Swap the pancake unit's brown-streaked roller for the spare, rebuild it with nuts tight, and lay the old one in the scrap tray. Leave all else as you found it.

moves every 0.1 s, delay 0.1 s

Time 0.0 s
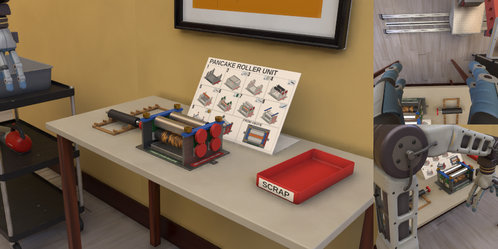C520 R372573546500600500428500570126t518426647i518574647m482574647r482426647e301479599

hold
B500498500
B500492500
B500483500
B500474500
B500466500
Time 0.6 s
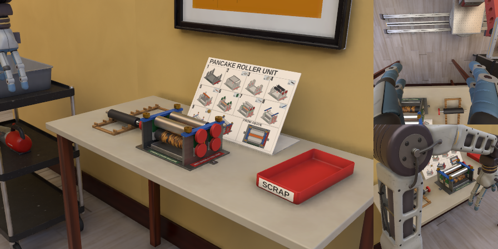C520 R375573542500600500428500570126t518426647i518574647m482574647r482426647e303479597

B500458500
B500451500
B500446500
B500441500
B500436500
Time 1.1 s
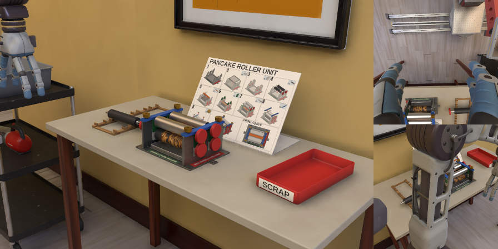C520 R393573525500600500428500570126t518426647i518574647m482574647r482426647e320479581

B500432500
B500429500
B500428500
B500428500
B500429500
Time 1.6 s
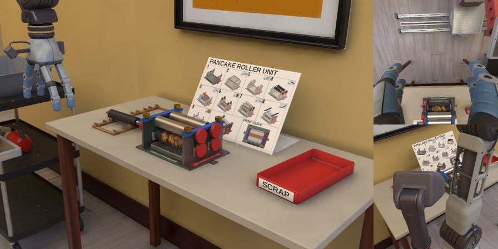C520 R419573499500600500428500570126t518426647i518574647m482574647r482426647e345479555

B500430500
B500432500
B500436500
B500441500
B500446500
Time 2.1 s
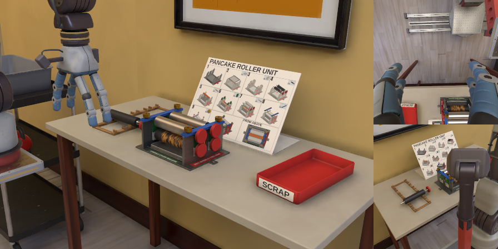C520 R445573474500600500428500570126t518426647i518574647m482574647r482426647e372479530

B500452500
B500459500
B500467500
B500475500
B500484500
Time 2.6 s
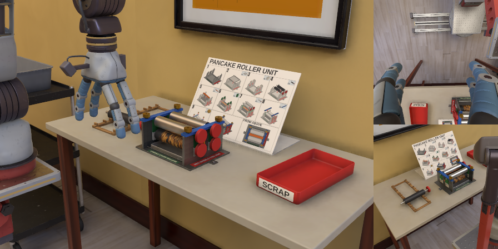C520 R461573459500600500428500570126t518426647i518574647m482574647r482426647e389479513

B500492500
hold
hold
R503499507500510500500t500501500
R506499516500522499500t500504500i500496500m500496500r500504500
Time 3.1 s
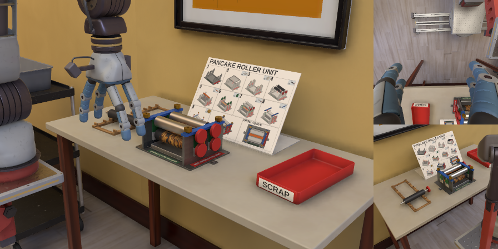C520 R463573457500600500429500571126t518426647i518574647m482574647r482426647e392479510

R509502527501536499500t500507500i500493500m500493500r500507500
R511506534501546499500t500509500i500490500m500490500r500510500
R513508537501551499500t500510500i500490500m500490500r500510500
R513507538500552498500t500509500i500489500m500489500r500511500
R513507537500551498500t500507500i500489500m500489500r500511500
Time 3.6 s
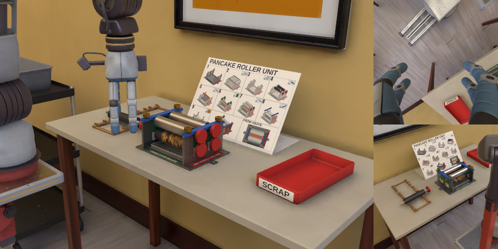C520 R469575473502600500496500600107t518438647i518561647m482561647r482439647e391478514

R513507537500550498500t500505500i500489500m500489500r500511500
R513508536499549498500t500505500i500489500m500489500r500511500
R512508535499549498500t500506500i500489500m500489500r500511500
R512507534499548498500t500508500i500489500m500489500r500511500
R513507534499548499500t500508500i500489500m500489500r500511500
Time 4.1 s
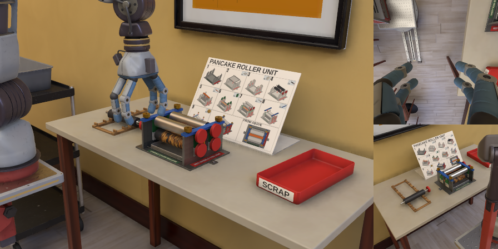C520 R475579492503600495576501565081t518448647i518545647m482545647r482455647e391478517

R513507535499548499500t500509500i500489500m500489500r500511500
R513507535499548499500t500509500i500488500m500488500r500512500
R513507536499549499500t500508500i500488500m500488500r500512500
R513508536499551500500t500509500i500494500m500494500r500506500
R514508537498552500500t500510500i500495500m500495500r500505500
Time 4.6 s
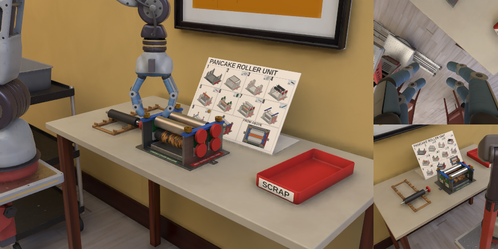C520 R482583511498600491598500482050t518462647i518528647m482528647r482472647e398479520

R514508538498553501500t500511500
R515508538499554501500t500507498i500488497m500488497r500512497
R514508538499555501500t500501500i500499500m500499500r500501500
R514509539499555501500t500502500
R515509539500555501500i500505501m500505501r500495501
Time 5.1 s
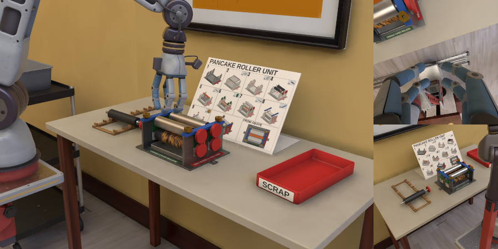C520 R489587531489599495540500408033t518472646i518521646m482521646r482479646e412483525

R515508538500555501500
R514508538500555501500
R513508539501554501500
R514509538501554501500
R513509538501554501500
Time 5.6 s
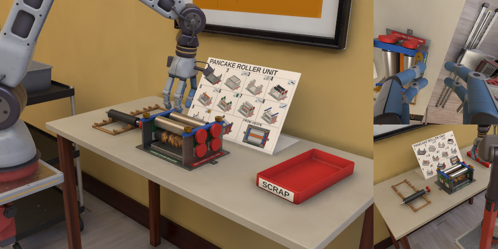C520 R497591552487599508445500416034t518474647i518525647m482525647r482475647e422487530

R511517532502546501500
R508527522502533500500
R504532512501519500500
R501526505
R500516500
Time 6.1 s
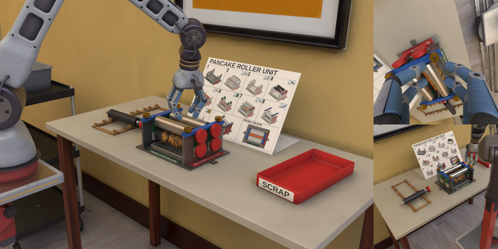C520 R501603565493598516407500464034t518474647i518525647m482525647r482475647e428491535

R500507499500500500500
hold
R500500500
hold
R501504501500503500500
R502510502500507500500
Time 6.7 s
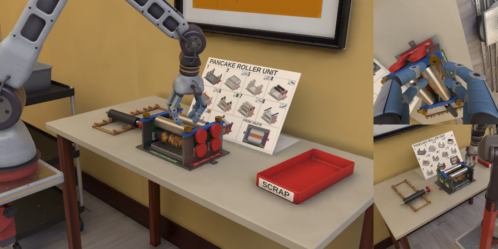C520 R502606565494598516407500464034t518474647i518525647m482525647r482475647e430492535

R502515502500506500500
R501515500500503500500
R500510500
R500504500
hold
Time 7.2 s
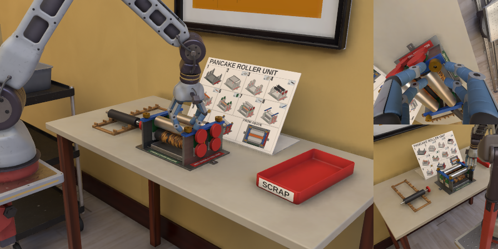C520 R502612565495598517404500471034t518474647i518525647m482525647r482475647e433494536

Rt500501500i500499500m500499500r500501500
Rt500504500i500495500m500495500r500505500
Rt500508500i500492500m500492500r500508500
Ri500495500m500495500r500505500
Rt500505500i500494500m500494500r500506500
Rt500503499i500495499m500496499r500504499
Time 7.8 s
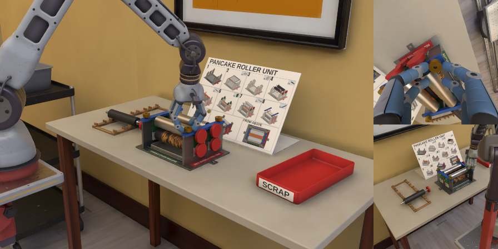C520 R502612565495598517404500471023t518481647i518519647m482519647r482481647e433494536

Rt500519491i500472487m500473487r500527487
Rt500533481i500456470m500458471r500542471
Rt500535478i500454466m500461470r500539470
Rt500533481i500455470m500469478r500531478
Rt500532482i500456471m500470480r500530480
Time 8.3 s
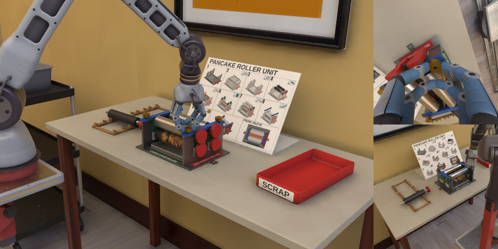C520 R502613565495598517404500471017t518483646i518516646m482505641r482495641e433494536

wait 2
Rt500531483i500457472m500471480r500529480
Ri500458473m500472481r500528481
R500499499t500530484i500459474m500473482r500527482
Rt500529485i500459475
Ri500460475m500473483r500527483
hold
Ri500460476m500474483r500526483
Rt500528486i500461477m500474484r500526484
R499498499500491500500
R498499498500477500500
R497499497500469500500t500527486i500462477m500475484r500525484
R497499497500467500500t500526487i500463479m500476485r500524485
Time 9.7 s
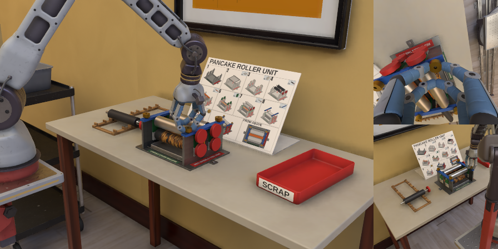C520 R502613565491598515413500451017t518483646i518517646m482505642r482495642e434495536

R497499497500466500500m500477485r500523485
R498499496500466499500i500464480m500477486r500523486
R498499495500459499500
R498499494500449500500
R499499493500443500500
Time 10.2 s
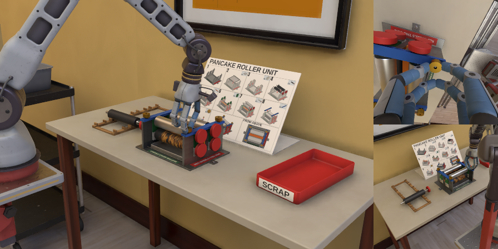C520 R500613563484598507463500407017t518483646i518516646m482505642r482495642e436496538

R500499492500442500500t501525488m500478486r500522486
R502499493500441500500
R504499493500441500500
R505499494500441500500
R506499495500441500500i499465481m500478487r500522487
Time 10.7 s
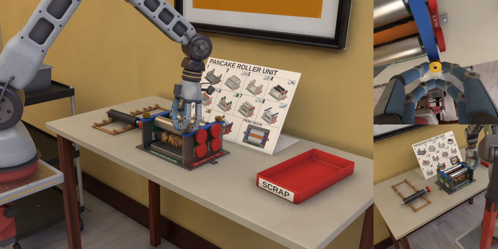C520 R500612558486598489563500422017t519483646i518516646m482505642r482495642e436497541

R507499497500441500500
R507499499501442500500
R507499500501442500500t499525488i500466481m500479487r500521487
R507499502501442500500
R507499503500442500500t499524489m500479488r500521488
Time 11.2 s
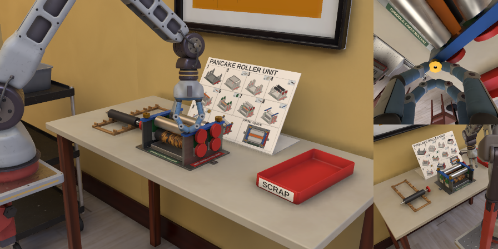C520 R505612557503599483598500518017t519483646i518517646m482505642r482495642e432495542

R506499504500442500500
R505499505500443500500
R504499506501445500500i500467482m500480488r500520488
R502499506501447500500
R501499506500450500500t500523489i500468483m500481489r500519489
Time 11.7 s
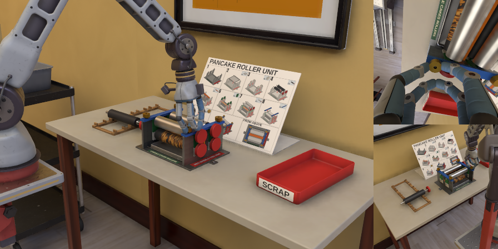C520 R508612559516598494535500594018t518483646i518516646m482505642r482495642e428492540

R500499506500451500500
R499499506500451500500
R498499505500451500500t500522490i499469484
R497499505500451501500
R496499504500451501500
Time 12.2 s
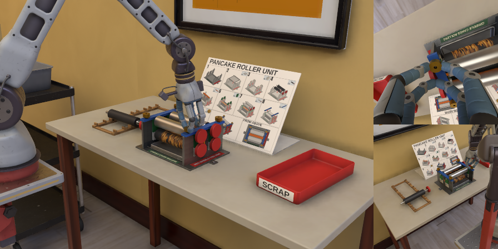C520 R507612563515598509449500586018t518483646i518517646m482505642r482495642e428491537

R495499503500450500500
R494499502500447500500
R494499502500451500500t500515494i500478491m500488494r500512494
R496499501500470500500t500504499i500495499m500497499r500503499
R499499499500491500500t500499500i500501500m500501500r500499500
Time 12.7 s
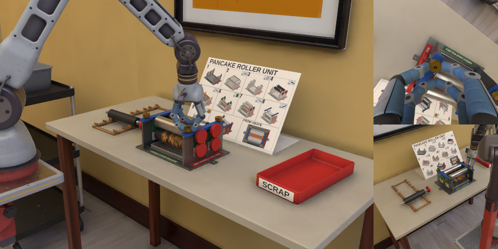C520 R504612565503598518401500517018t518483646i518517647m482505642r482495642e430493536

R501500499500508500500
R503500499499521500500t500499499i500500499
R504500498499535500500m500500499r500500499
R505500497500546500500t500497500i500502500m500503500r500497500
R505500497500550500500t500492500i500506499m500512502r500488502
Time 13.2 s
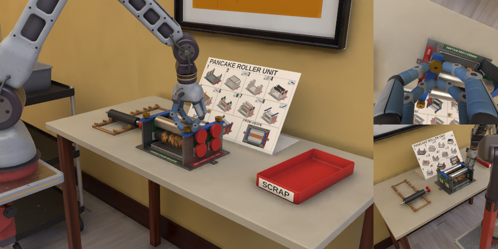C520 R506612564509599515413500549024t518480646i518520647m482507643r482493643e430492536

R504500496500549500500t500493500i500507499m500514503r500486503
R503500495500548500500t500497500i500504500m500513503r500487503
R502499494500548500500t500501500i500501500m500508502r500492502
R502500495500549500500m500505501r500495501
R500500495500549500500
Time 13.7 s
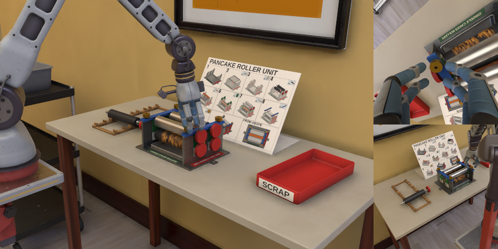C520 R508612561517599503483500599035t518475646i518526646m482523646r482477646e428491537

R499500494500550500500
R498500494499551500500
R497500495499553500500
R496500495500556500500
R494500495500558500500
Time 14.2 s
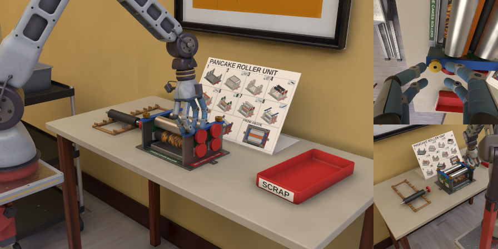C520 R507612558512598488569500572035t518475646i518526646m482525646r482475646e429493540

R493501497500559500500
R493500499499560500500
R493500500499561500500
R493501501500561500500
R493500502500560499500
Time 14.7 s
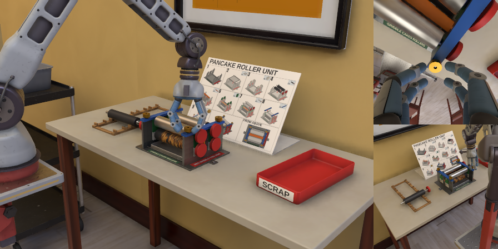C520 R503612557495598483596500472035t518475646i518526646m482525646r482475646e433496542

R494500504500560500500
R495500507500560500500
R497500507500560500500
R499500507499560500500
R500500507500560500500
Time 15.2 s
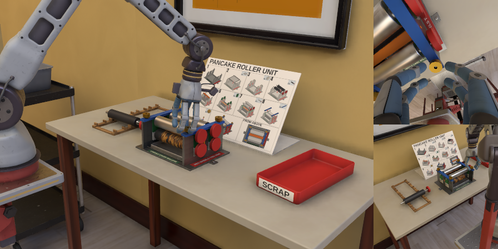C520 R500612560483598497518500402035t518475646i518526646m482525646r482475646e436497540

R501500507500560500500
R503499506500560500500
R504500506500560500500t500502500i500498500m500498500r500502500
R505500505500560500500t500505500i500494500m500495500r500505500
R505500503500551500500t500508500i500491500m500491500r500508500
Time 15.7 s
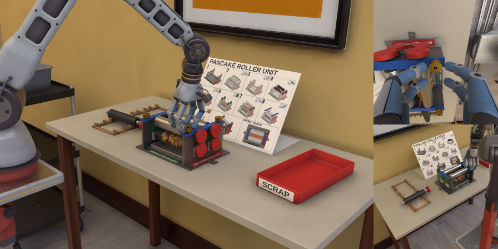C520 R501612564489598514421500439033t518476646i518525646m482524646r482476646e435496537

R504500501500529500500t500503500i500494500m500495500r500505500
Rt500513495i500480492m500480492r500520492
R500500500t500528485i500461477m500463477r500538477
Rt500540473i500448458m500452460r500548460
R499500500500491500500t500535478i500453465m500467474r500533474
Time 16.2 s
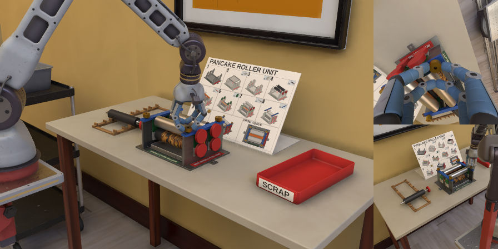C520 R503612565495598517404500471018t518483645i518517645m482505640r482495640e433494536

R496499499500470500500t500531483i500458473m500472482r500528482
R494499499500451500500t500524489i500466482m500479489r500521489
R494499498500443500500t500519492i500472487m500484493r500516493
R494499496500441500500t500517493i500475489m500487494r500513494
R495500495500441501500t500516494i500477490m500489495r500511495
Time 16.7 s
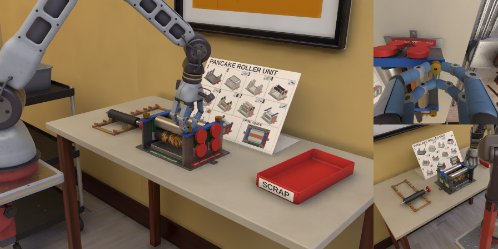C520 R501612563486599510444500417017t519484645i518516645m482505641r482495641e435496537

R496500494500442501500t499515494i500479491m500490495r500510495
R497500494500442501500t499514495i500480492m500491496r500509496
R499500493500441500500i500481492m500492496r500508496
R500500493500441500500t499514495i501482493m500493497
R501500494500442501500i501482493r500507497
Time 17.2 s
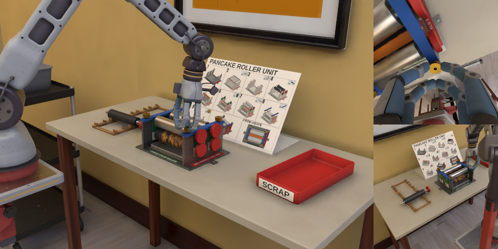C520 R501612559485599493544500410018t519483646i518516645m482506642r482494642e436497540

R503500494499442501500t499513495i501482493
R504500494499441500500i501482493m500493497
R505500496499441500500i501483493
R506500497500442501500i501483493r500507497
R506500498500442501500i501483493
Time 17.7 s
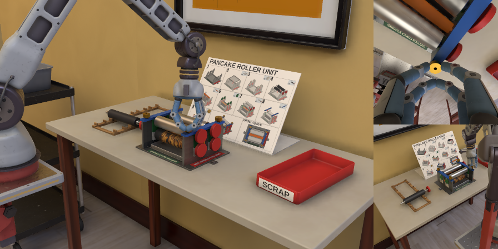C520 R503612558499599483600500493018t519483646i518517646m482506642r482494642e433495542

R507500499500441500500
R507500501500441499500
R506500502500442499500
R506500503499445499500
R505500504499447500500
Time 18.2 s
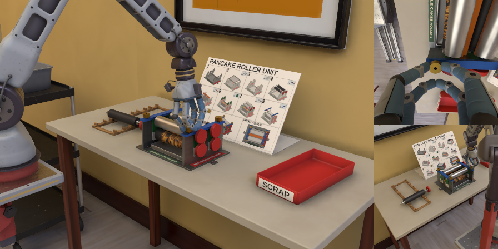C520 R506612559514599491556500583018t519483646i518517646m482506642r482494642e428492540

R504500505500448500500i501483493m500494497r500506497
R504500505501448499500i501483493
R503500505500449499500i501483493
R502500505500451499500i501483493
R500500506500451500500i502482493
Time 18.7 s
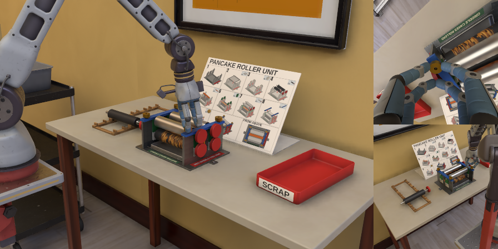C520 R507612562516599505469500595018t519483646i518517646m482506642r482494642e427491537

R499500506500450500500i502482493
R498500505501449500500i502482493
R497500505501447499500i502482493
R496500505501449499500t500509497i501486495m500495498r500505498
R497500504501466500500t500503499i500495499m500498499r500502499
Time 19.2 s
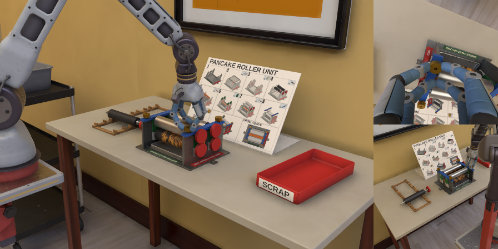C520 R505612564506599516406500533018t518483646i518517646m482506642r482494642e429492536

Rt500499500i500501500m500501500r500499500
R501500502500504500500
R503500501500517500500m500501500r500499500
R504500499500532500500t499500500i500500499m500501500r500499500
R505501498500545500500t500498500i500502500m500503500r500497500
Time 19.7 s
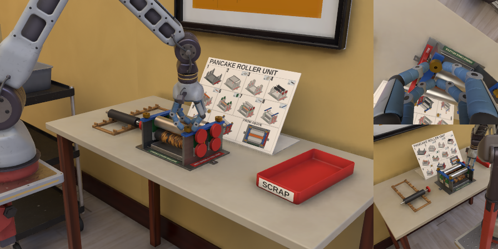C520 R505612565505598517405500531023t519481646i518520646m482508643r482492643e430493536

R505500497500550500500t500493500i500506500m500510502r500490502
R504500496500549500500t500493500m500513503r500487503
R503500496500548500500t500496500i500504500m500512503r500488503
R502500495499548500500i500501500m500509502r500491502
R502500494499548500500i500499500
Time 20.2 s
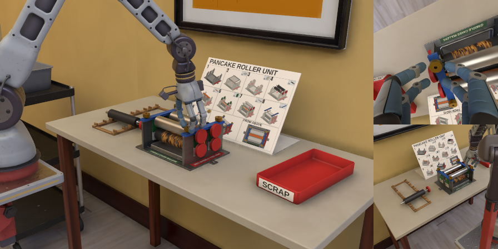C520 R508612562516599507463500593035t518474646i518526646m482521645r482479645e428491537

R501500494500549499500m500503501
R499500494500550500500
R497500494500551500500
R497500495500553500500
R496500495500555500500
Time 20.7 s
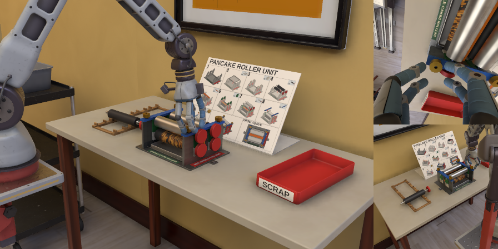C520 R507612559515599491551500586034t519474646i518525646m482525647r482476646e428492539

R495500496499557500500
R494500497499559500500
R493500498500560500500
R493500499500560500500
R493501501500561500500
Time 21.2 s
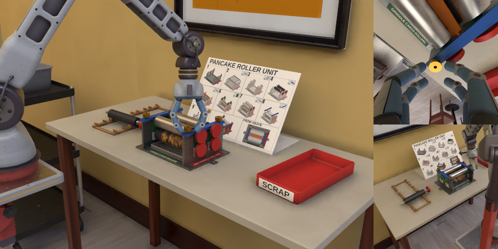C520 R504612557499599483600500498034t519474646i518525646m482525647r482476646e432495542

R494500503500561500500
R494500504499560500500
R495500506499560500500
R496500507500560500500
R498500506500560500500
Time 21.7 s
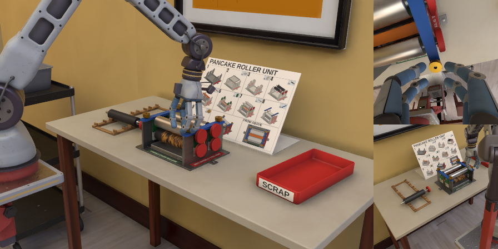C520 R500612559484598492543500410034t519474646i518525646m482525647r482476646e436497541

R500500507500560500500
R501500508500560499500
R502500507500560499500
R504500505500560500500t500501500i500499500m500498500r500501500
R505500504500560500500t500505500i500495500m500494500r500504500
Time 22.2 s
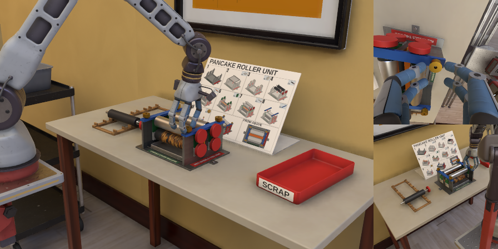C520 R500612564487599511439500420034t519475646i518525646m482525647r482476646e435496537

R505500504500554500500t500508500i500492500r500508500
R504500502500533500500t500510500i500491500m500495500r500509500
R502500501500512500500t500504500i500496500m500495500r500504500
R500500500t500501500i500499500m500498500
Rt500505498i500491497m500493497r500506498
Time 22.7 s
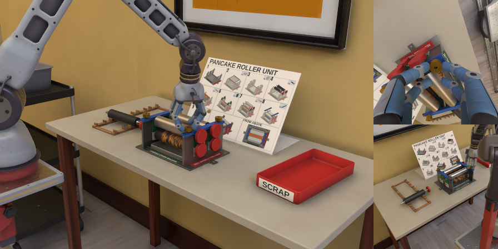C520 R503612565495598517404500471021t518482647i518519647m482517647r482484646e433494536

Rt500511496i500484494m500486494r500513495
Rt500514494i500480491m500482492r500517492
Ri500481492m500487495r500513494
R500501500t500515494i500479492
Rm500492497
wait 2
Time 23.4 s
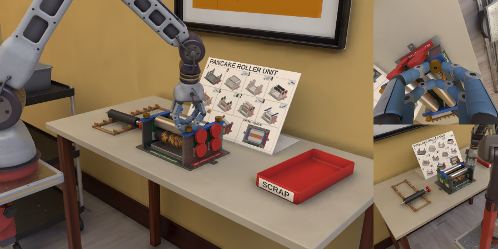C520 R503612565495598517404500471018t518483646i518517646m482505642r482494642e433494536

R497500498500477501500
R495500497500454501500
R495501496500444500500
R495500494500443500500
R497500494500442500500
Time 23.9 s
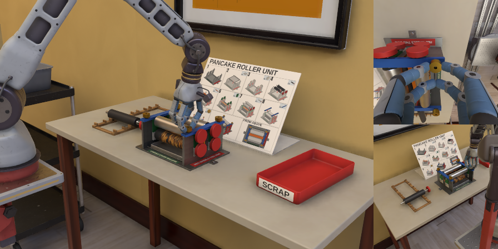C520 R500612563486599510440500420018t518483646i518517646m482505642r482494642e435496537

R498501493500442500500
R500500493500443500500
R501500493500443501500
R503501493500443501500
R504501494500443500500
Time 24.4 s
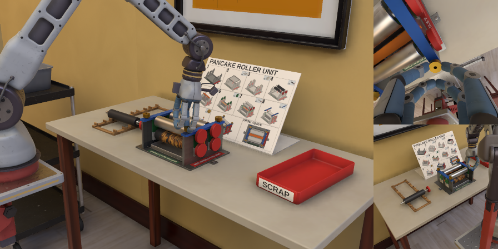C520 R500612559484598493540500408018t518483646i518517646m482505642r482494642e436497540

R505500495500443500500
R506500496500443500500
R506501497500443500500
R507500499500443500500
R507500500500443501500
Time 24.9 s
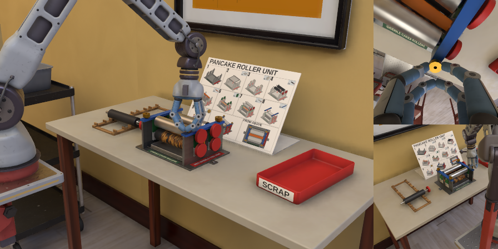C520 R503612557498598483599500488018t519483646i518517646m482505642r482494642e433496542

R507500502500443500500
R506500503500443500500
R506500504500443500500
R505500505500445500500
R503500505500447500500
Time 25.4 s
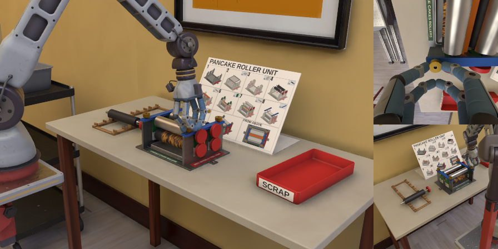C520 R507612558514598489561500579018t519483646i518517646m482505642r482494642e429493540

R502500506500448500500
R501501506500449500500
R500501506500451500500
R499500506500452501500
R498500505500452500500
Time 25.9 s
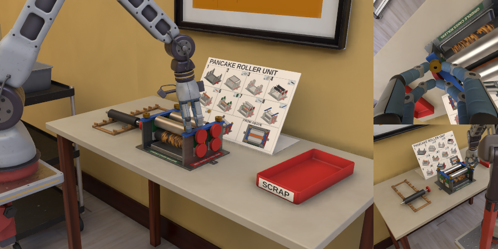C520 R508612562517598504474500596018t519483646i518517646m482505642r482494642e427491538

R497501505500451500500
R496500504500450500500
R495500503500448500500
R494500502500447500500t500513495i500481493m500493497r500508497
R495501502500460500500t500506498i500491497m500497499r500504499
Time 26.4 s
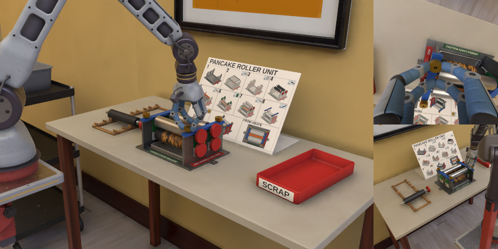C520 R505612565507598516408500538018t519483646i518517646m482505642r482494642e429492536

R498501501500481500500t500499500i500499500m500501500r500500499
R500501500500500500500i500501500r500499500
R502501499500514500500t500499500
R503500498500529500500i500501500m500501500r500499500
R505500498500542500500t500498500i500501500m500502500r500498500
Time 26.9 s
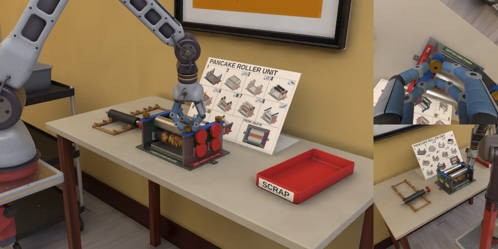C520 R505612565505598517404500527023t519481647i518520647m482507643r482492643e430493536

R505500497500549500500t500494500i500505500m500507501r500492501
R505500496500550500500t500493500i500506500m500513503r500488503
R504499496500549500500t500496500i500505499m500514503r500487503
R503500495500548500500i500502500m500511503
R501500495500548500500t500501500r500494502
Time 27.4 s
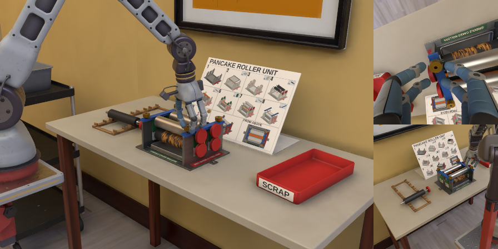C520 R508612563515599507459500591035t519474647i518525647m482520645r482480645e428491537

R500500495500549500500m500503501r500497501
R500500494500549500500m500502500
R499500493499550500500r500499500
R497500494499552500500
R496500495500554500500r500499500
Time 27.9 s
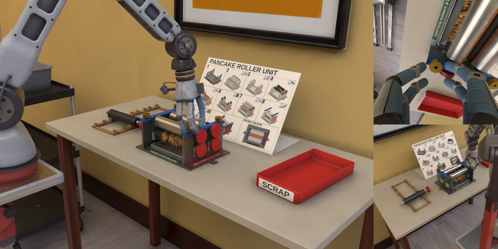C520 R507612559515599492545500589034t519475647i518526647m482525646r482476647e428492539

R496500496500557499500
R494500496500559500500
R493500498500560500500
R493500499499560500500
R493501501499560500500
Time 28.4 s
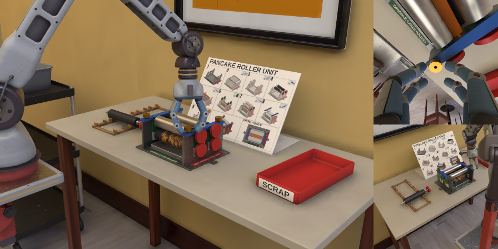C520 R504612557501599483600500504034t519475647i518526647m482525646r482475647e431494541

R493500502500561500500
R494500504500561500500
R495500505500560500500
R496500506500560500500
R497500506500560500500
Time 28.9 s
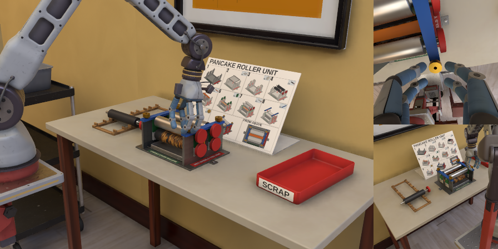C520 R500612559485598492549500413034t519475647i518526647m482525646r482475647e436497541

R499501507500560500500
R500500507499560500500
R502500507499560500500
R504500506500560500500t500502500i500498500m500499500r500501500
R505500505500560499500t500505500i500495500m500496500r500505500
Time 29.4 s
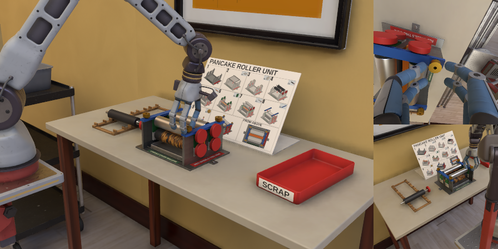C520 R500612563485598509445500417034t519475647i518525647m482525646r482475647e436496538

R506500504500558499500t500505500i500491500m500492500r500508500
R504499503500540500500t500505500i500494500m500490500r500505500
R502500501500517500500t500505500i500494500m500495500r500505500
R501500500500504500500t500501500i500498499r500502500
R500500500t500505498i500490497m500495498r500507498
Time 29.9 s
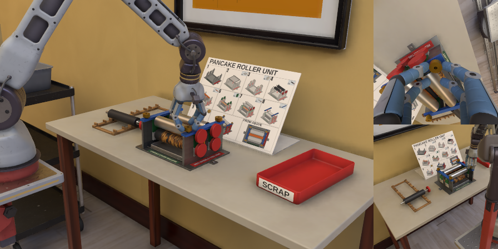C520 R503612565495599517404500471022t519481647i518519648m482516646r482482647e433494536

R499500500500498500500t500510495i500483493m500488494r500514494
R498500499500481500500t500515494i500478491m500483492r500518492
R496500498500459500500m500487494
R495500496500446500500t500515495i500479491r500508497
R495499495500443500500m500492497
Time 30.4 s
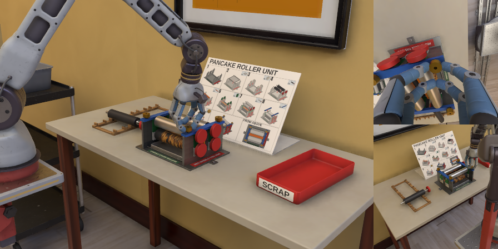C520 R501612564489599514422500437019t519482646i518517647m482506642r482494642e434495536

R497499494500443500500
R498500493500442500500
R499500493500442501500
R500500493500443501500
R502500493500443500500
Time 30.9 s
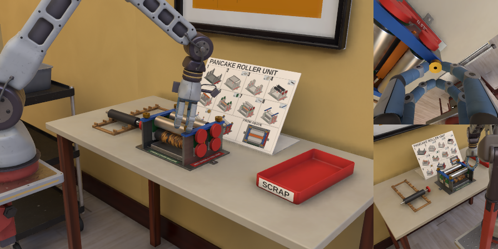C520 R500612560483598497516500401019t519482647i518517647m482506642r482494642e436497539

R504500494500443500500
R505500495500443500500
R506500496500443500500
R506499497500443500500
R507500498500443500500
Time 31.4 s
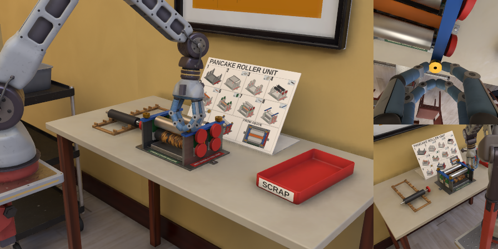C520 R502612557494598484593500464019t519482647i518517647m482506642r482494642e434496542

R507500500500443500500
R507499501500443500500
R506500503500443500500
R506500504500443500500
R505500505500444500500
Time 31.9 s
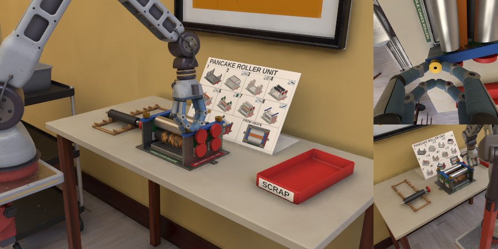C520 R506612558511598486578500562019t519482647i518517647m482506642r482494642e430493541

R504500505500446500500
R502499506500448500500
R501499506500450501500
R500500506500451501500
R499500505501451500500
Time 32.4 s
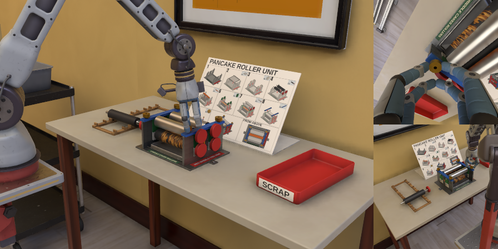C520 R508612561517599500494500600019t519482647i518517647m482506642r482494642e427491538

R498499505501451500500
R497500505500451500500
R496500505500451500500
R495500503500449500500
R494500503500447500500
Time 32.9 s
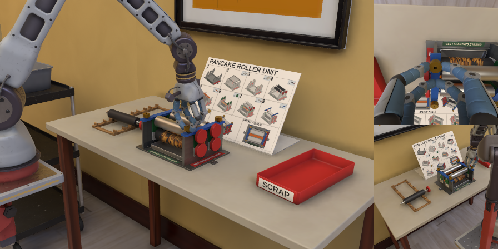C520 R506612564510598514419500558019t519483647i518517647m482506642r482494642e428492536

R495500502500457500500t500507497i500489496m500496498r500504498
R497500501500476500500t501500500i500500501m500499500r500501500
R500500500500496500500t500499500i500501500m500501500r500499500
R502500499500511500500
R503500499500526500500t499499500i500500499m500501500r500499500
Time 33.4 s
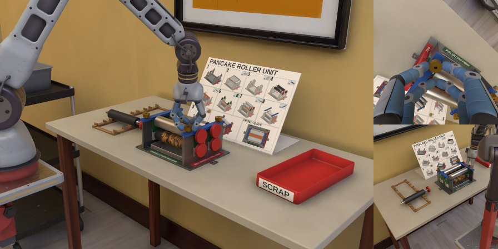C520 R504612565503598517401500516022t519481647i518519647m482507643r482493643e430493536

R504500498500540500500i500500499m500501500r500499500
R505500497500549500500t500495499i500504499m500505500r500495500
R505500496500551500500t500493499i500507499m500513502r500487502
R504500496500550500500t500495500m500514503r500486503
R503500495500549500500t500499500i500503500m500512503r500489503
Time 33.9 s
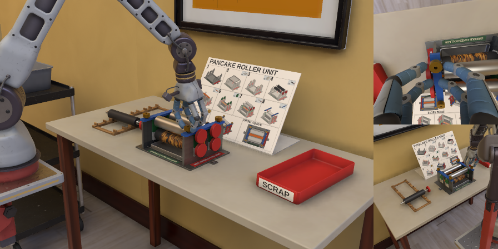C520 R507612563514598510441500581033t519475646i518524646m482515644r482485644e428491536

R502500495500548500500i500500501m500507502r500493502
R501500495500549500500
R500500494500550500500i500499500
R499500493500551500500
R497500494500552500500
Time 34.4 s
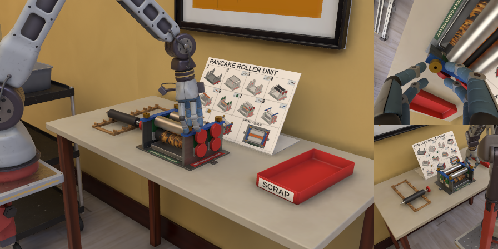C520 R508612560517599496526500596034t519475646i518525647m482524646r482476646e427491539

R496500495499553500500
R496500496499554500500
R495500496500555500500
R494500497500555500500
R493500499500555500500
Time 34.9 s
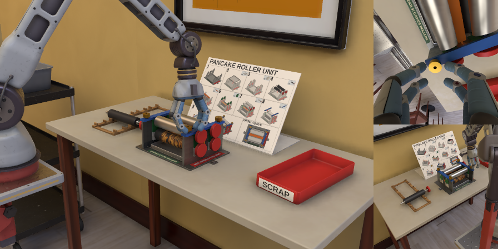C520 R505611557506599484595500532034t519475646i518525646m482524646r482476646e430494541

R493501500500556500500
R493500501500556500500
R494500503500555500500
R495500504499555500500t500503500i500497500m500497500r500504500
R496500505499555500500t500504500i500496500m500496500r500505500
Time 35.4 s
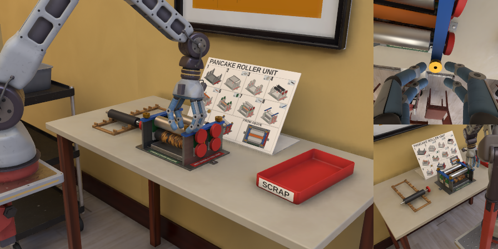C520 R501612558489599487577500437034t519475646i518525646m482524646r482476646e434496541

R497500504500541500500t500504500i500496500
R498500502500519500500t500504500i500496500m500496500r500505500
Rt500504500i500496500m500496500r500505500
R500500500t500499500i500496500m500496500r500505500
Ri500501500m500496500r500505500
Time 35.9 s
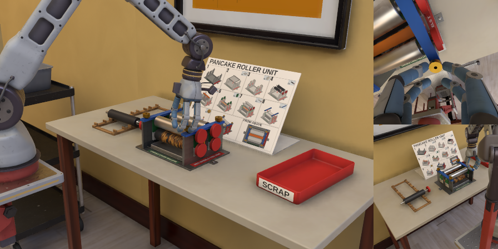C520 R500612559484598493540500408024t519480647i518520647m482518646r482483647e436497540

Ri500501500m500496500r500505500
Rm500496500r500505500
Rm500496500r500505500
Rm500496500r500505500
Rm500496500r500505500
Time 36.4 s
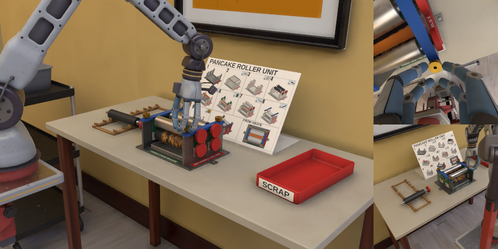C520 R500612559484598493540500409026t519478646i518521647m482513646r482490647e436497540

Rm500496500r500505500
Rm500496500r500504500
Rm500496500
Rm500495500
Rt500503500i500496499m500496499r500505498
Rt500508498i500488496m500489495r500513494
Rt500503500i500497500m500496499r500502499
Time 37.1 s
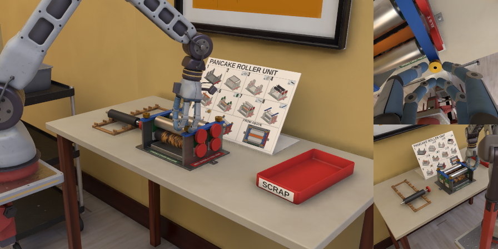C520 R500612559484598493541500409024t519480646i518519646m482507647r482495647e436497540

Rt500503499i500496499m500494497r500506497
Rt500508497i500489496m500486494r500514493
Rt500513495i500481492m500479489r500521489
Rt500513495i500481492r500521489
Rt500513495
Rr500521489
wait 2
R501500498500486500500
R503500496501464500500
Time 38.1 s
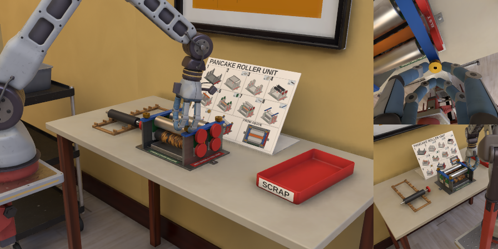C520 R500612559484598492542500409020t519481646i518518646m482506646r482496647e436497540

R504499495501448500500
R505499496500443500500
R506500498500443500500
R507500499500443500500
R507499500500443500500
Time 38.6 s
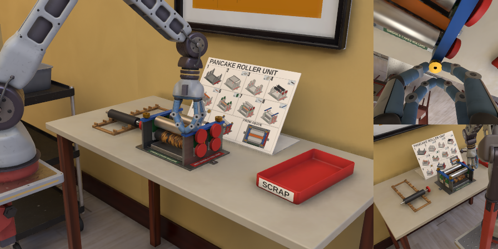C520 R503612557496598483598500481019t519482646i518517646m482506646r482496647e434496542

R507499501500443500500
R506500503501443500500
R506499504501443500500
R505499505500445500500
R503499505500447500500
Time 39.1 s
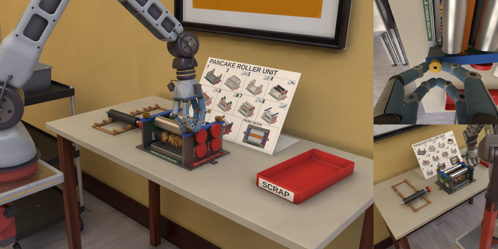C520 R507612558513599489566500575019t519482646i518517646m482506646r482496647e429493541

R502499506500448500500
R501499506500449500500
R500500506500450500500
R499500505500451500500
R498499505500450500500
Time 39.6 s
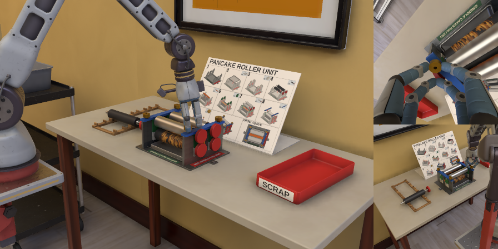C520 R508611562517598503479500598019t519482646i518517646m482506646r482496647e427491538

R497499505500450501500
R496499505500450501500
R495499504500449500500
R494498503500447500500
R495498502500456500500
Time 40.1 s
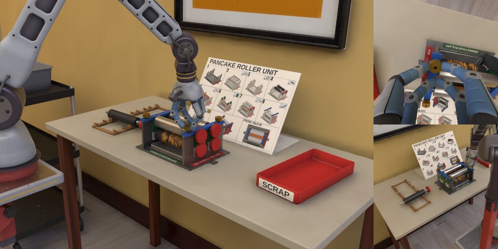C520 R505611565508599515410500543019t519482646i518517646m482506646r482496647e429492536

R498498501501476500500
hold
hold
hold
R500490499
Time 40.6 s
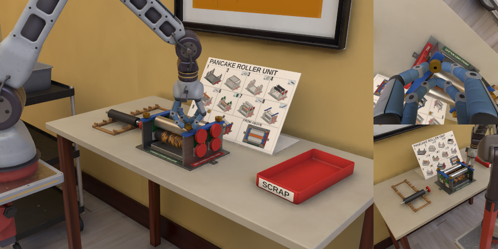C520 R504610565502598518401500513019t519482646i518517646m482506646r482496647e430492535

R501481499499502500500
R504475495499508500500
R508478491500517500500
R514490481500530500500
R521506475500542500500
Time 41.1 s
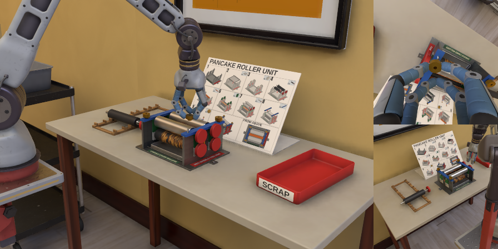C520 R507601562506598517405500531019t519482646i518517646m482506646r482496647e426490534

R524518471500549500500
R524522471500551500500
R524524471500551500500
R525525471500551499500
R525525471499551499500
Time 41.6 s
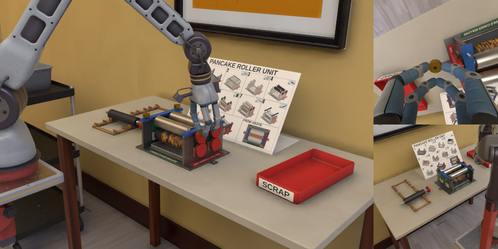C520 R520611547516598507464499593019t519482646i518517646m482506646r482496647e433494531

R525524471499551500500
R525524471500552500500
R524525471500550499500
R520531476499542499500
R515536482499532500500
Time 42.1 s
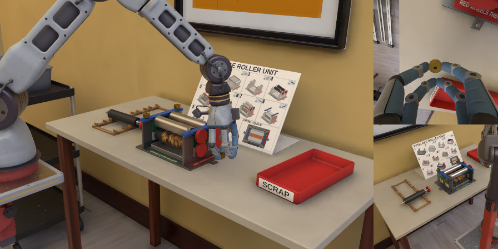C520 R533624531515598491552500585019t519482646i518517646m482506646r482496647e447504529

R508535490500518500500
R502530496
R500523501
R500517501t500510497i501487496m500484493r500516492
R500508500t500503499i500495499m500494498r500506498
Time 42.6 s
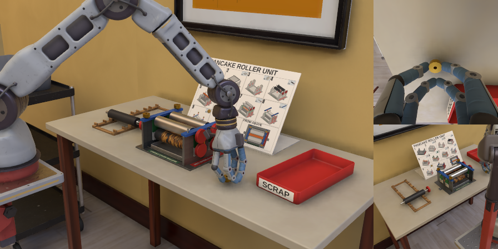C520 R536640527512598488570500572019t519482646i518517646m482506646r482496647e458515529

Rt500499500i500501500m500501500r500499500
hold
hold
Rt500499500i500501500m500500499r500500499
Rt500497500i500503500m500502500r500498500
Rt500492500i500507500m500508500r500492500
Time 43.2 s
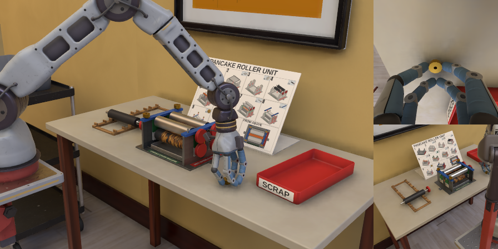C520 R536641527513598488570500572024t519480646i518519646m482508647r482494647e459516529

Rt500492500i500509500m500513500r500487500
Ri500506500m500515499r500485499
Rt500499501i500502501m500511500r500487500
Rt500501500i500499500m500506500r500492500
Rt500503500i500498500
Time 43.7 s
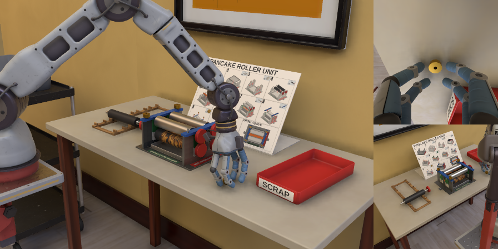C520 R536641527513598488570500572040t519471646i518528646m482523646r482479646e459516529

Ri500498500
Rt500502500
hold
hold
R500491500
R500480500
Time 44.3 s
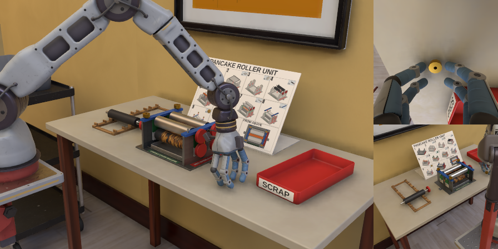C520 R536641527513598488570500572035t519474646i518525647m482525646r482475647e459516529

R500467500
R500461501500501500500
R500457502500502500500
R498457505500505500500
R493461516500515500500
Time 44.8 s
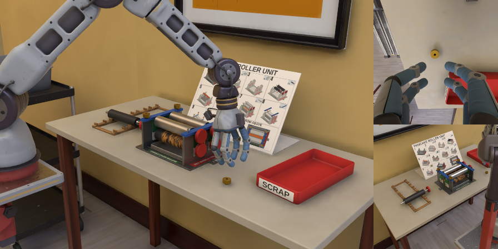C520 R536622528513598487571500570035t519474646i518525647m482525646r482475647e452508528

R487469530500527500500
R482479544500539501500
R479487551500547501500
R477491555499551500500
R476492555499552500500
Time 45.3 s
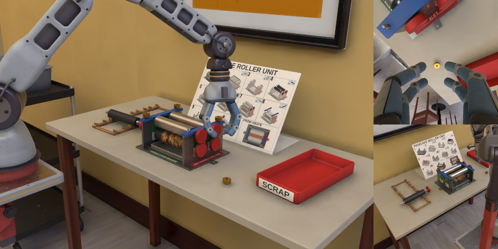C520 R527610547503598483599500515035t519474646i518525647m482525646r482475647e445503537

R476492555500552500500
R477492554501552500500
R476492554501552500500
R476492554500552500500
R476492554500552500500
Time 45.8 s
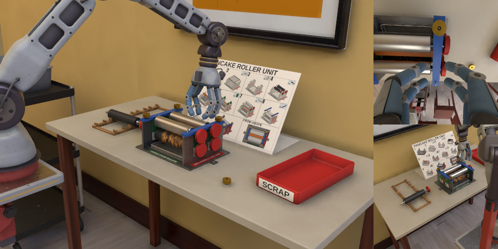C520 R513605577488598488570500429035t519474646i518525647m482525646r482475647e443505549

R476492554500552500500
R475492554500552500500
R476492554500552500500
R476492553501552499500
R476493553501551500500
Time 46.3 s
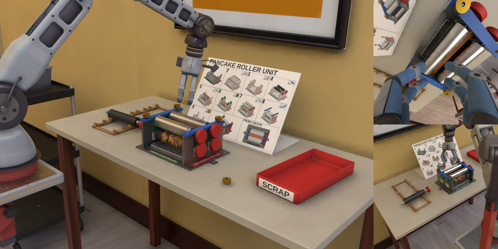C520 R500601606483598502483499401035t519474646i518525647m482525646r482475647e438504558

R477499548500546500500
R481509540500538500500
R489521523500523500500
R496529508501509500500
R499528501
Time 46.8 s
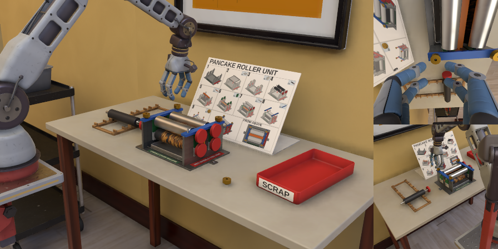C520 R491605626488599512427500431035t519474646i518525647m482525646r482475647e432503565

R500519500t500501500i500498500m500499500r500502500
R500511499500500500500t500505500i500495500m500495500r500506500
R500504499t500508500i500492500m500492500r500509500
Rt500510500i500495500r500505500
Rt500505500i500495500m500495500r500506500
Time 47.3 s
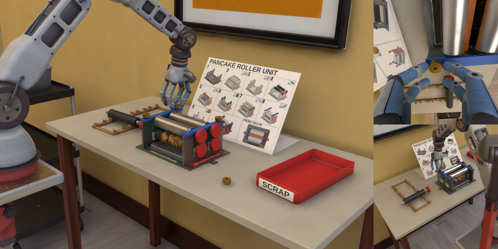C520 R491613626488598513427500432024t519480647i518520647m482520647r482481647e434506567

Rt500501500i500499500m500498500r500501500
Rt499516493i500476490m500479491r500523490
R500500500t499530484i500458475m500461476r500539475
Rt500535478i500453467m500459470r500542469
Rt500531482i500457472m500470479r500529479
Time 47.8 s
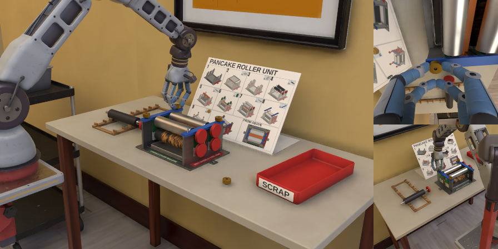C520 R491613626488598513427500432018t518483646i518517646m482505642r482496641e434506567

Rt500530484i500459475m500472482r500528482
Rt499528485i500460476m500473483r500527483
Ri500461477
R498499501500498500500t499527486i500462478m500474484r500526484
R497499501500487500500r500525484
R496498500500474500500t500526487i500463479m500475485
R495498499500468500500i500464480r500524485
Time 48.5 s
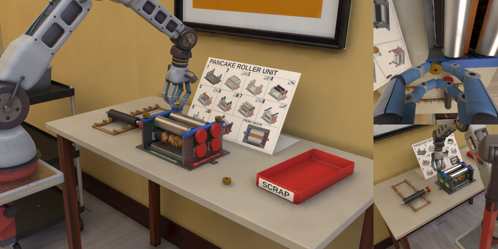C520 R491613625488599512432500426016t519484645i518516646m482506642r482496642e434506567

R495499498500466501500t500525488m500476486r500523486
R496499497500466501500t499525488i500465481m500477486
R497499497500464500500i500466482m500477487r500522487
R497499495500456500500t499524488i500467482m500478487r500521487
R498499494500447501500t499523489i500467483m500479488r500520488
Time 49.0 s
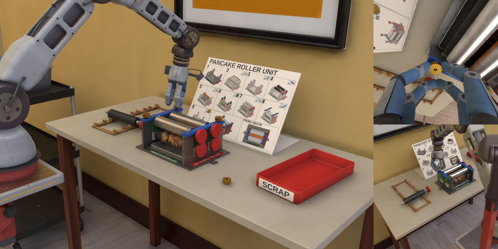C520 R490613623483599503486500401016t520484646i518516646m482506642r482496642e436509569

R499499493500442501500i500468483
R501499493500440500500i500468484m500480489r500519489
R502499493499440500500t499522490i500469484
R504499494499441500500
R505499495499441501500
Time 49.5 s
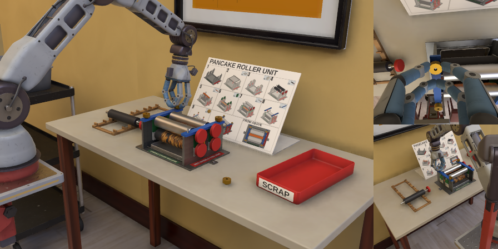C520 R492613620489599487577500436017t520484646i518517646m482506642r482496642e434510572

R506499496500441501500i500470485m500481490r500518490
R506499498500441500500
R507499499500441500500t499521490m500482490r500517490
R507499501500440500500t499521491i501471486
R507499502500440500500t499520491i501472486m500483491r500516491
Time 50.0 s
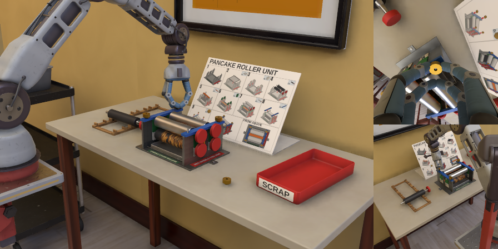C520 R495613620506599484593500536017t519484646i518517646m482506643r482496642e431507572

R506499503500441499500
R506499504500441499500i501473487m500484491
R505499505500443500500t499520491i501473487
R504498506500445500500i501473488m500484492r500515492
R502499506501447500500t499519492i501473488
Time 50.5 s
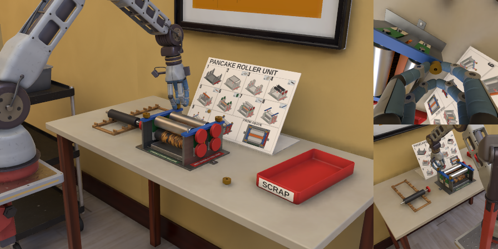C520 R497613622517599497514500599017t519484646i518517646m482506643r482496642e428503569

R501499506501448499500i501473488m500485492
R500499506501448499500
R499499506500448500500i501474488r500514493
R498499506500449500500t499518492i501475489m500486493r500513493
R497499505501448500500t499517493i501476489m500487494r500512494
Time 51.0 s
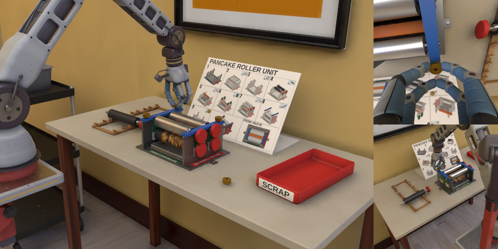C520 R496612625511599512428500569017t519484646i518517646m482506643r482496642e428501566

R496499504501446500500i501476490m500488494
R495499503501445500500t499516493i501477490
R495499502501447500500t499513494i501481492m500490495r500509495
R496499502501463500500t500505498i500492497m500496498r500504498
Rt501500500i500501500m500501500r500499500
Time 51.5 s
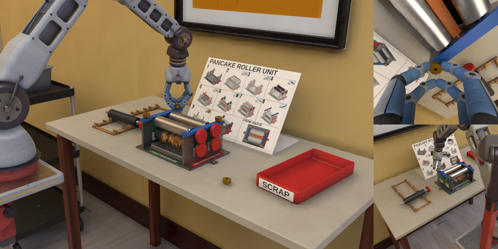C520 R493612626497599517402500481017t519484646i518517646m482506643r482495643e432503565

R500499502500503500500t500499500
R501500502500516500500
R503500502500532500500t499499500i500500499m500501500r500499500
R505500501500546500500t500498500i500501500m500502500r500498500
R506500499500552500500t500494499i500506499m500509501r500491501
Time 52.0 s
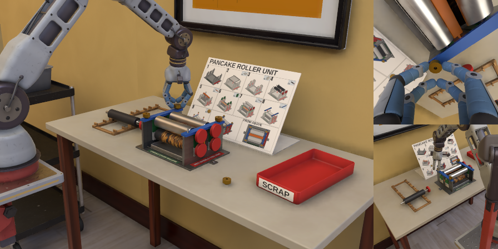C520 R493612627498599517400500492023t519481647i518520647m482508643r482493643e431503565

R506500498500553499500t499492499i500507500m500513502r500485502
R506500497500553499500t499495500i500504500m500513503r500486503
R505499496500553500500t499499500m500509502r500490502
R504500495500552500500
R503500495500552500500t500501500r500497500
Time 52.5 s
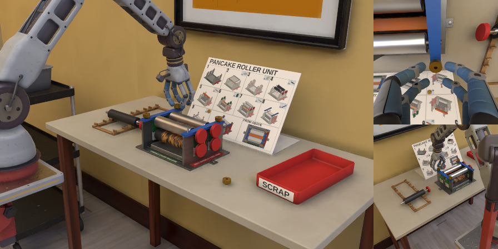C520 R497612625513598511436500577035t518474646i518525646m482522646r482478646e428501566

R502500494500553500500m500502500r500498500
R500500493500554500500
R499500493500556500500
R498501493500558500500
R497500494499560500500
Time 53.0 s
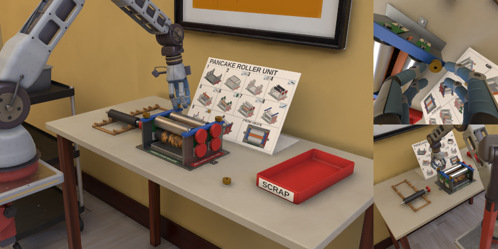C520 R498612622517599495528500596034t518475646i518525646m482525646r482475646e428503569

R495500495499560500500
R494500496500560500500
R493500497500560499500
R493500499500561500500
R493501501500561500500
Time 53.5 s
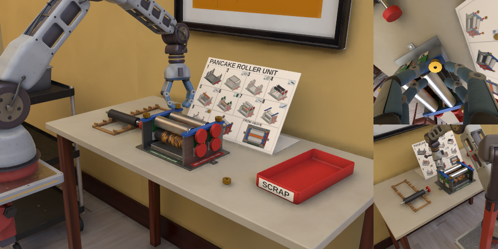C520 R495612619503599483598500520034t518475646i518525646m482525646r482475646e431507572

R493500502500560500500
R493500503499560500500
R495500504500560500500
R496500506500560500500
R497500507500560500500
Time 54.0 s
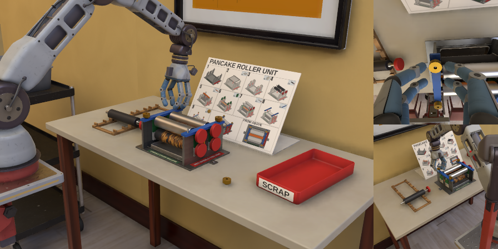C520 R491612620486598489562500421034t518475646i518525646m482525646r482475646e435510572

R499500508500560500500
R500500507500560500500
R502500506500560500500t500503500i500496500m500497500r500503500
R503500506499559499500t500507500i500493500m500493500r500506500
R503500504499543500500t500510500i500490500m500490500r500509500
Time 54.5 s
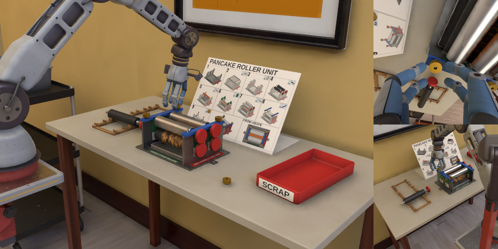C520 R490612625484598508458500409033t518475646i518525646m482525646r482476646e435507568

R501500503500519500500t500506499i500491498m500491498r500508498
Rt500519491i500471486m500472487r500528487
Rt500533480i500454468m500457470r500543470
Rt500538474i500449459m500458465r500542466
R499499498500484500500t500531481i500455469m500470479r500530479
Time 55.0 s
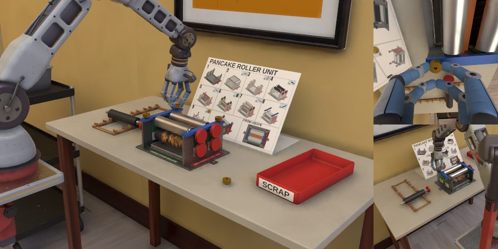C520 R491612626488598513427500431017t518483645i518517646m482505640r482495640e434506567

R497499496500461500500t500528486i500460476m500475485r500525486
R497499494500446500500t500522490i500466483m500482491r500518492
R498499493500443500500t500519492i500470486m500485493r500515494
R500499493500443500500t500517493i500473488m500487494r500512494
R501499493500443500500t500516494i500475489m500489495r500510495
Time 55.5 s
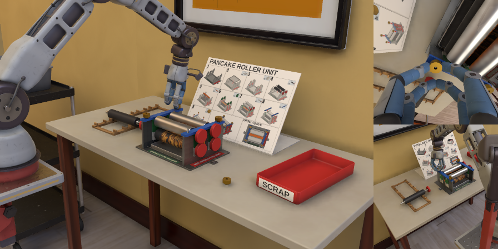C520 R490612623483599502486500401018t518483645i518517646m482506642r482495642e435508569

R503499493500443500500i500476490m500490495r500509496
R504499494500443500500t500515494i500478490m500491495r500508496
R505500495500442500500i500479491m500491496
R506500496500442500500t500515494m500492496r500507496
R506500497500443500500i500480492r500507497
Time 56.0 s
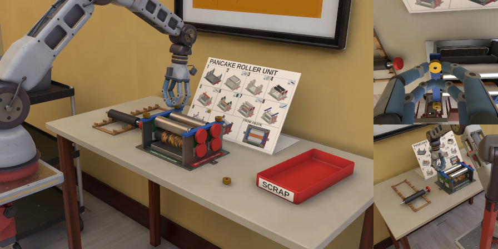C520 R491612620490599486579500438018t518482646i518517646m482506642r482495642e434510572

R507500499500443500500
R507500500500443500500m500493497
R507499501500443500500t500514495i500481492r500507497
R506499503500443500500
R506500504500443500500
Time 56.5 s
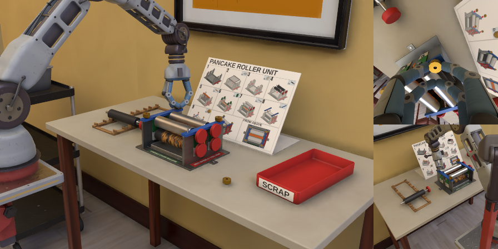C520 R495612619507599484593500537018t518482646i518517646m482506642r482494642e430507572

R505500505500443500500
R504500506500443500500
R502500507500443500500
R501499507500444500500
R499500506500446500500
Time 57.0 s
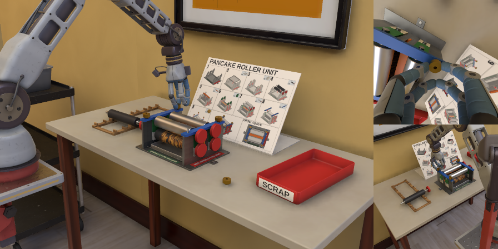C520 R498612622517598498515500599018t518482646i518517646m482506642r482494642e428503569

R498500506500447500500
R497500506500448500500
R496500505500448500500
R496500504500448500500
R495500503500448501500
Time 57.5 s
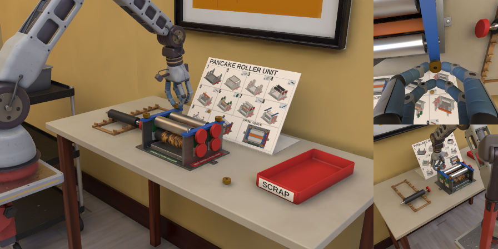C520 R497612626512598513427500569018t518482646i518517646m482506642r482494642e428501566

R494500502500447501500
R494500501500445500500
R494500500500447500500t500511496i500485495m500495498r500505498
R496500499500465500500t500504498i500495498m500498499r500502499
Rt500499500i500500499m500501500r500499500
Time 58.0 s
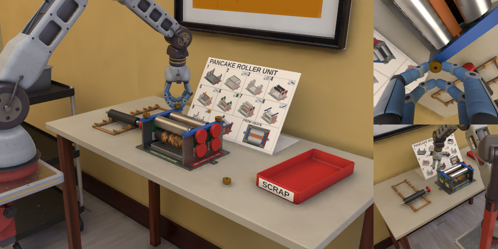C520 R493612627496599517402500479019t518483646i518517646m482506642r482494642e432503565

R501500500500505500500i500500499
R502500501500518500500t500499500m500501500r500499500
R504500500500534500500t500499500i500501500m500501500r500499500
R506500500500547500500t500497500i500502500m500503500r500497500
R506500499500552500500t500493500i500507501m500510502r500489502
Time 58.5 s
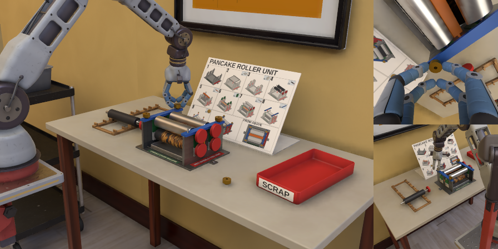C520 R494612627499598517400500494023t518480647i518520646m482508643r482493643e431503565

R505500498500553500500i500507500m500513503r500486503
R505500497500553500500t500497500i500504500m500512503r500487503
R505500496500552499500i500501500m500508502
R504500495499552500500i500499500m500505501r500495501
R503499494500553500500
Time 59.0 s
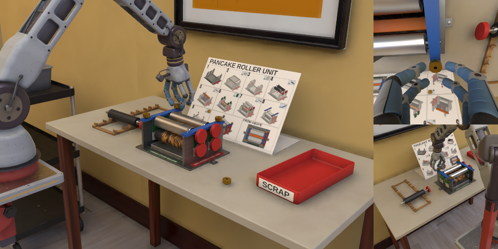C520 R497612625514598511437500578036t518474647i518526647m482522646r482478646e428501566

R502500494500553500500r500498501
R500500494500554500500
R499501494499556500500
R497500493499558500500
R497500494500560499500
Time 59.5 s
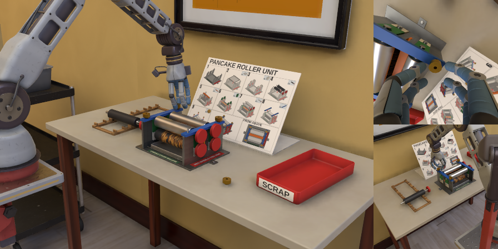C520 R498612622516599495530500595035t518475647i518525647m482524646r482475647e428503569

R495500494500560499500
R494501496500560500500
R493500498500561500500
R493500499500561500500
R493500500500560500500
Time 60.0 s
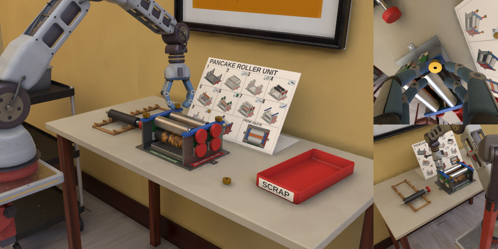C520 R495612619503599483599500517035t518475647i518525647m482524646r482475647e431508572

R493500502500560500500
R494501504500560500500
R495500505500560500500
R496500506500560500500
R497500507500560500500
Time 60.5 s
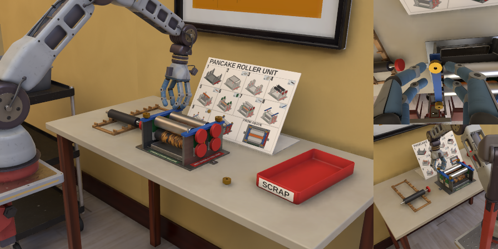C520 R491612620486599490560500420035t518475647i518525647m482524646r482475647e435510572

R499500507499560500500
R500500507499560500500t500501500i500499500r500501500
R502500507500560500500t500505500i500496500m500496500r500505500
R503499506500559499500t500508500i500492500m500493500r500508500
R503499504500541500500t500505500i500490500m500490500r500505500
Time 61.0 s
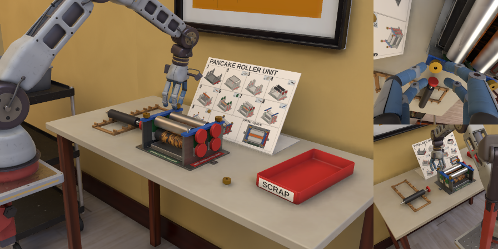C520 R490612625484598507456500410032t518476647i518524647m482524646r482476647e435507568

R501500502500517500500t500505500i500495500m500496500r500506500
Rt500500499i500499500m500496500r500505500
Rt500506498i500493497m500495498r500507497
R500500500500498500500t500511496i500485494m500488495r500513495
R499500498500481500500t500515494i500479491m500483492r500517492
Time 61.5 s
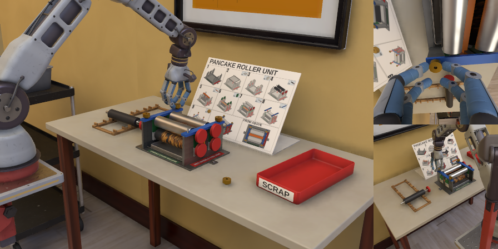C520 R491612626488598513427500432022t518481647i518519647m482515646r482485646e434506567

R497500496500459500500m500487494r500513494
R497500494500446500500t500513495i500481493m500493497r500507497
R498500493500443500500t500514495i500480492m500493497r500507497
R500500493500443500500i500479492m500492497r500508497
R501499493500443501500
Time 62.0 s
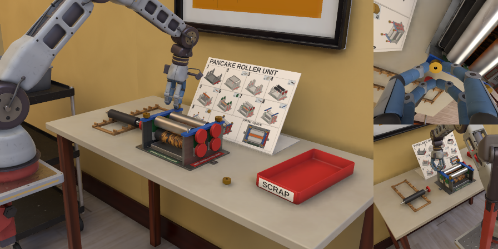C520 R490612623483599502488500401019t519483646i518518646m482506642r482494642e435508569

R503500493500443501500
R504500494500443500500
R505500495500442500500
R506500496500442500500
R507500497500443500500t500514495i500482493m500494497r500506497
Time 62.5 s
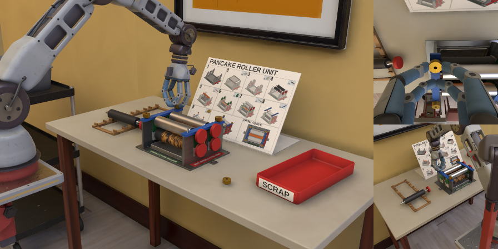C520 R491612620490598486580500440019t519482647i518517646m482506643r482494643e434510572

R507500499500443500500t500515494i500480492m500492496r500508496
R507500501500443500500
R507500502500443500500
R506500503500443500500
R506500504500443501500
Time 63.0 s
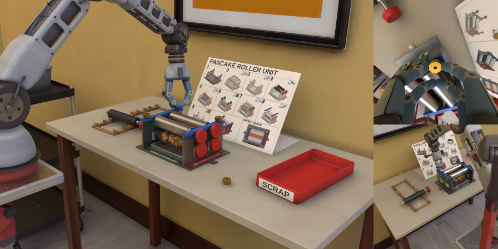C520 R495612619507598484592500539019t519482647i518517646m482506643r482494643e430507572

R505500505500443501500
R503500506500443500500t500514495i500482493m500494497r500506497
R502500507500444500500t499515494i500480492m500492496r500508496
R501500507500445500500
R499500506501446500500
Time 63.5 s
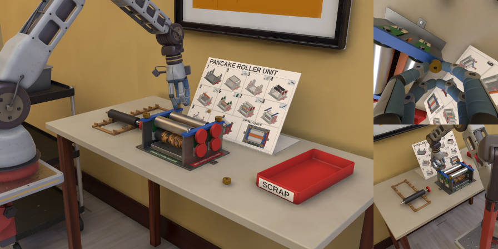C520 R498612622517598497513500599019t519482647i518517646m482506643r482494643e428503569

R498500506501447500500t500515494
R497500506500447500500
R496500505500447500500t500514495i500482492m500494497r500506497
R495500504500448500500t500515494i500480491m500492496r500508496
R495500503500448500500t500514495i500482492m500494497r500506497
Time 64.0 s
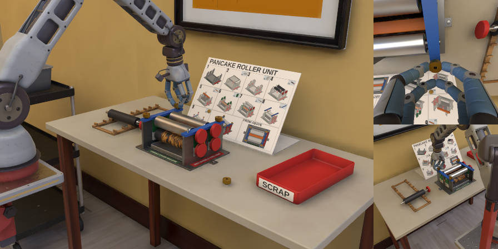C520 R497612626512598513426500567019t519482647i518517647m482506642r482494643e428501566

R494500502500447500500t500508497i501488496m500500501r500499500
R494500500500445500500t500510496i501486495m500498499r500502499
R494500500500449500500t500505498i500492497m500501500r500499500
R496500500500467500500t500502500i500497500m500500499r500501500
R499500500500488500500t499500500i500500499
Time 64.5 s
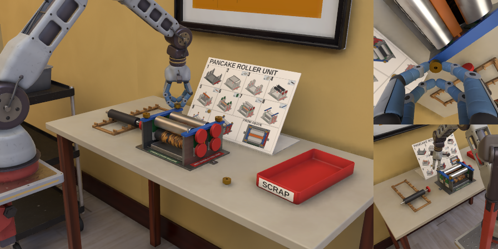C520 R493612627496598517402500478020t519482647i518518647m482507643r482493643e431503565

R501500500500506500500t500499500i500500499r500501500
R502500500500520500500m500501500r500499500
R504500500500536500500t500499500i500501500
R506500500500548500500t500497500i500503500m500503500r500497500
R506500499500553500500t500493499i500507500m500511502r500488501
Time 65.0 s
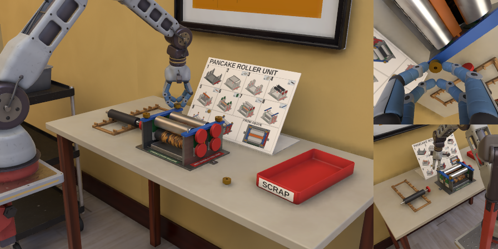C520 R494612627499598517400500495024t519480647i518520646m482508643r482492643e431503565

R506500498500553500500t500494500m500513503r500486503
R506500497500552500500t500497500i500503500m500512503r500487503
R505500496500552500500m500508502
R503500495499552500500t500501500i500499500m500505501r500496501
R502500494500553500500
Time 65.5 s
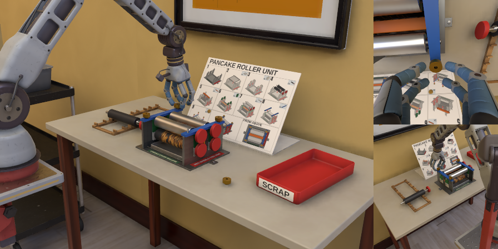C520 R497612625513598511439500579036t519474647i518526646m482522646r482478646e428501566

R502500493500553500500
R500500493500555500500r500499500
R499500494499557500500
R497500494499558500500
R496500494500559499500
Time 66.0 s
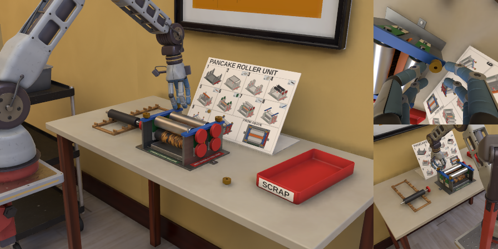C520 R498612621516599494532500595034t519475647i518525646m482524646r482476647e428503569

R495500494500560499500
R494501496500561500500
R494501498500561500500
R493500499500560500500
R493500501500560500500
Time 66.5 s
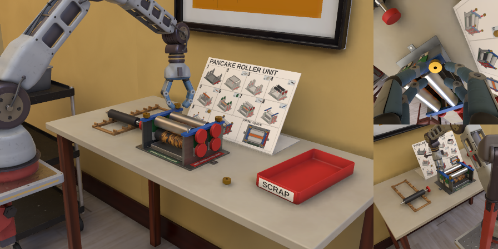C520 R494612619503599483599500515034t519475647i518525646m482524646r482475647e431508572

R493499502500560500500
R493500504500560500500
R495500505500560500500
R496501506500560500500
R497501507500560500500
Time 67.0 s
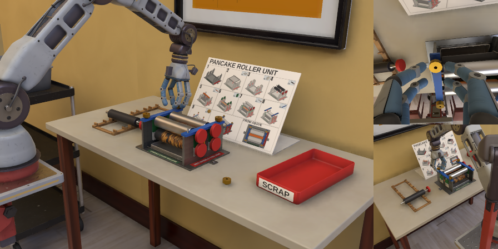C520 R490612620486599490558500419034t519475647i518525646m482524646r482475647e435509571

R499500508500560500500
R501500507500560500500t500502500i500499500m500499500r500502500
R503500506500560500500t500505500i500496500m500496500r500505500
R503499506500558500500t500508500i500492500m500492500r500508500
R502500504500538500500t500505500i500490500m500494500r500505500
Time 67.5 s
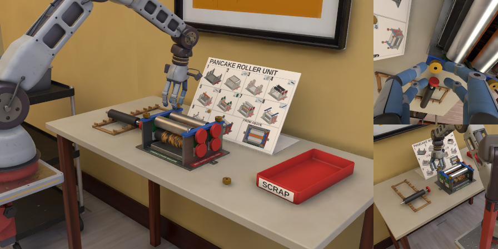C520 R490612625485598508454500411031t519477647i518524646m482523646r482477647e435507568

R501500502500515500500t500505500i500495500m500496500r500505500
Rt500500499i500501500m500496500r500504500
Rt500506498i500492497m500494498r500507498
R500500500500497500500t500511496i500484494m500487495r500513495
R498500498500479500500t500515494i500478491m500483492r500517491
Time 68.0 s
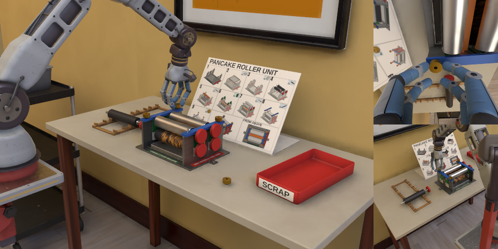C520 R491612626488598513427500432023t519481647i518520647m482515646r482485646e434506567

R497500495500457500500m500487494r500513493
R497499494500446500500t500515494i500478491r500509496
R498499493500443500500m500492497
R500500493500443500500
R501499493500443500500
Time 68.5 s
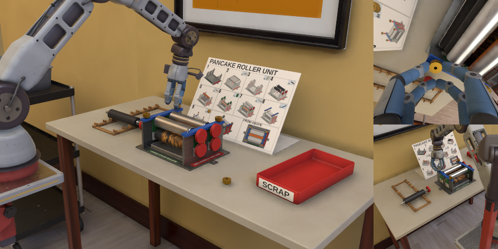C520 R490612623483598502490500400020t519482646i518518646m482506642r482495642e435508569

R503499493500443500500
R504499494500442500500
R505500495500442500500
R505500496500443500500
R506499497500443500500
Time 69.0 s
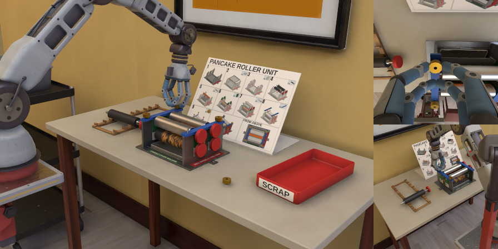C520 R491612620490599486582500442020t519482646i518518646m482506642r482495642e434509572

R507499499500443500500
R507499500500443500500
R507499501500443500500
R507499503500443500500
R506499504500443500500
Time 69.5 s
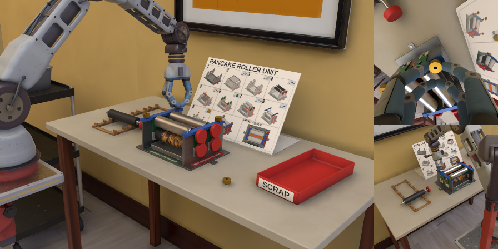C520 R495612619507598484591500541020t519482646i518518646m482506642r482495642e430506572

R505499505500443500500
R503500506500443500500
R502499507500444500500
R501499507500445500500
R500500506501446501500
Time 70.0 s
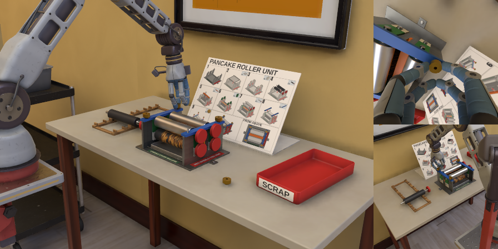C520 R498612622518598498511500599020t519482647i518518646m482506642r482495642e427503569

R498499506500447501500
R497499506500448500500
R496500505500448500500
R496499504500448500500t499514495i501480492m500493497r500507497
R495499503500447501500t499515494i501479491m500492496r500508496
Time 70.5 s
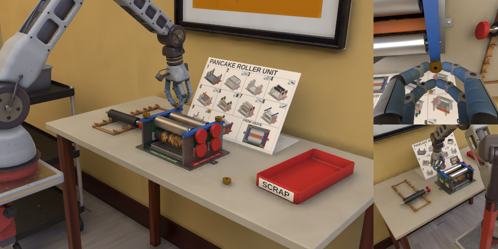C520 R496612626512598513425500566020t519482646i518518646m482506642r482495642e428501566

R494500502500447501500i501478491
R494500501500445500500i501478491
R494500500500450500500t500510497i501486495m500495498r500505498
R496500500500469501500t500502499i500496499m500499499r500501499
R499500500500490501500t500499500i500501500m500501500r500499500
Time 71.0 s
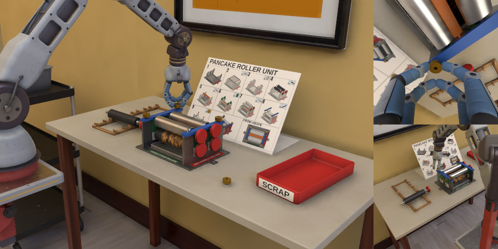C520 R493612627497599517403500477020t519483647i518518647m482506642r482494642e431503565

R501500501500507500500
R502500501500521500500t500499500m500501500r500499500
R504500500500538500500i500500499m500501500r500499500
R506500499500550500500t500496500i500503500m500503500r500497500
R506500499500553499500t500494500i500507500m500512502r500488502
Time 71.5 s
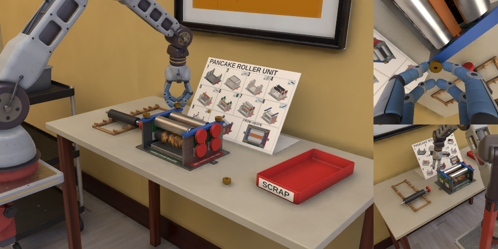C520 R494612627499599517400500497024t519480647i518520647m482508643r482492643e431503565

R506500498500552500500i500505500m500513503r500486503
R505500497500551500500t500498500i500502500m500512503r500487503
R504500496500551500500m500508502
R503500495500551500500r500496501
R503500494500552500500r500498501
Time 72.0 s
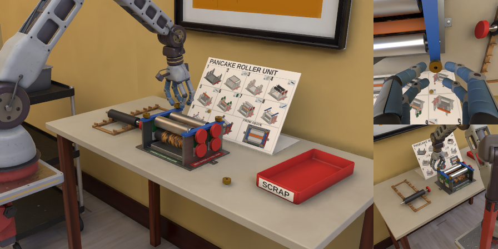C520 R497612625514598511439500580034t519475647i518525647m482522646r482478646e428501566

R502500493499553500500
R500500494500554500500r500499500
R499500494500555499500
R497500493499557500500
R496500494500560500500
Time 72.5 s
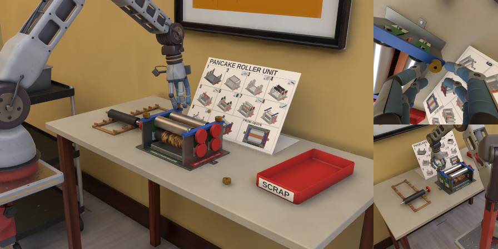C520 R498611621517598495531500595034t519475647i518525647m482524646r482475647e428503569

R495500495500561500500
R494501496500561500500
R493500497499561500500
R493500499500562500500t500502499
R493501501500562500500t500505499i500496500m500497500r500504500
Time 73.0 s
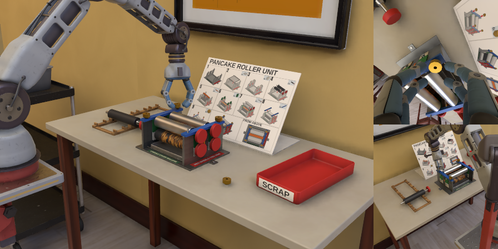C520 R494611619502598483599500515034t519475647i518525647m482524646r482475646e431507572

R493500502500560500500t500505500i500495500m500496500r500505500
R495500503499543500500t500504500i500495500
R498500501499520500500t500504500i500495500m500496500r500505500
Rt500505500i500495500m500496500r500505500
Rt500499500i500495500r500505500
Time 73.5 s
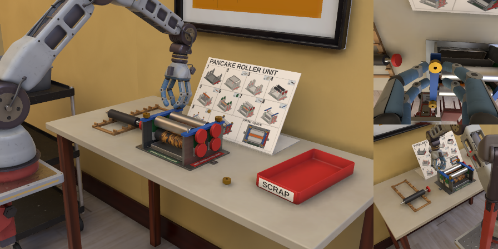C520 R491611620489598486577500436023t519481646i518520647m482520646r482480646e434510572

R500500500t500499500i500500499m500496500r500505500
Ri500500499m500496500r500505500
Rr500505500
Rm500496500r500505500
Rm500496500r500505500
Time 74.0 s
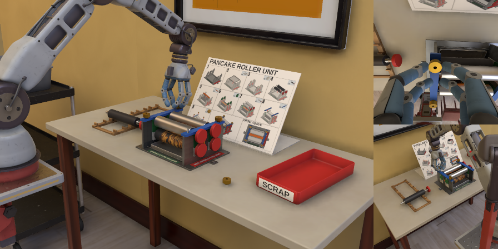C520 R491611620489598486577500436023t519480647i518519646m482515646r482488647e434510572

Ri500501500m500496500r500505500
Rm500496500r500505500
Rm500496500r500504500
Rm500496500
Rm500496500
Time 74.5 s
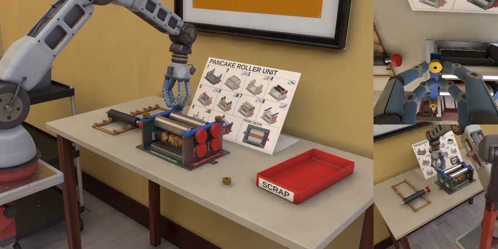C520 R491611620489598486577500436024t519480647i518520646m482510646r482494647e434510572

Rm500495500
Rt500505499i500494499m500494498r500507497
Rt500511496i500486495m500487493r500515492
Rt500515494i500480492m500481489r500522488
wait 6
R501499500
hold
hold
R503499499501477500500
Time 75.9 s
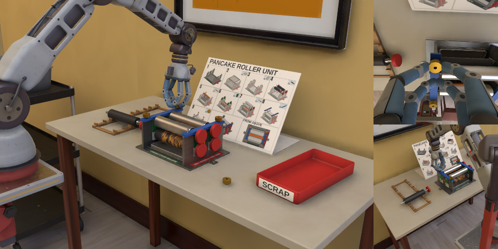C520 R491612620488598486577500436019t519482646i518517646m482506646r482496646e435510572

R506499497501454500500
R507499498500443500500
R507499500500442499500
R507499501501443500500
R507499502501443500500
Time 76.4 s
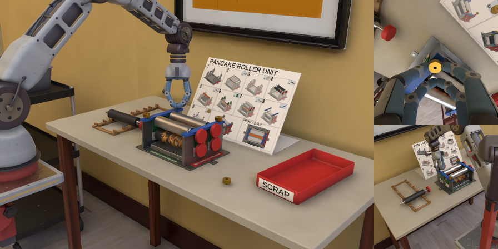C520 R494612619501598482600500505019t519482646i518517646m482506646r482496646e432508573

R506499503500443500500
R505499505500443500500
R504499506500443500500
R503499506500444500500
R502499506500445500500
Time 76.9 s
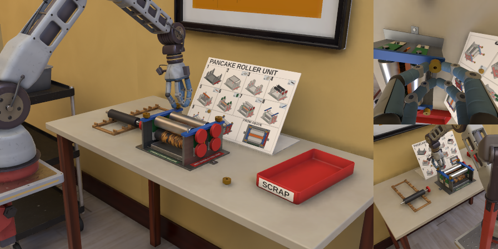C520 R498611621515598492546500589019t519482646i518517646m482506646r482496646e428504570

R501499506500445500500
R499499506500446501500
R498500506500447501500
R497499505500448500500
R496499505500448500500
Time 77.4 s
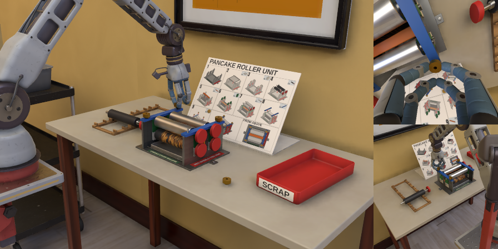C520 R498611625515599508451500587019t519482646i518517646m482506646r482496646e428501566

R495499504500448500500
R494499502500448501500
R494498501500448500500
R494499500500446500500
R494499500500452501500
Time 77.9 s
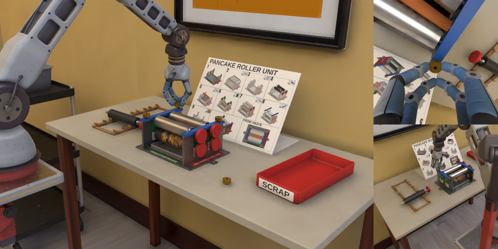C520 R494611627502599517401500512019t519483646i518517646m482506646r482496646e430502565

R497498500500472501500
hold
hold
hold
R500490500
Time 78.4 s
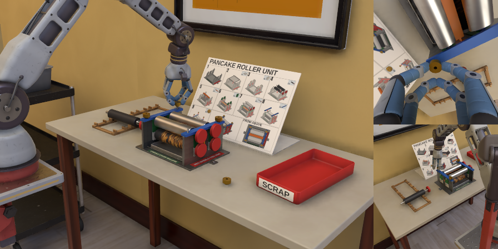C520 R493610627494598516405500468019t519483646i518517646m482506646r482496646e432503565

R500481500500502500500
R500477501500511500500
R499482503500523500500
R498491505500537499500
R498502507500547500500
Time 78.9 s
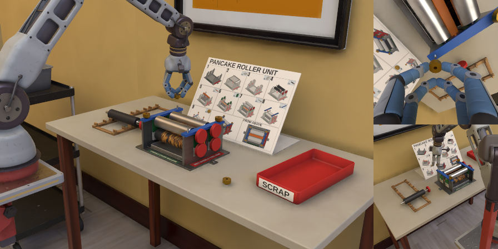C520 R493602627497598517401500484019t519482646i518517646m482506646r482496646e428500563

R498507507500550500500
R498508507500550500500
R498507507500550500500
R498508507500549500500
R498507507500549500500
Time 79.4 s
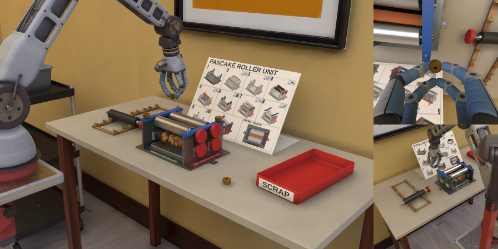C520 R492605631511599513425500566019t519482646i518517646m482506646r482496646e424499566

R499508508500550500500
R499508508500551500500
R499508508500551500500
R499508508500552499500
R500509508500553499500
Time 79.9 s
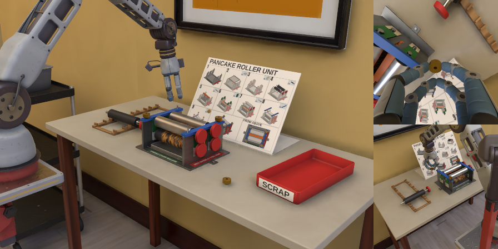C520 R492608634517599499506500600019t519482646i518517646m482506646r482496646e424504574

R499508508500552500500
R500508507500552500500
R500508507500552500500
R500509507500552500500
R500515506500545500500
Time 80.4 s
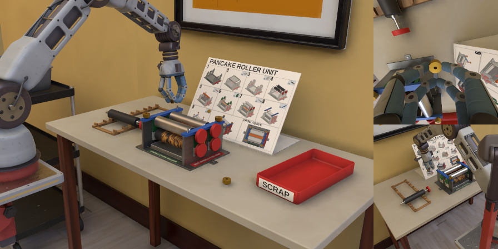C520 R491613638509598485585500553019t519482646i518517646m482506646r482496646e429513582

R500524505500535499500
R500536503500521500500
R500543501500509500500
R500543499
R499535499
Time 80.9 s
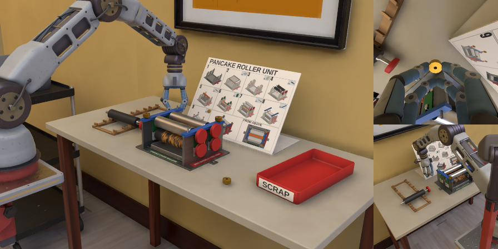C520 R491628640500598482600500501019t519482646i518517646m482506646r482496646e435524588

R500526500
R500519500t500512496i500484494m500483492r500518491
R500512500t500505498i500492497m500492496r500509496
Rt500499500i500500501m500500501r500501500
Ri500501500m500501500r500499500
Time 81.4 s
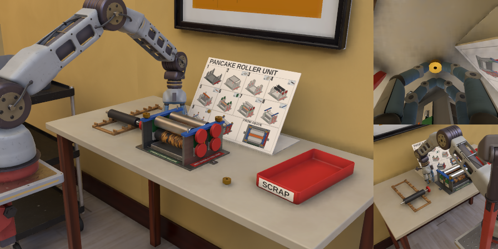C520 R491641640500598482600500501019t519482646i518517646m482507646r482496646e438530591

hold
Rt500499500i500501499m500500499r500499499
Ri500502499m500501499r500499499
Rt500494500i500506500m500506500r500494500
Rt500491500i500509501m500513500r500487500
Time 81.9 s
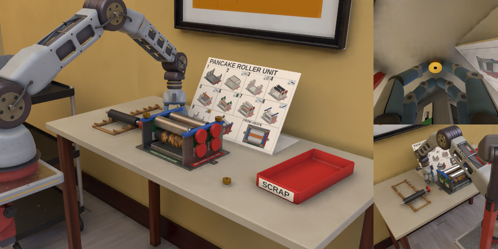C520 R491641640501598482600500501024t519480646i518520645m482509646r482493646e438530591

Rt500493500i500507501m500515500r500485500
Rt500498500m500511500r500486500
Rt500501500i500500501
Rt500502500i500499500
Rt500502500i500498500m500501500
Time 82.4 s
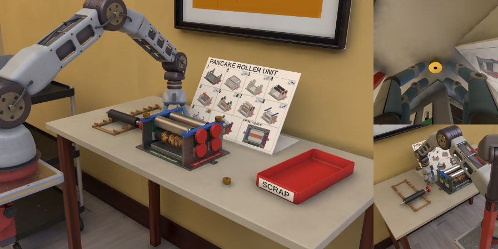C520 R491641640501598482600500502038t519473647i518527647m482524646r482475646e438530591

Rt500502500i500498500
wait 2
R500490500
R500478500
R500465500
R500459500
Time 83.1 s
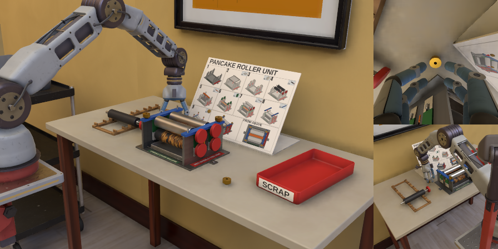C520 R491635640501598482600500502034t519475646i518525647m482525646r482475646e437528590

R501454501
R500454500500502500500
R498455496500508500500
R495458490500517500500
R489467481500532500500
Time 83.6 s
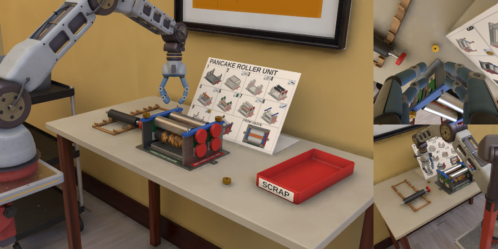C520 R490611639499599483600499494034t519475646i518525647m482525646r482475646e432518585

R484477473500546500500
R482487470500552501500
R482492469500553501500
R482494468499554500500
R481494468499554500500
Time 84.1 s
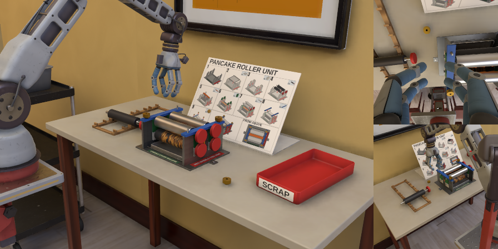C520 R481602625486599490561500421034t519475646i518525647m482525646r482475646e428505572

R481494469500553500500
R481494468500553500500
R481494468500554500500
R481495469500554500500
R481499470500551500500
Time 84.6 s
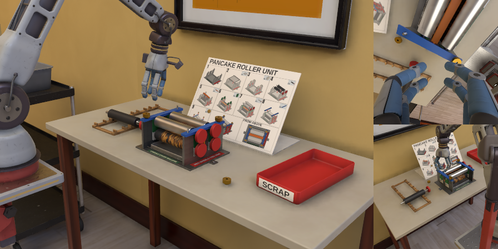C520 R471599608484599506467500406034t519475646i518525647m482525646r482475646e419492556

R483507473500545500500
R489520482499529501500
R495530493499513501500
R499530499
R499521499t500501500i500498500m500499500r500501500
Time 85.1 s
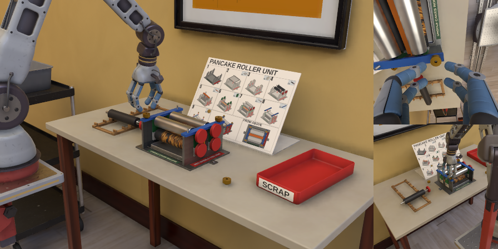C520 R465608599489598513422500437034t519475646i518525647m482525646r482475646e413487548

R500511500t500505500i500494500m500495500r500505500
R500504500t500508500i500491500m500492500r500508500
Rt500505500i500494500m500494500r500510500
Rt500505500i500494500m500496500r500505500
Rt500501500i500498499
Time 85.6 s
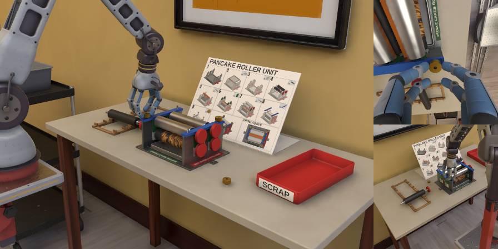C520 R465612599489598513422500437023t519481647i518519647m482518646r482483647e415488550

Rt500517493i500475489m500478490r500521490
Rt500531483i500457473m500460475r500539475
Rt500537477i500450463m500457468r500542467
Rt500533480i500454468m500469478r500531477
Rt499532482i500455470m500470480r500530480
Rt499531483i500456471m500472481r500529481
Ri500456472m500472482
R499499501500498500500t500530484i500457473m500473482r500527482
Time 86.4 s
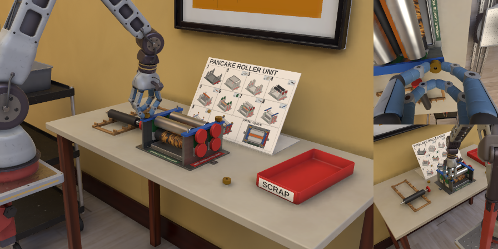C520 R465612599489598513422500437018t519483646i518517646m482505641r482495641e415488550

R498500500500487500500t500529485i500458474m500474483r500527483
R497500499500474500500t500528485i500459475m500474484r500526483
R497500498500468500500t499528486i500459476r500525484
R497500498501466500500t499527486i500461476m500475485
R497500497501466500500t499526487i500461477m500476485r500524485
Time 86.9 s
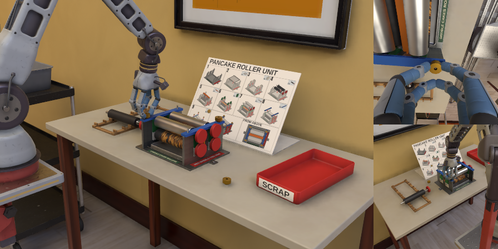C520 R465612598486599509445500417016t519484646i518517646m482505642r482495642e417489551

R497500497500464500500i500462478m500477486r500523486
R497500495500456501500
R498500494500447501500t500525488i500463479m500478487r500522487
R499500493500442500500
R500500493500441500500t500524488i500464480m500479487
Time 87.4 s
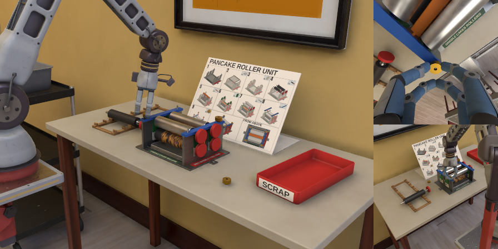C520 R464612595483599498516501401016t519484646i518516646m482505642r482495642e418490553

R502500494499441501500i500465480r500521487
R503500494499441501500
R505500495500441500500t499524489i500465481m500480488r500521488
R506500496500441500500
R506500497500441500500
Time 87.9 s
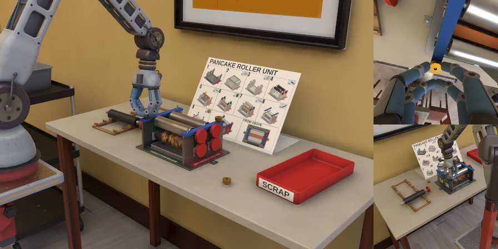C520 R467612593494599484594500466017t520483646i518516646m482505642r482495642e416490555

R507500499499441500500
R507500500499441500500t499523489i501467482m500481489r500520488
R507500502500441500500i501468482r500519489
R506500503500441500500i501468483m500482490
R505500504500442500500i501468483
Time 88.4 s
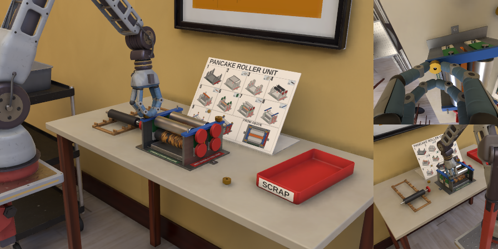C520 R470612593511599487576500565017t519483646i518516646m482505642r482495642e412488554

R505500505500444500500i501468483
R504500505500446499500
R503500505500448499500
R502500506500451500500
R501500506500452500500i501468484
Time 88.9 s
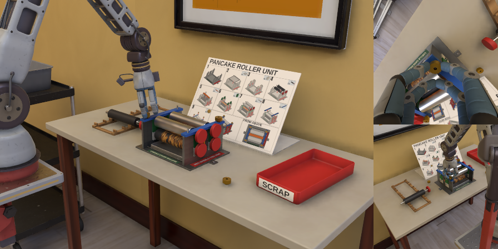C520 R471612596517599502486500599017t519483646i518516646m482505642r482495642e409486550

R500500505501453499500i501468484
R500500505501453499500i501468484
R499500505501452500500t499522490i501468483
R498500505500451500500i502468483r500518490
R497500504501450499500i502468483
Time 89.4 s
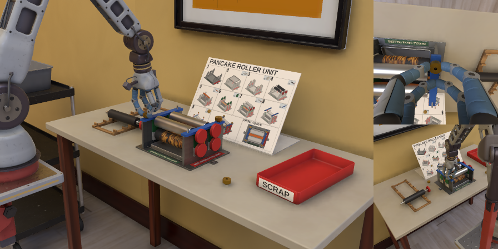C520 R470612599509599514416500555017t519484646i518516647m482505642r482495642e410486548

R496500503501449500500i502468483m500483490
R496500502501453500500t499514494i501478490m500488494r500512494
R497500502500471500500t500503499i500494499m500497499r500503499
R499500502500491500500t500499500i500500501m500501500r500499500
R501500502500507500500i500501500
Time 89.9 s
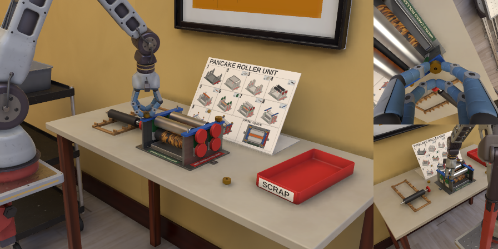C520 R467612599496599517402500480018t519483646i518517647m482506642r482494643e413487548

R503501502501520499500t500500499
R504501501501535499500t500499500i500500499m500501500r500500499
R506500500500545500500t500496500i500501499m500503500r500497500
R506500499500548500500t500492500i500506499m500512502r500488502
R505500498500547500500t499493500i500507499m500514503r500486503
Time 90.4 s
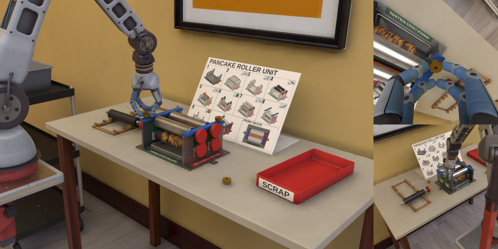C520 R469612600504598517403500524024t519480646i518520647m482508643r482492642e412486548

R504500496500547500500t499497500i500505499m500513503r500487503
R504500496500546500500t499501500i500501500m500508502r500492502
R503500496500546500500
R502500495500547500500m500502501r500497501
R501500494500548500500m500502501
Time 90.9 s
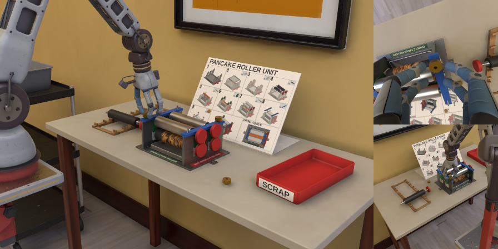C520 R472612598515598508454500589035t518475646i518526646m482523646r482477646e410486549

R501500494500549500500
R500500494499551500500
R498500494499554500500
R497500494500557500500
R495500494500559500500
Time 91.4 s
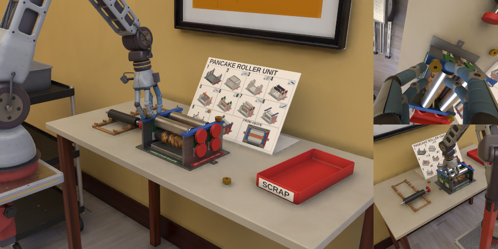C520 R472612594515598492543500590034t518475646i518525646m482525647r482475647e410487552

R494500496500560500500
R493500497499560500500
R494500499499560499500
R493501500500560499500
R493500502500561500500
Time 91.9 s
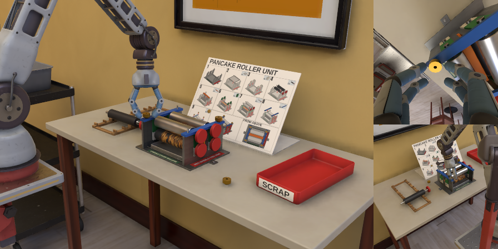C520 R468612592501598482600500504034t518475646i518525646m482525647r482475647e414490555

R493500503500561500500
R495500504500560500500
R495500505500560500500
R497500506500560500500
R498500507500560500500
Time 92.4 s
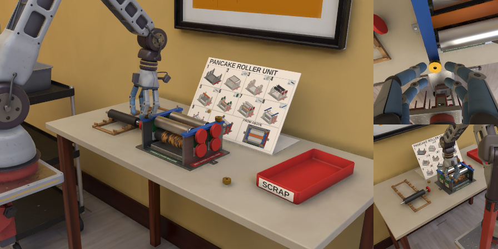C520 R464612594485598492549500413034t518475646i518525646m482525647r482475647e417491554

R500500507500560500500
R502500507500560500500i500499500m500498500r500501500
R503500507500560499500t500504500i500496500m500495500r500505500
R504500506499557500500t500507500i500492500m500494500r500508500
R502500503500538500500t500510500i500490500m500494500r500505500
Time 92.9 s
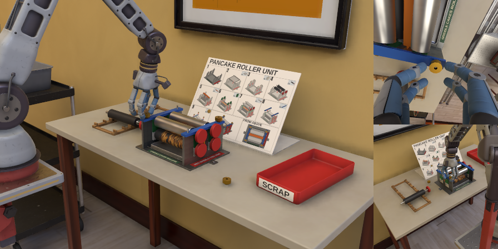C520 R465612598486598510444500417032t518476646i518524646m482523647r482476647e416489550

R501500501500515500500t500504501i500495500m500494500r500505500
Rt500499500i500499500m500498500r500501500
Rt500514494i500479491m500479491r500521491
R500500500t500529484i500460476m500462476r500539476
Rt500536478i500453465m500457467r500543467
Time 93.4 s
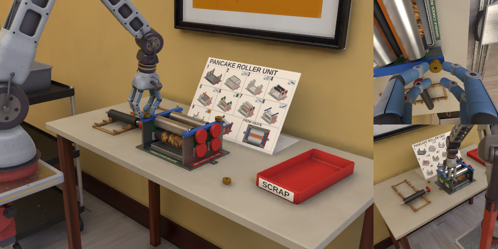C520 R465612599489598514420500440020t518482646i518518647m482513646r482486645e415488549

R499499499500490500500t500529483i500459474m500472481r500528481
R497499497500468500500t500523488i500466481m500479488r500520488
R497499495500450500500t500520491i500470485m500484492r500516492
R497499494500443500500t500518492i500473487m500486493r500513494
R498499493500443500500t500516493i500476489m500488494r500511495
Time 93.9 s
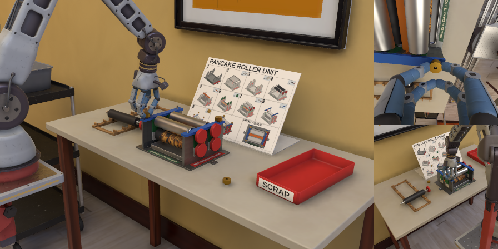C520 R464612598485598509450500413017t518483646i518517646m482505642r482495641e417489551

R500499493500443500500t500515494i500477490m500490495r500510495
R501499493500443500500t500514494i500479491m500491496r500509496
R503499493500443500500i500480491m500492496r500508496
R504499494500443500500t500514494i500481492
R505499495500442500500m500493496
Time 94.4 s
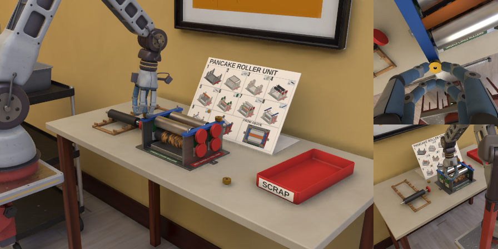C520 R464612594485599491550500413018t518482646i518517646m482506642r482494642e417491554

R506499496500443500500r500507497
R507499498500443500500t500513495i500482493m500493497
R507499499500443500500
R507499500500443501500
R507500502500443501500
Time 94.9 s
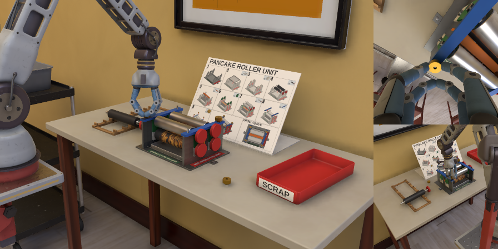C520 R468612592500598483600500500019t518482646i518517646m482506642r482494642e414490555

R506500503500443500500
R505499504501443500500
R504499505501443500500
R504500506500444500500
R502499506500446500500
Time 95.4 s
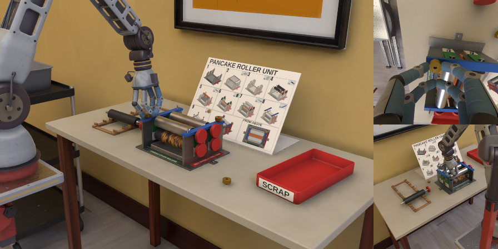C520 R471612594515599491551500586019t518482646i518517646m482506642r482494642e411487553

R501499506500448500500
R500499506500450500500i500483493m500493497r500506497
R499500506500451500500
R498500505500453500500
R497499504500454500500
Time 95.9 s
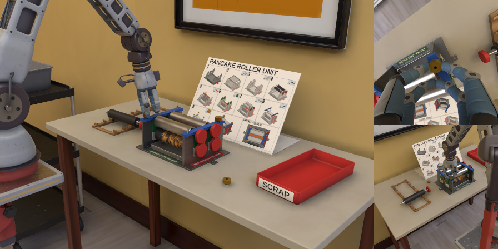C520 R472612598516598507460500592019t518482646i518517646m482506642r482494642e409486549

R497499504500454501500
R496500503500453501500
R495500503500452500500
R494499502500450500500
R494500500500449501500t500511495i500483493m500494497
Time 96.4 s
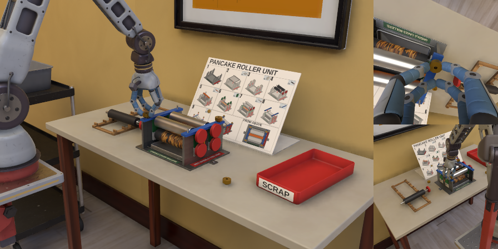C520 R469612600506598517405500530019t518483646i518518646m482506642r482494642e411486548

R496500500500462501500t500505498i500492497m500497499r500503499
R498499500500482500500t500499500i500500501m500500501r500499500
R500499500500501500500i500501500m500501500
R502500500500514500500t500499500r500499500
R504500500500528500500t500499500i500500499m500501499
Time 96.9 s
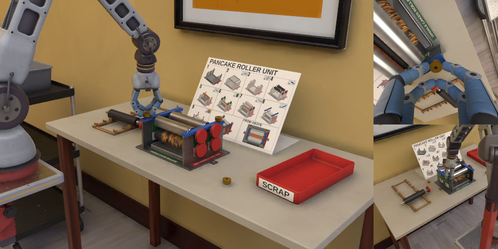C520 R467612600497598517402500481022t518481646i518520647m482507643r482493643e413487548

R505500500500541500500t500498500i500501500m500502500r500498500
R505500499500547499500t500495500i500505500m500508501r500493501
R505500498500548499500t500494501i500507500m500513503r500487503
R505500497500547500500t500496500m500513503r500487503
R505500497500546500500i500501500m500510503r500490503
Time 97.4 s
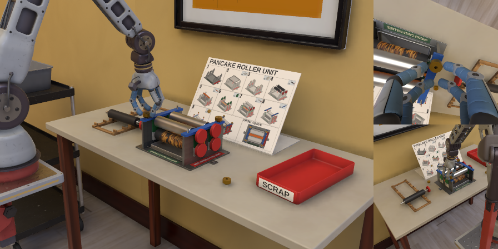C520 R470612599509598515413500549031t518477646i518524647m482514644r482487644e410486548

R503500496500546500500r500494502
R502500495500547500500m500503501r500496501
R502500494500548500500m500502500
R501500495500548500500
R500500494500550500500
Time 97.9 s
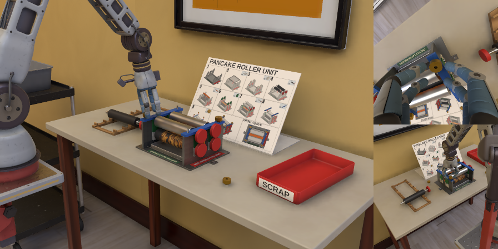C520 R472612597517598504479500598034t518475646i518525647m482524647r482476647e409486550

R499501494500553500500
R498500494500555500500
R496500495500558500500
R494500495500560500500
R494501496499560500500
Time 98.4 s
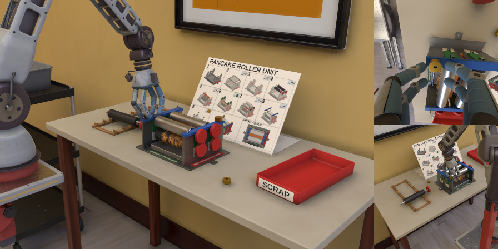C520 R471612593512599488569500572034t518475646i518525647m482525647r482475647e411488553

R493500497499560500500
R493500499500560500500
R493500501500560499500
R493500502500560500500
R494500504500560500500
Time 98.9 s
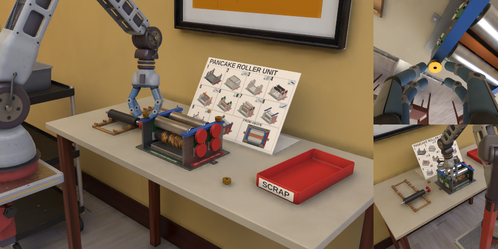C520 R467612592495598483596500472034t518475646i518525647m482525647r482475647e415490555

R495500505500560500500
R496500506500560500500
R497500506500560500500
R499500507500560500500
R501500508500560500500
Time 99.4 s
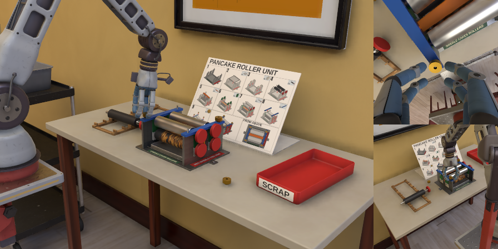C520 R464612595483598497518500402034t518475646i518525647m482525647r482475647e417490553

R502500507500560500500t500502500i500497500m500497500r500503500
R504500506499560500500t500506500i500493500m500494500r500507500
R504499504499549500500t500509500i500490500m500490500r500510500
R502500502500526500500t500504500i500495500m500495500r500505500
Ri500499500m500495500r500505500
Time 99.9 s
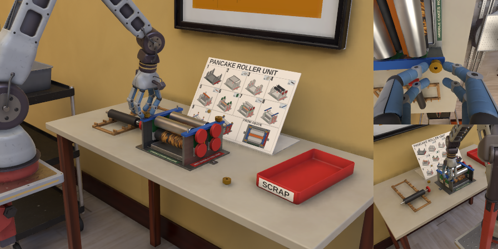C520 R465612599488598513424500435023t518480646i518520647m482520647r482481647e415488550

R500500500500501500500t500503499i500494498m500497499r500504499
Rt500509497i500486495m500490496r500511496
Rt500514495i500480492m500484493r500517492
R499500499500489500500t500510497i500485495m500490496r500509496
R497500497500467500500m500496499
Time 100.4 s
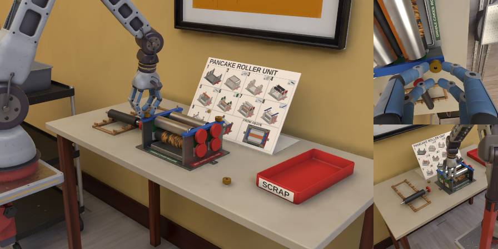C520 R465612599489598514420500440020t518482646i518518647m482508643r482493643e415488549

R497500496500450500500t500510496i500486494m500497499
R497500494500444500500i500485494m500496498r500504498
R498500493500443500500t500511496i500483493m500495498r500505498
R500500493500443500500t500513495i500481492m500493497r500507497
R501500493500443501500m500492496r500508496
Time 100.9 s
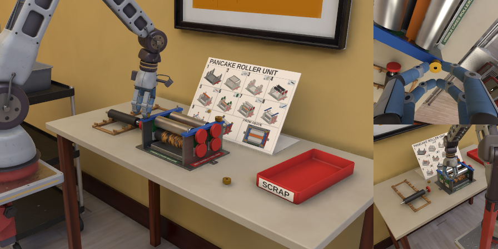C520 R464612596483599502490500401019t519482646i518517646m482507643r482494643e417490552

R502500493500443501500i500481492
R504500494500443500500
R505500495500443500500
R506500496500443500500
R507500497500442500500
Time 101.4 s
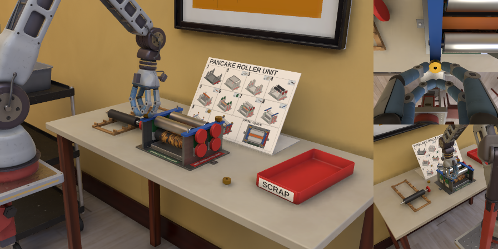C520 R465612593490598486581500441019t519482646i518517646m482506642r482495642e416490555

R507499499500442500500
R507499500500443500500
R507500502500443500500
R506500503500443500500
R506500504500443500500
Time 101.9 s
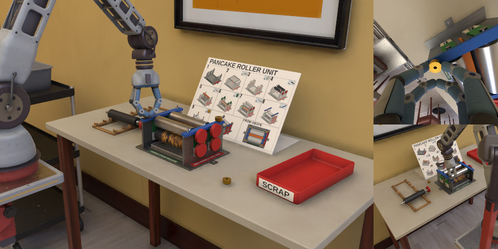C520 R470612592507598484591500541019t519482646i518517646m482506642r482495642e413489555

R505500505500443500500
R504500506500444500500
R502499506500446500500
R501499506500448501500
R500500506500450501500
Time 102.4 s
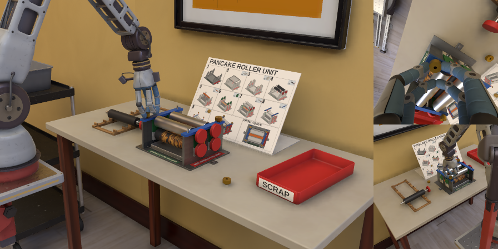C520 R472612595518598498513500599019t519482646i518517646m482506642r482495642e409486551

R499500506501452500500
R498499505501453500500
R498499504500454500500
R497500504500454500500
R496500503500454500500
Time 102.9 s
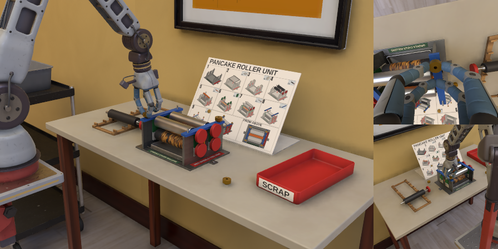C520 R471612599513598512431500573019t519482646i518517646m482506642r482495642e410486548

R495499503500453501500
R495500502500451501500
R494500501500449501500t499512495i501482493m500493497r500506497
R496499500500462500500t500505499i500492498m500497499r500503499
R498500500501482500500t501500500i500500501m500501500r500500501
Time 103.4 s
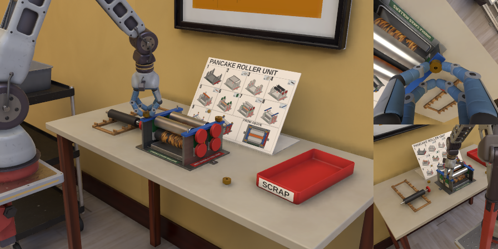C520 R468612600499599517400500494019t519483646i518518646m482506642r482495642e412487548

R500500500501501500500t500499500i500500499r500499500
R502500500500514500500t500499500i500500499
R503500500499528500500i500500499m500501499r500499499
R505500500500541500500t500498500i500501500m500502500r500498500
R506500499500547500500t500494500i500505500m500507501r500492501
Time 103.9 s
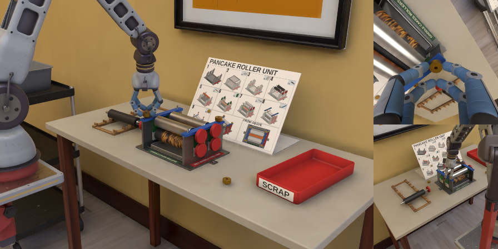C520 R468612600500599517400500499023t519481647i518520647m482508643r482493643e412487548

R506500498500548500500t500493500i500506500m500512503r500487503
R505500498500547500500t500496500m500513503r500486503
R504500497500546500500i500501500m500510503
R503500496500546500500r500494502
R502500495500547500500m500503501
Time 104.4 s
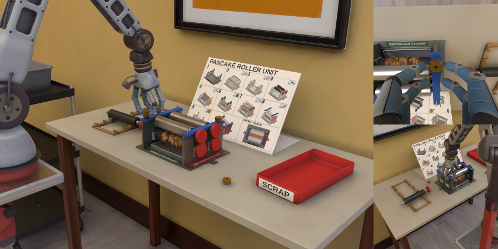C520 R471612599513599512434500575036t519474647i518526647m482521646r482479646e410486548

R502500494500548500500m500502500r500498501
R501500494500548500500
R500500494500550500500m500501500r500499500
R499500494499553500500
R498500494499555500500
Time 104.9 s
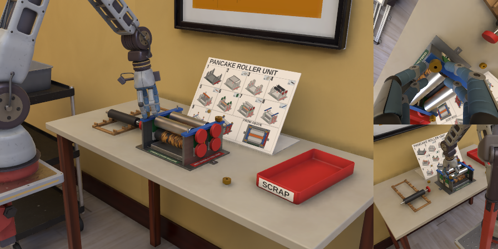C520 R472612595517599498515500599035t519474647i518525647m482525646r482476647e409486551

R496500494500558499500
R494500495500560499500
R493501497500560500500
R493501498500560500500
R493500499500560500500
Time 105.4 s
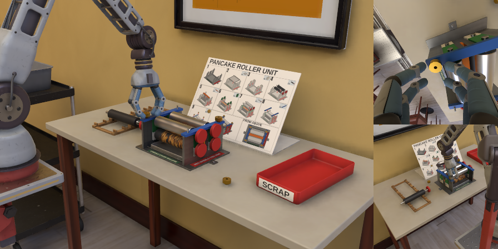C520 R469612592506598484593500536035t519474647i518525647m482525646r482475647e413489554

R493500501500560500500
R494500502500560500500
R494500503500560500500
R495500505500560500500
R496500506500560500500
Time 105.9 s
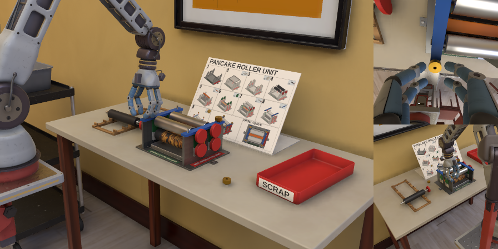C520 R465612593489599487575500433035t519474647i518525647m482525646r482475647e416490555

R498500507500560500500
R499500507500560500500
R501500507500560500500
R502499507500560500500t499503500i500497500m500497500r500504500
R503500506499560500500t499507500i500493500m500494500r500507500
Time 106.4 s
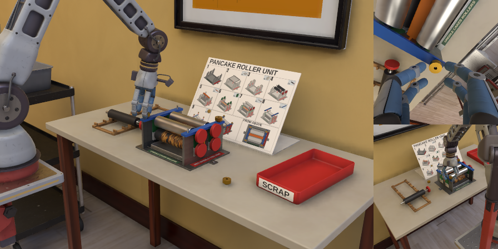C520 R464612597483598505475500403035t519474647i518525647m482525646r482475647e417489551

R503500505500549500500t500510500m500491500r500506500
R502500502500526500500t500505500i500495500m500495500r500506500
R501500500500508500500t501500500i500499500m500495500r500505500
Rt500504498i500494498m500497499r500504498
R500500500t500510496i500487495m500490496r500510495
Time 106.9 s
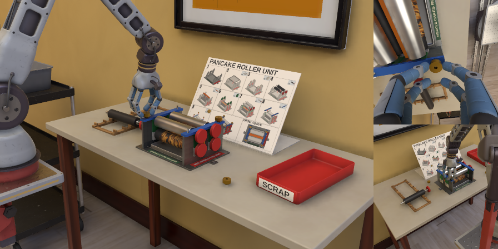C520 R465612599490598514420500440023t518481647i518520647m482517646r482483647e415488549

R499500499500489500500t500515495i500480492m500484493r500516493
R497500497500467500500t500515494i500479491m500485493r500515493
R496499495500450500500i500479492m500490496r500510496
R497499494500444500500
R498500493500443500500
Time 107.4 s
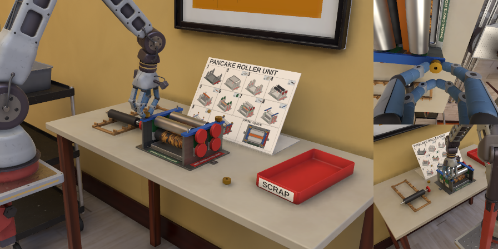C520 R464612598485598509450500413020t519483646i518518646m482506642r482494642e416489551

R499500493500443500500
R501499493500443500500
R502499493500443501500
R504500494500442500500
R505500495500442500500
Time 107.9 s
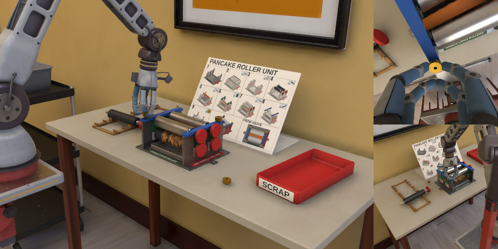C520 R464612594485598492550500413019t519482646i518518646m482506642r482494642e417490554

R506499496500443500500
R506499497500443500500
R507499499500443500500
R507499500500443500500
R507500501500443500500
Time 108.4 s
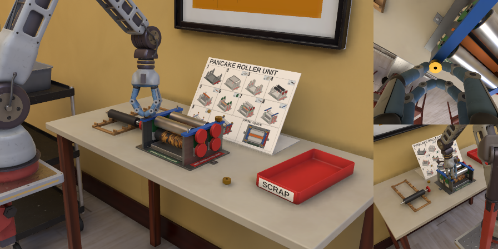C520 R468612592500598483600500500019t519482646i518518646m482506642r482494642e414490555

R507500503500443500500
R506499504500443500500
R505499505501443500500
R504500506501444500500
R502499507500446500500
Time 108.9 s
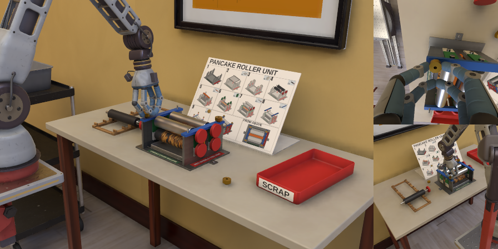C520 R471612594515598491550500587019t519482646i518518646m482506642r482494642e410487552

R501499507500448500500i501480492
R500500506500450500500t499515494i501480492
R499499505500452500500i501480492
R498499505500453500500i501480492
R498499505501454501500i502480492
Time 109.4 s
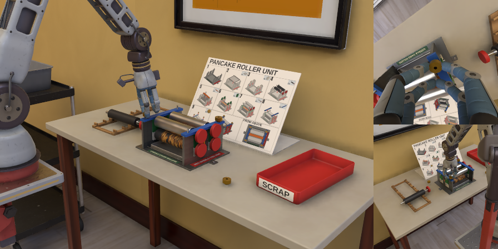C520 R471612598516598506460501591019t518483646i518518647m482506642r482494642e409486549

R497499504501454501500i502480492
R496500503500453500500i502480492
R495499503500452500500i501479492
R495499502500450500500i501479492
R494500501500449500500t500512495i501482493m500494497r500506497
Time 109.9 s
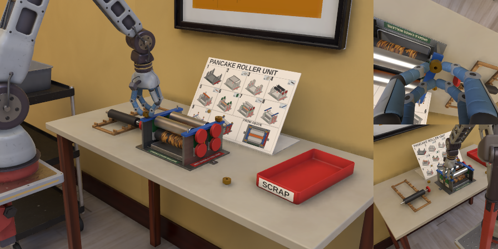C520 R469612600505599516404500530019t518483646i518518647m482506642r482494642e411486548

R496500500500463500500t500505498i501492497m500497499r500503499
R498500500500483500500t500499500i500499500m500501500r500499500
R500500500500502500500i500500499
R502500501500515500500t500499500i500500499m500501500r500499500
R504500500500529500500t500499500i500501500m500501500r500499500
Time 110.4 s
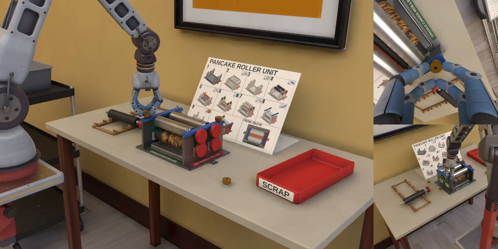C520 R467612600497598517402500481023t518481647i518520647m482507643r482493643e413487548

R505500500500542500500t500498500i500502500m500502500r500498500
R506500499500548500500t500494500i500505500m500508501r500492501
R505500498500548500500i500505500m500513503r500487503
R504500497500547500500i500503500m500513503r500487503
R504500496500546500500m500510502r500490502
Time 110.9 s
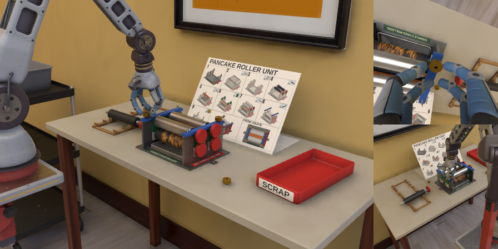C520 R470612600508598515414500550032t518476647i518524647m482514644r482486644e410486548

R504500496500546499500m500506501r500494501
R503500495500547500500r500497501
R502500495500548500500r500498501
R501500494500550500500
R499500494499551500500
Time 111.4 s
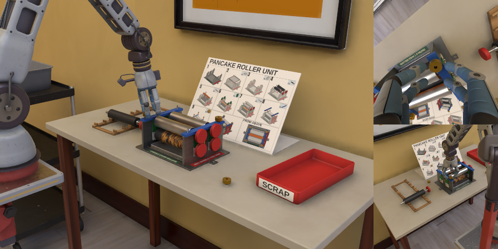C520 R472612597517598504481500598034t518475647i518525647m482524646r482476646e409486550

R498500493500553500500
R497500494500555500500
R496500494500556500500
R496500496499556500500
R494500497500556500500
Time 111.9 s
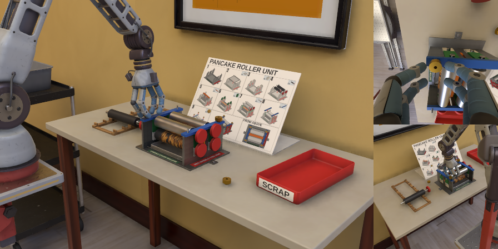C520 R471612593512599488571500571034t518475647i518525647m482524646r482475647e411488553

R494500498500555500500
R493500498500555500500
R493501500499556500500
R493500502499556500500t500503500i500497500m500498500r500503500
R494500503500555500500t500507500i500493500m500494500r500506500
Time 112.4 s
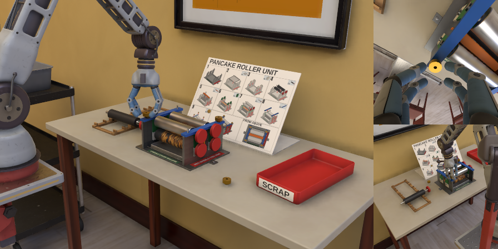C520 R467612592496598483597500477034t518475647i518525647m482524646r482475647e415490555

R496500503500545499500t500505500i500495500m500496500r500505500
R498500502500524500500t500505500i500495500m500496500r500505500
R500500501500507500500t501500500i500495500m500496500r500505500
Ri500495500r500505500
R500500500t500499500i500499500m500496501r500505500
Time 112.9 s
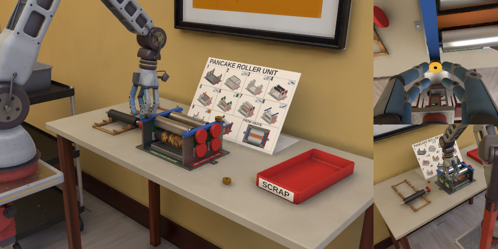C520 R465612593487598489566500425022t518481647i518519647m482519646r482482647e417490554

Rm500496501r500505500
Rm500495500r500505500
Rm500494500r500505500
Rm500494500r500505500
Rm500494500r500505500
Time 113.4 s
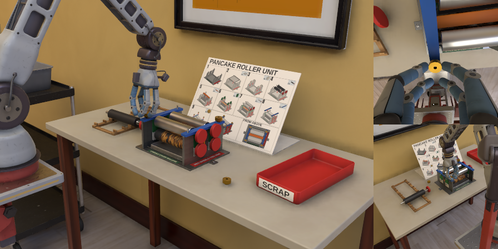C520 R465612593487598488566500425023t518480647i518519647m482513647r482489647e417490554

Rm500494500r500505500
Rt500503499i500495498m500496498r500503498
Rt500508497i500487495m500490495r500509495
Rt500513495i500480492m500484491r500516491
Rt500514494i500479491m500482490r500518490
Rt500513495r500517491
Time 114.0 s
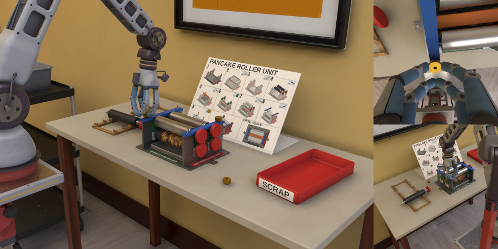C520 R465612593487598488566500425018t518482646i518517646m482505645r482495645e417490554

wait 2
R502500498500477500500
R505500497500453500500
R506499497500443500500
R507499498500443500500
R507500500500443500500
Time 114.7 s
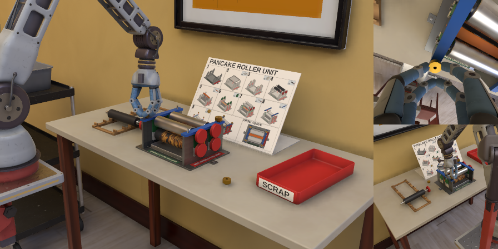C520 R467612592497598483598500480018t519482646i518516646m482505645r482495645e415490555

R507500501500443501500
R506499503500442501500
R506499504500442500500
R505499505501443500500
R504500505501443500500
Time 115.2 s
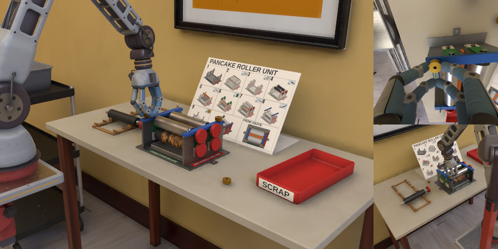C520 R471612593513598488566500575018t519482646i518516646m482505645r482495645e411488554

R502500506500445500500
R501499506500447500500
R500499506500449500500
R499500505500450500500
R498500505500452500500
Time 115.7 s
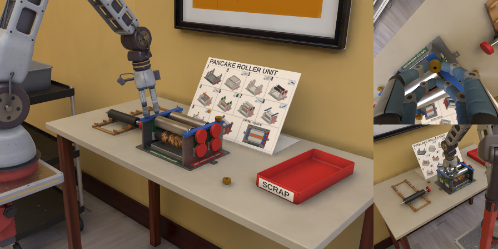C520 R472611597517598504476500597018t518482646i518516646m482505645r482495645e409486550

R498499505500453500500
R497499504500454500500
R496499503500453500500
R496498503500452500500
R495498502500451500500
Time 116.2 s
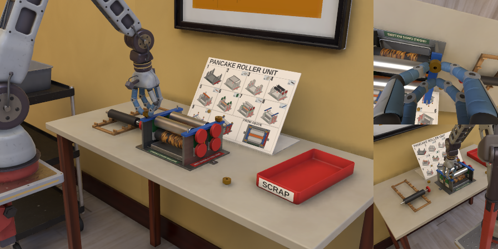C520 R470611600508598516411500545018t518482646i518516646m482505645r482495645e410486548

R494498500500449501500
R495498500500456501500
R497498500500475500500
hold
R500499500
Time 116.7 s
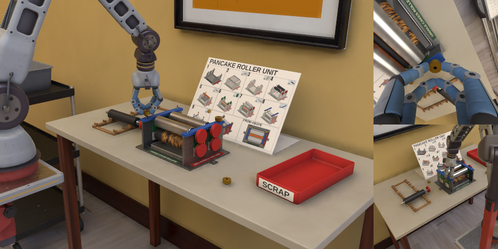C520 R467610600496598517402500479018t518482646i518516646m482505645r482495645e412487548

hold
hold
R500490500
R500480500500502500500
R495474501500513500500
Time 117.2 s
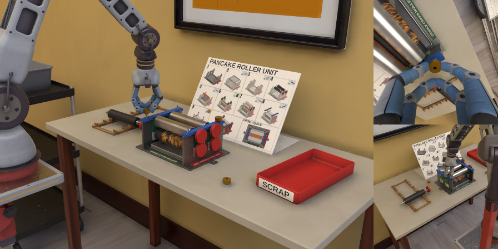C520 R467608600496598517402500480018t518482646i518516646m482505645r482495645e411486547

R490476503500526500500
R486486504500537500500
R484499505500542500500
R483506505500543500500
R484508505500543500500
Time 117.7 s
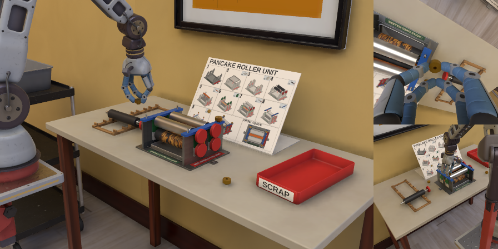C520 R461601602506598516407500536018t518482646i518516646m482505645r482495645e401482543

R485510505500542500500
R485511505500542500500
R484511504500542500500
R485510505500542500500
R485510505500543501500
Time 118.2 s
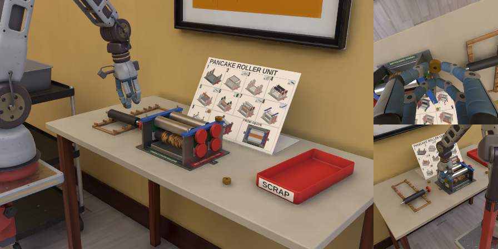C520 R453606604516598507457500591018t518482646i518516646m482505645r482495645e397482546

R485511505500544501500
R483512506500547500500
R482512506500550500500
R482513506500552500500
R482513506500554500500
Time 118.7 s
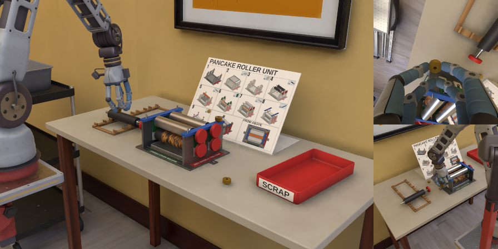C520 R444612606516598493540500592018t518482646i518516646m482505645r482495645e398484554

R482514506500555500500
R482513506500554500500
R482514506500554500500
R482513506500554500500
R482513505500554500500
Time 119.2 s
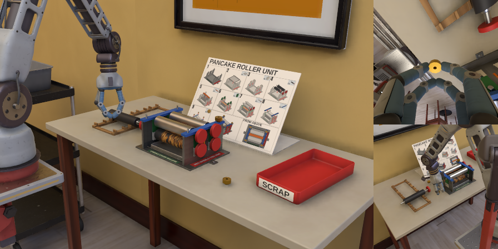C520 R434620610503598483599500517018t518482646i518516646m482505645r482495645e401489564

R482514504500554500500
R483519504500551500500
R485526504500545500500
R490531503500529500500
R496532501500512500500
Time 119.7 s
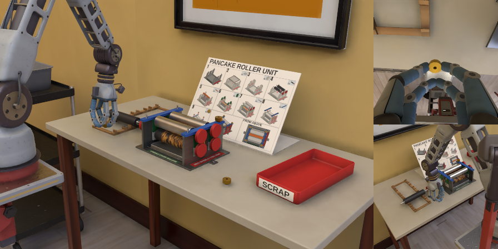C520 R425630612488598487575500434018t518482646i518516646m482505645r482495645e404493570

R500527500
R500520500t500511496i500483494m500486493r500514493
R500511500t500505499i500493498m500494498r500506498
R500504499500500500500t500499500i500500501m500501500r500499500
Ri500501500
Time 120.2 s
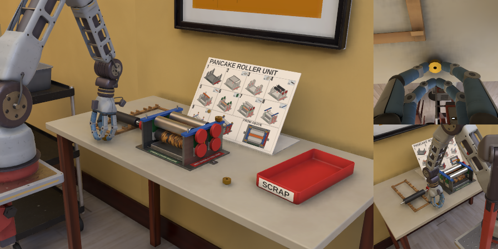C520 R425641612487598487572500431020t518481646i518517647m482506646r482494646e409499578

hold
Rt500500499i500501499m500500499r500499500
Rt500498500i500502499m500502500r500498500
Rt500493500i500506499m500507500r500493500
Rt500491501i500508500m500514501r500487501
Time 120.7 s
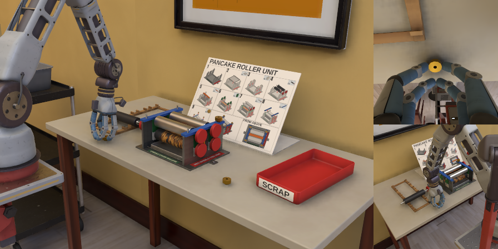C520 R425641612487598487572500430025t518479646i518520646m482508646r482492646e409499578

Rt500494501i500505501m500515501r500485501
Rt500499501
Rt500502500m500506500
Ri500499500r500497500
Rt500502500
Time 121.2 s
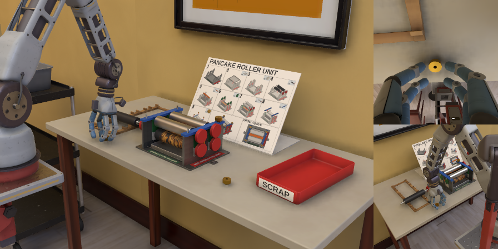C520 R425641612487598487572500430036t518473647i518526647m482524646r482476647e409499578

hold
Rt500501500
hold
R500499501
R500492501
R500483500
R500471499
R500462500
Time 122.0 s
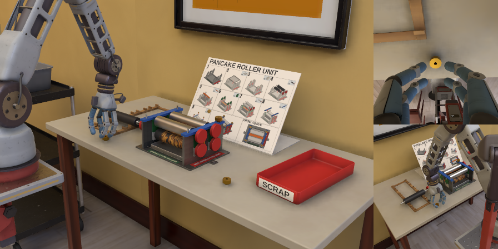C520 R425636612487598487572500430034t518475647i518525647m482525646r482475647e407497576

R500457500
R501457501500501500500
R508459499500504500500
R517462497500508500500
R532471493499515500500
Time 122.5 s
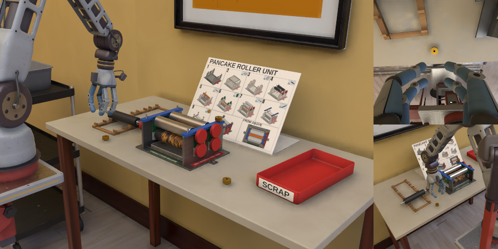C520 R427614612487599488569500428034t518475647i518525647m482525646r482475647e400488562

R547480491499522500500
R557489488500526500500
R559493487500527500500
R560494487500528500500
R560494488500528500500
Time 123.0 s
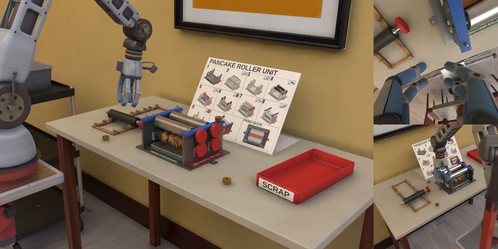C520 R453605606483598495533501406034t518475647i518525647m482525646r482475647e409488556

R560494487499528499500
R560495487499528499500
R560494487500528499500
R560494488500528499500
R560494488500528499500
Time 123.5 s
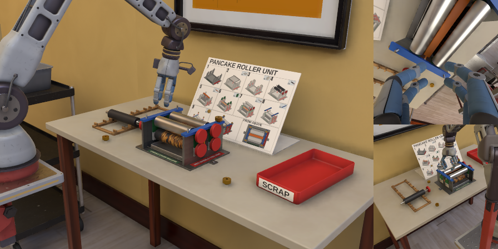C520 R485602600482598504481500402034t518475647i518525647m482525646r482475647e425494554

R560494487500528500500
R560494487500528500500
R559495488499527499500
R554500489499525499500
R546508490500522499500
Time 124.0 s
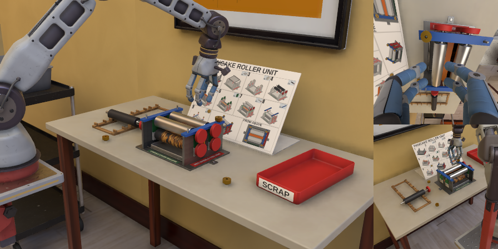C520 R517599593486598511436499423034t518475647i518525647m482525646r482475647e442505551

R529521493500514499500
R512529497
R502529500500501500500
R499522500t500502500i500498500m500499500r500501500
R499513500t500505500i500495500m500496500r500505500
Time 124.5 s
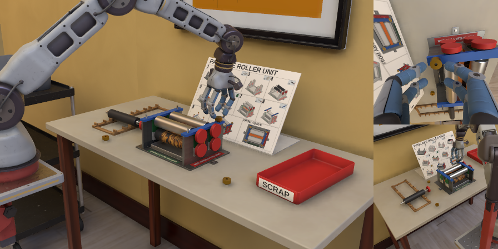C520 R527610591488598513424499436034t518475647i518525647m482525646r482475647e452515551

Rt500506500i500494500m500492500r500508500
Rt500506500i500494500m500494500r500505500
Rt500506500i500494500m500495500r500505500
Rt500501499i500498499m500498500r500502500
Rt500514494i500479491m500482493r500519492
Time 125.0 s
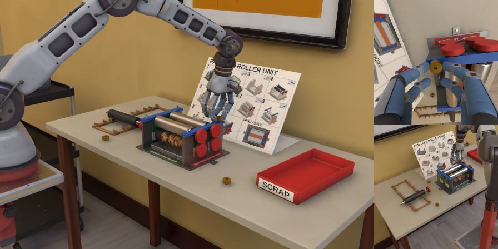C520 R527612591489598513424500435022t518481647i518520648m482517646r482482647e453516551

Rt500528485i500460477m500464479r500537478
Rt500536478i500452465m500458468r500543468
Rt500533481i500454469m500469477r500531478
Rt500532482i500456471m500470480r500529480
Rt500528486i500461477m500475485r500524485
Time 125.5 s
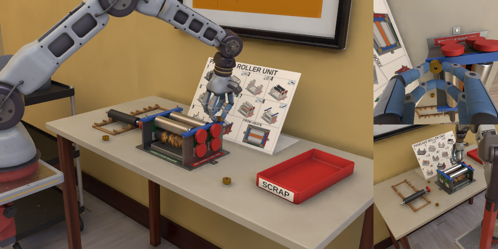C520 R527613591488598513424500435018t519484646i518517646m482505641r482496641e453516551

Rt500522490i500468484m500483491r500517491
R500499500500499500500t500515494i500477490m500491496r500509497
R499499499500489500500t500514495i500479492m500493497r500507498
R498498497500476500500
R498498496500468500500t500514495i500480492m500493497r500507497
R498499496500466500500t500514495i500481492m500494497r500506497
R498499496500467500500i500481493m500494498
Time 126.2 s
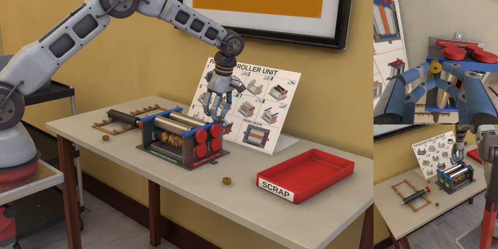C520 R526612590485598510445500416019t519482647i518518647m482506642r482495642e454517552

R499499496500466500500t500513495i500483493m500495498r500504498
R500499495500458500500i500482493r500505498
R500499493500447500500t500515494i500480492m500492496r500507497
R502499493500441500500t500517493i500477490m500490495r500509495
R503499493500439500500t500518492i500475489m500488494r500512494
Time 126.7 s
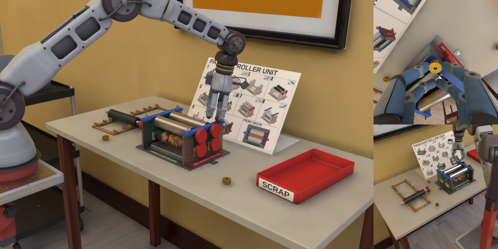C520 R526612587483598497517500401019t519482647i518518647m482507643r482494643e455519554

R505499494500439500500t500520491i500473488m500486493r500513493
R506499495500439500500t500522490i500472486m500484491r500515492
R507499497501439500500
R507499498501439500500t500521491i500473487m500485492
R508499499500439500500r500514493
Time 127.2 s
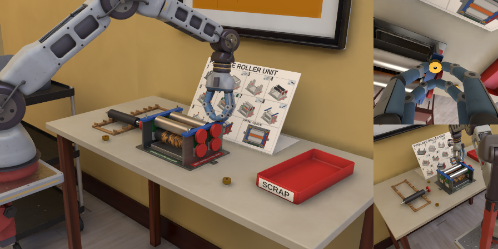C520 R529612584495598483596500471018t519482647i518517647m482506642r482495642e452517557

R508499501500440500500
R507499503500440500500t499520491i500474488m500486493
R506499504501439500500
R505499505501441500500
R504499506500443500500
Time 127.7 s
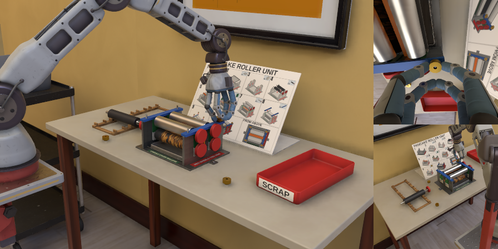C520 R533612585512599488568500573019t518483647i518517647m482506642r482495642e448512556

R502499506500445500500
R501499506501446500500
R500499506501447500500
R499499506500447500500
R498499505500447500500m500487493r500513494
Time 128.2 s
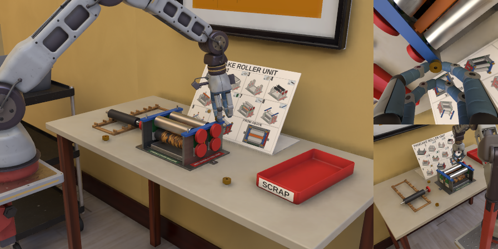C520 R534612589517598504475500597018t518483647i518517647m482506642r482495642e446509552

R496499505500447501500
R496499504500447501500
R495499503500446501500t500518492i500474488r500512494
R494499502501444500500t500517493i500475489m500488494r500511494
R495499501501456500500t500508497i500487496m500494498r500506498
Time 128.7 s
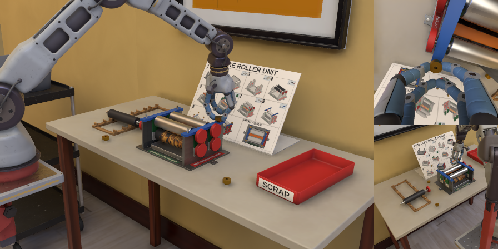C520 R531612592506599516406500534019t518483646i518518647m482506643r482495642e449510550

R497499500500478500500t500499500i500499500m500499500r500501500
R500499500500499501500i500501500m500501500r500499500
R502499500500513500500
R504500499500528500500t500500499m500500499r500499499
R505500499500544500500t500499500i500500499m500501500r500499500
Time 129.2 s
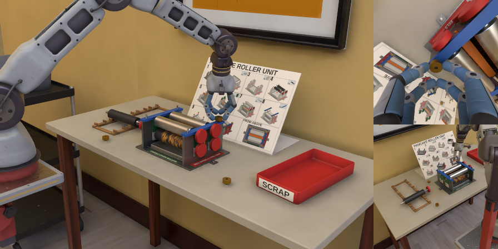C520 R530612592501598517400500503023t518482647i518521648m482508643r482493643e450512550

R506501498500553500500t500495500i500504499m500506500r500494501
R505500497500554500500t500493500i500507499m500513502r500486502
R504500496500553500500i500507499m500514503r500485503
R503500495500552500500t500498500i500503500m500511503
R503500494500552500500i500499500r500493502
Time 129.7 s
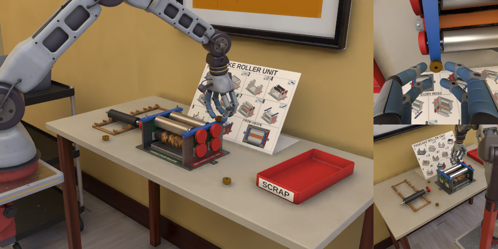C520 R533612590514598511440500580035t518475646i518526646m482518645r482482645e447509551

R502500493499553500500m500503501
R500500494499555500500
R498500494500556500500
R498500494500557500500m500501500
R496500494500558500500
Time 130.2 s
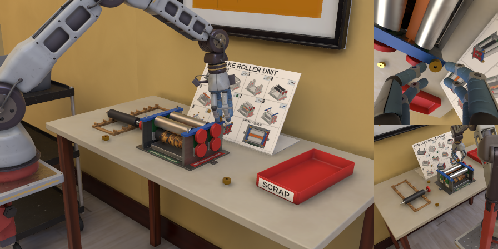C520 R534612587516599494533500595034t518475647i518525646m482524647r482476647e446510554

R495500495499559500500
R494500496499560500500
R493501498500560499500
R492500499500560499500
R493500500500561500500
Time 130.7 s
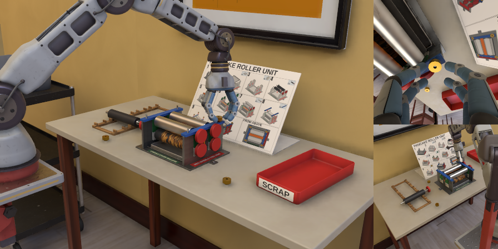C520 R530612584503598483599500516034t518475647i518525646m482525647r482475647e450515557

R494500502500561500500
R494500504500560500500
R495500505500560500500
R496500506500560500500
R497501507500560500500
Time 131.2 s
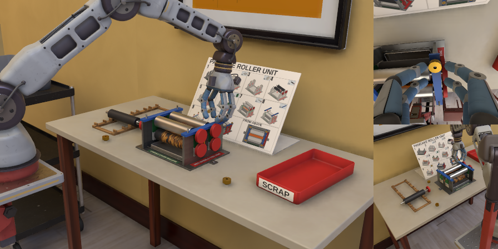C520 R527612585486599490559500419034t518475647i518525646m482525647r482475647e454519556

R499501507500560500500
R501500507500560500500
R502499507500560500500m500499500
R503499506500560500500t500504500i500497500m500496500r500504500
R505500505500560500500t500507500i500493500m500492500r500507500
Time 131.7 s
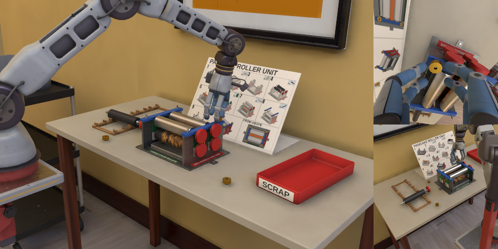C520 R526612590485599508455500411034t518475647i518525646m482525647r482475647e454517552

R504501504500545500500t500505500i500490500m500495500r500505500
R502500502500522500500t500505500i500496500m500495500r500505500
Rt500502500m500495500r500505500
R500500500t500511496i500486494m500485494r500515494
Rt500526487i500463480m500465480r500535480
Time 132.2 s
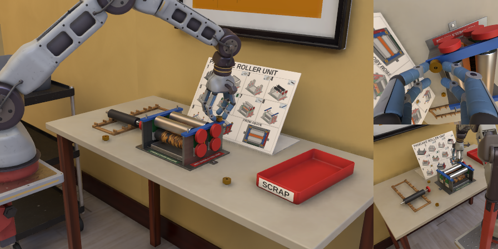C520 R528612592492598516411500455022t518481647i518520647m482517647r482483647e452514551

R498500499500485500500t500533480i500455470m500460471r500540471
R496499497500463500500t500527485i500462478m500475484r500524484
R496499495500448500500t500524488i500466482m500479488r500520489
R496499494500443500500t500521491i500470486m500483492r500517492
R497499493500442500500t500519492i500473488m500485493r500514494
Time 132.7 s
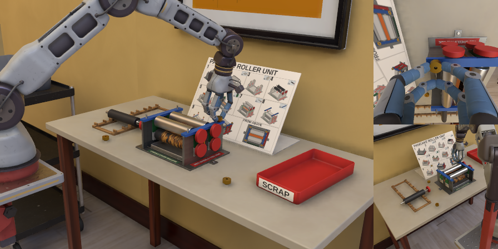C520 R527612590486598511440500420017t518484646i518517646m482505641r482495641e454516552

R499499492500443500500t500518493i500475489m500487494r500513494
R500499493500443500500t500517493i500476490m500488494r500512494
R502500493500443500500i500478491m500489495r500511495
R503500493500443500500t500516493i500479491m500490495r500510495
R505500494500443500500
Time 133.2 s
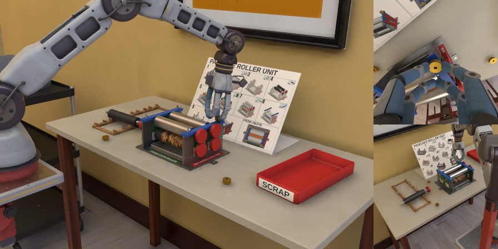C520 R526612586484599494539500408018t518483646i518517646m482505642r482494642e455519555

R506500495500442500500t500516494i500480492m500491496r500509496
R506499496500442500500
R507499498500443500500
R507500499500443500500
R507500501500443500500
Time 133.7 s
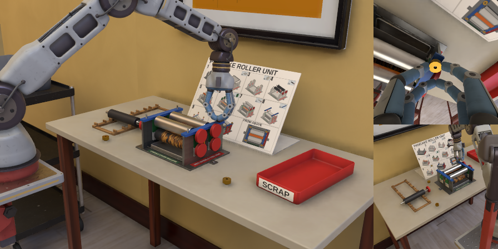C520 R529612584498599483599500488018t518482647i518517646m482506643r482494643e451516557

R507499502500443500500
R506500503500443500500
R505500504500443500500
R504500505500444500500t500515494i500480492r500508496
R503500506501445500500
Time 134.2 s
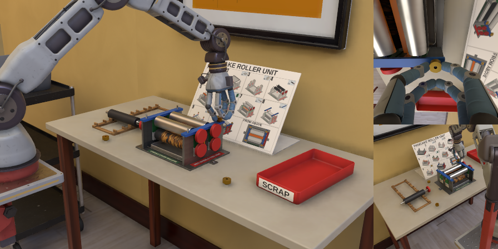C520 R533612585514598489561500580018t518483647i518517646m482506643r482494643e447511555

R502500506501446500500
R501500506500447500500
R500500506500447500500
R498500506500448500500
R497500505500448500500
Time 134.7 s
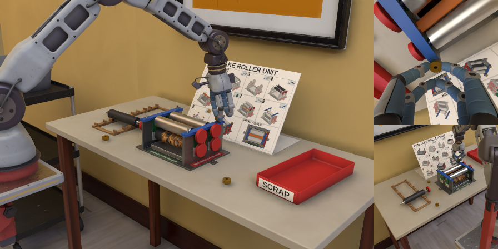C520 R534612589517598505467500594018t519483647i518518647m482506643r482494643e446509552

R496500504500447501500
R495500504500445501500
R494500503500444500500
R494500502501447500500t500511496i501484494m500494497r500506497
R496500501501465500500t500504499i500495498m500498499r500502499
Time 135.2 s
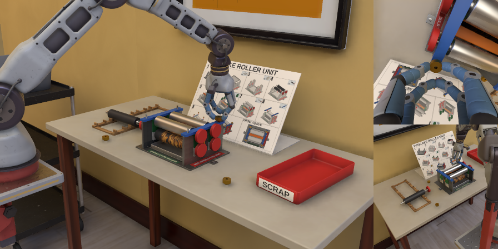C520 R531612592505599516403500526018t519483647i518518647m482506643r482494643e449510550

Rt500499500i500501500m500501500r500499500
R501500500500505500500
R502500500500518500500m500501500r500499500
R504500499499535500500t500499500i500501500m500501500
R505500498499549500500t500497500i500502500m500503500r500497500
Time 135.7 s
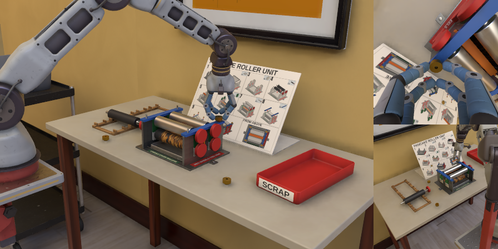C520 R530612592502598518400500507022t519482647i518520647m482507643r482492643e449511550

R506500497500554500500t500493499i500506499m500510501r500490501
R505499496500553500500i500507499m500514502r500486502
R504501496500553500500t500497500i500504500m500513503r500488503
R503500495500553499500i500501500m500509502r500492502
R502500494500553500500i500498500r500495501
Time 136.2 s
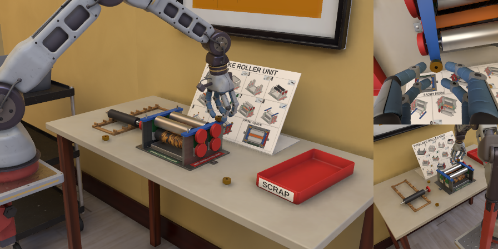C520 R533612590514599509446500584036t519475646i518527646m482520645r482480645e447509551

R501500494500553500500r500497501
R500501494500554500500i500499500
R498500494500556500500m500501501
R497500493500558500500
R496500494499559500500
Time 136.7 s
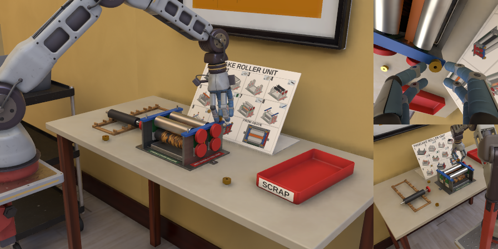C520 R534612586516599493540500592034t519475647i518525646m482524646r482475647e447510554

R495500495499559500500
R493500497500560500500
R493499498500561499500
R493500500500560500500
R493501502500560500500
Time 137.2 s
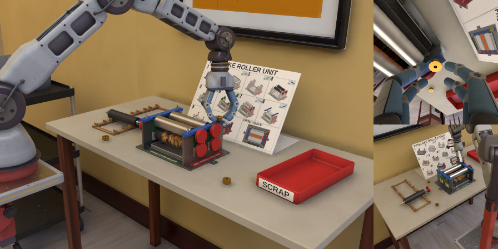C520 R530611584501599483600500507034t519475647i518525646m482525647r482475647e450515557

R493500503500560500500
R494501504499560500500
R495500505500560500500
R496500507500561500500
R498500507500561500500
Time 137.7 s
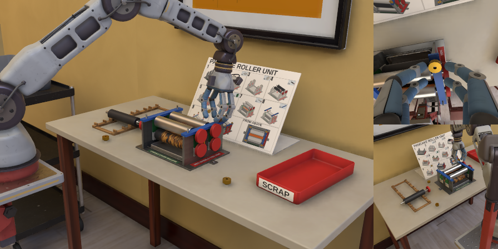C520 R526612586485599491552500415034t519475647i518525646m482525647r482475647e454519556

R500501507500560500500
R501500506500560500500
R503499507500560500500t500502500i500499500m500497500r500502500
R504499506500560500500t500506500i500495500m500494500r500505500
R505500505500556500500i500492500r500508500
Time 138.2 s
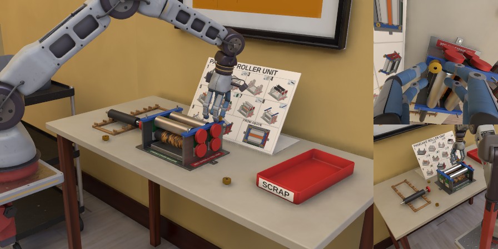C520 R526612590485598509447500415033t519476647i518525646m482524647r482475647e454517552

R503500502500536500500t500505500i500490500m500494500r500505500
R501500501t500505500i500495500m500494500r500505500
Rt500503499i500497499m500496499r500503499
Rt500508497i500490496m500490496r500510497
R500500500500500500500t500513494i500482492m500485492r500516493
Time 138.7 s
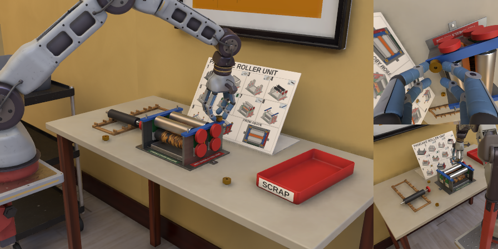C520 R528611591492598516411500454022t519481647i518520647m482516647r482483647e452514550

Rt500514494i500479492m500484493r500516493
R499500499500488500500t500515494i500479491m500489495r500512494
R496500498500465500500t500512496i500482493m500495499r500506498
R495500496500449500500t499508497i500488496m500501501r500500501
R496500495500443500500t499507498i500489497r500499501
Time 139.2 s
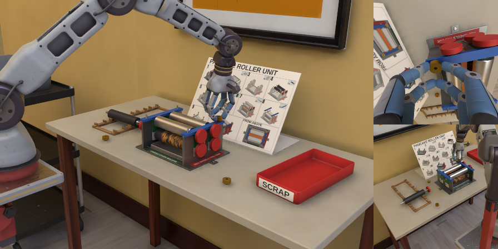C520 R527612591489598514424500435019t519483646i518518646m482506642r482494642e453515551

R497500494500443500500t499509497i500488496m500499500r500502500
R498500493500443500500t500511496i500485495m500496499r500504498
R499500493500443500500t500513496i500483494m500494498r500506497
R501500493500442500500t500514495i500482493m500493497r500508497
R502500493500442500500t500515494i500480492m500491496r500509496
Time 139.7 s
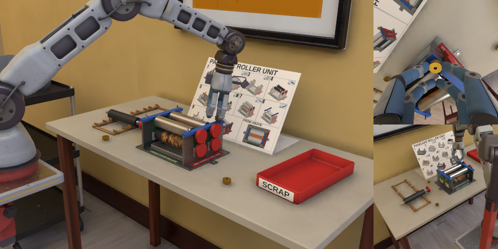C520 R526612587483599498517500401020t519482647i518518646m482506643r482493643e455519554

R504500493499443500500
R505500494499443500500
R506500496500443500500
R506500497500443500500
R507500498500443500500
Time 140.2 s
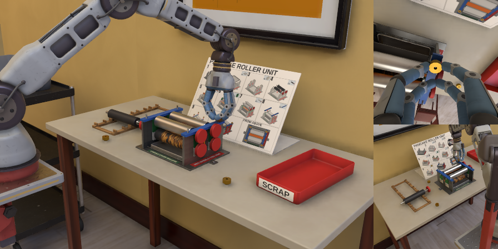C520 R528612584494599484594500465019t519482647i518517646m482506643r482494643e452517557

R507500499500442500500
R507499501500442500500
R507500502500443500500
R506500503500443500500
R505499504500443499500
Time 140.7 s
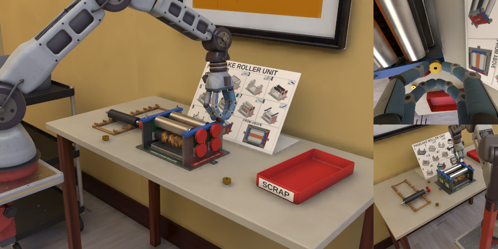C520 R532612585510599487577501564019t519482647i518518646m482506643r482494643e448512556

R504500505501445499500
R503499506501446500500
R502500506500447500500
R501500506500448500500
R500499506501448500500
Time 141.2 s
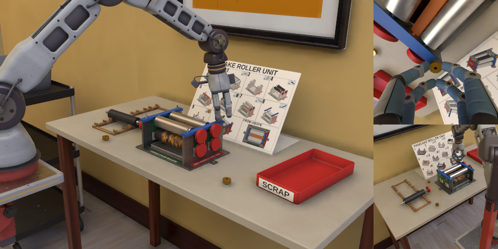C520 R533612588517599502488500599019t519483647i518518646m482506643r482494643e446509553

R499499505501448500500
R497500505501447500500
R496500504501446500500
R495500503501444500500
R495500502501446500500t499511496i501483494m500493497r500507497
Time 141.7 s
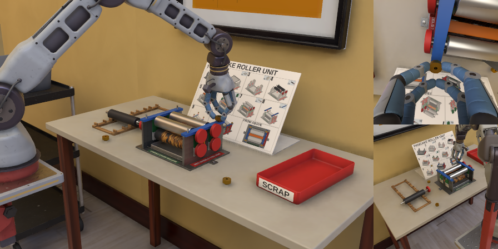C520 R532611591508599515411500546019t519483646i518518647m482506643r482494643e448510550

R496500502501463500500t500504499i500493498m500497499r500503499
Rt500499500i500501500m500501500r500499500
R501500501500504500500
R503500500500517500500m500501500r500499500
R504500499500533499500t500499500i500500499m500501500r500499500
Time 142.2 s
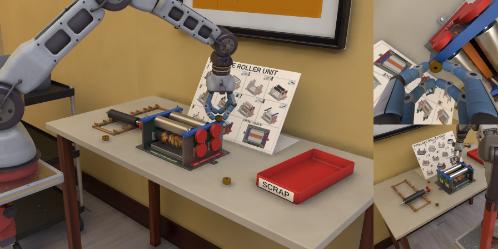C520 R530611592499599517400500498023t519481647i518520647m482507643r482492644e450512550

R506500498500548499500t500497500i500502500m500502500r500498500
R506500497500554500500t500494500i500505500m500509501r500491501
R505500497500554500500t500494500i500506500m500514502r500486502
R504500496500553500500t499497500i500504500m500514503r500487503
R503500495500552500500i500501500r500491502
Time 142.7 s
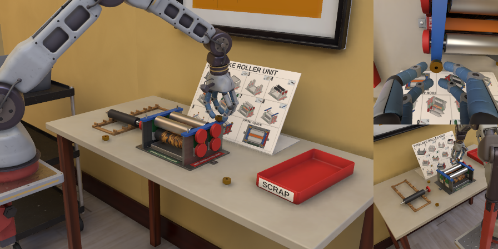C520 R533611591512599512430500571032t519476647i518524647m482515644r482485645e447509551

R502500494500552500500m500505501r500495501
R501500494500554500500
R500500493500555500500m500502500
R499500493499556500500
R497500494499557500500
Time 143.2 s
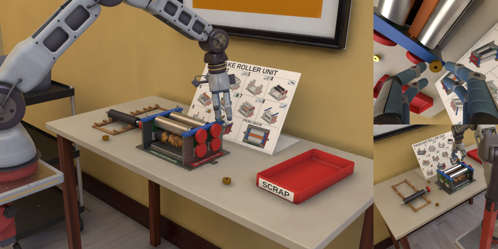C520 R534611587517599497519500598034t518475647i518525647m482524646r482476647e446509553

R496500495500558500500
R494500495500560499500
R494501497500560500500
R493500498500560500500
R493500499499560500500
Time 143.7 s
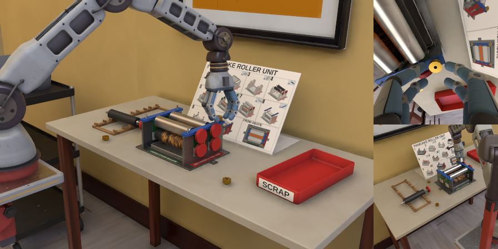C520 R531611584505599484595500531034t518475647i518525647m482525646r482475647e449514556

R492500501499561500500
R493500503500561500500
R494500504500560500500
R496500505500560500500
R497500506500560500500
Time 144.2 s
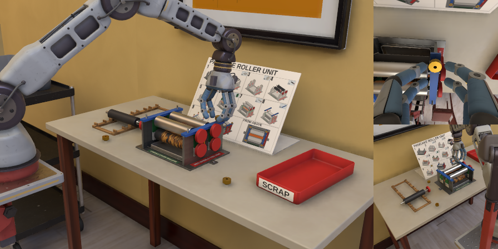C520 R527611585488598488571500429034t518475647i518525647m482525646r482475647e454519556

R498500507500560500500
R499501508500560500500
R501500507500560500500
R502500507499560500500t500502500i500498500m500499500r500501500
R504499506499560500500t500505500i500495500m500496500r500505500
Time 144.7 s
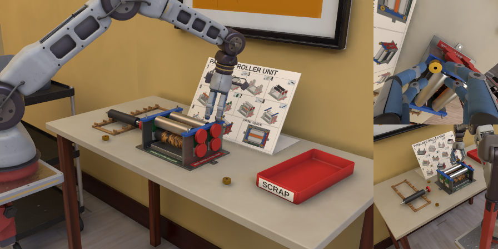C520 R526612589483598506469500405034t518475647i518525647m482525646r482475647e454518553

R505500505500558500500t500506500i500491500m500492500r500508500
R504500502500538500500t500506500i500495500m500490500r500505500
R501500501500515500500t500506500i500494500m500495500r500505500
Rt500501500i500498500r500502500
R500500500t500505498i500491497m500495498r500507498
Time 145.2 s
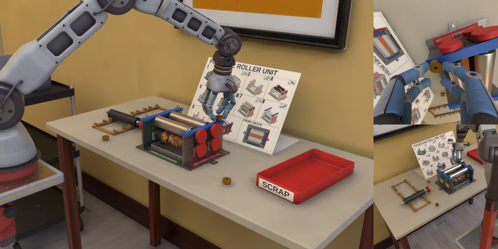C520 R528611592492598515411500454022t518482647i518519647m482516646r482482647e452514551

R500500500500497500500t500510495i500484493m500487494r500513494
R498500498500479500500t500514494i500478491m500483492r500518492
R496500497500458500500i500479491m500487494r500513494
R496499495500446500500t500515494i500479491m500492497r500509497
R497499494500443500500r500508497
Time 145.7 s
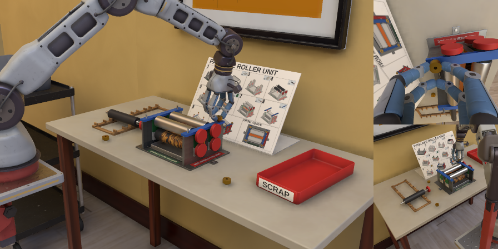C520 R527612591488598512429500430019t518483646i518517646m482506642r482494642e453516551

R498500493500442500500
R499499493500442500500
R501499493500443500500
R502499493500443500500
R503499493500443500500
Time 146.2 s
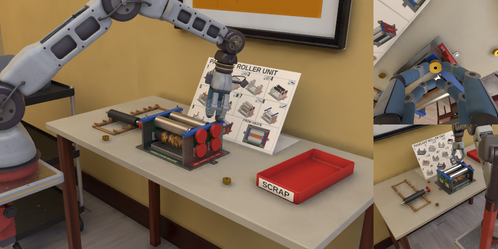C520 R526611587483599495525500403018t518483646i518517646m482506642r482494642e455519555

R505499494500443500500
R506499495500443501500
R507499497500442500500
R507499498500442500500
R507499499500443500500
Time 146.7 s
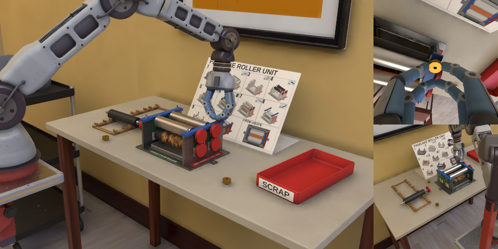C520 R529611584495598483596500473018t518482646i518517646m482506642r482494642e452517557

R507500501500443500500
R507499502501443500500
R506499504501443500500
R505499505500443500500
R504499505500444500500
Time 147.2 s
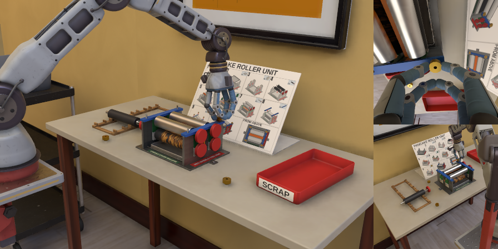C520 R533611585512599488572500570018t518482646i518517646m482506642r482494642e448512556

R503499506501445500500
R502499506501446500500
R500499506500448500500
R499499506500448500500
R498499506501448500500
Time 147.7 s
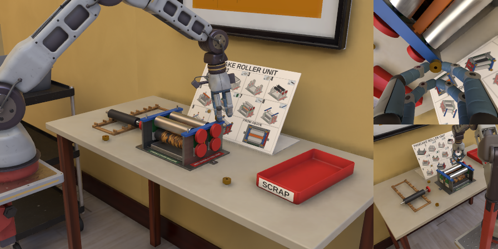C520 R534611589517598503480501598018t518483646i518518646m482506642r482494642e446509552

R497499505501448501500
R496499504500447501500
R495499503500445500500
R494499502501444500500
R495499501501451501500t500508497i500487496m500495498r500505498
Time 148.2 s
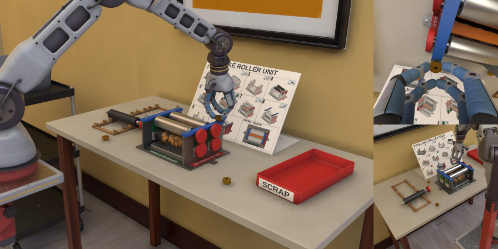C520 R531611592507599515408501539018t518483646i518518646m482506642r482494642e448510550

R497499501500471501500t500502500i500498500m500499500r500501500
R499500500500493500500t500499500i500501500m500501500r500499500
R501500500500509500500
R503500500500523500500t500499499i500500499m500501499r500499499
R505500499500539500500m500501500r500499500
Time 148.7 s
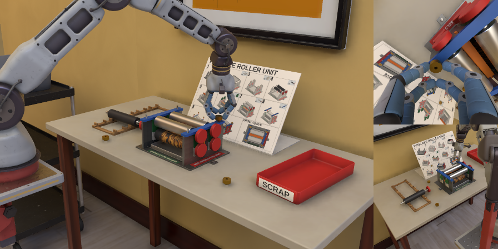C520 R530611592500599517400500500022t518482647i518520647m482508643r482493643e450511550

R505500498500550500500t500496500i500503499m500504500r500496500
R505500497500554500500t500493500i500507499m500512502r500488502
R505500496500554499500i500507499m500514503r500486503
R504500495500553500500t500497500i500503500m500512503r500488503
R503500495500552500500m500507502r500492502
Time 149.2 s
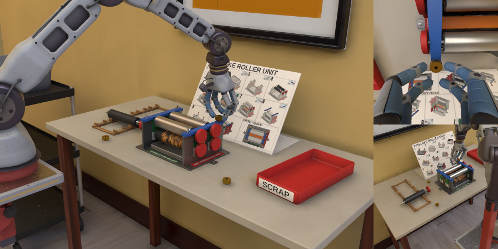C520 R533611590513598511435500576034t518475646i518526646m482517644r482483644e447509551

R502500494500553500500i500498500m500504501
R501500494500553500500i500499501m500502501
R499500494500554500500
R498500494499555500500
R496500494499556500500i500499500
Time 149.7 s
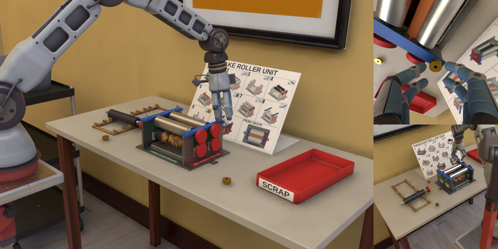C520 R534611587517599496525500597035t518475646i518526647m482525647r482476646e446509554

R496500495500557500500
R494500496500558500500
R494501497500558500500
R493500498500558499500
R493500499500559500500
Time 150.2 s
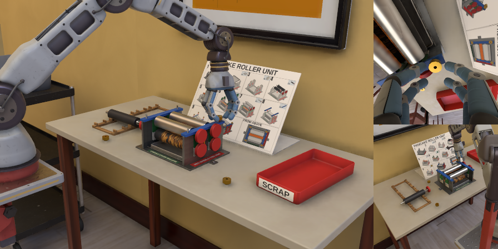C520 R531611584505599484596500528034t518475646i518525647m482525647r482476646e449514557

R493500501499559500500
R494500503499558500500
R494500504500558500500t500503500i500496500m500496500r500502500
R496500505500558500500t500506500i500493500m500493500r500506500
R497500504500545500500t500504500i500495500m500495500r500504500
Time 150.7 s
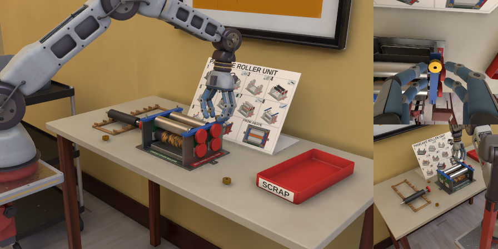C520 R527611585488598488571500429033t518475646i518524647m482524647r482476646e454519556

R498501503500523500500t500504501i500494500m500495500r500504501
Rt500499500i500494500m500495500r500504500
Ri500499500m500495500r500504500
Rm500495500r500505500
Rm500495500r500505500
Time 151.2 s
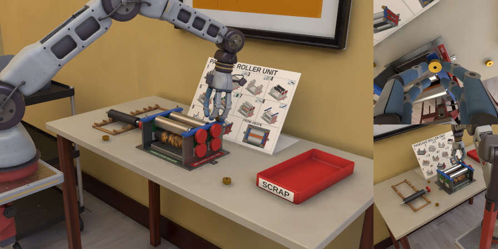C520 R526611586484598494536500407024t518478647i518519647m482516647r482482647e454519555

Rm500495500r500505500
Rm500495500r500505500
Rm500495500r500505500
Rm500494500r500505500
Rr500505500
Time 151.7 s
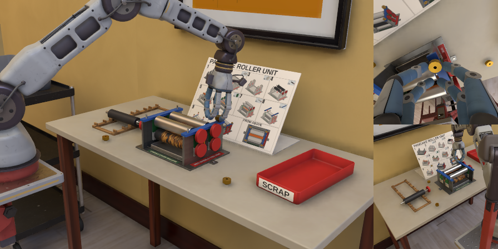C520 R526611586484598494536500407025t518478646i518519647m482509647r482489647e454519555

Rr500505500
Rt500505499i500491497m500493496r500507497
Rt500510497i500483494m500486492r500513493
Rt500512496i500481493m500483491r500516491
Ri500482493
Rt500512496i500481492m500483491r500516491
hold
Ri500480492m500482491r500517491
hold
Rm500481490
R501500499500487500500t500513495i500479491r500518491
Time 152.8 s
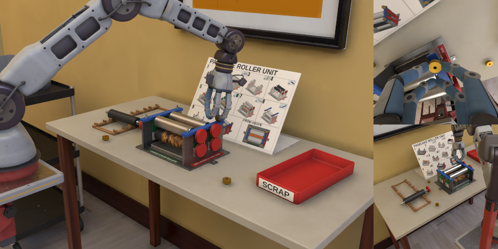C520 R526611586484598494536500407020t518481646i518517647m482505646r482494646e454519555

R503500496500464500500
R504500495500447500500
R505499495500441500500
R506499497500440500500
R507499498500439500500
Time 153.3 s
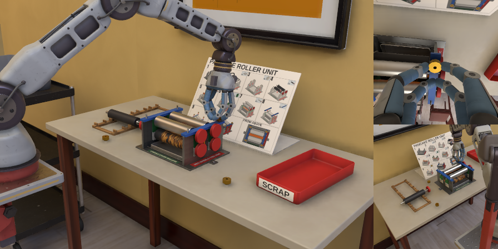C520 R528611584491598485586500449019t518481646i518517646m482504646r482494646e453518557

R507500500500439500500t500508497i500485495m500487494r500513494
R507499501500440501500t500507498i500488496m500489495r500511495
R507499503500440501500t500508497i500485494m500487493r500513494
R506500504500440500500t500507498i500487495m500488495r500511495
R504500505501441500500t500506498i500489496m500490496r500509496
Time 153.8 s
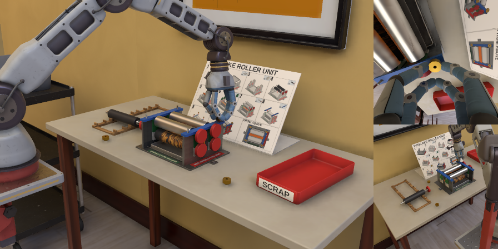C520 R532611584509598485585500553020t519481646i518517647m482505646r482494646e449513556

R503500506501443500500t500507498i500487496m500488495r500511495
R502500506500445500500t500509497i500484494m500485492r500514493
R501499506500446500500t500511496i500482493m500483491r500516492
R499500506500447500500t500512496i500480492m500482490r500518491
R498499505500448500500t500513495i500479491m500481489r500519490
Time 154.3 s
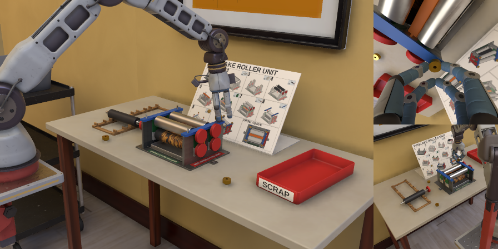C520 R534611588517598500498500600020t519481646i518517647m482504646r482494646e446509553

R497499505500448500500m500481490
R496499504500447501500
R496499504500446501500
R495498503500445500500
R494498501500444500500
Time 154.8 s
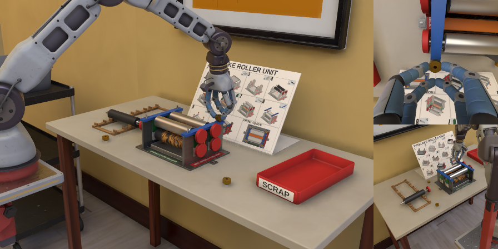C520 R532611591510598514417500555019t519482646i518517647m482504646r482494646e447509550

R495498500500453500500
R497498500500474501500
hold
hold
Rt499508497i501485494m500487494r500513494
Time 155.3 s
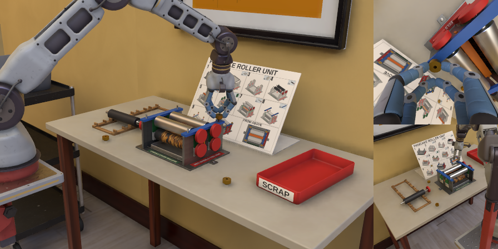C520 R529610592499598517400500495019t519482646i518517647m482504646r482494646e450511550

Rt499504499i501490497m500492497r500508497
Ri501490496m500492496
R501495500i501490497m500491496
R501486500i501490497
R503478498500505499500t500506497i501489496m500490495r500510495
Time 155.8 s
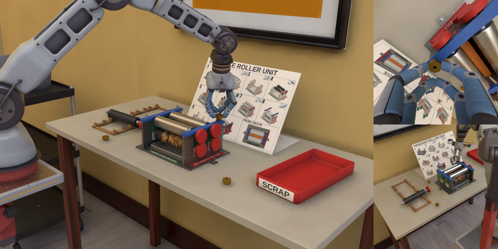C520 R530609592499598517400500495020t518480647i518517647m482505646r482493646e450511550

R508475494500514500500t500506498i501491497m500491496r500509496
R515482489500526500500i501491497
R523499484500540500500i501491497
R528512480500549500500i501490496m500490495
R531520478500552500500t500508497i501488495m500488494r500511494
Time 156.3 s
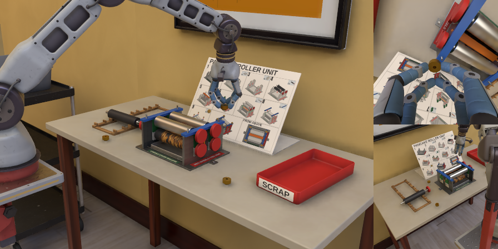C520 R536601588506598517405500532020t518480646i518517647m482505646r482493646e449509547

R531523478500553500500t501510496i501486494m500486493r500513493
R531524479500553500500t501511496i501484494m500484492r500515492
R531523478499554499500t500512496i501483493m500483491r500517492
R532523479499554499500t500513495i501481492m500481490r500519491
R532524479500553500500i501481492
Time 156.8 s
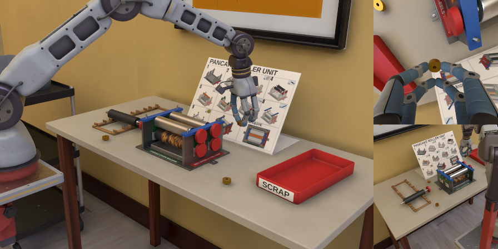C520 R553612576516599505472500596019t519481646i518516646m482504646r482493646e458519546

R532524479500553500500i501481492
R529526480500551499500i501481492
R526532483500544499500
R518536487500532499500
R509536494499516500500
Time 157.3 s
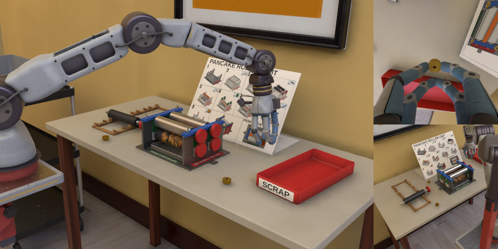C520 R569626565514599490559500581019t519481646i518516646m482504646r482494646e471543547

R502529499t500511496i501484493m500484491r500516492
R500523500500500499500t500507498i501490496m500490495r500510495
R499514500t500504499i501494499m500494498r500506498
R500506500t500501500i500499500m500499500r500501500
Rt500500499i500500499m500500499r500500499
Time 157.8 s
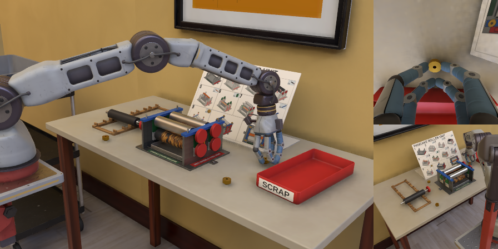C520 R571641563513598488570500571020t519480646i518517647m482505646r482493646e475553547

Rt500499499i500500499m500500499r500500499
Ri500500499m500500499r500500499
Rt500499500i500501500m500501500r500499500
Rt500496501i500504500m500504500r500496500
Rt500491501i500508500m500511500r500489500
Rm500514500r500485500
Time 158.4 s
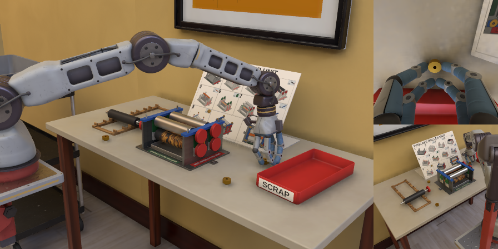C520 R571641563513598488570500572025t519478646i518519646m482507646r482491646e475553547

Rt500496500i500504500m500515500r500487500
Ri500501500
Rt500502500
Rt500503500
hold
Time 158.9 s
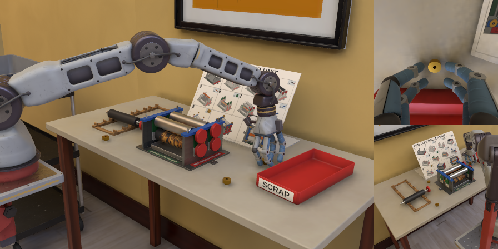C520 R571641563513598488570500572038t519471646i518525646m482524646r482476646e475553547

Rt500503500
hold
hold
R500490500
R500478500
R500465500
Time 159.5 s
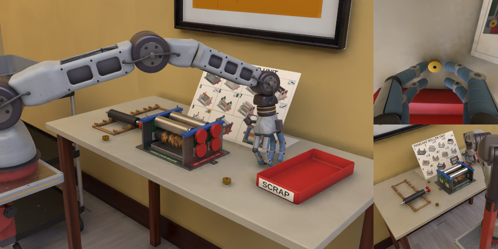C520 R571640563513598488570500572034t519475646i518525646m482525646r482475646e475552547

R500459501
R498454502500501500500
R493456504499504500500t500501500i500499500m500499500r500501500
R479462511497511498500t499500500r500500501
R464471519496518497500t500504499i500494499m500494499r500506499
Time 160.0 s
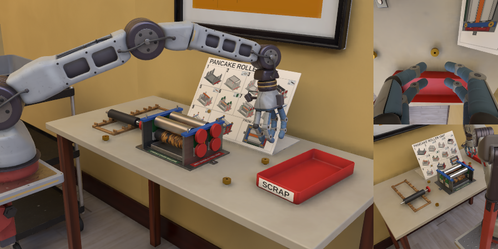C520 R569618564513598487572500570034t519475646i518525646m482525646r482475646e471543547

R452479526494523496500t500501500i500499500m500499500r500501500
R446487529492527496500r500501500
R443491531491529497500t500505499i500493498m500493498r500508498
R443491530491529498500t500500501i500500501m500500501r500500501
R444491530491529498500t500502499i500496499m500496499r500504499
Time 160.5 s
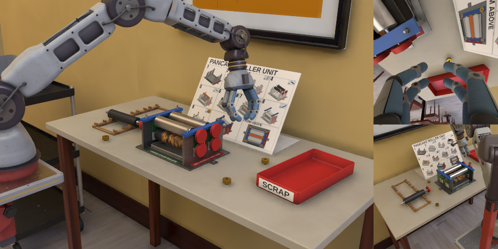C520 R545608576511595471594500534028t519478646i518522646m482522646r482479646e456522557

R444491530491529499500t500498501i500503501m500503501r500496501
R444492530491529500500
R444491530491529501500i500502501r500497501
R444491530491530503500
R445492530492530504500
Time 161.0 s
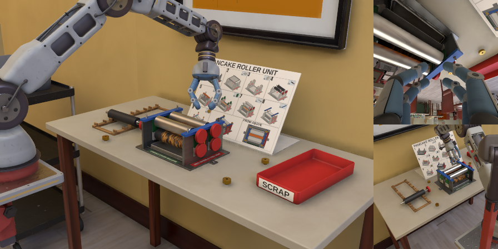C520 R514603592493589454599499483028t519478647i518522646m482521646r482478646e445518569

R445492529492530504500
R446493528493529505500
R455504524494524505500
R466515518496518505500
R481526511498511503500
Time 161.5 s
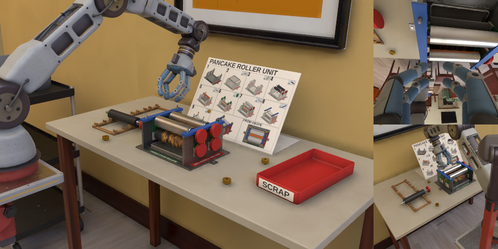C520 R485600606464581453578499438028t519478647i518522647m482522646r482478647e441519577

R493530503
R500527501
R501520500
R501511500
R500504499
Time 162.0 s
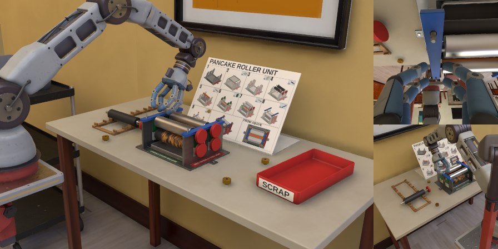C520 R480613609457579456572500430028t519478647i518522647m482522646r482478647e443524580

hold
hold
R497502498
R495504496t500502500i500498500m500499500r500502500
Rt500505500i500495500m500496500r500505500
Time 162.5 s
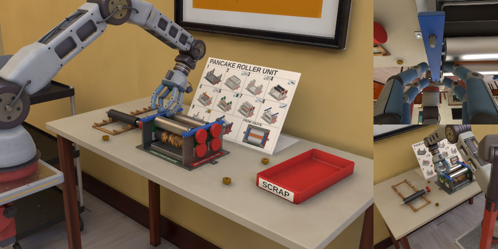C520 R480614608457579456572500430028t519478647i518522647m482522646r482478647e443524580

Rt500505500r500505500
Rt500505500i500495500m500496500r500505500
Ri500495500m500496500r500505500
Rt500500499i500500499m500496501r500505500
Rt500500499i500500499m500496500r500505499
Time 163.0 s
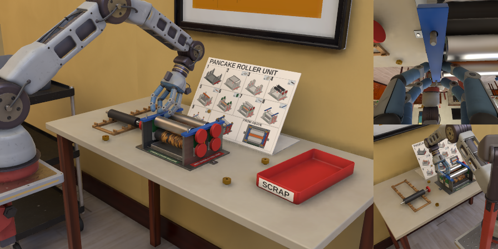C520 R479615608457579456572500430019t519483647i518518647m482517646r482484647e443524580

Rm500495500r500506500
R499500500m500494500r500505500
Rr500505500
Rm500495500r500505500
Rm500494500r500505500
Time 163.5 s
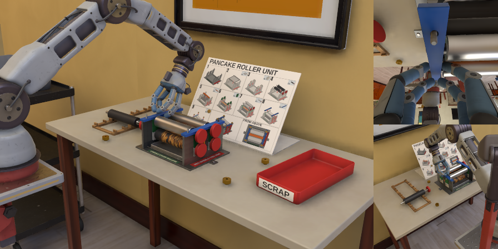C520 R479615608457579456572500430021t519482646i518519647m482510647r482491647e443524580

Rt500506498i500491497m500491496r500508496
Rt500518492i500474488m500475485r500524485
Rt500529484i500460476m500463471r500537471
Rt500531482i500458473m500460468r500539468
Ri500458473r500539469
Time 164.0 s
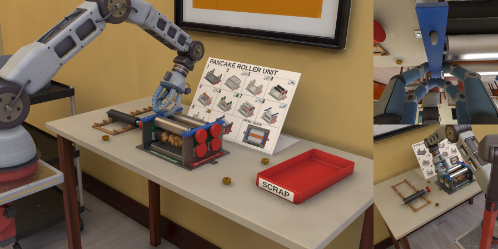C520 R479615608457579456572500430016t519484646i518516645m482505645r482496645e443524580

hold
hold
R500499500
R500497500500499500500
R500495499
R500493500
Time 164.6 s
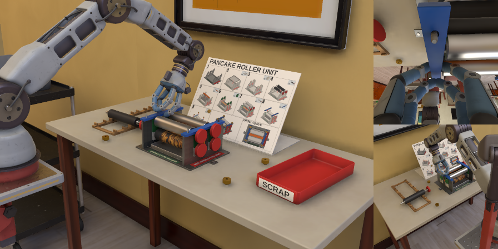C520 R479614608458579456572500431015t519485645i518516645m482505645r482496645e443523580

R500491500
R500490500
R500491500
R500491500
R500493500
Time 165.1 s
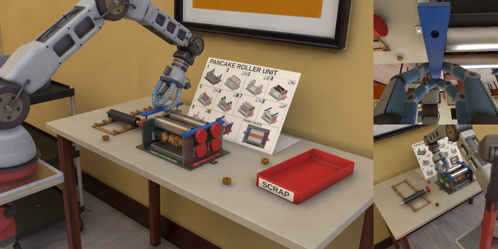C520 R479610608458579456572500431015t519485645i518516645m482505645r482496645e441521579

R500496500
hold
hold
R500491500
R500482501
R499476504500498500500
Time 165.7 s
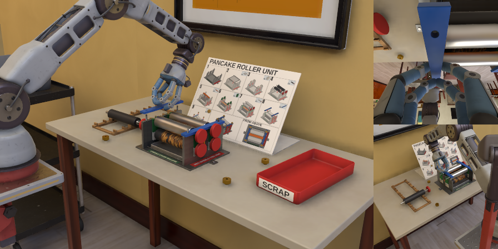C520 R479607608458579455572500431015t519485645i518516645m482505645r482496645e441520578

R498477509500494501500
R496483519500488501500
R494493531500482500500
R491506545500474500500
R489515555500467501500
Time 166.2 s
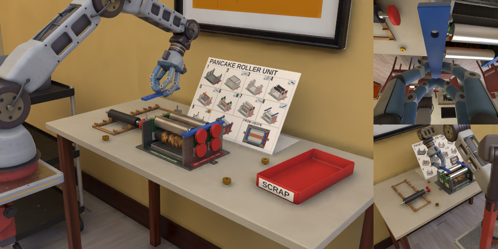C520 R478597615465579449583500444015t519485645i518516645m482505645r482496645e437520583

R487521561500464501500
R487521561500463501500
R487521561500463501500
R487521560500463500500
R488521560500464500500
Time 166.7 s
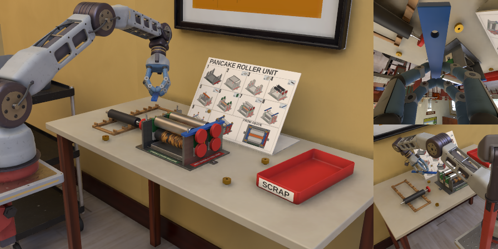C520 R472607646501578438600502504015t519485645i518516645m482505645r482496645e425539605

R488521560500464500500
R488522560500463501500
R488522556500465501500
R492530542500474500500
R496536525500484499500
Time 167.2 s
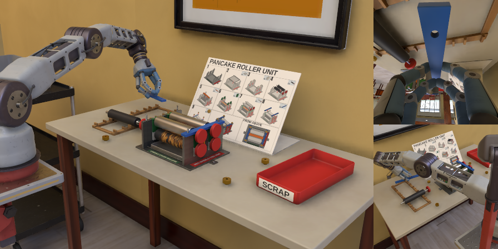C520 R466618677538578451576504564015t519485645i518516645m482505645r482496645e411561620

R499533511500492500500
R500524503
R500513500
R500505500501500500500
hold
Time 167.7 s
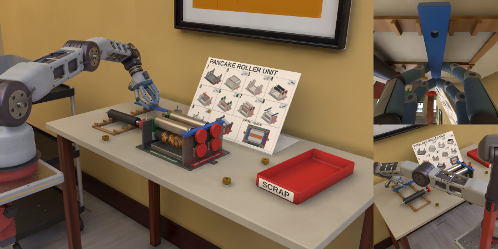C520 R465632684545578457566504575015t519485645i518516645m482505645r482496645e409570622

hold
R499506501
R499512501500500499500
R499515501
R499513500t500523489i500466482m500469479r500531479
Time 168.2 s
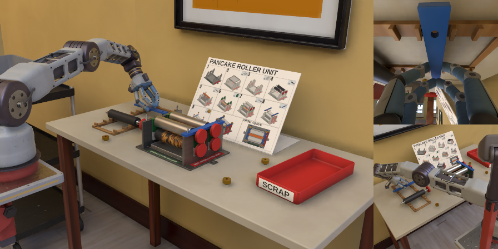C520 R465635684546578457566503575015t519485645i518516645m482505645r482496645e409571623

R500509500t500508497i500487496m500488495r500512495
Rt500499500i500500501m500499500r500500501
Ri500501500m500501500r500500499
Rr500500499
Rt500500499i500500499m500500499r500500499
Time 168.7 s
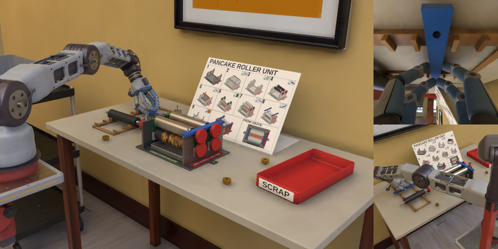C520 R465639685546578457566503575019t519483646i518518647m482507646r482494646e409573623

Rt500498499i500501499m500502499r500498499
Rt500493500i500505499m500507500r500493500
Rt500492501i500507500m500511501r500488501
Rt500495501i500505501m500512501r500487501
Rt500499501i500501501
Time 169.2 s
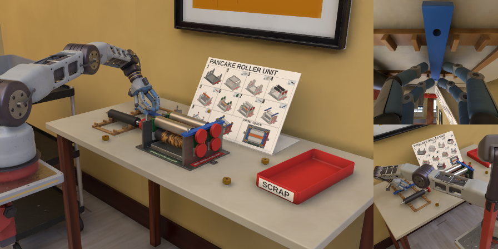C520 R465638685546578457566503575030t519477645i518523646m482513646r482488646e409573623

hold
Rt500502500i500497500m500502500
Rt500502500
hold
R500498500
R500490500
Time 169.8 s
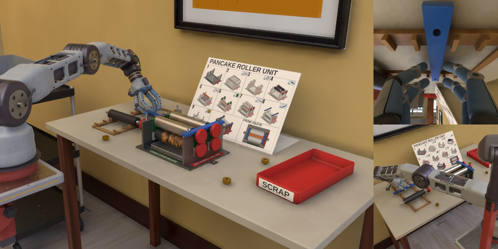C520 R465638685546578457566503575029t519477646i518522646m482522646r482479646e409573623

R500479499
R501468497500502500500
R504462491500504500500
R512464477500510500500
R519469463500516500500
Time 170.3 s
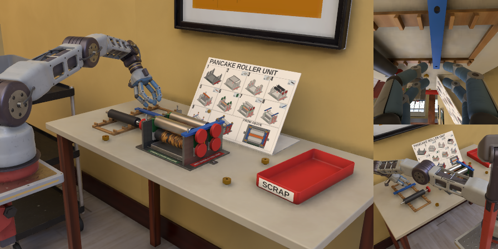C520 R466626683545578456568503574028t519478646i518522646m482522646r482479646e409565621

R524478453500520500500
R526483447500523500500
R527486444500524500500
R528486444500524500500
R527485444500524500500
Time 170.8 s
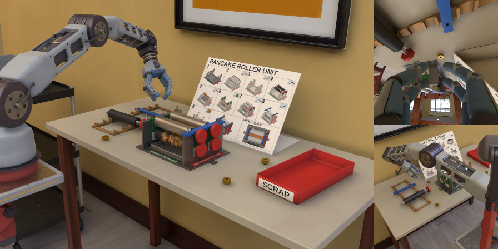C520 R477615658526578443589502545028t519478646i518522646m482522646r482479646e420545611

R528487444500525500500
R528486444500524499500
R528486444500524499500
R527486443500524500500
R528486443500524500500
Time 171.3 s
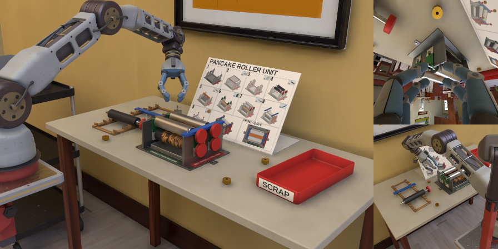C520 R491607628500578438600501502028t519478646i518522646m482522646r482479646e435534596

R528486443500524499500
R528486443500524499500
R528486443500524500500
R528486443500524500500
R527488444500523499500
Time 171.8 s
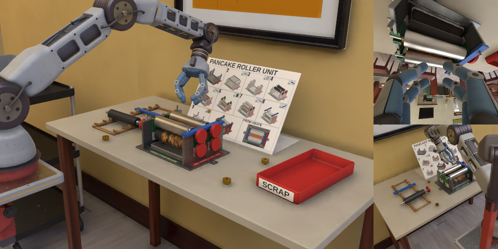C520 R505600598474579444591501459028t519478646i518522646m482522646r482479646e449528577

R525492447499522499500
R519509460499517500500
R512528476500510500500
R504535490500504500500
R501532497
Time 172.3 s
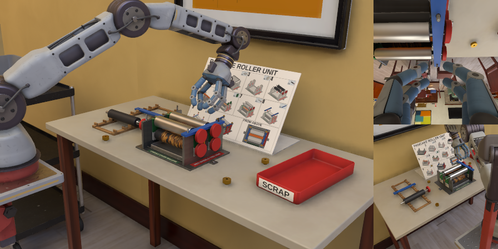C520 R516602575457579456572500431028t519478646i518522646m482522646r482479646e460532562

R500526500
R500520500
R500511500
hold
hold
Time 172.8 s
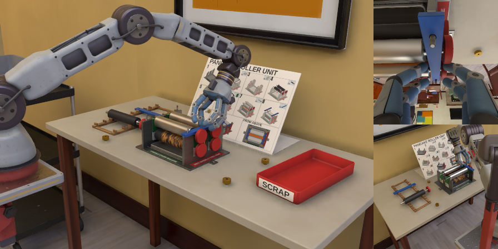C520 R516614574457579456571500430028t519478646i518522646m482522646r482479646e463536563

R497501499
R495503497t500501500i500499500m500499500r500501500
R496502497t500504500i500495500m500495500r500504500
hold
Rt500504500i500495500m500495500r500504500
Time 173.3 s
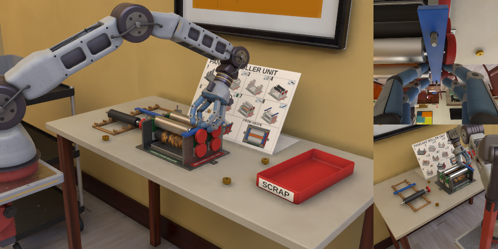C520 R515615573457579456572500430026t519479646i518521646m482520647r482480646e462534562

R500500500t500504500i500495500m500495500r500504500
Rt500499500i500499500m500495500r500504500
Ri500501500m500495500r500504500
Rm500495500r500504500
Rm500495500r500504500
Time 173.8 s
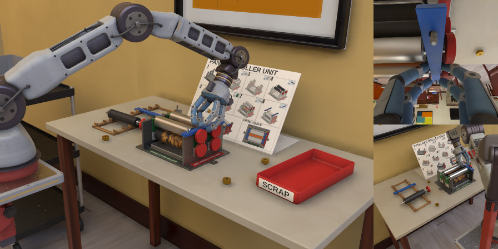C520 R515615573457579456572500430021t519481646i518518647m482513647r482486646e462534562

Rm500495500r500504500
Ri500499500m500495500r500504500
Rm500495500r500504500
Rr500504501
Rr500504501
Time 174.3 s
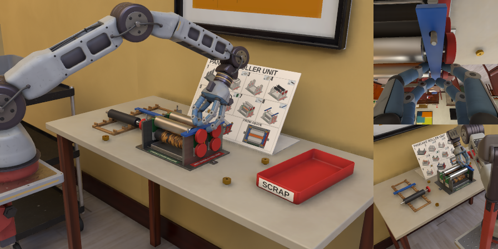C520 R515615573457579456572500430022t519480646i518518647m482506647r482491646e462534562

Rt500506498i500490496m500490495r500508496
Rt500519493i500472487m500473484r500526484
Rt500529485i500459474m500460469r500538470
Rt500531483i500457471m500458465r500541467
Ri500457471
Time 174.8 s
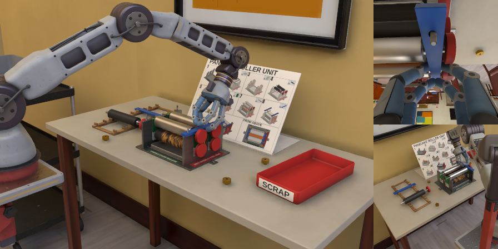C520 R515615573457579456572500430015t519484645i518515646m482503646r482494645e462534562

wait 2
R500499500
R501497500
R501495500
R500493499
R500491500
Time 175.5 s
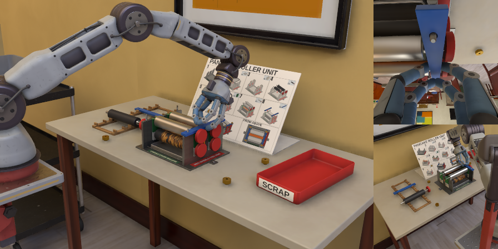C520 R515614573457579456572500430015t519484645i518515646m482503646r482494645e462534562

R500490500
R500491500
R500490500
R501493500
R500496500
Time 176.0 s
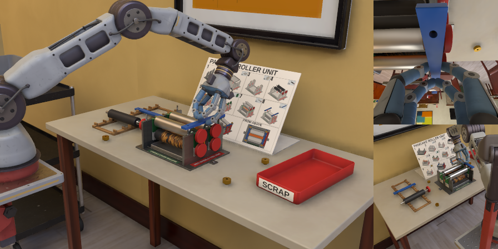C520 R515609573457579456572500430015t519484645i518515646m482503646r482494645e461532562

hold
hold
hold
R500491500
R500481501500499500500
R498475504500498500500
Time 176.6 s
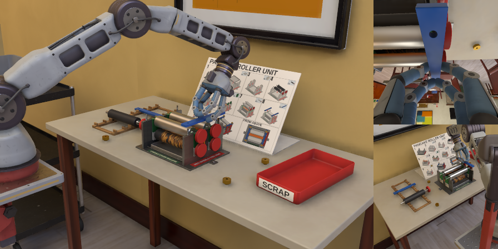C520 R515606573457579456572500430015t519484645i518515646m482503646r482494645e460531561

R495476508499496500500
R489480517499492500500
R483487527499488499500
R474497540499482499500
R467505550499477499500
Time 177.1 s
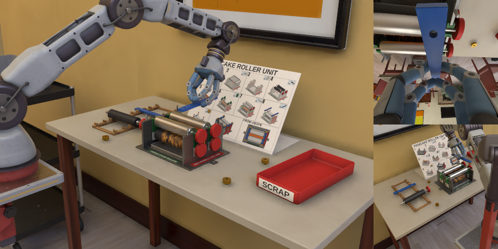C520 R509596581465579449581499441015t519484645i518515646m482503646r482494645e454525565

R464510555499474499500
R464510555500474499500
R463510555500474499500
R463510555500474499500
R463510554500474499500
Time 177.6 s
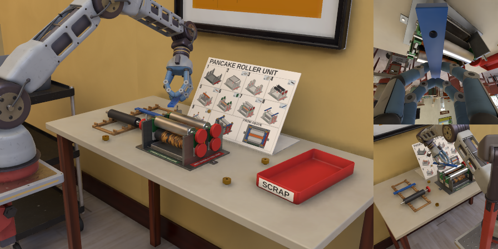C520 R491601610493578438599496485015t519484645i518515646m482503646r482494645e437520582

R464510554500474499500
R464510554500475499500
R463511554501475499500
R463510553501474499500
R463510553501474499500
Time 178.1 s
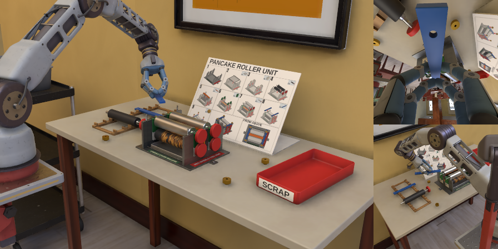C520 R473606639524578442595494532015t519484645i518515646m482503646r482494645e419521597

R464511553501474499500
R465512552501475499500
R468518547501477499500
R473527538501481499500
R484537523501488500500
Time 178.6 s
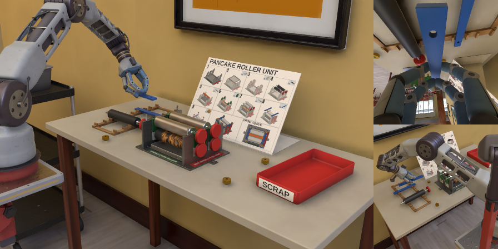C520 R455614666548578459571492569015t519484645i518515646m482503646r482494645e403526608

R493542510501495500500
R499537502
R500526500
R500514499
hold
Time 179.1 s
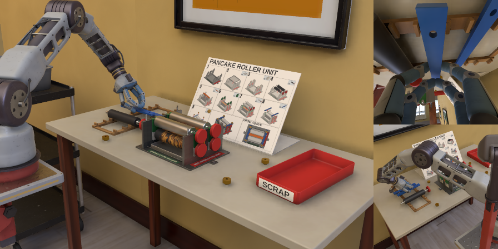C520 R452632670551578464566491574015t519484645i518515646m482503646r482494645e400536614

hold
hold
R500506500500499501500
R500513500
R500517500
R500515500t500523488i500465480m500466476r500533478
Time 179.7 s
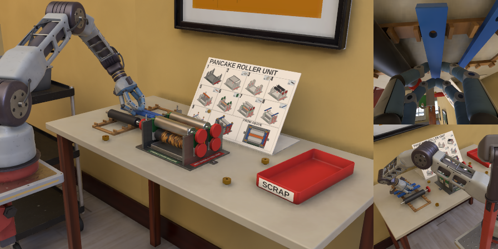C520 R452635670551578464566492575015t519484645i518515646m482503646r482494645e400537615

R500508500t500508497i500487495m500487494r500512494
Rt500499500i500500501m500500501r500500501
Ri500501500m500501500r500499500
hold
Rt500500499i500500499m500500499r500500499
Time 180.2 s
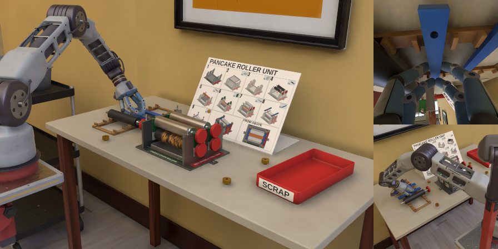C520 R452638670551578464566492575019t519482646i518517647m482505647r482492647e401539616

Rt500498500i500502499m500502499r500498499
Rt500493500i500506499m500507499r500493499
Rt500491501i500507500m500511500r500489500
Rt500491501i500504501m500513501r500489501
Rt500493501i500500501m500511501r500492501
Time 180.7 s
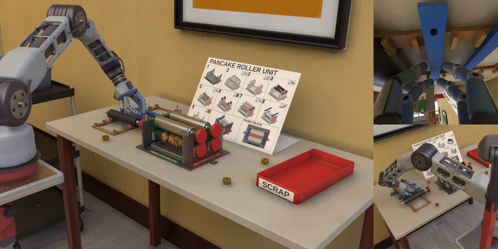C520 R452638670551578464566492575030t519476646i518522646m482511646r482486646e401539616

hold
hold
R499501499t499499500
Rt499500500
hold
Rt500500501
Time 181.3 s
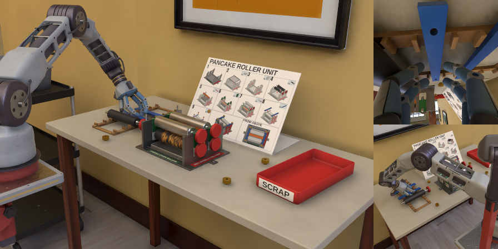C520 R452638670551578464566492575035t518471647i518522647m482522647r482478646e401539616

R500499500t501500500
R499491499
R499480499t500501500
R500467500t500502500
R502461499t500497500i500505500m500505500r500494500
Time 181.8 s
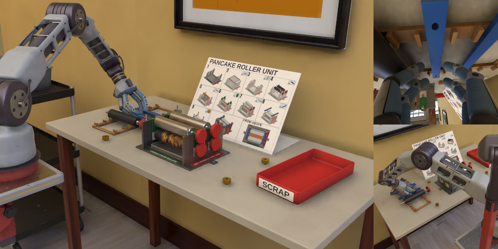C520 R452634670551578464566492575035t519471647i518522647m482522647r482478647e400537615

R505459491501500501500t500493500i500508500m500509500r500491500
R510464479503500504500i500509500m500509500r500491500
R518472464505501507500t500497500
R523481452506501509500t500501500i500503500
R526486446507501510500t500502500
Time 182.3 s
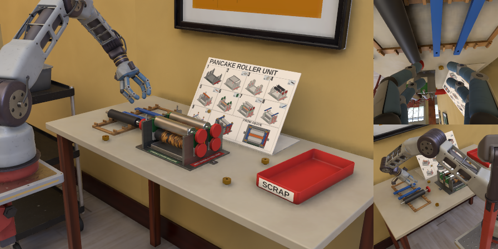C520 R456616662547582467566492575049t518466647i518531647m482531647r482469647e402520603

R526487445508501510500t500502500
R527487445507501510500
R526487445507501510500
R526488446507501511500
R526488445507501511500
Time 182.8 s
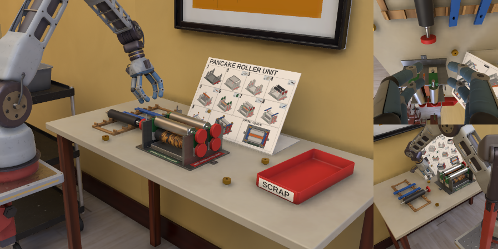C520 R470609633531593479568494573048t518468647i518532647m482532647r482468647e410500578

R527488445507500510500
R527488445507500510500
R527488446507501510500
R527490447507501510500
R524496450506500509500
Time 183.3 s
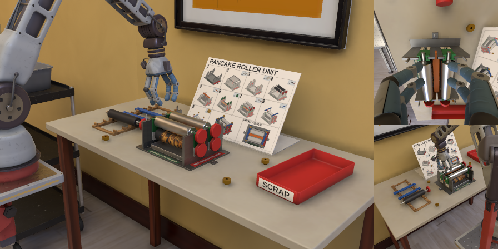C520 R483603604512599492570497572048t518468647i518532647m482532647r482468647e416491557

R520506457505499508500
R512522473503499505500
R505534489501500502500
R501535498
R500527500
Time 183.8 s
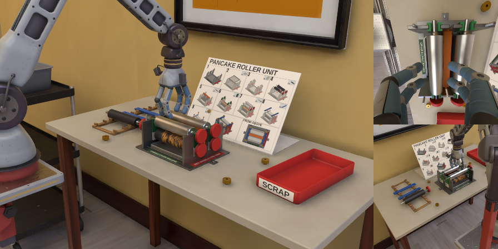C520 R491610587500600500569500572048t518468647i518532647m482532647r482468647e425493549

R500521500
R500516500t500503500i500498500m500497500r500502500
R500509500500500500500t500506500i500495500m500494500r500505500
Ri500495500
Rt500506500i500495500m500494500r500505500
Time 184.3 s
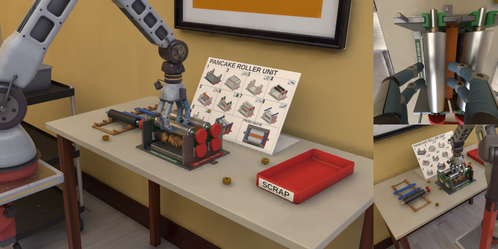C520 R492621586500600500569500572043t518471647i518530647m482529647r482470647e430496552

Rt500506500i500495500m500494500r500505500
Rt500501500i500498500m500499500r500505500
Rt500506498i500492498m500492497r500507498
Rt500514495i500481494m500480493r500518494
Rt500522492i500471489m500470488r500528489
Rt500522491i500470487m500469487r500529488
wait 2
R500489500t500521492
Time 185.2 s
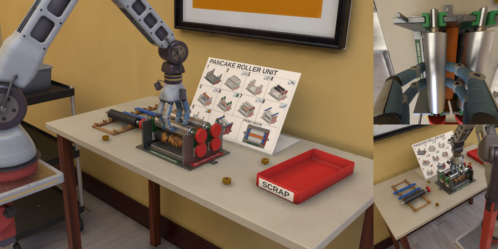C520 R492621586500600500569500572033t518476646i518525646m482525646r482476646e430496552

R500477501
R500464501
R500458504
R498459515
R496468530501500499500
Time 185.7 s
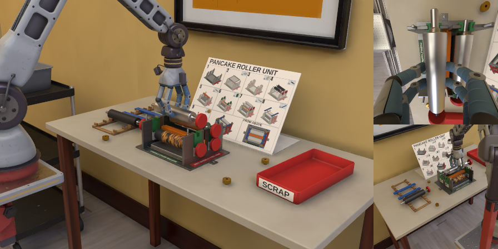C520 R491606588500600500570500572033t518476646i518525646m482525646r482476646e424492549

R494484546501499499500
R491498558501499499500
R490507564501499499500
R490506564502499498500
R491507564502499498500
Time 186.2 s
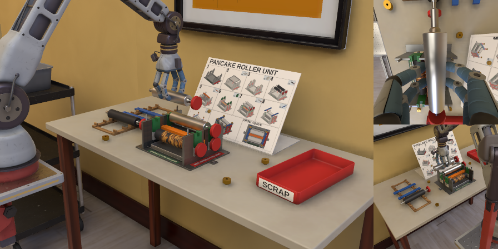C520 R487601615502600502568497573033t518476646i518525646m482525646r482476646e422494558

R490506564502499498500
R490507564503499498500
R490506564
R490507564502499498500
R490507564502499498500
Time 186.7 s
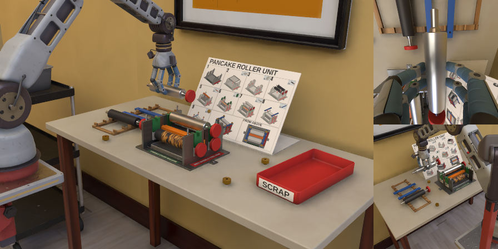C520 R482605649505600505567493574033t518476646i518525646m482525646r482476646e424505577

R490507564502499498500
R491507564502499498500
R490506564503499498500
R491508563503499498500
R492515558
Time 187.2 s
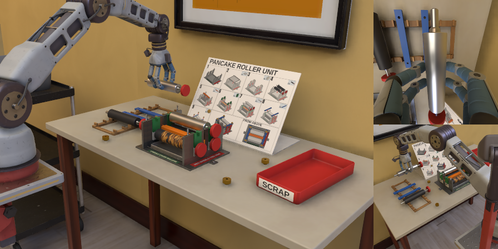C520 R477609683508599508566489574033t518476646i518525646m482525646r482476646e424525597

R493524549502499499500
R495534530
R498539512501500499500
R500535503
R500525501
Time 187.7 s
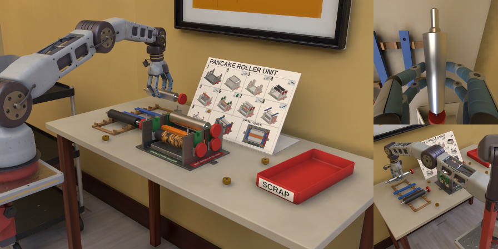C520 R474625701509599510565487575033t519476646i518525646m482525646r482476646e424552611

R501512500
hold
hold
hold
R500504500
R501509500
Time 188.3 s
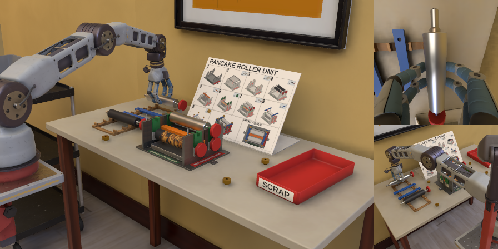C520 R474630701509599510565486575033t519476646i518525646m482525646r482476646e425554612

R501511500
R500510500
R500509500
R500509500t500516495i500477492m500477492r500522492
R500505500t500505498i500492498m500492498r500508498
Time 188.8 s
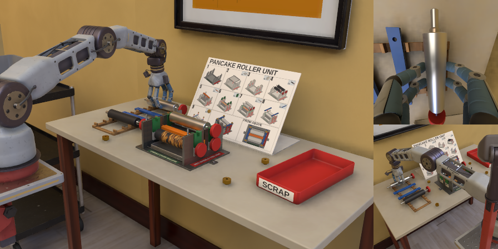C520 R474636701509599510565486575033t519476646i518525646m482525646r482476646e425557613

Rt500499500i500500501m500501500r500499500
Ri500501500
hold
Rt500500499i500500499m500501500r500500499
Rt500498500i500502500m500502500r500498500
Rt500494500i500505500m500505500r500494500
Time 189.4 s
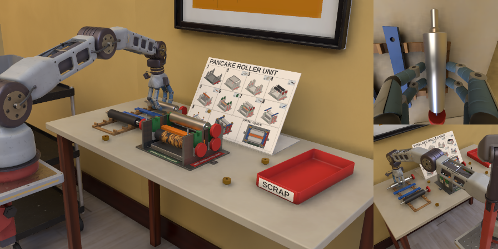C520 R474637701509599510565486575038t518474647i518527647m482527647r482474646e425557613

Ri500505500r500495500
Rt500497500i500503500m500502500r500497500
hold
hold
R499490499
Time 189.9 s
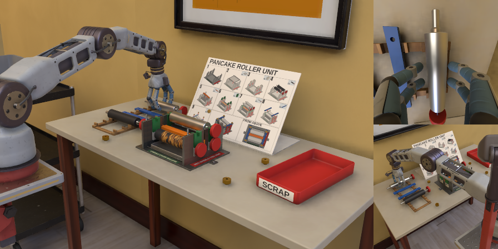C520 R474637701509599510565486575047t518468647i518532647m482531647r482469646e425557613

R499479498
R499466498
R501462495
R506463479
R511473461499501501500
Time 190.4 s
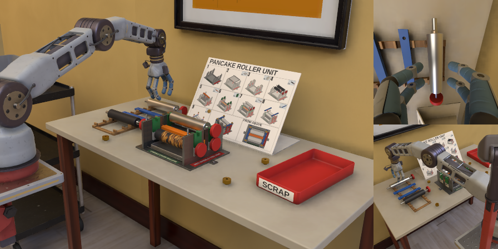C520 R474623699510599510565486575047t518468647i518532647m482531647r482469646e424550611

R515480448498501502500
R518486442498501502500
R519487440498501502500
R518487440498501502500
R518488440498501502500
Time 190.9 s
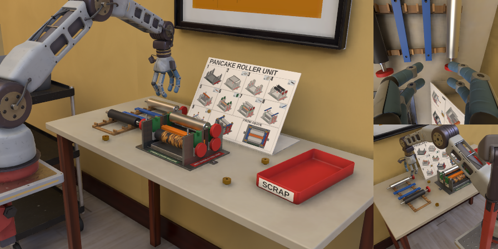C520 R483613670507599508567490574047t518468647i518532647m482531647r482469646e427524594

R518488439498501502500
R518488440497501502500
R518488440
R519488440498501501500
R519487440498501502500
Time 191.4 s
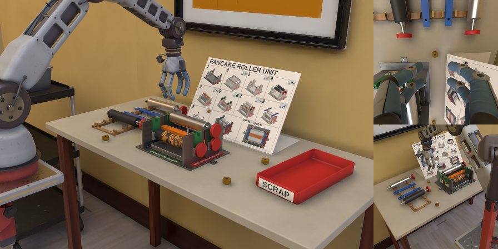C520 R492607638504600505568494573047t518468647i518532647m482531647r482469646e429508576

R518488440497501502500
R518488440497501502500
R517492443498501502500
R516499448498501502500
R510517464
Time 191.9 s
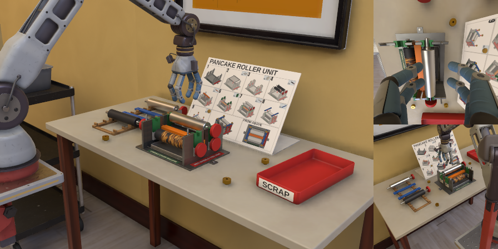C520 R502602607501600502569498572047t518468647i518532647m482531647r482469646e431500559

R505533483
R501537495
R500531499
R500523500
R500519500t500502500i500498500m500498500r500501500
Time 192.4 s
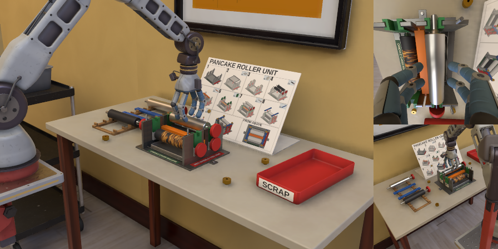C520 R504617599500600500569500572047t518468647i518532647m482531647r482469646e436503558

R500510500t500505500i500495500m500495500r500504500
Ri500495500m500495500
Rt500505500i500495500m500495500r500504500
Rt500505500i500495500m500495500r500504500
Rt500501500i500495500m500499500r500504500
Ri500499499m500498499r500500501
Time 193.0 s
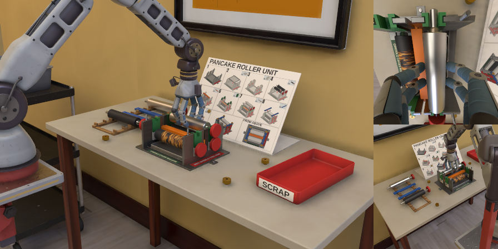C520 R504621599500600500569500572036t518474647i518526647m482526647r482473646e438505559

Rt500509497i500488496m500487496r500511497
Rt500517494i500477492m500476492r500522492
Rt500523492i500470488m500470488r500530488
R500500500t500522492
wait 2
R500490500
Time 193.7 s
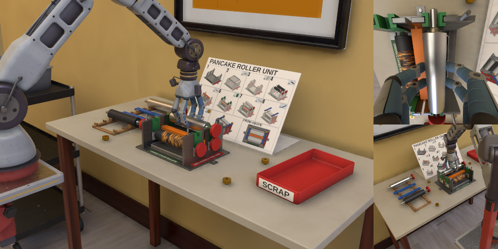C520 R504621599500600500569500572033t519475646i518524646m482524646r482475646e438505559

R500480500
R500467501
R498460502
R491459506
R481467511
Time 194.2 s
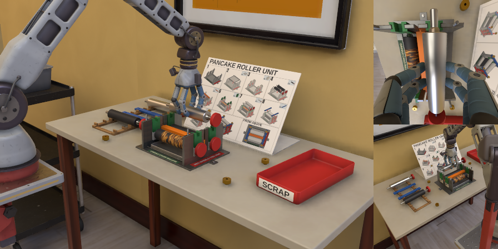C520 R504609600500600500569500572033t519475646i518524646m482524646r482475646e434501557

R466482519
R454495526500499500500
R448504530
R448506530500499500500
R448508530
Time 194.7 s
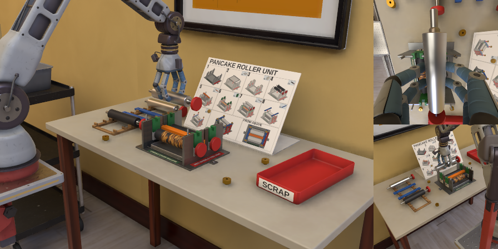C520 R485601610501600500569499573033t519475646i518524646m482524646r482475646e421494558

R447507530500499500500
R447508530500498500500
R447507530
R448507530500499501500
R448507530
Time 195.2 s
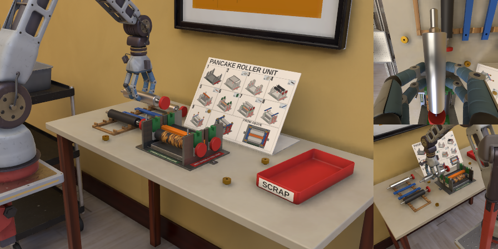C520 R457606627501600500567499574033t519475646i518524646m482524646r482475646e409491564

R448508530500499500500
R449509529500499500500
R456517525
R466527520
R480537511500499501500
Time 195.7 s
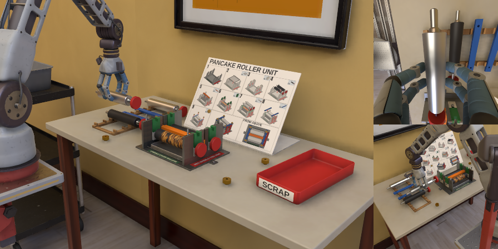C520 R430612642501600500566500575033t519475646i518524646m482524646r482475646e399493573

R492540504
R499533500
R500522500501500500500
R501511500
hold
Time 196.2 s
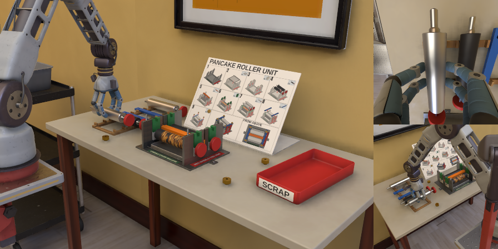C520 R425629645500600500566500576033t519475646i518524646m482524646r482475646e401500583

R500499499
hold
R500500500
R500504501
R500509501
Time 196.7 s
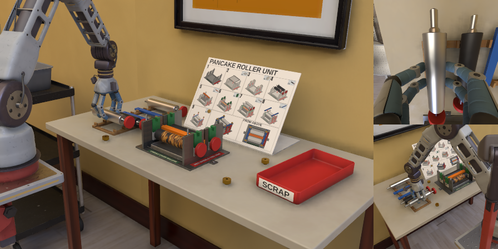C520 R425630645500600500566500575033t519475646i518524646m482524646r482475646e401500584

R500511501
R500510501
R500510500
R500510500t500516495i500478493m500477492r500522492
R500506500t500506498i500492498m500492498r500508498
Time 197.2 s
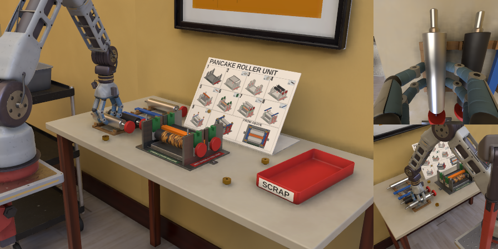C520 R425636645500600500566500575033t519475646i518524646m482524646r482475646e402503587

Rt500499500i500500501m500501500r500499500
Ri500501500
Rt500499500
Ri500500499m500500499r500499500
Rt500498500i500502499m500502500r500498500
Rt500495500i500505500m500505500r500495500
Rm500505500r500496500
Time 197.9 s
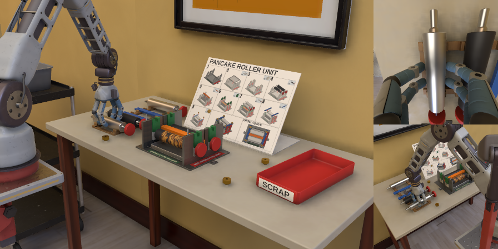C520 R425638645500600500566500575039t519472646i518527646m482527646r482472646e403504588

Rt500498500m500503500
Ri500501500
hold
hold
R500491500
R500480500
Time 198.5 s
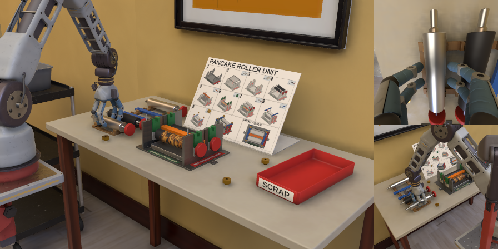C520 R425637645500600500566500575046t519469646i518531647m482531646r482469646e403504588

R502468499500499500500
R506463495501495502500t500502500i500498500m500499500r500501500
R516462487503487505500t500505500i500495500m500495500r500505500
R526467479505479508500m500492500r500508500
R534474474506473511500t500505500i500495500m500495500r500505500
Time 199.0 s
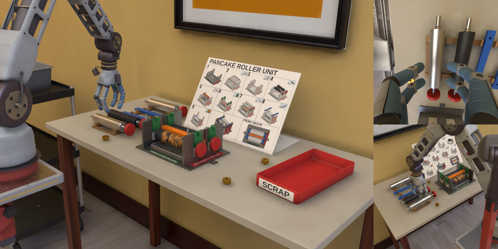C520 R429620642495600503555500583040t519472647i518529647m482529646r482471646e402496578

R537480471505470514500t500505500i500495500m500495500r500505500
R541484469504466515500t500505500i500495500m500496500r500504500
R543483466503463517500t500502499i500496499m500495499r500504499
R545482465500462518500t500508498i500488497m500488497r500512497
R546482466498461518500t500501500i500499500m500499500r500501500
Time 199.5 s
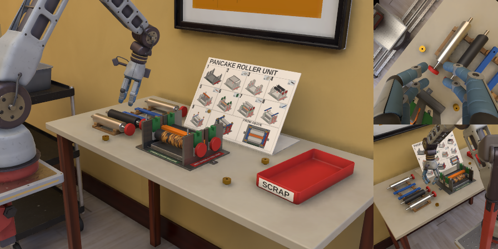C520 R450609625467594500499500600027t519478646i518522646m482521646r482478646e416496568

R546482466495461517500t500505499i500493498m500493498r500507498
R545483466492461516500t500497502i500505502m500505502r500495502
R539493470491465514500t500497501
R532509476492471511500
R520525484494481506500
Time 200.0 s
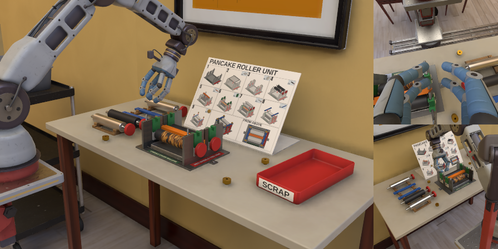C520 R472601607453580463438499578025t519479647i518520647m482520646r482480646e435511573

R509537493496491502500
R501538499
R500532500
R500524500
R500520500i500499500m500499500r500501500
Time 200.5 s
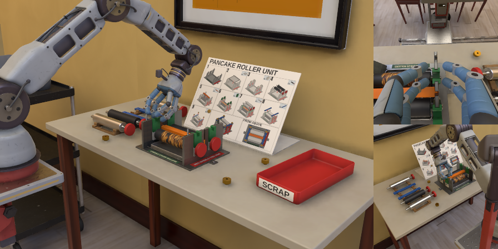C520 R475618604455577454429500570027t519478647i518521647m482521647r482479647e442522579

R499513500t500504500i500496500m500496500r500504500
Rt500505500i500494500m500495500r500505500
R500501500t500505500m500495500r500505500
Rt500505500i500494500m500495500r500505500
Rt500505500i500494500m500495500r500505500
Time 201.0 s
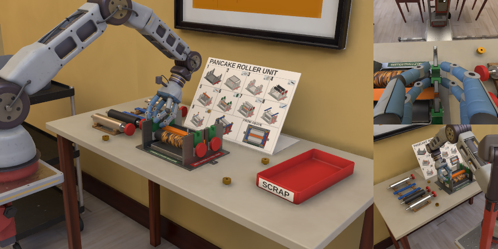C520 R475623604455577454429500570017t519484647i518516647m482516647r482484647e444525580

Rt500505500i500499500m500499500r500505500
Rt500503499i500494498m500494498r500505498
Rt500509496i500485493m500485494r500513494
Rt500514493i500476489m500476489r500521490
Rt500516492i500475488m500475488r500522489
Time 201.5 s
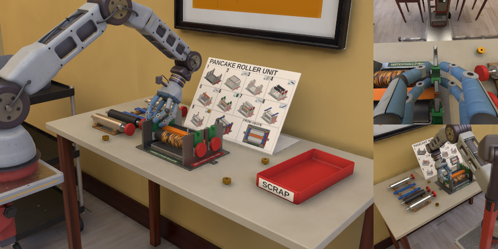C520 R475623604455577454429500570011t519487646i518514647m482514647r482487646e444525580

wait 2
R500490501
R500478501
R501465500
R501458500
R501454501
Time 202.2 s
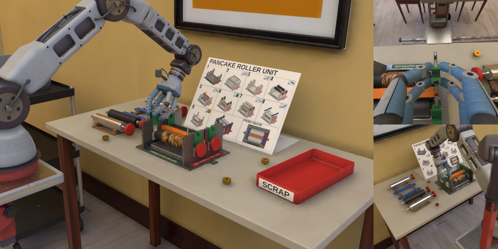C520 R475615604455577454429500570011t519487646i518514647m482514647r482487646e442521578

R499457501500498500500
R489472501500491501500
R477491501500483501500
R463516502500473500500
R455534501500466500500
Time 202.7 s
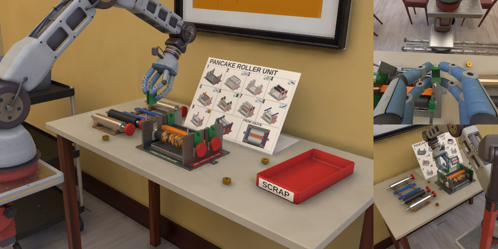C520 R471598604461577449420499560011t519487646i518514647m482514647r482487646e433512576

R451543502500463500500
R454545501500465500500
R465546501500474500500
R479547500500484500500
R490542499501493500500
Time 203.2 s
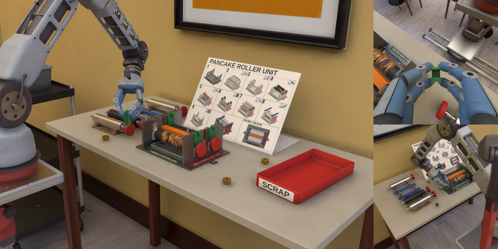C520 R449619604496576436400500505011t519487646i518514647m482514647r482487646e416508586

R496534499
R500526500
R500518500t500511495i500482492m500482492r500517493
R500509500t500504499i500494498m500494498r500506498
Rt500499500i500501500m500501500r500499500
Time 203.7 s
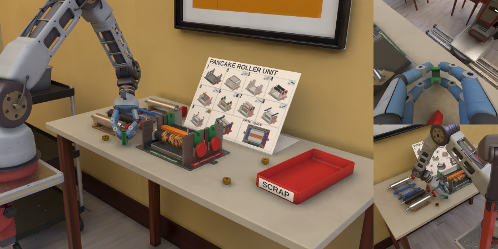C520 R447636604500577436400500499011t519487646i518514647m482514647r482487646e417515593

hold
hold
Rt500500499i500500499m500500499r500500499
Rt500497500i500502500m500502500r500497500
Rt500493500i500507500m500507500r500493500
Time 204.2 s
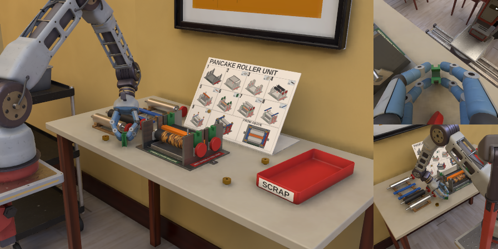C520 R447637604500577436400500499016t519485646i518516647m482516647r482485646e418516593

Ri500506500m500506500
Rt500497500i500504500m500504500r500496500
Ri500501500m500501500
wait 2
R500491500
R500480500
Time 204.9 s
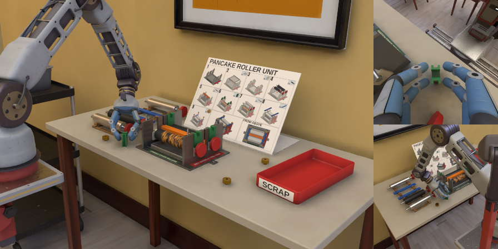C520 R447637604500577436400500499027t519479646i518522647m482522647r482478647e418516593

R500468500
R500462500
R500457500
R501457500
R502456500
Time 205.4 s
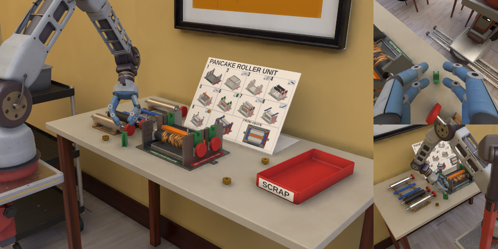C520 R447620604500577436400500499027t519479646i518522647m482522647r482478647e413506585

R506458498499502500500
R517464491499506500500
R530474484499510500500
R543486477500514500500
R551497473500517500500
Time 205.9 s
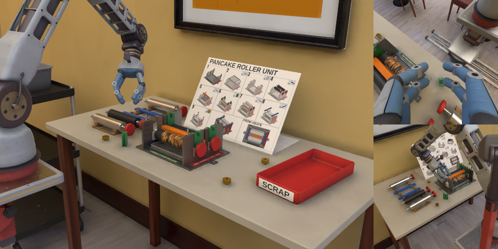C520 R454601600495577436400500507027t519479646i518522647m482522647r482478647e413499576

R555502470499519500500
R555503470499519500500
R555503470500519500500
R555503470500518500500
R555503470500518500500
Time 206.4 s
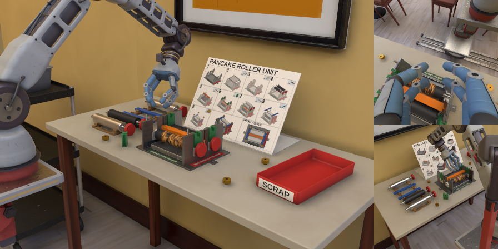C520 R481600585474577442408499540027t519479646i518522647m482522647r482478647e434507569

R554504470499518500500
R551508471499517499500
R544515475500515499500
R528527484500510500500
R512538493500504500500
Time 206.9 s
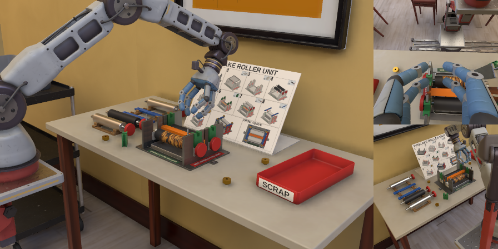C520 R508604570457577453426500567027t519479646i518522647m482522647r482478647e456524561

R502536499
R500528500
R500522500
R500517500t500501500i500498500m500498500r500502500
R499510500t500505500i500495500m500494500r500505500
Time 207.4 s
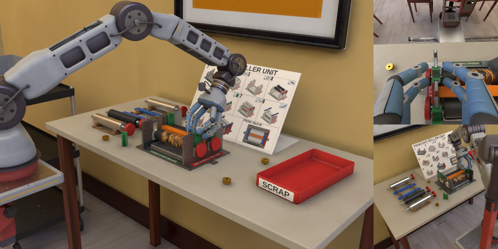C520 R511620569455577454428499570027t519479646i518522647m482522647r482478647e462533561

Ri500495500
Rt500505500i500495500m500494500r500505500
R500501500t500505500i500495500m500494500r500505500
Rt500505500i500495500m500494500r500505500
Rt499500500i500499500m500499500r500502500
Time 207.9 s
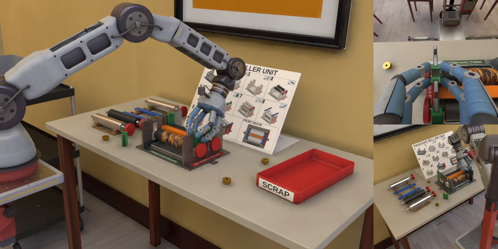C520 R511623569455577454428500570015t519485647i518516647m482515647r482484647e462534561

Rt500505498i500491496m500490496r500508497
Rt500512495i500482492m500482492r500517493
Rt500517493i500476489m500476488r500523489
Ri500478489
Rt500515493
Rr500521490
Ri500478490
hold
R500498500
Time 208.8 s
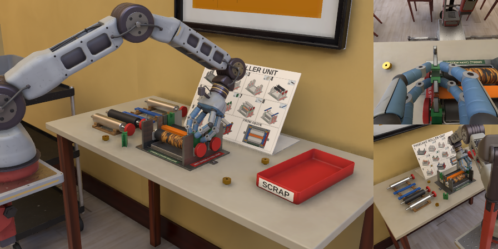C520 R511623569455577454428500570011t518487646i518514646m482513646r482486646e462534561

R500490500
R500480500
R501468500
R501460500
R501455500
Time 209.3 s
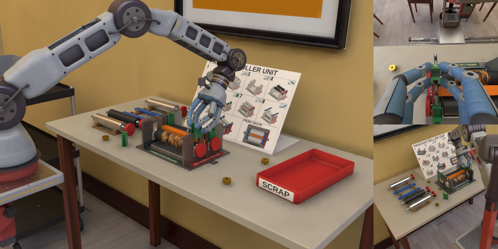C520 R511613569455577454428499570011t518487646i518514646m482513646r482486646e460531561

R500457499499503500500
R497468491499515500500
R495481481500529500500
R493498472501542500500
R491510469500549500500
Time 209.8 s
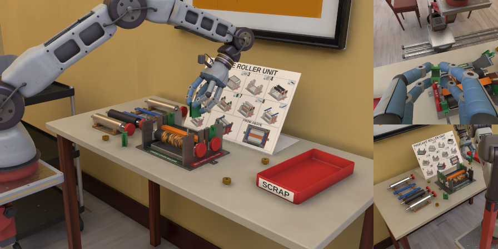C520 R509596564445577469451500587011t518487646i518514646m482513646r482486646e459524554

R489517467500552501500
R488518467500552500500
R488518467500552500500
R488521469500550500500
R490531475500539500500
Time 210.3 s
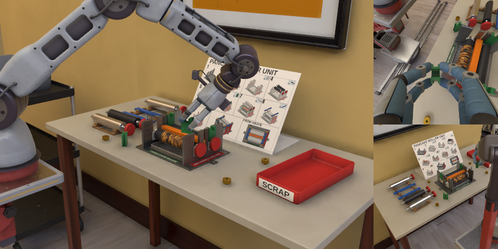C520 R504605549442577527542500591011t518487646i518514646m482513646r482486646e458515529

R493540484500525499500
R497547493500512499500
R498547497
R500541500
R500533500500500500500
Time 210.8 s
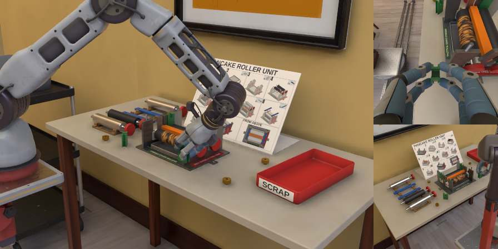C520 R501628543454577544569499573011t518487646i518514646m482513646r482486646e459516518

R500524500
R500518500t500512495i500484494m500483493r500517493
R500509500t500504498i500494498m500494498r500506498
R500503500t500499500i500500499m500501500r500499500
Ri500501500
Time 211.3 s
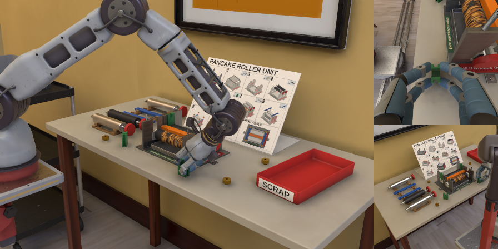C520 R502637543454577545569499573012t518486647i518514647m482514647r482485646e464523518

Rt500499500
Ri500501500m500500499r500499500
Rt500497500i500502500m500502500r500497500
Rt500494500i500506500m500507500r500494500
hold
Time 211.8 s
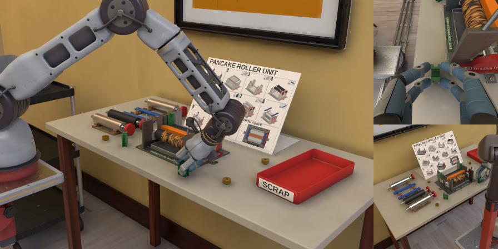C520 R502637543454577544569499573018t518483647i518517647m482516647r482482647e464523518

Rm500504500r500497500
Ri500501500
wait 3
R500490500
R500478500
R500465500
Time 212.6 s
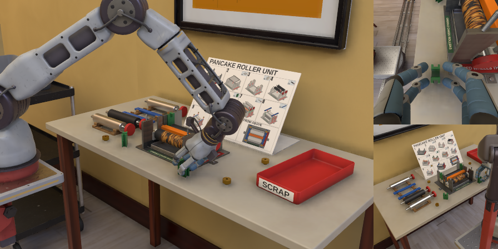C520 R502636543454577544569499573027t518478647i518521647m482521647r482479647e463522518

R500458500
R500454500
R500455502499500500500i500501500m500501500
R499457510497500498500
R498461521495500494500
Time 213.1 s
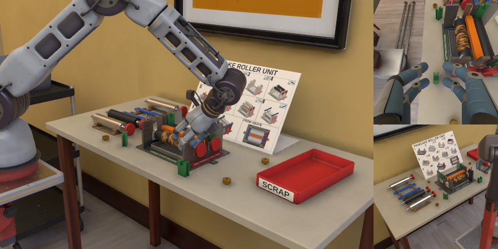C520 R501614543454577544569500573027t518478647i518521647m482521647r482479647e454511519

R494472539491500490500
R492483555486500486500
R490491565484500483500
R490494566483500482500
R490497566483501482500
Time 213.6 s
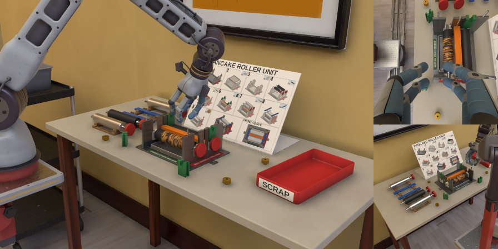C520 R499602565471592527569500573028t518478647i518522647m482522647r482479647e437497533

R491500564484501483500
R491513553487500486500
R494528540490500489500
R496541522495500494500
R498546508
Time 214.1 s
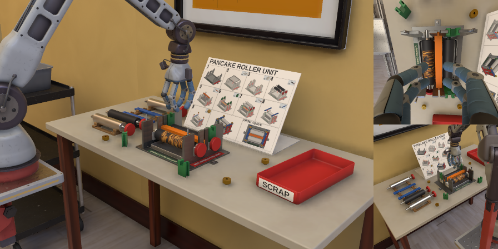C520 R495607594498600501569500572028t518478647i518522647m482522647r482479647e427495552

R500540500
R500532499
R500524499
R500520499t500502500i500498500m500498500r500502500
R500511500t500505500i500495500m500495500r500505500
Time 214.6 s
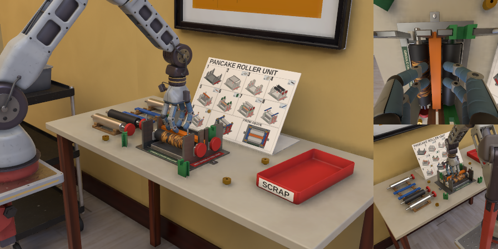C520 R495626596500600500569500572028t518478647i518522647m482522647r482479647e435502558

Rt500504501i500496501m500496501
Rt500502499i500498499m500498499r500503499
Rt500507497i500491496m500490496r500511496
Rt500512494i500484493m500483493r500518492
Rt500513495i500483494r500519493
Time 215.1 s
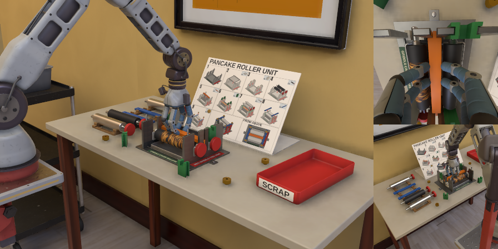C520 R495628596500600501569499572020t518482646i518518645m482517646r482482646e435503559

Rr500518493
hold
hold
R500495499
R500486500
R500477500
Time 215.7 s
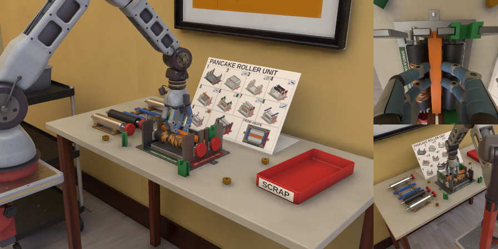C520 R495627596500600501569500572019t518483646i518518646m482517646r482483645e435502558

R500473500i500482493m500482493
R500472500
R500473500
R500473500
R501474500
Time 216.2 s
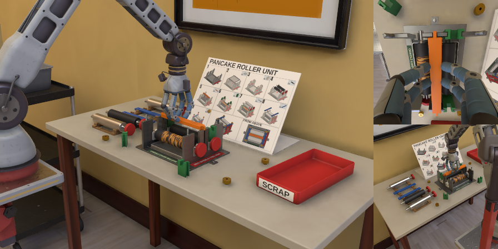C520 R494614596500600501569500572019t518483646i518518646m482518646r482483645e430497555

R503474497499498500500
R506476494499494500500
R511480487500487500500
R517487479500479500500
R527496467500468500500
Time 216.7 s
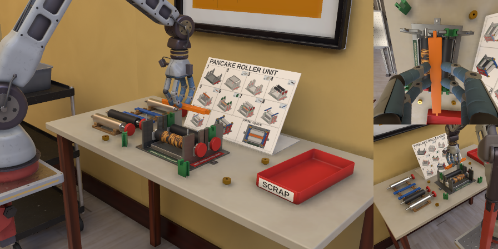C520 R497601593500600500562500578019t518483646i518518646m482518646r482483645e426494551

R534505458500458500500
R538510453501453500500
R539510453500452500500
R539510453500453500500
R538512454500453500500
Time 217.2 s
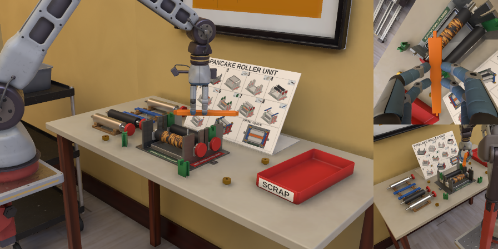C520 R514603572500600501494499600018t518483646i518518646m482518646r482483645e436498543

R535517457500457500500
R530525463500463499500
R519535476500475499500
R509543488500487500500
R503548496499495500500
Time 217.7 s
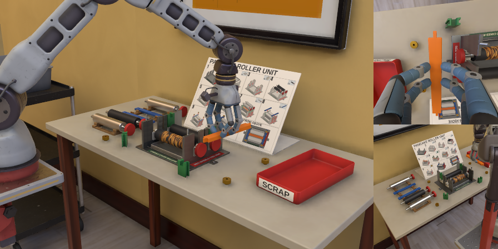C520 R531614551499600501431499573018t518483646i518518646m482518646r482483645e450508535

R501547498
R499540501500500499500
R499532501
R499523500
R500517500t500509497i500486495m500486495r500513496
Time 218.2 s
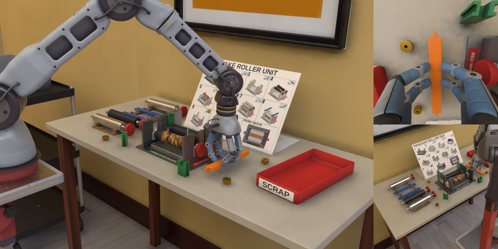C520 R532637551499600501428499570018t518483646i518518646m482518646r482483645e459517537

R500508500t500503499i500495499m500495499r500504499
R500503500t500499500i500501500m500501500r500500499
Rr500500499
Ri500501500m500501500r500500499
Rt500499500i500501500m500501500r500499500
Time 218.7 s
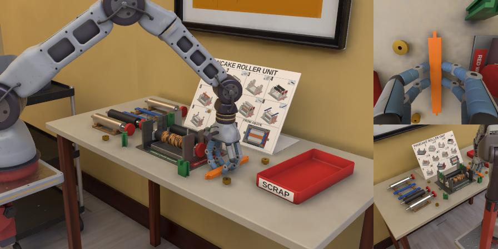C520 R532641551499600501428499570022t518481646i518519646m482519646r482481645e460520537

hold
hold
hold
R500491500
R500481500
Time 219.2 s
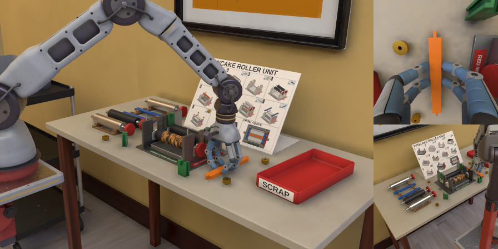C520 R532641551499600501428499570024t518480646i518520646m482520646r482480645e460520537

R500469500
R500462501t500499500i500501500m500501500r500499501
R498457503500503500500t500498500r500498501
R494459506500508500500t500497500i500502500m500503500r500497501
R484462515500519500500t500494500i500506500m500506500r500494500
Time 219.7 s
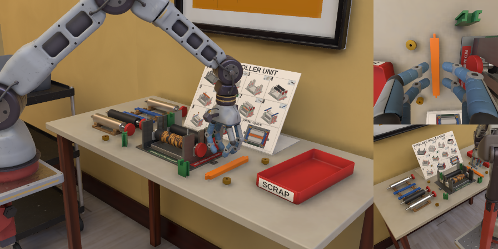C520 R531625551500600501429499571025t518479646i518521646m482521646r482479646e454512536

R473467524500530500500t500492500i500509500m500509500r500491500
R464472532500539500500t500492500i500509500m500509500r500491500
R460477536500545500500
R458479538500548501500
R458480538500549501500
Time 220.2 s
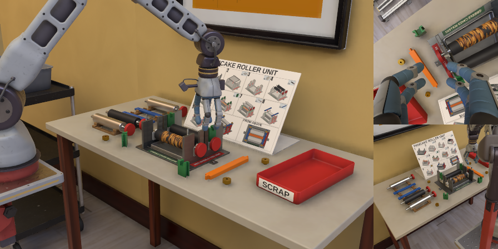C520 R516609564501600501479499598045t518469646i518530646m482531646r482470646e438499540

R458480538500548501500
R459484537500547500500
R466499530500539500500
R474516523500529501500
R486533513500517501500
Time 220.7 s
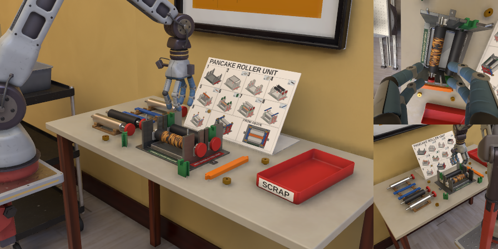C520 R495601583501600500558499582047t518469646i518531646m482532646r482469646e423491546

R494542505500507500500
R499546500
R500544499
R500536499
R500528500
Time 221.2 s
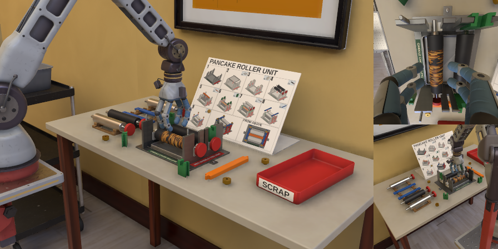C520 R492622587500600500570500572047t518469646i518531646m482532646r482469646e430497552

R500521500
R500517500t500501500i500499500m500499500r500501500
R500509500t500504500i500496500m500495500r500505500
R500504500
Rt500504500i500496500r500505500
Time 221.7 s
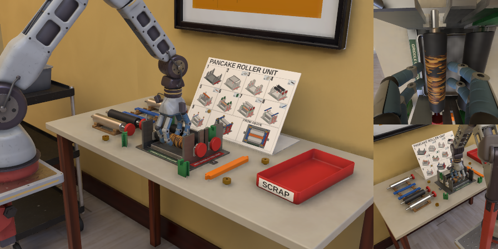C520 R491633586500600500569500572044t518470646i518530646m482531646r482470646e436501555

Rt500504500i500496500m500496500r500504500
Rt500504500i500496500m500496500r500504500
Rt500499500i500499500m500500501r500501500
Rt500507498i500489497m500489497r500511497
Rt500515495i500478492m500477492r500522492
Rt500521493i500470488m500470488r500530488
Rr500529488
Rt500519493i500472489
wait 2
R500490500
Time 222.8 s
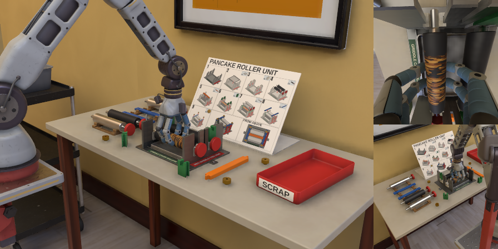C520 R491633586500600500569500572033t518476646i518525646m482525646r482476646e436501555

R500480500
R501468500
R501461500
R500455500
R501456500
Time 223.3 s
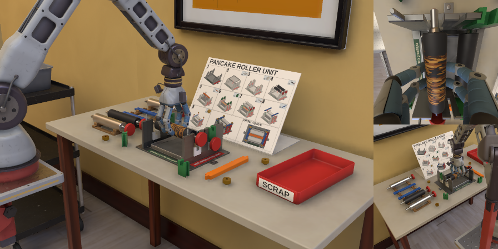C520 R492621586501600500569500572033t518476646i518525646m482525646r482476646e430496552

R507458499500497500500
R515461496500491500500
R529468490500483500500
R543476485500475500500
R552483483500469500500
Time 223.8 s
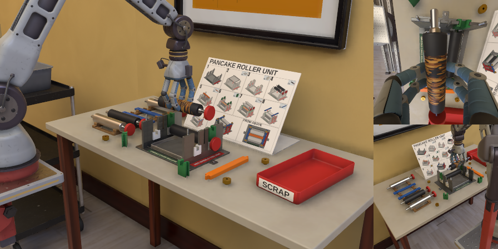C520 R498600584501600500559499581033t518476646i518525646m482525646r482476646e425492547

R555486482499467500500
R556488481499467499500
R556488481500466499500
R556488481500466499500
R556489481500466499500
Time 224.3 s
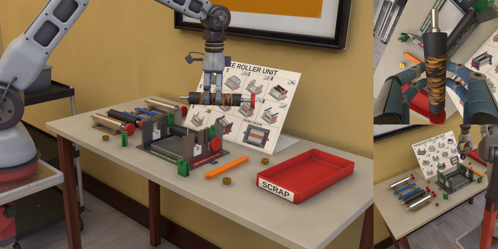C520 R526592575501600500504500600033t518476646i518525646m482525646r482476646e441502545

R554491482500467499500
R550495483501470499500
R538507488501478499500
R524517492500486499500
R511520497500493499500
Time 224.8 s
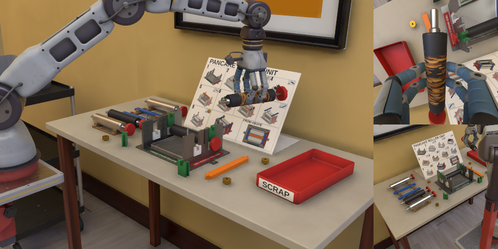C520 R552590566500600501452499588033t518476646i518525646m482525646r482476646e461522542

R505516499500497499500
R501509500
hold
R499498500500500499500
hold
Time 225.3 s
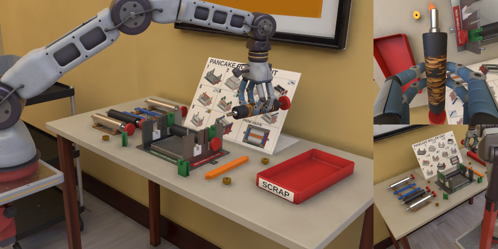C520 R556598565501600501446500584033t518476646i518525646m482525646r482476646e464526542

hold
B500499500
B500491500
B500477500
B500462500
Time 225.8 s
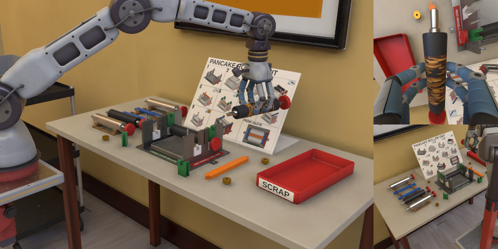C520 R556597564502600501446500584033t518476646i518525646m482525646r482476646e464525541

B500450500
B500444500
B500442500
B500447500
B500456500
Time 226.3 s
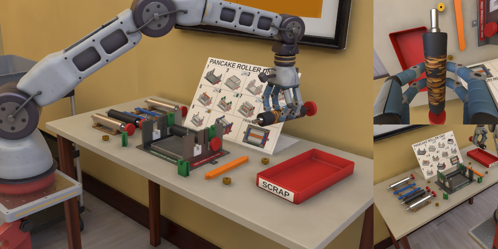C520 R575597546502600501446500584033t518476646i518525646m482525646r482476646e482525524

B500470499
B500486500
hold
hold
hold
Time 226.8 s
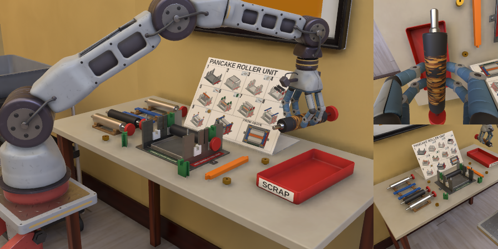C520 R584597537502600501446500584033t518476646i518525646m482525646r482476646e492526514

hold
hold
R500508500
R500518500
R504531499500498500500
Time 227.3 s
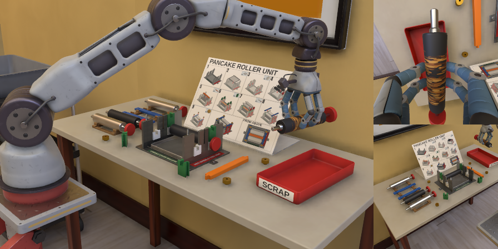C520 R584600537502600501446500584033t518476646i518525646m482525646r482476646e492526514

R509539497500495500500
R513549496500492500500
R515550496500491499500
R513545497500493499500
R509537497500495500500
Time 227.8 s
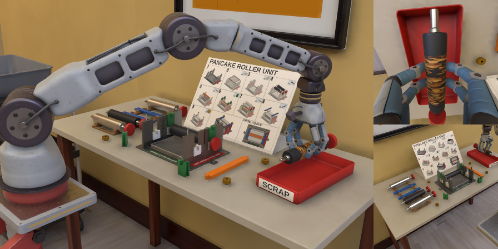C520 R590623535502600501437500577033t518476646i518525646m482525646r482476646e499537515

R505529498
R502523499
R500517500
R500516500t500514495i500479493m500478492r500521492
R499509500t500505498i500493498m500492498r500508498
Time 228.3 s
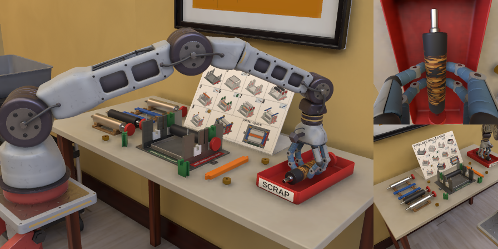C520 R592637535501600501434500575033t518476646i518525646m482525646r482476646e503547515

Rt500499500i500500501m500500501r500500501
Ri500501500m500501500r500499500
R500500500
Rt500499500i500500499m500500499r500500499
Rt500497500i500502500m500502500r500498500
Rt500496500i500504500m500504500r500496500
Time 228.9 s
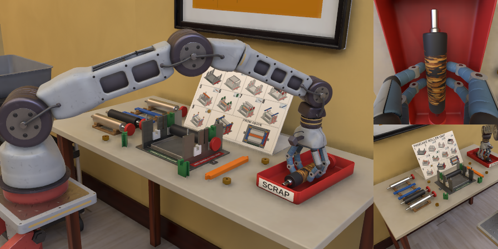C520 R592638535502600501434500575038t518473646i518528646m482528646r482474646e503548515

hold
Rt500498500i500502500m500502500r500497500
Rr500498500
Rt500499500
hold
Rr500499500
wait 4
R499500501
hold
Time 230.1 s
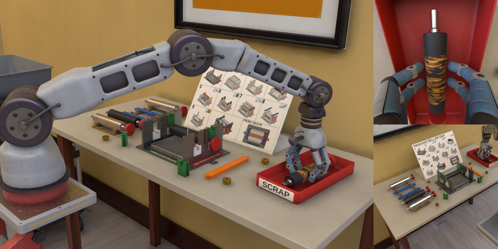C520 R592638535501600501434500575046t518469646i518531646m482531646r482469646e503548515

hold
hold
R501490500
R500478500
R497465502500501500500
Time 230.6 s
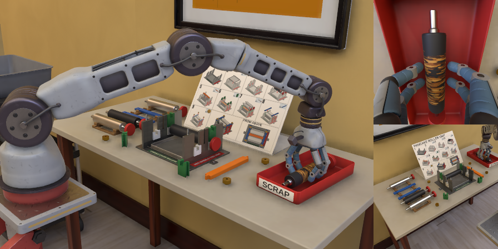C520 R592637535501600501434500575046t518469646i518531646m482531646r482469646e503547515

R491461507500503500500
R480461517500507500500
R467467526500511500500
R457473533500514500500
R452477536500515501500
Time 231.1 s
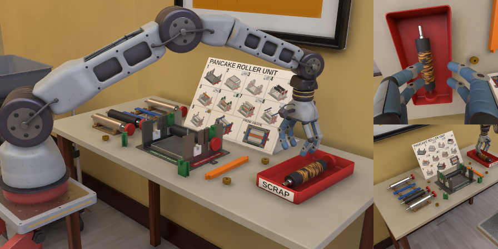C520 R584619542502600501442500581046t518469646i518531646m482531646r482469646e495531517

R451480538500516501500
R451480538500516501500
R450480538500516501500
R451480539500517501500
R451481538500517501500
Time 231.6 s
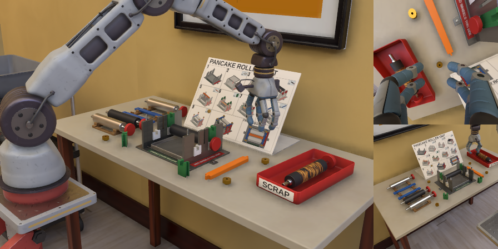C520 R558607561502600501468500595046t518469646i518531646m482531646r482469646e476511525

R451481538500516501500
R450480538500516500500
R451480538500516500500
R451480538500516501500
R451481538500517501500
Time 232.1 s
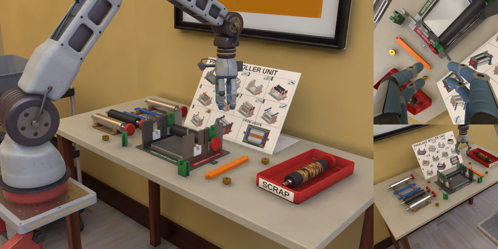C520 R531597581502600500497500600046t518469646i518531646m482531646r482469646e459499531

R451482538500517501500
R454486536500515501500
R464500528500512501500
R476513519501508500500
R488521510501504500500
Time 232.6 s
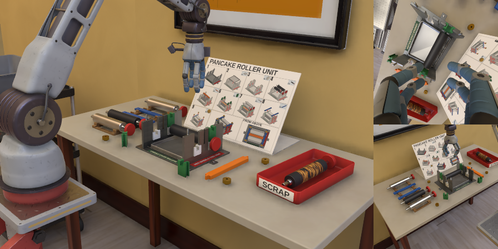C520 R507590600501600499525501597046t518469646i518531646m482531646r482469646e446495537

R494519504
R499511500500501501500
hold
R501501500500500500500
R500501500
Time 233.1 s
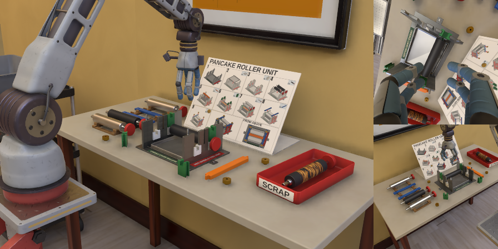C520 R504597603500600500529500596046t518469646i518531646m482531646r482469646e446496539

hold
B500502500
B500509500
B500522500
B500537500
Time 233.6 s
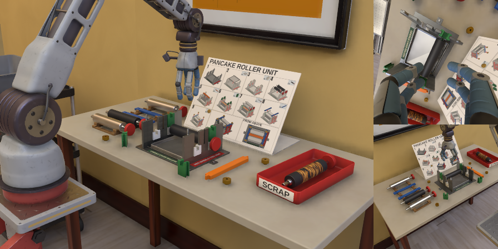C520 R503598603501600500529500596046t518469646i518531646m482531646r482469646e445496540

B500550500
B500557500
B500558500
B500553500
B500544500
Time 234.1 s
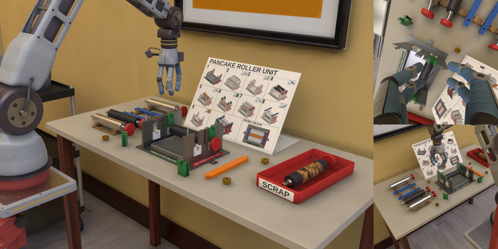C520 R485598621501600500529500596046t518469646i518531646m482531646r482469646e427496558

B500531500
B500516500
hold
hold
hold
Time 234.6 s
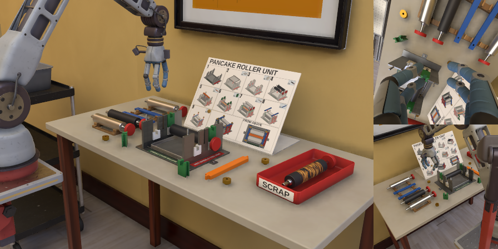C520 R474598631501600500529500596046t518469646i518531646m482531646r482469646e417496568

hold
hold
R496500503500501500500
R489501508500503500500
R479508516500507500500
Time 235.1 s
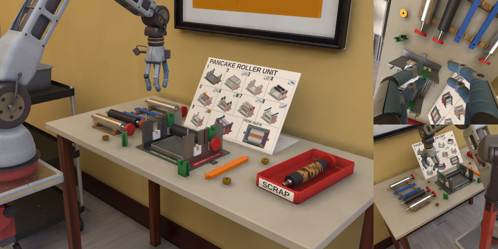C520 R474598631501600500529500596046t518469646i518531646m482531646r482469646e417496568

R470515523500510500500
R463521528500512500500
R459522531500514500500
R458523532501514500500
R458524532501514501500
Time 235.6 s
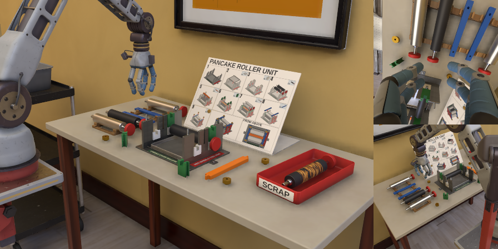C520 R458606644501600499547500588046t518469646i518531646m482531646r482469646e412498575

R459525531501514501500
R462527529500512500500
R474530520500508500500
R487534510501505500500
R495530503
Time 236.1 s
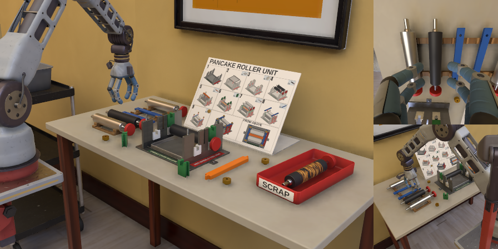C520 R438620659500600499565500576046t518469646i518531646m482531646r482469646e406505588

R498521501
R500511500
hold
hold
hold
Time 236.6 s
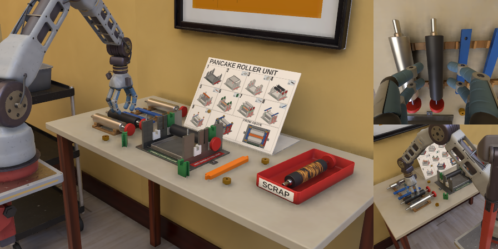C520 R437629660500600500567500575046t518469646i518531646m482531646r482469646e407509592

hold
R501500499
hold
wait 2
R500505500
R500511499
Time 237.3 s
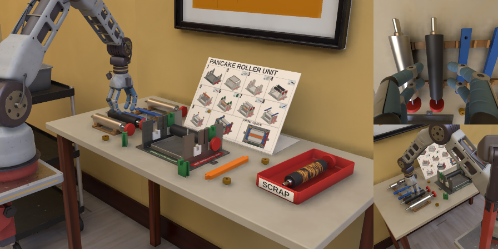C520 R437629659500600500566499575046t518469646i518531646m482531646r482469646e407509591

R500515499499499501500
R500515500
R500514500500500500500
R500511500
R500507500
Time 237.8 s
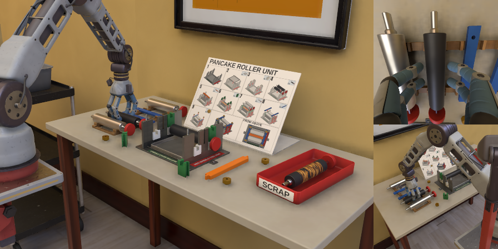C520 R437637659500600500566500575046t518469646i518531646m482531646r482469646e409512594

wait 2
Rt500501500i500499500m500499500r500501500
Rt500504500i500496500m500495500r500504500
hold
Rt500504500i500496500m500495500r500504500
Rt500504500i500496500m500495500r500504500
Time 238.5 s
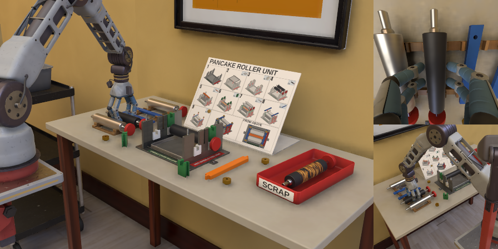C520 R437638659500600500566500575040t518472646i518528646m482528646r482471646e409513595

Rt500504500i500496500m500501500r500504500
Rt500499500i500501500m500501500r500504500
Rt500507498i500490497m500489497r500510497
Rt500515495i500478493m500477492r500520493
Rt500521492i500469488m500469488r500529488
Ri500471489
hold
Rm500472489
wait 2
R500490500
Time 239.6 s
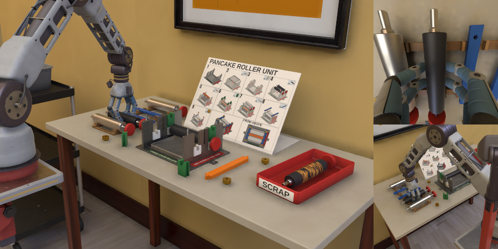C520 R437638659500600500566500575033t518475646i518525646m482525646r482475646e409513595

R500480500
R500467500
R500460500
R502456497
R506459493
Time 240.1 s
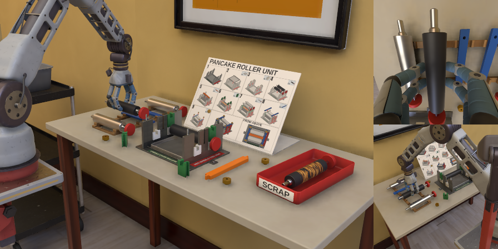C520 R437623659500600500566500575033t518475646i518525646m482525646r482475646e407507590

R515466481
R524474468500501500500
R531483458
R534490454
R536494452499501500500
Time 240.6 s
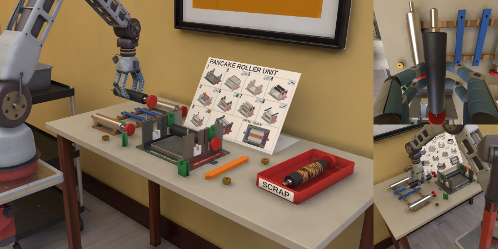C520 R449610644500600501567500574033t518475646i518525646m482525646r482475646e407498577

R536494451
R536493452
R536493452500501500500
R536493452
R536493451499501499500
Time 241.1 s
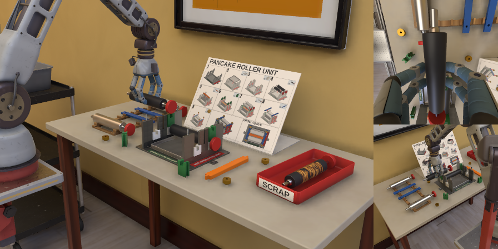C520 R468607619499600501568500573033t518475646i518525646m482525646r482475646e414492563

R536494452499501499500
R536494452
R535495453499501500500
R533498456
R524511469500501500500
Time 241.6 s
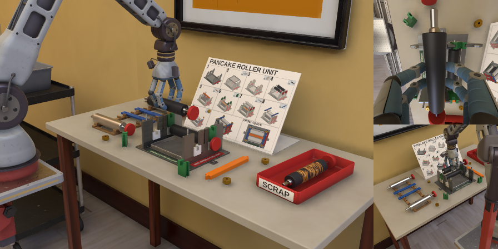C520 R487604593499600500569500572033t518475646i518525646m482525646r482475646e420491551

R512524483
R504527494
R501521498
R500511500
hold
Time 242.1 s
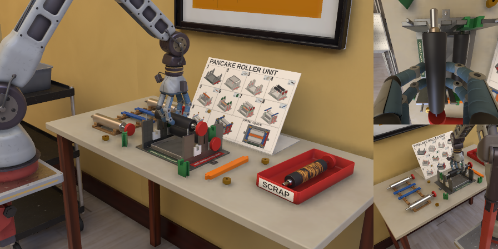C520 R492615586499600500570500572033t518475646i518525646m482525646r482475646e427494550

hold
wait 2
R500500500
R500501500499500499500
R500503500
R499504500
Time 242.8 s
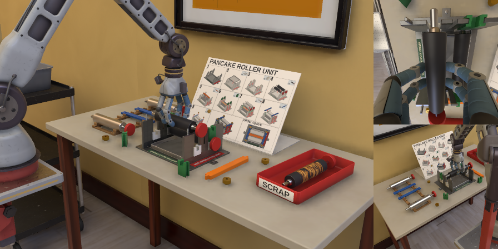C520 R492616586500600500570500572033t518475646i518525646m482525646r482475646e428495551

R500505500
R500505500
R500505500
R500504500
R500504500
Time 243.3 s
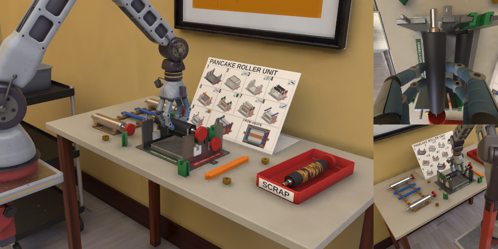C520 R492619586500600499570500572033t518475646i518525646m482525646r482475646e429496551

R500505500
R500505500
R500505500
R499505500
R500505500
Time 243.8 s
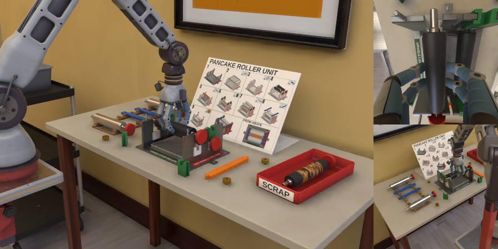C520 R492622586500600499570500572033t518475646i518525646m482525646r482475646e430497552

R500504500
R500504500
R499505500
R500505500
R500505500
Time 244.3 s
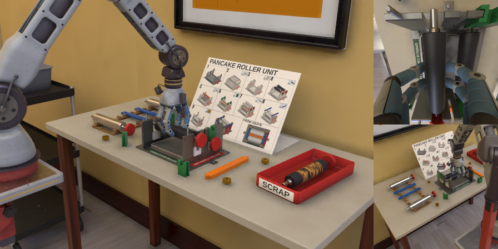C520 R492625586500600499570500572033t518475646i518525646m482525646r482475646e432498553

R500505500
R500505500
R500504500
R500504500
R500505500
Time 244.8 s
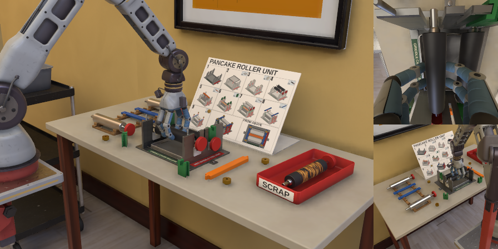C520 R492628586500600499570500572033t518475646i518525646m482525646r482475646e433499554

R500505500
R500505500
R500505500
R500505500
R499504500
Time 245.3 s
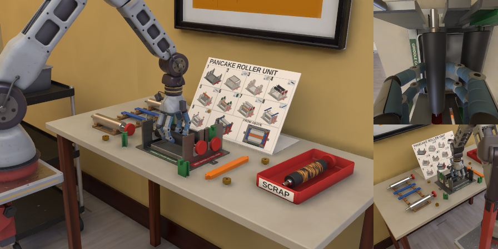C520 R492631586500600499570500572033t518475646i518525646m482525646r482475646e435501555

R500504500t500510497i500485495m500485496r500515495
Rt500499500i500499500m500499500r500501500
Ri500501500m500501500r500499500
hold
Rt500500499r500500499
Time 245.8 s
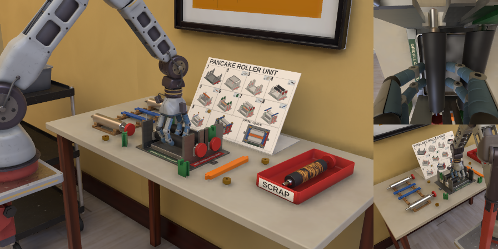C520 R492633586500600499570500572037t518473646i518526646m482527647r482473646e436502555

Rt500499500i500501500m500500499r500499500
Rt500496500i500503500m500503500r500497500
Ri500504500m500504500r500496500
Rt500498500i500503500r500497500
Rt500499500
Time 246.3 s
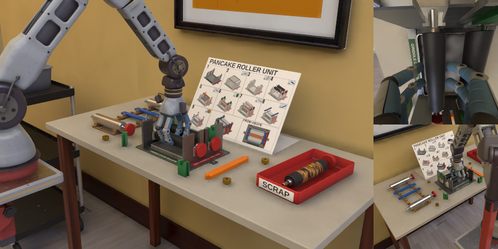C520 R492632586500600499570500572044t518470646i518530646m482529646r482470646e435501555

Ri500501500
Rm500501500
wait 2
R500491500
R500480500r500499500
R500467500i500501500
R500461500
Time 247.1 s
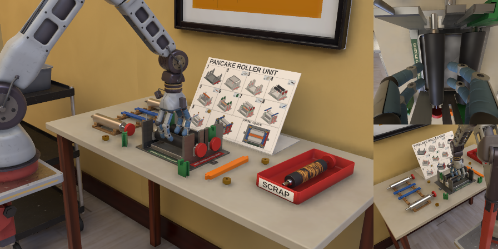C520 R492627586500600499570500572045t518469646i518531646m482531646r482469646e433500554

R501457498500498501500
R506459495500494501500i500499500m500499500r500501500
R516466487500483500500t500504500i500495500m500496500r500505500
R527477477500471500500t500507500i500496500r500508500
R537491467500460500500t500504500i500496500m500496500r500504500
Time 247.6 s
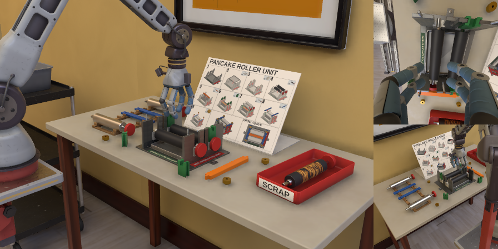C520 R496607583500600500556500583042t518471646i518529646m482529646r482471646e425493548

R543502462500452500500t500504500i500496500m500496500r500504500
R545507459500449500500t500503500i500496500m500496500r500503500
R546508459500448500500i500496500m500496500
R545509460500449500500i500496499m500496499r500504499
R542513462500452500500t500508498i500487496m500487496r500513496
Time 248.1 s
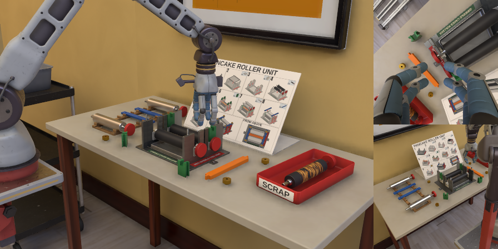C520 R519608562500600500472500596030t518477646i518523646m482523646r482477646e438499540

R533524470500462500500t500501501i500499501m500499501r500500501
R522536480500474499500t500505498i500492498m500492498r500507498
R511543491499486499500t500496501i500505502m500505502r500494502
R503542497t500497501
R500535500i500506502m500506502
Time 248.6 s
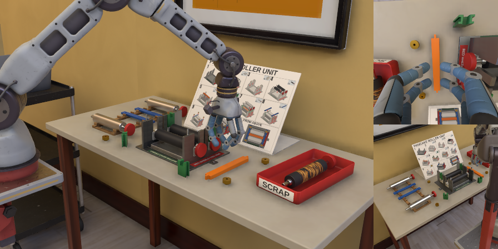C520 R532624550500600500429500570021t518480645i518518645m482518645r482482645e453511536

R499524500
R499512500
hold
hold
hold
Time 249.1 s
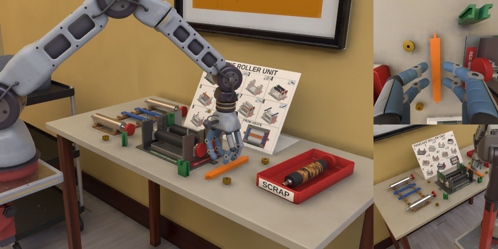C520 R532633550500600500429500570028t518478647i518522647m482522647r482478646e457515537

R500506500
R500512500
R500517500500499500500
R500517500
R500516500
R500512500
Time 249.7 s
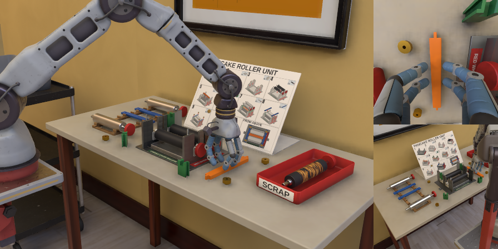C520 R532639550500600500428500570028t518478647i518522647m482522647r482478646e459518537

R499507500
hold
hold
Rt500502500i500498500m500498500r500501500
Rt500505500i500495500m500495500r500504500
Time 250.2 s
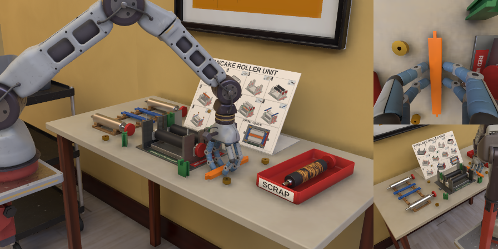C520 R532642551500600500428500570028t518478647i518522647m482522647r482478646e460520537

Rt500505500
Rt500505500i500495500m500495500r500504500
Rt500501500i500499500m500499500r500500501
Rt500513494i500481492m500482492r500517493
Rt500525488i500465481m500466481r500534482
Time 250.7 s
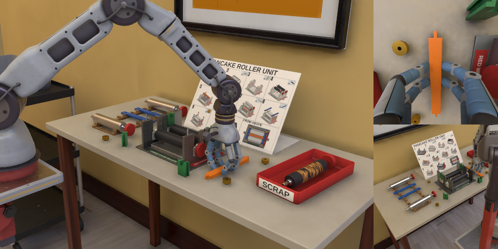C520 R532642551500600500428500570020t518482647i518518647m482518647r482482647e460520537

Rt500533481i500455470m500456471r500544471
Rt500531482i500456471r500542473
hold
hold
R501489500
R501478500
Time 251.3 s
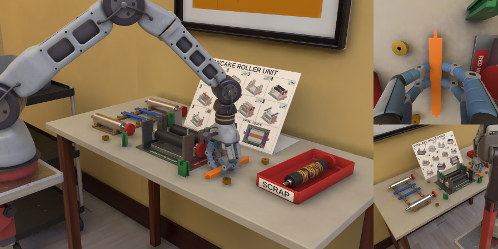C520 R532642550500600500428500570017t518484646i518517646m482516646r482483645e460520537

R500465500
R500458500
R500453500
R501454501500501500500
R498455504500504500500
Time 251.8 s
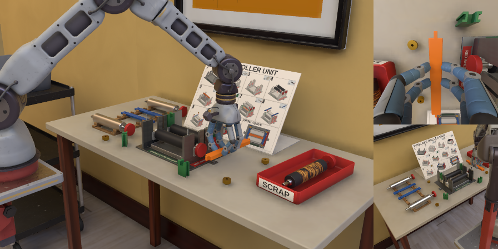C520 R532624550500600500428501570017t518484646i518517646m482516646r482483645e453511536

R493457509500509500500
R483466522500521500500
R472477535500534500500
R464488545500543501500
R460493549500548500500
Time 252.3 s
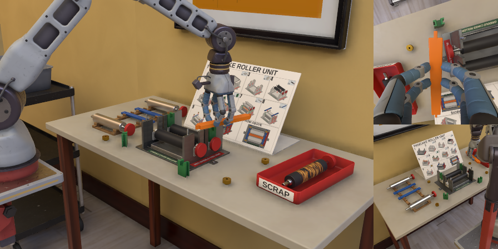C520 R525605559501600500452501588017t518484646i518517646m482516646r482483645e442502539

R459497551500550500500
R459496550500550500500
R460497550501550500500
R461499548501548500500
R471512535500536501500
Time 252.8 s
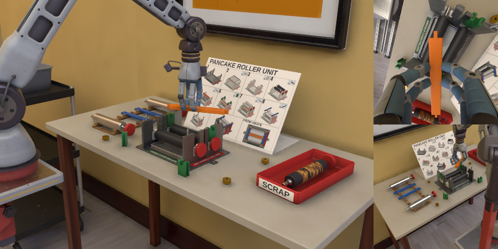C520 R503602586500600499538500592017t518484646i518517646m482516646r482483645e429495549

R483525521500522501500
R493529509500510500500
R497522503501503500500
R500513499
R501504499
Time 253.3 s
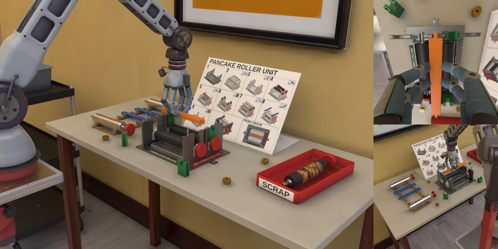C520 R494612597500600499570501572017t518484646i518517646m482516646r482483645e429497555

hold
hold
R500500500
R500501500500499500500
R500503500500498500500
R500504500
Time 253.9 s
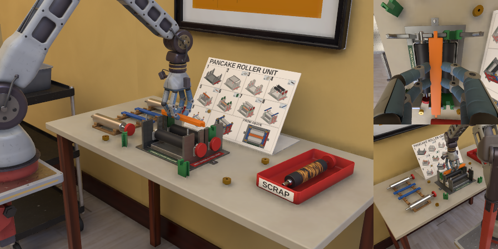C520 R495614596499600500569500573017t518484646i518517646m482516646r482483645e430498555

R500505500
R499505499
R499505499
R500505500
R500506500
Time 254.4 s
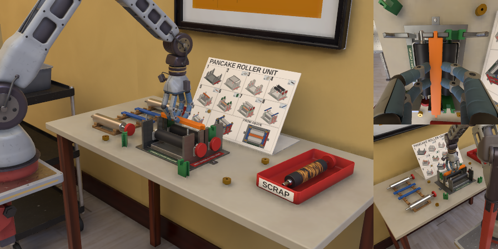C520 R494617596499600500568500573017t518484646i518517646m482516646r482483645e430498556

R500506500
R500505500
R500505500m500458473
R500505500
R500505500
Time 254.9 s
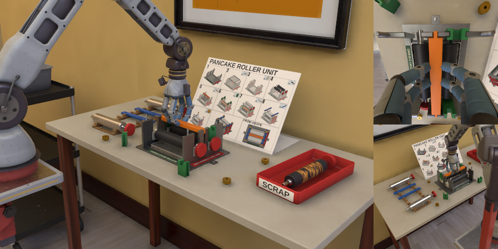C520 R494620596499600500568500573017t518484646i518517646m482516646r482483645e432499557

R500505500
R500505500
R500505500
R500505500
R500506500
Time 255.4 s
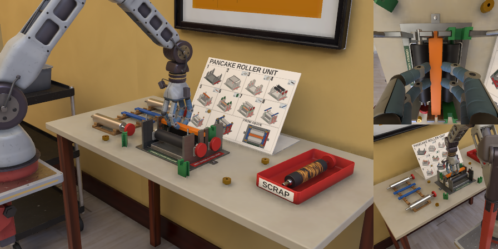C520 R494622596499600500568500573017t518484646i518517646m482516646r482483645e433501557

R500505500
R500505500
R500505500
R500505500
R500505500
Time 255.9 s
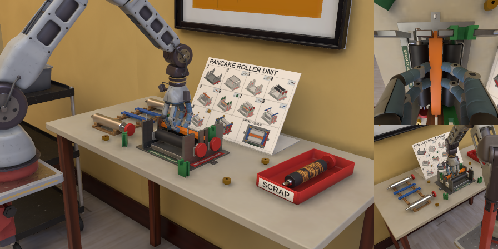C520 R494625596499600500568500573017t518484646i518517646m482516646r482483645e434502558

R500506500
R500506500
R500505500t500523488i500465480m500466482r500533482
R500503500t500508497i500487496m500487496r500512496
Rt500499500i500500501m500500501r500501500
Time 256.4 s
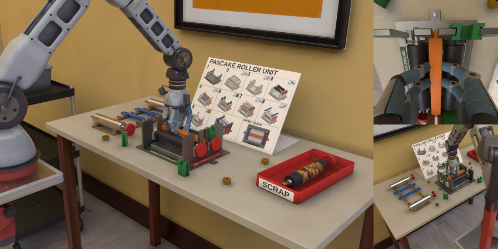C520 R494628596499600500568500573017t518484646i518517646m482516646r482483646e435503559

Ri500501500m500501500r500499500
hold
R500500500t500500499i500501500m500501500
Rt500498500i500503500m500503500r500499500
Rr500499500
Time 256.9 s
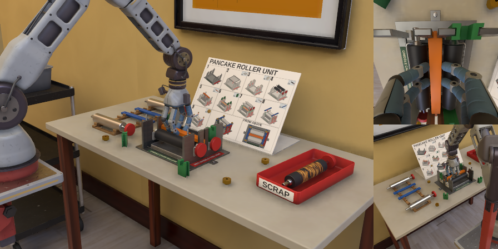C520 R494628596500600500568500573022t518481646i518519646m482518646r482481646e435503559

hold
R500501500i500503500r500499500
Rm500503500
Rt500498500
Ri500503501
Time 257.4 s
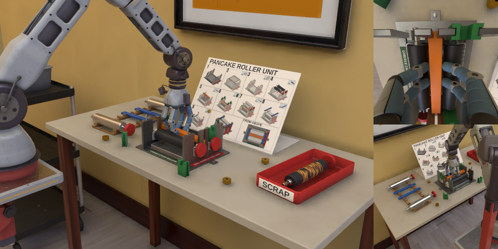C520 R494628596500600500568500573023t518481646i518520645m482519645r482480646e435503559

R500499500t500496500i500505501m500505500r500496499
R500495500t500495501m500505501r500496500
R500493500i500505501m500505501
R500495500t500499501i500502501m500501501r500500501
Rr500500501
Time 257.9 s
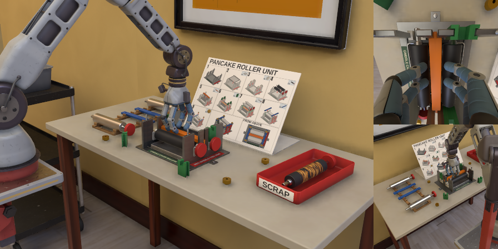C520 R494626596500600500568500573032t518476646i518524646m482524646r482477646e434502558

Ri500499500r500500501
Rr500499500
R500496500t500499500r500499500
R500488500
R500478499
R501468497501500501500
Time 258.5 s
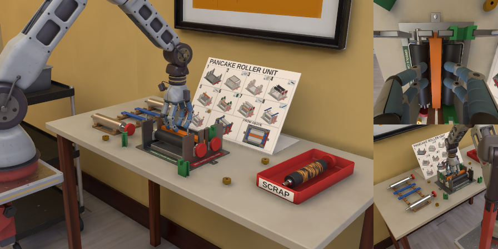C520 R494623596499600500568500573032t518476647i518524647m482524646r482476646e433501558

R503463489503500503500t500502500i500497500m500498500r500502500
R505467474507501507500t500505499i500492498m500493498r500507498
R507476458510501511500t500501500i500499500m500500501r500500501
R509487446513501514500t500503499i500495499m500496499r500504499
R509493441515501516500t500499501i500502501m500502501r500498501
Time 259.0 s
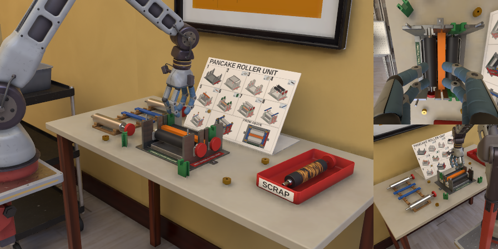C520 R496607586490599509569500573024t518479646i518519646m482520646r482480646e430495547

R509496439516501517500
R509497439516501516500
R509500440515501516500
R508508446514501515500
R506523460510501511500
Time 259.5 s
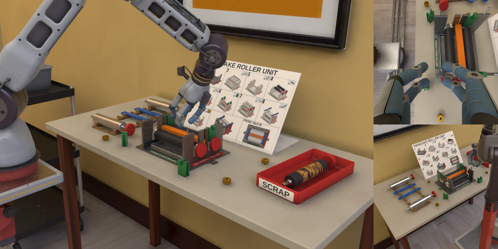C520 R500604555464586536570499571027t518478647i518521647m482521646r482478647e443501527

R503535475506501507500
R501542489
R500540496
R500531500
R500520501
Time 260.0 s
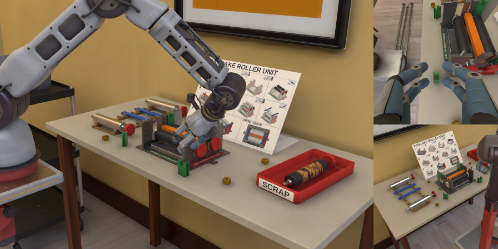C520 R501621543455576546571500570027t518478647i518521647m482522646r482478647e457514518

R500509501
hold
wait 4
R499500500
hold
hold
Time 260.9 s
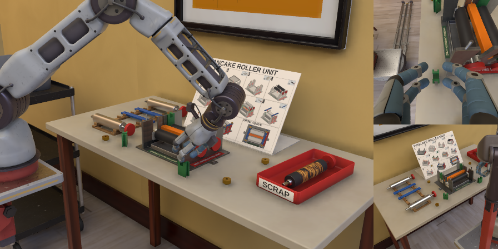C520 R501626543455577545571500570027t518478647i518521647m482522646r482478647e459516518

R500507500
R500515500501499500500
R500519501
R500518500500500500500
R500517500
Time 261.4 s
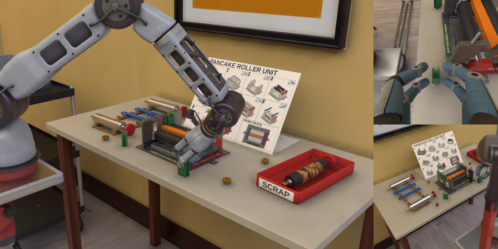C520 R501632543454576546570500571027t518478647i518521647m482522646r482478647e461519518

R500515500
R500509500
hold
hold
Rt500503500i500498500m500499500r500502500
Rt500506500i500495500m500495500r500505500
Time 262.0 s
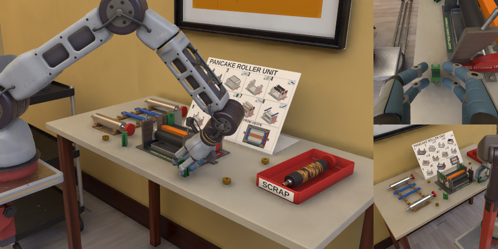C520 R501637543455577546571500571027t518478647i518521647m482522646r482478647e464523518

Rt500506500
Rt500506500i500495500m500495500r500505500
Rt500506500i500495500m500495500r500505500
Rt500506500i500495500m500495500r500505500
Rt500501499i500500499m500495500r500505500
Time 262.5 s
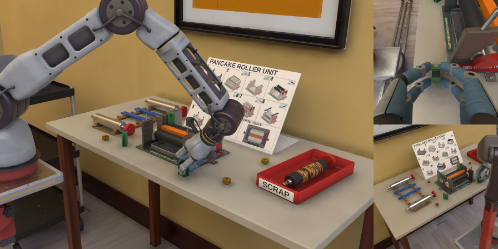C520 R501637543455577546571500571014t518486648i518516647m482516647r482485647e463523518

Rt500505497i500493497m500494498r500506498
Rt500512495i500483493m500486494r500514494
Rt500517492i500476489m500478489r500522489
Rt500517492i500476489m500477489r500522489
hold
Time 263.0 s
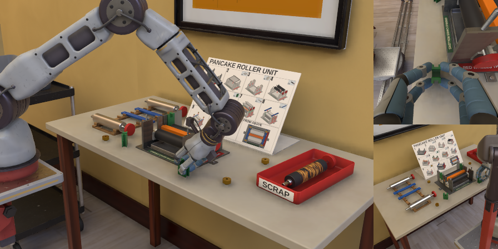C520 R501637543455577546571500571011t518488647i518515646m482514646r482487646e463523518

Ri500476489
hold
Rm500478489
R500498500
R500490500
R500479500
R501467500
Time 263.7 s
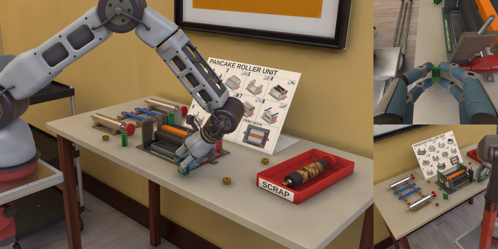C520 R501634543455577546571500571011t518488646i518515646m482514646r482487646e463522518

R501458500
R500454500
R501454501500498501500
R504456507500489501500
R507462515500477500500
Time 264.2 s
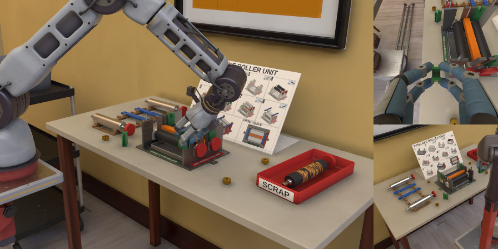C520 R502612543453577544569500573011t518488646i518515646m482514646r482487646e454511518

R510473524501462500500
R512484530501451501500
R512492534500447501500
R511493534500446500500
R511494534500446500500
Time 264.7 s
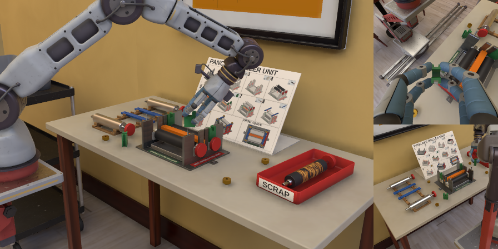C520 R506600556436577499498500600011t518488646i518515646m482514646r482487646e460519536

R510496533500447501500
R507507527500457501500
R505520519500469500500
R503525509500483500500
R500523504
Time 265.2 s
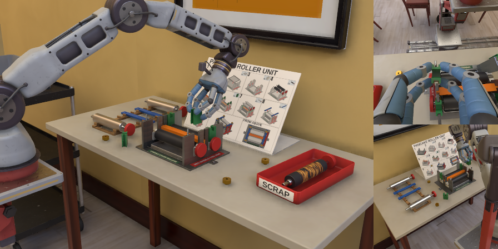C520 R511604569454576454429500571011t518488646i518515646m482514646r482487646e459527559

R500514500
hold
hold
hold
R500501499501499499500
R500502499
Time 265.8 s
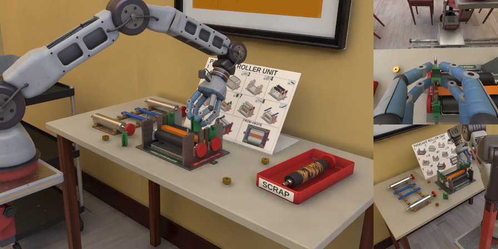C520 R511609569455576453428500569011t518488646i518515646m482514646r482487646e459529561

R500503499500499500500
R500505500
R500505500
R500505500
R500506500
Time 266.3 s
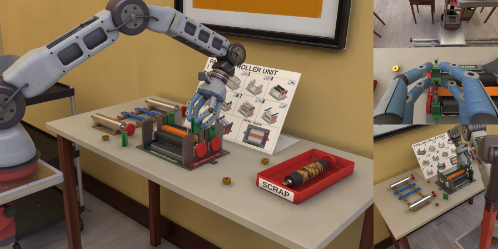C520 R511611569456577453427500568011t518488646i518515646m482514646r482487646e459529561

R500506500
R500506500
R500506500
R500506500
R500506500
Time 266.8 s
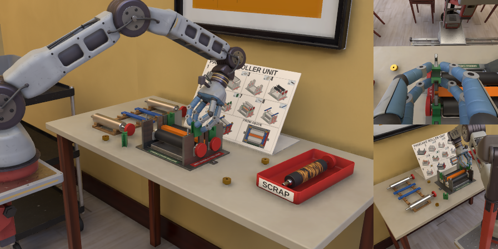C520 R511614569456577453427500568011t518488646i518515646m482514646r482487646e460531561

R500506500
R500506500
R500505500
R500505500
R500505500
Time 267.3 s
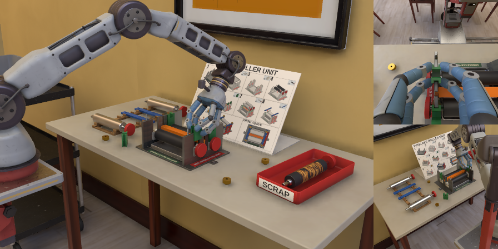C520 R511617569456577453427500568011t518488646i518515646m482514646r482487646e461532561

R500506500t500515493m500477489r500522489
R500506500
R500506500
R500506500
R500506500
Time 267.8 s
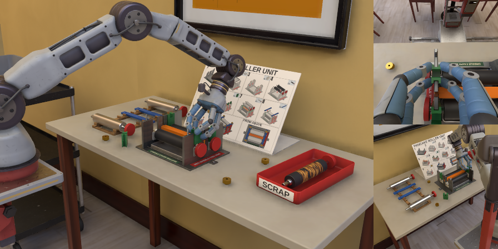C520 R511620569456577453427500568011t518488646i518515646m482514646r482487646e461533562

R500506500
R500505500t500512495i500482492m500483492r500517492
R500503500t500504499i500494498m500494498r500506498
Rt500499500i500501500m500501500r500499500
hold
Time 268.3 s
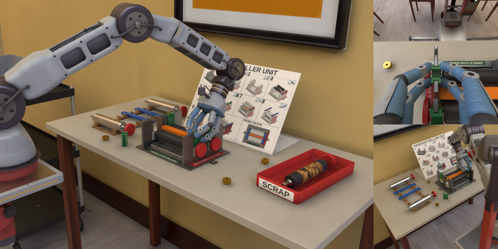C520 R511623569456577453427500568012t518487647i518515646m482514646r482486646e462535562

hold
Rt500499500i500501500m500501500r500499500
Rt500497500i500503500m500502500r500497500
Rt500492500i500507500m500507500r500493500
Ri500505500r500492500
Rt500496500i500502500m500504500r500491501
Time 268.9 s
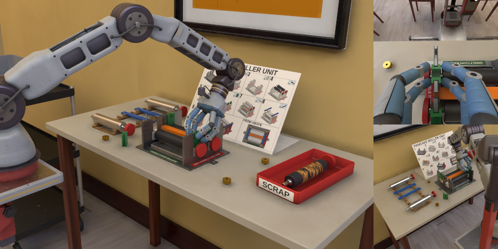C520 R511623569456577453427500568024t518480647i518521647m482520647r482483646e462535562

Rm500501500r500492501
Rr500493501
hold
hold
R500490499r500498501
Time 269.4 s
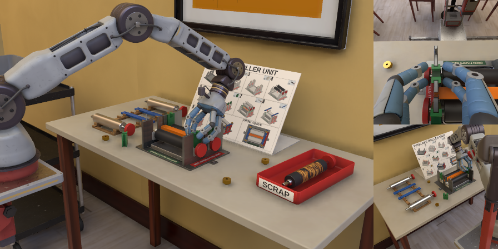C520 R511623569456577453427500568027t518478647i518522647m482522647r482476646e462534562

R499479500
R498467501500499500500r500503501
R493461504500497500500r500504500
R480464512500493500500r500504500
R465474521500488500500
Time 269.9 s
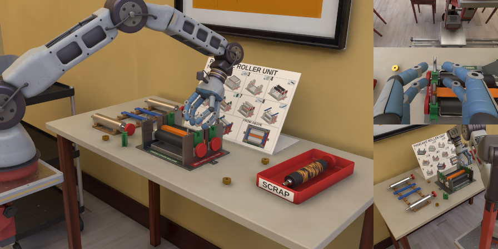C520 R509608569458577452425500566027t518478647i518522647m482522647r482476647e458528561

R452486528500484500500
R445494530500482500500
R443499532500481501500
R442499532500481501500
R442499532500481500500
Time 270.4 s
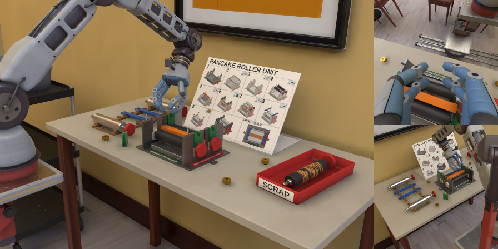C520 R483603584474577441408500540027t518478647i518522647m482522647r482478647e438510569

R442499532500481500500
R443500532500481500500
R445504530500482500500
R454516525500486500500
R467530518500490501500
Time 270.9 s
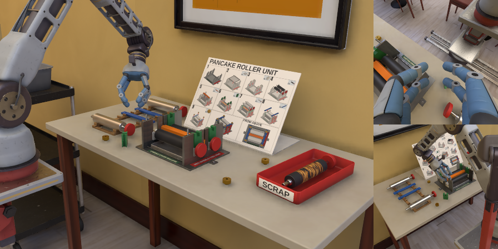C520 R453604601497576436400501506027t518478647i518522647m482522647r482478647e415501577

R482541509500494501500
R493544503
R499538500
R500526500
R500513500
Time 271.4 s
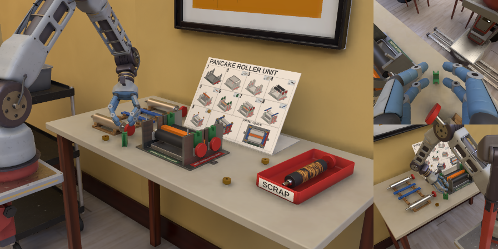C520 R447624604501576435400500499027t518478647i518522647m482522647r482478647e414508588

hold
hold
hold
R500507500
R500514500
R500518500
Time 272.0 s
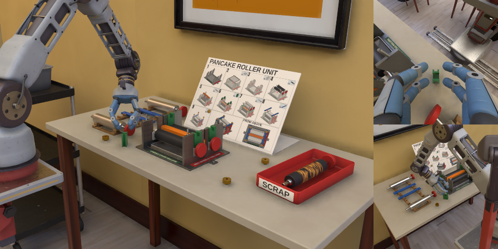C520 R447627604501576436400500499027t518478647i518522647m482522647r482478647e415510589

R500519500501500500500
R500518500
R500515500
R500509500
hold
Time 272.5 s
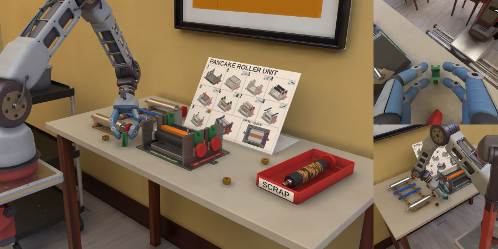C520 R447637604501577436400500499027t518478647i518522647m482522647r482478647e417515593

hold
Rt500504500i500496500m500496500r500505500
Rt500506500i500495500m500495500r500506500
Rt500506500i500495500m500495500r500506500
Rt500506500i500495500m500495500r500506500
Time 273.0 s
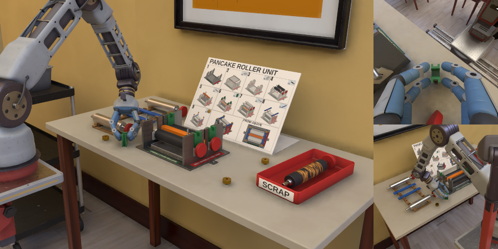C520 R447637604501577436400500499019t518483647i518518647m482519647r482482647e417516593

Rt500506500i500495500m500495500r500506500
Rt500503500i500495500m500495500r500506500
Rt500504498i500494498m500495498r500506498
Rt500510495i500485494m500486494r500514493
Rt500516492i500478489m500478489r500522488
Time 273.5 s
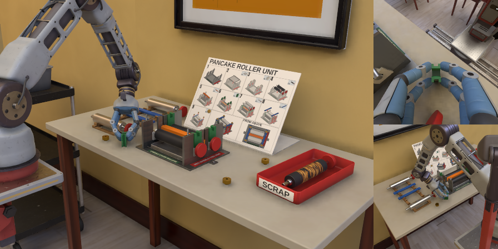C520 R447637604501577436400500499013t518486647i518515647m482516647r482486648e417516593

Rt500517492i500476488m500477489r500523488
hold
hold
R500490500
R500478500
R501465500
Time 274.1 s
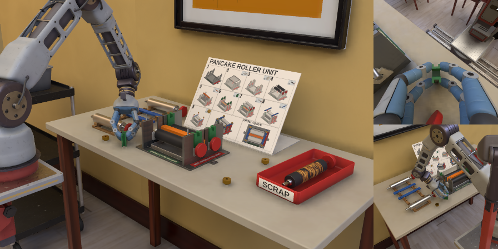C520 R447636604501577436400500499011t518487646i518514647m482515646r482488646e417515593

R504459500500503500500
R515455500500511500500
R528455500499521500500
R541456499499530500500
R548457498500536500500
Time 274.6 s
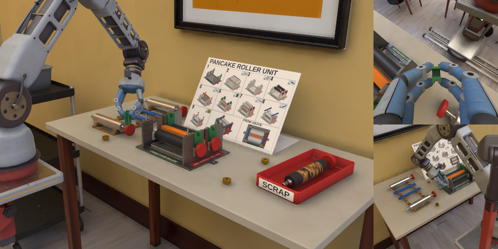C520 R453614604491577437401500514011t518487646i518514647m482515646r482488646e418507583

R550461498500537500500
R546469498500535500500
R532497498499524500500
R517522498499513500500
R505532500
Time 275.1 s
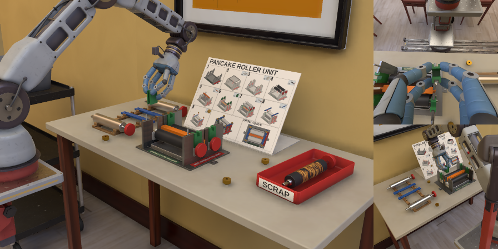C520 R474598604458577453426500567011t518487646i518514647m482515646r482488646e436514576

R501525500
R500514500
R500505500
R500500500501500500500
hold
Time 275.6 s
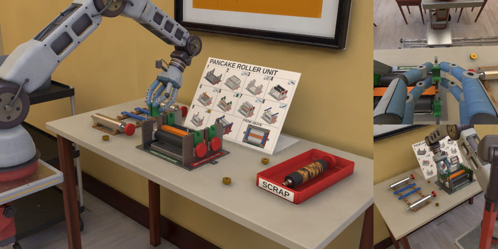C520 R476609604456577454428500570011t518487646i518514647m482515646r482488646e440519577

hold
R500501500500501500500
R500502499
R501504499500501500500
R501505500
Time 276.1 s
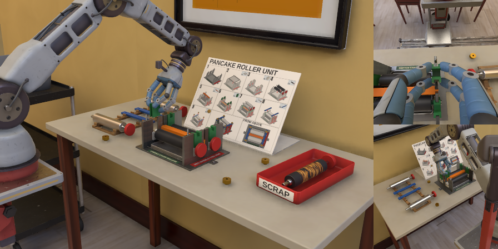C520 R475609604455577455429500570011t518487646i518514647m482515646r482488646e440518577

R500506500
R499506500
R500506500
R500506500
R500505500
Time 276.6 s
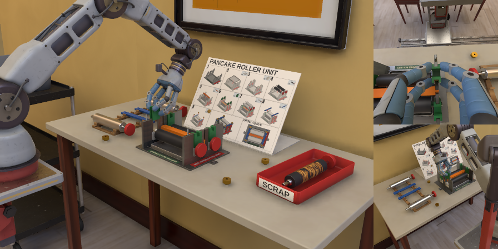C520 R475612604455577455429500571011t518487646i518514647m482515646r482488646e441520578

R500505500
R501506500
R500506500
R500505500t500515493m500477489r500521490
R500505500
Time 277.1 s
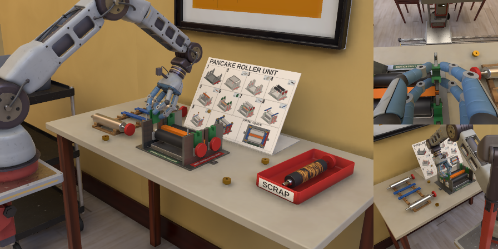C520 R476615604455577455429500571011t518487646i518514646m482515646r482488646e442521578

R500506500
R500506500
R500506500
R500506500
R500506500
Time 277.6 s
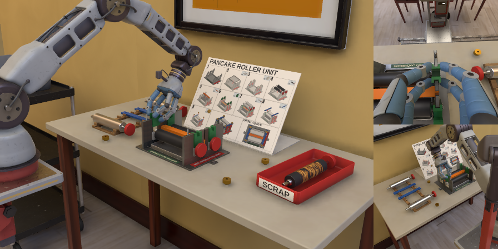C520 R475618604455577455429500571011t518487646i518514646m482515646r482488646e442522579

R500506500
R500506500
R500505500
R500505500
R500505500t500512495i500482492m500482492r500516493
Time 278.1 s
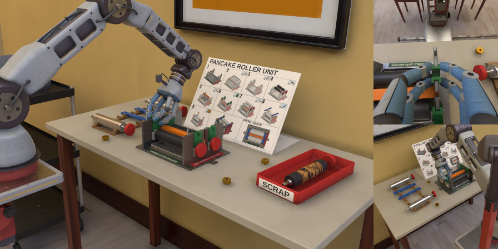C520 R475621604455577455429500571011t518487646i518514646m482515646r482488646e443524579

Rt500504499i500494498m500494498r500506498
R500501500t500499500i500501500m500501500r500499500
hold
hold
Rt500499500i500500499m500501500r500500499
Rt500497500i500502500m500503500r500498500
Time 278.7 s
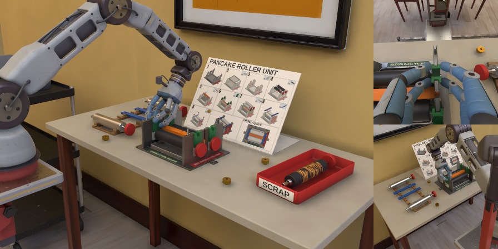C520 R475623604455577455429500571015t518485647i518516647m482517647r482485647e443524580

Rt500493500i500507500m500507500r500492500
Ri500506500m500506500r500493500
Ri500503500m500503500r500495500
Rm500499500
Rm500499500
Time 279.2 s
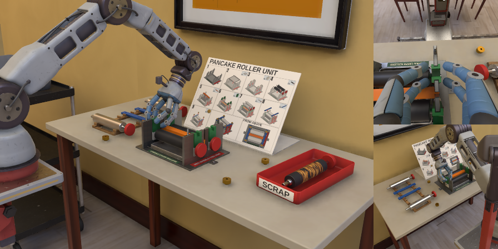C520 R475623604455577455429500571027t518478647i518522647m482522647r482478647e443524580

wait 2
R501491500
R500480500
R498467501500502500500
R495462505501505499500t500499500i500501500m500501500r500499500
R485468513504514495500t500495500i500505500m500505500r500495500
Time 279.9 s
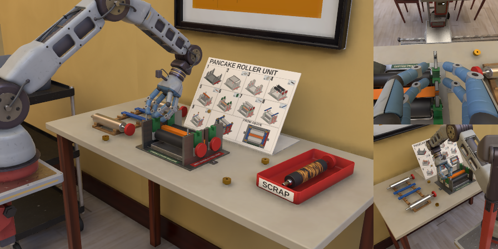C520 R475615604455577456430500571027t518478647i518522647m482522647r482478647e442521578

R472481522506524491500t500492500i500508500m500508500r500492500
R461495529507533487500t500492500i500509500m500509500r500491500
R455506534507538484500m500506500r500494500
R451511536506540482500
R451512537503541481500
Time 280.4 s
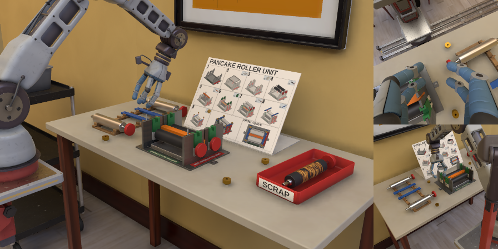C520 R460608617457589485469501595045t518469647i518530647m482530647r482470647e428504571

R453511536500540481500
R454511535498538482500
R457511533497535484500
R460511532495532486500
R465514528495528488500
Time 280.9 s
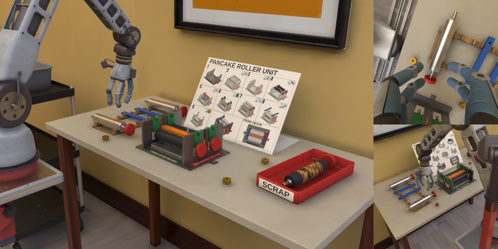C520 R436614636486599505538501593047t518469647i518532647m482531647r482469647e406493571

R475524520496521492500
R486531512497513496500
R494530505498507498500
R498521501
R500511499
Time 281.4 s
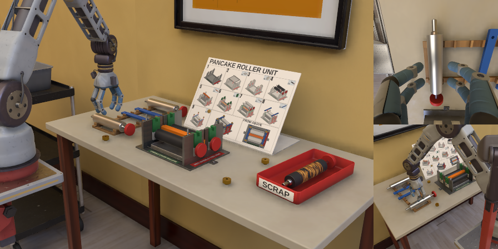C520 R425626645500600500566500575047t518469647i518532647m482531647r482469647e400499582

hold
hold
hold
R500505501
R500511501500499500500
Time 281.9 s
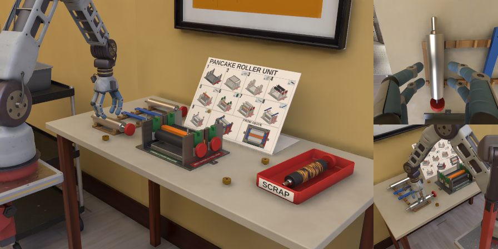C520 R425629645501600500566500575047t518469647i518532647m482531647r482469647e400500584

R500516501
R500516500
R500515500
R500512499
R500506500
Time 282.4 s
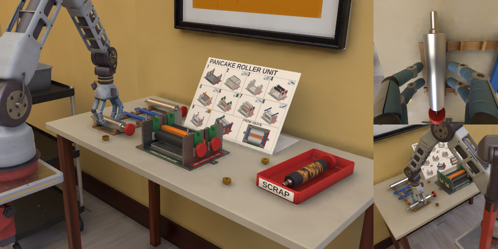C520 R425637645501600500566500575047t518469647i518532647m482531647r482469647e402503588

R500502500
hold
Rt500504500i500496500m500496500r500504500
Rt500506500i500495500m500495500r500505500
Rt500506500i500495500m500495500r500505500
Rt500506500i500495500m500495500r500505500
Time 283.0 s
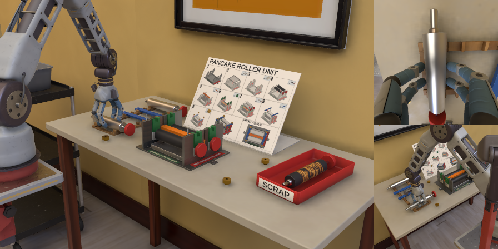C520 R425638645501600500566500575039t518473647i518528647m482528647r482472647e402504588

Rt500501500i500495500m500495500r500505500
Rt500502500i500499500m500499500r500501500
Rt500510497i500488497m500488497r500512497
Rt500518494i500477492m500477492r500523492
Rt500523491i500469487m500469487r500531487
Rr500529487
hold
Rr500528488
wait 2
R500490500
R500479500
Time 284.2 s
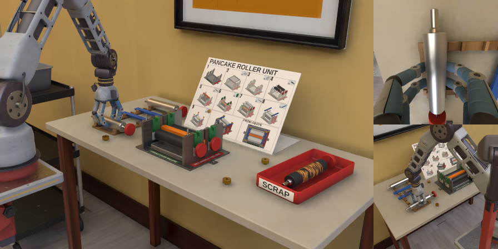C520 R425638645501600500566500575033t518476647i518525646m482525646r482476646e402504589

R500467501
R501460501
R504456499
R509458495
R521466487
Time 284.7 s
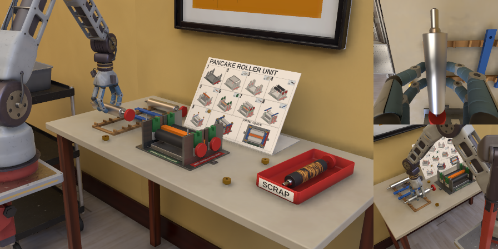C520 R425622645501600500566500575033t518476647i518525646m482525646r482476646e399497580

R535474480500501500500
R545484474
R550490471500501500500
R552493470
R553493470500501500500
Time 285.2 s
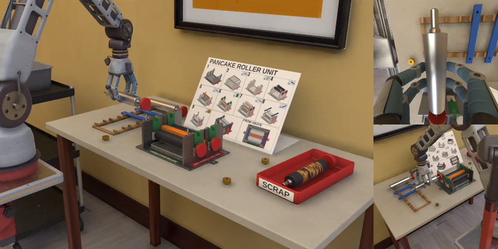C520 R444610634500600500567500575033t518476647i518525646m482525646r482476646e404492569

R552493470
R552493469499501499500
R552493470499502499500
R552494470
R552494470
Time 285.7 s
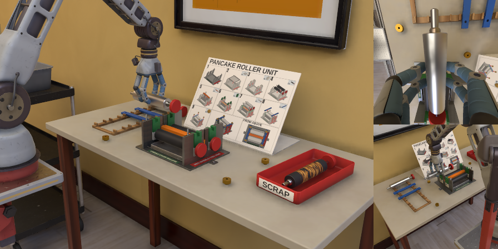C520 R472606618500600500568500573033t518476647i518525646m482525646r482476646e416493562

R552493469500501499500
R552494470
R548497472499501499500
R534511481
R518525489
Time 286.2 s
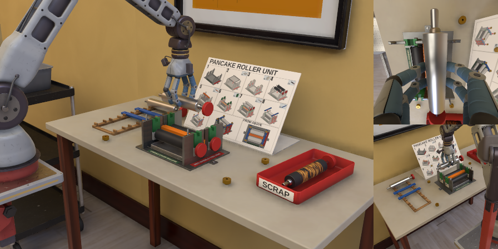C520 R499604602500600500569500572033t518476647i518525646m482525646r482476646e429498557

R506528496
R501521499
R500510501
R500503500500500500500
hold
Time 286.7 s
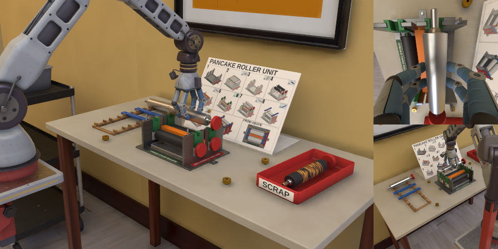C520 R504615599501600499570500572033t518476647i518525646m482525646r482476646e435503558

hold
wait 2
R499501500
R499503500
R500504500
R500504500
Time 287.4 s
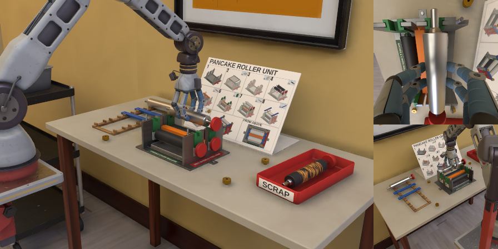C520 R504615599500600499570500572033t518476647i518525646m482525646r482476646e436503558

R500504500
R500505500
R500505500
R500505500
R500504500
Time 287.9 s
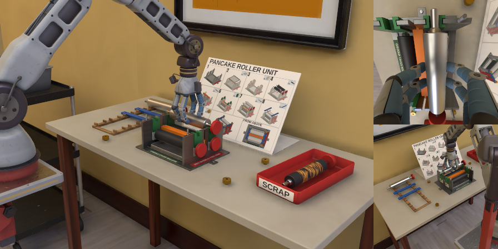C520 R504618599501600500570500572033t518476647i518525646m482525646r482476646e437504559

R500505499
R500505499t500516494i500477491m500477491r500522492
R500503500t500505498i500492498m500492498r500508498
Rt500499500i500500501m500500501r500499500
Ri500501500m500501500
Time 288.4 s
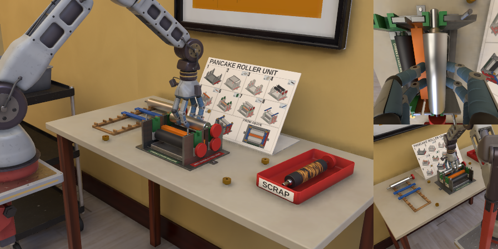C520 R504621599501600499570500572034t518476647i518526646m482526647r482476646e438505559

hold
Rt500499500i500500499m500500499r500500499
Rt500497500i500502500m500502500r500498500
Rt500494500i500506500m500506500r500494500
Ri500505500m500505500
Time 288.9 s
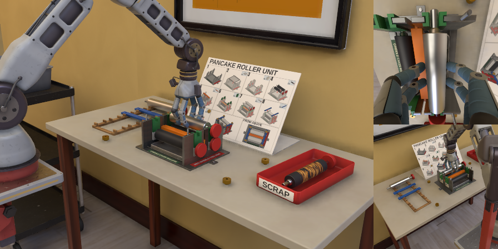C520 R504621599501600499570500572039t518473647i518528647m482528647r482473646e438505559

Rt500497500i500502500m500502500r500496500
Rr500499500
hold
hold
R500491500
R500480501
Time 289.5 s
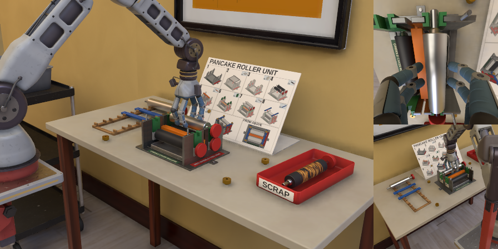C520 R504621599501600499570500572047t518468647i518532647m482532647r482469646e438505559

R499468504
R497465511
R492471526501499499500
R488484541
R484495552502499499500
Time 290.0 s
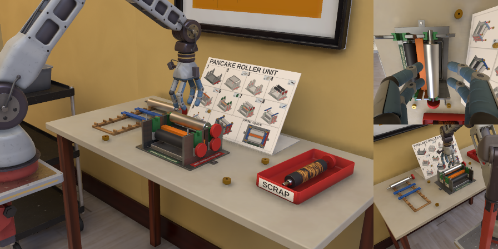C520 R502606607502600500569499572047t518468647i518532647m482532647r482469646e432501559

R483503558502500499500
R482505560502500498500
R482507560502499498500
R482506559502499498500
R482506559502499499500
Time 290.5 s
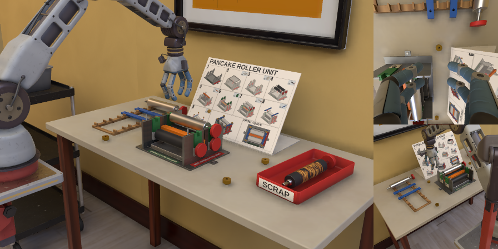C520 R492607638504600503568495573047t518468647i518531647m482532647r482469646e429506573

R482506559503499499500
R482506559503499498500
R482506560
R482506560502499499500
R483507559503499498500
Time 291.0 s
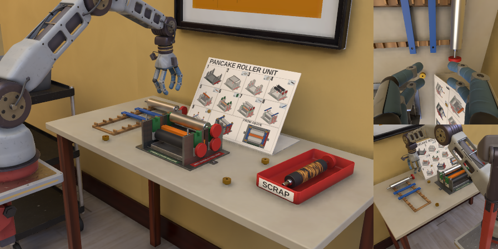C520 R483610670506600506567491574047t518468647i518531647m482532647r482469646e427519590

R482506558503499498500
R483510557
R485516552502500499500
R490528534502500499500
R495536516
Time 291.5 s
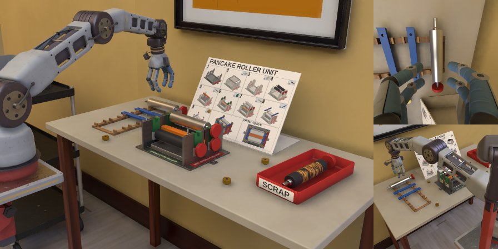C520 R474616698509599509566487574047t518468647i518532647m482532647r482469646e424544608

R500533504
R500524501
R500511500
R500505500
hold
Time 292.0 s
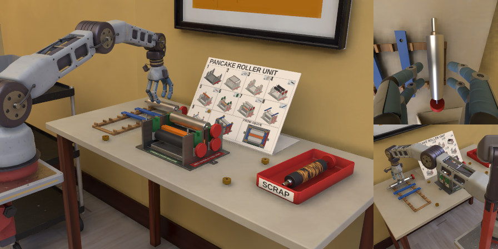C520 R474629701509599510566486574047t518468647i518531647m482532647r482469646e424552612

hold
R501506500
R501512501
R501516502500499500500
R501514502
R502514501
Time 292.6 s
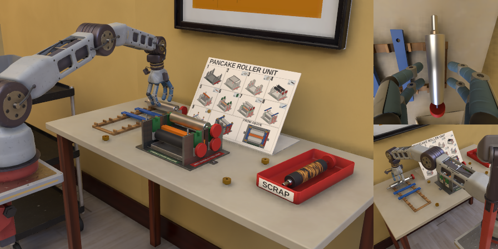C520 R474633701509599510565486574047t518468647i518531647m482532647r482469646e425555612

R502512501
R501506501
hold
hold
Rt500504500i500496500m500496500r500503500
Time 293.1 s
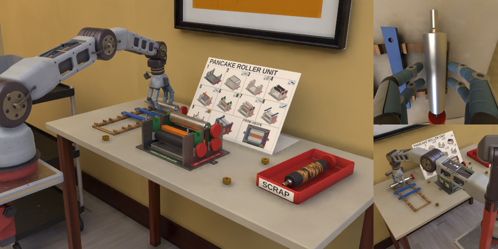C520 R475637701509599511565486575047t518468647i518531647m482532647r482469646e425558613

Rt500506500i500495500m500495500r500505500
Ri500495500m500495500
Rt500506500i500495500m500495500r500505500
Rt500503500i500495500m500494500r500505500
Rt500500499i500499500m500499500r500501501
R500501500t500509497i500488496m500488496r500510497
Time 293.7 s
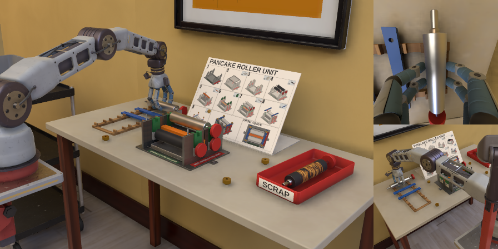C520 R475637701509599511565486575037t518474647i518527647m482527647r482474647e425558613

Rt500517494i500477491m500477491r500522492
Rt500523492i500469487m500469487r500530487
Ri500471488m500471488
Rr500529488
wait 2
R500490500
R500479500
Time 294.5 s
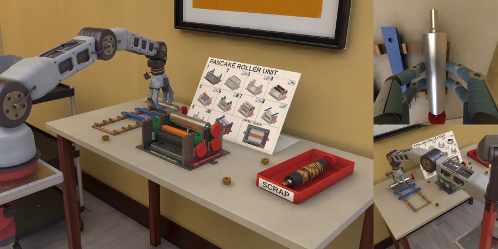C520 R475638701509599510565486575033t518475646i518525646m482525646r482475646e425558613

R500466501
R500459500
R501455496
R502456490
R504465475499501500500
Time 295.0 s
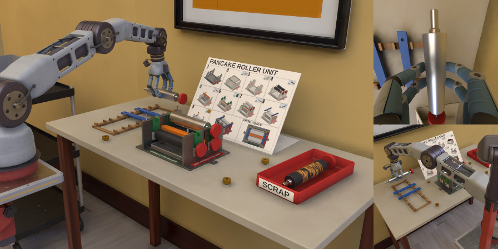C520 R475621701509599511565486575033t519475646i518525646m482525646r482475646e424551611

R506474459499501501500
R508483446498501501500
R509489441498500501500
R509492439498500502500
R509492439498501502500
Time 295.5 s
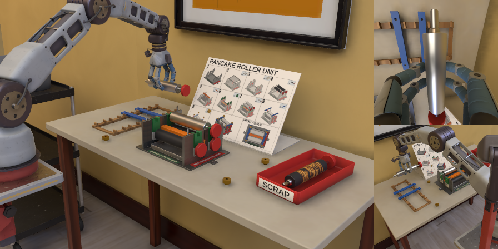C520 R478609679508599509566488574033t519475646i518525646m482525646r482475646e424524596

R508492439498501502500
R508491439498501501500
R509492439498501501500
R509492440497501502500
R509492440
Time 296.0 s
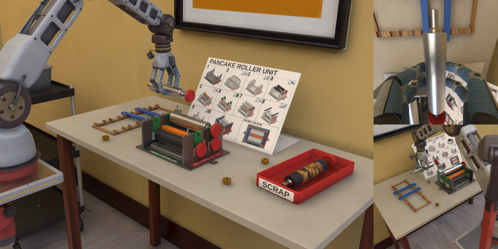C520 R483605647505600506567492573033t519475646i518525646m482525646r482475646e423505577

R509492440498501502500
R509492440498501502500
R510492440
R509491440498500501500
R509493440497501501500
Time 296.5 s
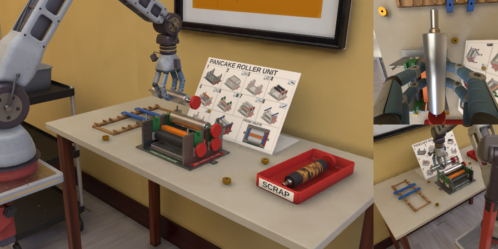C520 R487602614502600504569496573033t519475646i518525646m482525646r482475646e422495559

R509498443497501501500
R508505449498501501500
R505520467
R501532485499500501500
R500533497
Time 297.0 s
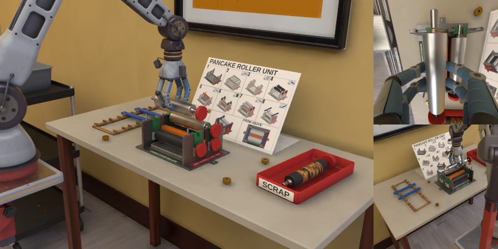C520 R491604587501600501570499572033t519475646i518525646m482525646r482475646e422491548

R500522499
R500511500
hold
hold
hold
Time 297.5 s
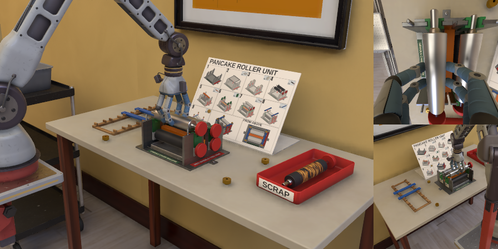C520 R491615586500600500569500572033t519475646i518525646m482525646r482475646e427494550

R500500501
R501501501500501500500
R501502501
R500503500
R500504500
R500505500
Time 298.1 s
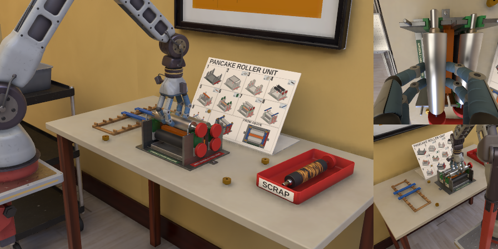C520 R492616587500600501570500571033t519475646i518525646m482525646r482475646e428495551

R500505500
R499504500
R500504500
R500505500
R500505500
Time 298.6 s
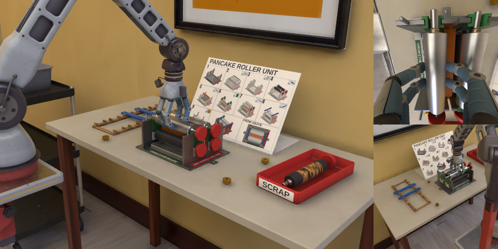C520 R492619587500600501570500571033t519475646i518525646m482525646r482475646e429496551

R500505500i500472490m500472489r500529487
R500505500t500511497i500485496m500485496r500516495
Rt500501500i500499500m500499500r500500501
Rt500499500i500501500m500501500r500499500
hold
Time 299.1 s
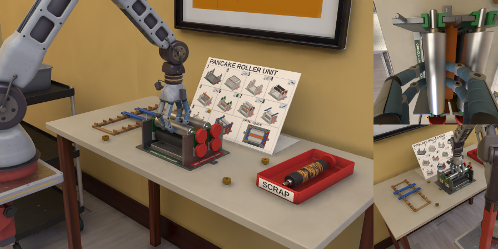C520 R492621587500600501570500572036t518474647i518526646m482526646r482474647e430497552

Rt500500499r500500499
Rt500499500i500501500m500501500r500499500
Rt500496500i500504500m500504500r500496500
Rt500495500i500506500m500505500r500495500
Rt500497500i500504500m500504500r500496500
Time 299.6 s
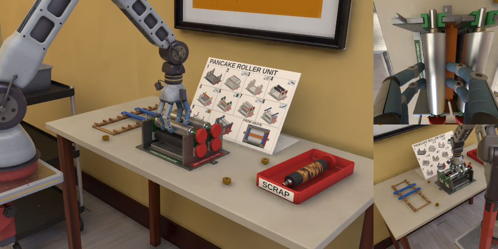C520 R492621587500600500570500571042t518471647i518529646m482529646r482471646e430497552

hold
hold
hold
R500490500
R500479500
R499469503
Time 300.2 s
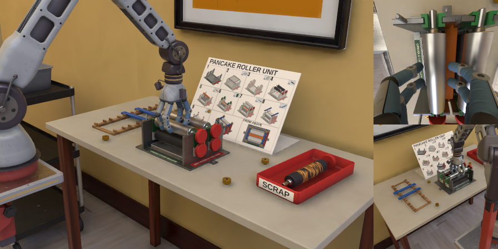C520 R492620587500600500570500571047t518469647i518531646m482532646r482468646e429496552

R497465510499500499500t500502500i500499500m500499500r500501500
R489472525t500505500i500495500m500495500r500505500
R482485540498499498500t500505500m500492500r500508500
R477498550498499498500t500505500i500495500m500495500r500505500
R475505554498499498500t500505500i500496500m500495500r500505500
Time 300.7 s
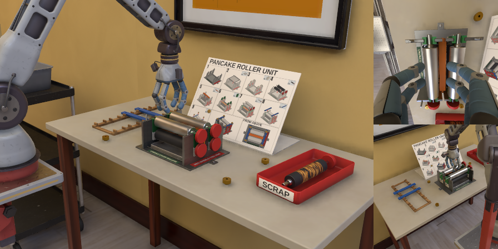C520 R487606596502600499570500572039t518473647i518528646m482528646r482472646e421492553

R475509556498499498500t500504500i500496500m500496500r500504500
R474509556498499498500
R474509556498499497500t500509498i500488497m500488497r500513497
R474509556498499497500t500501500i500498500m500499500r500501500
R474509556498499498500m500502501
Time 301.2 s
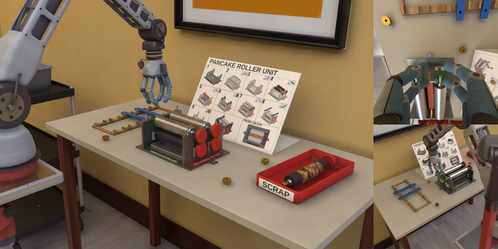C520 R474609626506600494569500573026t518479646i518521646m482520646r482480646e418497569

R474509556498499498500t500496501
R474509556498498498500
R474509556498498497500
R476513554499499497500
R478519548499499498500
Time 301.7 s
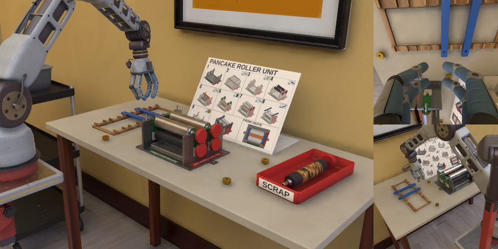C520 R460614655511599490567500575027t518478647i518521646m482522647r482479646e413509589

R486529531
R493537514500500499500
R498533503
R499524501
R500512500
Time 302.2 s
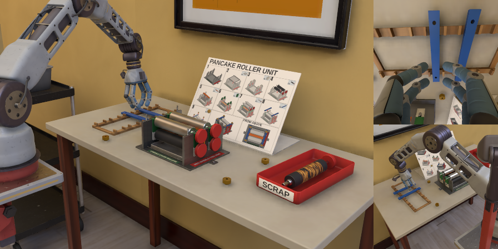C520 R453629670513598488566500575027t518478647i518521646m482522647r482479646e412522601

hold
hold
R501500500
hold
hold
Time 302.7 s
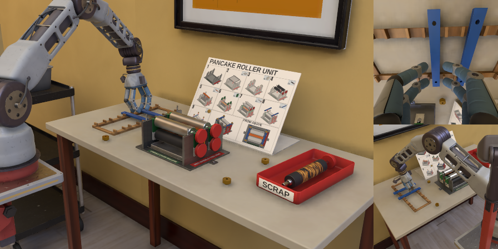C520 R454632670514598489566499575027t518478647i518521646m482522647r482479646e412523602

R497503502491500491500
R495506504482500481500
R493511506477500475500
R496513504479500475500
R497516503486500484500
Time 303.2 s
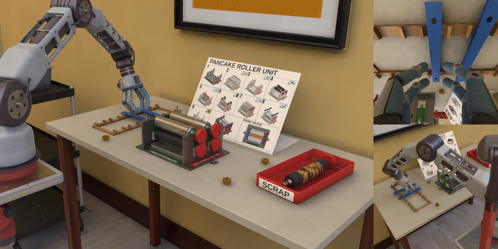C520 R453634670534589469567500575027t518478647i518521646m482522647r482479646e406533611

R499515501t500502500i500499500m500498500r500501500
R500509500t500505500i500496500m500495500r500504500
R499504500t500505500m500495500
Rt500505500i500496500m500494500r500504500
Rt500501500i500496500m500494500r500504500
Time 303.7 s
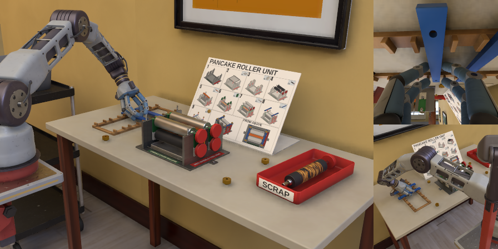C520 R452639671546579459567500574021t518482647i518519646m482518647r482481646e402544617

Ri500501500m500494500r500504500
Rm500494500r500504501
Rm500494500r500504501
Rm500494500r500505500
Rm500494499r500506499
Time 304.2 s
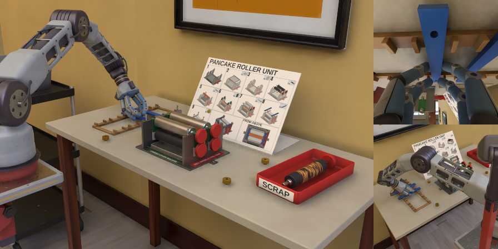C520 R452639671546579459567500575021t518482647i518519647m482510647r482487647e402544617

Rr500506499
Rr500506500
Rt500502500i500499500r500501500
Rt500511496i500485495m500485493r500514493
Rt500521490i500471487m500472483r500527483
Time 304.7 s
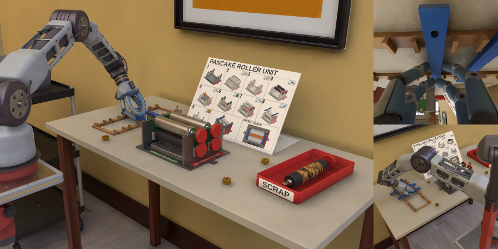C520 R452639671546579459567500575020t518483647i518519646m482506647r482492647e402544617

Rt500526485i500463479m500465474r500535475
Rt500525486m500466475r500534476
Rt500525487m500466475r500534476
Rm500466476
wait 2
R500491500
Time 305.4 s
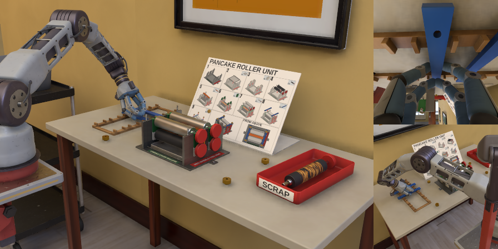C520 R452639671546579459567500575015t518486645i518518646m482503645r482494646e402544617

R500480500
R500468500
R500461500
R502456498500501499500
R505458494500503499500
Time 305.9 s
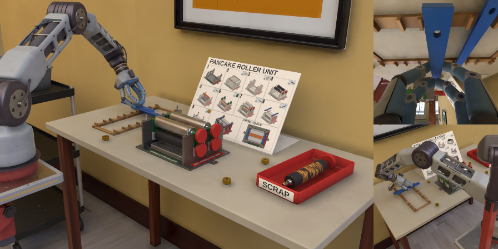C520 R452625671546579459567500575015t518486645i518518646m482503645r482494646e402537615

R512464483500508500500
R520471471500514500500
R528480459499520500500
R532487453499523500500
R535492450500524500500
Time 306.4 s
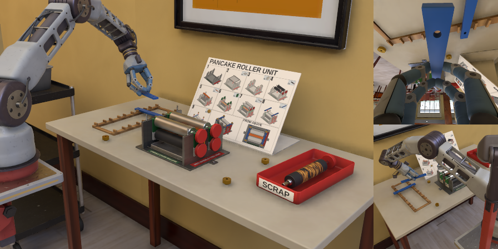C520 R462609656535579449582500557015t518486645i518518646m482503645r482494646e407527607

R534491449500525500500
R534492449500525500500
R535491450500525500500t500524488i500463479
R535491449500524500500
R534492449500524500500
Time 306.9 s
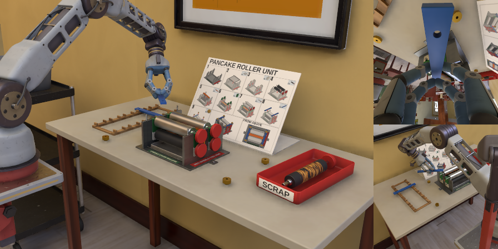C520 R479605629509579440599500515015t518486645i518517646m482503645r482494646e423522595

R534492449499524500500
R535492449499525500500
R534492449500525500500
R534491448500524500500
R534492448500524500500
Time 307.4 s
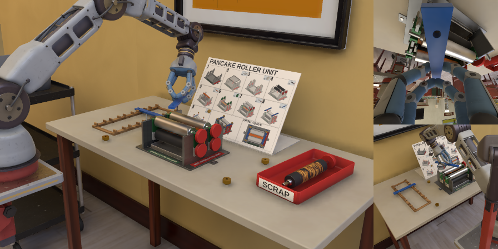C520 R496600602482579442595500470015t518486646i518517646m482503645r482494646e440521581

R535492448500524500500
R534493449499524500500
R531497452499522500500
R522511466500515500500
R512524481500508500500
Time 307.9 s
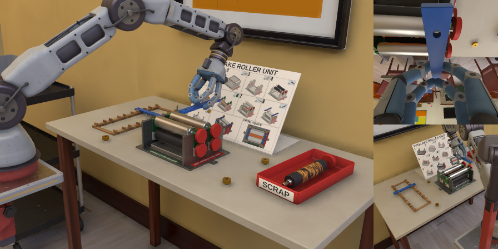C520 R513598576459579454575500434015t518486646i518517646m482503645r482494646e456527564

R505527493499503500500
R501521498
R500512501
R500504501
hold
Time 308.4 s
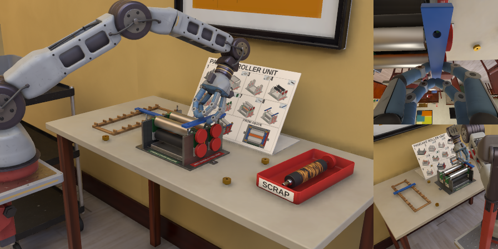C520 R515608573457579456572500430015t518486646i518517646m482503645r482494646e461532562

hold
R499501500
R498502500500499500500
R498503501500498500500
R499504501
R500505500
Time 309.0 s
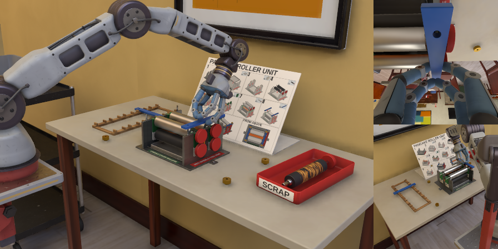C520 R514609573458579455573500432015t518486646i518517646m482503645r482494646e460532562

R501506500
R500506500
R500506500
R500505500
R500506500
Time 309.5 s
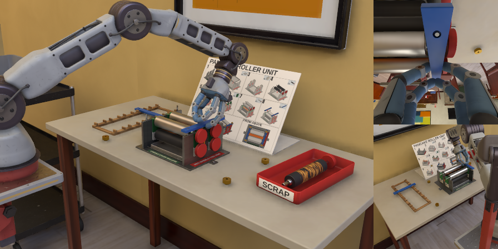C520 R515612573458579455573500432015t518486646i518517646m482503645r482494646e461533562

R500506500
R500506500i500463478
R500505500t500512495i500479491m500481490r500519490
Rt500501500i500499500m500499500r500501500
Rt500499500i500501500m500501500r500499500
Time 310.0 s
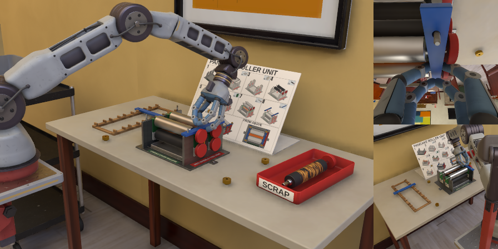C520 R515615573458579455573500432016t518485646i518517646m482504646r482494646e461534563

hold
Rt500500499i500500499m500500499r500500499
Rt500500499i500500499m500500499r500500499
Rt500496500i500504500m500504500r500496500
Rt500491500i500508500m500511500r500490500
Ri500507501m500514501r500488501
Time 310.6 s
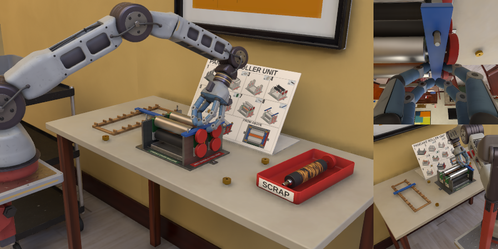C520 R515615573458579455573500432022t518483646i518521646m482506646r482491646e461534563

Rt500497501i500503501m500512501
Rt500501501i500499501
Rt500503500i500497500m500504500
Rt500502500i500497500
Ri500497500r500499500
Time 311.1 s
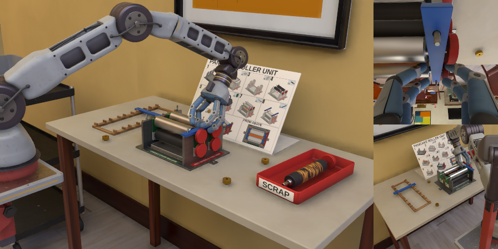C520 R515615573458579455573500432031t518477646i518525647m482521647r482479647e461534563

hold
hold
R500490500
R499480502501499500500
R496472508501497499500
R492472518502493499500
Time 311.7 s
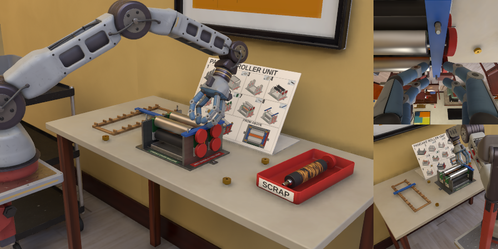C520 R514610574458579455574501432028t518478647i518522647m482522647r482478647e460532562

R485480534503486498500
R479492547505480497500
R474500556506477496500
R473503557507477496500
R473506558507477497500
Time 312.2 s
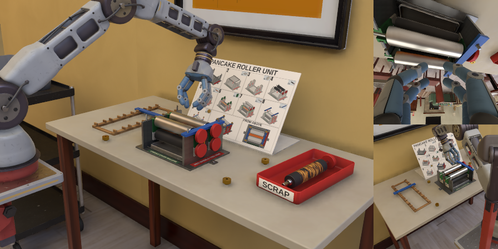C520 R505603595478585452591500459028t518478647i518522647m482522647r482478647e448523572

R473506557507476498500
R473506558507476499500
R474505558508476499500
R474506557508476500500
R474505556508476501500
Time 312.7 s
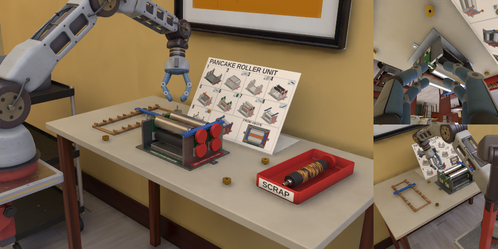C520 R491607626501591458600500502028t518478647i518522647m482522647r482478647e434519585

R474506557508476502500
R474506557508476502500
R474506557507477502500
R475506557507477503500
R475506556507476504500
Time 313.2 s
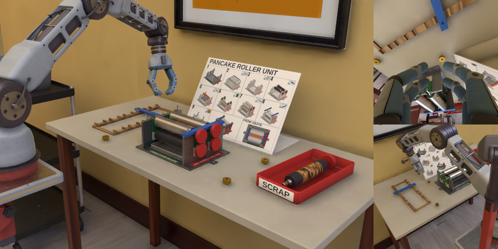C520 R478610657513596473590500544028t518478647i518522647m482522647r482478647e423522596

R476507555507476504500
R478516550506479504500
R482526541504483504500
R490536524503490503500
R495541509502496501500
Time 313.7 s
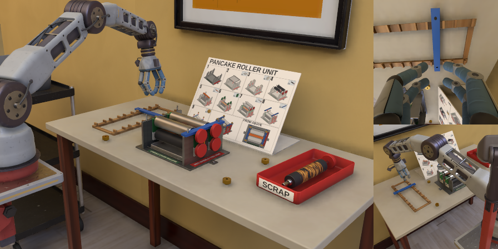C520 R467618683513598487567501574028t518478647i518522647m482522647r482478647e418535607

R499536501
R500525500
R501513499
hold
R500500500
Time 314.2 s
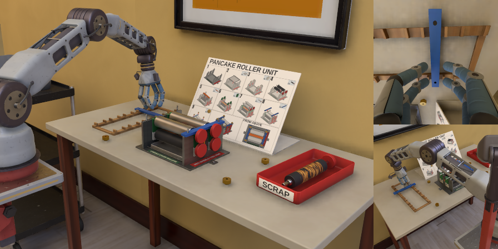C520 R466632684513599489566500575028t518478647i518522647m482522647r482478647e419542610

hold
R499500500498500499500
R498502502491500490500
R496506504483501481500
R494510505479502476500
R496513504479502476500
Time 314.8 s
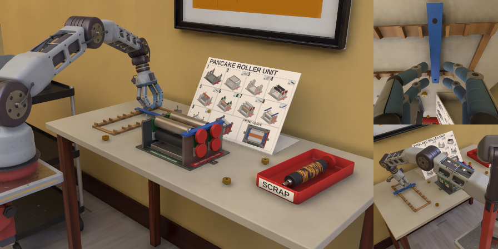C520 R466633684529592473567500574028t518478647i518522647m482522647r482478647e415549615

R497515503485501484500
R498515501t500501500i500498500m500499500r500502500
R500508499t500505500i500494500m500495500r500505500
R500504500500500499500r500505500
Rt500505500i500494500m500495500r500505500
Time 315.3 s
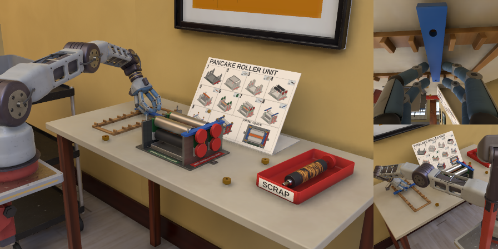C520 R465639685545579458568500573022t518481647i518519647m482520647r482481647e409572623

Rt500500499i500494500m500495500r500505500
Rt500499500i500499500m500495500r500505500
Rm500495500r500505500
Ri500500499m500495500r500506500
Rm500495500r500506500
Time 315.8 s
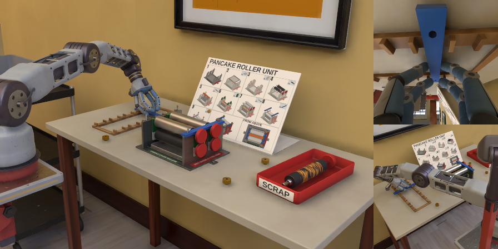C520 R465639685545579458568500573021t518480647i518517647m482513647r482488647e409572623

Rm500495500r500506500
Rm500495500r500505500
Rt500501500i500499500m500497500r500502500
Rt500511496i500485494m500487493r500513493
Rt500521491i500472486m500475484r500526483
Rt500527486i500463478m500466475r500535474
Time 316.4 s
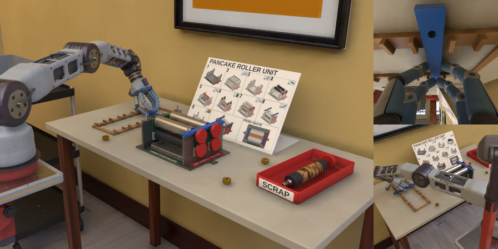C520 R465639685545579458568500573018t518482647i518516647m482507647r482494647e409572623

Rm500467477r500534476
hold
hold
R500490500
R500478499
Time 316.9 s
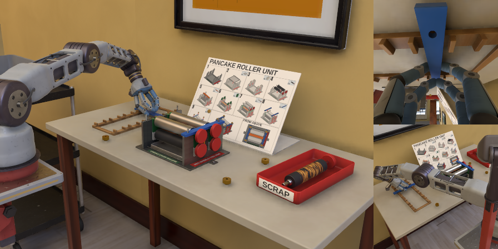C520 R465639685545579458568500573015t518484646i518515646m482505645r482496645e409572623

R500465498500501500500
R501459495500504500500
R504459483500511500500
R507463469500518500500
R511470455500527500500
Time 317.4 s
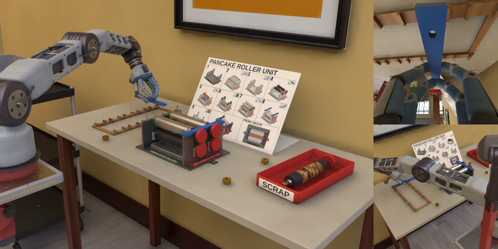C520 R465622681542579455573500568015t518484646i518515646m482505645r482496645e409561621

R512477446500533500500
R514481440499536500500
R513481439499537500500
R514482439500537501500
R514481439500537501500
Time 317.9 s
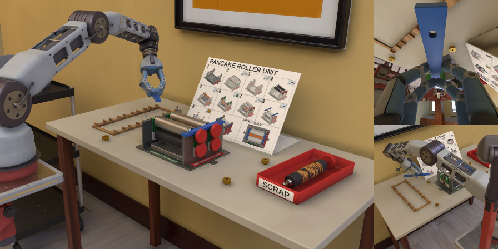C520 R471610653511579439599499517015t518484646i518515646m482505645r482496645e421542609

R514481438500537500500
R513482438500537500500
R513481438500537500500
R513485442500535500500
R509502456500526500500
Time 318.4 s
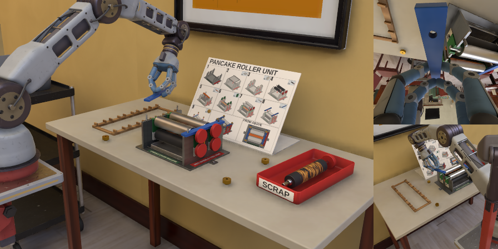C520 R477600621471579447588500452015t518484646i518515646m482505645r482496645e435523587

R505519474499515501500
R502526489499506501500
R501522497500502500500
R500513500
hold
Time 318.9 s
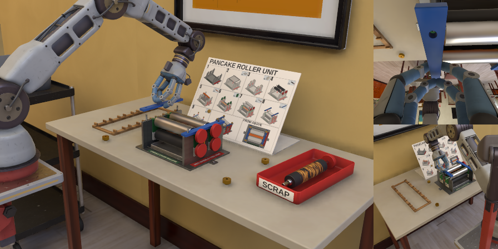C520 R479607608457579456571500430015t518484646i518515646m482505645r482496645e441521578

R500500500
hold
hold
R500501500
R500503499500499500500
R500505499
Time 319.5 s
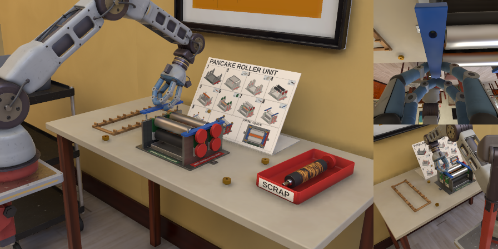C520 R479609608457579456572500430015t518484646i518515646m482505645r482496645e441521579

R500506500
R500506500
R500506500
R500506500
R500506500
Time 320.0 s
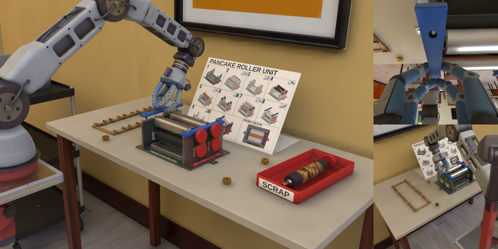C520 R479612608457579456572500431015t518484646i518515646m482505645r482496645e442522579

R500505500
R500505500
R500506500
R500506500t500519491i500471485m500474484r500527483
Rt500507498i500489497m500491496r500510496
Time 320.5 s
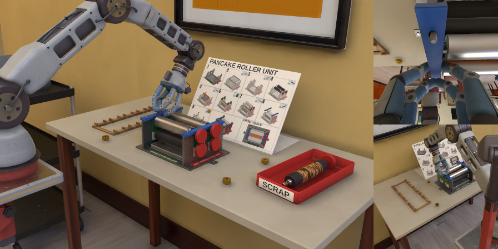C520 R479615608457579456572500431015t518484646i518515646m482505645r482496645e443523580

Rt500499500i500500501m500500501r500500501
Ri500501500m500501500r500499500
Rt500500499
Rt500500499i500500499m500500499r500500499
Rt500498499i500502499m500502499r500498499
Rt500493500i500506500m500508500r500492500
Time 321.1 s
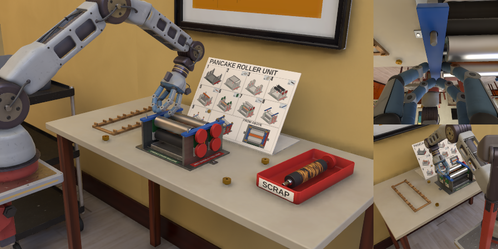C520 R479615608457579456572500431020t518481646i518517646m482508646r482493646e443524580

Rt500493501i500507500m500512501r500488500
Rt500496501i500504500m500512501r500487501
Rt500500501i500500501
Rt500502500i500499500
Rt500502500
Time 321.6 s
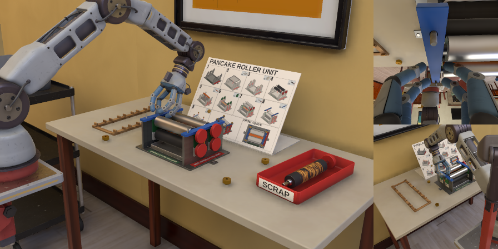C520 R479615608457579456572500431032t518475646i518523646m482520646r482480647e443524580

Rt500503500i500499500
Rt500502500
R500499500
R500491500
R501481499500499499500t500498500i500502500m500502500r500497500
R507473496501496499500t500497500i500503500m500503500r500496500
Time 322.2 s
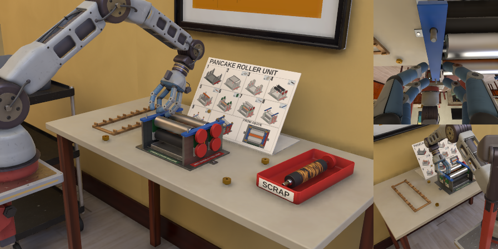C520 R479613608457579456572500431028t518478646i518522647m482522646r482479647e442523580

R516471493502492499500r500497500
R531479485504485497500
R544490478506478496500
R551499474507474496500
R554503473507472496500
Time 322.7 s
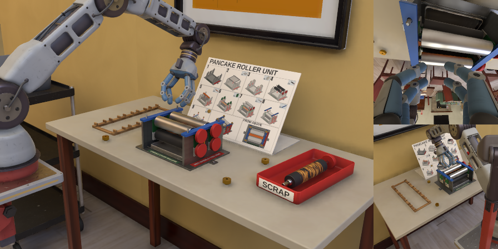C520 R494603600473584453587501451034t518475646i518525647m482524646r482475647e442518575

R555504473508472497500
R555505472508472498500
R555504471509472498500
R555504472509471499500
R555504472509471500500
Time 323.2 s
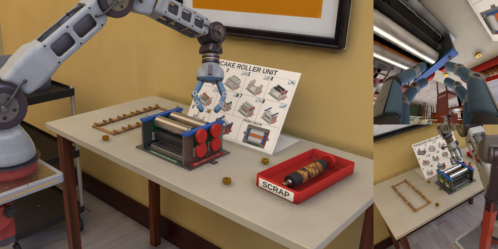C520 R524605585499591459600501500034t518475646i518525647m482525646r482475647e447518566

R556505472509472501500
R556504471509472502500
R556506471508472503500
R555507472508473503500
R553511473507474503500
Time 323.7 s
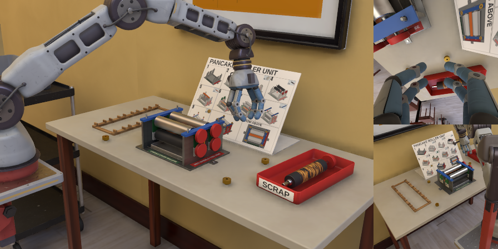C520 R554607571512597477587501549034t518475646i518525647m482525646r482475647e459525554

R542522478505479503500
R529535485503485503500
R515542493502492501500
R505543497
R500535500
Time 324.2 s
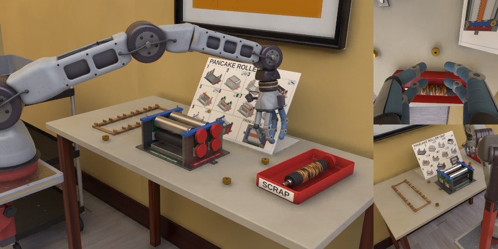C520 R570623563512599488570500572034t518475646i518525647m482525646r482475647e473546547

R500525500
R500511501
R499505501
hold
hold
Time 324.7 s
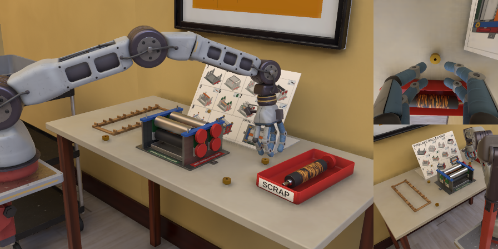C520 R570632563512598488570500571034t518475646i518525647m482525646r482475647e474549547

R500505500
R500511499
R500515499
R500515500
R500514500
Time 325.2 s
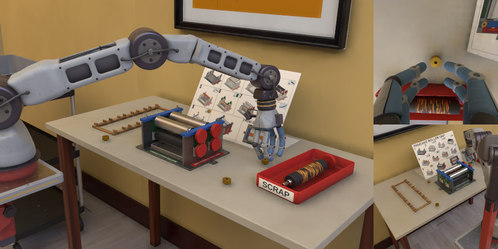C520 R570637563512598488570500571034t518475646i518525647m482525646r482475647e474551547

R500512500500499500500
R500507500
hold
hold
Rt500503500i500496500m500497500r500504500
Rt500505500i500495500m500496500r500505500
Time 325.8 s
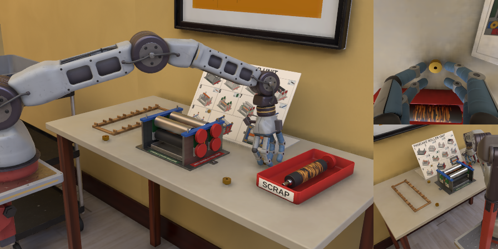C520 R570641563513598488569500572034t518475646i518525647m482525646r482475647e475553547

Ri500495500m500496500r500505500
Rt500505500i500495500m500496500r500505500
Rt500505500i500495500m500496500r500505500
Rt500502500i500495500m500496500r500505500
Rt500499500i500499500m500496500r500505500
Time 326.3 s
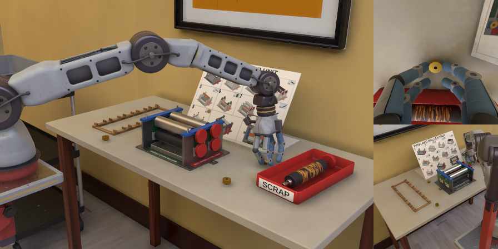C520 R570641563513598488569500572022t518481647i518519647m482519646r482482647e475553547

Rm500496500r500505500
Ri500500499m500496500r500505500
Rm500496500r500506500
Rm500495501r500506500
Rm500495500r500506500
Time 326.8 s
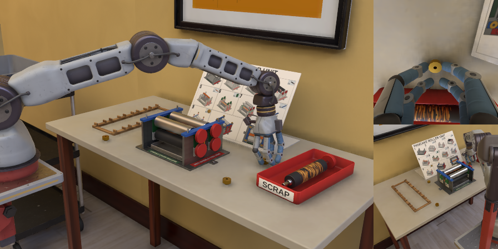C520 R570641563513598488569500572023t518480647i518519647m482514646r482489647e475553547

Rm500495500r500505500
Rm500494500
Rt500501500m500497500
Rt500506498i500492497m500492496r500509496
Rt500511496i500484494m500486492r500516491
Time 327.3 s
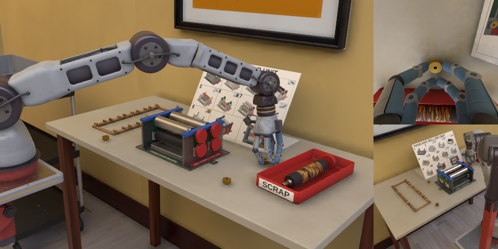C520 R570641563513598488569500572023t518480647i518519647m482508648r482494648e475553547

Rt500514494i500480492m500481489r500521488
hold
Rt500514495
Rt500513495
Ri500481492
hold
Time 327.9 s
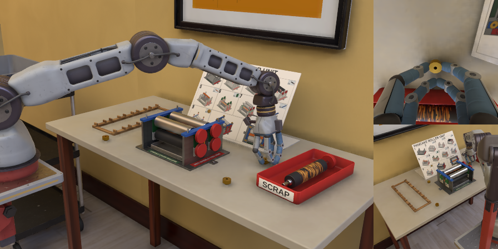C520 R570641563513598488569500572019t518482646i518517646m482507646r482496646e475553547

R500495500
R500486500
R498475501500497500500
R495466503500492500500
R488461508500481500500
R480463514500467501500
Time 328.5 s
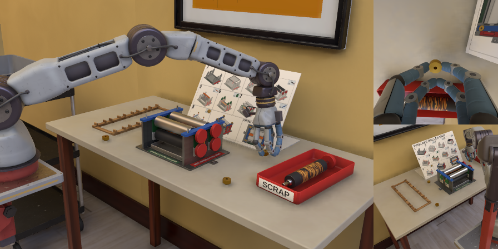C520 R569631563513598489566500576019t518482646i518517646m482507646r482496646e473547547

R474467519500456501500
R471473520500452500500
R470476520500450500500
R470478520500449501500
R471477521500449501500
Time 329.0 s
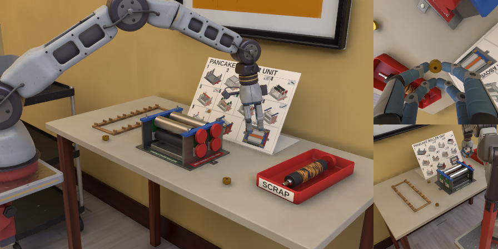C520 R556615573518598501495500600019t518482646i518517646m482507646r482496646e460523547

R471477521500450501500
R471477521500450501500
R471478520501449501500
R472478520501449501500
R472480521500450500500
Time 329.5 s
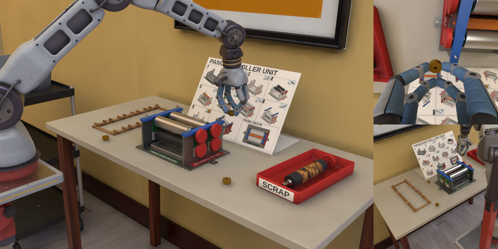C520 R540603584510599514417500556019t518482646i518517646m482507646r482496646e450511547

R477491518500458500500
R484511511500472501500
R492524506500485501500
R497523503500494500500
R499516500
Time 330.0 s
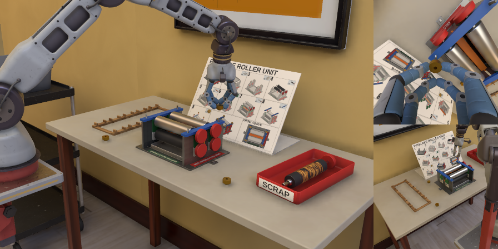C520 R530603592499599517400500497019t518482646i518517646m482507646r482496646e448510550

hold
hold
hold
R501501500
R501503500
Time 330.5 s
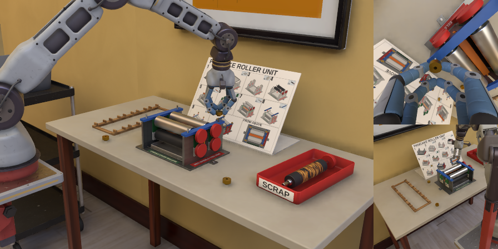C520 R529607592499599517400500495019t518482646i518517646m482507646r482496646e449511550

R500505500
R499505500
R500505500
R500505500
R500505500
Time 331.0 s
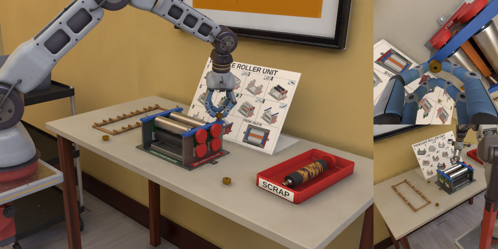C520 R530610592499599517400500495019t518482646i518517646m482507646r482496646e449511550

R500505500
R500504500
hold
hold
R503500499500523500500
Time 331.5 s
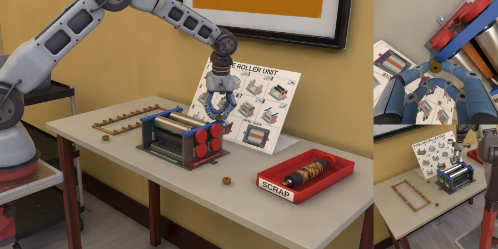C520 R530611592499599517400500495019t518483646i518517646m482507646r482496646e450512550

R506500499500546499500
R507500498500555499500
R506500497500555500500
R506500496500554500500
R505500495500553500500
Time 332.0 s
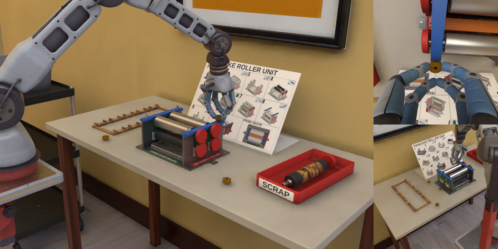C520 R533612591512599512429500570019t518483646i518517646m482507646r482496646e447509551

R503500494500552500500
R502500494500552499500
R501500494500552499500
R500500494500554500500
R498500494500555500500
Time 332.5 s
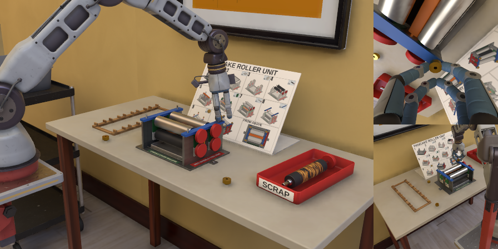C520 R534612587517598498516500599019t518483646i518517646m482507646r482496646e446509553

R497500494500556500500
R496500495500557500500
R495500496500558500500
R494500497500558500500
R494500498500558500500
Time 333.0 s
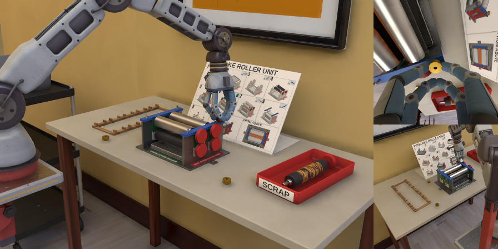C520 R531612584507599484593500537019t518482646i518517646m482507646r482496646e448513556

R493500500500558500500
R493500502500558500500
R494500503500557500500
R495500504500557500500
R496500505500558500500
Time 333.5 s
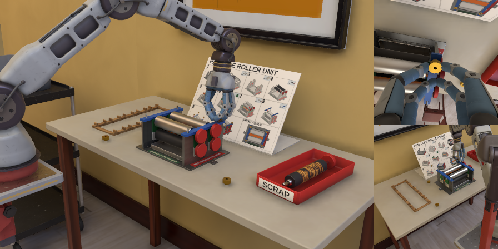C520 R527612585490598486579500439019t518482646i518517646m482507646r482496646e453518557

R497500506500558500500
R498500507500558500500
R499500507500558500500
R501500507500557500500
R502500507500557499500
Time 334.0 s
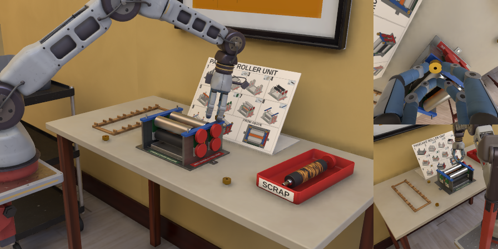C520 R526612588483598502486500401019t518482646i518517646m482507646r482496646e455519554

R504500506500558499500
R505500505500558500500
R505500504500547500500t500507498i500489497m500490496r500511495
R503500502500526500500t500501500i500499500m500499500r500501500
R501500501500505500500t500499500i500500499m500501500r500499500
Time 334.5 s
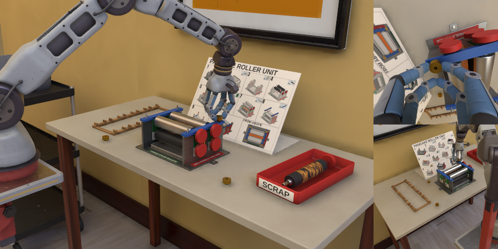C520 R528612592492599515412500453019t518482646i518518646m482507646r482496646e452515551

R499500500500490500500i500500499
R497500498500474500500t500499499i500500499m500500499r500500499
R496500496501457500500t500499500m500501500r500499500
R496501495501445500500t500495500i500504500m500504500r500496500
R497500494500440500500t500491500i500509500m500511500r500489500
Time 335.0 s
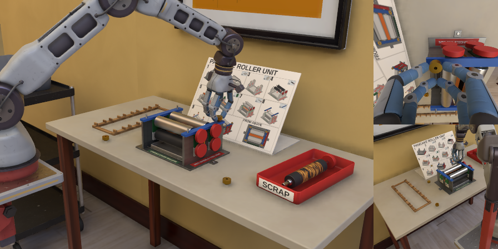C520 R527612590486598511440500420024t518480646i518520646m482509646r482494647e453516552

R498500493500439500500t500491500i500509500m500515500r500486500
R499500492500440500500t500495500i500505500r500485500
R501500493500440500500t500500501i500500501
R503500494500440500500i500498501r500494500
R504500494500440500500t500503500i500497500
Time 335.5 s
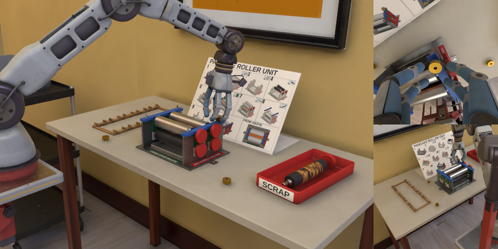C520 R526612586485599493545500411040t518472646i518528647m482524646r482477647e454519555

R505500495500440500500
R506500497500440500500t500502500
R507500498500440500500i500499500
R507500499500440500500
R507500501500440500500
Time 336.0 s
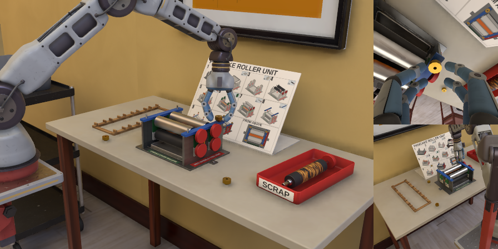C520 R530612584500599483600500499035t518475647i518525646m482525646r482475647e451516557

R507499503500439500500
R506500504500439500500
R505500505500441500500
R504500506500444500500
R503500506500445500500
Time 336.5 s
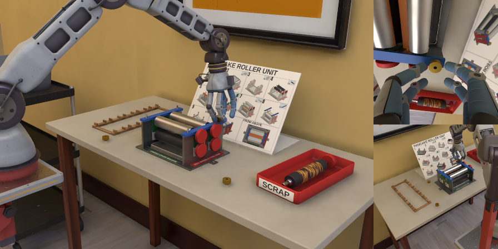C520 R533612586515598492547500588034t518475647i518525646m482525646r482475647e447511555

R501499506500446500500
R499500506500447500500
R498501506500448500500
R498500506500448500500
R497500505500447500500
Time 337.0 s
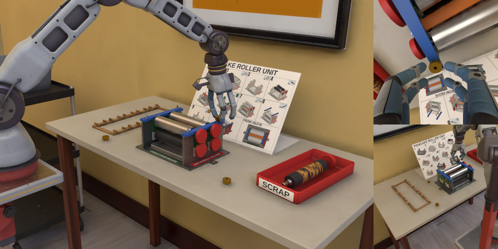C520 R533612590516598508454500589034t518475647i518525646m482525646r482475647e446509552

R495500504500446501500
R494500503500445501500t500503500i500497500m500497500r500503500
R494500503500444500500t500507500i500494500m500494500r500507500
R495500502501451500500t500510500i500491500m500491500
R497500500500472500500t500505500i500495500m500495500r500505500
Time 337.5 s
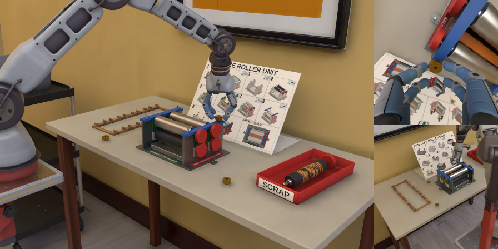C520 R530612592502599517401500511026t518480647i518521646m482521646r482479647e449511550

R499501500500491500500i500501500m500495500r500505500
Rt500504499i500493498m500496499r500505499
Rt500510497i500485495m500489496r500512496
Rt500514494i500478492m500483492r500517492
R500500500500502500500t500514494
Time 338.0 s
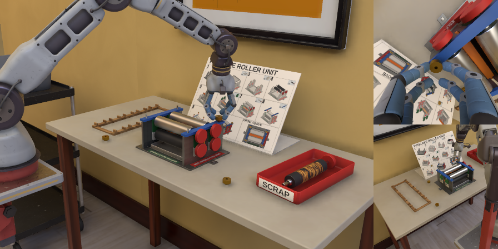C520 R530612592499598517400500495020t518483647i518519647m482510644r482490645e450512550

R502500499500519500500t500516494i500478492m500490496r500510496
R505500499500541500500i500478491
R506500498500553500500
R506500497500554500500
R505500496500554500500
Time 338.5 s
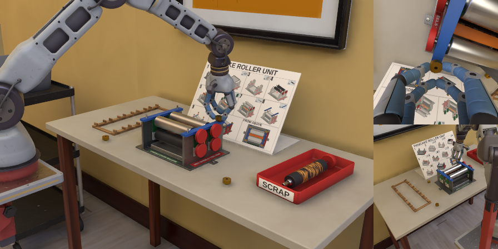C520 R532612591509598515414500551019t518484647i518518646m482506643r482494643e448510550

R504500495500553500500t501515494i500479492m500492496r500508496
R503500495500552500500t501514494i500480492m500493497r500507496
R502500495500552500500
R501500494500553500500i500481493m500494497r500506497
R499500494499554500500t500515494i500480492m500493496r500508496
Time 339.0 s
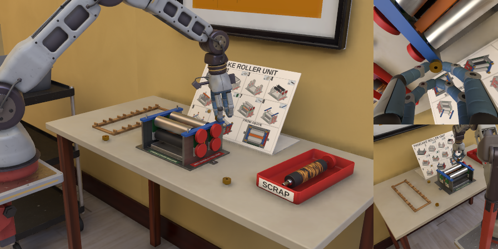C520 R534612588517599502493500600019t519483647i518518646m482506643r482494643e446509552

R498500494499555500500t500516494i500479492m500492496
R497500495500556500500r500509496
R496500495500557500500
R495500496500558500500t500516493i500480492r500508496
R494500497500558500500t500515494i500481493m500493497r500507497
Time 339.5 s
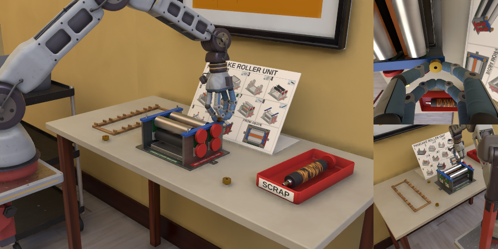C520 R532612584510599486581500559019t518483647i518518647m482506642r482494643e448512556

R494500499500558500500i500482493m500494497r500506497
R494500500500558500500t500514494
R494500502500558500500i500483493
R494500503500558500500
R495500504500558500500t501515494i500482493m500493497r500507497
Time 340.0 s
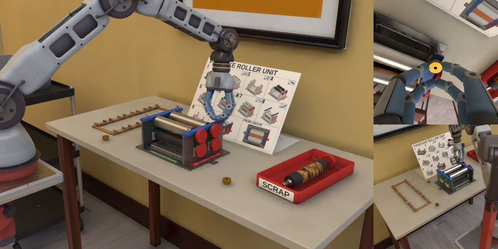C520 R528612584493599484592500460019t518483647i518518647m482506642r482494643e452517557

R496500505500557500500t501516493i500480492m500492496r500508496
R497500506500557500500r500509496
R498500507500558500500
R500500507500558500500
R501500507500558500500
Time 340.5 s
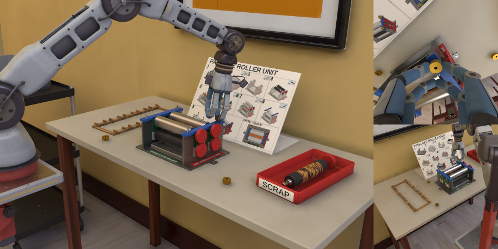C520 R526612588483598498511500401018t518483647i518518647m482506642r482494643e454519555

R502500507500558500500
R504500506500558500500
R505500505500558499500
R505500504500551499500t500510496i500486495m500494498r500506497
R503500502500531500500t500502499i500496499m500499499r500501499
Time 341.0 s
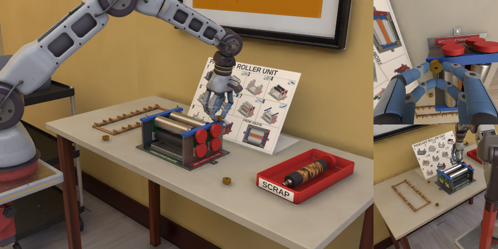C520 R527612591490599513420500440019t518483647i518518647m482506642r482494643e453516552

R501500500500509500500t500499500i500501500m500501500r500499500
R499500499500492500500
R498500498500478500500i500501500m500501500r500499500
R497500497500460501500t500499500m500501500r500499500
R496500495500446501500t500497500i500503500m500503500r500497500
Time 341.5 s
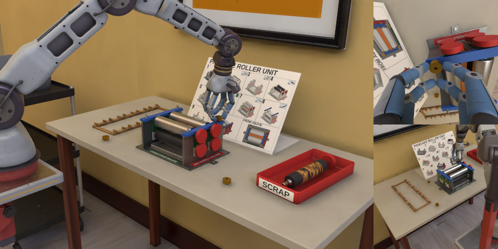C520 R527612591489599513423500436023t518481647i518521647m482508643r482492643e452515551

R496500494501441500500t500493500i500506500m500511502r500488502
R497500493501440500500m500514503r500486503
R499500493500440500500t500497500i500503500m500512503r500487503
R501500493500440500500m500508502
R503500493500440500500r500496501
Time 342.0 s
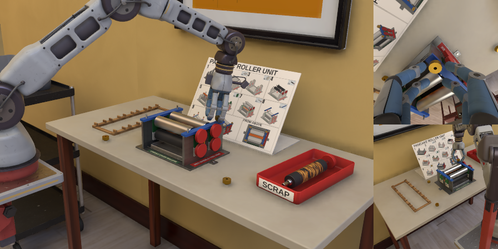C520 R526612587483599497519500402035t518474647i518526647m482521646r482478646e454519554

R504501494500440500500i500499499r500498500
R505501495500439500500m500502500
R506500496500439500500r500499500
R507499498500440500500
R507499500500440500500
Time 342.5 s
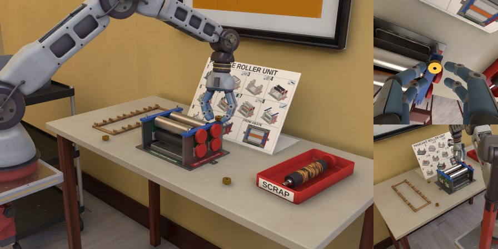C520 R529612584496599484596500473034t518475647i518525646m482525646r482476646e452518557

R507500501500440500500
R507500502500440500500
R506499504500440500500
R505500505500441500500
R504500505500443500500
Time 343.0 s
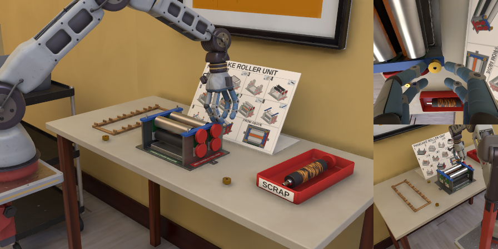C520 R533612585513599488568500573034t518475647i518525646m482525646r482475646e448512556

R503500506500444500500
R501500506500446500500
R500500506500447500500
R499500506500448500500
R498500506500448500500
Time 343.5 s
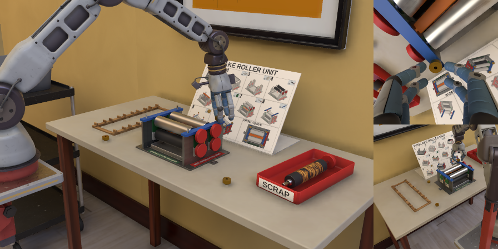C520 R534612589517598504475500597034t518475647i518525646m482525646r482475646e446509553

R497500505500447500500
R495500504500446500500
R494500504500445501500t500504499i500498500m500498500r500502500
R494500503500444501500t500506499i500495500m500495500r500505500
R494501502500448500500i500492500m500492500r500509500
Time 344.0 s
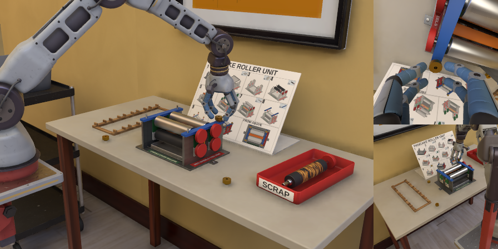C520 R531612592506599516406500534031t518477647i518524646m482524646r482476646e448510550

R496500501501468500500t500505500i500496500m500491500r500505500
Rt500504500i500499500m500496500r500505500
R500500499500498500500t500499500i500501500m500496500r500504500
Rt500504499i500491498m500494498r500507498
R500500500t500509496i500483494m500487494r500513494
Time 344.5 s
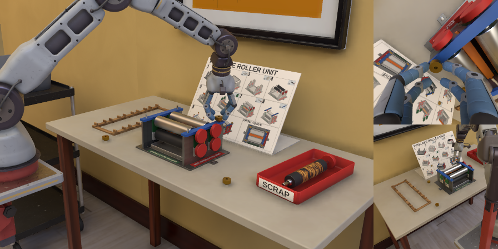C520 R530612592499598517400500495024t518480647i518521647m482516646r482485646e450512550

R501500500500506500500t500514494i500479492m500483492r500517492
R504500500500526500500m500488494r500513494
R506499499500546500500t500512496i500482494m500494498r500506498
R506499498500554499500i500481493m500494498r500507498
R506499496499554499500t500513496i500479492m500492497r500509497
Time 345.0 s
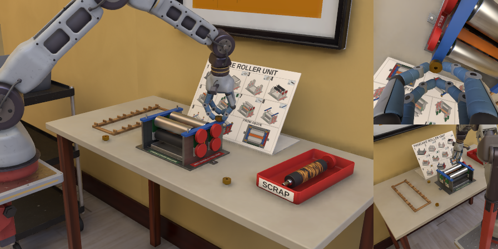C520 R531612592506598516408500539020t518483646i518518646m482506642r482494642e449511550

R505499496500553500500t500513495r500509496
R504500495500553500500m500491496
R503500495500553500500
R502500494500552500500
R501500494500553500500
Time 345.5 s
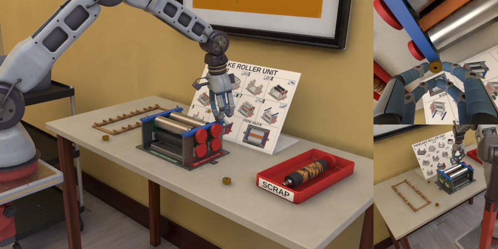C520 R534612589517599504480500598019t518482646i518518646m482506643r482495643e446509552

R499500494499554500500
R498500494499555500500
R497500494500556500500
R496500495500557500500
R494500496500558500500
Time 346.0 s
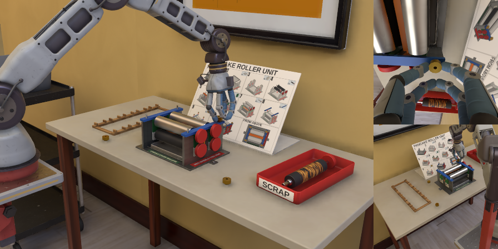C520 R533612585512599488571500570019t518482646i518517646m482506643r482495643e447512556

R494500497500558500500
R493500499500558500500
R493500500499558500500
R493500502499557500500
R494500503500557500500i500482492
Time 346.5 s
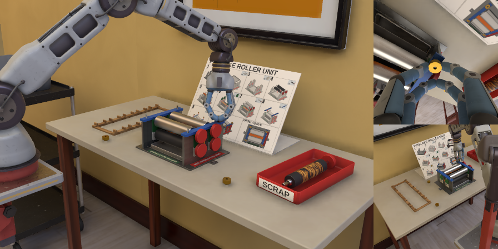C520 R529612584495598483596500473019t518482646i518517646m482506643r482495643e452517557

R495500504500558499500
R496500505500558499500
R497500507500557500500
R498500507500557500500
R500500507500558500500
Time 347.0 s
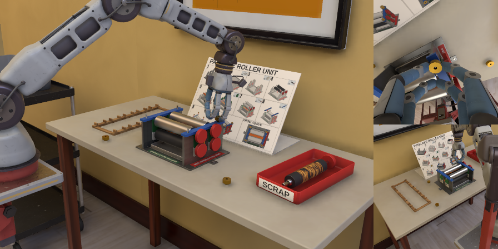C520 R526612587483598495526500403019t518482646i518518646m482506643r482495643e454520555

R501500507500558499500
R503500507500557499500
R504500506500557499500
R505500505500557500500
R505499503500546500500t500507498i500490497m500496498r500504498
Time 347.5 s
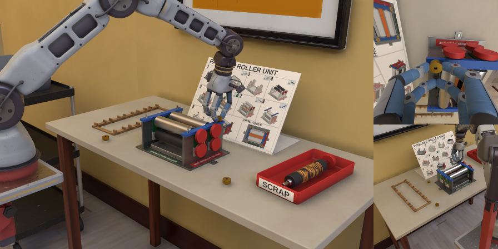C520 R527612591488599512429500429019t518482646i518518646m482506643r482495643e453516552

R503499502500524500500t500499500i500499500m500499500r500501500
R501500500500503500500i500501500m500501500r500499500
R499500499500488500500
R497500498500473500500t500499500m500501500r500499500
R496500497500455500500i500500499m500501500r500499500
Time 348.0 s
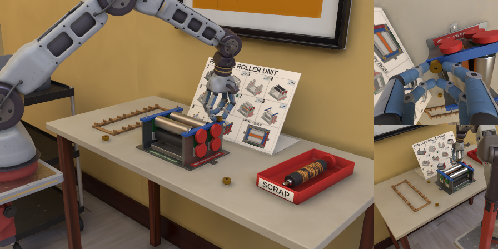C520 R528612591490599514417500444023t518481646i518520647m482508643r482493643e452515551

R496500495500444500500t500495499i500505499m500505500r500495500
R497500493501440500500t500494500i500507500m500512502r500487502
R498500492501440500500i500507500m500513503r500485503
R499501493500440500500t500499501i500502501m500511503r500488503
R501500494500440500500r500493501
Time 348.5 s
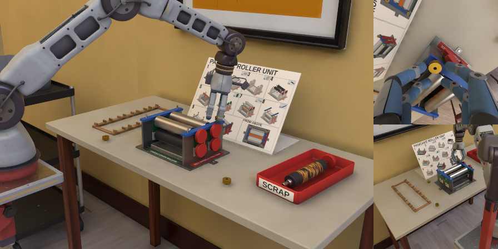C520 R526612588483599500504500400036t518475646i518527646m482519645r482481645e454519554

R503500494500440501500i500498500m500504501r500496501
R505500493500440500500
R506501495500439500500
R506500497500439500500
R507500499500440500500
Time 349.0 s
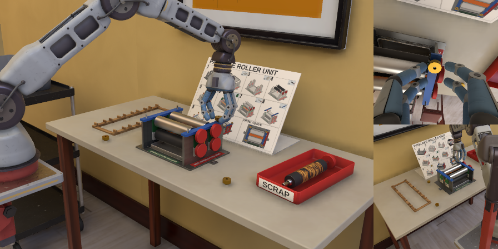C520 R528612584493599485591500459034t518476647i518525646m482524647r482475647e453518557

R507499499500440500500
R507500501500440500500
R506500503500440500500
R506499504500440500500
R505500505500441500500
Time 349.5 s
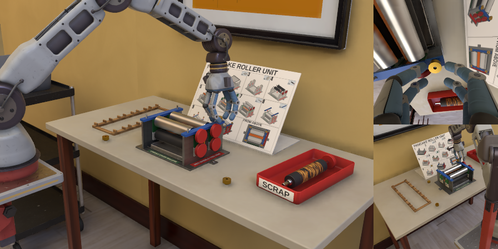C520 R532612585511598486578500562034t518476647i518525646m482524647r482475647e448513556

R503500506500443500500
R502500507500445500500
R501499506500447500500
R500500506500448501500
R498500506500448501500
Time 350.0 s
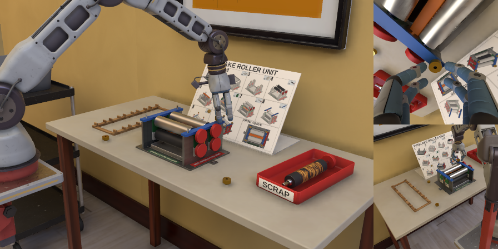C520 R534612588517598502489500599034t518476647i518525646m482524647r482475647e446509553

R497500506501447500500
R496500504501447500500
R496501504500446500500
R495500504500445500500t500504500i500497500m500496500r500504500
R494500503500443500500t500506500i500493500m500493500r500506500
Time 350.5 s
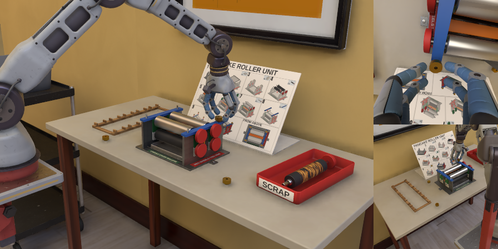C520 R532612592508599515412500547033t518476647i518525646m482524647r482475647e448510551

R494500501500453500500t500506500i500490500m500495500
R497500500500475500500t500506500i500495500m500495500r500506500
Rt500505500i500501500m500495500r500506500
R500500500500499500500t500505498i500493498m500493498r500507498
Rt500509496i500484494m500487495r500512495
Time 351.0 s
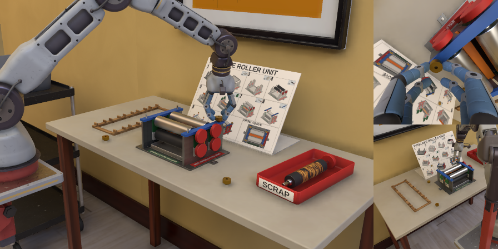C520 R530612592499599517400500495022t518483648i518521647m482516647r482484647e450512550

Rt500513494i500478491m500483492r500516492
R501500500500511500500m500487494
R504500499500533500500t500515494i500478491m500491496r500510496
R506500498500549500500
R506500497500554500500
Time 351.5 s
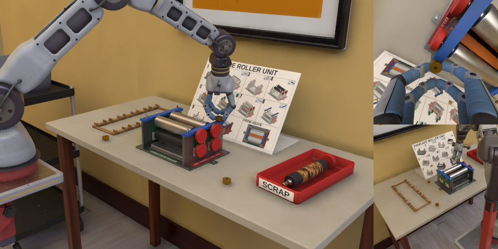C520 R531612592504598517403500526018t518483647i518518646m482506642r482494642e449511550

R506499496500554500500
R505499495500554500500
R504500495500553500500
R502500495499552500500
R501500494499552500500
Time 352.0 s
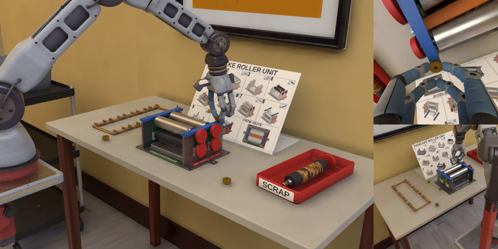C520 R534612589516599506467500594018t518483647i518518646m482506642r482495643e446509552

R500500494500553500500
R499499494500554500500
R498500494500556500500
R497500495500557499500
R495500496499558499500
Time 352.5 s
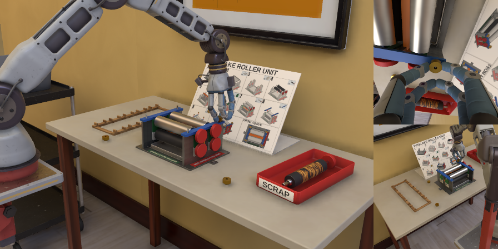C520 R533612585513599490560500580018t518483647i518517646m482506642r482495643e447511555

R494500497500558500500
R494500498500558500500
R494500499500558500500t501516493i500480492r500508496
R494500501500558500500
R494500502500557500500
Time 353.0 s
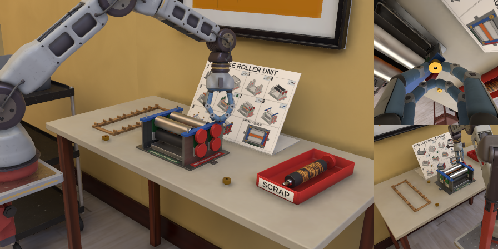C520 R529612584498598483599500488018t518483647i518517646m482506642r482494643e451516557

R494500504500557500500
R495500505500558500500
R496500506500558500500
R497500506500558499500
R499500507501558499500
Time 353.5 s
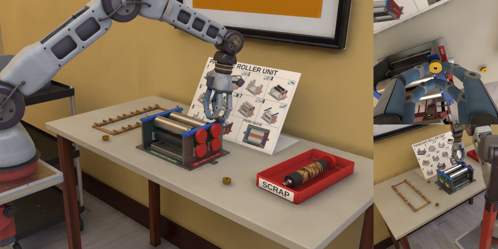C520 R526612586484598492540499408018t518483647i518517646m482506642r482494643e454520556

R501500507501558500500
R502500507500558500500
R503500507500558500500
R505500506500558500500
R506500504500556500500t500513495i500482493m500492497r500507497
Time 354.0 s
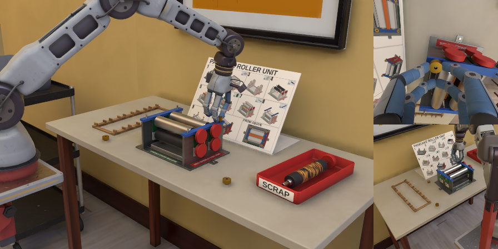C520 R526612591486598510440500420018t518483646i518518647m482506642r482494643e454517553

R504500503500539499500t500506498i500492498m500497499r500503499
R502499501500518499500t500499500i500499500m500501500r500499500
R500500500500498500500i500501500
R499500499501484500500t500499500
R497500497501468500500m500501500r500499500
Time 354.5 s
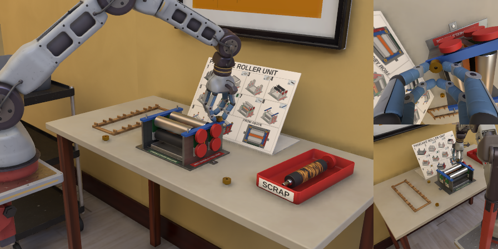C520 R528612592491599515414500450022t518482647i518520647m482508643r482493643e452515551

R496500495500454500500t500498500i500501499m500502500r500498500
R496501495500446500500t500494499i500505499m500509501r500492501
R497500494500444500500t500492499i500507499m500513502r500486502
R498500493500444500500t500495500i500505500m500513503r500486503
R499500493500444501500t500499500i500501500m500509502r500490502
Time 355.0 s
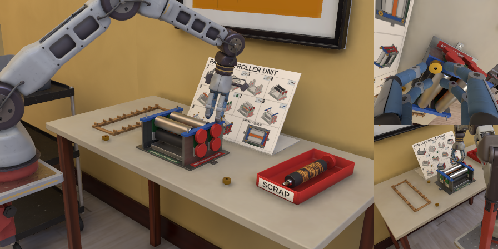C520 R526612588483599503483500401034t518474646i518525646m482517644r482483644e454518553

R501500494500443501500
R503500494500443500500m500503501r500497501
R504500495500444500500
R505500495500444500500
R506501496500444500500
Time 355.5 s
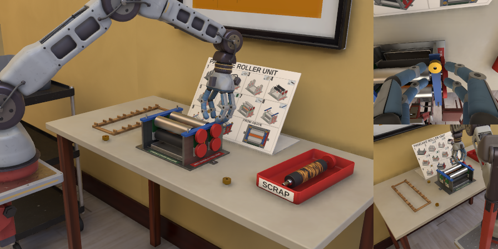C520 R527612585488598487576500435034t518475646i518525646m482524646r482476647e454519556

R506500498500444500500
R507500500500444500500
R507499500500444500500
R506500501500444500500
R506499503501444500500
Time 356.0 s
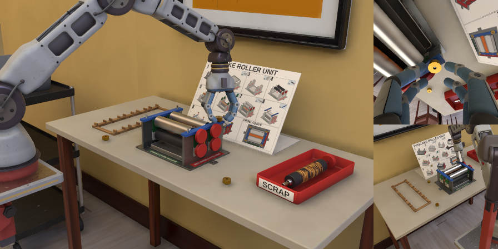C520 R531612584505598483595500531034t518475646i518525646m482524647r482475647e450515557

R505500505501444500500
R505500505500444500500
R503500506500444500500
R502500506500446500500
R501499506500447500500
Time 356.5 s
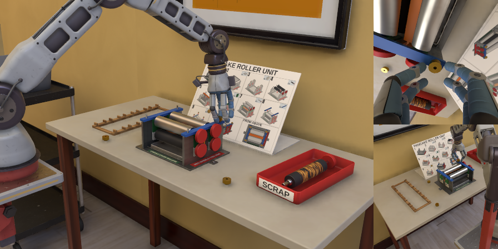C520 R534612587517599496523500597034t518475646i518525646m482524647r482475647e447510554

R499500506500446500500
R498500506500446500500
R497500506500446500500
R497500504500458500500
R499500502500479500500
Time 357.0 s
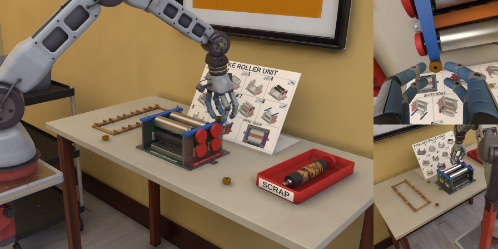C520 R533612591513598511433500575034t518475646i518525646m482524647r482475647e447509551

hold
hold
hold
R498500501500481500500t500503500i500497500m500497500r500504500
R496500502500465500500t500504500i500496500m500495500r500505500
R497501502500473500500t500504500i500496500r500505500
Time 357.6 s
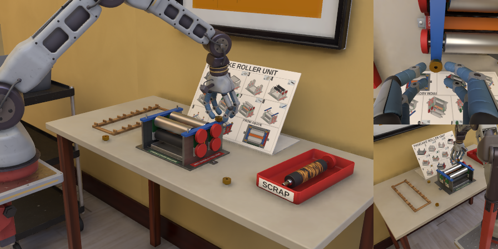C520 R532612591511598514420500560033t518475646i518525646m482524647r482476647e447510551

Rt500504500i500496500m500495500r500505500
Rt500504500i500496500m500495500r500505500
Rt500504500i500496500m500495500r500505500
Rt500504500i500496500m500495500r500505500
Rt500499500i500501500m500495500r500505500
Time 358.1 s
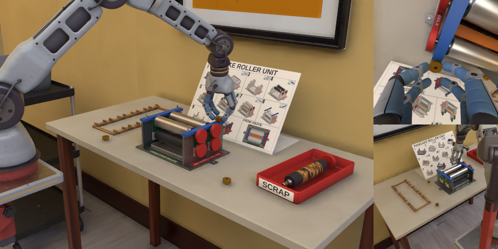C520 R531612592507598516408500539022t518481646i518519646m482517647r482484647e448510551

R501500500500503500500m500495500r500505500
R502500498500522500500m500495500r500505500
R504500497500542500500m500495500r500505500
R504499496500552500500m500495500r500506500
R504500495500553500500m500495500r500505500
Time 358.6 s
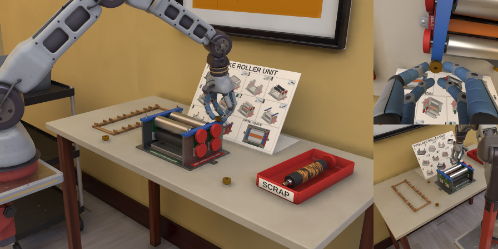C520 R533612591511598513424500565025t518480646i518521647m482510647r482491647e447510551

R503500494500553500500t500509497i500486496m500487494r500513494
R502501494500552500500t500524490i500467484m500469480r500531480
R500500494500553500500t500534480i500454469m500457463r500543462
R499500494500554500500t500535479i500453467m500456462r500544461
R498500494500555500500
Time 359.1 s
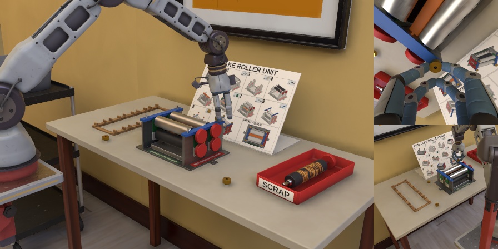C520 R534612587517599498510500600017t518483646i518517646m482505645r482496646e446510554

R496500494500557500500t501534479
R496500496499552500500
R496500497499541500500
R497500499500533500500
R497500499500529500500
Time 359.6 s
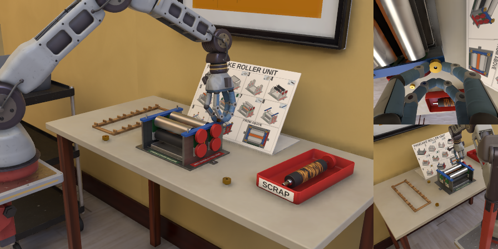C520 R532612584509598485585500552017t519484645i518517645m482505645r482496645e449513556

R497500500500528500500
R497500500500528500500
R497500501500529500500
R497500501500529499500
R497500501500529499500
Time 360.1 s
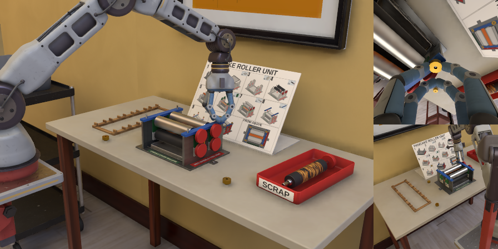C520 R530612584500598482600500503017t519484645i518517645m482505645r482496645e451516557

R498500501501528500500
R498500502501528500500
R498500502500529500500
R498500503500529500500
R498500503500528500500
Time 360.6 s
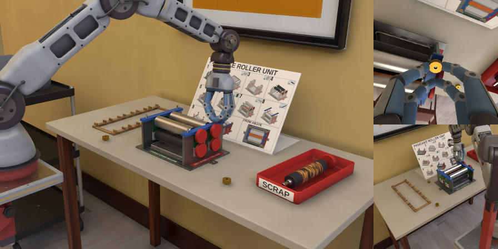C520 R528613584492598484588500453017t519484645i518517645m482505645r482496645e453518557

R499500503500528499500
R499500503501529499500
R499500503501526500500
R500499502500518500500
R501500501500512500500
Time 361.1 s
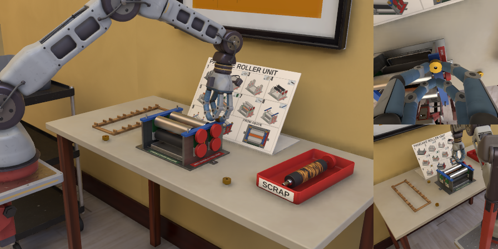C520 R526613586485598490555500416017t518484645i518517645m482505645r482496645e454519556

R501500501501510500500
R501499501501510500500
R501499501500510499500
R501500501500510499500
R501500501500510500500
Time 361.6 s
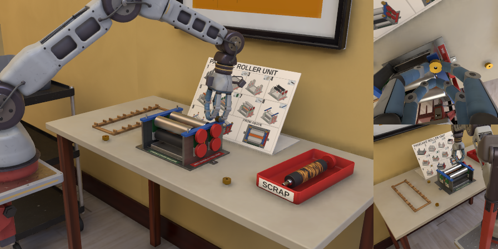C520 R526612586484598493538500408017t518484645i518517645m482505645r482496645e454520556

R501499501500510500500
R500500500500497500500
hold
hold
hold
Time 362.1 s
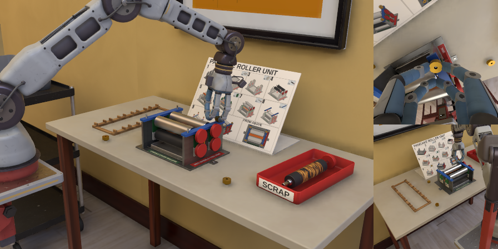C520 R526613587483598493535499406017t518484645i518517645m482505645r482496645e455520556

hold
R501500500501506499500
R501500501501512499500
R501500501500515500500
R501500501500514500500
R501500501500509500500
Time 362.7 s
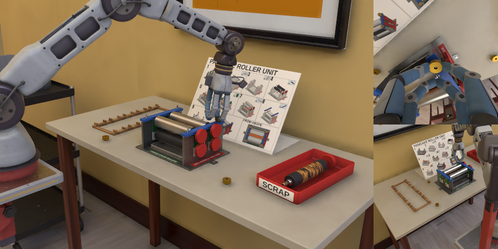C520 R526613587483599496522500403017t518484645i518517645m482505645r482496645e454519555

R501500500
hold
hold
R500500500500500500500
hold
hold
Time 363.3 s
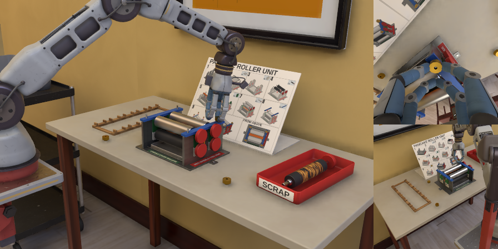C520 R525613587483599497516500401017t517484645i518517645m482505645r482496645e455519555

hold
R500500500500500500500
hold
Rm500457463r500542462
Rm500458463
Rt501525487i500464480m500468476r500532476
R501500500500502500500t500508497i500488496m500492495r500508495
R501500500500503500500t500499500i500500501m500503500r500497500
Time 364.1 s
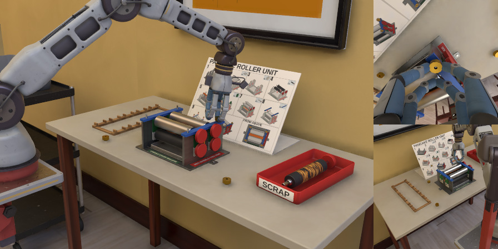C520 R525613587483599497517500401017t517484645i518517645m482505645r482496645e455519555

Rm500504500r500496500
Ri500500499m500504500r500496500
R500501500500501500500t500500499i500500499m500503500r500497500
Rt500498499i500502499m500504500r500496500
Rt501493500i500507500m500509501r500491501
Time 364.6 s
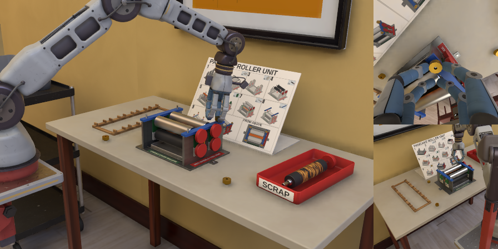C520 R526613587483599498514500401022t517481646i518519646m482510645r482491645e455519555

Rt501489501i500511500m500514501r500487501
Rt501492501i500507500m500514501r500486501
Rt500498501i500502501m500509501
Ri500498500
Rt500503500i500497500
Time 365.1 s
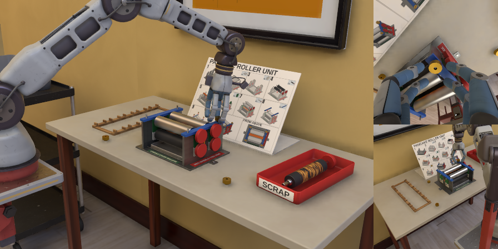C520 R526613587483599498514500401041t518471646i518528646m482525646r482476646e455519555

Rt500503500
hold
Rm500499500r500501500
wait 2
R500497500
R500489500
R498480500
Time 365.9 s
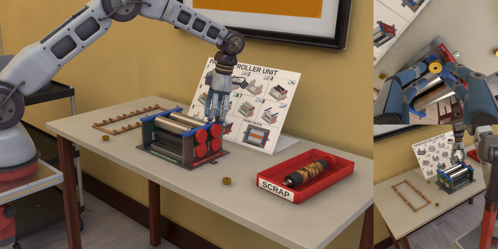C520 R526612587483599498514500401035t518475647i518525646m482525647r482475646e455519555

R491473502500498500500
R480472505500496500500
R463481510500493500500
R449493513500490500500
R440502515500489500500
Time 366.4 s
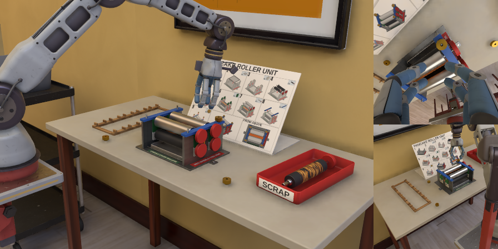C520 R514601590484599496522500402035t518475647i518525646m482525647r482475646e446510554

R438505515500489500500
R438506516500489501500
R439506516500488501500
R439506515500488501500
R438506515500489500500
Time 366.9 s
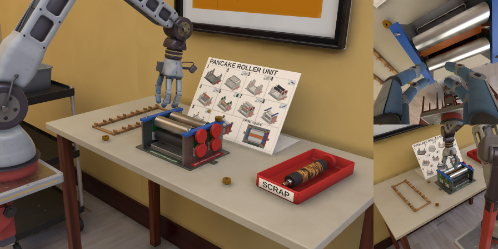C520 R482604598485599493542500409035t518475647i518525646m482525647r482475646e427496556

R438506515500489500500
R439506515500489501500
R439506515500489501500
R439506515500489501500
R439507515501489501500
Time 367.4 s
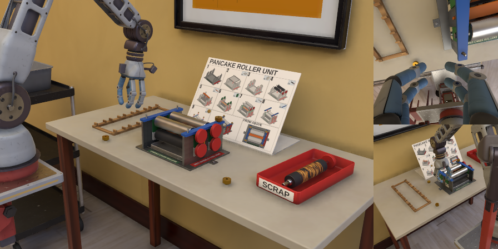C520 R449607606487599489560499420035t518475647i518525646m482525647r482475646e409488557

R443512514501489501500
R455524511500491500500
R469536508500494500500
R484543504
R494543500
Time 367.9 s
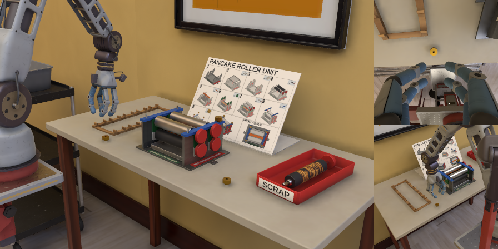C520 R425619612489599488571500430035t518475647i518525646m482525647r482475646e400488563

R500535500
R500523500
R500511500
hold
hold
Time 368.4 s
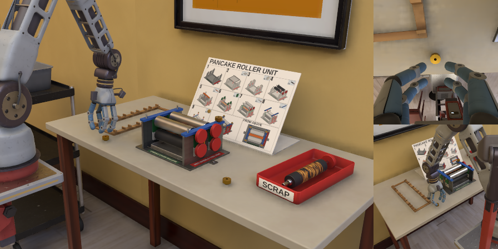C520 R425633612488599488571500430035t518475647i518525646m482525647r482475646e405494573

R501501500
R500506500
R500511500
R500514500
R500515500500499500500
R500514500
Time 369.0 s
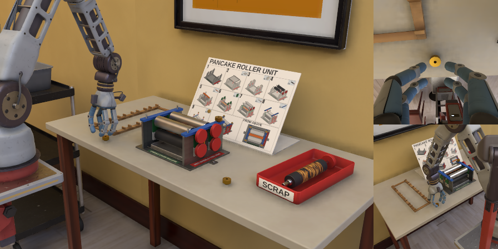C520 R425637612488599488571500430035t518475647i518525646m482525647r482475646e407496575

R500511500
R500507500
hold
hold
Rt500502500m500498500r500501500
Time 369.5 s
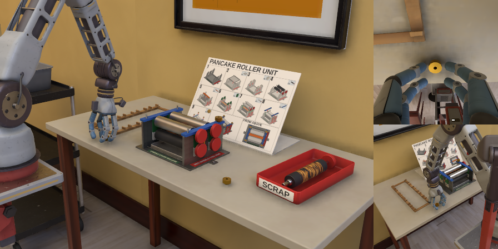C520 R425642612488599488572500430035t518475647i518525646m482525647r482475646e409499578

Rt500505500i500496500m500495500r500505500
hold
Rt500505500m500495500r500505500
Rt500505500i500496500m500495500r500505500
Rt500505500i500496500m500495500r500505500
Rt500505500m500495500r500505500
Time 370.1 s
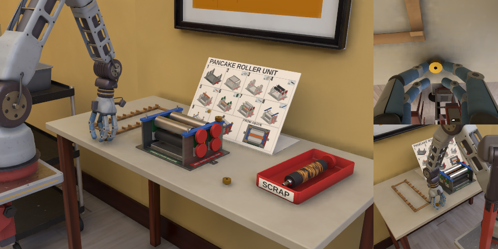C520 R425642612488599488572500430024t518481647i518521646m482519647r482481646e408499578

Rt501500500i500501500m500495500r500505500
Rm500495500r500505500
Rm500495500r500505500
Rm500495500r500505500
Rm500495500r500505500
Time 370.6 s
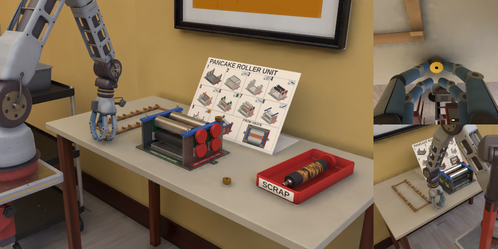C520 R425642612488599488572500430023t519482647i518522646m482512647r482488647e408499578

Rm500495500r500505500
Rm500495500r500505500
Rt499504499i500495499m500496498r500504498
Rt499510497i500487496m500488494r500511494
Rt500515494i500480493m500481489r500518490
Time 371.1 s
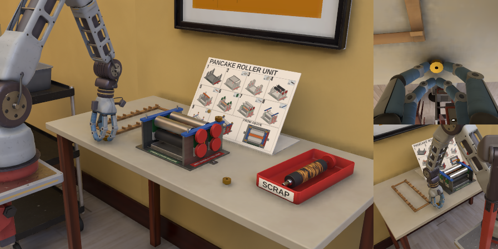C520 R425642612488599488572500430022t519483647i518521646m482506647r482493647e408499578

Rt500514494i500480492r500519490
Rt500514494m500481490
hold
hold
R500490500
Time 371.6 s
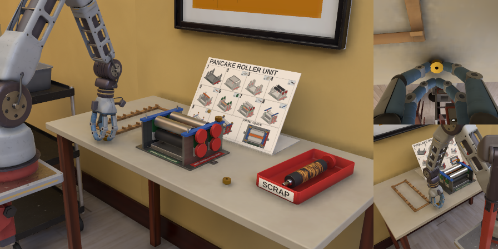C520 R425642612488599488572500430018t518485646i518520646m482505646r482494646e408499578

R500479500500498500500
R503468499500490500500
R508464499500479501500
R512466497500465501500
R516473496500455500500
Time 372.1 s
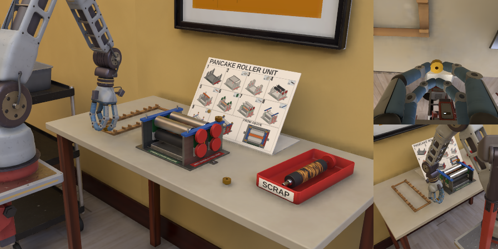C520 R426630612490599487582500442018t518485646i518520646m482505646r482494646e404493571

R517480495500450500500
R518484495500448500500
R517486495500448500500
R517487495500448500500
R518487495500448500500
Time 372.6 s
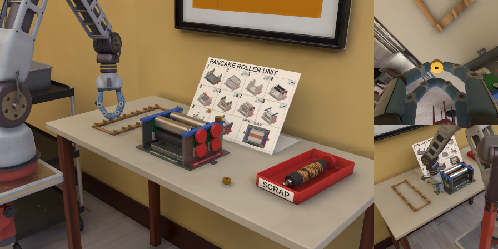C520 R435619609504599484596500527018t518485646i518520646m482505646r482494646e400488564

R518487494500449500500
R517486494500449500500
R517487494500449500500
R517487494500450500500
R517488494500452500500i499480493
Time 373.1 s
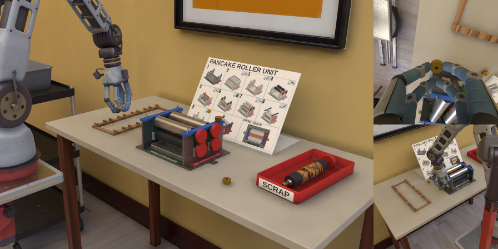C520 R445612606515599494535500594018t518485646i518520646m482505646r482494646e398484554

R516488495500454499500i499480493
R516488495500455499500i499480493
R516488495500456500500i499480492
R516489495500457500500i499480492
R516489495499457500500i498480492
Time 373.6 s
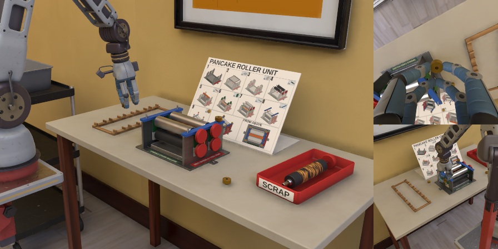C520 R454605604515599508453500589018t518485646i518520646m482505646r482494646e397482546

R516489495499456500500i498480492
R516489495500456500500i498480492
R516489495500455500500i498480492
R517490495500453500500i498480492
R516499496500457500500i498480492
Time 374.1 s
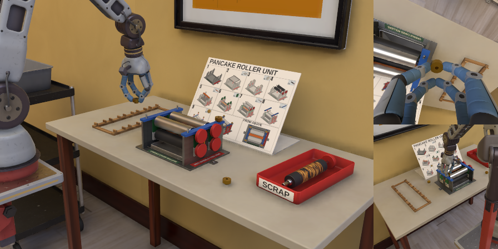C520 R462599601505599516404500529018t518485646i518520646m482505646r482494646e401482543

R512513496500468500500i498480492
R507523498500481500500i498480492
R502523499500491500500i498480492
R500517500i498480492
Ri498480492
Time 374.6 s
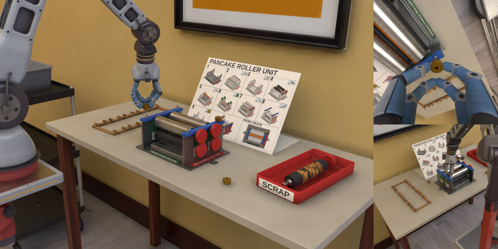C520 R467606600496599517402500479018t518485646i518520646m482505646r482494646e410485546

R500501500i498480492
Ri498480492
Ri498480492
R501501500t501513495i498480492
R502503500i497480492
R502504501i497480492
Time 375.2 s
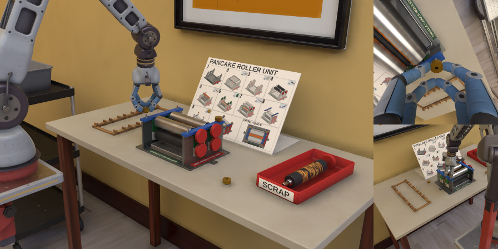C520 R467608600496599517402500479018t519485646i518519646m482505646r482494646e411486547

R501504500i497480492
R500505500i497480492
R500505500i497480492
R500505500i498480492
R500505500i498480492
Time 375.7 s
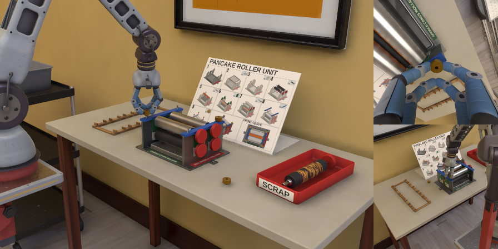C520 R468610600496599517402500479018t519485646i518519646m482505646r482494646e412487548

R500504500i498480492
Ri498480492
Ri498480492
Ri498480492
Ri498480492
R502500500500512500500i498480492
R503499499500533500500i498480492
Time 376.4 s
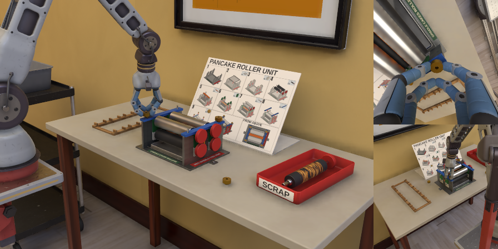C520 R467612600497599517402500479018t519485646i518520646m482505646r482494646e413487549

R504499499500547499500i498480492
R505499498500550499500i498480492
R505499498500549500500i498480492
R504499497500548500500i498480492
R504499496500547500500i498481492
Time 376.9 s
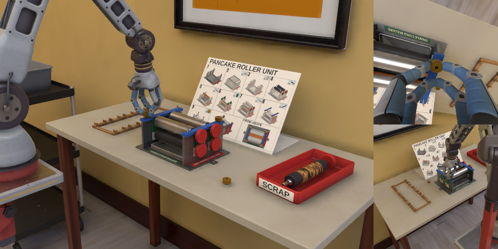C520 R470612599509598515415500552018t519485647i518519646m482505646r482494646e410486548

R503499496500548500500i498481493
R502500496500548500500i498481493
R502500495500549500500i498481493
R501499495500550500500i498482493
R500499495500552500500i498481493
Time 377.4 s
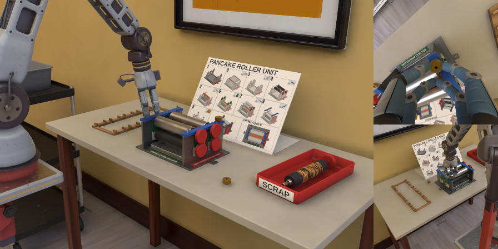C520 R472612596517598502485500599018t519484647i518519646m482505646r482494646e409486550

R498500495500555500500t499515494i498482493
R497500495500557500500i498482493
R496500495500557500500i498482493
R496500496500558500500i498482493
R495500497500558500500i498482493
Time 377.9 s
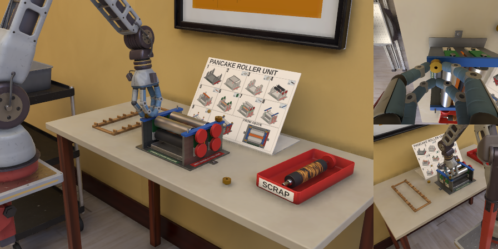C520 R470612593511599487574500567018t518484647i518518646m482505646r482494646e411488554

R494499499500558499500i498482493
R494500500500558499500i498483493
R494500501500558500500i498483493
R495500502500558500500i498483493
R495500503500558500500i498483493
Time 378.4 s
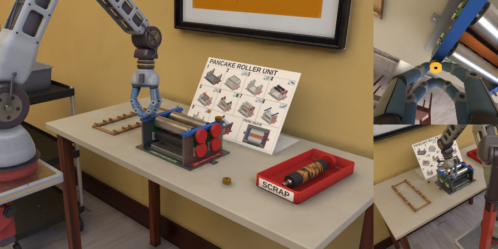C520 R466612592495599484595500470018t518484647i518518646m482505646r482494646e415490555

R496499505500558500500i498483493
R497500505500558500500i498483493
R498500506500558500500i498483493
R499499506500558500500i498483493
R501500506500558500500t501515493i498483493
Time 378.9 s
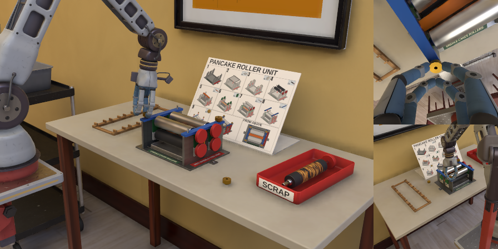C520 R464612595483599496522500402018t518484647i518518646m482505646r482494646e417490553

R502500506500558500500i497483493
R503500505500558500500i497483493
R504499504500555500500t500512495i498487495m500486493r500514493
R503499502500536500500t500504499i499495499m500495498r500505498
Rt499500500i500501500m500501500r500499500
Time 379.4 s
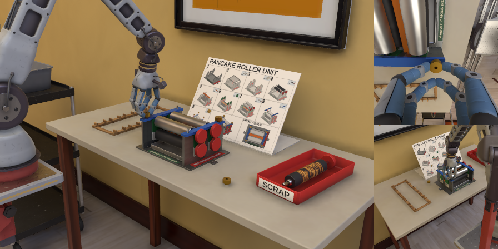C520 R465612599488598513427500431019t519484647i518518646m482505646r482494646e415488550

R499500499500495500500t500499500
R498500498500482500500
R497500497500464500500t500500499i500501500m500500499r500499500
R497500495500449500500t500498500i500503500m500502500r500497500
R497500494500441500500t500494499i500508500m500508500r500492500
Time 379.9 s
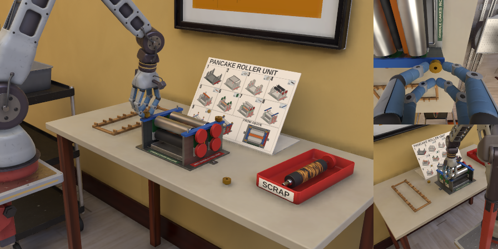C520 R465612598487599511439500421023t518481647i518520646m482507646r482492646e415488550

R498500493500440501500t500490499i500511500m500516500r500485500
R500500493500440501500t500493499i500507500m500516500r500486500
R502501493500440500500t500498500i500503500
R504500493500440500500t500503500i500499500
R505500494500440500500i500498500
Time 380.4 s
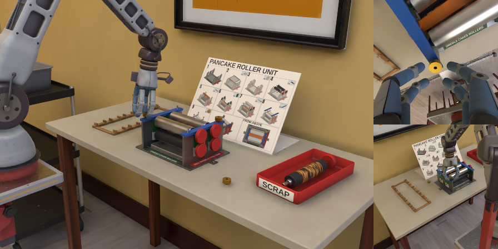C520 R464612594484599493541500409042t518472646i518530646m482523646r482477646e417490554

R505500496500440500500i500497500
R506500497500440500500i500497500
R507500499500440500500i500497500
R507499500500440501500
R507500502500440501500
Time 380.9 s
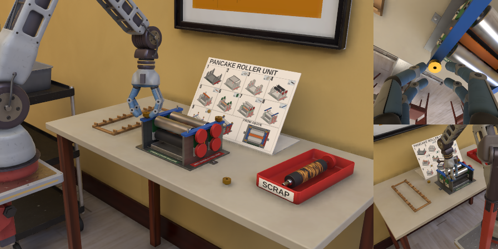C520 R468612592499599483600500496035t518475646i518526646m482525646r482476646e414490555

R507500503500440500500
R506500505501440500500
R505500506501440500500
R503500506500443500500
R501500506500446500500
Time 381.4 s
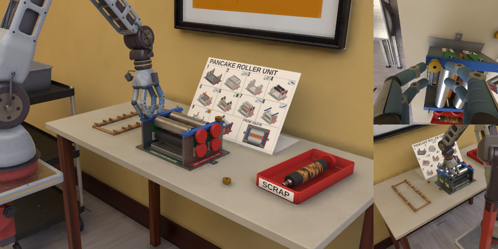C520 R472612594515599492549500587034t518475646i518525646m482525646r482476646e410487553

R500500506500449500500
R500500506500451500500
R499500505500452500500
R497500504500453500500
R497500504500453500500
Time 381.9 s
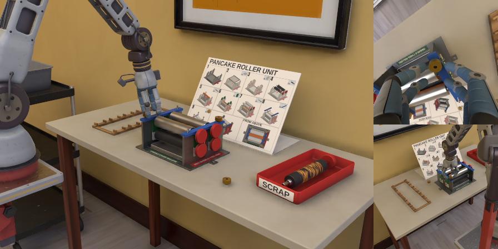C520 R472612598516599507460500592034t518475646i518525646m482525646r482476646e409486549

R496500504500453500500
R495500504500452500500
R495499503500451500500t500501500i500498500m500499500r500501500
R495500501500450500500t500505500i500495500m500495500r500504500
R494500500500450500500t500508500i500492500m500492500r500508500
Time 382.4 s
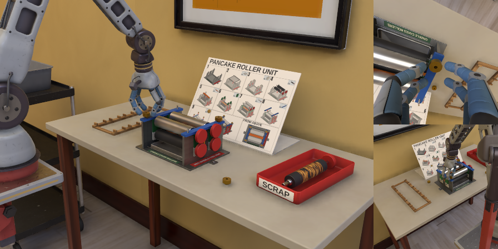C520 R469612600505599516404500529034t518475646i518525646m482525646r482476646e411486548

R495500500500465500500i500497500r500506500
R498500500500485500500t500503499i500494498m500495499r500505499
Rt500506497i500487495m500490496r500510496
Rt500511495i500480492m500484493r500516493
R500500500500501500500
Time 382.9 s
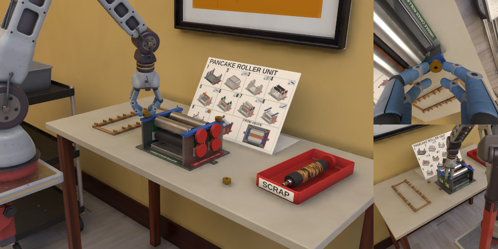C520 R467612600497599517402500479022t518482646i518520646m482515645r482485645e413487548

R503500500500517500500t500513496i500480493m500490497r500510497
R505500500500537500500m500494498
R506500500500547500500r500506498
R506500499500549500500
R506500498500548500500
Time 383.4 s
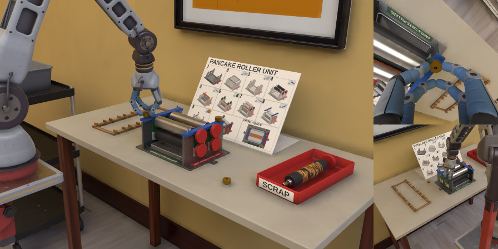C520 R469612600504598517403500523019t518483646i518518646m482506642r482494642e411486548

R505500497500548500500
R504500496500548500500
R503500496500548500500
R503500495500548500500
R502500494500549500500t500508497i500487496m500500501r500501500
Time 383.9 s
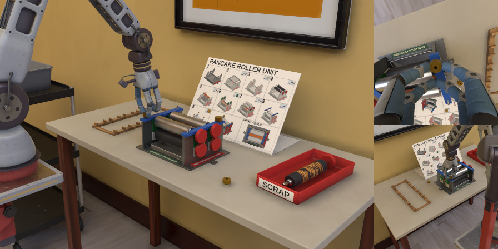C520 R471612598515599508455500589019t518483646i518518646m482506642r482494642e409486549

R501500494500550500500t500510496i500485495m500498499r500502499
R499500494499552500500t500511496i500484494m500497499r500503499
R498500494499555500500t500507498i500490497m500502501r500498501
R497500494500557499500t500505498i500492497m500504501r500496501
R496500495500558499500i500492498m500504501r500496501
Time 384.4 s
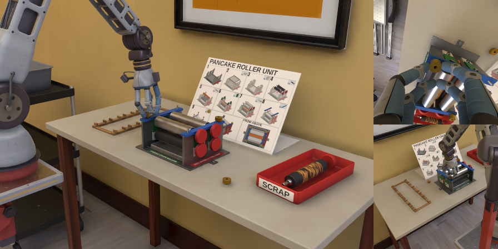C520 R472612594515599492545501590020t518482646i518518646m482507643r482493643e410487553

R495501496500558500500
R494501497500557500500t500508497i500491497m500499500r500501500
R493500498500557500500t501509497i500490497m500497499r500503499
R493500500500557500500t501511496i500488496m500495498r500505498
R493501501500558500500i500487495m500495498r500505498
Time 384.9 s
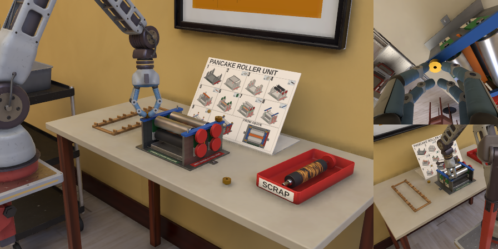C520 R468612592501599483600500506020t518482646i518517646m482509643r482491643e414489555

R494501503500558500500t500510496i500489496m500498499r500502499
R495500504500557500500t500511496i500487495m500497499r500503499
R496500505500557500500t500512495i500485494m500495498r500504498
R497500506500557500500t500514494i500483493m500494497r500506497
R498500507499557500500i500482493m500494497
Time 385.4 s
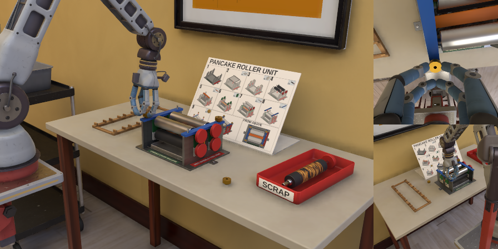C520 R464612594485599491555501417019t518482646i518517646m482507642r482494642e417490554

R500500507499558500500r500506497
R501500507500558499500t500513495i500483494m500495498r500505498
R503500507500557499500t501512495i500484494
R504500506500557499500t501513495i500482493r500506498
R505500504500551500500t500509497i500488496m500496498r500504498
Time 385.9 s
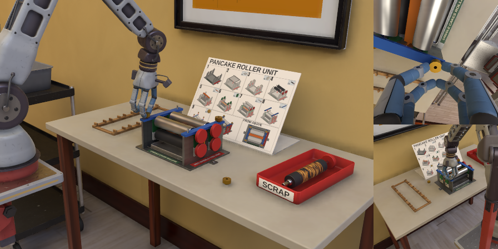C520 R464612598485599508456500410019t518483646i518518646m482506642r482494642e416489551

R503500502500531500500t500502499i500497499m500499499r500501499
R501500500500509500500t500499500i500501500m500501500r500499500
R499500499500491500500t500499500
R498500498500477500500t500499500m500501500r500499500
R497501496500460500500t500499500i500501500m500501500r500499500
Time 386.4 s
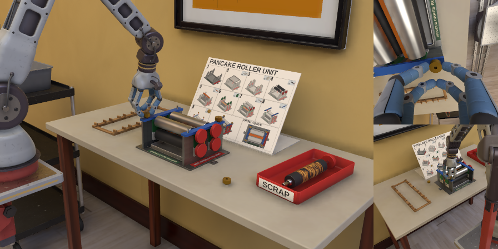C520 R465612599489598513422500437022t518481646i518519646m482508642r482493642e415488550

R497500494500447500500t500496500i500503500m500503500r500496500
R498500494500441500500t500493500i500506500m500511502r500489502
R499500493500440500500i500505500m500513503r500487503
R500500493500440501500t500498500i500503500m500512503r500488503
R501500493500440501500m500508502r500492502
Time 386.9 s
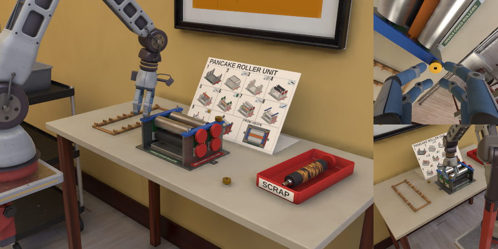C520 R464612596483599499503500400034t518474646i518524647m482516644r482484644e417490553

R504500494500440500500
R505500494500440500500m500503501r500497501
R506500496500440500500
R507500497500440501500
R507500499500440501500
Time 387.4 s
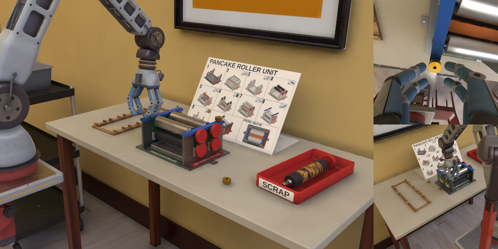C520 R466612592493599484590500457034t518475646i518525647m482524646r482476646e416490555

R507500501501440500500
R506500502501440500500
R506500503500440500500
R505500505500440500500
R505499506500441500500
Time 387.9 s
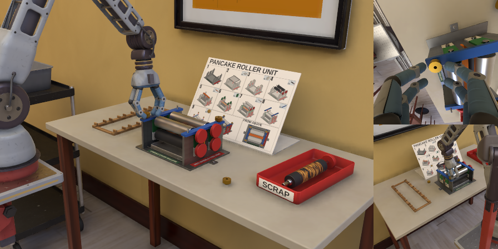C520 R470612593510599486579500561034t518475646i518525647m482525646r482475646e412488554

R503500506500443500500
R502500506500446500500
R500500506500449500500
R499500506500451500500
R498500505500452500500
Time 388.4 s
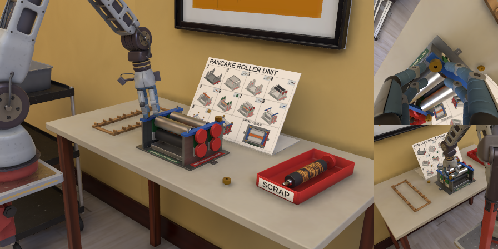C520 R472612596517598501490500599034t518475646i518525647m482525646r482475646e409486550

R497500505500453500500
R497500505500454500500
R496500504500453500500
R496500503500452501500
R495500502500451501500t500502500i500497500m500498500r500502500
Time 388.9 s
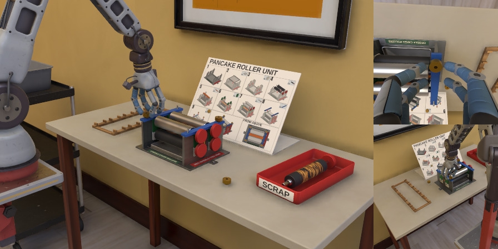C520 R470612599510598514418500557034t518475646i518525647m482525646r482475646e410486548

R494500501500450500500t500505500i500494500m500494500r500506500
R493500500500452500500t500509500i500491500m500491500r500509500
R496500500500468500500t500506500i500495500m500496500r500504500
Rt500504500i500498500m500495500r500504500
Rt500502499i500495498m500497499r500503499
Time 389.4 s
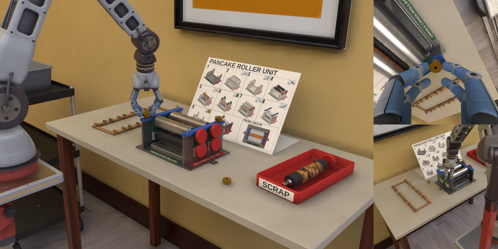C520 R467612600497599517402500481023t518481647i518520647m482518646r482482646e413487549

Rt500507497i500487495m500490496r500510496
R501500500500503500500t500512495i500480492m500484493r500516493
R503500500500521500500t500514494i500479491m500484493r500516493
R505500500500540500500t500514495i500479492r500511496
R506500500500549499500m500493497
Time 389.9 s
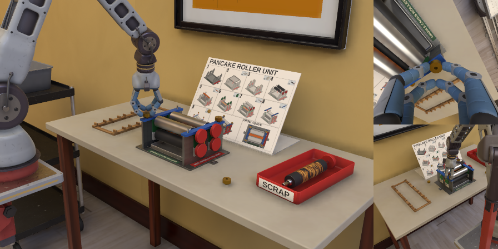C520 R468612600498599517400500491020t518483646i518519646m482506642r482494642e412487548

R506499499500549499500r500507497
R505499498500547500500t500512495
R505500497500546500500
R505500497500546500500
R504500496500547499500
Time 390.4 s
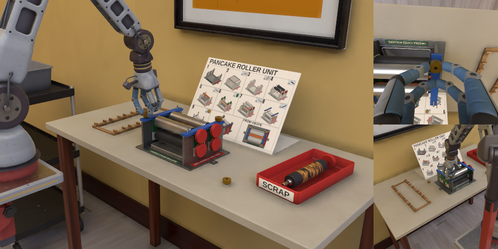C520 R471612599512599512429500570020t518483646i518519646m482506642r482494642e410486549

R503500496500547499500
R502500495500549500500
R502500494500551500500
R501500494499552500500
R499500494499554500500
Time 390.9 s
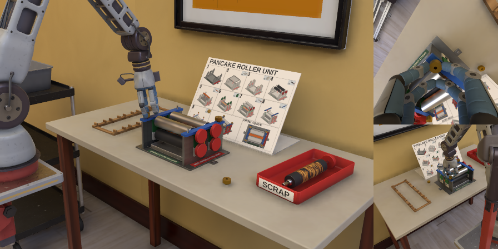C520 R472612596517599499509500600020t518482646i518518646m482506642r482494642e409486551

R498500494500557500500
R496500494500558500500
R495500495499558500500
R494500496499557500500
R494500498499557500500
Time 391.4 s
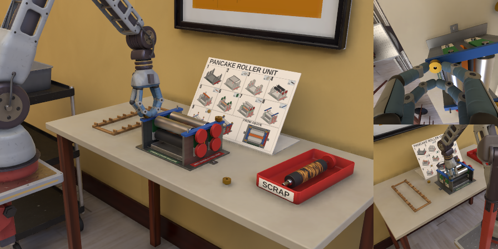C520 R470612592507599485590500544020t518482646i518518646m482506642r482494642e412489555

R493500499500558500500
R493500500500558500500
R494500502500557500500
R494500503499557500500
R495500504500558500500
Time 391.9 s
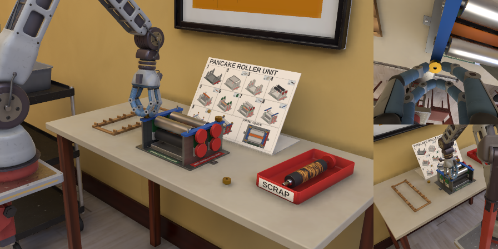C520 R466612593491599486583500445020t518482646i518517646m482506642r482494642e416490555

R496500505500558500500
R497500506500557500500
R499500507500557500500t500515495
R500500507500557500500
R502500507500557500500
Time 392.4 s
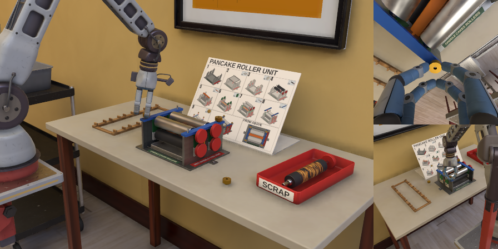C520 R464612596483599501494500400020t518482646i518517646m482506642r482494642e417490552

R503500506500558500500
R504500505500549500500t500508497i500488496m500495498r500504498
R502500503500528500500t500501500i500497500m500499500r500501500
R500500501500507500500t500499500i500500499m500501500r500499500
R499500500500491500500t500499500i500500499
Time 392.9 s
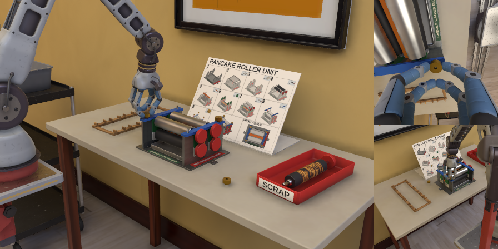C520 R466612599490599514420500440021t518482647i518519647m482507642r482494642e415488550

R498501498500476500500t500499500m500501500r500499500
R497501496500458500500t500499500i500500499m500501500r500499500
R497500494500446501500t500496499i500503500m500504500r500496500
R498500493500441501500t500494499i500506500m500512502r500488502
R499500493500440500500t500496500m500513503r500486503
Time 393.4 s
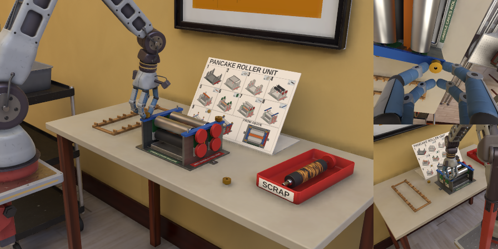C520 R464612597484599507462500407025t518479647i518520646m482509643r482492643e416489551

R500500493500440500500i500503500m500512503r500488503
R502500493500440501500m500507502r500492502
R504500494500440501500m500504501
R505500495500440500500
R506500496500440500500
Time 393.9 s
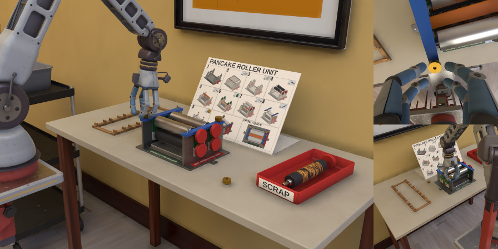C520 R465612593487598489565500424034t518475647i518525646m482523646r482476646e417491555

R507500497500440500500
R507500499501440500500
R507499501500440500500m500501500
R507500502500440500500
R506500504500440501500
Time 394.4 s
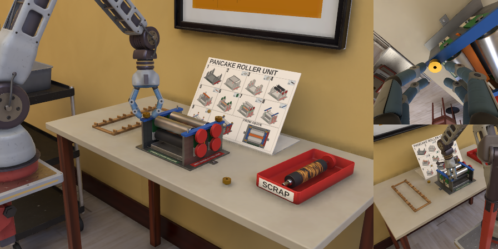C520 R469612592504599483597500524034t518475647i518525646m482524646r482476646e413489555

R505500505500440501500
R504500506500441500500
R502500506500444500500
R501499506500447500500
R500500506501449500500
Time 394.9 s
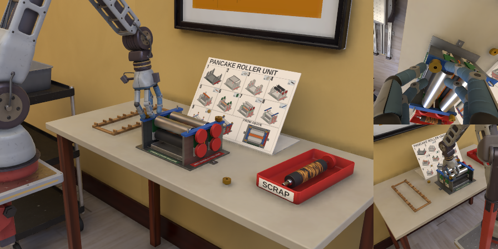C520 R472612595516599495525501597034t518475647i518525646m482525646r482476646e410487552

R500500506501451500500
R499500505500452500500
R497500505500453500500
R496500504500453500500
R496500503500453500500
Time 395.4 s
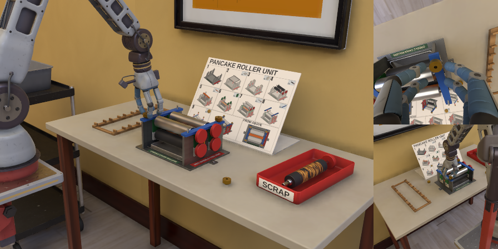C520 R471612598514599510441500580034t518475647i518525646m482525646r482476646e409486549

R495500503500452500500
R495500502500451500500t500503500i500498500m500498500r500502500
R494500501500449500500t500507500i500494500m500494500r500505500
R494500501500453500500t500510500i500491500m500491500r500509500
R497500501500471500500t500505500i500494501m500494501r500504501
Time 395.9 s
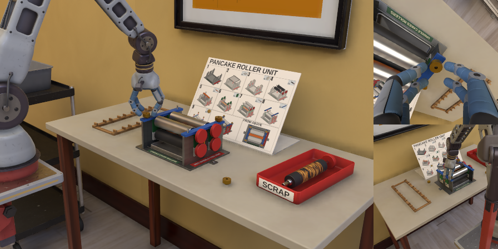C520 R468612600501599517400500505029t518478647i518523646m482523646r482477646e412487548

R499500500500489500500t500500499i500496500m500496500r500504500
Rt500502499i500498499m500499500r500501500
Rt500508497i500490496m500492497r500508497
R501500500500505500500t500514496i500484494m500485494r500515494
R503500500500523500500t500515494i500479491m500483492r500518492
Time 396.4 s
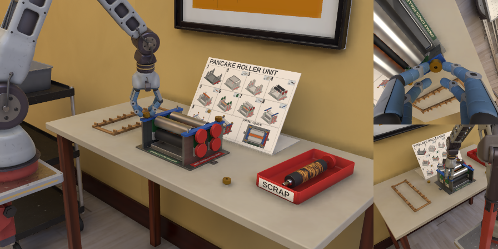C520 R467612600497599517402500479021t518482646i518519647m482516646r482484646e413487549

R505500499500542500500m500488495r500512495
R506500499500549500500t501514495i500479492
R505500498500549500500
R505500497500547500500
R504500496500547500500
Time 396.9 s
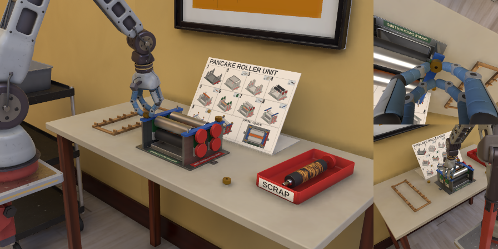C520 R470612600508598515410500544018t518484646i518518646m482506642r482494642e411486548

R504500496500546500500
R503500496500547500500
R502500495500548500500
R501500495500549500500
R500500495500551500500
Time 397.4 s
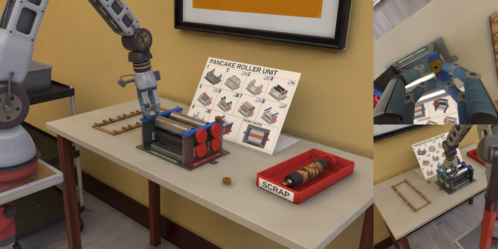C520 R472612597517599504474500597018t519484647i518518646m482506642r482494642e409486550

R499500494500553500500
R498500494500555500500
R497500495500557500500
R495500496500558500500
R495500497500558500500
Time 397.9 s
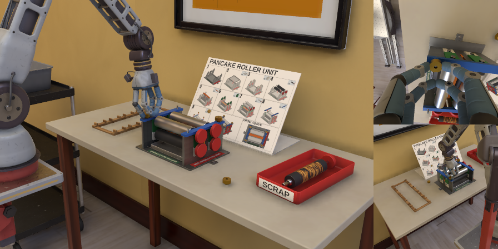C520 R471612593513599489565500576018t519483647i518518646m482506642r482494642e411488553

R494500498500558500500
R494500499500558500500
R494500500500558500500
R494500502500558500500t500516494i501481492
R494500503500558499500
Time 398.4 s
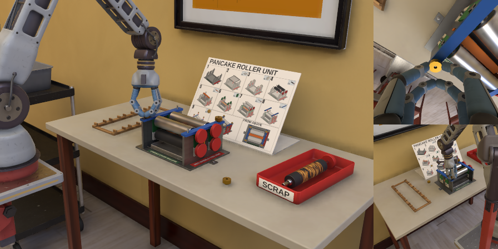C520 R467612592496599483598500482018t519483647i518517646m482506642r482494642e415490555

R495501505500558499500
R496500506500558500500
R498500506500558500500i501481492
R499500506500558500500i501481492
R500500507500558500500t500516493i501481492
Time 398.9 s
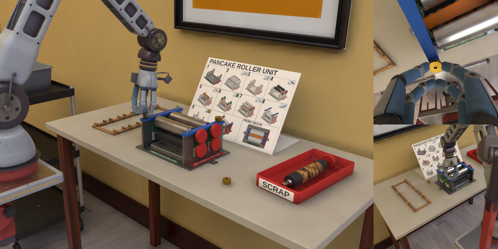C520 R464612595484599494533500406018t518483647i518517646m482506642r482494642e417490554

R502500507500558500500i501481492
R503500506500558500500i501481492
R504500505500558499500i501480492
R504500504500548499500t500509497i501489496m500496498r500504498
R503500502500527500500t500501500i500499500m500499500r500501500
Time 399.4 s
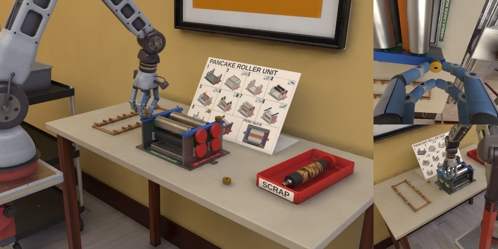C520 R465612599487599511435500424018t518483647i518518646m482506642r482494642e416489551

R501500500500506500500t500499500i500501500m500501500r500499500
R499500498500490500500
R498500497500475500500t500499500m500501500r500499500
R497501496500459501500i500501500m500501500r500499500
R497500495500448501500t500496499i500504499m500504500r500496500
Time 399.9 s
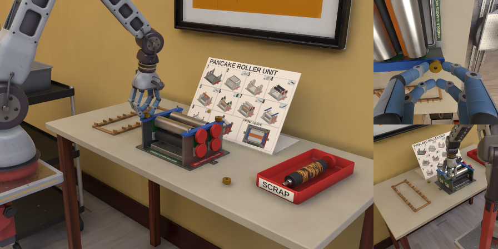C520 R465612599488599512431500428022t518481647i518519647m482507643r482492643e415488550

R497500494501445500500t500492499i500508500m500513502r500488502
R499500493501444500500t500492499i500507500m500514503r500486503
R500500493500444500500t500497500i500503500m500512503r500488503
R502500494500444500500t500501500i500499500m500507502r500493502
R503500494500444500500m500504501r500496501
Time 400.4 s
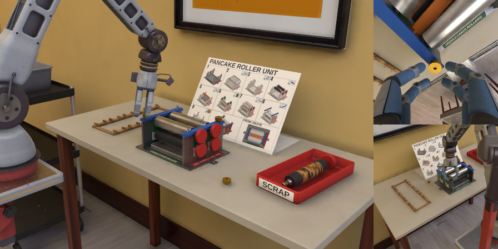C520 R464612595483599497522500403038t518473646i518527647m482521645r482479645e417490553

R505500495500444500500
R505500496500444500500
R506500497500444500500
R507500498500444500500
R506500500500444500500
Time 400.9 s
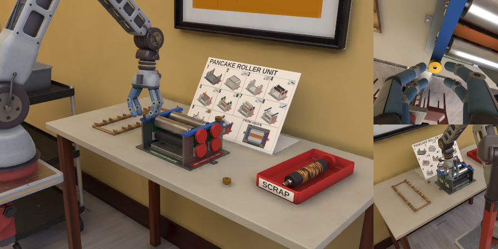C520 R467612592495599484595500469034t518475646i518525647m482524646r482476646e415490555

R506500501500444500500
R506500502500444500500
R506500503500444500500
R505500505500444500500
R504500506500444500500
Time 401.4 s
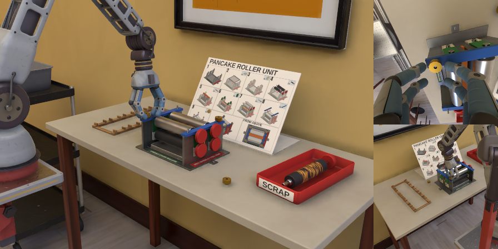C520 R471612593511599487576500565034t518475646i518525647m482524646r482476646e412488554

R503500506500445500500
R501500506500447500500
R500500506500449500500
R499500506500451500500
R499500506500452500500
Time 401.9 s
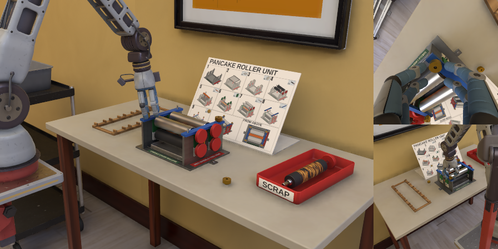C520 R472612596517598502488500599034t518475646i518525647m482524646r482476646e409486551

R498500505500453500500
R497500504500453500500
R496499503500462500500
R498500502500479500500
hold
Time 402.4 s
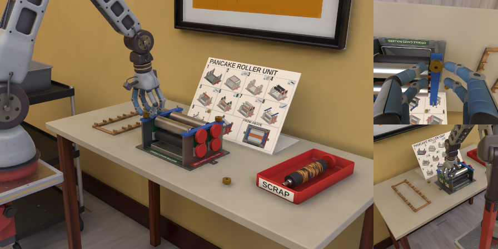C520 R470612599511598514419500559034t518475646i518525647m482524646r482476646e410486549

hold
hold
R500500500500501500500t500503500i500497500m500497500r500502500
R500500500500502500500t500505500i500495500m500496500r500504500
Rm500496500
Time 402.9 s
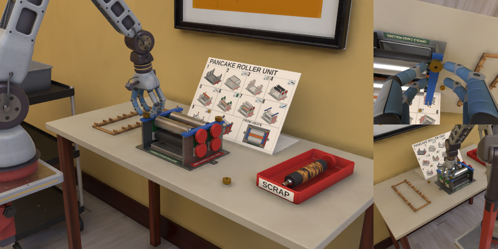C520 R470612599510598514417500555031t518476646i518524647m482523646r482476646e410486549

Rt500505500i500495500m500496500r500504500
Rt500505500i500495500m500496500r500504500
Rt500505500i500499500m500496500r500504500
Rt500499500m500496500r500504500
Ri500500499m500496500r500504500
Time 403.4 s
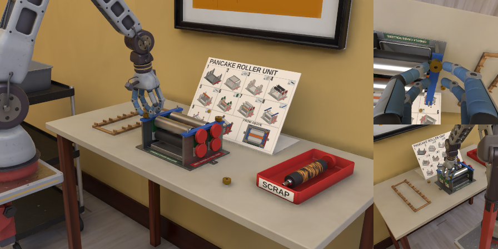C520 R470612599510598514417500556022t518482647i518520647m482517646r482482646e410486549

R500500500500503500500m500496500r500504500
R502500498500519500500m500496500r500504500
R503500497500536500500m500496500r500504500
R503500496500544500500i500501500m500496500r500504500
R503500495500546500500m500496500r500504500
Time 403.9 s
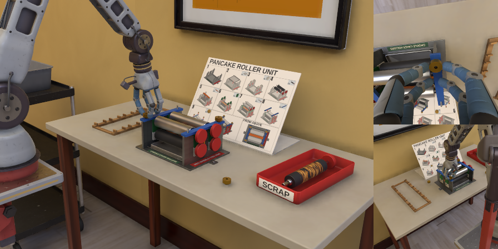C520 R471612598514599510441500581024t518480647i518520646m482512646r482488646e410486549

R502500494500548500500m500495500r500504500
R501500494500550500500m500495500r500504500
R500500494500552500500m500495500r500504500
R499500494500555500500t500505498i500494498m500494497r500506497
R497500494500557500500t500520492i500473489m500475485r500525485
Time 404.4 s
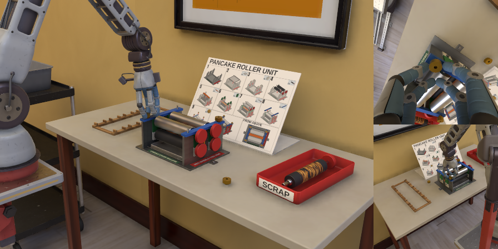C520 R472612595516599495527500596025t518480647i518521646m482506647r482492647e410487552

R495500495500558500500t501532483i500458475m500461469r500540469
R495500496499556500500t501536478i500454468m500456461r500544462
R496500497499546500500i500455469m500457462r500543463
R496500499500535500500r500543464
R497500500501529499500m500457463
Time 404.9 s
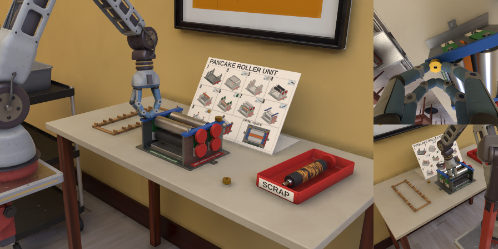C520 R469613592506598483593501536017t519484645i518517645m482504645r482495645e413489555

R497499500500527499500t500534480
R497499500500527500500
R498500501501527500500
R498500501501527500500
R498499501500527500500
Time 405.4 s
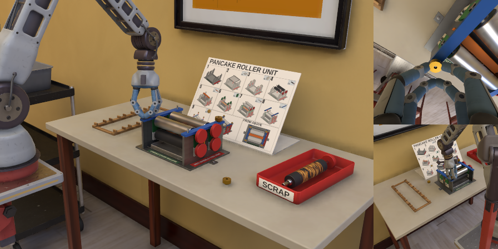C520 R467613592497598483599500487017t519484645i518517645m482504645r482495645e415490556

R498499502500527500500
R498500502500527500500
R498500502500527499500
R498499502500527499500
R499499502500527500500
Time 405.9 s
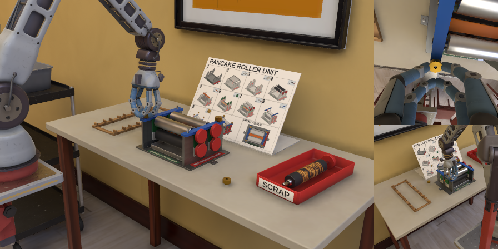C520 R465613592490598486581500441017t518484645i518517645m482504645r482495645e416491555

R499500503501527500500
R499500503501527499500
R499499503500527499500
R500499503500527500500
R500499503500527500500
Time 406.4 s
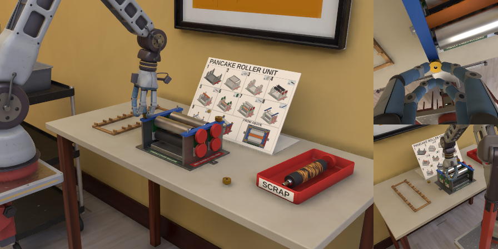C520 R464613594484598492544500410017t518484645i518517645m482504645r482495645e417491554

R500499503500527500500
R500500503500527499500
R501500502500521499500
R501499501500514500500
R501499501500510500500
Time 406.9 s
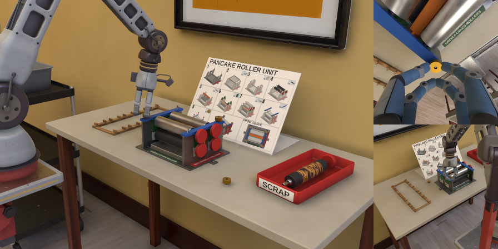C520 R464613596483598500502500400017t518484645i518517645m482504645r482495645e417490553

R501499501500509499500
R501499501500508499500
R501499501500509500500
R501499501500515500500
R501499502500522499500
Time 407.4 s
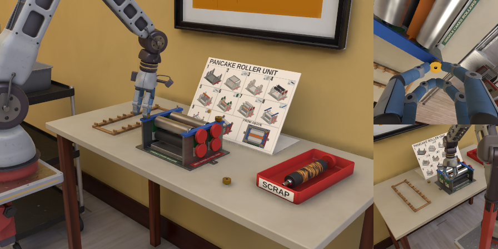C520 R464613597482598503484500401017t518484645i518517645m482504645r482495645e417490553

R502499502500526499500
R502499503500527500500
R502499502500527500500
R503499502500527499500
R503499502500527499500
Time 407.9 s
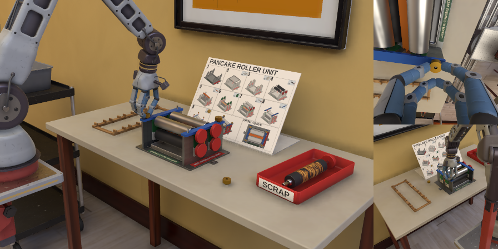C520 R464613598486598510441500419017t518484645i518517645m482504645r482495645e416489551

R503499502500526500500
R502499501500518500500
hold
hold
Rt500528485i501462477m500463472r500536473
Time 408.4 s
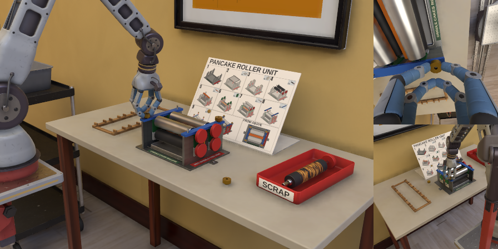C520 R466613599490598514420500440017t518484645i518517645m482504645r482495645e415488550

Rt500511496i500484494m500484492r500516492
Rt501500500i500500501m500499500r500501500
Rt501499500m500501500r500499500
Ri500500499
Rt500500499i500500499m500500499r500500499
Rt500498499i500501499m500501499r500499499
Rt500493500i500506500m500507500r500493500
Rt500490501i500510501m500513501r500486501
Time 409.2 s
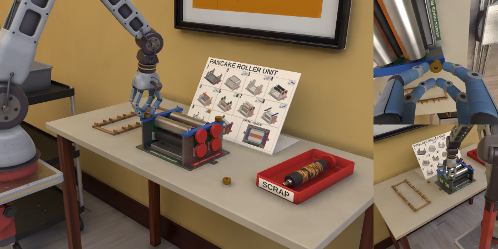C520 R466612599490598514420500440023t518481645i518520646m482507646r482492645e415488550

Rt500493501i500508501m500516501r500485501
Rt500498501i500504501r500489501
Ri500500501m500507500
Rt500502500i500498500r500497500
R500501500500501500500t500502500i500497500r500498500
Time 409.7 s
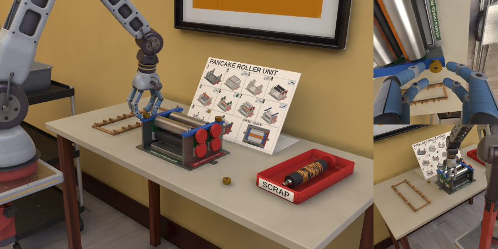C520 R466612599490598514420500440039t518473647i518528647m482523646r482477646e415488550

hold
R499500500500494500500i500498500
R498500499500483500500
R497500497500466500500
R497500495500452500500
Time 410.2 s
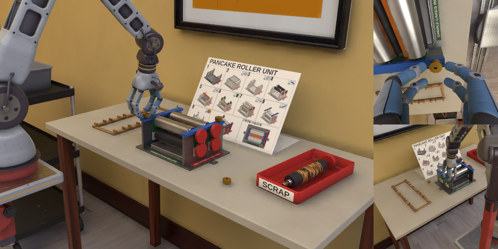C520 R465613599488598513426500433034t518475647i518525647m482525646r482475646e415488550

R498500494500445500500
R498500493500443500500
R500500493500442500500
R501500493500442501500
R503500494500443501500
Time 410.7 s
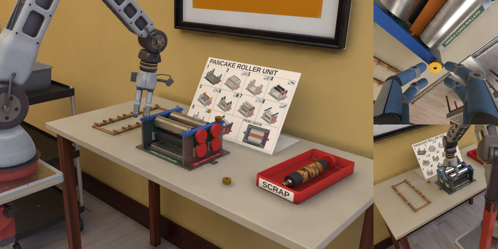C520 R464612595483599498514500401034t518475647i518525647m482525646r482475646e417490553

R504500494500443500500
R505500495500443500500
R506500497500443500500
R507500498500443500500
R507500499500443500500
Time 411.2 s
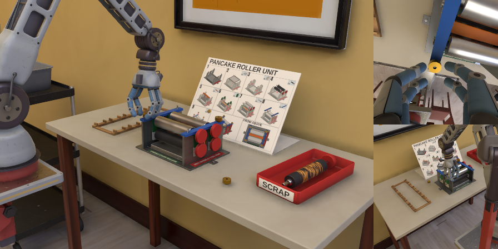C520 R467613592493598484593500462034t518475647i518525647m482525646r482475646e416490556

R506500501500443500500
R506500502500443500500
R506500503500443501500
R505500504500445501500
R503499503500464500500
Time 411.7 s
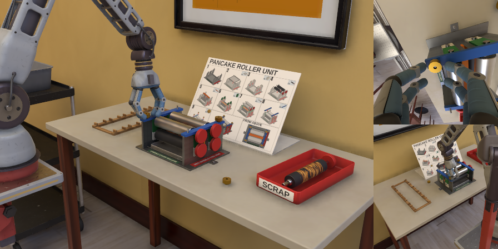C520 R470613593510598486579500561034t518475647i518525647m482525646r482475646e412488554

R501500501500486500500
R501500501500497500500
hold
R500500500500501500500t500501500i500498500m500499500r500501500
R499501499500505500500t500505500i500495500m500496500r500504500
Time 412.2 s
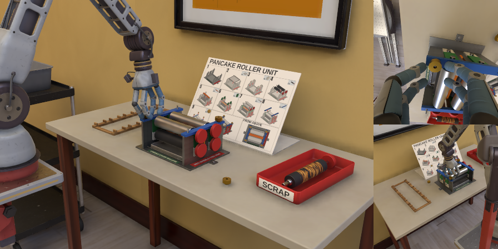C520 R472612594514598490555501584034t518475647i518525647m482525646r482475646e411488553

R499500499500510500500i500495500
R499500499500508500500t500505500i500495500m500496500r500504500
R500500500t500505500i500495500m500496500r500504500
Rt501500500i500495500m500496500r500504500
Ri500499500m500496500r500504500
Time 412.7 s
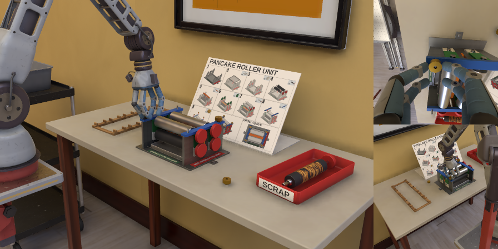C520 R471613593513598489563500578023t518480647i518519647m482520646r482480646e411488554

Rm500496500r500504500
Ri500501499m500496500r500504500
R500500499500501500500m500496500r500504500
R499500499500510500500m500496500r500504500
R498500498500521500500m500496500r500504500
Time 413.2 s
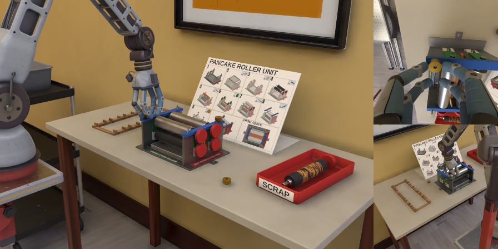C520 R471613593513599489563500577024t519479647i518519647m482514646r482485646e411488554

R497500498500526500500m500496500r500504500
R497500498500527500500m500495500r500504500
R497500499500527500500m500495500r500504500
R497500499500527500500m500495500r500505500
R497500499500527500500m500496500r500505500
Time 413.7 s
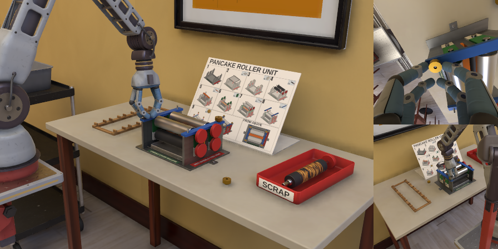C520 R470613592507599484590500543024t519479647i518520646m482508647r482491646e413489555

R497500499500527500500t500507498i500492498m500492497r500507497
R497500499500527500500t499521491i500472487m500474483r500526483
R497500499500527500500t499533482i500456472m500459466r500541467
R497500500500527500500t500535479i500453467m500456461r500544462
R497500500500527500500i500455468
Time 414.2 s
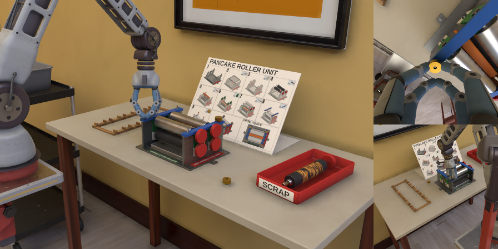C520 R468613592499599483600500495018t518483646i518516645m482504645r482495645e415490556

R497499501500527500500
R497499501500527500500i500455469
R498499501500521500500
R500500500500498500500
hold
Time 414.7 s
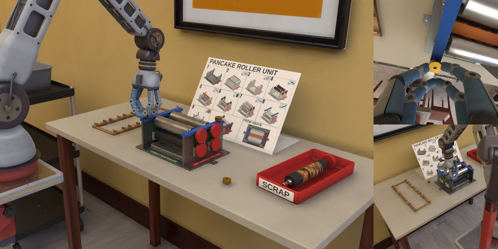C520 R466613592491599485587501451017t517483646i518516645m482504645r482495645e416491555

hold
hold
hold
R500499501500506500500
R499499501500512499500
R499499501500514499500
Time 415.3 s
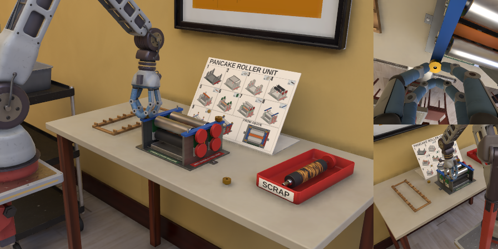C520 R466613592492598485590501456017t518483646i518516645m482504645r482495645e416490555

R499499501500514500500i499455469
R499499501500510500500i499455469
Ri498455469
Ri498455469
Ri498455468
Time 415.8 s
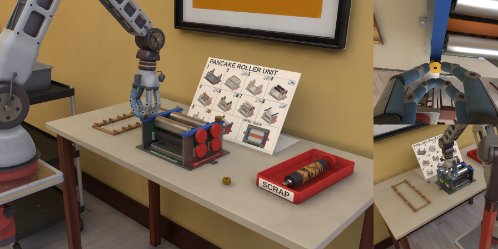C520 R465613593490599486581500442017t517483646i518516645m482504645r482495645e416491555

Ri498455468
Ri498455469
Ri498455469
Ri498455469
Rt502534479i497455468
Ri497455468
Ri497455469
Ri497455469
Rt501519492i498474488m500475485r500525485
Rt499500500i500499500m500499500r500501500
Rt500499500i500500501m500501500r500499500
Ri500500499
Rt501500499i500500499r500500499
Rt500500499i500500499m500500499
Rt500496500i500503500m500504500r500496500
Rt501490500i500509500m500512500r500488500
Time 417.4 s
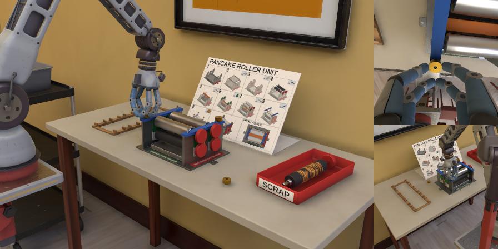C520 R465612593490599486581500441023t517480646i518519646m482507646r482492646e416490555

Rt501490501i500510501m500515501r500484501
Rt501495501i500506501m500514501
Rt501501501i500501501r500492501
Ri500498500
Rt500503500i500497500m500502500
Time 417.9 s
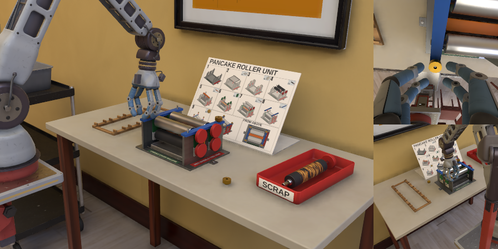C520 R465612593490599486580500441041t518471647i518528647m482523647r482477646e416490555

R500499500t500503500
R500494500
R500485500
R502477505500498500500
R506471512500495500500
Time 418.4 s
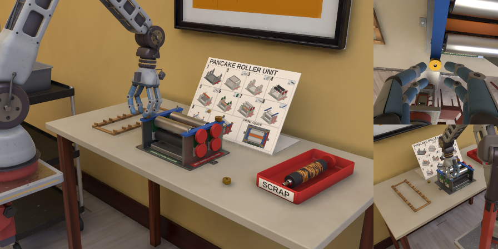C520 R465610593490599486580500441034t518475647i518525646m482525647r482476647e415490554

R513475524499490500500
R521485539500485500500
R527496551500481501500
R529501555500479500500
R530504557500478500500
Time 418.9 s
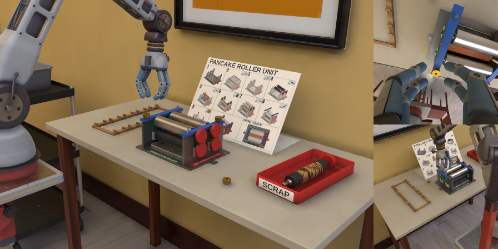C520 R474599608493598484591500459034t518475647i518525646m482525647r482476647e418494561

R529504556500478500500
R527510552500480500500
R523520545501483499500
R517533532501488499500
R509542516501493500500
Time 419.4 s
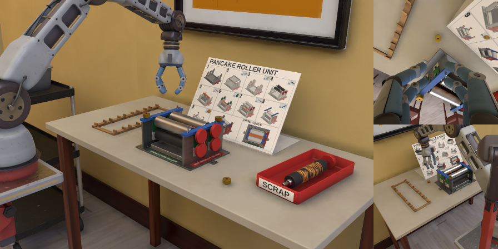C520 R488604636499598482600500495034t518475647i518525646m482525647r482476647e429512581

R503547505
R501548500
R500542500
R500531500
R499518499
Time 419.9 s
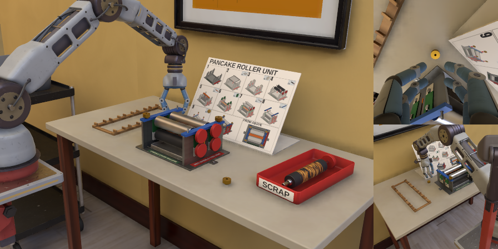C520 R491627640500598483600501501034t518475647i518525646m482525647r482476647e435524588

R500508499
R500501500
hold
hold
R500509500
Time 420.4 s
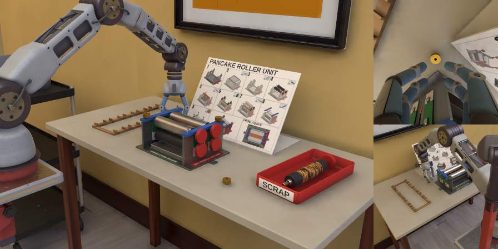C520 R491632640500599483600500501034t518475647i518525646m482525647r482476647e436526589

R500517500
R500521500
R500518499
R500512499
R500504500
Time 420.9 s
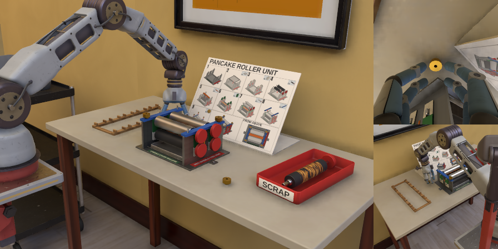C520 R491640640500599483600500501034t518475647i518525646m482525647r482476647e437530591

hold
Rt500502500i500499500m500498500r500502500
Rt500506500i500495500m500495500r500505500
Rm500495500r500505500
Rt500506500i500495500m500495500r500505500
Rt500506500i500495500m500495500r500505500
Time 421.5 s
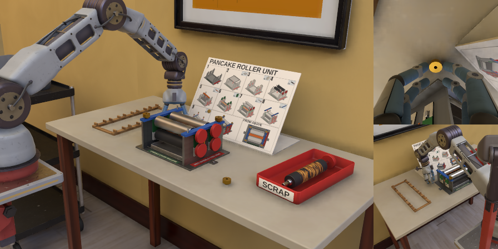C520 R491641640500599483600500501024t518481647i518521646m482521647r482480647e437530591

Rt500506500i500495500m500495500r500505500
Rt500500499i500500499m500495500r500505500
Rt500499499i500500499m500495500r500505500
Rm500495500r500505500
Rm500495500r500505500
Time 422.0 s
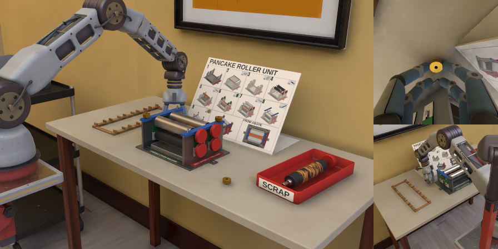C520 R491641640500599483600500501023t518482647i518521646m482514647r482487647e437530591

Rm500494500r500505500
Rm500494500r500506500
Rm500494500r500506500
Rt500505498i500493498m500494497r500506497
Rt500510496i500486495m500488493r500512493
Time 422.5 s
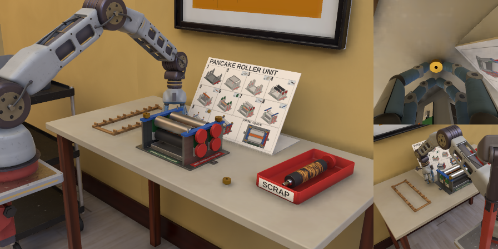C520 R491641640500599483600500501023t518482647i518521646m482507647r482493647e437530591

Rt500514494i500480492m500482489r500518489
Ri500481493
Rt500513495
hold
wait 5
R500490500
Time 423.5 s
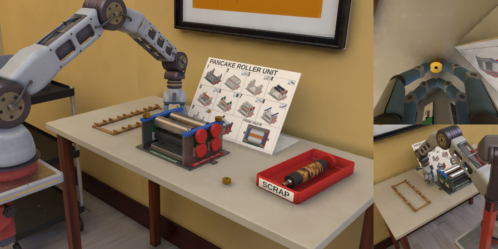C520 R491641640500599483600500501019t518484646i518518646m482505645r482495645e437530591

R500478500
R500465500
R501458500
R501454501
R500455500499498500500
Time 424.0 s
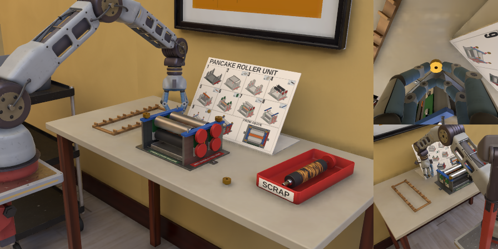C520 R491625640500599483600500501019t518484646i518519646m482505645r482495645e435524588

R500463498499486500500
R500472497500472500500
R500483495500459500500
R500491493500450500500
R500495492500446500500
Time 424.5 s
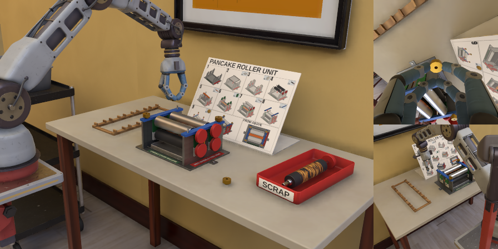C520 R491610639508598485589500545019t518484646i518519646m482505645r482495645e429514583

R500495492500446500500
R501495492500446500500
R501496491500446501500
R501496491500447501500
R501495492500448500500
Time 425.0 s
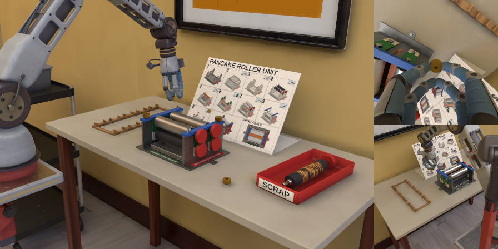C520 R492608634517599498511500599019t518484646i518519646m482505645r482495645e424504575

R501495493500449500500
R501496492500450500500
R502496492500451500500
R502495492500451500500
R502496493499450500500
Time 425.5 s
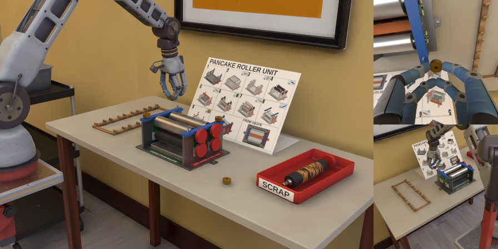C520 R492605631512598513428500569019t518484646i518519646m482505645r482495645e424499567

R502496493500449500500
R502496493500448501500
R502496493500447501500
R502501495500455500500
R501510496500474500500
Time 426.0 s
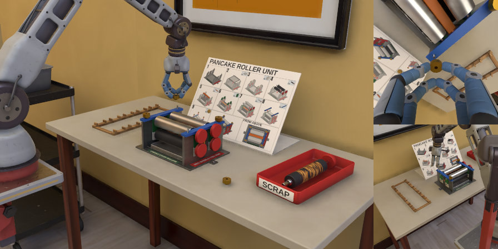C520 R493603627497599517401499484019t518484646i518519646m482505645r482495645e428500564

R500513499500490500500
R500508500
hold
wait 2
R500502500
R500504500
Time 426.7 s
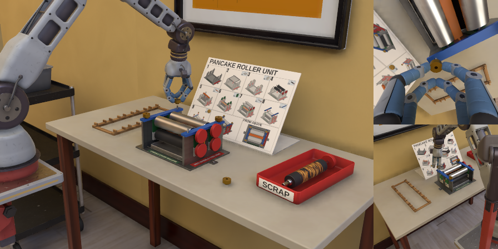C520 R493607627494598516405500469019t518484646i518519646m482505645r482495645e431503565

R500505500
R500504500500499499500
R501504500
R500504500500500500500
R500505500
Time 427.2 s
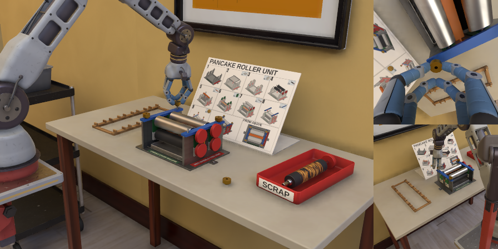C520 R493609627495599516405500468019t518484646i518519646m482505645r482495645e431503565

R500505500
hold
hold
hold
R503500500500523500500
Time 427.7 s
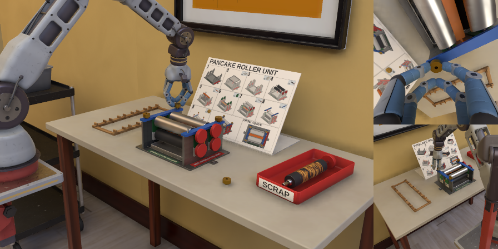C520 R493611627495599516405500468019t518484646i518519646m482505645r482495645e432504566

R505501500500546500500
R506501499500554500500
R506501499500553500500
R505501498500552500500
R505500497500552500500
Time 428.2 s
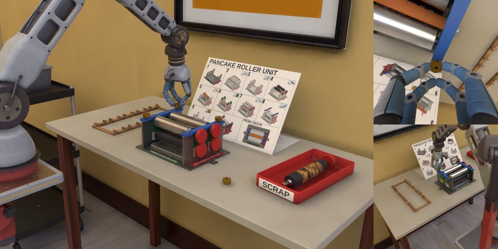C520 R496611626508599515411500546018t518484646i518518646m482505645r482495645e429502565

R504500496500552499500
R503501495500553499500
R502501495500553500500
R502501494500554500500
R501501494500555500500
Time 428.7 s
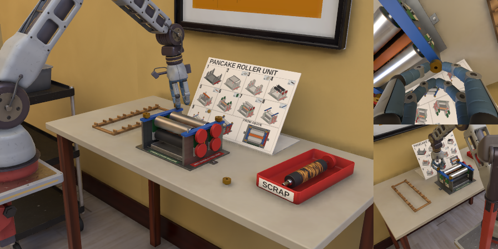C520 R498611623517599502487500599018t518484646i518518646m482505645r482495645e427502567

R499501494500556500500
R498501494500557500500
R496501495499558500500
R495501496499558500500
R495501497500558499500
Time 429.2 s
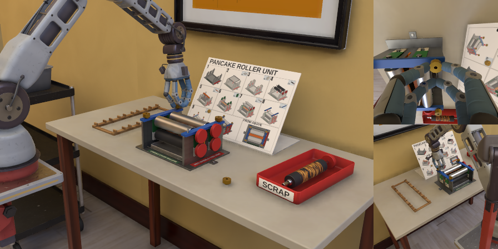C520 R496611620510599487578500563018t518483646i518518646m482505645r482495645e429505571

R494501497500558499500
R494501499500558500500
R494501501500558501500
R494501502500558500500
R495501503500558500500
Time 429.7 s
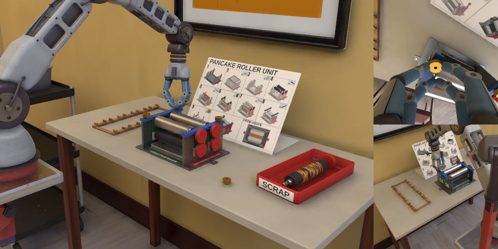C520 R492611619494599484593500464018t518483646i518517646m482505645r482495645e433509573

R496501504500558500500
R496501505500558500500
R497501506500558500500
R499501506500557501500
R501501507500557501500
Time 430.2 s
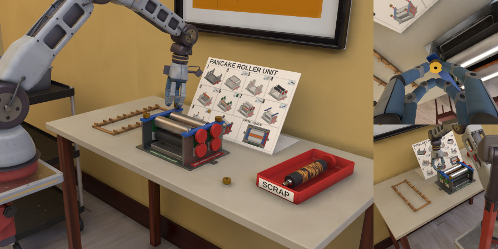C520 R490611622484599497515500401018t518483646i518517646m482505645r482495645e435509571

R502501506500558500500
R503501506500558500500
R503501505500550500500t500508497i500489496m500490495r500510495
R502501503500529500500t500502499i500498499m500498499r500502499
R501501500500507500500t500499500i500501500m500501500r500499500
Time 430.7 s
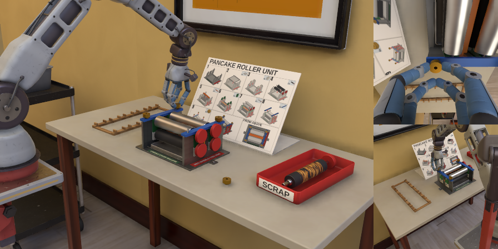C520 R491611626488599512428500430019t518483646i518518646m482506646r482494646e434506567

R499501499500491500500
R498500498500476500500t500499500i500501500
R497500496500458501500t500499500m500501500r500499500
R497500494500446501500t500496500i500504500m500503500r500496500
R498500493500441500500t500492500i500508500m500511500r500489500
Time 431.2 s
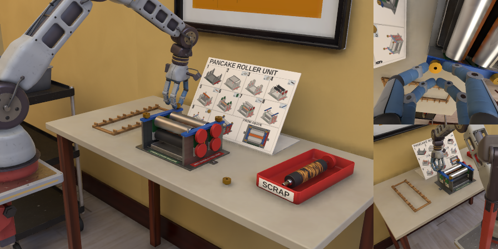C520 R490612624484599506463500407024t518480646i518520646m482508646r482492646e434507568

R500500493501440500500t501490500i500508501m500515501r500485501
R502500493500440501500t501495500i500505501m500514501r500486501
R503500493500440501500t501500500i500501500
R504500494500440500500t500503500i500499500
R505500495500440500500t500503500i500498500
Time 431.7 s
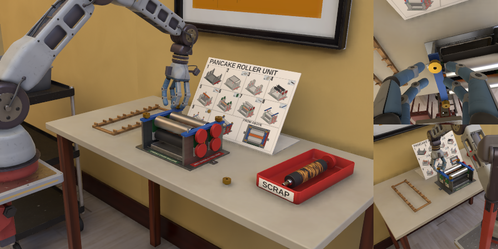C520 R491612620487598489565500424039t519472646i518527647m482524647r482476647e435510572

R506500497500440500500i500498500
R508500499500440500500
R508500500500440500500
R507500501500439500500
R506499503500440500500
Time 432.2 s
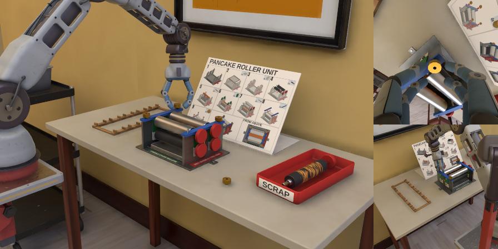C520 R495612619504599483597500524035t519474646i518526647m482524647r482475647e431508573

R505500504500440501500
R505500505500440501500
R504500506500441500500
R502500507500443500500
R501500507500445500500
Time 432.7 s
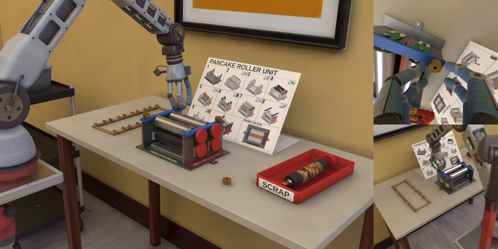C520 R498612622517599496524500597035t519474646i518526647m482525647r482475647e428503570

R500500506501446500500
R498500506500447500500
R497499506500447500500
R496500505500448500500
R495500503500448501500
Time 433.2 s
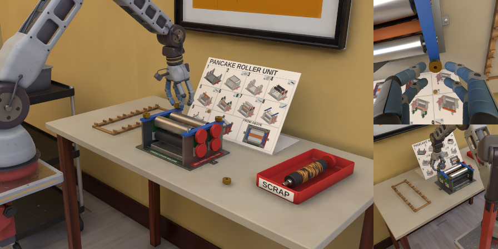C520 R497612626513598511433500574035t519474646i518526647m482525647r482475647e428501566

R494500503500447501500
R494500502500447500500t500502500i500498500m500497500r500503500
R494500501500445500500t500506500i500494500m500494500r500506500
R494501500500449500500t500509500i500491500
R496501500500468500500t500505500i500495500m500494500r500506500
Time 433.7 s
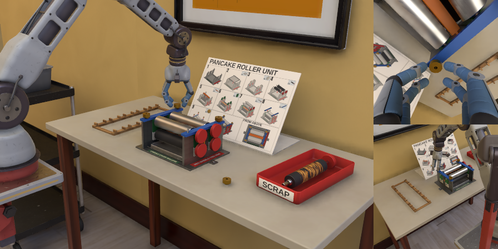C520 R493612627498599517401500487028t519478646i518522647m482521647r482479647e431503565

R498499500500488500500t500505500i500499500m500494500r500506500
R500500500t500503499i500495498m500495498r500505498
Rt500508497i500487496m500489496r500510496
R500500500500505500500t500513494i500480492m500484492r500516492
R503500500500525500500t499514494i500479491m500485493r500515493
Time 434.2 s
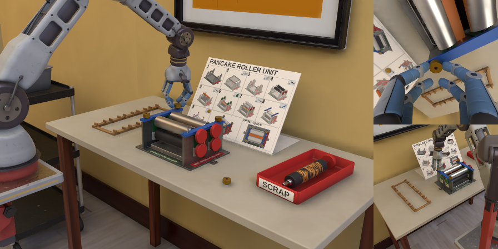C520 R493612627495599516405500469021t519482646i518519647m482510644r482489644e432504566

R506500500500546500500t499515495i500478492r500511496
R507499500500554500500t500514495m500492497r500508497
R506499499500553499500i500479492
R506500497500552499500
R505500496500552500500i500480492r500507497
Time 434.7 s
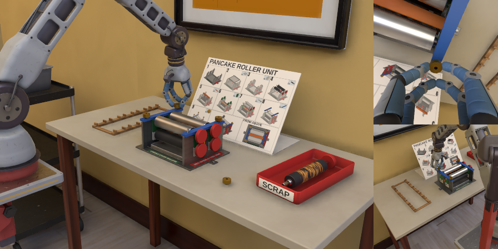C520 R496612626508599515412500548019t518483647i518518647m482506643r482494642e429502566

R504500496500552500500t500513495m500493497
R503500495500552500500t500514494i500479491m500492496r500508496
R503500494500553500500t500510496i500485495m500497499r500503499
R502500494500554500500t500512495i500483494m500495498r500504498
R500500494500555499500t500508497i500488496m500500501r500500501
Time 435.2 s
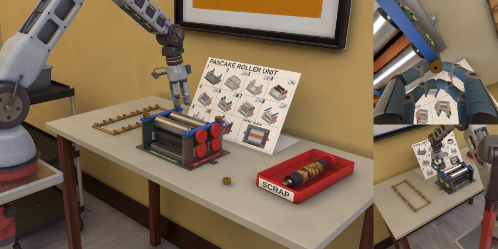C520 R498612623517599502489500599019t518483647i518518646m482506643r482494643e427502568

R498500494500556499500i500490496m500501500r500499500
R497500494500557500500t500510496i500488496m500498499r500501499
R496500494500558500500t500508497i499491497m500501500r500499500
R495500495500558500500t500509497i499489497m500499500r500501500
R494500497500558500500i499490497
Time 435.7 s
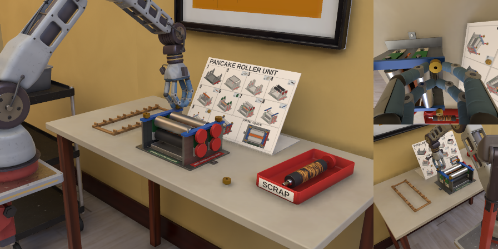C520 R496612619511598487579500561020t518482647i518518646m482507643r482492643e429505571

R494500498500558500500t501508497i499491497m500501500r500499500
R494500500500557500500t501509496i499489496m500499499r500501499
R494500501500557500500t501511496i499487496m500496499r500503499
R494500502500558500500t500513495i499485495m500494498r500506498
R494500504500558500500t500514495i499484494m500493497r500507497
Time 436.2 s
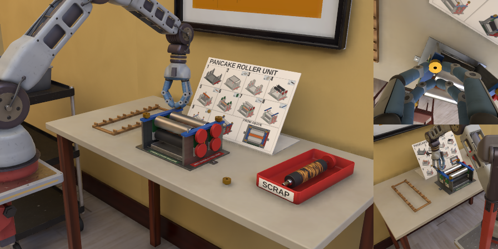C520 R492612619494599484592500462019t519482647i518517646m482506643r482493643e433509573

R495500505500557500500t500515494i499482493m500492496r500508496
R497500506500557500500t500516493i499481492m500491495r500509495
R498500506500558500500i499481492r500509496
R499500507500558499500i499481492m500492496
R501500507500558499500t501515494i499481492
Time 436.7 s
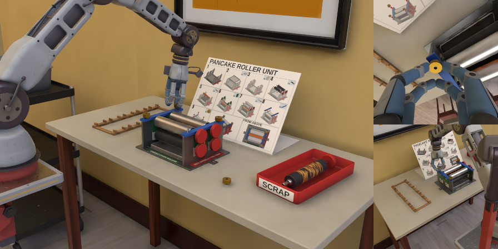C520 R490612622483598497513500401019t518483646i518517646m482505643r482494643e435509571

R502500506500557500500i499481492
R504500506500557500500i499480492
R504500505500547500500t500508497i499489496m500495498r500505498
R502500502500527499500t500501500i500499500m500499500r500501500
R501500500500506499500t500499500i500501500m500501500r500499500
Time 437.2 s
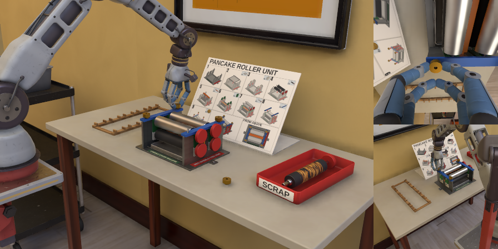C520 R491612626487598512428499430019t518483646i518518647m482506643r482494643e434506567

R499500499500490500500
R498500497500474500500t500500499i500501500m500501500r500499500
R497500495500456500500t500499500m500501500r500499500
R497500494500444500500t500496500i500504500m500504500r500496500
R498501493500441501500t500492500i500506500m500513502r500488502
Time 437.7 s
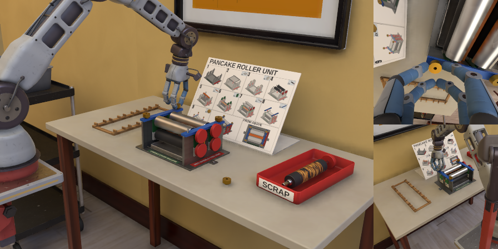C520 R490612624484599506465500406024t518480647i518520647m482508643r482492643e434507568

R500500493500440501500i500505500m500514503r500486503
R502500493500440501500t500498500m500512503r500488503
R503500494500440500500m500507502
R505500494500440500500t500502500m500504501r500496501
R505500496500440500500
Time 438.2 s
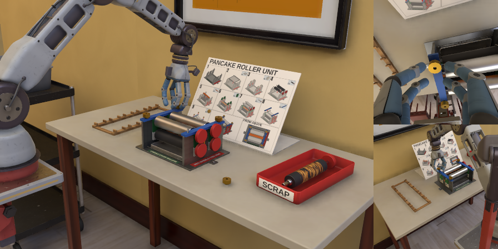C520 R491612620488599488567500426035t518474647i518525647m482523647r482477646e435510572

R506500497500440501500
R507500498500440501500m500501500
R508500500500440500500
R507500502501440500500
R506499503501440500500
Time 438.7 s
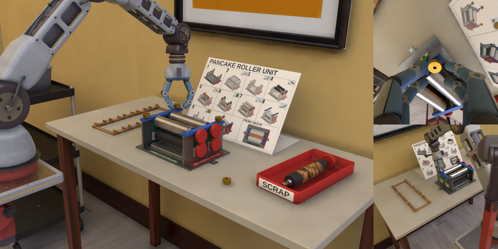C520 R495612619505598483597500526035t518475647i518525647m482525647r482476647e431508573

R506500504500440500500
R505500506500439500500
R503500506500441500500
R502499506500443500500
R501500507500445500500
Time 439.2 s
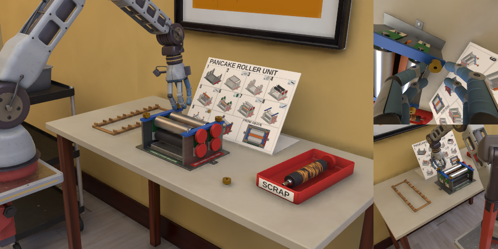C520 R498612622517598496522500598035t518475647i518525647m482525647r482475647e428503570

R499500507500446500500
R498500506500447500500
R497500505500448500500
R496500504500448500500
R495500504500448500500
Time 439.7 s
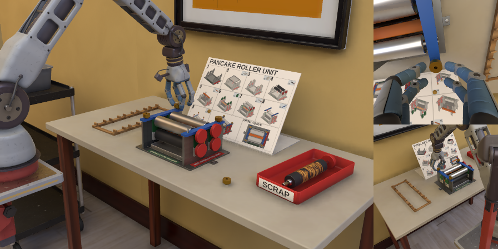C520 R497612626513598512432500573035t518475647i518525647m482525647r482475647e428501566

R494500503500447501500
R494500502500446501500t500503500i500496500m500497500r500503500
R494500501500445500500t500507500i500493500m500493500r500505500
R494501500500451500500t500509500m500495500r500505500
R496500500500470500500t500505500i500494500m500494500r500505500
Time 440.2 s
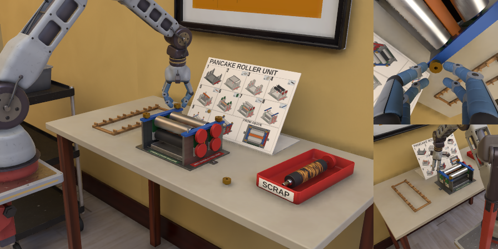C520 R493612627497599517401500485026t518479647i518521647m482521647r482479647e431503566

Rt500501500i500499500m500494500r500505500
Rt500502499i500497499m500498500r500503500
Rt500508497i500490496m500493497r500507497
R501500500500507500500t500513495i500482493m500487494r500514494
R504500500500528500500t500516494i500478491m500483492r500517492
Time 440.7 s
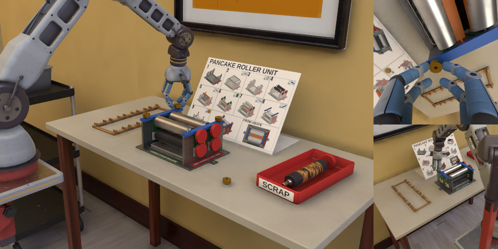C520 R493612627495599516405500469021t519482647i518519647m482513645r482486645e432504566

R506500500500547500500
R506499499500553500500t500515494i500478491m500492497r500508497
R506499499500552500500r500507497
R505500498500552499500t500514495i500480492m500495498r500505498
R505499497500553499500t500513495i500481493r500504498
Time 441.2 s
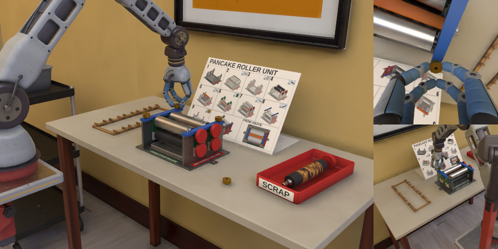C520 R496612626508599515413500549020t519483646i518519647m482506642r482494642e429502565

R504499496500553500500t500514494i500479492m500494497r500506497
R504500495500552500500t500516494m500493497r500507497
R503500494500553500500
R502499494500554500500
R500500494500555500500
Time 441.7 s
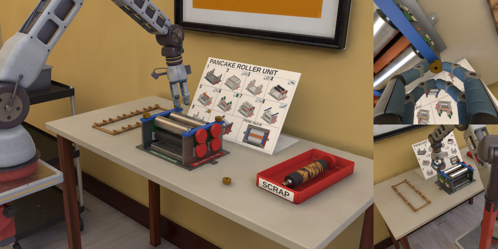C520 R498612623517599502491500600020t519483647i518518647m482506642r482494642e427502568

R499500494500556500500
R498500494499557500500
R497500495499558500500
R496500496499558499500
R495500496500558499500
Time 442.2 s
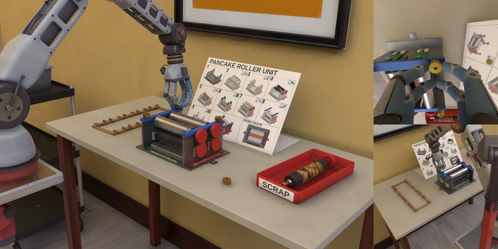C520 R496612620510599486581500559020t519482647i518518647m482506642r482494642e429505571

R494500498500558500500
R494500499500558500500
R494500500500558500500
R494500501500558500500
R495500503500557500500
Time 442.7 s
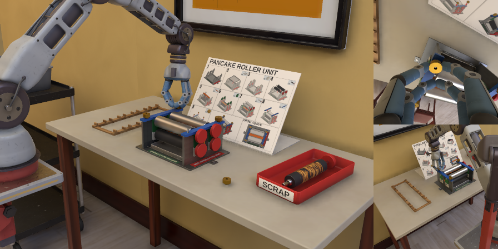C520 R492612619494599484592500460020t519482647i518518647m482506642r482494642e433509573

R495500504500557500500
R496500505500558500500
R498500505500558500500
R499500506500558501500
R500500506500558501500
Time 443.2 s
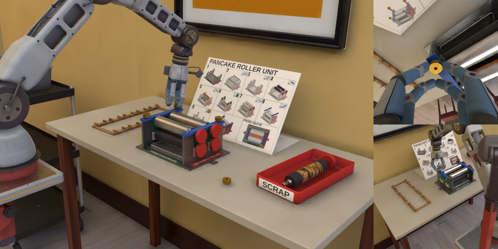C520 R490612622484599498512500401019t519482647i518518647m482506642r482494642e435509571

R501500506500558500500
R503500506500557500500t500514494i500482493m500495497r500506498
R503500504500545500500t500507498i500490497m500497499r500503499
R501500502500524500500t500499500i500499500m500499500r500501500
R499500500500504500500i500500499m500501500r500499500
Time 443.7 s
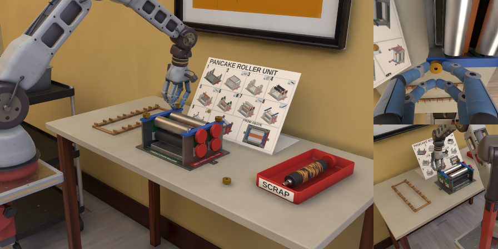C520 R491612626488598513428500431020t519482647i518519647m482506643r482493643e434506567

R499500500500489500500i500501500
R498500498500472500500t500500499m500501500r500499500
R497500495500455500500t500499500i500501500m500501500r500499500
R497500493500444500500t500495499i500504499m500505500r500495500
R499500493500440500500t500493500i500506500m500513502r500488502
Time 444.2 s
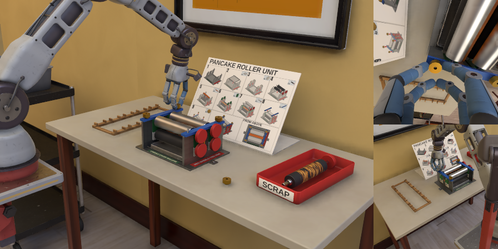C520 R490612624484599506467500406024t519480647i518520647m482508643r482492643e434507568

R500500493500440501500t500496500i500505500m500514503r500486503
R502500493500440501500i500502500m500512503r500489503
R503501494500440500500r500493502
R505500495500440500500m500504501
R506500496500440500500
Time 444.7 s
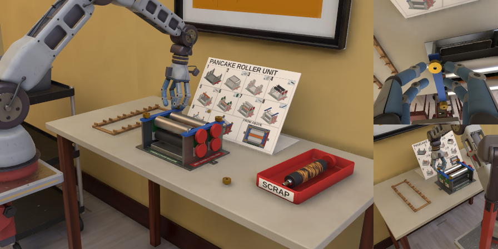C520 R491612620488599488569500427034t519475647i518525647m482523646r482477646e435510572

R507500497500440500500r500499500
R507500498500440500500r500499500
R507500500500440500500
R506500502500440500500
R506499503500440500500
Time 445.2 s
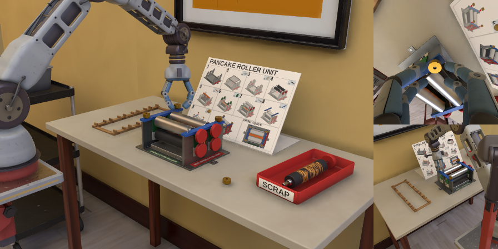C520 R495612619505599484596500528034t519475647i518525647m482525646r482475646e431508573

R506500504500440500500
R505500505500440500500
R503500506500441500500
R502500507500443501500
R501499507500445501500
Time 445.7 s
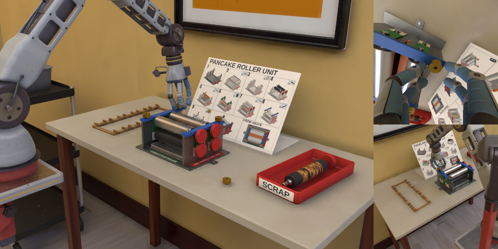C520 R498612622517598497520500598034t519475647i518525647m482525646r482475646e428503570

R499500506500446500500
R497500506500447500500
R497500506500448500500
R496500505500448500500
R495500503500448500500
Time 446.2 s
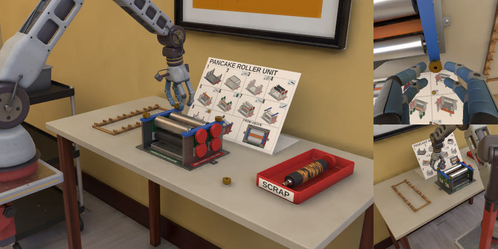C520 R497612626512599512430500572034t519475647i518525647m482525646r482475646e428502566

R494500503500447501500
R494500502500446501500t500504500i500497500m500497500r500503500
R494500500501445500500t500507500i500493500m500494500r500506500
R494500499501452500500i500490500m500491500r500510500
R497500500500472500500t500506500i500495500m500495500r500505500
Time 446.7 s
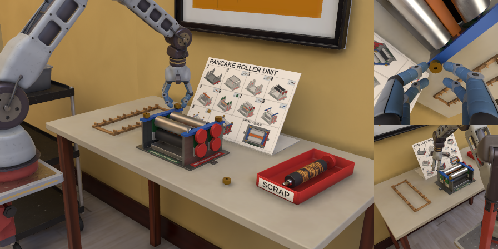C520 R493612627497598517401500483025t519480647i518521647m482521647r482479647e431503565

Rt500501500m500495500r500505500
Rt500504498i500494497m500496498r500504498
Rt500509496i500485494m500489495r500511495
R501500500500509500500t500514494i500479491m500483492r500517492
R504500500500530500500i500479492
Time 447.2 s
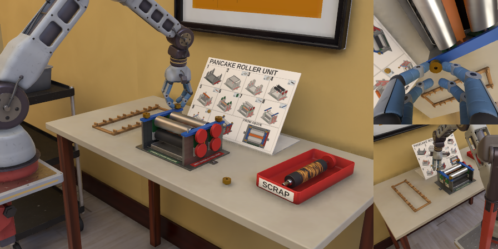C520 R493612627495599516405500469019t519483646i518518646m482510643r482490643e432504566

R506500500500548500500t500514495i500479492m500491497r500509497
R507499499500553500500
R506499498500553499500
R505500497500552499500
R505500496500552500500
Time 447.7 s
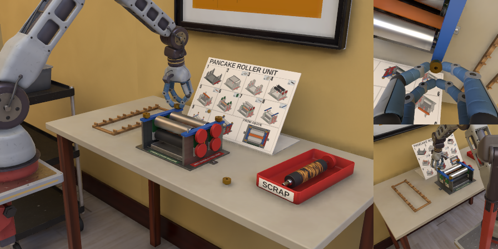C520 R496612626509598515414500552018t519483646i518518646m482506643r482494643e429502566

R504500496500552500500
R504500495500552500500
R502500494500553500500
R501500494500554500500
R500500494500556500500
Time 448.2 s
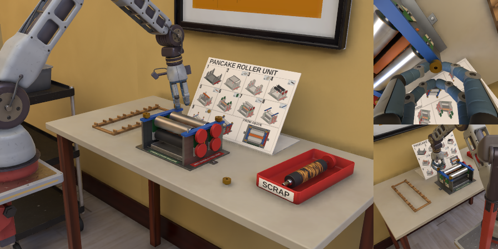C520 R498612623517599502492500600018t519483647i518518646m482506643r482494643e427502568

R499500494500557500500
R497500494500557500500
R496500494499558500500
R495500495499558500500
R494500497500558500500
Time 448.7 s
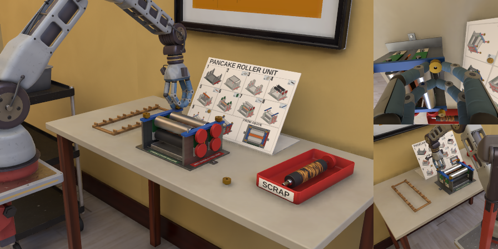C520 R496612619510598486582500557018t519483647i518517646m482506643r482494643e429505572

R494500498500558499500
R494500499500557500500
R494500501500557500500
R494500502500558500500
R494500504500558500500
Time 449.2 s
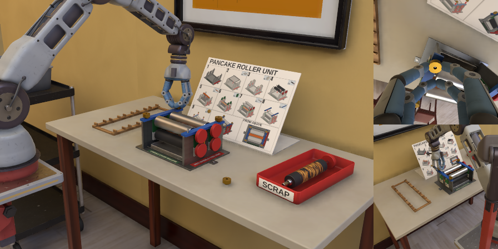C520 R492612619493598484591500458018t519482647i518517646m482506643r482494643e433509573

R495500505500558500500
R496500506500557500500
R498500506500557500500
R499500507500558499500
R501500507500558499500
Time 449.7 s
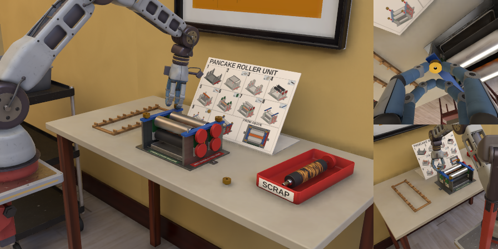C520 R490612622483598499509500400018t519482647i518517646m482506643r482494643e435509570

R502500506500557500500
R503500506500557500500i500481492
R503500505500543500500t500507497i500491497m500497498r500504498
R502500502500522500500t500499500i500499500m500500501r500500501
R500500500500501500500i500501500m500501500r500499500
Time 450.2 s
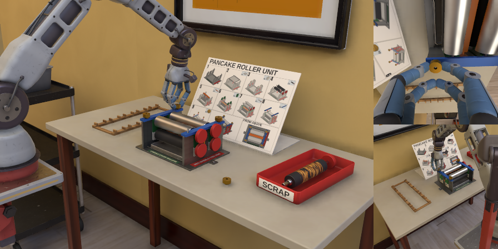C520 R491612626488598513427500431019t518482647i518518647m482506643r482494643e434506567

R499500499500487500500t500499500
R498500497500472500500i500501500m500501500r500499500
R497500495500456500500t500499500i500501500m500501500r500498500
R498500494500447500500t500495500i500505500m500506501r500494501
R499501494500444500500t500492499i500507499m500513502r500487502
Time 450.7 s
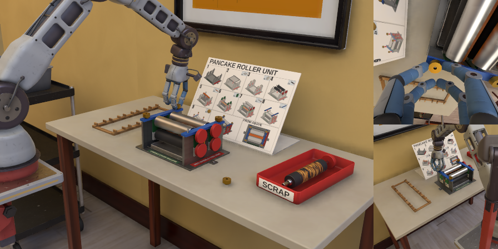C520 R490612624484599506467500406024t518480647i518520647m482508643r482492643e434507568

R500500493500444501500i500505500m500514503r500486503
R501500493500444501500t500498500i500502500m500511502r500489502
R503500494500444500500t500502500
R504500495500444500500m500503501r500497501
R505500496500444500500t500501500m500502501
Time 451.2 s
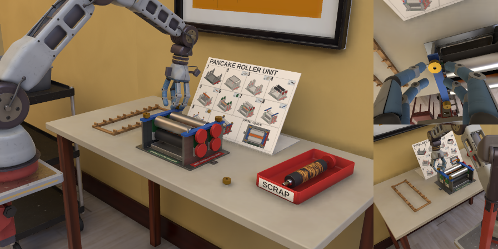C520 R491612620487599489563500422035t518474646i518525647m482523646r482477646e435510572

R505500497500443500500
R506500498500443500500r500499500
R507500499500444500500
R507500500500444500500
R507499502500444500500
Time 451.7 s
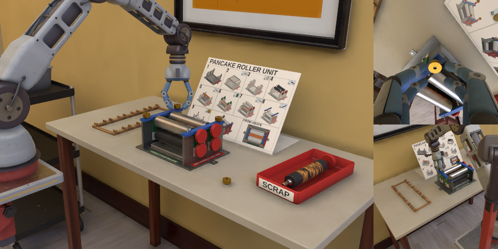C520 R495612619503598483599500514034t518475646i518525647m482525647r482475647e432508573

R506500503500444500500
R505500504500444500500
R504500505500444500500
R503500506500444501500
R502500507500445501500
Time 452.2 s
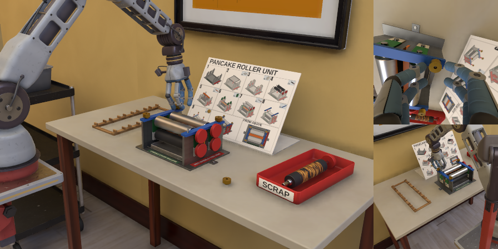C520 R498612621516598493539500592034t518475646i518525647m482525647r482475647e428504570

R501500507500446500500
R499500506501447500500
R497500506500448500500
R497499505500448500500
R496500505500449500500
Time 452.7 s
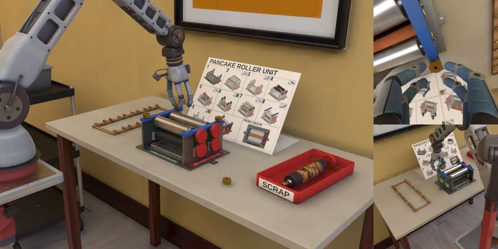C520 R497612625515599509446500584034t518475646i518525647m482525647r482475647e428502567

R496500503500454500500
R497500503500471500500
hold
hold
Rm500499500
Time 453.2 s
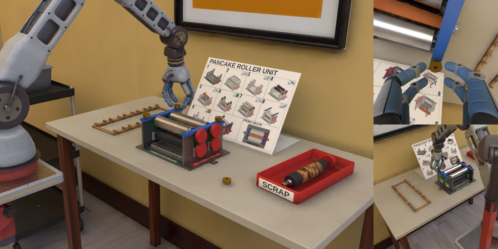C520 R496612627508598515411500545034t518475646i518525647m482525647r482475647e429502566

R500500499500502500500t500503500i500496500m500495500r500504500
R501500499500504500500t500505500i500495500m500494500r500505500
R501500500500504500500i500495500m500494500r500505500
Rt500504500i500495500m500494500r500505500
Rt500504500i500495500m500494500r500505500
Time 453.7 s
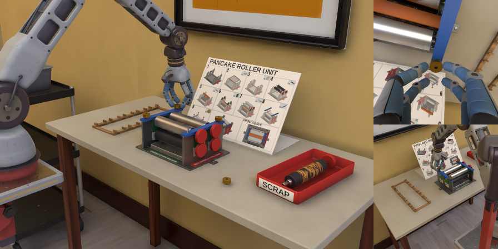C520 R496612626509598515413500549025t518479646i518521647m482519647r482480647e429502566

Rt500504500i500499500m500494500r500505500
Rt500499500m500494500r500505500
Rt500499500m500494500r500505500
R500501499500503500500m500494500r500505500
R502501498500521500500m500494500r500505500
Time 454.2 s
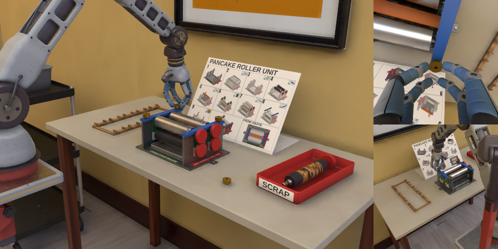C520 R496612626509598515413500549024t518480647i518520647m482510647r482487647e429502566

R504500497500540500500m500495500r500505500
R504500496500550500500r500505500
R503500495500552500500r500505500
R502500494500553500500t500509497i500486495m500487493r500512494
R501500493500554500500t500523490i500467484m500468479r500530481
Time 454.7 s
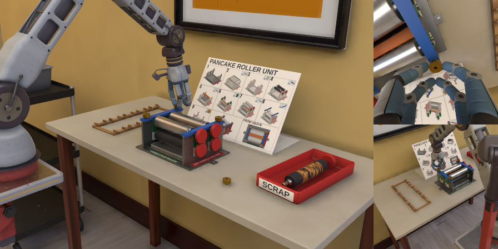C520 R498612624516599505471500596024t518480647i518520647m482506648r482492647e428502567

R500500493500555499500t500534481i500454469m500456462r500542464
R498500494500557500500t500534479i500453466m500455459r500544462
R497500494500558500500t500534479i500453466m500455459
R496499495500558500500i500453467m500455460
R496499496499551500500
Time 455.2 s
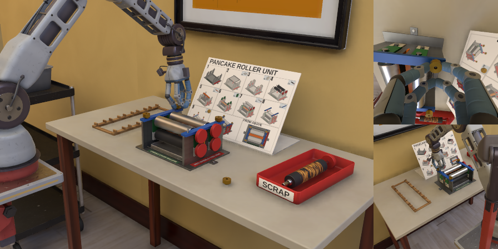C520 R497613620513599489567500574017t518484646i518517646m482503646r482495645e429505571

R496499498500540500500
R497499499500532500500
R497499499500530500500
R497499500500529500500
R497499500500528499500
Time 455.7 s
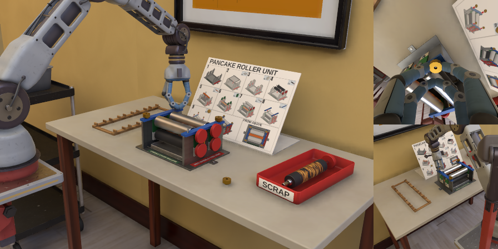C520 R494613619502598483599500516017t518484646i518517646m482503646r482495645e431508573

R497499500500528499500
R497499500501529500500
R497499501501529500500
R497499501500529500500
R498499502500529500500
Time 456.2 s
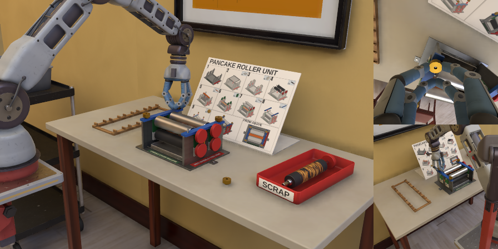C520 R492613619494598484594500465017t518484646i518517646m482503646r482495645e433509573

R498499502500528500500
R498499502500528500500
R498499502500529499500
R499499502501529499500
R499499503501529500500
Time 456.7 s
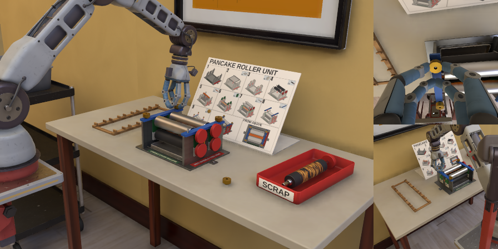C520 R490613620487598488563499423017t518484646i518517646m482503646r482495645e435510572

R499499503500529500500
R499499503500528500500
R500499503500528499500
R500499503500529499500
R500499502500525500500
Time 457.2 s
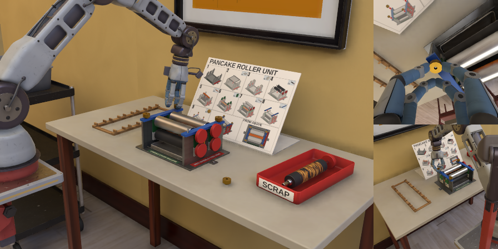C520 R490613622483598497517500401017t518484646i518517646m482503646r482495645e435510571

R501499501500518500500
R501499501500512500500
R501499501500510500500
R500499501500510499500
R500499500500510499500
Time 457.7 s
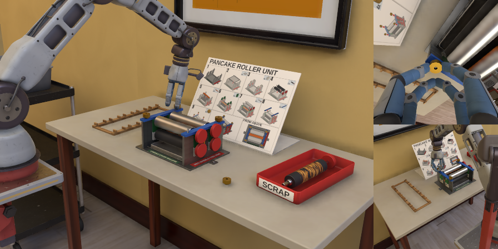C520 R490613623482598501489500401017t517484646i518517646m482503646r482495645e436509570

R500499500500510500500
R501499501500510500500
R500500500500498500500
Rt502534479i499453467
Ri499453467
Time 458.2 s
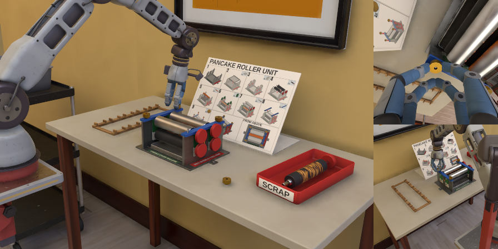C520 R490613624483598503482500402017t517484646i518517646m482503646r482495645e435509569

Ri499453467
Ri498453467
R500500500500502500500i498453467
R501499500500506499500i498453467
R501499500500511499500i498453467
R501499501500513500500i498453467
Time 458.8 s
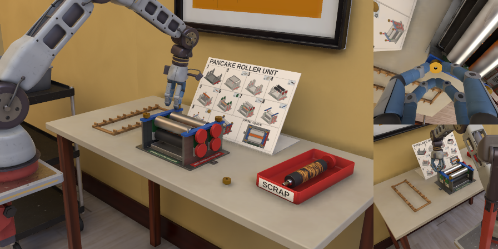C520 R490613624483599504478500403017t518484646i518517646m482503646r482495645e435508569

R501499501500512500500i498454467
Ri498453467
R501499500500503500500i498453467
Ri498453467
Ri498453467
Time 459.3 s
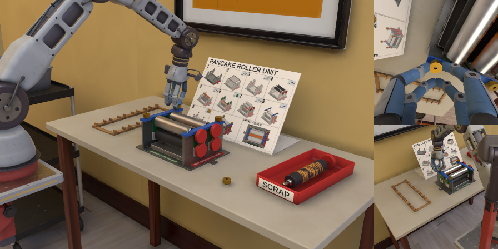C520 R490613624484598506466500406017t518484646i518517646m482503646r482495645e435508569

R500499499t501524488i498466482m500467477r500532479
Rt500506498i500491497m500491496r500509496
Rt500499500i500500501m500500501r500500501
Ri500501500m500501500r500500499
R500500500t500500499r500500499
Ri500501499m500500499r500500499
Rt500498499i500503499m500502499r500498499
Rt501493500i500508500m500509500r500491500
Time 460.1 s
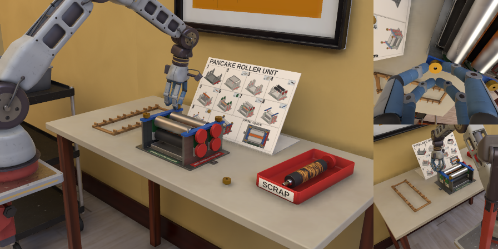C520 R490612624484599506465500406023t517480646i518519646m482506647r482492646e435508568

Rt501489501i500509501m500514500r500485501
Rt501493501i500506501m500516500r500486501
Rt500498500i500502500m500512500
Rt500502500i500499500
Rt500503500i500498500r500498500
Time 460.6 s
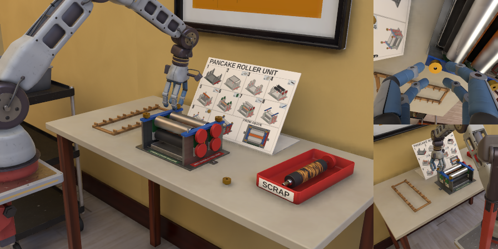C520 R490612624484599506465500406039t518472646i518527646m482523646r482477646e435508568

Rt500503500
R500497500
R500488500
R502478497500498500500
R505472490500492500500
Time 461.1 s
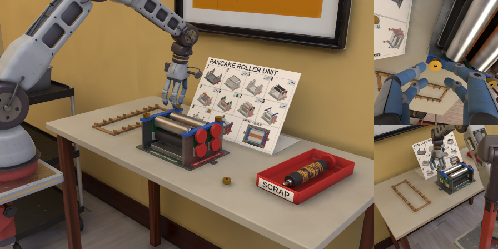C520 R490609624484599506465500406034t518475646i518525647m482525646r482475646e434507568

R511473479500483500500
R518483463500469500500
R525496449500459500500
R527503443500454500500
R527505442500453500500
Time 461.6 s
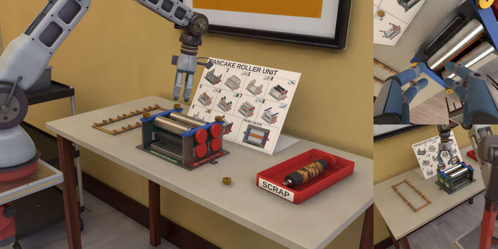C520 R499601606483599498514500401034t518475646i518525647m482525646r482475646e435504561

R527506443500452500500
R527507442500452500500
R526507442499452500500
R527506442499452500500
R527506442500452500500
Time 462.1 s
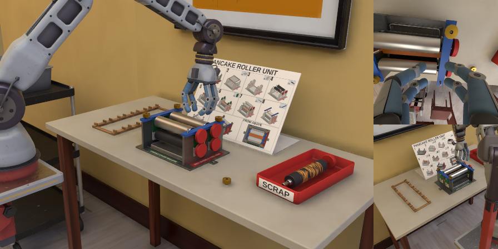C520 R513604575491599486585500447034t518475646i518525647m482525646r482475646e440503551

R527506442500452500500
R526506442500452500500
R526506442500452500500
R526507442500452499500
R524512446500455499500
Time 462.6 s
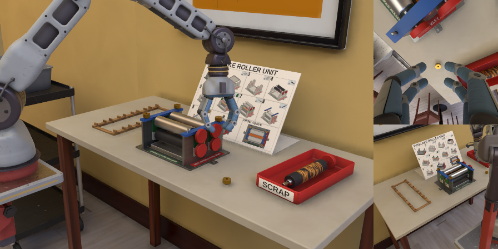C520 R528607544505599484595500531034t518475646i518525647m482525646r482475646e443502538

R520524456499464500500
R514537470499475500500
R507544485500487500500
R501543495
R499535500
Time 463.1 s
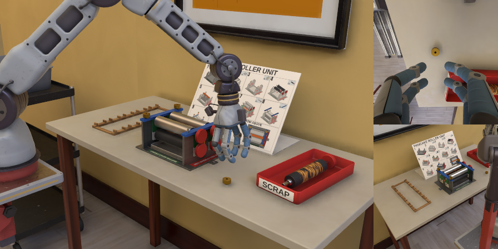C520 R536624527511599489570500571034t518475646i518525647m482525646r482475646e451508528

R499523501
R500511501
hold
R500500500
hold
R499502500
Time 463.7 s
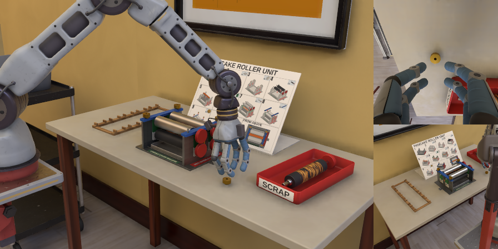C520 R536632527512599488570500571034t518475646i518525647m482525646r482475646e455512528

R499506500
R500512500500499499500
R500515500
R500515500
R500513500
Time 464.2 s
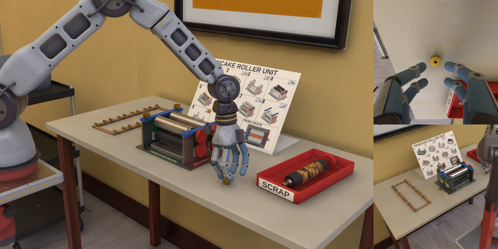C520 R536637527513599488569500572034t518475646i518525647m482525646r482475646e457514528

R500511500
hold
hold
hold
Rt500503500i500496500m500496500r500504500
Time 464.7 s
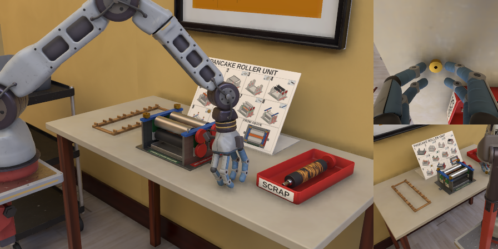C520 R536641527513598488569499572034t518475646i518525647m482525646r482475646e458516528

Rt500504500i500495500m500495500r500505500
Rt500504500i500495500
Rt500504500i500495500m500495500r500505500
Rt500504500i500495500m500495500r500505500
Rt500504500i500495500m500495500r500505500
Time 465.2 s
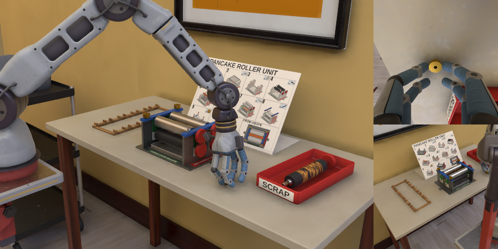C520 R536641527513598488569499572023t518480646i518520647m482519646r482481646e458516528

Rt500499500i500500499m500495500r500505500
Rm500495500r500505500
Rm500495500r500505500
Rm500495500r500505500
Ri500501500m500495500r500505500
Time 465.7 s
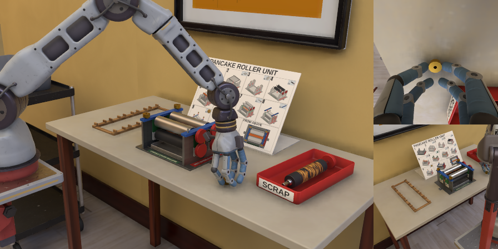C520 R536641527513598488569499572024t518479646i518519646m482512647r482488647e458516528

Ri500501501m500495500r500505500
Rm500495500r500505500
Rt500502500i500498500m500498499r500502499
Rt500508497i500489496m500490495r500510495
Rt500501500i500498500m500497500r500503500
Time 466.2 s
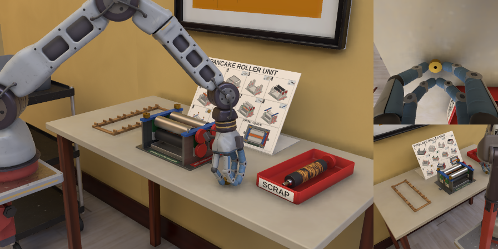C520 R536641527513598488569499572023t518480646i518519647m482507647r482493647e458516528

Rt500501500i500497500m500497499r500503499
Rt500506498i500490497m500489495r500511495
Rt500512495i500482493m500482490r500518490
Rt500514495i500481492m500481490r500519490
Rm500481490r500519490
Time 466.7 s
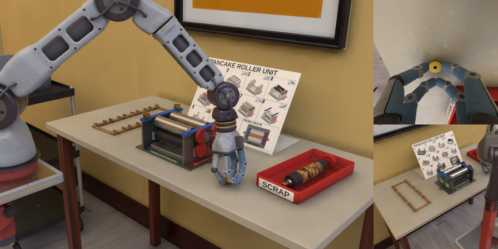C520 R536641527513598488569499572019t518482646i518517646m482505646r482495646e458516528

hold
hold
R500490500
R499479501500499500500
R497467504500493500500
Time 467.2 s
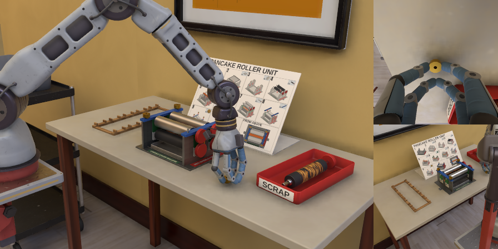C520 R536638527513598488569499572019t518482646i518517646m482505646r482495646e458516528

R493461509500485500500
R485459517500470500500
R478463525500457501500
R474468530500450501500
R474472531500447500500
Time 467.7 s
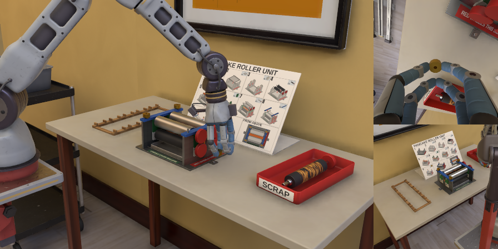C520 R528619536517599496526500597019t518482646i518517646m482505646r482495646e445503529

R474474531500446500500
R474474531500446501500
R474474532500446501500
R475474531501446501500
R475475531501446501500
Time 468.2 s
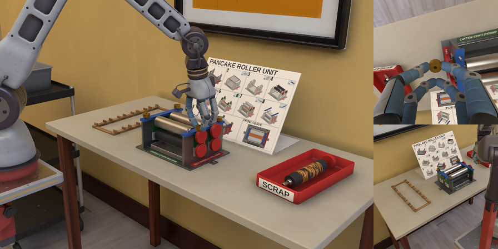C520 R514605553513599511434500575019t518482646i518517646m482505646r482495646e430492531

R477479530501448500500
R482496524500460500500
R488515515500474500500
R494524507500487501500
R498521501
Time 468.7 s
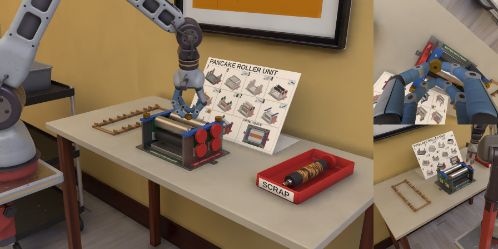C520 R504603565502599517401500514019t518482646i518517646m482505646r482495646e426490535

R500513499
hold
R500500500
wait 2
R500501500
R500503500
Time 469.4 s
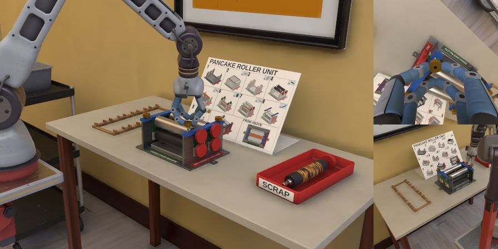C520 R504607565502599517401499513019t518482646i518517646m482505646r482495646e429492535

R500505500
R500505500
R500505500
R499505500
R499505500
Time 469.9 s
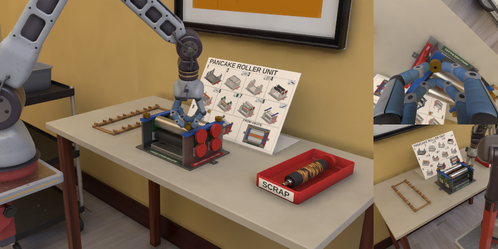C520 R504610565502598517401499513019t518482646i518517646m482505646r482495646e430492536

R500504500
R500503500
hold
R500500500
hold
R501500500500504500500
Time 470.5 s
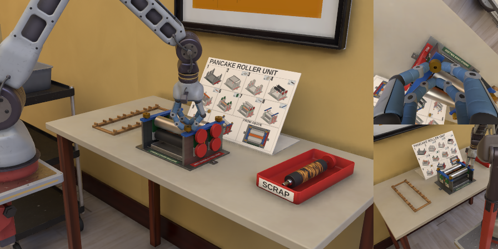C520 R504611565502599517401499513019t518482646i518517646m482505646r482495646e431493536

R503500499500522499500
R505500498500542499500
R505500497500551499500
R505500496500551500500
R504500495500549500500
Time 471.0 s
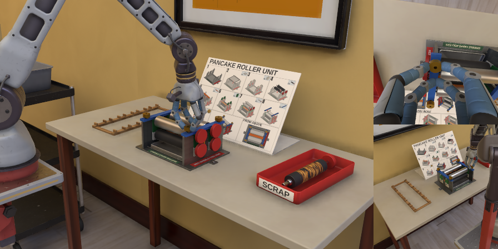C520 R506611564512598513425500566019t518482646i518517646m482505646r482495646e428492536

R503500495500548500500
R502500495500549500500
R501500494500549500500
R500500494500550500500
R499500494500551500500
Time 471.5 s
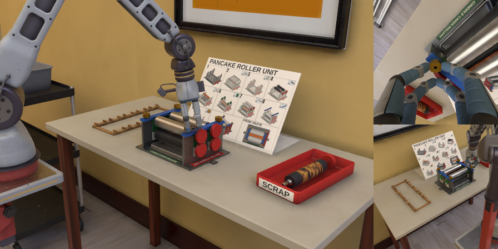C520 R508611561517598499504500600019t518482646i518517646m482505646r482495646e427491538

R498500494499552500500
R496500495499554500500
R495500495500556500500
R494500496500557500500
R494500497500557500500
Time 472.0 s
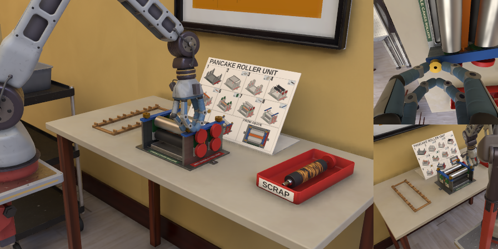C520 R506611557509598485585500552019t518482646i518517646m482505646r482495646e429493541

R493500499500557500500
R493500500500558500500
R493500502500558500500
R493500503500557500500
R494500504499557500500
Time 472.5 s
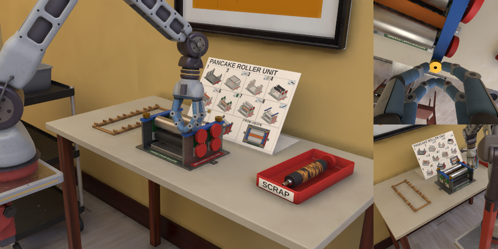C520 R502611557492599485588500452019t518482646i518517646m482505646r482495646e434496542

R495500505499557500500
R497500506500557500500
R498500507500557500500
R500500507500557500500
R501500507500558499500
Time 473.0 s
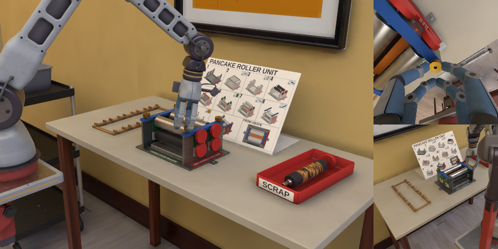C520 R500612561482598499504500400019t518483646i518517646m482505646r482495646e436497540

R502500506500558499500
R503500506500557500500
R505500505500557500500
R506500504499557500500t500511495i500483493m500483491r500517491
R505500502499541500500t500505498i500492497m500492496r500508496
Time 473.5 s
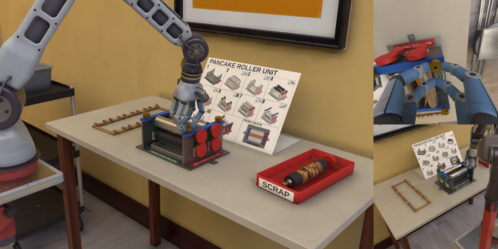C520 R501612565491598515415500447019t518482646i518517646m482505646r482495646e434495537

R502500501500519500500t500499500i500500501m500500501r500500501
R500500500500499500500i500501500m500501500r500499500
R498500499500486500500
R497501498500469500500t500499500i500501499m500500499r500500499
R495500497500452500500t500498500i500502500m500501500r500499500
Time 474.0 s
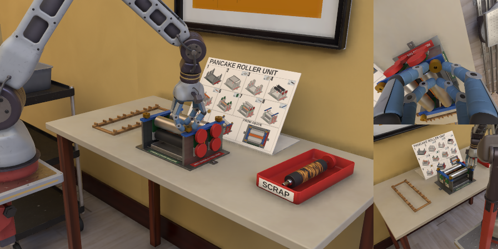C520 R502612565493599516409500458022t518481646i518519646m482507647r482493647e433494536

R495500495500443501500t500494500i500506500m500506500r500494500
R496500494500440500500t500491500i500510500m500513500r500487500
R497501493500440500500t500493500i500507500m500516500r500484500
R498500493500440500500t500497500i500503500
R500500493500440501500t500501500i500499500
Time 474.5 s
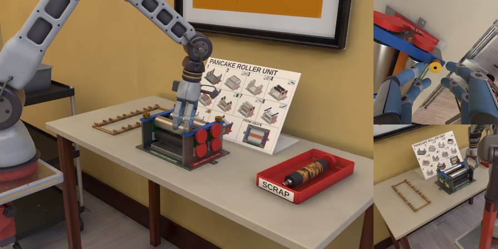C520 R500612561483599501490500400040t518472646i518528646m482520646r482480646e436497539

R502500493500440501500t500502500i500498500r500497500
R504500494500440500500t500503500i500497500
R505499495501440500500
R506500496500440500500
R507500497500440500500
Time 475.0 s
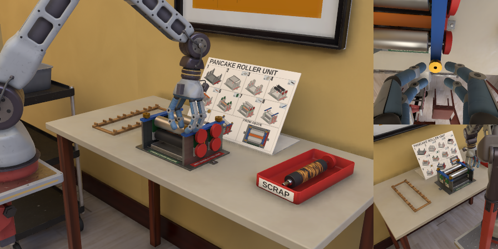C520 R502612557491599486584500446034t518475646i518525646m482525647r482475647e435497541

R507500499500440500500
R507500500500440500500
R507500502500440500500
R506500503500440500500
R506500504500442500500
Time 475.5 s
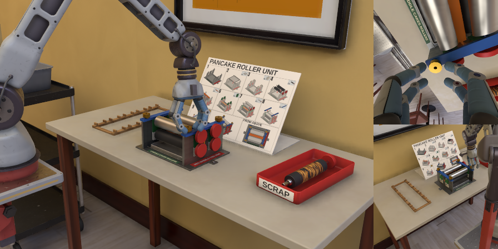C520 R506612558509598485586500551034t518475646i518525646m482525647r482475647e430494542

R504499505500445500500
R503500506500447500500
R502500506500449500500
R501500506500450500500
R499500506500451500500
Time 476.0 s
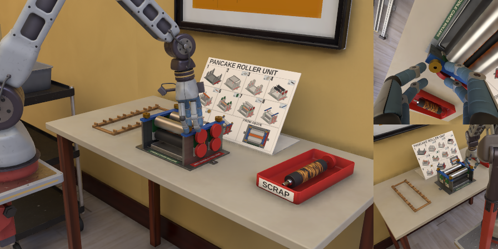C520 R508612561518598499506500600034t518475646i518525646m482525647r482475647e427491539

R498500505500451500500
R498500505500451500500
R497500505500450501500
R496500505500450501500t500502500i500498500m500498500r500502500
R495500503500448500500t500505500i500495500m500495500r500505500
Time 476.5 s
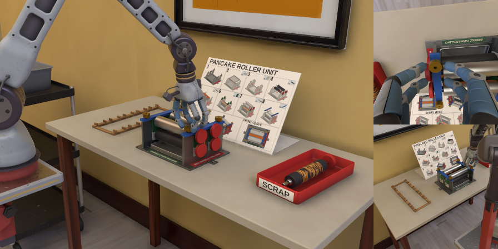C520 R506612564511599513426500567034t518475646i518525646m482525647r482475647e428492537

R494500502500448500500t500508500i500492500m500491500r500509500
R496500501500465500500t500504500i500496500m500495500r500505500
R498500501501486500500t500504500i500495500m500495500r500505500
Rt500502499i500496499m500497499r500503499
Rt500508497i500489496m500490496r500510496
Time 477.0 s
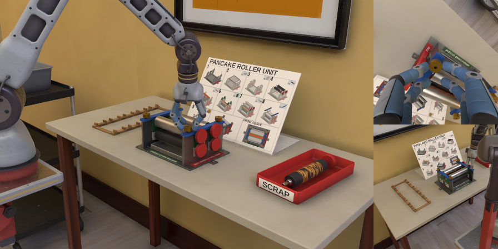C520 R504611565503598518401500513022t518481647i518519647m482517647r482483647e430493536

R500500500499503500500t500513495i500482493m500484493r500516493
R502500499499520500500t500514495i500480492m500484493r500516493
R505500498500540500500t500514495i500480492
R506500497500550500500t500514495
R505500496500551500500m500492497r500508497
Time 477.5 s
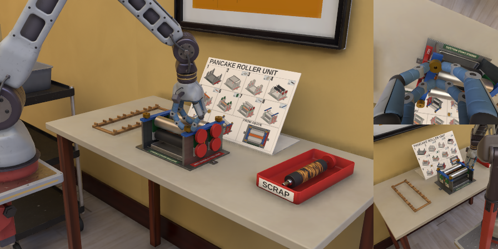C520 R506612565509598515413500550019t518483646i518518646m482506642r482494642e429492536

R504500496500550500500i500480492
R503500495500549500500
R502500495500548500500
R501500494500548500500
R500500494500549500500
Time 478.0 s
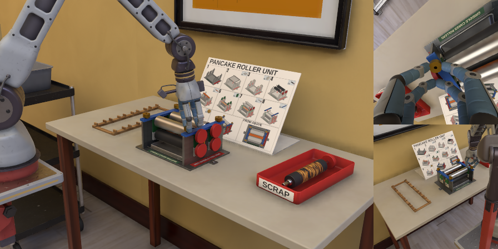C520 R508612562517599503484500599019t518483646i518517646m482506642r482494642e427491538

R499500494499551500500
R498500494499552500500
R497500495500554500500
R495500495500556500500
R494500496500557500500
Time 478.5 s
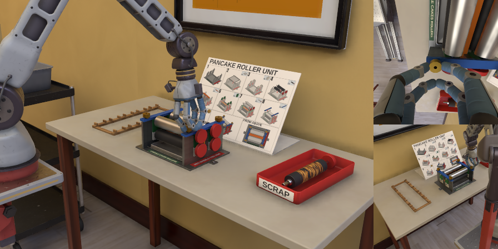C520 R507612558512599488571500570019t518483646i518517646m482506643r482494643e429493541

R494500497500557500500
R493500498500558500500
R493500500499558500500
R493500501499557500500
R494500503500557500500
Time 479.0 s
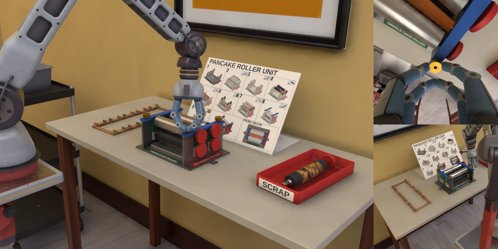C520 R503612557495598483597500474019t518483646i518517646m482506643r482494643e433496542

R494500504500558500500
R495500505500558500500
R497500506499557500500
R498500506499557500500
R499500507500557499500
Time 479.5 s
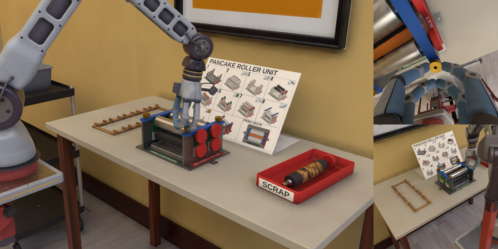C520 R500612560483598495526500403019t518483646i518517646m482506643r482494643e436497540

R500500507500557499500
R502500506500557500500
R504500506500557500500
R505500505500557500500
R505500504500557500500i499481493
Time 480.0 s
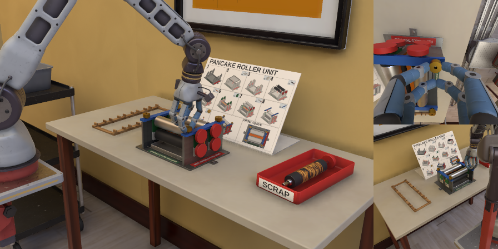C520 R501612564488598512430500429019t518483646i518518646m482506643r482494643e435496537

R505500503500544500500t500507497i500491497m500496498r500504498
R502500501500522500500t500499500i500499500m500500501r500500501
R500500500500501500500i500501500m500501500r500499500
R498500499500487500500
R497501498499471500500t500500499m500501499r500499499
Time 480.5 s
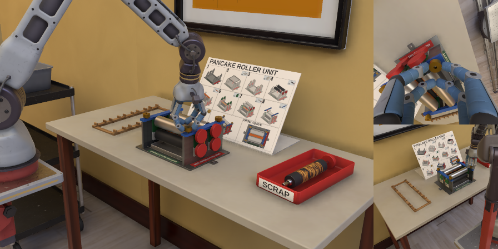C520 R502612565495598517405500468022t518481647i518519647m482507643r482493643e432494536

R495500497500454500500t500499500i500501500m500502500r500498500
R495500496500443501500t500495500i500505500m500506501r500494501
R496500494500440500500t500493500i500508500m500513503r500487503
R497501493500440500500i500505500m500513503r500487503
R498500493500440500500t500499500i500502500m500511502r500489502
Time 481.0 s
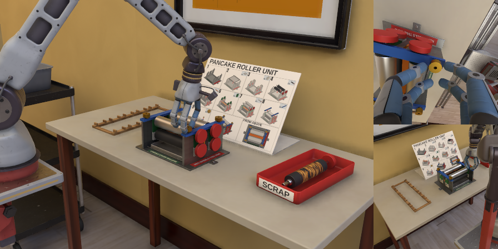C520 R500612562484599506467500406034t518475647i518525647m482516645r482484645e435496538

R500500493500439501500i500499500
R502500493500439500500m500504501r500496501
R504500494500440500500
R505499495500440500500
R506500496500440500500
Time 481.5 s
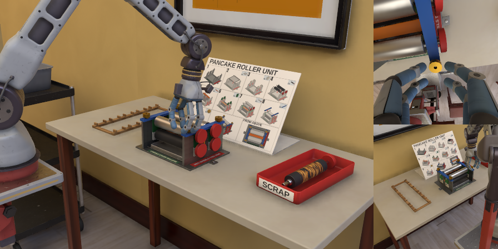C520 R501612558488598488569500428034t518475647i518525647m482524647r482476647e435497541

R506500497500440500500
R507500499500440501500
R507500500500440501500
R507500501500440500500
R506500503501440500500
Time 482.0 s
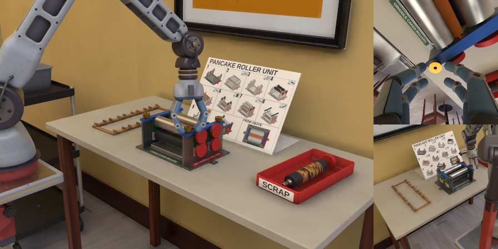C520 R505612557505598483596500529034t518475647i518525647m482525647r482475647e432495542

R506500504501442500500
R505499505500445500500
R503500505500448500500
R502500506500450500500
R501500506500451500500
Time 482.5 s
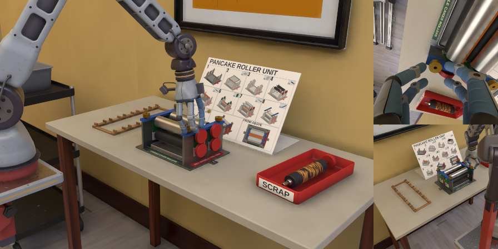C520 R508612560517599495526500596034t518475647i518525647m482525647r482475647e428492540

R500500506500452500500
R498500505500452500500
R498500505500452500500
R497500505500451500500
R496500505500450500500t501501500i500498500m500499500r500501500
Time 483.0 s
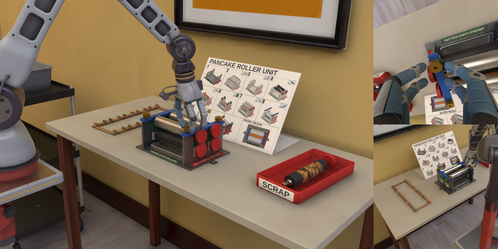C520 R507612563514598510442500582034t518475647i518525647m482525647r482475647e427491537

R494500503500448501500t501505500i500495500m500495500r500505500
R494500503500446501500t500508500i500492500m500492500r500508500
R496500502501461500500t500505500i500495500m500495500r500505500
R498500501501482500500t500505500i500495500m500495500r500505500
Rt500502499i500497499m500498499r500502499
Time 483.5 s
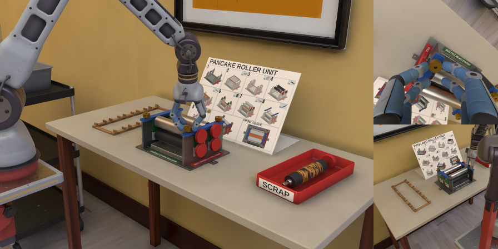C520 R504612565503598517401500515023t518480647i518520647m482518647r482482647e430493536

Rt500508497i500489496m500491497r500509497
R500500500500501500500t500513495i500482493m500485494r500515494
R502500499500516500500t500515494i500479491m500483493r500517493
R504500498499537500500t500515494i500479491
R505500497499549500500t500513495i500482493m500495498r500505498
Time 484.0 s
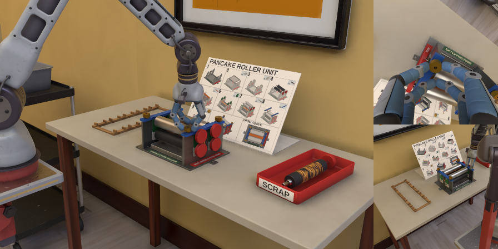C520 R505612565505598517404500529020t519482646i518518646m482506642r482494642e430493536

R505500497500551500500t500511496i500484494m500497499r500503499
R505500496500550499500i500485495
R503500495500549499500t500512496i500483494m500495498r500505498
R502500495500549500500t500511497i500484495m500497499r500503499
R502500495500549500500t500512496i500482494m500495498r500505498
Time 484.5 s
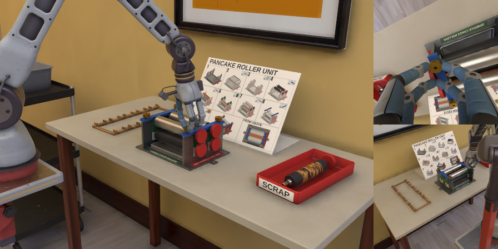C520 R507612562516598506464500593020t519482646i518518647m482506643r482494643e427491537

R501500495500549500500t500511496i500484494m500497499r500503499
R499500494500551500500t500510497i500487496m500499500r500501500
R498500494500552500500t500511496i500485495m500497499r500503499
R497500494500553500500i500486495m500498499r500502499
R496500495500555500500t500509497i500487496m500499500r500501500
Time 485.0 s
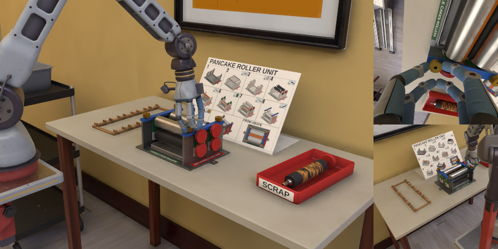C520 R507612559515599491552500585020t518482647i518518647m482507643r482493643e428492540

R495501496500557500500t500508497i500488496m500501500r500499500
R494501497499558500500
R493500498499558500500t500510496i500486495m500498499r500502499
R493500499500557500500t500511496i500484494m500496498r500504498
R493500501500557500500t500510496i500486495m500498499r500502499
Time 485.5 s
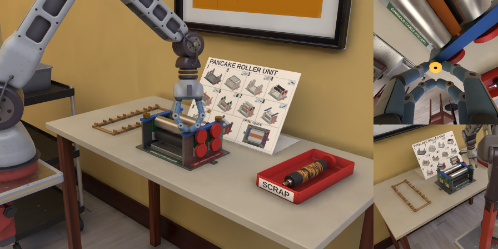C520 R504612557500598482600500499021t518482647i518518647m482507643r482493643e432495542

R494500502500557500500t500511496i500484494m500497499r500503499
R494501503500558500500t500512495i500482493m500495498r500505498
R495500505500558500500t500514495i500480492m500493497r500507497
R496500506499557500500t500515494i500479491m500491496r500509496
R497500506499557500500
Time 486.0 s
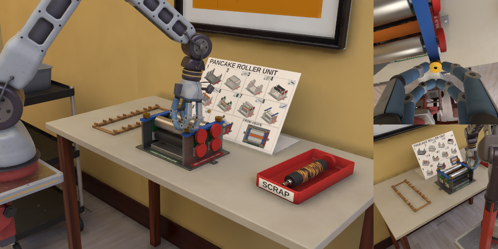C520 R500612559485599492549500413020t518482647i518518647m482506643r482494643e435497541

R499500506500557500500r500508496
R500500507500557500500
R502500506500557500500
R503500506500558500500
R504500505500558500500t500513495i500482493m500495498r500505498
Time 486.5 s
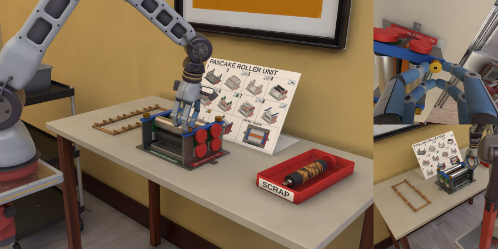C520 R500612563485598509449500414020t518482647i518518647m482506643r482494643e436497538

R505500504500557500500t500514495i500480492m500493497r500507497
R504500503500547500500t500508497i500489496m500496498r500504498
R502500502499526500500t500501500i500499500m500499500r500501500
R500500501499505500500t500499500i500501500m500501500r500499500
R499500500500490500500
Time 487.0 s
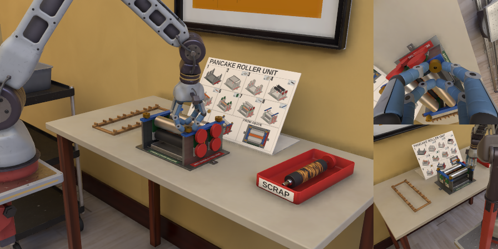C520 R502612565495598516404500472022t518481647i518519647m482507643r482493643e433494536

R497501498500474500500i500501500m500501500r500499500
R496501497500457500500t500500499m500501500r500499500
R495500496500445500500t500496500i500504500m500504500r500496500
R496499494500440500500t500493500i500506500m500513502r500487502
R496500493500440501500t500495500m500514503r500486503
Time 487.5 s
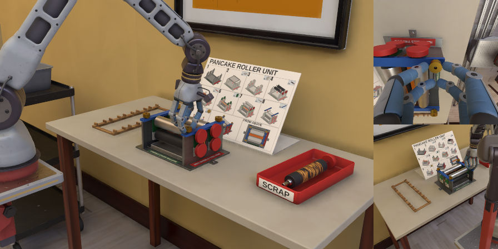C520 R500612563486599510443500418028t518478647i518521647m482510643r482490643e435496537

R498501493500440501500t500498500i500503500m500512503r500488503
R500500493501440500500t500501500r500493502
R502499493501440500500m500504501
R503499494500440500500r500498500
R504500495500440500500
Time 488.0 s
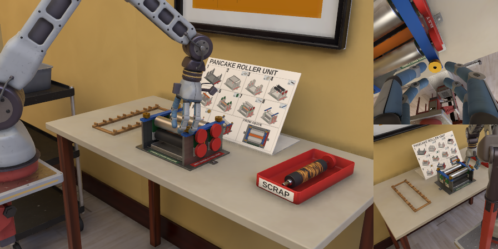C520 R500612559485599492548500412034t518475647i518525647m482524647r482476647e436497540

R506500495500440500500r500499500
R507500497500440500500
R507500499500440500500
R507500500500440500500
R507500501500440500500
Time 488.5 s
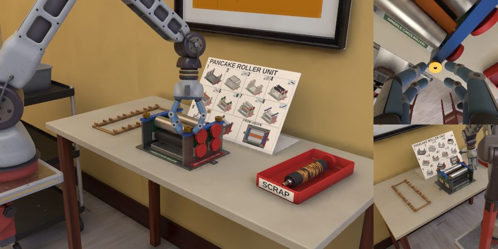C520 R504612557500598483600500502034t518475647i518525647m482525647r482475647e433495542

R506500503500440500500
R506500504500441500500
R505500505500444500500
R503500505500447500500
R502500505500450500500
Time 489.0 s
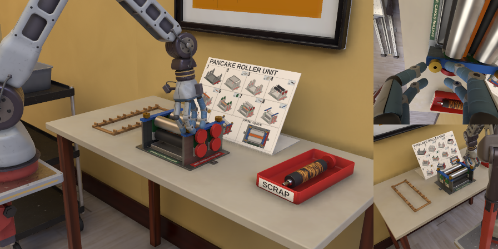C520 R507612559516598492547500588034t518475647i518525647m482525647r482475647e428492540

R501500506500451500500
R500500506500452501500
R499500505500452501500
R499500505500451500500
R497500505500450500500
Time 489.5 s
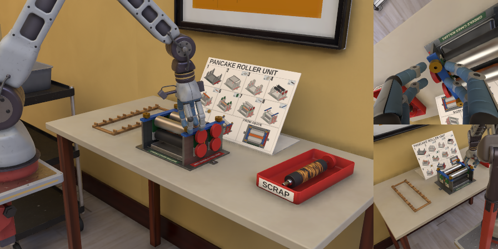C520 R507612562516599506461500592034t518475647i518525647m482525647r482475647e427491538

R496500505500450500500t500501500i500498500m500499500r500501500
R495500504501449500500t500505500i500495500m500495500r500504500
R494500503501447500500t500506500i500494500r500508500
R495500502500457500500t500506500i500494500m500495500r500505500
R498500501500478500500t500506500i500494500m500495500r500505500
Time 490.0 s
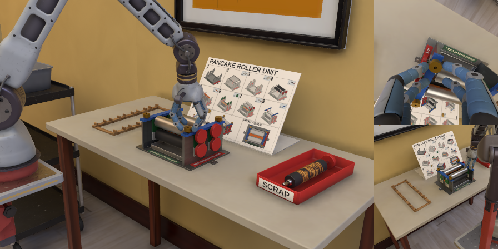C520 R505612565505598517403500524025t518480647i518521647m482521647r482480647e430492536

Rt500501500i500494500m500495500r500505500
Rt500503499i500495498m500496499r500504499
Rt500509497i500487495m500490496r500510496
R501500499500512500500t500514494i500481491m500484493r500516493
R504500498500533500500t500515494i500479491m500485493r500515493
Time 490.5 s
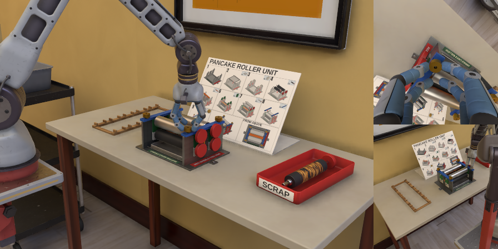C520 R504612565503598517401500515019t519482647i518518647m482512645r482489644e431493536

R505500497500547500500t500516493i500478491m500489495r500511495
R505500497500551500500t500516494
R504500496499550500500
R503500495499549500500
R502500495500548500500
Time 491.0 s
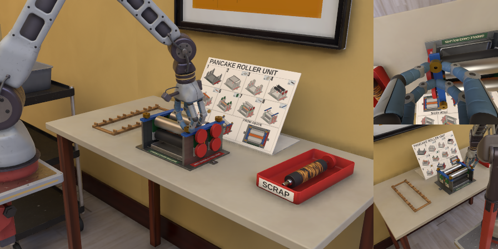C520 R507612563515599509445500584018t518483647i518518647m482506642r482495642e428492537

R501500495500549500500
R501500494500550500500
R500500494500550500500
R498500494500551500500
R497500495500553500500
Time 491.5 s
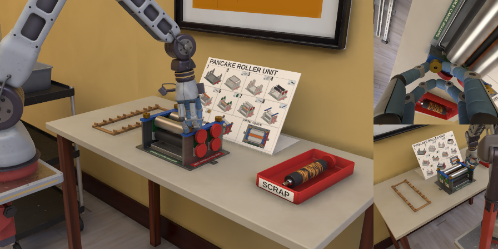C520 R508612560516599495531500595018t518483647i518518647m482506642r482495642e428492539

R496500495500555500500
R495500496500557500500
R494500497499558500500
R494500498499558500500
R493500500500557500500
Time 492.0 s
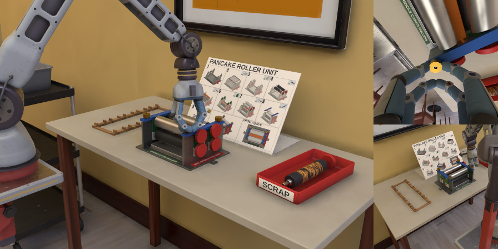C520 R505612557504598483597500523018t518483647i518517647m482506642r482495642e431494542

R493500501500557500500
R494500502500558500500
R494500503500558500500
R495500505499557500500
R496500506499557500500
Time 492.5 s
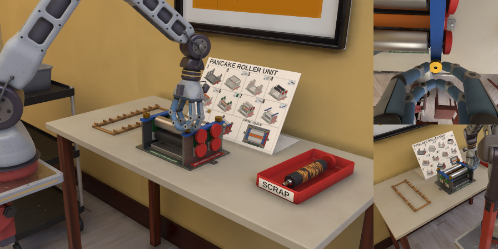C520 R501612558487598488569500428018t518483647i518518647m482506642r482495642e435497542

R498500506500557499500
R499500506500557499500t500515494i499479492m500492497r500507497
R500500507500557500500
R502500506500558500500
R503500506500558500500t501514494i499480492m500493497r500507497
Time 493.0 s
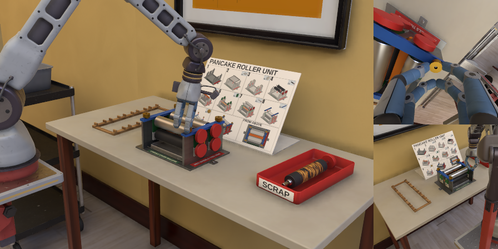C520 R500612562483598505472500404018t518483647i518518647m482506643r482494642e436497539

R504500505500557500500i499481492m500494497
R505500504500557500500i499481493r500506498
R505500503500551500500t500509497i499487496m500496499r500504499
R503500501500531500500t500502499i500497499m500499499r500501499
R501500500499509500500t499500500i500501500m500501500r500500499
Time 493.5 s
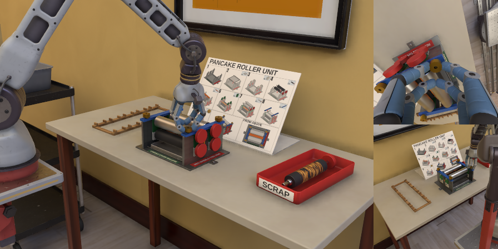C520 R502612565495598517405500469019t519483647i518518647m482506643r482494643e433495536

R499500500499492500500t500499500r500499500
R497500499500478500500i500501500m500501500r500499500
R496500497500462500500t500499500m500501500r500499500
R495501496500450500500t500497499i500503499m500503500r500497500
R495501495500444500500t500493499i500507499m500511502r500489502
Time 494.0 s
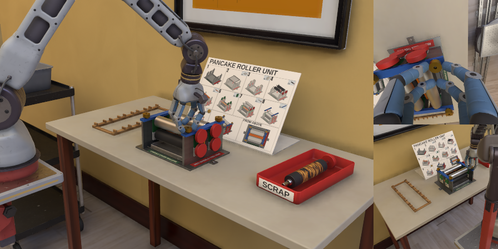C520 R501612564489599513423500436024t518480647i518520647m482508643r482492643e434495537

R496500494500444501500t500493499m500514503r500486503
R498500494500444501500t500497500i500504500m500512503r500487503
R500500494501444500500i500501500m500508502
R501500494501444500500i500499500r500495501
R502500493500444500500t500501500
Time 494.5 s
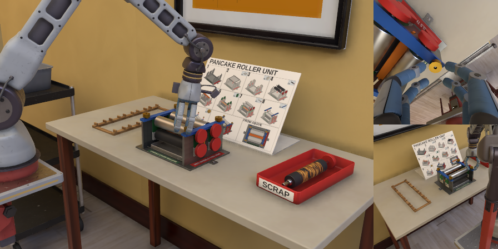C520 R500612560483599498514500401036t518474647i518526647m482523646r482477646e436497539

R503500494500444500500m500502500
R504499495500444500500
R506500496500444500500m500501500
R506500497500444500500
R507500499500444500500
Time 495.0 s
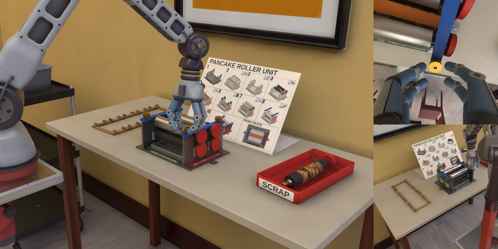C520 R502612557493599484592500461034t518475647i518525647m482525647r482475646e434497542

R506500500500444500500
R507500501500444500500
R506499502500444500500
R506500504500444500500
R505500505500444500500
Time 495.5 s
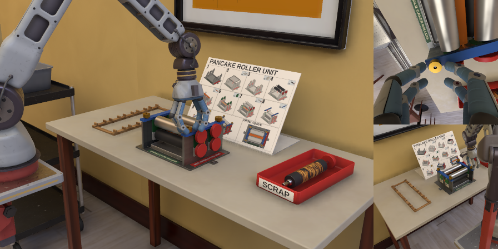C520 R506612558510598486581500559034t518475647i518525647m482525647r482475646e430494542

R504500505500446500500
R502500505500448500500
R501500506500450500500
R500500506500451500500
R499500506500451501500
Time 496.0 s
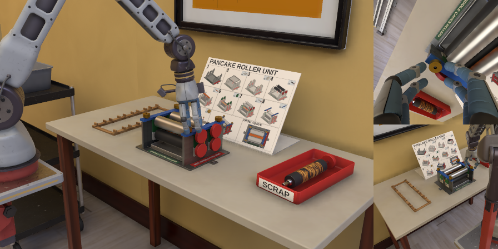C520 R508612561518598500499500600034t518475647i518525647m482525647r482475646e427492539

R499500505500451501500
R498500504500460500500
R499500502500478500500
R499500501500493500500
hold
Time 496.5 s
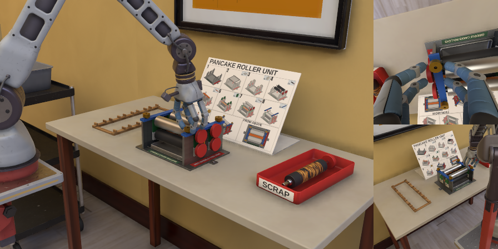C520 R507612564514599510439500580034t518475647i518525647m482525647r482475646e428492537

hold
R499500501500480500500t500503500i500497500m500497500r500503500
R497500503500461500500t500505500i500495500m500495500r500504500
R497500503500466500500t500505500m500495500r500505500
R498500502500484500500t500505500i500495500m500495500r500504500
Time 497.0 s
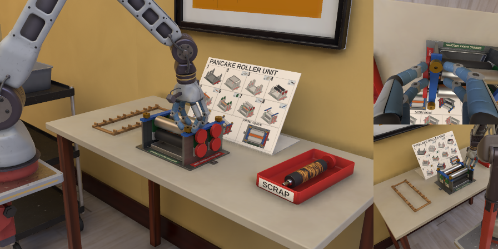C520 R506612564510598514416500555027t518478647i518522647m482522647r482478646e429492536

Rt500505500i500495500m500495500r500504500
Rt500505500i500495500m500495500r500504500
Rt500500499i500500499m500495500r500504500
Rt500499499i500500499m500495500r500504500
Rm500495500r500504500
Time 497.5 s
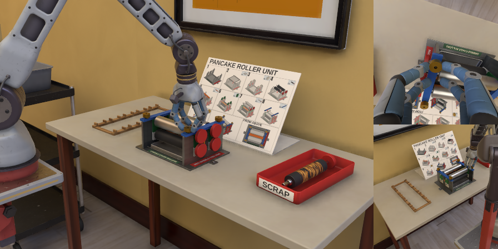C520 R506612565509599515412500548022t518481647i518519647m482515647r482484646e429492536

R501500499500515500500m500495500r500505500
R503500497500534500500i500501500m500495500r500505500
R504500496500546500500m500495500r500505500
R503500495500548500500m500495500r500505500
R502499495500548500500m500495500r500505500
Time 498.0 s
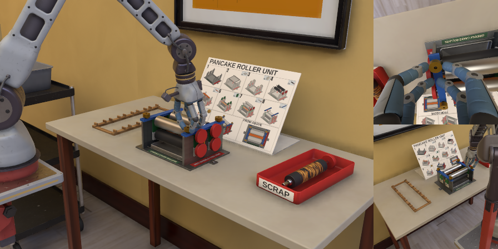C520 R507612563514599509446500584024t518480646i518521646m482508647r482490647e428492537

R502499495500548500500t500499500m500497500r500505500
R501500495500548500500t500513495i500481493m500481489r500518490
R500501494500550500500t500527487i500463480m500464474r500535475
R498500494500551500500t500536478i500453467m500454458r500544460
R497500494500553500500t500535479i500454468m500456460r500543462
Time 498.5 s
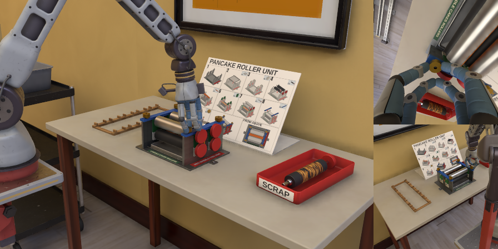C520 R508612560516599495531500595019t518482646i518517645m482504646r482495645e428492539

R496500495499556500500t500534480m500456461r500543463
R495499496499552500500
R496499497500541500500
R497500498500531500500t500532482i500456471m500458464r500541466
R497500499500528500500t500529485i500460476m500461469r500538471
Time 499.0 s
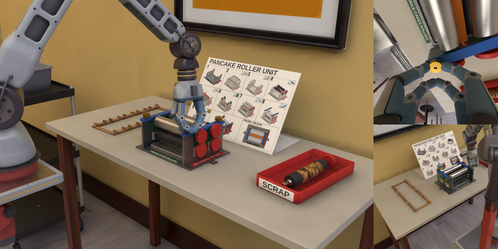C520 R505613557506599484592500538017t518483645i518517645m482504645r482495645e431494542

R497499500500527500500t500523490i500467483m500467478r500531479
R497499500500527500500t500517493i500475489m500475485r500523486
R497500500500527500500t500516494i500478491m500477487r500521488
R496500500500527500500r500522488
R496500500500527500500
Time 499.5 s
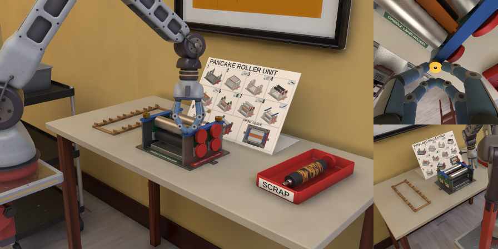C520 R503612557498598483599500490019t518482646i518517646m482504646r482494645e433495542

R497500501500527500500
R497500501500527500500
R497500501500527500500
R497500502500527500500
R497500502500527500500t500518492i500474488m500474484r500525485
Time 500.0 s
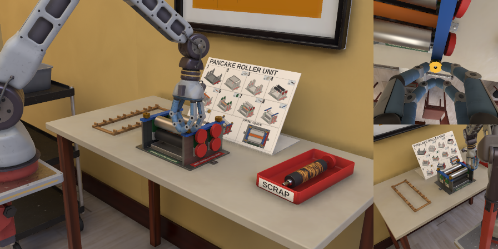C520 R501612558490599486582500443019t518482646i518517646m482504646r482494646e434497542

R497500502500527500500
R498500503500527500500t500516493i500477490m500477486r500522487
R498500503500527500500
R498500503500527500500
R499500503500527500500
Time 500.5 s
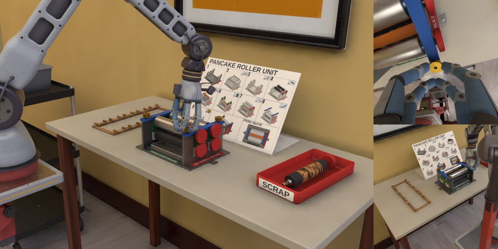C520 R500612559485599492545500411019t518482646i518518646m482504646r482494645e436497541

R499500503500527500500t501520491i500472486m500472482r500527483
R499500503500527500500t501524489i500467483m500468478r500531479
R499500503500528500500t501527486i500463479m500464473r500535475
R498500503500524501500t500530483i500459474m500460468r500539470
R497500502500517501500t499532481i500456470m500457464r500542466
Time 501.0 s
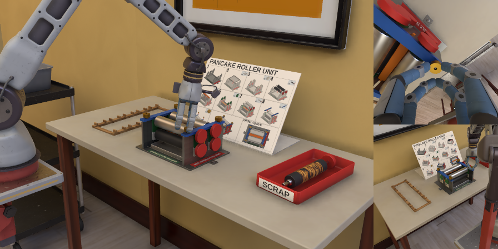C520 R500612561483599501497500400017t519484646i518517645m482504646r482495645e436497539

R497500501500512500500t499533480i500454468m500456461r500543463
R497500501500510500500
R497500501500509501500i500455468
R497500501500509501500
R496500502500509501500
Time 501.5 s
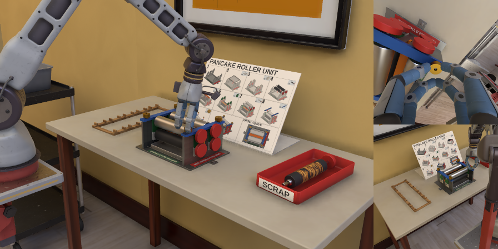C520 R501612562483599504477500403016t518484645i518516645m482504645r482495645e436497539

R496500502500509500500
R496500502500509500500
R496500502500509501500
R500500500500498500500
hold
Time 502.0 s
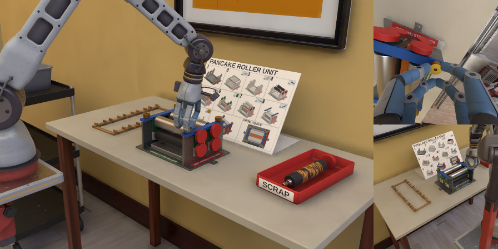C520 R501612562484599507463501407016t517484645i518516645m482504645r482495645e436497538

hold
hold
hold
R495499502500506501500
R493499504500511501500
R493500504500514501500i499456469
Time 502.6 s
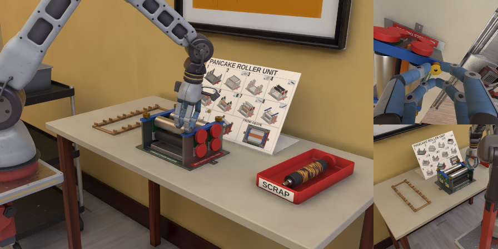C520 R501612562485599507462500407015t518485645i518515645m482504645r482495645e436497538

R493500503500513501500
R494500503500509501500
hold
hold
R499500500500500500500
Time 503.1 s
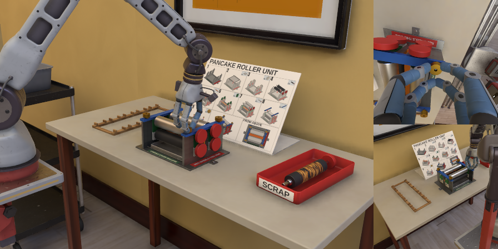C520 R501612563486599509449501414015t517485645i518516645m482504645r482495645e436496537

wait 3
R500500500500500500500
hold
Rm500457461r500542463
Rm500458461r500541463
Rt501530482i500458471m500460464r500540466
R497500501t501516493i500477489m500479486r500520487
R493499502500501501500t499500500i500499500m500503500r500497500
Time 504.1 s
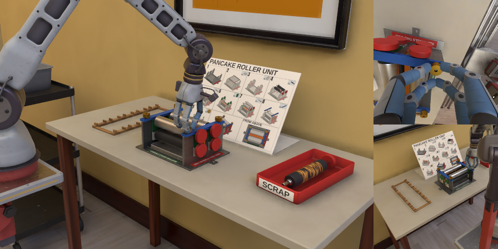C520 R502613562486599509450501414014t517485645i518515645m482504645r482495645e436497538

R492499503t500499500i500501500m500504500r500496500
Rm500505500r500495500
Rt500502499
Rt500501499i500500499
Rt500497499i500504500m500505501r500495501
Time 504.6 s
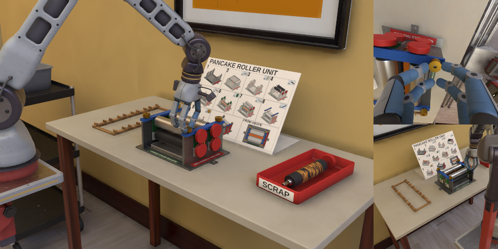C520 R500612563485599509449500414021t517481646i518518645m482509645r482490645e435496538

Rt500491500i500510501m500512501r500488502
Rt501490500i500510501m500514501r500486501
Rt501494501i500506501m500513501r500489501
Rt501499501i500501501
Rt500502500i500498500
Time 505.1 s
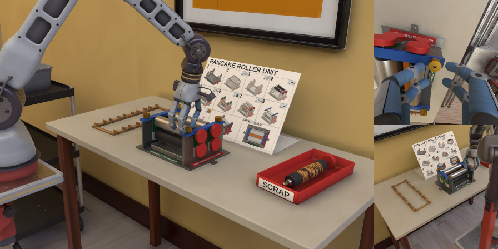C520 R500612563485599509449500414040t518471646i518527646m482522646r482477646e435496538

Rt500503500i500497500m500501500
Rt500503500i500498500
Rm500499500r500501500
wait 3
R500494500
R500484500t500499500i500501500m500501500r500499500
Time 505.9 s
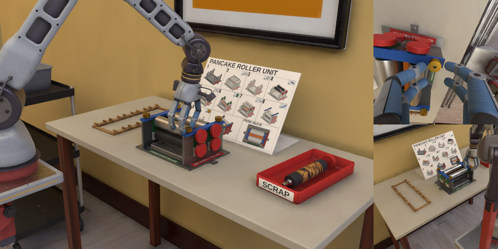C520 R500612563485599509449500414034t518475646i518525647m482525647r482475646e435496538

R497472496500495500500t500496500i500504500m500505500r500495500
R492463492499488499500t500492500i500508500m500508500r500492500
R482461482499476496500t500490500i500510500m500510500r500489500
R471465472499461493500t500491500i500509500m500509500r500491500
R464470465499453492500i500506500r500494500
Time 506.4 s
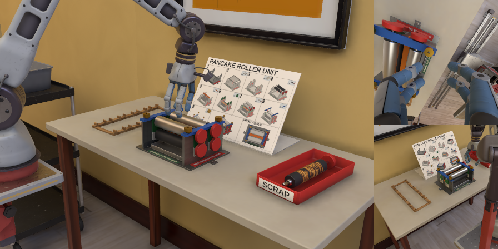C520 R494596557488599504472501404051t518466646i518533647m482533647r482467646e425490535

R464475464499452492500
R470481469500460493500
R478486478501471495500i500501500
R488492488501483498500
hold
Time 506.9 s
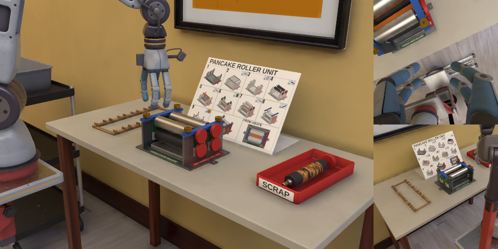C520 R479585542500600500541500409059t518462646i518537647m482537647r482463646e399479527

hold
hold
R500500500
hold
hold
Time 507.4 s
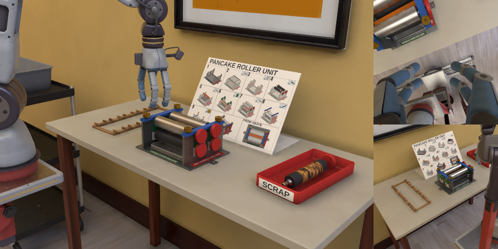C520 R479585542500600500543500410060t518462646i518538647m482537647r482463646e397479526

hold
hold
hold
hold
hold
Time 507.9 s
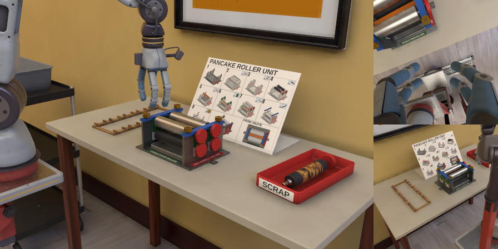C520 R479585542500600500543500410060t518462646i518538647m482537647r482463646e397479526

done
